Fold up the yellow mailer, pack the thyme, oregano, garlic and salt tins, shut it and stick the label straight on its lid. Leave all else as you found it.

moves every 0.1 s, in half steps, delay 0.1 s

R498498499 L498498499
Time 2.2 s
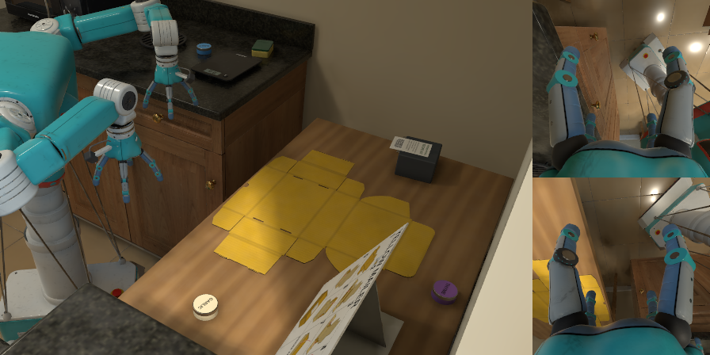C536 R426686498500600500484500599126t500427623i572500623m500572623r428500623e386644437 L435685593499600500515500401126t500573623i573500623m500427623r427500623e411642661

R498492499 L498492499
R498480499e500488500 L498480499e498484499
R498464499e502476501 L498462501e496468499
R498450499e502466501 L498450501501500498500e494458498
R498452501e502468501 L498452499e496458499
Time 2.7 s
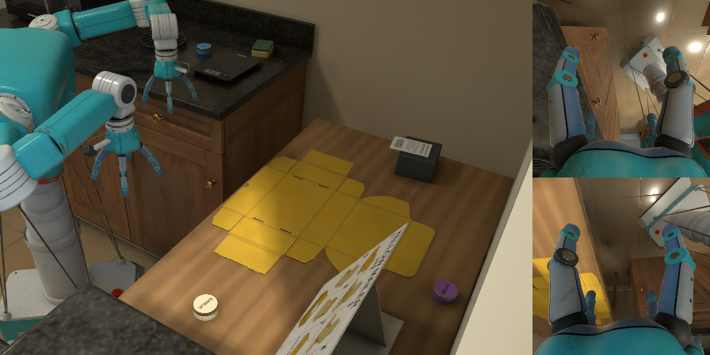C536 R426679497500600500484500599126t500427623i572500623m500572623r428500623e386640438 L434678593500600500515500401126t500573623i573500623m500427623r427500623e410636661

R498458501e502470501 L498456499e497462497
R498462499e500470500 L498462499e496466499
R498466499e500472500 L498466499e496468499
R500466500e500474500 L498468499e498470499
R500468500e500474500 L500468500e498472499
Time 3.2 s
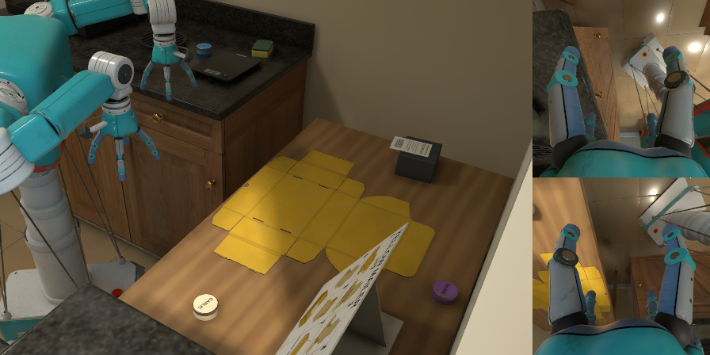C536 R425669498500600500484500599126t500427623i572500623m500572623r428500623e387632438 L434669593500600500515500401126t500573623i573500623m500427623r427500623e409627660

R498470499e500474500 L500470500e498472499
R498466499e500472500 L498468499e498468499
R498466499e500470500 L498466499e498468499
R500468500e500470500 L498468499e498470499
R500478500e499474498 L500478500e499476502
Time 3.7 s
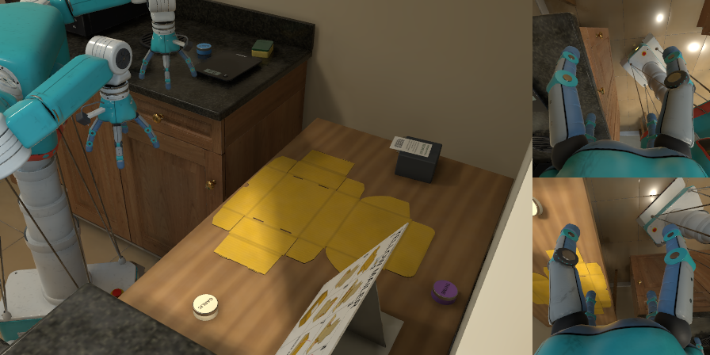C536 R426661497500600500484500599126t500427623i572500623m500572623r428500623e387624438 L434660593500600500515500401126t500573623i573500623m500427623r427500623e408618660

hold
R498498501 L498498499
hold
hold
hold
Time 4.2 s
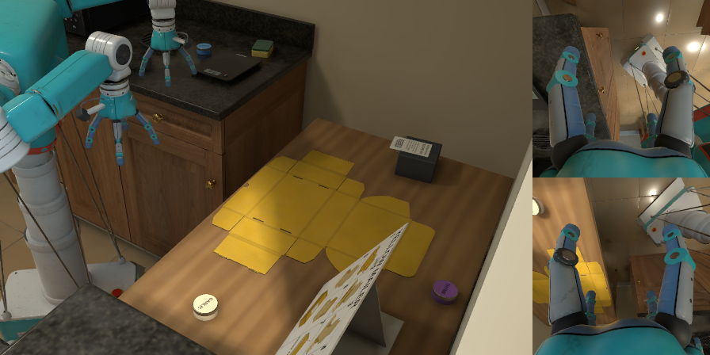C536 R426660498500600500484500599126t500427623i572500623m500572623r428500623e387622438 L435660593500600500515500401126t500573623i573500623m500427623r427500623e408617660

B501500498
B506500489
B513500476
R501498498 L502498499499500502500 B520499461
B526498450
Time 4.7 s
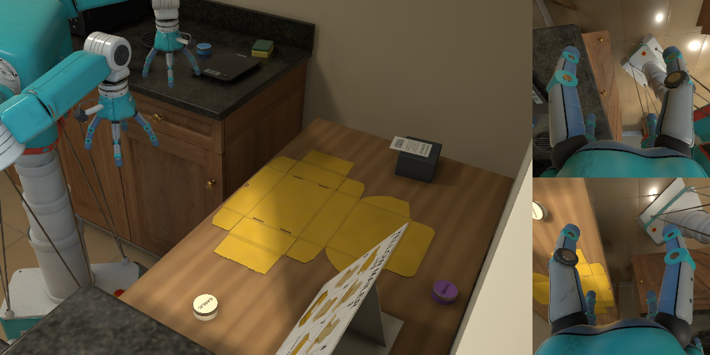C536 R425660493500600500490500599126t500427623i572500623m500572623r428500623e383622436 L440660588500600500509500400126t500573623i573500623m500427623r427500623e419617656

R499498498 B532496442
B537494439
L501500498 B540493439
B542491441
B542489444
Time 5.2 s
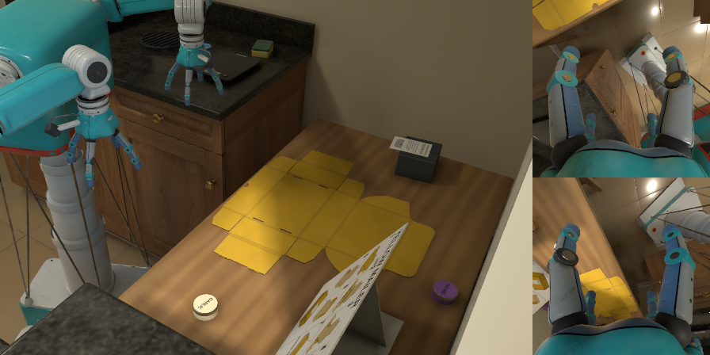C536 R419660474500600500518500598126t500427623i572500623m500572623r428500623e363622430 L460660561499600500481500402126t500573623i573500623m500427623r427500623e458617632

B540487448
B536486454
B532484462
B527482472
B520481482
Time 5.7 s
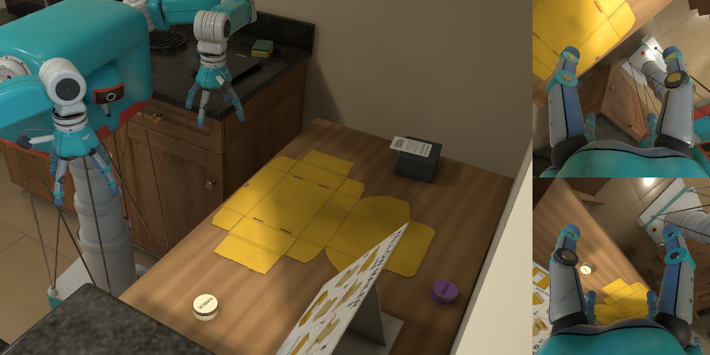C536 R414660458500600501540500591126t500427623i572500623m500572623r428500623e348622430 L474660533499600501458500409126t500573623i573500623m500427623r427500623e489617604

B513479494
R498496501 B505478507
L496494505
hold
hold
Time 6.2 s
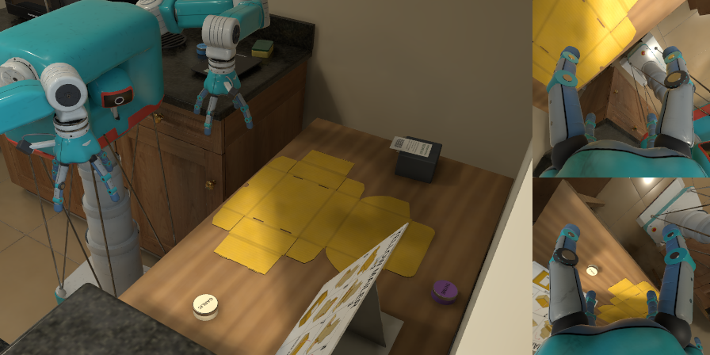C536 R417660456500600500541500591126t500427623i572500623m500572623r428500623e351622428 L478660531499600500457500410126t500573623i573500623m500427623r427500623e493617601

hold
L498498499
hold
hold
hold
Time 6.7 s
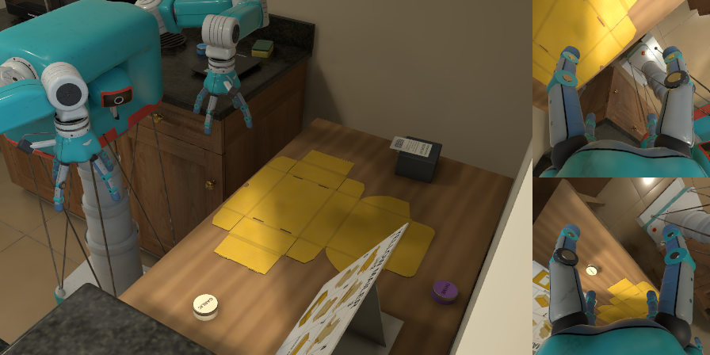C536 R416660456500600500542500591126t500427623i572500623m500572623r428500623e351622428 L477660531499600501457500410126t500573623i573500623m500427623r427500623e493617601

hold
R505498504t500501500i499500500m500499500r501500500 L505498504498496499500t500499500i499500500m500501500r501500500 B500500500
R543506511498492493500t500509500i491500500m500491500r509500500 L536506513494474500500t500491500i491500500m500509500r509500500
R586518518495484488500t500512500i488500500m500488500r512500500e587536489 L572518524488450498500t500488500i488500500m500512500r512500500
R605520526494480486500t500511500i489500500m500489500r511500500e602532496 L593522533484438497500t500489500i489500500m500511500r511500500
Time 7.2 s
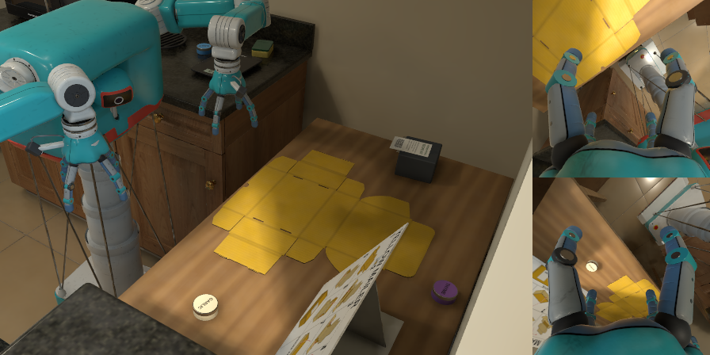C536 R426662458504600499536499593115t500435624i564500624m500564624r436500624e361627427 L485662533500600496475496403116t500565624i565500624m500435624r435500624e496619606

R607518527495480484500t500508499i490500499m500490499r510500499 L590520534482436499500t500492500i489500500m500511500r511500500
R606520524495482484500t500506500i489500500m500489500r511500500 L589520531482436499500t500494500i489500500m500511500r511500500
R606520524495482484500t500505500i491500500m500491500r509500500 L589520529484436497500t500495500i490500500m500510500r510500500
R605520526495480484500t500505500i495500500m500495500r505500500 L589522531484436497500t500495500i496500500m500504500r504500500
R605520526495480484500t500505500i500500499m500500499r500500499 L589522531484438497500t500494500i497500500m500503500r503500500
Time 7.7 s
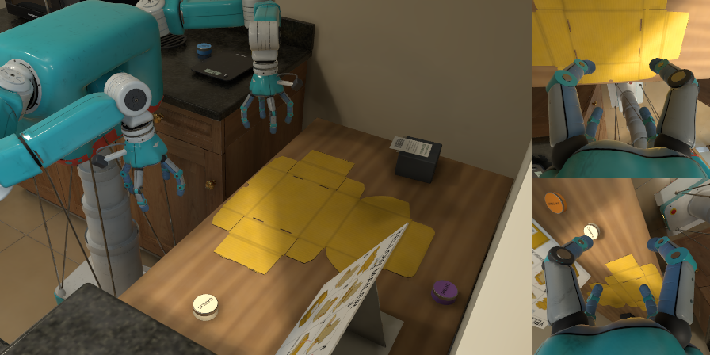C536 R455668465518598496519501598091t500446623i551500623m500551623r449500623e386636430 L510668541509598482534481408092t500554624i551500623m500449623r449500623e499624622

R605520526495482484500t500505500i486500499m500486499r514500499 L589522529484438497500i487500499m500513499r513500499
R606524524495482484500t500499500i499500500m500499500r501500500 L587524529482438499500t500501500i499500500m500501500r501500500
R604532523493482483500t500503500i493500500m500493500r507500500 L585532530480440502500t500497500i494500500m500506500r506500500
R599540524492482485500t500501500i505500500m500505500r495500500 L583540530478444504500t500499500i505500500m500495500r495500500
R596546521490484484500t500502500 L581548529477446508500
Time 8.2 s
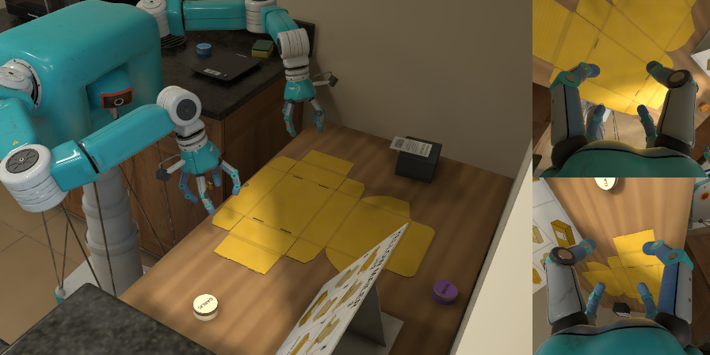C536 R484677472532595495501505600081t500450623i545500623m500545623r455500623e405642439 L534677548520594474577469445081t500549624i545500623m500455623r455500623e500631631

R594550521490486484500 L579550528476448509500
R594554521491484487500 L579552528474448509500
R594554521491484487500 L580552527475448507500
R596552521490486484500 L580552527475448507500
R596552521490486484500 L578552526474448509500
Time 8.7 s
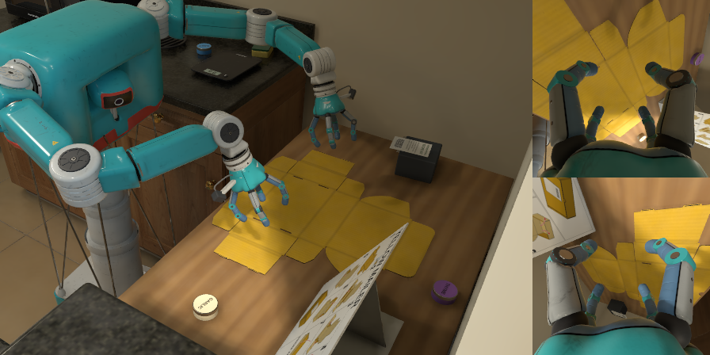C536 R510692478544589492488515598085t500451623i549500623m500549623r451500623e420649453 L557692555527589464595470496085t500550624i549500623m500451623r451500623e500642633

R594552521490484486500 L577554528474448509500
R588550521491486487500 L573550527477452508500
R553530512495492490500 L543528515486470504500
R516508503 L513506504
R499496498501500498500
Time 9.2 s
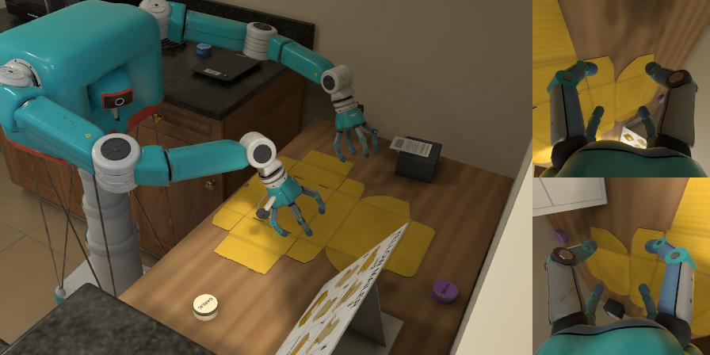C536 R528702482552585491480523595085t500451623i549500623m500549623r451500623e429653467 L572702559534585460592478532085t500550624i549500623m500451623r451500623e499649629

hold
R500498500
hold
hold
L498494501
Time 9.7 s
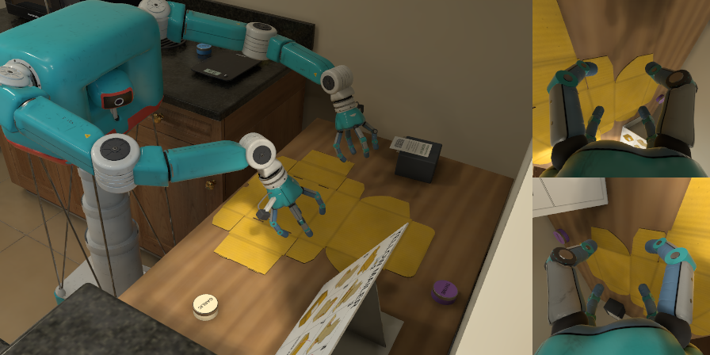C536 R528702482552585491480522595085t500451623i549500623m500549623r451500623e429653467 L571702559534585460592477531085t500550624i549500623m500451623r451500623e499649629

R498494501 L496492501
hold
hold
R498496499 L499496502
hold
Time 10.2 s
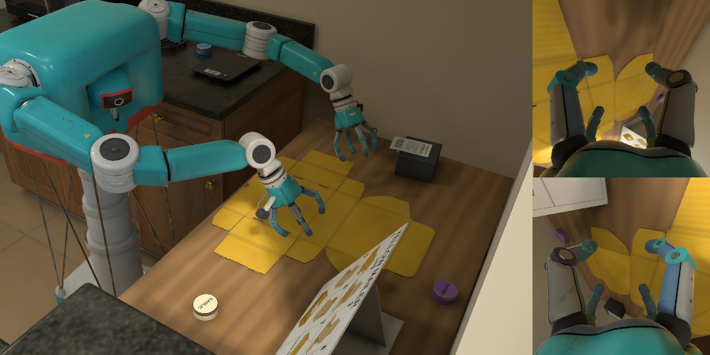C536 R527701482552585491480522595085t500451623i549500623m500549623r451500623e429653467 L571701559534585460592477531085t500550624i549500623m500451623r451500623e499649629

R498504499 L499502498
R501536502 L500530492
R505566504 L502556486
R508572502500502500500 L502562488500502500500
R504560501 L500554492
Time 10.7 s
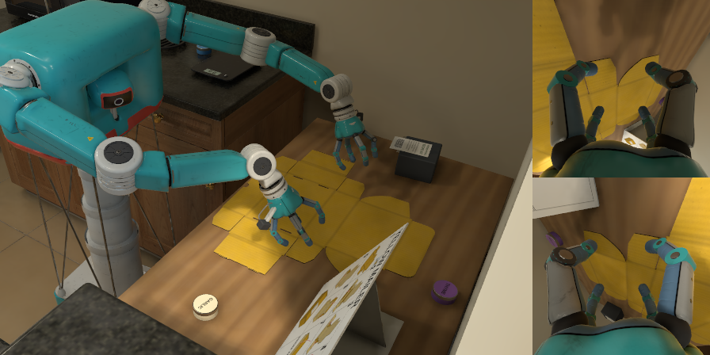C536 R529713482552585491480522595085t500451623i549500623m500549623r451500623e430658472 L572711557534585460593478531085t500550624i549500623m500451623r451500623e498654624

R499548502 L501546498
R498538501 L498536499e487516473
R498520499 L498520501e493508483
Le498502493
hold
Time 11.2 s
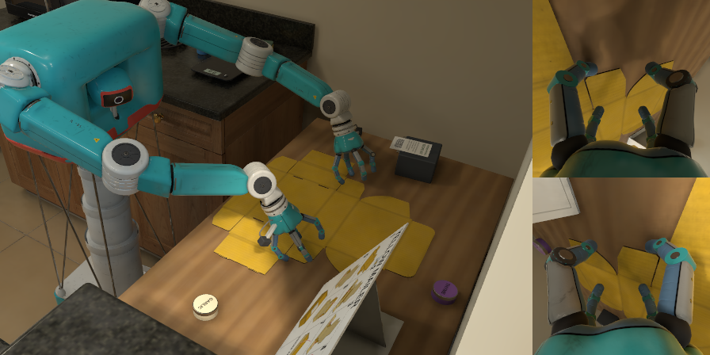C536 R529722483552585491480522595085t500451623i549500623m500549623r451500623e430661476 L572719556534585460593478531085t500550624i549500623m500451623r451500623e495658618

L498496499
hold
R500498500 L500498500
R502500501 L501500498
R502502501 L501500498
L501500498
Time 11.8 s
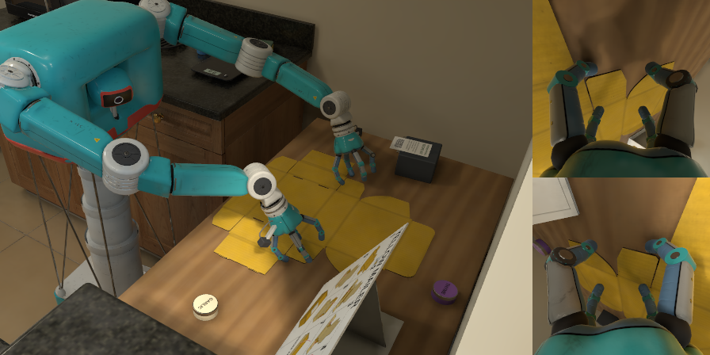C536 R529722482552585491480522595085t500451623i549500623m500549623r451500623e431661477 L572720556534585460593477531085t500550624i549500623m500451623r451500623e495658617

R499502502 L501500498
L501502498
Li501500500
Ri502500501
hold
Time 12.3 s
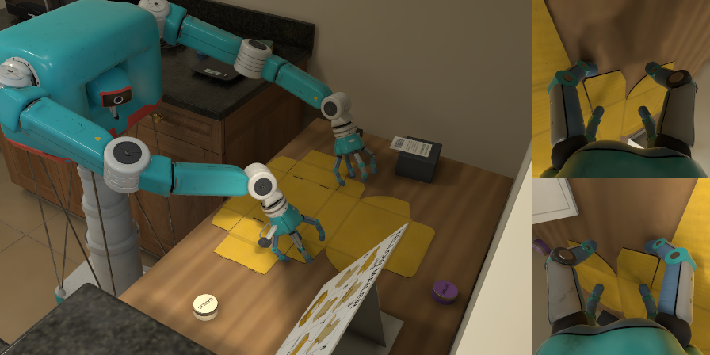C536 R529722482552585491480523595085t500451623i548500623m500549623r451500623e431661477 L573720556534585460592477531085t500550624i548500623m500451623r451500623e495658615

hold
R496500511501500498500i503500501 L485500502498500499500i502500500
R489498524 L472500504
R471498527 L460500515
R455498524 L450500518i503500501
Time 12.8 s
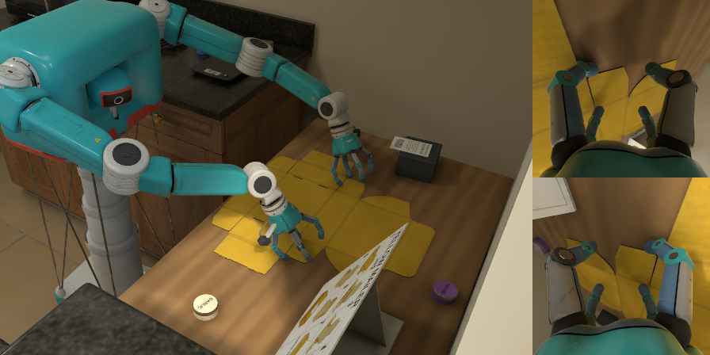C536 R528722486552585491480523595085t500451623i548500624m500549623r451500623e429662474 L569720556534585459592477531085t500549624i548500623m500451623r451500623e496658625

R447500517 L444500518i504500501
R445500517i504500500 L443500516
R445500510 L443500510i504500500
R444500506 L442500505i504500500
R444500499i505500499 L441500501498500501500
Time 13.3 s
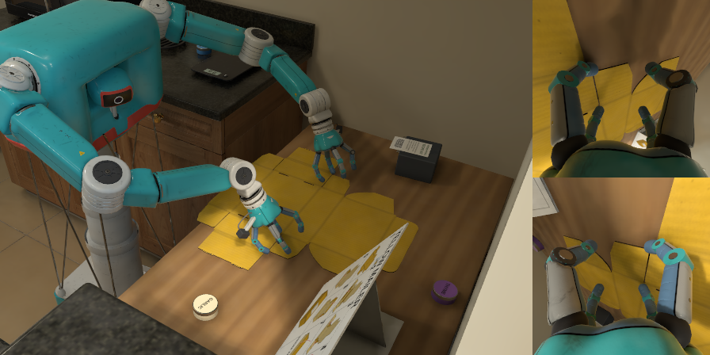C536 R514722489553585491481523595085t500451623i548500624m500549623r451500623e420665461 L555720560535585460592477531085t500549624i548500623m500451623r451500623e496657641

R444500498 L442502497i504500500
R445500494500498500500 L442502493
R447500490 L442502491499498502500
R448500486 L445502487
R450500485i505500500 L448502486
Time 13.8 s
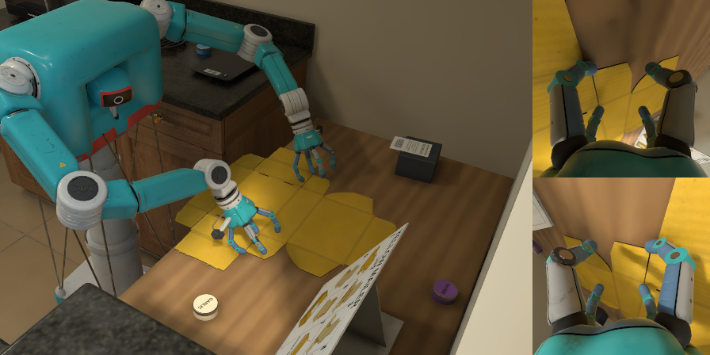C536 R500722488553584492480522595085t500451623i549500623m500549623r451500623e410667452 L541720558535585460592477531085t500549624i549500623m500451623r451500623e495658646

R457500485 L454502486
R464500487 L462502486
R472500489 L470502489
R478500491 L476502490e501500498
Li502500500
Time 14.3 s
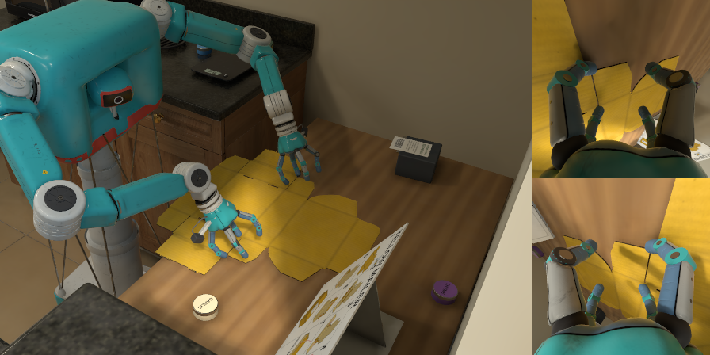C536 R490722484553584492480522595085t500451623i549500623m500549623r451500623e403668446 L531720555535585460592477531085t500549624i550500623m500451623r451500623e495659646

hold
R498500499
hold
R498496501499500502500i505500500 L494496500
R493478515501498509500e515482500 L480476502497500503500
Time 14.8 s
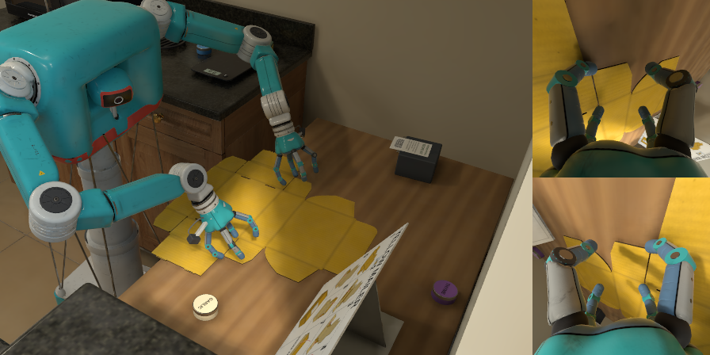C536 R489722484553585492480522595085t500451623i549500623m500549623r451500623e402668446 L530720555535585460592477531085t500549624i549500623m500451623r451500623e495659646

R489460536504498516500e529472507 L465454504496500505500
R478468566504500526500i499500500e545480524 L437458508496502507500i499500500
R467490593506500535500i497500500e557494545 L408478507497502510500i498500500
R464504604506500542500i496500500 L395490510496502511500
R466506605506500542500 L395490510496502513500
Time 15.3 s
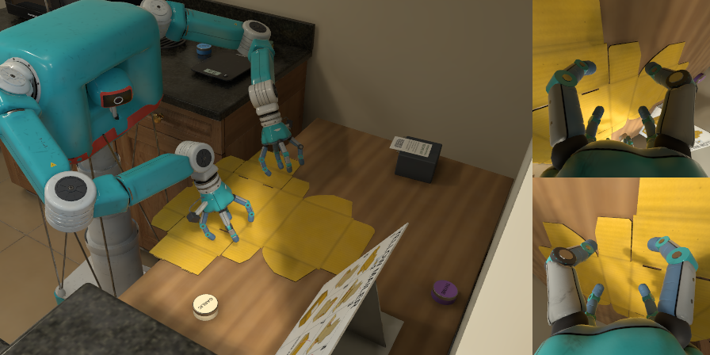C536 R483717500532595495475513596085t500451623i551500623m500549623r451500623e415664454 L514713556529586457594484531085t500549624i550500623m500451623r451500623e494657652

R466506605508498542500 L395492510496504513500
R466506596507498538500 L395494508496504511500e493514510
R476510566505500525500 L401496507496504511500e493516504
R488516532502500513500 L406500507497504510500e491522501
R495520509 L408504505497502510500e490528499
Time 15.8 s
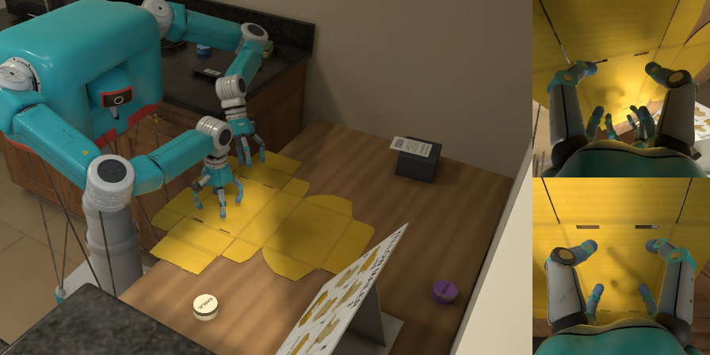C536 R475721523502600500473500596085t500451623i550500623m500549623r451500623e425666469 L486712559518587454596495528085t500549624i550500623m500451623r451500623e491662655

R499522502 L410506506497502510500e489534496
R500522500 L412506508497502510500e487538496
R500520500 L416506508497504510500e485536493
R498510499 L448502505e491522495
R498502499 L481500500499500502500e499508498
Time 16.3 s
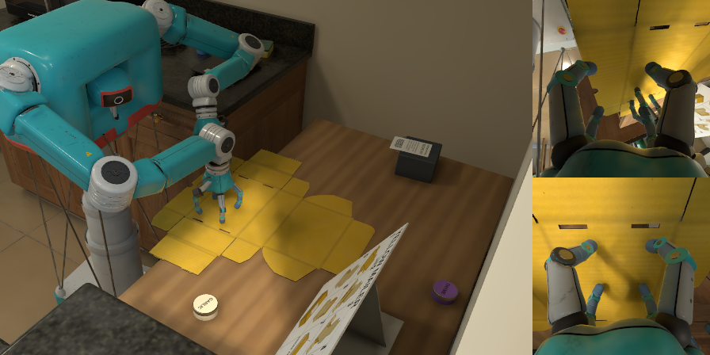C536 R475727523500600500472500596085t500451623i550500623m500549623r451500623e424669470 L463714561510586451596504526085t500549624i550500623m500451623r451500623e488671653

hold
L500498500
hold
hold
hold
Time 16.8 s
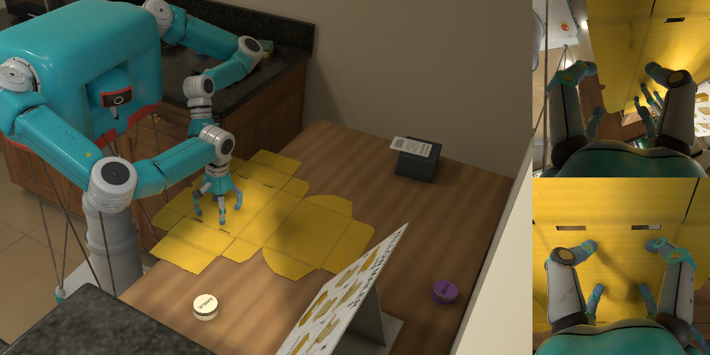C536 R475727523500600500472500596085t500451623i550500623m500549623r451500623e424669470 L463715561510587451596504526085t500549624i550500623m500451623r451500623e488671653

L501500502
hold
hold
hold
R499500502
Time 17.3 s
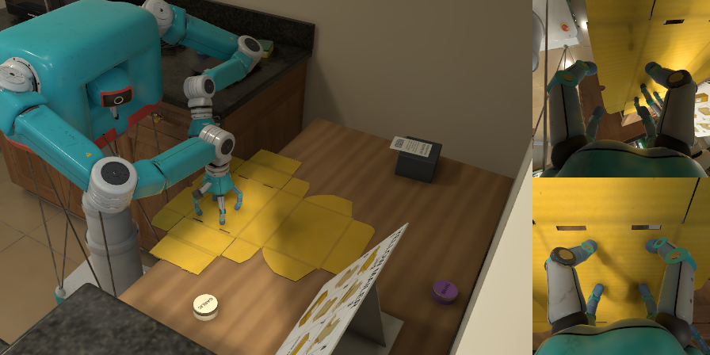C536 R475727523500600500472500596085t500451623i550500623m500549623r451500623e424669470 L463715561510587451596504526085t500549624i550500623m500451623r451500623e488671653

R499506502
R498512501
R498516501
R498520501
Rr499500501
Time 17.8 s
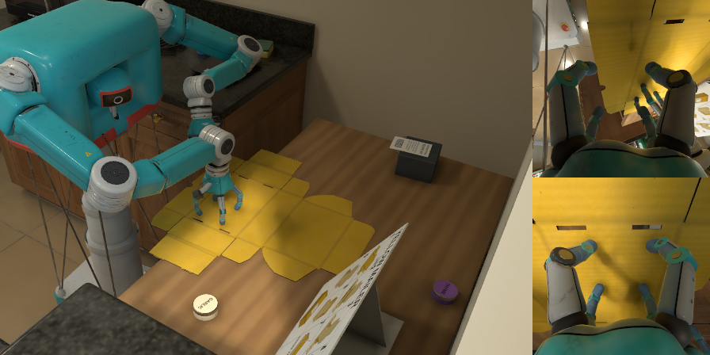C536 R475727523501600500472500596085t500451623i550500622m500549623r451500623e424669470 L463715561510586451596504526085t500549624i550500623m500451623r451500623e488671653

Ri498500501
hold
Ri498500502m500500501
R498522501 L500508500
R498524501i497500502 L500528500
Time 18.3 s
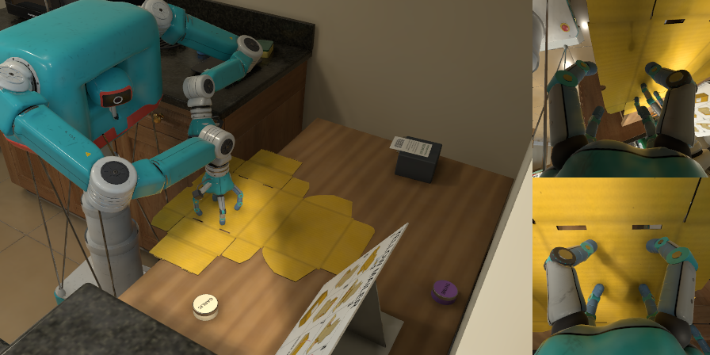C536 R475727523501600500472500596085t500451623i550500622m500549623r451500623e424669470 L463715561510586451596504526085t500549624i550500623m500451623r451500623e488671653

R498526501m500501501r498500501 L500542500
L502546499
L509534492
Ri496500502 L519514481
L524490476e516486482
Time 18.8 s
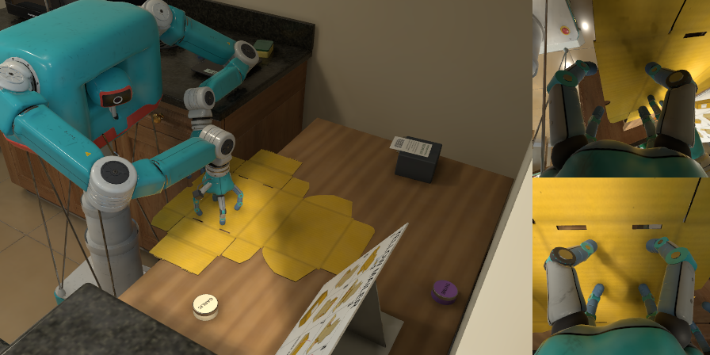C536 R475727523500600500472500596085t500451623i550500623m500549623r451500623e424669471 L463725560510587451596504526085t500549624i550500623m500451623r451500623e485676653

L518468482
L517452486
Rr497500502 L521444487i494500501
Ri495500502 L527442485i491500501
L535446481i489500501e523458486
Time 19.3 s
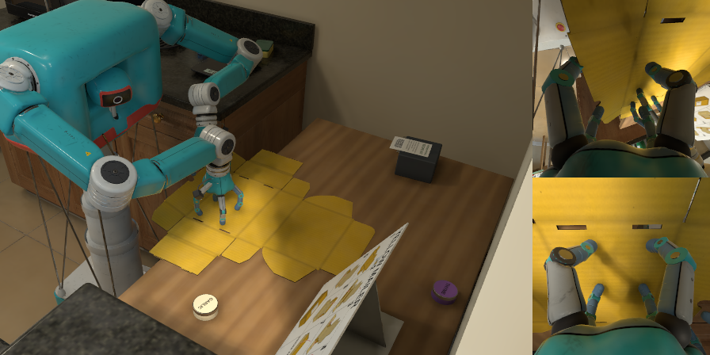C536 R475727523500600500473500596085t500451623i550500623m500549623r452500623e424669471 L468716556510587451596505527085t500549624i557500622m500451623r451500623e489670650

L543452476i488500501e523458486
Rr496500501 L550462473i487500501e519464485
Rm500502500 L555472471i486500500
Ri494500501 L557480470i486500500
Rr496500500 L546488474i486500500
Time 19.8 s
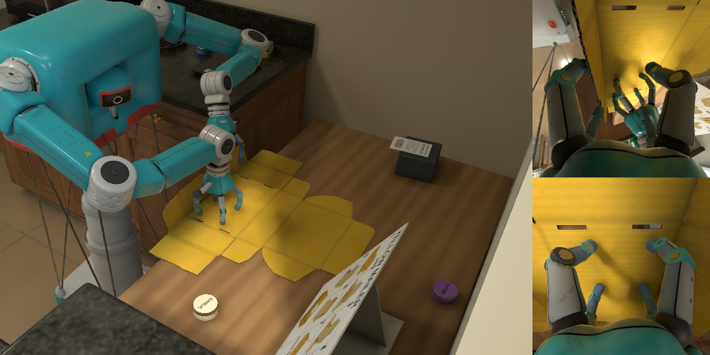C536 R475727523501600500473500596084t500451623i550500623m500549624r452500624e424669471 L479706550509587451596505527085t500549624i553500623m500451623r451500623e494662646

R496526501m500502499r495500500 L525492487
Li488500499
hold
Ri494500501m500499500
L515484500498500499500i489500499
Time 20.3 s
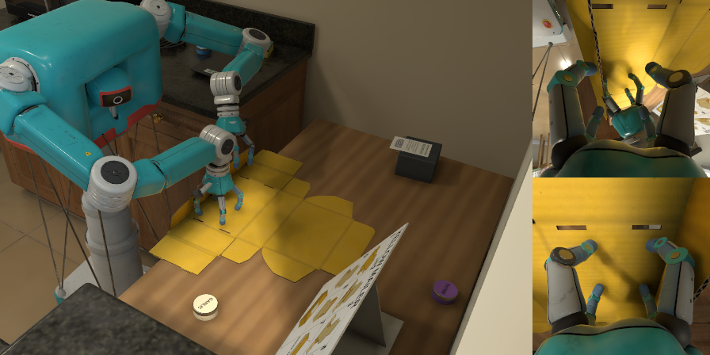C536 R475727523500600500473500596086t500451623i550500623m500550623r451500623e424669471 L482706548509587451596505527085t500550624i549500623m500451623r451500623e494661645

L528460504498496499500
Ri494500501 L553460512499488502500
L583486523499482504500i490500500
L596514534498478506500i504500501e494486540
Rr496500501 L600522537498476508500i509500501
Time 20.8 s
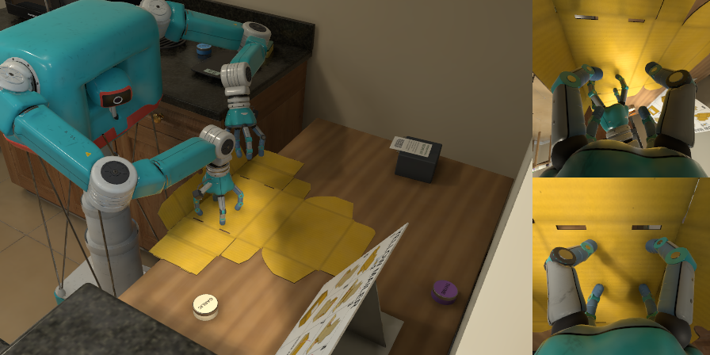C536 R475727523500600500473500596085t500451623i550500623m500549623r451500623e424669471 L495701552512587451593508536085t500550624i540500622m500451623r451500623e494656651

L600522535498476508500
R498526501i493500502 L599522532500476506500
L599520532500476506500
L599522532498476508500
L600522535498476508500i501500500
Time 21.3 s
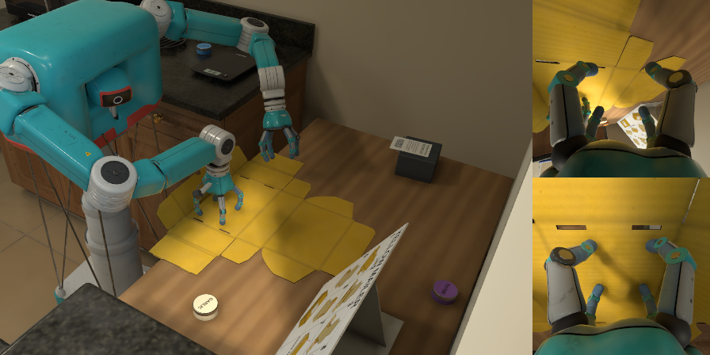C536 R475727523500600500473500596085t500451623i550500623m500549623r450500623e424669471 L522707560516587453582515556085t500550624i548500623m500451623r451500623e493656655

Rm500500501 L599522532498476508500
L599522532500474506500
Rr496500502 L601522533500474506500
L601520533498476506500
L598522534498476508500
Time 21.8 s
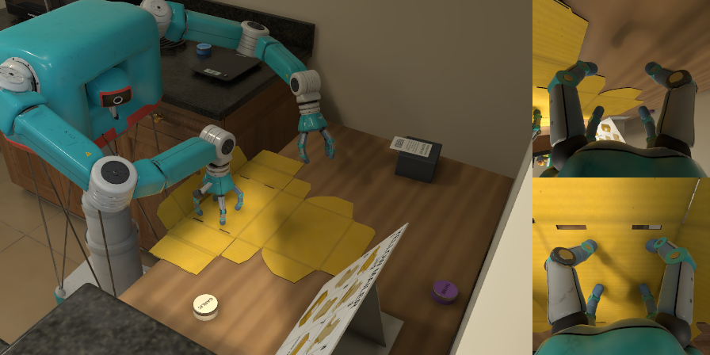C536 R475727523500600500473500596085t500451623i550500623m500549623r451500623e424669471 L549713569520587456566521572085t500549624i549500623m500451623r451500623e494658649

Rr496500501 L577518528500480506500
L538508512
hold
R496526501
Rm500500499
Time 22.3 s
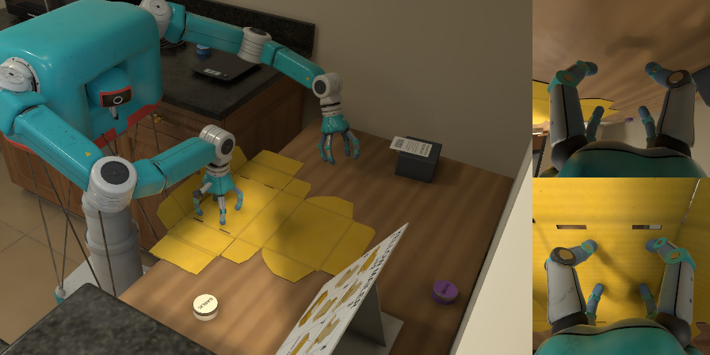C536 R475727523501600500473500596085t500451623i550500623m500549624r451500624e424669470 L561715574522588458557524579085t500549624i549500623m500451623r451500623e495659643

Ri492500501 L502500501
Rr496500500 Lt500480499i484500500m500491500r515500500
Lt500483503i493500503m500485498r507500503
Lt500484503i492500503m500481496r508500503
Lt500484502i492500503m500481495r508500503
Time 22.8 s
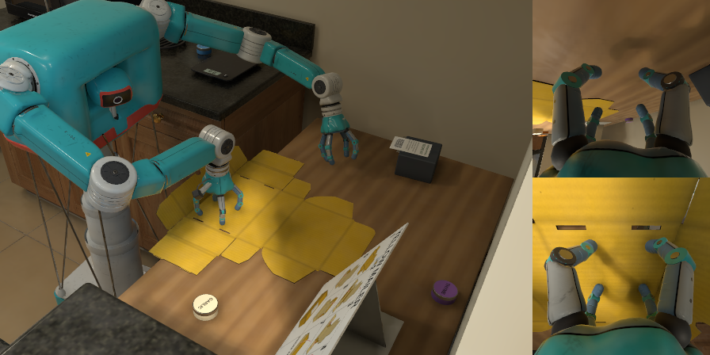C536 R475727523500600500473500596085t500451623i549500623m500549623r450500623e424669471 L561716574522588458557524579080t500534625i541500625m500442623r459500625e495659643

Lt500480498i489500501m500481493r510500501
Lt500481496i488500500m500485494r512500500
Li487500499m500488495r513500499
Ri493500502 Lt500495499i487500499m500492497r513500499
Li487500498m500494498r513500498
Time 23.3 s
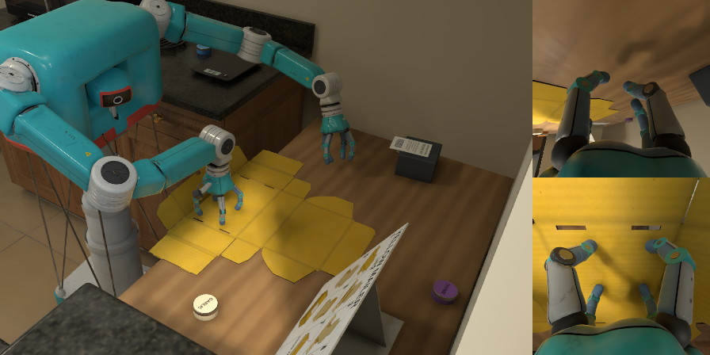C536 R475727523500600500473500596085t500451623i549500623m500549623r450500623e424669471 L561716574522588458557524579080t500511623i526500626m500418615r473500626e495659644

Rr498500502 Li487500497m500494498r513500498
Li489500497m500494497r511500497
Li493500498m500494497
Rr498500501 Lm500494497r504500499
Lm500495497
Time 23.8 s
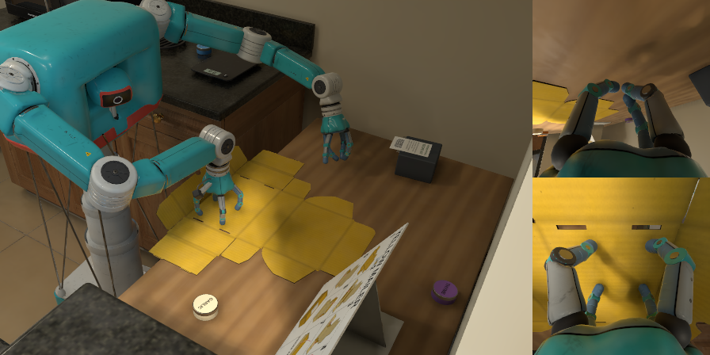C536 R475727523501600500473500596085t500451623i550500623m500549623r451500623e424669471 L561716574522588458557524579090t500510624i511500623m500407610r489500623e495659644

Lm500495496
L502500499m500496497
hold
L502500499
hold
Ri492500501
R496524501501498498500 L501502498
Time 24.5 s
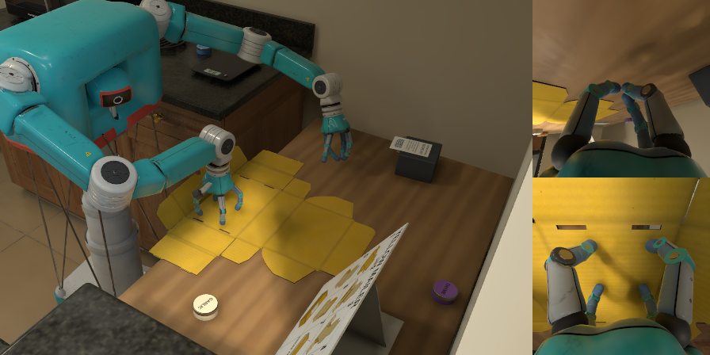C536 R475727523500600500473500596085t500451623i549500623m500549623r451500623e424669471 L562716574522588458557524579096t500510624i510500623m500401606r490500623e495659643

R495524503495498488500r498500500 L496512484
R493520502488500478500 L492522472501502502500
R493520504485500473500 L494526477
R493520502484500472500m500500501 L499524491
R493520502484500470500i493500502 L500518500
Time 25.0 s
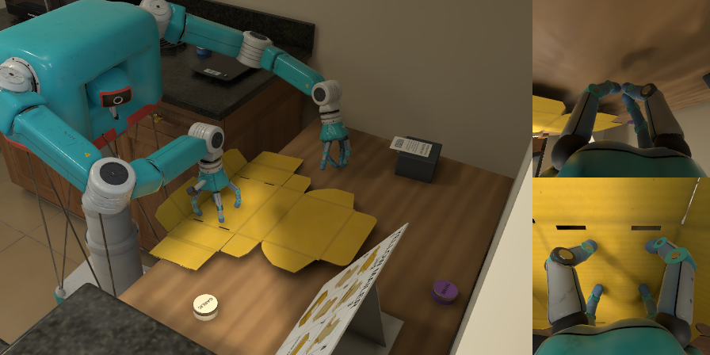C536 R474726523517598489474515595085t500451623i549500623m500549622r449500623e423669469 L560721569521588458557524579096t500510624i510500623m500401606r490500623e495661639

R493520502484500470500r500500501 L500510500
R496520501484500472500
R496520501484500472500i494500502 L499502496
L490502478
R503522497496500493500r501500501 L476504455
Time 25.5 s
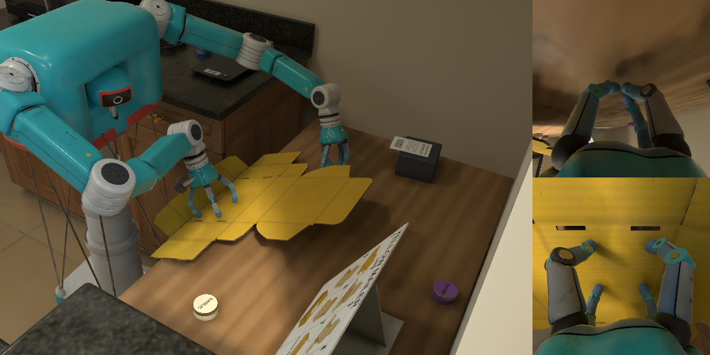C536 R473725524538590477479532592085t500451623i548500623m500549623r449500623e423670469 L559722568521588458557524579096t500510624i510500623m500401606r490500623e495662638

Ri495500502r502500500 L470504443
Rm500501501 L471504443
Ri496500502r503500500 L471506443
R506522495502500501500 L472506448
R506524494508500509500r504500501 L478504470499502502500
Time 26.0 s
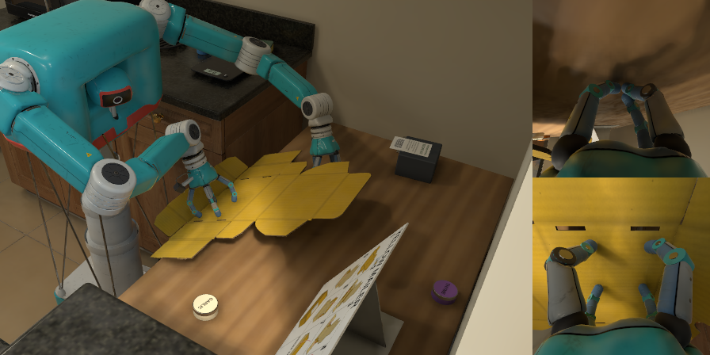C536 R473725524538590478479532592085t500451623i548500623m500549623r449500623e423670470 L551724553521588458557524579096t500510624i510500623m500401606r490500623e495663631

R508524494513500519500i497500502 L485500493501502504500
R511526493516500524500m500501500 L493500504501502504500m500501501
R510526495517500526500i497500501r505500501 L495496503501502504500
R508528494517500526500i497500501 L498494501501504504500m500500499
R506528494517500526500 L501490498501504502500
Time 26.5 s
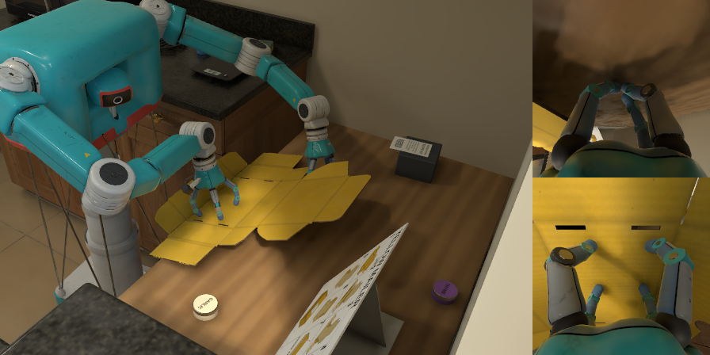C536 R474726524518598490474515595085t500451623i549500624m500550624r450500623e423669469 L548724553517590459558524578091t500510624i510500623m500406610r490500623e495663631

R506530495518500529500r504500501 L499488498501504502500m500498498
R503530497516498528500 L499488498501504504500m500498498
R500528500511496518500r504500501 Lm500495496
Rm500499500 Lm500492494
Rr504500502 Lm500490491
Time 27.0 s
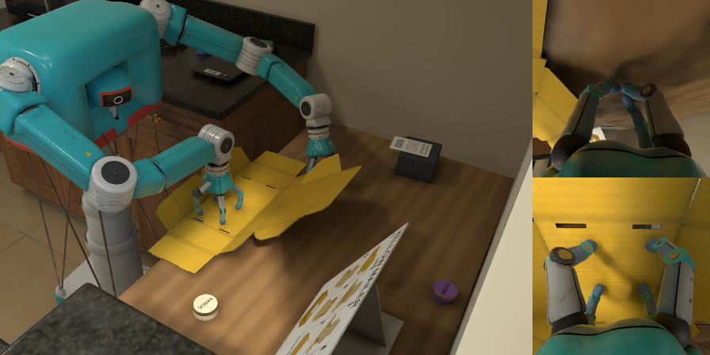C536 R475727523502600499474501597086t500450623i550500624m500550624r451500622e424669470 L548723553515590460560524576089t500510624i510500623m500408612r490500623e495662630

R496526501503496503500i496500500 Lm500490491
Rt500501500i495500500 Lm500492493
Rr503500502
Lm500495495
Ri494500501r502500502 L496492501501504502500m500497497
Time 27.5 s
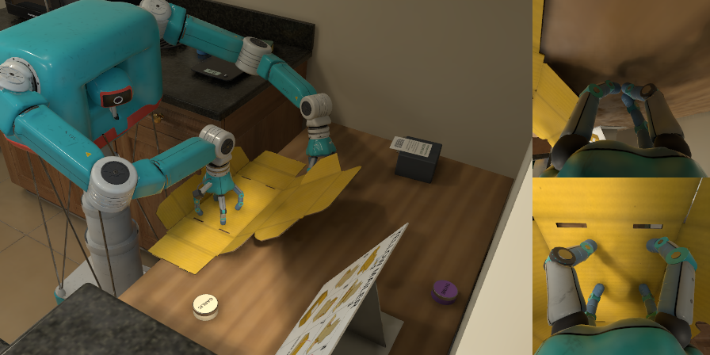C536 R476727523502600500474500596086t500450623i551500623m500549623r452500623e424669470 L548723553515590460560524576092t500510624i510500623m500405610r490500623e495662630

Rm500500499 L484478504507518512500m500499498
Ri493500501 L473466506513532521500m500499499
Rt500501500 L464466508513538525500
Rr501500501 L457474510512538529500m500494495
R494524500i492500501 L454488513511534526500m500490492
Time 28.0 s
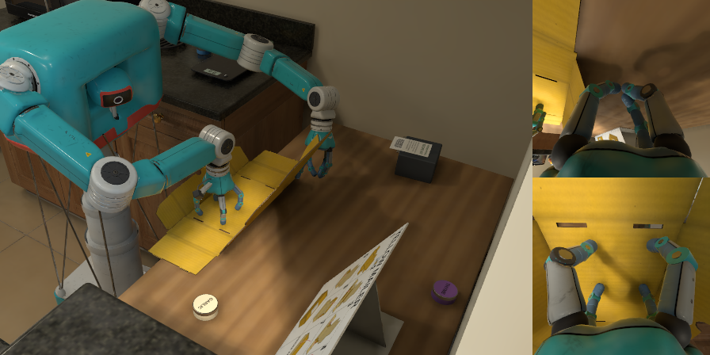C536 R475727523501600500473500596085t500451623i551500622m500549623r452500623e424669470 L540716555490594468573529562085t500510624i510500623m500412615r490500623e496657625

Ri492500502m500500501 L465498510507524519500m500488490
Ri492500502r501500501 L506504502499496498500m500488490
Ri492500502r501500501 L544506495490468478500m500491491
L560516508486458471500m500496496
Ri491500502 L560520529485462473500m500500499
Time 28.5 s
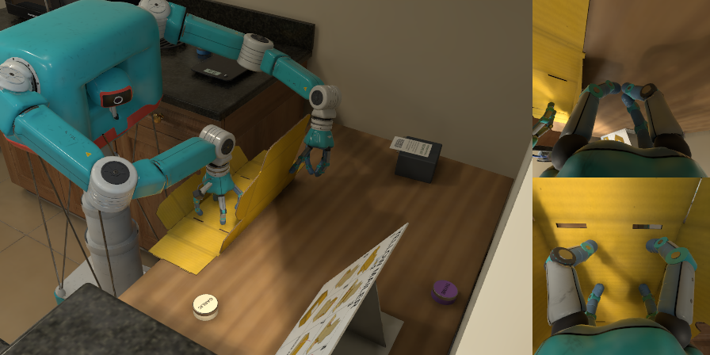C536 R475727523501600500473500596085t500451623i550500623m500550623r451500623e424669471 L544717555499593464569527567096t500510624i510500623m500401606r490500623e496658628

Rr501500501 L556514557487472479500m500499499
Rr500500501 L553502579490480484500m500498498
L553498587491484487500
Rm500499499 L547498579493488489500m500499498
L528498546497492495500
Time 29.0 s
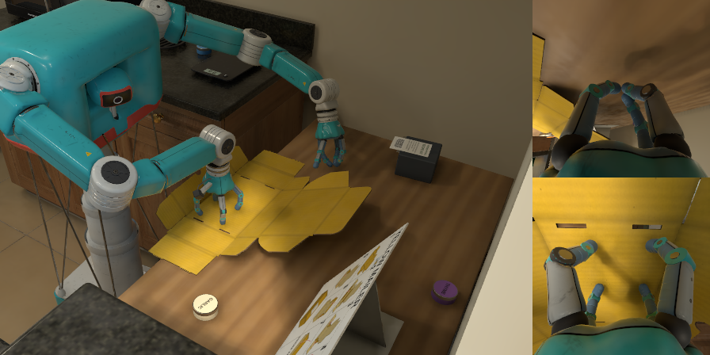C536 R475727523500600500473500596084t500451623i550500623m500549623r451500623e424669471 L559719574520588458558524577096t500510624i510500623m500401606r490500623e495660644

Ri491500501 L510500516
Rm500501500 L502500501m500497497
hold
Lt500511500i508500500m500501500r492500500
Lt500513499m500511509
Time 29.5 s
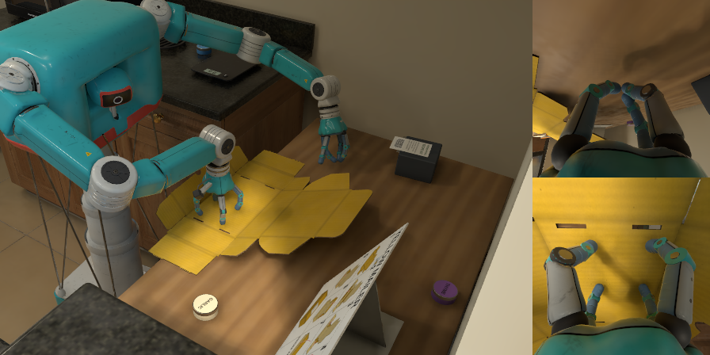C536 R475727523500600500473500596084t500451623i550500623m500549623r451500623e424669471 L560719576521588458557524578098t500512624i511500623m500402606r489500623e495660645

Lt500516500i508500500m500513511r492500500
Lt500519500i510500500m500514510r490500500
Ri491500501 Lt500522500i511500500r489500500
Lt500518500i512500501m500508504r488500501
Li513500501m500507504r487500501
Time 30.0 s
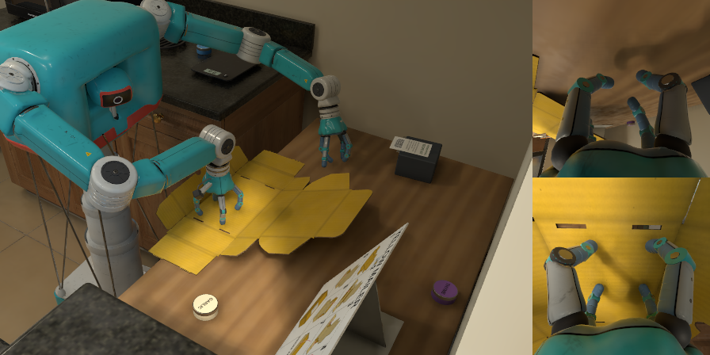C536 R475727523500600500473500596084t500451623i549500623m500549623r451500623e424669471 L560719576521588458557524578109t500542623i526500623m500420620r474500623e495660645

Li514500501m500507503r487500501
Li514500500m500507503r487500500
Li513500499m500503501r487500499
Lm500504501
Lm500504501
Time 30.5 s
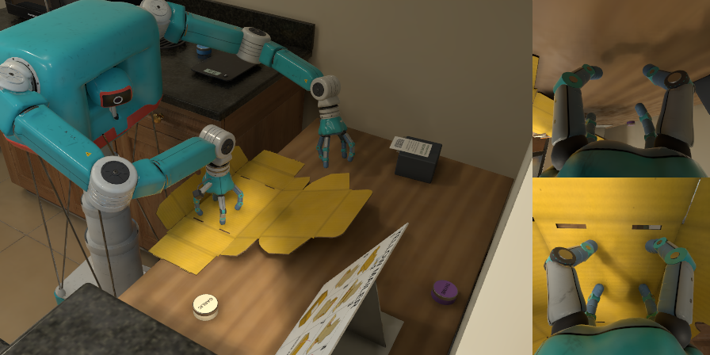C536 R475727523500600500473500596084t500451623i549500623m500549623r451500623e424669471 L560719576521588458557524578105t500546624i544500623m500428624r456500624e495660645

Li502500500m500505501
Rr501500500 L497496495497502503500t500495500i494500500m500502499r506500500
L477480472490504524500t500489500i488500500m500508498r512500500
L457462449484508545500t500489500i488500500m500508498r512500500
L448452438479510554500t500489500i490500500m500509499r510500500
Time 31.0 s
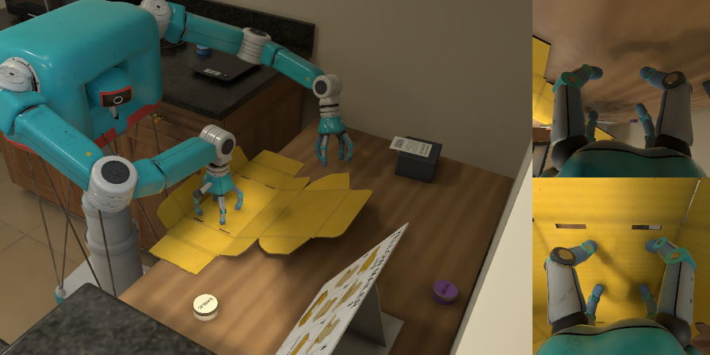C536 R475727523500600500473500596084t500451623i549500623m500549623r450500622e424669471 L555715570504588452555538574085t500537624i537500623m500439624r463500623e496659641

Rt500499500 L446454437479510556500t500494500i495500500m500510500
Rr502500501 L445456439479510556500i496500500m500512500
L449460442480510550500i498500500m500512500
L469476465489506530500m500511500
Rr502500501 Lm500512500
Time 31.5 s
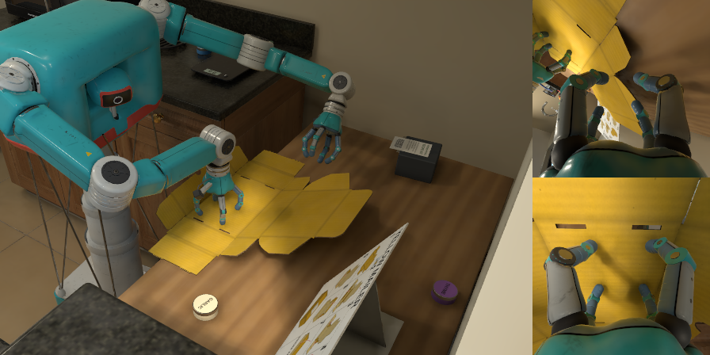C536 R475727523500600500473500596085t500451623i549500623m500549623r450500622e424669471 L541704556464571439536570561064t500531624i531500623m500454623r469500623e496657622

Rr502500502 Lm500512500
Lm500512500
Lt500496499i495500499m500502499r505500499
Lt500500499i499500500m500505500r501500500
Li501500500
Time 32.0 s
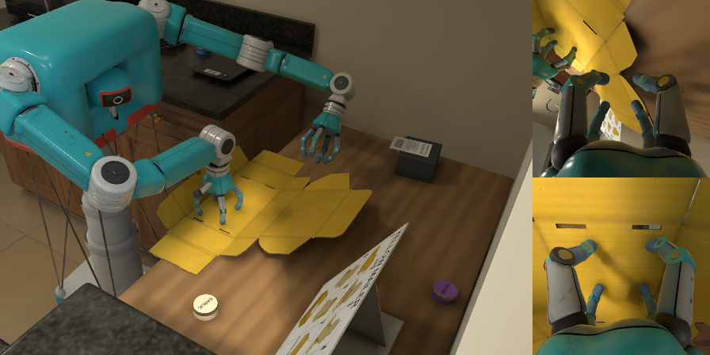C536 R475727523501600500473500596085t500451623i550500623m500549623r451500623e424669471 L541704556464571439536571561050t500529623i529500623m500466623r471500623e496657622

L504500501r498500500
Lm500502500
hold
hold
Ri490500501 L502530501500494500500
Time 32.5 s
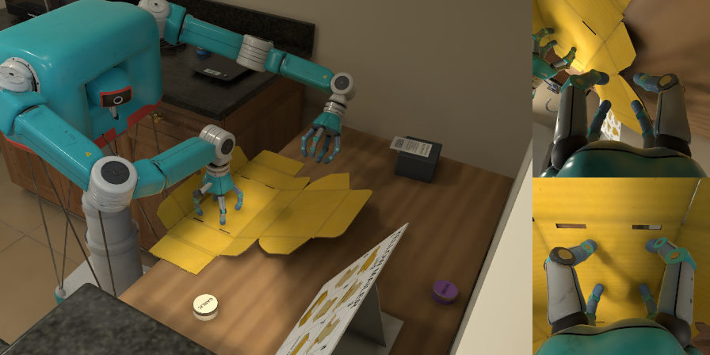C536 R475727523501600500473500596085t500451623i550500623m500549623r451500623e424669471 L541704556464571439536571561049t500531623i531500623m500469623r469500623e496656621

L504560501500488500500
Ri490500502 L503574503500486500500
L502566499500486500500
Rr502500501 L494540486
L482514469
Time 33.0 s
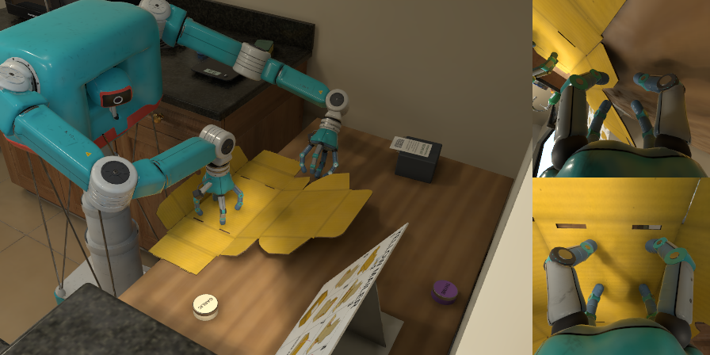C536 R475727523500600500473500596085t500451623i550500623m500549623r451500623e424669471 L541719555470571436529571564049t500531623i531500623m500469623r469500623e494664620

L478500462
Ri490500501 L476496468
L469482486
L460466507
L450462514498500499500
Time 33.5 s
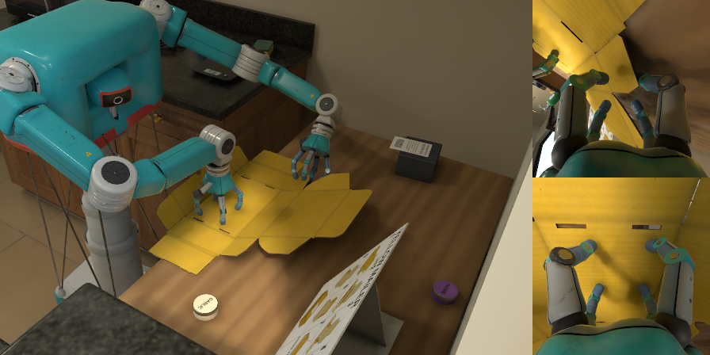C536 R475727523500600500473500596085t500451623i550500623m500549623r451500623e424669471 L533716550470571436530570565049t500531623i531500623m500469623r469500623e493666630

L443466508
L440472492499506502500t500499501
L442480476499510502500
L447490461499510502500t500498500i497500499m500504499r504500499
L456496451500508500500i500500501m500501500r501500500
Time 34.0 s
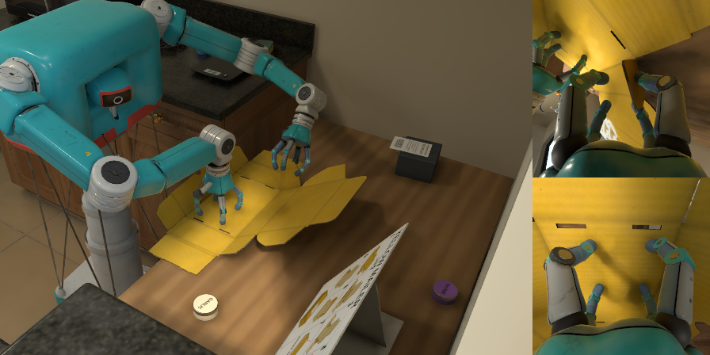C536 R475727523500600500473500596085t500451623i549500623m500549623r451500623e424669471 L518710547467571437533571563049t500532624i531500623m500470623r469500623e493667639

L466506441500508500500i500500501
L473516437499508502500i501500500m500498500
L483526438m500499500
Ri490500500 L490532443498502499500
L497522461t500498500
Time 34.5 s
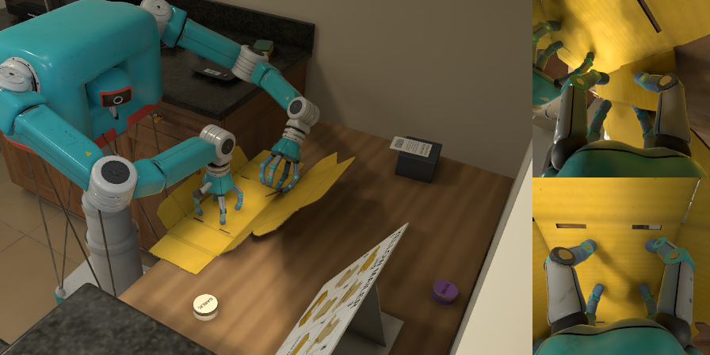C536 R475727523500600500473500596085t500451623i549500623m500549623r451500623e424669471 L511715532464571440536570561048t500530623i530500623m500470623r466500624e492669625

L500512485r504500499
hold
Ri490500501
Lr499500500
Lt500501500e504492501
Le512474502
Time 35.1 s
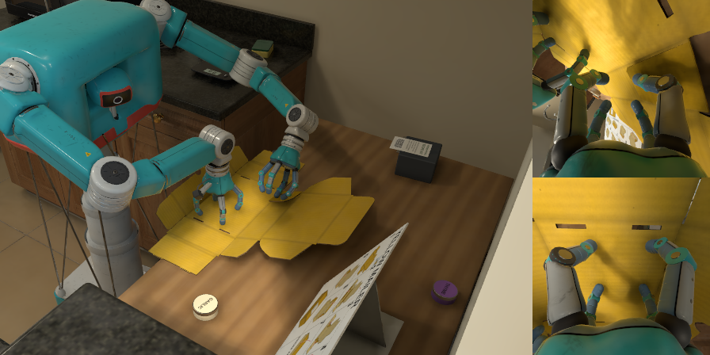C536 R475727523501600500473500596085t500451623i549500623m500549623r450500623e424669470 L511716530464571439536571561047t500530623i531500623m500470623r469500623e492669624

Le518460501
Lt500501500e516460501
Le516460496
Lt500502500e514458494
Ri489500502r503500501 Lt500502501e511460493
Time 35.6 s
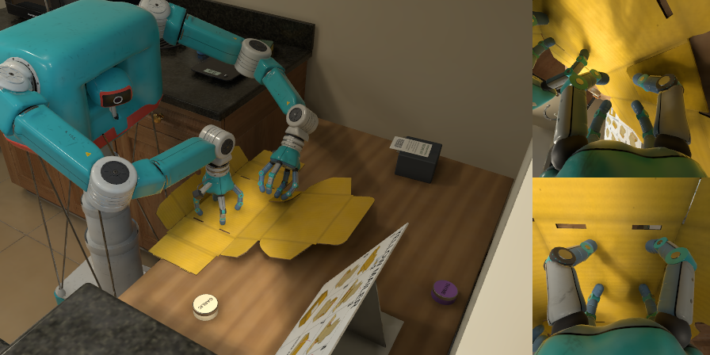C536 R475727523501600500473500596085t500451623i549500623m500549623r450500623e424669470 L511716530464571439536571561047t500530623i531500623m500470623r469500623e496658623

Le510460488
Lr501500500e509462486
L500500500500502500500e507464485
Le505468485
hold
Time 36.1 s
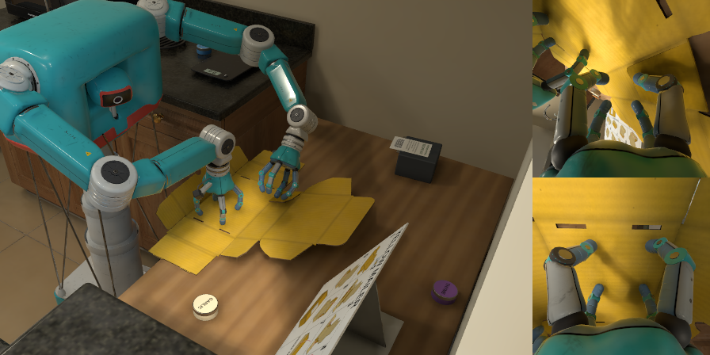C536 R475727523500600500473500596085t500451623i549500623m500549623r451500623e424669471 L511716530464571439536571561048t500531623i531500623m500470623r469500623e498648620

hold
hold
L506474523t500504500i503500500m500497500r497500500
L513446546t500505500
L523432561
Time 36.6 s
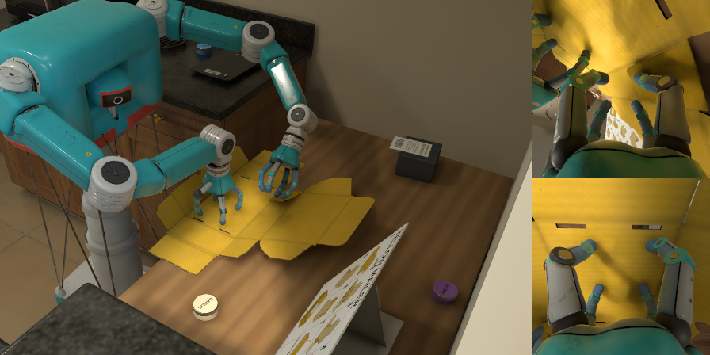C536 R475727523500600500473500596085t500451623i549500623m500549623r451500623e424669471 L512713533464571439537570561051t500533623i532500623m500468623r469500623e499643625

L525434568499500502500t500501500
Ri489500501 L530446578t500499500
L532460587
L523476589500504500500
L505488585500508500500t500499500
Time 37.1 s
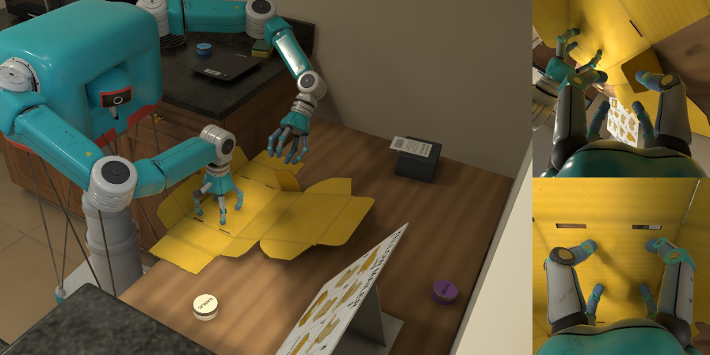C536 R475727523500600500473500596085t500451623i549500623m500549623r451500623e424669471 L519699554464571439536571561055t500534623i533500623m500467623r467500623e499634644

L470500577502514501500e489484555
L439510569501520502500e485482556
L424512563499524502500e484486554
L422514564500526500500e482492553
Rr503500500 L420514563500526500500
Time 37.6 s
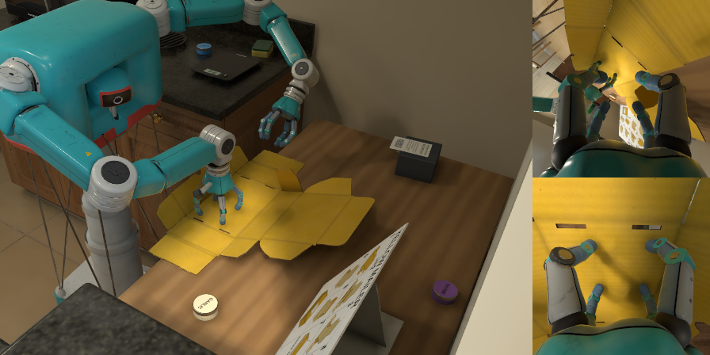C536 R475727523500600500473500596085t500451623i549500623m500549623r451500623e424669471 L506700574455571446546571554054t500534623i533500623m500467623r467500623e495630659

L422514562500524500500
L430524556501522502500
L441538549501518502500
Rr504500501 L460558534500512500500
L474568515
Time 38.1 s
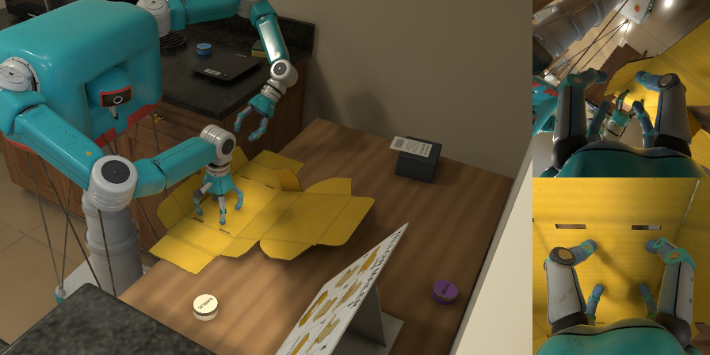C536 R475727523500600500473500596085t500451623i549500623m500549623r450500622e424669471 L487708589445571456555571544054t500534623i533500623m500467623r467500623e491632668

L480548492
L482518471
Ri490500500 L481500461
L485496460
Rr505500502 L508486459
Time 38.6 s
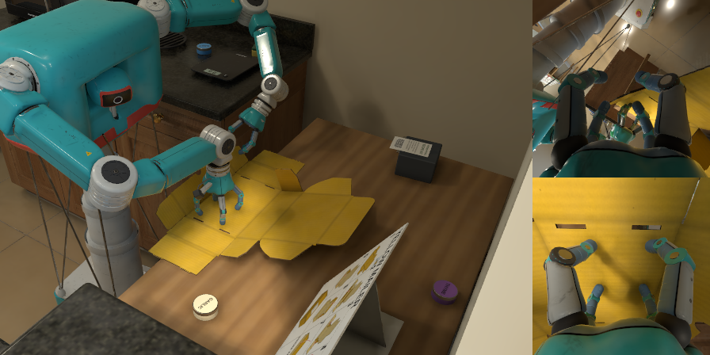C536 R475727523500600500473500596085t500450623i549500623m500549623r450500622e424669471 L481716584444571456556571543054t500534623i533500623m500467623r467500623e493636663

L536478459500498500500
L544478453500494500500
Ri489500501 L537484449500490500500
L525490441500482500500
L509496436500472500500t500500499
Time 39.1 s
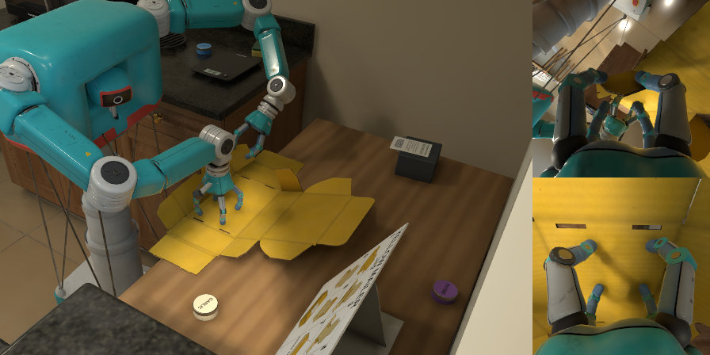C536 R475727523501600500473500596085t500450623i550500623m500549623r451500623e424669470 L489712572447571454553571547054t500534623i533500623m500467623r467500623e497636654

L492498437498470499500
L477500439498472499500
Ri489500502 L465504443499474502500
L457510449500476500500t500500501i499500501
L449516463500484500500
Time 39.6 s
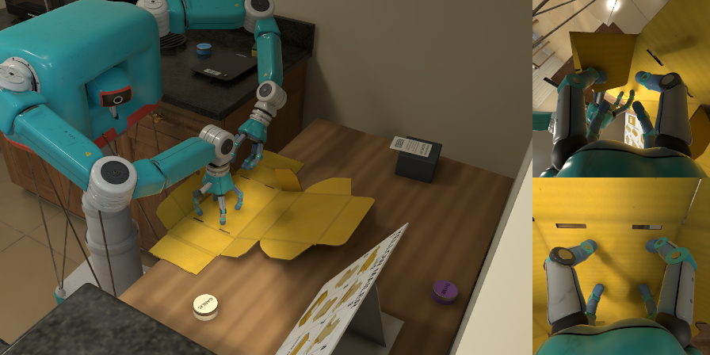C536 R475727523501600500472500596085t500450623i550500623m500549623r451500623e424669471 L484713555460571442539571559055t500534623i533500623m500466623r467500623e499634646

L447520475500492500500
L466514488i501500501
hold
Rr504500501
Ri488500501 Li502500500
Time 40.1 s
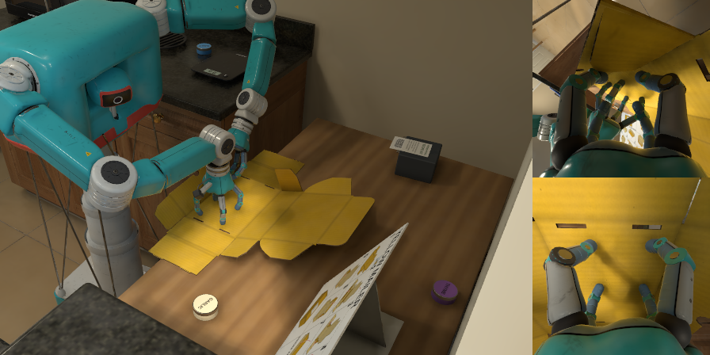C536 R475727523500600500472500596085t500450623i550500623m500549623r451500623e424669471 L476716551464571440536570561054t500534624i533500624m500466623r467500623e500633640

L506494502t500503500i505500500m500497500r496500500
L522470517t500512500i515500499m500488500r488500500
L539444535t500520500i526500498m500480500r480500500
L550430555500500500500t500519500i530500497m500480500r480500500
L557430566t500512499i527500496
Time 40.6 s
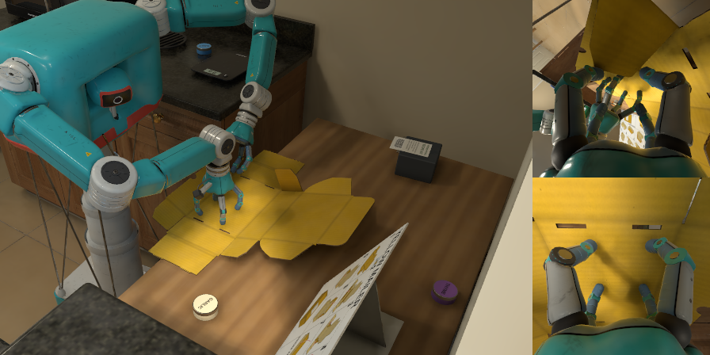C536 R475727523500600500472500596085t500450623i550500623m500549623r451500623e424669471 L481708556464571439536570561082t500548624i548500623m500453624r453500623e497628650

L565446574i511500498
Rr504500500 L570466580502500499500i497500501
L560472571517500491500i491500502
L544470553533502481500i492500502
L529466534548502473500
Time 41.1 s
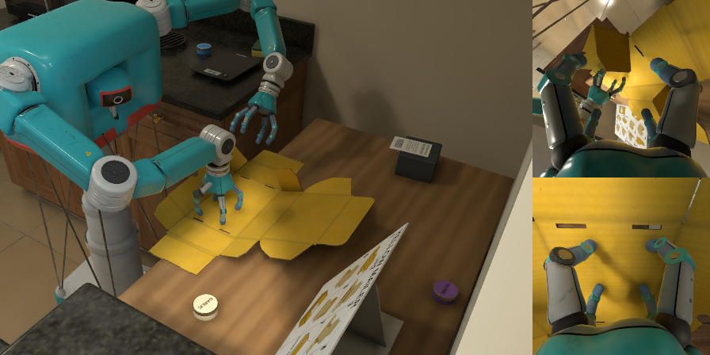C536 R475727523500600500472500596085t500450623i550500623m500549623r451500623e424669471 L497696575468577445540564566100t500556623i560500622m500443623r443500623e491618663

Rr504500501 L521468525551500470500
L514478515536498480500
Le498474479
L502500501502500499500
hold
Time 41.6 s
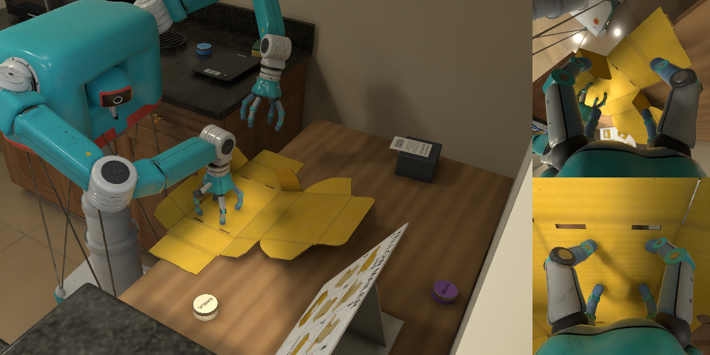C536 R475727523500600500472500596085t500450623i549500623m500549623r450500623e424669471 L501692581482594470547534581100t500556623i557500623m500443623r443500623e490605656

hold
hold
hold
L501498498
hold
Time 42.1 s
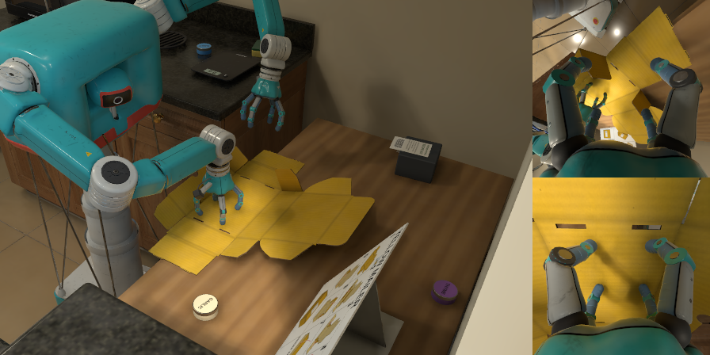C536 R475727523500600500472500596085t500450623i549500623m500549623r450500623e424669471 L501692581483594470548534581100t500556623i557500623m500443623r443500623e490605656

L501498498
Ri489500500
hold
Rr505500501
Rr505500502 L509514517487500509500
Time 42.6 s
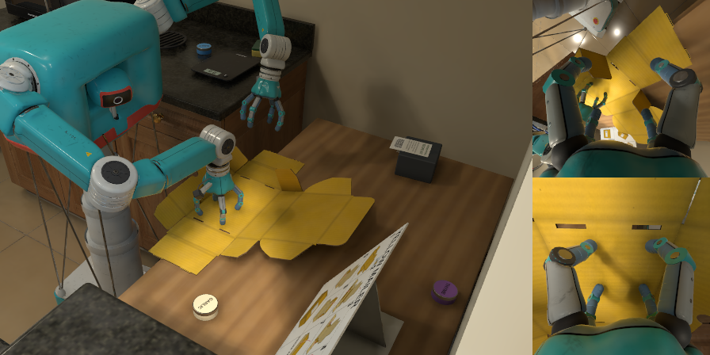C536 R475727523500600500472500596085t500450623i549500623m500549623r450500623e424669471 L501691581483594470548534581100t500556623i557500623m500443623r443500623e490605656

L526538552466500521500
Rt500501500i489500501 L539560577454498528500
L540568575452498527500
L527572550464500520500
L510578522483500509500
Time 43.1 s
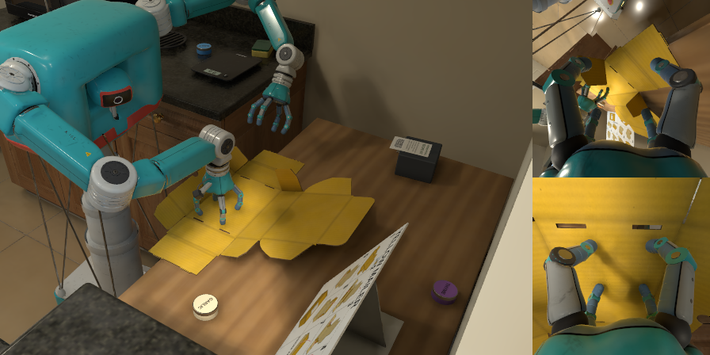C536 R475727523501600500472500596085t500451623i550500623m500549623r451500623e424669470 L508704594466574442537567564100t500556623i557500623m500443623r443500623e488627672

Rr505500501 L498578499
L495572490
Ri488500502 L491552481
L486524464
L484498457
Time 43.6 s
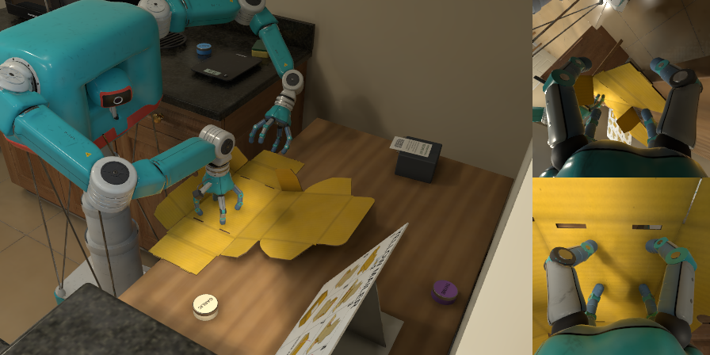C536 R475727523501600500472500596085t500451623i550500623m500549623r451500623e424669470 L507721592464571439535571561100t500556623i557500623m500443623r443500623e491638668

L483476461500500500500
L485456473
L491436483
L493426483
L490424478
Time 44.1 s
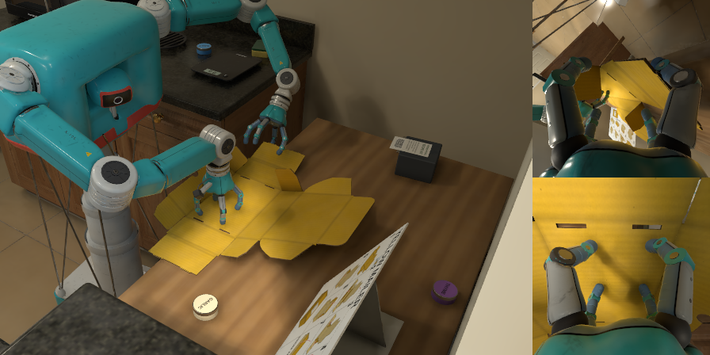C536 R475727523500600500472500596085t500451623i550500623m500549623r451500623e424669471 L503711584465571439536571561101t500557623i557500623m500443623r443500623e491630668

L485428473t500499501
L483430466
Rr504500500 L479436458
Ri488500500 L475442451
L471452445e509470469
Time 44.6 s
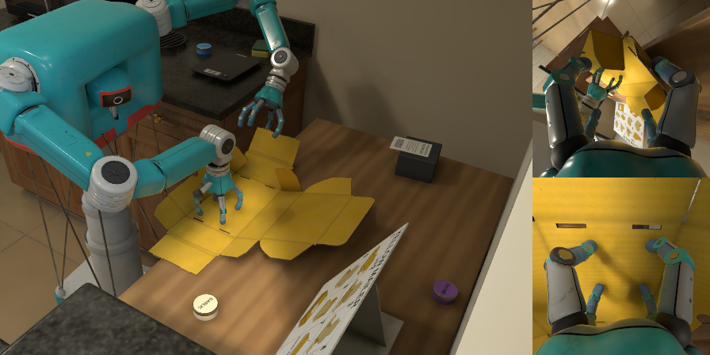C536 R475727523500600500472500596085t500451623i549500623m500549623r451500623e424669471 L498693576465571439535570562102t500558623i557500623m500443623r443500623e490620666

L468460440498500499500t500497500e511472464
Rr505500501 L467468438e512476460
Ri488500501 L464476434e514482454
L472460448e505470462
L487426473e491458489
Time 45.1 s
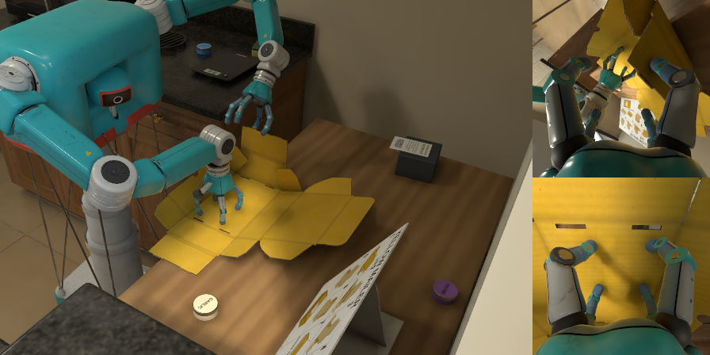C536 R475727523500600500472500596085t500451623i549500623m500549623r450500623e424669471 L489684560465571439536570561100t500557623i557500623m500443623r443500623e493612655

Rt500499500 L498422493
L500458500
Lt500501500
L502500499
hold
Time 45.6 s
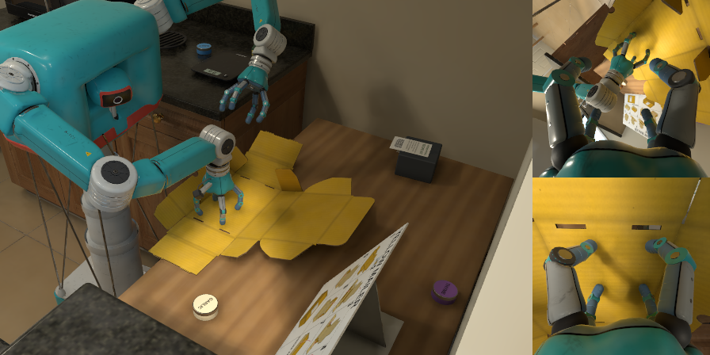C536 R475727523500600500472500596085t500450623i549500623m500549623r450500623e424669471 L488672558465571439536571561099t500556623i557500623m500443623r443500623e491607656

Rr506500502 L502510492507510492500t500496500i495500500m500504500r505500500
L503528482520530477500
L506540475528544465500t500496500i495500500m500505500r505500500
L505544470531546459500t500498500i495500500m500505500r504500500
L504544472532546457500r503500500
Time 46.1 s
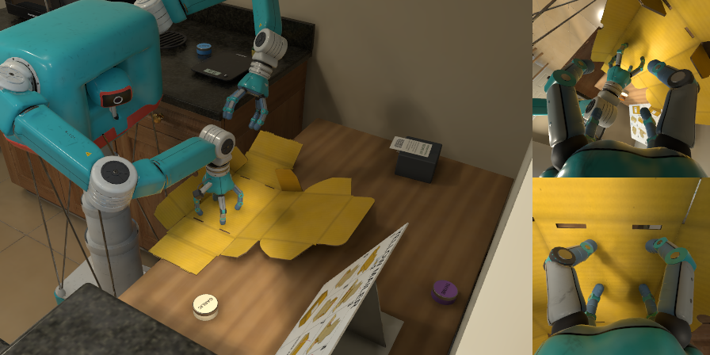C536 R475727523501600500472500596085t500450623i550500623m500549623r451500623e424669471 L488679554468585458562552559092t500552623i552500623m500448623r448500623e494603639

Rr505500501 L504544472531546459500t500498500
L504544474531548459500t500501500
L502544473531548459500t500495500i490500500m500509500r510500500
L501554477525538466500t500498500i499500500m500501500r501500500
Ri487500501 L500574485515522479500t500495500i494500500m500507500r507500500
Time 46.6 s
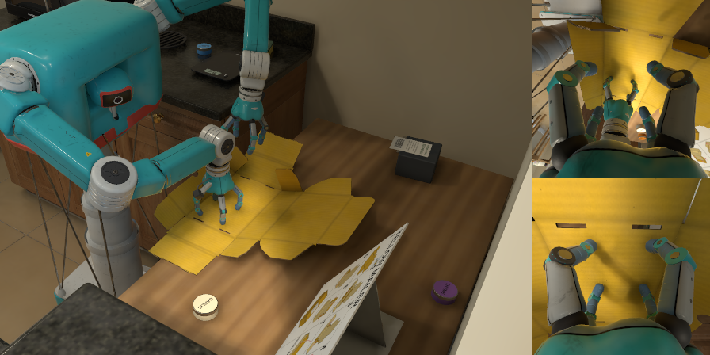C536 R475727523501600500472500596085t500450623i550500623m500549623r451500623e424669471 L490692548493600495594508532082t500549623i545500623m500454623r454500623e490599609

L502590494507510490500t500501500i504500500m500496500r496500500
L500598500i504500500
L500600500
L500600500
L500578500
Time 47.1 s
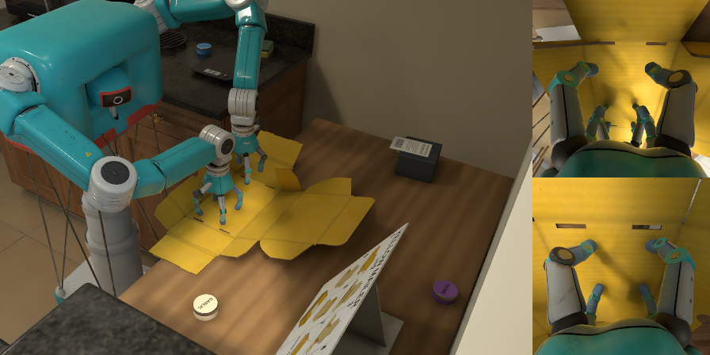C536 R475727523501600500472500596085t500450623i549500623m500549623r451500623e424669471 L490717547500600500597500526085t500549623i548500623m500451623r452500623e491615598

L500536500
Rr505500500
hold
hold
hold
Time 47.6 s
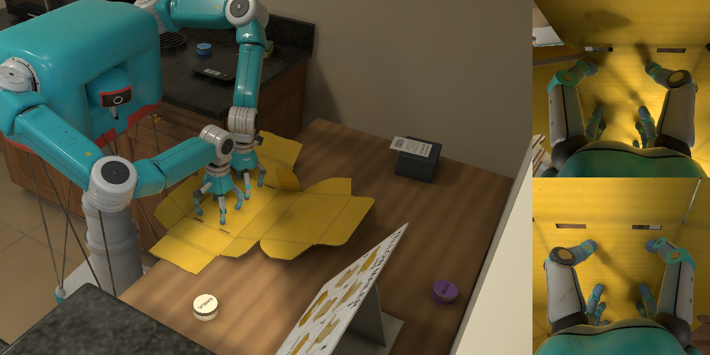C536 R475727523500600500472500596085t500450623i549500623m500549623r451500623e424669471 L490725547500600500597500526085t500549623i549500623m500451623r451500623e491618597

L500500500
L500506500
L500510500
L502512499
Rr506500501 L502516499
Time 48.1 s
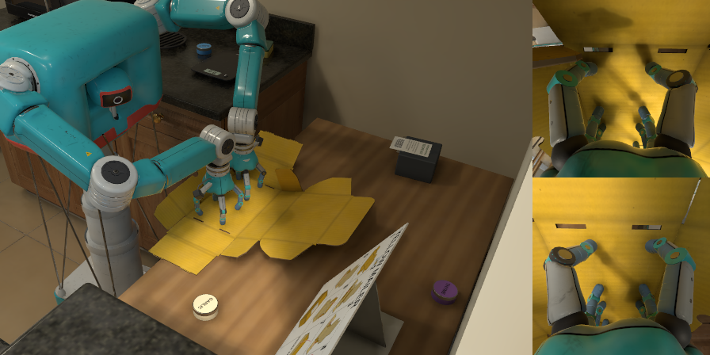C536 R475727523500600500472500596085t500450623i549500623m500549623r450500623e424669471 L490725547500600500597500526086t500549623i549500623m500451623r451500623e491619597

hold
L502516501500500500500
hold
Li499500501r498500501
R498518499t500504500i489500501m500495500r508500501
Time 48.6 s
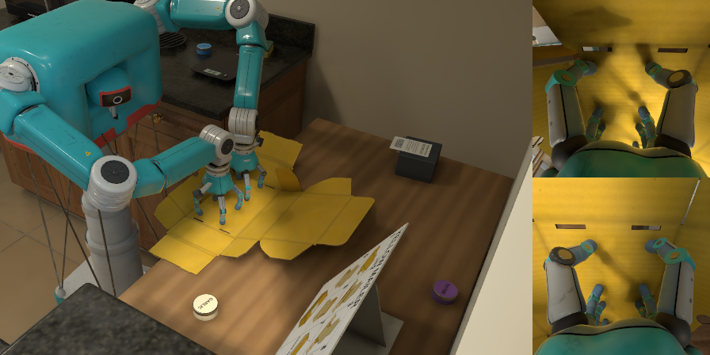C536 R475727523500600500472500596085t500450623i549500623m500549623r450500623e424669471 L490726547500600500597500526086t500549623i550500623m500451623r452500623e491620597

R498490499t500512500i486500500m500487500r514500500 L502520501
R498456499i487500500r513500500 L501522502
R502426501t500512500i488500500m500488500r512500500 Lt500499500i498500502r497500501
R504422493502502499500i495500500m500495500r505500500 Lr496500501
R512446460518516497500t500505500i495500500m500495500r505500500 Li497500502m500501501
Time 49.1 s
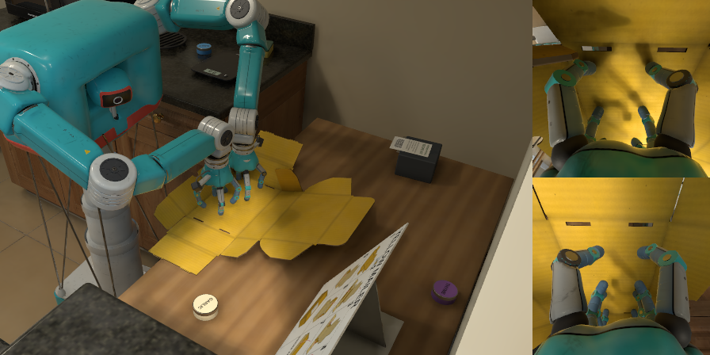C536 R475717523501600500473500596059t500464623i534500623m500536623r463500623e425663468 L490726547500600500597500526086t500549623i551500623m500451623r452500623e491620597

R521474425535532496500t500504500m500495500r505500500
R525488405543540496500t500507498i489500497m500490498r510500498 Lr495500501
R527490406544540495500t500502500i499500500m500498500r503500500
R528490408542540494500t500506499i491500498m500492498r509500498 Li496500502
R527490406544542495500t500498501i504500501m500502501r498500501 Lr494500501
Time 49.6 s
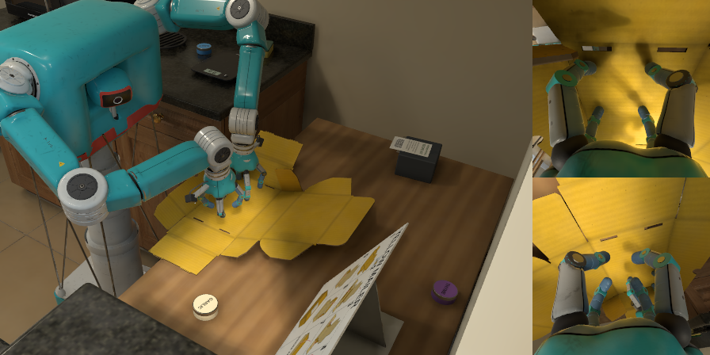C536 R481710503509594531502468595044t500471622i527500622m500529622r471500622e410667452 L490725547499600500597501526085t500549623i551500623m500451623r452500623e491620597

R527490406544542495500 Li496500501
R527490406542540494500 Lr493500501
R526490408542540494500 Li495500501
R524492413539538495500
R515496446526524497500 Lr492500501
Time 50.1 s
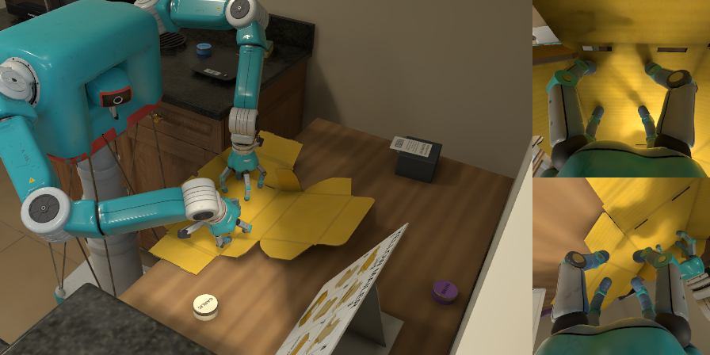C536 R488708479531575558532434568047t500469623i530500623m500530623r470500623e399672446 L490725547499600500597501526085t500549623i550500623m500451623r452500623e491619597

R508498481 Lr492500500
Lm500501500
Li494500501r491500500
hold
hold
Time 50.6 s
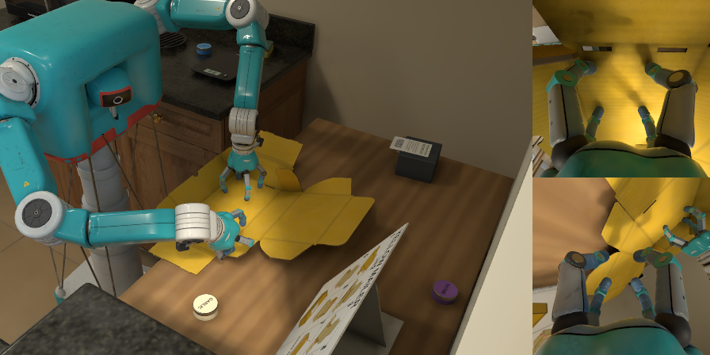C536 R489707474536570561536429560047t500469623i530500623m500530623r470500623e398673446 L490726547499600500597500526085t500549623i550500623m500451623r452500623e491620597

R502500501 Li494500501
R504502501 Lr491500501
Lr490500500
Li493500501
hold
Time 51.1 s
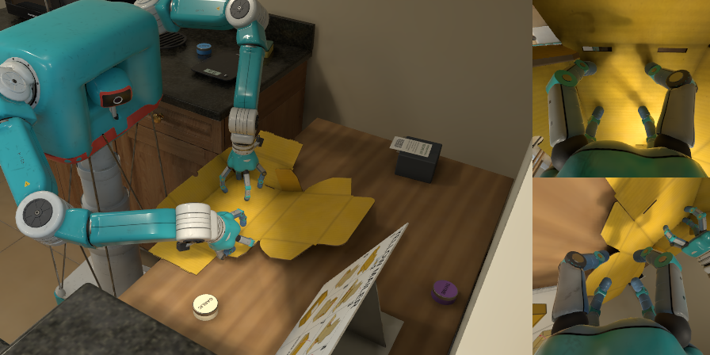C536 R490708475536571561536429561047t500469623i530500623m500530623r470500623e398673446 L490726547500600500597500526085t500549623i550500623m500451623r452500623e491619597

hold
R504528499 Lt500501499
R505558497
R506570495 Lt500501500r491500501
R507564498498500499500
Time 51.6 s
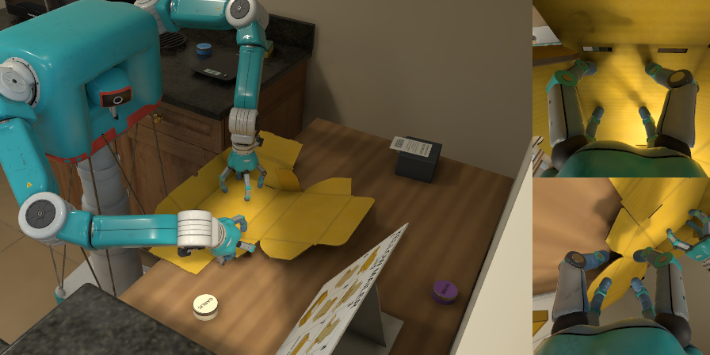C536 R490715474535570562536429561047t500469623i531500623m500530623r470500623e399676449 L490726547499600500596500526086t500549623i550500623m500451623r450500623e491620597

R512540514
R520516529 Lt500499500i493500501
R524502537
R518496537
R497480537 Li492500501
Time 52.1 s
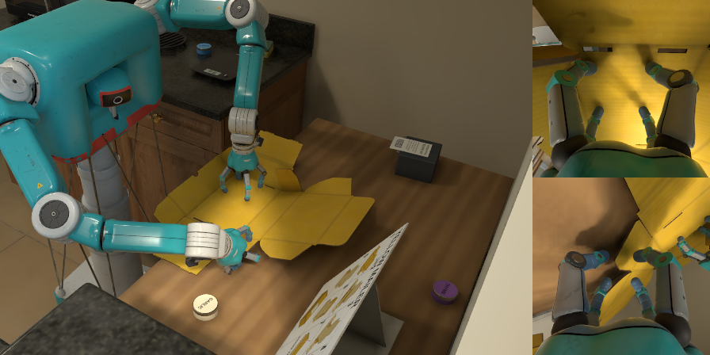C536 R494723480535571561536430561047t500469623i531500623m500530623r470500623e403678453 L490726547500600500596500526085t500549623i550500623m500451623r450500623e491619597

R474468536 Li492500502
R465464539
R469466545
R485472554 Lr492500500
R498482562t500501500
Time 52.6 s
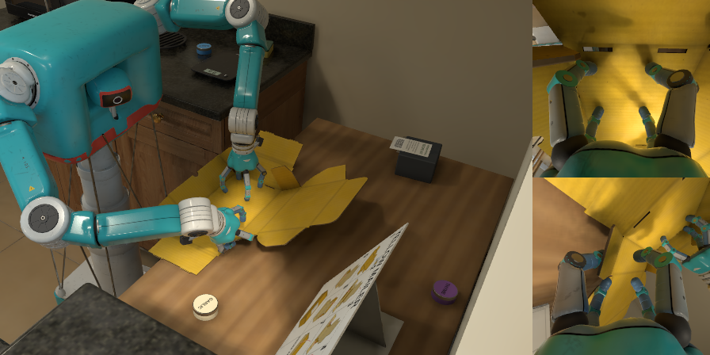C536 R488714491536571561536429561048t500468623i531500623m500530623r469500623e397679449 L490725547500600500597500526085t500549623i549500623m500451623r450500623e491619597

R514490563e522510524
R527498561t500502500
R537508555
R541518550
R543530543 Li492500501
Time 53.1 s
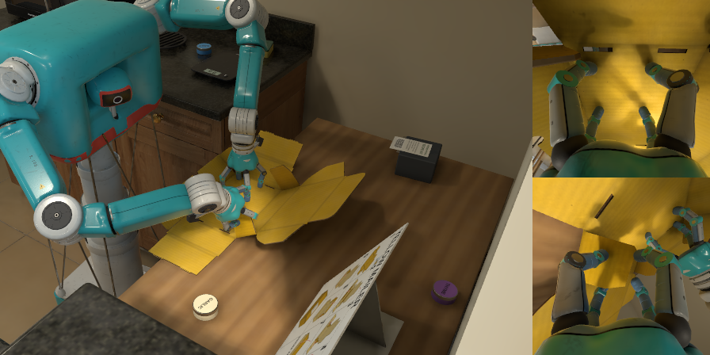C536 R493714507536571561536430562049t500467624i531500623m500530623r467500624e405680457 L490725547500600500596500526085t500549623i549500623m500451623r450500623e491619597

R544534534t500504499 Lr493500500
R528524519r505500498
Rr505500499
R502502499t500498500
Rr500500501
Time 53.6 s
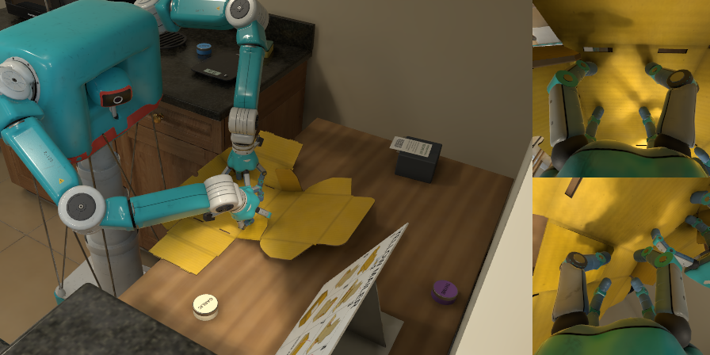C536 R499719513536571561535429561045t500472622i531500623m500530623r470500623e410681463 L490725547500600500596500526085t500549623i549500623m500451623r450500623e491619597

R502500499r499500500 Lr494500501
Rt500498501
Rt500497501
Re503490490
Rt500497501e507470477
R502500501t500497501e511456472
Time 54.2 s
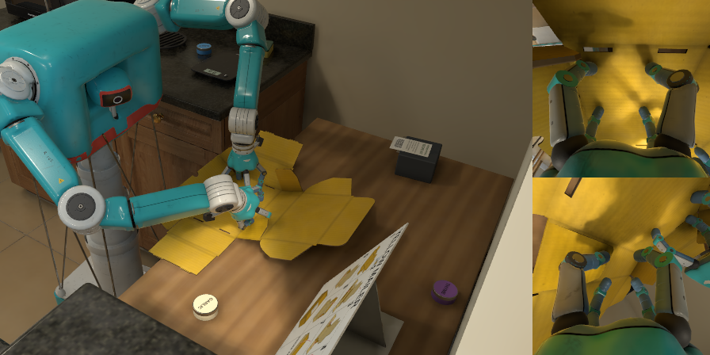C536 R499719513536571561535429561046t500470623i531500623m500530623r469500623e411678460 L490725547500600500596500526085t500549623i549500623m500451623r450500623e491619597

Re513450472 L500524500r495500500
R502500501502500501500t500497501e516450476
Re517450480
Re517448484 Lr495500501
R502500501t500497501e517452491 L500522500
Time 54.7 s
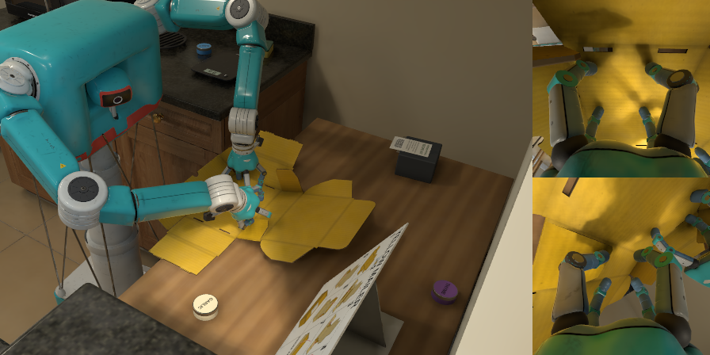C536 R499719513536571561535429561047t500470623i531500623m500530623r469500623e415664454 L490726547500600500596500526085t500549623i549500623m500451623r450500623e491620597

Re518454495
Re518454497 Lr496500501
Re518458501
Re514466502
hold
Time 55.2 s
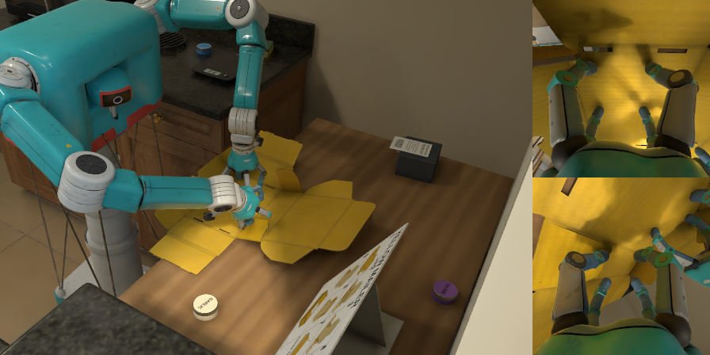C536 R499719513536571561535429561048t500469623i531500623m500530623r469500623e419652453 L490725547500600500596500526085t500549623i550500623m500451623r450500623e491619596

hold
Li492500500
hold
Rt500498500 Lr496500501
R492486491t500494500i503500500m500504500r497500500 Li492500501
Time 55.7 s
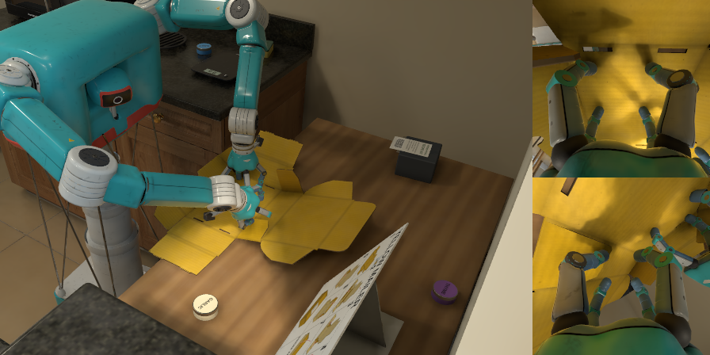C536 R499719513536571561535429561048t500469623i531500623m500530623r469500623e419652453 L490726547500600500596500526085t500549623i550500623m500451623r450500623e491619597

R474458475
R458434458t500495500i502500500m500503500
R450424445t500499500
R445434435t500502500 Li491500501r496500501
R437454424t500503500
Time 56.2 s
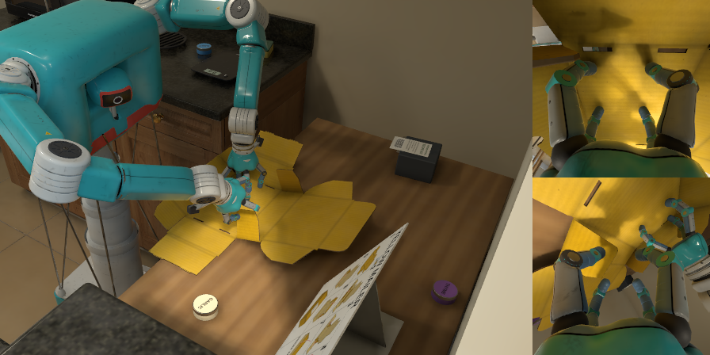C536 R488704501536571561535429561056t500464623i534500623m500534623r466500623e407639440 L490726547500600500596500526085t500549623i550500623m500451623r450500623e491619597

R426476433
R418492460
R412502494
R405510523499500502500 Lm500501501
R400514540
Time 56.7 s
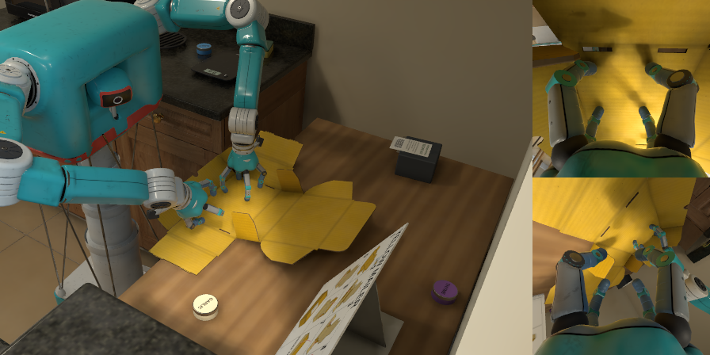C536 R465702494536571561536429561054t500466623i534500623m500534623r466500623e388632431 L490726547500600500597500526085t500549623i550500623m500451623r450500623e491619597

R399514544 Li490500502
R408514541 Lr497500501
R427510532
R442508526
R446510525e498484501 Li490500501r497500500
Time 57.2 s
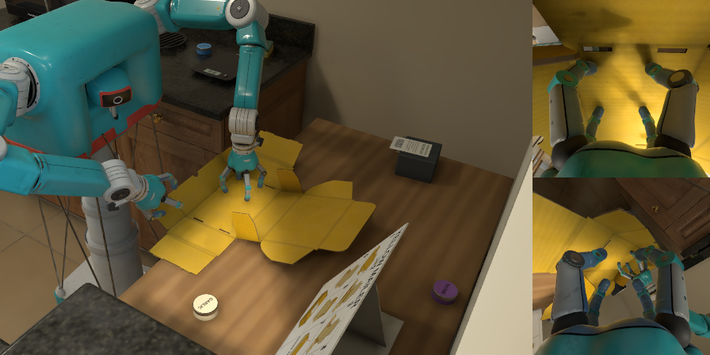C536 R442705504536571561535429561054t500466623i534500623m500534623r466500623e381624429 L490725547500600500597500526085t500549623i550500623m500451624r451500623e491619597

R449520524e480522492 Lm500501500
R452534521e459568485 Le500516494
R465552510e455590488
R487568502e472590496
R506558506e493578504
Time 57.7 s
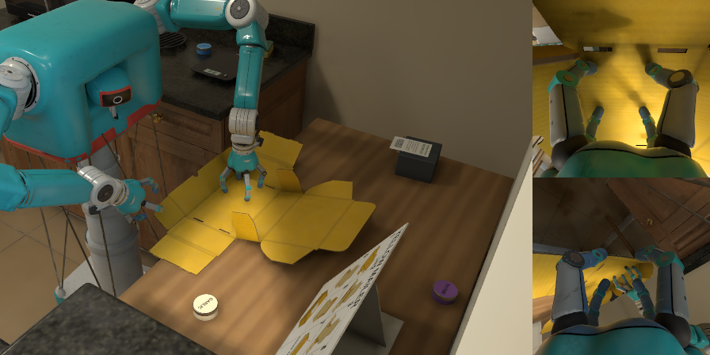C536 R432716508536570562535429561054t500466623i534500623m500534623r466500623e373640427 L490725547500600501597500526085t500549623i550500623m500451623r450500623e491620597

R519526520e504562507 Lr497500501
R524504532498500501500e507560511 Li490500500
R524500537e506566514
R533490521e507550512
R547476496e513516506
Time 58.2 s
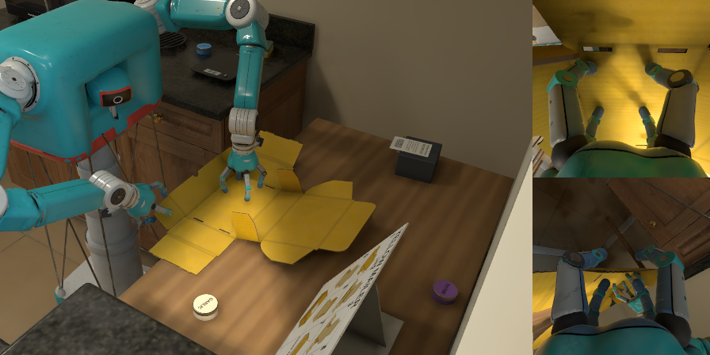C536 R438719515535571561536430561054t500466623i534500623m500534623r466500623e375656430 L490726547500600500597500526085t500549623i550500623m500451623r450500623e491620597

R557472484 Li489500501
R563474486
R563482498 Lr498500501
R563488513
R557492532t500501499
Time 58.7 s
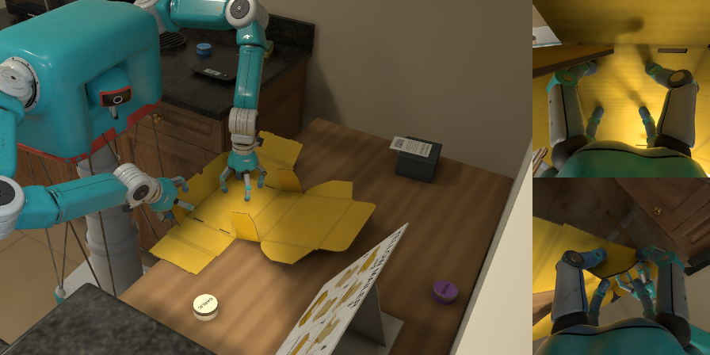C536 R453714514535571561536430562055t500465624i535500623m500534623r466500623e385655432 L490726547500600500597500526085t500549623i550500623m500451623r450500623e491620597

R550496547e559518526
R543502559t500502499
R531510562i496500499m500498500r502500500e543544536
R517520566t500509499i490500498m500491498r509500498e523576542 L499522502
R505536573e504604554
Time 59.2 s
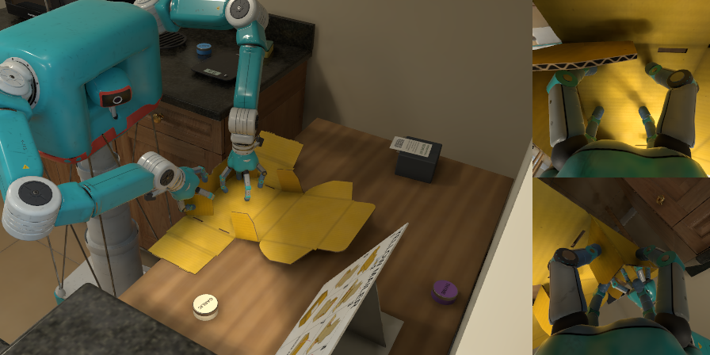C536 R463714527535573559535431564063t500455623i532500623m500531623r469500623e397664441 L490725547500600500597500525084t500549623i549500623m500452623r452500623e491619597

R501534559e495590544
R495532536 Lm500499500r495500501
hold
Lr494500501
Lm500499500
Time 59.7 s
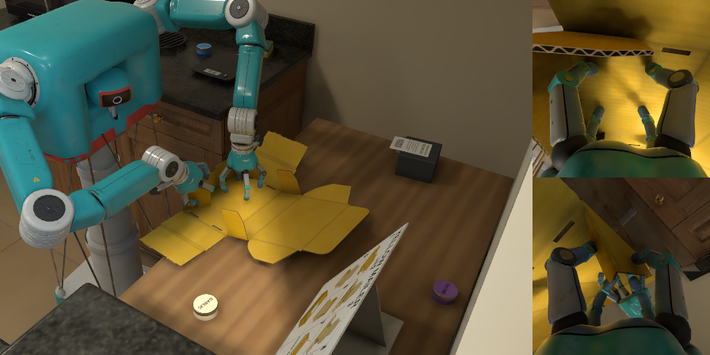C536 R463715533536573558533431565059t500452623i527500622m500525621r481500618e398672446 L490725547501600500597500525084t500549623i548500623m500452623r453500623e491619597

R496526511511504505500 Li492500500r493500501
R496524511 Lm500498500
R491504495t500515499i503500500m500504501r488500504e471524499 Lr492500501
R484476470t500504501i515500502m500517503r476500506e449526489 Li493500501
R475448444510502503500t500492500i526500501m500528502r467500504e438502470 Lr492500501
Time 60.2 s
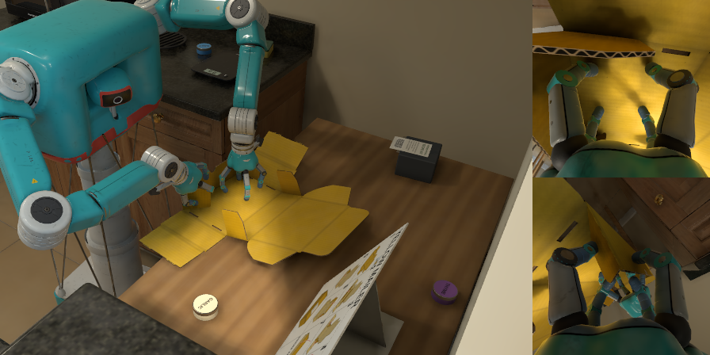C536 R462713530535572559535431563060t500456624i533500623m500530622r473500621e394675445 L490726547500600500597500525085t500549623i547500622m500451623r452500623e491619597

R468428425t500487500i524500501m500527501r469500502 Lr492500501
R467440410i519500498m500518499 Li494500501
R463462403i508500499r491500499 Lr491500501
R465472410489500507500 Li495500501
R474472427472500516500 Li495500502
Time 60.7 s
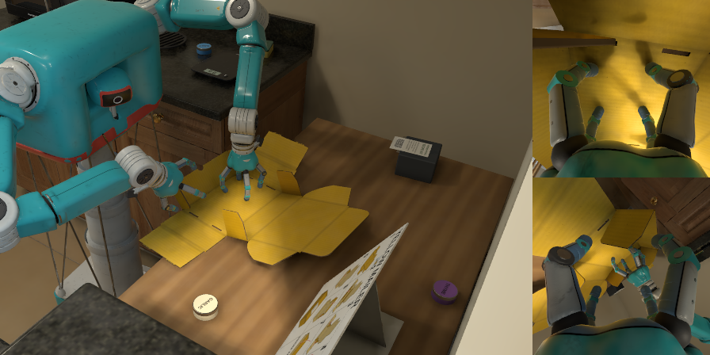C536 R453700507535573559537432563099t500443624i558500623m500556623r443500623e376662432 L490726547500600500597500525085t500549623i547500623m500451623r452500623e491619597

R486468450456500526500i499500500 Li496500502
R493468462448500534500 Lr490500501
R497476474458500527500 Lm500498500
R500488487 Li497500501r490500500
R501498496495500503500 Lm500500501r489500500
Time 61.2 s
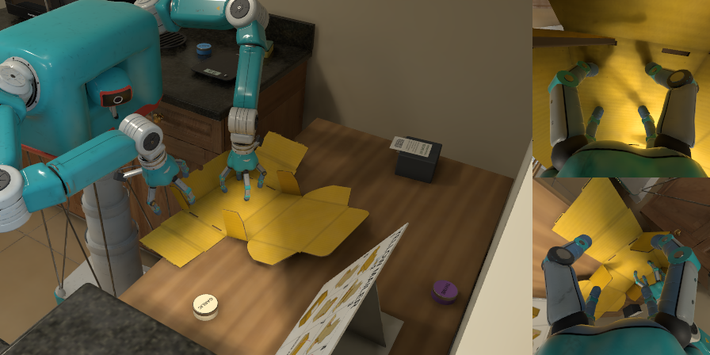C536 R450694497517594530547466581100t500443624i557500623m500556623r443500623e387649432 L490725547500600500597500525086t500549623i547500623m500449623r452500624e491619597

R502500499 Lm500501500
Li498500502
L502522501500496500500m500502500
L502520501500494500500i499500502r488500500
L502520501500494500500
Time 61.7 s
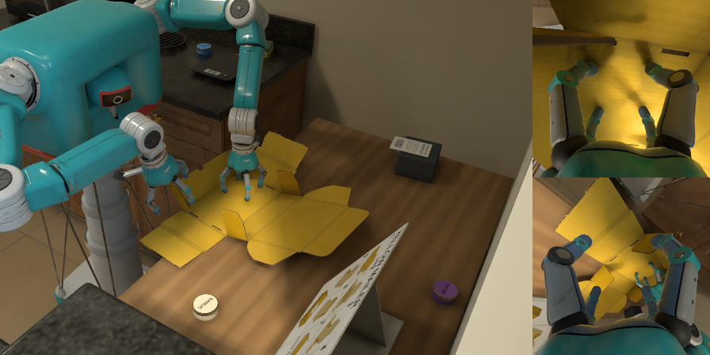C536 R450694497517594529547466581100t500443624i557500623m500556623r443500623e388649432 L490725547500600500596500527086t500549623i548500623m500450623r450500624e491619596

L502522501500492500500
L501522498500490500500r492500499
L501520498499490502500i498500501r494500499
L499520498498490501500r496500500
L498520499498490499500r498500500
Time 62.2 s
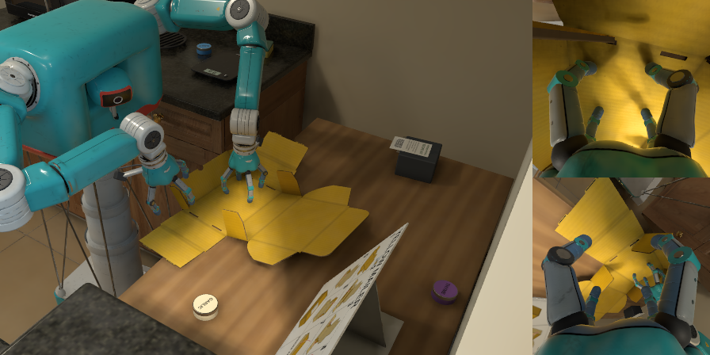C536 R450694497517594529547466581100t500443624i557500623m500556623r443500623e388649432 L491726546500600501594500533086t500549623i551500623m500450623r444500623e491620596

L496520499498490499500r500500501
L497522497498490499500r502500500
L498522499498492499500i495500501r504500500
Li494500501r504500500
L498520501i493500501r505500501
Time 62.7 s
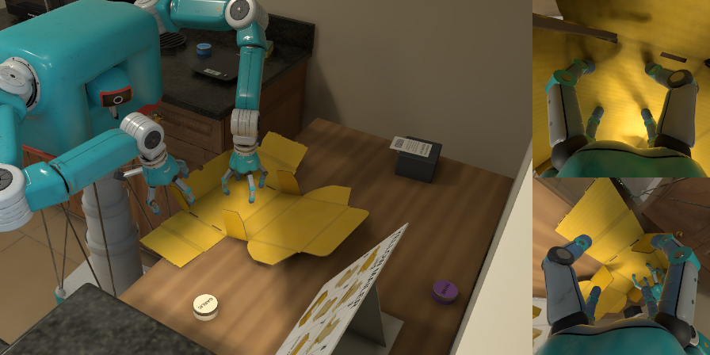C536 R450694497517594529547466581100t500443624i557500623m500556623r443500623e388649432 L491726546499600501593500537085t500549623i552500623m500450623r445500622e491620596

Lt500499500m500506500r507500501
Lt500492500i484500500m500515500r517500501
Re501518504 Lt500485499i475500498m500524497r526500499
Re497548510 L497522503t500485498i473500497m500523497r527500498
Re499572518 Lt500493499i479500498m500511498r521500498
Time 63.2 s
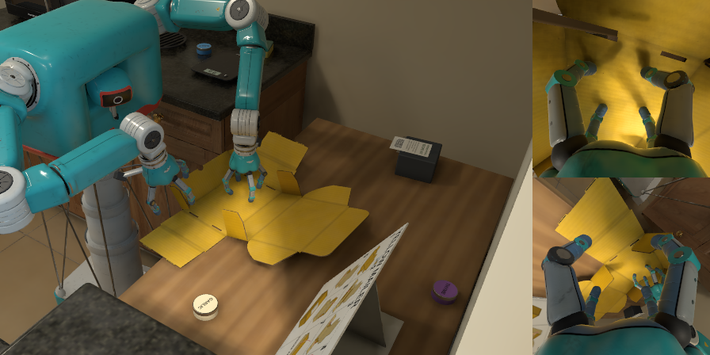C536 R450694497517594529547466581100t500443624i557500623m500556623r443500623e387653433 L491726545500600500593500538054t500536622i544500622m500469621r456500622e491620596

Re501580525 Lt500509501i500500501m500486502r499500501
Re501580532 L496520505t500516502i512500503m500479503r489500502
Re503580539 Lt500519502i517500503m500480502r484500502
R501500498e505578545 L496522505t500517500i519500502m500481501r483500501
Re508576550 Lt500512500i521500502m500482501r484500501
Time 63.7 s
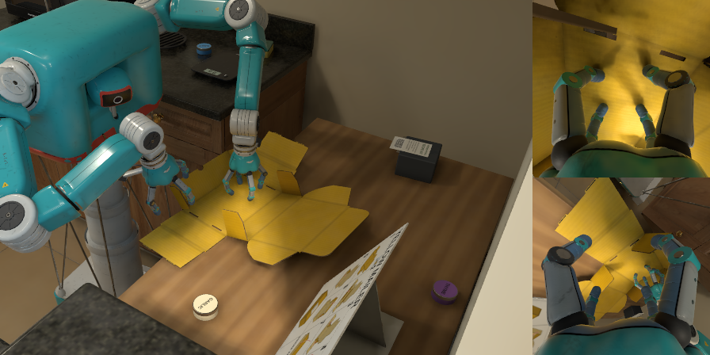C536 R450694497517594530548466581100t500443624i557500623m500556623r443500623e388675442 L491726545501600499592500538079t500551623i538500622m500459622r456500623e491620595

Re512572556 Lt500504500i523500501m500483501r486500500
Re514568563 Lt500496500i525500501m500486500r488500500
Re513556559 Lt500494500i526500500m500489500
Lt500495500i527500500
R500500500 Li528500499m500495500r499500500
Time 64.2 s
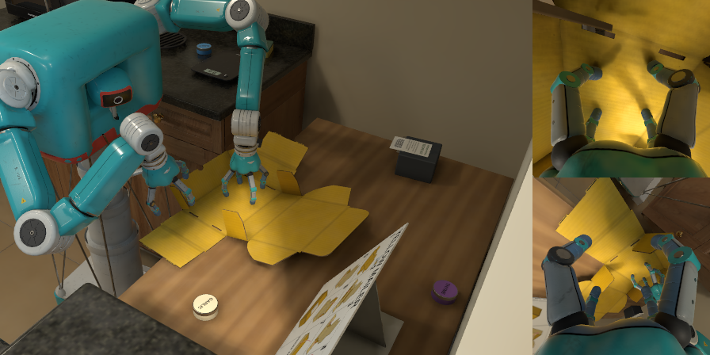C536 R450694497517594530548465581100t500443624i557500623m500556623r443500623e391690455 L492726545500600499592500538095t500551623i542500622m500443623r443500623e491620596

Lt500498500i529500499m500499500r501500500
Li530500498m500502500r502500500
Li528500498m500504500r503500500
R486510510508502494500 Li528500497m500505500r504500500
R455534524524508482500e400534490 Lm500506500r505500500
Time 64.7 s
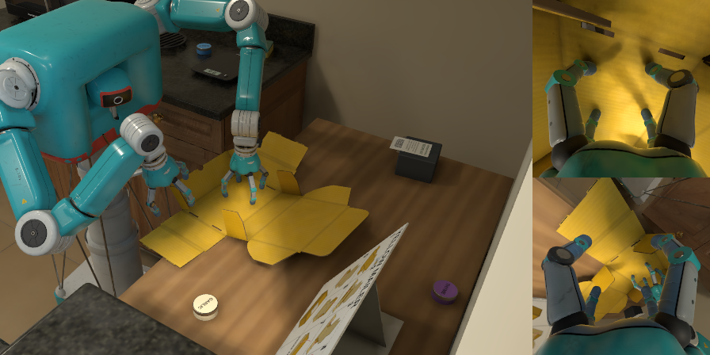C536 R449695498519593532548463580100t500443624i557500623m500556623r443500623e388691455 L492726544500600500592500539093t500549623i557500622m500443623r444500622e491620595

R428552537537512474500e338552503 Li516500498m500507501r506500501
R419558540542512471500 Li490500502m500509501r507500501
R434558538537512476500 Lt500499501i480500503m500510502r507500501
R460562528524508484500 L496524513i480500502m500511502r507500501
R486568517513504491500 Lt500498501i481500502m500512502r507500501
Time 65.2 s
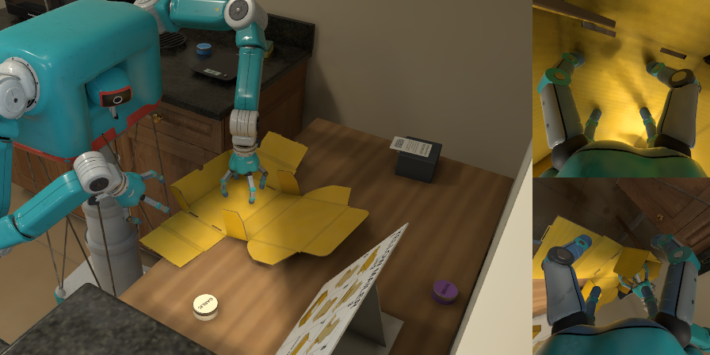C536 R433710507542573555543431558100t500443624i557500623m500557623r443500623e347703465 L491726544501600499592500538093t500551623i562500622m500445622r449500623e491620595

R503572511 Li482500502m500512502
R511558505 Li482500501m500513501r507500500
R519528491 Lt500497501i481500501m500514501
R524506482 Li480500501m500515501
R523498480500496500500 L499524510t500496500i482500500r506500500
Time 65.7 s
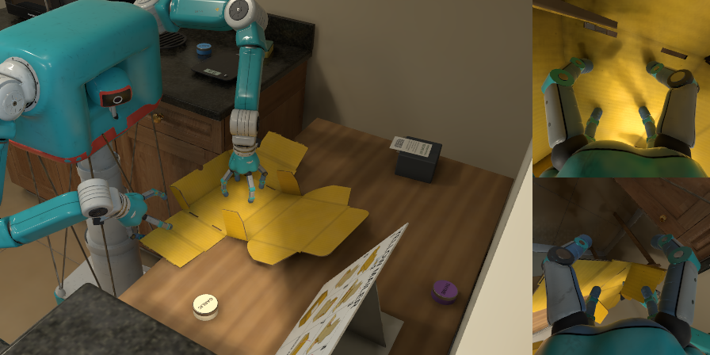C536 R436722507543571556543429556100t500443624i557500623m500557623r443500623e344705469 L491726545500600499592500538090t500551623i553500622m500447623r452500623e491620595

R521498479500490500500 Li483500500m500515500
R520498477500490500500e525486466 Lt500495499r503500500
R519498479500490500500t500501499e523484465
R519498481500490500500 Lt500496500i492500501r502500501
R519496481498490499500 Li493500502r501500501
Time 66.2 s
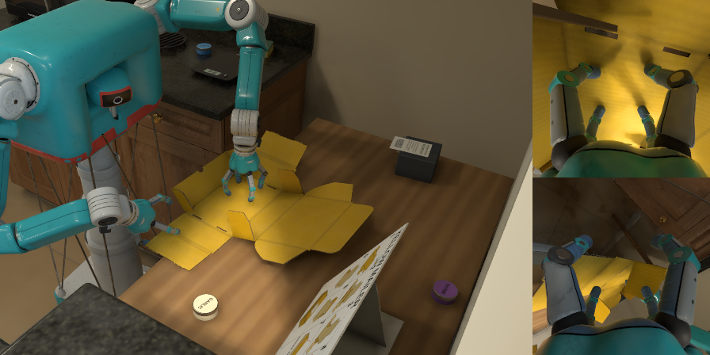C536 R440722502538570560538429559099t500444623i557500623m500557623r443500623e350703463 L491726545500600499592501539078t500547623i543500622m500456623r454500623e491620596

R517496480498490499500t500499500 Li496500502m500505501r500500501
R514498483500492500500 Li498500502m500502501
R509498490t500498500 Lt500501500i500500502m500500501r500500501
R499498496 L496524507t500503500i502500502m500498501
R488498498t500498500 Li504500502m500496501r499500500
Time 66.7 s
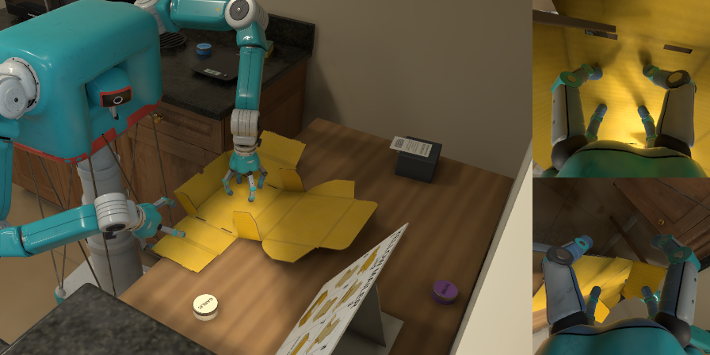C536 R442722499535570562535429561099t500444623i557500623m500557623r443500623e353701461 L491726545500600499592501539074t500547623i541500622m500459623r453500623e491620596

R480500490 Lt500503500i505500502m500494501
R477502472 Li507500502m500493501r498500500
R476504457t500501500 Li509500502m500491501
R475504451t500501500 Li510500502m500489501r497500501
R483502459 Li512500502m500488501
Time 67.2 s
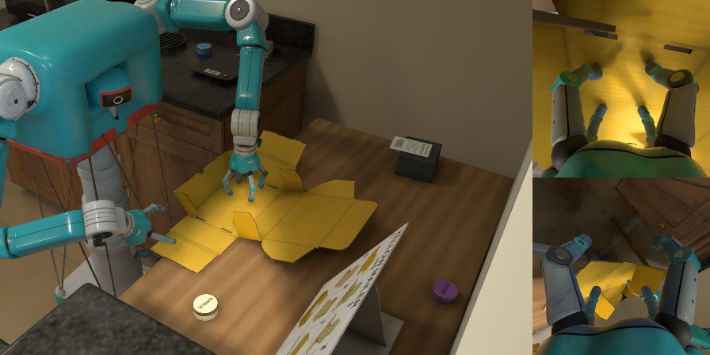C536 R436723491535571562535429561100t500443623i557500623m500557623r443500623e346699458 L491726545499600499592501539077t500549623i541500622m500459623r453500623e491620596

R492500479 Li514500502m500486501r496500501
Li515500502m500485501r495500501
Li517500502m500485500
Li518500501r494500500
R513500498 L495524509i519500501m500488499
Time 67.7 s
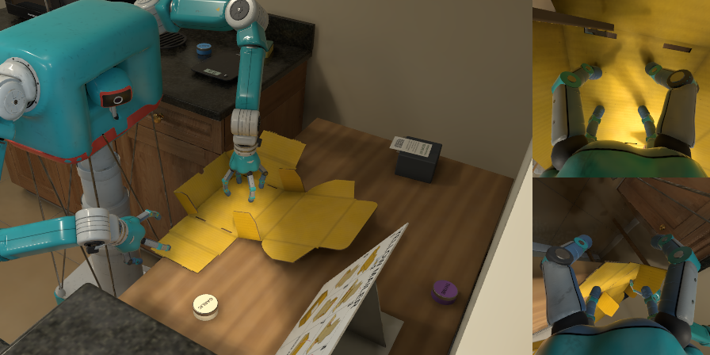C536 R435724488535571562535429561100t500443623i557500623m500557623r443500623e345698457 L491725545500600499592501539089t500549623i542500623m500447624r452500623e491620596

R538502491500504500500 Li521500500
R554502496500506500500 Li522500500m500505500
R551500511 Li524500500m500508500r494500500
R540492525 Li525500499m500508500
R531482535 Li526500499
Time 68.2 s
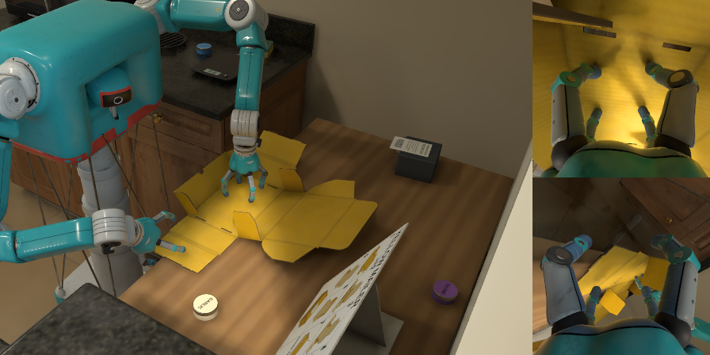C536 R446724490536571561536429560100t500443623i557500623m500557623r443500623e355699457 L491725545500600500592500538088t500549623i543500623m500448623r451500623e491620595

R522464532 Li527500498m500503500
R511440520 Li527500498m500503500
R508426515 Li527500498
R511422520e535488488 Li523500498m500503501
R515426526e544490493 Li516500498
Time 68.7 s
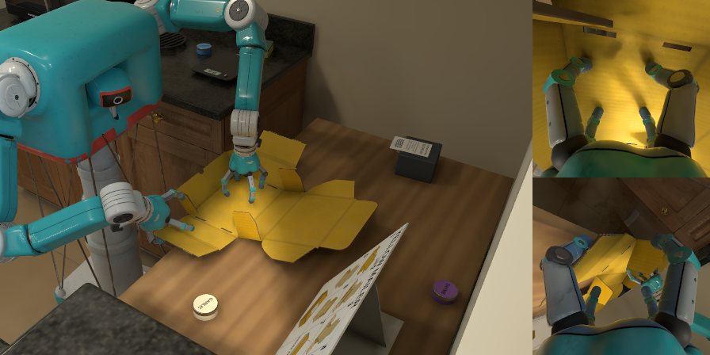C536 R450709496536571561536429561100t500443623i557500623m500557623r443500623e363697455 L491726545500600499592500539087t500549623i566500622m500450622r449500623e491620595

R519430533e552490493 Li498500500m500503501r497500501
R526436539e559488497 Li483500502
R530442547e566488503 L497524510t500499501i480500502r499500501
R532450554e568488510 Li482500502m500504502
R534458559t500502500e570490517 Li481500501r500500501
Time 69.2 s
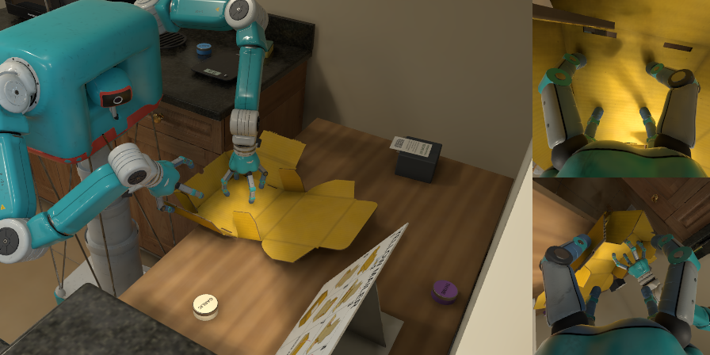C536 R456692507536571561536429561101t500442623i557500623m500557623r443500623e380694455 L491726545500600499592500539087t500550623i561500622m500450623r448500623e491620595

R540466560 L497524510i481500501
R541474563 Li481500500r501500500
R534464554t500502501 L497524510i483500500
R518430529t500503501 Li485500500m500505501r502500500
R508422509 Lt500498500
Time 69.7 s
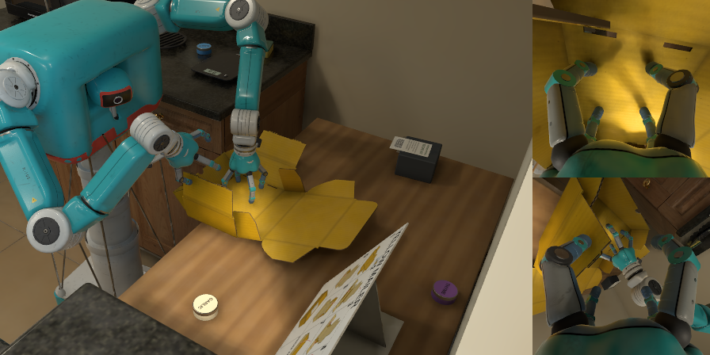C536 R464681521536571561536429561100t500443623i557500623m500557623r443500623e397689460 L491726545500600499592501539087t500550623i546500622m500450623r448500623e491620596

R502454501 Li492500501r503500500
Rt500500499
Rt500499499 Li494500502r504500500
Li495500502
Rt500499500 Li496500502r505500500
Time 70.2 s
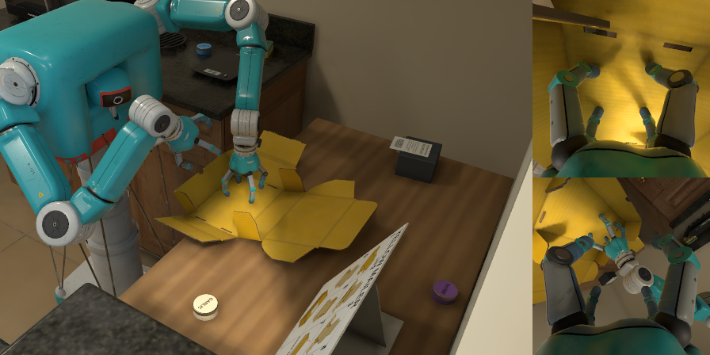C536 R465675521536571561536429561099t500444623i557500623m500557623r443500623e401686459 L491726545499600499592501539086t500549623i545500622m500450623r448500623e491620596

R501502502498498501500t500503500i496500500m500496500r504500500 Li498500502m500505501r505500500
R496518513480482502500t500505500i494500500m500495500r505500500 Li499500502r506500500
R490538526461464505500i494500500m500495500r505500500 Li500500502
R488548532451456508500i495500500m500495500r505500500 Li501500502m500506500
R488548534451454510500 L497524510i502500502
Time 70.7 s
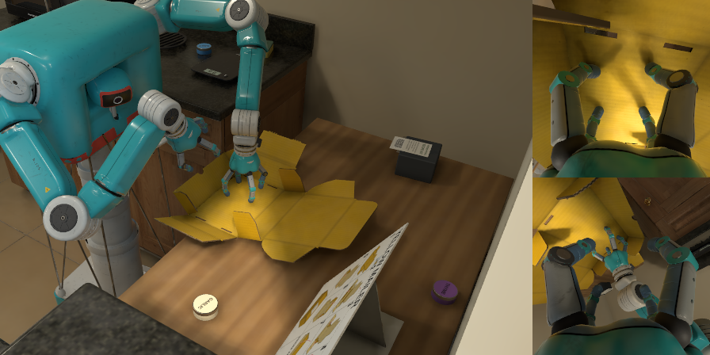C536 R462683525522585549523447582089t500449623i551500623m500551623r448500623e408680460 L491726545499600500592501539085t500549623i544500623m500450623r451500623e491620596

R487548536451454508500t500501500m500498500e560432504 Li503500502
R487550536450454508500t500499500i496500500m500497500r503500500e563418505 Li504500502
R486550533450454508500t500506500i487500499m500487499r513500499e565416520 Li505500502
R485552535453454509500t500501500i497500500m500497500r503500500e564422536 Lt500500501i506500502
R487562528465466506500t500501500i503500500m500503500r497500500e543456536 Lt500501500i507500502
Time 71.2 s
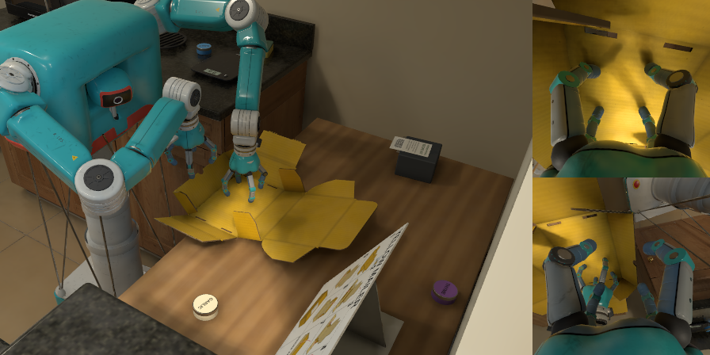C536 R457697533502600509484491598077t500452623i542500622m500542623r457500623e425661465 L491726545499600500592501539084t500548623i544500623m500451623r451500623e491620595

R491574516480482504500i507500501 Li508500502
R493584508491492501500 Li509500502
R496586505 Li510500502r503500501
R510562495 Li511500502
R526532485 Li512500502m500504501
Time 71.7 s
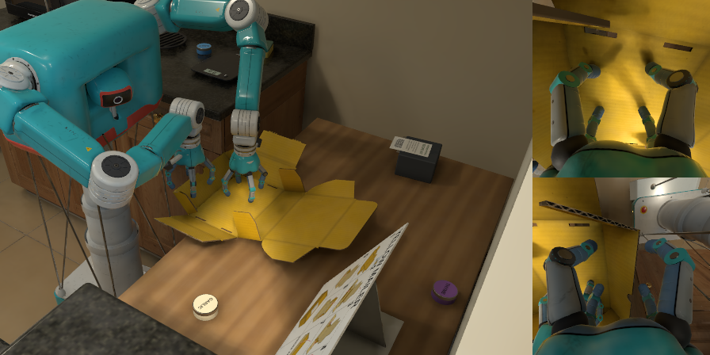C536 R456718535500600499475501597084t500451623i549500623m500549623r451500623e425666469 L491725545499600500592501538084t500549623i545500623m500452623r452500623e491620595

R538498478 Li513500502
R545476476 Li514500501m500502500
R547476475
R543490476 Li515500500m500501500r501500500
R526518485 L496524511i516500500
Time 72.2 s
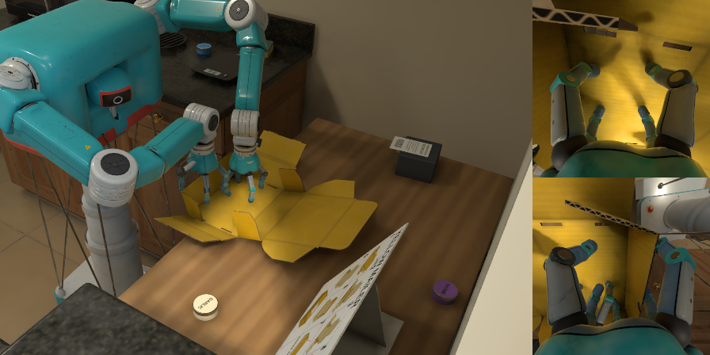C536 R467716529500600500475500597086t500451623i551500623m500550623r451500623e426662468 L491725545500600500592500538082t500549623i545500623m500454623r452500623e491620595

R508544494500502500500i498500499 Li517500500m500499500
R500558500i496500500m500497501 Li518500500
R497554503 Lm500498500r500500501
R498536501 Li519500500r499500501
R501518498500500500500i497500500m500497500 Li520500499m500497500r499500500
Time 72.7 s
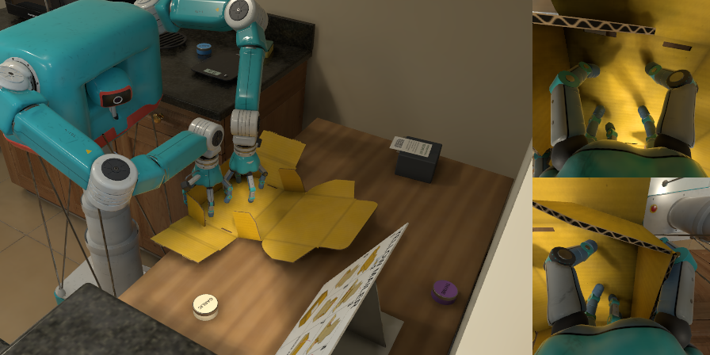C536 R467726529500600500475500597086t500451623i549500623m500550623r451500623e424668470 L491725545500600500592500539083t500549623i545500623m500453623r453500623e491620595

Rm500497500 Li521500499m500497500
Lm500497500r498500500
Li522500499
R498506499 Li522500499m500497500r497500500
R496506501i499500501 Lm500496500
R496506501i500500501 Li522500498
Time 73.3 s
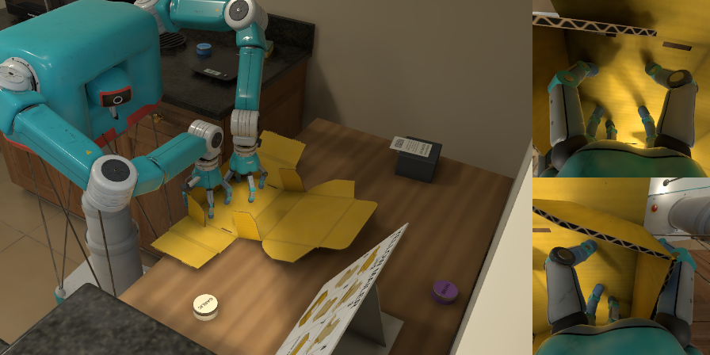C536 R467727529500600500475500597084t500451623i548500623m500548623r451500623e424668470 L491725545500600500592500538084t500549623i548500623m500452623r452500623e491620595

hold
Lr496500501
Rm500500501
Li501500500r496500501
R500510500i501500500r501500501 L497524510i486500502
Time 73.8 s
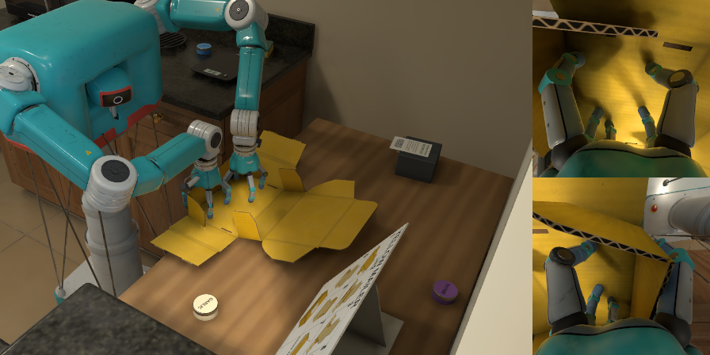C536 R467727529501600500475500597084t500451623i548500624m500548624r450500623e424668470 L491726545500600498592500538086t500549623i568500621m500450622r452500623e491620596

R500512500m500500499 Li483500501m500498501r495500500
R498514499m500500499 Li481500501
R498516499 L497524510i481500501
Li482500502m500499502
Li483500501r496500501
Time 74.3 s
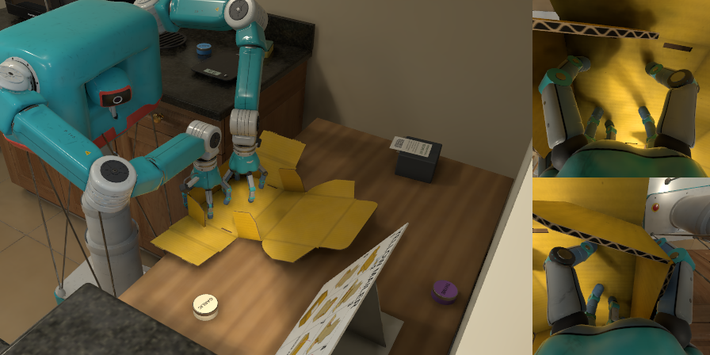C536 R467727529502600500476501597085t500451623i549500623m500549623r451500623e424668469 L491726545500600499592500538087t500550623i556500622m500450622r451500623e491620596

Li483500501
Rt500500501 Li483500501
L504496499500500500500m500500501
R498518499 L509474497502500499500i485500500
Ri500500499 L519446491i495500500m500501500r501500500
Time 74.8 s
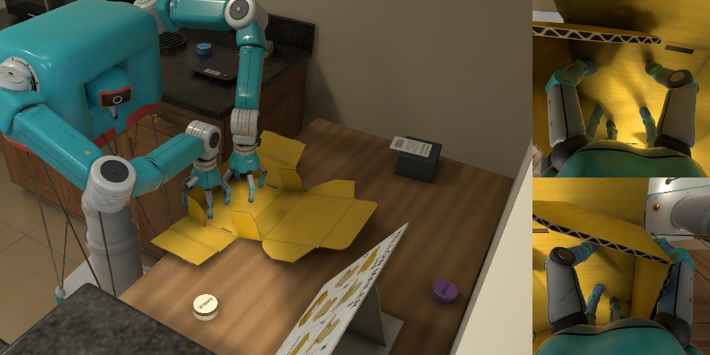C536 R467727529502600499476501597085t500451623i549500623m500549623r451500623e424668469 L491724545499600499592501539087t500549623i542500623m500449624r447500624e491619596

R498516499m500501500 L522420490i507500500r503500499
L528410490i510500500m500501499
L542432498500504500500i509500500
L558462509500510500500r501500500
L568480519500512500500
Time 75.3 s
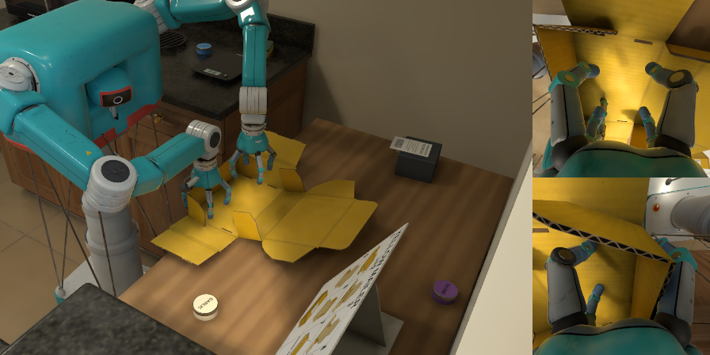C536 R467727529502600499476501597085t500451623i550500623m500550623r451500623e424668470 L499706544500600500593500537086t500549623i548500623m500451623r450500623e492611603

L569482519500512500500
Ri499500501 L568482519500512500500
Rm500499501r499500502 L564486517500510500500
L546502512501506498500
L523522501
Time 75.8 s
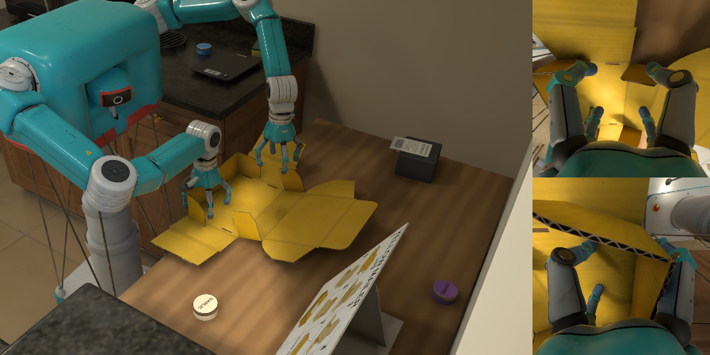C536 R467727529502600499476501597086t500451623i549500623m500550623r451500623e424668470 L517702549500600499596500527086t500549623i549500623m500451623r451500623e495614608

Rm500499500 L510532495
Rr498500501 L508536494
Rt500500499 L510534495
L509532497
L507520498
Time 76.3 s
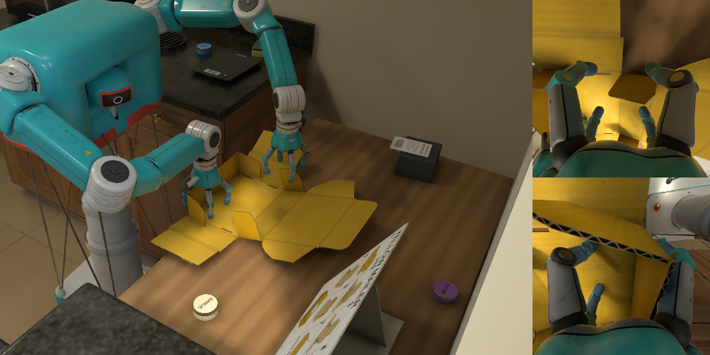C536 R467727529503600500476501597085t500451623i549500623m500549624r452500623e424668469 L520711548501600500597499526086t500549623i549500623m500451623r451500623e495622605

Rm500500499 L502508499
Rr497500500
hold
Rt500500501r496500501
hold
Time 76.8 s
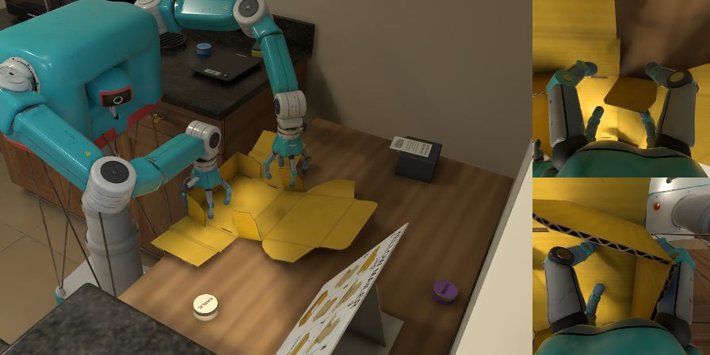C536 R467727529503600500475501597085t500451622i549500623m500549623r452500623e424668469 L520713547501600500596499526086t500549623i549500623m500451623r451500623e495623605

Lt500495500i495500500m500505500r505500500
L502498501
L504498501i495500500m500505500r505500500
Rm500500501r495500501 L503498503499502502500t500495500i495500500m500505500r505500500
L503498503t500495500i495500500m500505500r505500500
Lt500495500i495500500m500505500r505500500
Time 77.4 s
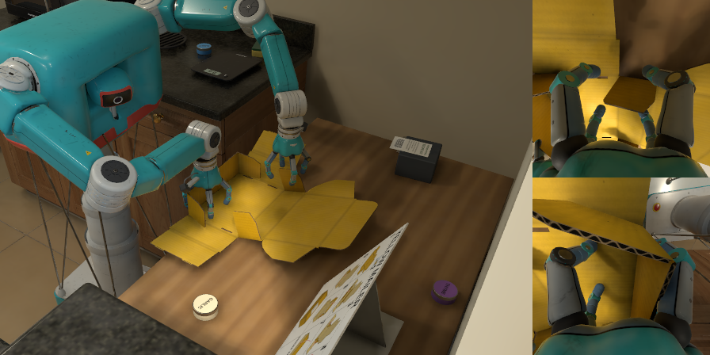C536 R467727529503600500475501597085t500451623i549500623m500549623r452500623e424668469 L520713548500600499597500526073t500543623i543500623m500457623r457500623e496623606

L504498501t500495500i495500500m500505500r505500500
L504498501t500495500i495500500m500505500r505500500
Rr494500501 L504498501t500495500i495500500m500505500r505500500
L504498501500502500500t500495500i495500500m500505500r505500500
L504496501t500495500i495500500m500505500r505500500
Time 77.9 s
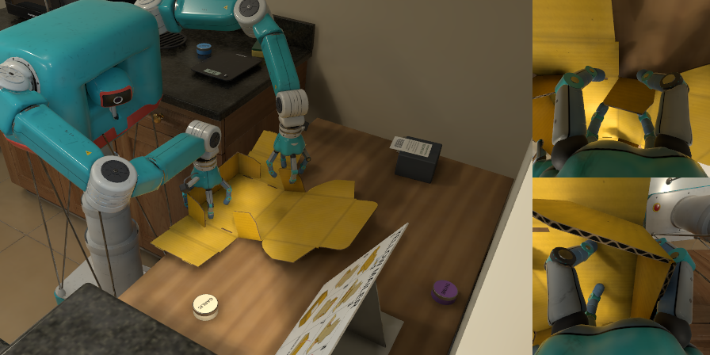C536 R467727529503600500475501597085t500451623i549500623m500549624r452500623e424668469 L521712548500600499597500525059t500535623i536500623m500464623r464500623e496623606

L504496501t500495500i495500500m500505500r505500500
Ri500500499 L504498501t500495500i495500500m500505500r505500500
Rm500500499r493500500 L503498503t500495500i495500500m500505500r505500500
L503498503t500495500i495500500m500505500r505500500
L504498501t500495500i495500500m500505500r505500500
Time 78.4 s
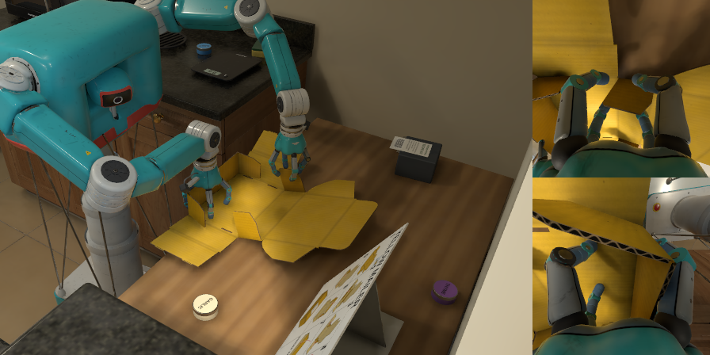C536 R467727529503600500475501597085t500451623i549500623m500549623r452500623e424668470 L522712549500600499597500525044t500527623i529500623m500471623r471500623e496623606

L504498501t500495500i495500500m500505500r505500500
L502498501t500495500i495500500m500505500r505500500
Ri500500501r492500501 Lt500495500i495500500m500505500r505500500
Rm500500501 L500498500500502500500t500495500i495500500m500505500r505500500
Lt500495500i495500500m500505500r505500500
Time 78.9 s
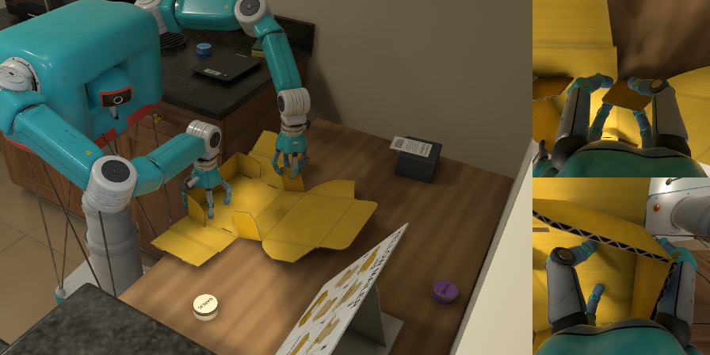C536 R467727529502600499475501597085t500451623i550500623m500549623r452500623e424668470 L522712549500600499597500524029t500520623i522500623m500478623r477500623e496623607

Lt500495500i495500500m500505500r505500500
Ri499500500m500499500 Lt500495500i495500500m500505500r506500500
Lt500495500i495500500m500505500r506500500
Rr491500500 L493500504496500493500t500495500i495500500m500505500r506500500
Ri499500500 L475500513489500480500t500495500i495500500m500506500r506500500
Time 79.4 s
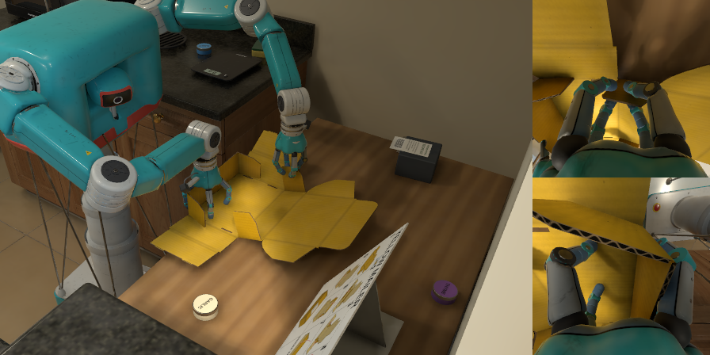C536 R467727529503600500475501597085t500451623i550500623m500549623r452500623e424668470 L522712549501600499597499524015t500512623i515500623m500484623r485500624e496621607

L463502520484500472500t500495500i495500500m500506500r506500500
L458508523480500469500t500495500i494500500m500506500r506500500e490444512
L458514521480500471500t500499500i494500500m500506500r501500499e489460501
L461520519483500474500t500500499m500501499e494482498
Rr491500501 L463526518485500474500t500486491i483500488m500519488r520500487e507516511
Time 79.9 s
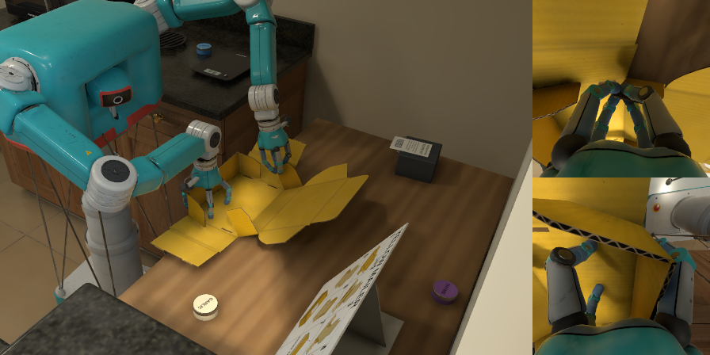C536 R467727529502600499475501597085t500451623i549500623m500549623r451500623e424668470 L513714554527595484594477526006t500509624i510500624m500490625r489500624e494609610

L466534517484500472500t500474482i469500473m500532473r535500473e522556530
L471534512480500471500t500469473i462500459m500539459r541500460e528582544
L481528509479498473500t500470474i463500461m500538460r539500461e524588545
Rr493500500e497510503 L490524505484498476500i464500462m500537461r538500462e516582536
L497518503489498480500t500471475e509568526
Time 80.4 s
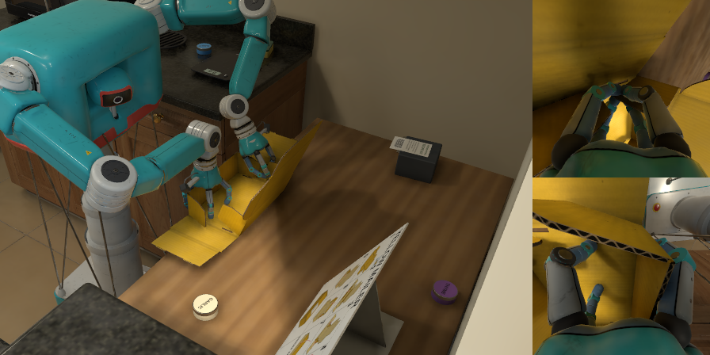C536 R467727529503600500475501597085t500450623i549500623m500549623r450500623e424668469 L507721557550581469586459531000t500506622i506500622m500493622r492500622e499627620

L501512502492498485500r538500463e505546518
Le501526509
hold
Ri499500501r494500501
hold
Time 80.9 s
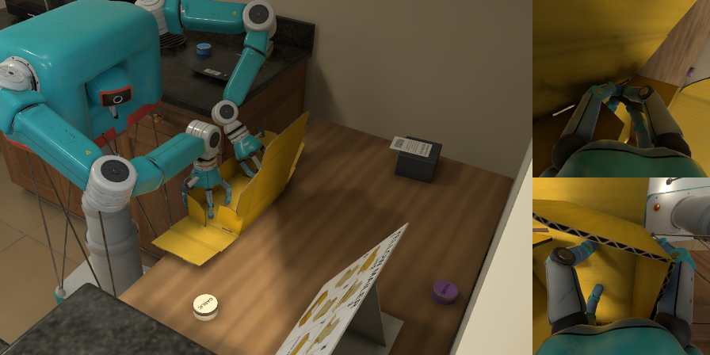C536 R467727529503600500475501597085t500450623i549500623m500549623r449500623e424668470 L506722557557574464582454533000t500506622i506500622m500493622r492500622e500632622

L506506502501498498500
Rt500501500i499500500r495500500 L506506502498498493500
L506506502499498491500e500528506
hold
hold
Rr496500501 L504506501501498498500
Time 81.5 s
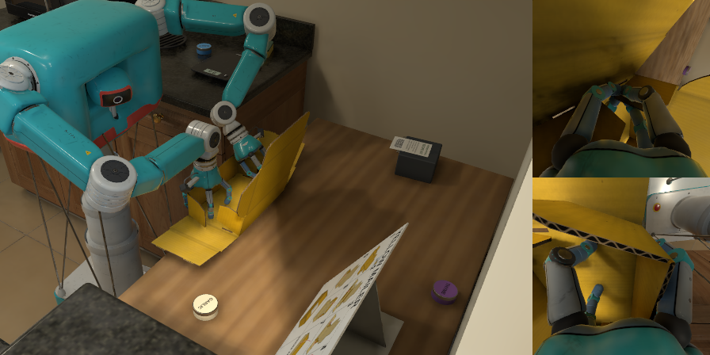C536 R467727529503600500475501597085t500450623i548500624m500549623r449500623e424668470 L506722557559572463581452534000t500506622i506500622m500493622r493500622e500635624

hold
Ri500500499
Ri501500499
L504506499500496494500e499502483
Rr497500501 Le497498474
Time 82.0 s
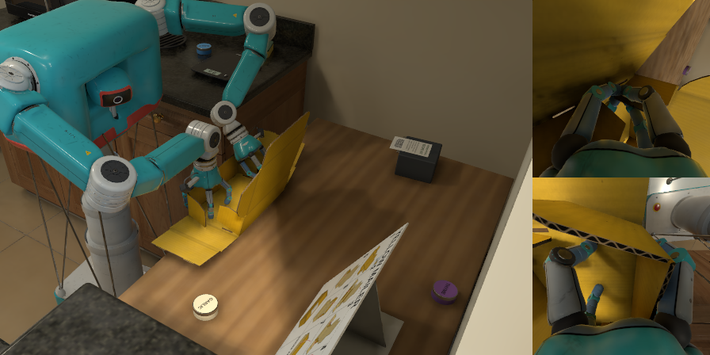C536 R467727529503600500475501597085t500450623i549500623m500549623r450500623e424668469 L506722556559571462580451534000t500506622i506500622m500493622r493500622e500634623

Rt500502501
Rm500501500 Li464501462r537501464
hold
Rt500502500r498500500
R496504499
R496464501
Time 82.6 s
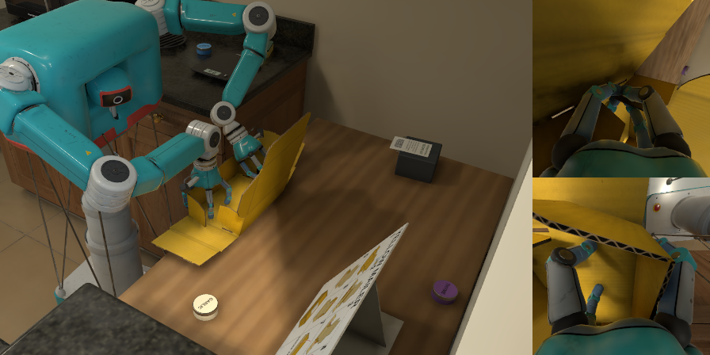C536 R467727529503600499475501597086t500451623i549500623m500550623r449500623e424668469 L506722556559571462580451534000t500506622i506500622m500493622r493500622e500633622

R496422501
R494398505t500499500m500499500r502500500
R494408505
R498446501r503500500
R500482500
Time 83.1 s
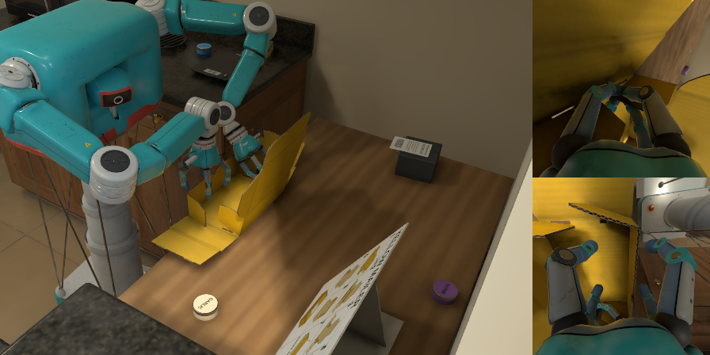C536 R466708530500600500476500597085t500451623i549500623m500549623r449500623e427659468 L506722556559571462580451534000t500506622i506500622m500493622r493500622e500633622

hold
Li464501462m499537461r537501464
Li464501462m499537461r537501465
Li464501462m499537461r537501465
R498498499 Li464501462m499537461r537501465
Li464501462m499537461r537501465
R498498499 Li464501462m499537461r537501465
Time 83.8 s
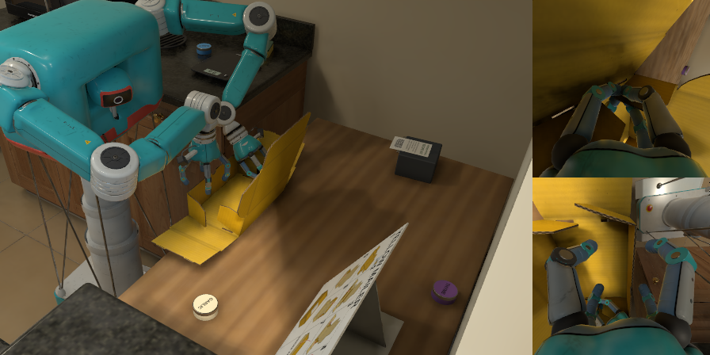C536 R466707529500600500476500597085t500451623i549500623m500549623r451500623e427659468 L506722556559571462580451534000t500506622i506500622m500493622r493500622e500633622

Li464501462m499537461r537501465
Li464501462m499537461r537502465
Rt500501500i498500501m500498500r501500500 Li464501462m499537461r537502465
R495484482495486494500t500509500i489500501m500490500r510500500 Li464501462m499537461r537502465
R487464454491466487500t500511500i488500500m500488500r512500500 Li464502462m499537461r537502465
R475458432487448481500t500511500i488500500m500488500r512500500 Li464502462m499537461r537502465
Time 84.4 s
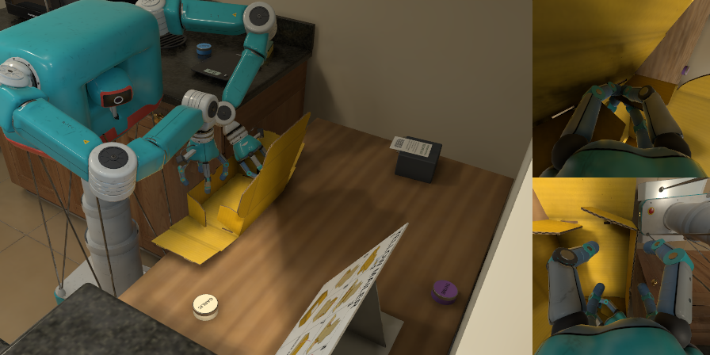C536 R465704525505600497464504593071t500458623i542500624m500542623r457500623e426656463 L506722556559571462580451534000t500506622i506500622m500493622r493500622e500633622

R464462418484434478500t500506500i495500500m500495500r506500500 Li464502462m499537461r537502465
R458468412482428476500t500511497i484500496m500484496r516500496 Li464502462m499537461r537502465
R454468411480426475500t500505500i495500500m500495500r505500500 Li464502462m499537461r537502465
R458474418482424476500t500510497i486500496m500486496r514500496 Li464502462m499537461r537502465
R466480427486422479500t500498501i502500501m500502501r498500501 Li464502462m499537460r537502465
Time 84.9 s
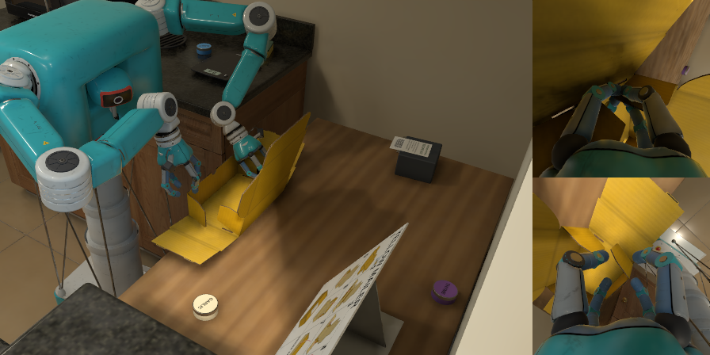C536 R455695502531595493419530550045t500470622i529500622m500529622r471500622e406645440 L506722556559571462580451534000t500506622i506500622m500493622r493500622e500633622

R475488440491420481500t500498501i503500501m500503501r497500501e386462436 Li464502462m499537460r537502465
R479494452495418484500 Li464502461m499537460r537502465
R483496459496416484500 Li464502461m499537460r537502465
R487498460496418484500 Li464502462m499537461r537502466
R488498463496422484500e423460485 Li464502462m499537461r537502466
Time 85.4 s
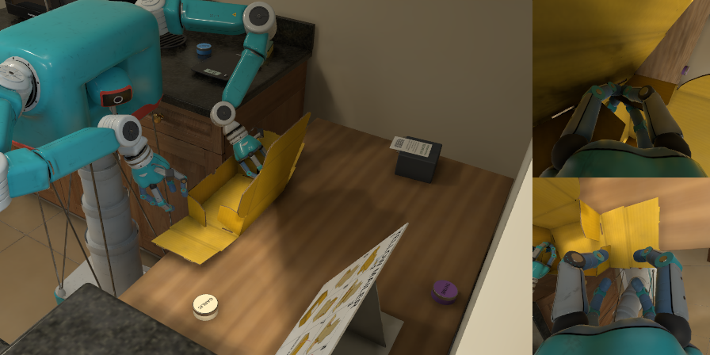C536 R450693489542589517413545481050t500468623i531500623m500531623r469500623e377636428 L506722556559571462580451534000t500506622i506500622m500493622r493500622e500633622

R490498465498426485500e440462490 Li464502462m499537460r537502465
R492496470498436487500e457474497 Li464502462m499537461r537502465e500510494
R495498482499462491500 Li464502462m499537461r537502465
Li464502462m499537461r537502465
Li464502462m499537460r537502465
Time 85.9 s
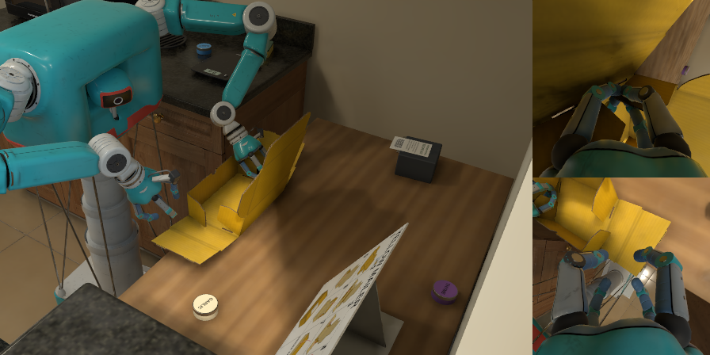C536 R448693483539585534434552446050t500468623i531500623m500531623r469500623e367630427 L506722556559571462580451534000t500506622i506500622m500493622r493500623e500633622

Li464502462m499537461r537502465
R499502498499494498500 Li464502462m499537461r537502465
R500510487496472484500 Li464502461m499537460r537502465
R500520479497452470500 Li464502461m499537460r537502465
R500524473495444463500 Lt499471474i464502461m499537460r537502465
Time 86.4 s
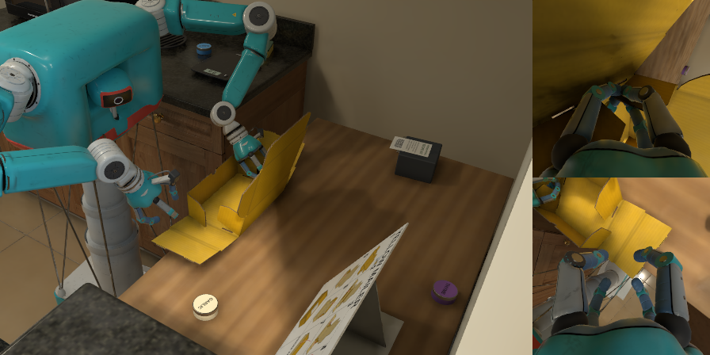C536 R448696481541582540451557434050t500468623i531500623m500531623r469500623e364632426 L506722556559571462580451534000t500506622i506500622m500493622r493500623e500633621

R500524473495442463500e471536499 Lt499471474i464502461m499537460r537502465
R502522473495440463500e470564501 Li464502461m499537460r537502465
R502524473493438460500e473588506 Li464502462m499537461r537502465
R501526471493434456500e481604515 Li464502462m499537461r537502465
R499536475493438460500e494600519 Li464502462m499537461r537502465
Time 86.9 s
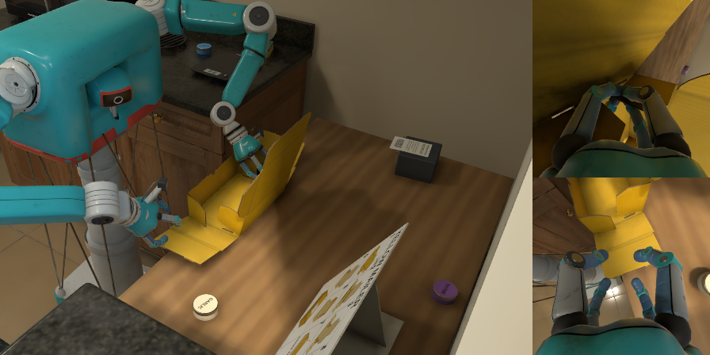C536 R448703474540569560515560421050t500468623i531500623m500531623r469500623e357650428 L506722556560571462580451535000t500506622i506500622m500493622r493500623e500633621

R501554484496460474500 Li464502462m499537461r537502465
R502574494498480487500 Li464502462m499537461r537502465
R501586502 Li464502461m499537460r537502465
R505578510 Lt499471475i464502462m499537461r537502465
R515544527 Lt499471475i464502462m499537461r537502465
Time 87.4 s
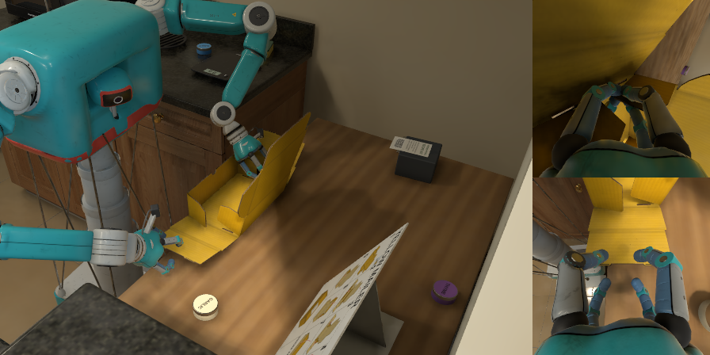C536 R449722474536565567537556426050t500468623i531500623m500531623r469500623e359667433 L506722556559571462580451534000t500506622i506500622m500493622r493500623e500633621

R523512541 Li464502461m499537460r537502465
R528498546 Li464502461m499537460r537503465
R524490543 Li464502461m499537460r537503465
R515462527 Li464502462m499537461r537503466
R508438515 Li464502462m499537461r537503466
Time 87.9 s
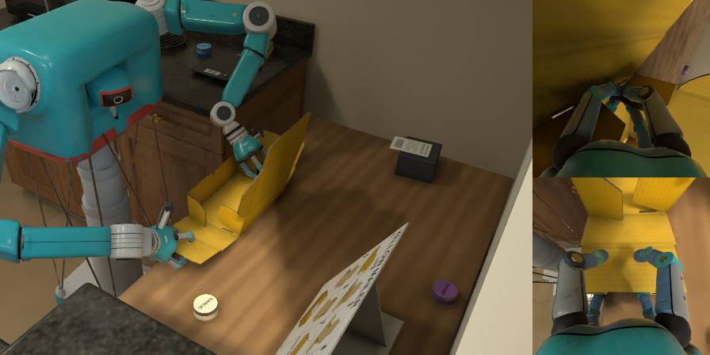C536 R454721484536565567537555426050t500468623i531500623m500531623r468500623e365669434 L506722556559571462580451534000t500506622i506500622m500493622r493500623e500633621

R510428514 Li464502462m499537461r537503466
R514432523 Li464502462m499537461r537503465
R518436531 Li464502462m499537461r537503465
R522442538 Li464502462m499537461r537503465
R525444541r501500500 Li464502462m499537461r537503465
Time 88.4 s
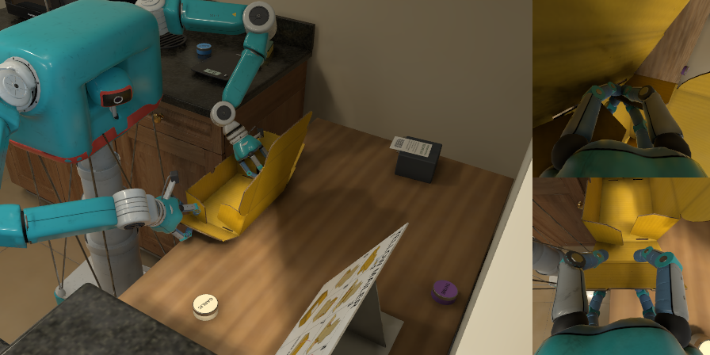C536 R459703490536565566537555425050t500468623i531500623m500532623r467500623e370662431 L506722556559571462580451535000t500506622i506500622m500493622r493500623e500633621

R516456530 Li464502462m499537461r537503465
R493486489 Li464502462m499537461r537503465
R470512449r502500500 Li464502462m499537461r537503465
R460518431r501500500 Li464502462m499537461r537503465
R459512429 Li464503462m499537461r537503465
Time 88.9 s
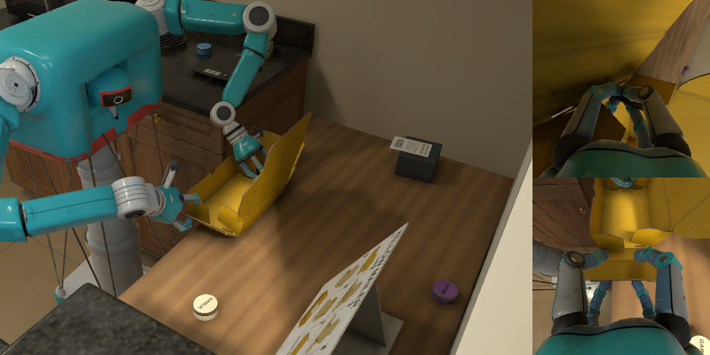C536 R456701485536565567537555426050t500468623i531500623m500532623r469500623e366660430 L506722556560571462580451535000t500506622i506500622m500493622r493500623e500633621

R459508429 Lt499471474i464503462m499537461r537503465
R464506439500498500500 Lt499471474i464503462m499537461r537503465
R480502464 Li464503462m499537461r537503465
R495498490500500500500 Lt499471475i464503462m499537461r537503465
Lt499471475i464503462m499537461r537503465
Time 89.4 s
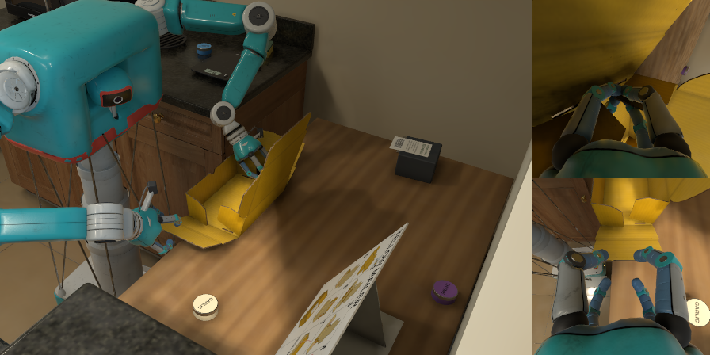C536 R449702473536565567538555426050t500468623i531500623m500532623r469500623e358657429 L506722556560571462580451535000t500506622i506500622m500493622r493500623e500633621

Lt499471475i464503462m499537461r537503465
Re503488497 Lt499471474i464503462m499537461r537503465
Re507470492 Lt499471474i464503462m499537461r537503465
R502498501e507458490 Lt499471474i464503462m499537461r537503465
Re511456491 Lt499471475i464503462m499537461r537503465
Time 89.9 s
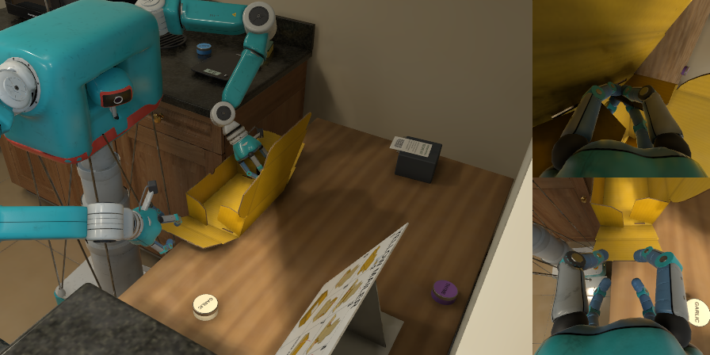C536 R449702473536565567538555426050t500468623i531500623m500532623r469500623e359652428 L506722556560571462580451535000t500506622i506500622m500493622r493500623e500633621

Re511458493 Lt499471475i464503462m499537461r537503465
Re514456494 Lt499471474i464503462m499537461r537503465
Re512460495 Lt499471474i464503462m499537461r537503465
Re511466497 Lt499471474i464503462m499537461r537503465
Re513466498 Lt499471475i464503462m499537461r537503465
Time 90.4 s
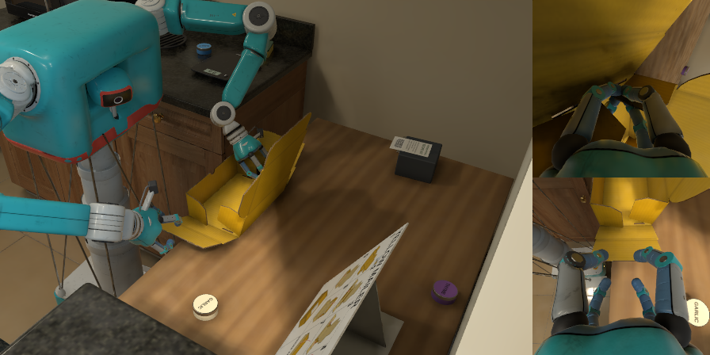C536 R449702473536565567538555426050t500468623i531500623m500532623r469500623e362641427 L506722556560571462580451535000t500506622i506500622m500493622r493500623e500633621

Re515464498 Lt499471475i464503462m499537461r537503465
Re511474499 Lt499471474i464503462m499537461r537503465
Lt499471474i464503462m499537461r537503465
Lt499471474i464503462m499537461r537503465
Lt499471474i464503461m499537461r537503465
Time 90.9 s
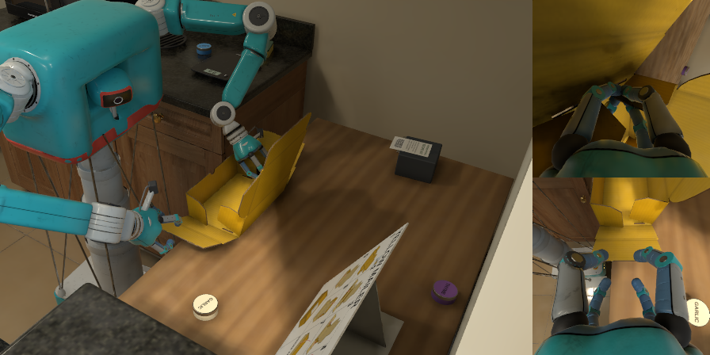C536 R449702473536565567538555426050t500468623i531500623m500532623r469500623e364636426 L506722556560571462580451535000t500506622i506500622m500493622r493500623e500633621

Lt499471474i464503461m499537461r536503465
R500500500 Lt499471474i464503462m499537461r536503465
R499520496 Lt499471474i464503462m499537461r536503465
R499550489 Lt499471475i464503462m499537461r536503466
R499568491 Lt499471475i464503462m499537462r536503466
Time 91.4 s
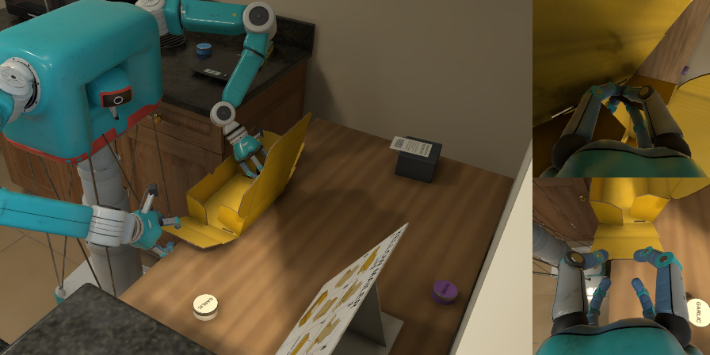C536 R448708472536565567538555426050t500468623i531500623m500532623r469500623e365639426 L506722556560571462580451535000t500506622i506500622m500493622r493500623e500633621

R499570496 Lt499471475i464503462m499537462r536503466
R505552510500502500500 Lt499471475i464503462m499537462r536503466
R515530527 Lt499471475i464503462m499537462r536503466
R521508540e532504504 Lt499471475i464503462m499537462r536503466
R523490541 Lt499471475i464503462m499537462r536503466
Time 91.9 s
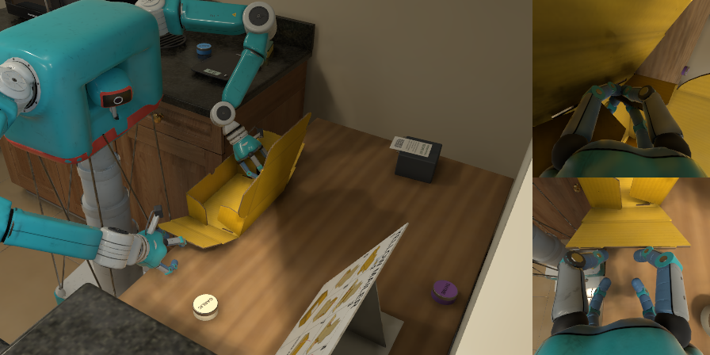C536 R451719476536565567538555426050t500468623i531500623m500532623r469500623e370646428 L506722556560571463580451535000t500506622i506500622m500493622r493500623e500633621

R522472538 Lt499471474i464503462m499537461r537503465
R520458536 Lt499471475i464503462m499537462r536503466
R522454538 Lt499471475i464503462m499537462r536503466
R523456541i501500501 Lt499471475i464503462m499537462r536503466
R523462542 Lt499471475i464503462m499537462r536504466
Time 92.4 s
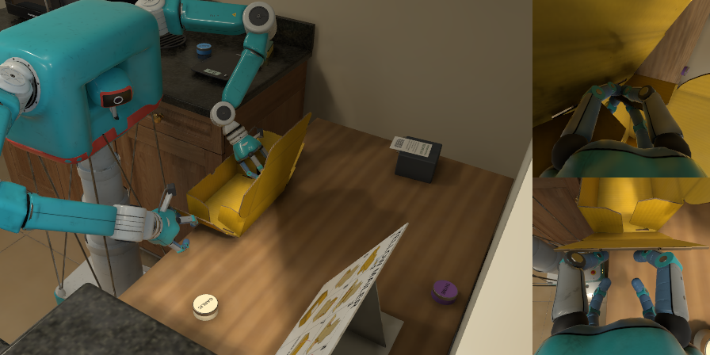C536 R457710486536565566538555425050t500468623i531500623m500532623r469500623e377641428 L506722556560571463580451535000t500506622i506500622m500493622r493500623e500633621

R523470541 Lt499471475i464503462m499537462r536504466
R523476541i501500500 Lt499471475i464503462m499537462r536504466
R524480543 Lt499471475i464503462m499537462r536504466
R524486543 Lt499471475i464503462m499537462r536504466
R524492543 Lt499471475i464503462m499537462r536504466
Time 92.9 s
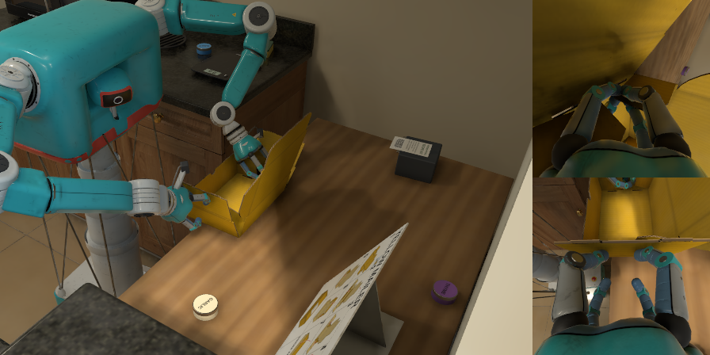C536 R463704498536565567538555425050t500469623i532500623m500532623r469500623e386638430 L506722556560571463580451535000t500506622i506500622m500493622r493500623e500633621

R524498543i499500500e545494516 Lt499471475i464503462m499537462r536504466
R524504543e549494519 Lt499471475i464503462m499537462r536504466
R520514537e539502516 Lt499471475i464503462m499537462r536504466
R515520527e533514516 Lt499471475i464503462m499537462r536504466
R513526521e522518511 Lt499471475i464503462m499537462r536504466
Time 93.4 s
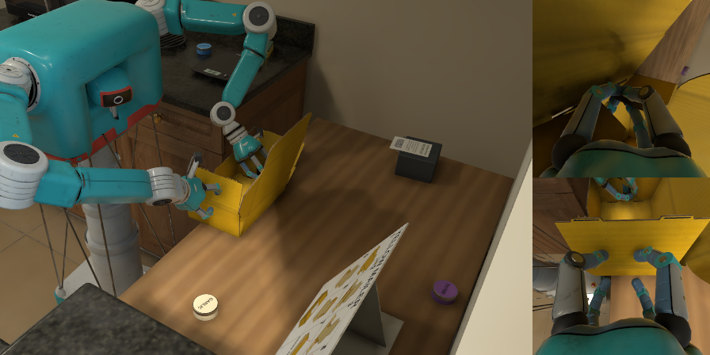C536 R469706508536565567538555426050t500468623i531500623m500532623r469500623e396638434 L506722556560571463580451535000t500506622i506500622m500493622r493500623e500633621

R509530517i501500500e525518514 Lt499471475i464503462m499537462r536504466
R505526516489498507500 Lt499471475i465503462m499537462r536504466
R507516512476498518500 Lt499471475i464503462m499537462r536504466
R505512512466500523500 Lt499471475i464503462m499537462r536504466
R504512514463500524500 Lt499471475i465503462m499537462r536504466
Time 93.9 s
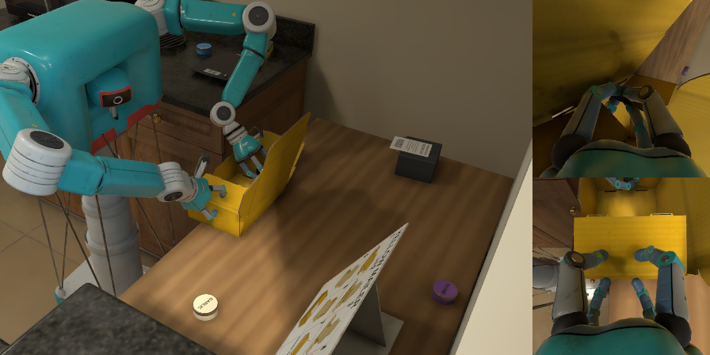C536 R471711511531577556534546418050t500468623i532500622m500532623r468500623e409628442 L506722556559571463580451535000t500506622i506500622m500493622r493500623e500633621

R502512513463498524500i500500502 Lt499471475i464503462m499537462r536504466
R500514513463498526500 Lt499471475i464503462m499537462r536504466
R500516513460498528500 Lt499471474i464503462m499537461r536504466
R499518510460500528500 Lt499471475i465503462m499537462r536504466
R497522510463500526500i500500503m500499500 Lt499471475i464503462m499537462r536504466
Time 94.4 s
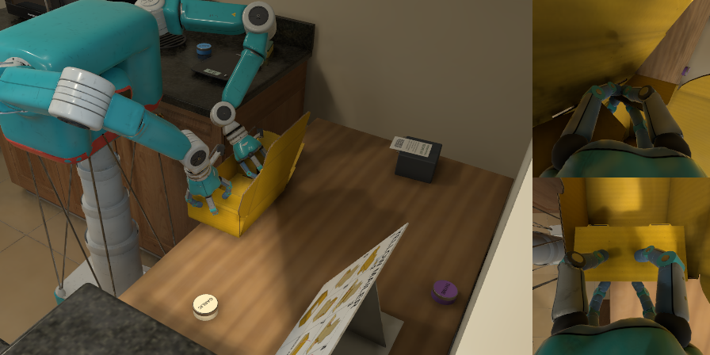C536 R472711512515595526528521407051t500468623i531500621m500533623r467500624e425610462 L506722556559571463580451535000t500506622i506500622m500493622r493500623e500633621

R495528509464498529500e549498584 Lt499471475i464503462m499537462r536504466
R493530508471498525500i501500505r503500499e539512564 Lt499471475i464503462m499537462r536504466
Rt500502500i502500504m500497500r505500499e524522532 Lt499471475i465504462m498537462r536504466
Rt500505499i497500502m500491498r510500497 Lt499471475i464504462m498537462r536504466
Rt500510498i491500500m500484495r517500495 Lt499471475i465504462m498537462r536504466
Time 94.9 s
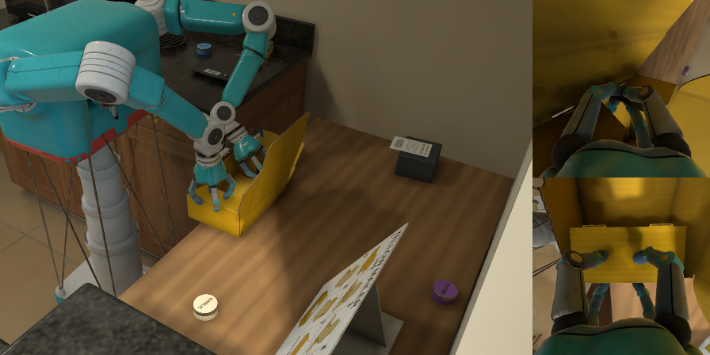C536 R473710512506599509527507404052t500468623i529500620m500533624r466500624e430607473 L506722556559571463580451535000t500506622i506500622m500493622r493500623e500633621

Rt500512497i488500499m500481494r520500494 Lt499471474i465504462m498537461r536504466
R487530500508500502500t500513496i487500498m500481493r520500493 Lt499471474i465504462m498537461r536504466
R486526498523500494500m500482494 Lt499471474i465504462m498537461r536504466
R487520496533500487500t500511497i488500498r518500494 Lt499471475i465504462m498537462r536504466
R489516495536500484500t500505499i489500498m500486496r515500496 Lt499471475i465504462m498537462r536504466
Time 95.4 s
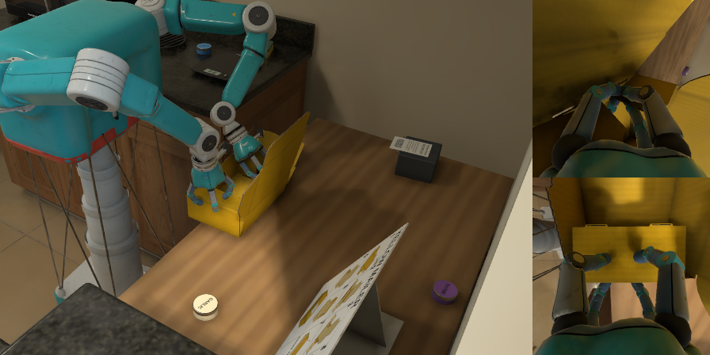C536 R472711512513596524528520406041t500475621i531500621m500530622r470500622e425609463 L506722556559571463580451535000t500506622i506500622m500493622r493500623e500633621

R493512496536500484500t500501501i491500499m500491498r510500498 Lt499471474i465504462m498537461r536504466
R495510496537502482500t500498501i496500500m500495499r505500499 Lt499471474i465504462m498537461r536504466
R495506496537502480500t500497501i498500500m500498500r502500500 Lt499471474i465504462m498537461r536504466
R497502497538502478500t500496501i499500501m500500501r500500501 Lt499471474i465504462m498537461r536504466
R499502498527502485500t500495501i501500501m500504501r496500502 L506508502501498496500t499471474i465504462m498537461r536504466
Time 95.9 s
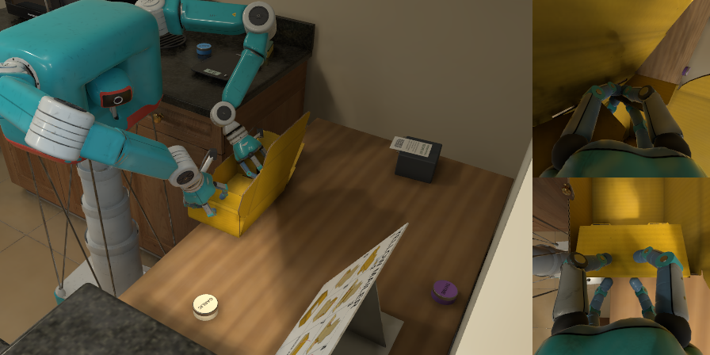C536 R470711511529579554533545417041t500473622i531500622m500527622r473500621e410626443 L506722556559571463580451535000t500506622i506500622m500493622r493500623e500633621

R500502500512500493500t500495501i501500501m500505502r494500502 L503510503502498499500t499471475i465504463m498537462r536504467e501518504
Rt500497501i501500501m500506502r494500502 L503512503504498501500t499471475i465504463m498537462r537504466e500522506
Rm500503501r495500502 Lt499471475i465504463m498537462r537504466
Lt499471475i465504463m498537462r536504466
R500498500r500500501 L500498500500500500500t499471475i465504463m498537462r536504467
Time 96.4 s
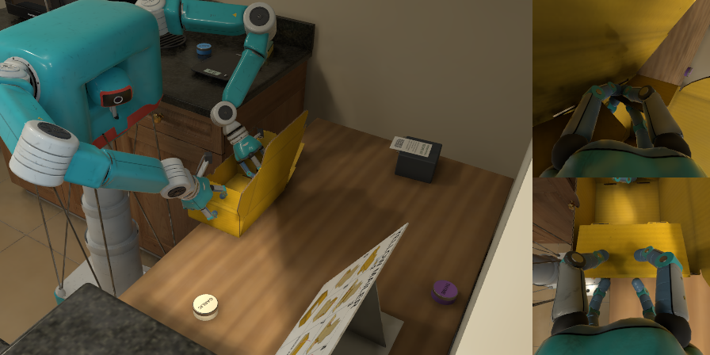C536 R470711511531575558535548420051t500468623i532500623m500533624r466500624e407630440 L506722556558573464581452534000t500506622i506500622m500493622r493500623e500634623

Rr502500499 Lt499471475i465504463m498537462r536504466
Rm500499500 Lt499471474i465504462m498537461r537504465
Rr503500499 Lt499471474i465504462m498537461r537504465
Lt499471475i465504463m498537462r537504465
Lt499471475i465504463m498537462r537504465
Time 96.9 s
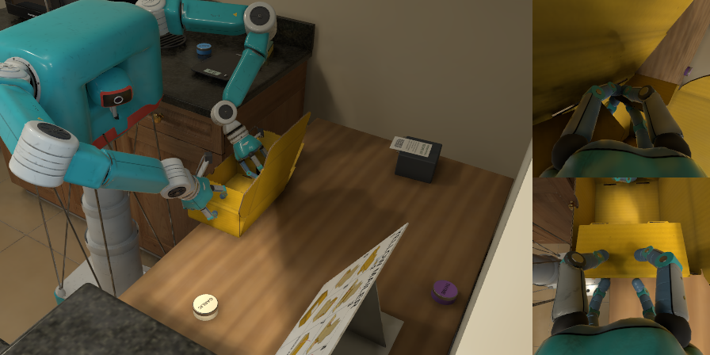C536 R471711511531575558535548420051t500468623i532500624m500533624r467500623e407630440 L506722556558573463581453534000t500506622i506500622m500493622r493500623e500634623

R499496502499500498500i499500500m500498499r503500499 L501508502502498499500t499471475i465504463m498537462r537504465
R499494502499502496500 L503516505505498497500t499471475i465504463m498537462r537504466e499524498
Rr503500499 L504518507t499471475i465504463m498537462r536504466e500526506
R501498502501500498500i499500499 L504520507505498504500i464500462m500537461r538500460e500524508
Ri498500499r504500499 L503522505506498506500e500524508
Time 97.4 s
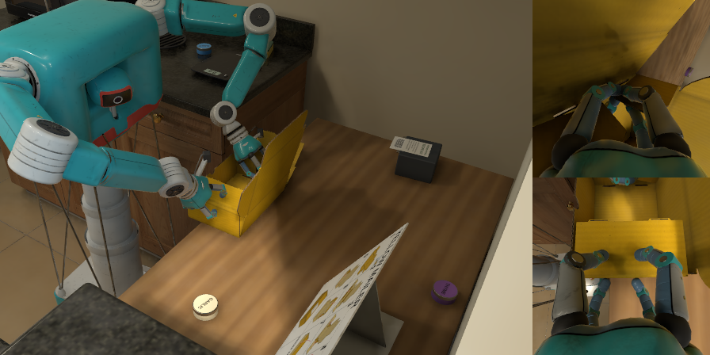C536 R470711511533575558536547419050t500468623i533500624m500532623r467500623e407629440 L506723556557574465582454534000t500506622i506500622m500493622r493500623e500635625

R501498502 L503520505507498504500e500526508
Le499520502
Rm500500501 L505518506
Rr504500500
Ri498500500
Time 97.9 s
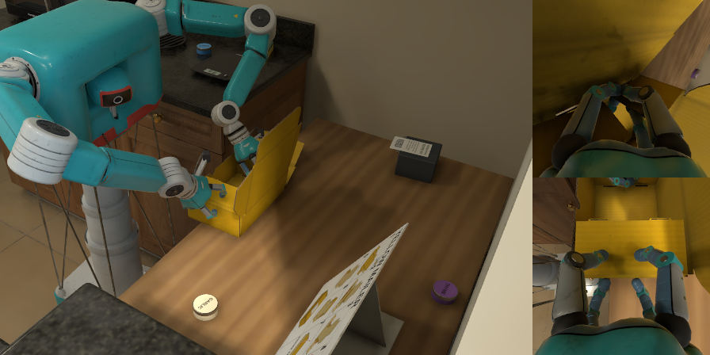C536 R470710511533574558536547419050t500468623i532500623m500532623r468500623e407629440 L506723556555577466583455533000t500506622i506500622m500493622r493500622e500637626

Rr504500500
Rm500499500 L505518506504498501500
L505518506505498504500e499520504
L505520506507498504500e500524508
Rm500499499r505500499 L505520506507498504500e499522504
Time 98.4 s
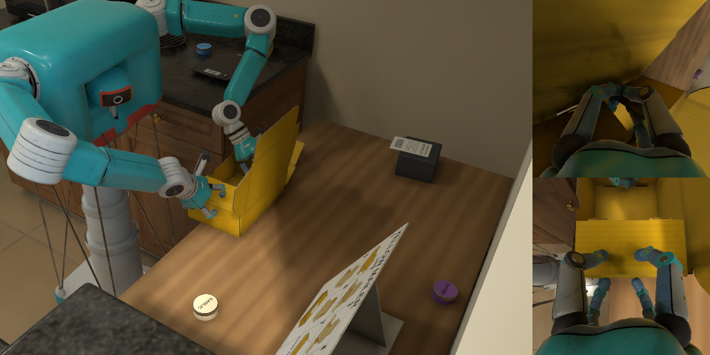C536 R470710511533575558536547419050t500468623i532500623m500532624r468500623e407629440 L506724557552579467584457532000t500506622i506500622m500493622r493500622e500638627

Ri497500500 L505520506507498504500e499520504
L505518506506498506500e498522506
L505518506e499514502
Ri497500499 Le499510496
L505516506
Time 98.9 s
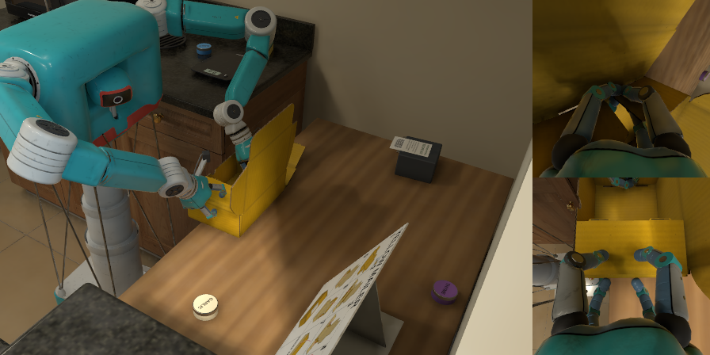C536 R470710511533575558536547419049t500468623i532500623m500531623r468500623e407629440 L505724557550581468586459531000t500506622i506500622m500493622r493500622e500639629

hold
R503500503499500502500m500501501
R506502508487500509500
R507506512472500516500
R508506515464500520500i499500500
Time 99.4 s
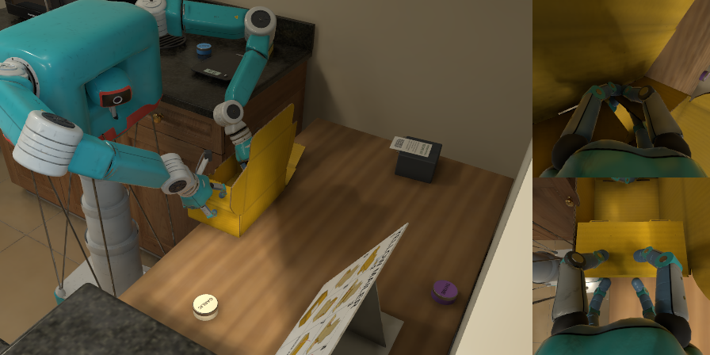C536 R470711511528582550534540415050t500468623i531500623m500532624r469500623e413621446 L505724557550581468586459531000t500506622i506500622m500493622r493500622e500639629

R509508513464500522500
R507508512462502522500m500499499
R507508511462502522500
R505510510461500524500i500500501
R505510510464500522500
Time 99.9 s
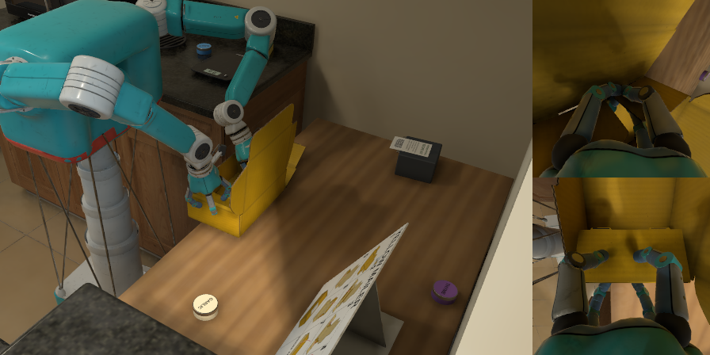C536 R472713512510598518528515405050t500468623i531500623m500532623r469500623e428609467 L505725557550581468586459531000t500506622i506500622m500493622r493500622e500639629

R504506507477502514500i501500501
R503504505490502505500
Rm500499500
hold
Rr503500500
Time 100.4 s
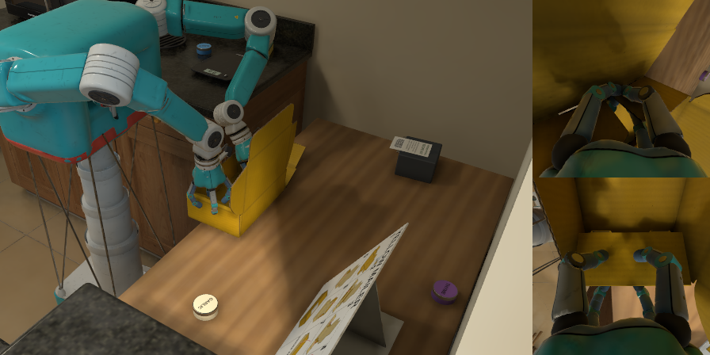C536 R472713512505600507527505404050t500468623i531500623m500532623r469500623e431608474 L505725557550581468586459531000t500506622i506500622m500493622r493500622e500639629

R506510495486502490500
R512516487471506479500i501500500
R517516480462508474500e521474594
R517516478461508471500e518496577
R519516481464506468500e517516553
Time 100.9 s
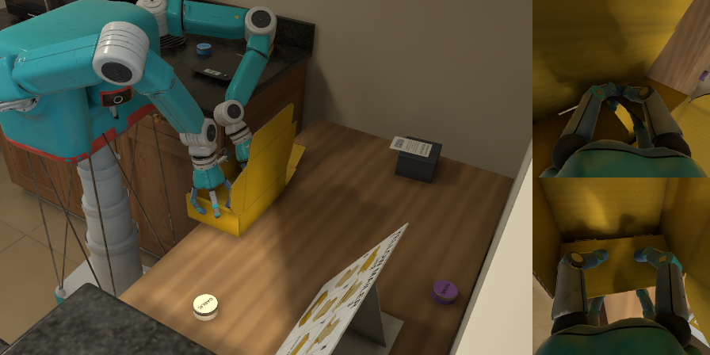C536 R475717508522596483522478405051t500467624i532500623m500532623r471500623e435604491 L505725557550581468586459531000t500506622i506500622m500493622r493500622e500639629

R521512486466504467500r498500500e516530530
R520512489473502471500t500502499e515542511
R515514492482502478500r497500500e513542500
R508510494489502488500t500502499e508530500
Rt500502500e504514501
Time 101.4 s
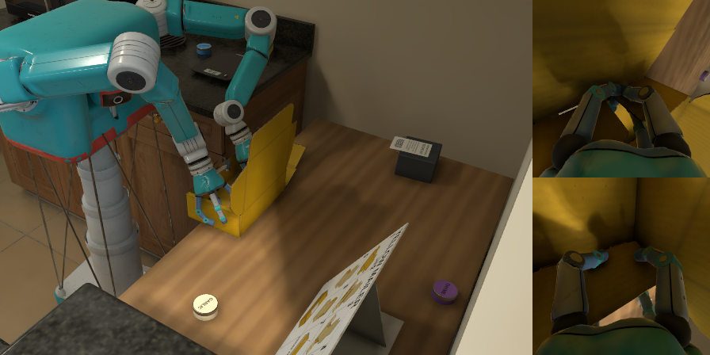C536 R480720506542583463512455412050t500468623i532500623m500532623r469500623e438612494 L505725557550581468586459531000t500506622i506500622m500493622r493500622e500639629

hold
hold
R502502499t500500501i496500500m500497500r503500500
Rt500499500i488500500m500489500r512500500
R500504500i488500500m500489500
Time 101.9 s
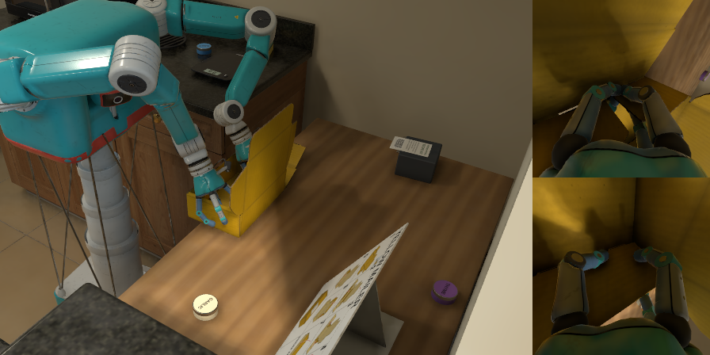C536 R480720506542583463512454412047t500468623i529500624m500529623r471500623e438612494 L505725557550581468586459531000t500506622i506500622m500493622r493500622e500639629

R500504500i488500500m500488500r512500500
Rt500508498i492500496m500493497r507500497e500508492
R501502498t500521492i476500485m500479487r522500486
R500504500t500530485i464500471m500468474r533500473e500512485
R499502502t500525485i464500470m500468473r533500472e500518479
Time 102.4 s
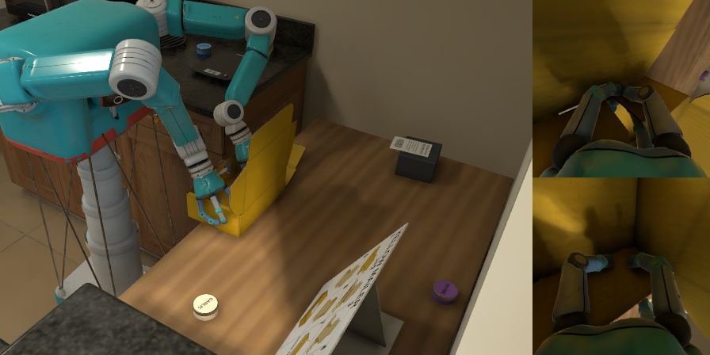C536 R480721505542583463512454412017t500484617i517500620m500514619r485500619e438614492 L505725557550581468586460531000t500506622i506500622m500493622r493500622e500639629

R501502504t500514492i467500473m500471476r530500475e500514485
R501502504501498498500t500508496i470500476m500471477r530500476e501504498
Ri471501476r529501476
Ri471501476r529501476
Ri471501476r529501476
Rt500507496i471502476r529502476
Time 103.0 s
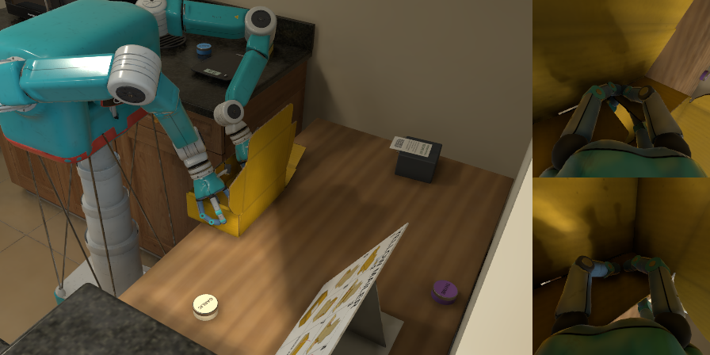C536 R480721505542583463512454412010t500489616i513500619m500513618r487500618e438616490 L505725557549581468586460531000t500506622i506500622m500493622r493500622e500639629

Rt500505497i477502483m500477484r523502483
R500504506t500502499i491501495m500491495r509501495
R500508506t500499500i501500500m500501500r499500500
R500512506t500499500i502500500
R501514504t500499500
R501514504i501500500
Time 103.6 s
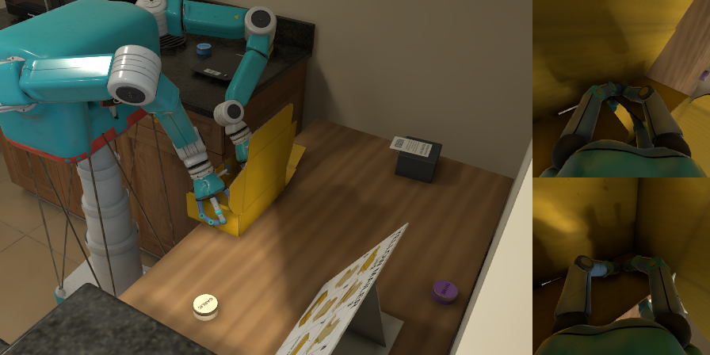C536 R480722505542583463512454412014t500488616i514500619m500516619r484500619e438616490 L505725557550581468586460531000t500506622i506500622m500493622r493500622e500639629

Rr501500500
hold
hold
R501518504
R501522502m500497499r502500499
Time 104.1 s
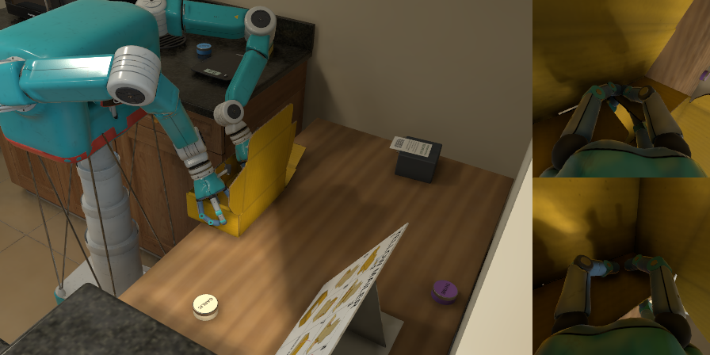C536 R480722505542583463513455412015t500487616i515500619m500516619r484500619e438616490 L505725557550581468586460531000t500506622i506500622m500493622r493500622e500639629

R501526502
R501530502m500496499
Rr503500499
R501528502t500499500m500495498
hold
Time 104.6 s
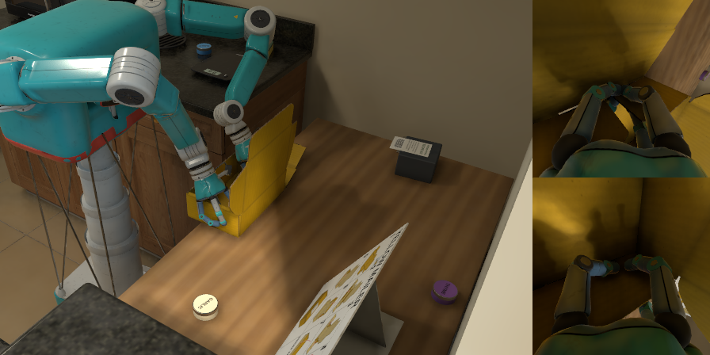C536 R480723505540584464513456411016t500487616i515500619m500516619r484500619e438617490 L505725557550581468586459531000t500506622i506500622m500493622r493500622e500639629

Rr504500499
R501526502496500493500m500494497
R501518502t500501500
R501508502m500494497
R503500503495502490500m500494497r504500499
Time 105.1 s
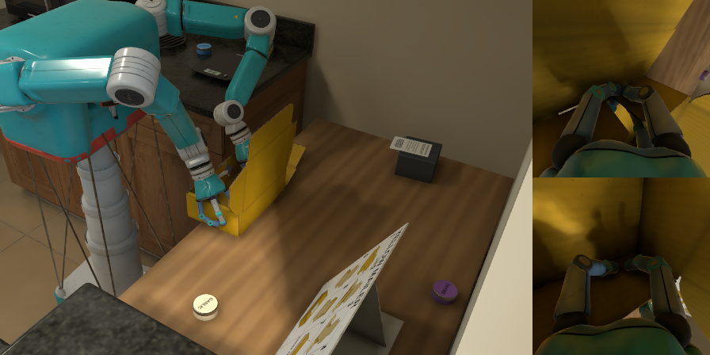C536 R479723505539585464513456411016t500487616i515500619m500516619r484500619e438616489 L505725557550581468586460531000t500506622i506500622m500493622r493500622e500639629

R503492503m500494497
R503484505498502493500m500494497
R503478505497502495500r505500497
hold
Rt500502499
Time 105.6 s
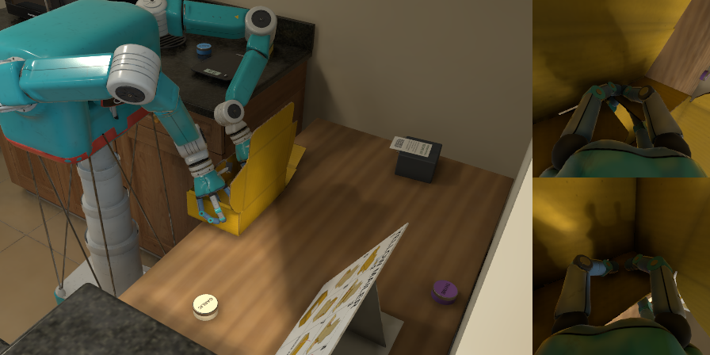C536 R480720505541583462509454411014t500486617i516500619m500514618r484500619e438615490 L506725557549581467586460531000t500506622i506500622m500493622r493500622e500639629

Ri499500500r505500497
hold
Rt500493505i500500501m500499501r502500500
R501498504t500504500i484500492m500485493r516500492
R501500504t500515492i471500479m500473481r529500480
R501502504t500521486i468500473m500469474r533500473
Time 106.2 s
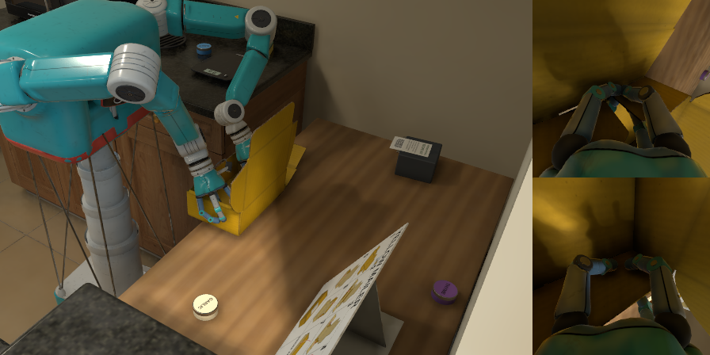C536 R480720505541583461509454412012t500487618i514500620m500512619r486500619e438615490 L506725557549581467586460531000t500506622i506500622m500493622r493500622e500639629

R503502505500498500500t500516489i468500473r531500474
R503502505t500514490
R503502505501498498500
R503502505
hold
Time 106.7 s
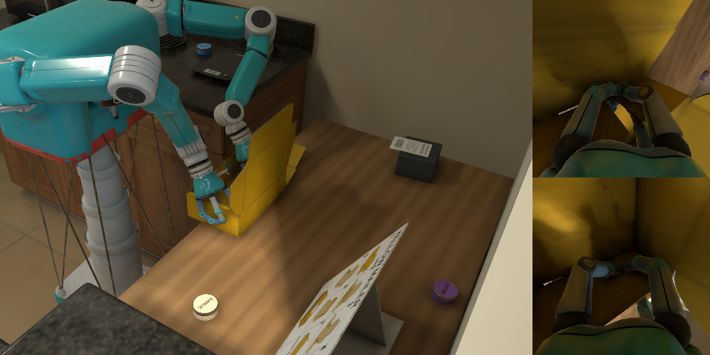C536 R480721505542582462510454412009t500489617i514500619m500512619r487500619e438616490 L505725557549581468586460531000t500506622i506500622m500493622r493500622e500639629

hold
R503504505t500507495i481500488m500483489r518500489
R503510505t500499500i499500500m500499500r501500500
R503516505i501500500m500501500r499500500
R503520505t500499500i502500500m500501500r499500500
R501520504
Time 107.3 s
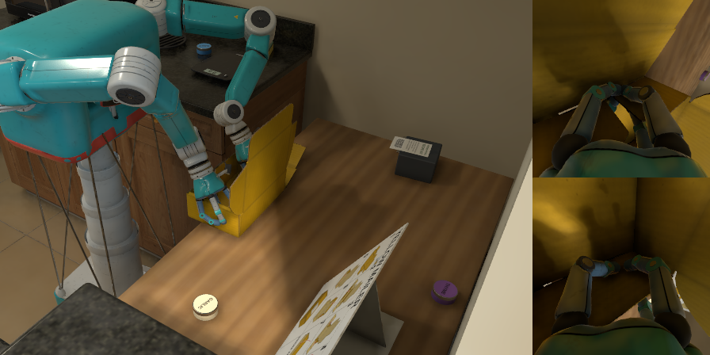C536 R480722505542582462510454412013t500488617i515500619m500515620r485500620e438617490 L505725557550581468586459531000t500506622i506500622m500493622r493500622e500639629

R501518502500498500500
hold
Rr502500499
R501512502t500495501i504500500m500501499r498500499
R501502502499496496500t500486504i510500502m500510501r490500501
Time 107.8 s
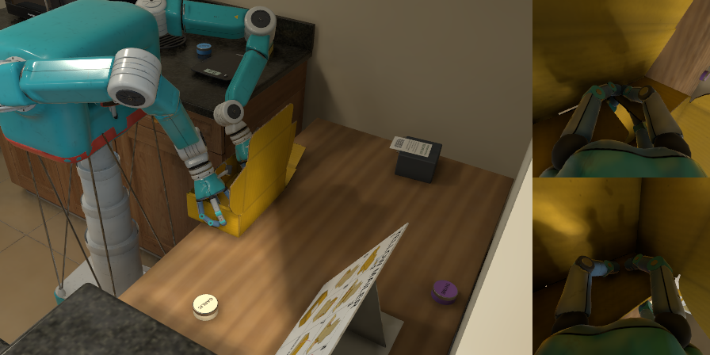C536 R480723505540584463511455411016t500487617i516500619m500516620r484500620e438617490 L505725557550581468586460531000t500506622i506500622m500493622r493500622e500639629

R501492502502494494500t500483505i511500503m500514503r486500503
R502482501500494492500t500489504i509500503m500515503r485500503
R500476500502494494500t500495502i506500502m500507502r493500502e494476498
R498476501507494504500m500502501r498500501
R493482504514496515500t500499501
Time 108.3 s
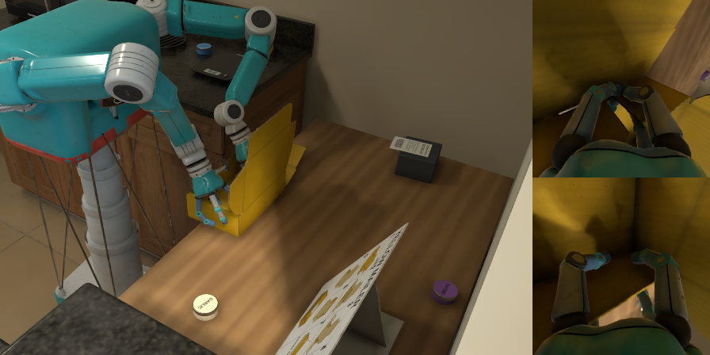C536 R479719506543584468516458411045t500471622i528500623m500530623r469500623e437612488 L505725557549581468586460531000t500506622i506500622m500493622r493500622e500639629

R486486506521498525500
R482492511527498534500i501500500
R481492513530496538500
R482494511529496536500
R489496507518498522500
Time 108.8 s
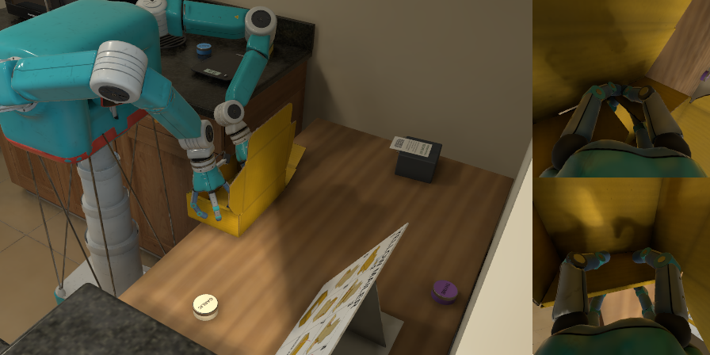C536 R474717509516598490526486404046t500471623i529500623m500530623r470500623e433610477 L505725557549581468586460531000t500506622i506500622m500493622r493500622e500639629

R497498503508500509500
hold
hold
L500498500500500500500
hold
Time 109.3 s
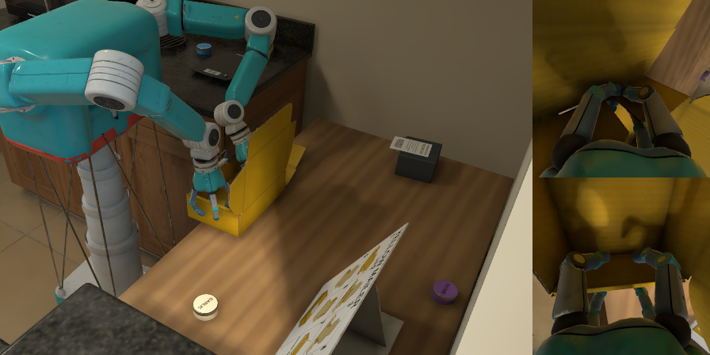C536 R473717509512599493526490404046t500471623i529500623m500530623r470500623e432611475 L505724557549581468586460531000t500506622i506500622m500493622r493500622e500639629

hold
hold
R498498499 L498498499500500500500
hold
L501498502
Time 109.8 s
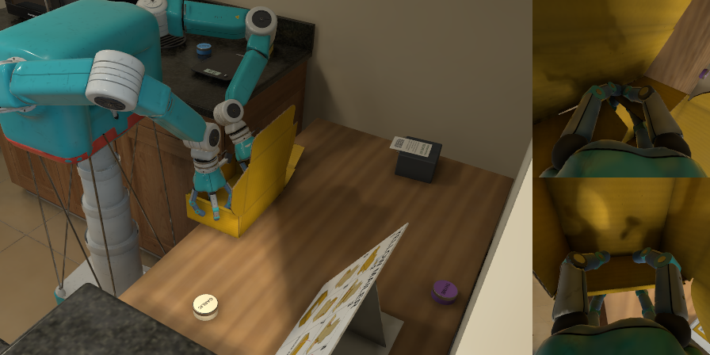C536 R474717509512599493526490404046t500471623i529500623m500530623r470500623e432611475 L505724556549580466587460531000t500506622i506500622m500493622r493500622e500639630

hold
Lt500472475i465500462r537500460
Lt500473475i466500462m500536461r536500460
Rt500503500i498500500m500498500r502500500 Lt500475479i469500469m500533468r534500468
Rt500511500i490500500m500489500r510500500 Lt500489493i486500490m500516490r516500490
Rt500512500i489500500m500488500r512500500 Lt500502500i502500500m500499500r499500500
Rt500513500i488500500m500488500r512500500 Lt500503500i503500500m500497500r497500500
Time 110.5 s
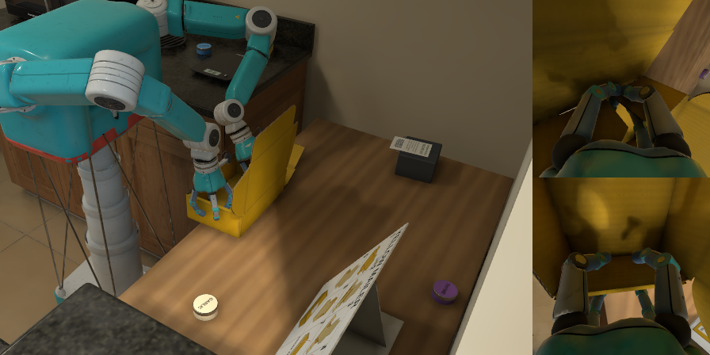C536 R473717509512599493526490404034t500477623i525500623m500525623r474500623e432611475 L505724556549581467586460531002t500507622i507500622m500492623r492500622e500639630

Rt500511500i488500500m500501500r499500500 Lt500504500i504500500m500497499r496500500
Rt500506500i492500500 Lt500504500i504500500m500497499r496500500
Rt500504500i494500500 Lt500511501i512500501m500490500r489500501
Rt500503498i497500498m500494498r506500498 Lt500513500i516500501m500487500r488500500
Rt500511493i485500490m500479491r521500491 Lt500509500i517500501m500490500r491500500
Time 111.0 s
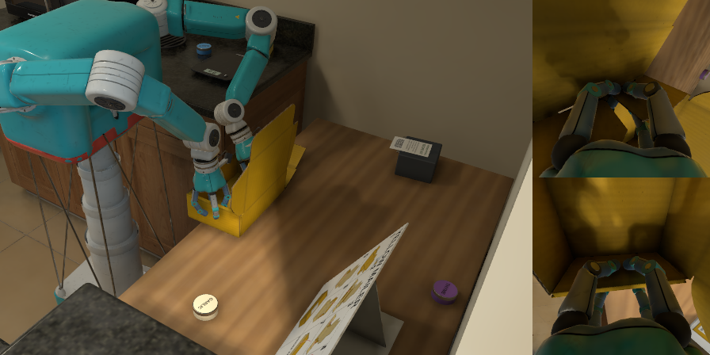C536 R473717509512599493526490404020t500489624i512500623m500523623r476500623e432611475 L505724556549581467587460531019t500516623i513500621m500485622r484500623e500639630

Rt500501500i498500500m500494500r506500500 Lt500503500i515500501m500495500r496500500
Rt500504498i494500498m500495498r505500498 L498500501i513500503m500498501
Rt500516490i478500486m500479488r521500488
Rt500526479i466500469m500465472r535500473 Lm500500501
Rt500526479i466500468m500465472r534500473 Li510500504
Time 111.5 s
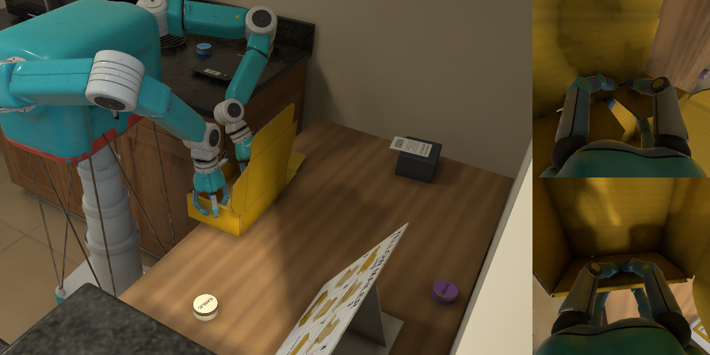C536 R474717509512599493526490404011t500492622i508500622m500517622r483500622e432611475 L505724556549581467586460531031t500522623i521500621m500478623r478500623e500639630

Rt500524481i467500469m500466473
Li511500504
Rt500523481m500467473r533500474 Li511500504
Li511500505
hold
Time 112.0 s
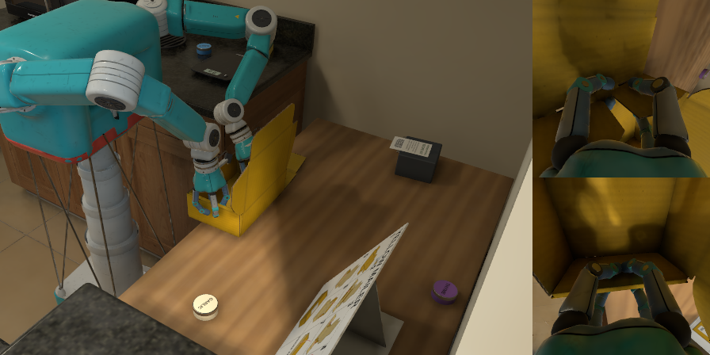C536 R474717509512599493526490404010t500493621i508500621m500516622r483500622e432612475 L505724556549581467586460531030t500522623i522500622m500478623r478500623e500639630

hold
R500500500 Li511500504
R500502500
R498502499
Ri467499468m501466472r534499473
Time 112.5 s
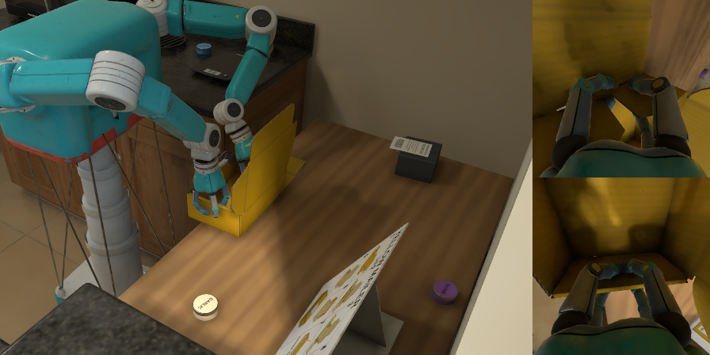C536 R473717509512599493526490404010t500493621i508500621m500516622r483500622e433612475 L505723556549581467586460531031t500522623i521500623m500478623r478500623e500639630

hold
hold
L500484506506496500500t500507500i520500502m500493500r493500500
L501464509t500510500i525500501m500490500r490500500
L498442506i522500500e501452504
L494430505i502500498
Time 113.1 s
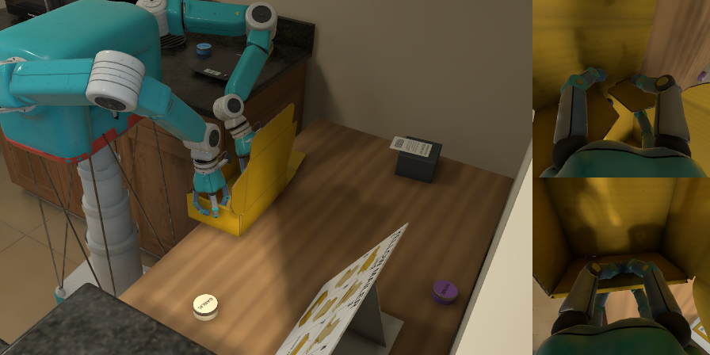C536 R474717509512599493526490404010t500493621i508500621m500516622r483500622e432612475 L505717558550582470586459531047t500530623i542500625m500471623r471500623e500633630

L493426502i491500498
L494428506502504499500i489500499
L495438536516532501500i492500499e488428545
L497450570531562501500e477408575
L499456585537574503500e467408582
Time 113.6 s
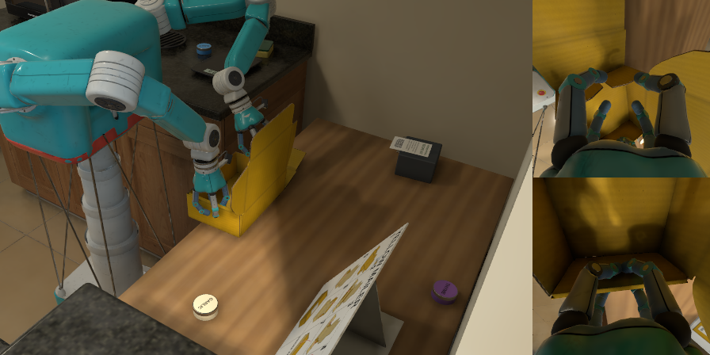C536 R474717509512599493526490404010t500493621i508500621m500516622r483500622e433612475 L504700565542585469590457505050t500532623i533500623m500468623r468500623e497615640

L499460585537576503500e459416573
L502466574530576499500
L505472564522576496500e460448555
R499502502i467499468m501466472r534499473 L512482550512570493500e466462542
Ri467499468m501466472r534499473 L517490534502564492500e474482536
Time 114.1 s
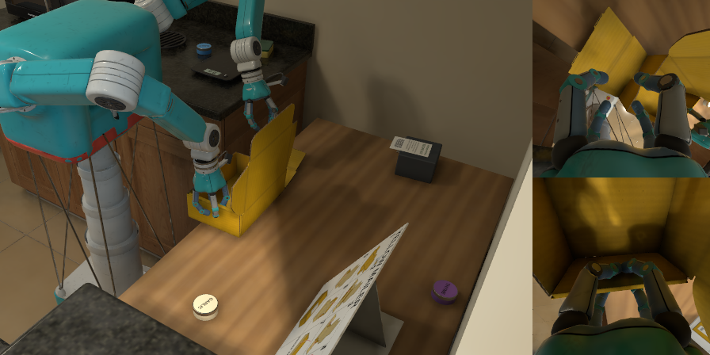C536 R474717509512599493526490404010t500493621i508500621m500516622r483500622e433612475 L505693584523592468569462439050t500532623i532500623m500468623r468500623e487598657

Ri467499468m501466472r534499473 L517498526496560493500e482494532
Ri467499468m501466472r534499473 L518498524494556492500e486510540
Rt501523482i467499468m501466472r534499473 L518498522494554492500e490536551
Rt501523482i467499468m501466472r534499473 L518500522494552492500e491550558
Rt501523482i467499468m502466472r534499473 L518498524494554492500e492560552
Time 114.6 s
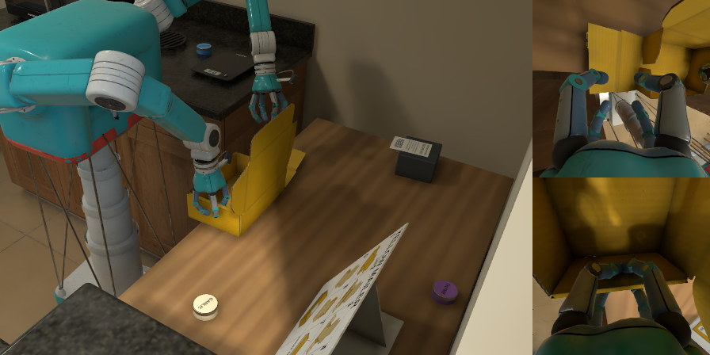C536 R474717509512599492526489404010t500493621i508500621m500516622r483500622e433612475 L509693590509589455528455416050t500532623i532500623m500468623r468500623e483604670

Rt501523482i467499468m502466472r534498473 L518498524494558492500e492560546
Rt501523482i467499468m502466472r534498473 L520498525494562492500e495558536
Rt501523482i467499468m502466472r534498473 L515498519494550494500e497542522
Rt501523482i467499468m502466472r534498473 L507498511495526496500e500520508
Rt501523482i467498468m502466472r534498473
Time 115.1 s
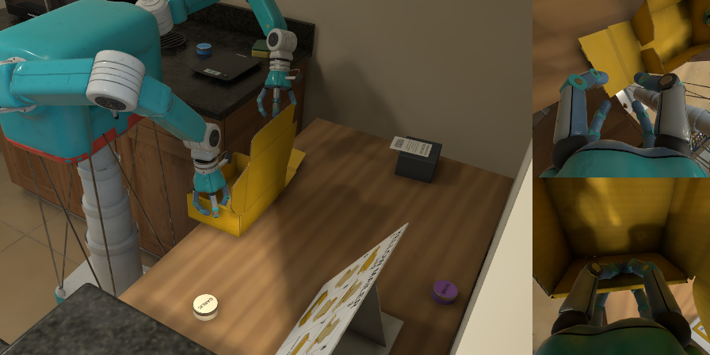C536 R474717509512599492526489404010t500493621i508500621m500516622r483500622e433612475 L513692595492586450488449415050t500532623i532500623m500468623r468500623e482615678

Rt501523482i467498468m502466472r534498473
Rt501523482i467498468m502466472r534498473
Rt501523482i467498468m502466472r534498473
Rt501523482i467498468m502466472r534498473
Rt501523482i467498468m502466472r534498473 L498496501
Rt501522482i467498468m502466472r534498473
Rt501522482i467498468m502466472r534498473
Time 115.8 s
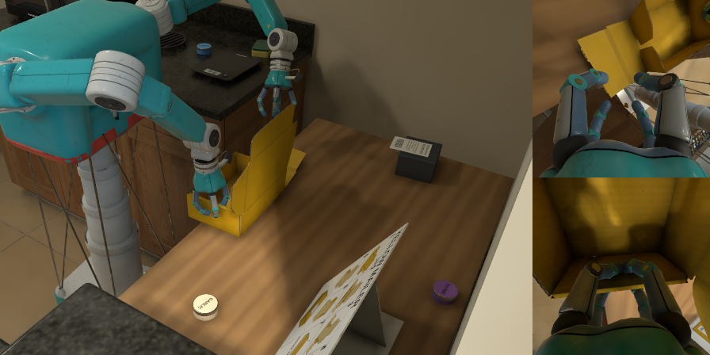C536 R474717509512599492526489404010t500493621i508500621m500516622r483500622e433612475 L513692595492586450488449415050t500532623i532500623m500468623r468500623e482615678

Rt501523482i467498468m502466472r534498473
Rt501523482i467498467m502466472r534498473
Rt501523482i467498467m502466471r534498472 B501500500
Rt501523482i467498467m502466472r534498473 B510500500
R500502500t501523482i467498467m502466472r534498473 B524500500
Rt501523482i466498467m502466472r534498473 L505502497502500501500 B535500501
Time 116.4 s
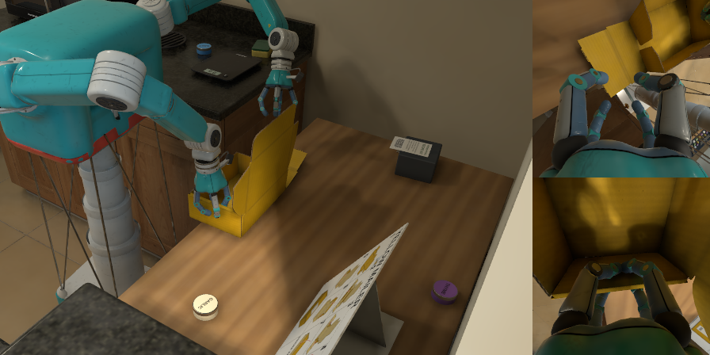C536 R477717507512599492526489404010t500493621i508500621m500516622r483500622e437612473 L516692593493586449488449415050t500532623i532500623m500468623r468500623e486615676

Rt501523482i467498467m502466472r534498473 B536500501
Rt501523482i467498467m502466472r534498473 B528500501
Rt500524481i467500469
hold
hold
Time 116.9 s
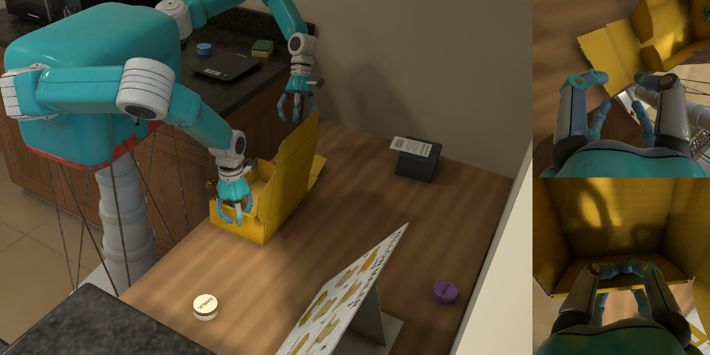C536 R488717502512599493526489404010t500493621i508500621m500516622r483500621e447612468 L527692588493586450488450414050t500532623i532500623m500468623r468500623e496615671

hold
hold
hold
hold
hold
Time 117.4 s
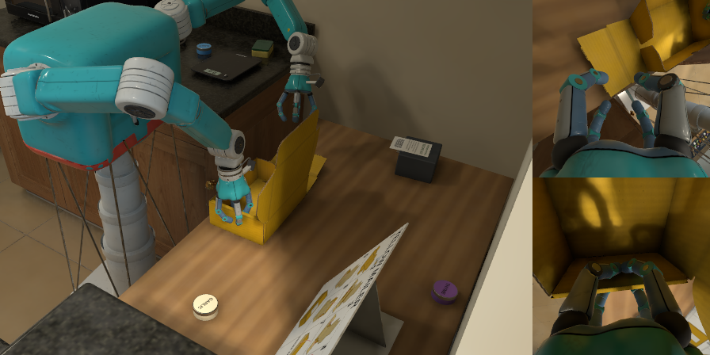C536 R488717502512599493526490404010t500493621i508500621m500516622r483500621e447612468 L527692588493586450488450414050t500532623i532500623m500468623r468500623e496615671

R500498500500500500500 L499500502499504498500
L503510509485530487500e495534517
L505520518472556477500e488560532
L507526525466568473500e489572530
Re501504498 L510526522463574470500e494582519
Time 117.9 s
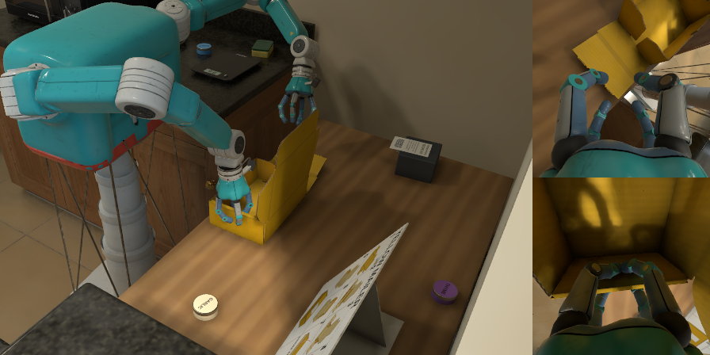C536 R488717502512599492526489404010t500493621i508500621m500516622r483500622e447612468 L528696591485578440454441434050t500532623i532500623m500468623r468500623e494625676

Re501504498 L510528522461576469500e500582506
L509530524461576469500
L505540516468562474500
L500558506480540483500
L496574501492520491500
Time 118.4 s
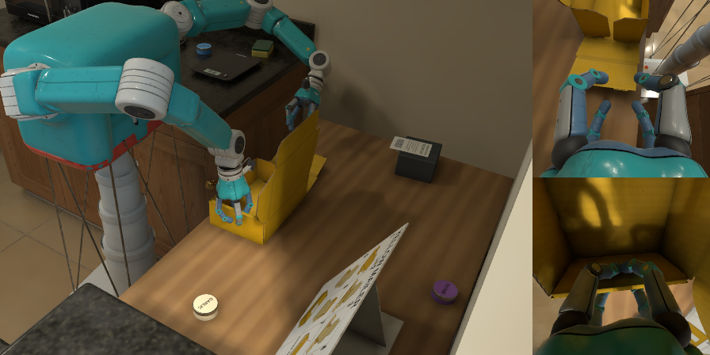C536 R488717502512599492526489404010t500493621i508500621m500516622r483500622e447612468 L530707595464564432417445491050t500532623i532500623m500468623r468500623e496644674

L495580496
L489558482
L480524464500500500500
L474502454
L473496452
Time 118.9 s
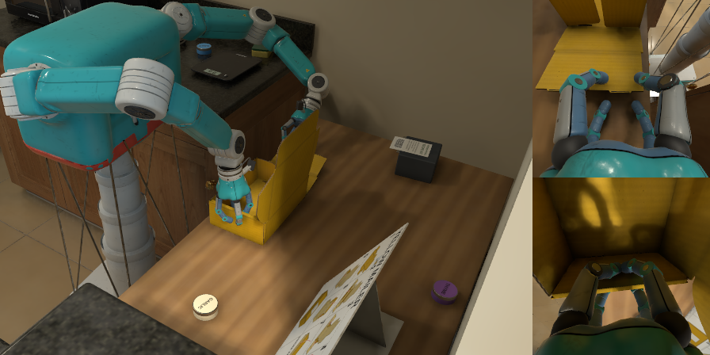C536 R488717502512599492526489404010t500493621i508500621m500516622r483500622e447612468 L526719589463564433416445494050t500532623i532500623m500468623r468500623e498653669

L480476464
L491448483e505468504
L495432488
L491432481498500499500
L490438470
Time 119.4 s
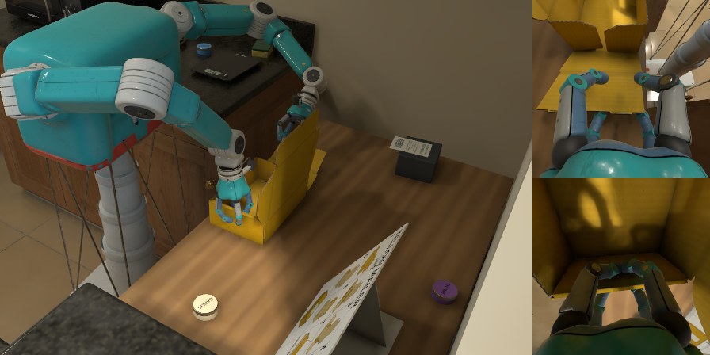C536 R488717502512599492526489404010t500493621i508500621m500516622r483500622e447612468 L523707582463564433416446494050t500532623i532500623m500468623r468500623e499646670

L493442460
L496446453
L494450452
L497472489
L502502540r501500500
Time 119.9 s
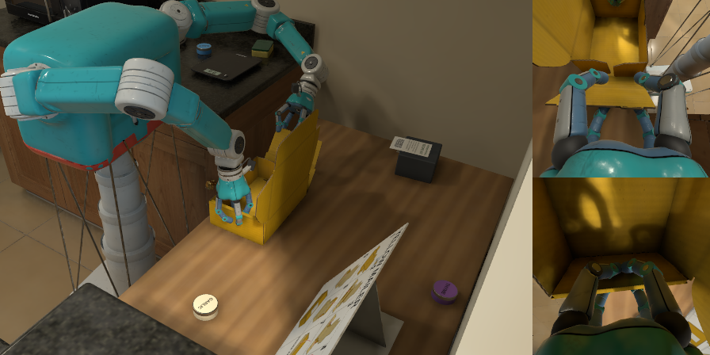C536 R488717502512599493526490404010t500493621i508500621m500516622r483500621e447612468 L522695573463564433416446494050t500532623i532500623m500468623r468500623e502642667

L513518575
L523516582e478492531
L530510578
L535508576
L525504554
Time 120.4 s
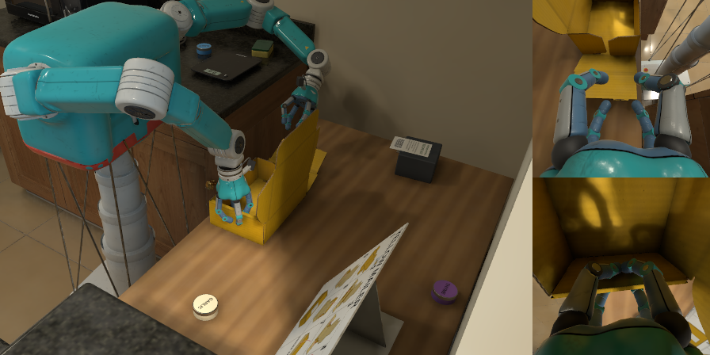C536 R488717502512599492526489404010t500493621i508500621m500516622r483500621e447612468 L529699593463564432416446494050t500532623i532500623m500468623r468500623e496641674

L510500522
hold
L498498499
hold
L501524502
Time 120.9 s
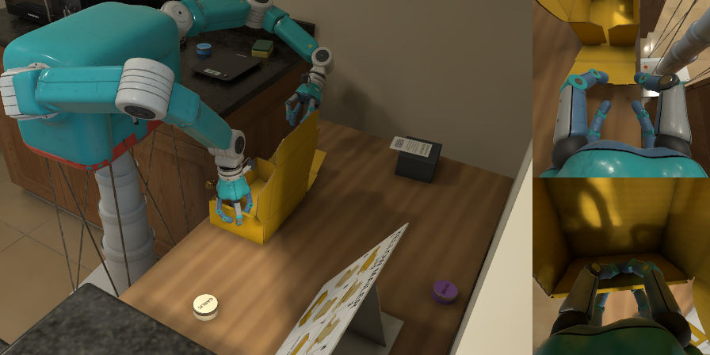C536 R488717502512599492526489404010t500493621i508500621m500516622r483500621e447612468 L530700596463564432416446494050t500532623i532500623m500468623r468500623e496641675

L505558506
L505576506
L501576502
L491556489
L482530471
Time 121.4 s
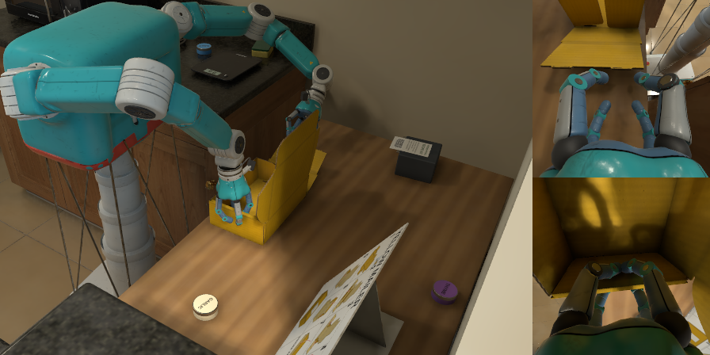C536 R488717502512599492526489404010t500493621i508500621m500516622r483500621e447612468 L530717595463564432416446494050t500532623i532500623m500468623r468500623e497651671

L479502458e510498488
L480484456
L485466460
L489454461
L492450458
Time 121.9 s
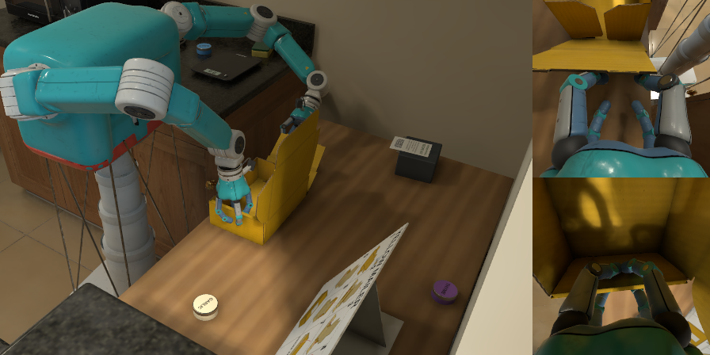C536 R488717502512599492526489404010t500493621i508500621m500516622r483500621e447612468 L526712585463564432416446494050t500532623i531500623m500468623r468500623e499649669

L493452454
L492458450i501500501
L492466450
L492472450
L492476451
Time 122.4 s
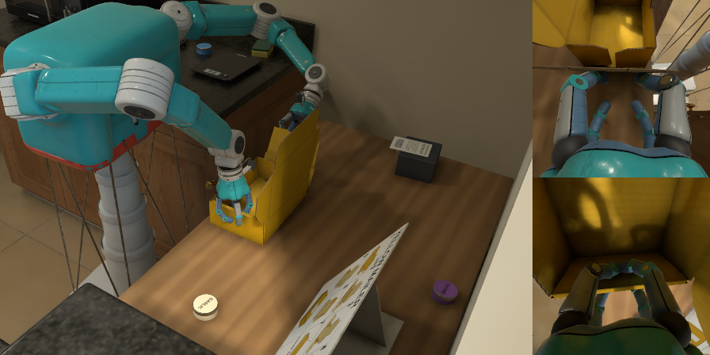C536 R488717502512599492526489404010t500493621i508500621m500516622r483500621e447612468 L524703571463564433416446494050t500532623i532500624m500468623r468500623e503646664

L486482452
L479490454
L474496454t500500501
L474502456
L478510462e509506478
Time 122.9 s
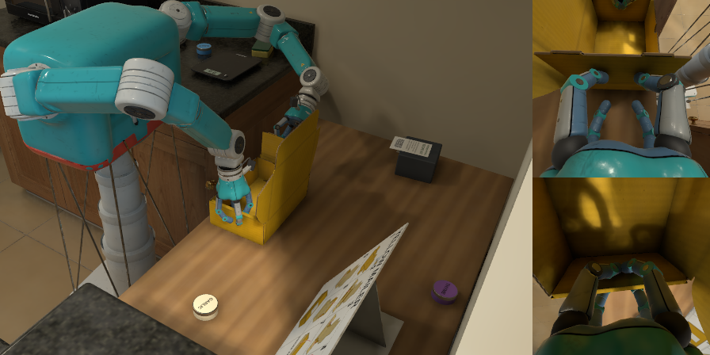C536 R489717502512599492526489404010t500493621i508500621m500516622r483500621e447612468 L519701559463564433416446494050t500531623i532500624m500468623r468500623e506647657

L482518469e510506476
L486524477
L488528484t500501500
L490524486511500493500
L490516491526500485500
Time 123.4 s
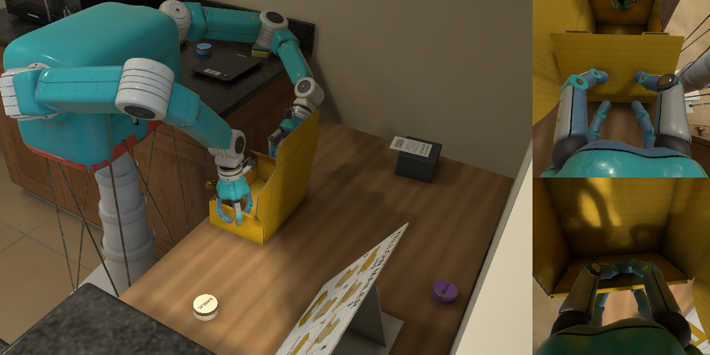C536 R488717502512599492526489404010t500493621i508500621m500516622r483500621e447612468 L516707553464566434415447493051t500533623i532500624m500468623r468500623e508648652

L492506491535500481500i499500499
L494506492539500481500
L494506492539500481500t500499500
L494504494538500478500
L494504494538500478500i500500501
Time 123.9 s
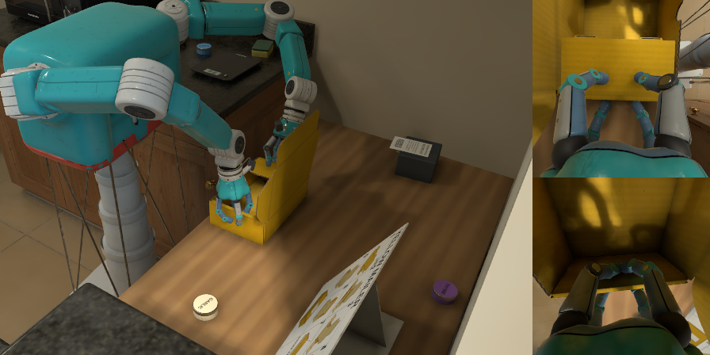C536 R488717502512599492526489404010t500493621i508500621m500516622r483500621e447612468 L515709551479589460408468478050t500532623i531500622m500468623r468500623e513635639

L494506494539500481500
L495506494539500481500e507464423
L495506494537500480500i501500501
L497506497527500485500
hold
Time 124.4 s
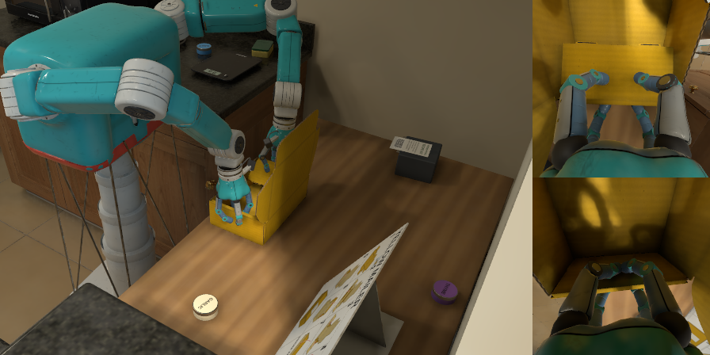C536 R488717502512599492526489404010t500493621i508500621m500516622r483500621e447612468 L515711550495599490404493472050t500532623i530500622m500468623r468500623e514627621

Li502500502
hold
L501502504502500501500i502500502
Li503500501
L501502502502498499500
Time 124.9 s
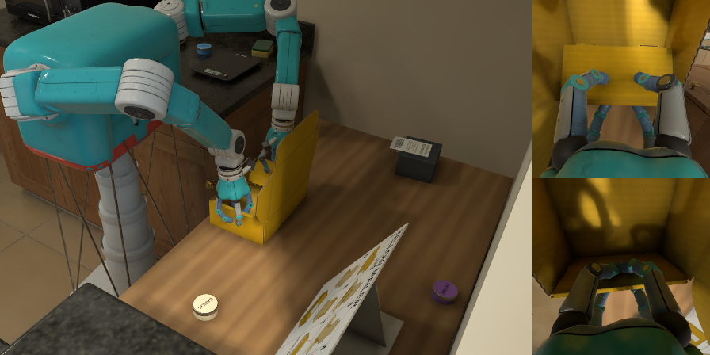C536 R488717502512599492526489404010t500493621i508500621m500516622r483500621e447612468 L515711550496600491404494473050t500532623i531500623m500468623r468500623e514626621

L508508502501496484500
L518514501500496466500
L525516499496494457500
L526514497494494452500i499500500
L523512494492494451500t500497499i499500499
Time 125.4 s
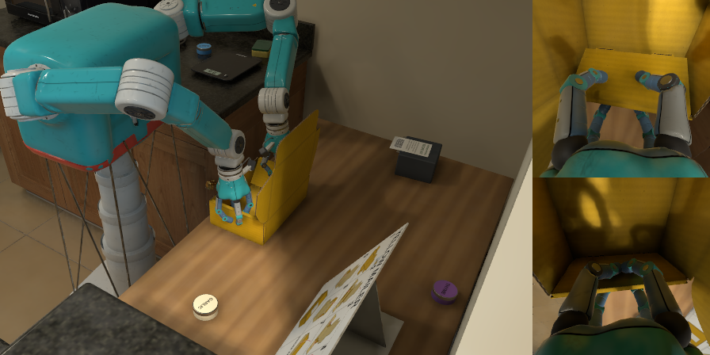C536 R488717502512599492526489404010t500493621i508500621m500516622r483500621e447612468 L520714550525596489407521468053t500534624i533500624m500468623r468500623e514625617

L521510492489496453500
L517512491489498461500t500496499i499500499
L514514494492498470500
L507510498495498482500
L502504501t500497500
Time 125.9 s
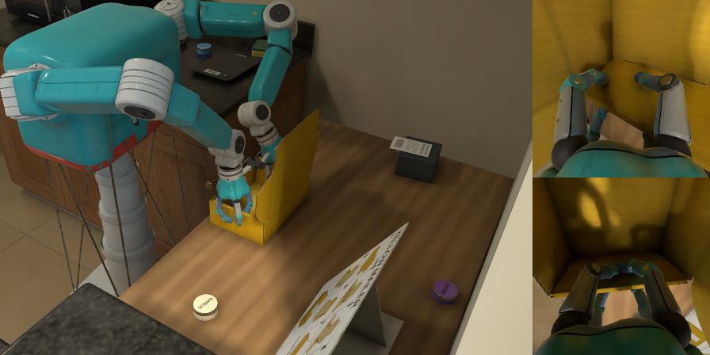C536 R489717502512599492526489404010t500493621i508500621m500516622r483500621e447612468 L524717547553583483419545463051t500532623i532500623m500468623r468500623e514630613

hold
L501500502
Lt500499500i498500500m500503500r502500500
Lt500501500i490500500m500511500r511500500
L501502502i489500500m500512500r512500500
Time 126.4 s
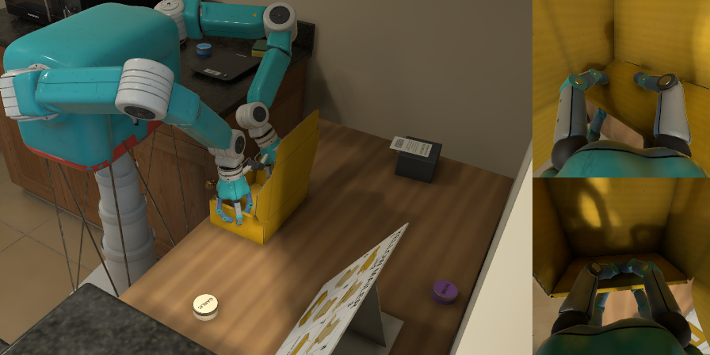C536 R489717502512599492526489404010t500493621i508500621m500516622r483500621e447612468 L524717547554582483419545463047t500532623i529500623m500471623r471500623e514631612

L501504502i489500500m500512500r512500500
L501506502i499500500m500506500r506500500
L501506504t500497499i495500498m500505498r504500498
Lt500484494i477500488m500521488r520500488
L501506504t500473488i462500475m500534475r534500476
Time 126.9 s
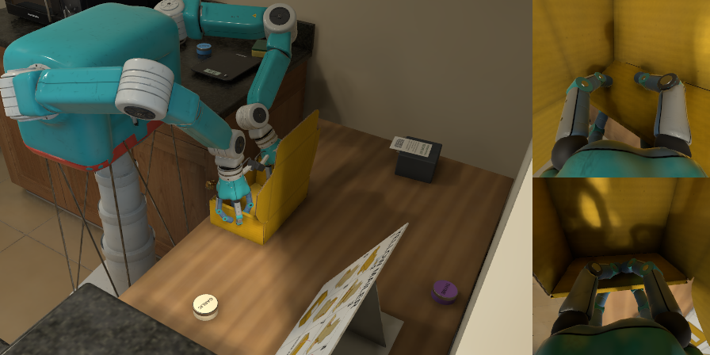C536 R489717502512599492526489404010t500493621i508500621m500516622r483500621e447612468 L525718547554582482419545463035t500531622i524500623m500483622r482500622e514631612

Lt500468483i457500466m500537467r538500468
L499506504m500536468r537500469
L497508503t500475486
L496506501t500490495i468500476m500529475r529500475
Lt500490494i468500475
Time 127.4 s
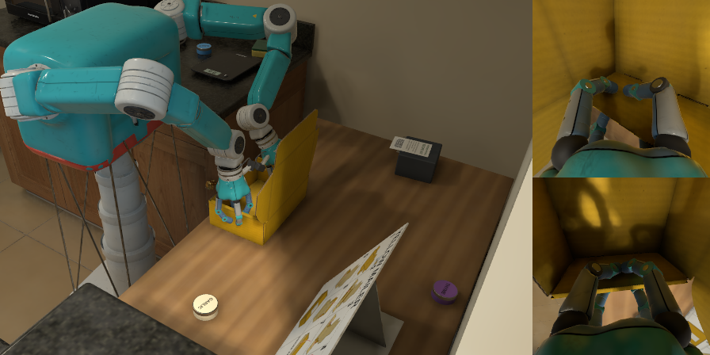C536 R488717502512599492526489404010t500493621i508500621m500516622r483500621e447612468 L525718547555582482419546464009t500513615i515500619m500490618r490500619e514632613

hold
Lm500529474
Lt500491495i471500480m500526479r526500479
L496510501t500496498i487500493m500512493r512500493
L496512501t500501500i500500501m500500501r499500500
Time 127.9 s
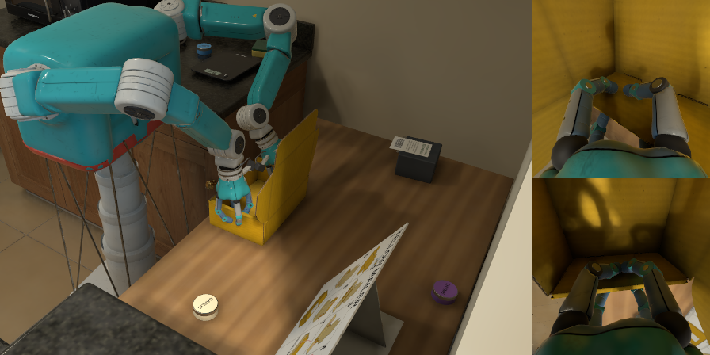C536 R488717502512599492526489404010t500493621i508500621m500516622r483500621e447612468 L525718548555582482419546464010t500513616i515500619m500490619r489500619e514632613

L496516501t500502500i502500500m500499500r498500500
L496518501r499500500
L498514501
L498504499
Li499500500
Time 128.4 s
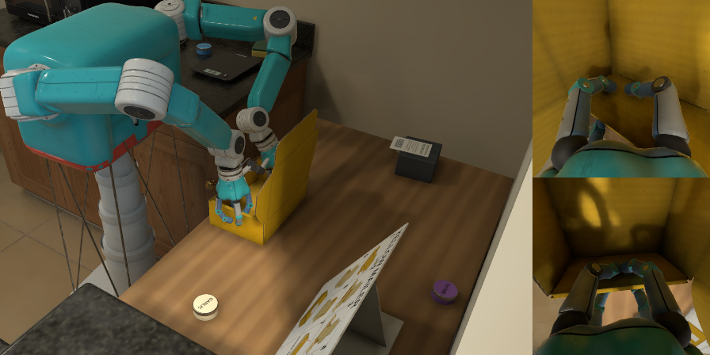C536 R488717502512599492526489404010t500493621i508500621m500516622r483500621e447612468 L525721548554582483419546463014t500515616i517500619m500487620r487500619e514633612

Lm500502499
Lr502500499
Rt500520485i472500476m501471479r529500480 Lt500502501i502500501m500499499r499500500
Rt500508495i488500492m500487493r512500494 L498498501499502502500t500515505i513500502m500483501r484500502
R499496502t500499500i501500500m500501500r499500500 L498492501t500522507i517500503m500478502r478500503
Rt500498500i502500500m500502500r498500500 L498486499498502501500t500517505i513500503m500480503r480500503
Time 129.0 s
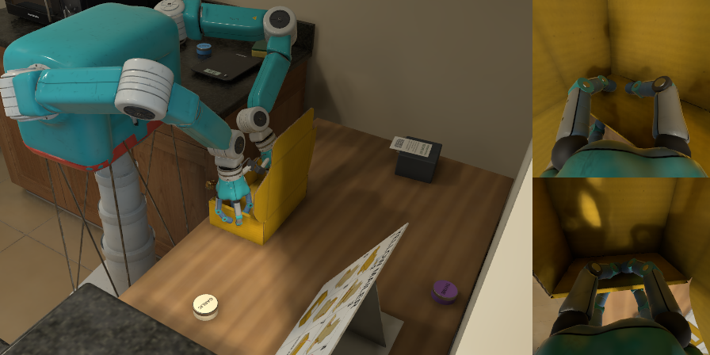C536 R488717502512599492526489404011t500492621i508500621m500517622r483500622e447612468 L525720548553583483418545464030t500523619i523500621m500480620r480500620e514633613

Rt500497500i503500500m500503500r497500500 L498482499t500506502m500491502r491500502
Rt500497500i504500500m500504500r497500500 L498482499498504501500t500498501i502500501r498500501
R500496500t500484501i516500501m500513501r487500501 L498482501498504501500t500498501e500482506
R500494500t500474500i526500500m500521500r478500500 L499482502
R498492501t500480501i519500501m500514501r484500501 L499480502498502499500
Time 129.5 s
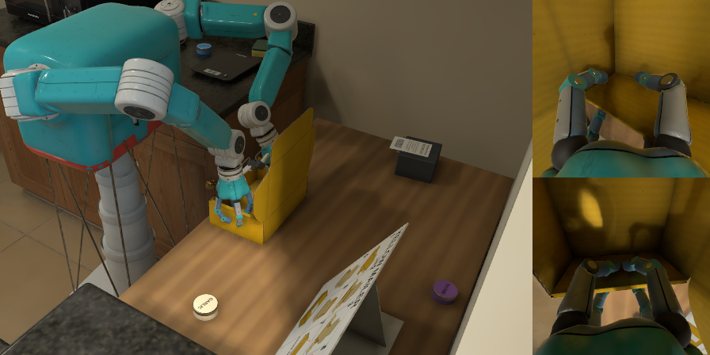C536 R489717502512599493526490404031t500481622i518500622m500526623r474500623e447612468 L525717548552583480417543465053t500533623i533500623m500467623r467500623e514629614

R493470504t500491500i510500501m500505500r494500500 L493462504
R490442505m500497501r503500501 L483436507m500500501
R488426507m500497500r505500500 L478422512
R488428507 L478424512
R493452504 L487450509
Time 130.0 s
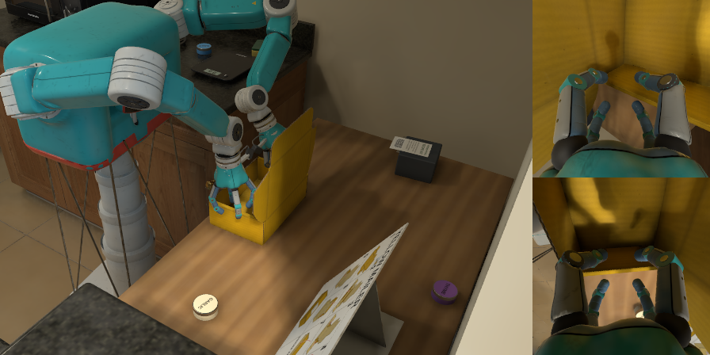C536 R487705503512599493526489404053t500467623i533500623m500533623r466500623e443602466 L521703549552583479417543465053t500533623i533500623m500467623r467500623e513618619

Re495486503
hold
hold
hold
B492500502
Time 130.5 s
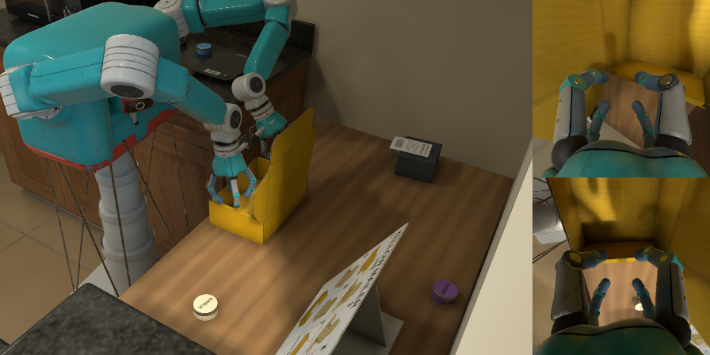C536 R486701503512599493526490404053t500467623i533500623m500533623r467500623e442600466 L521699550552583479417543465053t500533623i533500623m500467623r467500623e513617620

B478500505
L493494504498500499500 B464500509
L491492503 B454500512
B450500515
R500498500 B452500516
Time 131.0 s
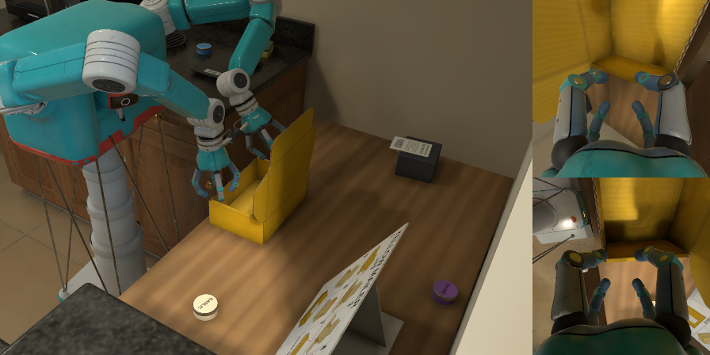C536 R472701512512599493528489404053t500467623i533500623m500533623r467500623e426600475 L505699559552583479417543464053t500533623i533500623m500467623r467500623e494617630

B460500514
B475501511
hold
hold
hold
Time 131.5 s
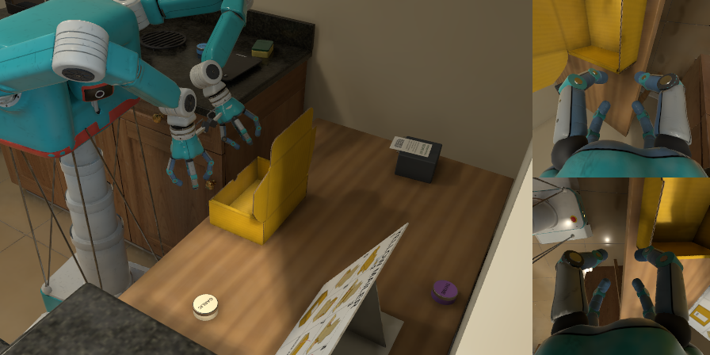C536 R460701520513599493530489405053t500467623i533500623m500533623r467500623e418600481 L492699568553583481418543461053t500533623i533500623m500467623r467500623e482617638

hold
hold
hold
hold
hold
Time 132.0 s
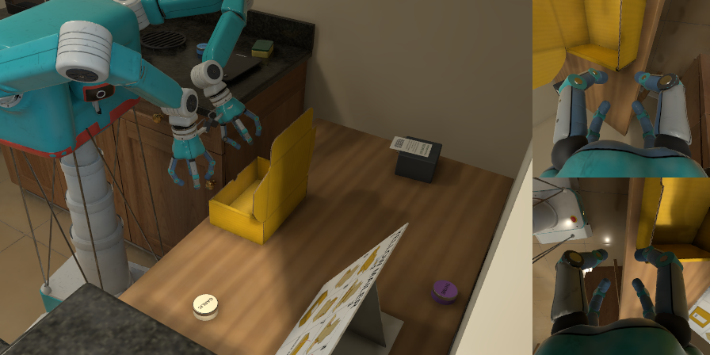C536 R461701520512599493531490405053t500467623i533500623m500533623r467500623e419600481 L493699568553583481419543461053t500533623i533500623m500467623r467500623e482617638

hold
hold
Le501512502 B500500500
Le506538521
Le508562534
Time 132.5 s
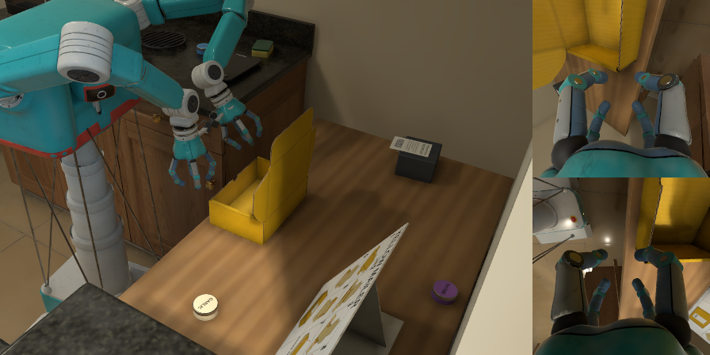C536 R461701520513599493531490405053t500467623i533500623m500533623r467500623e419600481 L493699568553583481418543461053t500533623i533500623m500467623r467500623e483620640

Re500500500 Le506572533
Le502574528
Le498578527
Le495576524
L499498502e491576516
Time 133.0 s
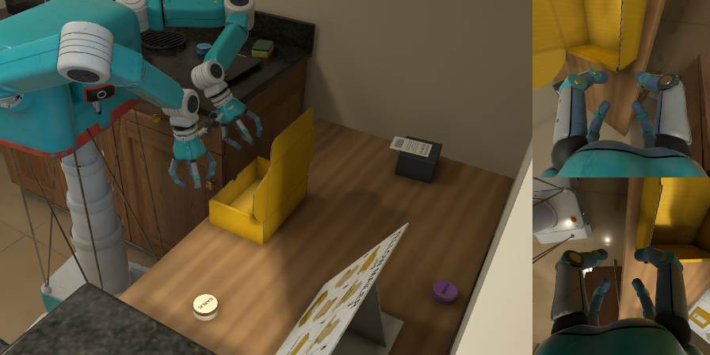C536 R461701520513599493531490405053t500467623i533500623m500533623r467500623e419600481 L493699568552583481418542461053t500533623i533500623m500467623r467500623e483640647

Le488576513
Le483580509
L500496500501500498500e480580504
Le477578501
R499496498t500496500i504500500m500504500r496500500 L498494506500498500500t500503500i503500500m500497500r497500500e475568501
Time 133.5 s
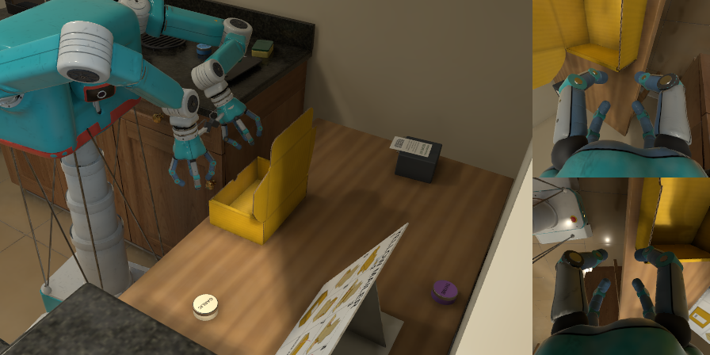C536 R461701520513599493531490405053t500467623i533500623m500533623r467500623e419600481 L493699568552583481418543461053t500533623i533500623m500467623r467500623e478661650

R501484484t500488500i513500500m500512500r488500500 L500466534497492503500t500511500i511500500m500489500r488500500
R504472468502500501500t500487500i514500500m500513500r487500500 L502434568493484508500t500513500i514500500m500487500r486500500
R504468459501500502500 L506418590493478510500i511500500
R505472456501500502500 L506418598492478512500
R506474452501500502500i502500500 L507420599491478514500
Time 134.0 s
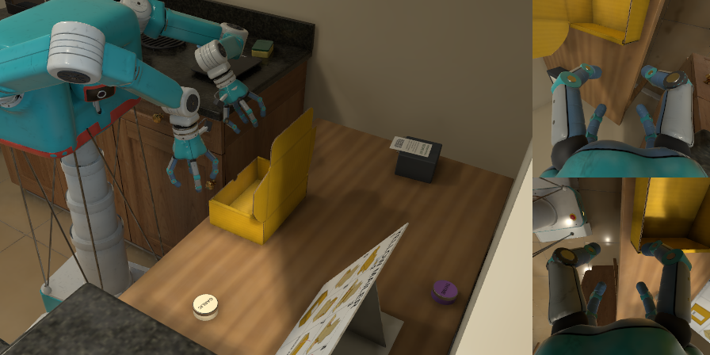C536 R462696513511599494531491405078t500454623i546500623m500545623r455500623e414599474 L494686583549585483421536450077t500545623i545500623m500455624r455500623e475657665

R506474452 L507420600493478515500e476424591
R506474452501500502500r499500500 L505418600493478515500e467416594
R506474452 L505418600491476514500
R506478452501500502500 L501428601493476515500
R509480450 L496438601494476513500
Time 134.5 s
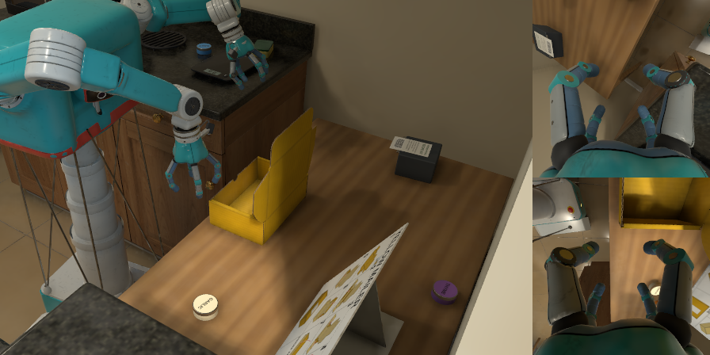C536 R464690500509599495531492405079t500453623i547500623m500546623r454500623e408599465 L495665610541590486430521432079t500546623i546500623m500454623r453500623e465637689

R506488452 L487462596494476513500e427458574
R505494456501500502500 L479486588496476511500e424462564
R505498458 L477498581498478512500
R505498462 L479498569499482510500e423452546
R504496466500500500500 L480496559498484508500e444490531
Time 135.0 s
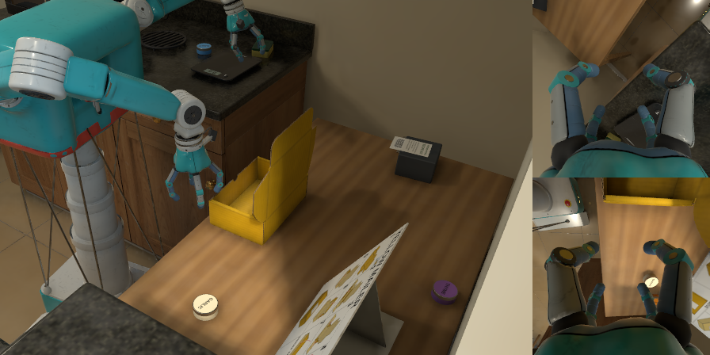C536 R466689487507600496531494405079t500453623i547500623m500546623r454500623e404601460 L491659634533594490444510418079t500546623i546500623m500454623r453500623e444624705

R503498470 L481498555498484508500e463526524
R504498472499500502500 L483498555498484508500e475552520
R507498462501500502500 L481496569497480510500e473574521
R507498450 L470498598498474512500e453572525
R508496440501500502500 L464498617497468516500e427546532
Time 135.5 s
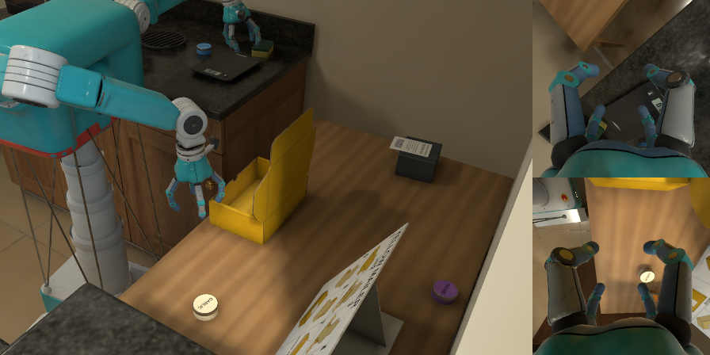C536 R468689478506600497531495405079t500453623i547500623m500546623r454500623e402603456 L486659651526596491458503409079t500546623i546500623m500454623r453500623e434639712

R509496436501500502500 L462498622497466518500e415516532
R509506436501500502500 L457504619497466516500e408498528
R511522438 L446514609500468515500e400496526
R508538440501500502500e507538492 L435524603502468513500e395494522
R508546440 L428530599504468514500e389494514
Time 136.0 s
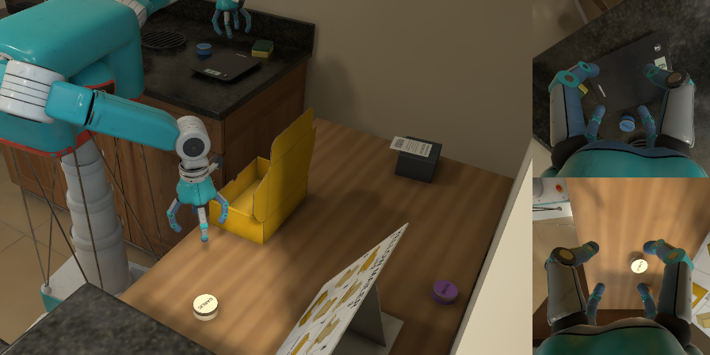C536 R471692461503600498531497405079t500453623i547500623m500546623r454500623e402611453 L473662682515599494487496401079t500546623i546500623m500454623r453500623e408641719

R510544440502500501500 L426530597504470514500e400500505
R507550442501500502500 L426532597502470513500e411520498
R509548442 L426532597502468513500e419526492
R509550442499500502500 L426532597502468513500e428518488
R508538454 L442524574503476511500
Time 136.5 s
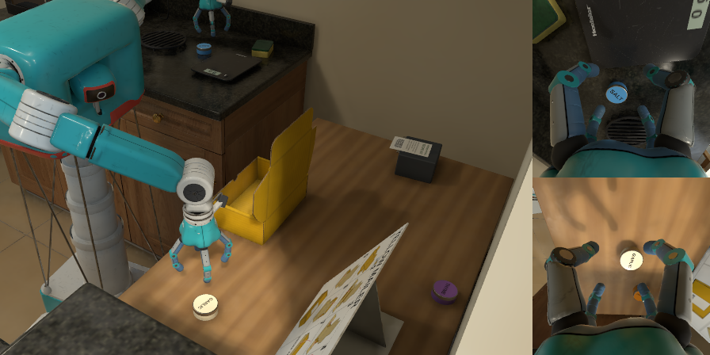C536 R473705445500600499531499405079t500453623i547500623m500546623r454500623e406625453 L454670709504600499517498401079t500546623i546500623m500454623r453500623e384645718

R503520478502500501500 L470512537
hold
hold
hold
hold
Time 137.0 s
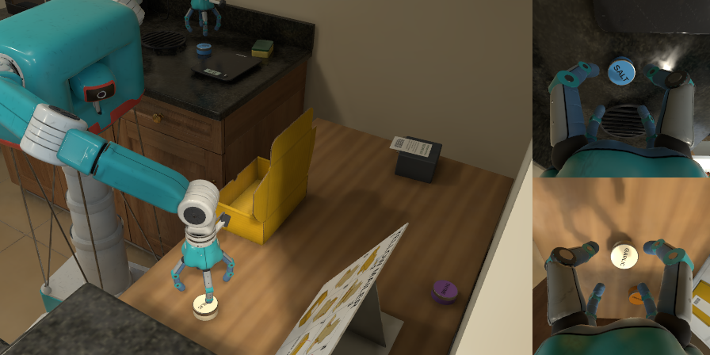C536 R474710441500600500531500405079t500453623i547500623m500546623r454500623e407628453 L448673716500600500524500403079t500546623i546500623m500454623r453500623e380645718

hold
R500496500
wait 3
R498520493t500505500i495500500m500495500r505500500 L498530499t500495500i495500500m500505500r505500500
R498544487 L496558501
R498554487t500505500i495500500m500495500r505500500 L494564498t500495500i495500500r505500500
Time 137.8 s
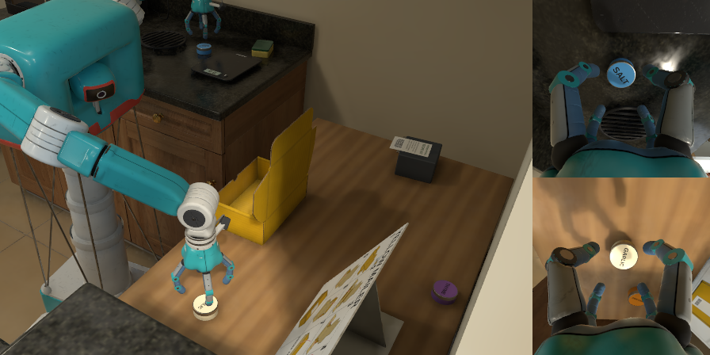C536 R474714439500600500531500405073t500457623i544500623m500543623r456500623e408632454 L448680716500600500524500403073t500543623i544500623m500457623r456500623e379648717

R500548494t500503500i495500500m500495500r505500500 L496554499t500497499i495500499m500505499r505500499
R499546498498500499500t500511498i484500497m500484497r516500497 L498548501t500490498i485500498m500515497r515500498
R500542500t500503500i495500499m500495499r505500499 L498542501t500497500i496500500m500505500r504500500
R498524499t500498501i503500501m500503501r497500501 L500524500t500502501i503500501m500497501r498500501
R498506499i508500501 L500506500t500505501m500493501
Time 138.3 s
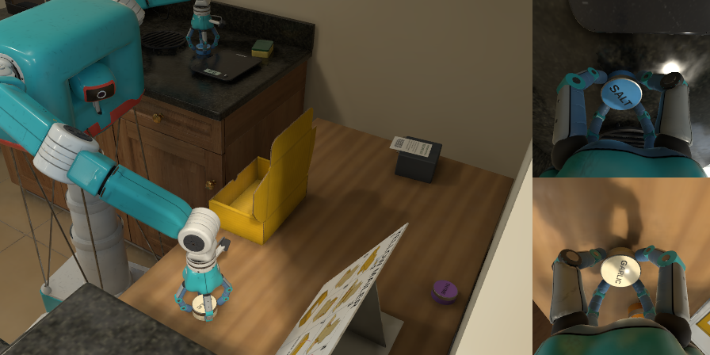C536 R474726438500600500532500405059t500463623i535500623m500535622r465500622e410641456 L447692715500600500524500403059t500537623i536500623m500465623r464500623e376652715

Ri505500501m500505501
Rt500499500i502500500r498500500 Lr498500500
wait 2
Rt500509500i491500500m500491500r509500500 Lt500491500i491500500m500508500r509500500
Rt500512500i488500500m500488500r512500500 Lt500488500i488500500m500512500r512500500
Rt500507500i494500500m500494500r506500500 Lt500491500i491500500m500509500r508500500
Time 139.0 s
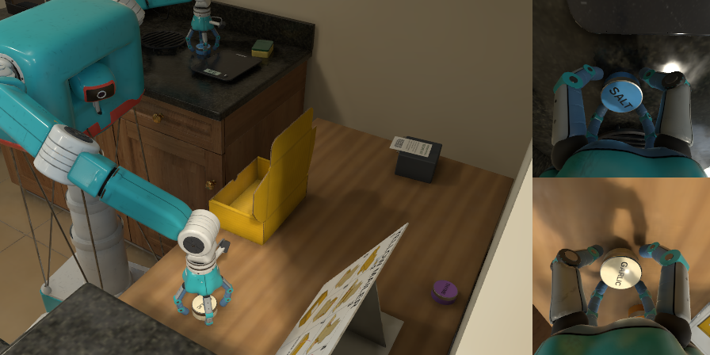C536 R474726438500600500531500405059t500464623i537500623m500536623r463500623e410641456 L447692715500600500524500403060t500536623i537500624m500463623r464500623e376652715

Rt500505499i492500498m500492498r508500498 Lt500496498i493500498m500507498r507500498
Rt500509496i486500495m500485495r514500495 Lt500492497i487500496m500513496r513500496
Rt500514494i479500492m500478492r520500492 Lt500486495i480500493m500520493r520500493
Rt500514495m500480493r519500493 Li481500493
Rt500513496
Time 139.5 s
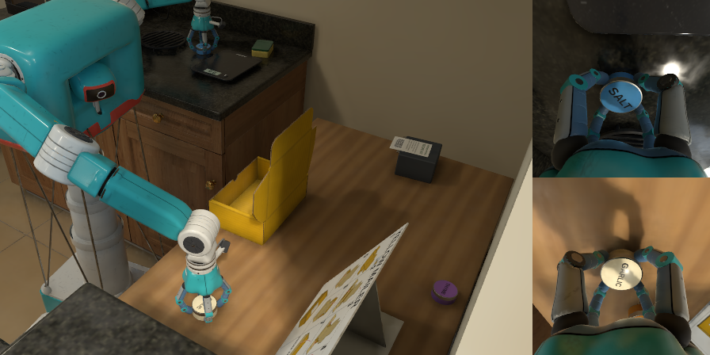C536 R474726438500600500531500405049t500469622i531500623m500531623r469500622e410641456 L447692715500600500524500403049t500531623i531500623m500468623r469500623e376652715

hold
hold
R499452502 L500454500
R499408504 L501412498
R498390512 L509404490500504500500
R495404530e482422490 L521424479500510500500
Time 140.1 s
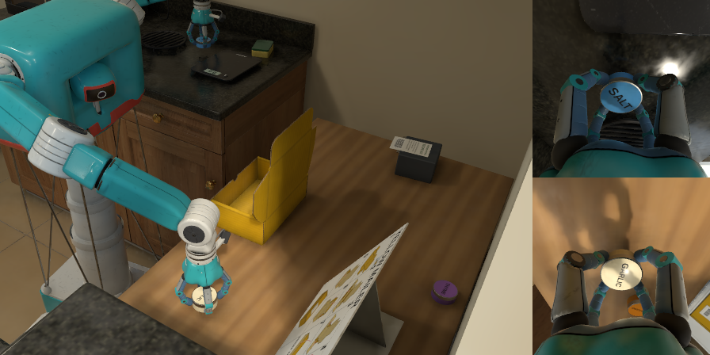C536 R474714438500600499531499405049t500469622i531500623m500531623r469500622e407630453 L448680715500600500524500403049t500531623i531500623m500468623r469500623e379647717

R493424558502498501500 L545458457500520500500
R487440584502496501500 L566488436500528500500
R485446596 L575502427500532500500
R485448596499498502500 L575504427500534500500
R487448596499496502500 L575504427498534499500
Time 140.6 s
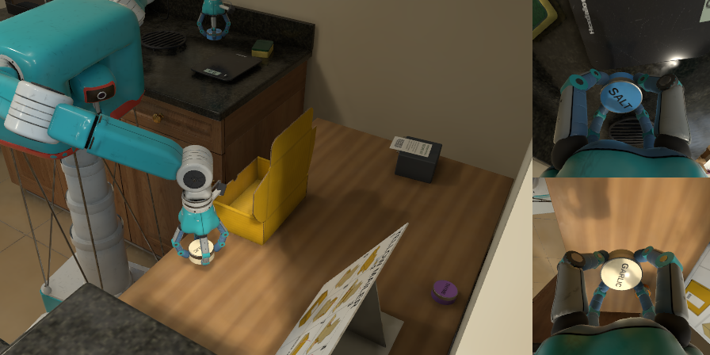C536 R471696457500600500533500406049t500469622i531500623m500531623r469500622e403612453 L463674701500600501501501400049t500531623i531500623m500468623r469500623e399640720

R487452598 L572504424498534499500
R483470602502498501500e511460526 L556504415498536499500
R482488605502498501500 L539504405500538500500
R484496608500496500500 L530504401500540500500
R486498609500496500500 L530504401498540499500
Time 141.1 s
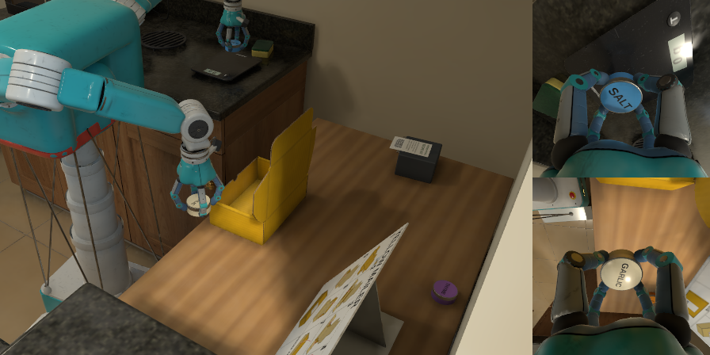C536 R467688485500600500535500406049t500469622i531500623m500531623r469500622e406602461 L478675678499600501468500405049t500531623i531500623m500468623r469500623e420628716

R486498609 L530502401498538499500
R484498608502498501500 L531502399498538499500
R484498608502496501500e533486556 L527502397498538499500
R484500606499496502500 L521504398498538499500
R485510602 L504504397498538499500e558434421
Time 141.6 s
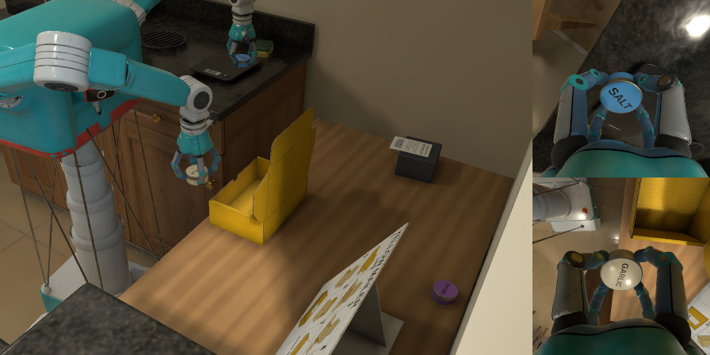C536 R463689514500600500538500408049t500469622i531500622m500531623r469500622e415599475 L486677650499600501437500422049t500531623i531500623m500468623r469500623e440604699

R484518600500498500500 L487504393498536499500
R485522598500496500500 L478504393498536499500
R485522598 L478502393498536499500
R487522598502498501500 L478502393498534499500
R486520592502496499500 L479502399498532501500
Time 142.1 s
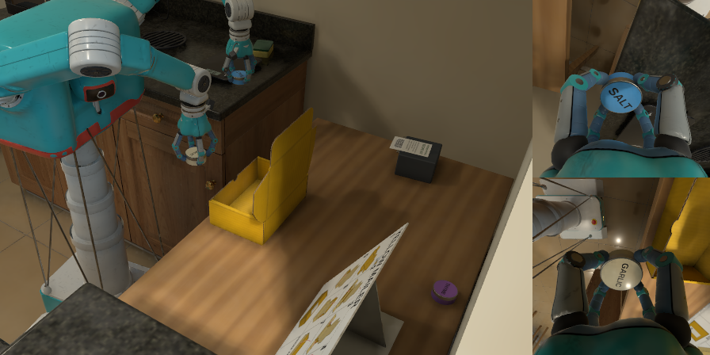C536 R459694541499600500540500409049t500469622i531500622m500531623r469500622e424602493 L483678622500600501415500448049t500531623i531500623m500468623r469500623e453592676

R489512557 L486500437498520501500
R496502520 L494498479
R499496504500500500500
hold
hold
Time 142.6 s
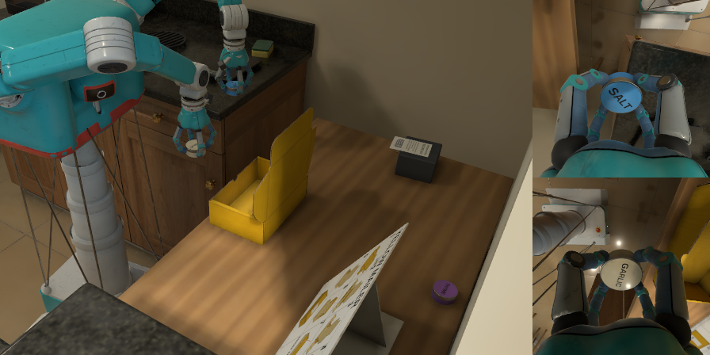C536 R458697551500600500542500409049t500469622i531500622m500531623r469500622e425604499 L481679611500600500409500458049t500531623i531500623m500468623r469500623e456591669

hold
R498498499
L499496502
hold
R498498499
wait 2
Rm501480492r518500494
B504500498
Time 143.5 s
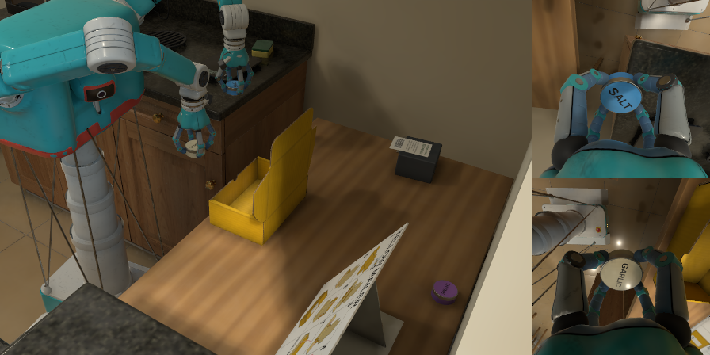C536 R458697551500600500542500409049t500469622i531500622m500531623r469500622e425604498 L481679611500600500409500458049t500531623i531500623m500468623r469500623e456591669

B515500491
B530499480
L508500494 B543499469
R506502494 L508500494502502501500 B551499465
B554498463
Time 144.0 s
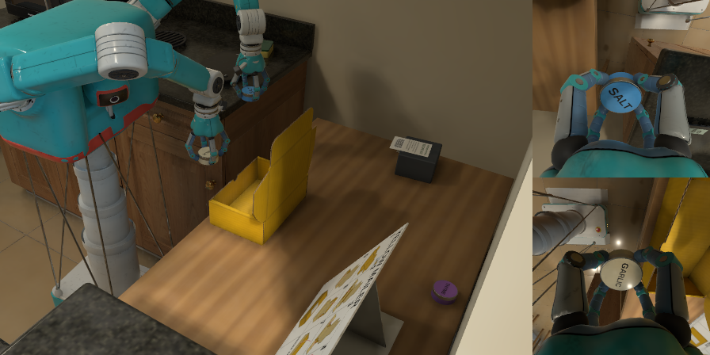C536 R472697537500600500535500406049t500469622i531500622m500531623r469500622e436604487 L500679596500600500406500465049t500531623i531500623m500468623r469500623e478591656

B550497468
B541496479
L496496501 B529496491
R494494506 L492494506
hold
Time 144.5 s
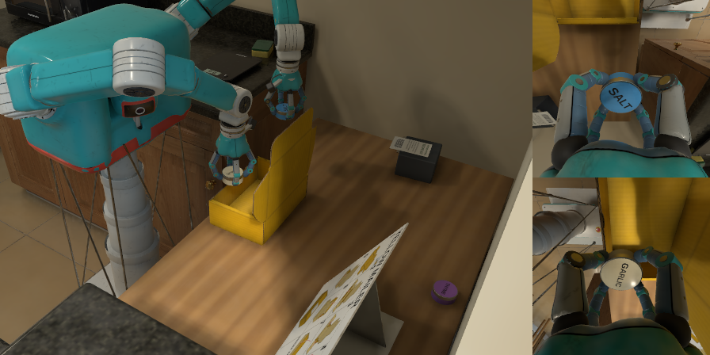C536 R486698522499600501527501404049t500469622i531500622m500531623r469500622e445604475 L519679578499600501404500473049t500531623i531500623m500468623r469500623e501591640

hold
hold
hold
Lt500488496i482501494m499519493r519501493
hold
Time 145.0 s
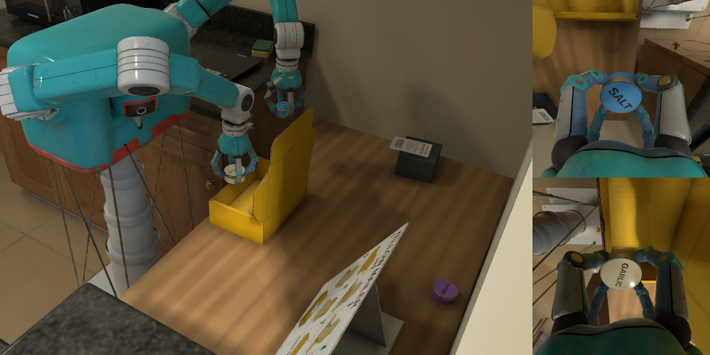C536 R486697523500600500528500404049t500469622i531500622m500531623r469500622e446604476 L518679579500600500404500472049t500531623i531500623m500469623r469500623e501591640

hold
hold
Li482501494m499519494r519501493
R503500497 Li482501494m499519494r519501493 B500500500
R524510482497500495500 Li482501494m499519494r519501493
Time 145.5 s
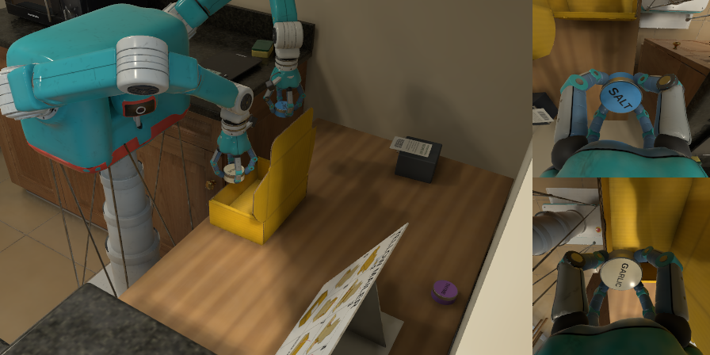C536 R486697523500600500528500404049t500469622i531500622m500531623r469500622e446604476 L518679579500600500404500472049t500531623i531500623m500469623r469500623e501591640

R551520470494500492500 Li482501494m499519494r519501493
R576522469495500490500 Li482501493m499519493r519501493
R580518478495500490500 Li482501493m499519493r519501493
R550508488 Li482501494m499519494r519501493
Li482501494m499519494r519501493
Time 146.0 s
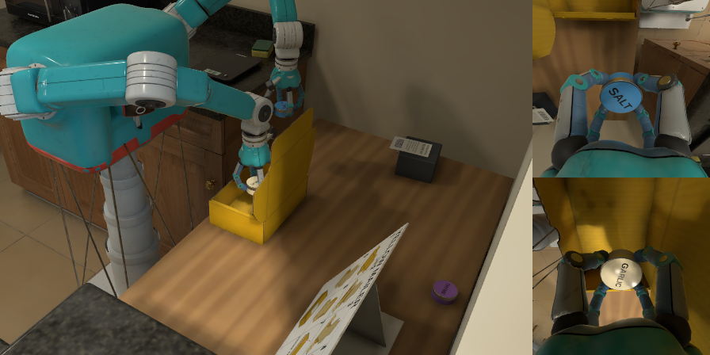C536 R502703516507600496528494404049t500469622i531500622m500531623r469500622e449613478 L518679579500600500404500472049t500531623i531500623m500469623r469500623e501591640

R500496500499500498500 Li482501494m499519494r519501493
Li482502494m499519493r519501493
Li482502494m499519493r519502493
Li482502494m499519493r519502493
Li482502494m499519494r519502493
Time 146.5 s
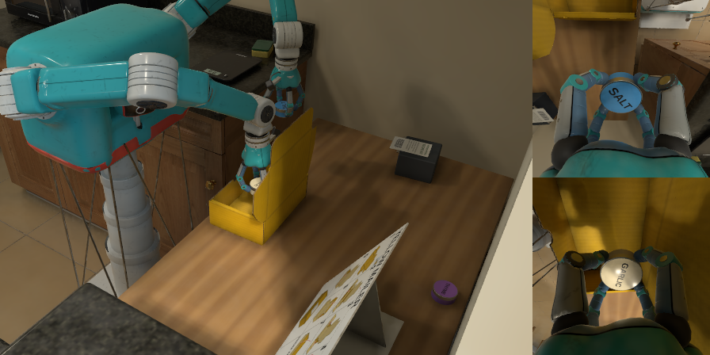C536 R503702516508600496528494404049t500469622i531500622m500531623r469500622e449613478 L518679579500600500404500472049t500531623i531500623m500469623r469500623e501591640

Li482502494m499519494r519502493
R499496504 Li482502494m499519494r519502493
Ri481499494m501480493r518499495 Li482502494m499519493r519502493
Li482502494m499519493r519502493
Ri481499494m501480493r518499494 Li482502494m499519493r519502493
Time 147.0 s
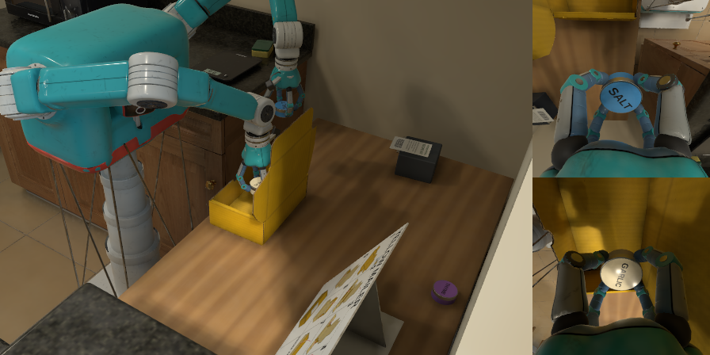C536 R503702517508600496528494404049t500469623i531500622m500531623r469500623e449612478 L518679579500600500404500472049t500531623i531500623m500469623r469500623e501591640

Li482502494m499519494r519502493
R498520499500502500500 Li482502494m499519494r519502493
R498556499 Li482502494m499519494r519502493
R498580499500502500500 Li482502494m499519493r519502493
R500588500 Li482502494m499519493r519502493
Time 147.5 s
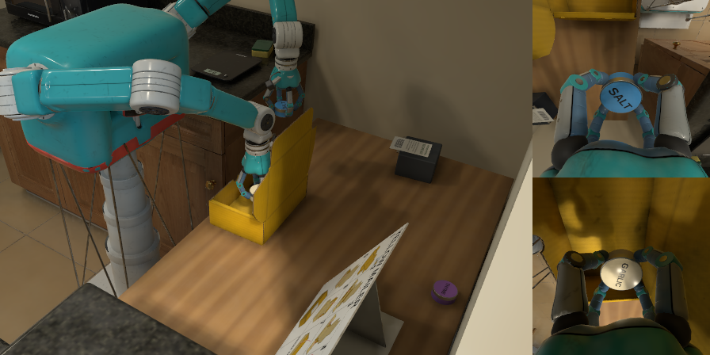C536 R503713516507600496527494404049t500469623i531500623m500531623r469500623e451620480 L518679579500600500404500472049t500531623i531500623m500469623r469500623e501591640

R499574502i481499494m501480493r518499494 Li482502494m499519493r519502493
R498554501i481499494m501480493r518499494e506536514 Li482502494m499519494r519502493
R498530499i481499494m501480493r518499494 Li482502494m499519494r519502493
R498512499i481499494m501480493r518499494 Li482502494m499519494r519502493
Ri481499494m501480493r518499494 Li482502494m499519493r519502493
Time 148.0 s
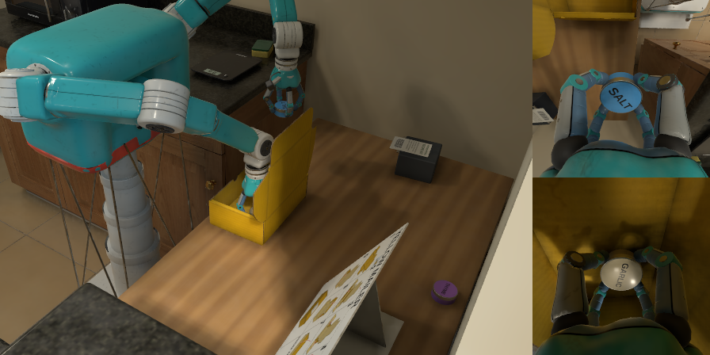C536 R503725516508600496527494404048t500469622i531500623m500531623r469500623e452628482 L518678579500600500404500472049t500531623i531500623m500469623r469500623e501591640

Ri481499493m501480492r518499494 Li482502494m498519493r519502493
R500498500i481499493m501480492r518499494 Li482502494m498519493r519502493
Ri481499493m501480492r518499494 Li482502494m498519493r519502493
Ri481499493m501480493r518499494 Li482502494m498519494r519502493
Ri481499494m501480493r518499494 Li482502494m498519494r519502493
Ri481499494m501480493r518499494 Li482502494m498519494r519502493
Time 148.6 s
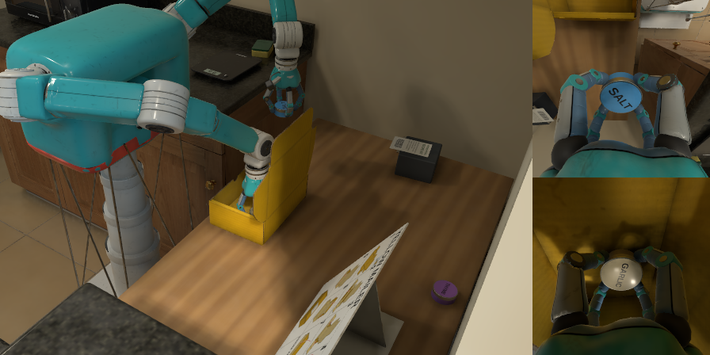C536 R503725516507600496527494404048t500469622i531500623m500531623r469500622e452628482 L518679579500600500404500472049t500531623i531500623m500469623r469500623e501591640

Ri481499494m501480493r518499494 Li482502494m498519493r519502493
Ri481499493m501480493r518498494 Li482502494m498519493r519502493
Ri481498493m501480493r518498494 Li482502494m498519493r519502493
Ri481498493m501480493r518498494 Li482502494m498519493r519502493
Rt500508498i487499497m501487496r512499497 Li482502494m498519494r519502493
Rt500502499i497500499m500497499r503500499 Li482503494m498519494r519502493
Rt500499500i501500500m500501500r499500500 Li482503494m498519493r519503493
Rt500498500i502500500m500502500r498500500 Li482503494m498519493r519503493
Rt500497500i503500500m500503500r497500500 Li482503494m498519493r519503493
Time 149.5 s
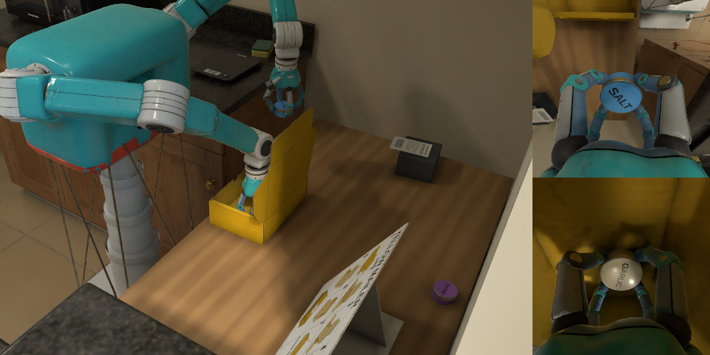C536 R503725516507600496527494404052t500468623i533500623m500533623r468500623e452628482 L518679579500600500404500472049t500531623i531500623m500469623r469500623e501591640

Rt500495500i505500500m500505500r495500500 Li482503494m498519493r519503493
Rr495500500 Li482503494m498519494r519503493
Li482503494m498519494r519503493
Rt500498500m500502500 Li482503494m498519494r519503493
Li482503494m498519493r519503493
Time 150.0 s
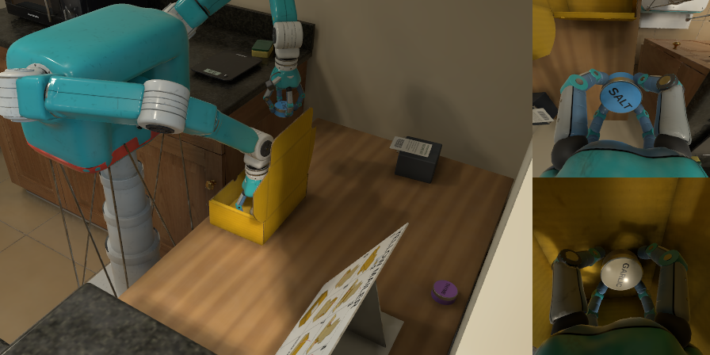C536 R503725516508600496527494404063t500461623i538500623m500538623r462500623e452628482 L518679579500600500404500472049t500531623i531500623m500469623r469500623e501591640

Li482503494m498519493r519503493
Li482503494m498519493r519503493
Li482503494m498519494r519503493
Li482503494m498518494r519503493
Li482503494m498518494r519503493
R498484501 Li482503494m498518494r519503493
R498448501 Li482503494m498518494r519503493
R498414501 Li482503494m498518494r519503493
R495400503 Li482503494m498518494r519503493
R482406505501500502500 Li482503494m498518494r519503493
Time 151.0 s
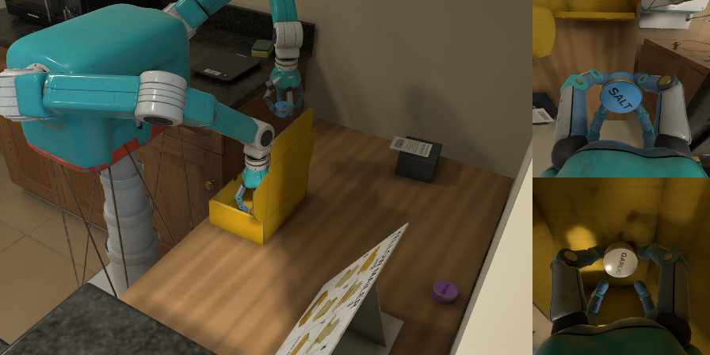C536 R503713516508600496527494404063t500461623i538500623m500538623r462500623e451617480 L518679579500600500404500472049t500531623i531500623m500469623r469500623e501591640

R452428513504500507500 Li482503494m498518494r519503493
R424448516505498510500 Li482503494m498518494r519503493
R415456512505500510500e474444475 Li482503494m498518494r519503493
R420460494504500507500 Li482503494m498518494r519503493
R431472458 Li482503494m498518494r519503493
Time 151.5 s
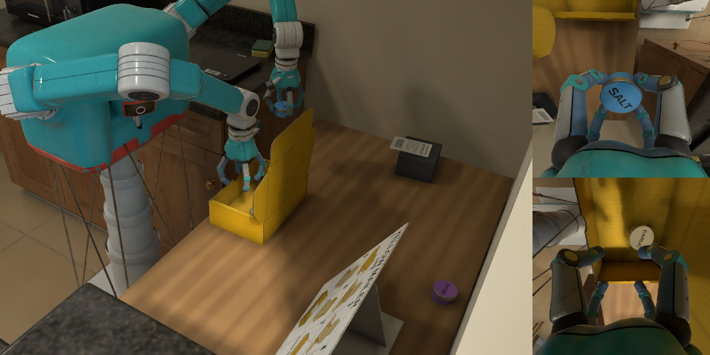C536 R487697519502600499527499404063t500461623i538500623m500538623r462500623e444602473 L518678579500600500404500472049t500531623i531500623m500469623r469500623e501591640

R441482427 Li482503494m498518494r519503493
R446484417 Li483503494m498518494r519503493
R449484415e443474434 Li483503494m498518494r519503493
R448482417e438476437 Li483503494m498518494r519503493
R453484427e444484445 Li483503494m498518494r519503493
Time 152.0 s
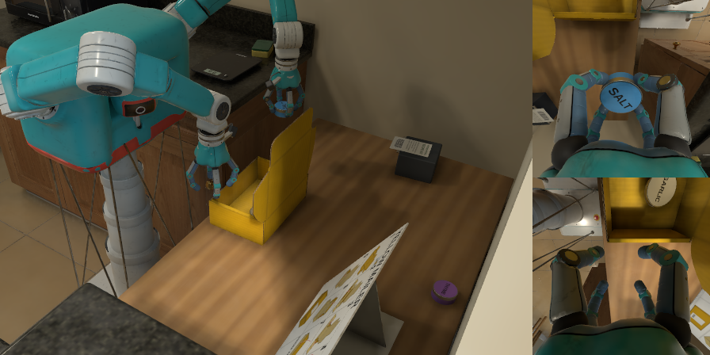C536 R472692499500600500527500404063t500461623i538500623m500538623r462500623e429594454 L518679579500600500404500472049t500531623i531500623m500469623r469500623e501591640

R471492458e468492469 Li483503494m498518494r519503493
Li483503494m498518494r519503493
Li483503494m498518494r519503493
Li483503494m498518494r519503493
L498494514i483503494m498518494r519503493
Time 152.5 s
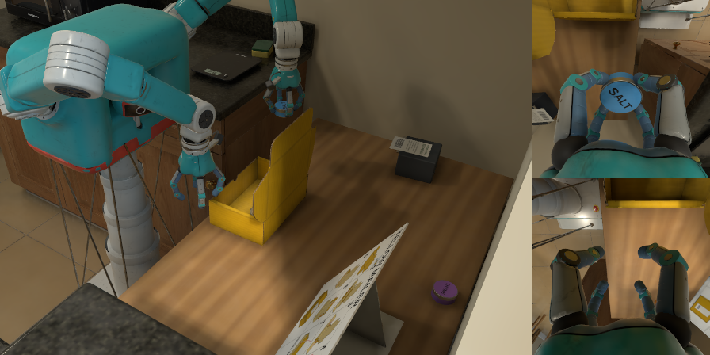C536 R467691491500600500527500404063t500461623i538500623m500538623r462500623e425593450 L518679579500600500404500472049t500531623i531500623m500469623r469500623e501591640

L498484554i483503494m498518494r519503493
R499496502 L498476594i483503494m498518494r519503493
L496474610i483503494m498518493r519503492
L496474610i483503494m498518493r519503492
L498474608i483503494m498518494r519503493
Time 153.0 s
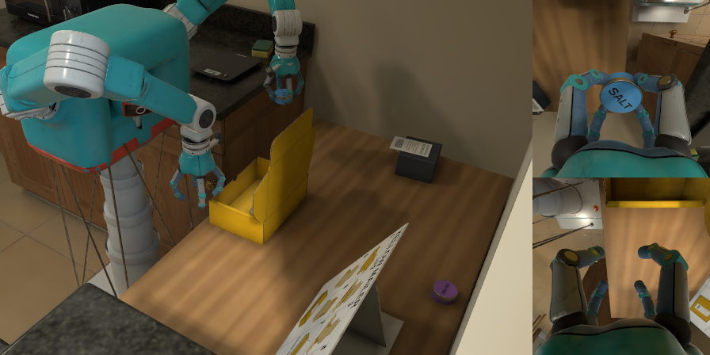C536 R467691491500600500527500404063t500461623i538500623m500538623r462500623e425593451 L517674599500600499404500473049t500531623i531500623m500469622r469500622e492599666

L498478594i482503494m498518494r519503493
L498486556i482503494m498518494r519503493
Li482503494m498518494r519503493
Li482503494m498518494r519503493
Li482503494m498518494r519503493
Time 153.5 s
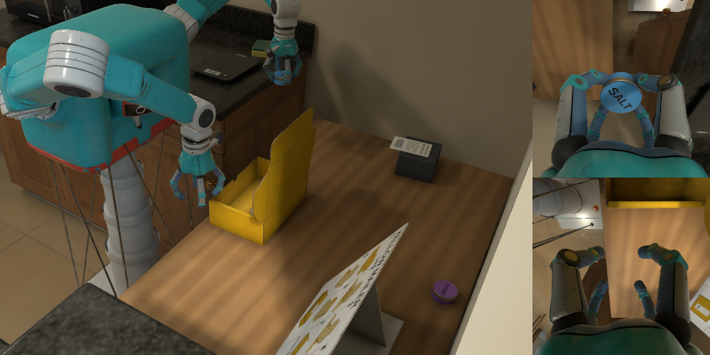C536 R467691491500600500527500404063t500461623i538500623m500538623r462500623e425593450 L517671614500600500404500473049t500531623i531500623m500469622r469500622e486610679

Li482503494m498518494r519503493
Li482503494m498518494r519503493
Li482503494m498518494r519503493
Li482503494m498518494r519503493
Lt500487496i482503494m498518494r519503493
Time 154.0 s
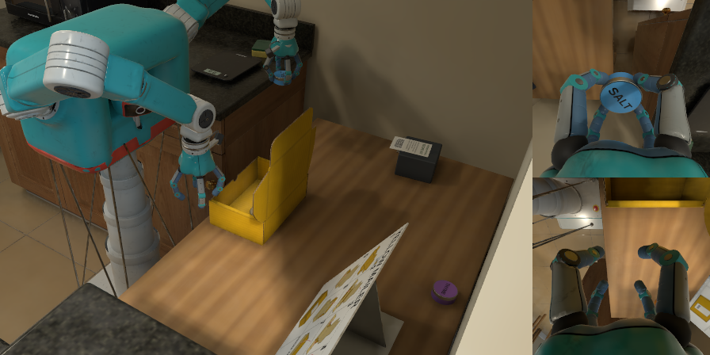C536 R467691491500600500527500404063t500461623i538500623m500538623r462500623e425593451 L517671614500600500404500473049t500531623i531500623m500469622r469500622e486610679

Li482504494m498518494r519503493
L499496502i482504494m498518494r519503493
L499496502500498500500i482504494m498518494r519503493e505506504
Li482504494m498518494r519503493e505512504
Li482504494m498518494r519503493e506518506
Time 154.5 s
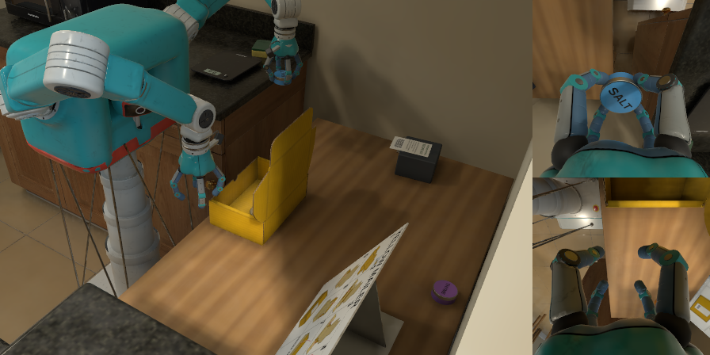C536 R467691491500600500527500404063t500461623i538500623m500538623r462500623e425593451 L517671614500600500404500472049t500531623i531500623m500469622r469500622e486611679

Li482504494m498518494r519503493e513534506
Li482504494m498518494r519504493e516552509
Li482504494m498518494r519504493e519566508
Lt500487495i482504494m498518494r519504493e520574504
Li482504494m498518494r519504493e519572500
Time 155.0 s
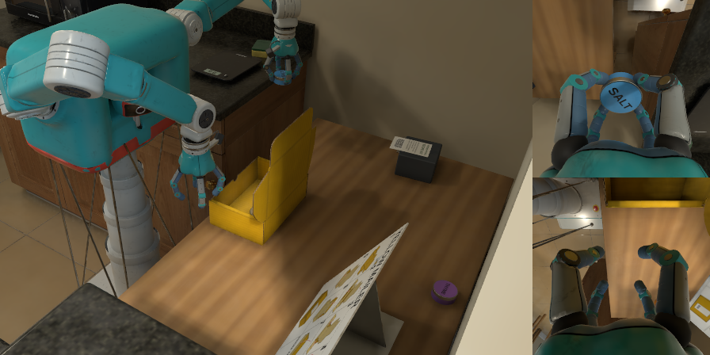C536 R467691491500600500527500404063t500461623i538500623m500538623r462500623e425593451 L517671614499600500404499473049t500531623i531500623m500469622r469500622e491625681

Li482504494m498518494r519504493
Li482504494m498518494r519504493
Li482504494m498518494r519504493
Li482504494m498518494r519504493
Li482504494m498518494r519504493
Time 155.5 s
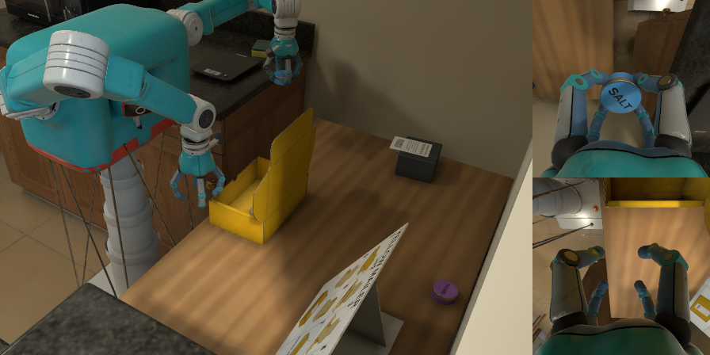C536 R467691491500600500527500404063t500461623i538500623m500538623r462500623e425593451 L517671614500600500404500473049t500530623i531500623m500469622r469500622e492630681

L497500495i482504494m498518494r519504493
L489510467i482504494m498518494r519504493e529524480
Re502502501 L483518438i482504494m498518494r519504493e556550454
L483524418i482504494m498518494r519504493e570552436
L479528404i482504494m498518494r519504493e573532420
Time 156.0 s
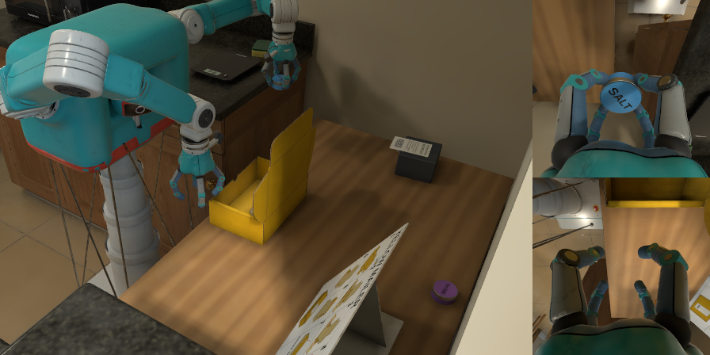C536 R467691491500600500527500404063t500461623i538500623m500538623r462500623e425593450 L515674605500600500404500473049t500530623i531500623m500469622r469500622e502638672

L474532394498500499500i482504494m498518494r519504493e571522411
L473534391i482504494m498518494r519504493e566520401
L473534389i482504494m498518494r519504493e559524388
L473532389498502499500i482504494m498518494r519504493e549518387
L473534391i482504494m498518494r519504493
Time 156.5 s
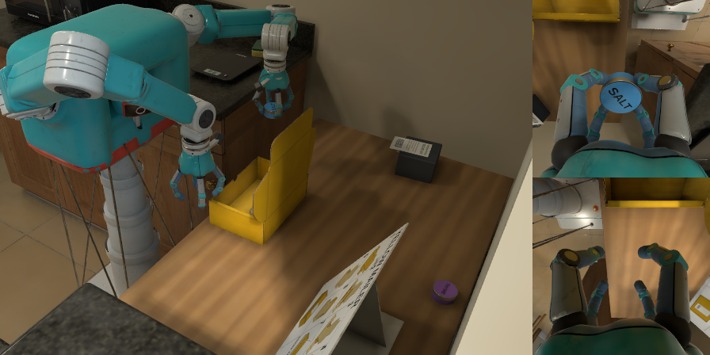C536 R467691491500600500527500404063t500461623i538500623m500538623r462500623e425593450 L509684576500600500404500473049t500530623i531500623m500469622r469500622e519644644

L473534391i482504494m498518494r519504493
L477534392i482504494m498518494r519504493e518516388
L487532400499502498500i482504494m498518494r519504493e509506402
L502530411497502497500i482504494m498518494r519504493e500512418
L525530426494500494500i482504494m498518494r519504493
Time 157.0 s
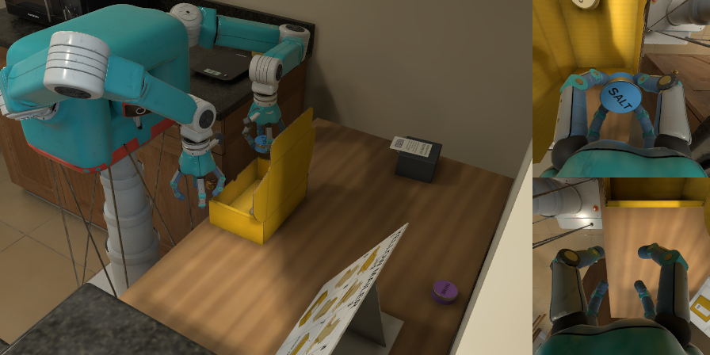C536 R467691491500600500527500404063t500461623i538500623m500538623r462500623e425593450 L504694548501600500403501474049t500530623i531500623m500469622r469500622e523649615

L543530442492500491500i482504494m498517494r519504493
L546532451495500490500i482504494m498517494r519504493
L539540462496500493500i482504494m498517494r519504493
L521560479497500495500i482504494m498518494r519504493
L506574495i482504494m498518494r519504493
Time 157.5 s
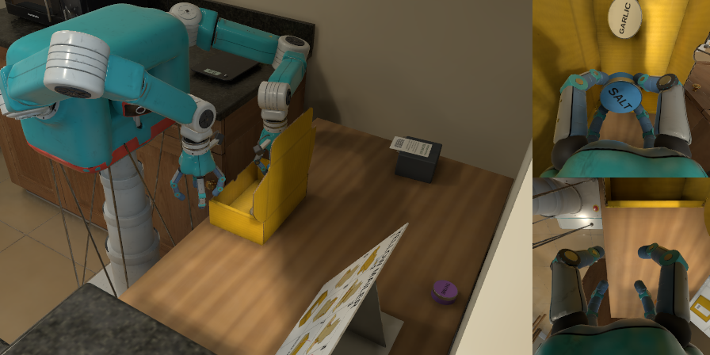C536 R467691491500600500527500404063t500461623i538500623m500538623r462500623e425593450 L514704533507600496404506474049t500530622i531500623m500469622r469500622e521654607

L498576501i482504494m498518494r519504493
L498568501i482504494m498518494r519504493
L498552501i482504494m498518494r519504493
L498534501i482504494m498518494r519504493
L498514501i482504494m498518494r519504493
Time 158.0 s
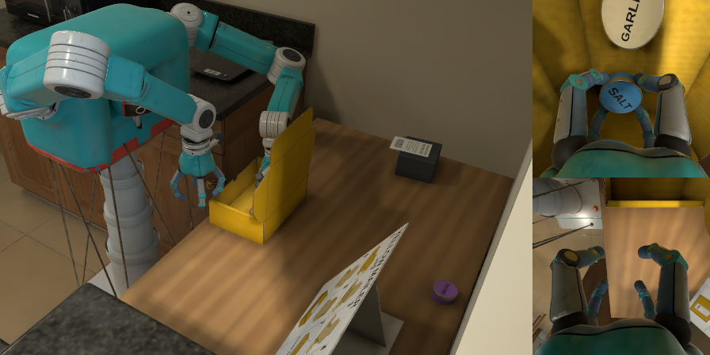C536 R467691491500600500527500404063t500461623i538500623m500538623r462500623e425593450 L514722533507600496404506474049t500530622i531500623m500469622r469500622e519662607

L499502502i482504494m498518494r519504493
Li482504494m498518494r519504493
Li482504494m498518494r519504493
Lt500491497i488503496m499512496r513503496
Lt500498499i497501499m500503499r503501499
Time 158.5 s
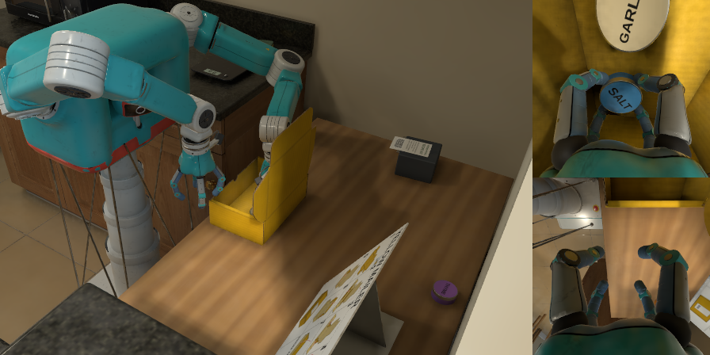C536 R467691491500600500527500404063t500461623i538500623m500538623r462500623e425593450 L514724533507600496404506474049t500530622i531500623m500469622r469500622e519663607

Lt500501500i501500500m500499500r499500500
Lt500502500i502500500m500498500r498500500
Lt500503500i503500500m500497500r497500500
Lt500505500i505500500m500495500r495500500
Lt500505500i505500500
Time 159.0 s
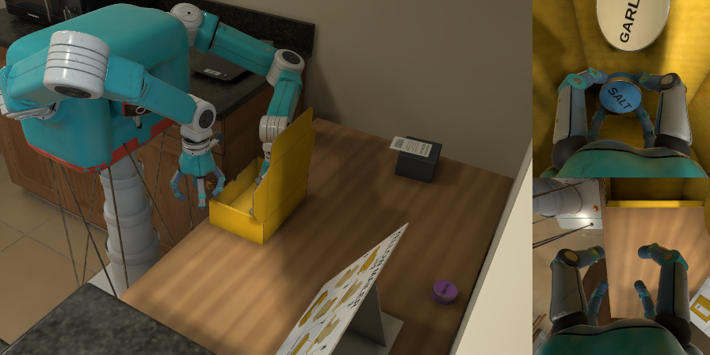C536 R467691491500600500527500404063t500461623i538500623m500538623r462500623e425593450 L514724533508600496404506474055t500534623i534500623m500465623r466500622e519663607

hold
Lr498500500
hold
Lt500501501r499500501
hold
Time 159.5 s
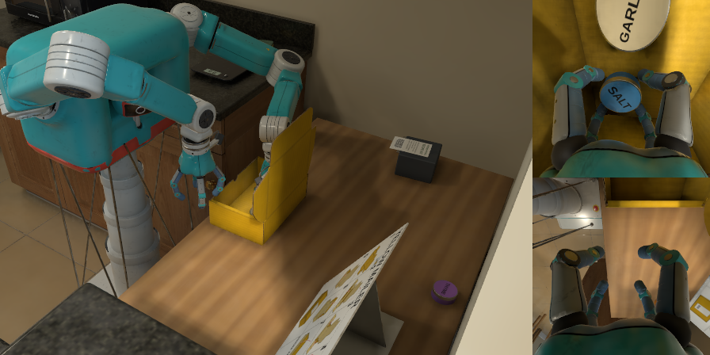C536 R467691491500600500527500404063t500461623i538500623m500538623r462500623e425593450 L514724533508600496404506474063t500538623i539500623m500462623r462500622e519663607

hold
L498454499
L498412499
L498394501
L491402510499500502500
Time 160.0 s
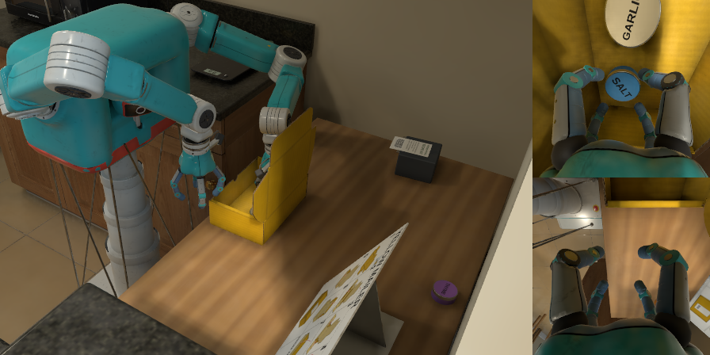C536 R467691491500600500527500404063t500461623i538500623m500538623r462500623e425593450 L514712533508600496404506474064t500539623i539500623m500462623r462500623e521655608

L467418534502500507500
L446438561505500510500
L453454580506498508500
L479464590505494506500
L517474601502488501500e497484599
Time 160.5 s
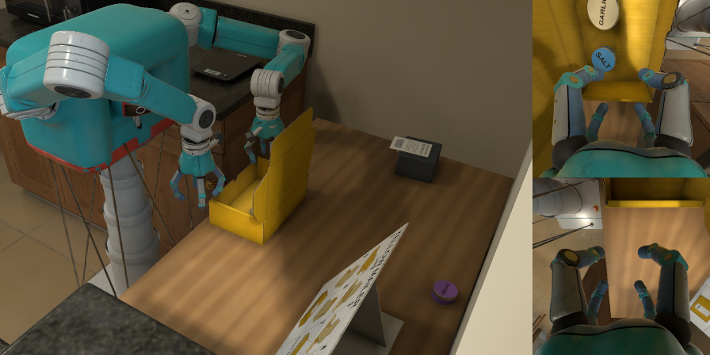C536 R467691491500600500527500404063t500461623i538500623m500538623r462500623e425593450 L505695547503600498404502473064t500539623i539500623m500462623r462500623e523648620

L548480609502486494500
L560484612500486492500
L562486613499486491500
L562486613499484491500
L565486610500484492500
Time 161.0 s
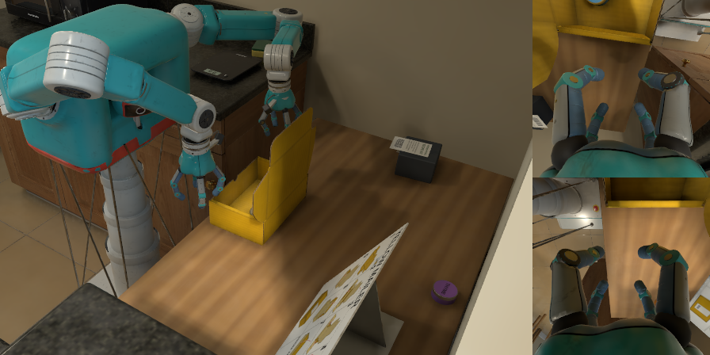C536 R467691491500600500527500404063t500461623i538500623m500538623r462500623e425593450 L519690576508600498408507461064t500539623i539500623m500462623r462500623e516639653

L577492597499486491500
L591498584499486491500
L603504573499484491500
L610506565497484491500
L610508563497486491500
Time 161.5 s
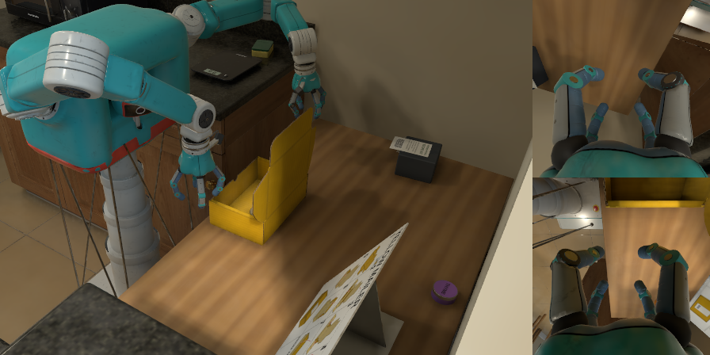C536 R467691491500600500527500404063t500461623i538500623m500538623r462500623e425593450 L543690599516599498416512448064t500539623i539500623m500462623r462500623e506631668

L610508563497486491500
L610508563497484491500
L602508556499486491500
L562504536500492494500
L521500513
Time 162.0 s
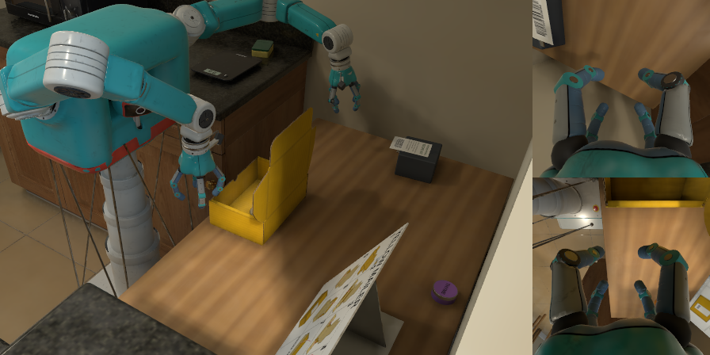C536 R467691491500600500527500404063t500461623i538500623m500538623r462500623e425593450 L572693615523597498424516437064t500539623i539500623m500462623r462500623e507634666

hold
hold
hold
hold
L496496499
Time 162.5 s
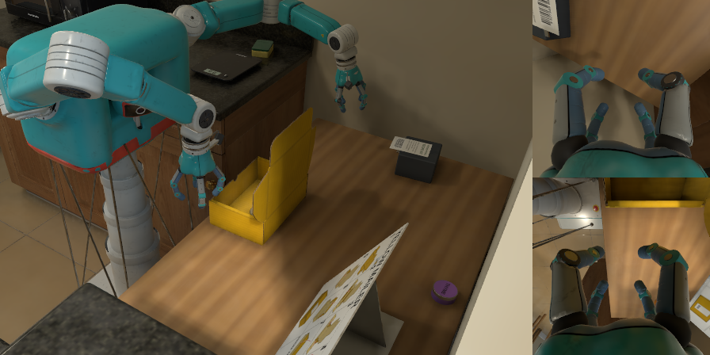C536 R467691491500600500527500404063t500461623i538500623m500538623r462500623e425593450 L573693615524597498425517437064t500539623i539500623m500462623r462500623e507634666

L497496497
hold
hold
hold
R498492499e499508489 L499492502e500492500
R498478499e495518469 L499478502e500484500
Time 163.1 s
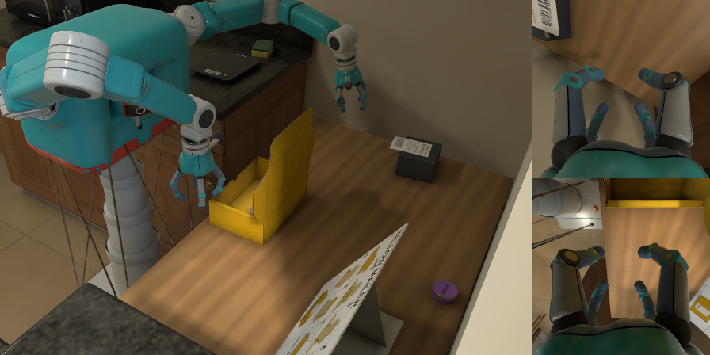C536 R467691491500600500527500404063t500461623i538500623m500538623r462500623e425594450 L573693615524597498425517437064t500539623i539500623m500462623r462500623e507634666

R498462499e492522458 L498460499e498472501
R498452499e491518460 L498452499e498464501
R498448499e492514466 L498450501e498462499
R498452499e492514470 L499452502e498462499
R499462498e495520475 L499462502e500468500
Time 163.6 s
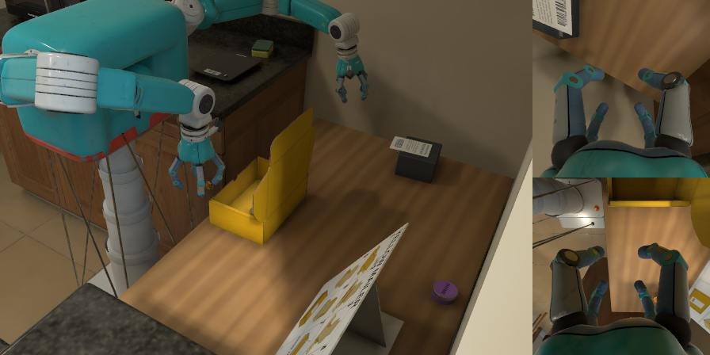C536 R467680491500600500527500404063t500461623i538500623m500538623r462500623e422598440 L573682615524597497425517437064t500539623i539500623m500462623r462500623e507624666

R501480498e496534480 L498480499
R500494500e497530489
Re499516496
L499494502
hold
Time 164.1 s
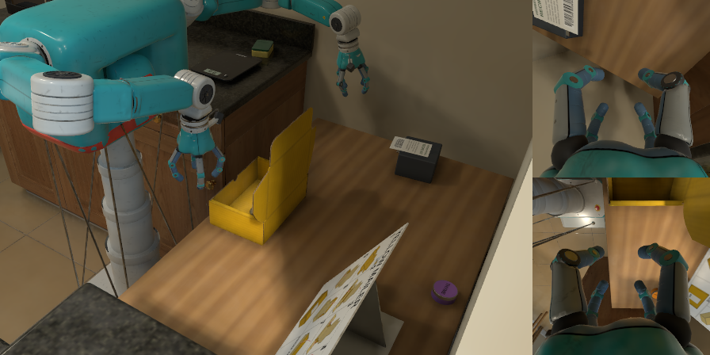C536 R467677491500600500527500404063t500461623i538500623m500538623r462500623e421603437 L573679615524597498425517437064t500539623i539500623m500462623r462500623e507622666

hold
B501500493
B504500478
L501496498 B507500460
R499498498 B508499451
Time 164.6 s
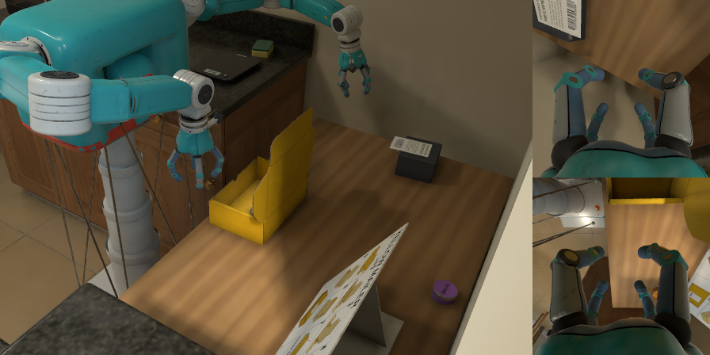C536 R465676489500600500523500403063t500461623i538500623m500538623r462500623e416603435 L576679608524597496422517440064t500539623i539500623m500462623r462500623e514622659

L501498496 B507498455
R498498501 B505496471
B504494489
R498496506 L496496507 B507493489
R499496502 B515493477
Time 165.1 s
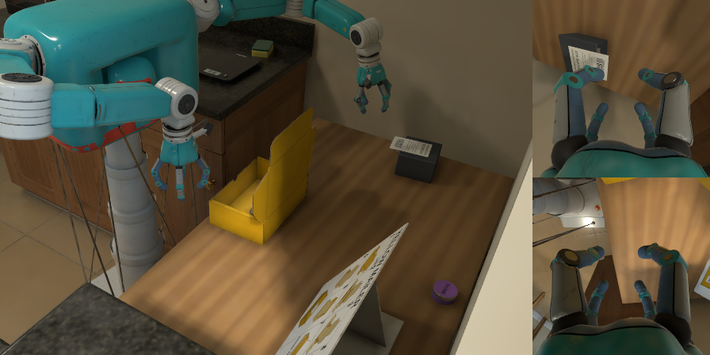C536 R459677481500600500511500401063t500461623i538500623m500538623r462500623e405603434 L584679586523597494416517449064t500539623i539500623m500462623r462500623e528622645

R501498496 L501498496 B524492466
L504500489 B532492461
R501500498 B537493456
B541491452
R498498499 L498498499 B544489450
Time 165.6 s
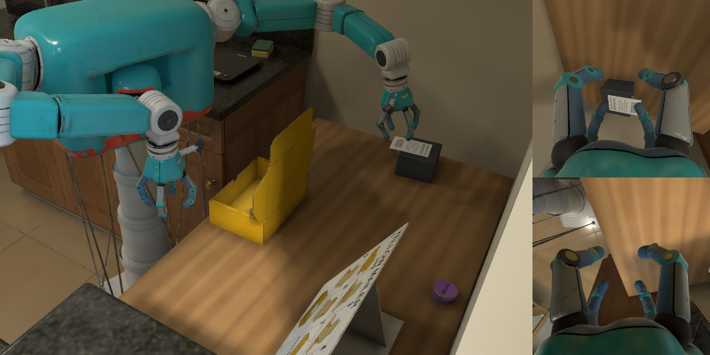C536 R453676461500600500491500400063t500461623i538500623m500538623r462500623e390603425 L597679538522597489407517468064t500539623i539500623m500462623r462500623e557622604

B544488449
B542487452
B539485463
B533484475
L499496502 B525482487
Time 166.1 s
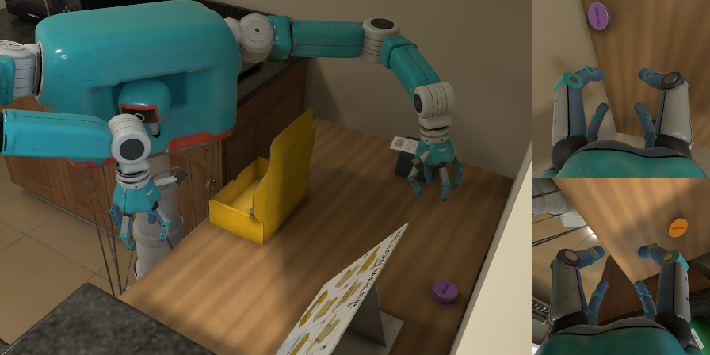C536 R444677438500600500467500406063t500461623i538500623m500538623r462500623e374603419 L602679478518597484402517491064t500539623i539500623m500462623r462500623e578622554

R501496504 L500494508 B517481500
R500494508 L499494510
hold
hold
hold
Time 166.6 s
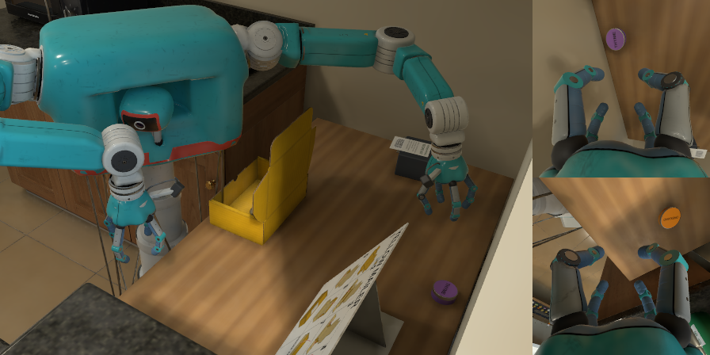C536 R445676433500600500465500406063t500461623i538500623m500538623r462500623e376603415 L603679471518597484402517493064t500539623i539500623m500462623r462500623e580622551

hold
hold
hold
hold
hold
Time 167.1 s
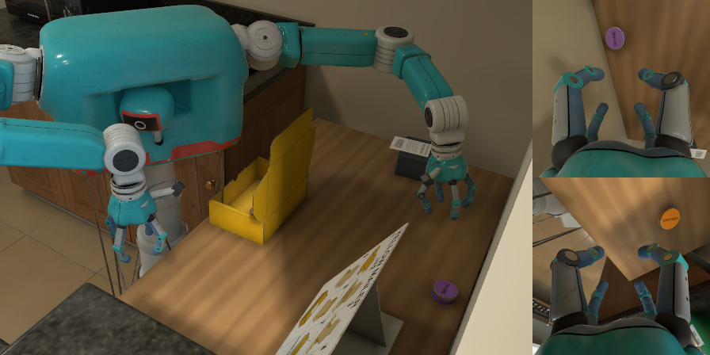C536 R445676433500600500466500406063t500461623i538500623m500538623r462500623e376603415 L603679471518597484402517493064t500539623i539500623m500462623r462500623e580622551

hold
R519520479t500493500i508500500m500507500r492500500 L502518488t500504500i504500500m500496501r496500500 B500500500
R539544455 L504538474
R548556446i506500500 L504548466501500502500
R551554444m500503500 L507546464m500498500
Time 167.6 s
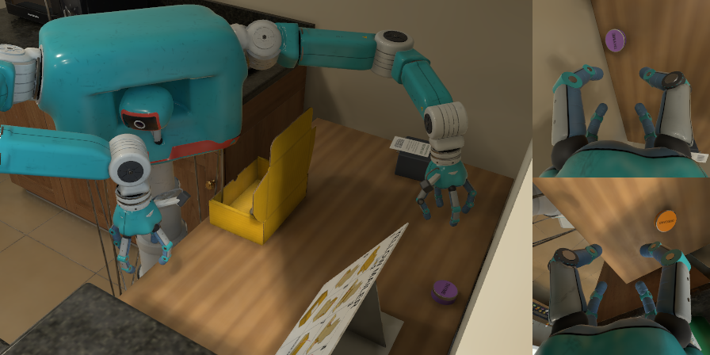C536 R450683427500600500466500406074t500456623i544500623m500544623r456500623e382609415 L604684468518597484402517493070t500542623i541500623m500459623r459500623e579627546

R548556446 L504546466502502501500
R545556449 L503546470
R544558451 L505550470500500500500
R542562450 L505556470502500501500
R542564452 L504556472502500501500
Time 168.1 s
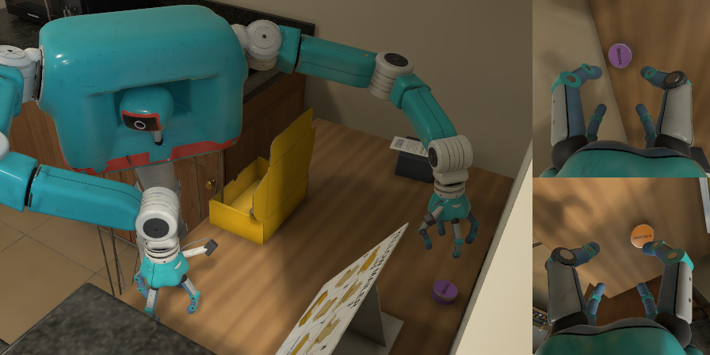C536 R463699412499600500466500406077t500455623i545500623m500545623r454500623e395623417 L605698458516598486401515493072t500543623i542500623m500457623r458500623e577637534

R538560457 L504552474
R523536474 L502530486
R507510492 L499508496
L499496504500500500500
hold
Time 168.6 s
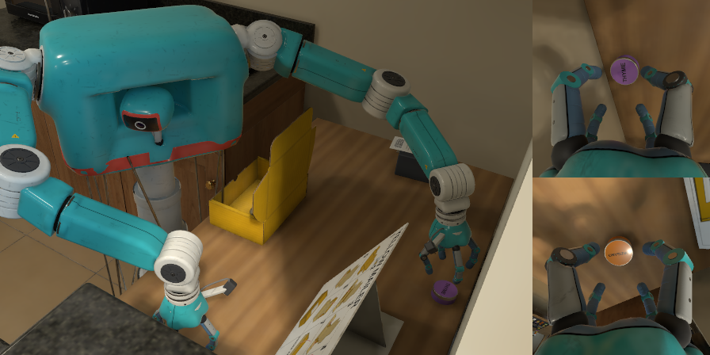C536 R469710405500600500466500406077t500455623i545500623m500545623r454500623e403630420 L606707453516598486401515493072t500543623i542500623m500457623r458500623e574641529

L499498502
hold
hold
R496524505t500502500i498500500m500498500r502500500 L501524496t500497500i497500500m500504500r504500500
R493552508t500506500i492500500m500492500r508500500 L503550490t500492499i490500499m500511499r511500499
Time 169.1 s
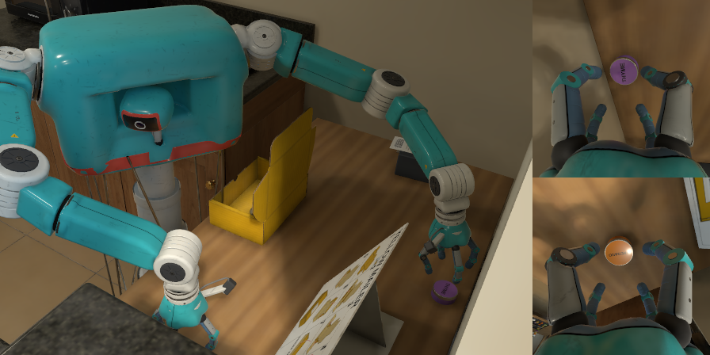C536 R469710405500600500466500406077t500455623i545500623m500545623r454500623e403631420 L606708453516598486401515493072t500543623i542500623m500457623r458500623e574642528

R493560508t500504500i497500500m500497500r504500500 L500556492t500497499i496500499m500504499r504500499
R497548503t500504500i494500500m500494500r506500500 L499544496t500501500i501500500m500499500r498500500
R499540502t500510499i487500498m500487498r513500498 L499540502
R499536502t500503500i496500500m500496500r504500500 L501536502i503500501
R499524502500502500500t500498501i503500501m500503501r497500501 L499522502
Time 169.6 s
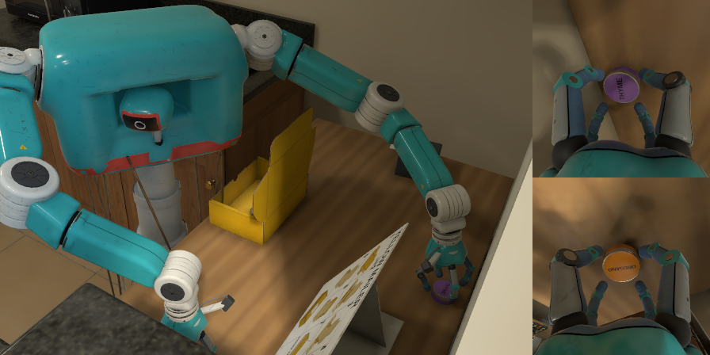C536 R468724406500600500466500406057t500464622i534500622m500534622r465500622e405640423 L606722452516598486401515493066t500540623i539500623m500461623r461500623e570649523

Rt500495501i507500501m500507501
hold
Rr498500500
Rt500504500i495500500m500495500r505500500 L499498502t500496500i496500500m500504500r504500500
Rt500512500i488500500m500488500r512500500 Lt500488500i488500500m500512500r512500500
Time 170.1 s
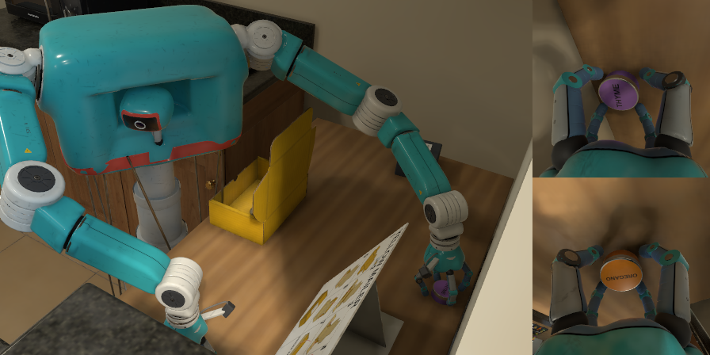C536 R468727406500600500465500406066t500460623i540500623m500540623r460500623e405641424 L606724452516598486401515493067t500540623i540500623m500460623r460500623e570649523

Rt500504499i494500499m500494499r506500499 Lt500488500i488500500r512500500
Rt500502500i497500500m500498500r503500500 Lt500496499i494500499m500506499r506500499
Rt500502499i497500499m500497499r503500499 Lt500494497i489500496m500511496r510500496
Rt500509498i489500497m500489497r511500497 Lt500488495i482500493m500519493r517500493
Rt500514496i481500494m500481494r519500494 Li481500493m500519493r518500493
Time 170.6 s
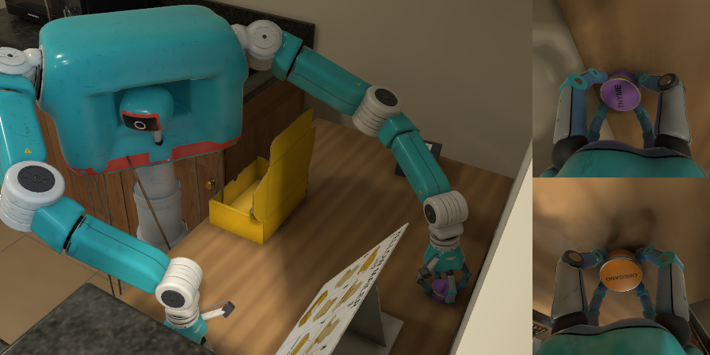C536 R468727406500600500465500406052t500467623i533500623m500533623r467500623e405641424 L606724452516598486401515493051t500532623i532500623m500468623r468500623e570649523

Rt500515496i479500493m500479493r521500493 Li482500494r517500494
hold
hold
Rt500514495
hold
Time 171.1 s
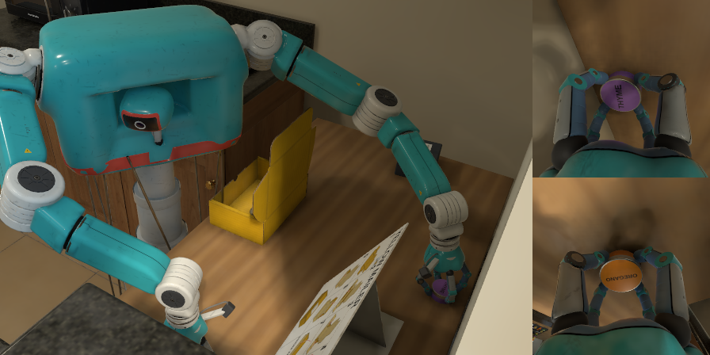C536 R468727406500600500465500406048t500469623i531500623m500531622r469500623e405640424 L606724452516598486401515493050t500532622i532500622m500468623r469500622e570649523

hold
R499454502 L498454501
R496412505 L494412505
R480402519 L492400519
R461416538500502500500 L490410533
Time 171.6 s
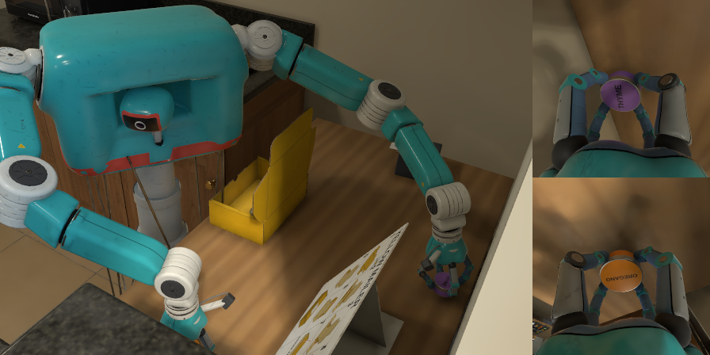C536 R468715407500600500465500406048t500469623i531500623m500531623r469500623e400631419 L606713452516598486401515493050t500532622i532500622m500468622r469500622e574642528

R450422545500504500500 L492416539
R447424549500504500500e439434481 L494420540
R444428552500504500500 L492432541e513462552
R443432556 L491444543e511472547
R441436557501504502500 L488464545
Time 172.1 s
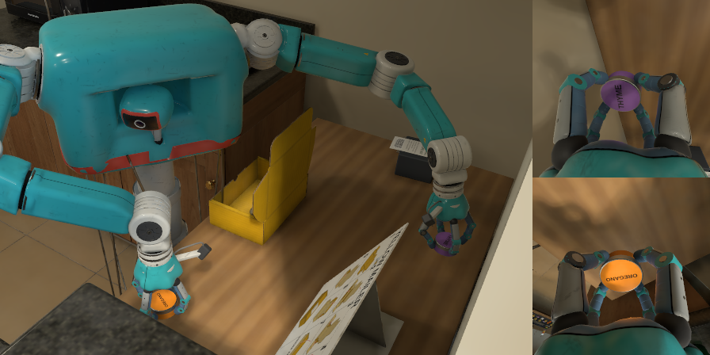C536 R454696419501600499462499407048t500469623i531500623m500531622r469500623e384615414 L604693463516598486401515493050t500532622i532500622m500468622r469500622e579631542

R439436557501506502500 L490470541
R436442558 L490478541
R441446555500504500500 L490478539
R462464534 L494486525
R488486513
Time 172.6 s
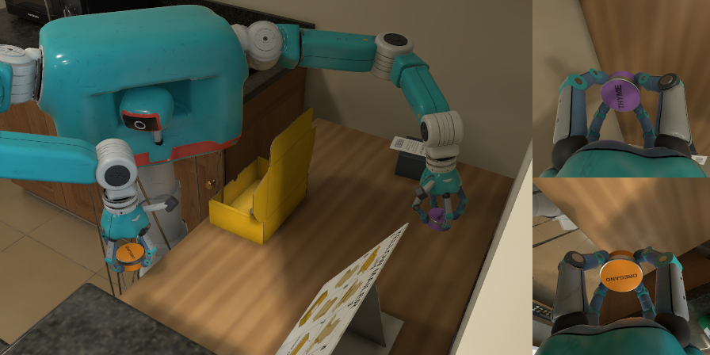C536 R438681433501600499458499409048t500469623i531500623m500531622r469500623e370605415 L601686474516598486401515493050t500532622i532500622m500468622r469500622e579625552

hold
hold
hold
hold
hold
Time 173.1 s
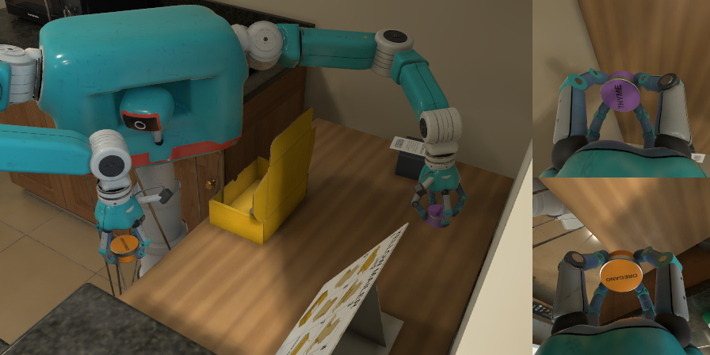C536 R438680434500600500458500409048t500469623i531500623m500531622r469500623e370605415 L601686474516598486401515493050t500532622i532500622m500468622r469500622e579625552

L499498502
hold
hold
L499496502
hold
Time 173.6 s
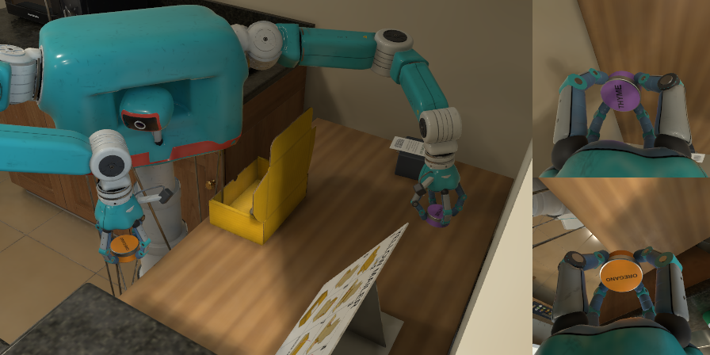C536 R438680434500600500458500409048t500469623i531500623m500531622r469500623e370605415 L601686474516598486401515493050t500532622i532500622m500468622r469500622e579625552

B499500503
B495500511
B490500523
L500496508 B486500535
B482501546
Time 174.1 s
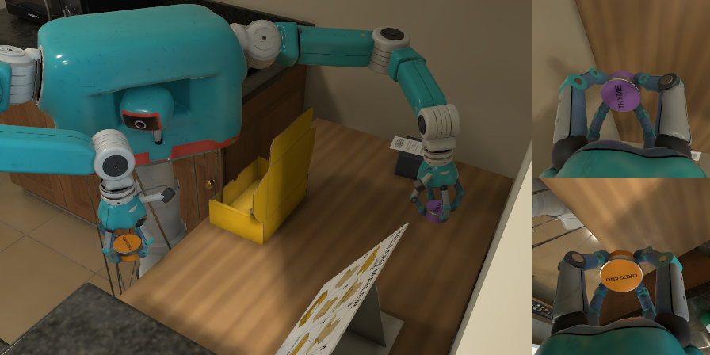C536 R440680436500600500462500407048t500469623i531500623m500531622r469500623e374605415 L602686483516598487402515489050t500532622i532500622m500468622r469500622e576625564

B477502557
R502498501 L499498502i482501494r517501495 B473503568
Li482501494r517501495 B471504579
L499494504i482501494r517501495 B469505590
L501496502i482501494r517501495 B467505601
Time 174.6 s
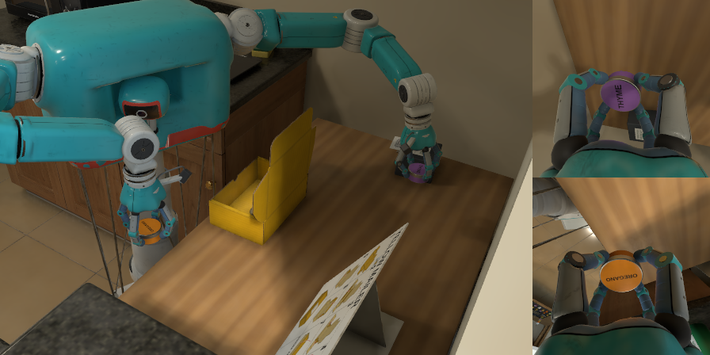C536 R448680450500600500479500402048t500469623i531500623m500531622r469500623e389605417 L599686525518598490405515472050t500532622i532500622m500468622r469500622e558624602

R502498501500498500500 Li482501494r517501494 B467506606
L499498504i482501494r517501494 B466508605
L498498499i482501494r517501494 B467510602
Li482501494r517501494 B469512599
Li482501494r517502495 B471514591
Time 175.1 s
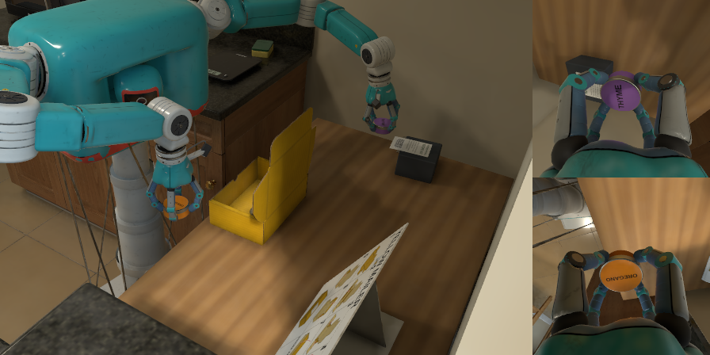C536 R460680470500600500507500400048t500469623i531500623m500531622r469500623e411605422 L584686583520598495416515448050t500532622i532500622m500468622r469500622e524624645

R500498500 Li482502494r517502495 B474516583
R498498499 L501498498i482502494r517502494 B478517574
Li482502494r517502494 B483519563
Li482502494r517502494 B488520551
L502498499i482502494r517502494 B494521536
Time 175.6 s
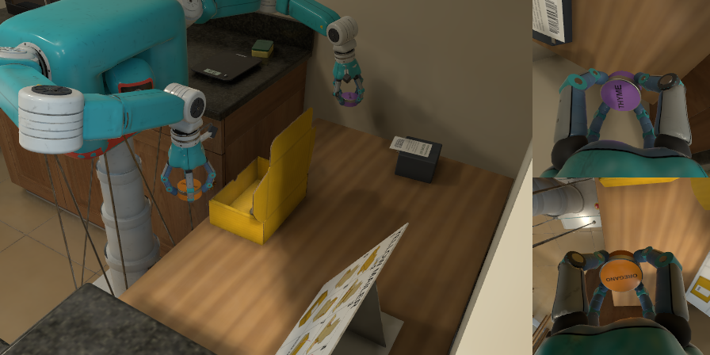C536 R464680484500600500524500403048t500469623i531500623m500531622r469500623e424605427 L567686616521598499426515434050t500532622i532500622m500468622r469500623e500624666

Li482502494r517502494
R501498498500502500500 L503498497i482502494r517502494
Li482502494r517502494
R494496500 L496496499i482502494r517502495
Li482502494m501518494r517502495
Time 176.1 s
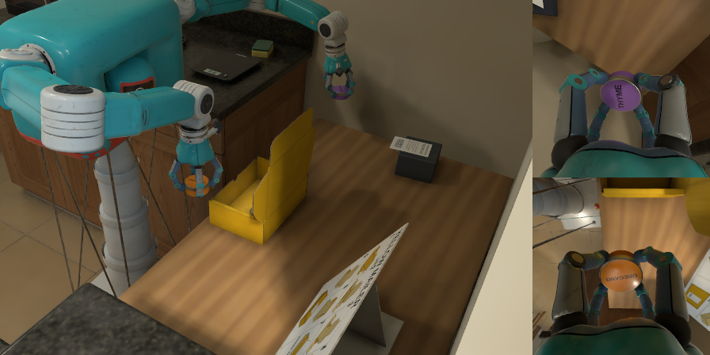C536 R466680486500600500528500404048t500469623i531500623m500531622r469500623e427605428 L564686623521598500429515431050t500532622i532500622m500468622r469500623e496625669

Li482502494m501518494r517502494
Li482502494m501518494r517502494
Li482502494m501518494r517502494
Li482502494m501518494r517502494
L498498501i482502494m501518494r517502494 B500500500
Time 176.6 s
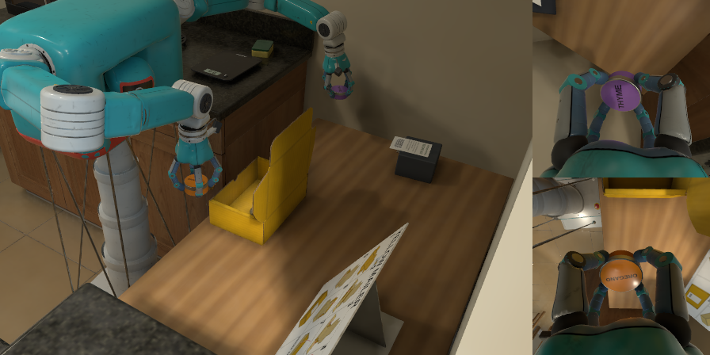C536 R466680487500600500528500404048t500469623i531500623m500531622r469500623e427605428 L563686624521598500430515430050t500532622i532500622m500468623r469500623e495625669

R500508500e498532493 L500508500i482502494m501518494r517502494e500512500
R498524501e497570489 L497524503i482502494m501518494r517502494e500528500
R497542497e495588488 L499540496i482502494m501518494r517502494e503542497
R499548496e497588491 L504546495i482502494m501518494r517502494e503546497
R496540499e498576493 L501540498i482502494m501518494r517502495e503542497
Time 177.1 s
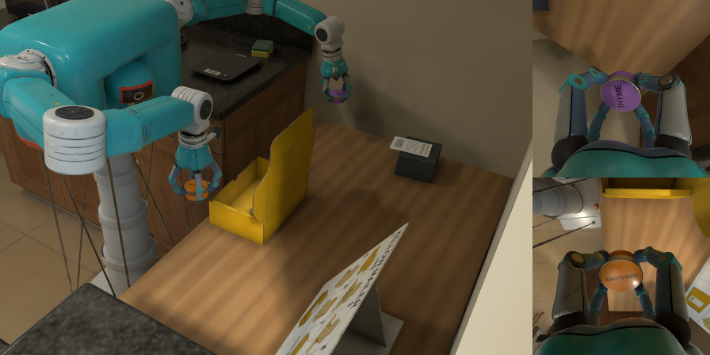C536 R466687487500600500528500404048t500469623i531500623m500531622r469500623e427621426 L563693624521598500430515430050t500532622i532500622m500468623r469500623e495633669

R496530501e497566495 L498530499i482502494m501518494r517502495e502536499
R498522501e499560496 L498522501i482502494m501518494r517502494e499532502
Re501546498 Li482502494m501518494r517502494e497522503
L498498501i482502494m501518494r517502494
L497494503i482502494m501518494r517502494
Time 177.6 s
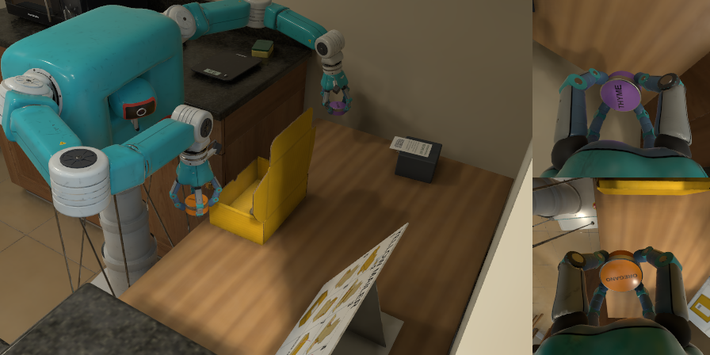C536 R466694487500600500528500404048t500469623i531500623m500531622r469500623e426634425 L564700623521598500430515430050t500532622i532500622m500468623r469500623e496639669

R498500501 Li482502494m501518494r517502494
R499500502 L497498503i482502494m501518494r517502494
R504500507 L496498501500496500500i482502494m501518494r517502494
R523504542 L485496489497478503500i482502494m501518494r517503494
R542510580t500515494i480501493r520501493 L474494477494458505500i482503494m501518494r517503494
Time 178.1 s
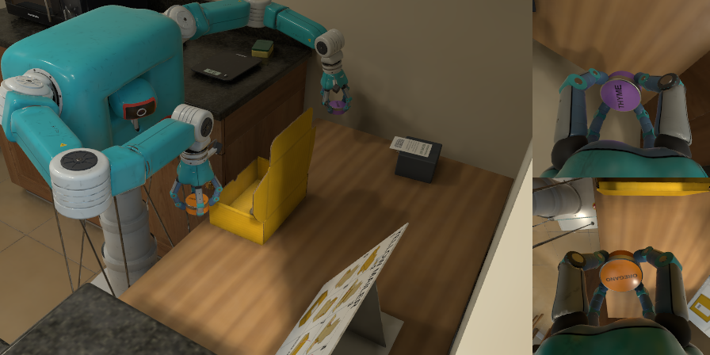C536 R467694488500600500528500404048t500469623i531500623m500531622r469500623e430635428 L562700624521598501432515428050t500532622i532500622m500468623r469500623e495639669

R553512600499502502500i480501493r520501493 L470492470492448506500i482503494m501518494r517503494
R555512601i480501493r520501493 L470490470492446506500i482503494m501518494r517503494
R553512600i480501493r520501493 L468490469492444506500i482503494m501518494r517503494
R552512597i480501493r520501493 L466490469492444506500i482503494m501518494r517503494
R545516572502502501500i480501493r520501493 L461490465492436506500i482503494m501518494r517503494
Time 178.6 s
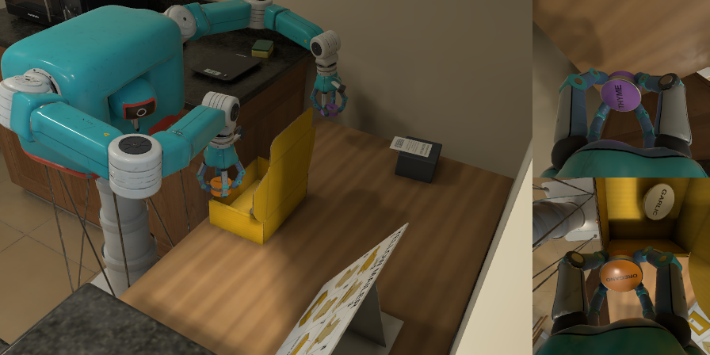C536 R481698514499600500527500404048t500469623i531500623m500531623r469500623e449639452 L554698616514599502473506404050t500532622i532500622m500468623r469500623e497640667

R537522545505502506500i480501493r520501493 L456490459493426508500i482503494m501518494r517503494
R530528524506500508500i480501493r520501493 L451488454495420509500i482503494m501518494r517503494
R527536515506500506500i480502493r520502493 L450488453496416507500i482503494m501518494r517503494
R515550507503500503500i480502493r520502493 L450488453498412508500i482503494m501518494r517503494
R503564503i480502493r520502493 L448488453502410507500i482503494m501518494r517503494
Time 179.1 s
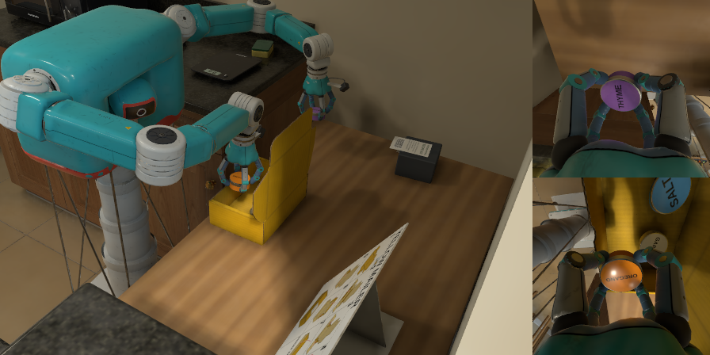C536 R490707524494600503526505403048t500469622i531500623m500531623r469500623e453645462 L542696604504600504542502409050t500532622i532500622m500468623r469500623e501644663

R498570499i480502493r520502493 L446486450502408507500i482503494m501518494r517503494
R498568499i480502493r520502493 L448488453502410507500i482503494m501518494r517503494
R500550500i480502493r520502493 L455488457505420506500i482503494m501518494r517503494
R498530501i480502493r520502493 L459490462507430504500i482503494m501518494r517503495e520496470
R500520500i480502493r520502493 L462492465507434504500i482503494m501518494r517503494e518484476
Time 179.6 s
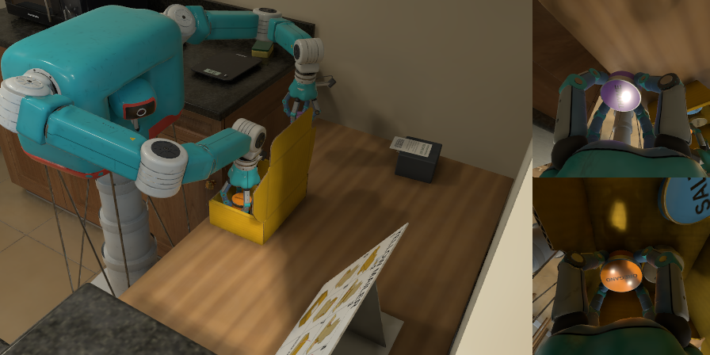C536 R490723524494600503526504404048t500469622i531500623m500531623r469500623e452654465 L529693592493600507594509466050t500532622i532500622m500468623r469500623e506647655

R498518499i480502493r520502493 L464490468505440504500i482503494m501518494r517503494
R498510499i480502493r520502493 L477492480503464503500i482503494m501518494r517503494
Ri481502493r520502493 Li482503494m501518494r517503494
Ri481502494r520502493 L498498499500498500500i482503494m501518494r517503494
Ri481502494r520502493 Li482503494m501518494r517503494
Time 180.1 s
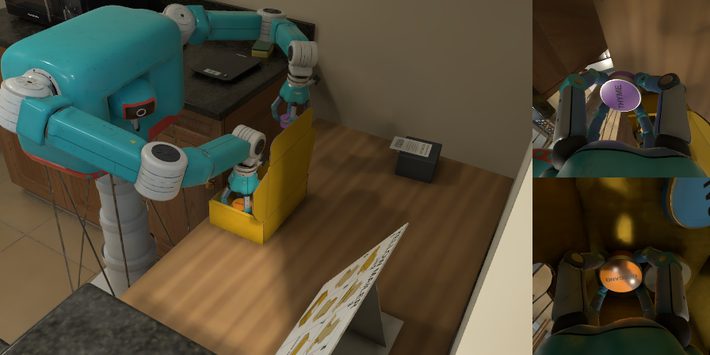C536 R490726524494600503526504404048t500469622i531500622m500531622r469500623e451655465 L523692587488599508599512500050t500532622i532500622m500468623r469500623e508646652

Ri481502494r520502493 Li482503494m501518494r517503494
Ri481502494r520502493 Li482503494m501518494r517503494
Ri481502494r520502493 Li482503494m501518494r517503494
Ri481502494r520502493 Li482503494m501518494r517503494
Ri481502494r520502493 L500498500i482503494m501518494r517503494
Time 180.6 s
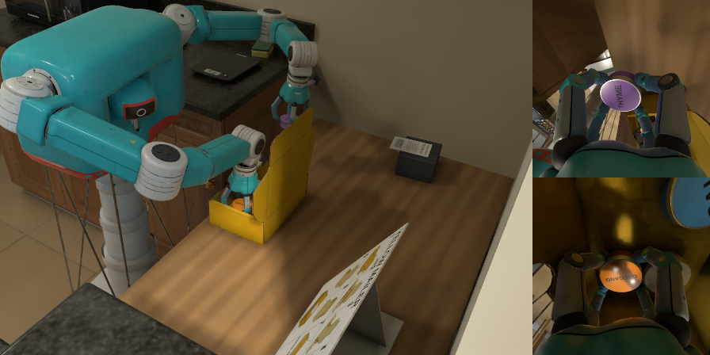C536 R490726524494600503526504404048t500469622i531500622m500531622r469500623e451655465 L523692586489599508599512500050t500532622i532500622m500468622r469500623e508646652

Ri481502494r520502493 Li482503494m501518494r517503494
Ri481502494r520502493 Li482503494m501518494r517503494
Ri481502494r520502493 L499498502i482503494m501518494r517503494
Ri481502494r520502493 Li482503494m501518494r517503494
R500498500500500500500i481502494r520502493 Li482503494m501518494r517503494
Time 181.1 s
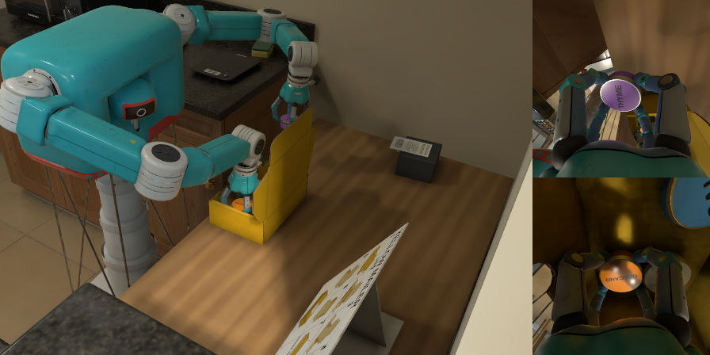C536 R490726524494600503526504404048t500469622i531500622m500531622r469500623e451655465 L523692586489599508599512500050t500532622i532500622m500468623r469500623e508646652

Ri481502494r520502493 Li482503494m501518494r517503494
Ri481502494r520502493 Li482503494m501518494r517503494
Ri481502494r520502493 Li482503494m501518494r517503494
Ri481502494r520502493 Li482503494m501518494r517503494
Ri481502494r520502493 Li482503494m501518494r517503494
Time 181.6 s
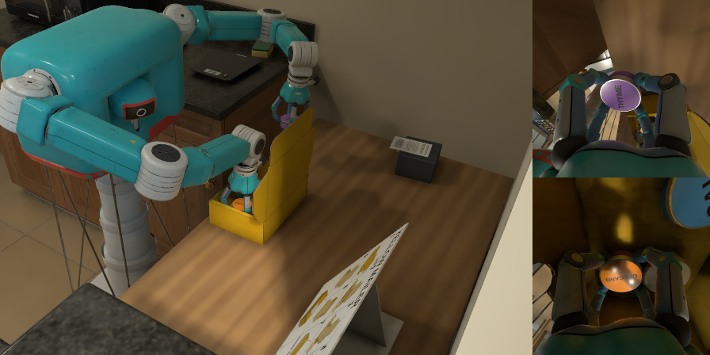C536 R491726524494600503526504404048t500469622i531500623m500531622r469500623e451655465 L523693587489599508599512500050t500532622i532500622m500468623r469500623e508646652

Ri481502494r520502494 Li482503494m501518494r517503494
Ri481502494r520502494 Li482503494m501518494r517503494
Rt500510497i486502496m500486496r514502496 L496496499500496500500i482503494m501518494r517503494
Rt500503499i496501499m500496499r504501499 L490496491502484501500i482503494m501518494r517503494
Rt500499500i501500500m500501500r499500500 L482494484504472501500i482503494m501518494r517503494e509492486
Rt500498500i502500500m500502500r498500500 L479494481506466502500i482503493m501518494r517503494e511482485
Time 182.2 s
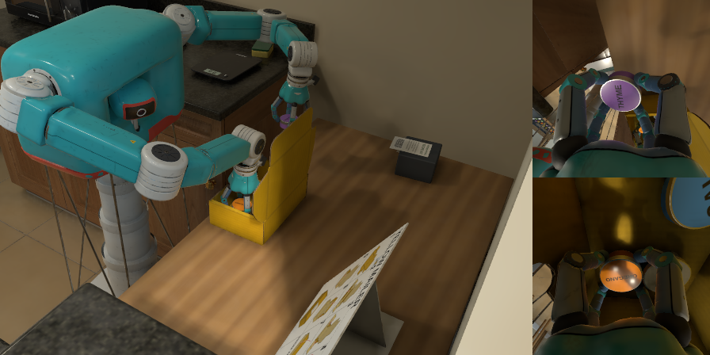C536 R490726524494600503526504404050t500468623i531500623m500532623r468500623e451655465 L521692585487599508599512508050t500532622i532500622m500468623r469500623e508645650

Rt500497500i503500500m500503500r497500500 L482492484506468502500i482503493m501518494r517503494
Rt500496500i504500500m500504500r496500500 L488494490504480501500i482503494m501518494r517503494
Rt500496500i505500500m500504500r496500500 Li482503494m501517494r517503494
Li482503494m501517494r517504494
Li482503494m501517494r517504494
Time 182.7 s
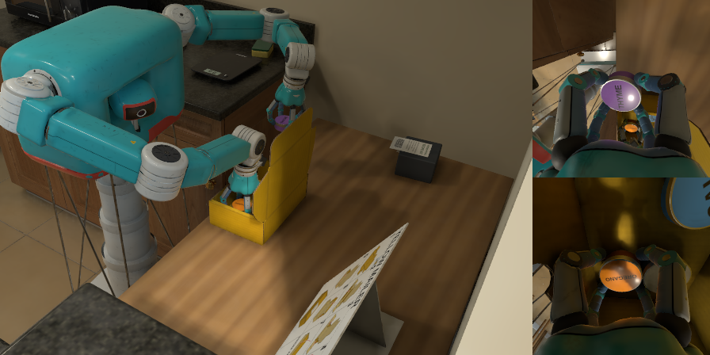C536 R491726524494600503526504404060t500463623i537500623m500536623r463500623e451655465 L519692582485598509596512526050t500532622i532500622m500468622r469500623e510644648

R498486501r499500500 Li482504494m501517494r517504494
R498448501 Li482504494m501517494r517504494
R496410501t500499501 Li482504494m501517494r517504494
R492392500 Lt500488496i482504494m501517494r517504494
R483396493499500498500t500499500 L497498497i482504494m501517494r517504494
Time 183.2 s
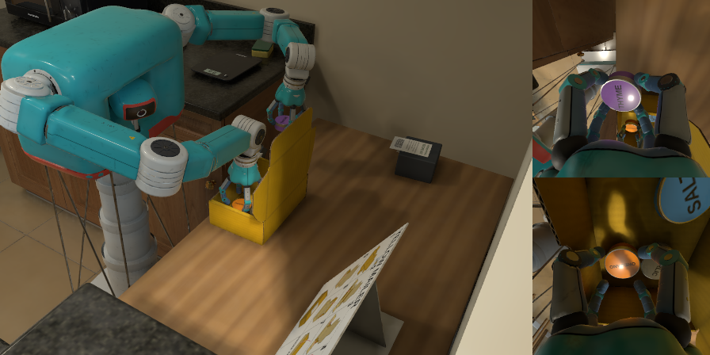C536 R490714524494600503526504404062t500462623i538500623m500537623r462500623e453647462 L519692582485598509596512526050t500532622i532500622m500468622r469500623e510644648

R467410477496500493500 L491500487i482504494m501517494r517504494
R450430459492500491500 L482502469i482504494m501517494r517504494
R443454441495500494500m500501500 L468506440i482504494m501517494r517504494
R446474425 L456508413498500499500i482504494m501517494r517504494
R448484417 L451510401i482504494m501517494r517504494e526506410
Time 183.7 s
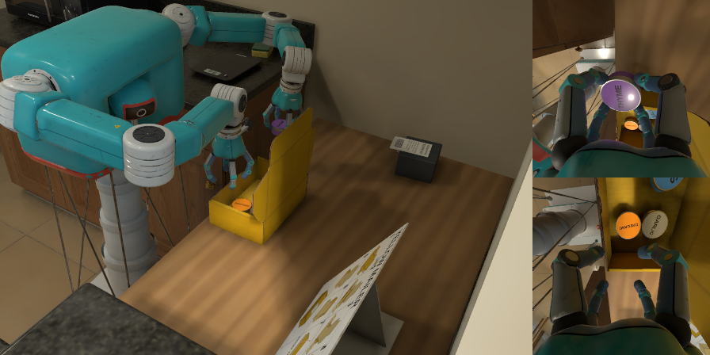C536 R480695513500600500526500403063t500461623i538500623m500538623r462500623e446636445 L514693573485598509596512526050t500531622i532500622m500468622r469500623e513648638

R446484417 L451512401i482504494m501517494r517504494e522500408
R445484420 L452510406i482504494m501517494r517504494
R451486428 L457512407i482504494m501517494r517504494
R470492455 L482520417i482504494m501517494r517504494
L505526437i482504494m501517494r517504494
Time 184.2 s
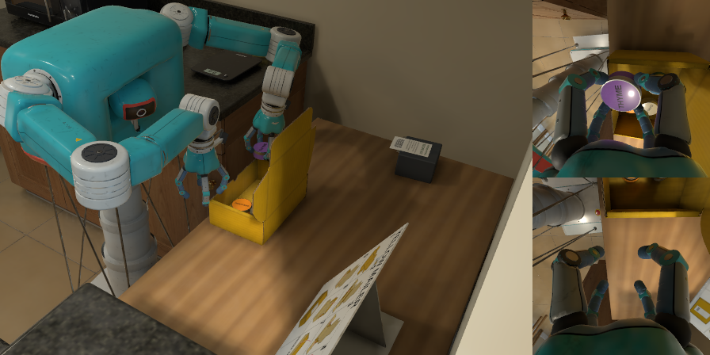C536 R467692492500600500526500403063t500461623i538500623m500538623r462500623e430634428 L502697547485598509596512526050t500531622i532500622m500468622r469500623e516651613

R499496502 L510516467i482504494m501517494r517504494
R499496502498500499500 L503504490i482504494m501517494r517504494
Li482504494m501517494r517504494
Li482504494m501517494r517504494
L499506502i482504494m501517494r517504494
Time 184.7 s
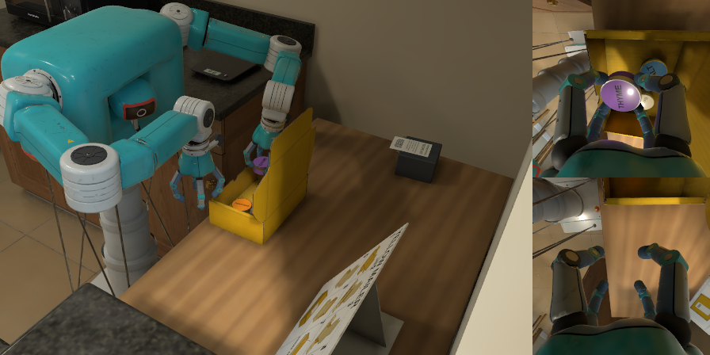C536 R466691492500600500526500403063t500461623i538500623m500538623r462500623e430633428 L503700540485598509596512526050t500531622i532500622m500468622r469500623e516652609

L498540501i482504494m501517494r517504494
L498572501500498500500i482504494m501517494r517504494
L496584501i482504494m501517494r517504494
L498578501i482504494m501517494r517504494
L497562503i482504494m501517494r517504494
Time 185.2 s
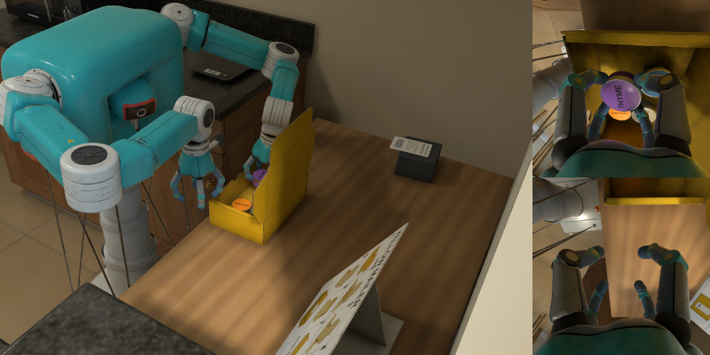C536 R467691492500600500526500403063t500461623i538500623m500538623r462500623e430633428 L503716540485598509595513527050t500531622i532500622m500468622r469500623e513660609

L498542501i482504494m501517494r517504494
L499520502i482504494m501517494r517504494
Li482504494m501517494r517504494
L498500501i482504494m501517495r517504494
Li482504494m501517495r517504494
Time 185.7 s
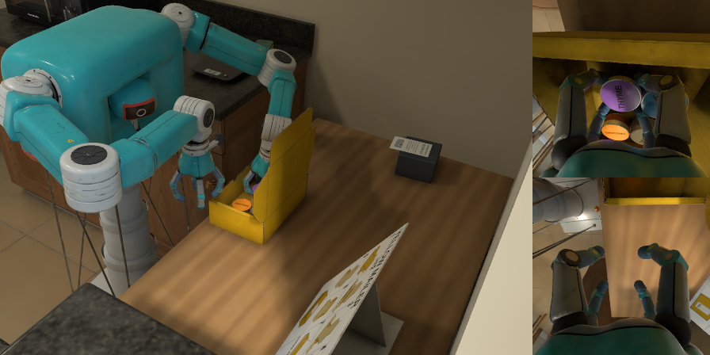C536 R466691492500600500526500403063t500461623i538500623m500538623r462500623e430633428 L503723540485598508595513527050t500532622i532500622m500469622r469500622e512663609

L500498500i482504494m501517495r517504494
Li482504494m501517495r517504494
Li482504494m501517495r517504494
Li482504494m501517495r517504494
Lt500490497i485503496m501514496r514503496
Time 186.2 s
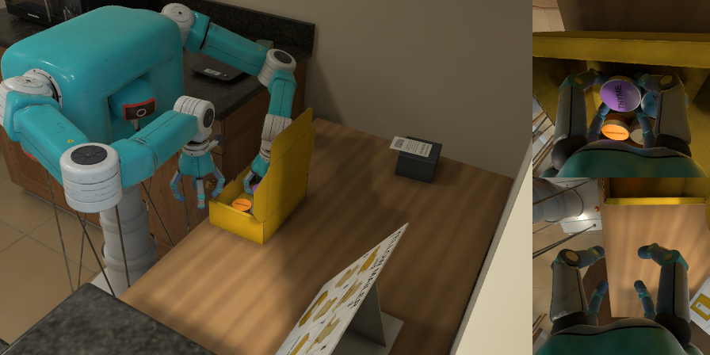C536 R466691492500600500526500403063t500461623i538500623m500538623r462500623e430633428 L503723540484598508595513527050t500531622i532500622m500469622r469500622e512663609

Lt500496499i494501499m500505499r505501499
Lt500501500i501500500m500499500r499500500
Lt500502500i502500500m500498500r498500500
Lt500503500i503500500m500497500r497500500
Lt500504500i503500500m500496500r496500500
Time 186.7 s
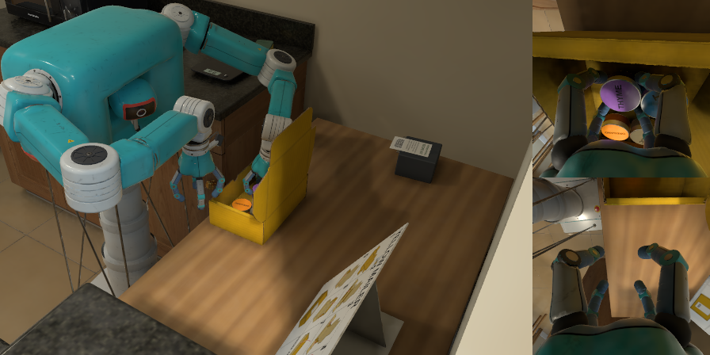C536 R467691492500600500526500403063t500461623i538500623m500538623r462500623e430633428 L503724540485598508595513527054t500534623i534500623m500466622r467500623e512663609

L498496501i503500500m500497500
Lr497500500
Lt500502500i502500500m500498500r497500500
hold
Lm500498501
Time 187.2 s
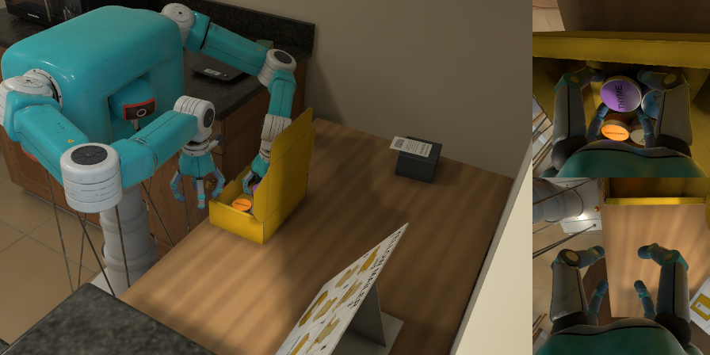C536 R467691492500600500526500403063t500461623i538500623m500538623r462500623e430633428 L503723540485598508595512527062t500538623i537500623m500463622r462500623e512663609

hold
hold
L498472499
L498446499i501500501
L499434502
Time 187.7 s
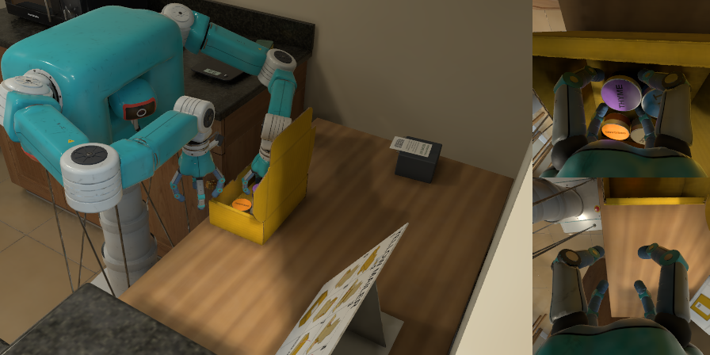C536 R467691492500600500526500403063t500461623i538500623m500538623r462500623e430633428 L503720540485598508595512527064t500538623i538500623m500461623r462500623e513661609

L499434502
L498432499
L498436499
L498460499
L498486501
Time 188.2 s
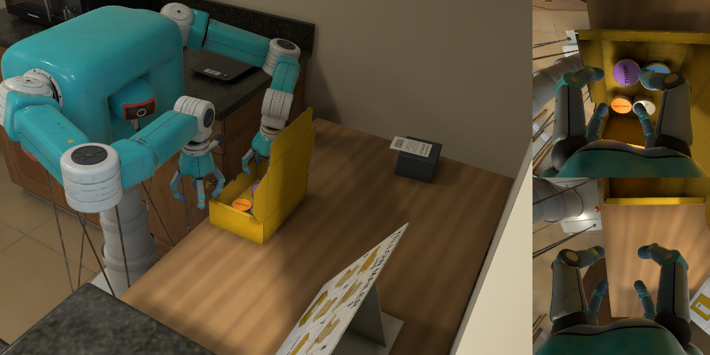C536 R467691492500600500526500403063t500461623i538500623m500538623r462500623e430633428 L503703540485599508595512527064t500538623i539500623m500461623r462500623e516653609

hold
hold
R527506515t500508500i492500500m500492500r509500500 L492472533498506499500t500496501i494500500m500505500r505500501
R555516525t500503500i498500500m500498500r502500499 L486452565492516500500
R553514527t500506499i491500499m500491499r509500498 L499462577481540500500t500496500m500505500r505500500
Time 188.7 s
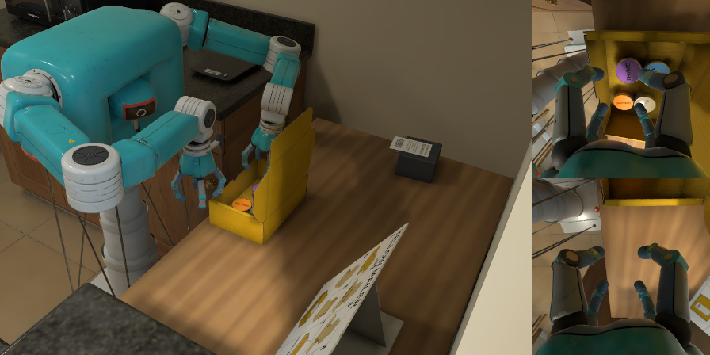C536 R471693493500600500526500403056t500465623i535500623m500535623r466500623e435635432 L502699545486599508596512524061t500536623i537500624m500463623r463500623e516651616

R536508517t500505500i496500500m500496500r505500500 L513484573471566499500t500495500i494500500m500505500r506500500
R528506513r504500501 L521492569467578498500t500495500i494500500m500506500r506500500
R525506514t500504501i497500501m500497501r503500501 L523494570465580500500t500495500i494500500m500505500r505500500
R525506514t500503500i496500500m500496500 L523494568465580498500t500495500i494500500m500506500r506500500
R526506512t500505499i493500499m500493499r507500498 L525494562466580496500t500495500i494500500m500506500r506500500
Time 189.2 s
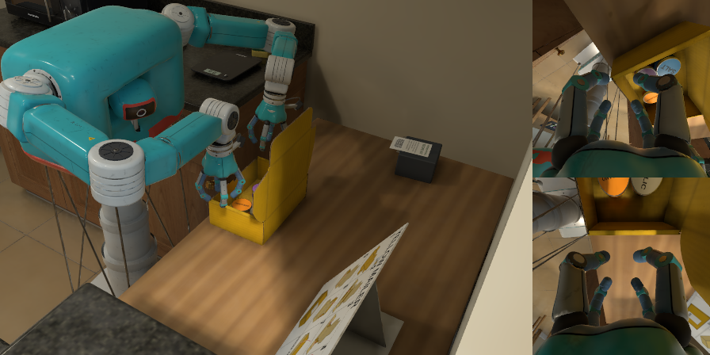C536 R480696498500600499526499404045t500471623i530500623m500530623r472500623e440637438 L507696564484598488591510460046t500529623i528500624m500470623r471500623e510648646

R520504510t500501500i498500500m500498500r501500500 L530494545464578487500t500495500i494500500m500506500r506500500
R517502507t500504499i495500499m500495499r506500499 L537496528463576478500t500495500i494500500m500506500r506500500
R515502507500498500500t500499501i501500501m500501501r498500501 L541496523462576474500t500495500i494500500m500506500r506500500
R515504507 L542494521463574472500t500495500i494500500m500506500r506500500
R514504509 L542494521463574472500t500495500i494500500m500506500r506500500
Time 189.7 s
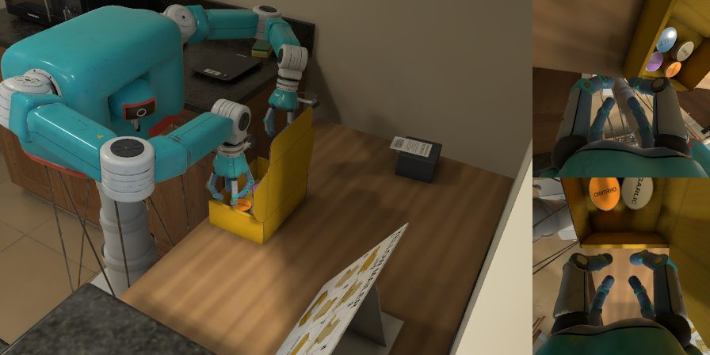C536 R486698500500600499527499404037t500475623i525500623m500525623r476500623e443638442 L516695573484593466541475412030t500521623i520500624m500479624r479500624e501646661

R514502509t500499500 L542496521462574474500t500495500i494500500m500506500r506500500
R515502507 L544496520462574474500t500495500i493500500m500506500r506500500
R513504506 L543496517465574472500t500495500i493500499m500506499r506500499
R510506503 L544496501466564467500t500495500m500506499r506500499
R509510499 L546498487467552465500t500495500m500505500
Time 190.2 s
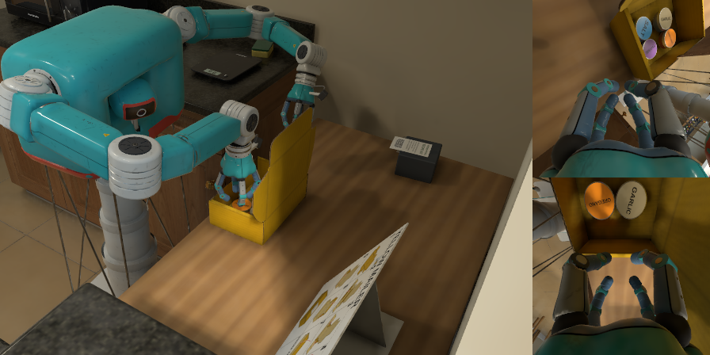C536 R490699502500600499527499404040t500473623i526500623m500526623r473500623e445639445 L528694577477582448472443423014t500514623i511500624m500487623r488500623e498650664

R507512496 L546496479467548463500t500498499i496500499m500503499r503500499
R506512495 L546496479470546462500t500494496i490500495m500509495r510500495
R506512495 L546496479470546462500t500498499i497500499m500504498r503500499
R507512496 L546496479467546463500t500494497i492500495m500509495r508500495
R507510496 L547496477467546463500t500498500i498500499m500504499r502500499
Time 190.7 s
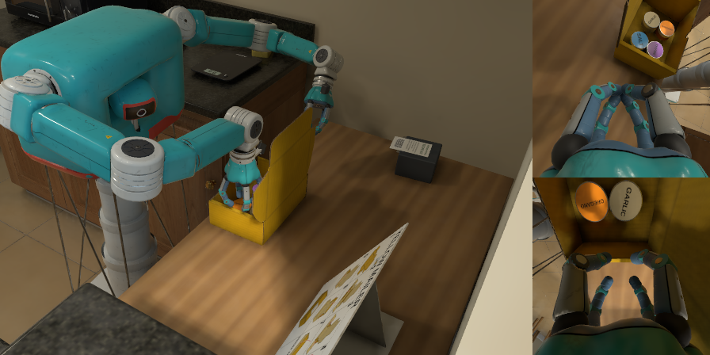C536 R492703501500600499527499404040t500473623i526500623m500526623r473500623e445641445 L541693571478572434426443463005t500509622i507500622m500492622r493500622e501659656

R505514497 L544498478471542466500
R503528497 L527496487482526478500
R501544498 L507496496t500498499
R498552501 Lt500499500i499500500m500502499r501500500
R498548501 Lt500498499i497500498m500504498r503500499
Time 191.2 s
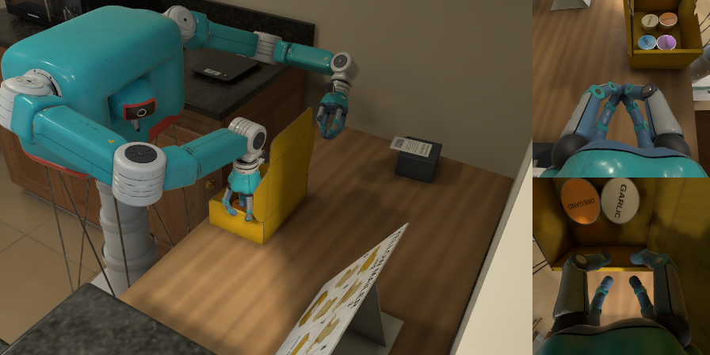C536 R493712500500600499527499404040t500473623i526500623m500526623r473500623e445646447 L549693567475564427411456492004t500509622i507500622m500492623r493500622e504663650

R498530501 L498498501500500500500i496500498
R500508500 Lt500500501i501500501m500500501r499500501
Lt500500501i502500501
hold
Rt500505500i495500500m500495500r504500500 L503498497
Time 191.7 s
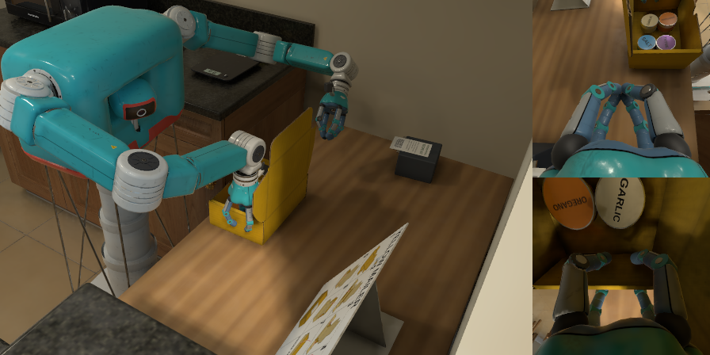C536 R493717500500600499527499404040t500473623i526500623m500526623r473500623e445648447 L548693567475564427411456492006t500510624i508500623m500491624r492500623e504663650

Rt500512500i487500500m500488500r512500500 L518498474
Rt500512500m500487500r512500500 L530498449
R498498499t500511500i488500500m500488500r512500500 L512496441
Rt500506496i489500494m500489494r511500494 L484496449
Rt500514490i478500484m500477483r523500484 L468496455
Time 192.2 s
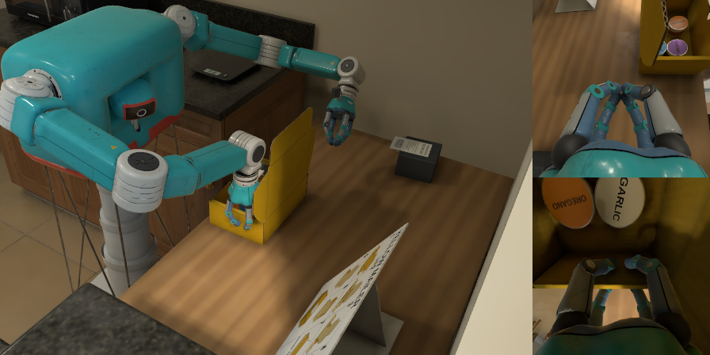C536 R493717500500600499527499404016t500486624i514500624m500515624r484500624e445648447 L552693557474564428411456493005t500509624i509500623m500491624r491500623e508664640

Rt500508493i486500489m500485489r514500490 L467496457
Rt500510493i484500489m500483489r515500490 L480498471
Rt500515490i477500483m500476483r522500484 L492496491
Ri476500483r523500484
Rt500515490i475500482m500475482 L498496501
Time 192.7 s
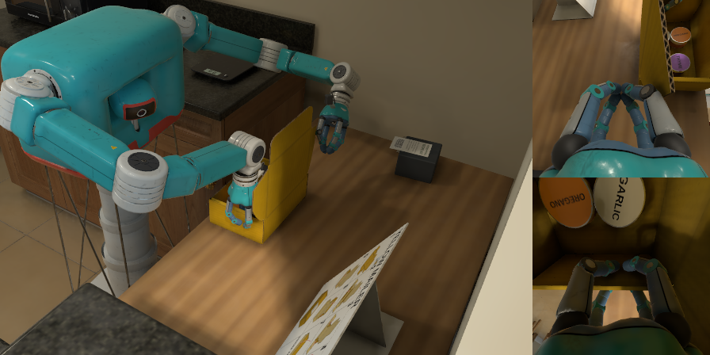C536 R493717500500600499527499404011t500488620i512500621m500513621r487500621e445649447 L547693550474564428411456492005t500509624i509500623m500491624r491500623e508665639

hold
hold
R500500500 L477496514503504505500
R500504500 L454496526505506512500
R498504501502502501500t500516490i473500480m500474481r525500482 L444500531503504509500
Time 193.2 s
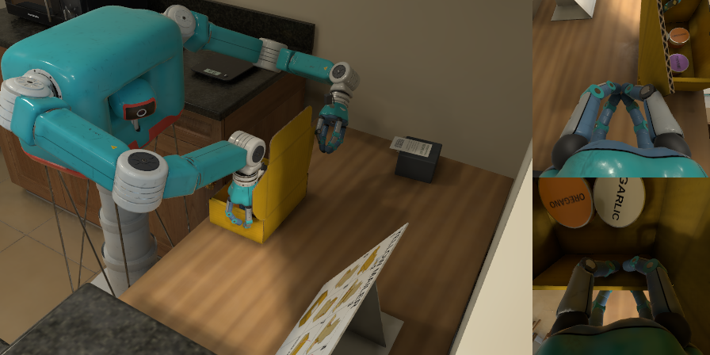C536 R493718500500600499528499404011t500488620i512500621m500513621r487500621e445649447 L544693551472564429412454493005t500509624i509500623m500491624r491500623e507665642

Rt500519487i470500475m500470476r529500477 L442502524t500499499
Rt500521484i467500471m500468472r532500473 L438504512497498495500
Rt500522483i466500469m500466470r533500471 L437504500495494488500
Rm500466469r533500470 L446500485494488473500
L456496474494482458500
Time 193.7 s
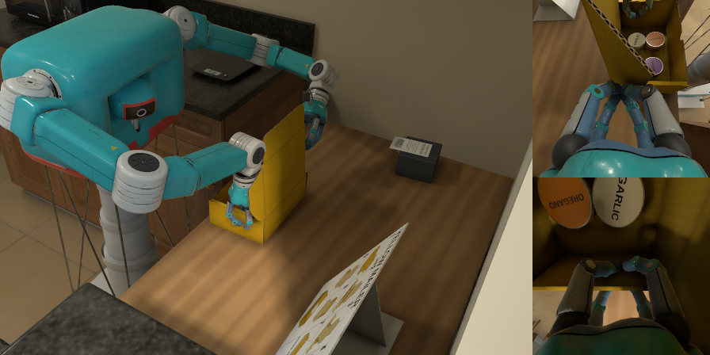C536 R493718500500600500528500404010t500489620i512500621m500513621r487500621e445649447 L529694555476565428410457491004t500508623i509500623m500491624r491500623e499666654

Rt500522483 L464492466496480451500e482502524
L473488458499478448500t500501501e493512502
L484486449504478447500e506524473
L494484444508478448500e515538444
L507486442515478452500
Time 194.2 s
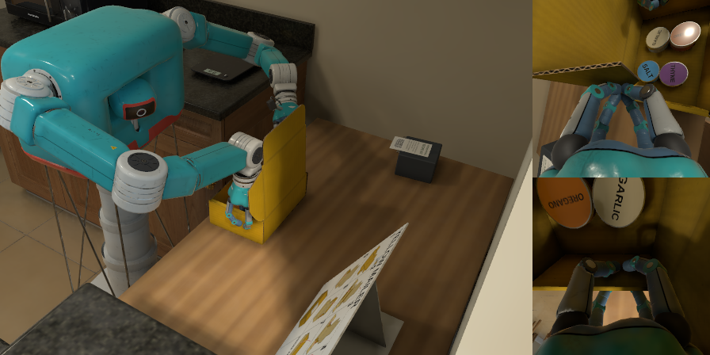C536 R493718500500600499527499404010t500489620i512500621m500513621r487500621e445649447 L523693545521566428404501473005t500509623i508500623m500491624r491500623e499670652

L520492441522478456500
L530496442521480465500
L534502450519482472500
R498500501500498500500 L524504470514490483500i502500501
L510500486506496494500m500500499
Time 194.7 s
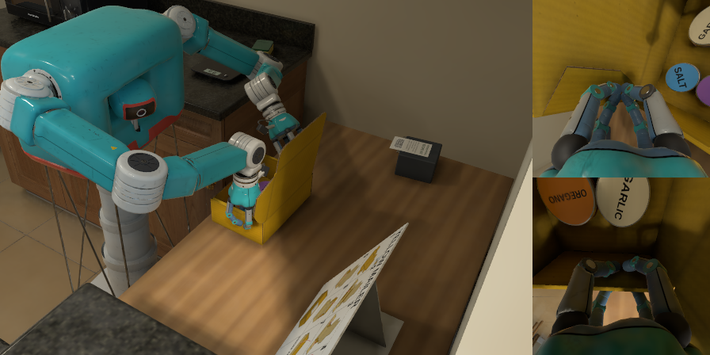C536 R493718500500600499526500403011t500489620i512500621m500513621r488500620e445649447 L529692531554564445416537461005t500509624i509500623m500491624r491500623e505675631

L503498497
hold
Rt500518487i471500477m500470476r527500478 L501496502502500501500t500503500i504500501m500497500r497500500
Rt500508496i487500493m500487493r512500493 L490484524508500507500t500511500i514500501m500487500r489500500
Rt500499500i501500500m500501500r499500500 L477468549514498515500t500517500i524500500m500478499r483500500
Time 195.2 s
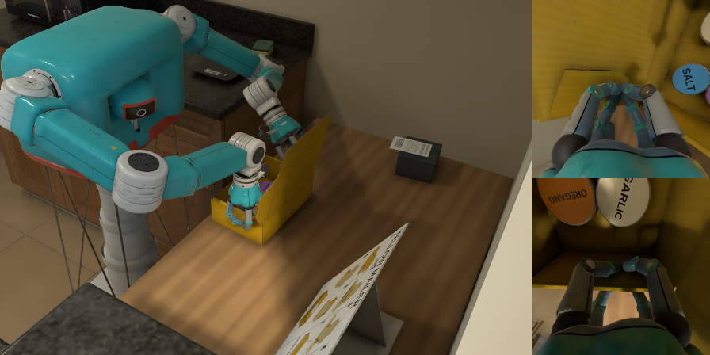C536 R493718500500600499525499403011t500488620i512500621m500513621r488500620e445649447 L530692531554565446416538461007t500511624i509500623m500490623r490500623e505674631

Rt500498500i502500500m500502500r498500500 L466460563519500519500i525500500m500482500r485500500
Rt500497500i504500500m500503500r497500500 L462464564523500522500i521500499m500491501
Rt500496500i504500500m500504500r497500500 L455486559530500530500i514500499m500498501
Rt500490501i511500501m500510501r490500501 L446508553538498541500i508500499
Rt500487503i511500502m500512502r489500502 L443520549543500545500i502500500
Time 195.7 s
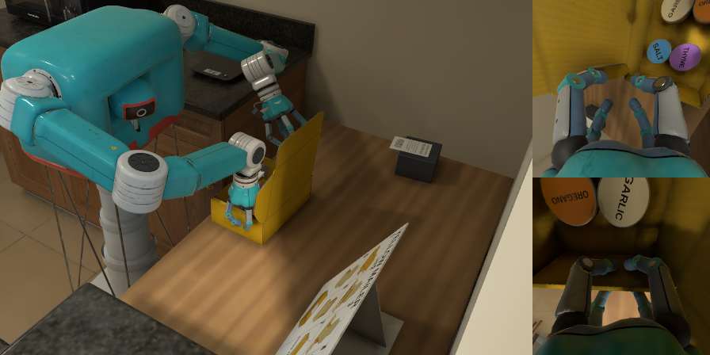C536 R493719500500600500527500404020t500484620i516500621m500517621r484500621e445649447 L519686547538585462409527468041t500526624i536500622m500472623r474500623e509664635

Rm500508502 L444520548543500543500i495500501e520460483
Rt500496501m500504501 L463512533529500530500i490500502e517458493
L485502514i490500501e507478498
Rt500501500 L495498503503500503500
hold
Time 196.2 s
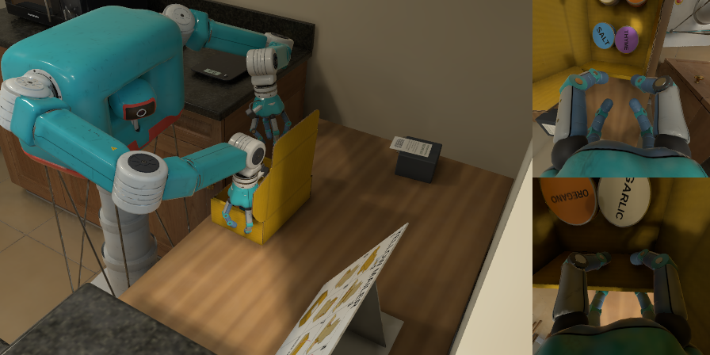C536 R493719500500600500527500404040t500473623i526500623m500527623r474500623e445649447 L509690556515598485404510472040t500526624i529500623m500473623r474500623e512658633

L500498500
hold
R498490501t500504500i496500500m500495500r504500500 L499500502502500501500
R495466503 L507512504508504509500e504484499
R492442506t500505500i496500500m500495500 L513522504516508515500e509476492
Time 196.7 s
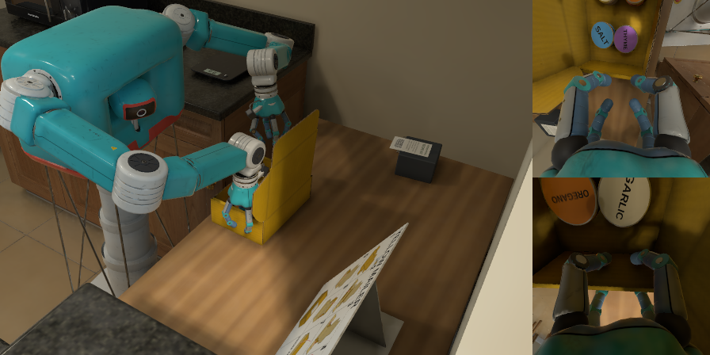C536 R493717500500600500527500404036t500475623i525500623m500525623r475500623e445648447 L509691556513598487404509473040t500526624i527500623m500473623r474500623e513657633

R489430507t500504500i496500500m500495500r504500500 L519524506519508519500e507486483
R487432502503500497500t500504500i496500500m500495500r504500500 L515526505518508518500e504500480
R482442478517502484500t500504500i496500500m500495500 L507526504512506510500
R477450453532504472500t500504500i496500500m500494499r504500500 L500526500
R475454440538504466500t500504500i496500500m500494499r504500500 L496526499500500500500
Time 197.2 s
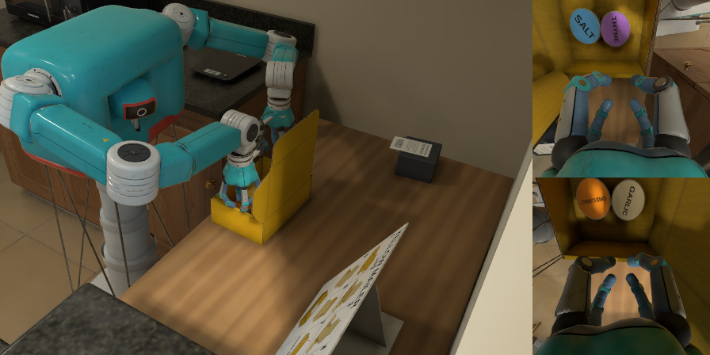C536 R490701498508599508526506404022t500482623i519500623m500518623r481500623e436641434 L513699557500600500402500480040t500526624i527500623m500473623r474500623e513656629

R478458441538502464500t500504500i496500500m500495500r504500500 L498526501
R488476442535502467500t500505500i495500500m500496500r504500500 L501530502
R497494441532504470500t500505500i495500500m500496500r504500500 L500534500
R504502439534502473500t500505500i495500500m500496500r504500500 L498534501
R506502439534502473500i495500500r504500500 L498534501
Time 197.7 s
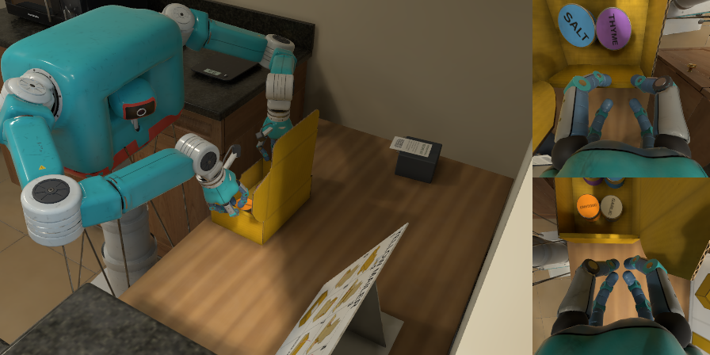C536 R488695483537584539529530409009t500489623i513500623m500511623r486500623e408647416 L513707557500600500402500480040t500526624i527500623m500473623r474500623e512660630

R504500439532502472500r504500500 L498534501
R502500444529502475500t500503499i496500498m500496498r504500498 L498530501
R502500465517502484500t500507496i490500494m500490494r509500495 L500516500
Rt500500501i499500500m500500501r501500500
Rt500498501m500502501
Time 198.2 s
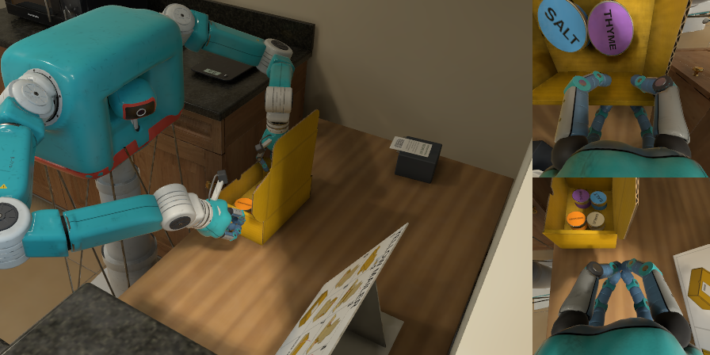C536 R489695470552565556534544417000t500493622i508500622m500507622r492500621e394653413 L513715557500600500402500480040t500526624i527500623m500473623r474500623e511663630

L498498501
hold
hold
Re506478495
R499496502e512454493
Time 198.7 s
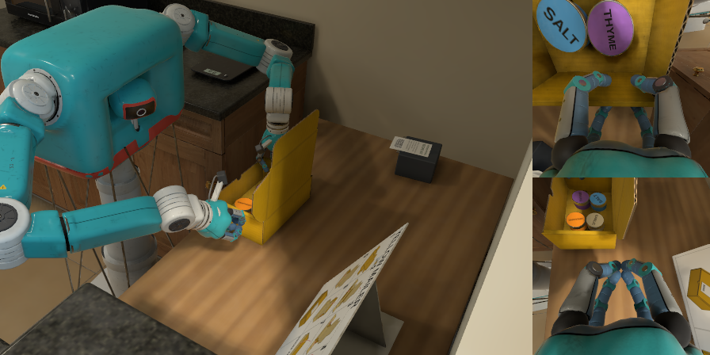C536 R489695470552565556535544417005t500491623i509500623m500509623r490500623e394651413 L513715557500600500402500480040t500526624i527500623m500473623r474500623e511664630

Re511438491
Re514436494
Re517446499
R499496502e516444501
Re520450504
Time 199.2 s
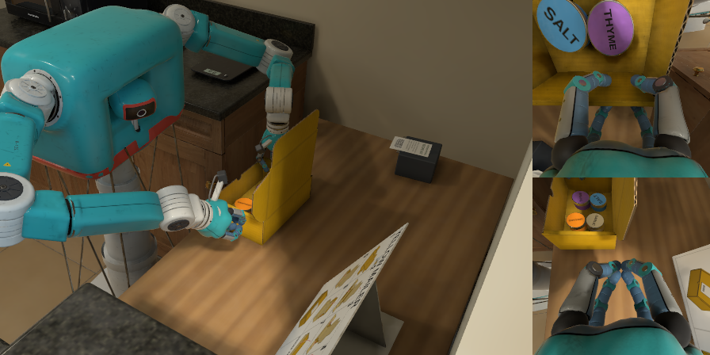C536 R490695470552565556535544417005t500491623i509500623m500509623r491500623e399635412 L513715557500600500402500480040t500526624i527500623m500473623r474500623e511663630

R499498502500502500500e520452504
Re519458508 Le500500500
Re517462507 Le500500500
Re515468507
Re518466510
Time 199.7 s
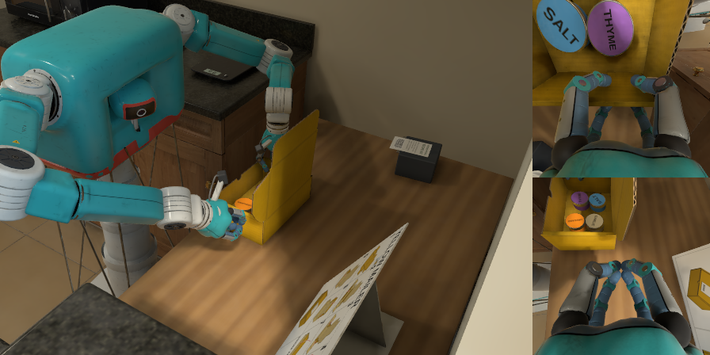C536 R489695470552565555534544417005t500491623i509500623m500509623r491500623e403624414 L513715557500600500402500480040t500526624i527500623m500473623r474500623e511663630

R499496502501500498500e514470509
Re512478508
Re512478508
Re512480508
hold
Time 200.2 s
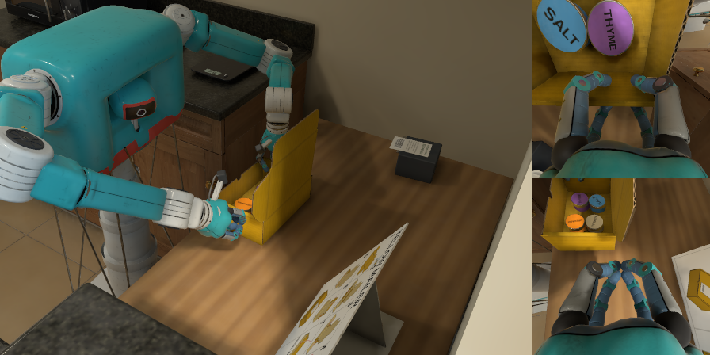C536 R489695470553565555534543417005t500491623i509500623m500509623r491500623e407618416 L513715557500600500402500480040t500526624i527500623m500473623r474500623e511663630

hold
hold
R535498496e530504511 Lt500494500i495500500m500505500r505500500
R566498497502498501500 Lt500487500i488500500m500512500r512500500
R562498517 Lt500487500i488500500m500512500r512500500
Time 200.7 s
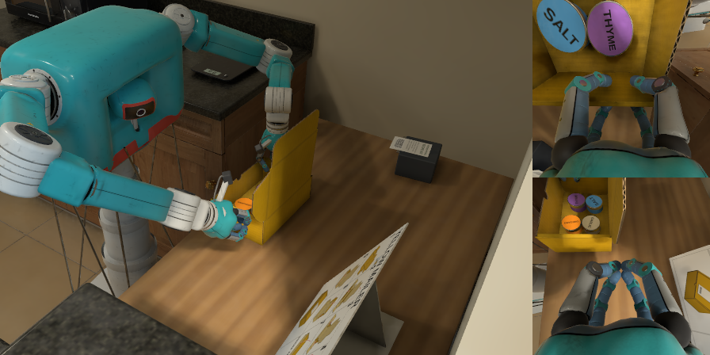C536 R497695470552565556535544417005t500491623i509500623m500509623r491500623e413618418 L513715557500600500402500480031t500521624i523500623m500477623r477500624e511663630

R538500539 Lt500495500i488500500m500512500r512500500
R527496550 Lt500494496i492500495m500509495r509500495
R523496549 Lt500486490i481500487m500519487r520500486
R515498532 Lt500482488i478500483m500522483r523500482
Lt500481487i477500483m500526479r525500480
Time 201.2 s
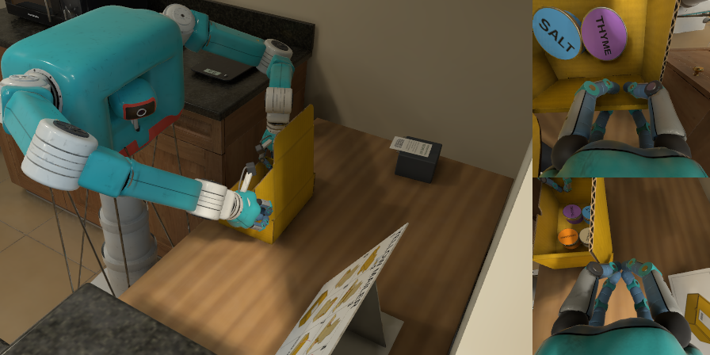C536 R505695480552564556535544417004t500492623i509500623m500509623r491500623e422619424 L513715558500600500402500479014t500513621i511500620m500486621r488500621e511664631

Lt500479484i474500479m500531474r529500476
Lt500476481i471500475m500534469r532500471
hold
Lt500477482
R499498504e508484509
Rt500498501e511480512
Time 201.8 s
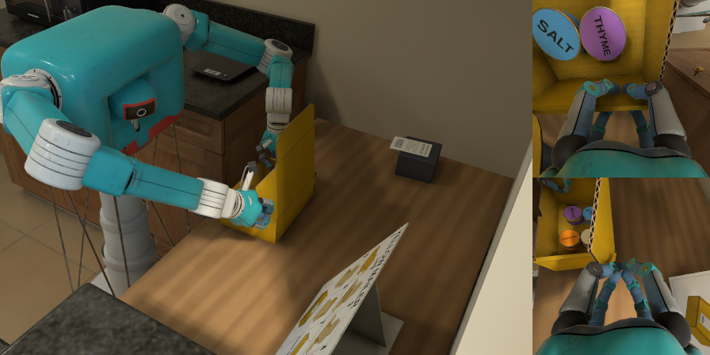C536 R505695480552564556535544417004t500492623i509500623m500509623r491500623e423618424 L513715558500600501402500479013t500512620i511500620m500486621r488500621e511664630

hold
R483498514501498504500 L497498497
R461498526506496508500 L497502497
R449498537506496508500 L497502497
R448502540505498506500t500498501 Lt500477482i470500473r532500470
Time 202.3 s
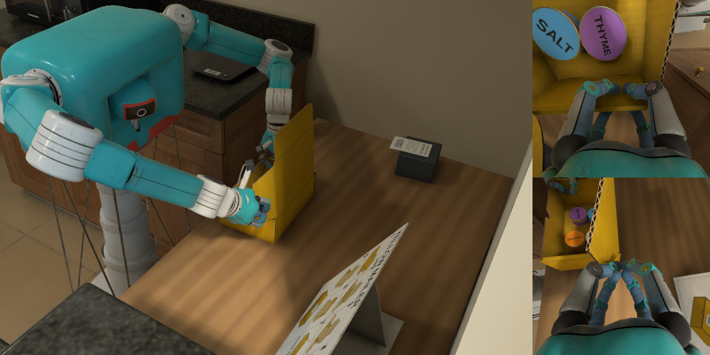C536 R500695483549564559535548419004t500492623i509500623m500509623r490500623e422615424 L513716558500600500402500479012t500511620i511500620m500486621r488500621e511664630

R457504545498500499500
R465506552494504494500
R479502556483510486500
R494500555471516479500e543482536
R509496551460522473500e568472565
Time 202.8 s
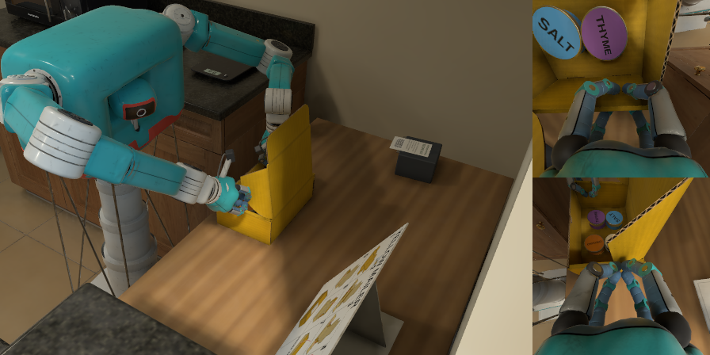C536 R492696496555565552534539414004t500492623i509500623m500509623r490500623e427612428 L513716557500600500402500481012t500511620i512500620m500486621r488500621e511664630

R522494544451524475500e586462595
R534488538448526478500t500501500
R541488529446526484500i501500500
R552488520446524492500t500501499
R559492512448522499500
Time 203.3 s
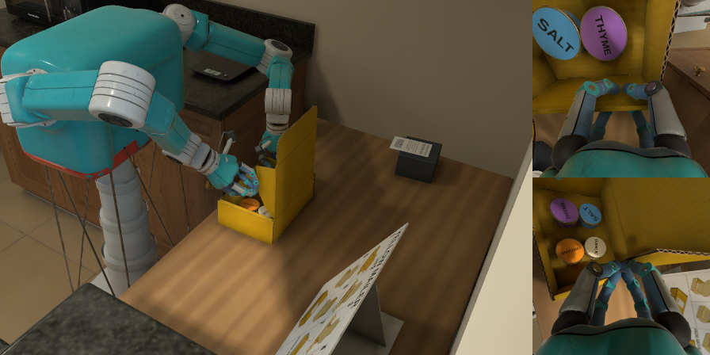C536 R500695505575566508517492402005t500491624i508500623m500509623r491500623e447601461 L513716557500600500402500480012t500511620i512500620m500486621r488500621e511664630

R562498502455520503500
R562502494465518504500i502500501e521504590
R544502495478512504500
R518500497
hold
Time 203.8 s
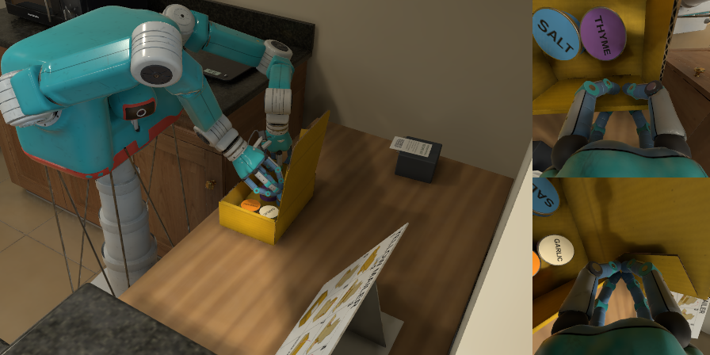C536 R514695504573564476504461408005t500491623i508500623m500509623r491500623e452600482 L513716557500600500402500479012t500512620i512500620m500486621r488500621e511664630

hold
R478486510527528494500t500494500i509500501m500506500r494500500
R454474519554556487500t500486500i520500501m500514500r486500500
R443468522565566486500i522500500
R445470521565566486500i520500500
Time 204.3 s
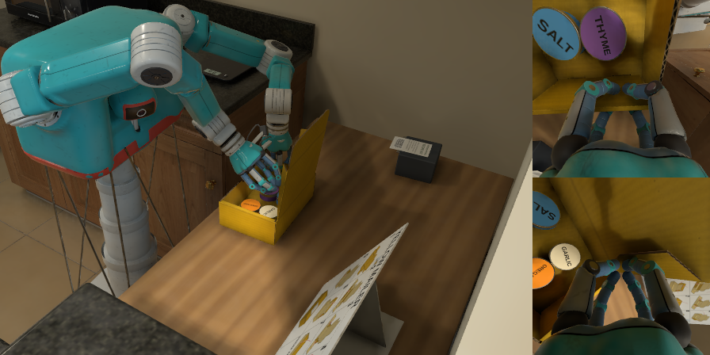C536 R507692506570567474477486404021t500482623i518500623m500517623r483500623e451600476 L513716557500600500402500479012t500512620i512500620m500486621r488500621e511664630

R453478517561570485500i513500499
R463490512559572487500i508500500
R470496510556574488500i503500500m500501500
R472498508555574490500i499500501
R472500508555574490500i492500501
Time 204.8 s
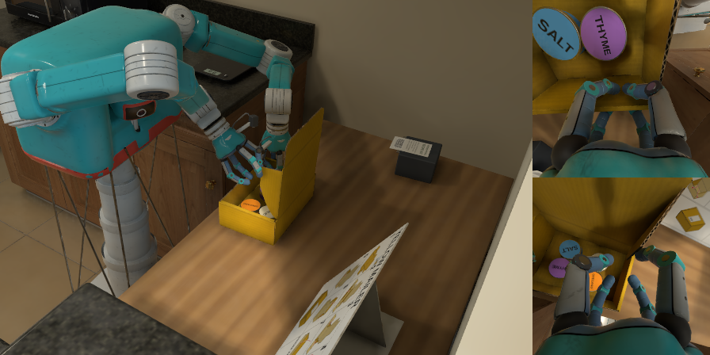C536 R496689510560574470426539445033t500477623i534500623m500523623r477500623e452606467 L513716557500600500402500479012t500512620i512500620m500486621r488500621e511664630

R470500508555576490500i491500500
R473500506554576489500i492500500
R473500506553576491500
R474504504549580498500
R477506501544582507500
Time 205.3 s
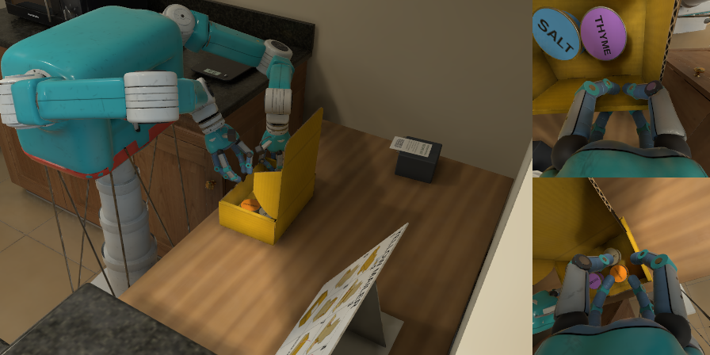C536 R489689512547584473421553529033t500477623i525500623m500524623r477500623e451615460 L513716557500600500402500479012t500512620i512500620m500486621r488500621e511664630

R477506499543584511500
R476506497543584509500
R476508497543584509500
R478506497539578510500
R487502500524548505500
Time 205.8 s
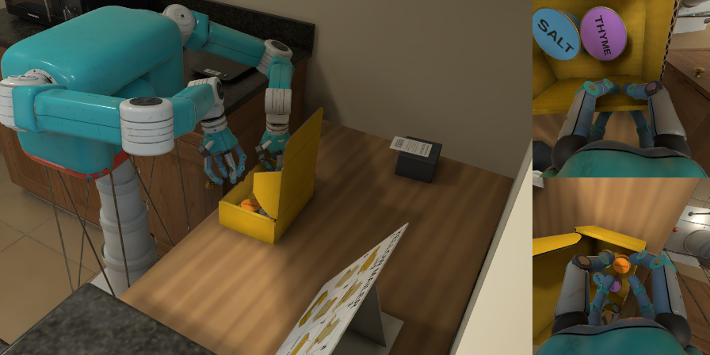C536 R482692511521597484467522592033t500477623i524500623m500524623r477500623e449626451 L513716557500600500402500479012t500512620i512500620m500486621r488500621e511664630

hold
R498498501502502501500
hold
R502490501t500495500i504500500m500504500r495500500
R511454504499498498500t500492500i508500500m500508500r492500500
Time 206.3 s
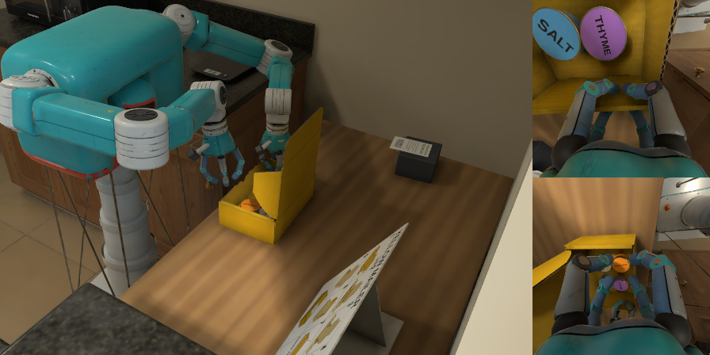C536 R480693512517598489481515597034t500477623i524500623m500524623r477500623e448626450 L513716557500600500402500479012t500512620i512500620m500486621r488500621e511664630

R523412507497496495500i507500500
R529394509497496495500
R529392507497496495500t500498500
R534396506497496495500
R544402507495494494500r499500500
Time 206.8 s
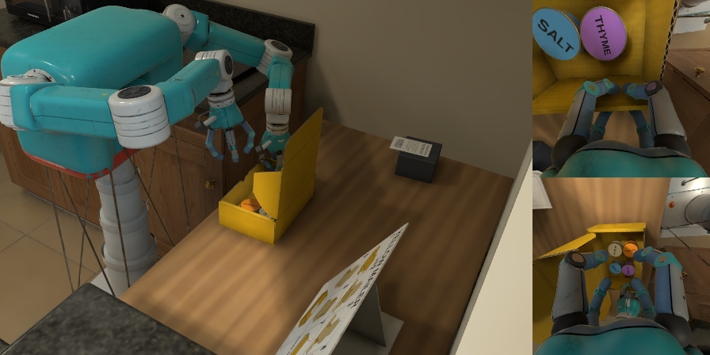C536 R488669513521597487479517596049t500469623i531500623m500531623r469500623e448612453 L513716557500600500402500479012t500512620i512500620m500486621r488500621e511664630

R563418505494494492500
R582432500495494490500e507466538
R587442495497494491500
R586452491496494493500
R584476478497496495500
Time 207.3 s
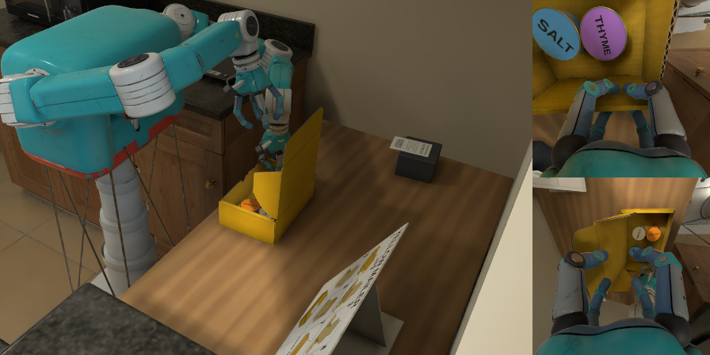C536 R507650513528595484475523594050t500468623i531500623m500531623r468500623e450605463 L513716557501600500402501479012t500512620i512500620m500486621r488500621e511664630

R575498468
R543506476
R513502491
hold
hold
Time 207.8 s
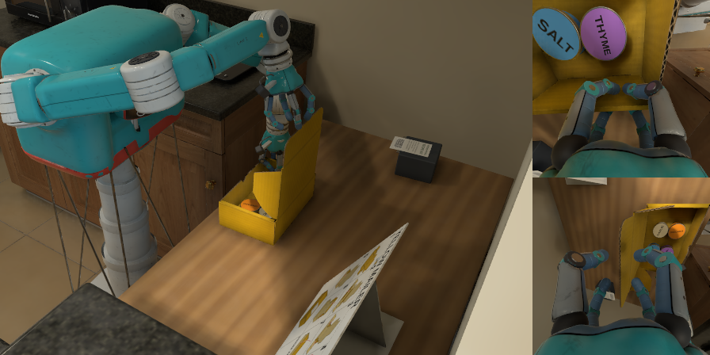C536 R520650508529594484474524594050t500468623i531500623m500531623r468500623e452607466 L513716557501600500402500479012t500512620i512500620m500486621r488500621e511664630

R505522497t500505500i495500500m500495500r504500500
R510548495
R510560495499500498500t500505500i495500500m500495500r504500500
R507556498t500505500i495500500m500495500r504500500e504522495
R499552502497500495500r504500500e500518492
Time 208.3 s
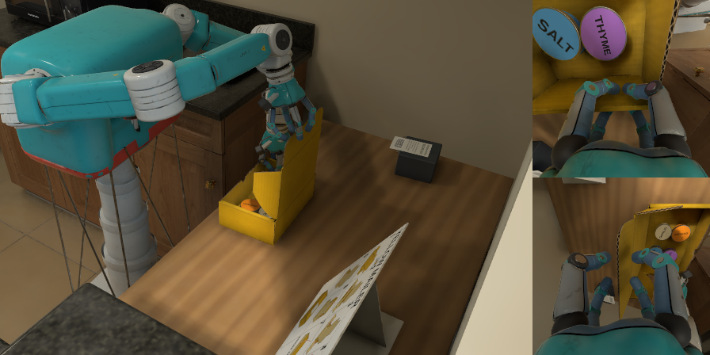C536 R522660507530594483474525593040t500473623i527500623m500527623r472500623e453613465 L513716557500600500402500479012t500512620i512500620m500486621r488500621e511664630

R494546505497500495500t500504499i495500499m500495499r505500499
R495528503t500509497i487500495m500487495r512500496
Rt500499500i500500499m500500501r501500500
Rt500497501i503500501m500503501
hold
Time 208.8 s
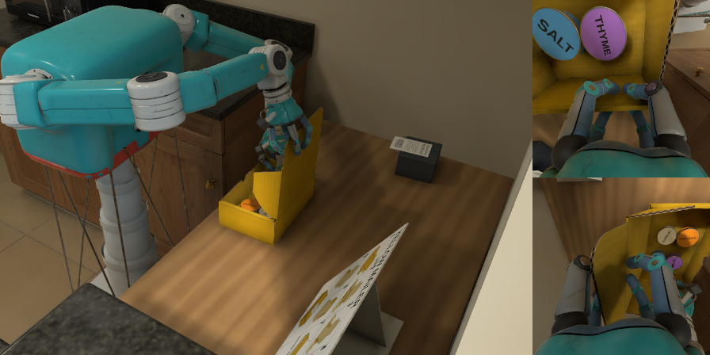C536 R522668507533593482475527593026t500479622i519500621m500519622r480500621e453615464 L513716557500600500402500479012t500512620i512500620m500486621r488500621e511664630

R500498500497500495500r498500501
R502504499489500480500
R504510495480500463500
R504512495474502454500
R506514494473502452500
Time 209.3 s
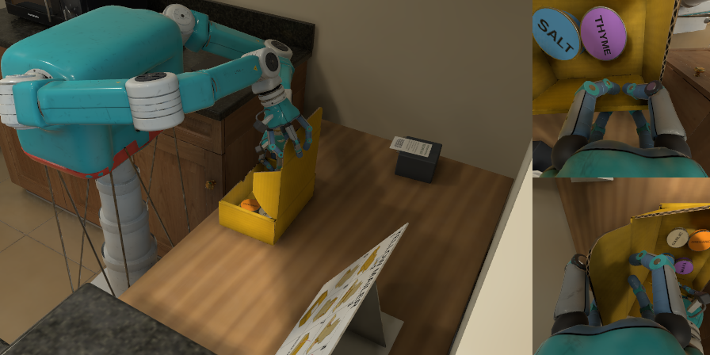C536 R523669506550583474481540590034t500476623i524500623m500523623r476500623e452614463 L513716557501600500402500479012t500512620i512500620m500486621r488500621e511664630

R511522491473500452500
R516532488473500452500t500501500
R519538487473502452500
R519542485475502453500
R524538484473502452500r502500500
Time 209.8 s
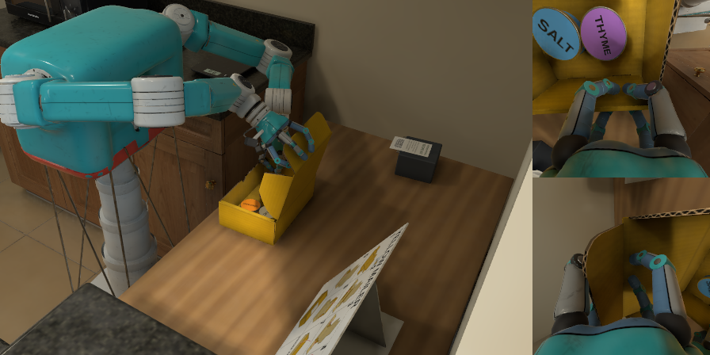C536 R527673504579545458505564577034t500476623i524500623m500524623r475500623e455620468 L513716557501600500402501479012t500512620i512500620m500486621r488500621e511664630

R524540482473502450500t500501500
R525542480473500450500r502500500
R527544481473500452500t500502499r503500500e510576549
R527548479473502452500i502500501
R522544484477502458500t500505499m500503502r505500499
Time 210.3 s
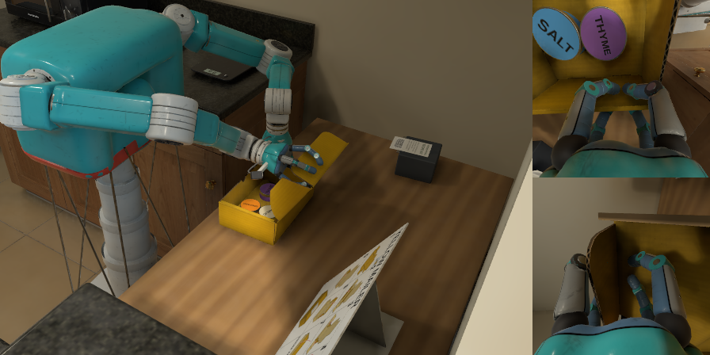C536 R535681500589495454535571561034t500474624i521500622m500522622r474500624e458638479 L513716557501600500402501479012t500512620i512500620m500486621r488500621e511664630

R494516500492500485500t500505499i504500502
R463482520508500515500t500504499i505500502r503500499
R448464528516502528500
R447460530517502532500i501500500r502500499
R449460528517500532500t500503498i499500499m500500499e497436476
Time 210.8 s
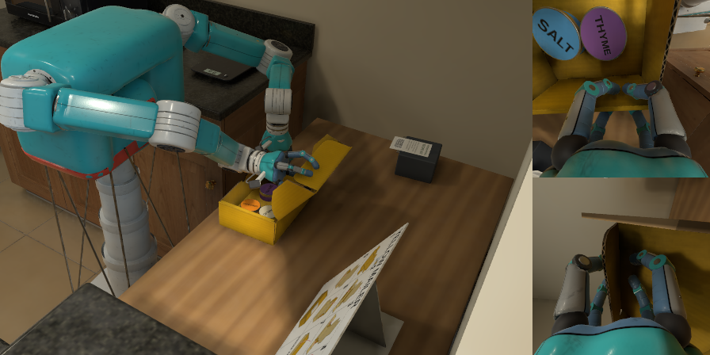C536 R529680503589496454535571562034t500476624i525500624m500524624r477500624e458633476 L513716557501600500402501479012t500512620i512500620m500486621r488500621e511664630

R449458528517500532500
R447456530517500534500r501500499
R444452531519500535500r500500499
R443446530520500537500t500501500
R442440532519500539500r499500500
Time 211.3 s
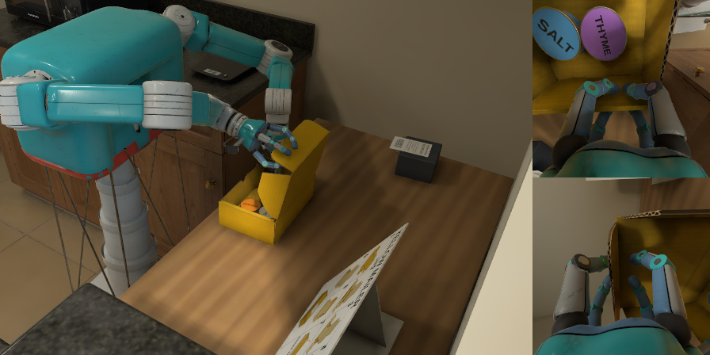C536 R515670511584531456513567573032t500478622i524500623m500524623r478500622e455618469 L513716557500600500402500479012t500512620i512500620m500486621r488500621e511664630

R440436532519500539500t500499501r498500501
R444442531520500536500t500498501
R465462519514500523500
R488486507
hold
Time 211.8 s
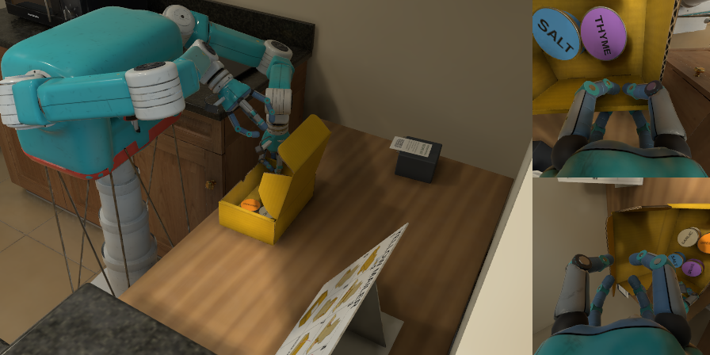C536 R502658517571560463495556582034t500477623i524500623m500524623r476500623e453611466 L513716557500600500402500479012t500512620i512500620m500486621r488500621e511664630

R500498500
L500498500500500500500
hold
hold
hold
L500498500500500500500
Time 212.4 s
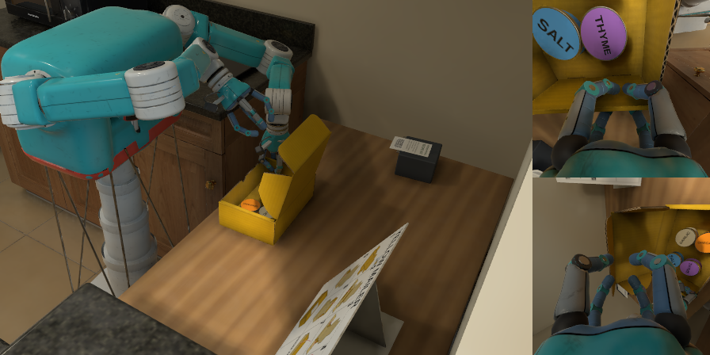C536 R503658517571560463495556582034t500477623i524500623m500524623r476500623e453611466 L513716557501600500402501479012t500512620i512500620m500486621r488500621e511664630

hold
hold
hold
R502496501501500502500t500499500i501500500r499500500 Li470500474m500533472r531500473
R516490496508500515500t500490500i509500500m500509500r491500500 Lt500488493i484500490m500518489r517500489
R532482491514500529500t500482500i518500500m500517500r483500500 L498500501499502502500t500501500i500500501m500500501r500500501
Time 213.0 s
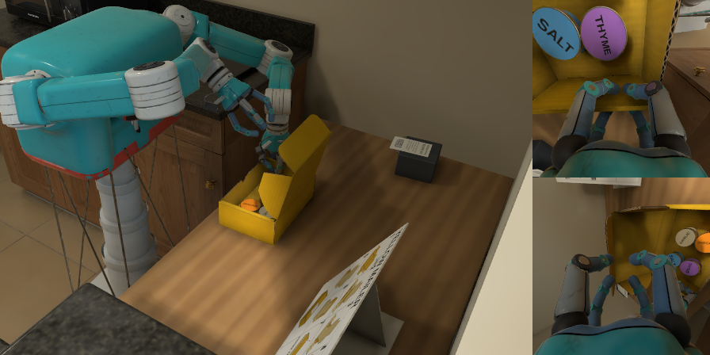C536 R503658517569562463494556583035t500476623i524500623m500524623r476500623e452611465 L513716557501600501402501479012t500512620i512500620m500486621r488500621e511664630

R541478490520498536500t500482500i518500500m500518500r482500500 Lt500502500i502500500m500498500r498500500
R543478490520498536500 L498498499t500502500i503500500m500497500r497500500
R541480490520498536500 Lt500503500i504500500m500496500r497500500
R541478490520498536500 L498496501t500510501i511500502m500490501r489500501
R541478490520498536500 Lt500513501i511500502m500488501r486500501
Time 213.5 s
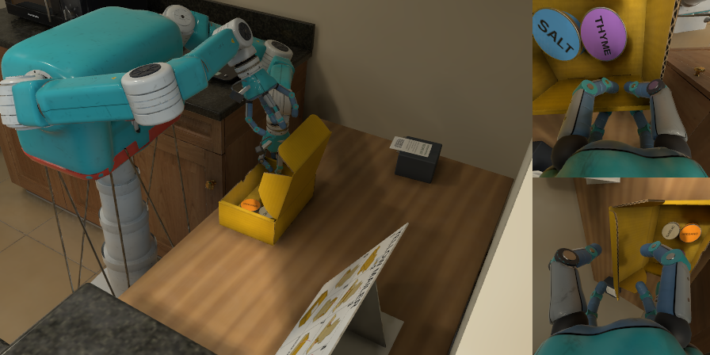C536 R514654514544587477478536591073t500457623i543500623m500543623r457500623e452612465 L513716557500600500402500480021t500516621i515500620m500482622r484500621e511664630

R543480490519500535500 L499494502t500511502i510500502m500490501r490500501
R545482489517500532500 L498488501t500509502m500495501r495500501
R546486487515500527500 L498472501m500499501
R546500481510500516500 L498438499t500502501i502500501
R545512476 L500412500498496499500t500498500
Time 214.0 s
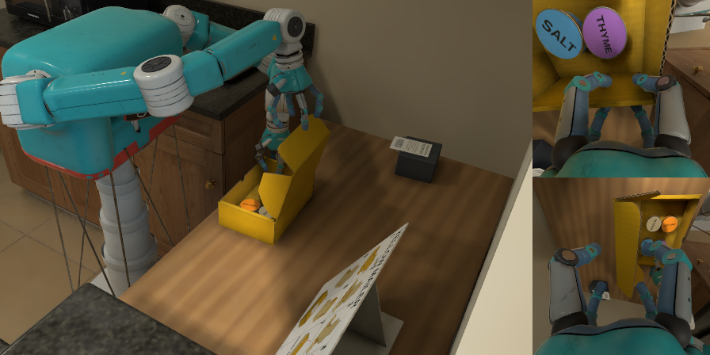C536 R525651511516598491471513595073t500456623i543500623m500543623r457500623e456613480 L513712557500600500402500480046t500530623i526500623m500472623r473500623e512661630

R529514482 L506432508498474499500
R508512494 L513470519500450500500
R500512500 L514490523499438502500
R500512500 L516492524499436502500
R498512499500500500500 L516490524500436500500
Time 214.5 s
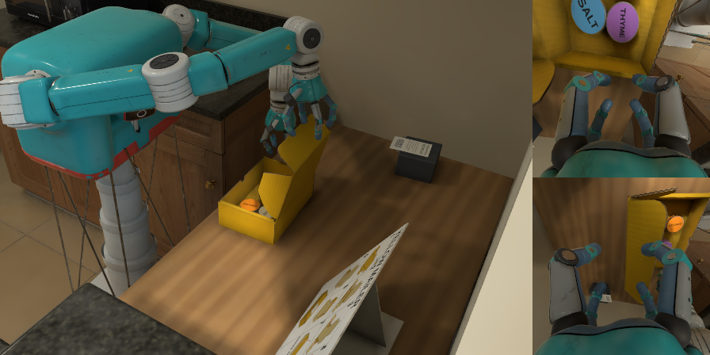C536 R530655508515598492471512595073t500456623i543500623m500543623r457500623e457616483 L516700561500600499416499446043t500528623i527500623m500472623r473500623e512657634

R498512501 L514490523500436500500e497488522
R498512499 L514490523500436500500e499480523
R498512501 L514490521500436500500e498484520
R498510501 L514490521500438500500
R498510499 L514492523500438500500
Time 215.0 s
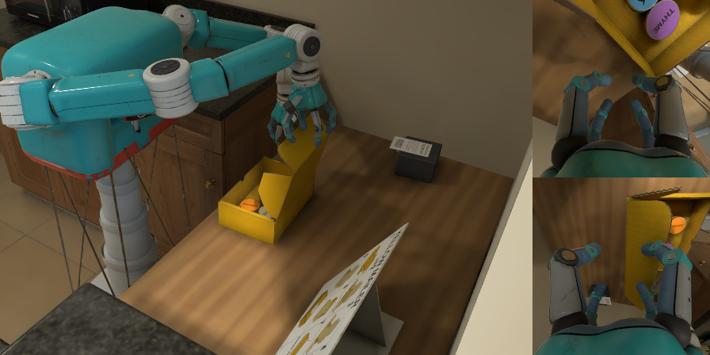C536 R530659508515599492470512595073t500456623i543500623m500543623r457500623e457618481 L520698567500600500461499408043t500528623i527500623m500472623r473500623e512654639

R500512500 L514492523500436500500
R499512502 L514490523500436500500
R498512501 L516490524501436498500
R498512501 L514492521501442498500
L509494513500464500500
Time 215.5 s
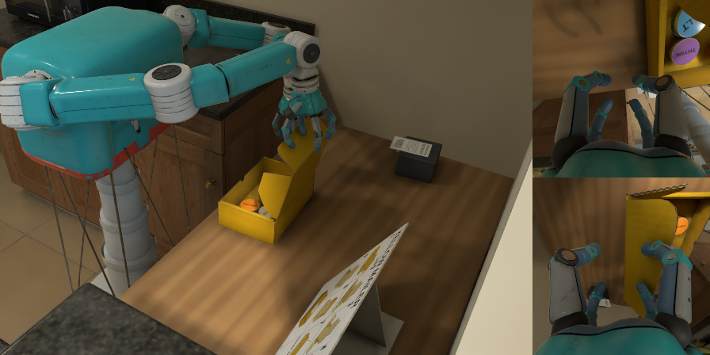C536 R530663508515599492470512595073t500456623i543500623m500543623r457500623e457620480 L525696573500600500519500402043t500528623i527500623m500472623r473500623e510653644

hold
R498498501 L498496501500498500500
hold
Ri501500501
R495498503i502500501 Lt500503500i504500500m500496500r496500500
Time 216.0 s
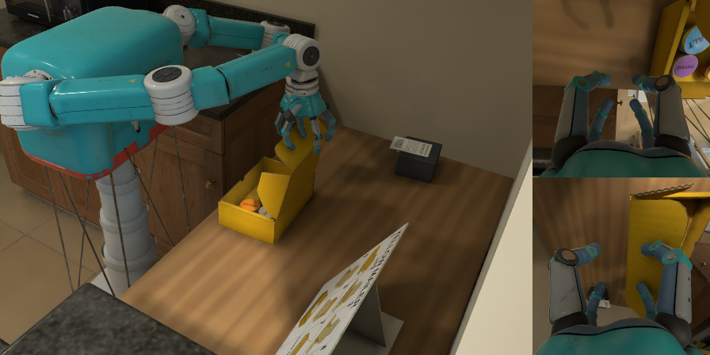C536 R530664508515599492470512595073t500456623i543500623m500543623r457500623e458620480 L525696574500600500530500404043t500528623i527500623m500472623r473500623e510653645

R473502513 Lt500512500i513500500m500488500r487500500
R451506525e493498454 L500498500t500520500i520500500m500480500r479500500
R442508526e493502454 L505498497i518500500m500482500r482500500
R446508527i502500500e495506467 L514498494
R453512525e497510476 L535498488
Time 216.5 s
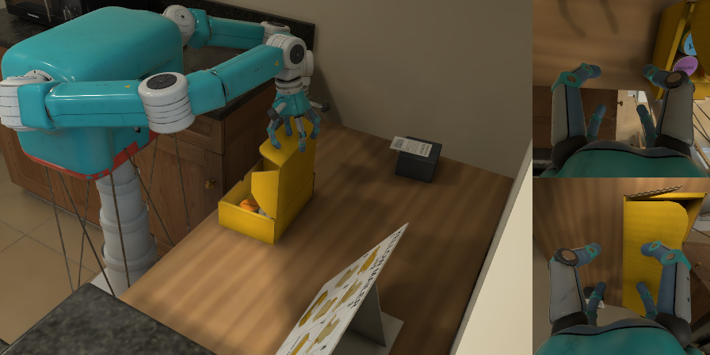C536 R519666514516598492470512595073t500456623i543500624m500543623r457500623e456621471 L527696573500600500530500404082t500548623i547500624m500453624r453500623e510653644

R458516521499500502500e497510482 L553498483
R461516517i502500500e496508484 L561496479t500501500
R461518519 L561496479
R461522519i503500500 L556498473
R463526520 L556496469
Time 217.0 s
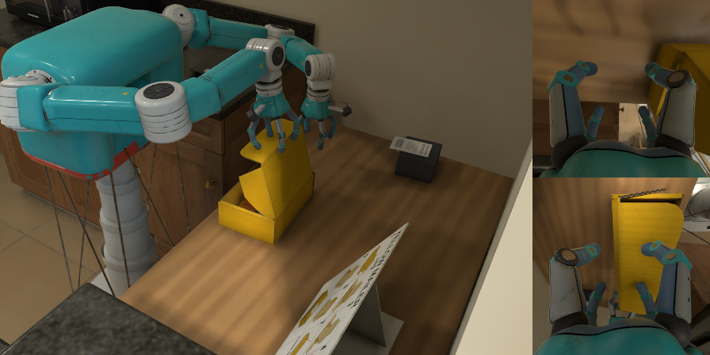C536 R509671519515599492470512595073t500456623i543500623m500543623r457500623e455624467 L543696567499600499529500404085t500549623i549500623m500451624r451500623e514652634

R463530520 L555496465
R461534519 L553498464
R461534519 L551498463
R463532520i501500500 L548496465501500498500
R473522513 L529496480
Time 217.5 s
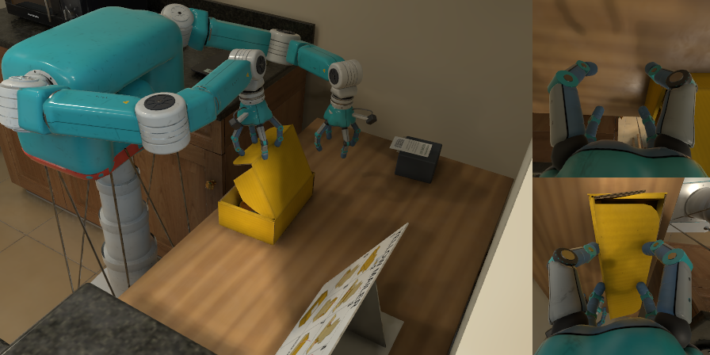C536 R500679524516598492471513595075t500454623i545500623m500543623r454500623e455628465 L557696557499600500529500404085t500549623i549500623m500451624r451500623e517650618

R488512507i499500500m500498500 L508496494
Rt500506499i492500499m500492499r508500499
Rt500511499i485500498m500486498r515500498
Rt500513498i483500497m500484497r517500497 L495498494
Rt500506499i492500499m500493499r509500499 L481506459
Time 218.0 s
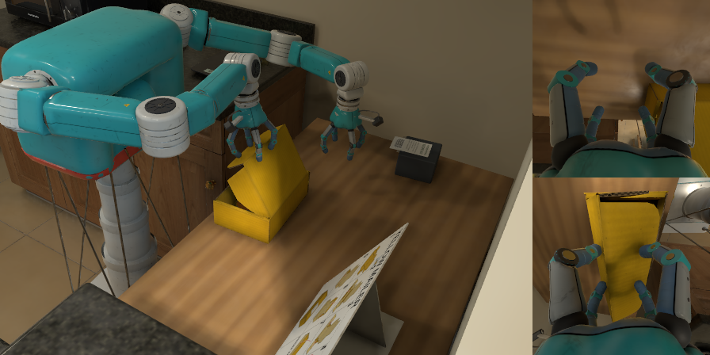C536 R498681525515599492470512595058t500462622i535500622m500533621r463500622e455629465 L558696556500600500529500404085t500549623i549500623m500451624r451500623e517649616

R498498501t500506499i494500500m500494500r508500499 L464514420
Rt500503500i499500501m500498501r505500500 L457518403
Ri500500501m500500501r503500500 L457522407
Rt500500501i501500501r502500500 L460526419
Ri502500501m500502501r501500500 L462534426
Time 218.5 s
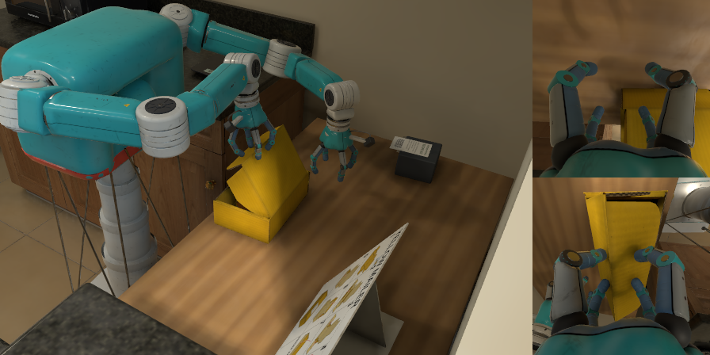C536 R498681525515599492470512595051t500466622i532500622m500531622r466500622e455629465 L548702533500600500529500404085t500549623i549500623m500451624r451500623e515652598

Rt500501501m499501501 L463536430
L462536434
Ri500500501 L465528458
R498500499 L468518488e492524500
R495508503498500499500 L476512503
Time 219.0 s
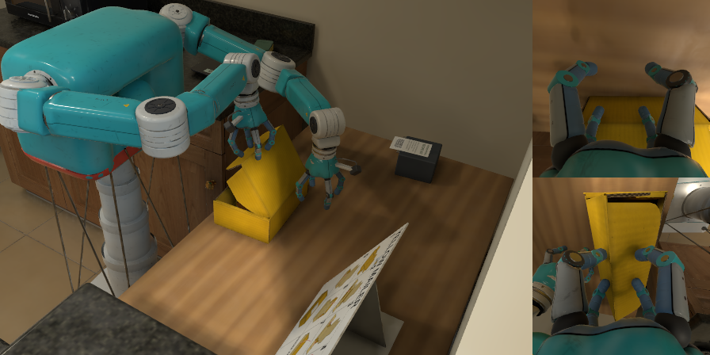C536 R498681525515599492470512595052t500466623i533500623m500532623r466500622e455629465 L539711520500600500530500404085t500549623i549500623m500451624r451500623e510657587

R488516505499500498500 L482506503
R483526507499502496500r500500501 L489502501
R479532508497502495500
R478538510495500494500
R483540507494500492500t500499500r501500500 L499496502
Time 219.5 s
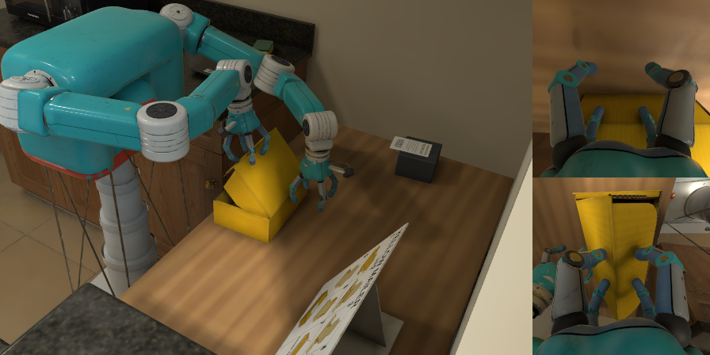C536 R493687527518598490471515595053t500466623i534500624m500533623r465500623e455633465 L537712521500600500529500404085t500549623i549500623m500451624r451500623e510658589

R488544505493500488500
R493542502492500485500
R496528501
hold
Ri499500499
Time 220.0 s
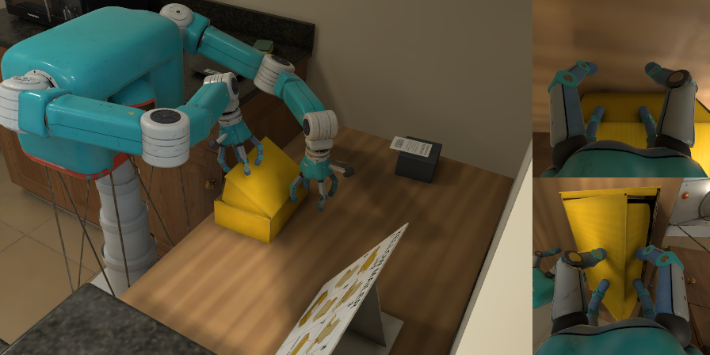C536 R491695528527595486472521594055t500465623i534500624m500534623r465500623e455636466 L537712521500600500530500404085t500549623i549500623m500451624r451500623e510658589

R503500497498502499500
hold
Lm500500499r499500500
R502502499499500498500
R498512501495500490500
R491522503489502482500 Lm500499500
R489528503486502477500
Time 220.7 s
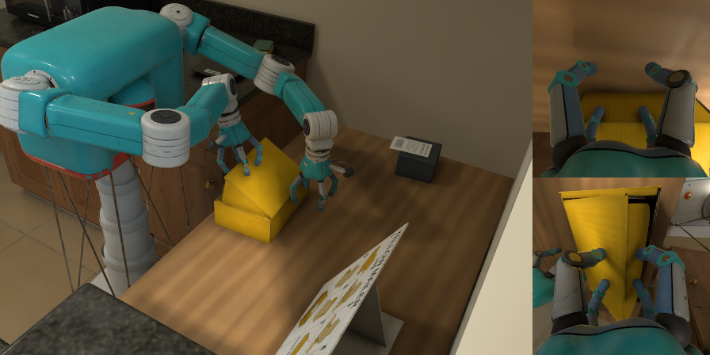C536 R491697528531594484473525593056t500465623i534500623m500535623r465500623e456637467 L537712521500600500530500404085t500549623i549500623m500451623r451500623e510658589

R491526503488502478500
R496516501
R500506500497500495500 Lr498500501
hold
Lm500499501r498500500
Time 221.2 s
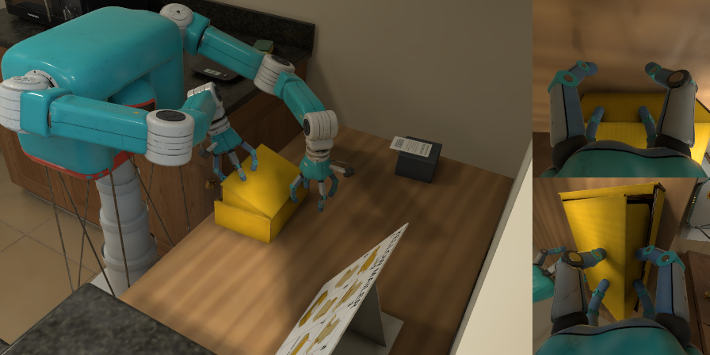C536 R489702529543588478477534591056t500465623i534500623m500535623r465500623e456638470 L537712521500600500530500404085t500549623i549500623m500451623r451500624e510658589

R501498498499500502500r501500500
R498502501506500514500t500499500i501500500m500499500r499500500
R493504504513500527500t500495500i505500500m500504500r496500500
R490506505517498532500t500493500i507500500m500506499r494500500
R490504505519498535500i507500500m500507499r494500500
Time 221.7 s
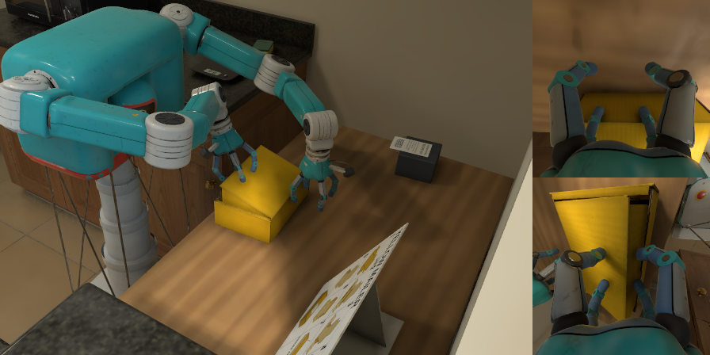C536 R488703530531594484473525593060t500463623i536500623m500536624r462500623e455640467 L537712521500600500530500404086t500549623i549500623m500450624r450500623e510658589

R490502505519498535500m500505500
R492500506517500532500r497500500
R494500505511500520500
Lm500501499r499500499
Lr500500499
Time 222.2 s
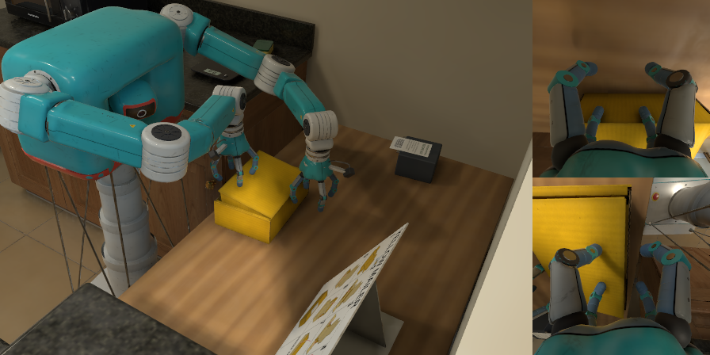C536 R486704531506600497469505595071t500458623i542500623m500542623r456500623e454644465 L537712521500600500529500404086t500549623i549500623m500450624r450500623e510658589

Rr501500500
R498502501499500502500
R495510503502500507500r502500500
R493520504505500510500e498512499
R493526504506500508500
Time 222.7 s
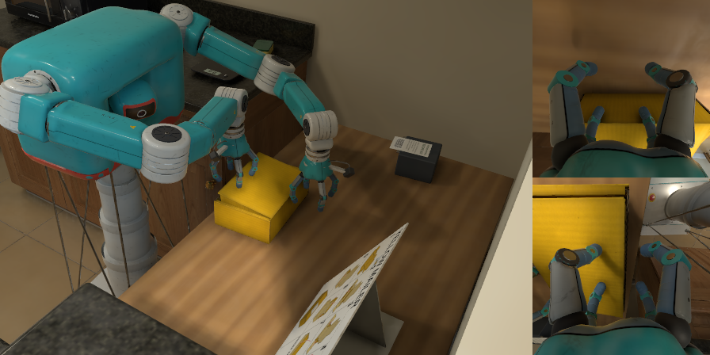C536 R485706531502600499469502595071t500458623i542500623m500542623r456500623e454645465 L537712521500600500530500404085t500549623i549500623m500451623r451500623e510658589

R493524502503500505500r503500500 Lr500500501
R496514501
hold
hold
R499486498 L511496499
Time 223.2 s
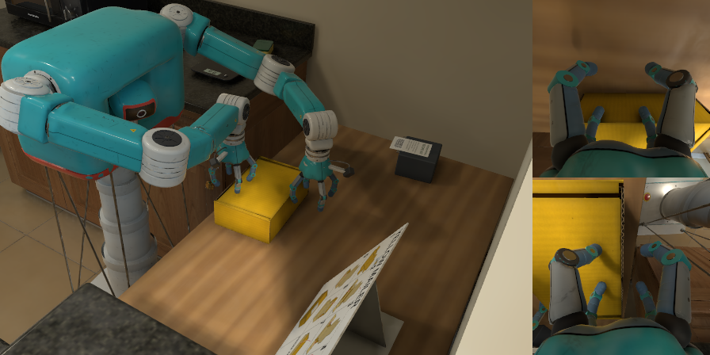C536 R484709531500600500469501595071t500458623i542500623m500542623r457500623e454647465 L537712521500600500530500404085t500549623i549500623m500451623r450500623e510658589

R499470491r502500501 L522488503
R500458473r500500501 L523466526
R498456453r499500500 L522448557
R496456444 L524438572
R497456443 L521436574
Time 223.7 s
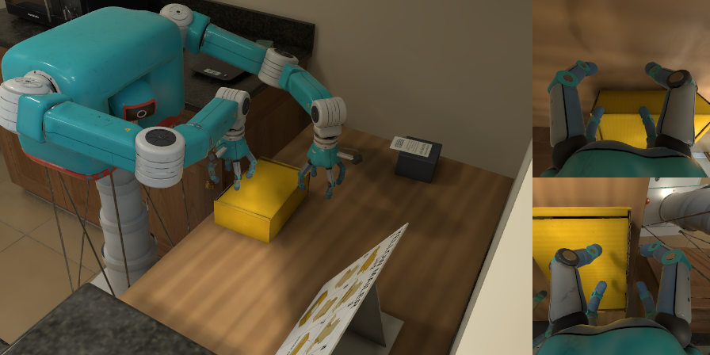C536 R484700523500600500469500595071t500458623i542500623m500542623r458500623e452642457 L543703530500600500529500404085t500549623i549500623m500451623r450500623e514654597

R497456441 L522436572
R497460447 L519442567
R497476468 L512462541
L504484516
hold
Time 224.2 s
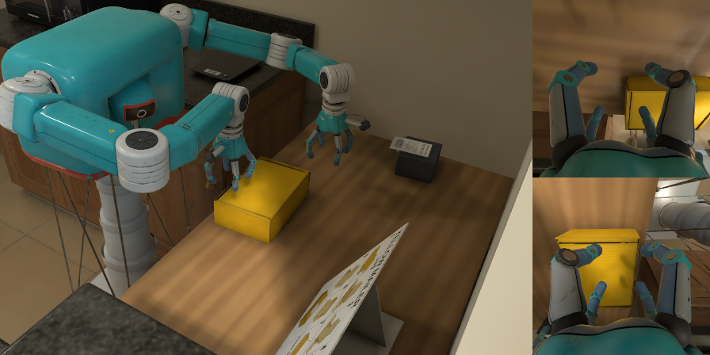C536 R484693512500600500469500595071t500458623i542500623m500542623r458500623e447638448 L547691543500600500529500404085t500549623i549500623m500451623r450500623e517649609

R499498502
R500498500500494500500t500504500i496500500m500496500r504500500 L491500503500506500500t500497500i496500500m500505501r504500500
R510510488500466500500t500512500i488500500m500488500r512500500 L457508516500532500500t500489500i489500500m500512501r511500500
R519524479501438498500t500512500m500488500r512500500 L421520532500562500500t500489500i489500500m500512500r511500500
R523530474501424498500t500512500i488500500m500487500r512500500 L404524540500576500500t500489500i488500500m500512500r512500500
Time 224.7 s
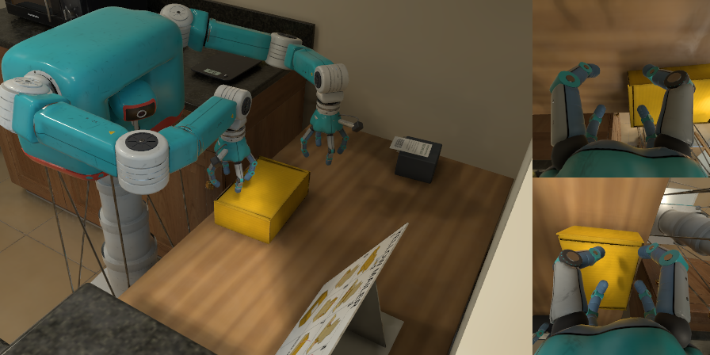C536 R486696509500600500447500585053t500467623i534500623m500534624r466500623e447639448 L539694547500600500506500400068t500541624i541500624m500460624r458500623e517651616

R523530474501424498500t500512500i488500500m500487500r512500500e495506494 L402526539500576500500t500488500i488500500m500513500r512500500e488528559
R520538475501432498500t500512500i488500500m500487500r512500500 L414534534499566502500t500487500i487500500m500512500r513500500
R514544481501446498500t500512500i488500500m500487500r513500500 L433542528499552502500t500487500i487500500m500513500r513500500
R507540490498468499500t500505500i489500500m500493500r512500500 L462538515502530501500t500487500i487500500m500513500r513500500
R503526497t500506500i495500500m500493500r506500500 L486526504t500487499i487500499m500513499r513500499
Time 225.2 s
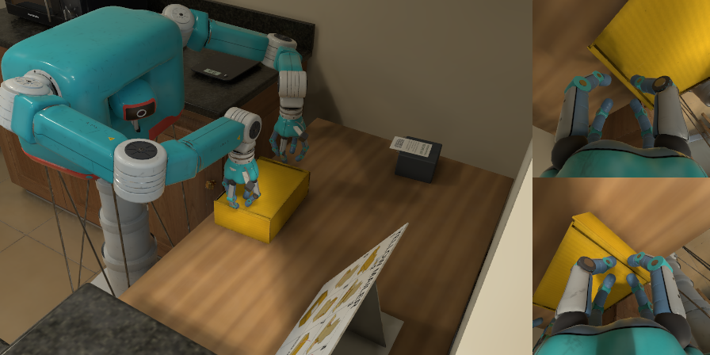C536 R491706504500600500411500546020t500484623i518500623m500517624r483500624e446643447 L520704555500600500455500411032t500522624i524500624m500477624r476500624e514658627

R498512501t500502499i497500499m500497499r503500499 L498514501t500496498i494500498m500506498r507500498
Rt500507497i492500496m500490495r508500495 Lt500486493i480500490m500520490r520500490
Rt500511494i484500492m500483491r516500491 Lt500497500i495500500m500504500r505500500
Rt500513493i482500490m500481489r519500489 Lt500499502i500500502r500500502
Rt500495502i505500503m500505503r494500503 Lt500503502i503500502m500498502r497500502
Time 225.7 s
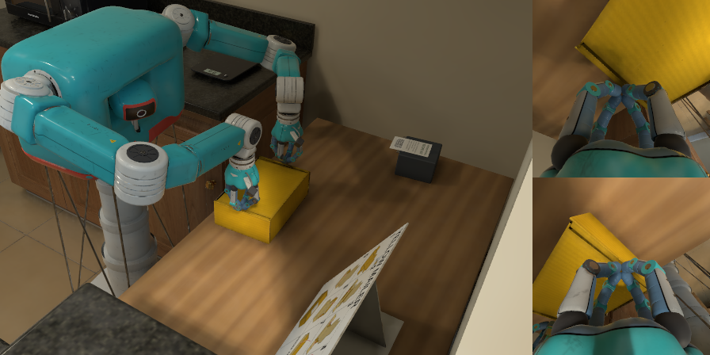C536 R491708504500600499411500545000t500493620i507500619m500506619r493500619e446644447 L520706555500600500454500411009t500512622i511500622m500490622r489500621e513659627

R500498500t500497502i502500502m500502502r497500502 Lt500489494i483500490m500517490r517500490
R500504500t500495503i506500503m500505503r494500503 L498502499t500499500i499500500m500501500r501500500
R498510501t500501500i498500499m500498499r502500499 L498508499t500495497i492500496m500508496r508500496
R498512501t500498502i502500502m500503502r498500502 L498512501t500496498i494500497r506500497
R498518501t500497502m500504502 L499512502t500504503i505500503m500495503r496500503
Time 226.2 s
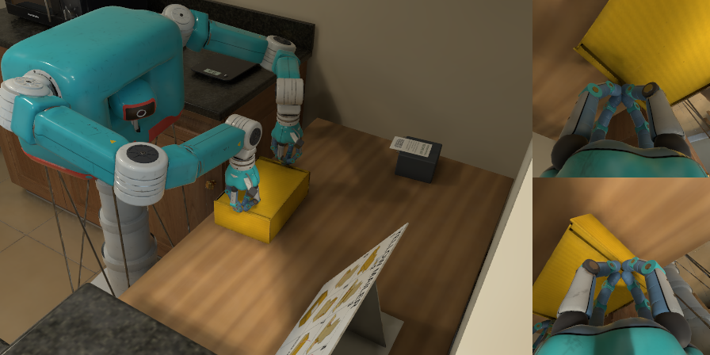C536 R491709504500600499411501545006t500490621i510500622m500509621r490500621e446645447 L519707555500600500455500411002t500508620i507500620m500493620r493500620e513659627

R496520501 L499516502m500494503
R496524501501500502500t500495503m500506503 L499520502t500506503r494500503
L499524502t500507504i506500504r493500504
R496526501t500494503m500507503 L501526504t500508504i508500504r492500504
Rt500494504m500508504 Lt500509505i509500505r491500505
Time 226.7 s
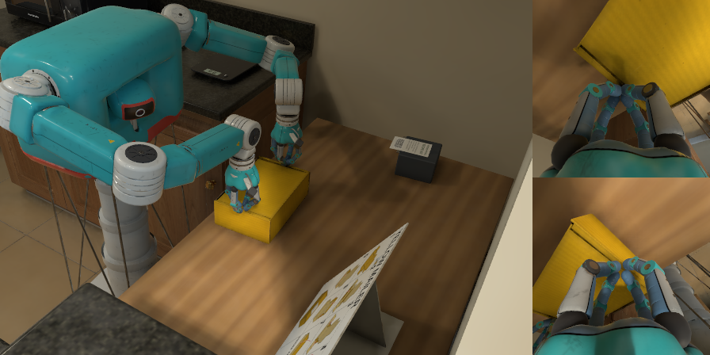C536 R491709504502600499411502545006t500490621i512500624m500509621r488500623e446645447 L519707554501600499454499411008t500508621i507500620m500488623r493500620e513660627

Rt500493504 L501528504t500510505i510500505r490500506
R496528501m500509505r499500500 Lt500511505i511500506r488500506
Rt500492505m500510505 Lt500512505i512500506r487500507
Rt500491505 Li513500507r486500507
Rm500511505 Lt500510504i515500507r485500507
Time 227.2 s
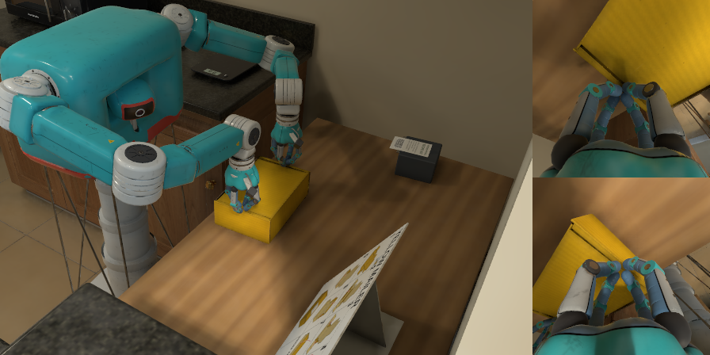C536 R491709504502600499411502545006t500490621i512500624m500510621r487500623e446645447 L519707555501600499454499411011t500512623i507500620m500488623r493500620e513660628

Rt500490505m500512505 L499528502i516500507r484500508
Rt500489506m500513506 Li517500508r482500508
R494520500 L499518502t500510504i518500508r481500508
R492490500502500507500t500488506m500514506 L499486504503500503500i519500508r480500509
R490454499504500507500t500488505m500514505 L496448505505500504500t500510504i521500508r479500509
R489422503m500508503 L492418506t500499500i512500504
R483414507t500504498m500495498 L483410507t500493497i494500497r506500497e515438500
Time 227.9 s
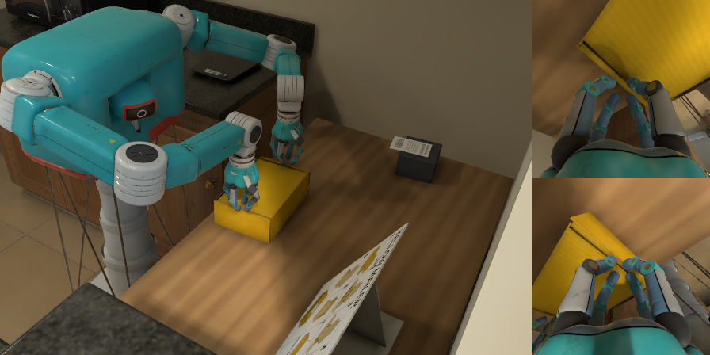C536 R490703504498600501411498545029t500479627i512500624m500522627r487500623e446641446 L519701555499600501454500411020t500521627i525500628m500488623r475500629e515655627

R488446507t500508496m500491496 L486446506i488500496r513500495e510454503
R495482503m500491496 L495482503t500495498i488500496r513500495e503480503
Rt500504498 Li493500497r507500497
L500498500
hold
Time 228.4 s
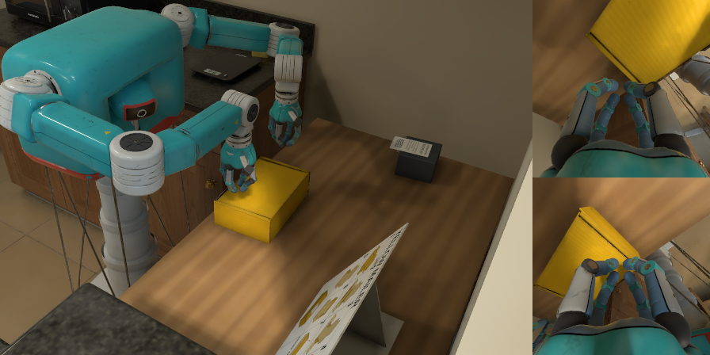C536 R489694504498600501411498546014t500486623i512500624m500514623r487500623e446637445 L517691556499600501454501411012t500513624i513500624m500488623r486500624e516648628

hold
L523496520489500495500t500509500i509500500m500491500r492500500
L559496547474500484500
L581496569461498476500
L588496575458500473500r496500500
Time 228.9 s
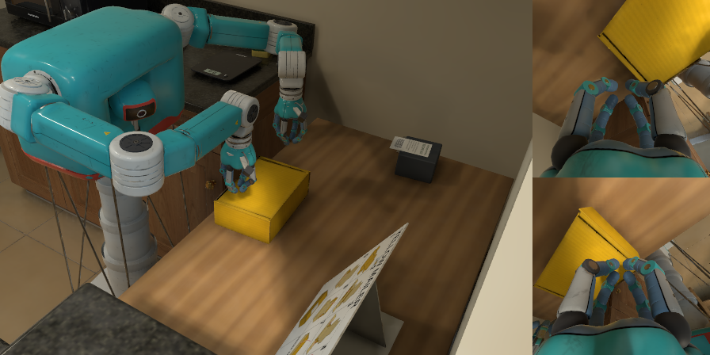C536 R489694504498600501411498546013t500487623i512500624m500513623r487500623e446637445 L526691562507599489454493411026t500520623i519500623m500481623r481500623e511647644

L588496573460500473500
L589496571462500474500
L565496553471500479500
L528496525
L505496504497500497500
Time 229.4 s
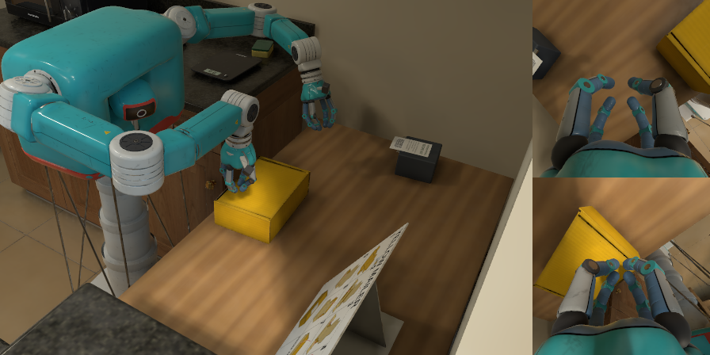C536 R488694505498600501411498546013t500487623i512500624m500513623r487500623e446637445 L547690578527587458451475416030t500522623i521500623m500479623r478500623e499645665

hold
hold
L496498499
L495500494498502501500
L496504486491504501500e500502500
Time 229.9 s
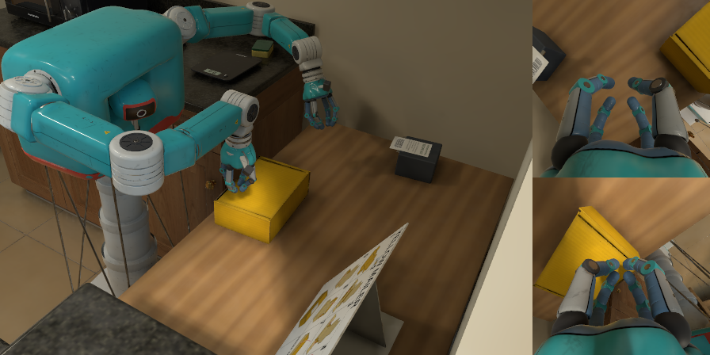C536 R488694505498600501411498546013t500487623i512500624m500513623r487500623e446637445 L547690578527586458451474417030t500522623i521500623m500479623r478500623e499645665

L496508478486504504500e503500497
L496508472482504505500e503500497
L496508465475504505500e504502495
L498510460471504506500e504506493
L502508459467502505500e504506493
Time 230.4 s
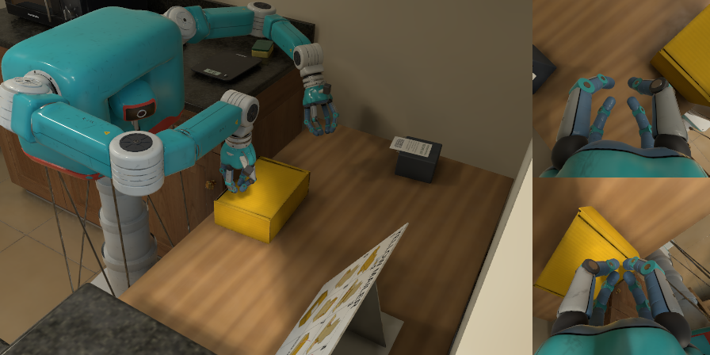C536 R488694505498600501411498546013t500487623i512500624m500513623r487500623e446637445 L547693570522579443450459424030t500522623i521500623m500479623r478500623e500646664

L508506459463498503500e504504495
L517506464460494500500e504506495
L527504473461488498500e504508493
L537502482461482497500e504506493
L546502493462476493500e504506493
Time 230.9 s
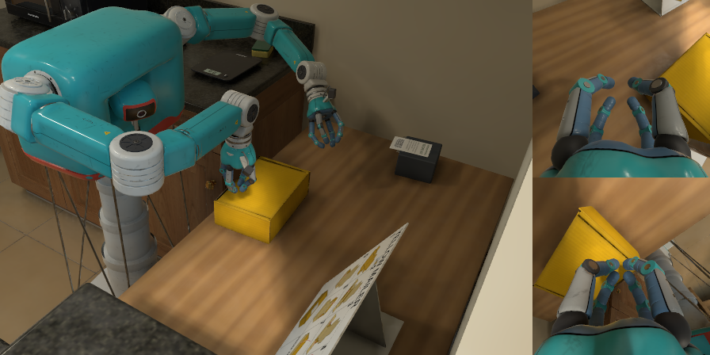C536 R488694505498600501411498546013t500487623i512500624m500513623r487500623e446637445 L552694560525555421454435440030t500522623i521500623m500479623r478500623e501647662

L556504509466470489500e504506493
L564506524471464487500e504504493
L569508540477458485500e504504493
L566508550482458482500e504504493
L566514564489456482500e504504493
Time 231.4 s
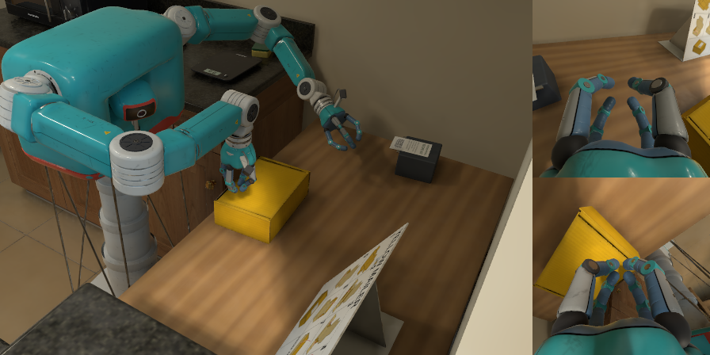C536 R488694505498600501411498546013t500487623i512500624m500513623r487500623e446637445 L569696565555529422464424446030t500522623i521500623m500479623r478500623e502648660

L558514570491458481500e504502493
L551510574496460480500e504502493
L543508572499462483500e504504493
L534508567502466486500e501502498
L524506560504472489500e504502495
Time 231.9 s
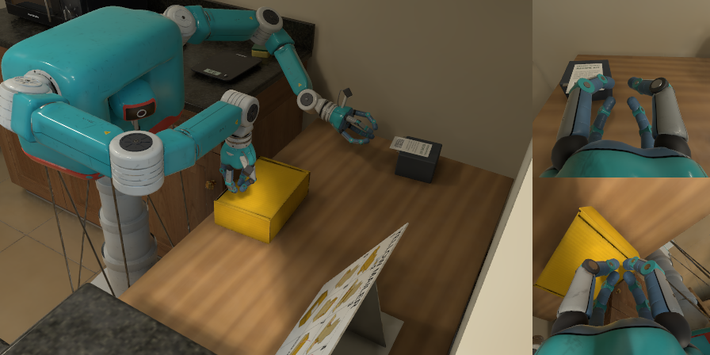C536 R488694505498600501411498546013t500487623i512500624m500513623r487500623e446637445 L585700584584514447473426438030t500522623i521500623m500479623r478500623e503649658

L517502547503478490500e501502498
L511498533502484492500e501502498
L505500518501492496500e501502498
hold
L498496501
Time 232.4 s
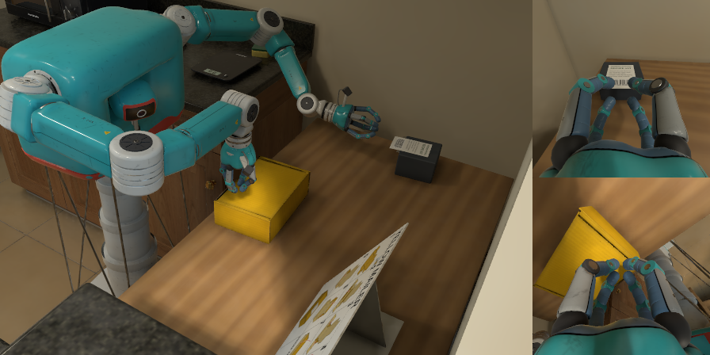C536 R488694505498600501411498546013t500487623i512500624m500513623r487500623e446637445 L589701594591510460478429433030t500522623i521500623m500479623r478500623e503649658

hold
hold
L515516492501500498500
L532534485
L537540482
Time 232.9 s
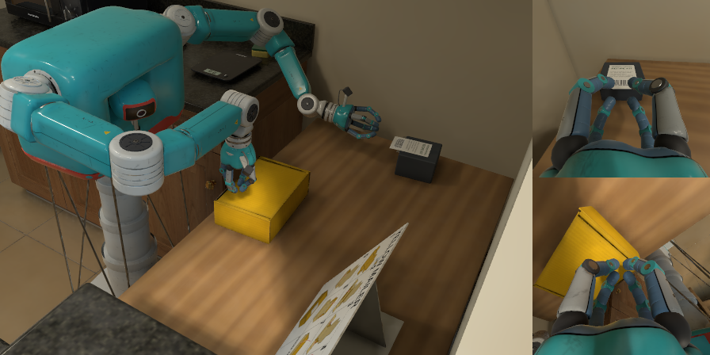C536 R488694505498600501411498546013t500487623i512500624m500513623r487500623e446637445 L591703593591509460478430432030t500522623i521500623m500479623r478500623e505653654

L536530486
L529518486
L527508487
L524504489502500501500
L521502492
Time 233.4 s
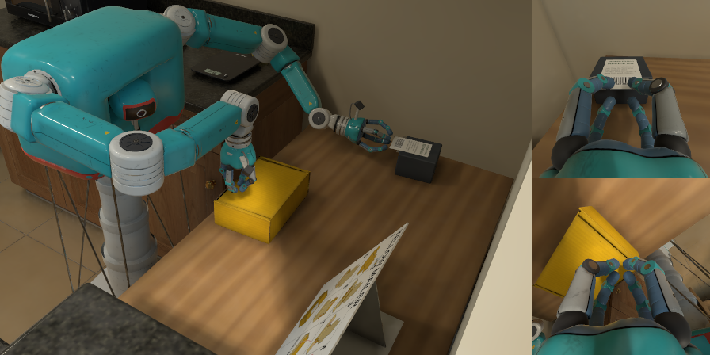C536 R488694505498600501411498546013t500487623i512500624m500513623r487500623e446637445 L600710589591509460478430432030t500522623i521500623m500479623r478500623e507660645

L514500496
hold
hold
L498496501
hold
hold
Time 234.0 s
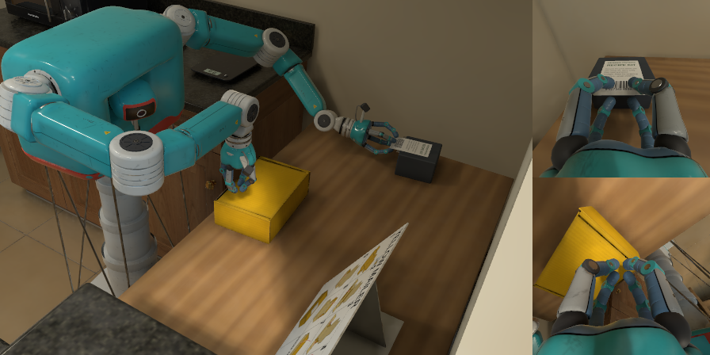C536 R488694505498600501411498546013t500487623i512500624m500513623r487500623e446637445 L603710588591510460478430432030t500522623i521500623m500479623r478500623e508660644

Lt500494500i495500500m500505500r506500500
hold
Lt500494500i495500500m500505500r506500500
Lt500494500i495500500m500506500r506500500
Lt500494500i495500500m500506500r506500500
Lt500494500i495500500m500506500r506500500
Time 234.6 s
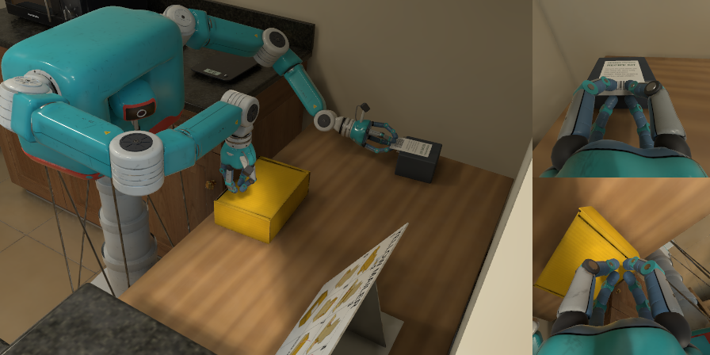C536 R488694505498600501411498546013t500487623i512500624m500513623r487500623e446637445 L603710588591510461478430432015t500513624i516500623m500485624r485500624e508660644

Lt500494500i494500500m500506500r507500500
Lt500494499i494500499m500506499r507500499
Lt500497499i494500499m500506499r507500499
Lt500500499i494500500m500506499r506500499
Lm500501499r502500499
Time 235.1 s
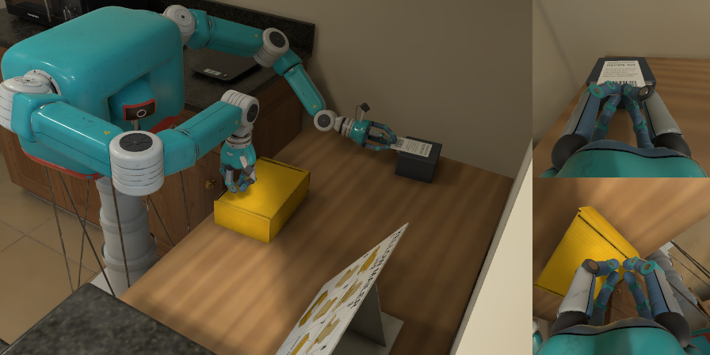C536 R488694505498600501411498546013t500487623i512500624m500513623r487500623e446637445 L602710588591510460478430432004t500508624i509500623m500491624r492500625e508660644

Lt500495498i496500498m500505497r506500497
Lt500490495i491500493m500511493r513500492
Lt500487493i485500489m500517490r519500488
Lt500487493i484500489m500518489r519500488
Lt500488493m500517490
hold
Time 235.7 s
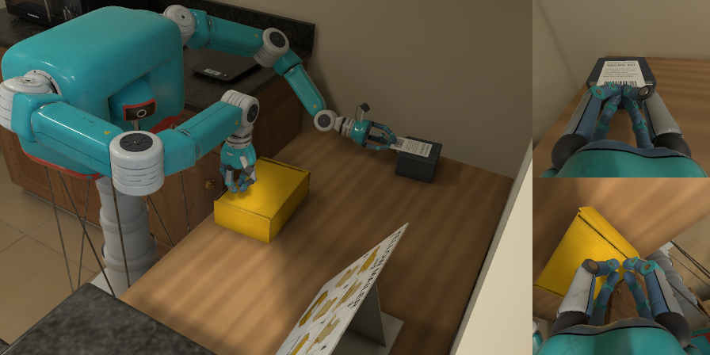C536 R488694505498600501411498546013t500487623i512500624m500513623r487500623e446637445 L603710588591510460478430432000t500507623i507500622m500493623r494500624e508660644

Lm500516490
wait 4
L497496503
hold
hold
L497488503
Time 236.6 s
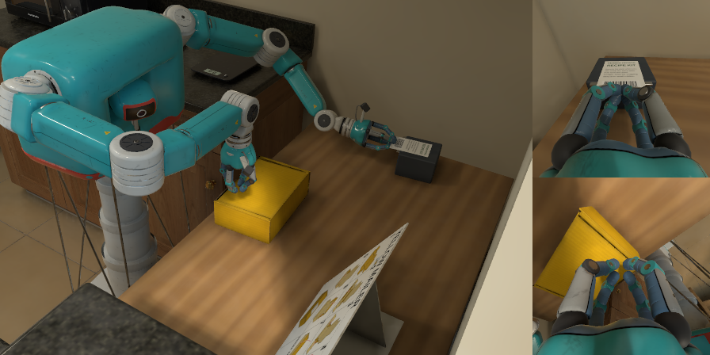C536 R489694504498600501411498546013t500487623i512500624m500513623r487500623e446637445 L603710588591510460478430432000t500507623i507500622m500493623r494500624e508660644

L495476503
L495466503
R498496501 L491458503
L488444505t500491495i490500494m499511494r512500493
L483436507m499511494
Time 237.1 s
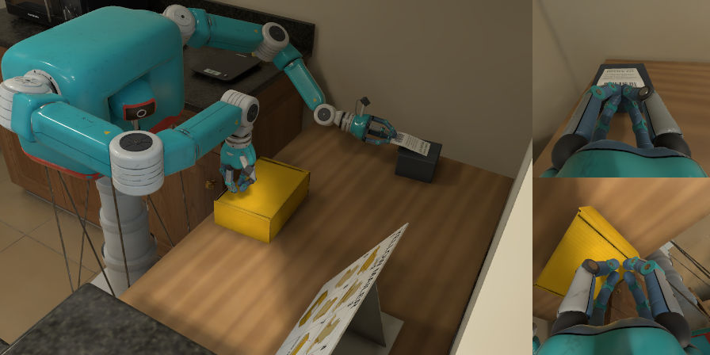C536 R488694505498600501411498546013t500487623i512500624m500513623r487500623e446637445 L601703588591510461478430432000t500507623i507500622m500493623r494500624e507654649

L476428509m499511494e493444538
L474426509m499511494e492442533
L481452507m499511494
Lm499511494
Lm499511494
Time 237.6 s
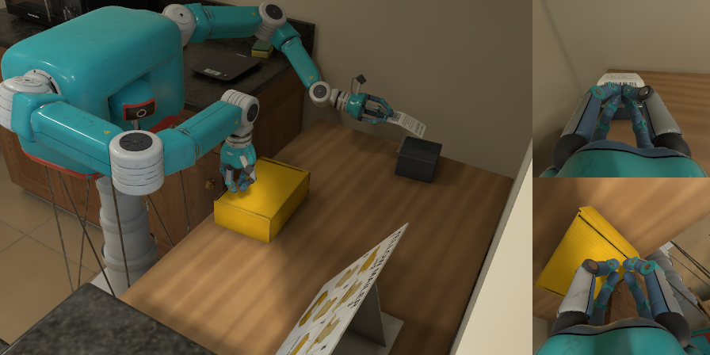C536 R488694505498600501411498546013t500487623i512500624m500513623r487500623e446637445 L596688590591510460478430432000t500507623i507500623m500493623r494500624e506643656

Lm499511494
Lm499511494
Lm498511494
R499492502 L499492502m498511494
R500480500e499498502 L500480500m498511494e494500506
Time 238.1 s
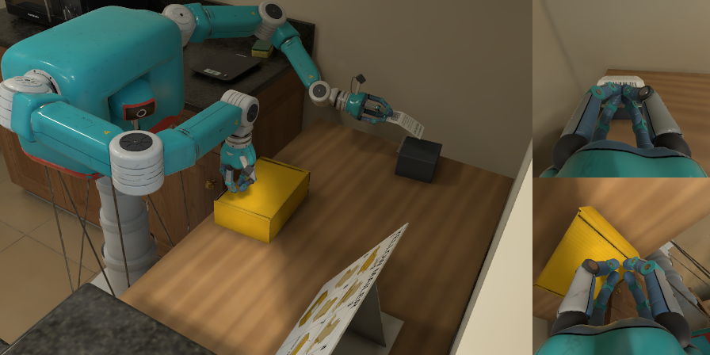C536 R488694505498600501411498546013t500487623i512500624m500513623r487500623e446637445 L596689590591510460478430432000t500507623i507500623m500493623r494500624e506643656

R498464499e497492503 L498462499m498511494e489494509
R496452501e497480503 L498450501m498511494e489482509
R498448501e499472504 L498444501m498511494e489474509
R500450500e499472504 L498450501m498511494e492472506
R500454500e499470504 L498456501m498511494e493472502
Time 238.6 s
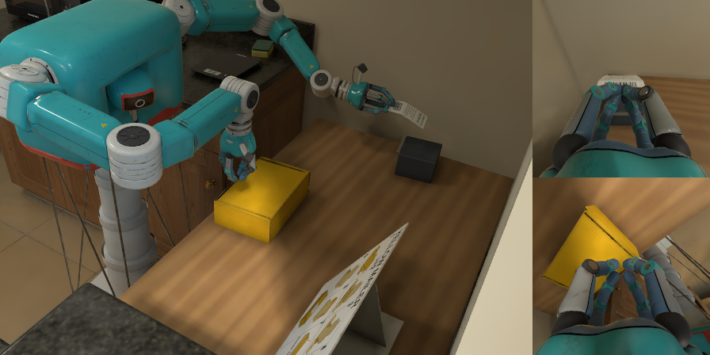C536 R489683505498600501411498546013t500487623i512500624m500513623r487500623e445631446 L597677590591510460478430432000t500507623i507500623m500493623r494500624e503638658

R498456499e499468504 L498456501m498511494e495472503
R498460499e499472504 L498460501m498511494e496476501
R498462501e499476504 L498462499m498511494e494478500
R498468501e498476506 L500468500t499491495m498511494e494482498
R498482499e499490504 L499482502t499491495m498511494e494494500
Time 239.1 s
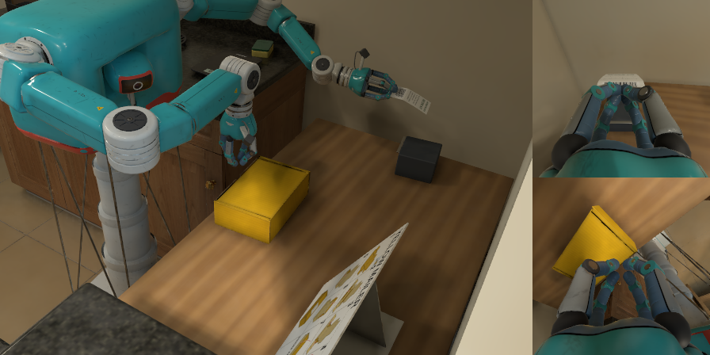C536 R489672505498600501411498546013t500487623i512500624m500513623r487500623e444624447 L597667590591510460478430432000t500507623i507500623m500493623r494500624e501631659

Lt499491495m498511494e496504501
Lt499491495m498511494
Lt499491495m498511494
Lt499491495m498511494
Lt499491495m498511494
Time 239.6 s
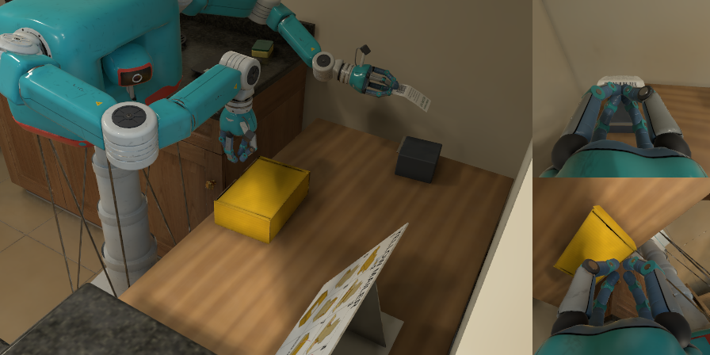C536 R488671504498600501411498546013t500487623i512500624m500513623r487500623e444624447 L597666590591510460478430432000t500507623i507500623m500493623r494500624e501631659

Lt499491495m498511494 B498500507
Lt499491495m498511494 B495500522
R497496503 L494494505t499491495m498511494 B491500540
R496496507498498499500 Lt499491495m498511494 B487501554
Lt499491495m498511494 B486503562
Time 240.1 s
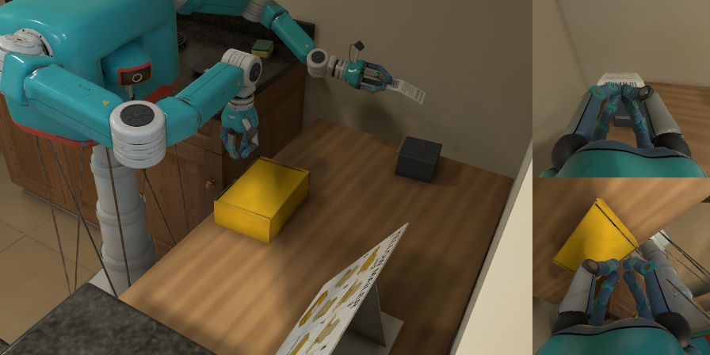C536 R489671511498600501408498539013t500487623i512500624m500513623r487500623e450624452 L590666605594510467483430431000t500507623i507500623m500493623r494500624e486631668

L499498502500498500500t499491495m498511494 B486504567
R502498499 Lt499491495m498511494 B487505567
Lt499491495m498511494 B489507559
Lt499491495m498511494 B493509543
L501498496t499491495m498511494
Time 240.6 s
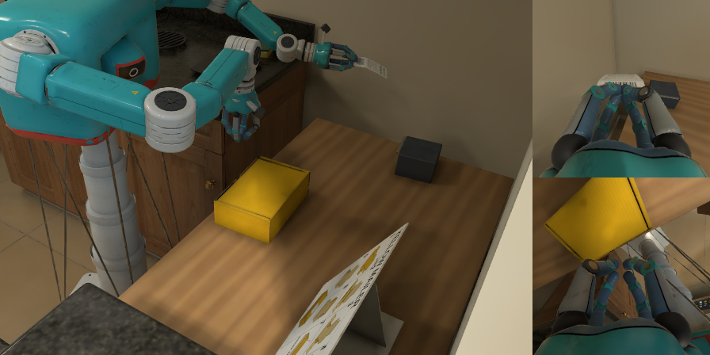C536 R489671529498600500402498521013t500487623i512500624m500513623r487500623e462623463 L571666640599510486496430429000t500507623i507500623m500493623r494500624e460631682

L503500497t499491495m498511494
R499498498 L502498494t499491495m498511494
Lt499491495m498511494
Lt499491495m498511494
Lt499491495m498511494
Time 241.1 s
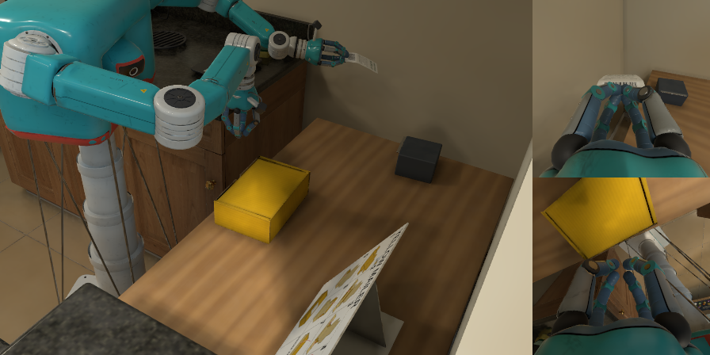C536 R488671532498600500402498518013t500487623i512500624m500513623r487500623e463623464 L568666645599510489499430429000t500507623i507500623m500493623r494500624e457631683

Lt499491495m497511494
Lt499491495m497511494
Lt499491495m497511494
Lt499491495m497511494
Lt499490495m497511494 B500500500
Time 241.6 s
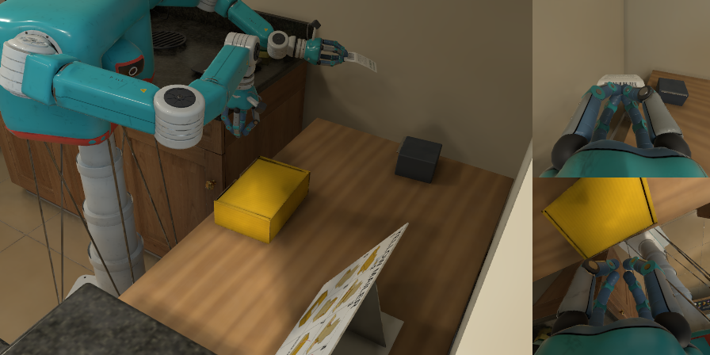C536 R489671532498600500402498517013t500487623i512500624m500513623r487500623e463623464 L568666645599510489499430429000t500507623i507500623m500493623r494500624e456631683

Lt499490495m497511494r512499494e509482499
Lm497511494r512499494e516468496
Lt499490494m497511494r512499493e516468495
L503500497t499490494i490499494m497511494r513499493e517472491
R498498499 Lt499490494i490499494m497511494r513499492e517468491
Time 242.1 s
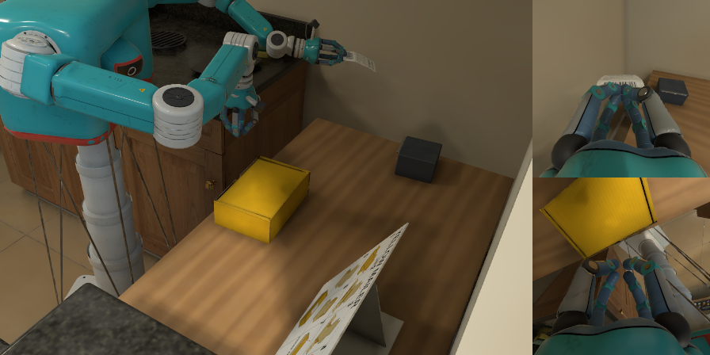C536 R489671532498600500402498517013t500487623i512500624m500513623r487500623e463623464 L567666645599510489499430429000t500506623i507500623m500493623r494500624e459625682

Lt499491494i490499494m497511494r512499493e517466491
Lt499491494i490499494m497511494r512499493e518468489
Lt499490494i490499494m497511494r512499493e519466485
Lt499490495i490499494m497511494r512499493e517470486
Lt499490495i490499494m497511494r512499493e514478488
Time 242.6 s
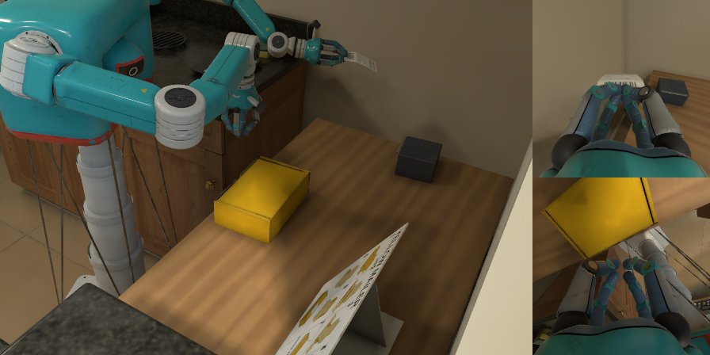C536 R489671532498600500402498517013t500487623i512500624m500513623r487500623e463623464 L568666645599510489499430428000t500507623i507500623m500493623r494500624e465616679

Lt499490495i490499494m497511494r512499493
Lt499490494i490499494m497511494r513499493
Lt499490494i490499494m497511494r513499493
Lt499490494i490499494m497511494r513499493
Lt499490494i490499494m497511494r513499493
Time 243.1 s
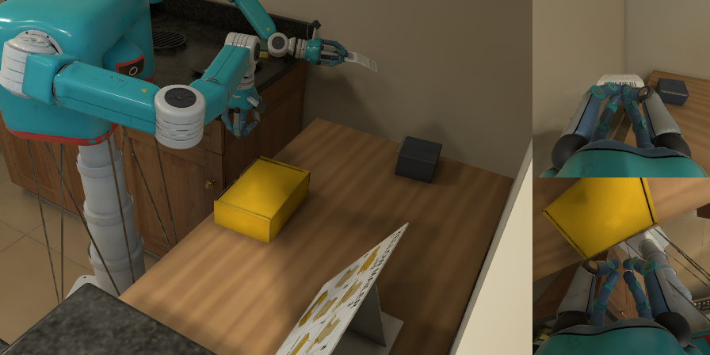C536 R489671532498600500402498517013t500487623i512500624m500513623r487500623e463623464 L568666645599510489499430428000t500506623i507500623m500493623r493500624e466615678

L482502478500502500500t499490494i490499494m497511494r513499493
L459508443500506500500t499490494i490499494m497511494r513499493
R498498499500502500500 L446514418500508500500t499490494i490499494m497511494r512499493
R499500496500504500500 L442514411500508500500t499490494i490499494m497511494r512499493
R502506486500512500500 L442514409500508500500t499490494i490499494m497511494r513499493e516510482
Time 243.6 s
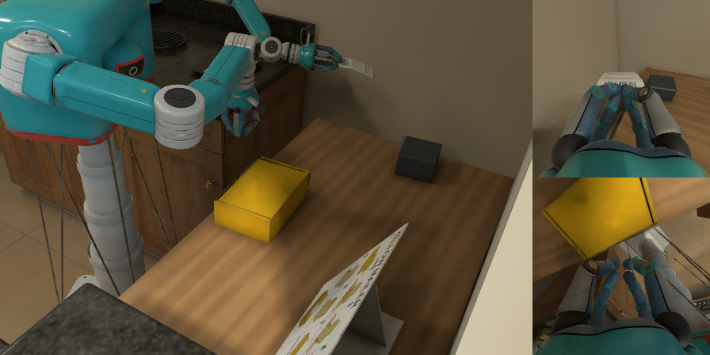C536 R489671532498600500402498518013t500487623i512500624m500513623r487500623e463624464 L559669632598510485496430428000t500506623i507500623m500493623r494500624e466616677

R504512472500520500500 L444514410500508500500t499490494i490499494m497511494r512499493
R505518464500526500500 L444514410500508500500t499490494i490499494m497511494r512499493
R505520462500530500500 L442514411499508502500t499490494i490499494m497511494r512499493
R505518464498530499500 L442514411500508500500t499490494i490499494m497511494r512499493
R505516464499528498500 L443514412500508500500t499490494i490499494m497511494r512499493e524528461
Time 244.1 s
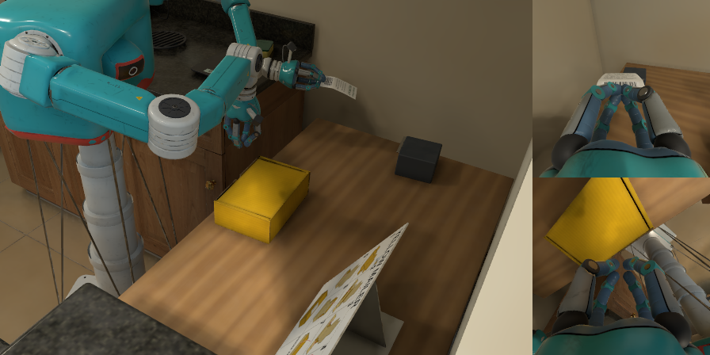C536 R490676524498600500408498539013t500487623i512500624m500513623r487500623e460627457 L544674608597511478492430429000t500506623i507500623m500493623r494500624e471622670

R505518464501528498500 L443516412500508500500t499490494i490499494m497511494r512499493e526528456
R505518464500528500500 L442514409502508501500t499490494i490499494m497511494r512499493
R506516466500526500500 L442516411502508501500t499490494i490499494m497511494r512499493
R507516464498526499500 L443516412499508502500t499490494i490499494m497511494r512499493
R507518464498528499500 L443516412499508502500t499490494i490499494m497511494r512499493
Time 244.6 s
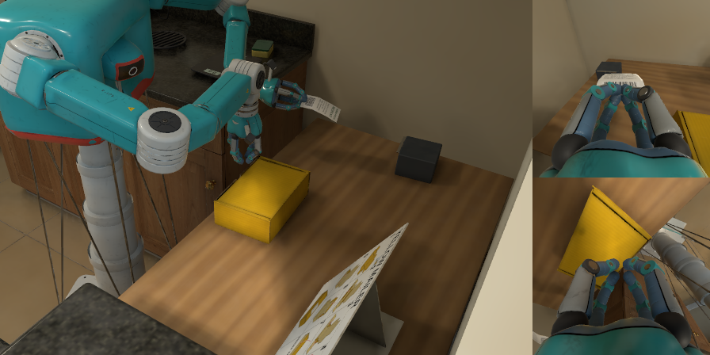C536 R492681514499600500421499561013t500487623i512500624m500513623r487500623e456630450 L529679583595512471487431429000t500506623i507500623m500493623r493500624e478632657

R505518464500528500500 L442514411500508500500t499490494i490499494m497511494r512499493
R504516466500528500500 L442514411500508500500t499490494i490499494m497511494r512499493e511542430
R506516466500526500500 L443514412500508500500t499490494i490499494m497511494r512499493e508538425
R506518466501526498500 L443514412500508500500t499491494i490499494m496511494r512499493
R505518464501528498500 L443516412502508501500t499491494i490499494m496511494r512499493
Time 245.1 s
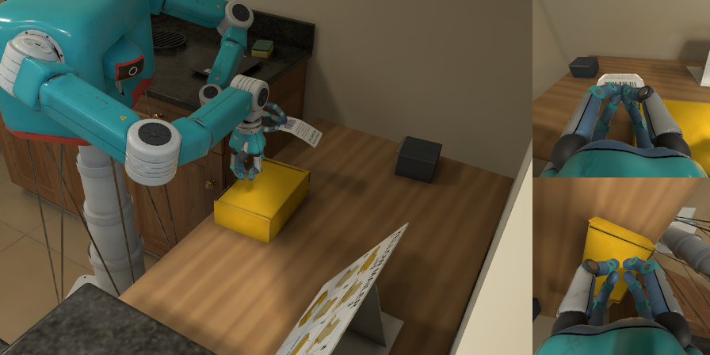C536 R494687505499600500439499579013t500487623i512500624m500513623r487500623e451633444 L514683559592512464482431430000t500506623i507500623m500493623r493500624e480643638

R505516462500528500500 L442516411502508501500t499490495i490499495m496511494r512499493
R507516462500528500500 L442516411499508502500t499490495i490499495m496511494r512499493
R507518464498530499500 L443516412499508502500t499490495i490499495m496511494r512499493
R505518464498530499500 L443514413500508500500t499490494i490499494m496511494r513499493
R502512473500520500500 L457510435500506500500t499490494i490499494m496511494r513499493
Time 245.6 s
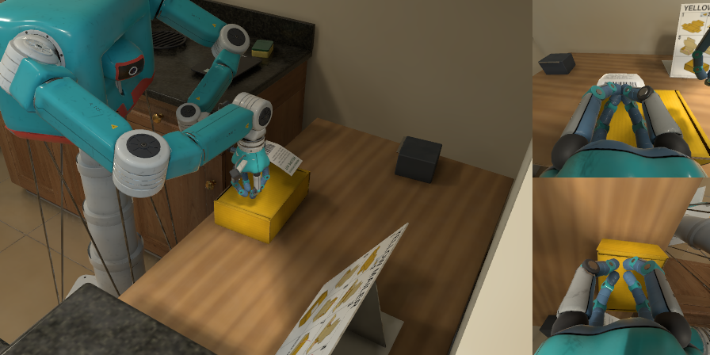C536 R496692495500600500462500593013t500487623i512500624m500513623r487500623e447635440 L499688535589514457478431431000t500507623i507500623m500493623r493500624e476653617

R500504487 L480502471t499490494i490499494m496511494r513499493
R501498498500502500500 L495498496t499491495i490499494m496511494r513499493
L499498504500502500500t499491495i490499494m496511494r513499493
Lt499491495i490499494m496511494r513499493
R498498501 L498496499t499491494i490499494m496511494r513499492
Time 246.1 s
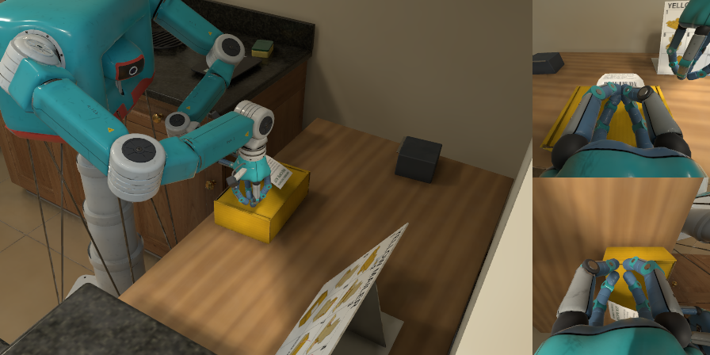C536 R497694492500600500469500595013t500487623i512500624m500513623r487500623e446636439 L494690529588514455476431431000t500507623i507500623m500493623r493500624e475655614

R506498514 L496502499501500504500t499491494i490499494m496511494r513499492
R521498534 L492512500501500509500t499490495i490499494m496511494r513499493
R530496545 L487520500501502509500t499491495i490499494m496511494r512499493
R532496547 L487522500501502511500t499490495i490499494m496511494r512498493
R523496534 L489516501t499491495i490499494m496511494r513498493
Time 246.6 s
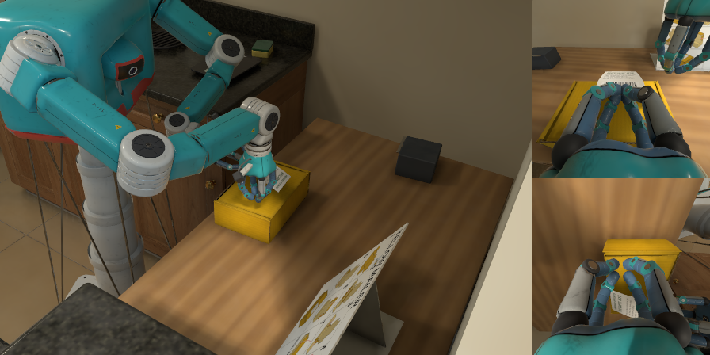C536 R502694499500600500469500595013t500487623i512500624m500513623r487500623e452636448 L493693528587519455479431431000t500507623i507500623m500493623r493500624e474656614

R508498515 L494504500501500504500t499491494i490499494m496511494r513498493
R501498502501500498500 Lt499491494i490499494m496511494r513498493
Lt499491495i490499494m496511494r513498493
Lt499491495i490499494m496511494r513498493
Lt499491495i490499494m496511494r513498493
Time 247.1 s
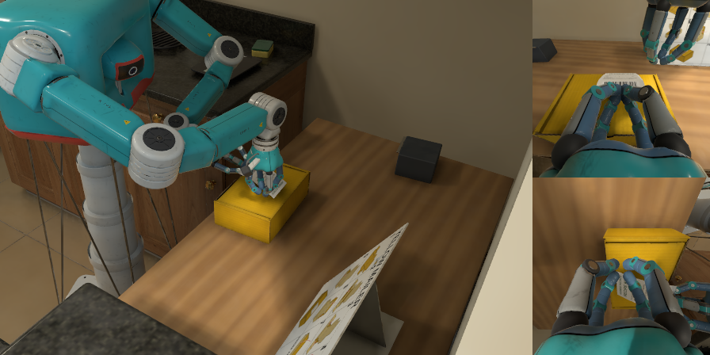C536 R504694502500600500468500595013t500487623i512500624m500513623r487500623e453636450 L492695528586522455481430431000t500507623i507500623m500493623r494500624e473656614

Lt499491495i490499494m496511494r513498493
L500498500t499491495i490498494m496511494r513498493
Lt499491495i490498494m496511494r513498493
Lt499491494i490498494m496511493r513498492
Lt499491494i490498494m496511493r513498492
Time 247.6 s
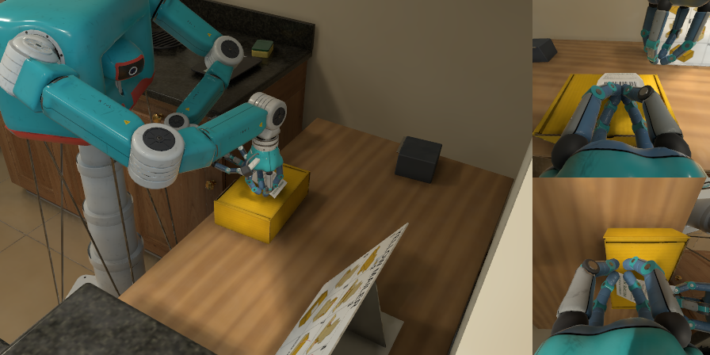C536 R504694502500600500468500595013t500487623i512500624m500513623r487500623e453636449 L492695528586522455481430431000t500507623i507500623m500493623r494500624e473656614

Lt499491495i490498494m496511494r512498493
R499498504 Lt499491495i489498493m500512493r511498493
R507500517 L498504499t499491495i489498493r512498493
R513500531 L498512499t499491495i489498494m501513493r512498493
R517502539 L499514502t499491495i489498494r512498493
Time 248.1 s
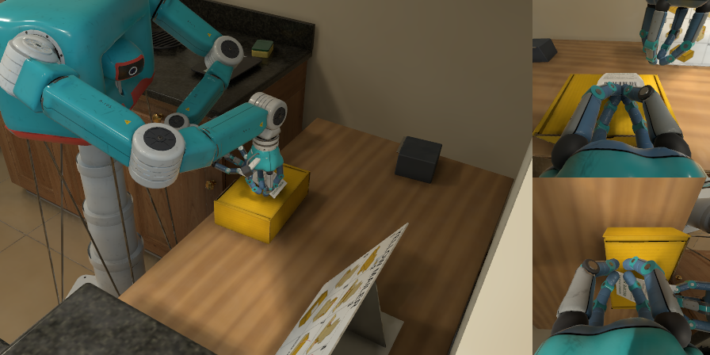C536 R505694505500600500468500595013t500487623i512500624m500513623r487500623e455636453 L492696528586522455481430431000t500507623i507500622m500493623r493500624e473657614

R518504537 L499512502t499491495i489498494m500513492r512498493
R516506536 L496510499503500503500t499491495i489498494r512498494
R517506534 L496508499506500508500t499491495i489498494r512498494e505494497
R517510534 L498508501505500512500t499491495i489498494r511498494
R515512534 L497506503507500512500t499491495i489498493r512498493
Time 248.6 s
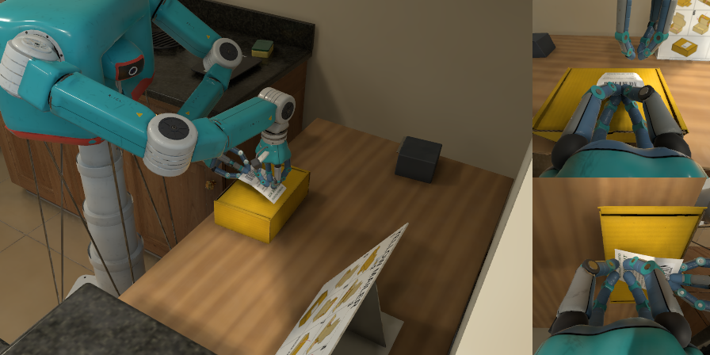C536 R510696514500600500468500595013t500487623i512500624m500513623r487500623e459637464 L492700528585527455484432429000t500507623i507500623m500493623r493500624e473657614

R512516529 L495504503507500512500t499491495i489498494r512498493
R510520522 L496502501503500509500t498491495i490498494r512498493
R505526512 Lt498491495i490498494r512498493
R501532504 Lt498491495i490498494r512498493
R500534500 Lt498491495i490498494m500514492r512498493
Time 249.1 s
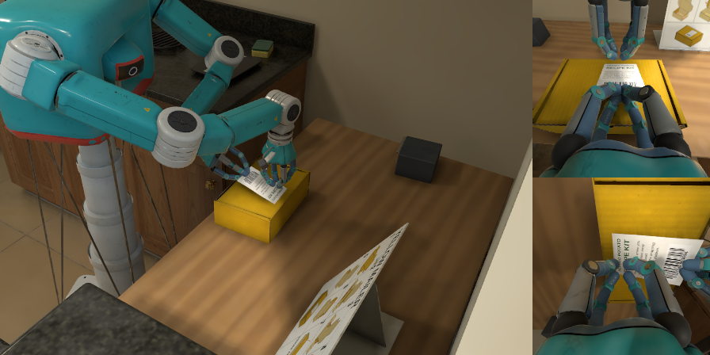C536 R513703520500600500468500595013t500487623i512500624m500513623r487500623e460640471 L491701529583535456490433427000t500507623i507500623m500493623r494500624e474656614

R498530499 Lt498491495i490499494r511498494
R498518501 Lt498491495i490499494r511498494
Lt498491495i490499494r512498493
Ri501500500 Lt498491495i490499494r512498493
Lt498491495i490499494r512498493
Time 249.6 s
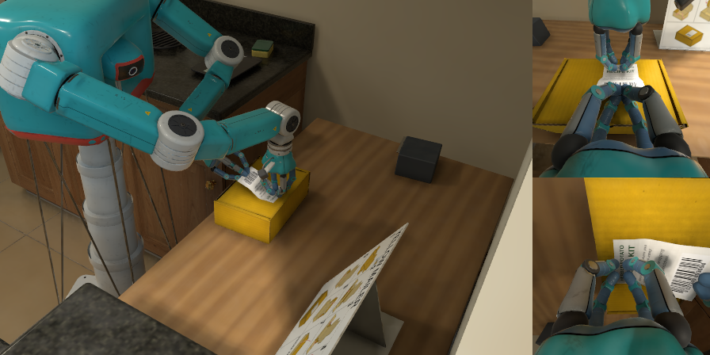C536 R513708520500600500468500595013t500487623i512500623m500513623r487500623e459642472 L491701529583535456490433427000t500507623i507500623m500493623r493500624e474656614

R498500499 Lt498491495i490499494r511498493
R498502499 Lt498491495i490499494m500514491r511498493
R498504499i501500500 Lt498491495i490499494r512499493
R498506499 Lt498491495i490499494r512499493
Ri502500500 Lt498491495i490499494r512499493
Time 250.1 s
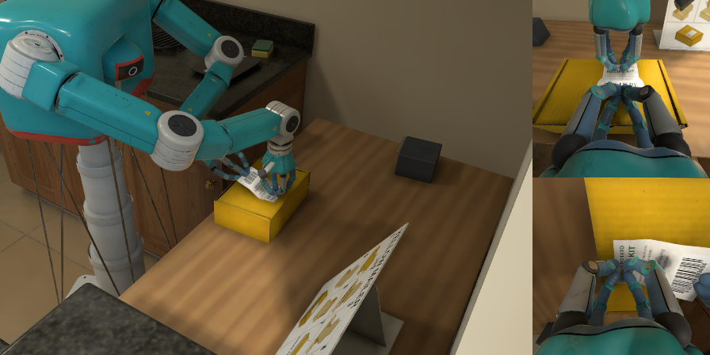C536 R513708520501600500468500595012t500487623i512500623m500513623r487500623e459642472 L491701529583535456490433427000t500507623i507500622m500493623r493500624e473656614

Lt498491495i490499494r512499494
Lt498491495i490499494r512499494
Ri500500501 Lt498491495i490499494r512499494
Lt498491495i490499494r512499493
R498506499r500500501 L500498500t499494497i493499496m500510494r509499495
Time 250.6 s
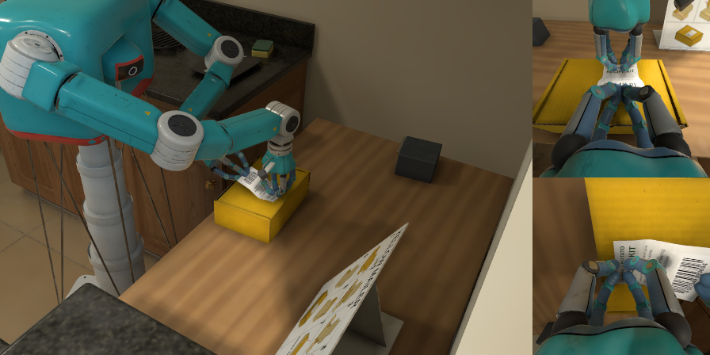C536 R513708520501600500468500595012t500488623i513500623m500513623r487500623e459642472 L491701529583535456490433427000t500507623i507500622m500493623r493500624e474656614

Rt500499501 Lt500498499i498500499m500503498r503500499
Lt500501500i501500500m500499500r499500500
R498508499 Lt500502500i502500500m500498500r498500500
Lt500503500i503500500m500496500r497500500
Ri499500500 L500498500502500501500t500504500i504500500m500495500r495500500
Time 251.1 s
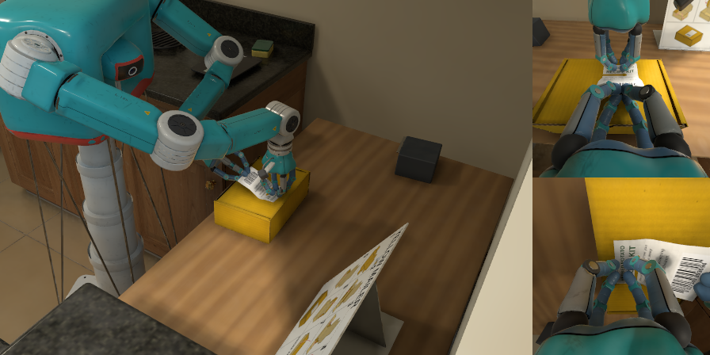C536 R513708520501600500468500595012t500488623i513500623m500513623r488500623e459642472 L491701528583535456489433427004t500509623i509500623m500492623r491500624e473656614

Lt500507500i507500500m500491500r491500499
Rt500498501r499500500 L499498502500500500500i505500500m500490500r492500498
Lt500503500m500491501r496500499
R496506499 Lm500493501r499500500
hold
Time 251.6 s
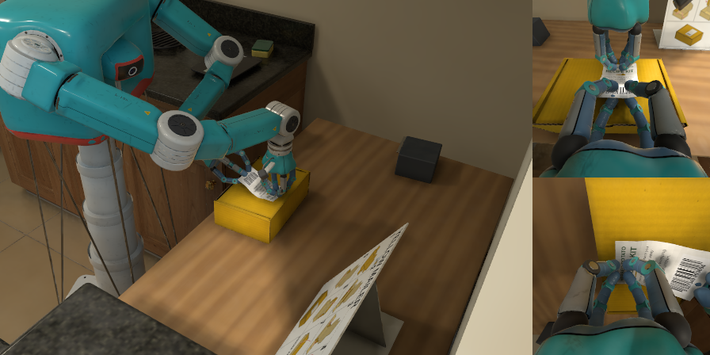C536 R513708520501600500468500595011t500488623i512500623m500513623r488500623e459642472 L491701529583535456489433426020t500516623i515500623m500483622r483500623e474656614

R496508499t500497502 Lm500497501r501500500
Ri501500500
Lm500499501
Rt500496502i502500501 Lm500500501
Ri501500500r498500501 Lm500501501
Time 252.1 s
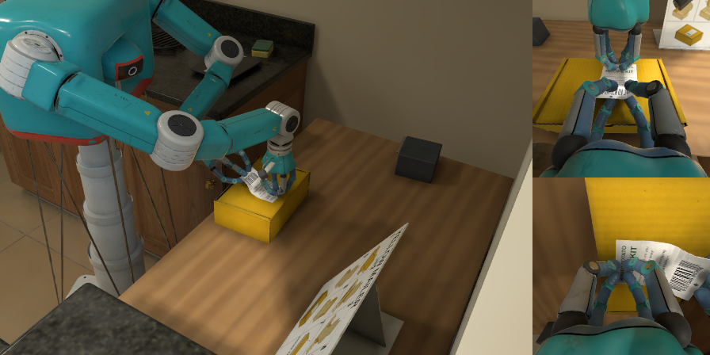C536 R513708520501600500468501595011t500489623i512500623m500513623r488500623e459642472 L491701529583535456489433426022t500516624i515500623m500481623r484500623e474656614

hold
Rt500495502 Lm500501500
Lm500502500
L495494503
L488490507m500502500
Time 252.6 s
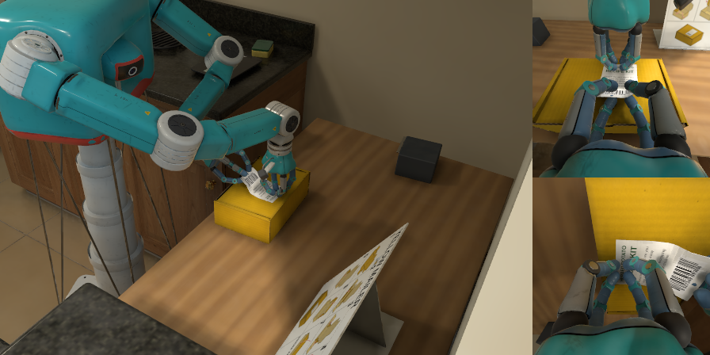C536 R513708520501600500468501595011t500488623i513500623m500513623r488500623e459642472 L491701529583535456490433426020t500516624i515500623m500482624r484500623e474656615

Rt500494503 L478484512
Ri500500501r498500502 L466480517m500504498
L459476525
L463472533m500504498
Rr498500501 L483470547
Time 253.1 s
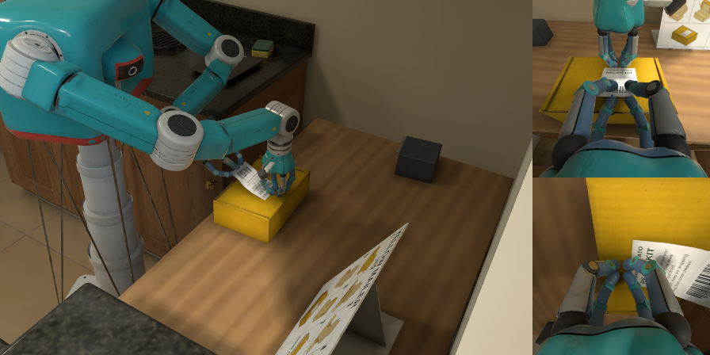C536 R513708521501600500468500595012t500488623i513500623m500513623r488500623e459642472 L484697533583535456489433426018t500516624i515500623m500484623r484500623e474656618

L509470566
L528470580
L531470583
Ri500500499 L530468580m500499500
L530468580
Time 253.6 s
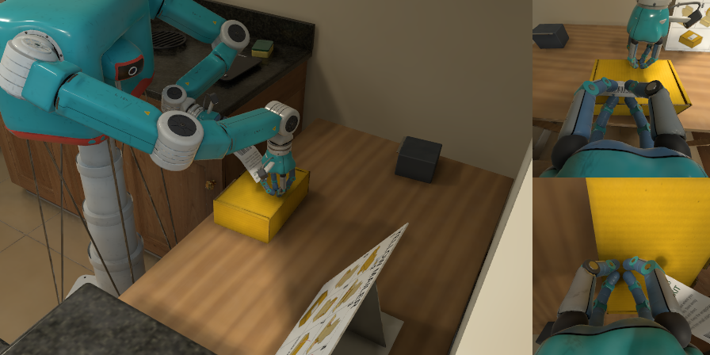C536 R513708521501600500468500595012t500488623i513500623m500513623r487500623e459642472 L487689553583535456489433426017t500516624i515500623m500486623r484500623e478646638

L522476559
L511488526m500499500
hold
hold
Rr498500500
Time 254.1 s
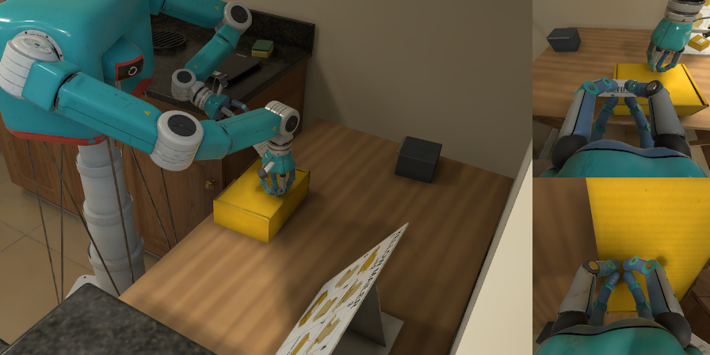C536 R513708520501600500468500595012t500488623i512500622m500513623r487500623e459642472 L491685562583535456489433426018t500516623i515500623m500485623r484500623e479641646

hold
Rt500494502 L500500500
hold
Ri500500501 L501500498m500499501
hold
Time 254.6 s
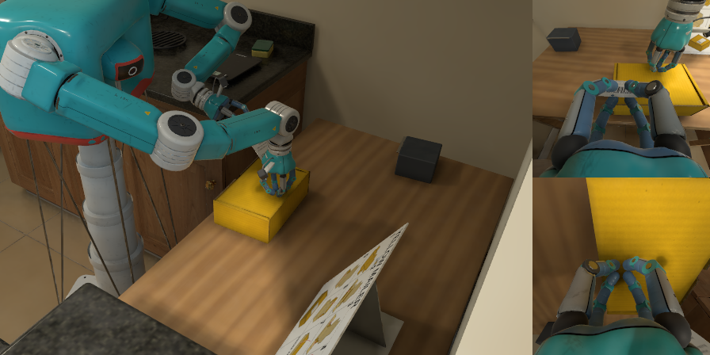C536 R513708520501600500468501595011t500488623i512500622m500513623r487500623e459642472 L491686563583535456489433426018t500516623i515500623m500484623r484500623e479642646

Rr499500501
hold
Rt500493503
R499508498
R499500498i501500500r499500501 L500496500
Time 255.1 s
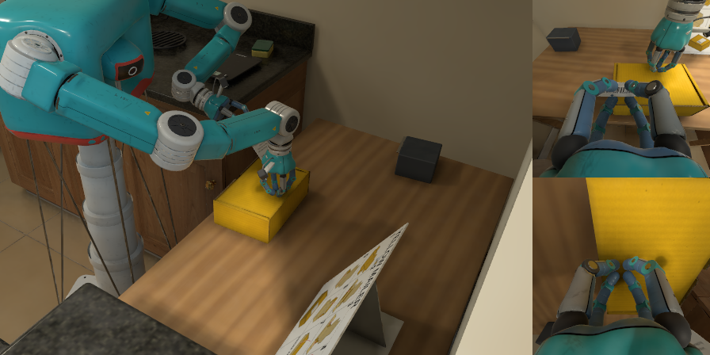C536 R513708520501600500468500595012t500488623i512500623m500513623r487500623e459642472 L491686562583535456489433426019t500516623i515500623m500483624r484500623e479642646

R499474498 L500488500
R495452490t500494503r499500501 L500480492m500501499
R482446471t500502500r501500500 L499484470499498496500
R466456454t500505498 L500494446499496489500
R458466439501500502500t500505498 L501502427500494487500
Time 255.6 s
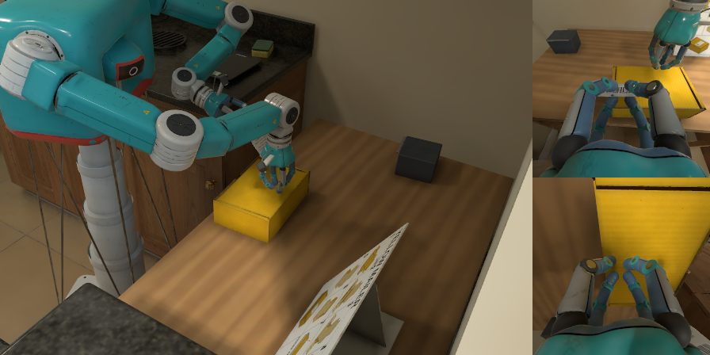C536 R511700516501600500468500595016t500483625i513500623m500513623r486500624e458639463 L492683558584533457489433426018t500516623i515500623m500484623r484500623e480643639

R457472437 L501506423500492487500
R464476447t500502499 L500510425500492487500
R473482465 L500512431499494489500
R486490483 L500518437499496489500
L502522440499496489500
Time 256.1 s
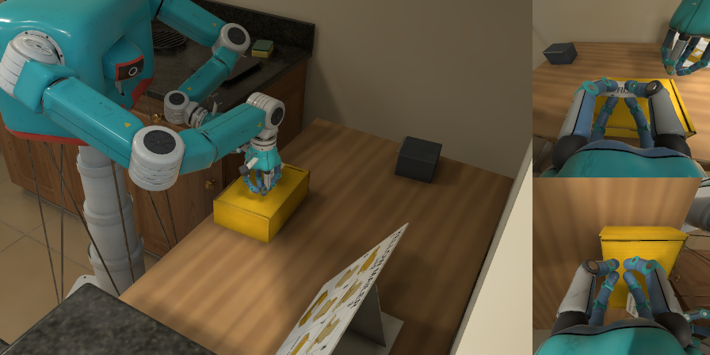C536 R502694503500600501469499595012t500487623i513500623m500513623r487500624e452638449 L493686538590523462486434426018t500516623i515500623m500484623r484500623e477652618

L500524439499496491500
L499520448500496492500m500500501
R498498499 L498510472
L498502493
hold
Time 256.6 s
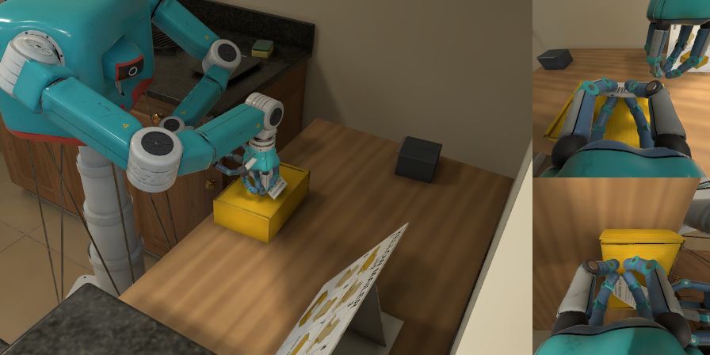C536 R502694503499600501468499595012t500487623i513500623m500513623r487500624e452638449 L493691526592517465484435425018t500516623i515500623m500484624r484500623e472657607

hold
hold
Lm500499499
hold
L498496501
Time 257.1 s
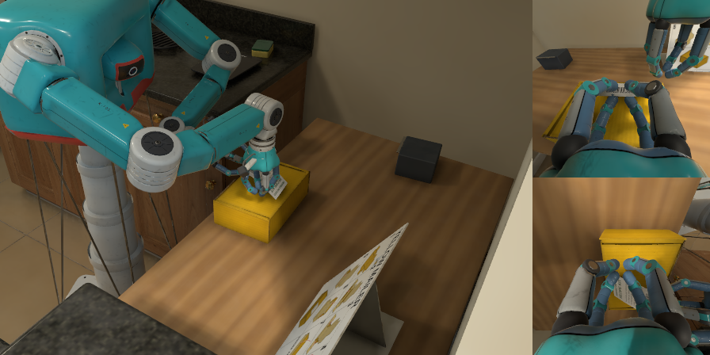C536 R502695503499600501468499595012t500487623i513500623m500513623r487500624e452638449 L493691526592517465484435425018t500516623i515500623m500484623r484500623e472657607

hold
hold
R504502514500502500500 L500504500498504501500
R510506528 L502512499496508501500
R513508533 L502516501495510503500
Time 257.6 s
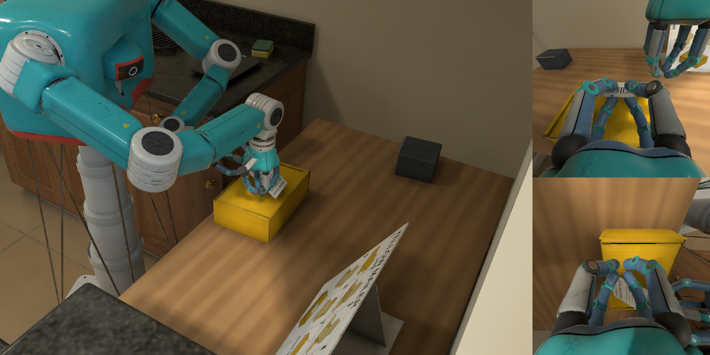C536 R503695505499600501469499595012t500487623i513500623m500513623r487500624e454638452 L493692526591518463483434426019t500516623i515500623m500483623r484500623e472657608

R513510531500502500500 L500516500495508503500m500501501
R513510531 L498516501499506504500
R513508531 L495516503
R513506531 L493516504503500505500e499502498
R514506529 L491516503
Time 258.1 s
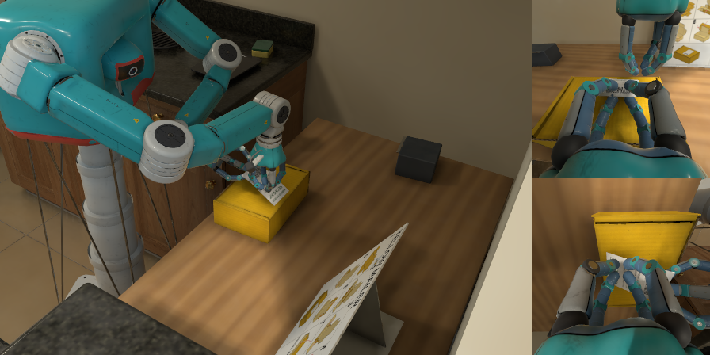C536 R507698513499600500470499595012t500487623i513500623m500513623r487500624e457639461 L493697527589519458481433429019t500516623i515500623m500484624r484500623e472657610

R514508529 L491514503503500505500
R514508529 L491516503503500505500
R511514524 L493512504m500500499
R508522515 L493506502501500502500
R502530507 L496502501
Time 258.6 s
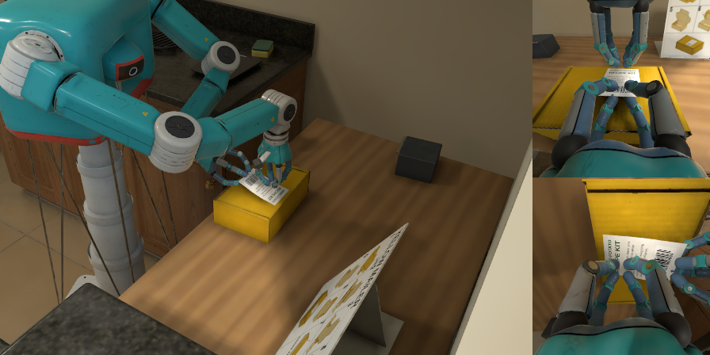C536 R511702520499600500470499595012t500487623i513500623m500513623r487500624e459641470 L491702528588523459484433427018t500516623i515500623m500485623r484500623e471659610

R499532502
R498520499
hold
hold
hold
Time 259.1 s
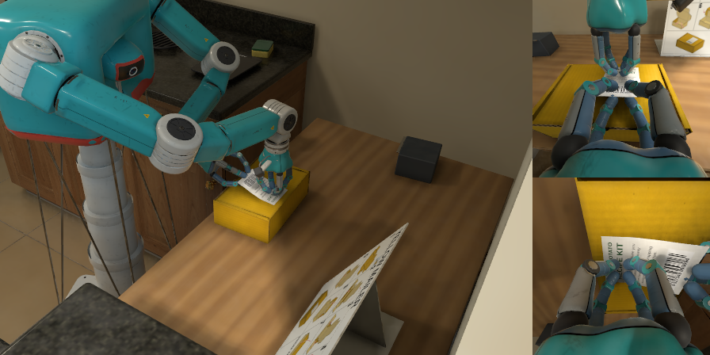C536 R511707521499600500470499595012t500487623i513500623m500513623r487500624e458643471 L491702528588524459484434427018t500516623i515500623m500484623r484500623e471659610

L498496501500498500500
L497498503500496500500
L496498505500496500500
L496498505500496500500m500499501
hold
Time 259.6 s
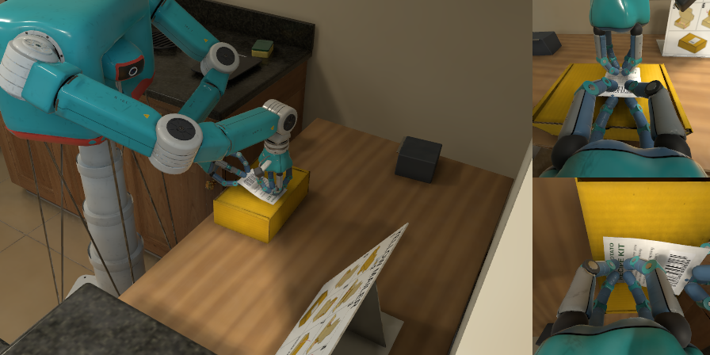C536 R511707521499600500470499595012t500487623i513500623m500513623r487500624e458643471 L491702528589524461486434427018t500516623i515500623m500484623r484500623e470660610

hold
hold
L496498499
L495498496m500501500
L495498494
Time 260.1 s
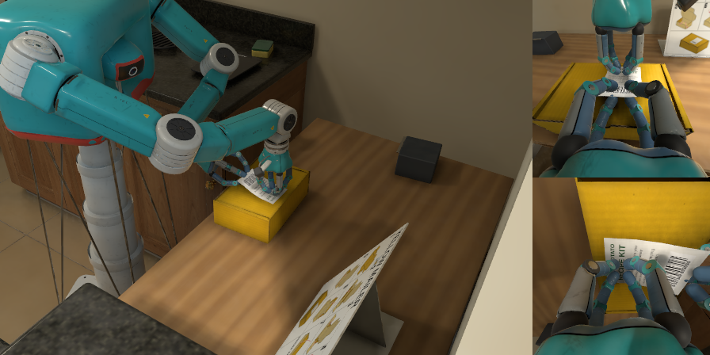C536 R511707521499600500470499595012t500487623i513500623m500513623r487500624e458643471 L490702528589524462486434426019t500516623i515500623m500483624r484500623e470660609

hold
L496498499m500501499
hold
hold
L500496500
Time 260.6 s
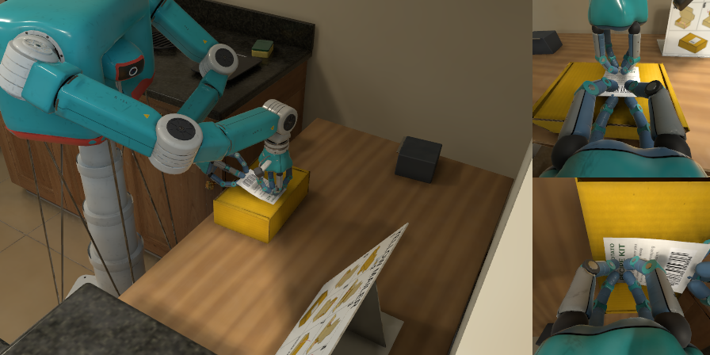C536 R511707521499600500470499595012t500487623i513500623m500513623r487500624e458643471 L490702528589524462486434426018t500516623i515500623m500485623r484500623e470660609

Lm500499500
hold
hold
R499504498
R499510496
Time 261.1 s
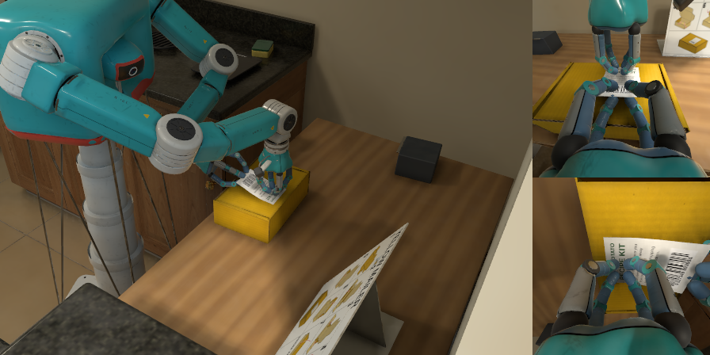C536 R511708521499600500470499595012t500487623i513500623m500513623r487500624e458643471 L490702528589524462486434426018t500516623i515500623m500484623r484500623e470660609

R499508496
hold
Rr499500500
Rt500499501
hold
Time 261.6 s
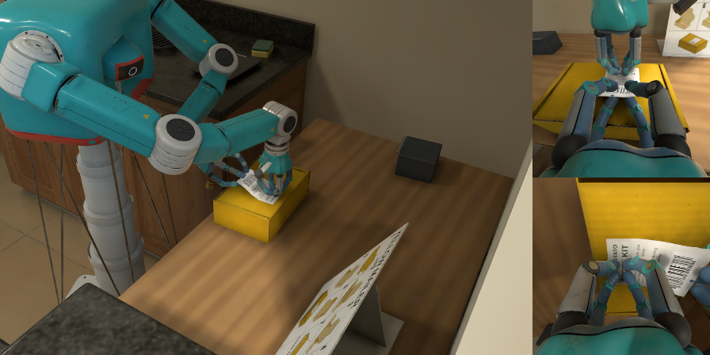C536 R511708520500600500470499595011t500488622i513500623m500513623r488500623e458643471 L490702528589524462486434426019t500516623i515500623m500484623r484500623e470660609

R496508499t500498501
R496510499i499500500
Rt500497501r498500501
R496512499t500497502 Lm500501500
Rt500496502
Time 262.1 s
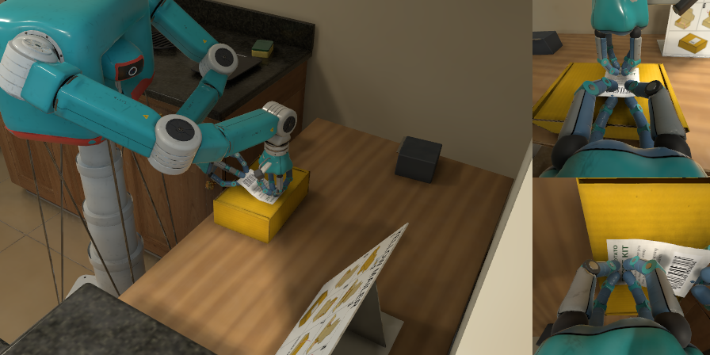C536 R511708520500600500470500595010t500489622i513500623m500513623r488500622e458643471 L490702528589524462486434427019t500516623i515500623m500484623r484500623e470660609

Ri500500501r498500502
Lm500501500
Rt500495503
Rr497500502
L498498499
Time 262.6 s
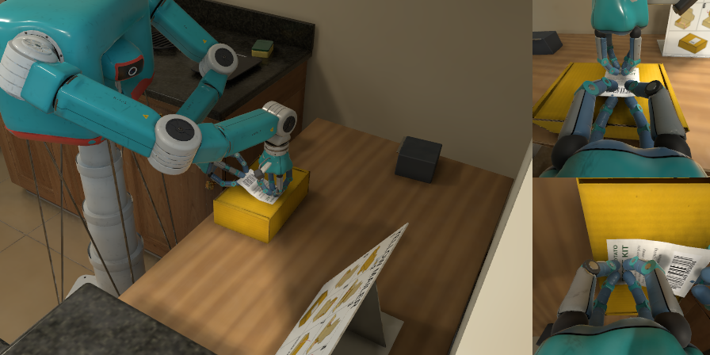C536 R511708520500600500470500595010t500489623i512500623m500513623r488500623e458643471 L490702528589524462486434426019t500516623i515500623m500484623r484500623e470660609

R498514499 L495498503
Rt500494502 L490498505
Rr496500502 L489498507m500502499
R496512499i501500501 L487498509m500503498
Rt500494503 L500498500m500504498
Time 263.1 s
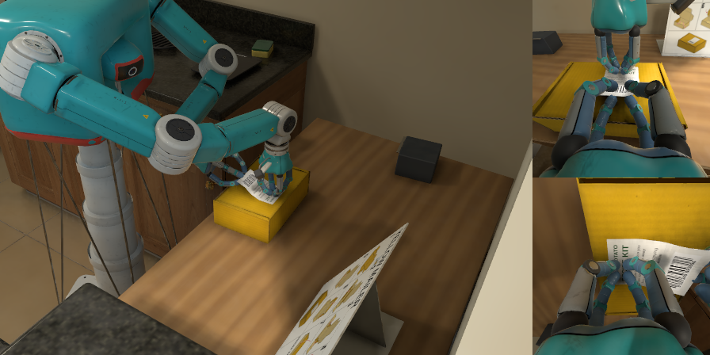C536 R511708520500600500470500595011t500488623i512500623m500513623r488500623e458643471 L489702528589524461486433427021t500516623i515500623m500482625r484500623e470661609

Rt500494503 Lm500505497
Ri501500500r495500502 Lm500501499
Ri502500500
hold
hold
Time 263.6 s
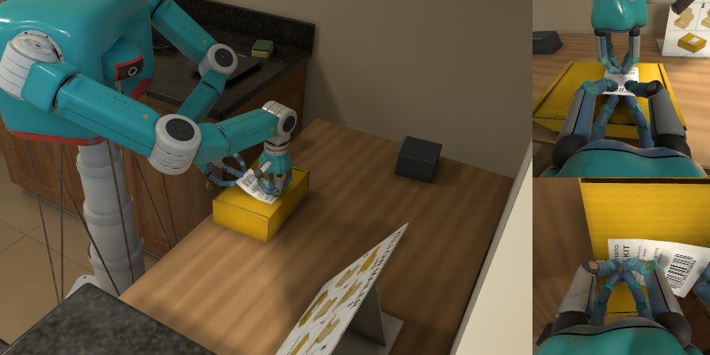C536 R511708520500600500470500595011t500488623i513500623m500513623r488500623e458643471 L489702528589524462486434427017t500516623i515500623m500485623r484500623e470660609

Ri500500501r494500502
Ri499500500 L498498501
Rt500493503 L494496505
L492496506
L493498504
L493498504
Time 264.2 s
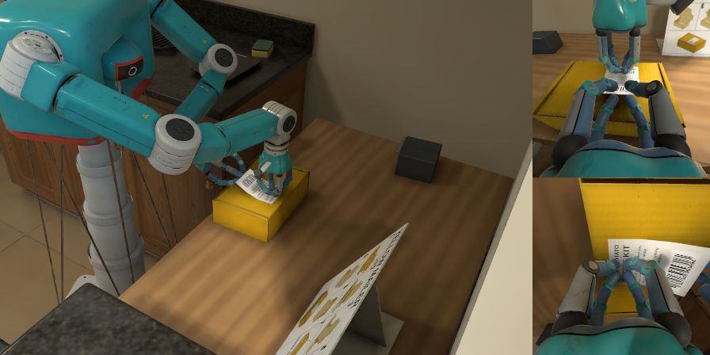C536 R511708520500600500470500595011t500488623i513500623m500513623r487500623e458643471 L487702529589524462486434427018t500516623i515500623m500485623r484500623e469661609

L493498504
L493496504
L493496502
Rt500493504 L496498501
Rr495500503
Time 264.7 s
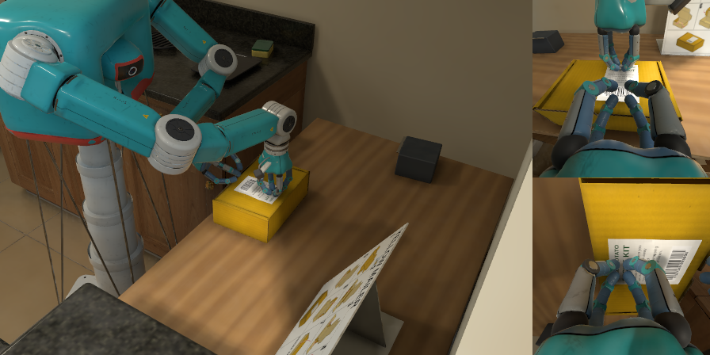C536 R511708520500600500470500595011t500488623i513500623m500513623r487500623e458643471 L485702530589524462486434426018t500516623i515500623m500485623r484500623e469661610

Rt500492504 L500498500
hold
hold
hold
L502498499
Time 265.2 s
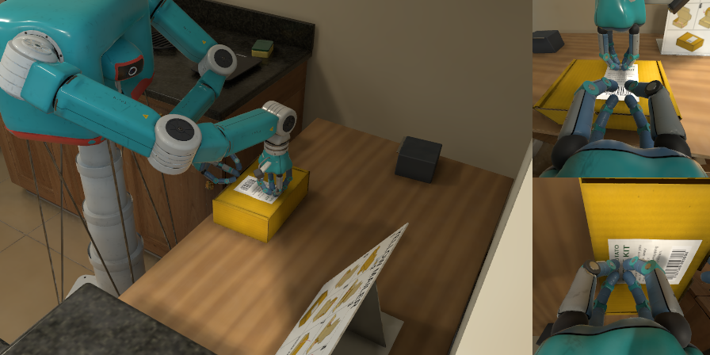C536 R511708520500600500470500595011t500488623i512500623m500513623r487500623e458643471 L485702530589524462486434426018t500516623i515500623m500485623r484500623e469661610

Rr496500502 L504500499
Rt500491503
hold
hold
L497496503t500501499i501500500m500499500
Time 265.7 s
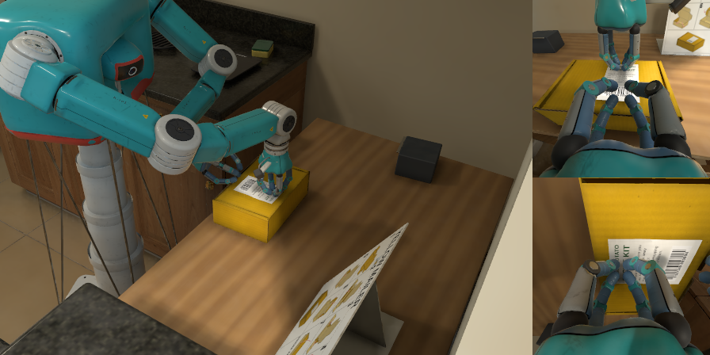C536 R511708520500600500470500595012t500488623i512500623m500513623r487500623e458643471 L486702530589524462486434426018t500516623i515500623m500485623r484500623e469661610

L480486517t500509499i509500500m500490500r491500500
L470474535t500516500i516500500m500483500r484500500
L490468560
L520466579
Rr496500501 L534466588r496500500
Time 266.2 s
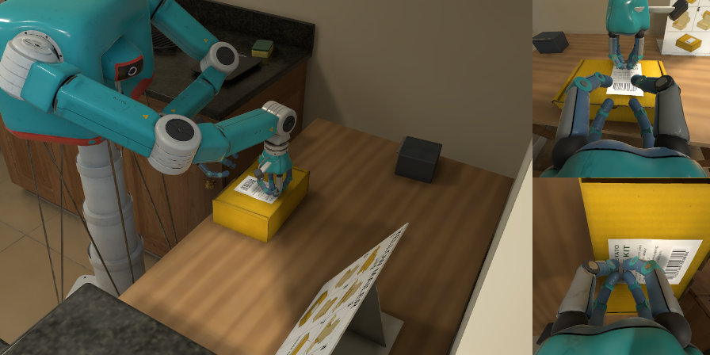C536 R511708520500600500470500595012t500487623i512500623m500513623r487500623e458643471 L483697540589524462486434426047t500530623i529500623m500471623r471500623e473658620

L533466590
L533466590
L531468583
L520480550
Rr497500502 L507492517
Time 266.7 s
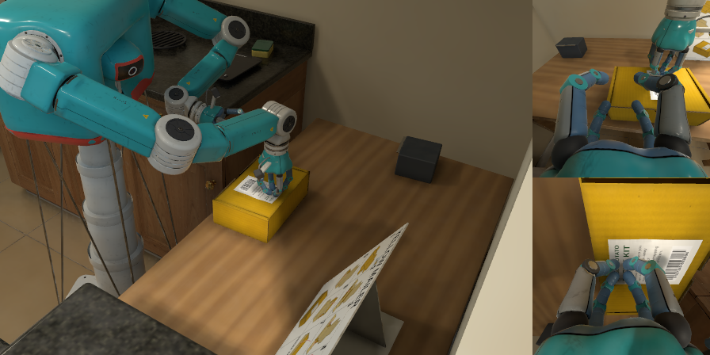C536 R511708521500600500470500595012t500487623i512500623m500513623r486500623e458643471 L491688563589524462486434426051t500532623i531500623m500468623r468500623e478646641

hold
hold
R493490502
R482482505
R466484515t500498501r501500500
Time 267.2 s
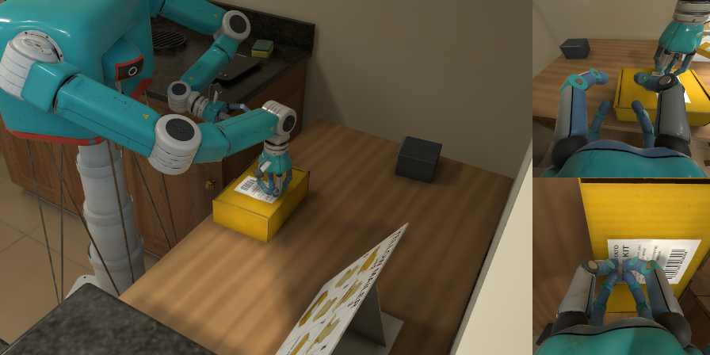C536 R510707521500600500470500595018t500481626i512500623m500513623r485500625e458643470 L492688563589524462486434426051t500532623i531500623m500468623r468500623e478646641

R454492521t500505498r503500499
R463508518498500499500t500507497
R483522509r502500499
R493516504t500503499 L500498500
hold
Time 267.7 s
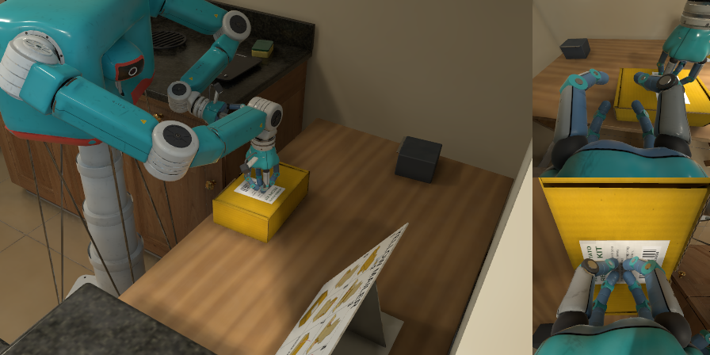C536 R503708524500600500470500595012t500487623i512500623m500513623r488500623e457646468 L492688563589524462486434426051t500532623i531500623m500468623r468500623e478646641

R496504499
hold
hold
R498506499
hold
R498508499r499500500
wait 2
Rt500499501
Ri501500500
hold
Rt500498501
Rr498500501
R498496501500500500500
R492486506502500501500
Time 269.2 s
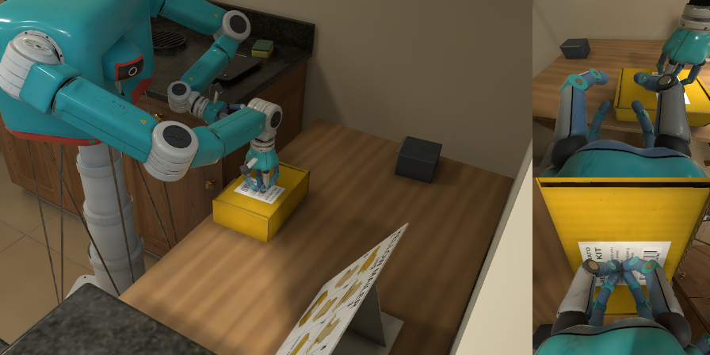C536 R503709524500600499470501595011t500488623i513500623m500513623r488500623e457646468 L492688563589524462486434426051t500532623i531500623m500468623r468500623e478646641

R482476511t500498501r499500501
R463480518501500502500t500501500r501500500
R453492525
R463512518
R483524509
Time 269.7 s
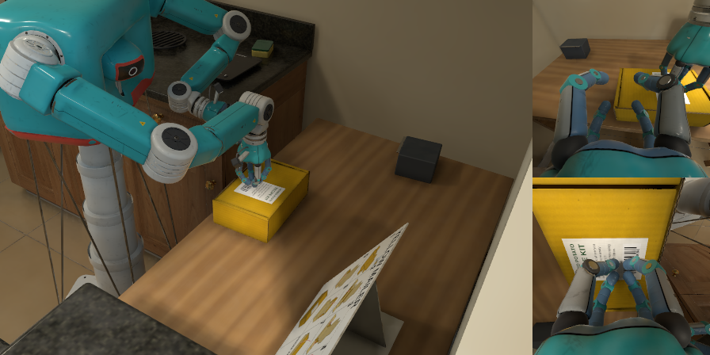C536 R495706529499600500470499595012t500487623i513500623m500513623r487500623e456647467 L492688563589524462486434426051t500532623i531500623m500468623r468500623e478646641

R493518504
hold
Rt500499500
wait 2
R498504499r499500500
R498506499
Rt500498501
R498506499r499500501
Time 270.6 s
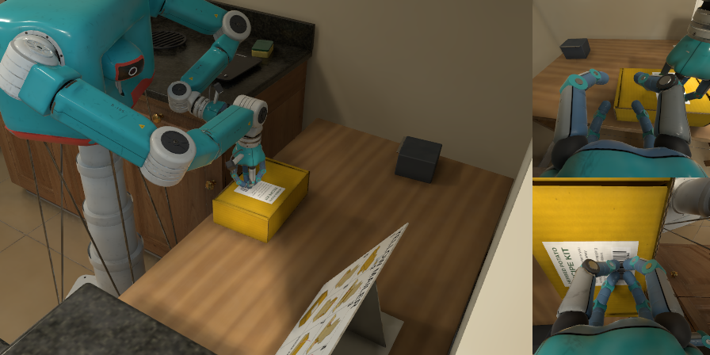C536 R494709529500600500470500595011t500488623i513500623m500513623r488500623e455648468 L492688563589524462486434426051t500532623i531500623m500468623r468500623e478646641

R498508499
hold
Rr498500501
Rt500498502
hold
Rt500497502
R500494500500500500500t500492502i504500500m500505500r493500501
R500478500t500481501i513500500m500513500r483500501
R497460495502498501500t500475500i518500500m500518500r480500500
R483450480t500486499r486500500
R471448460t500496499
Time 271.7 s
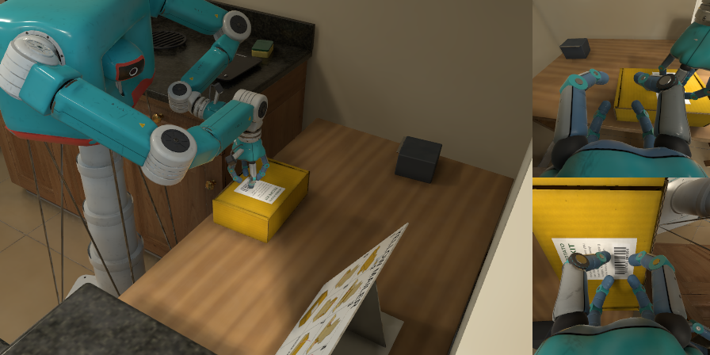C536 R493702528500600501469499595048t500466624i528500623m500527623r470500623e455646464 L492688563589524462486434426051t500532623i531500623m500468623r468500623e478646641

R462450440
R457452430498500499500t500502500
R451454427
R451454427
R451454427
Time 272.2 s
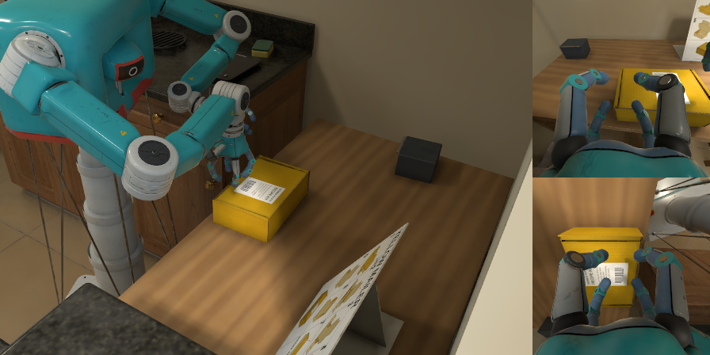C536 R482690509500600500470500595050t500468623i531500623m500531623r468500623e448641444 L492688563589524462486434426051t500532623i531500623m500468623r468500623e478646641

R456456432
R471472458
R488490486
hold
hold
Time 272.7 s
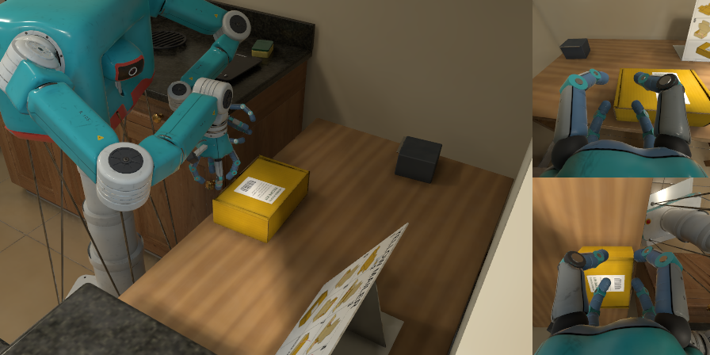C536 R476684500500600501470499595050t500468623i531500623m500531623r468500623e442637435 L492688563589524462486434426051t500532623i531500623m500468623r468500623e478646641

hold
hold
hold
hold
hold
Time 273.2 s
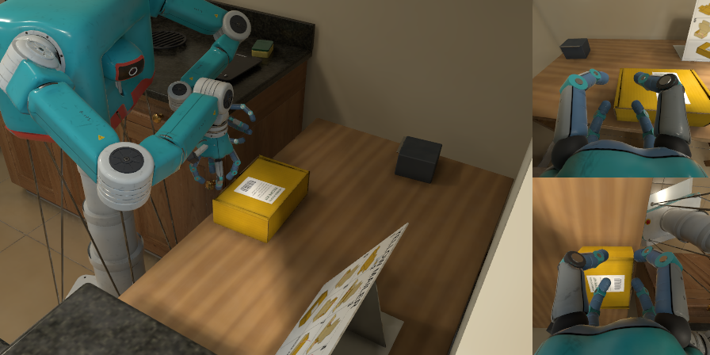C536 R476684500500600500470499595050t500468623i531500623m500531623r468500623e442637435 L492688563589524462486434426051t500532623i531500623m500468623r468500623e478646641

hold
hold
hold
hold
hold
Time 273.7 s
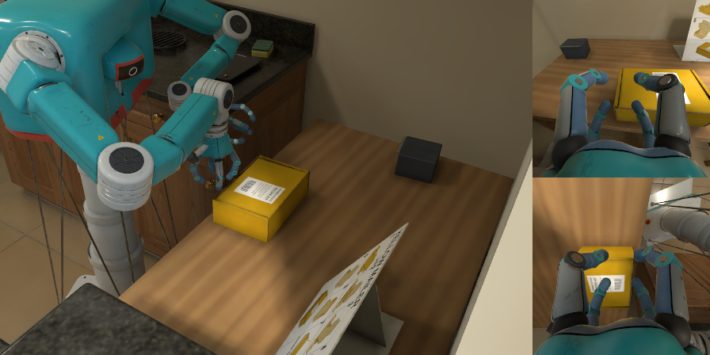C536 R476684500500600500470499595050t500468623i531500623m500531623r468500623e442637435 L492688563589524462486434426051t500532623i531500623m500468623r468500623e478646641

done
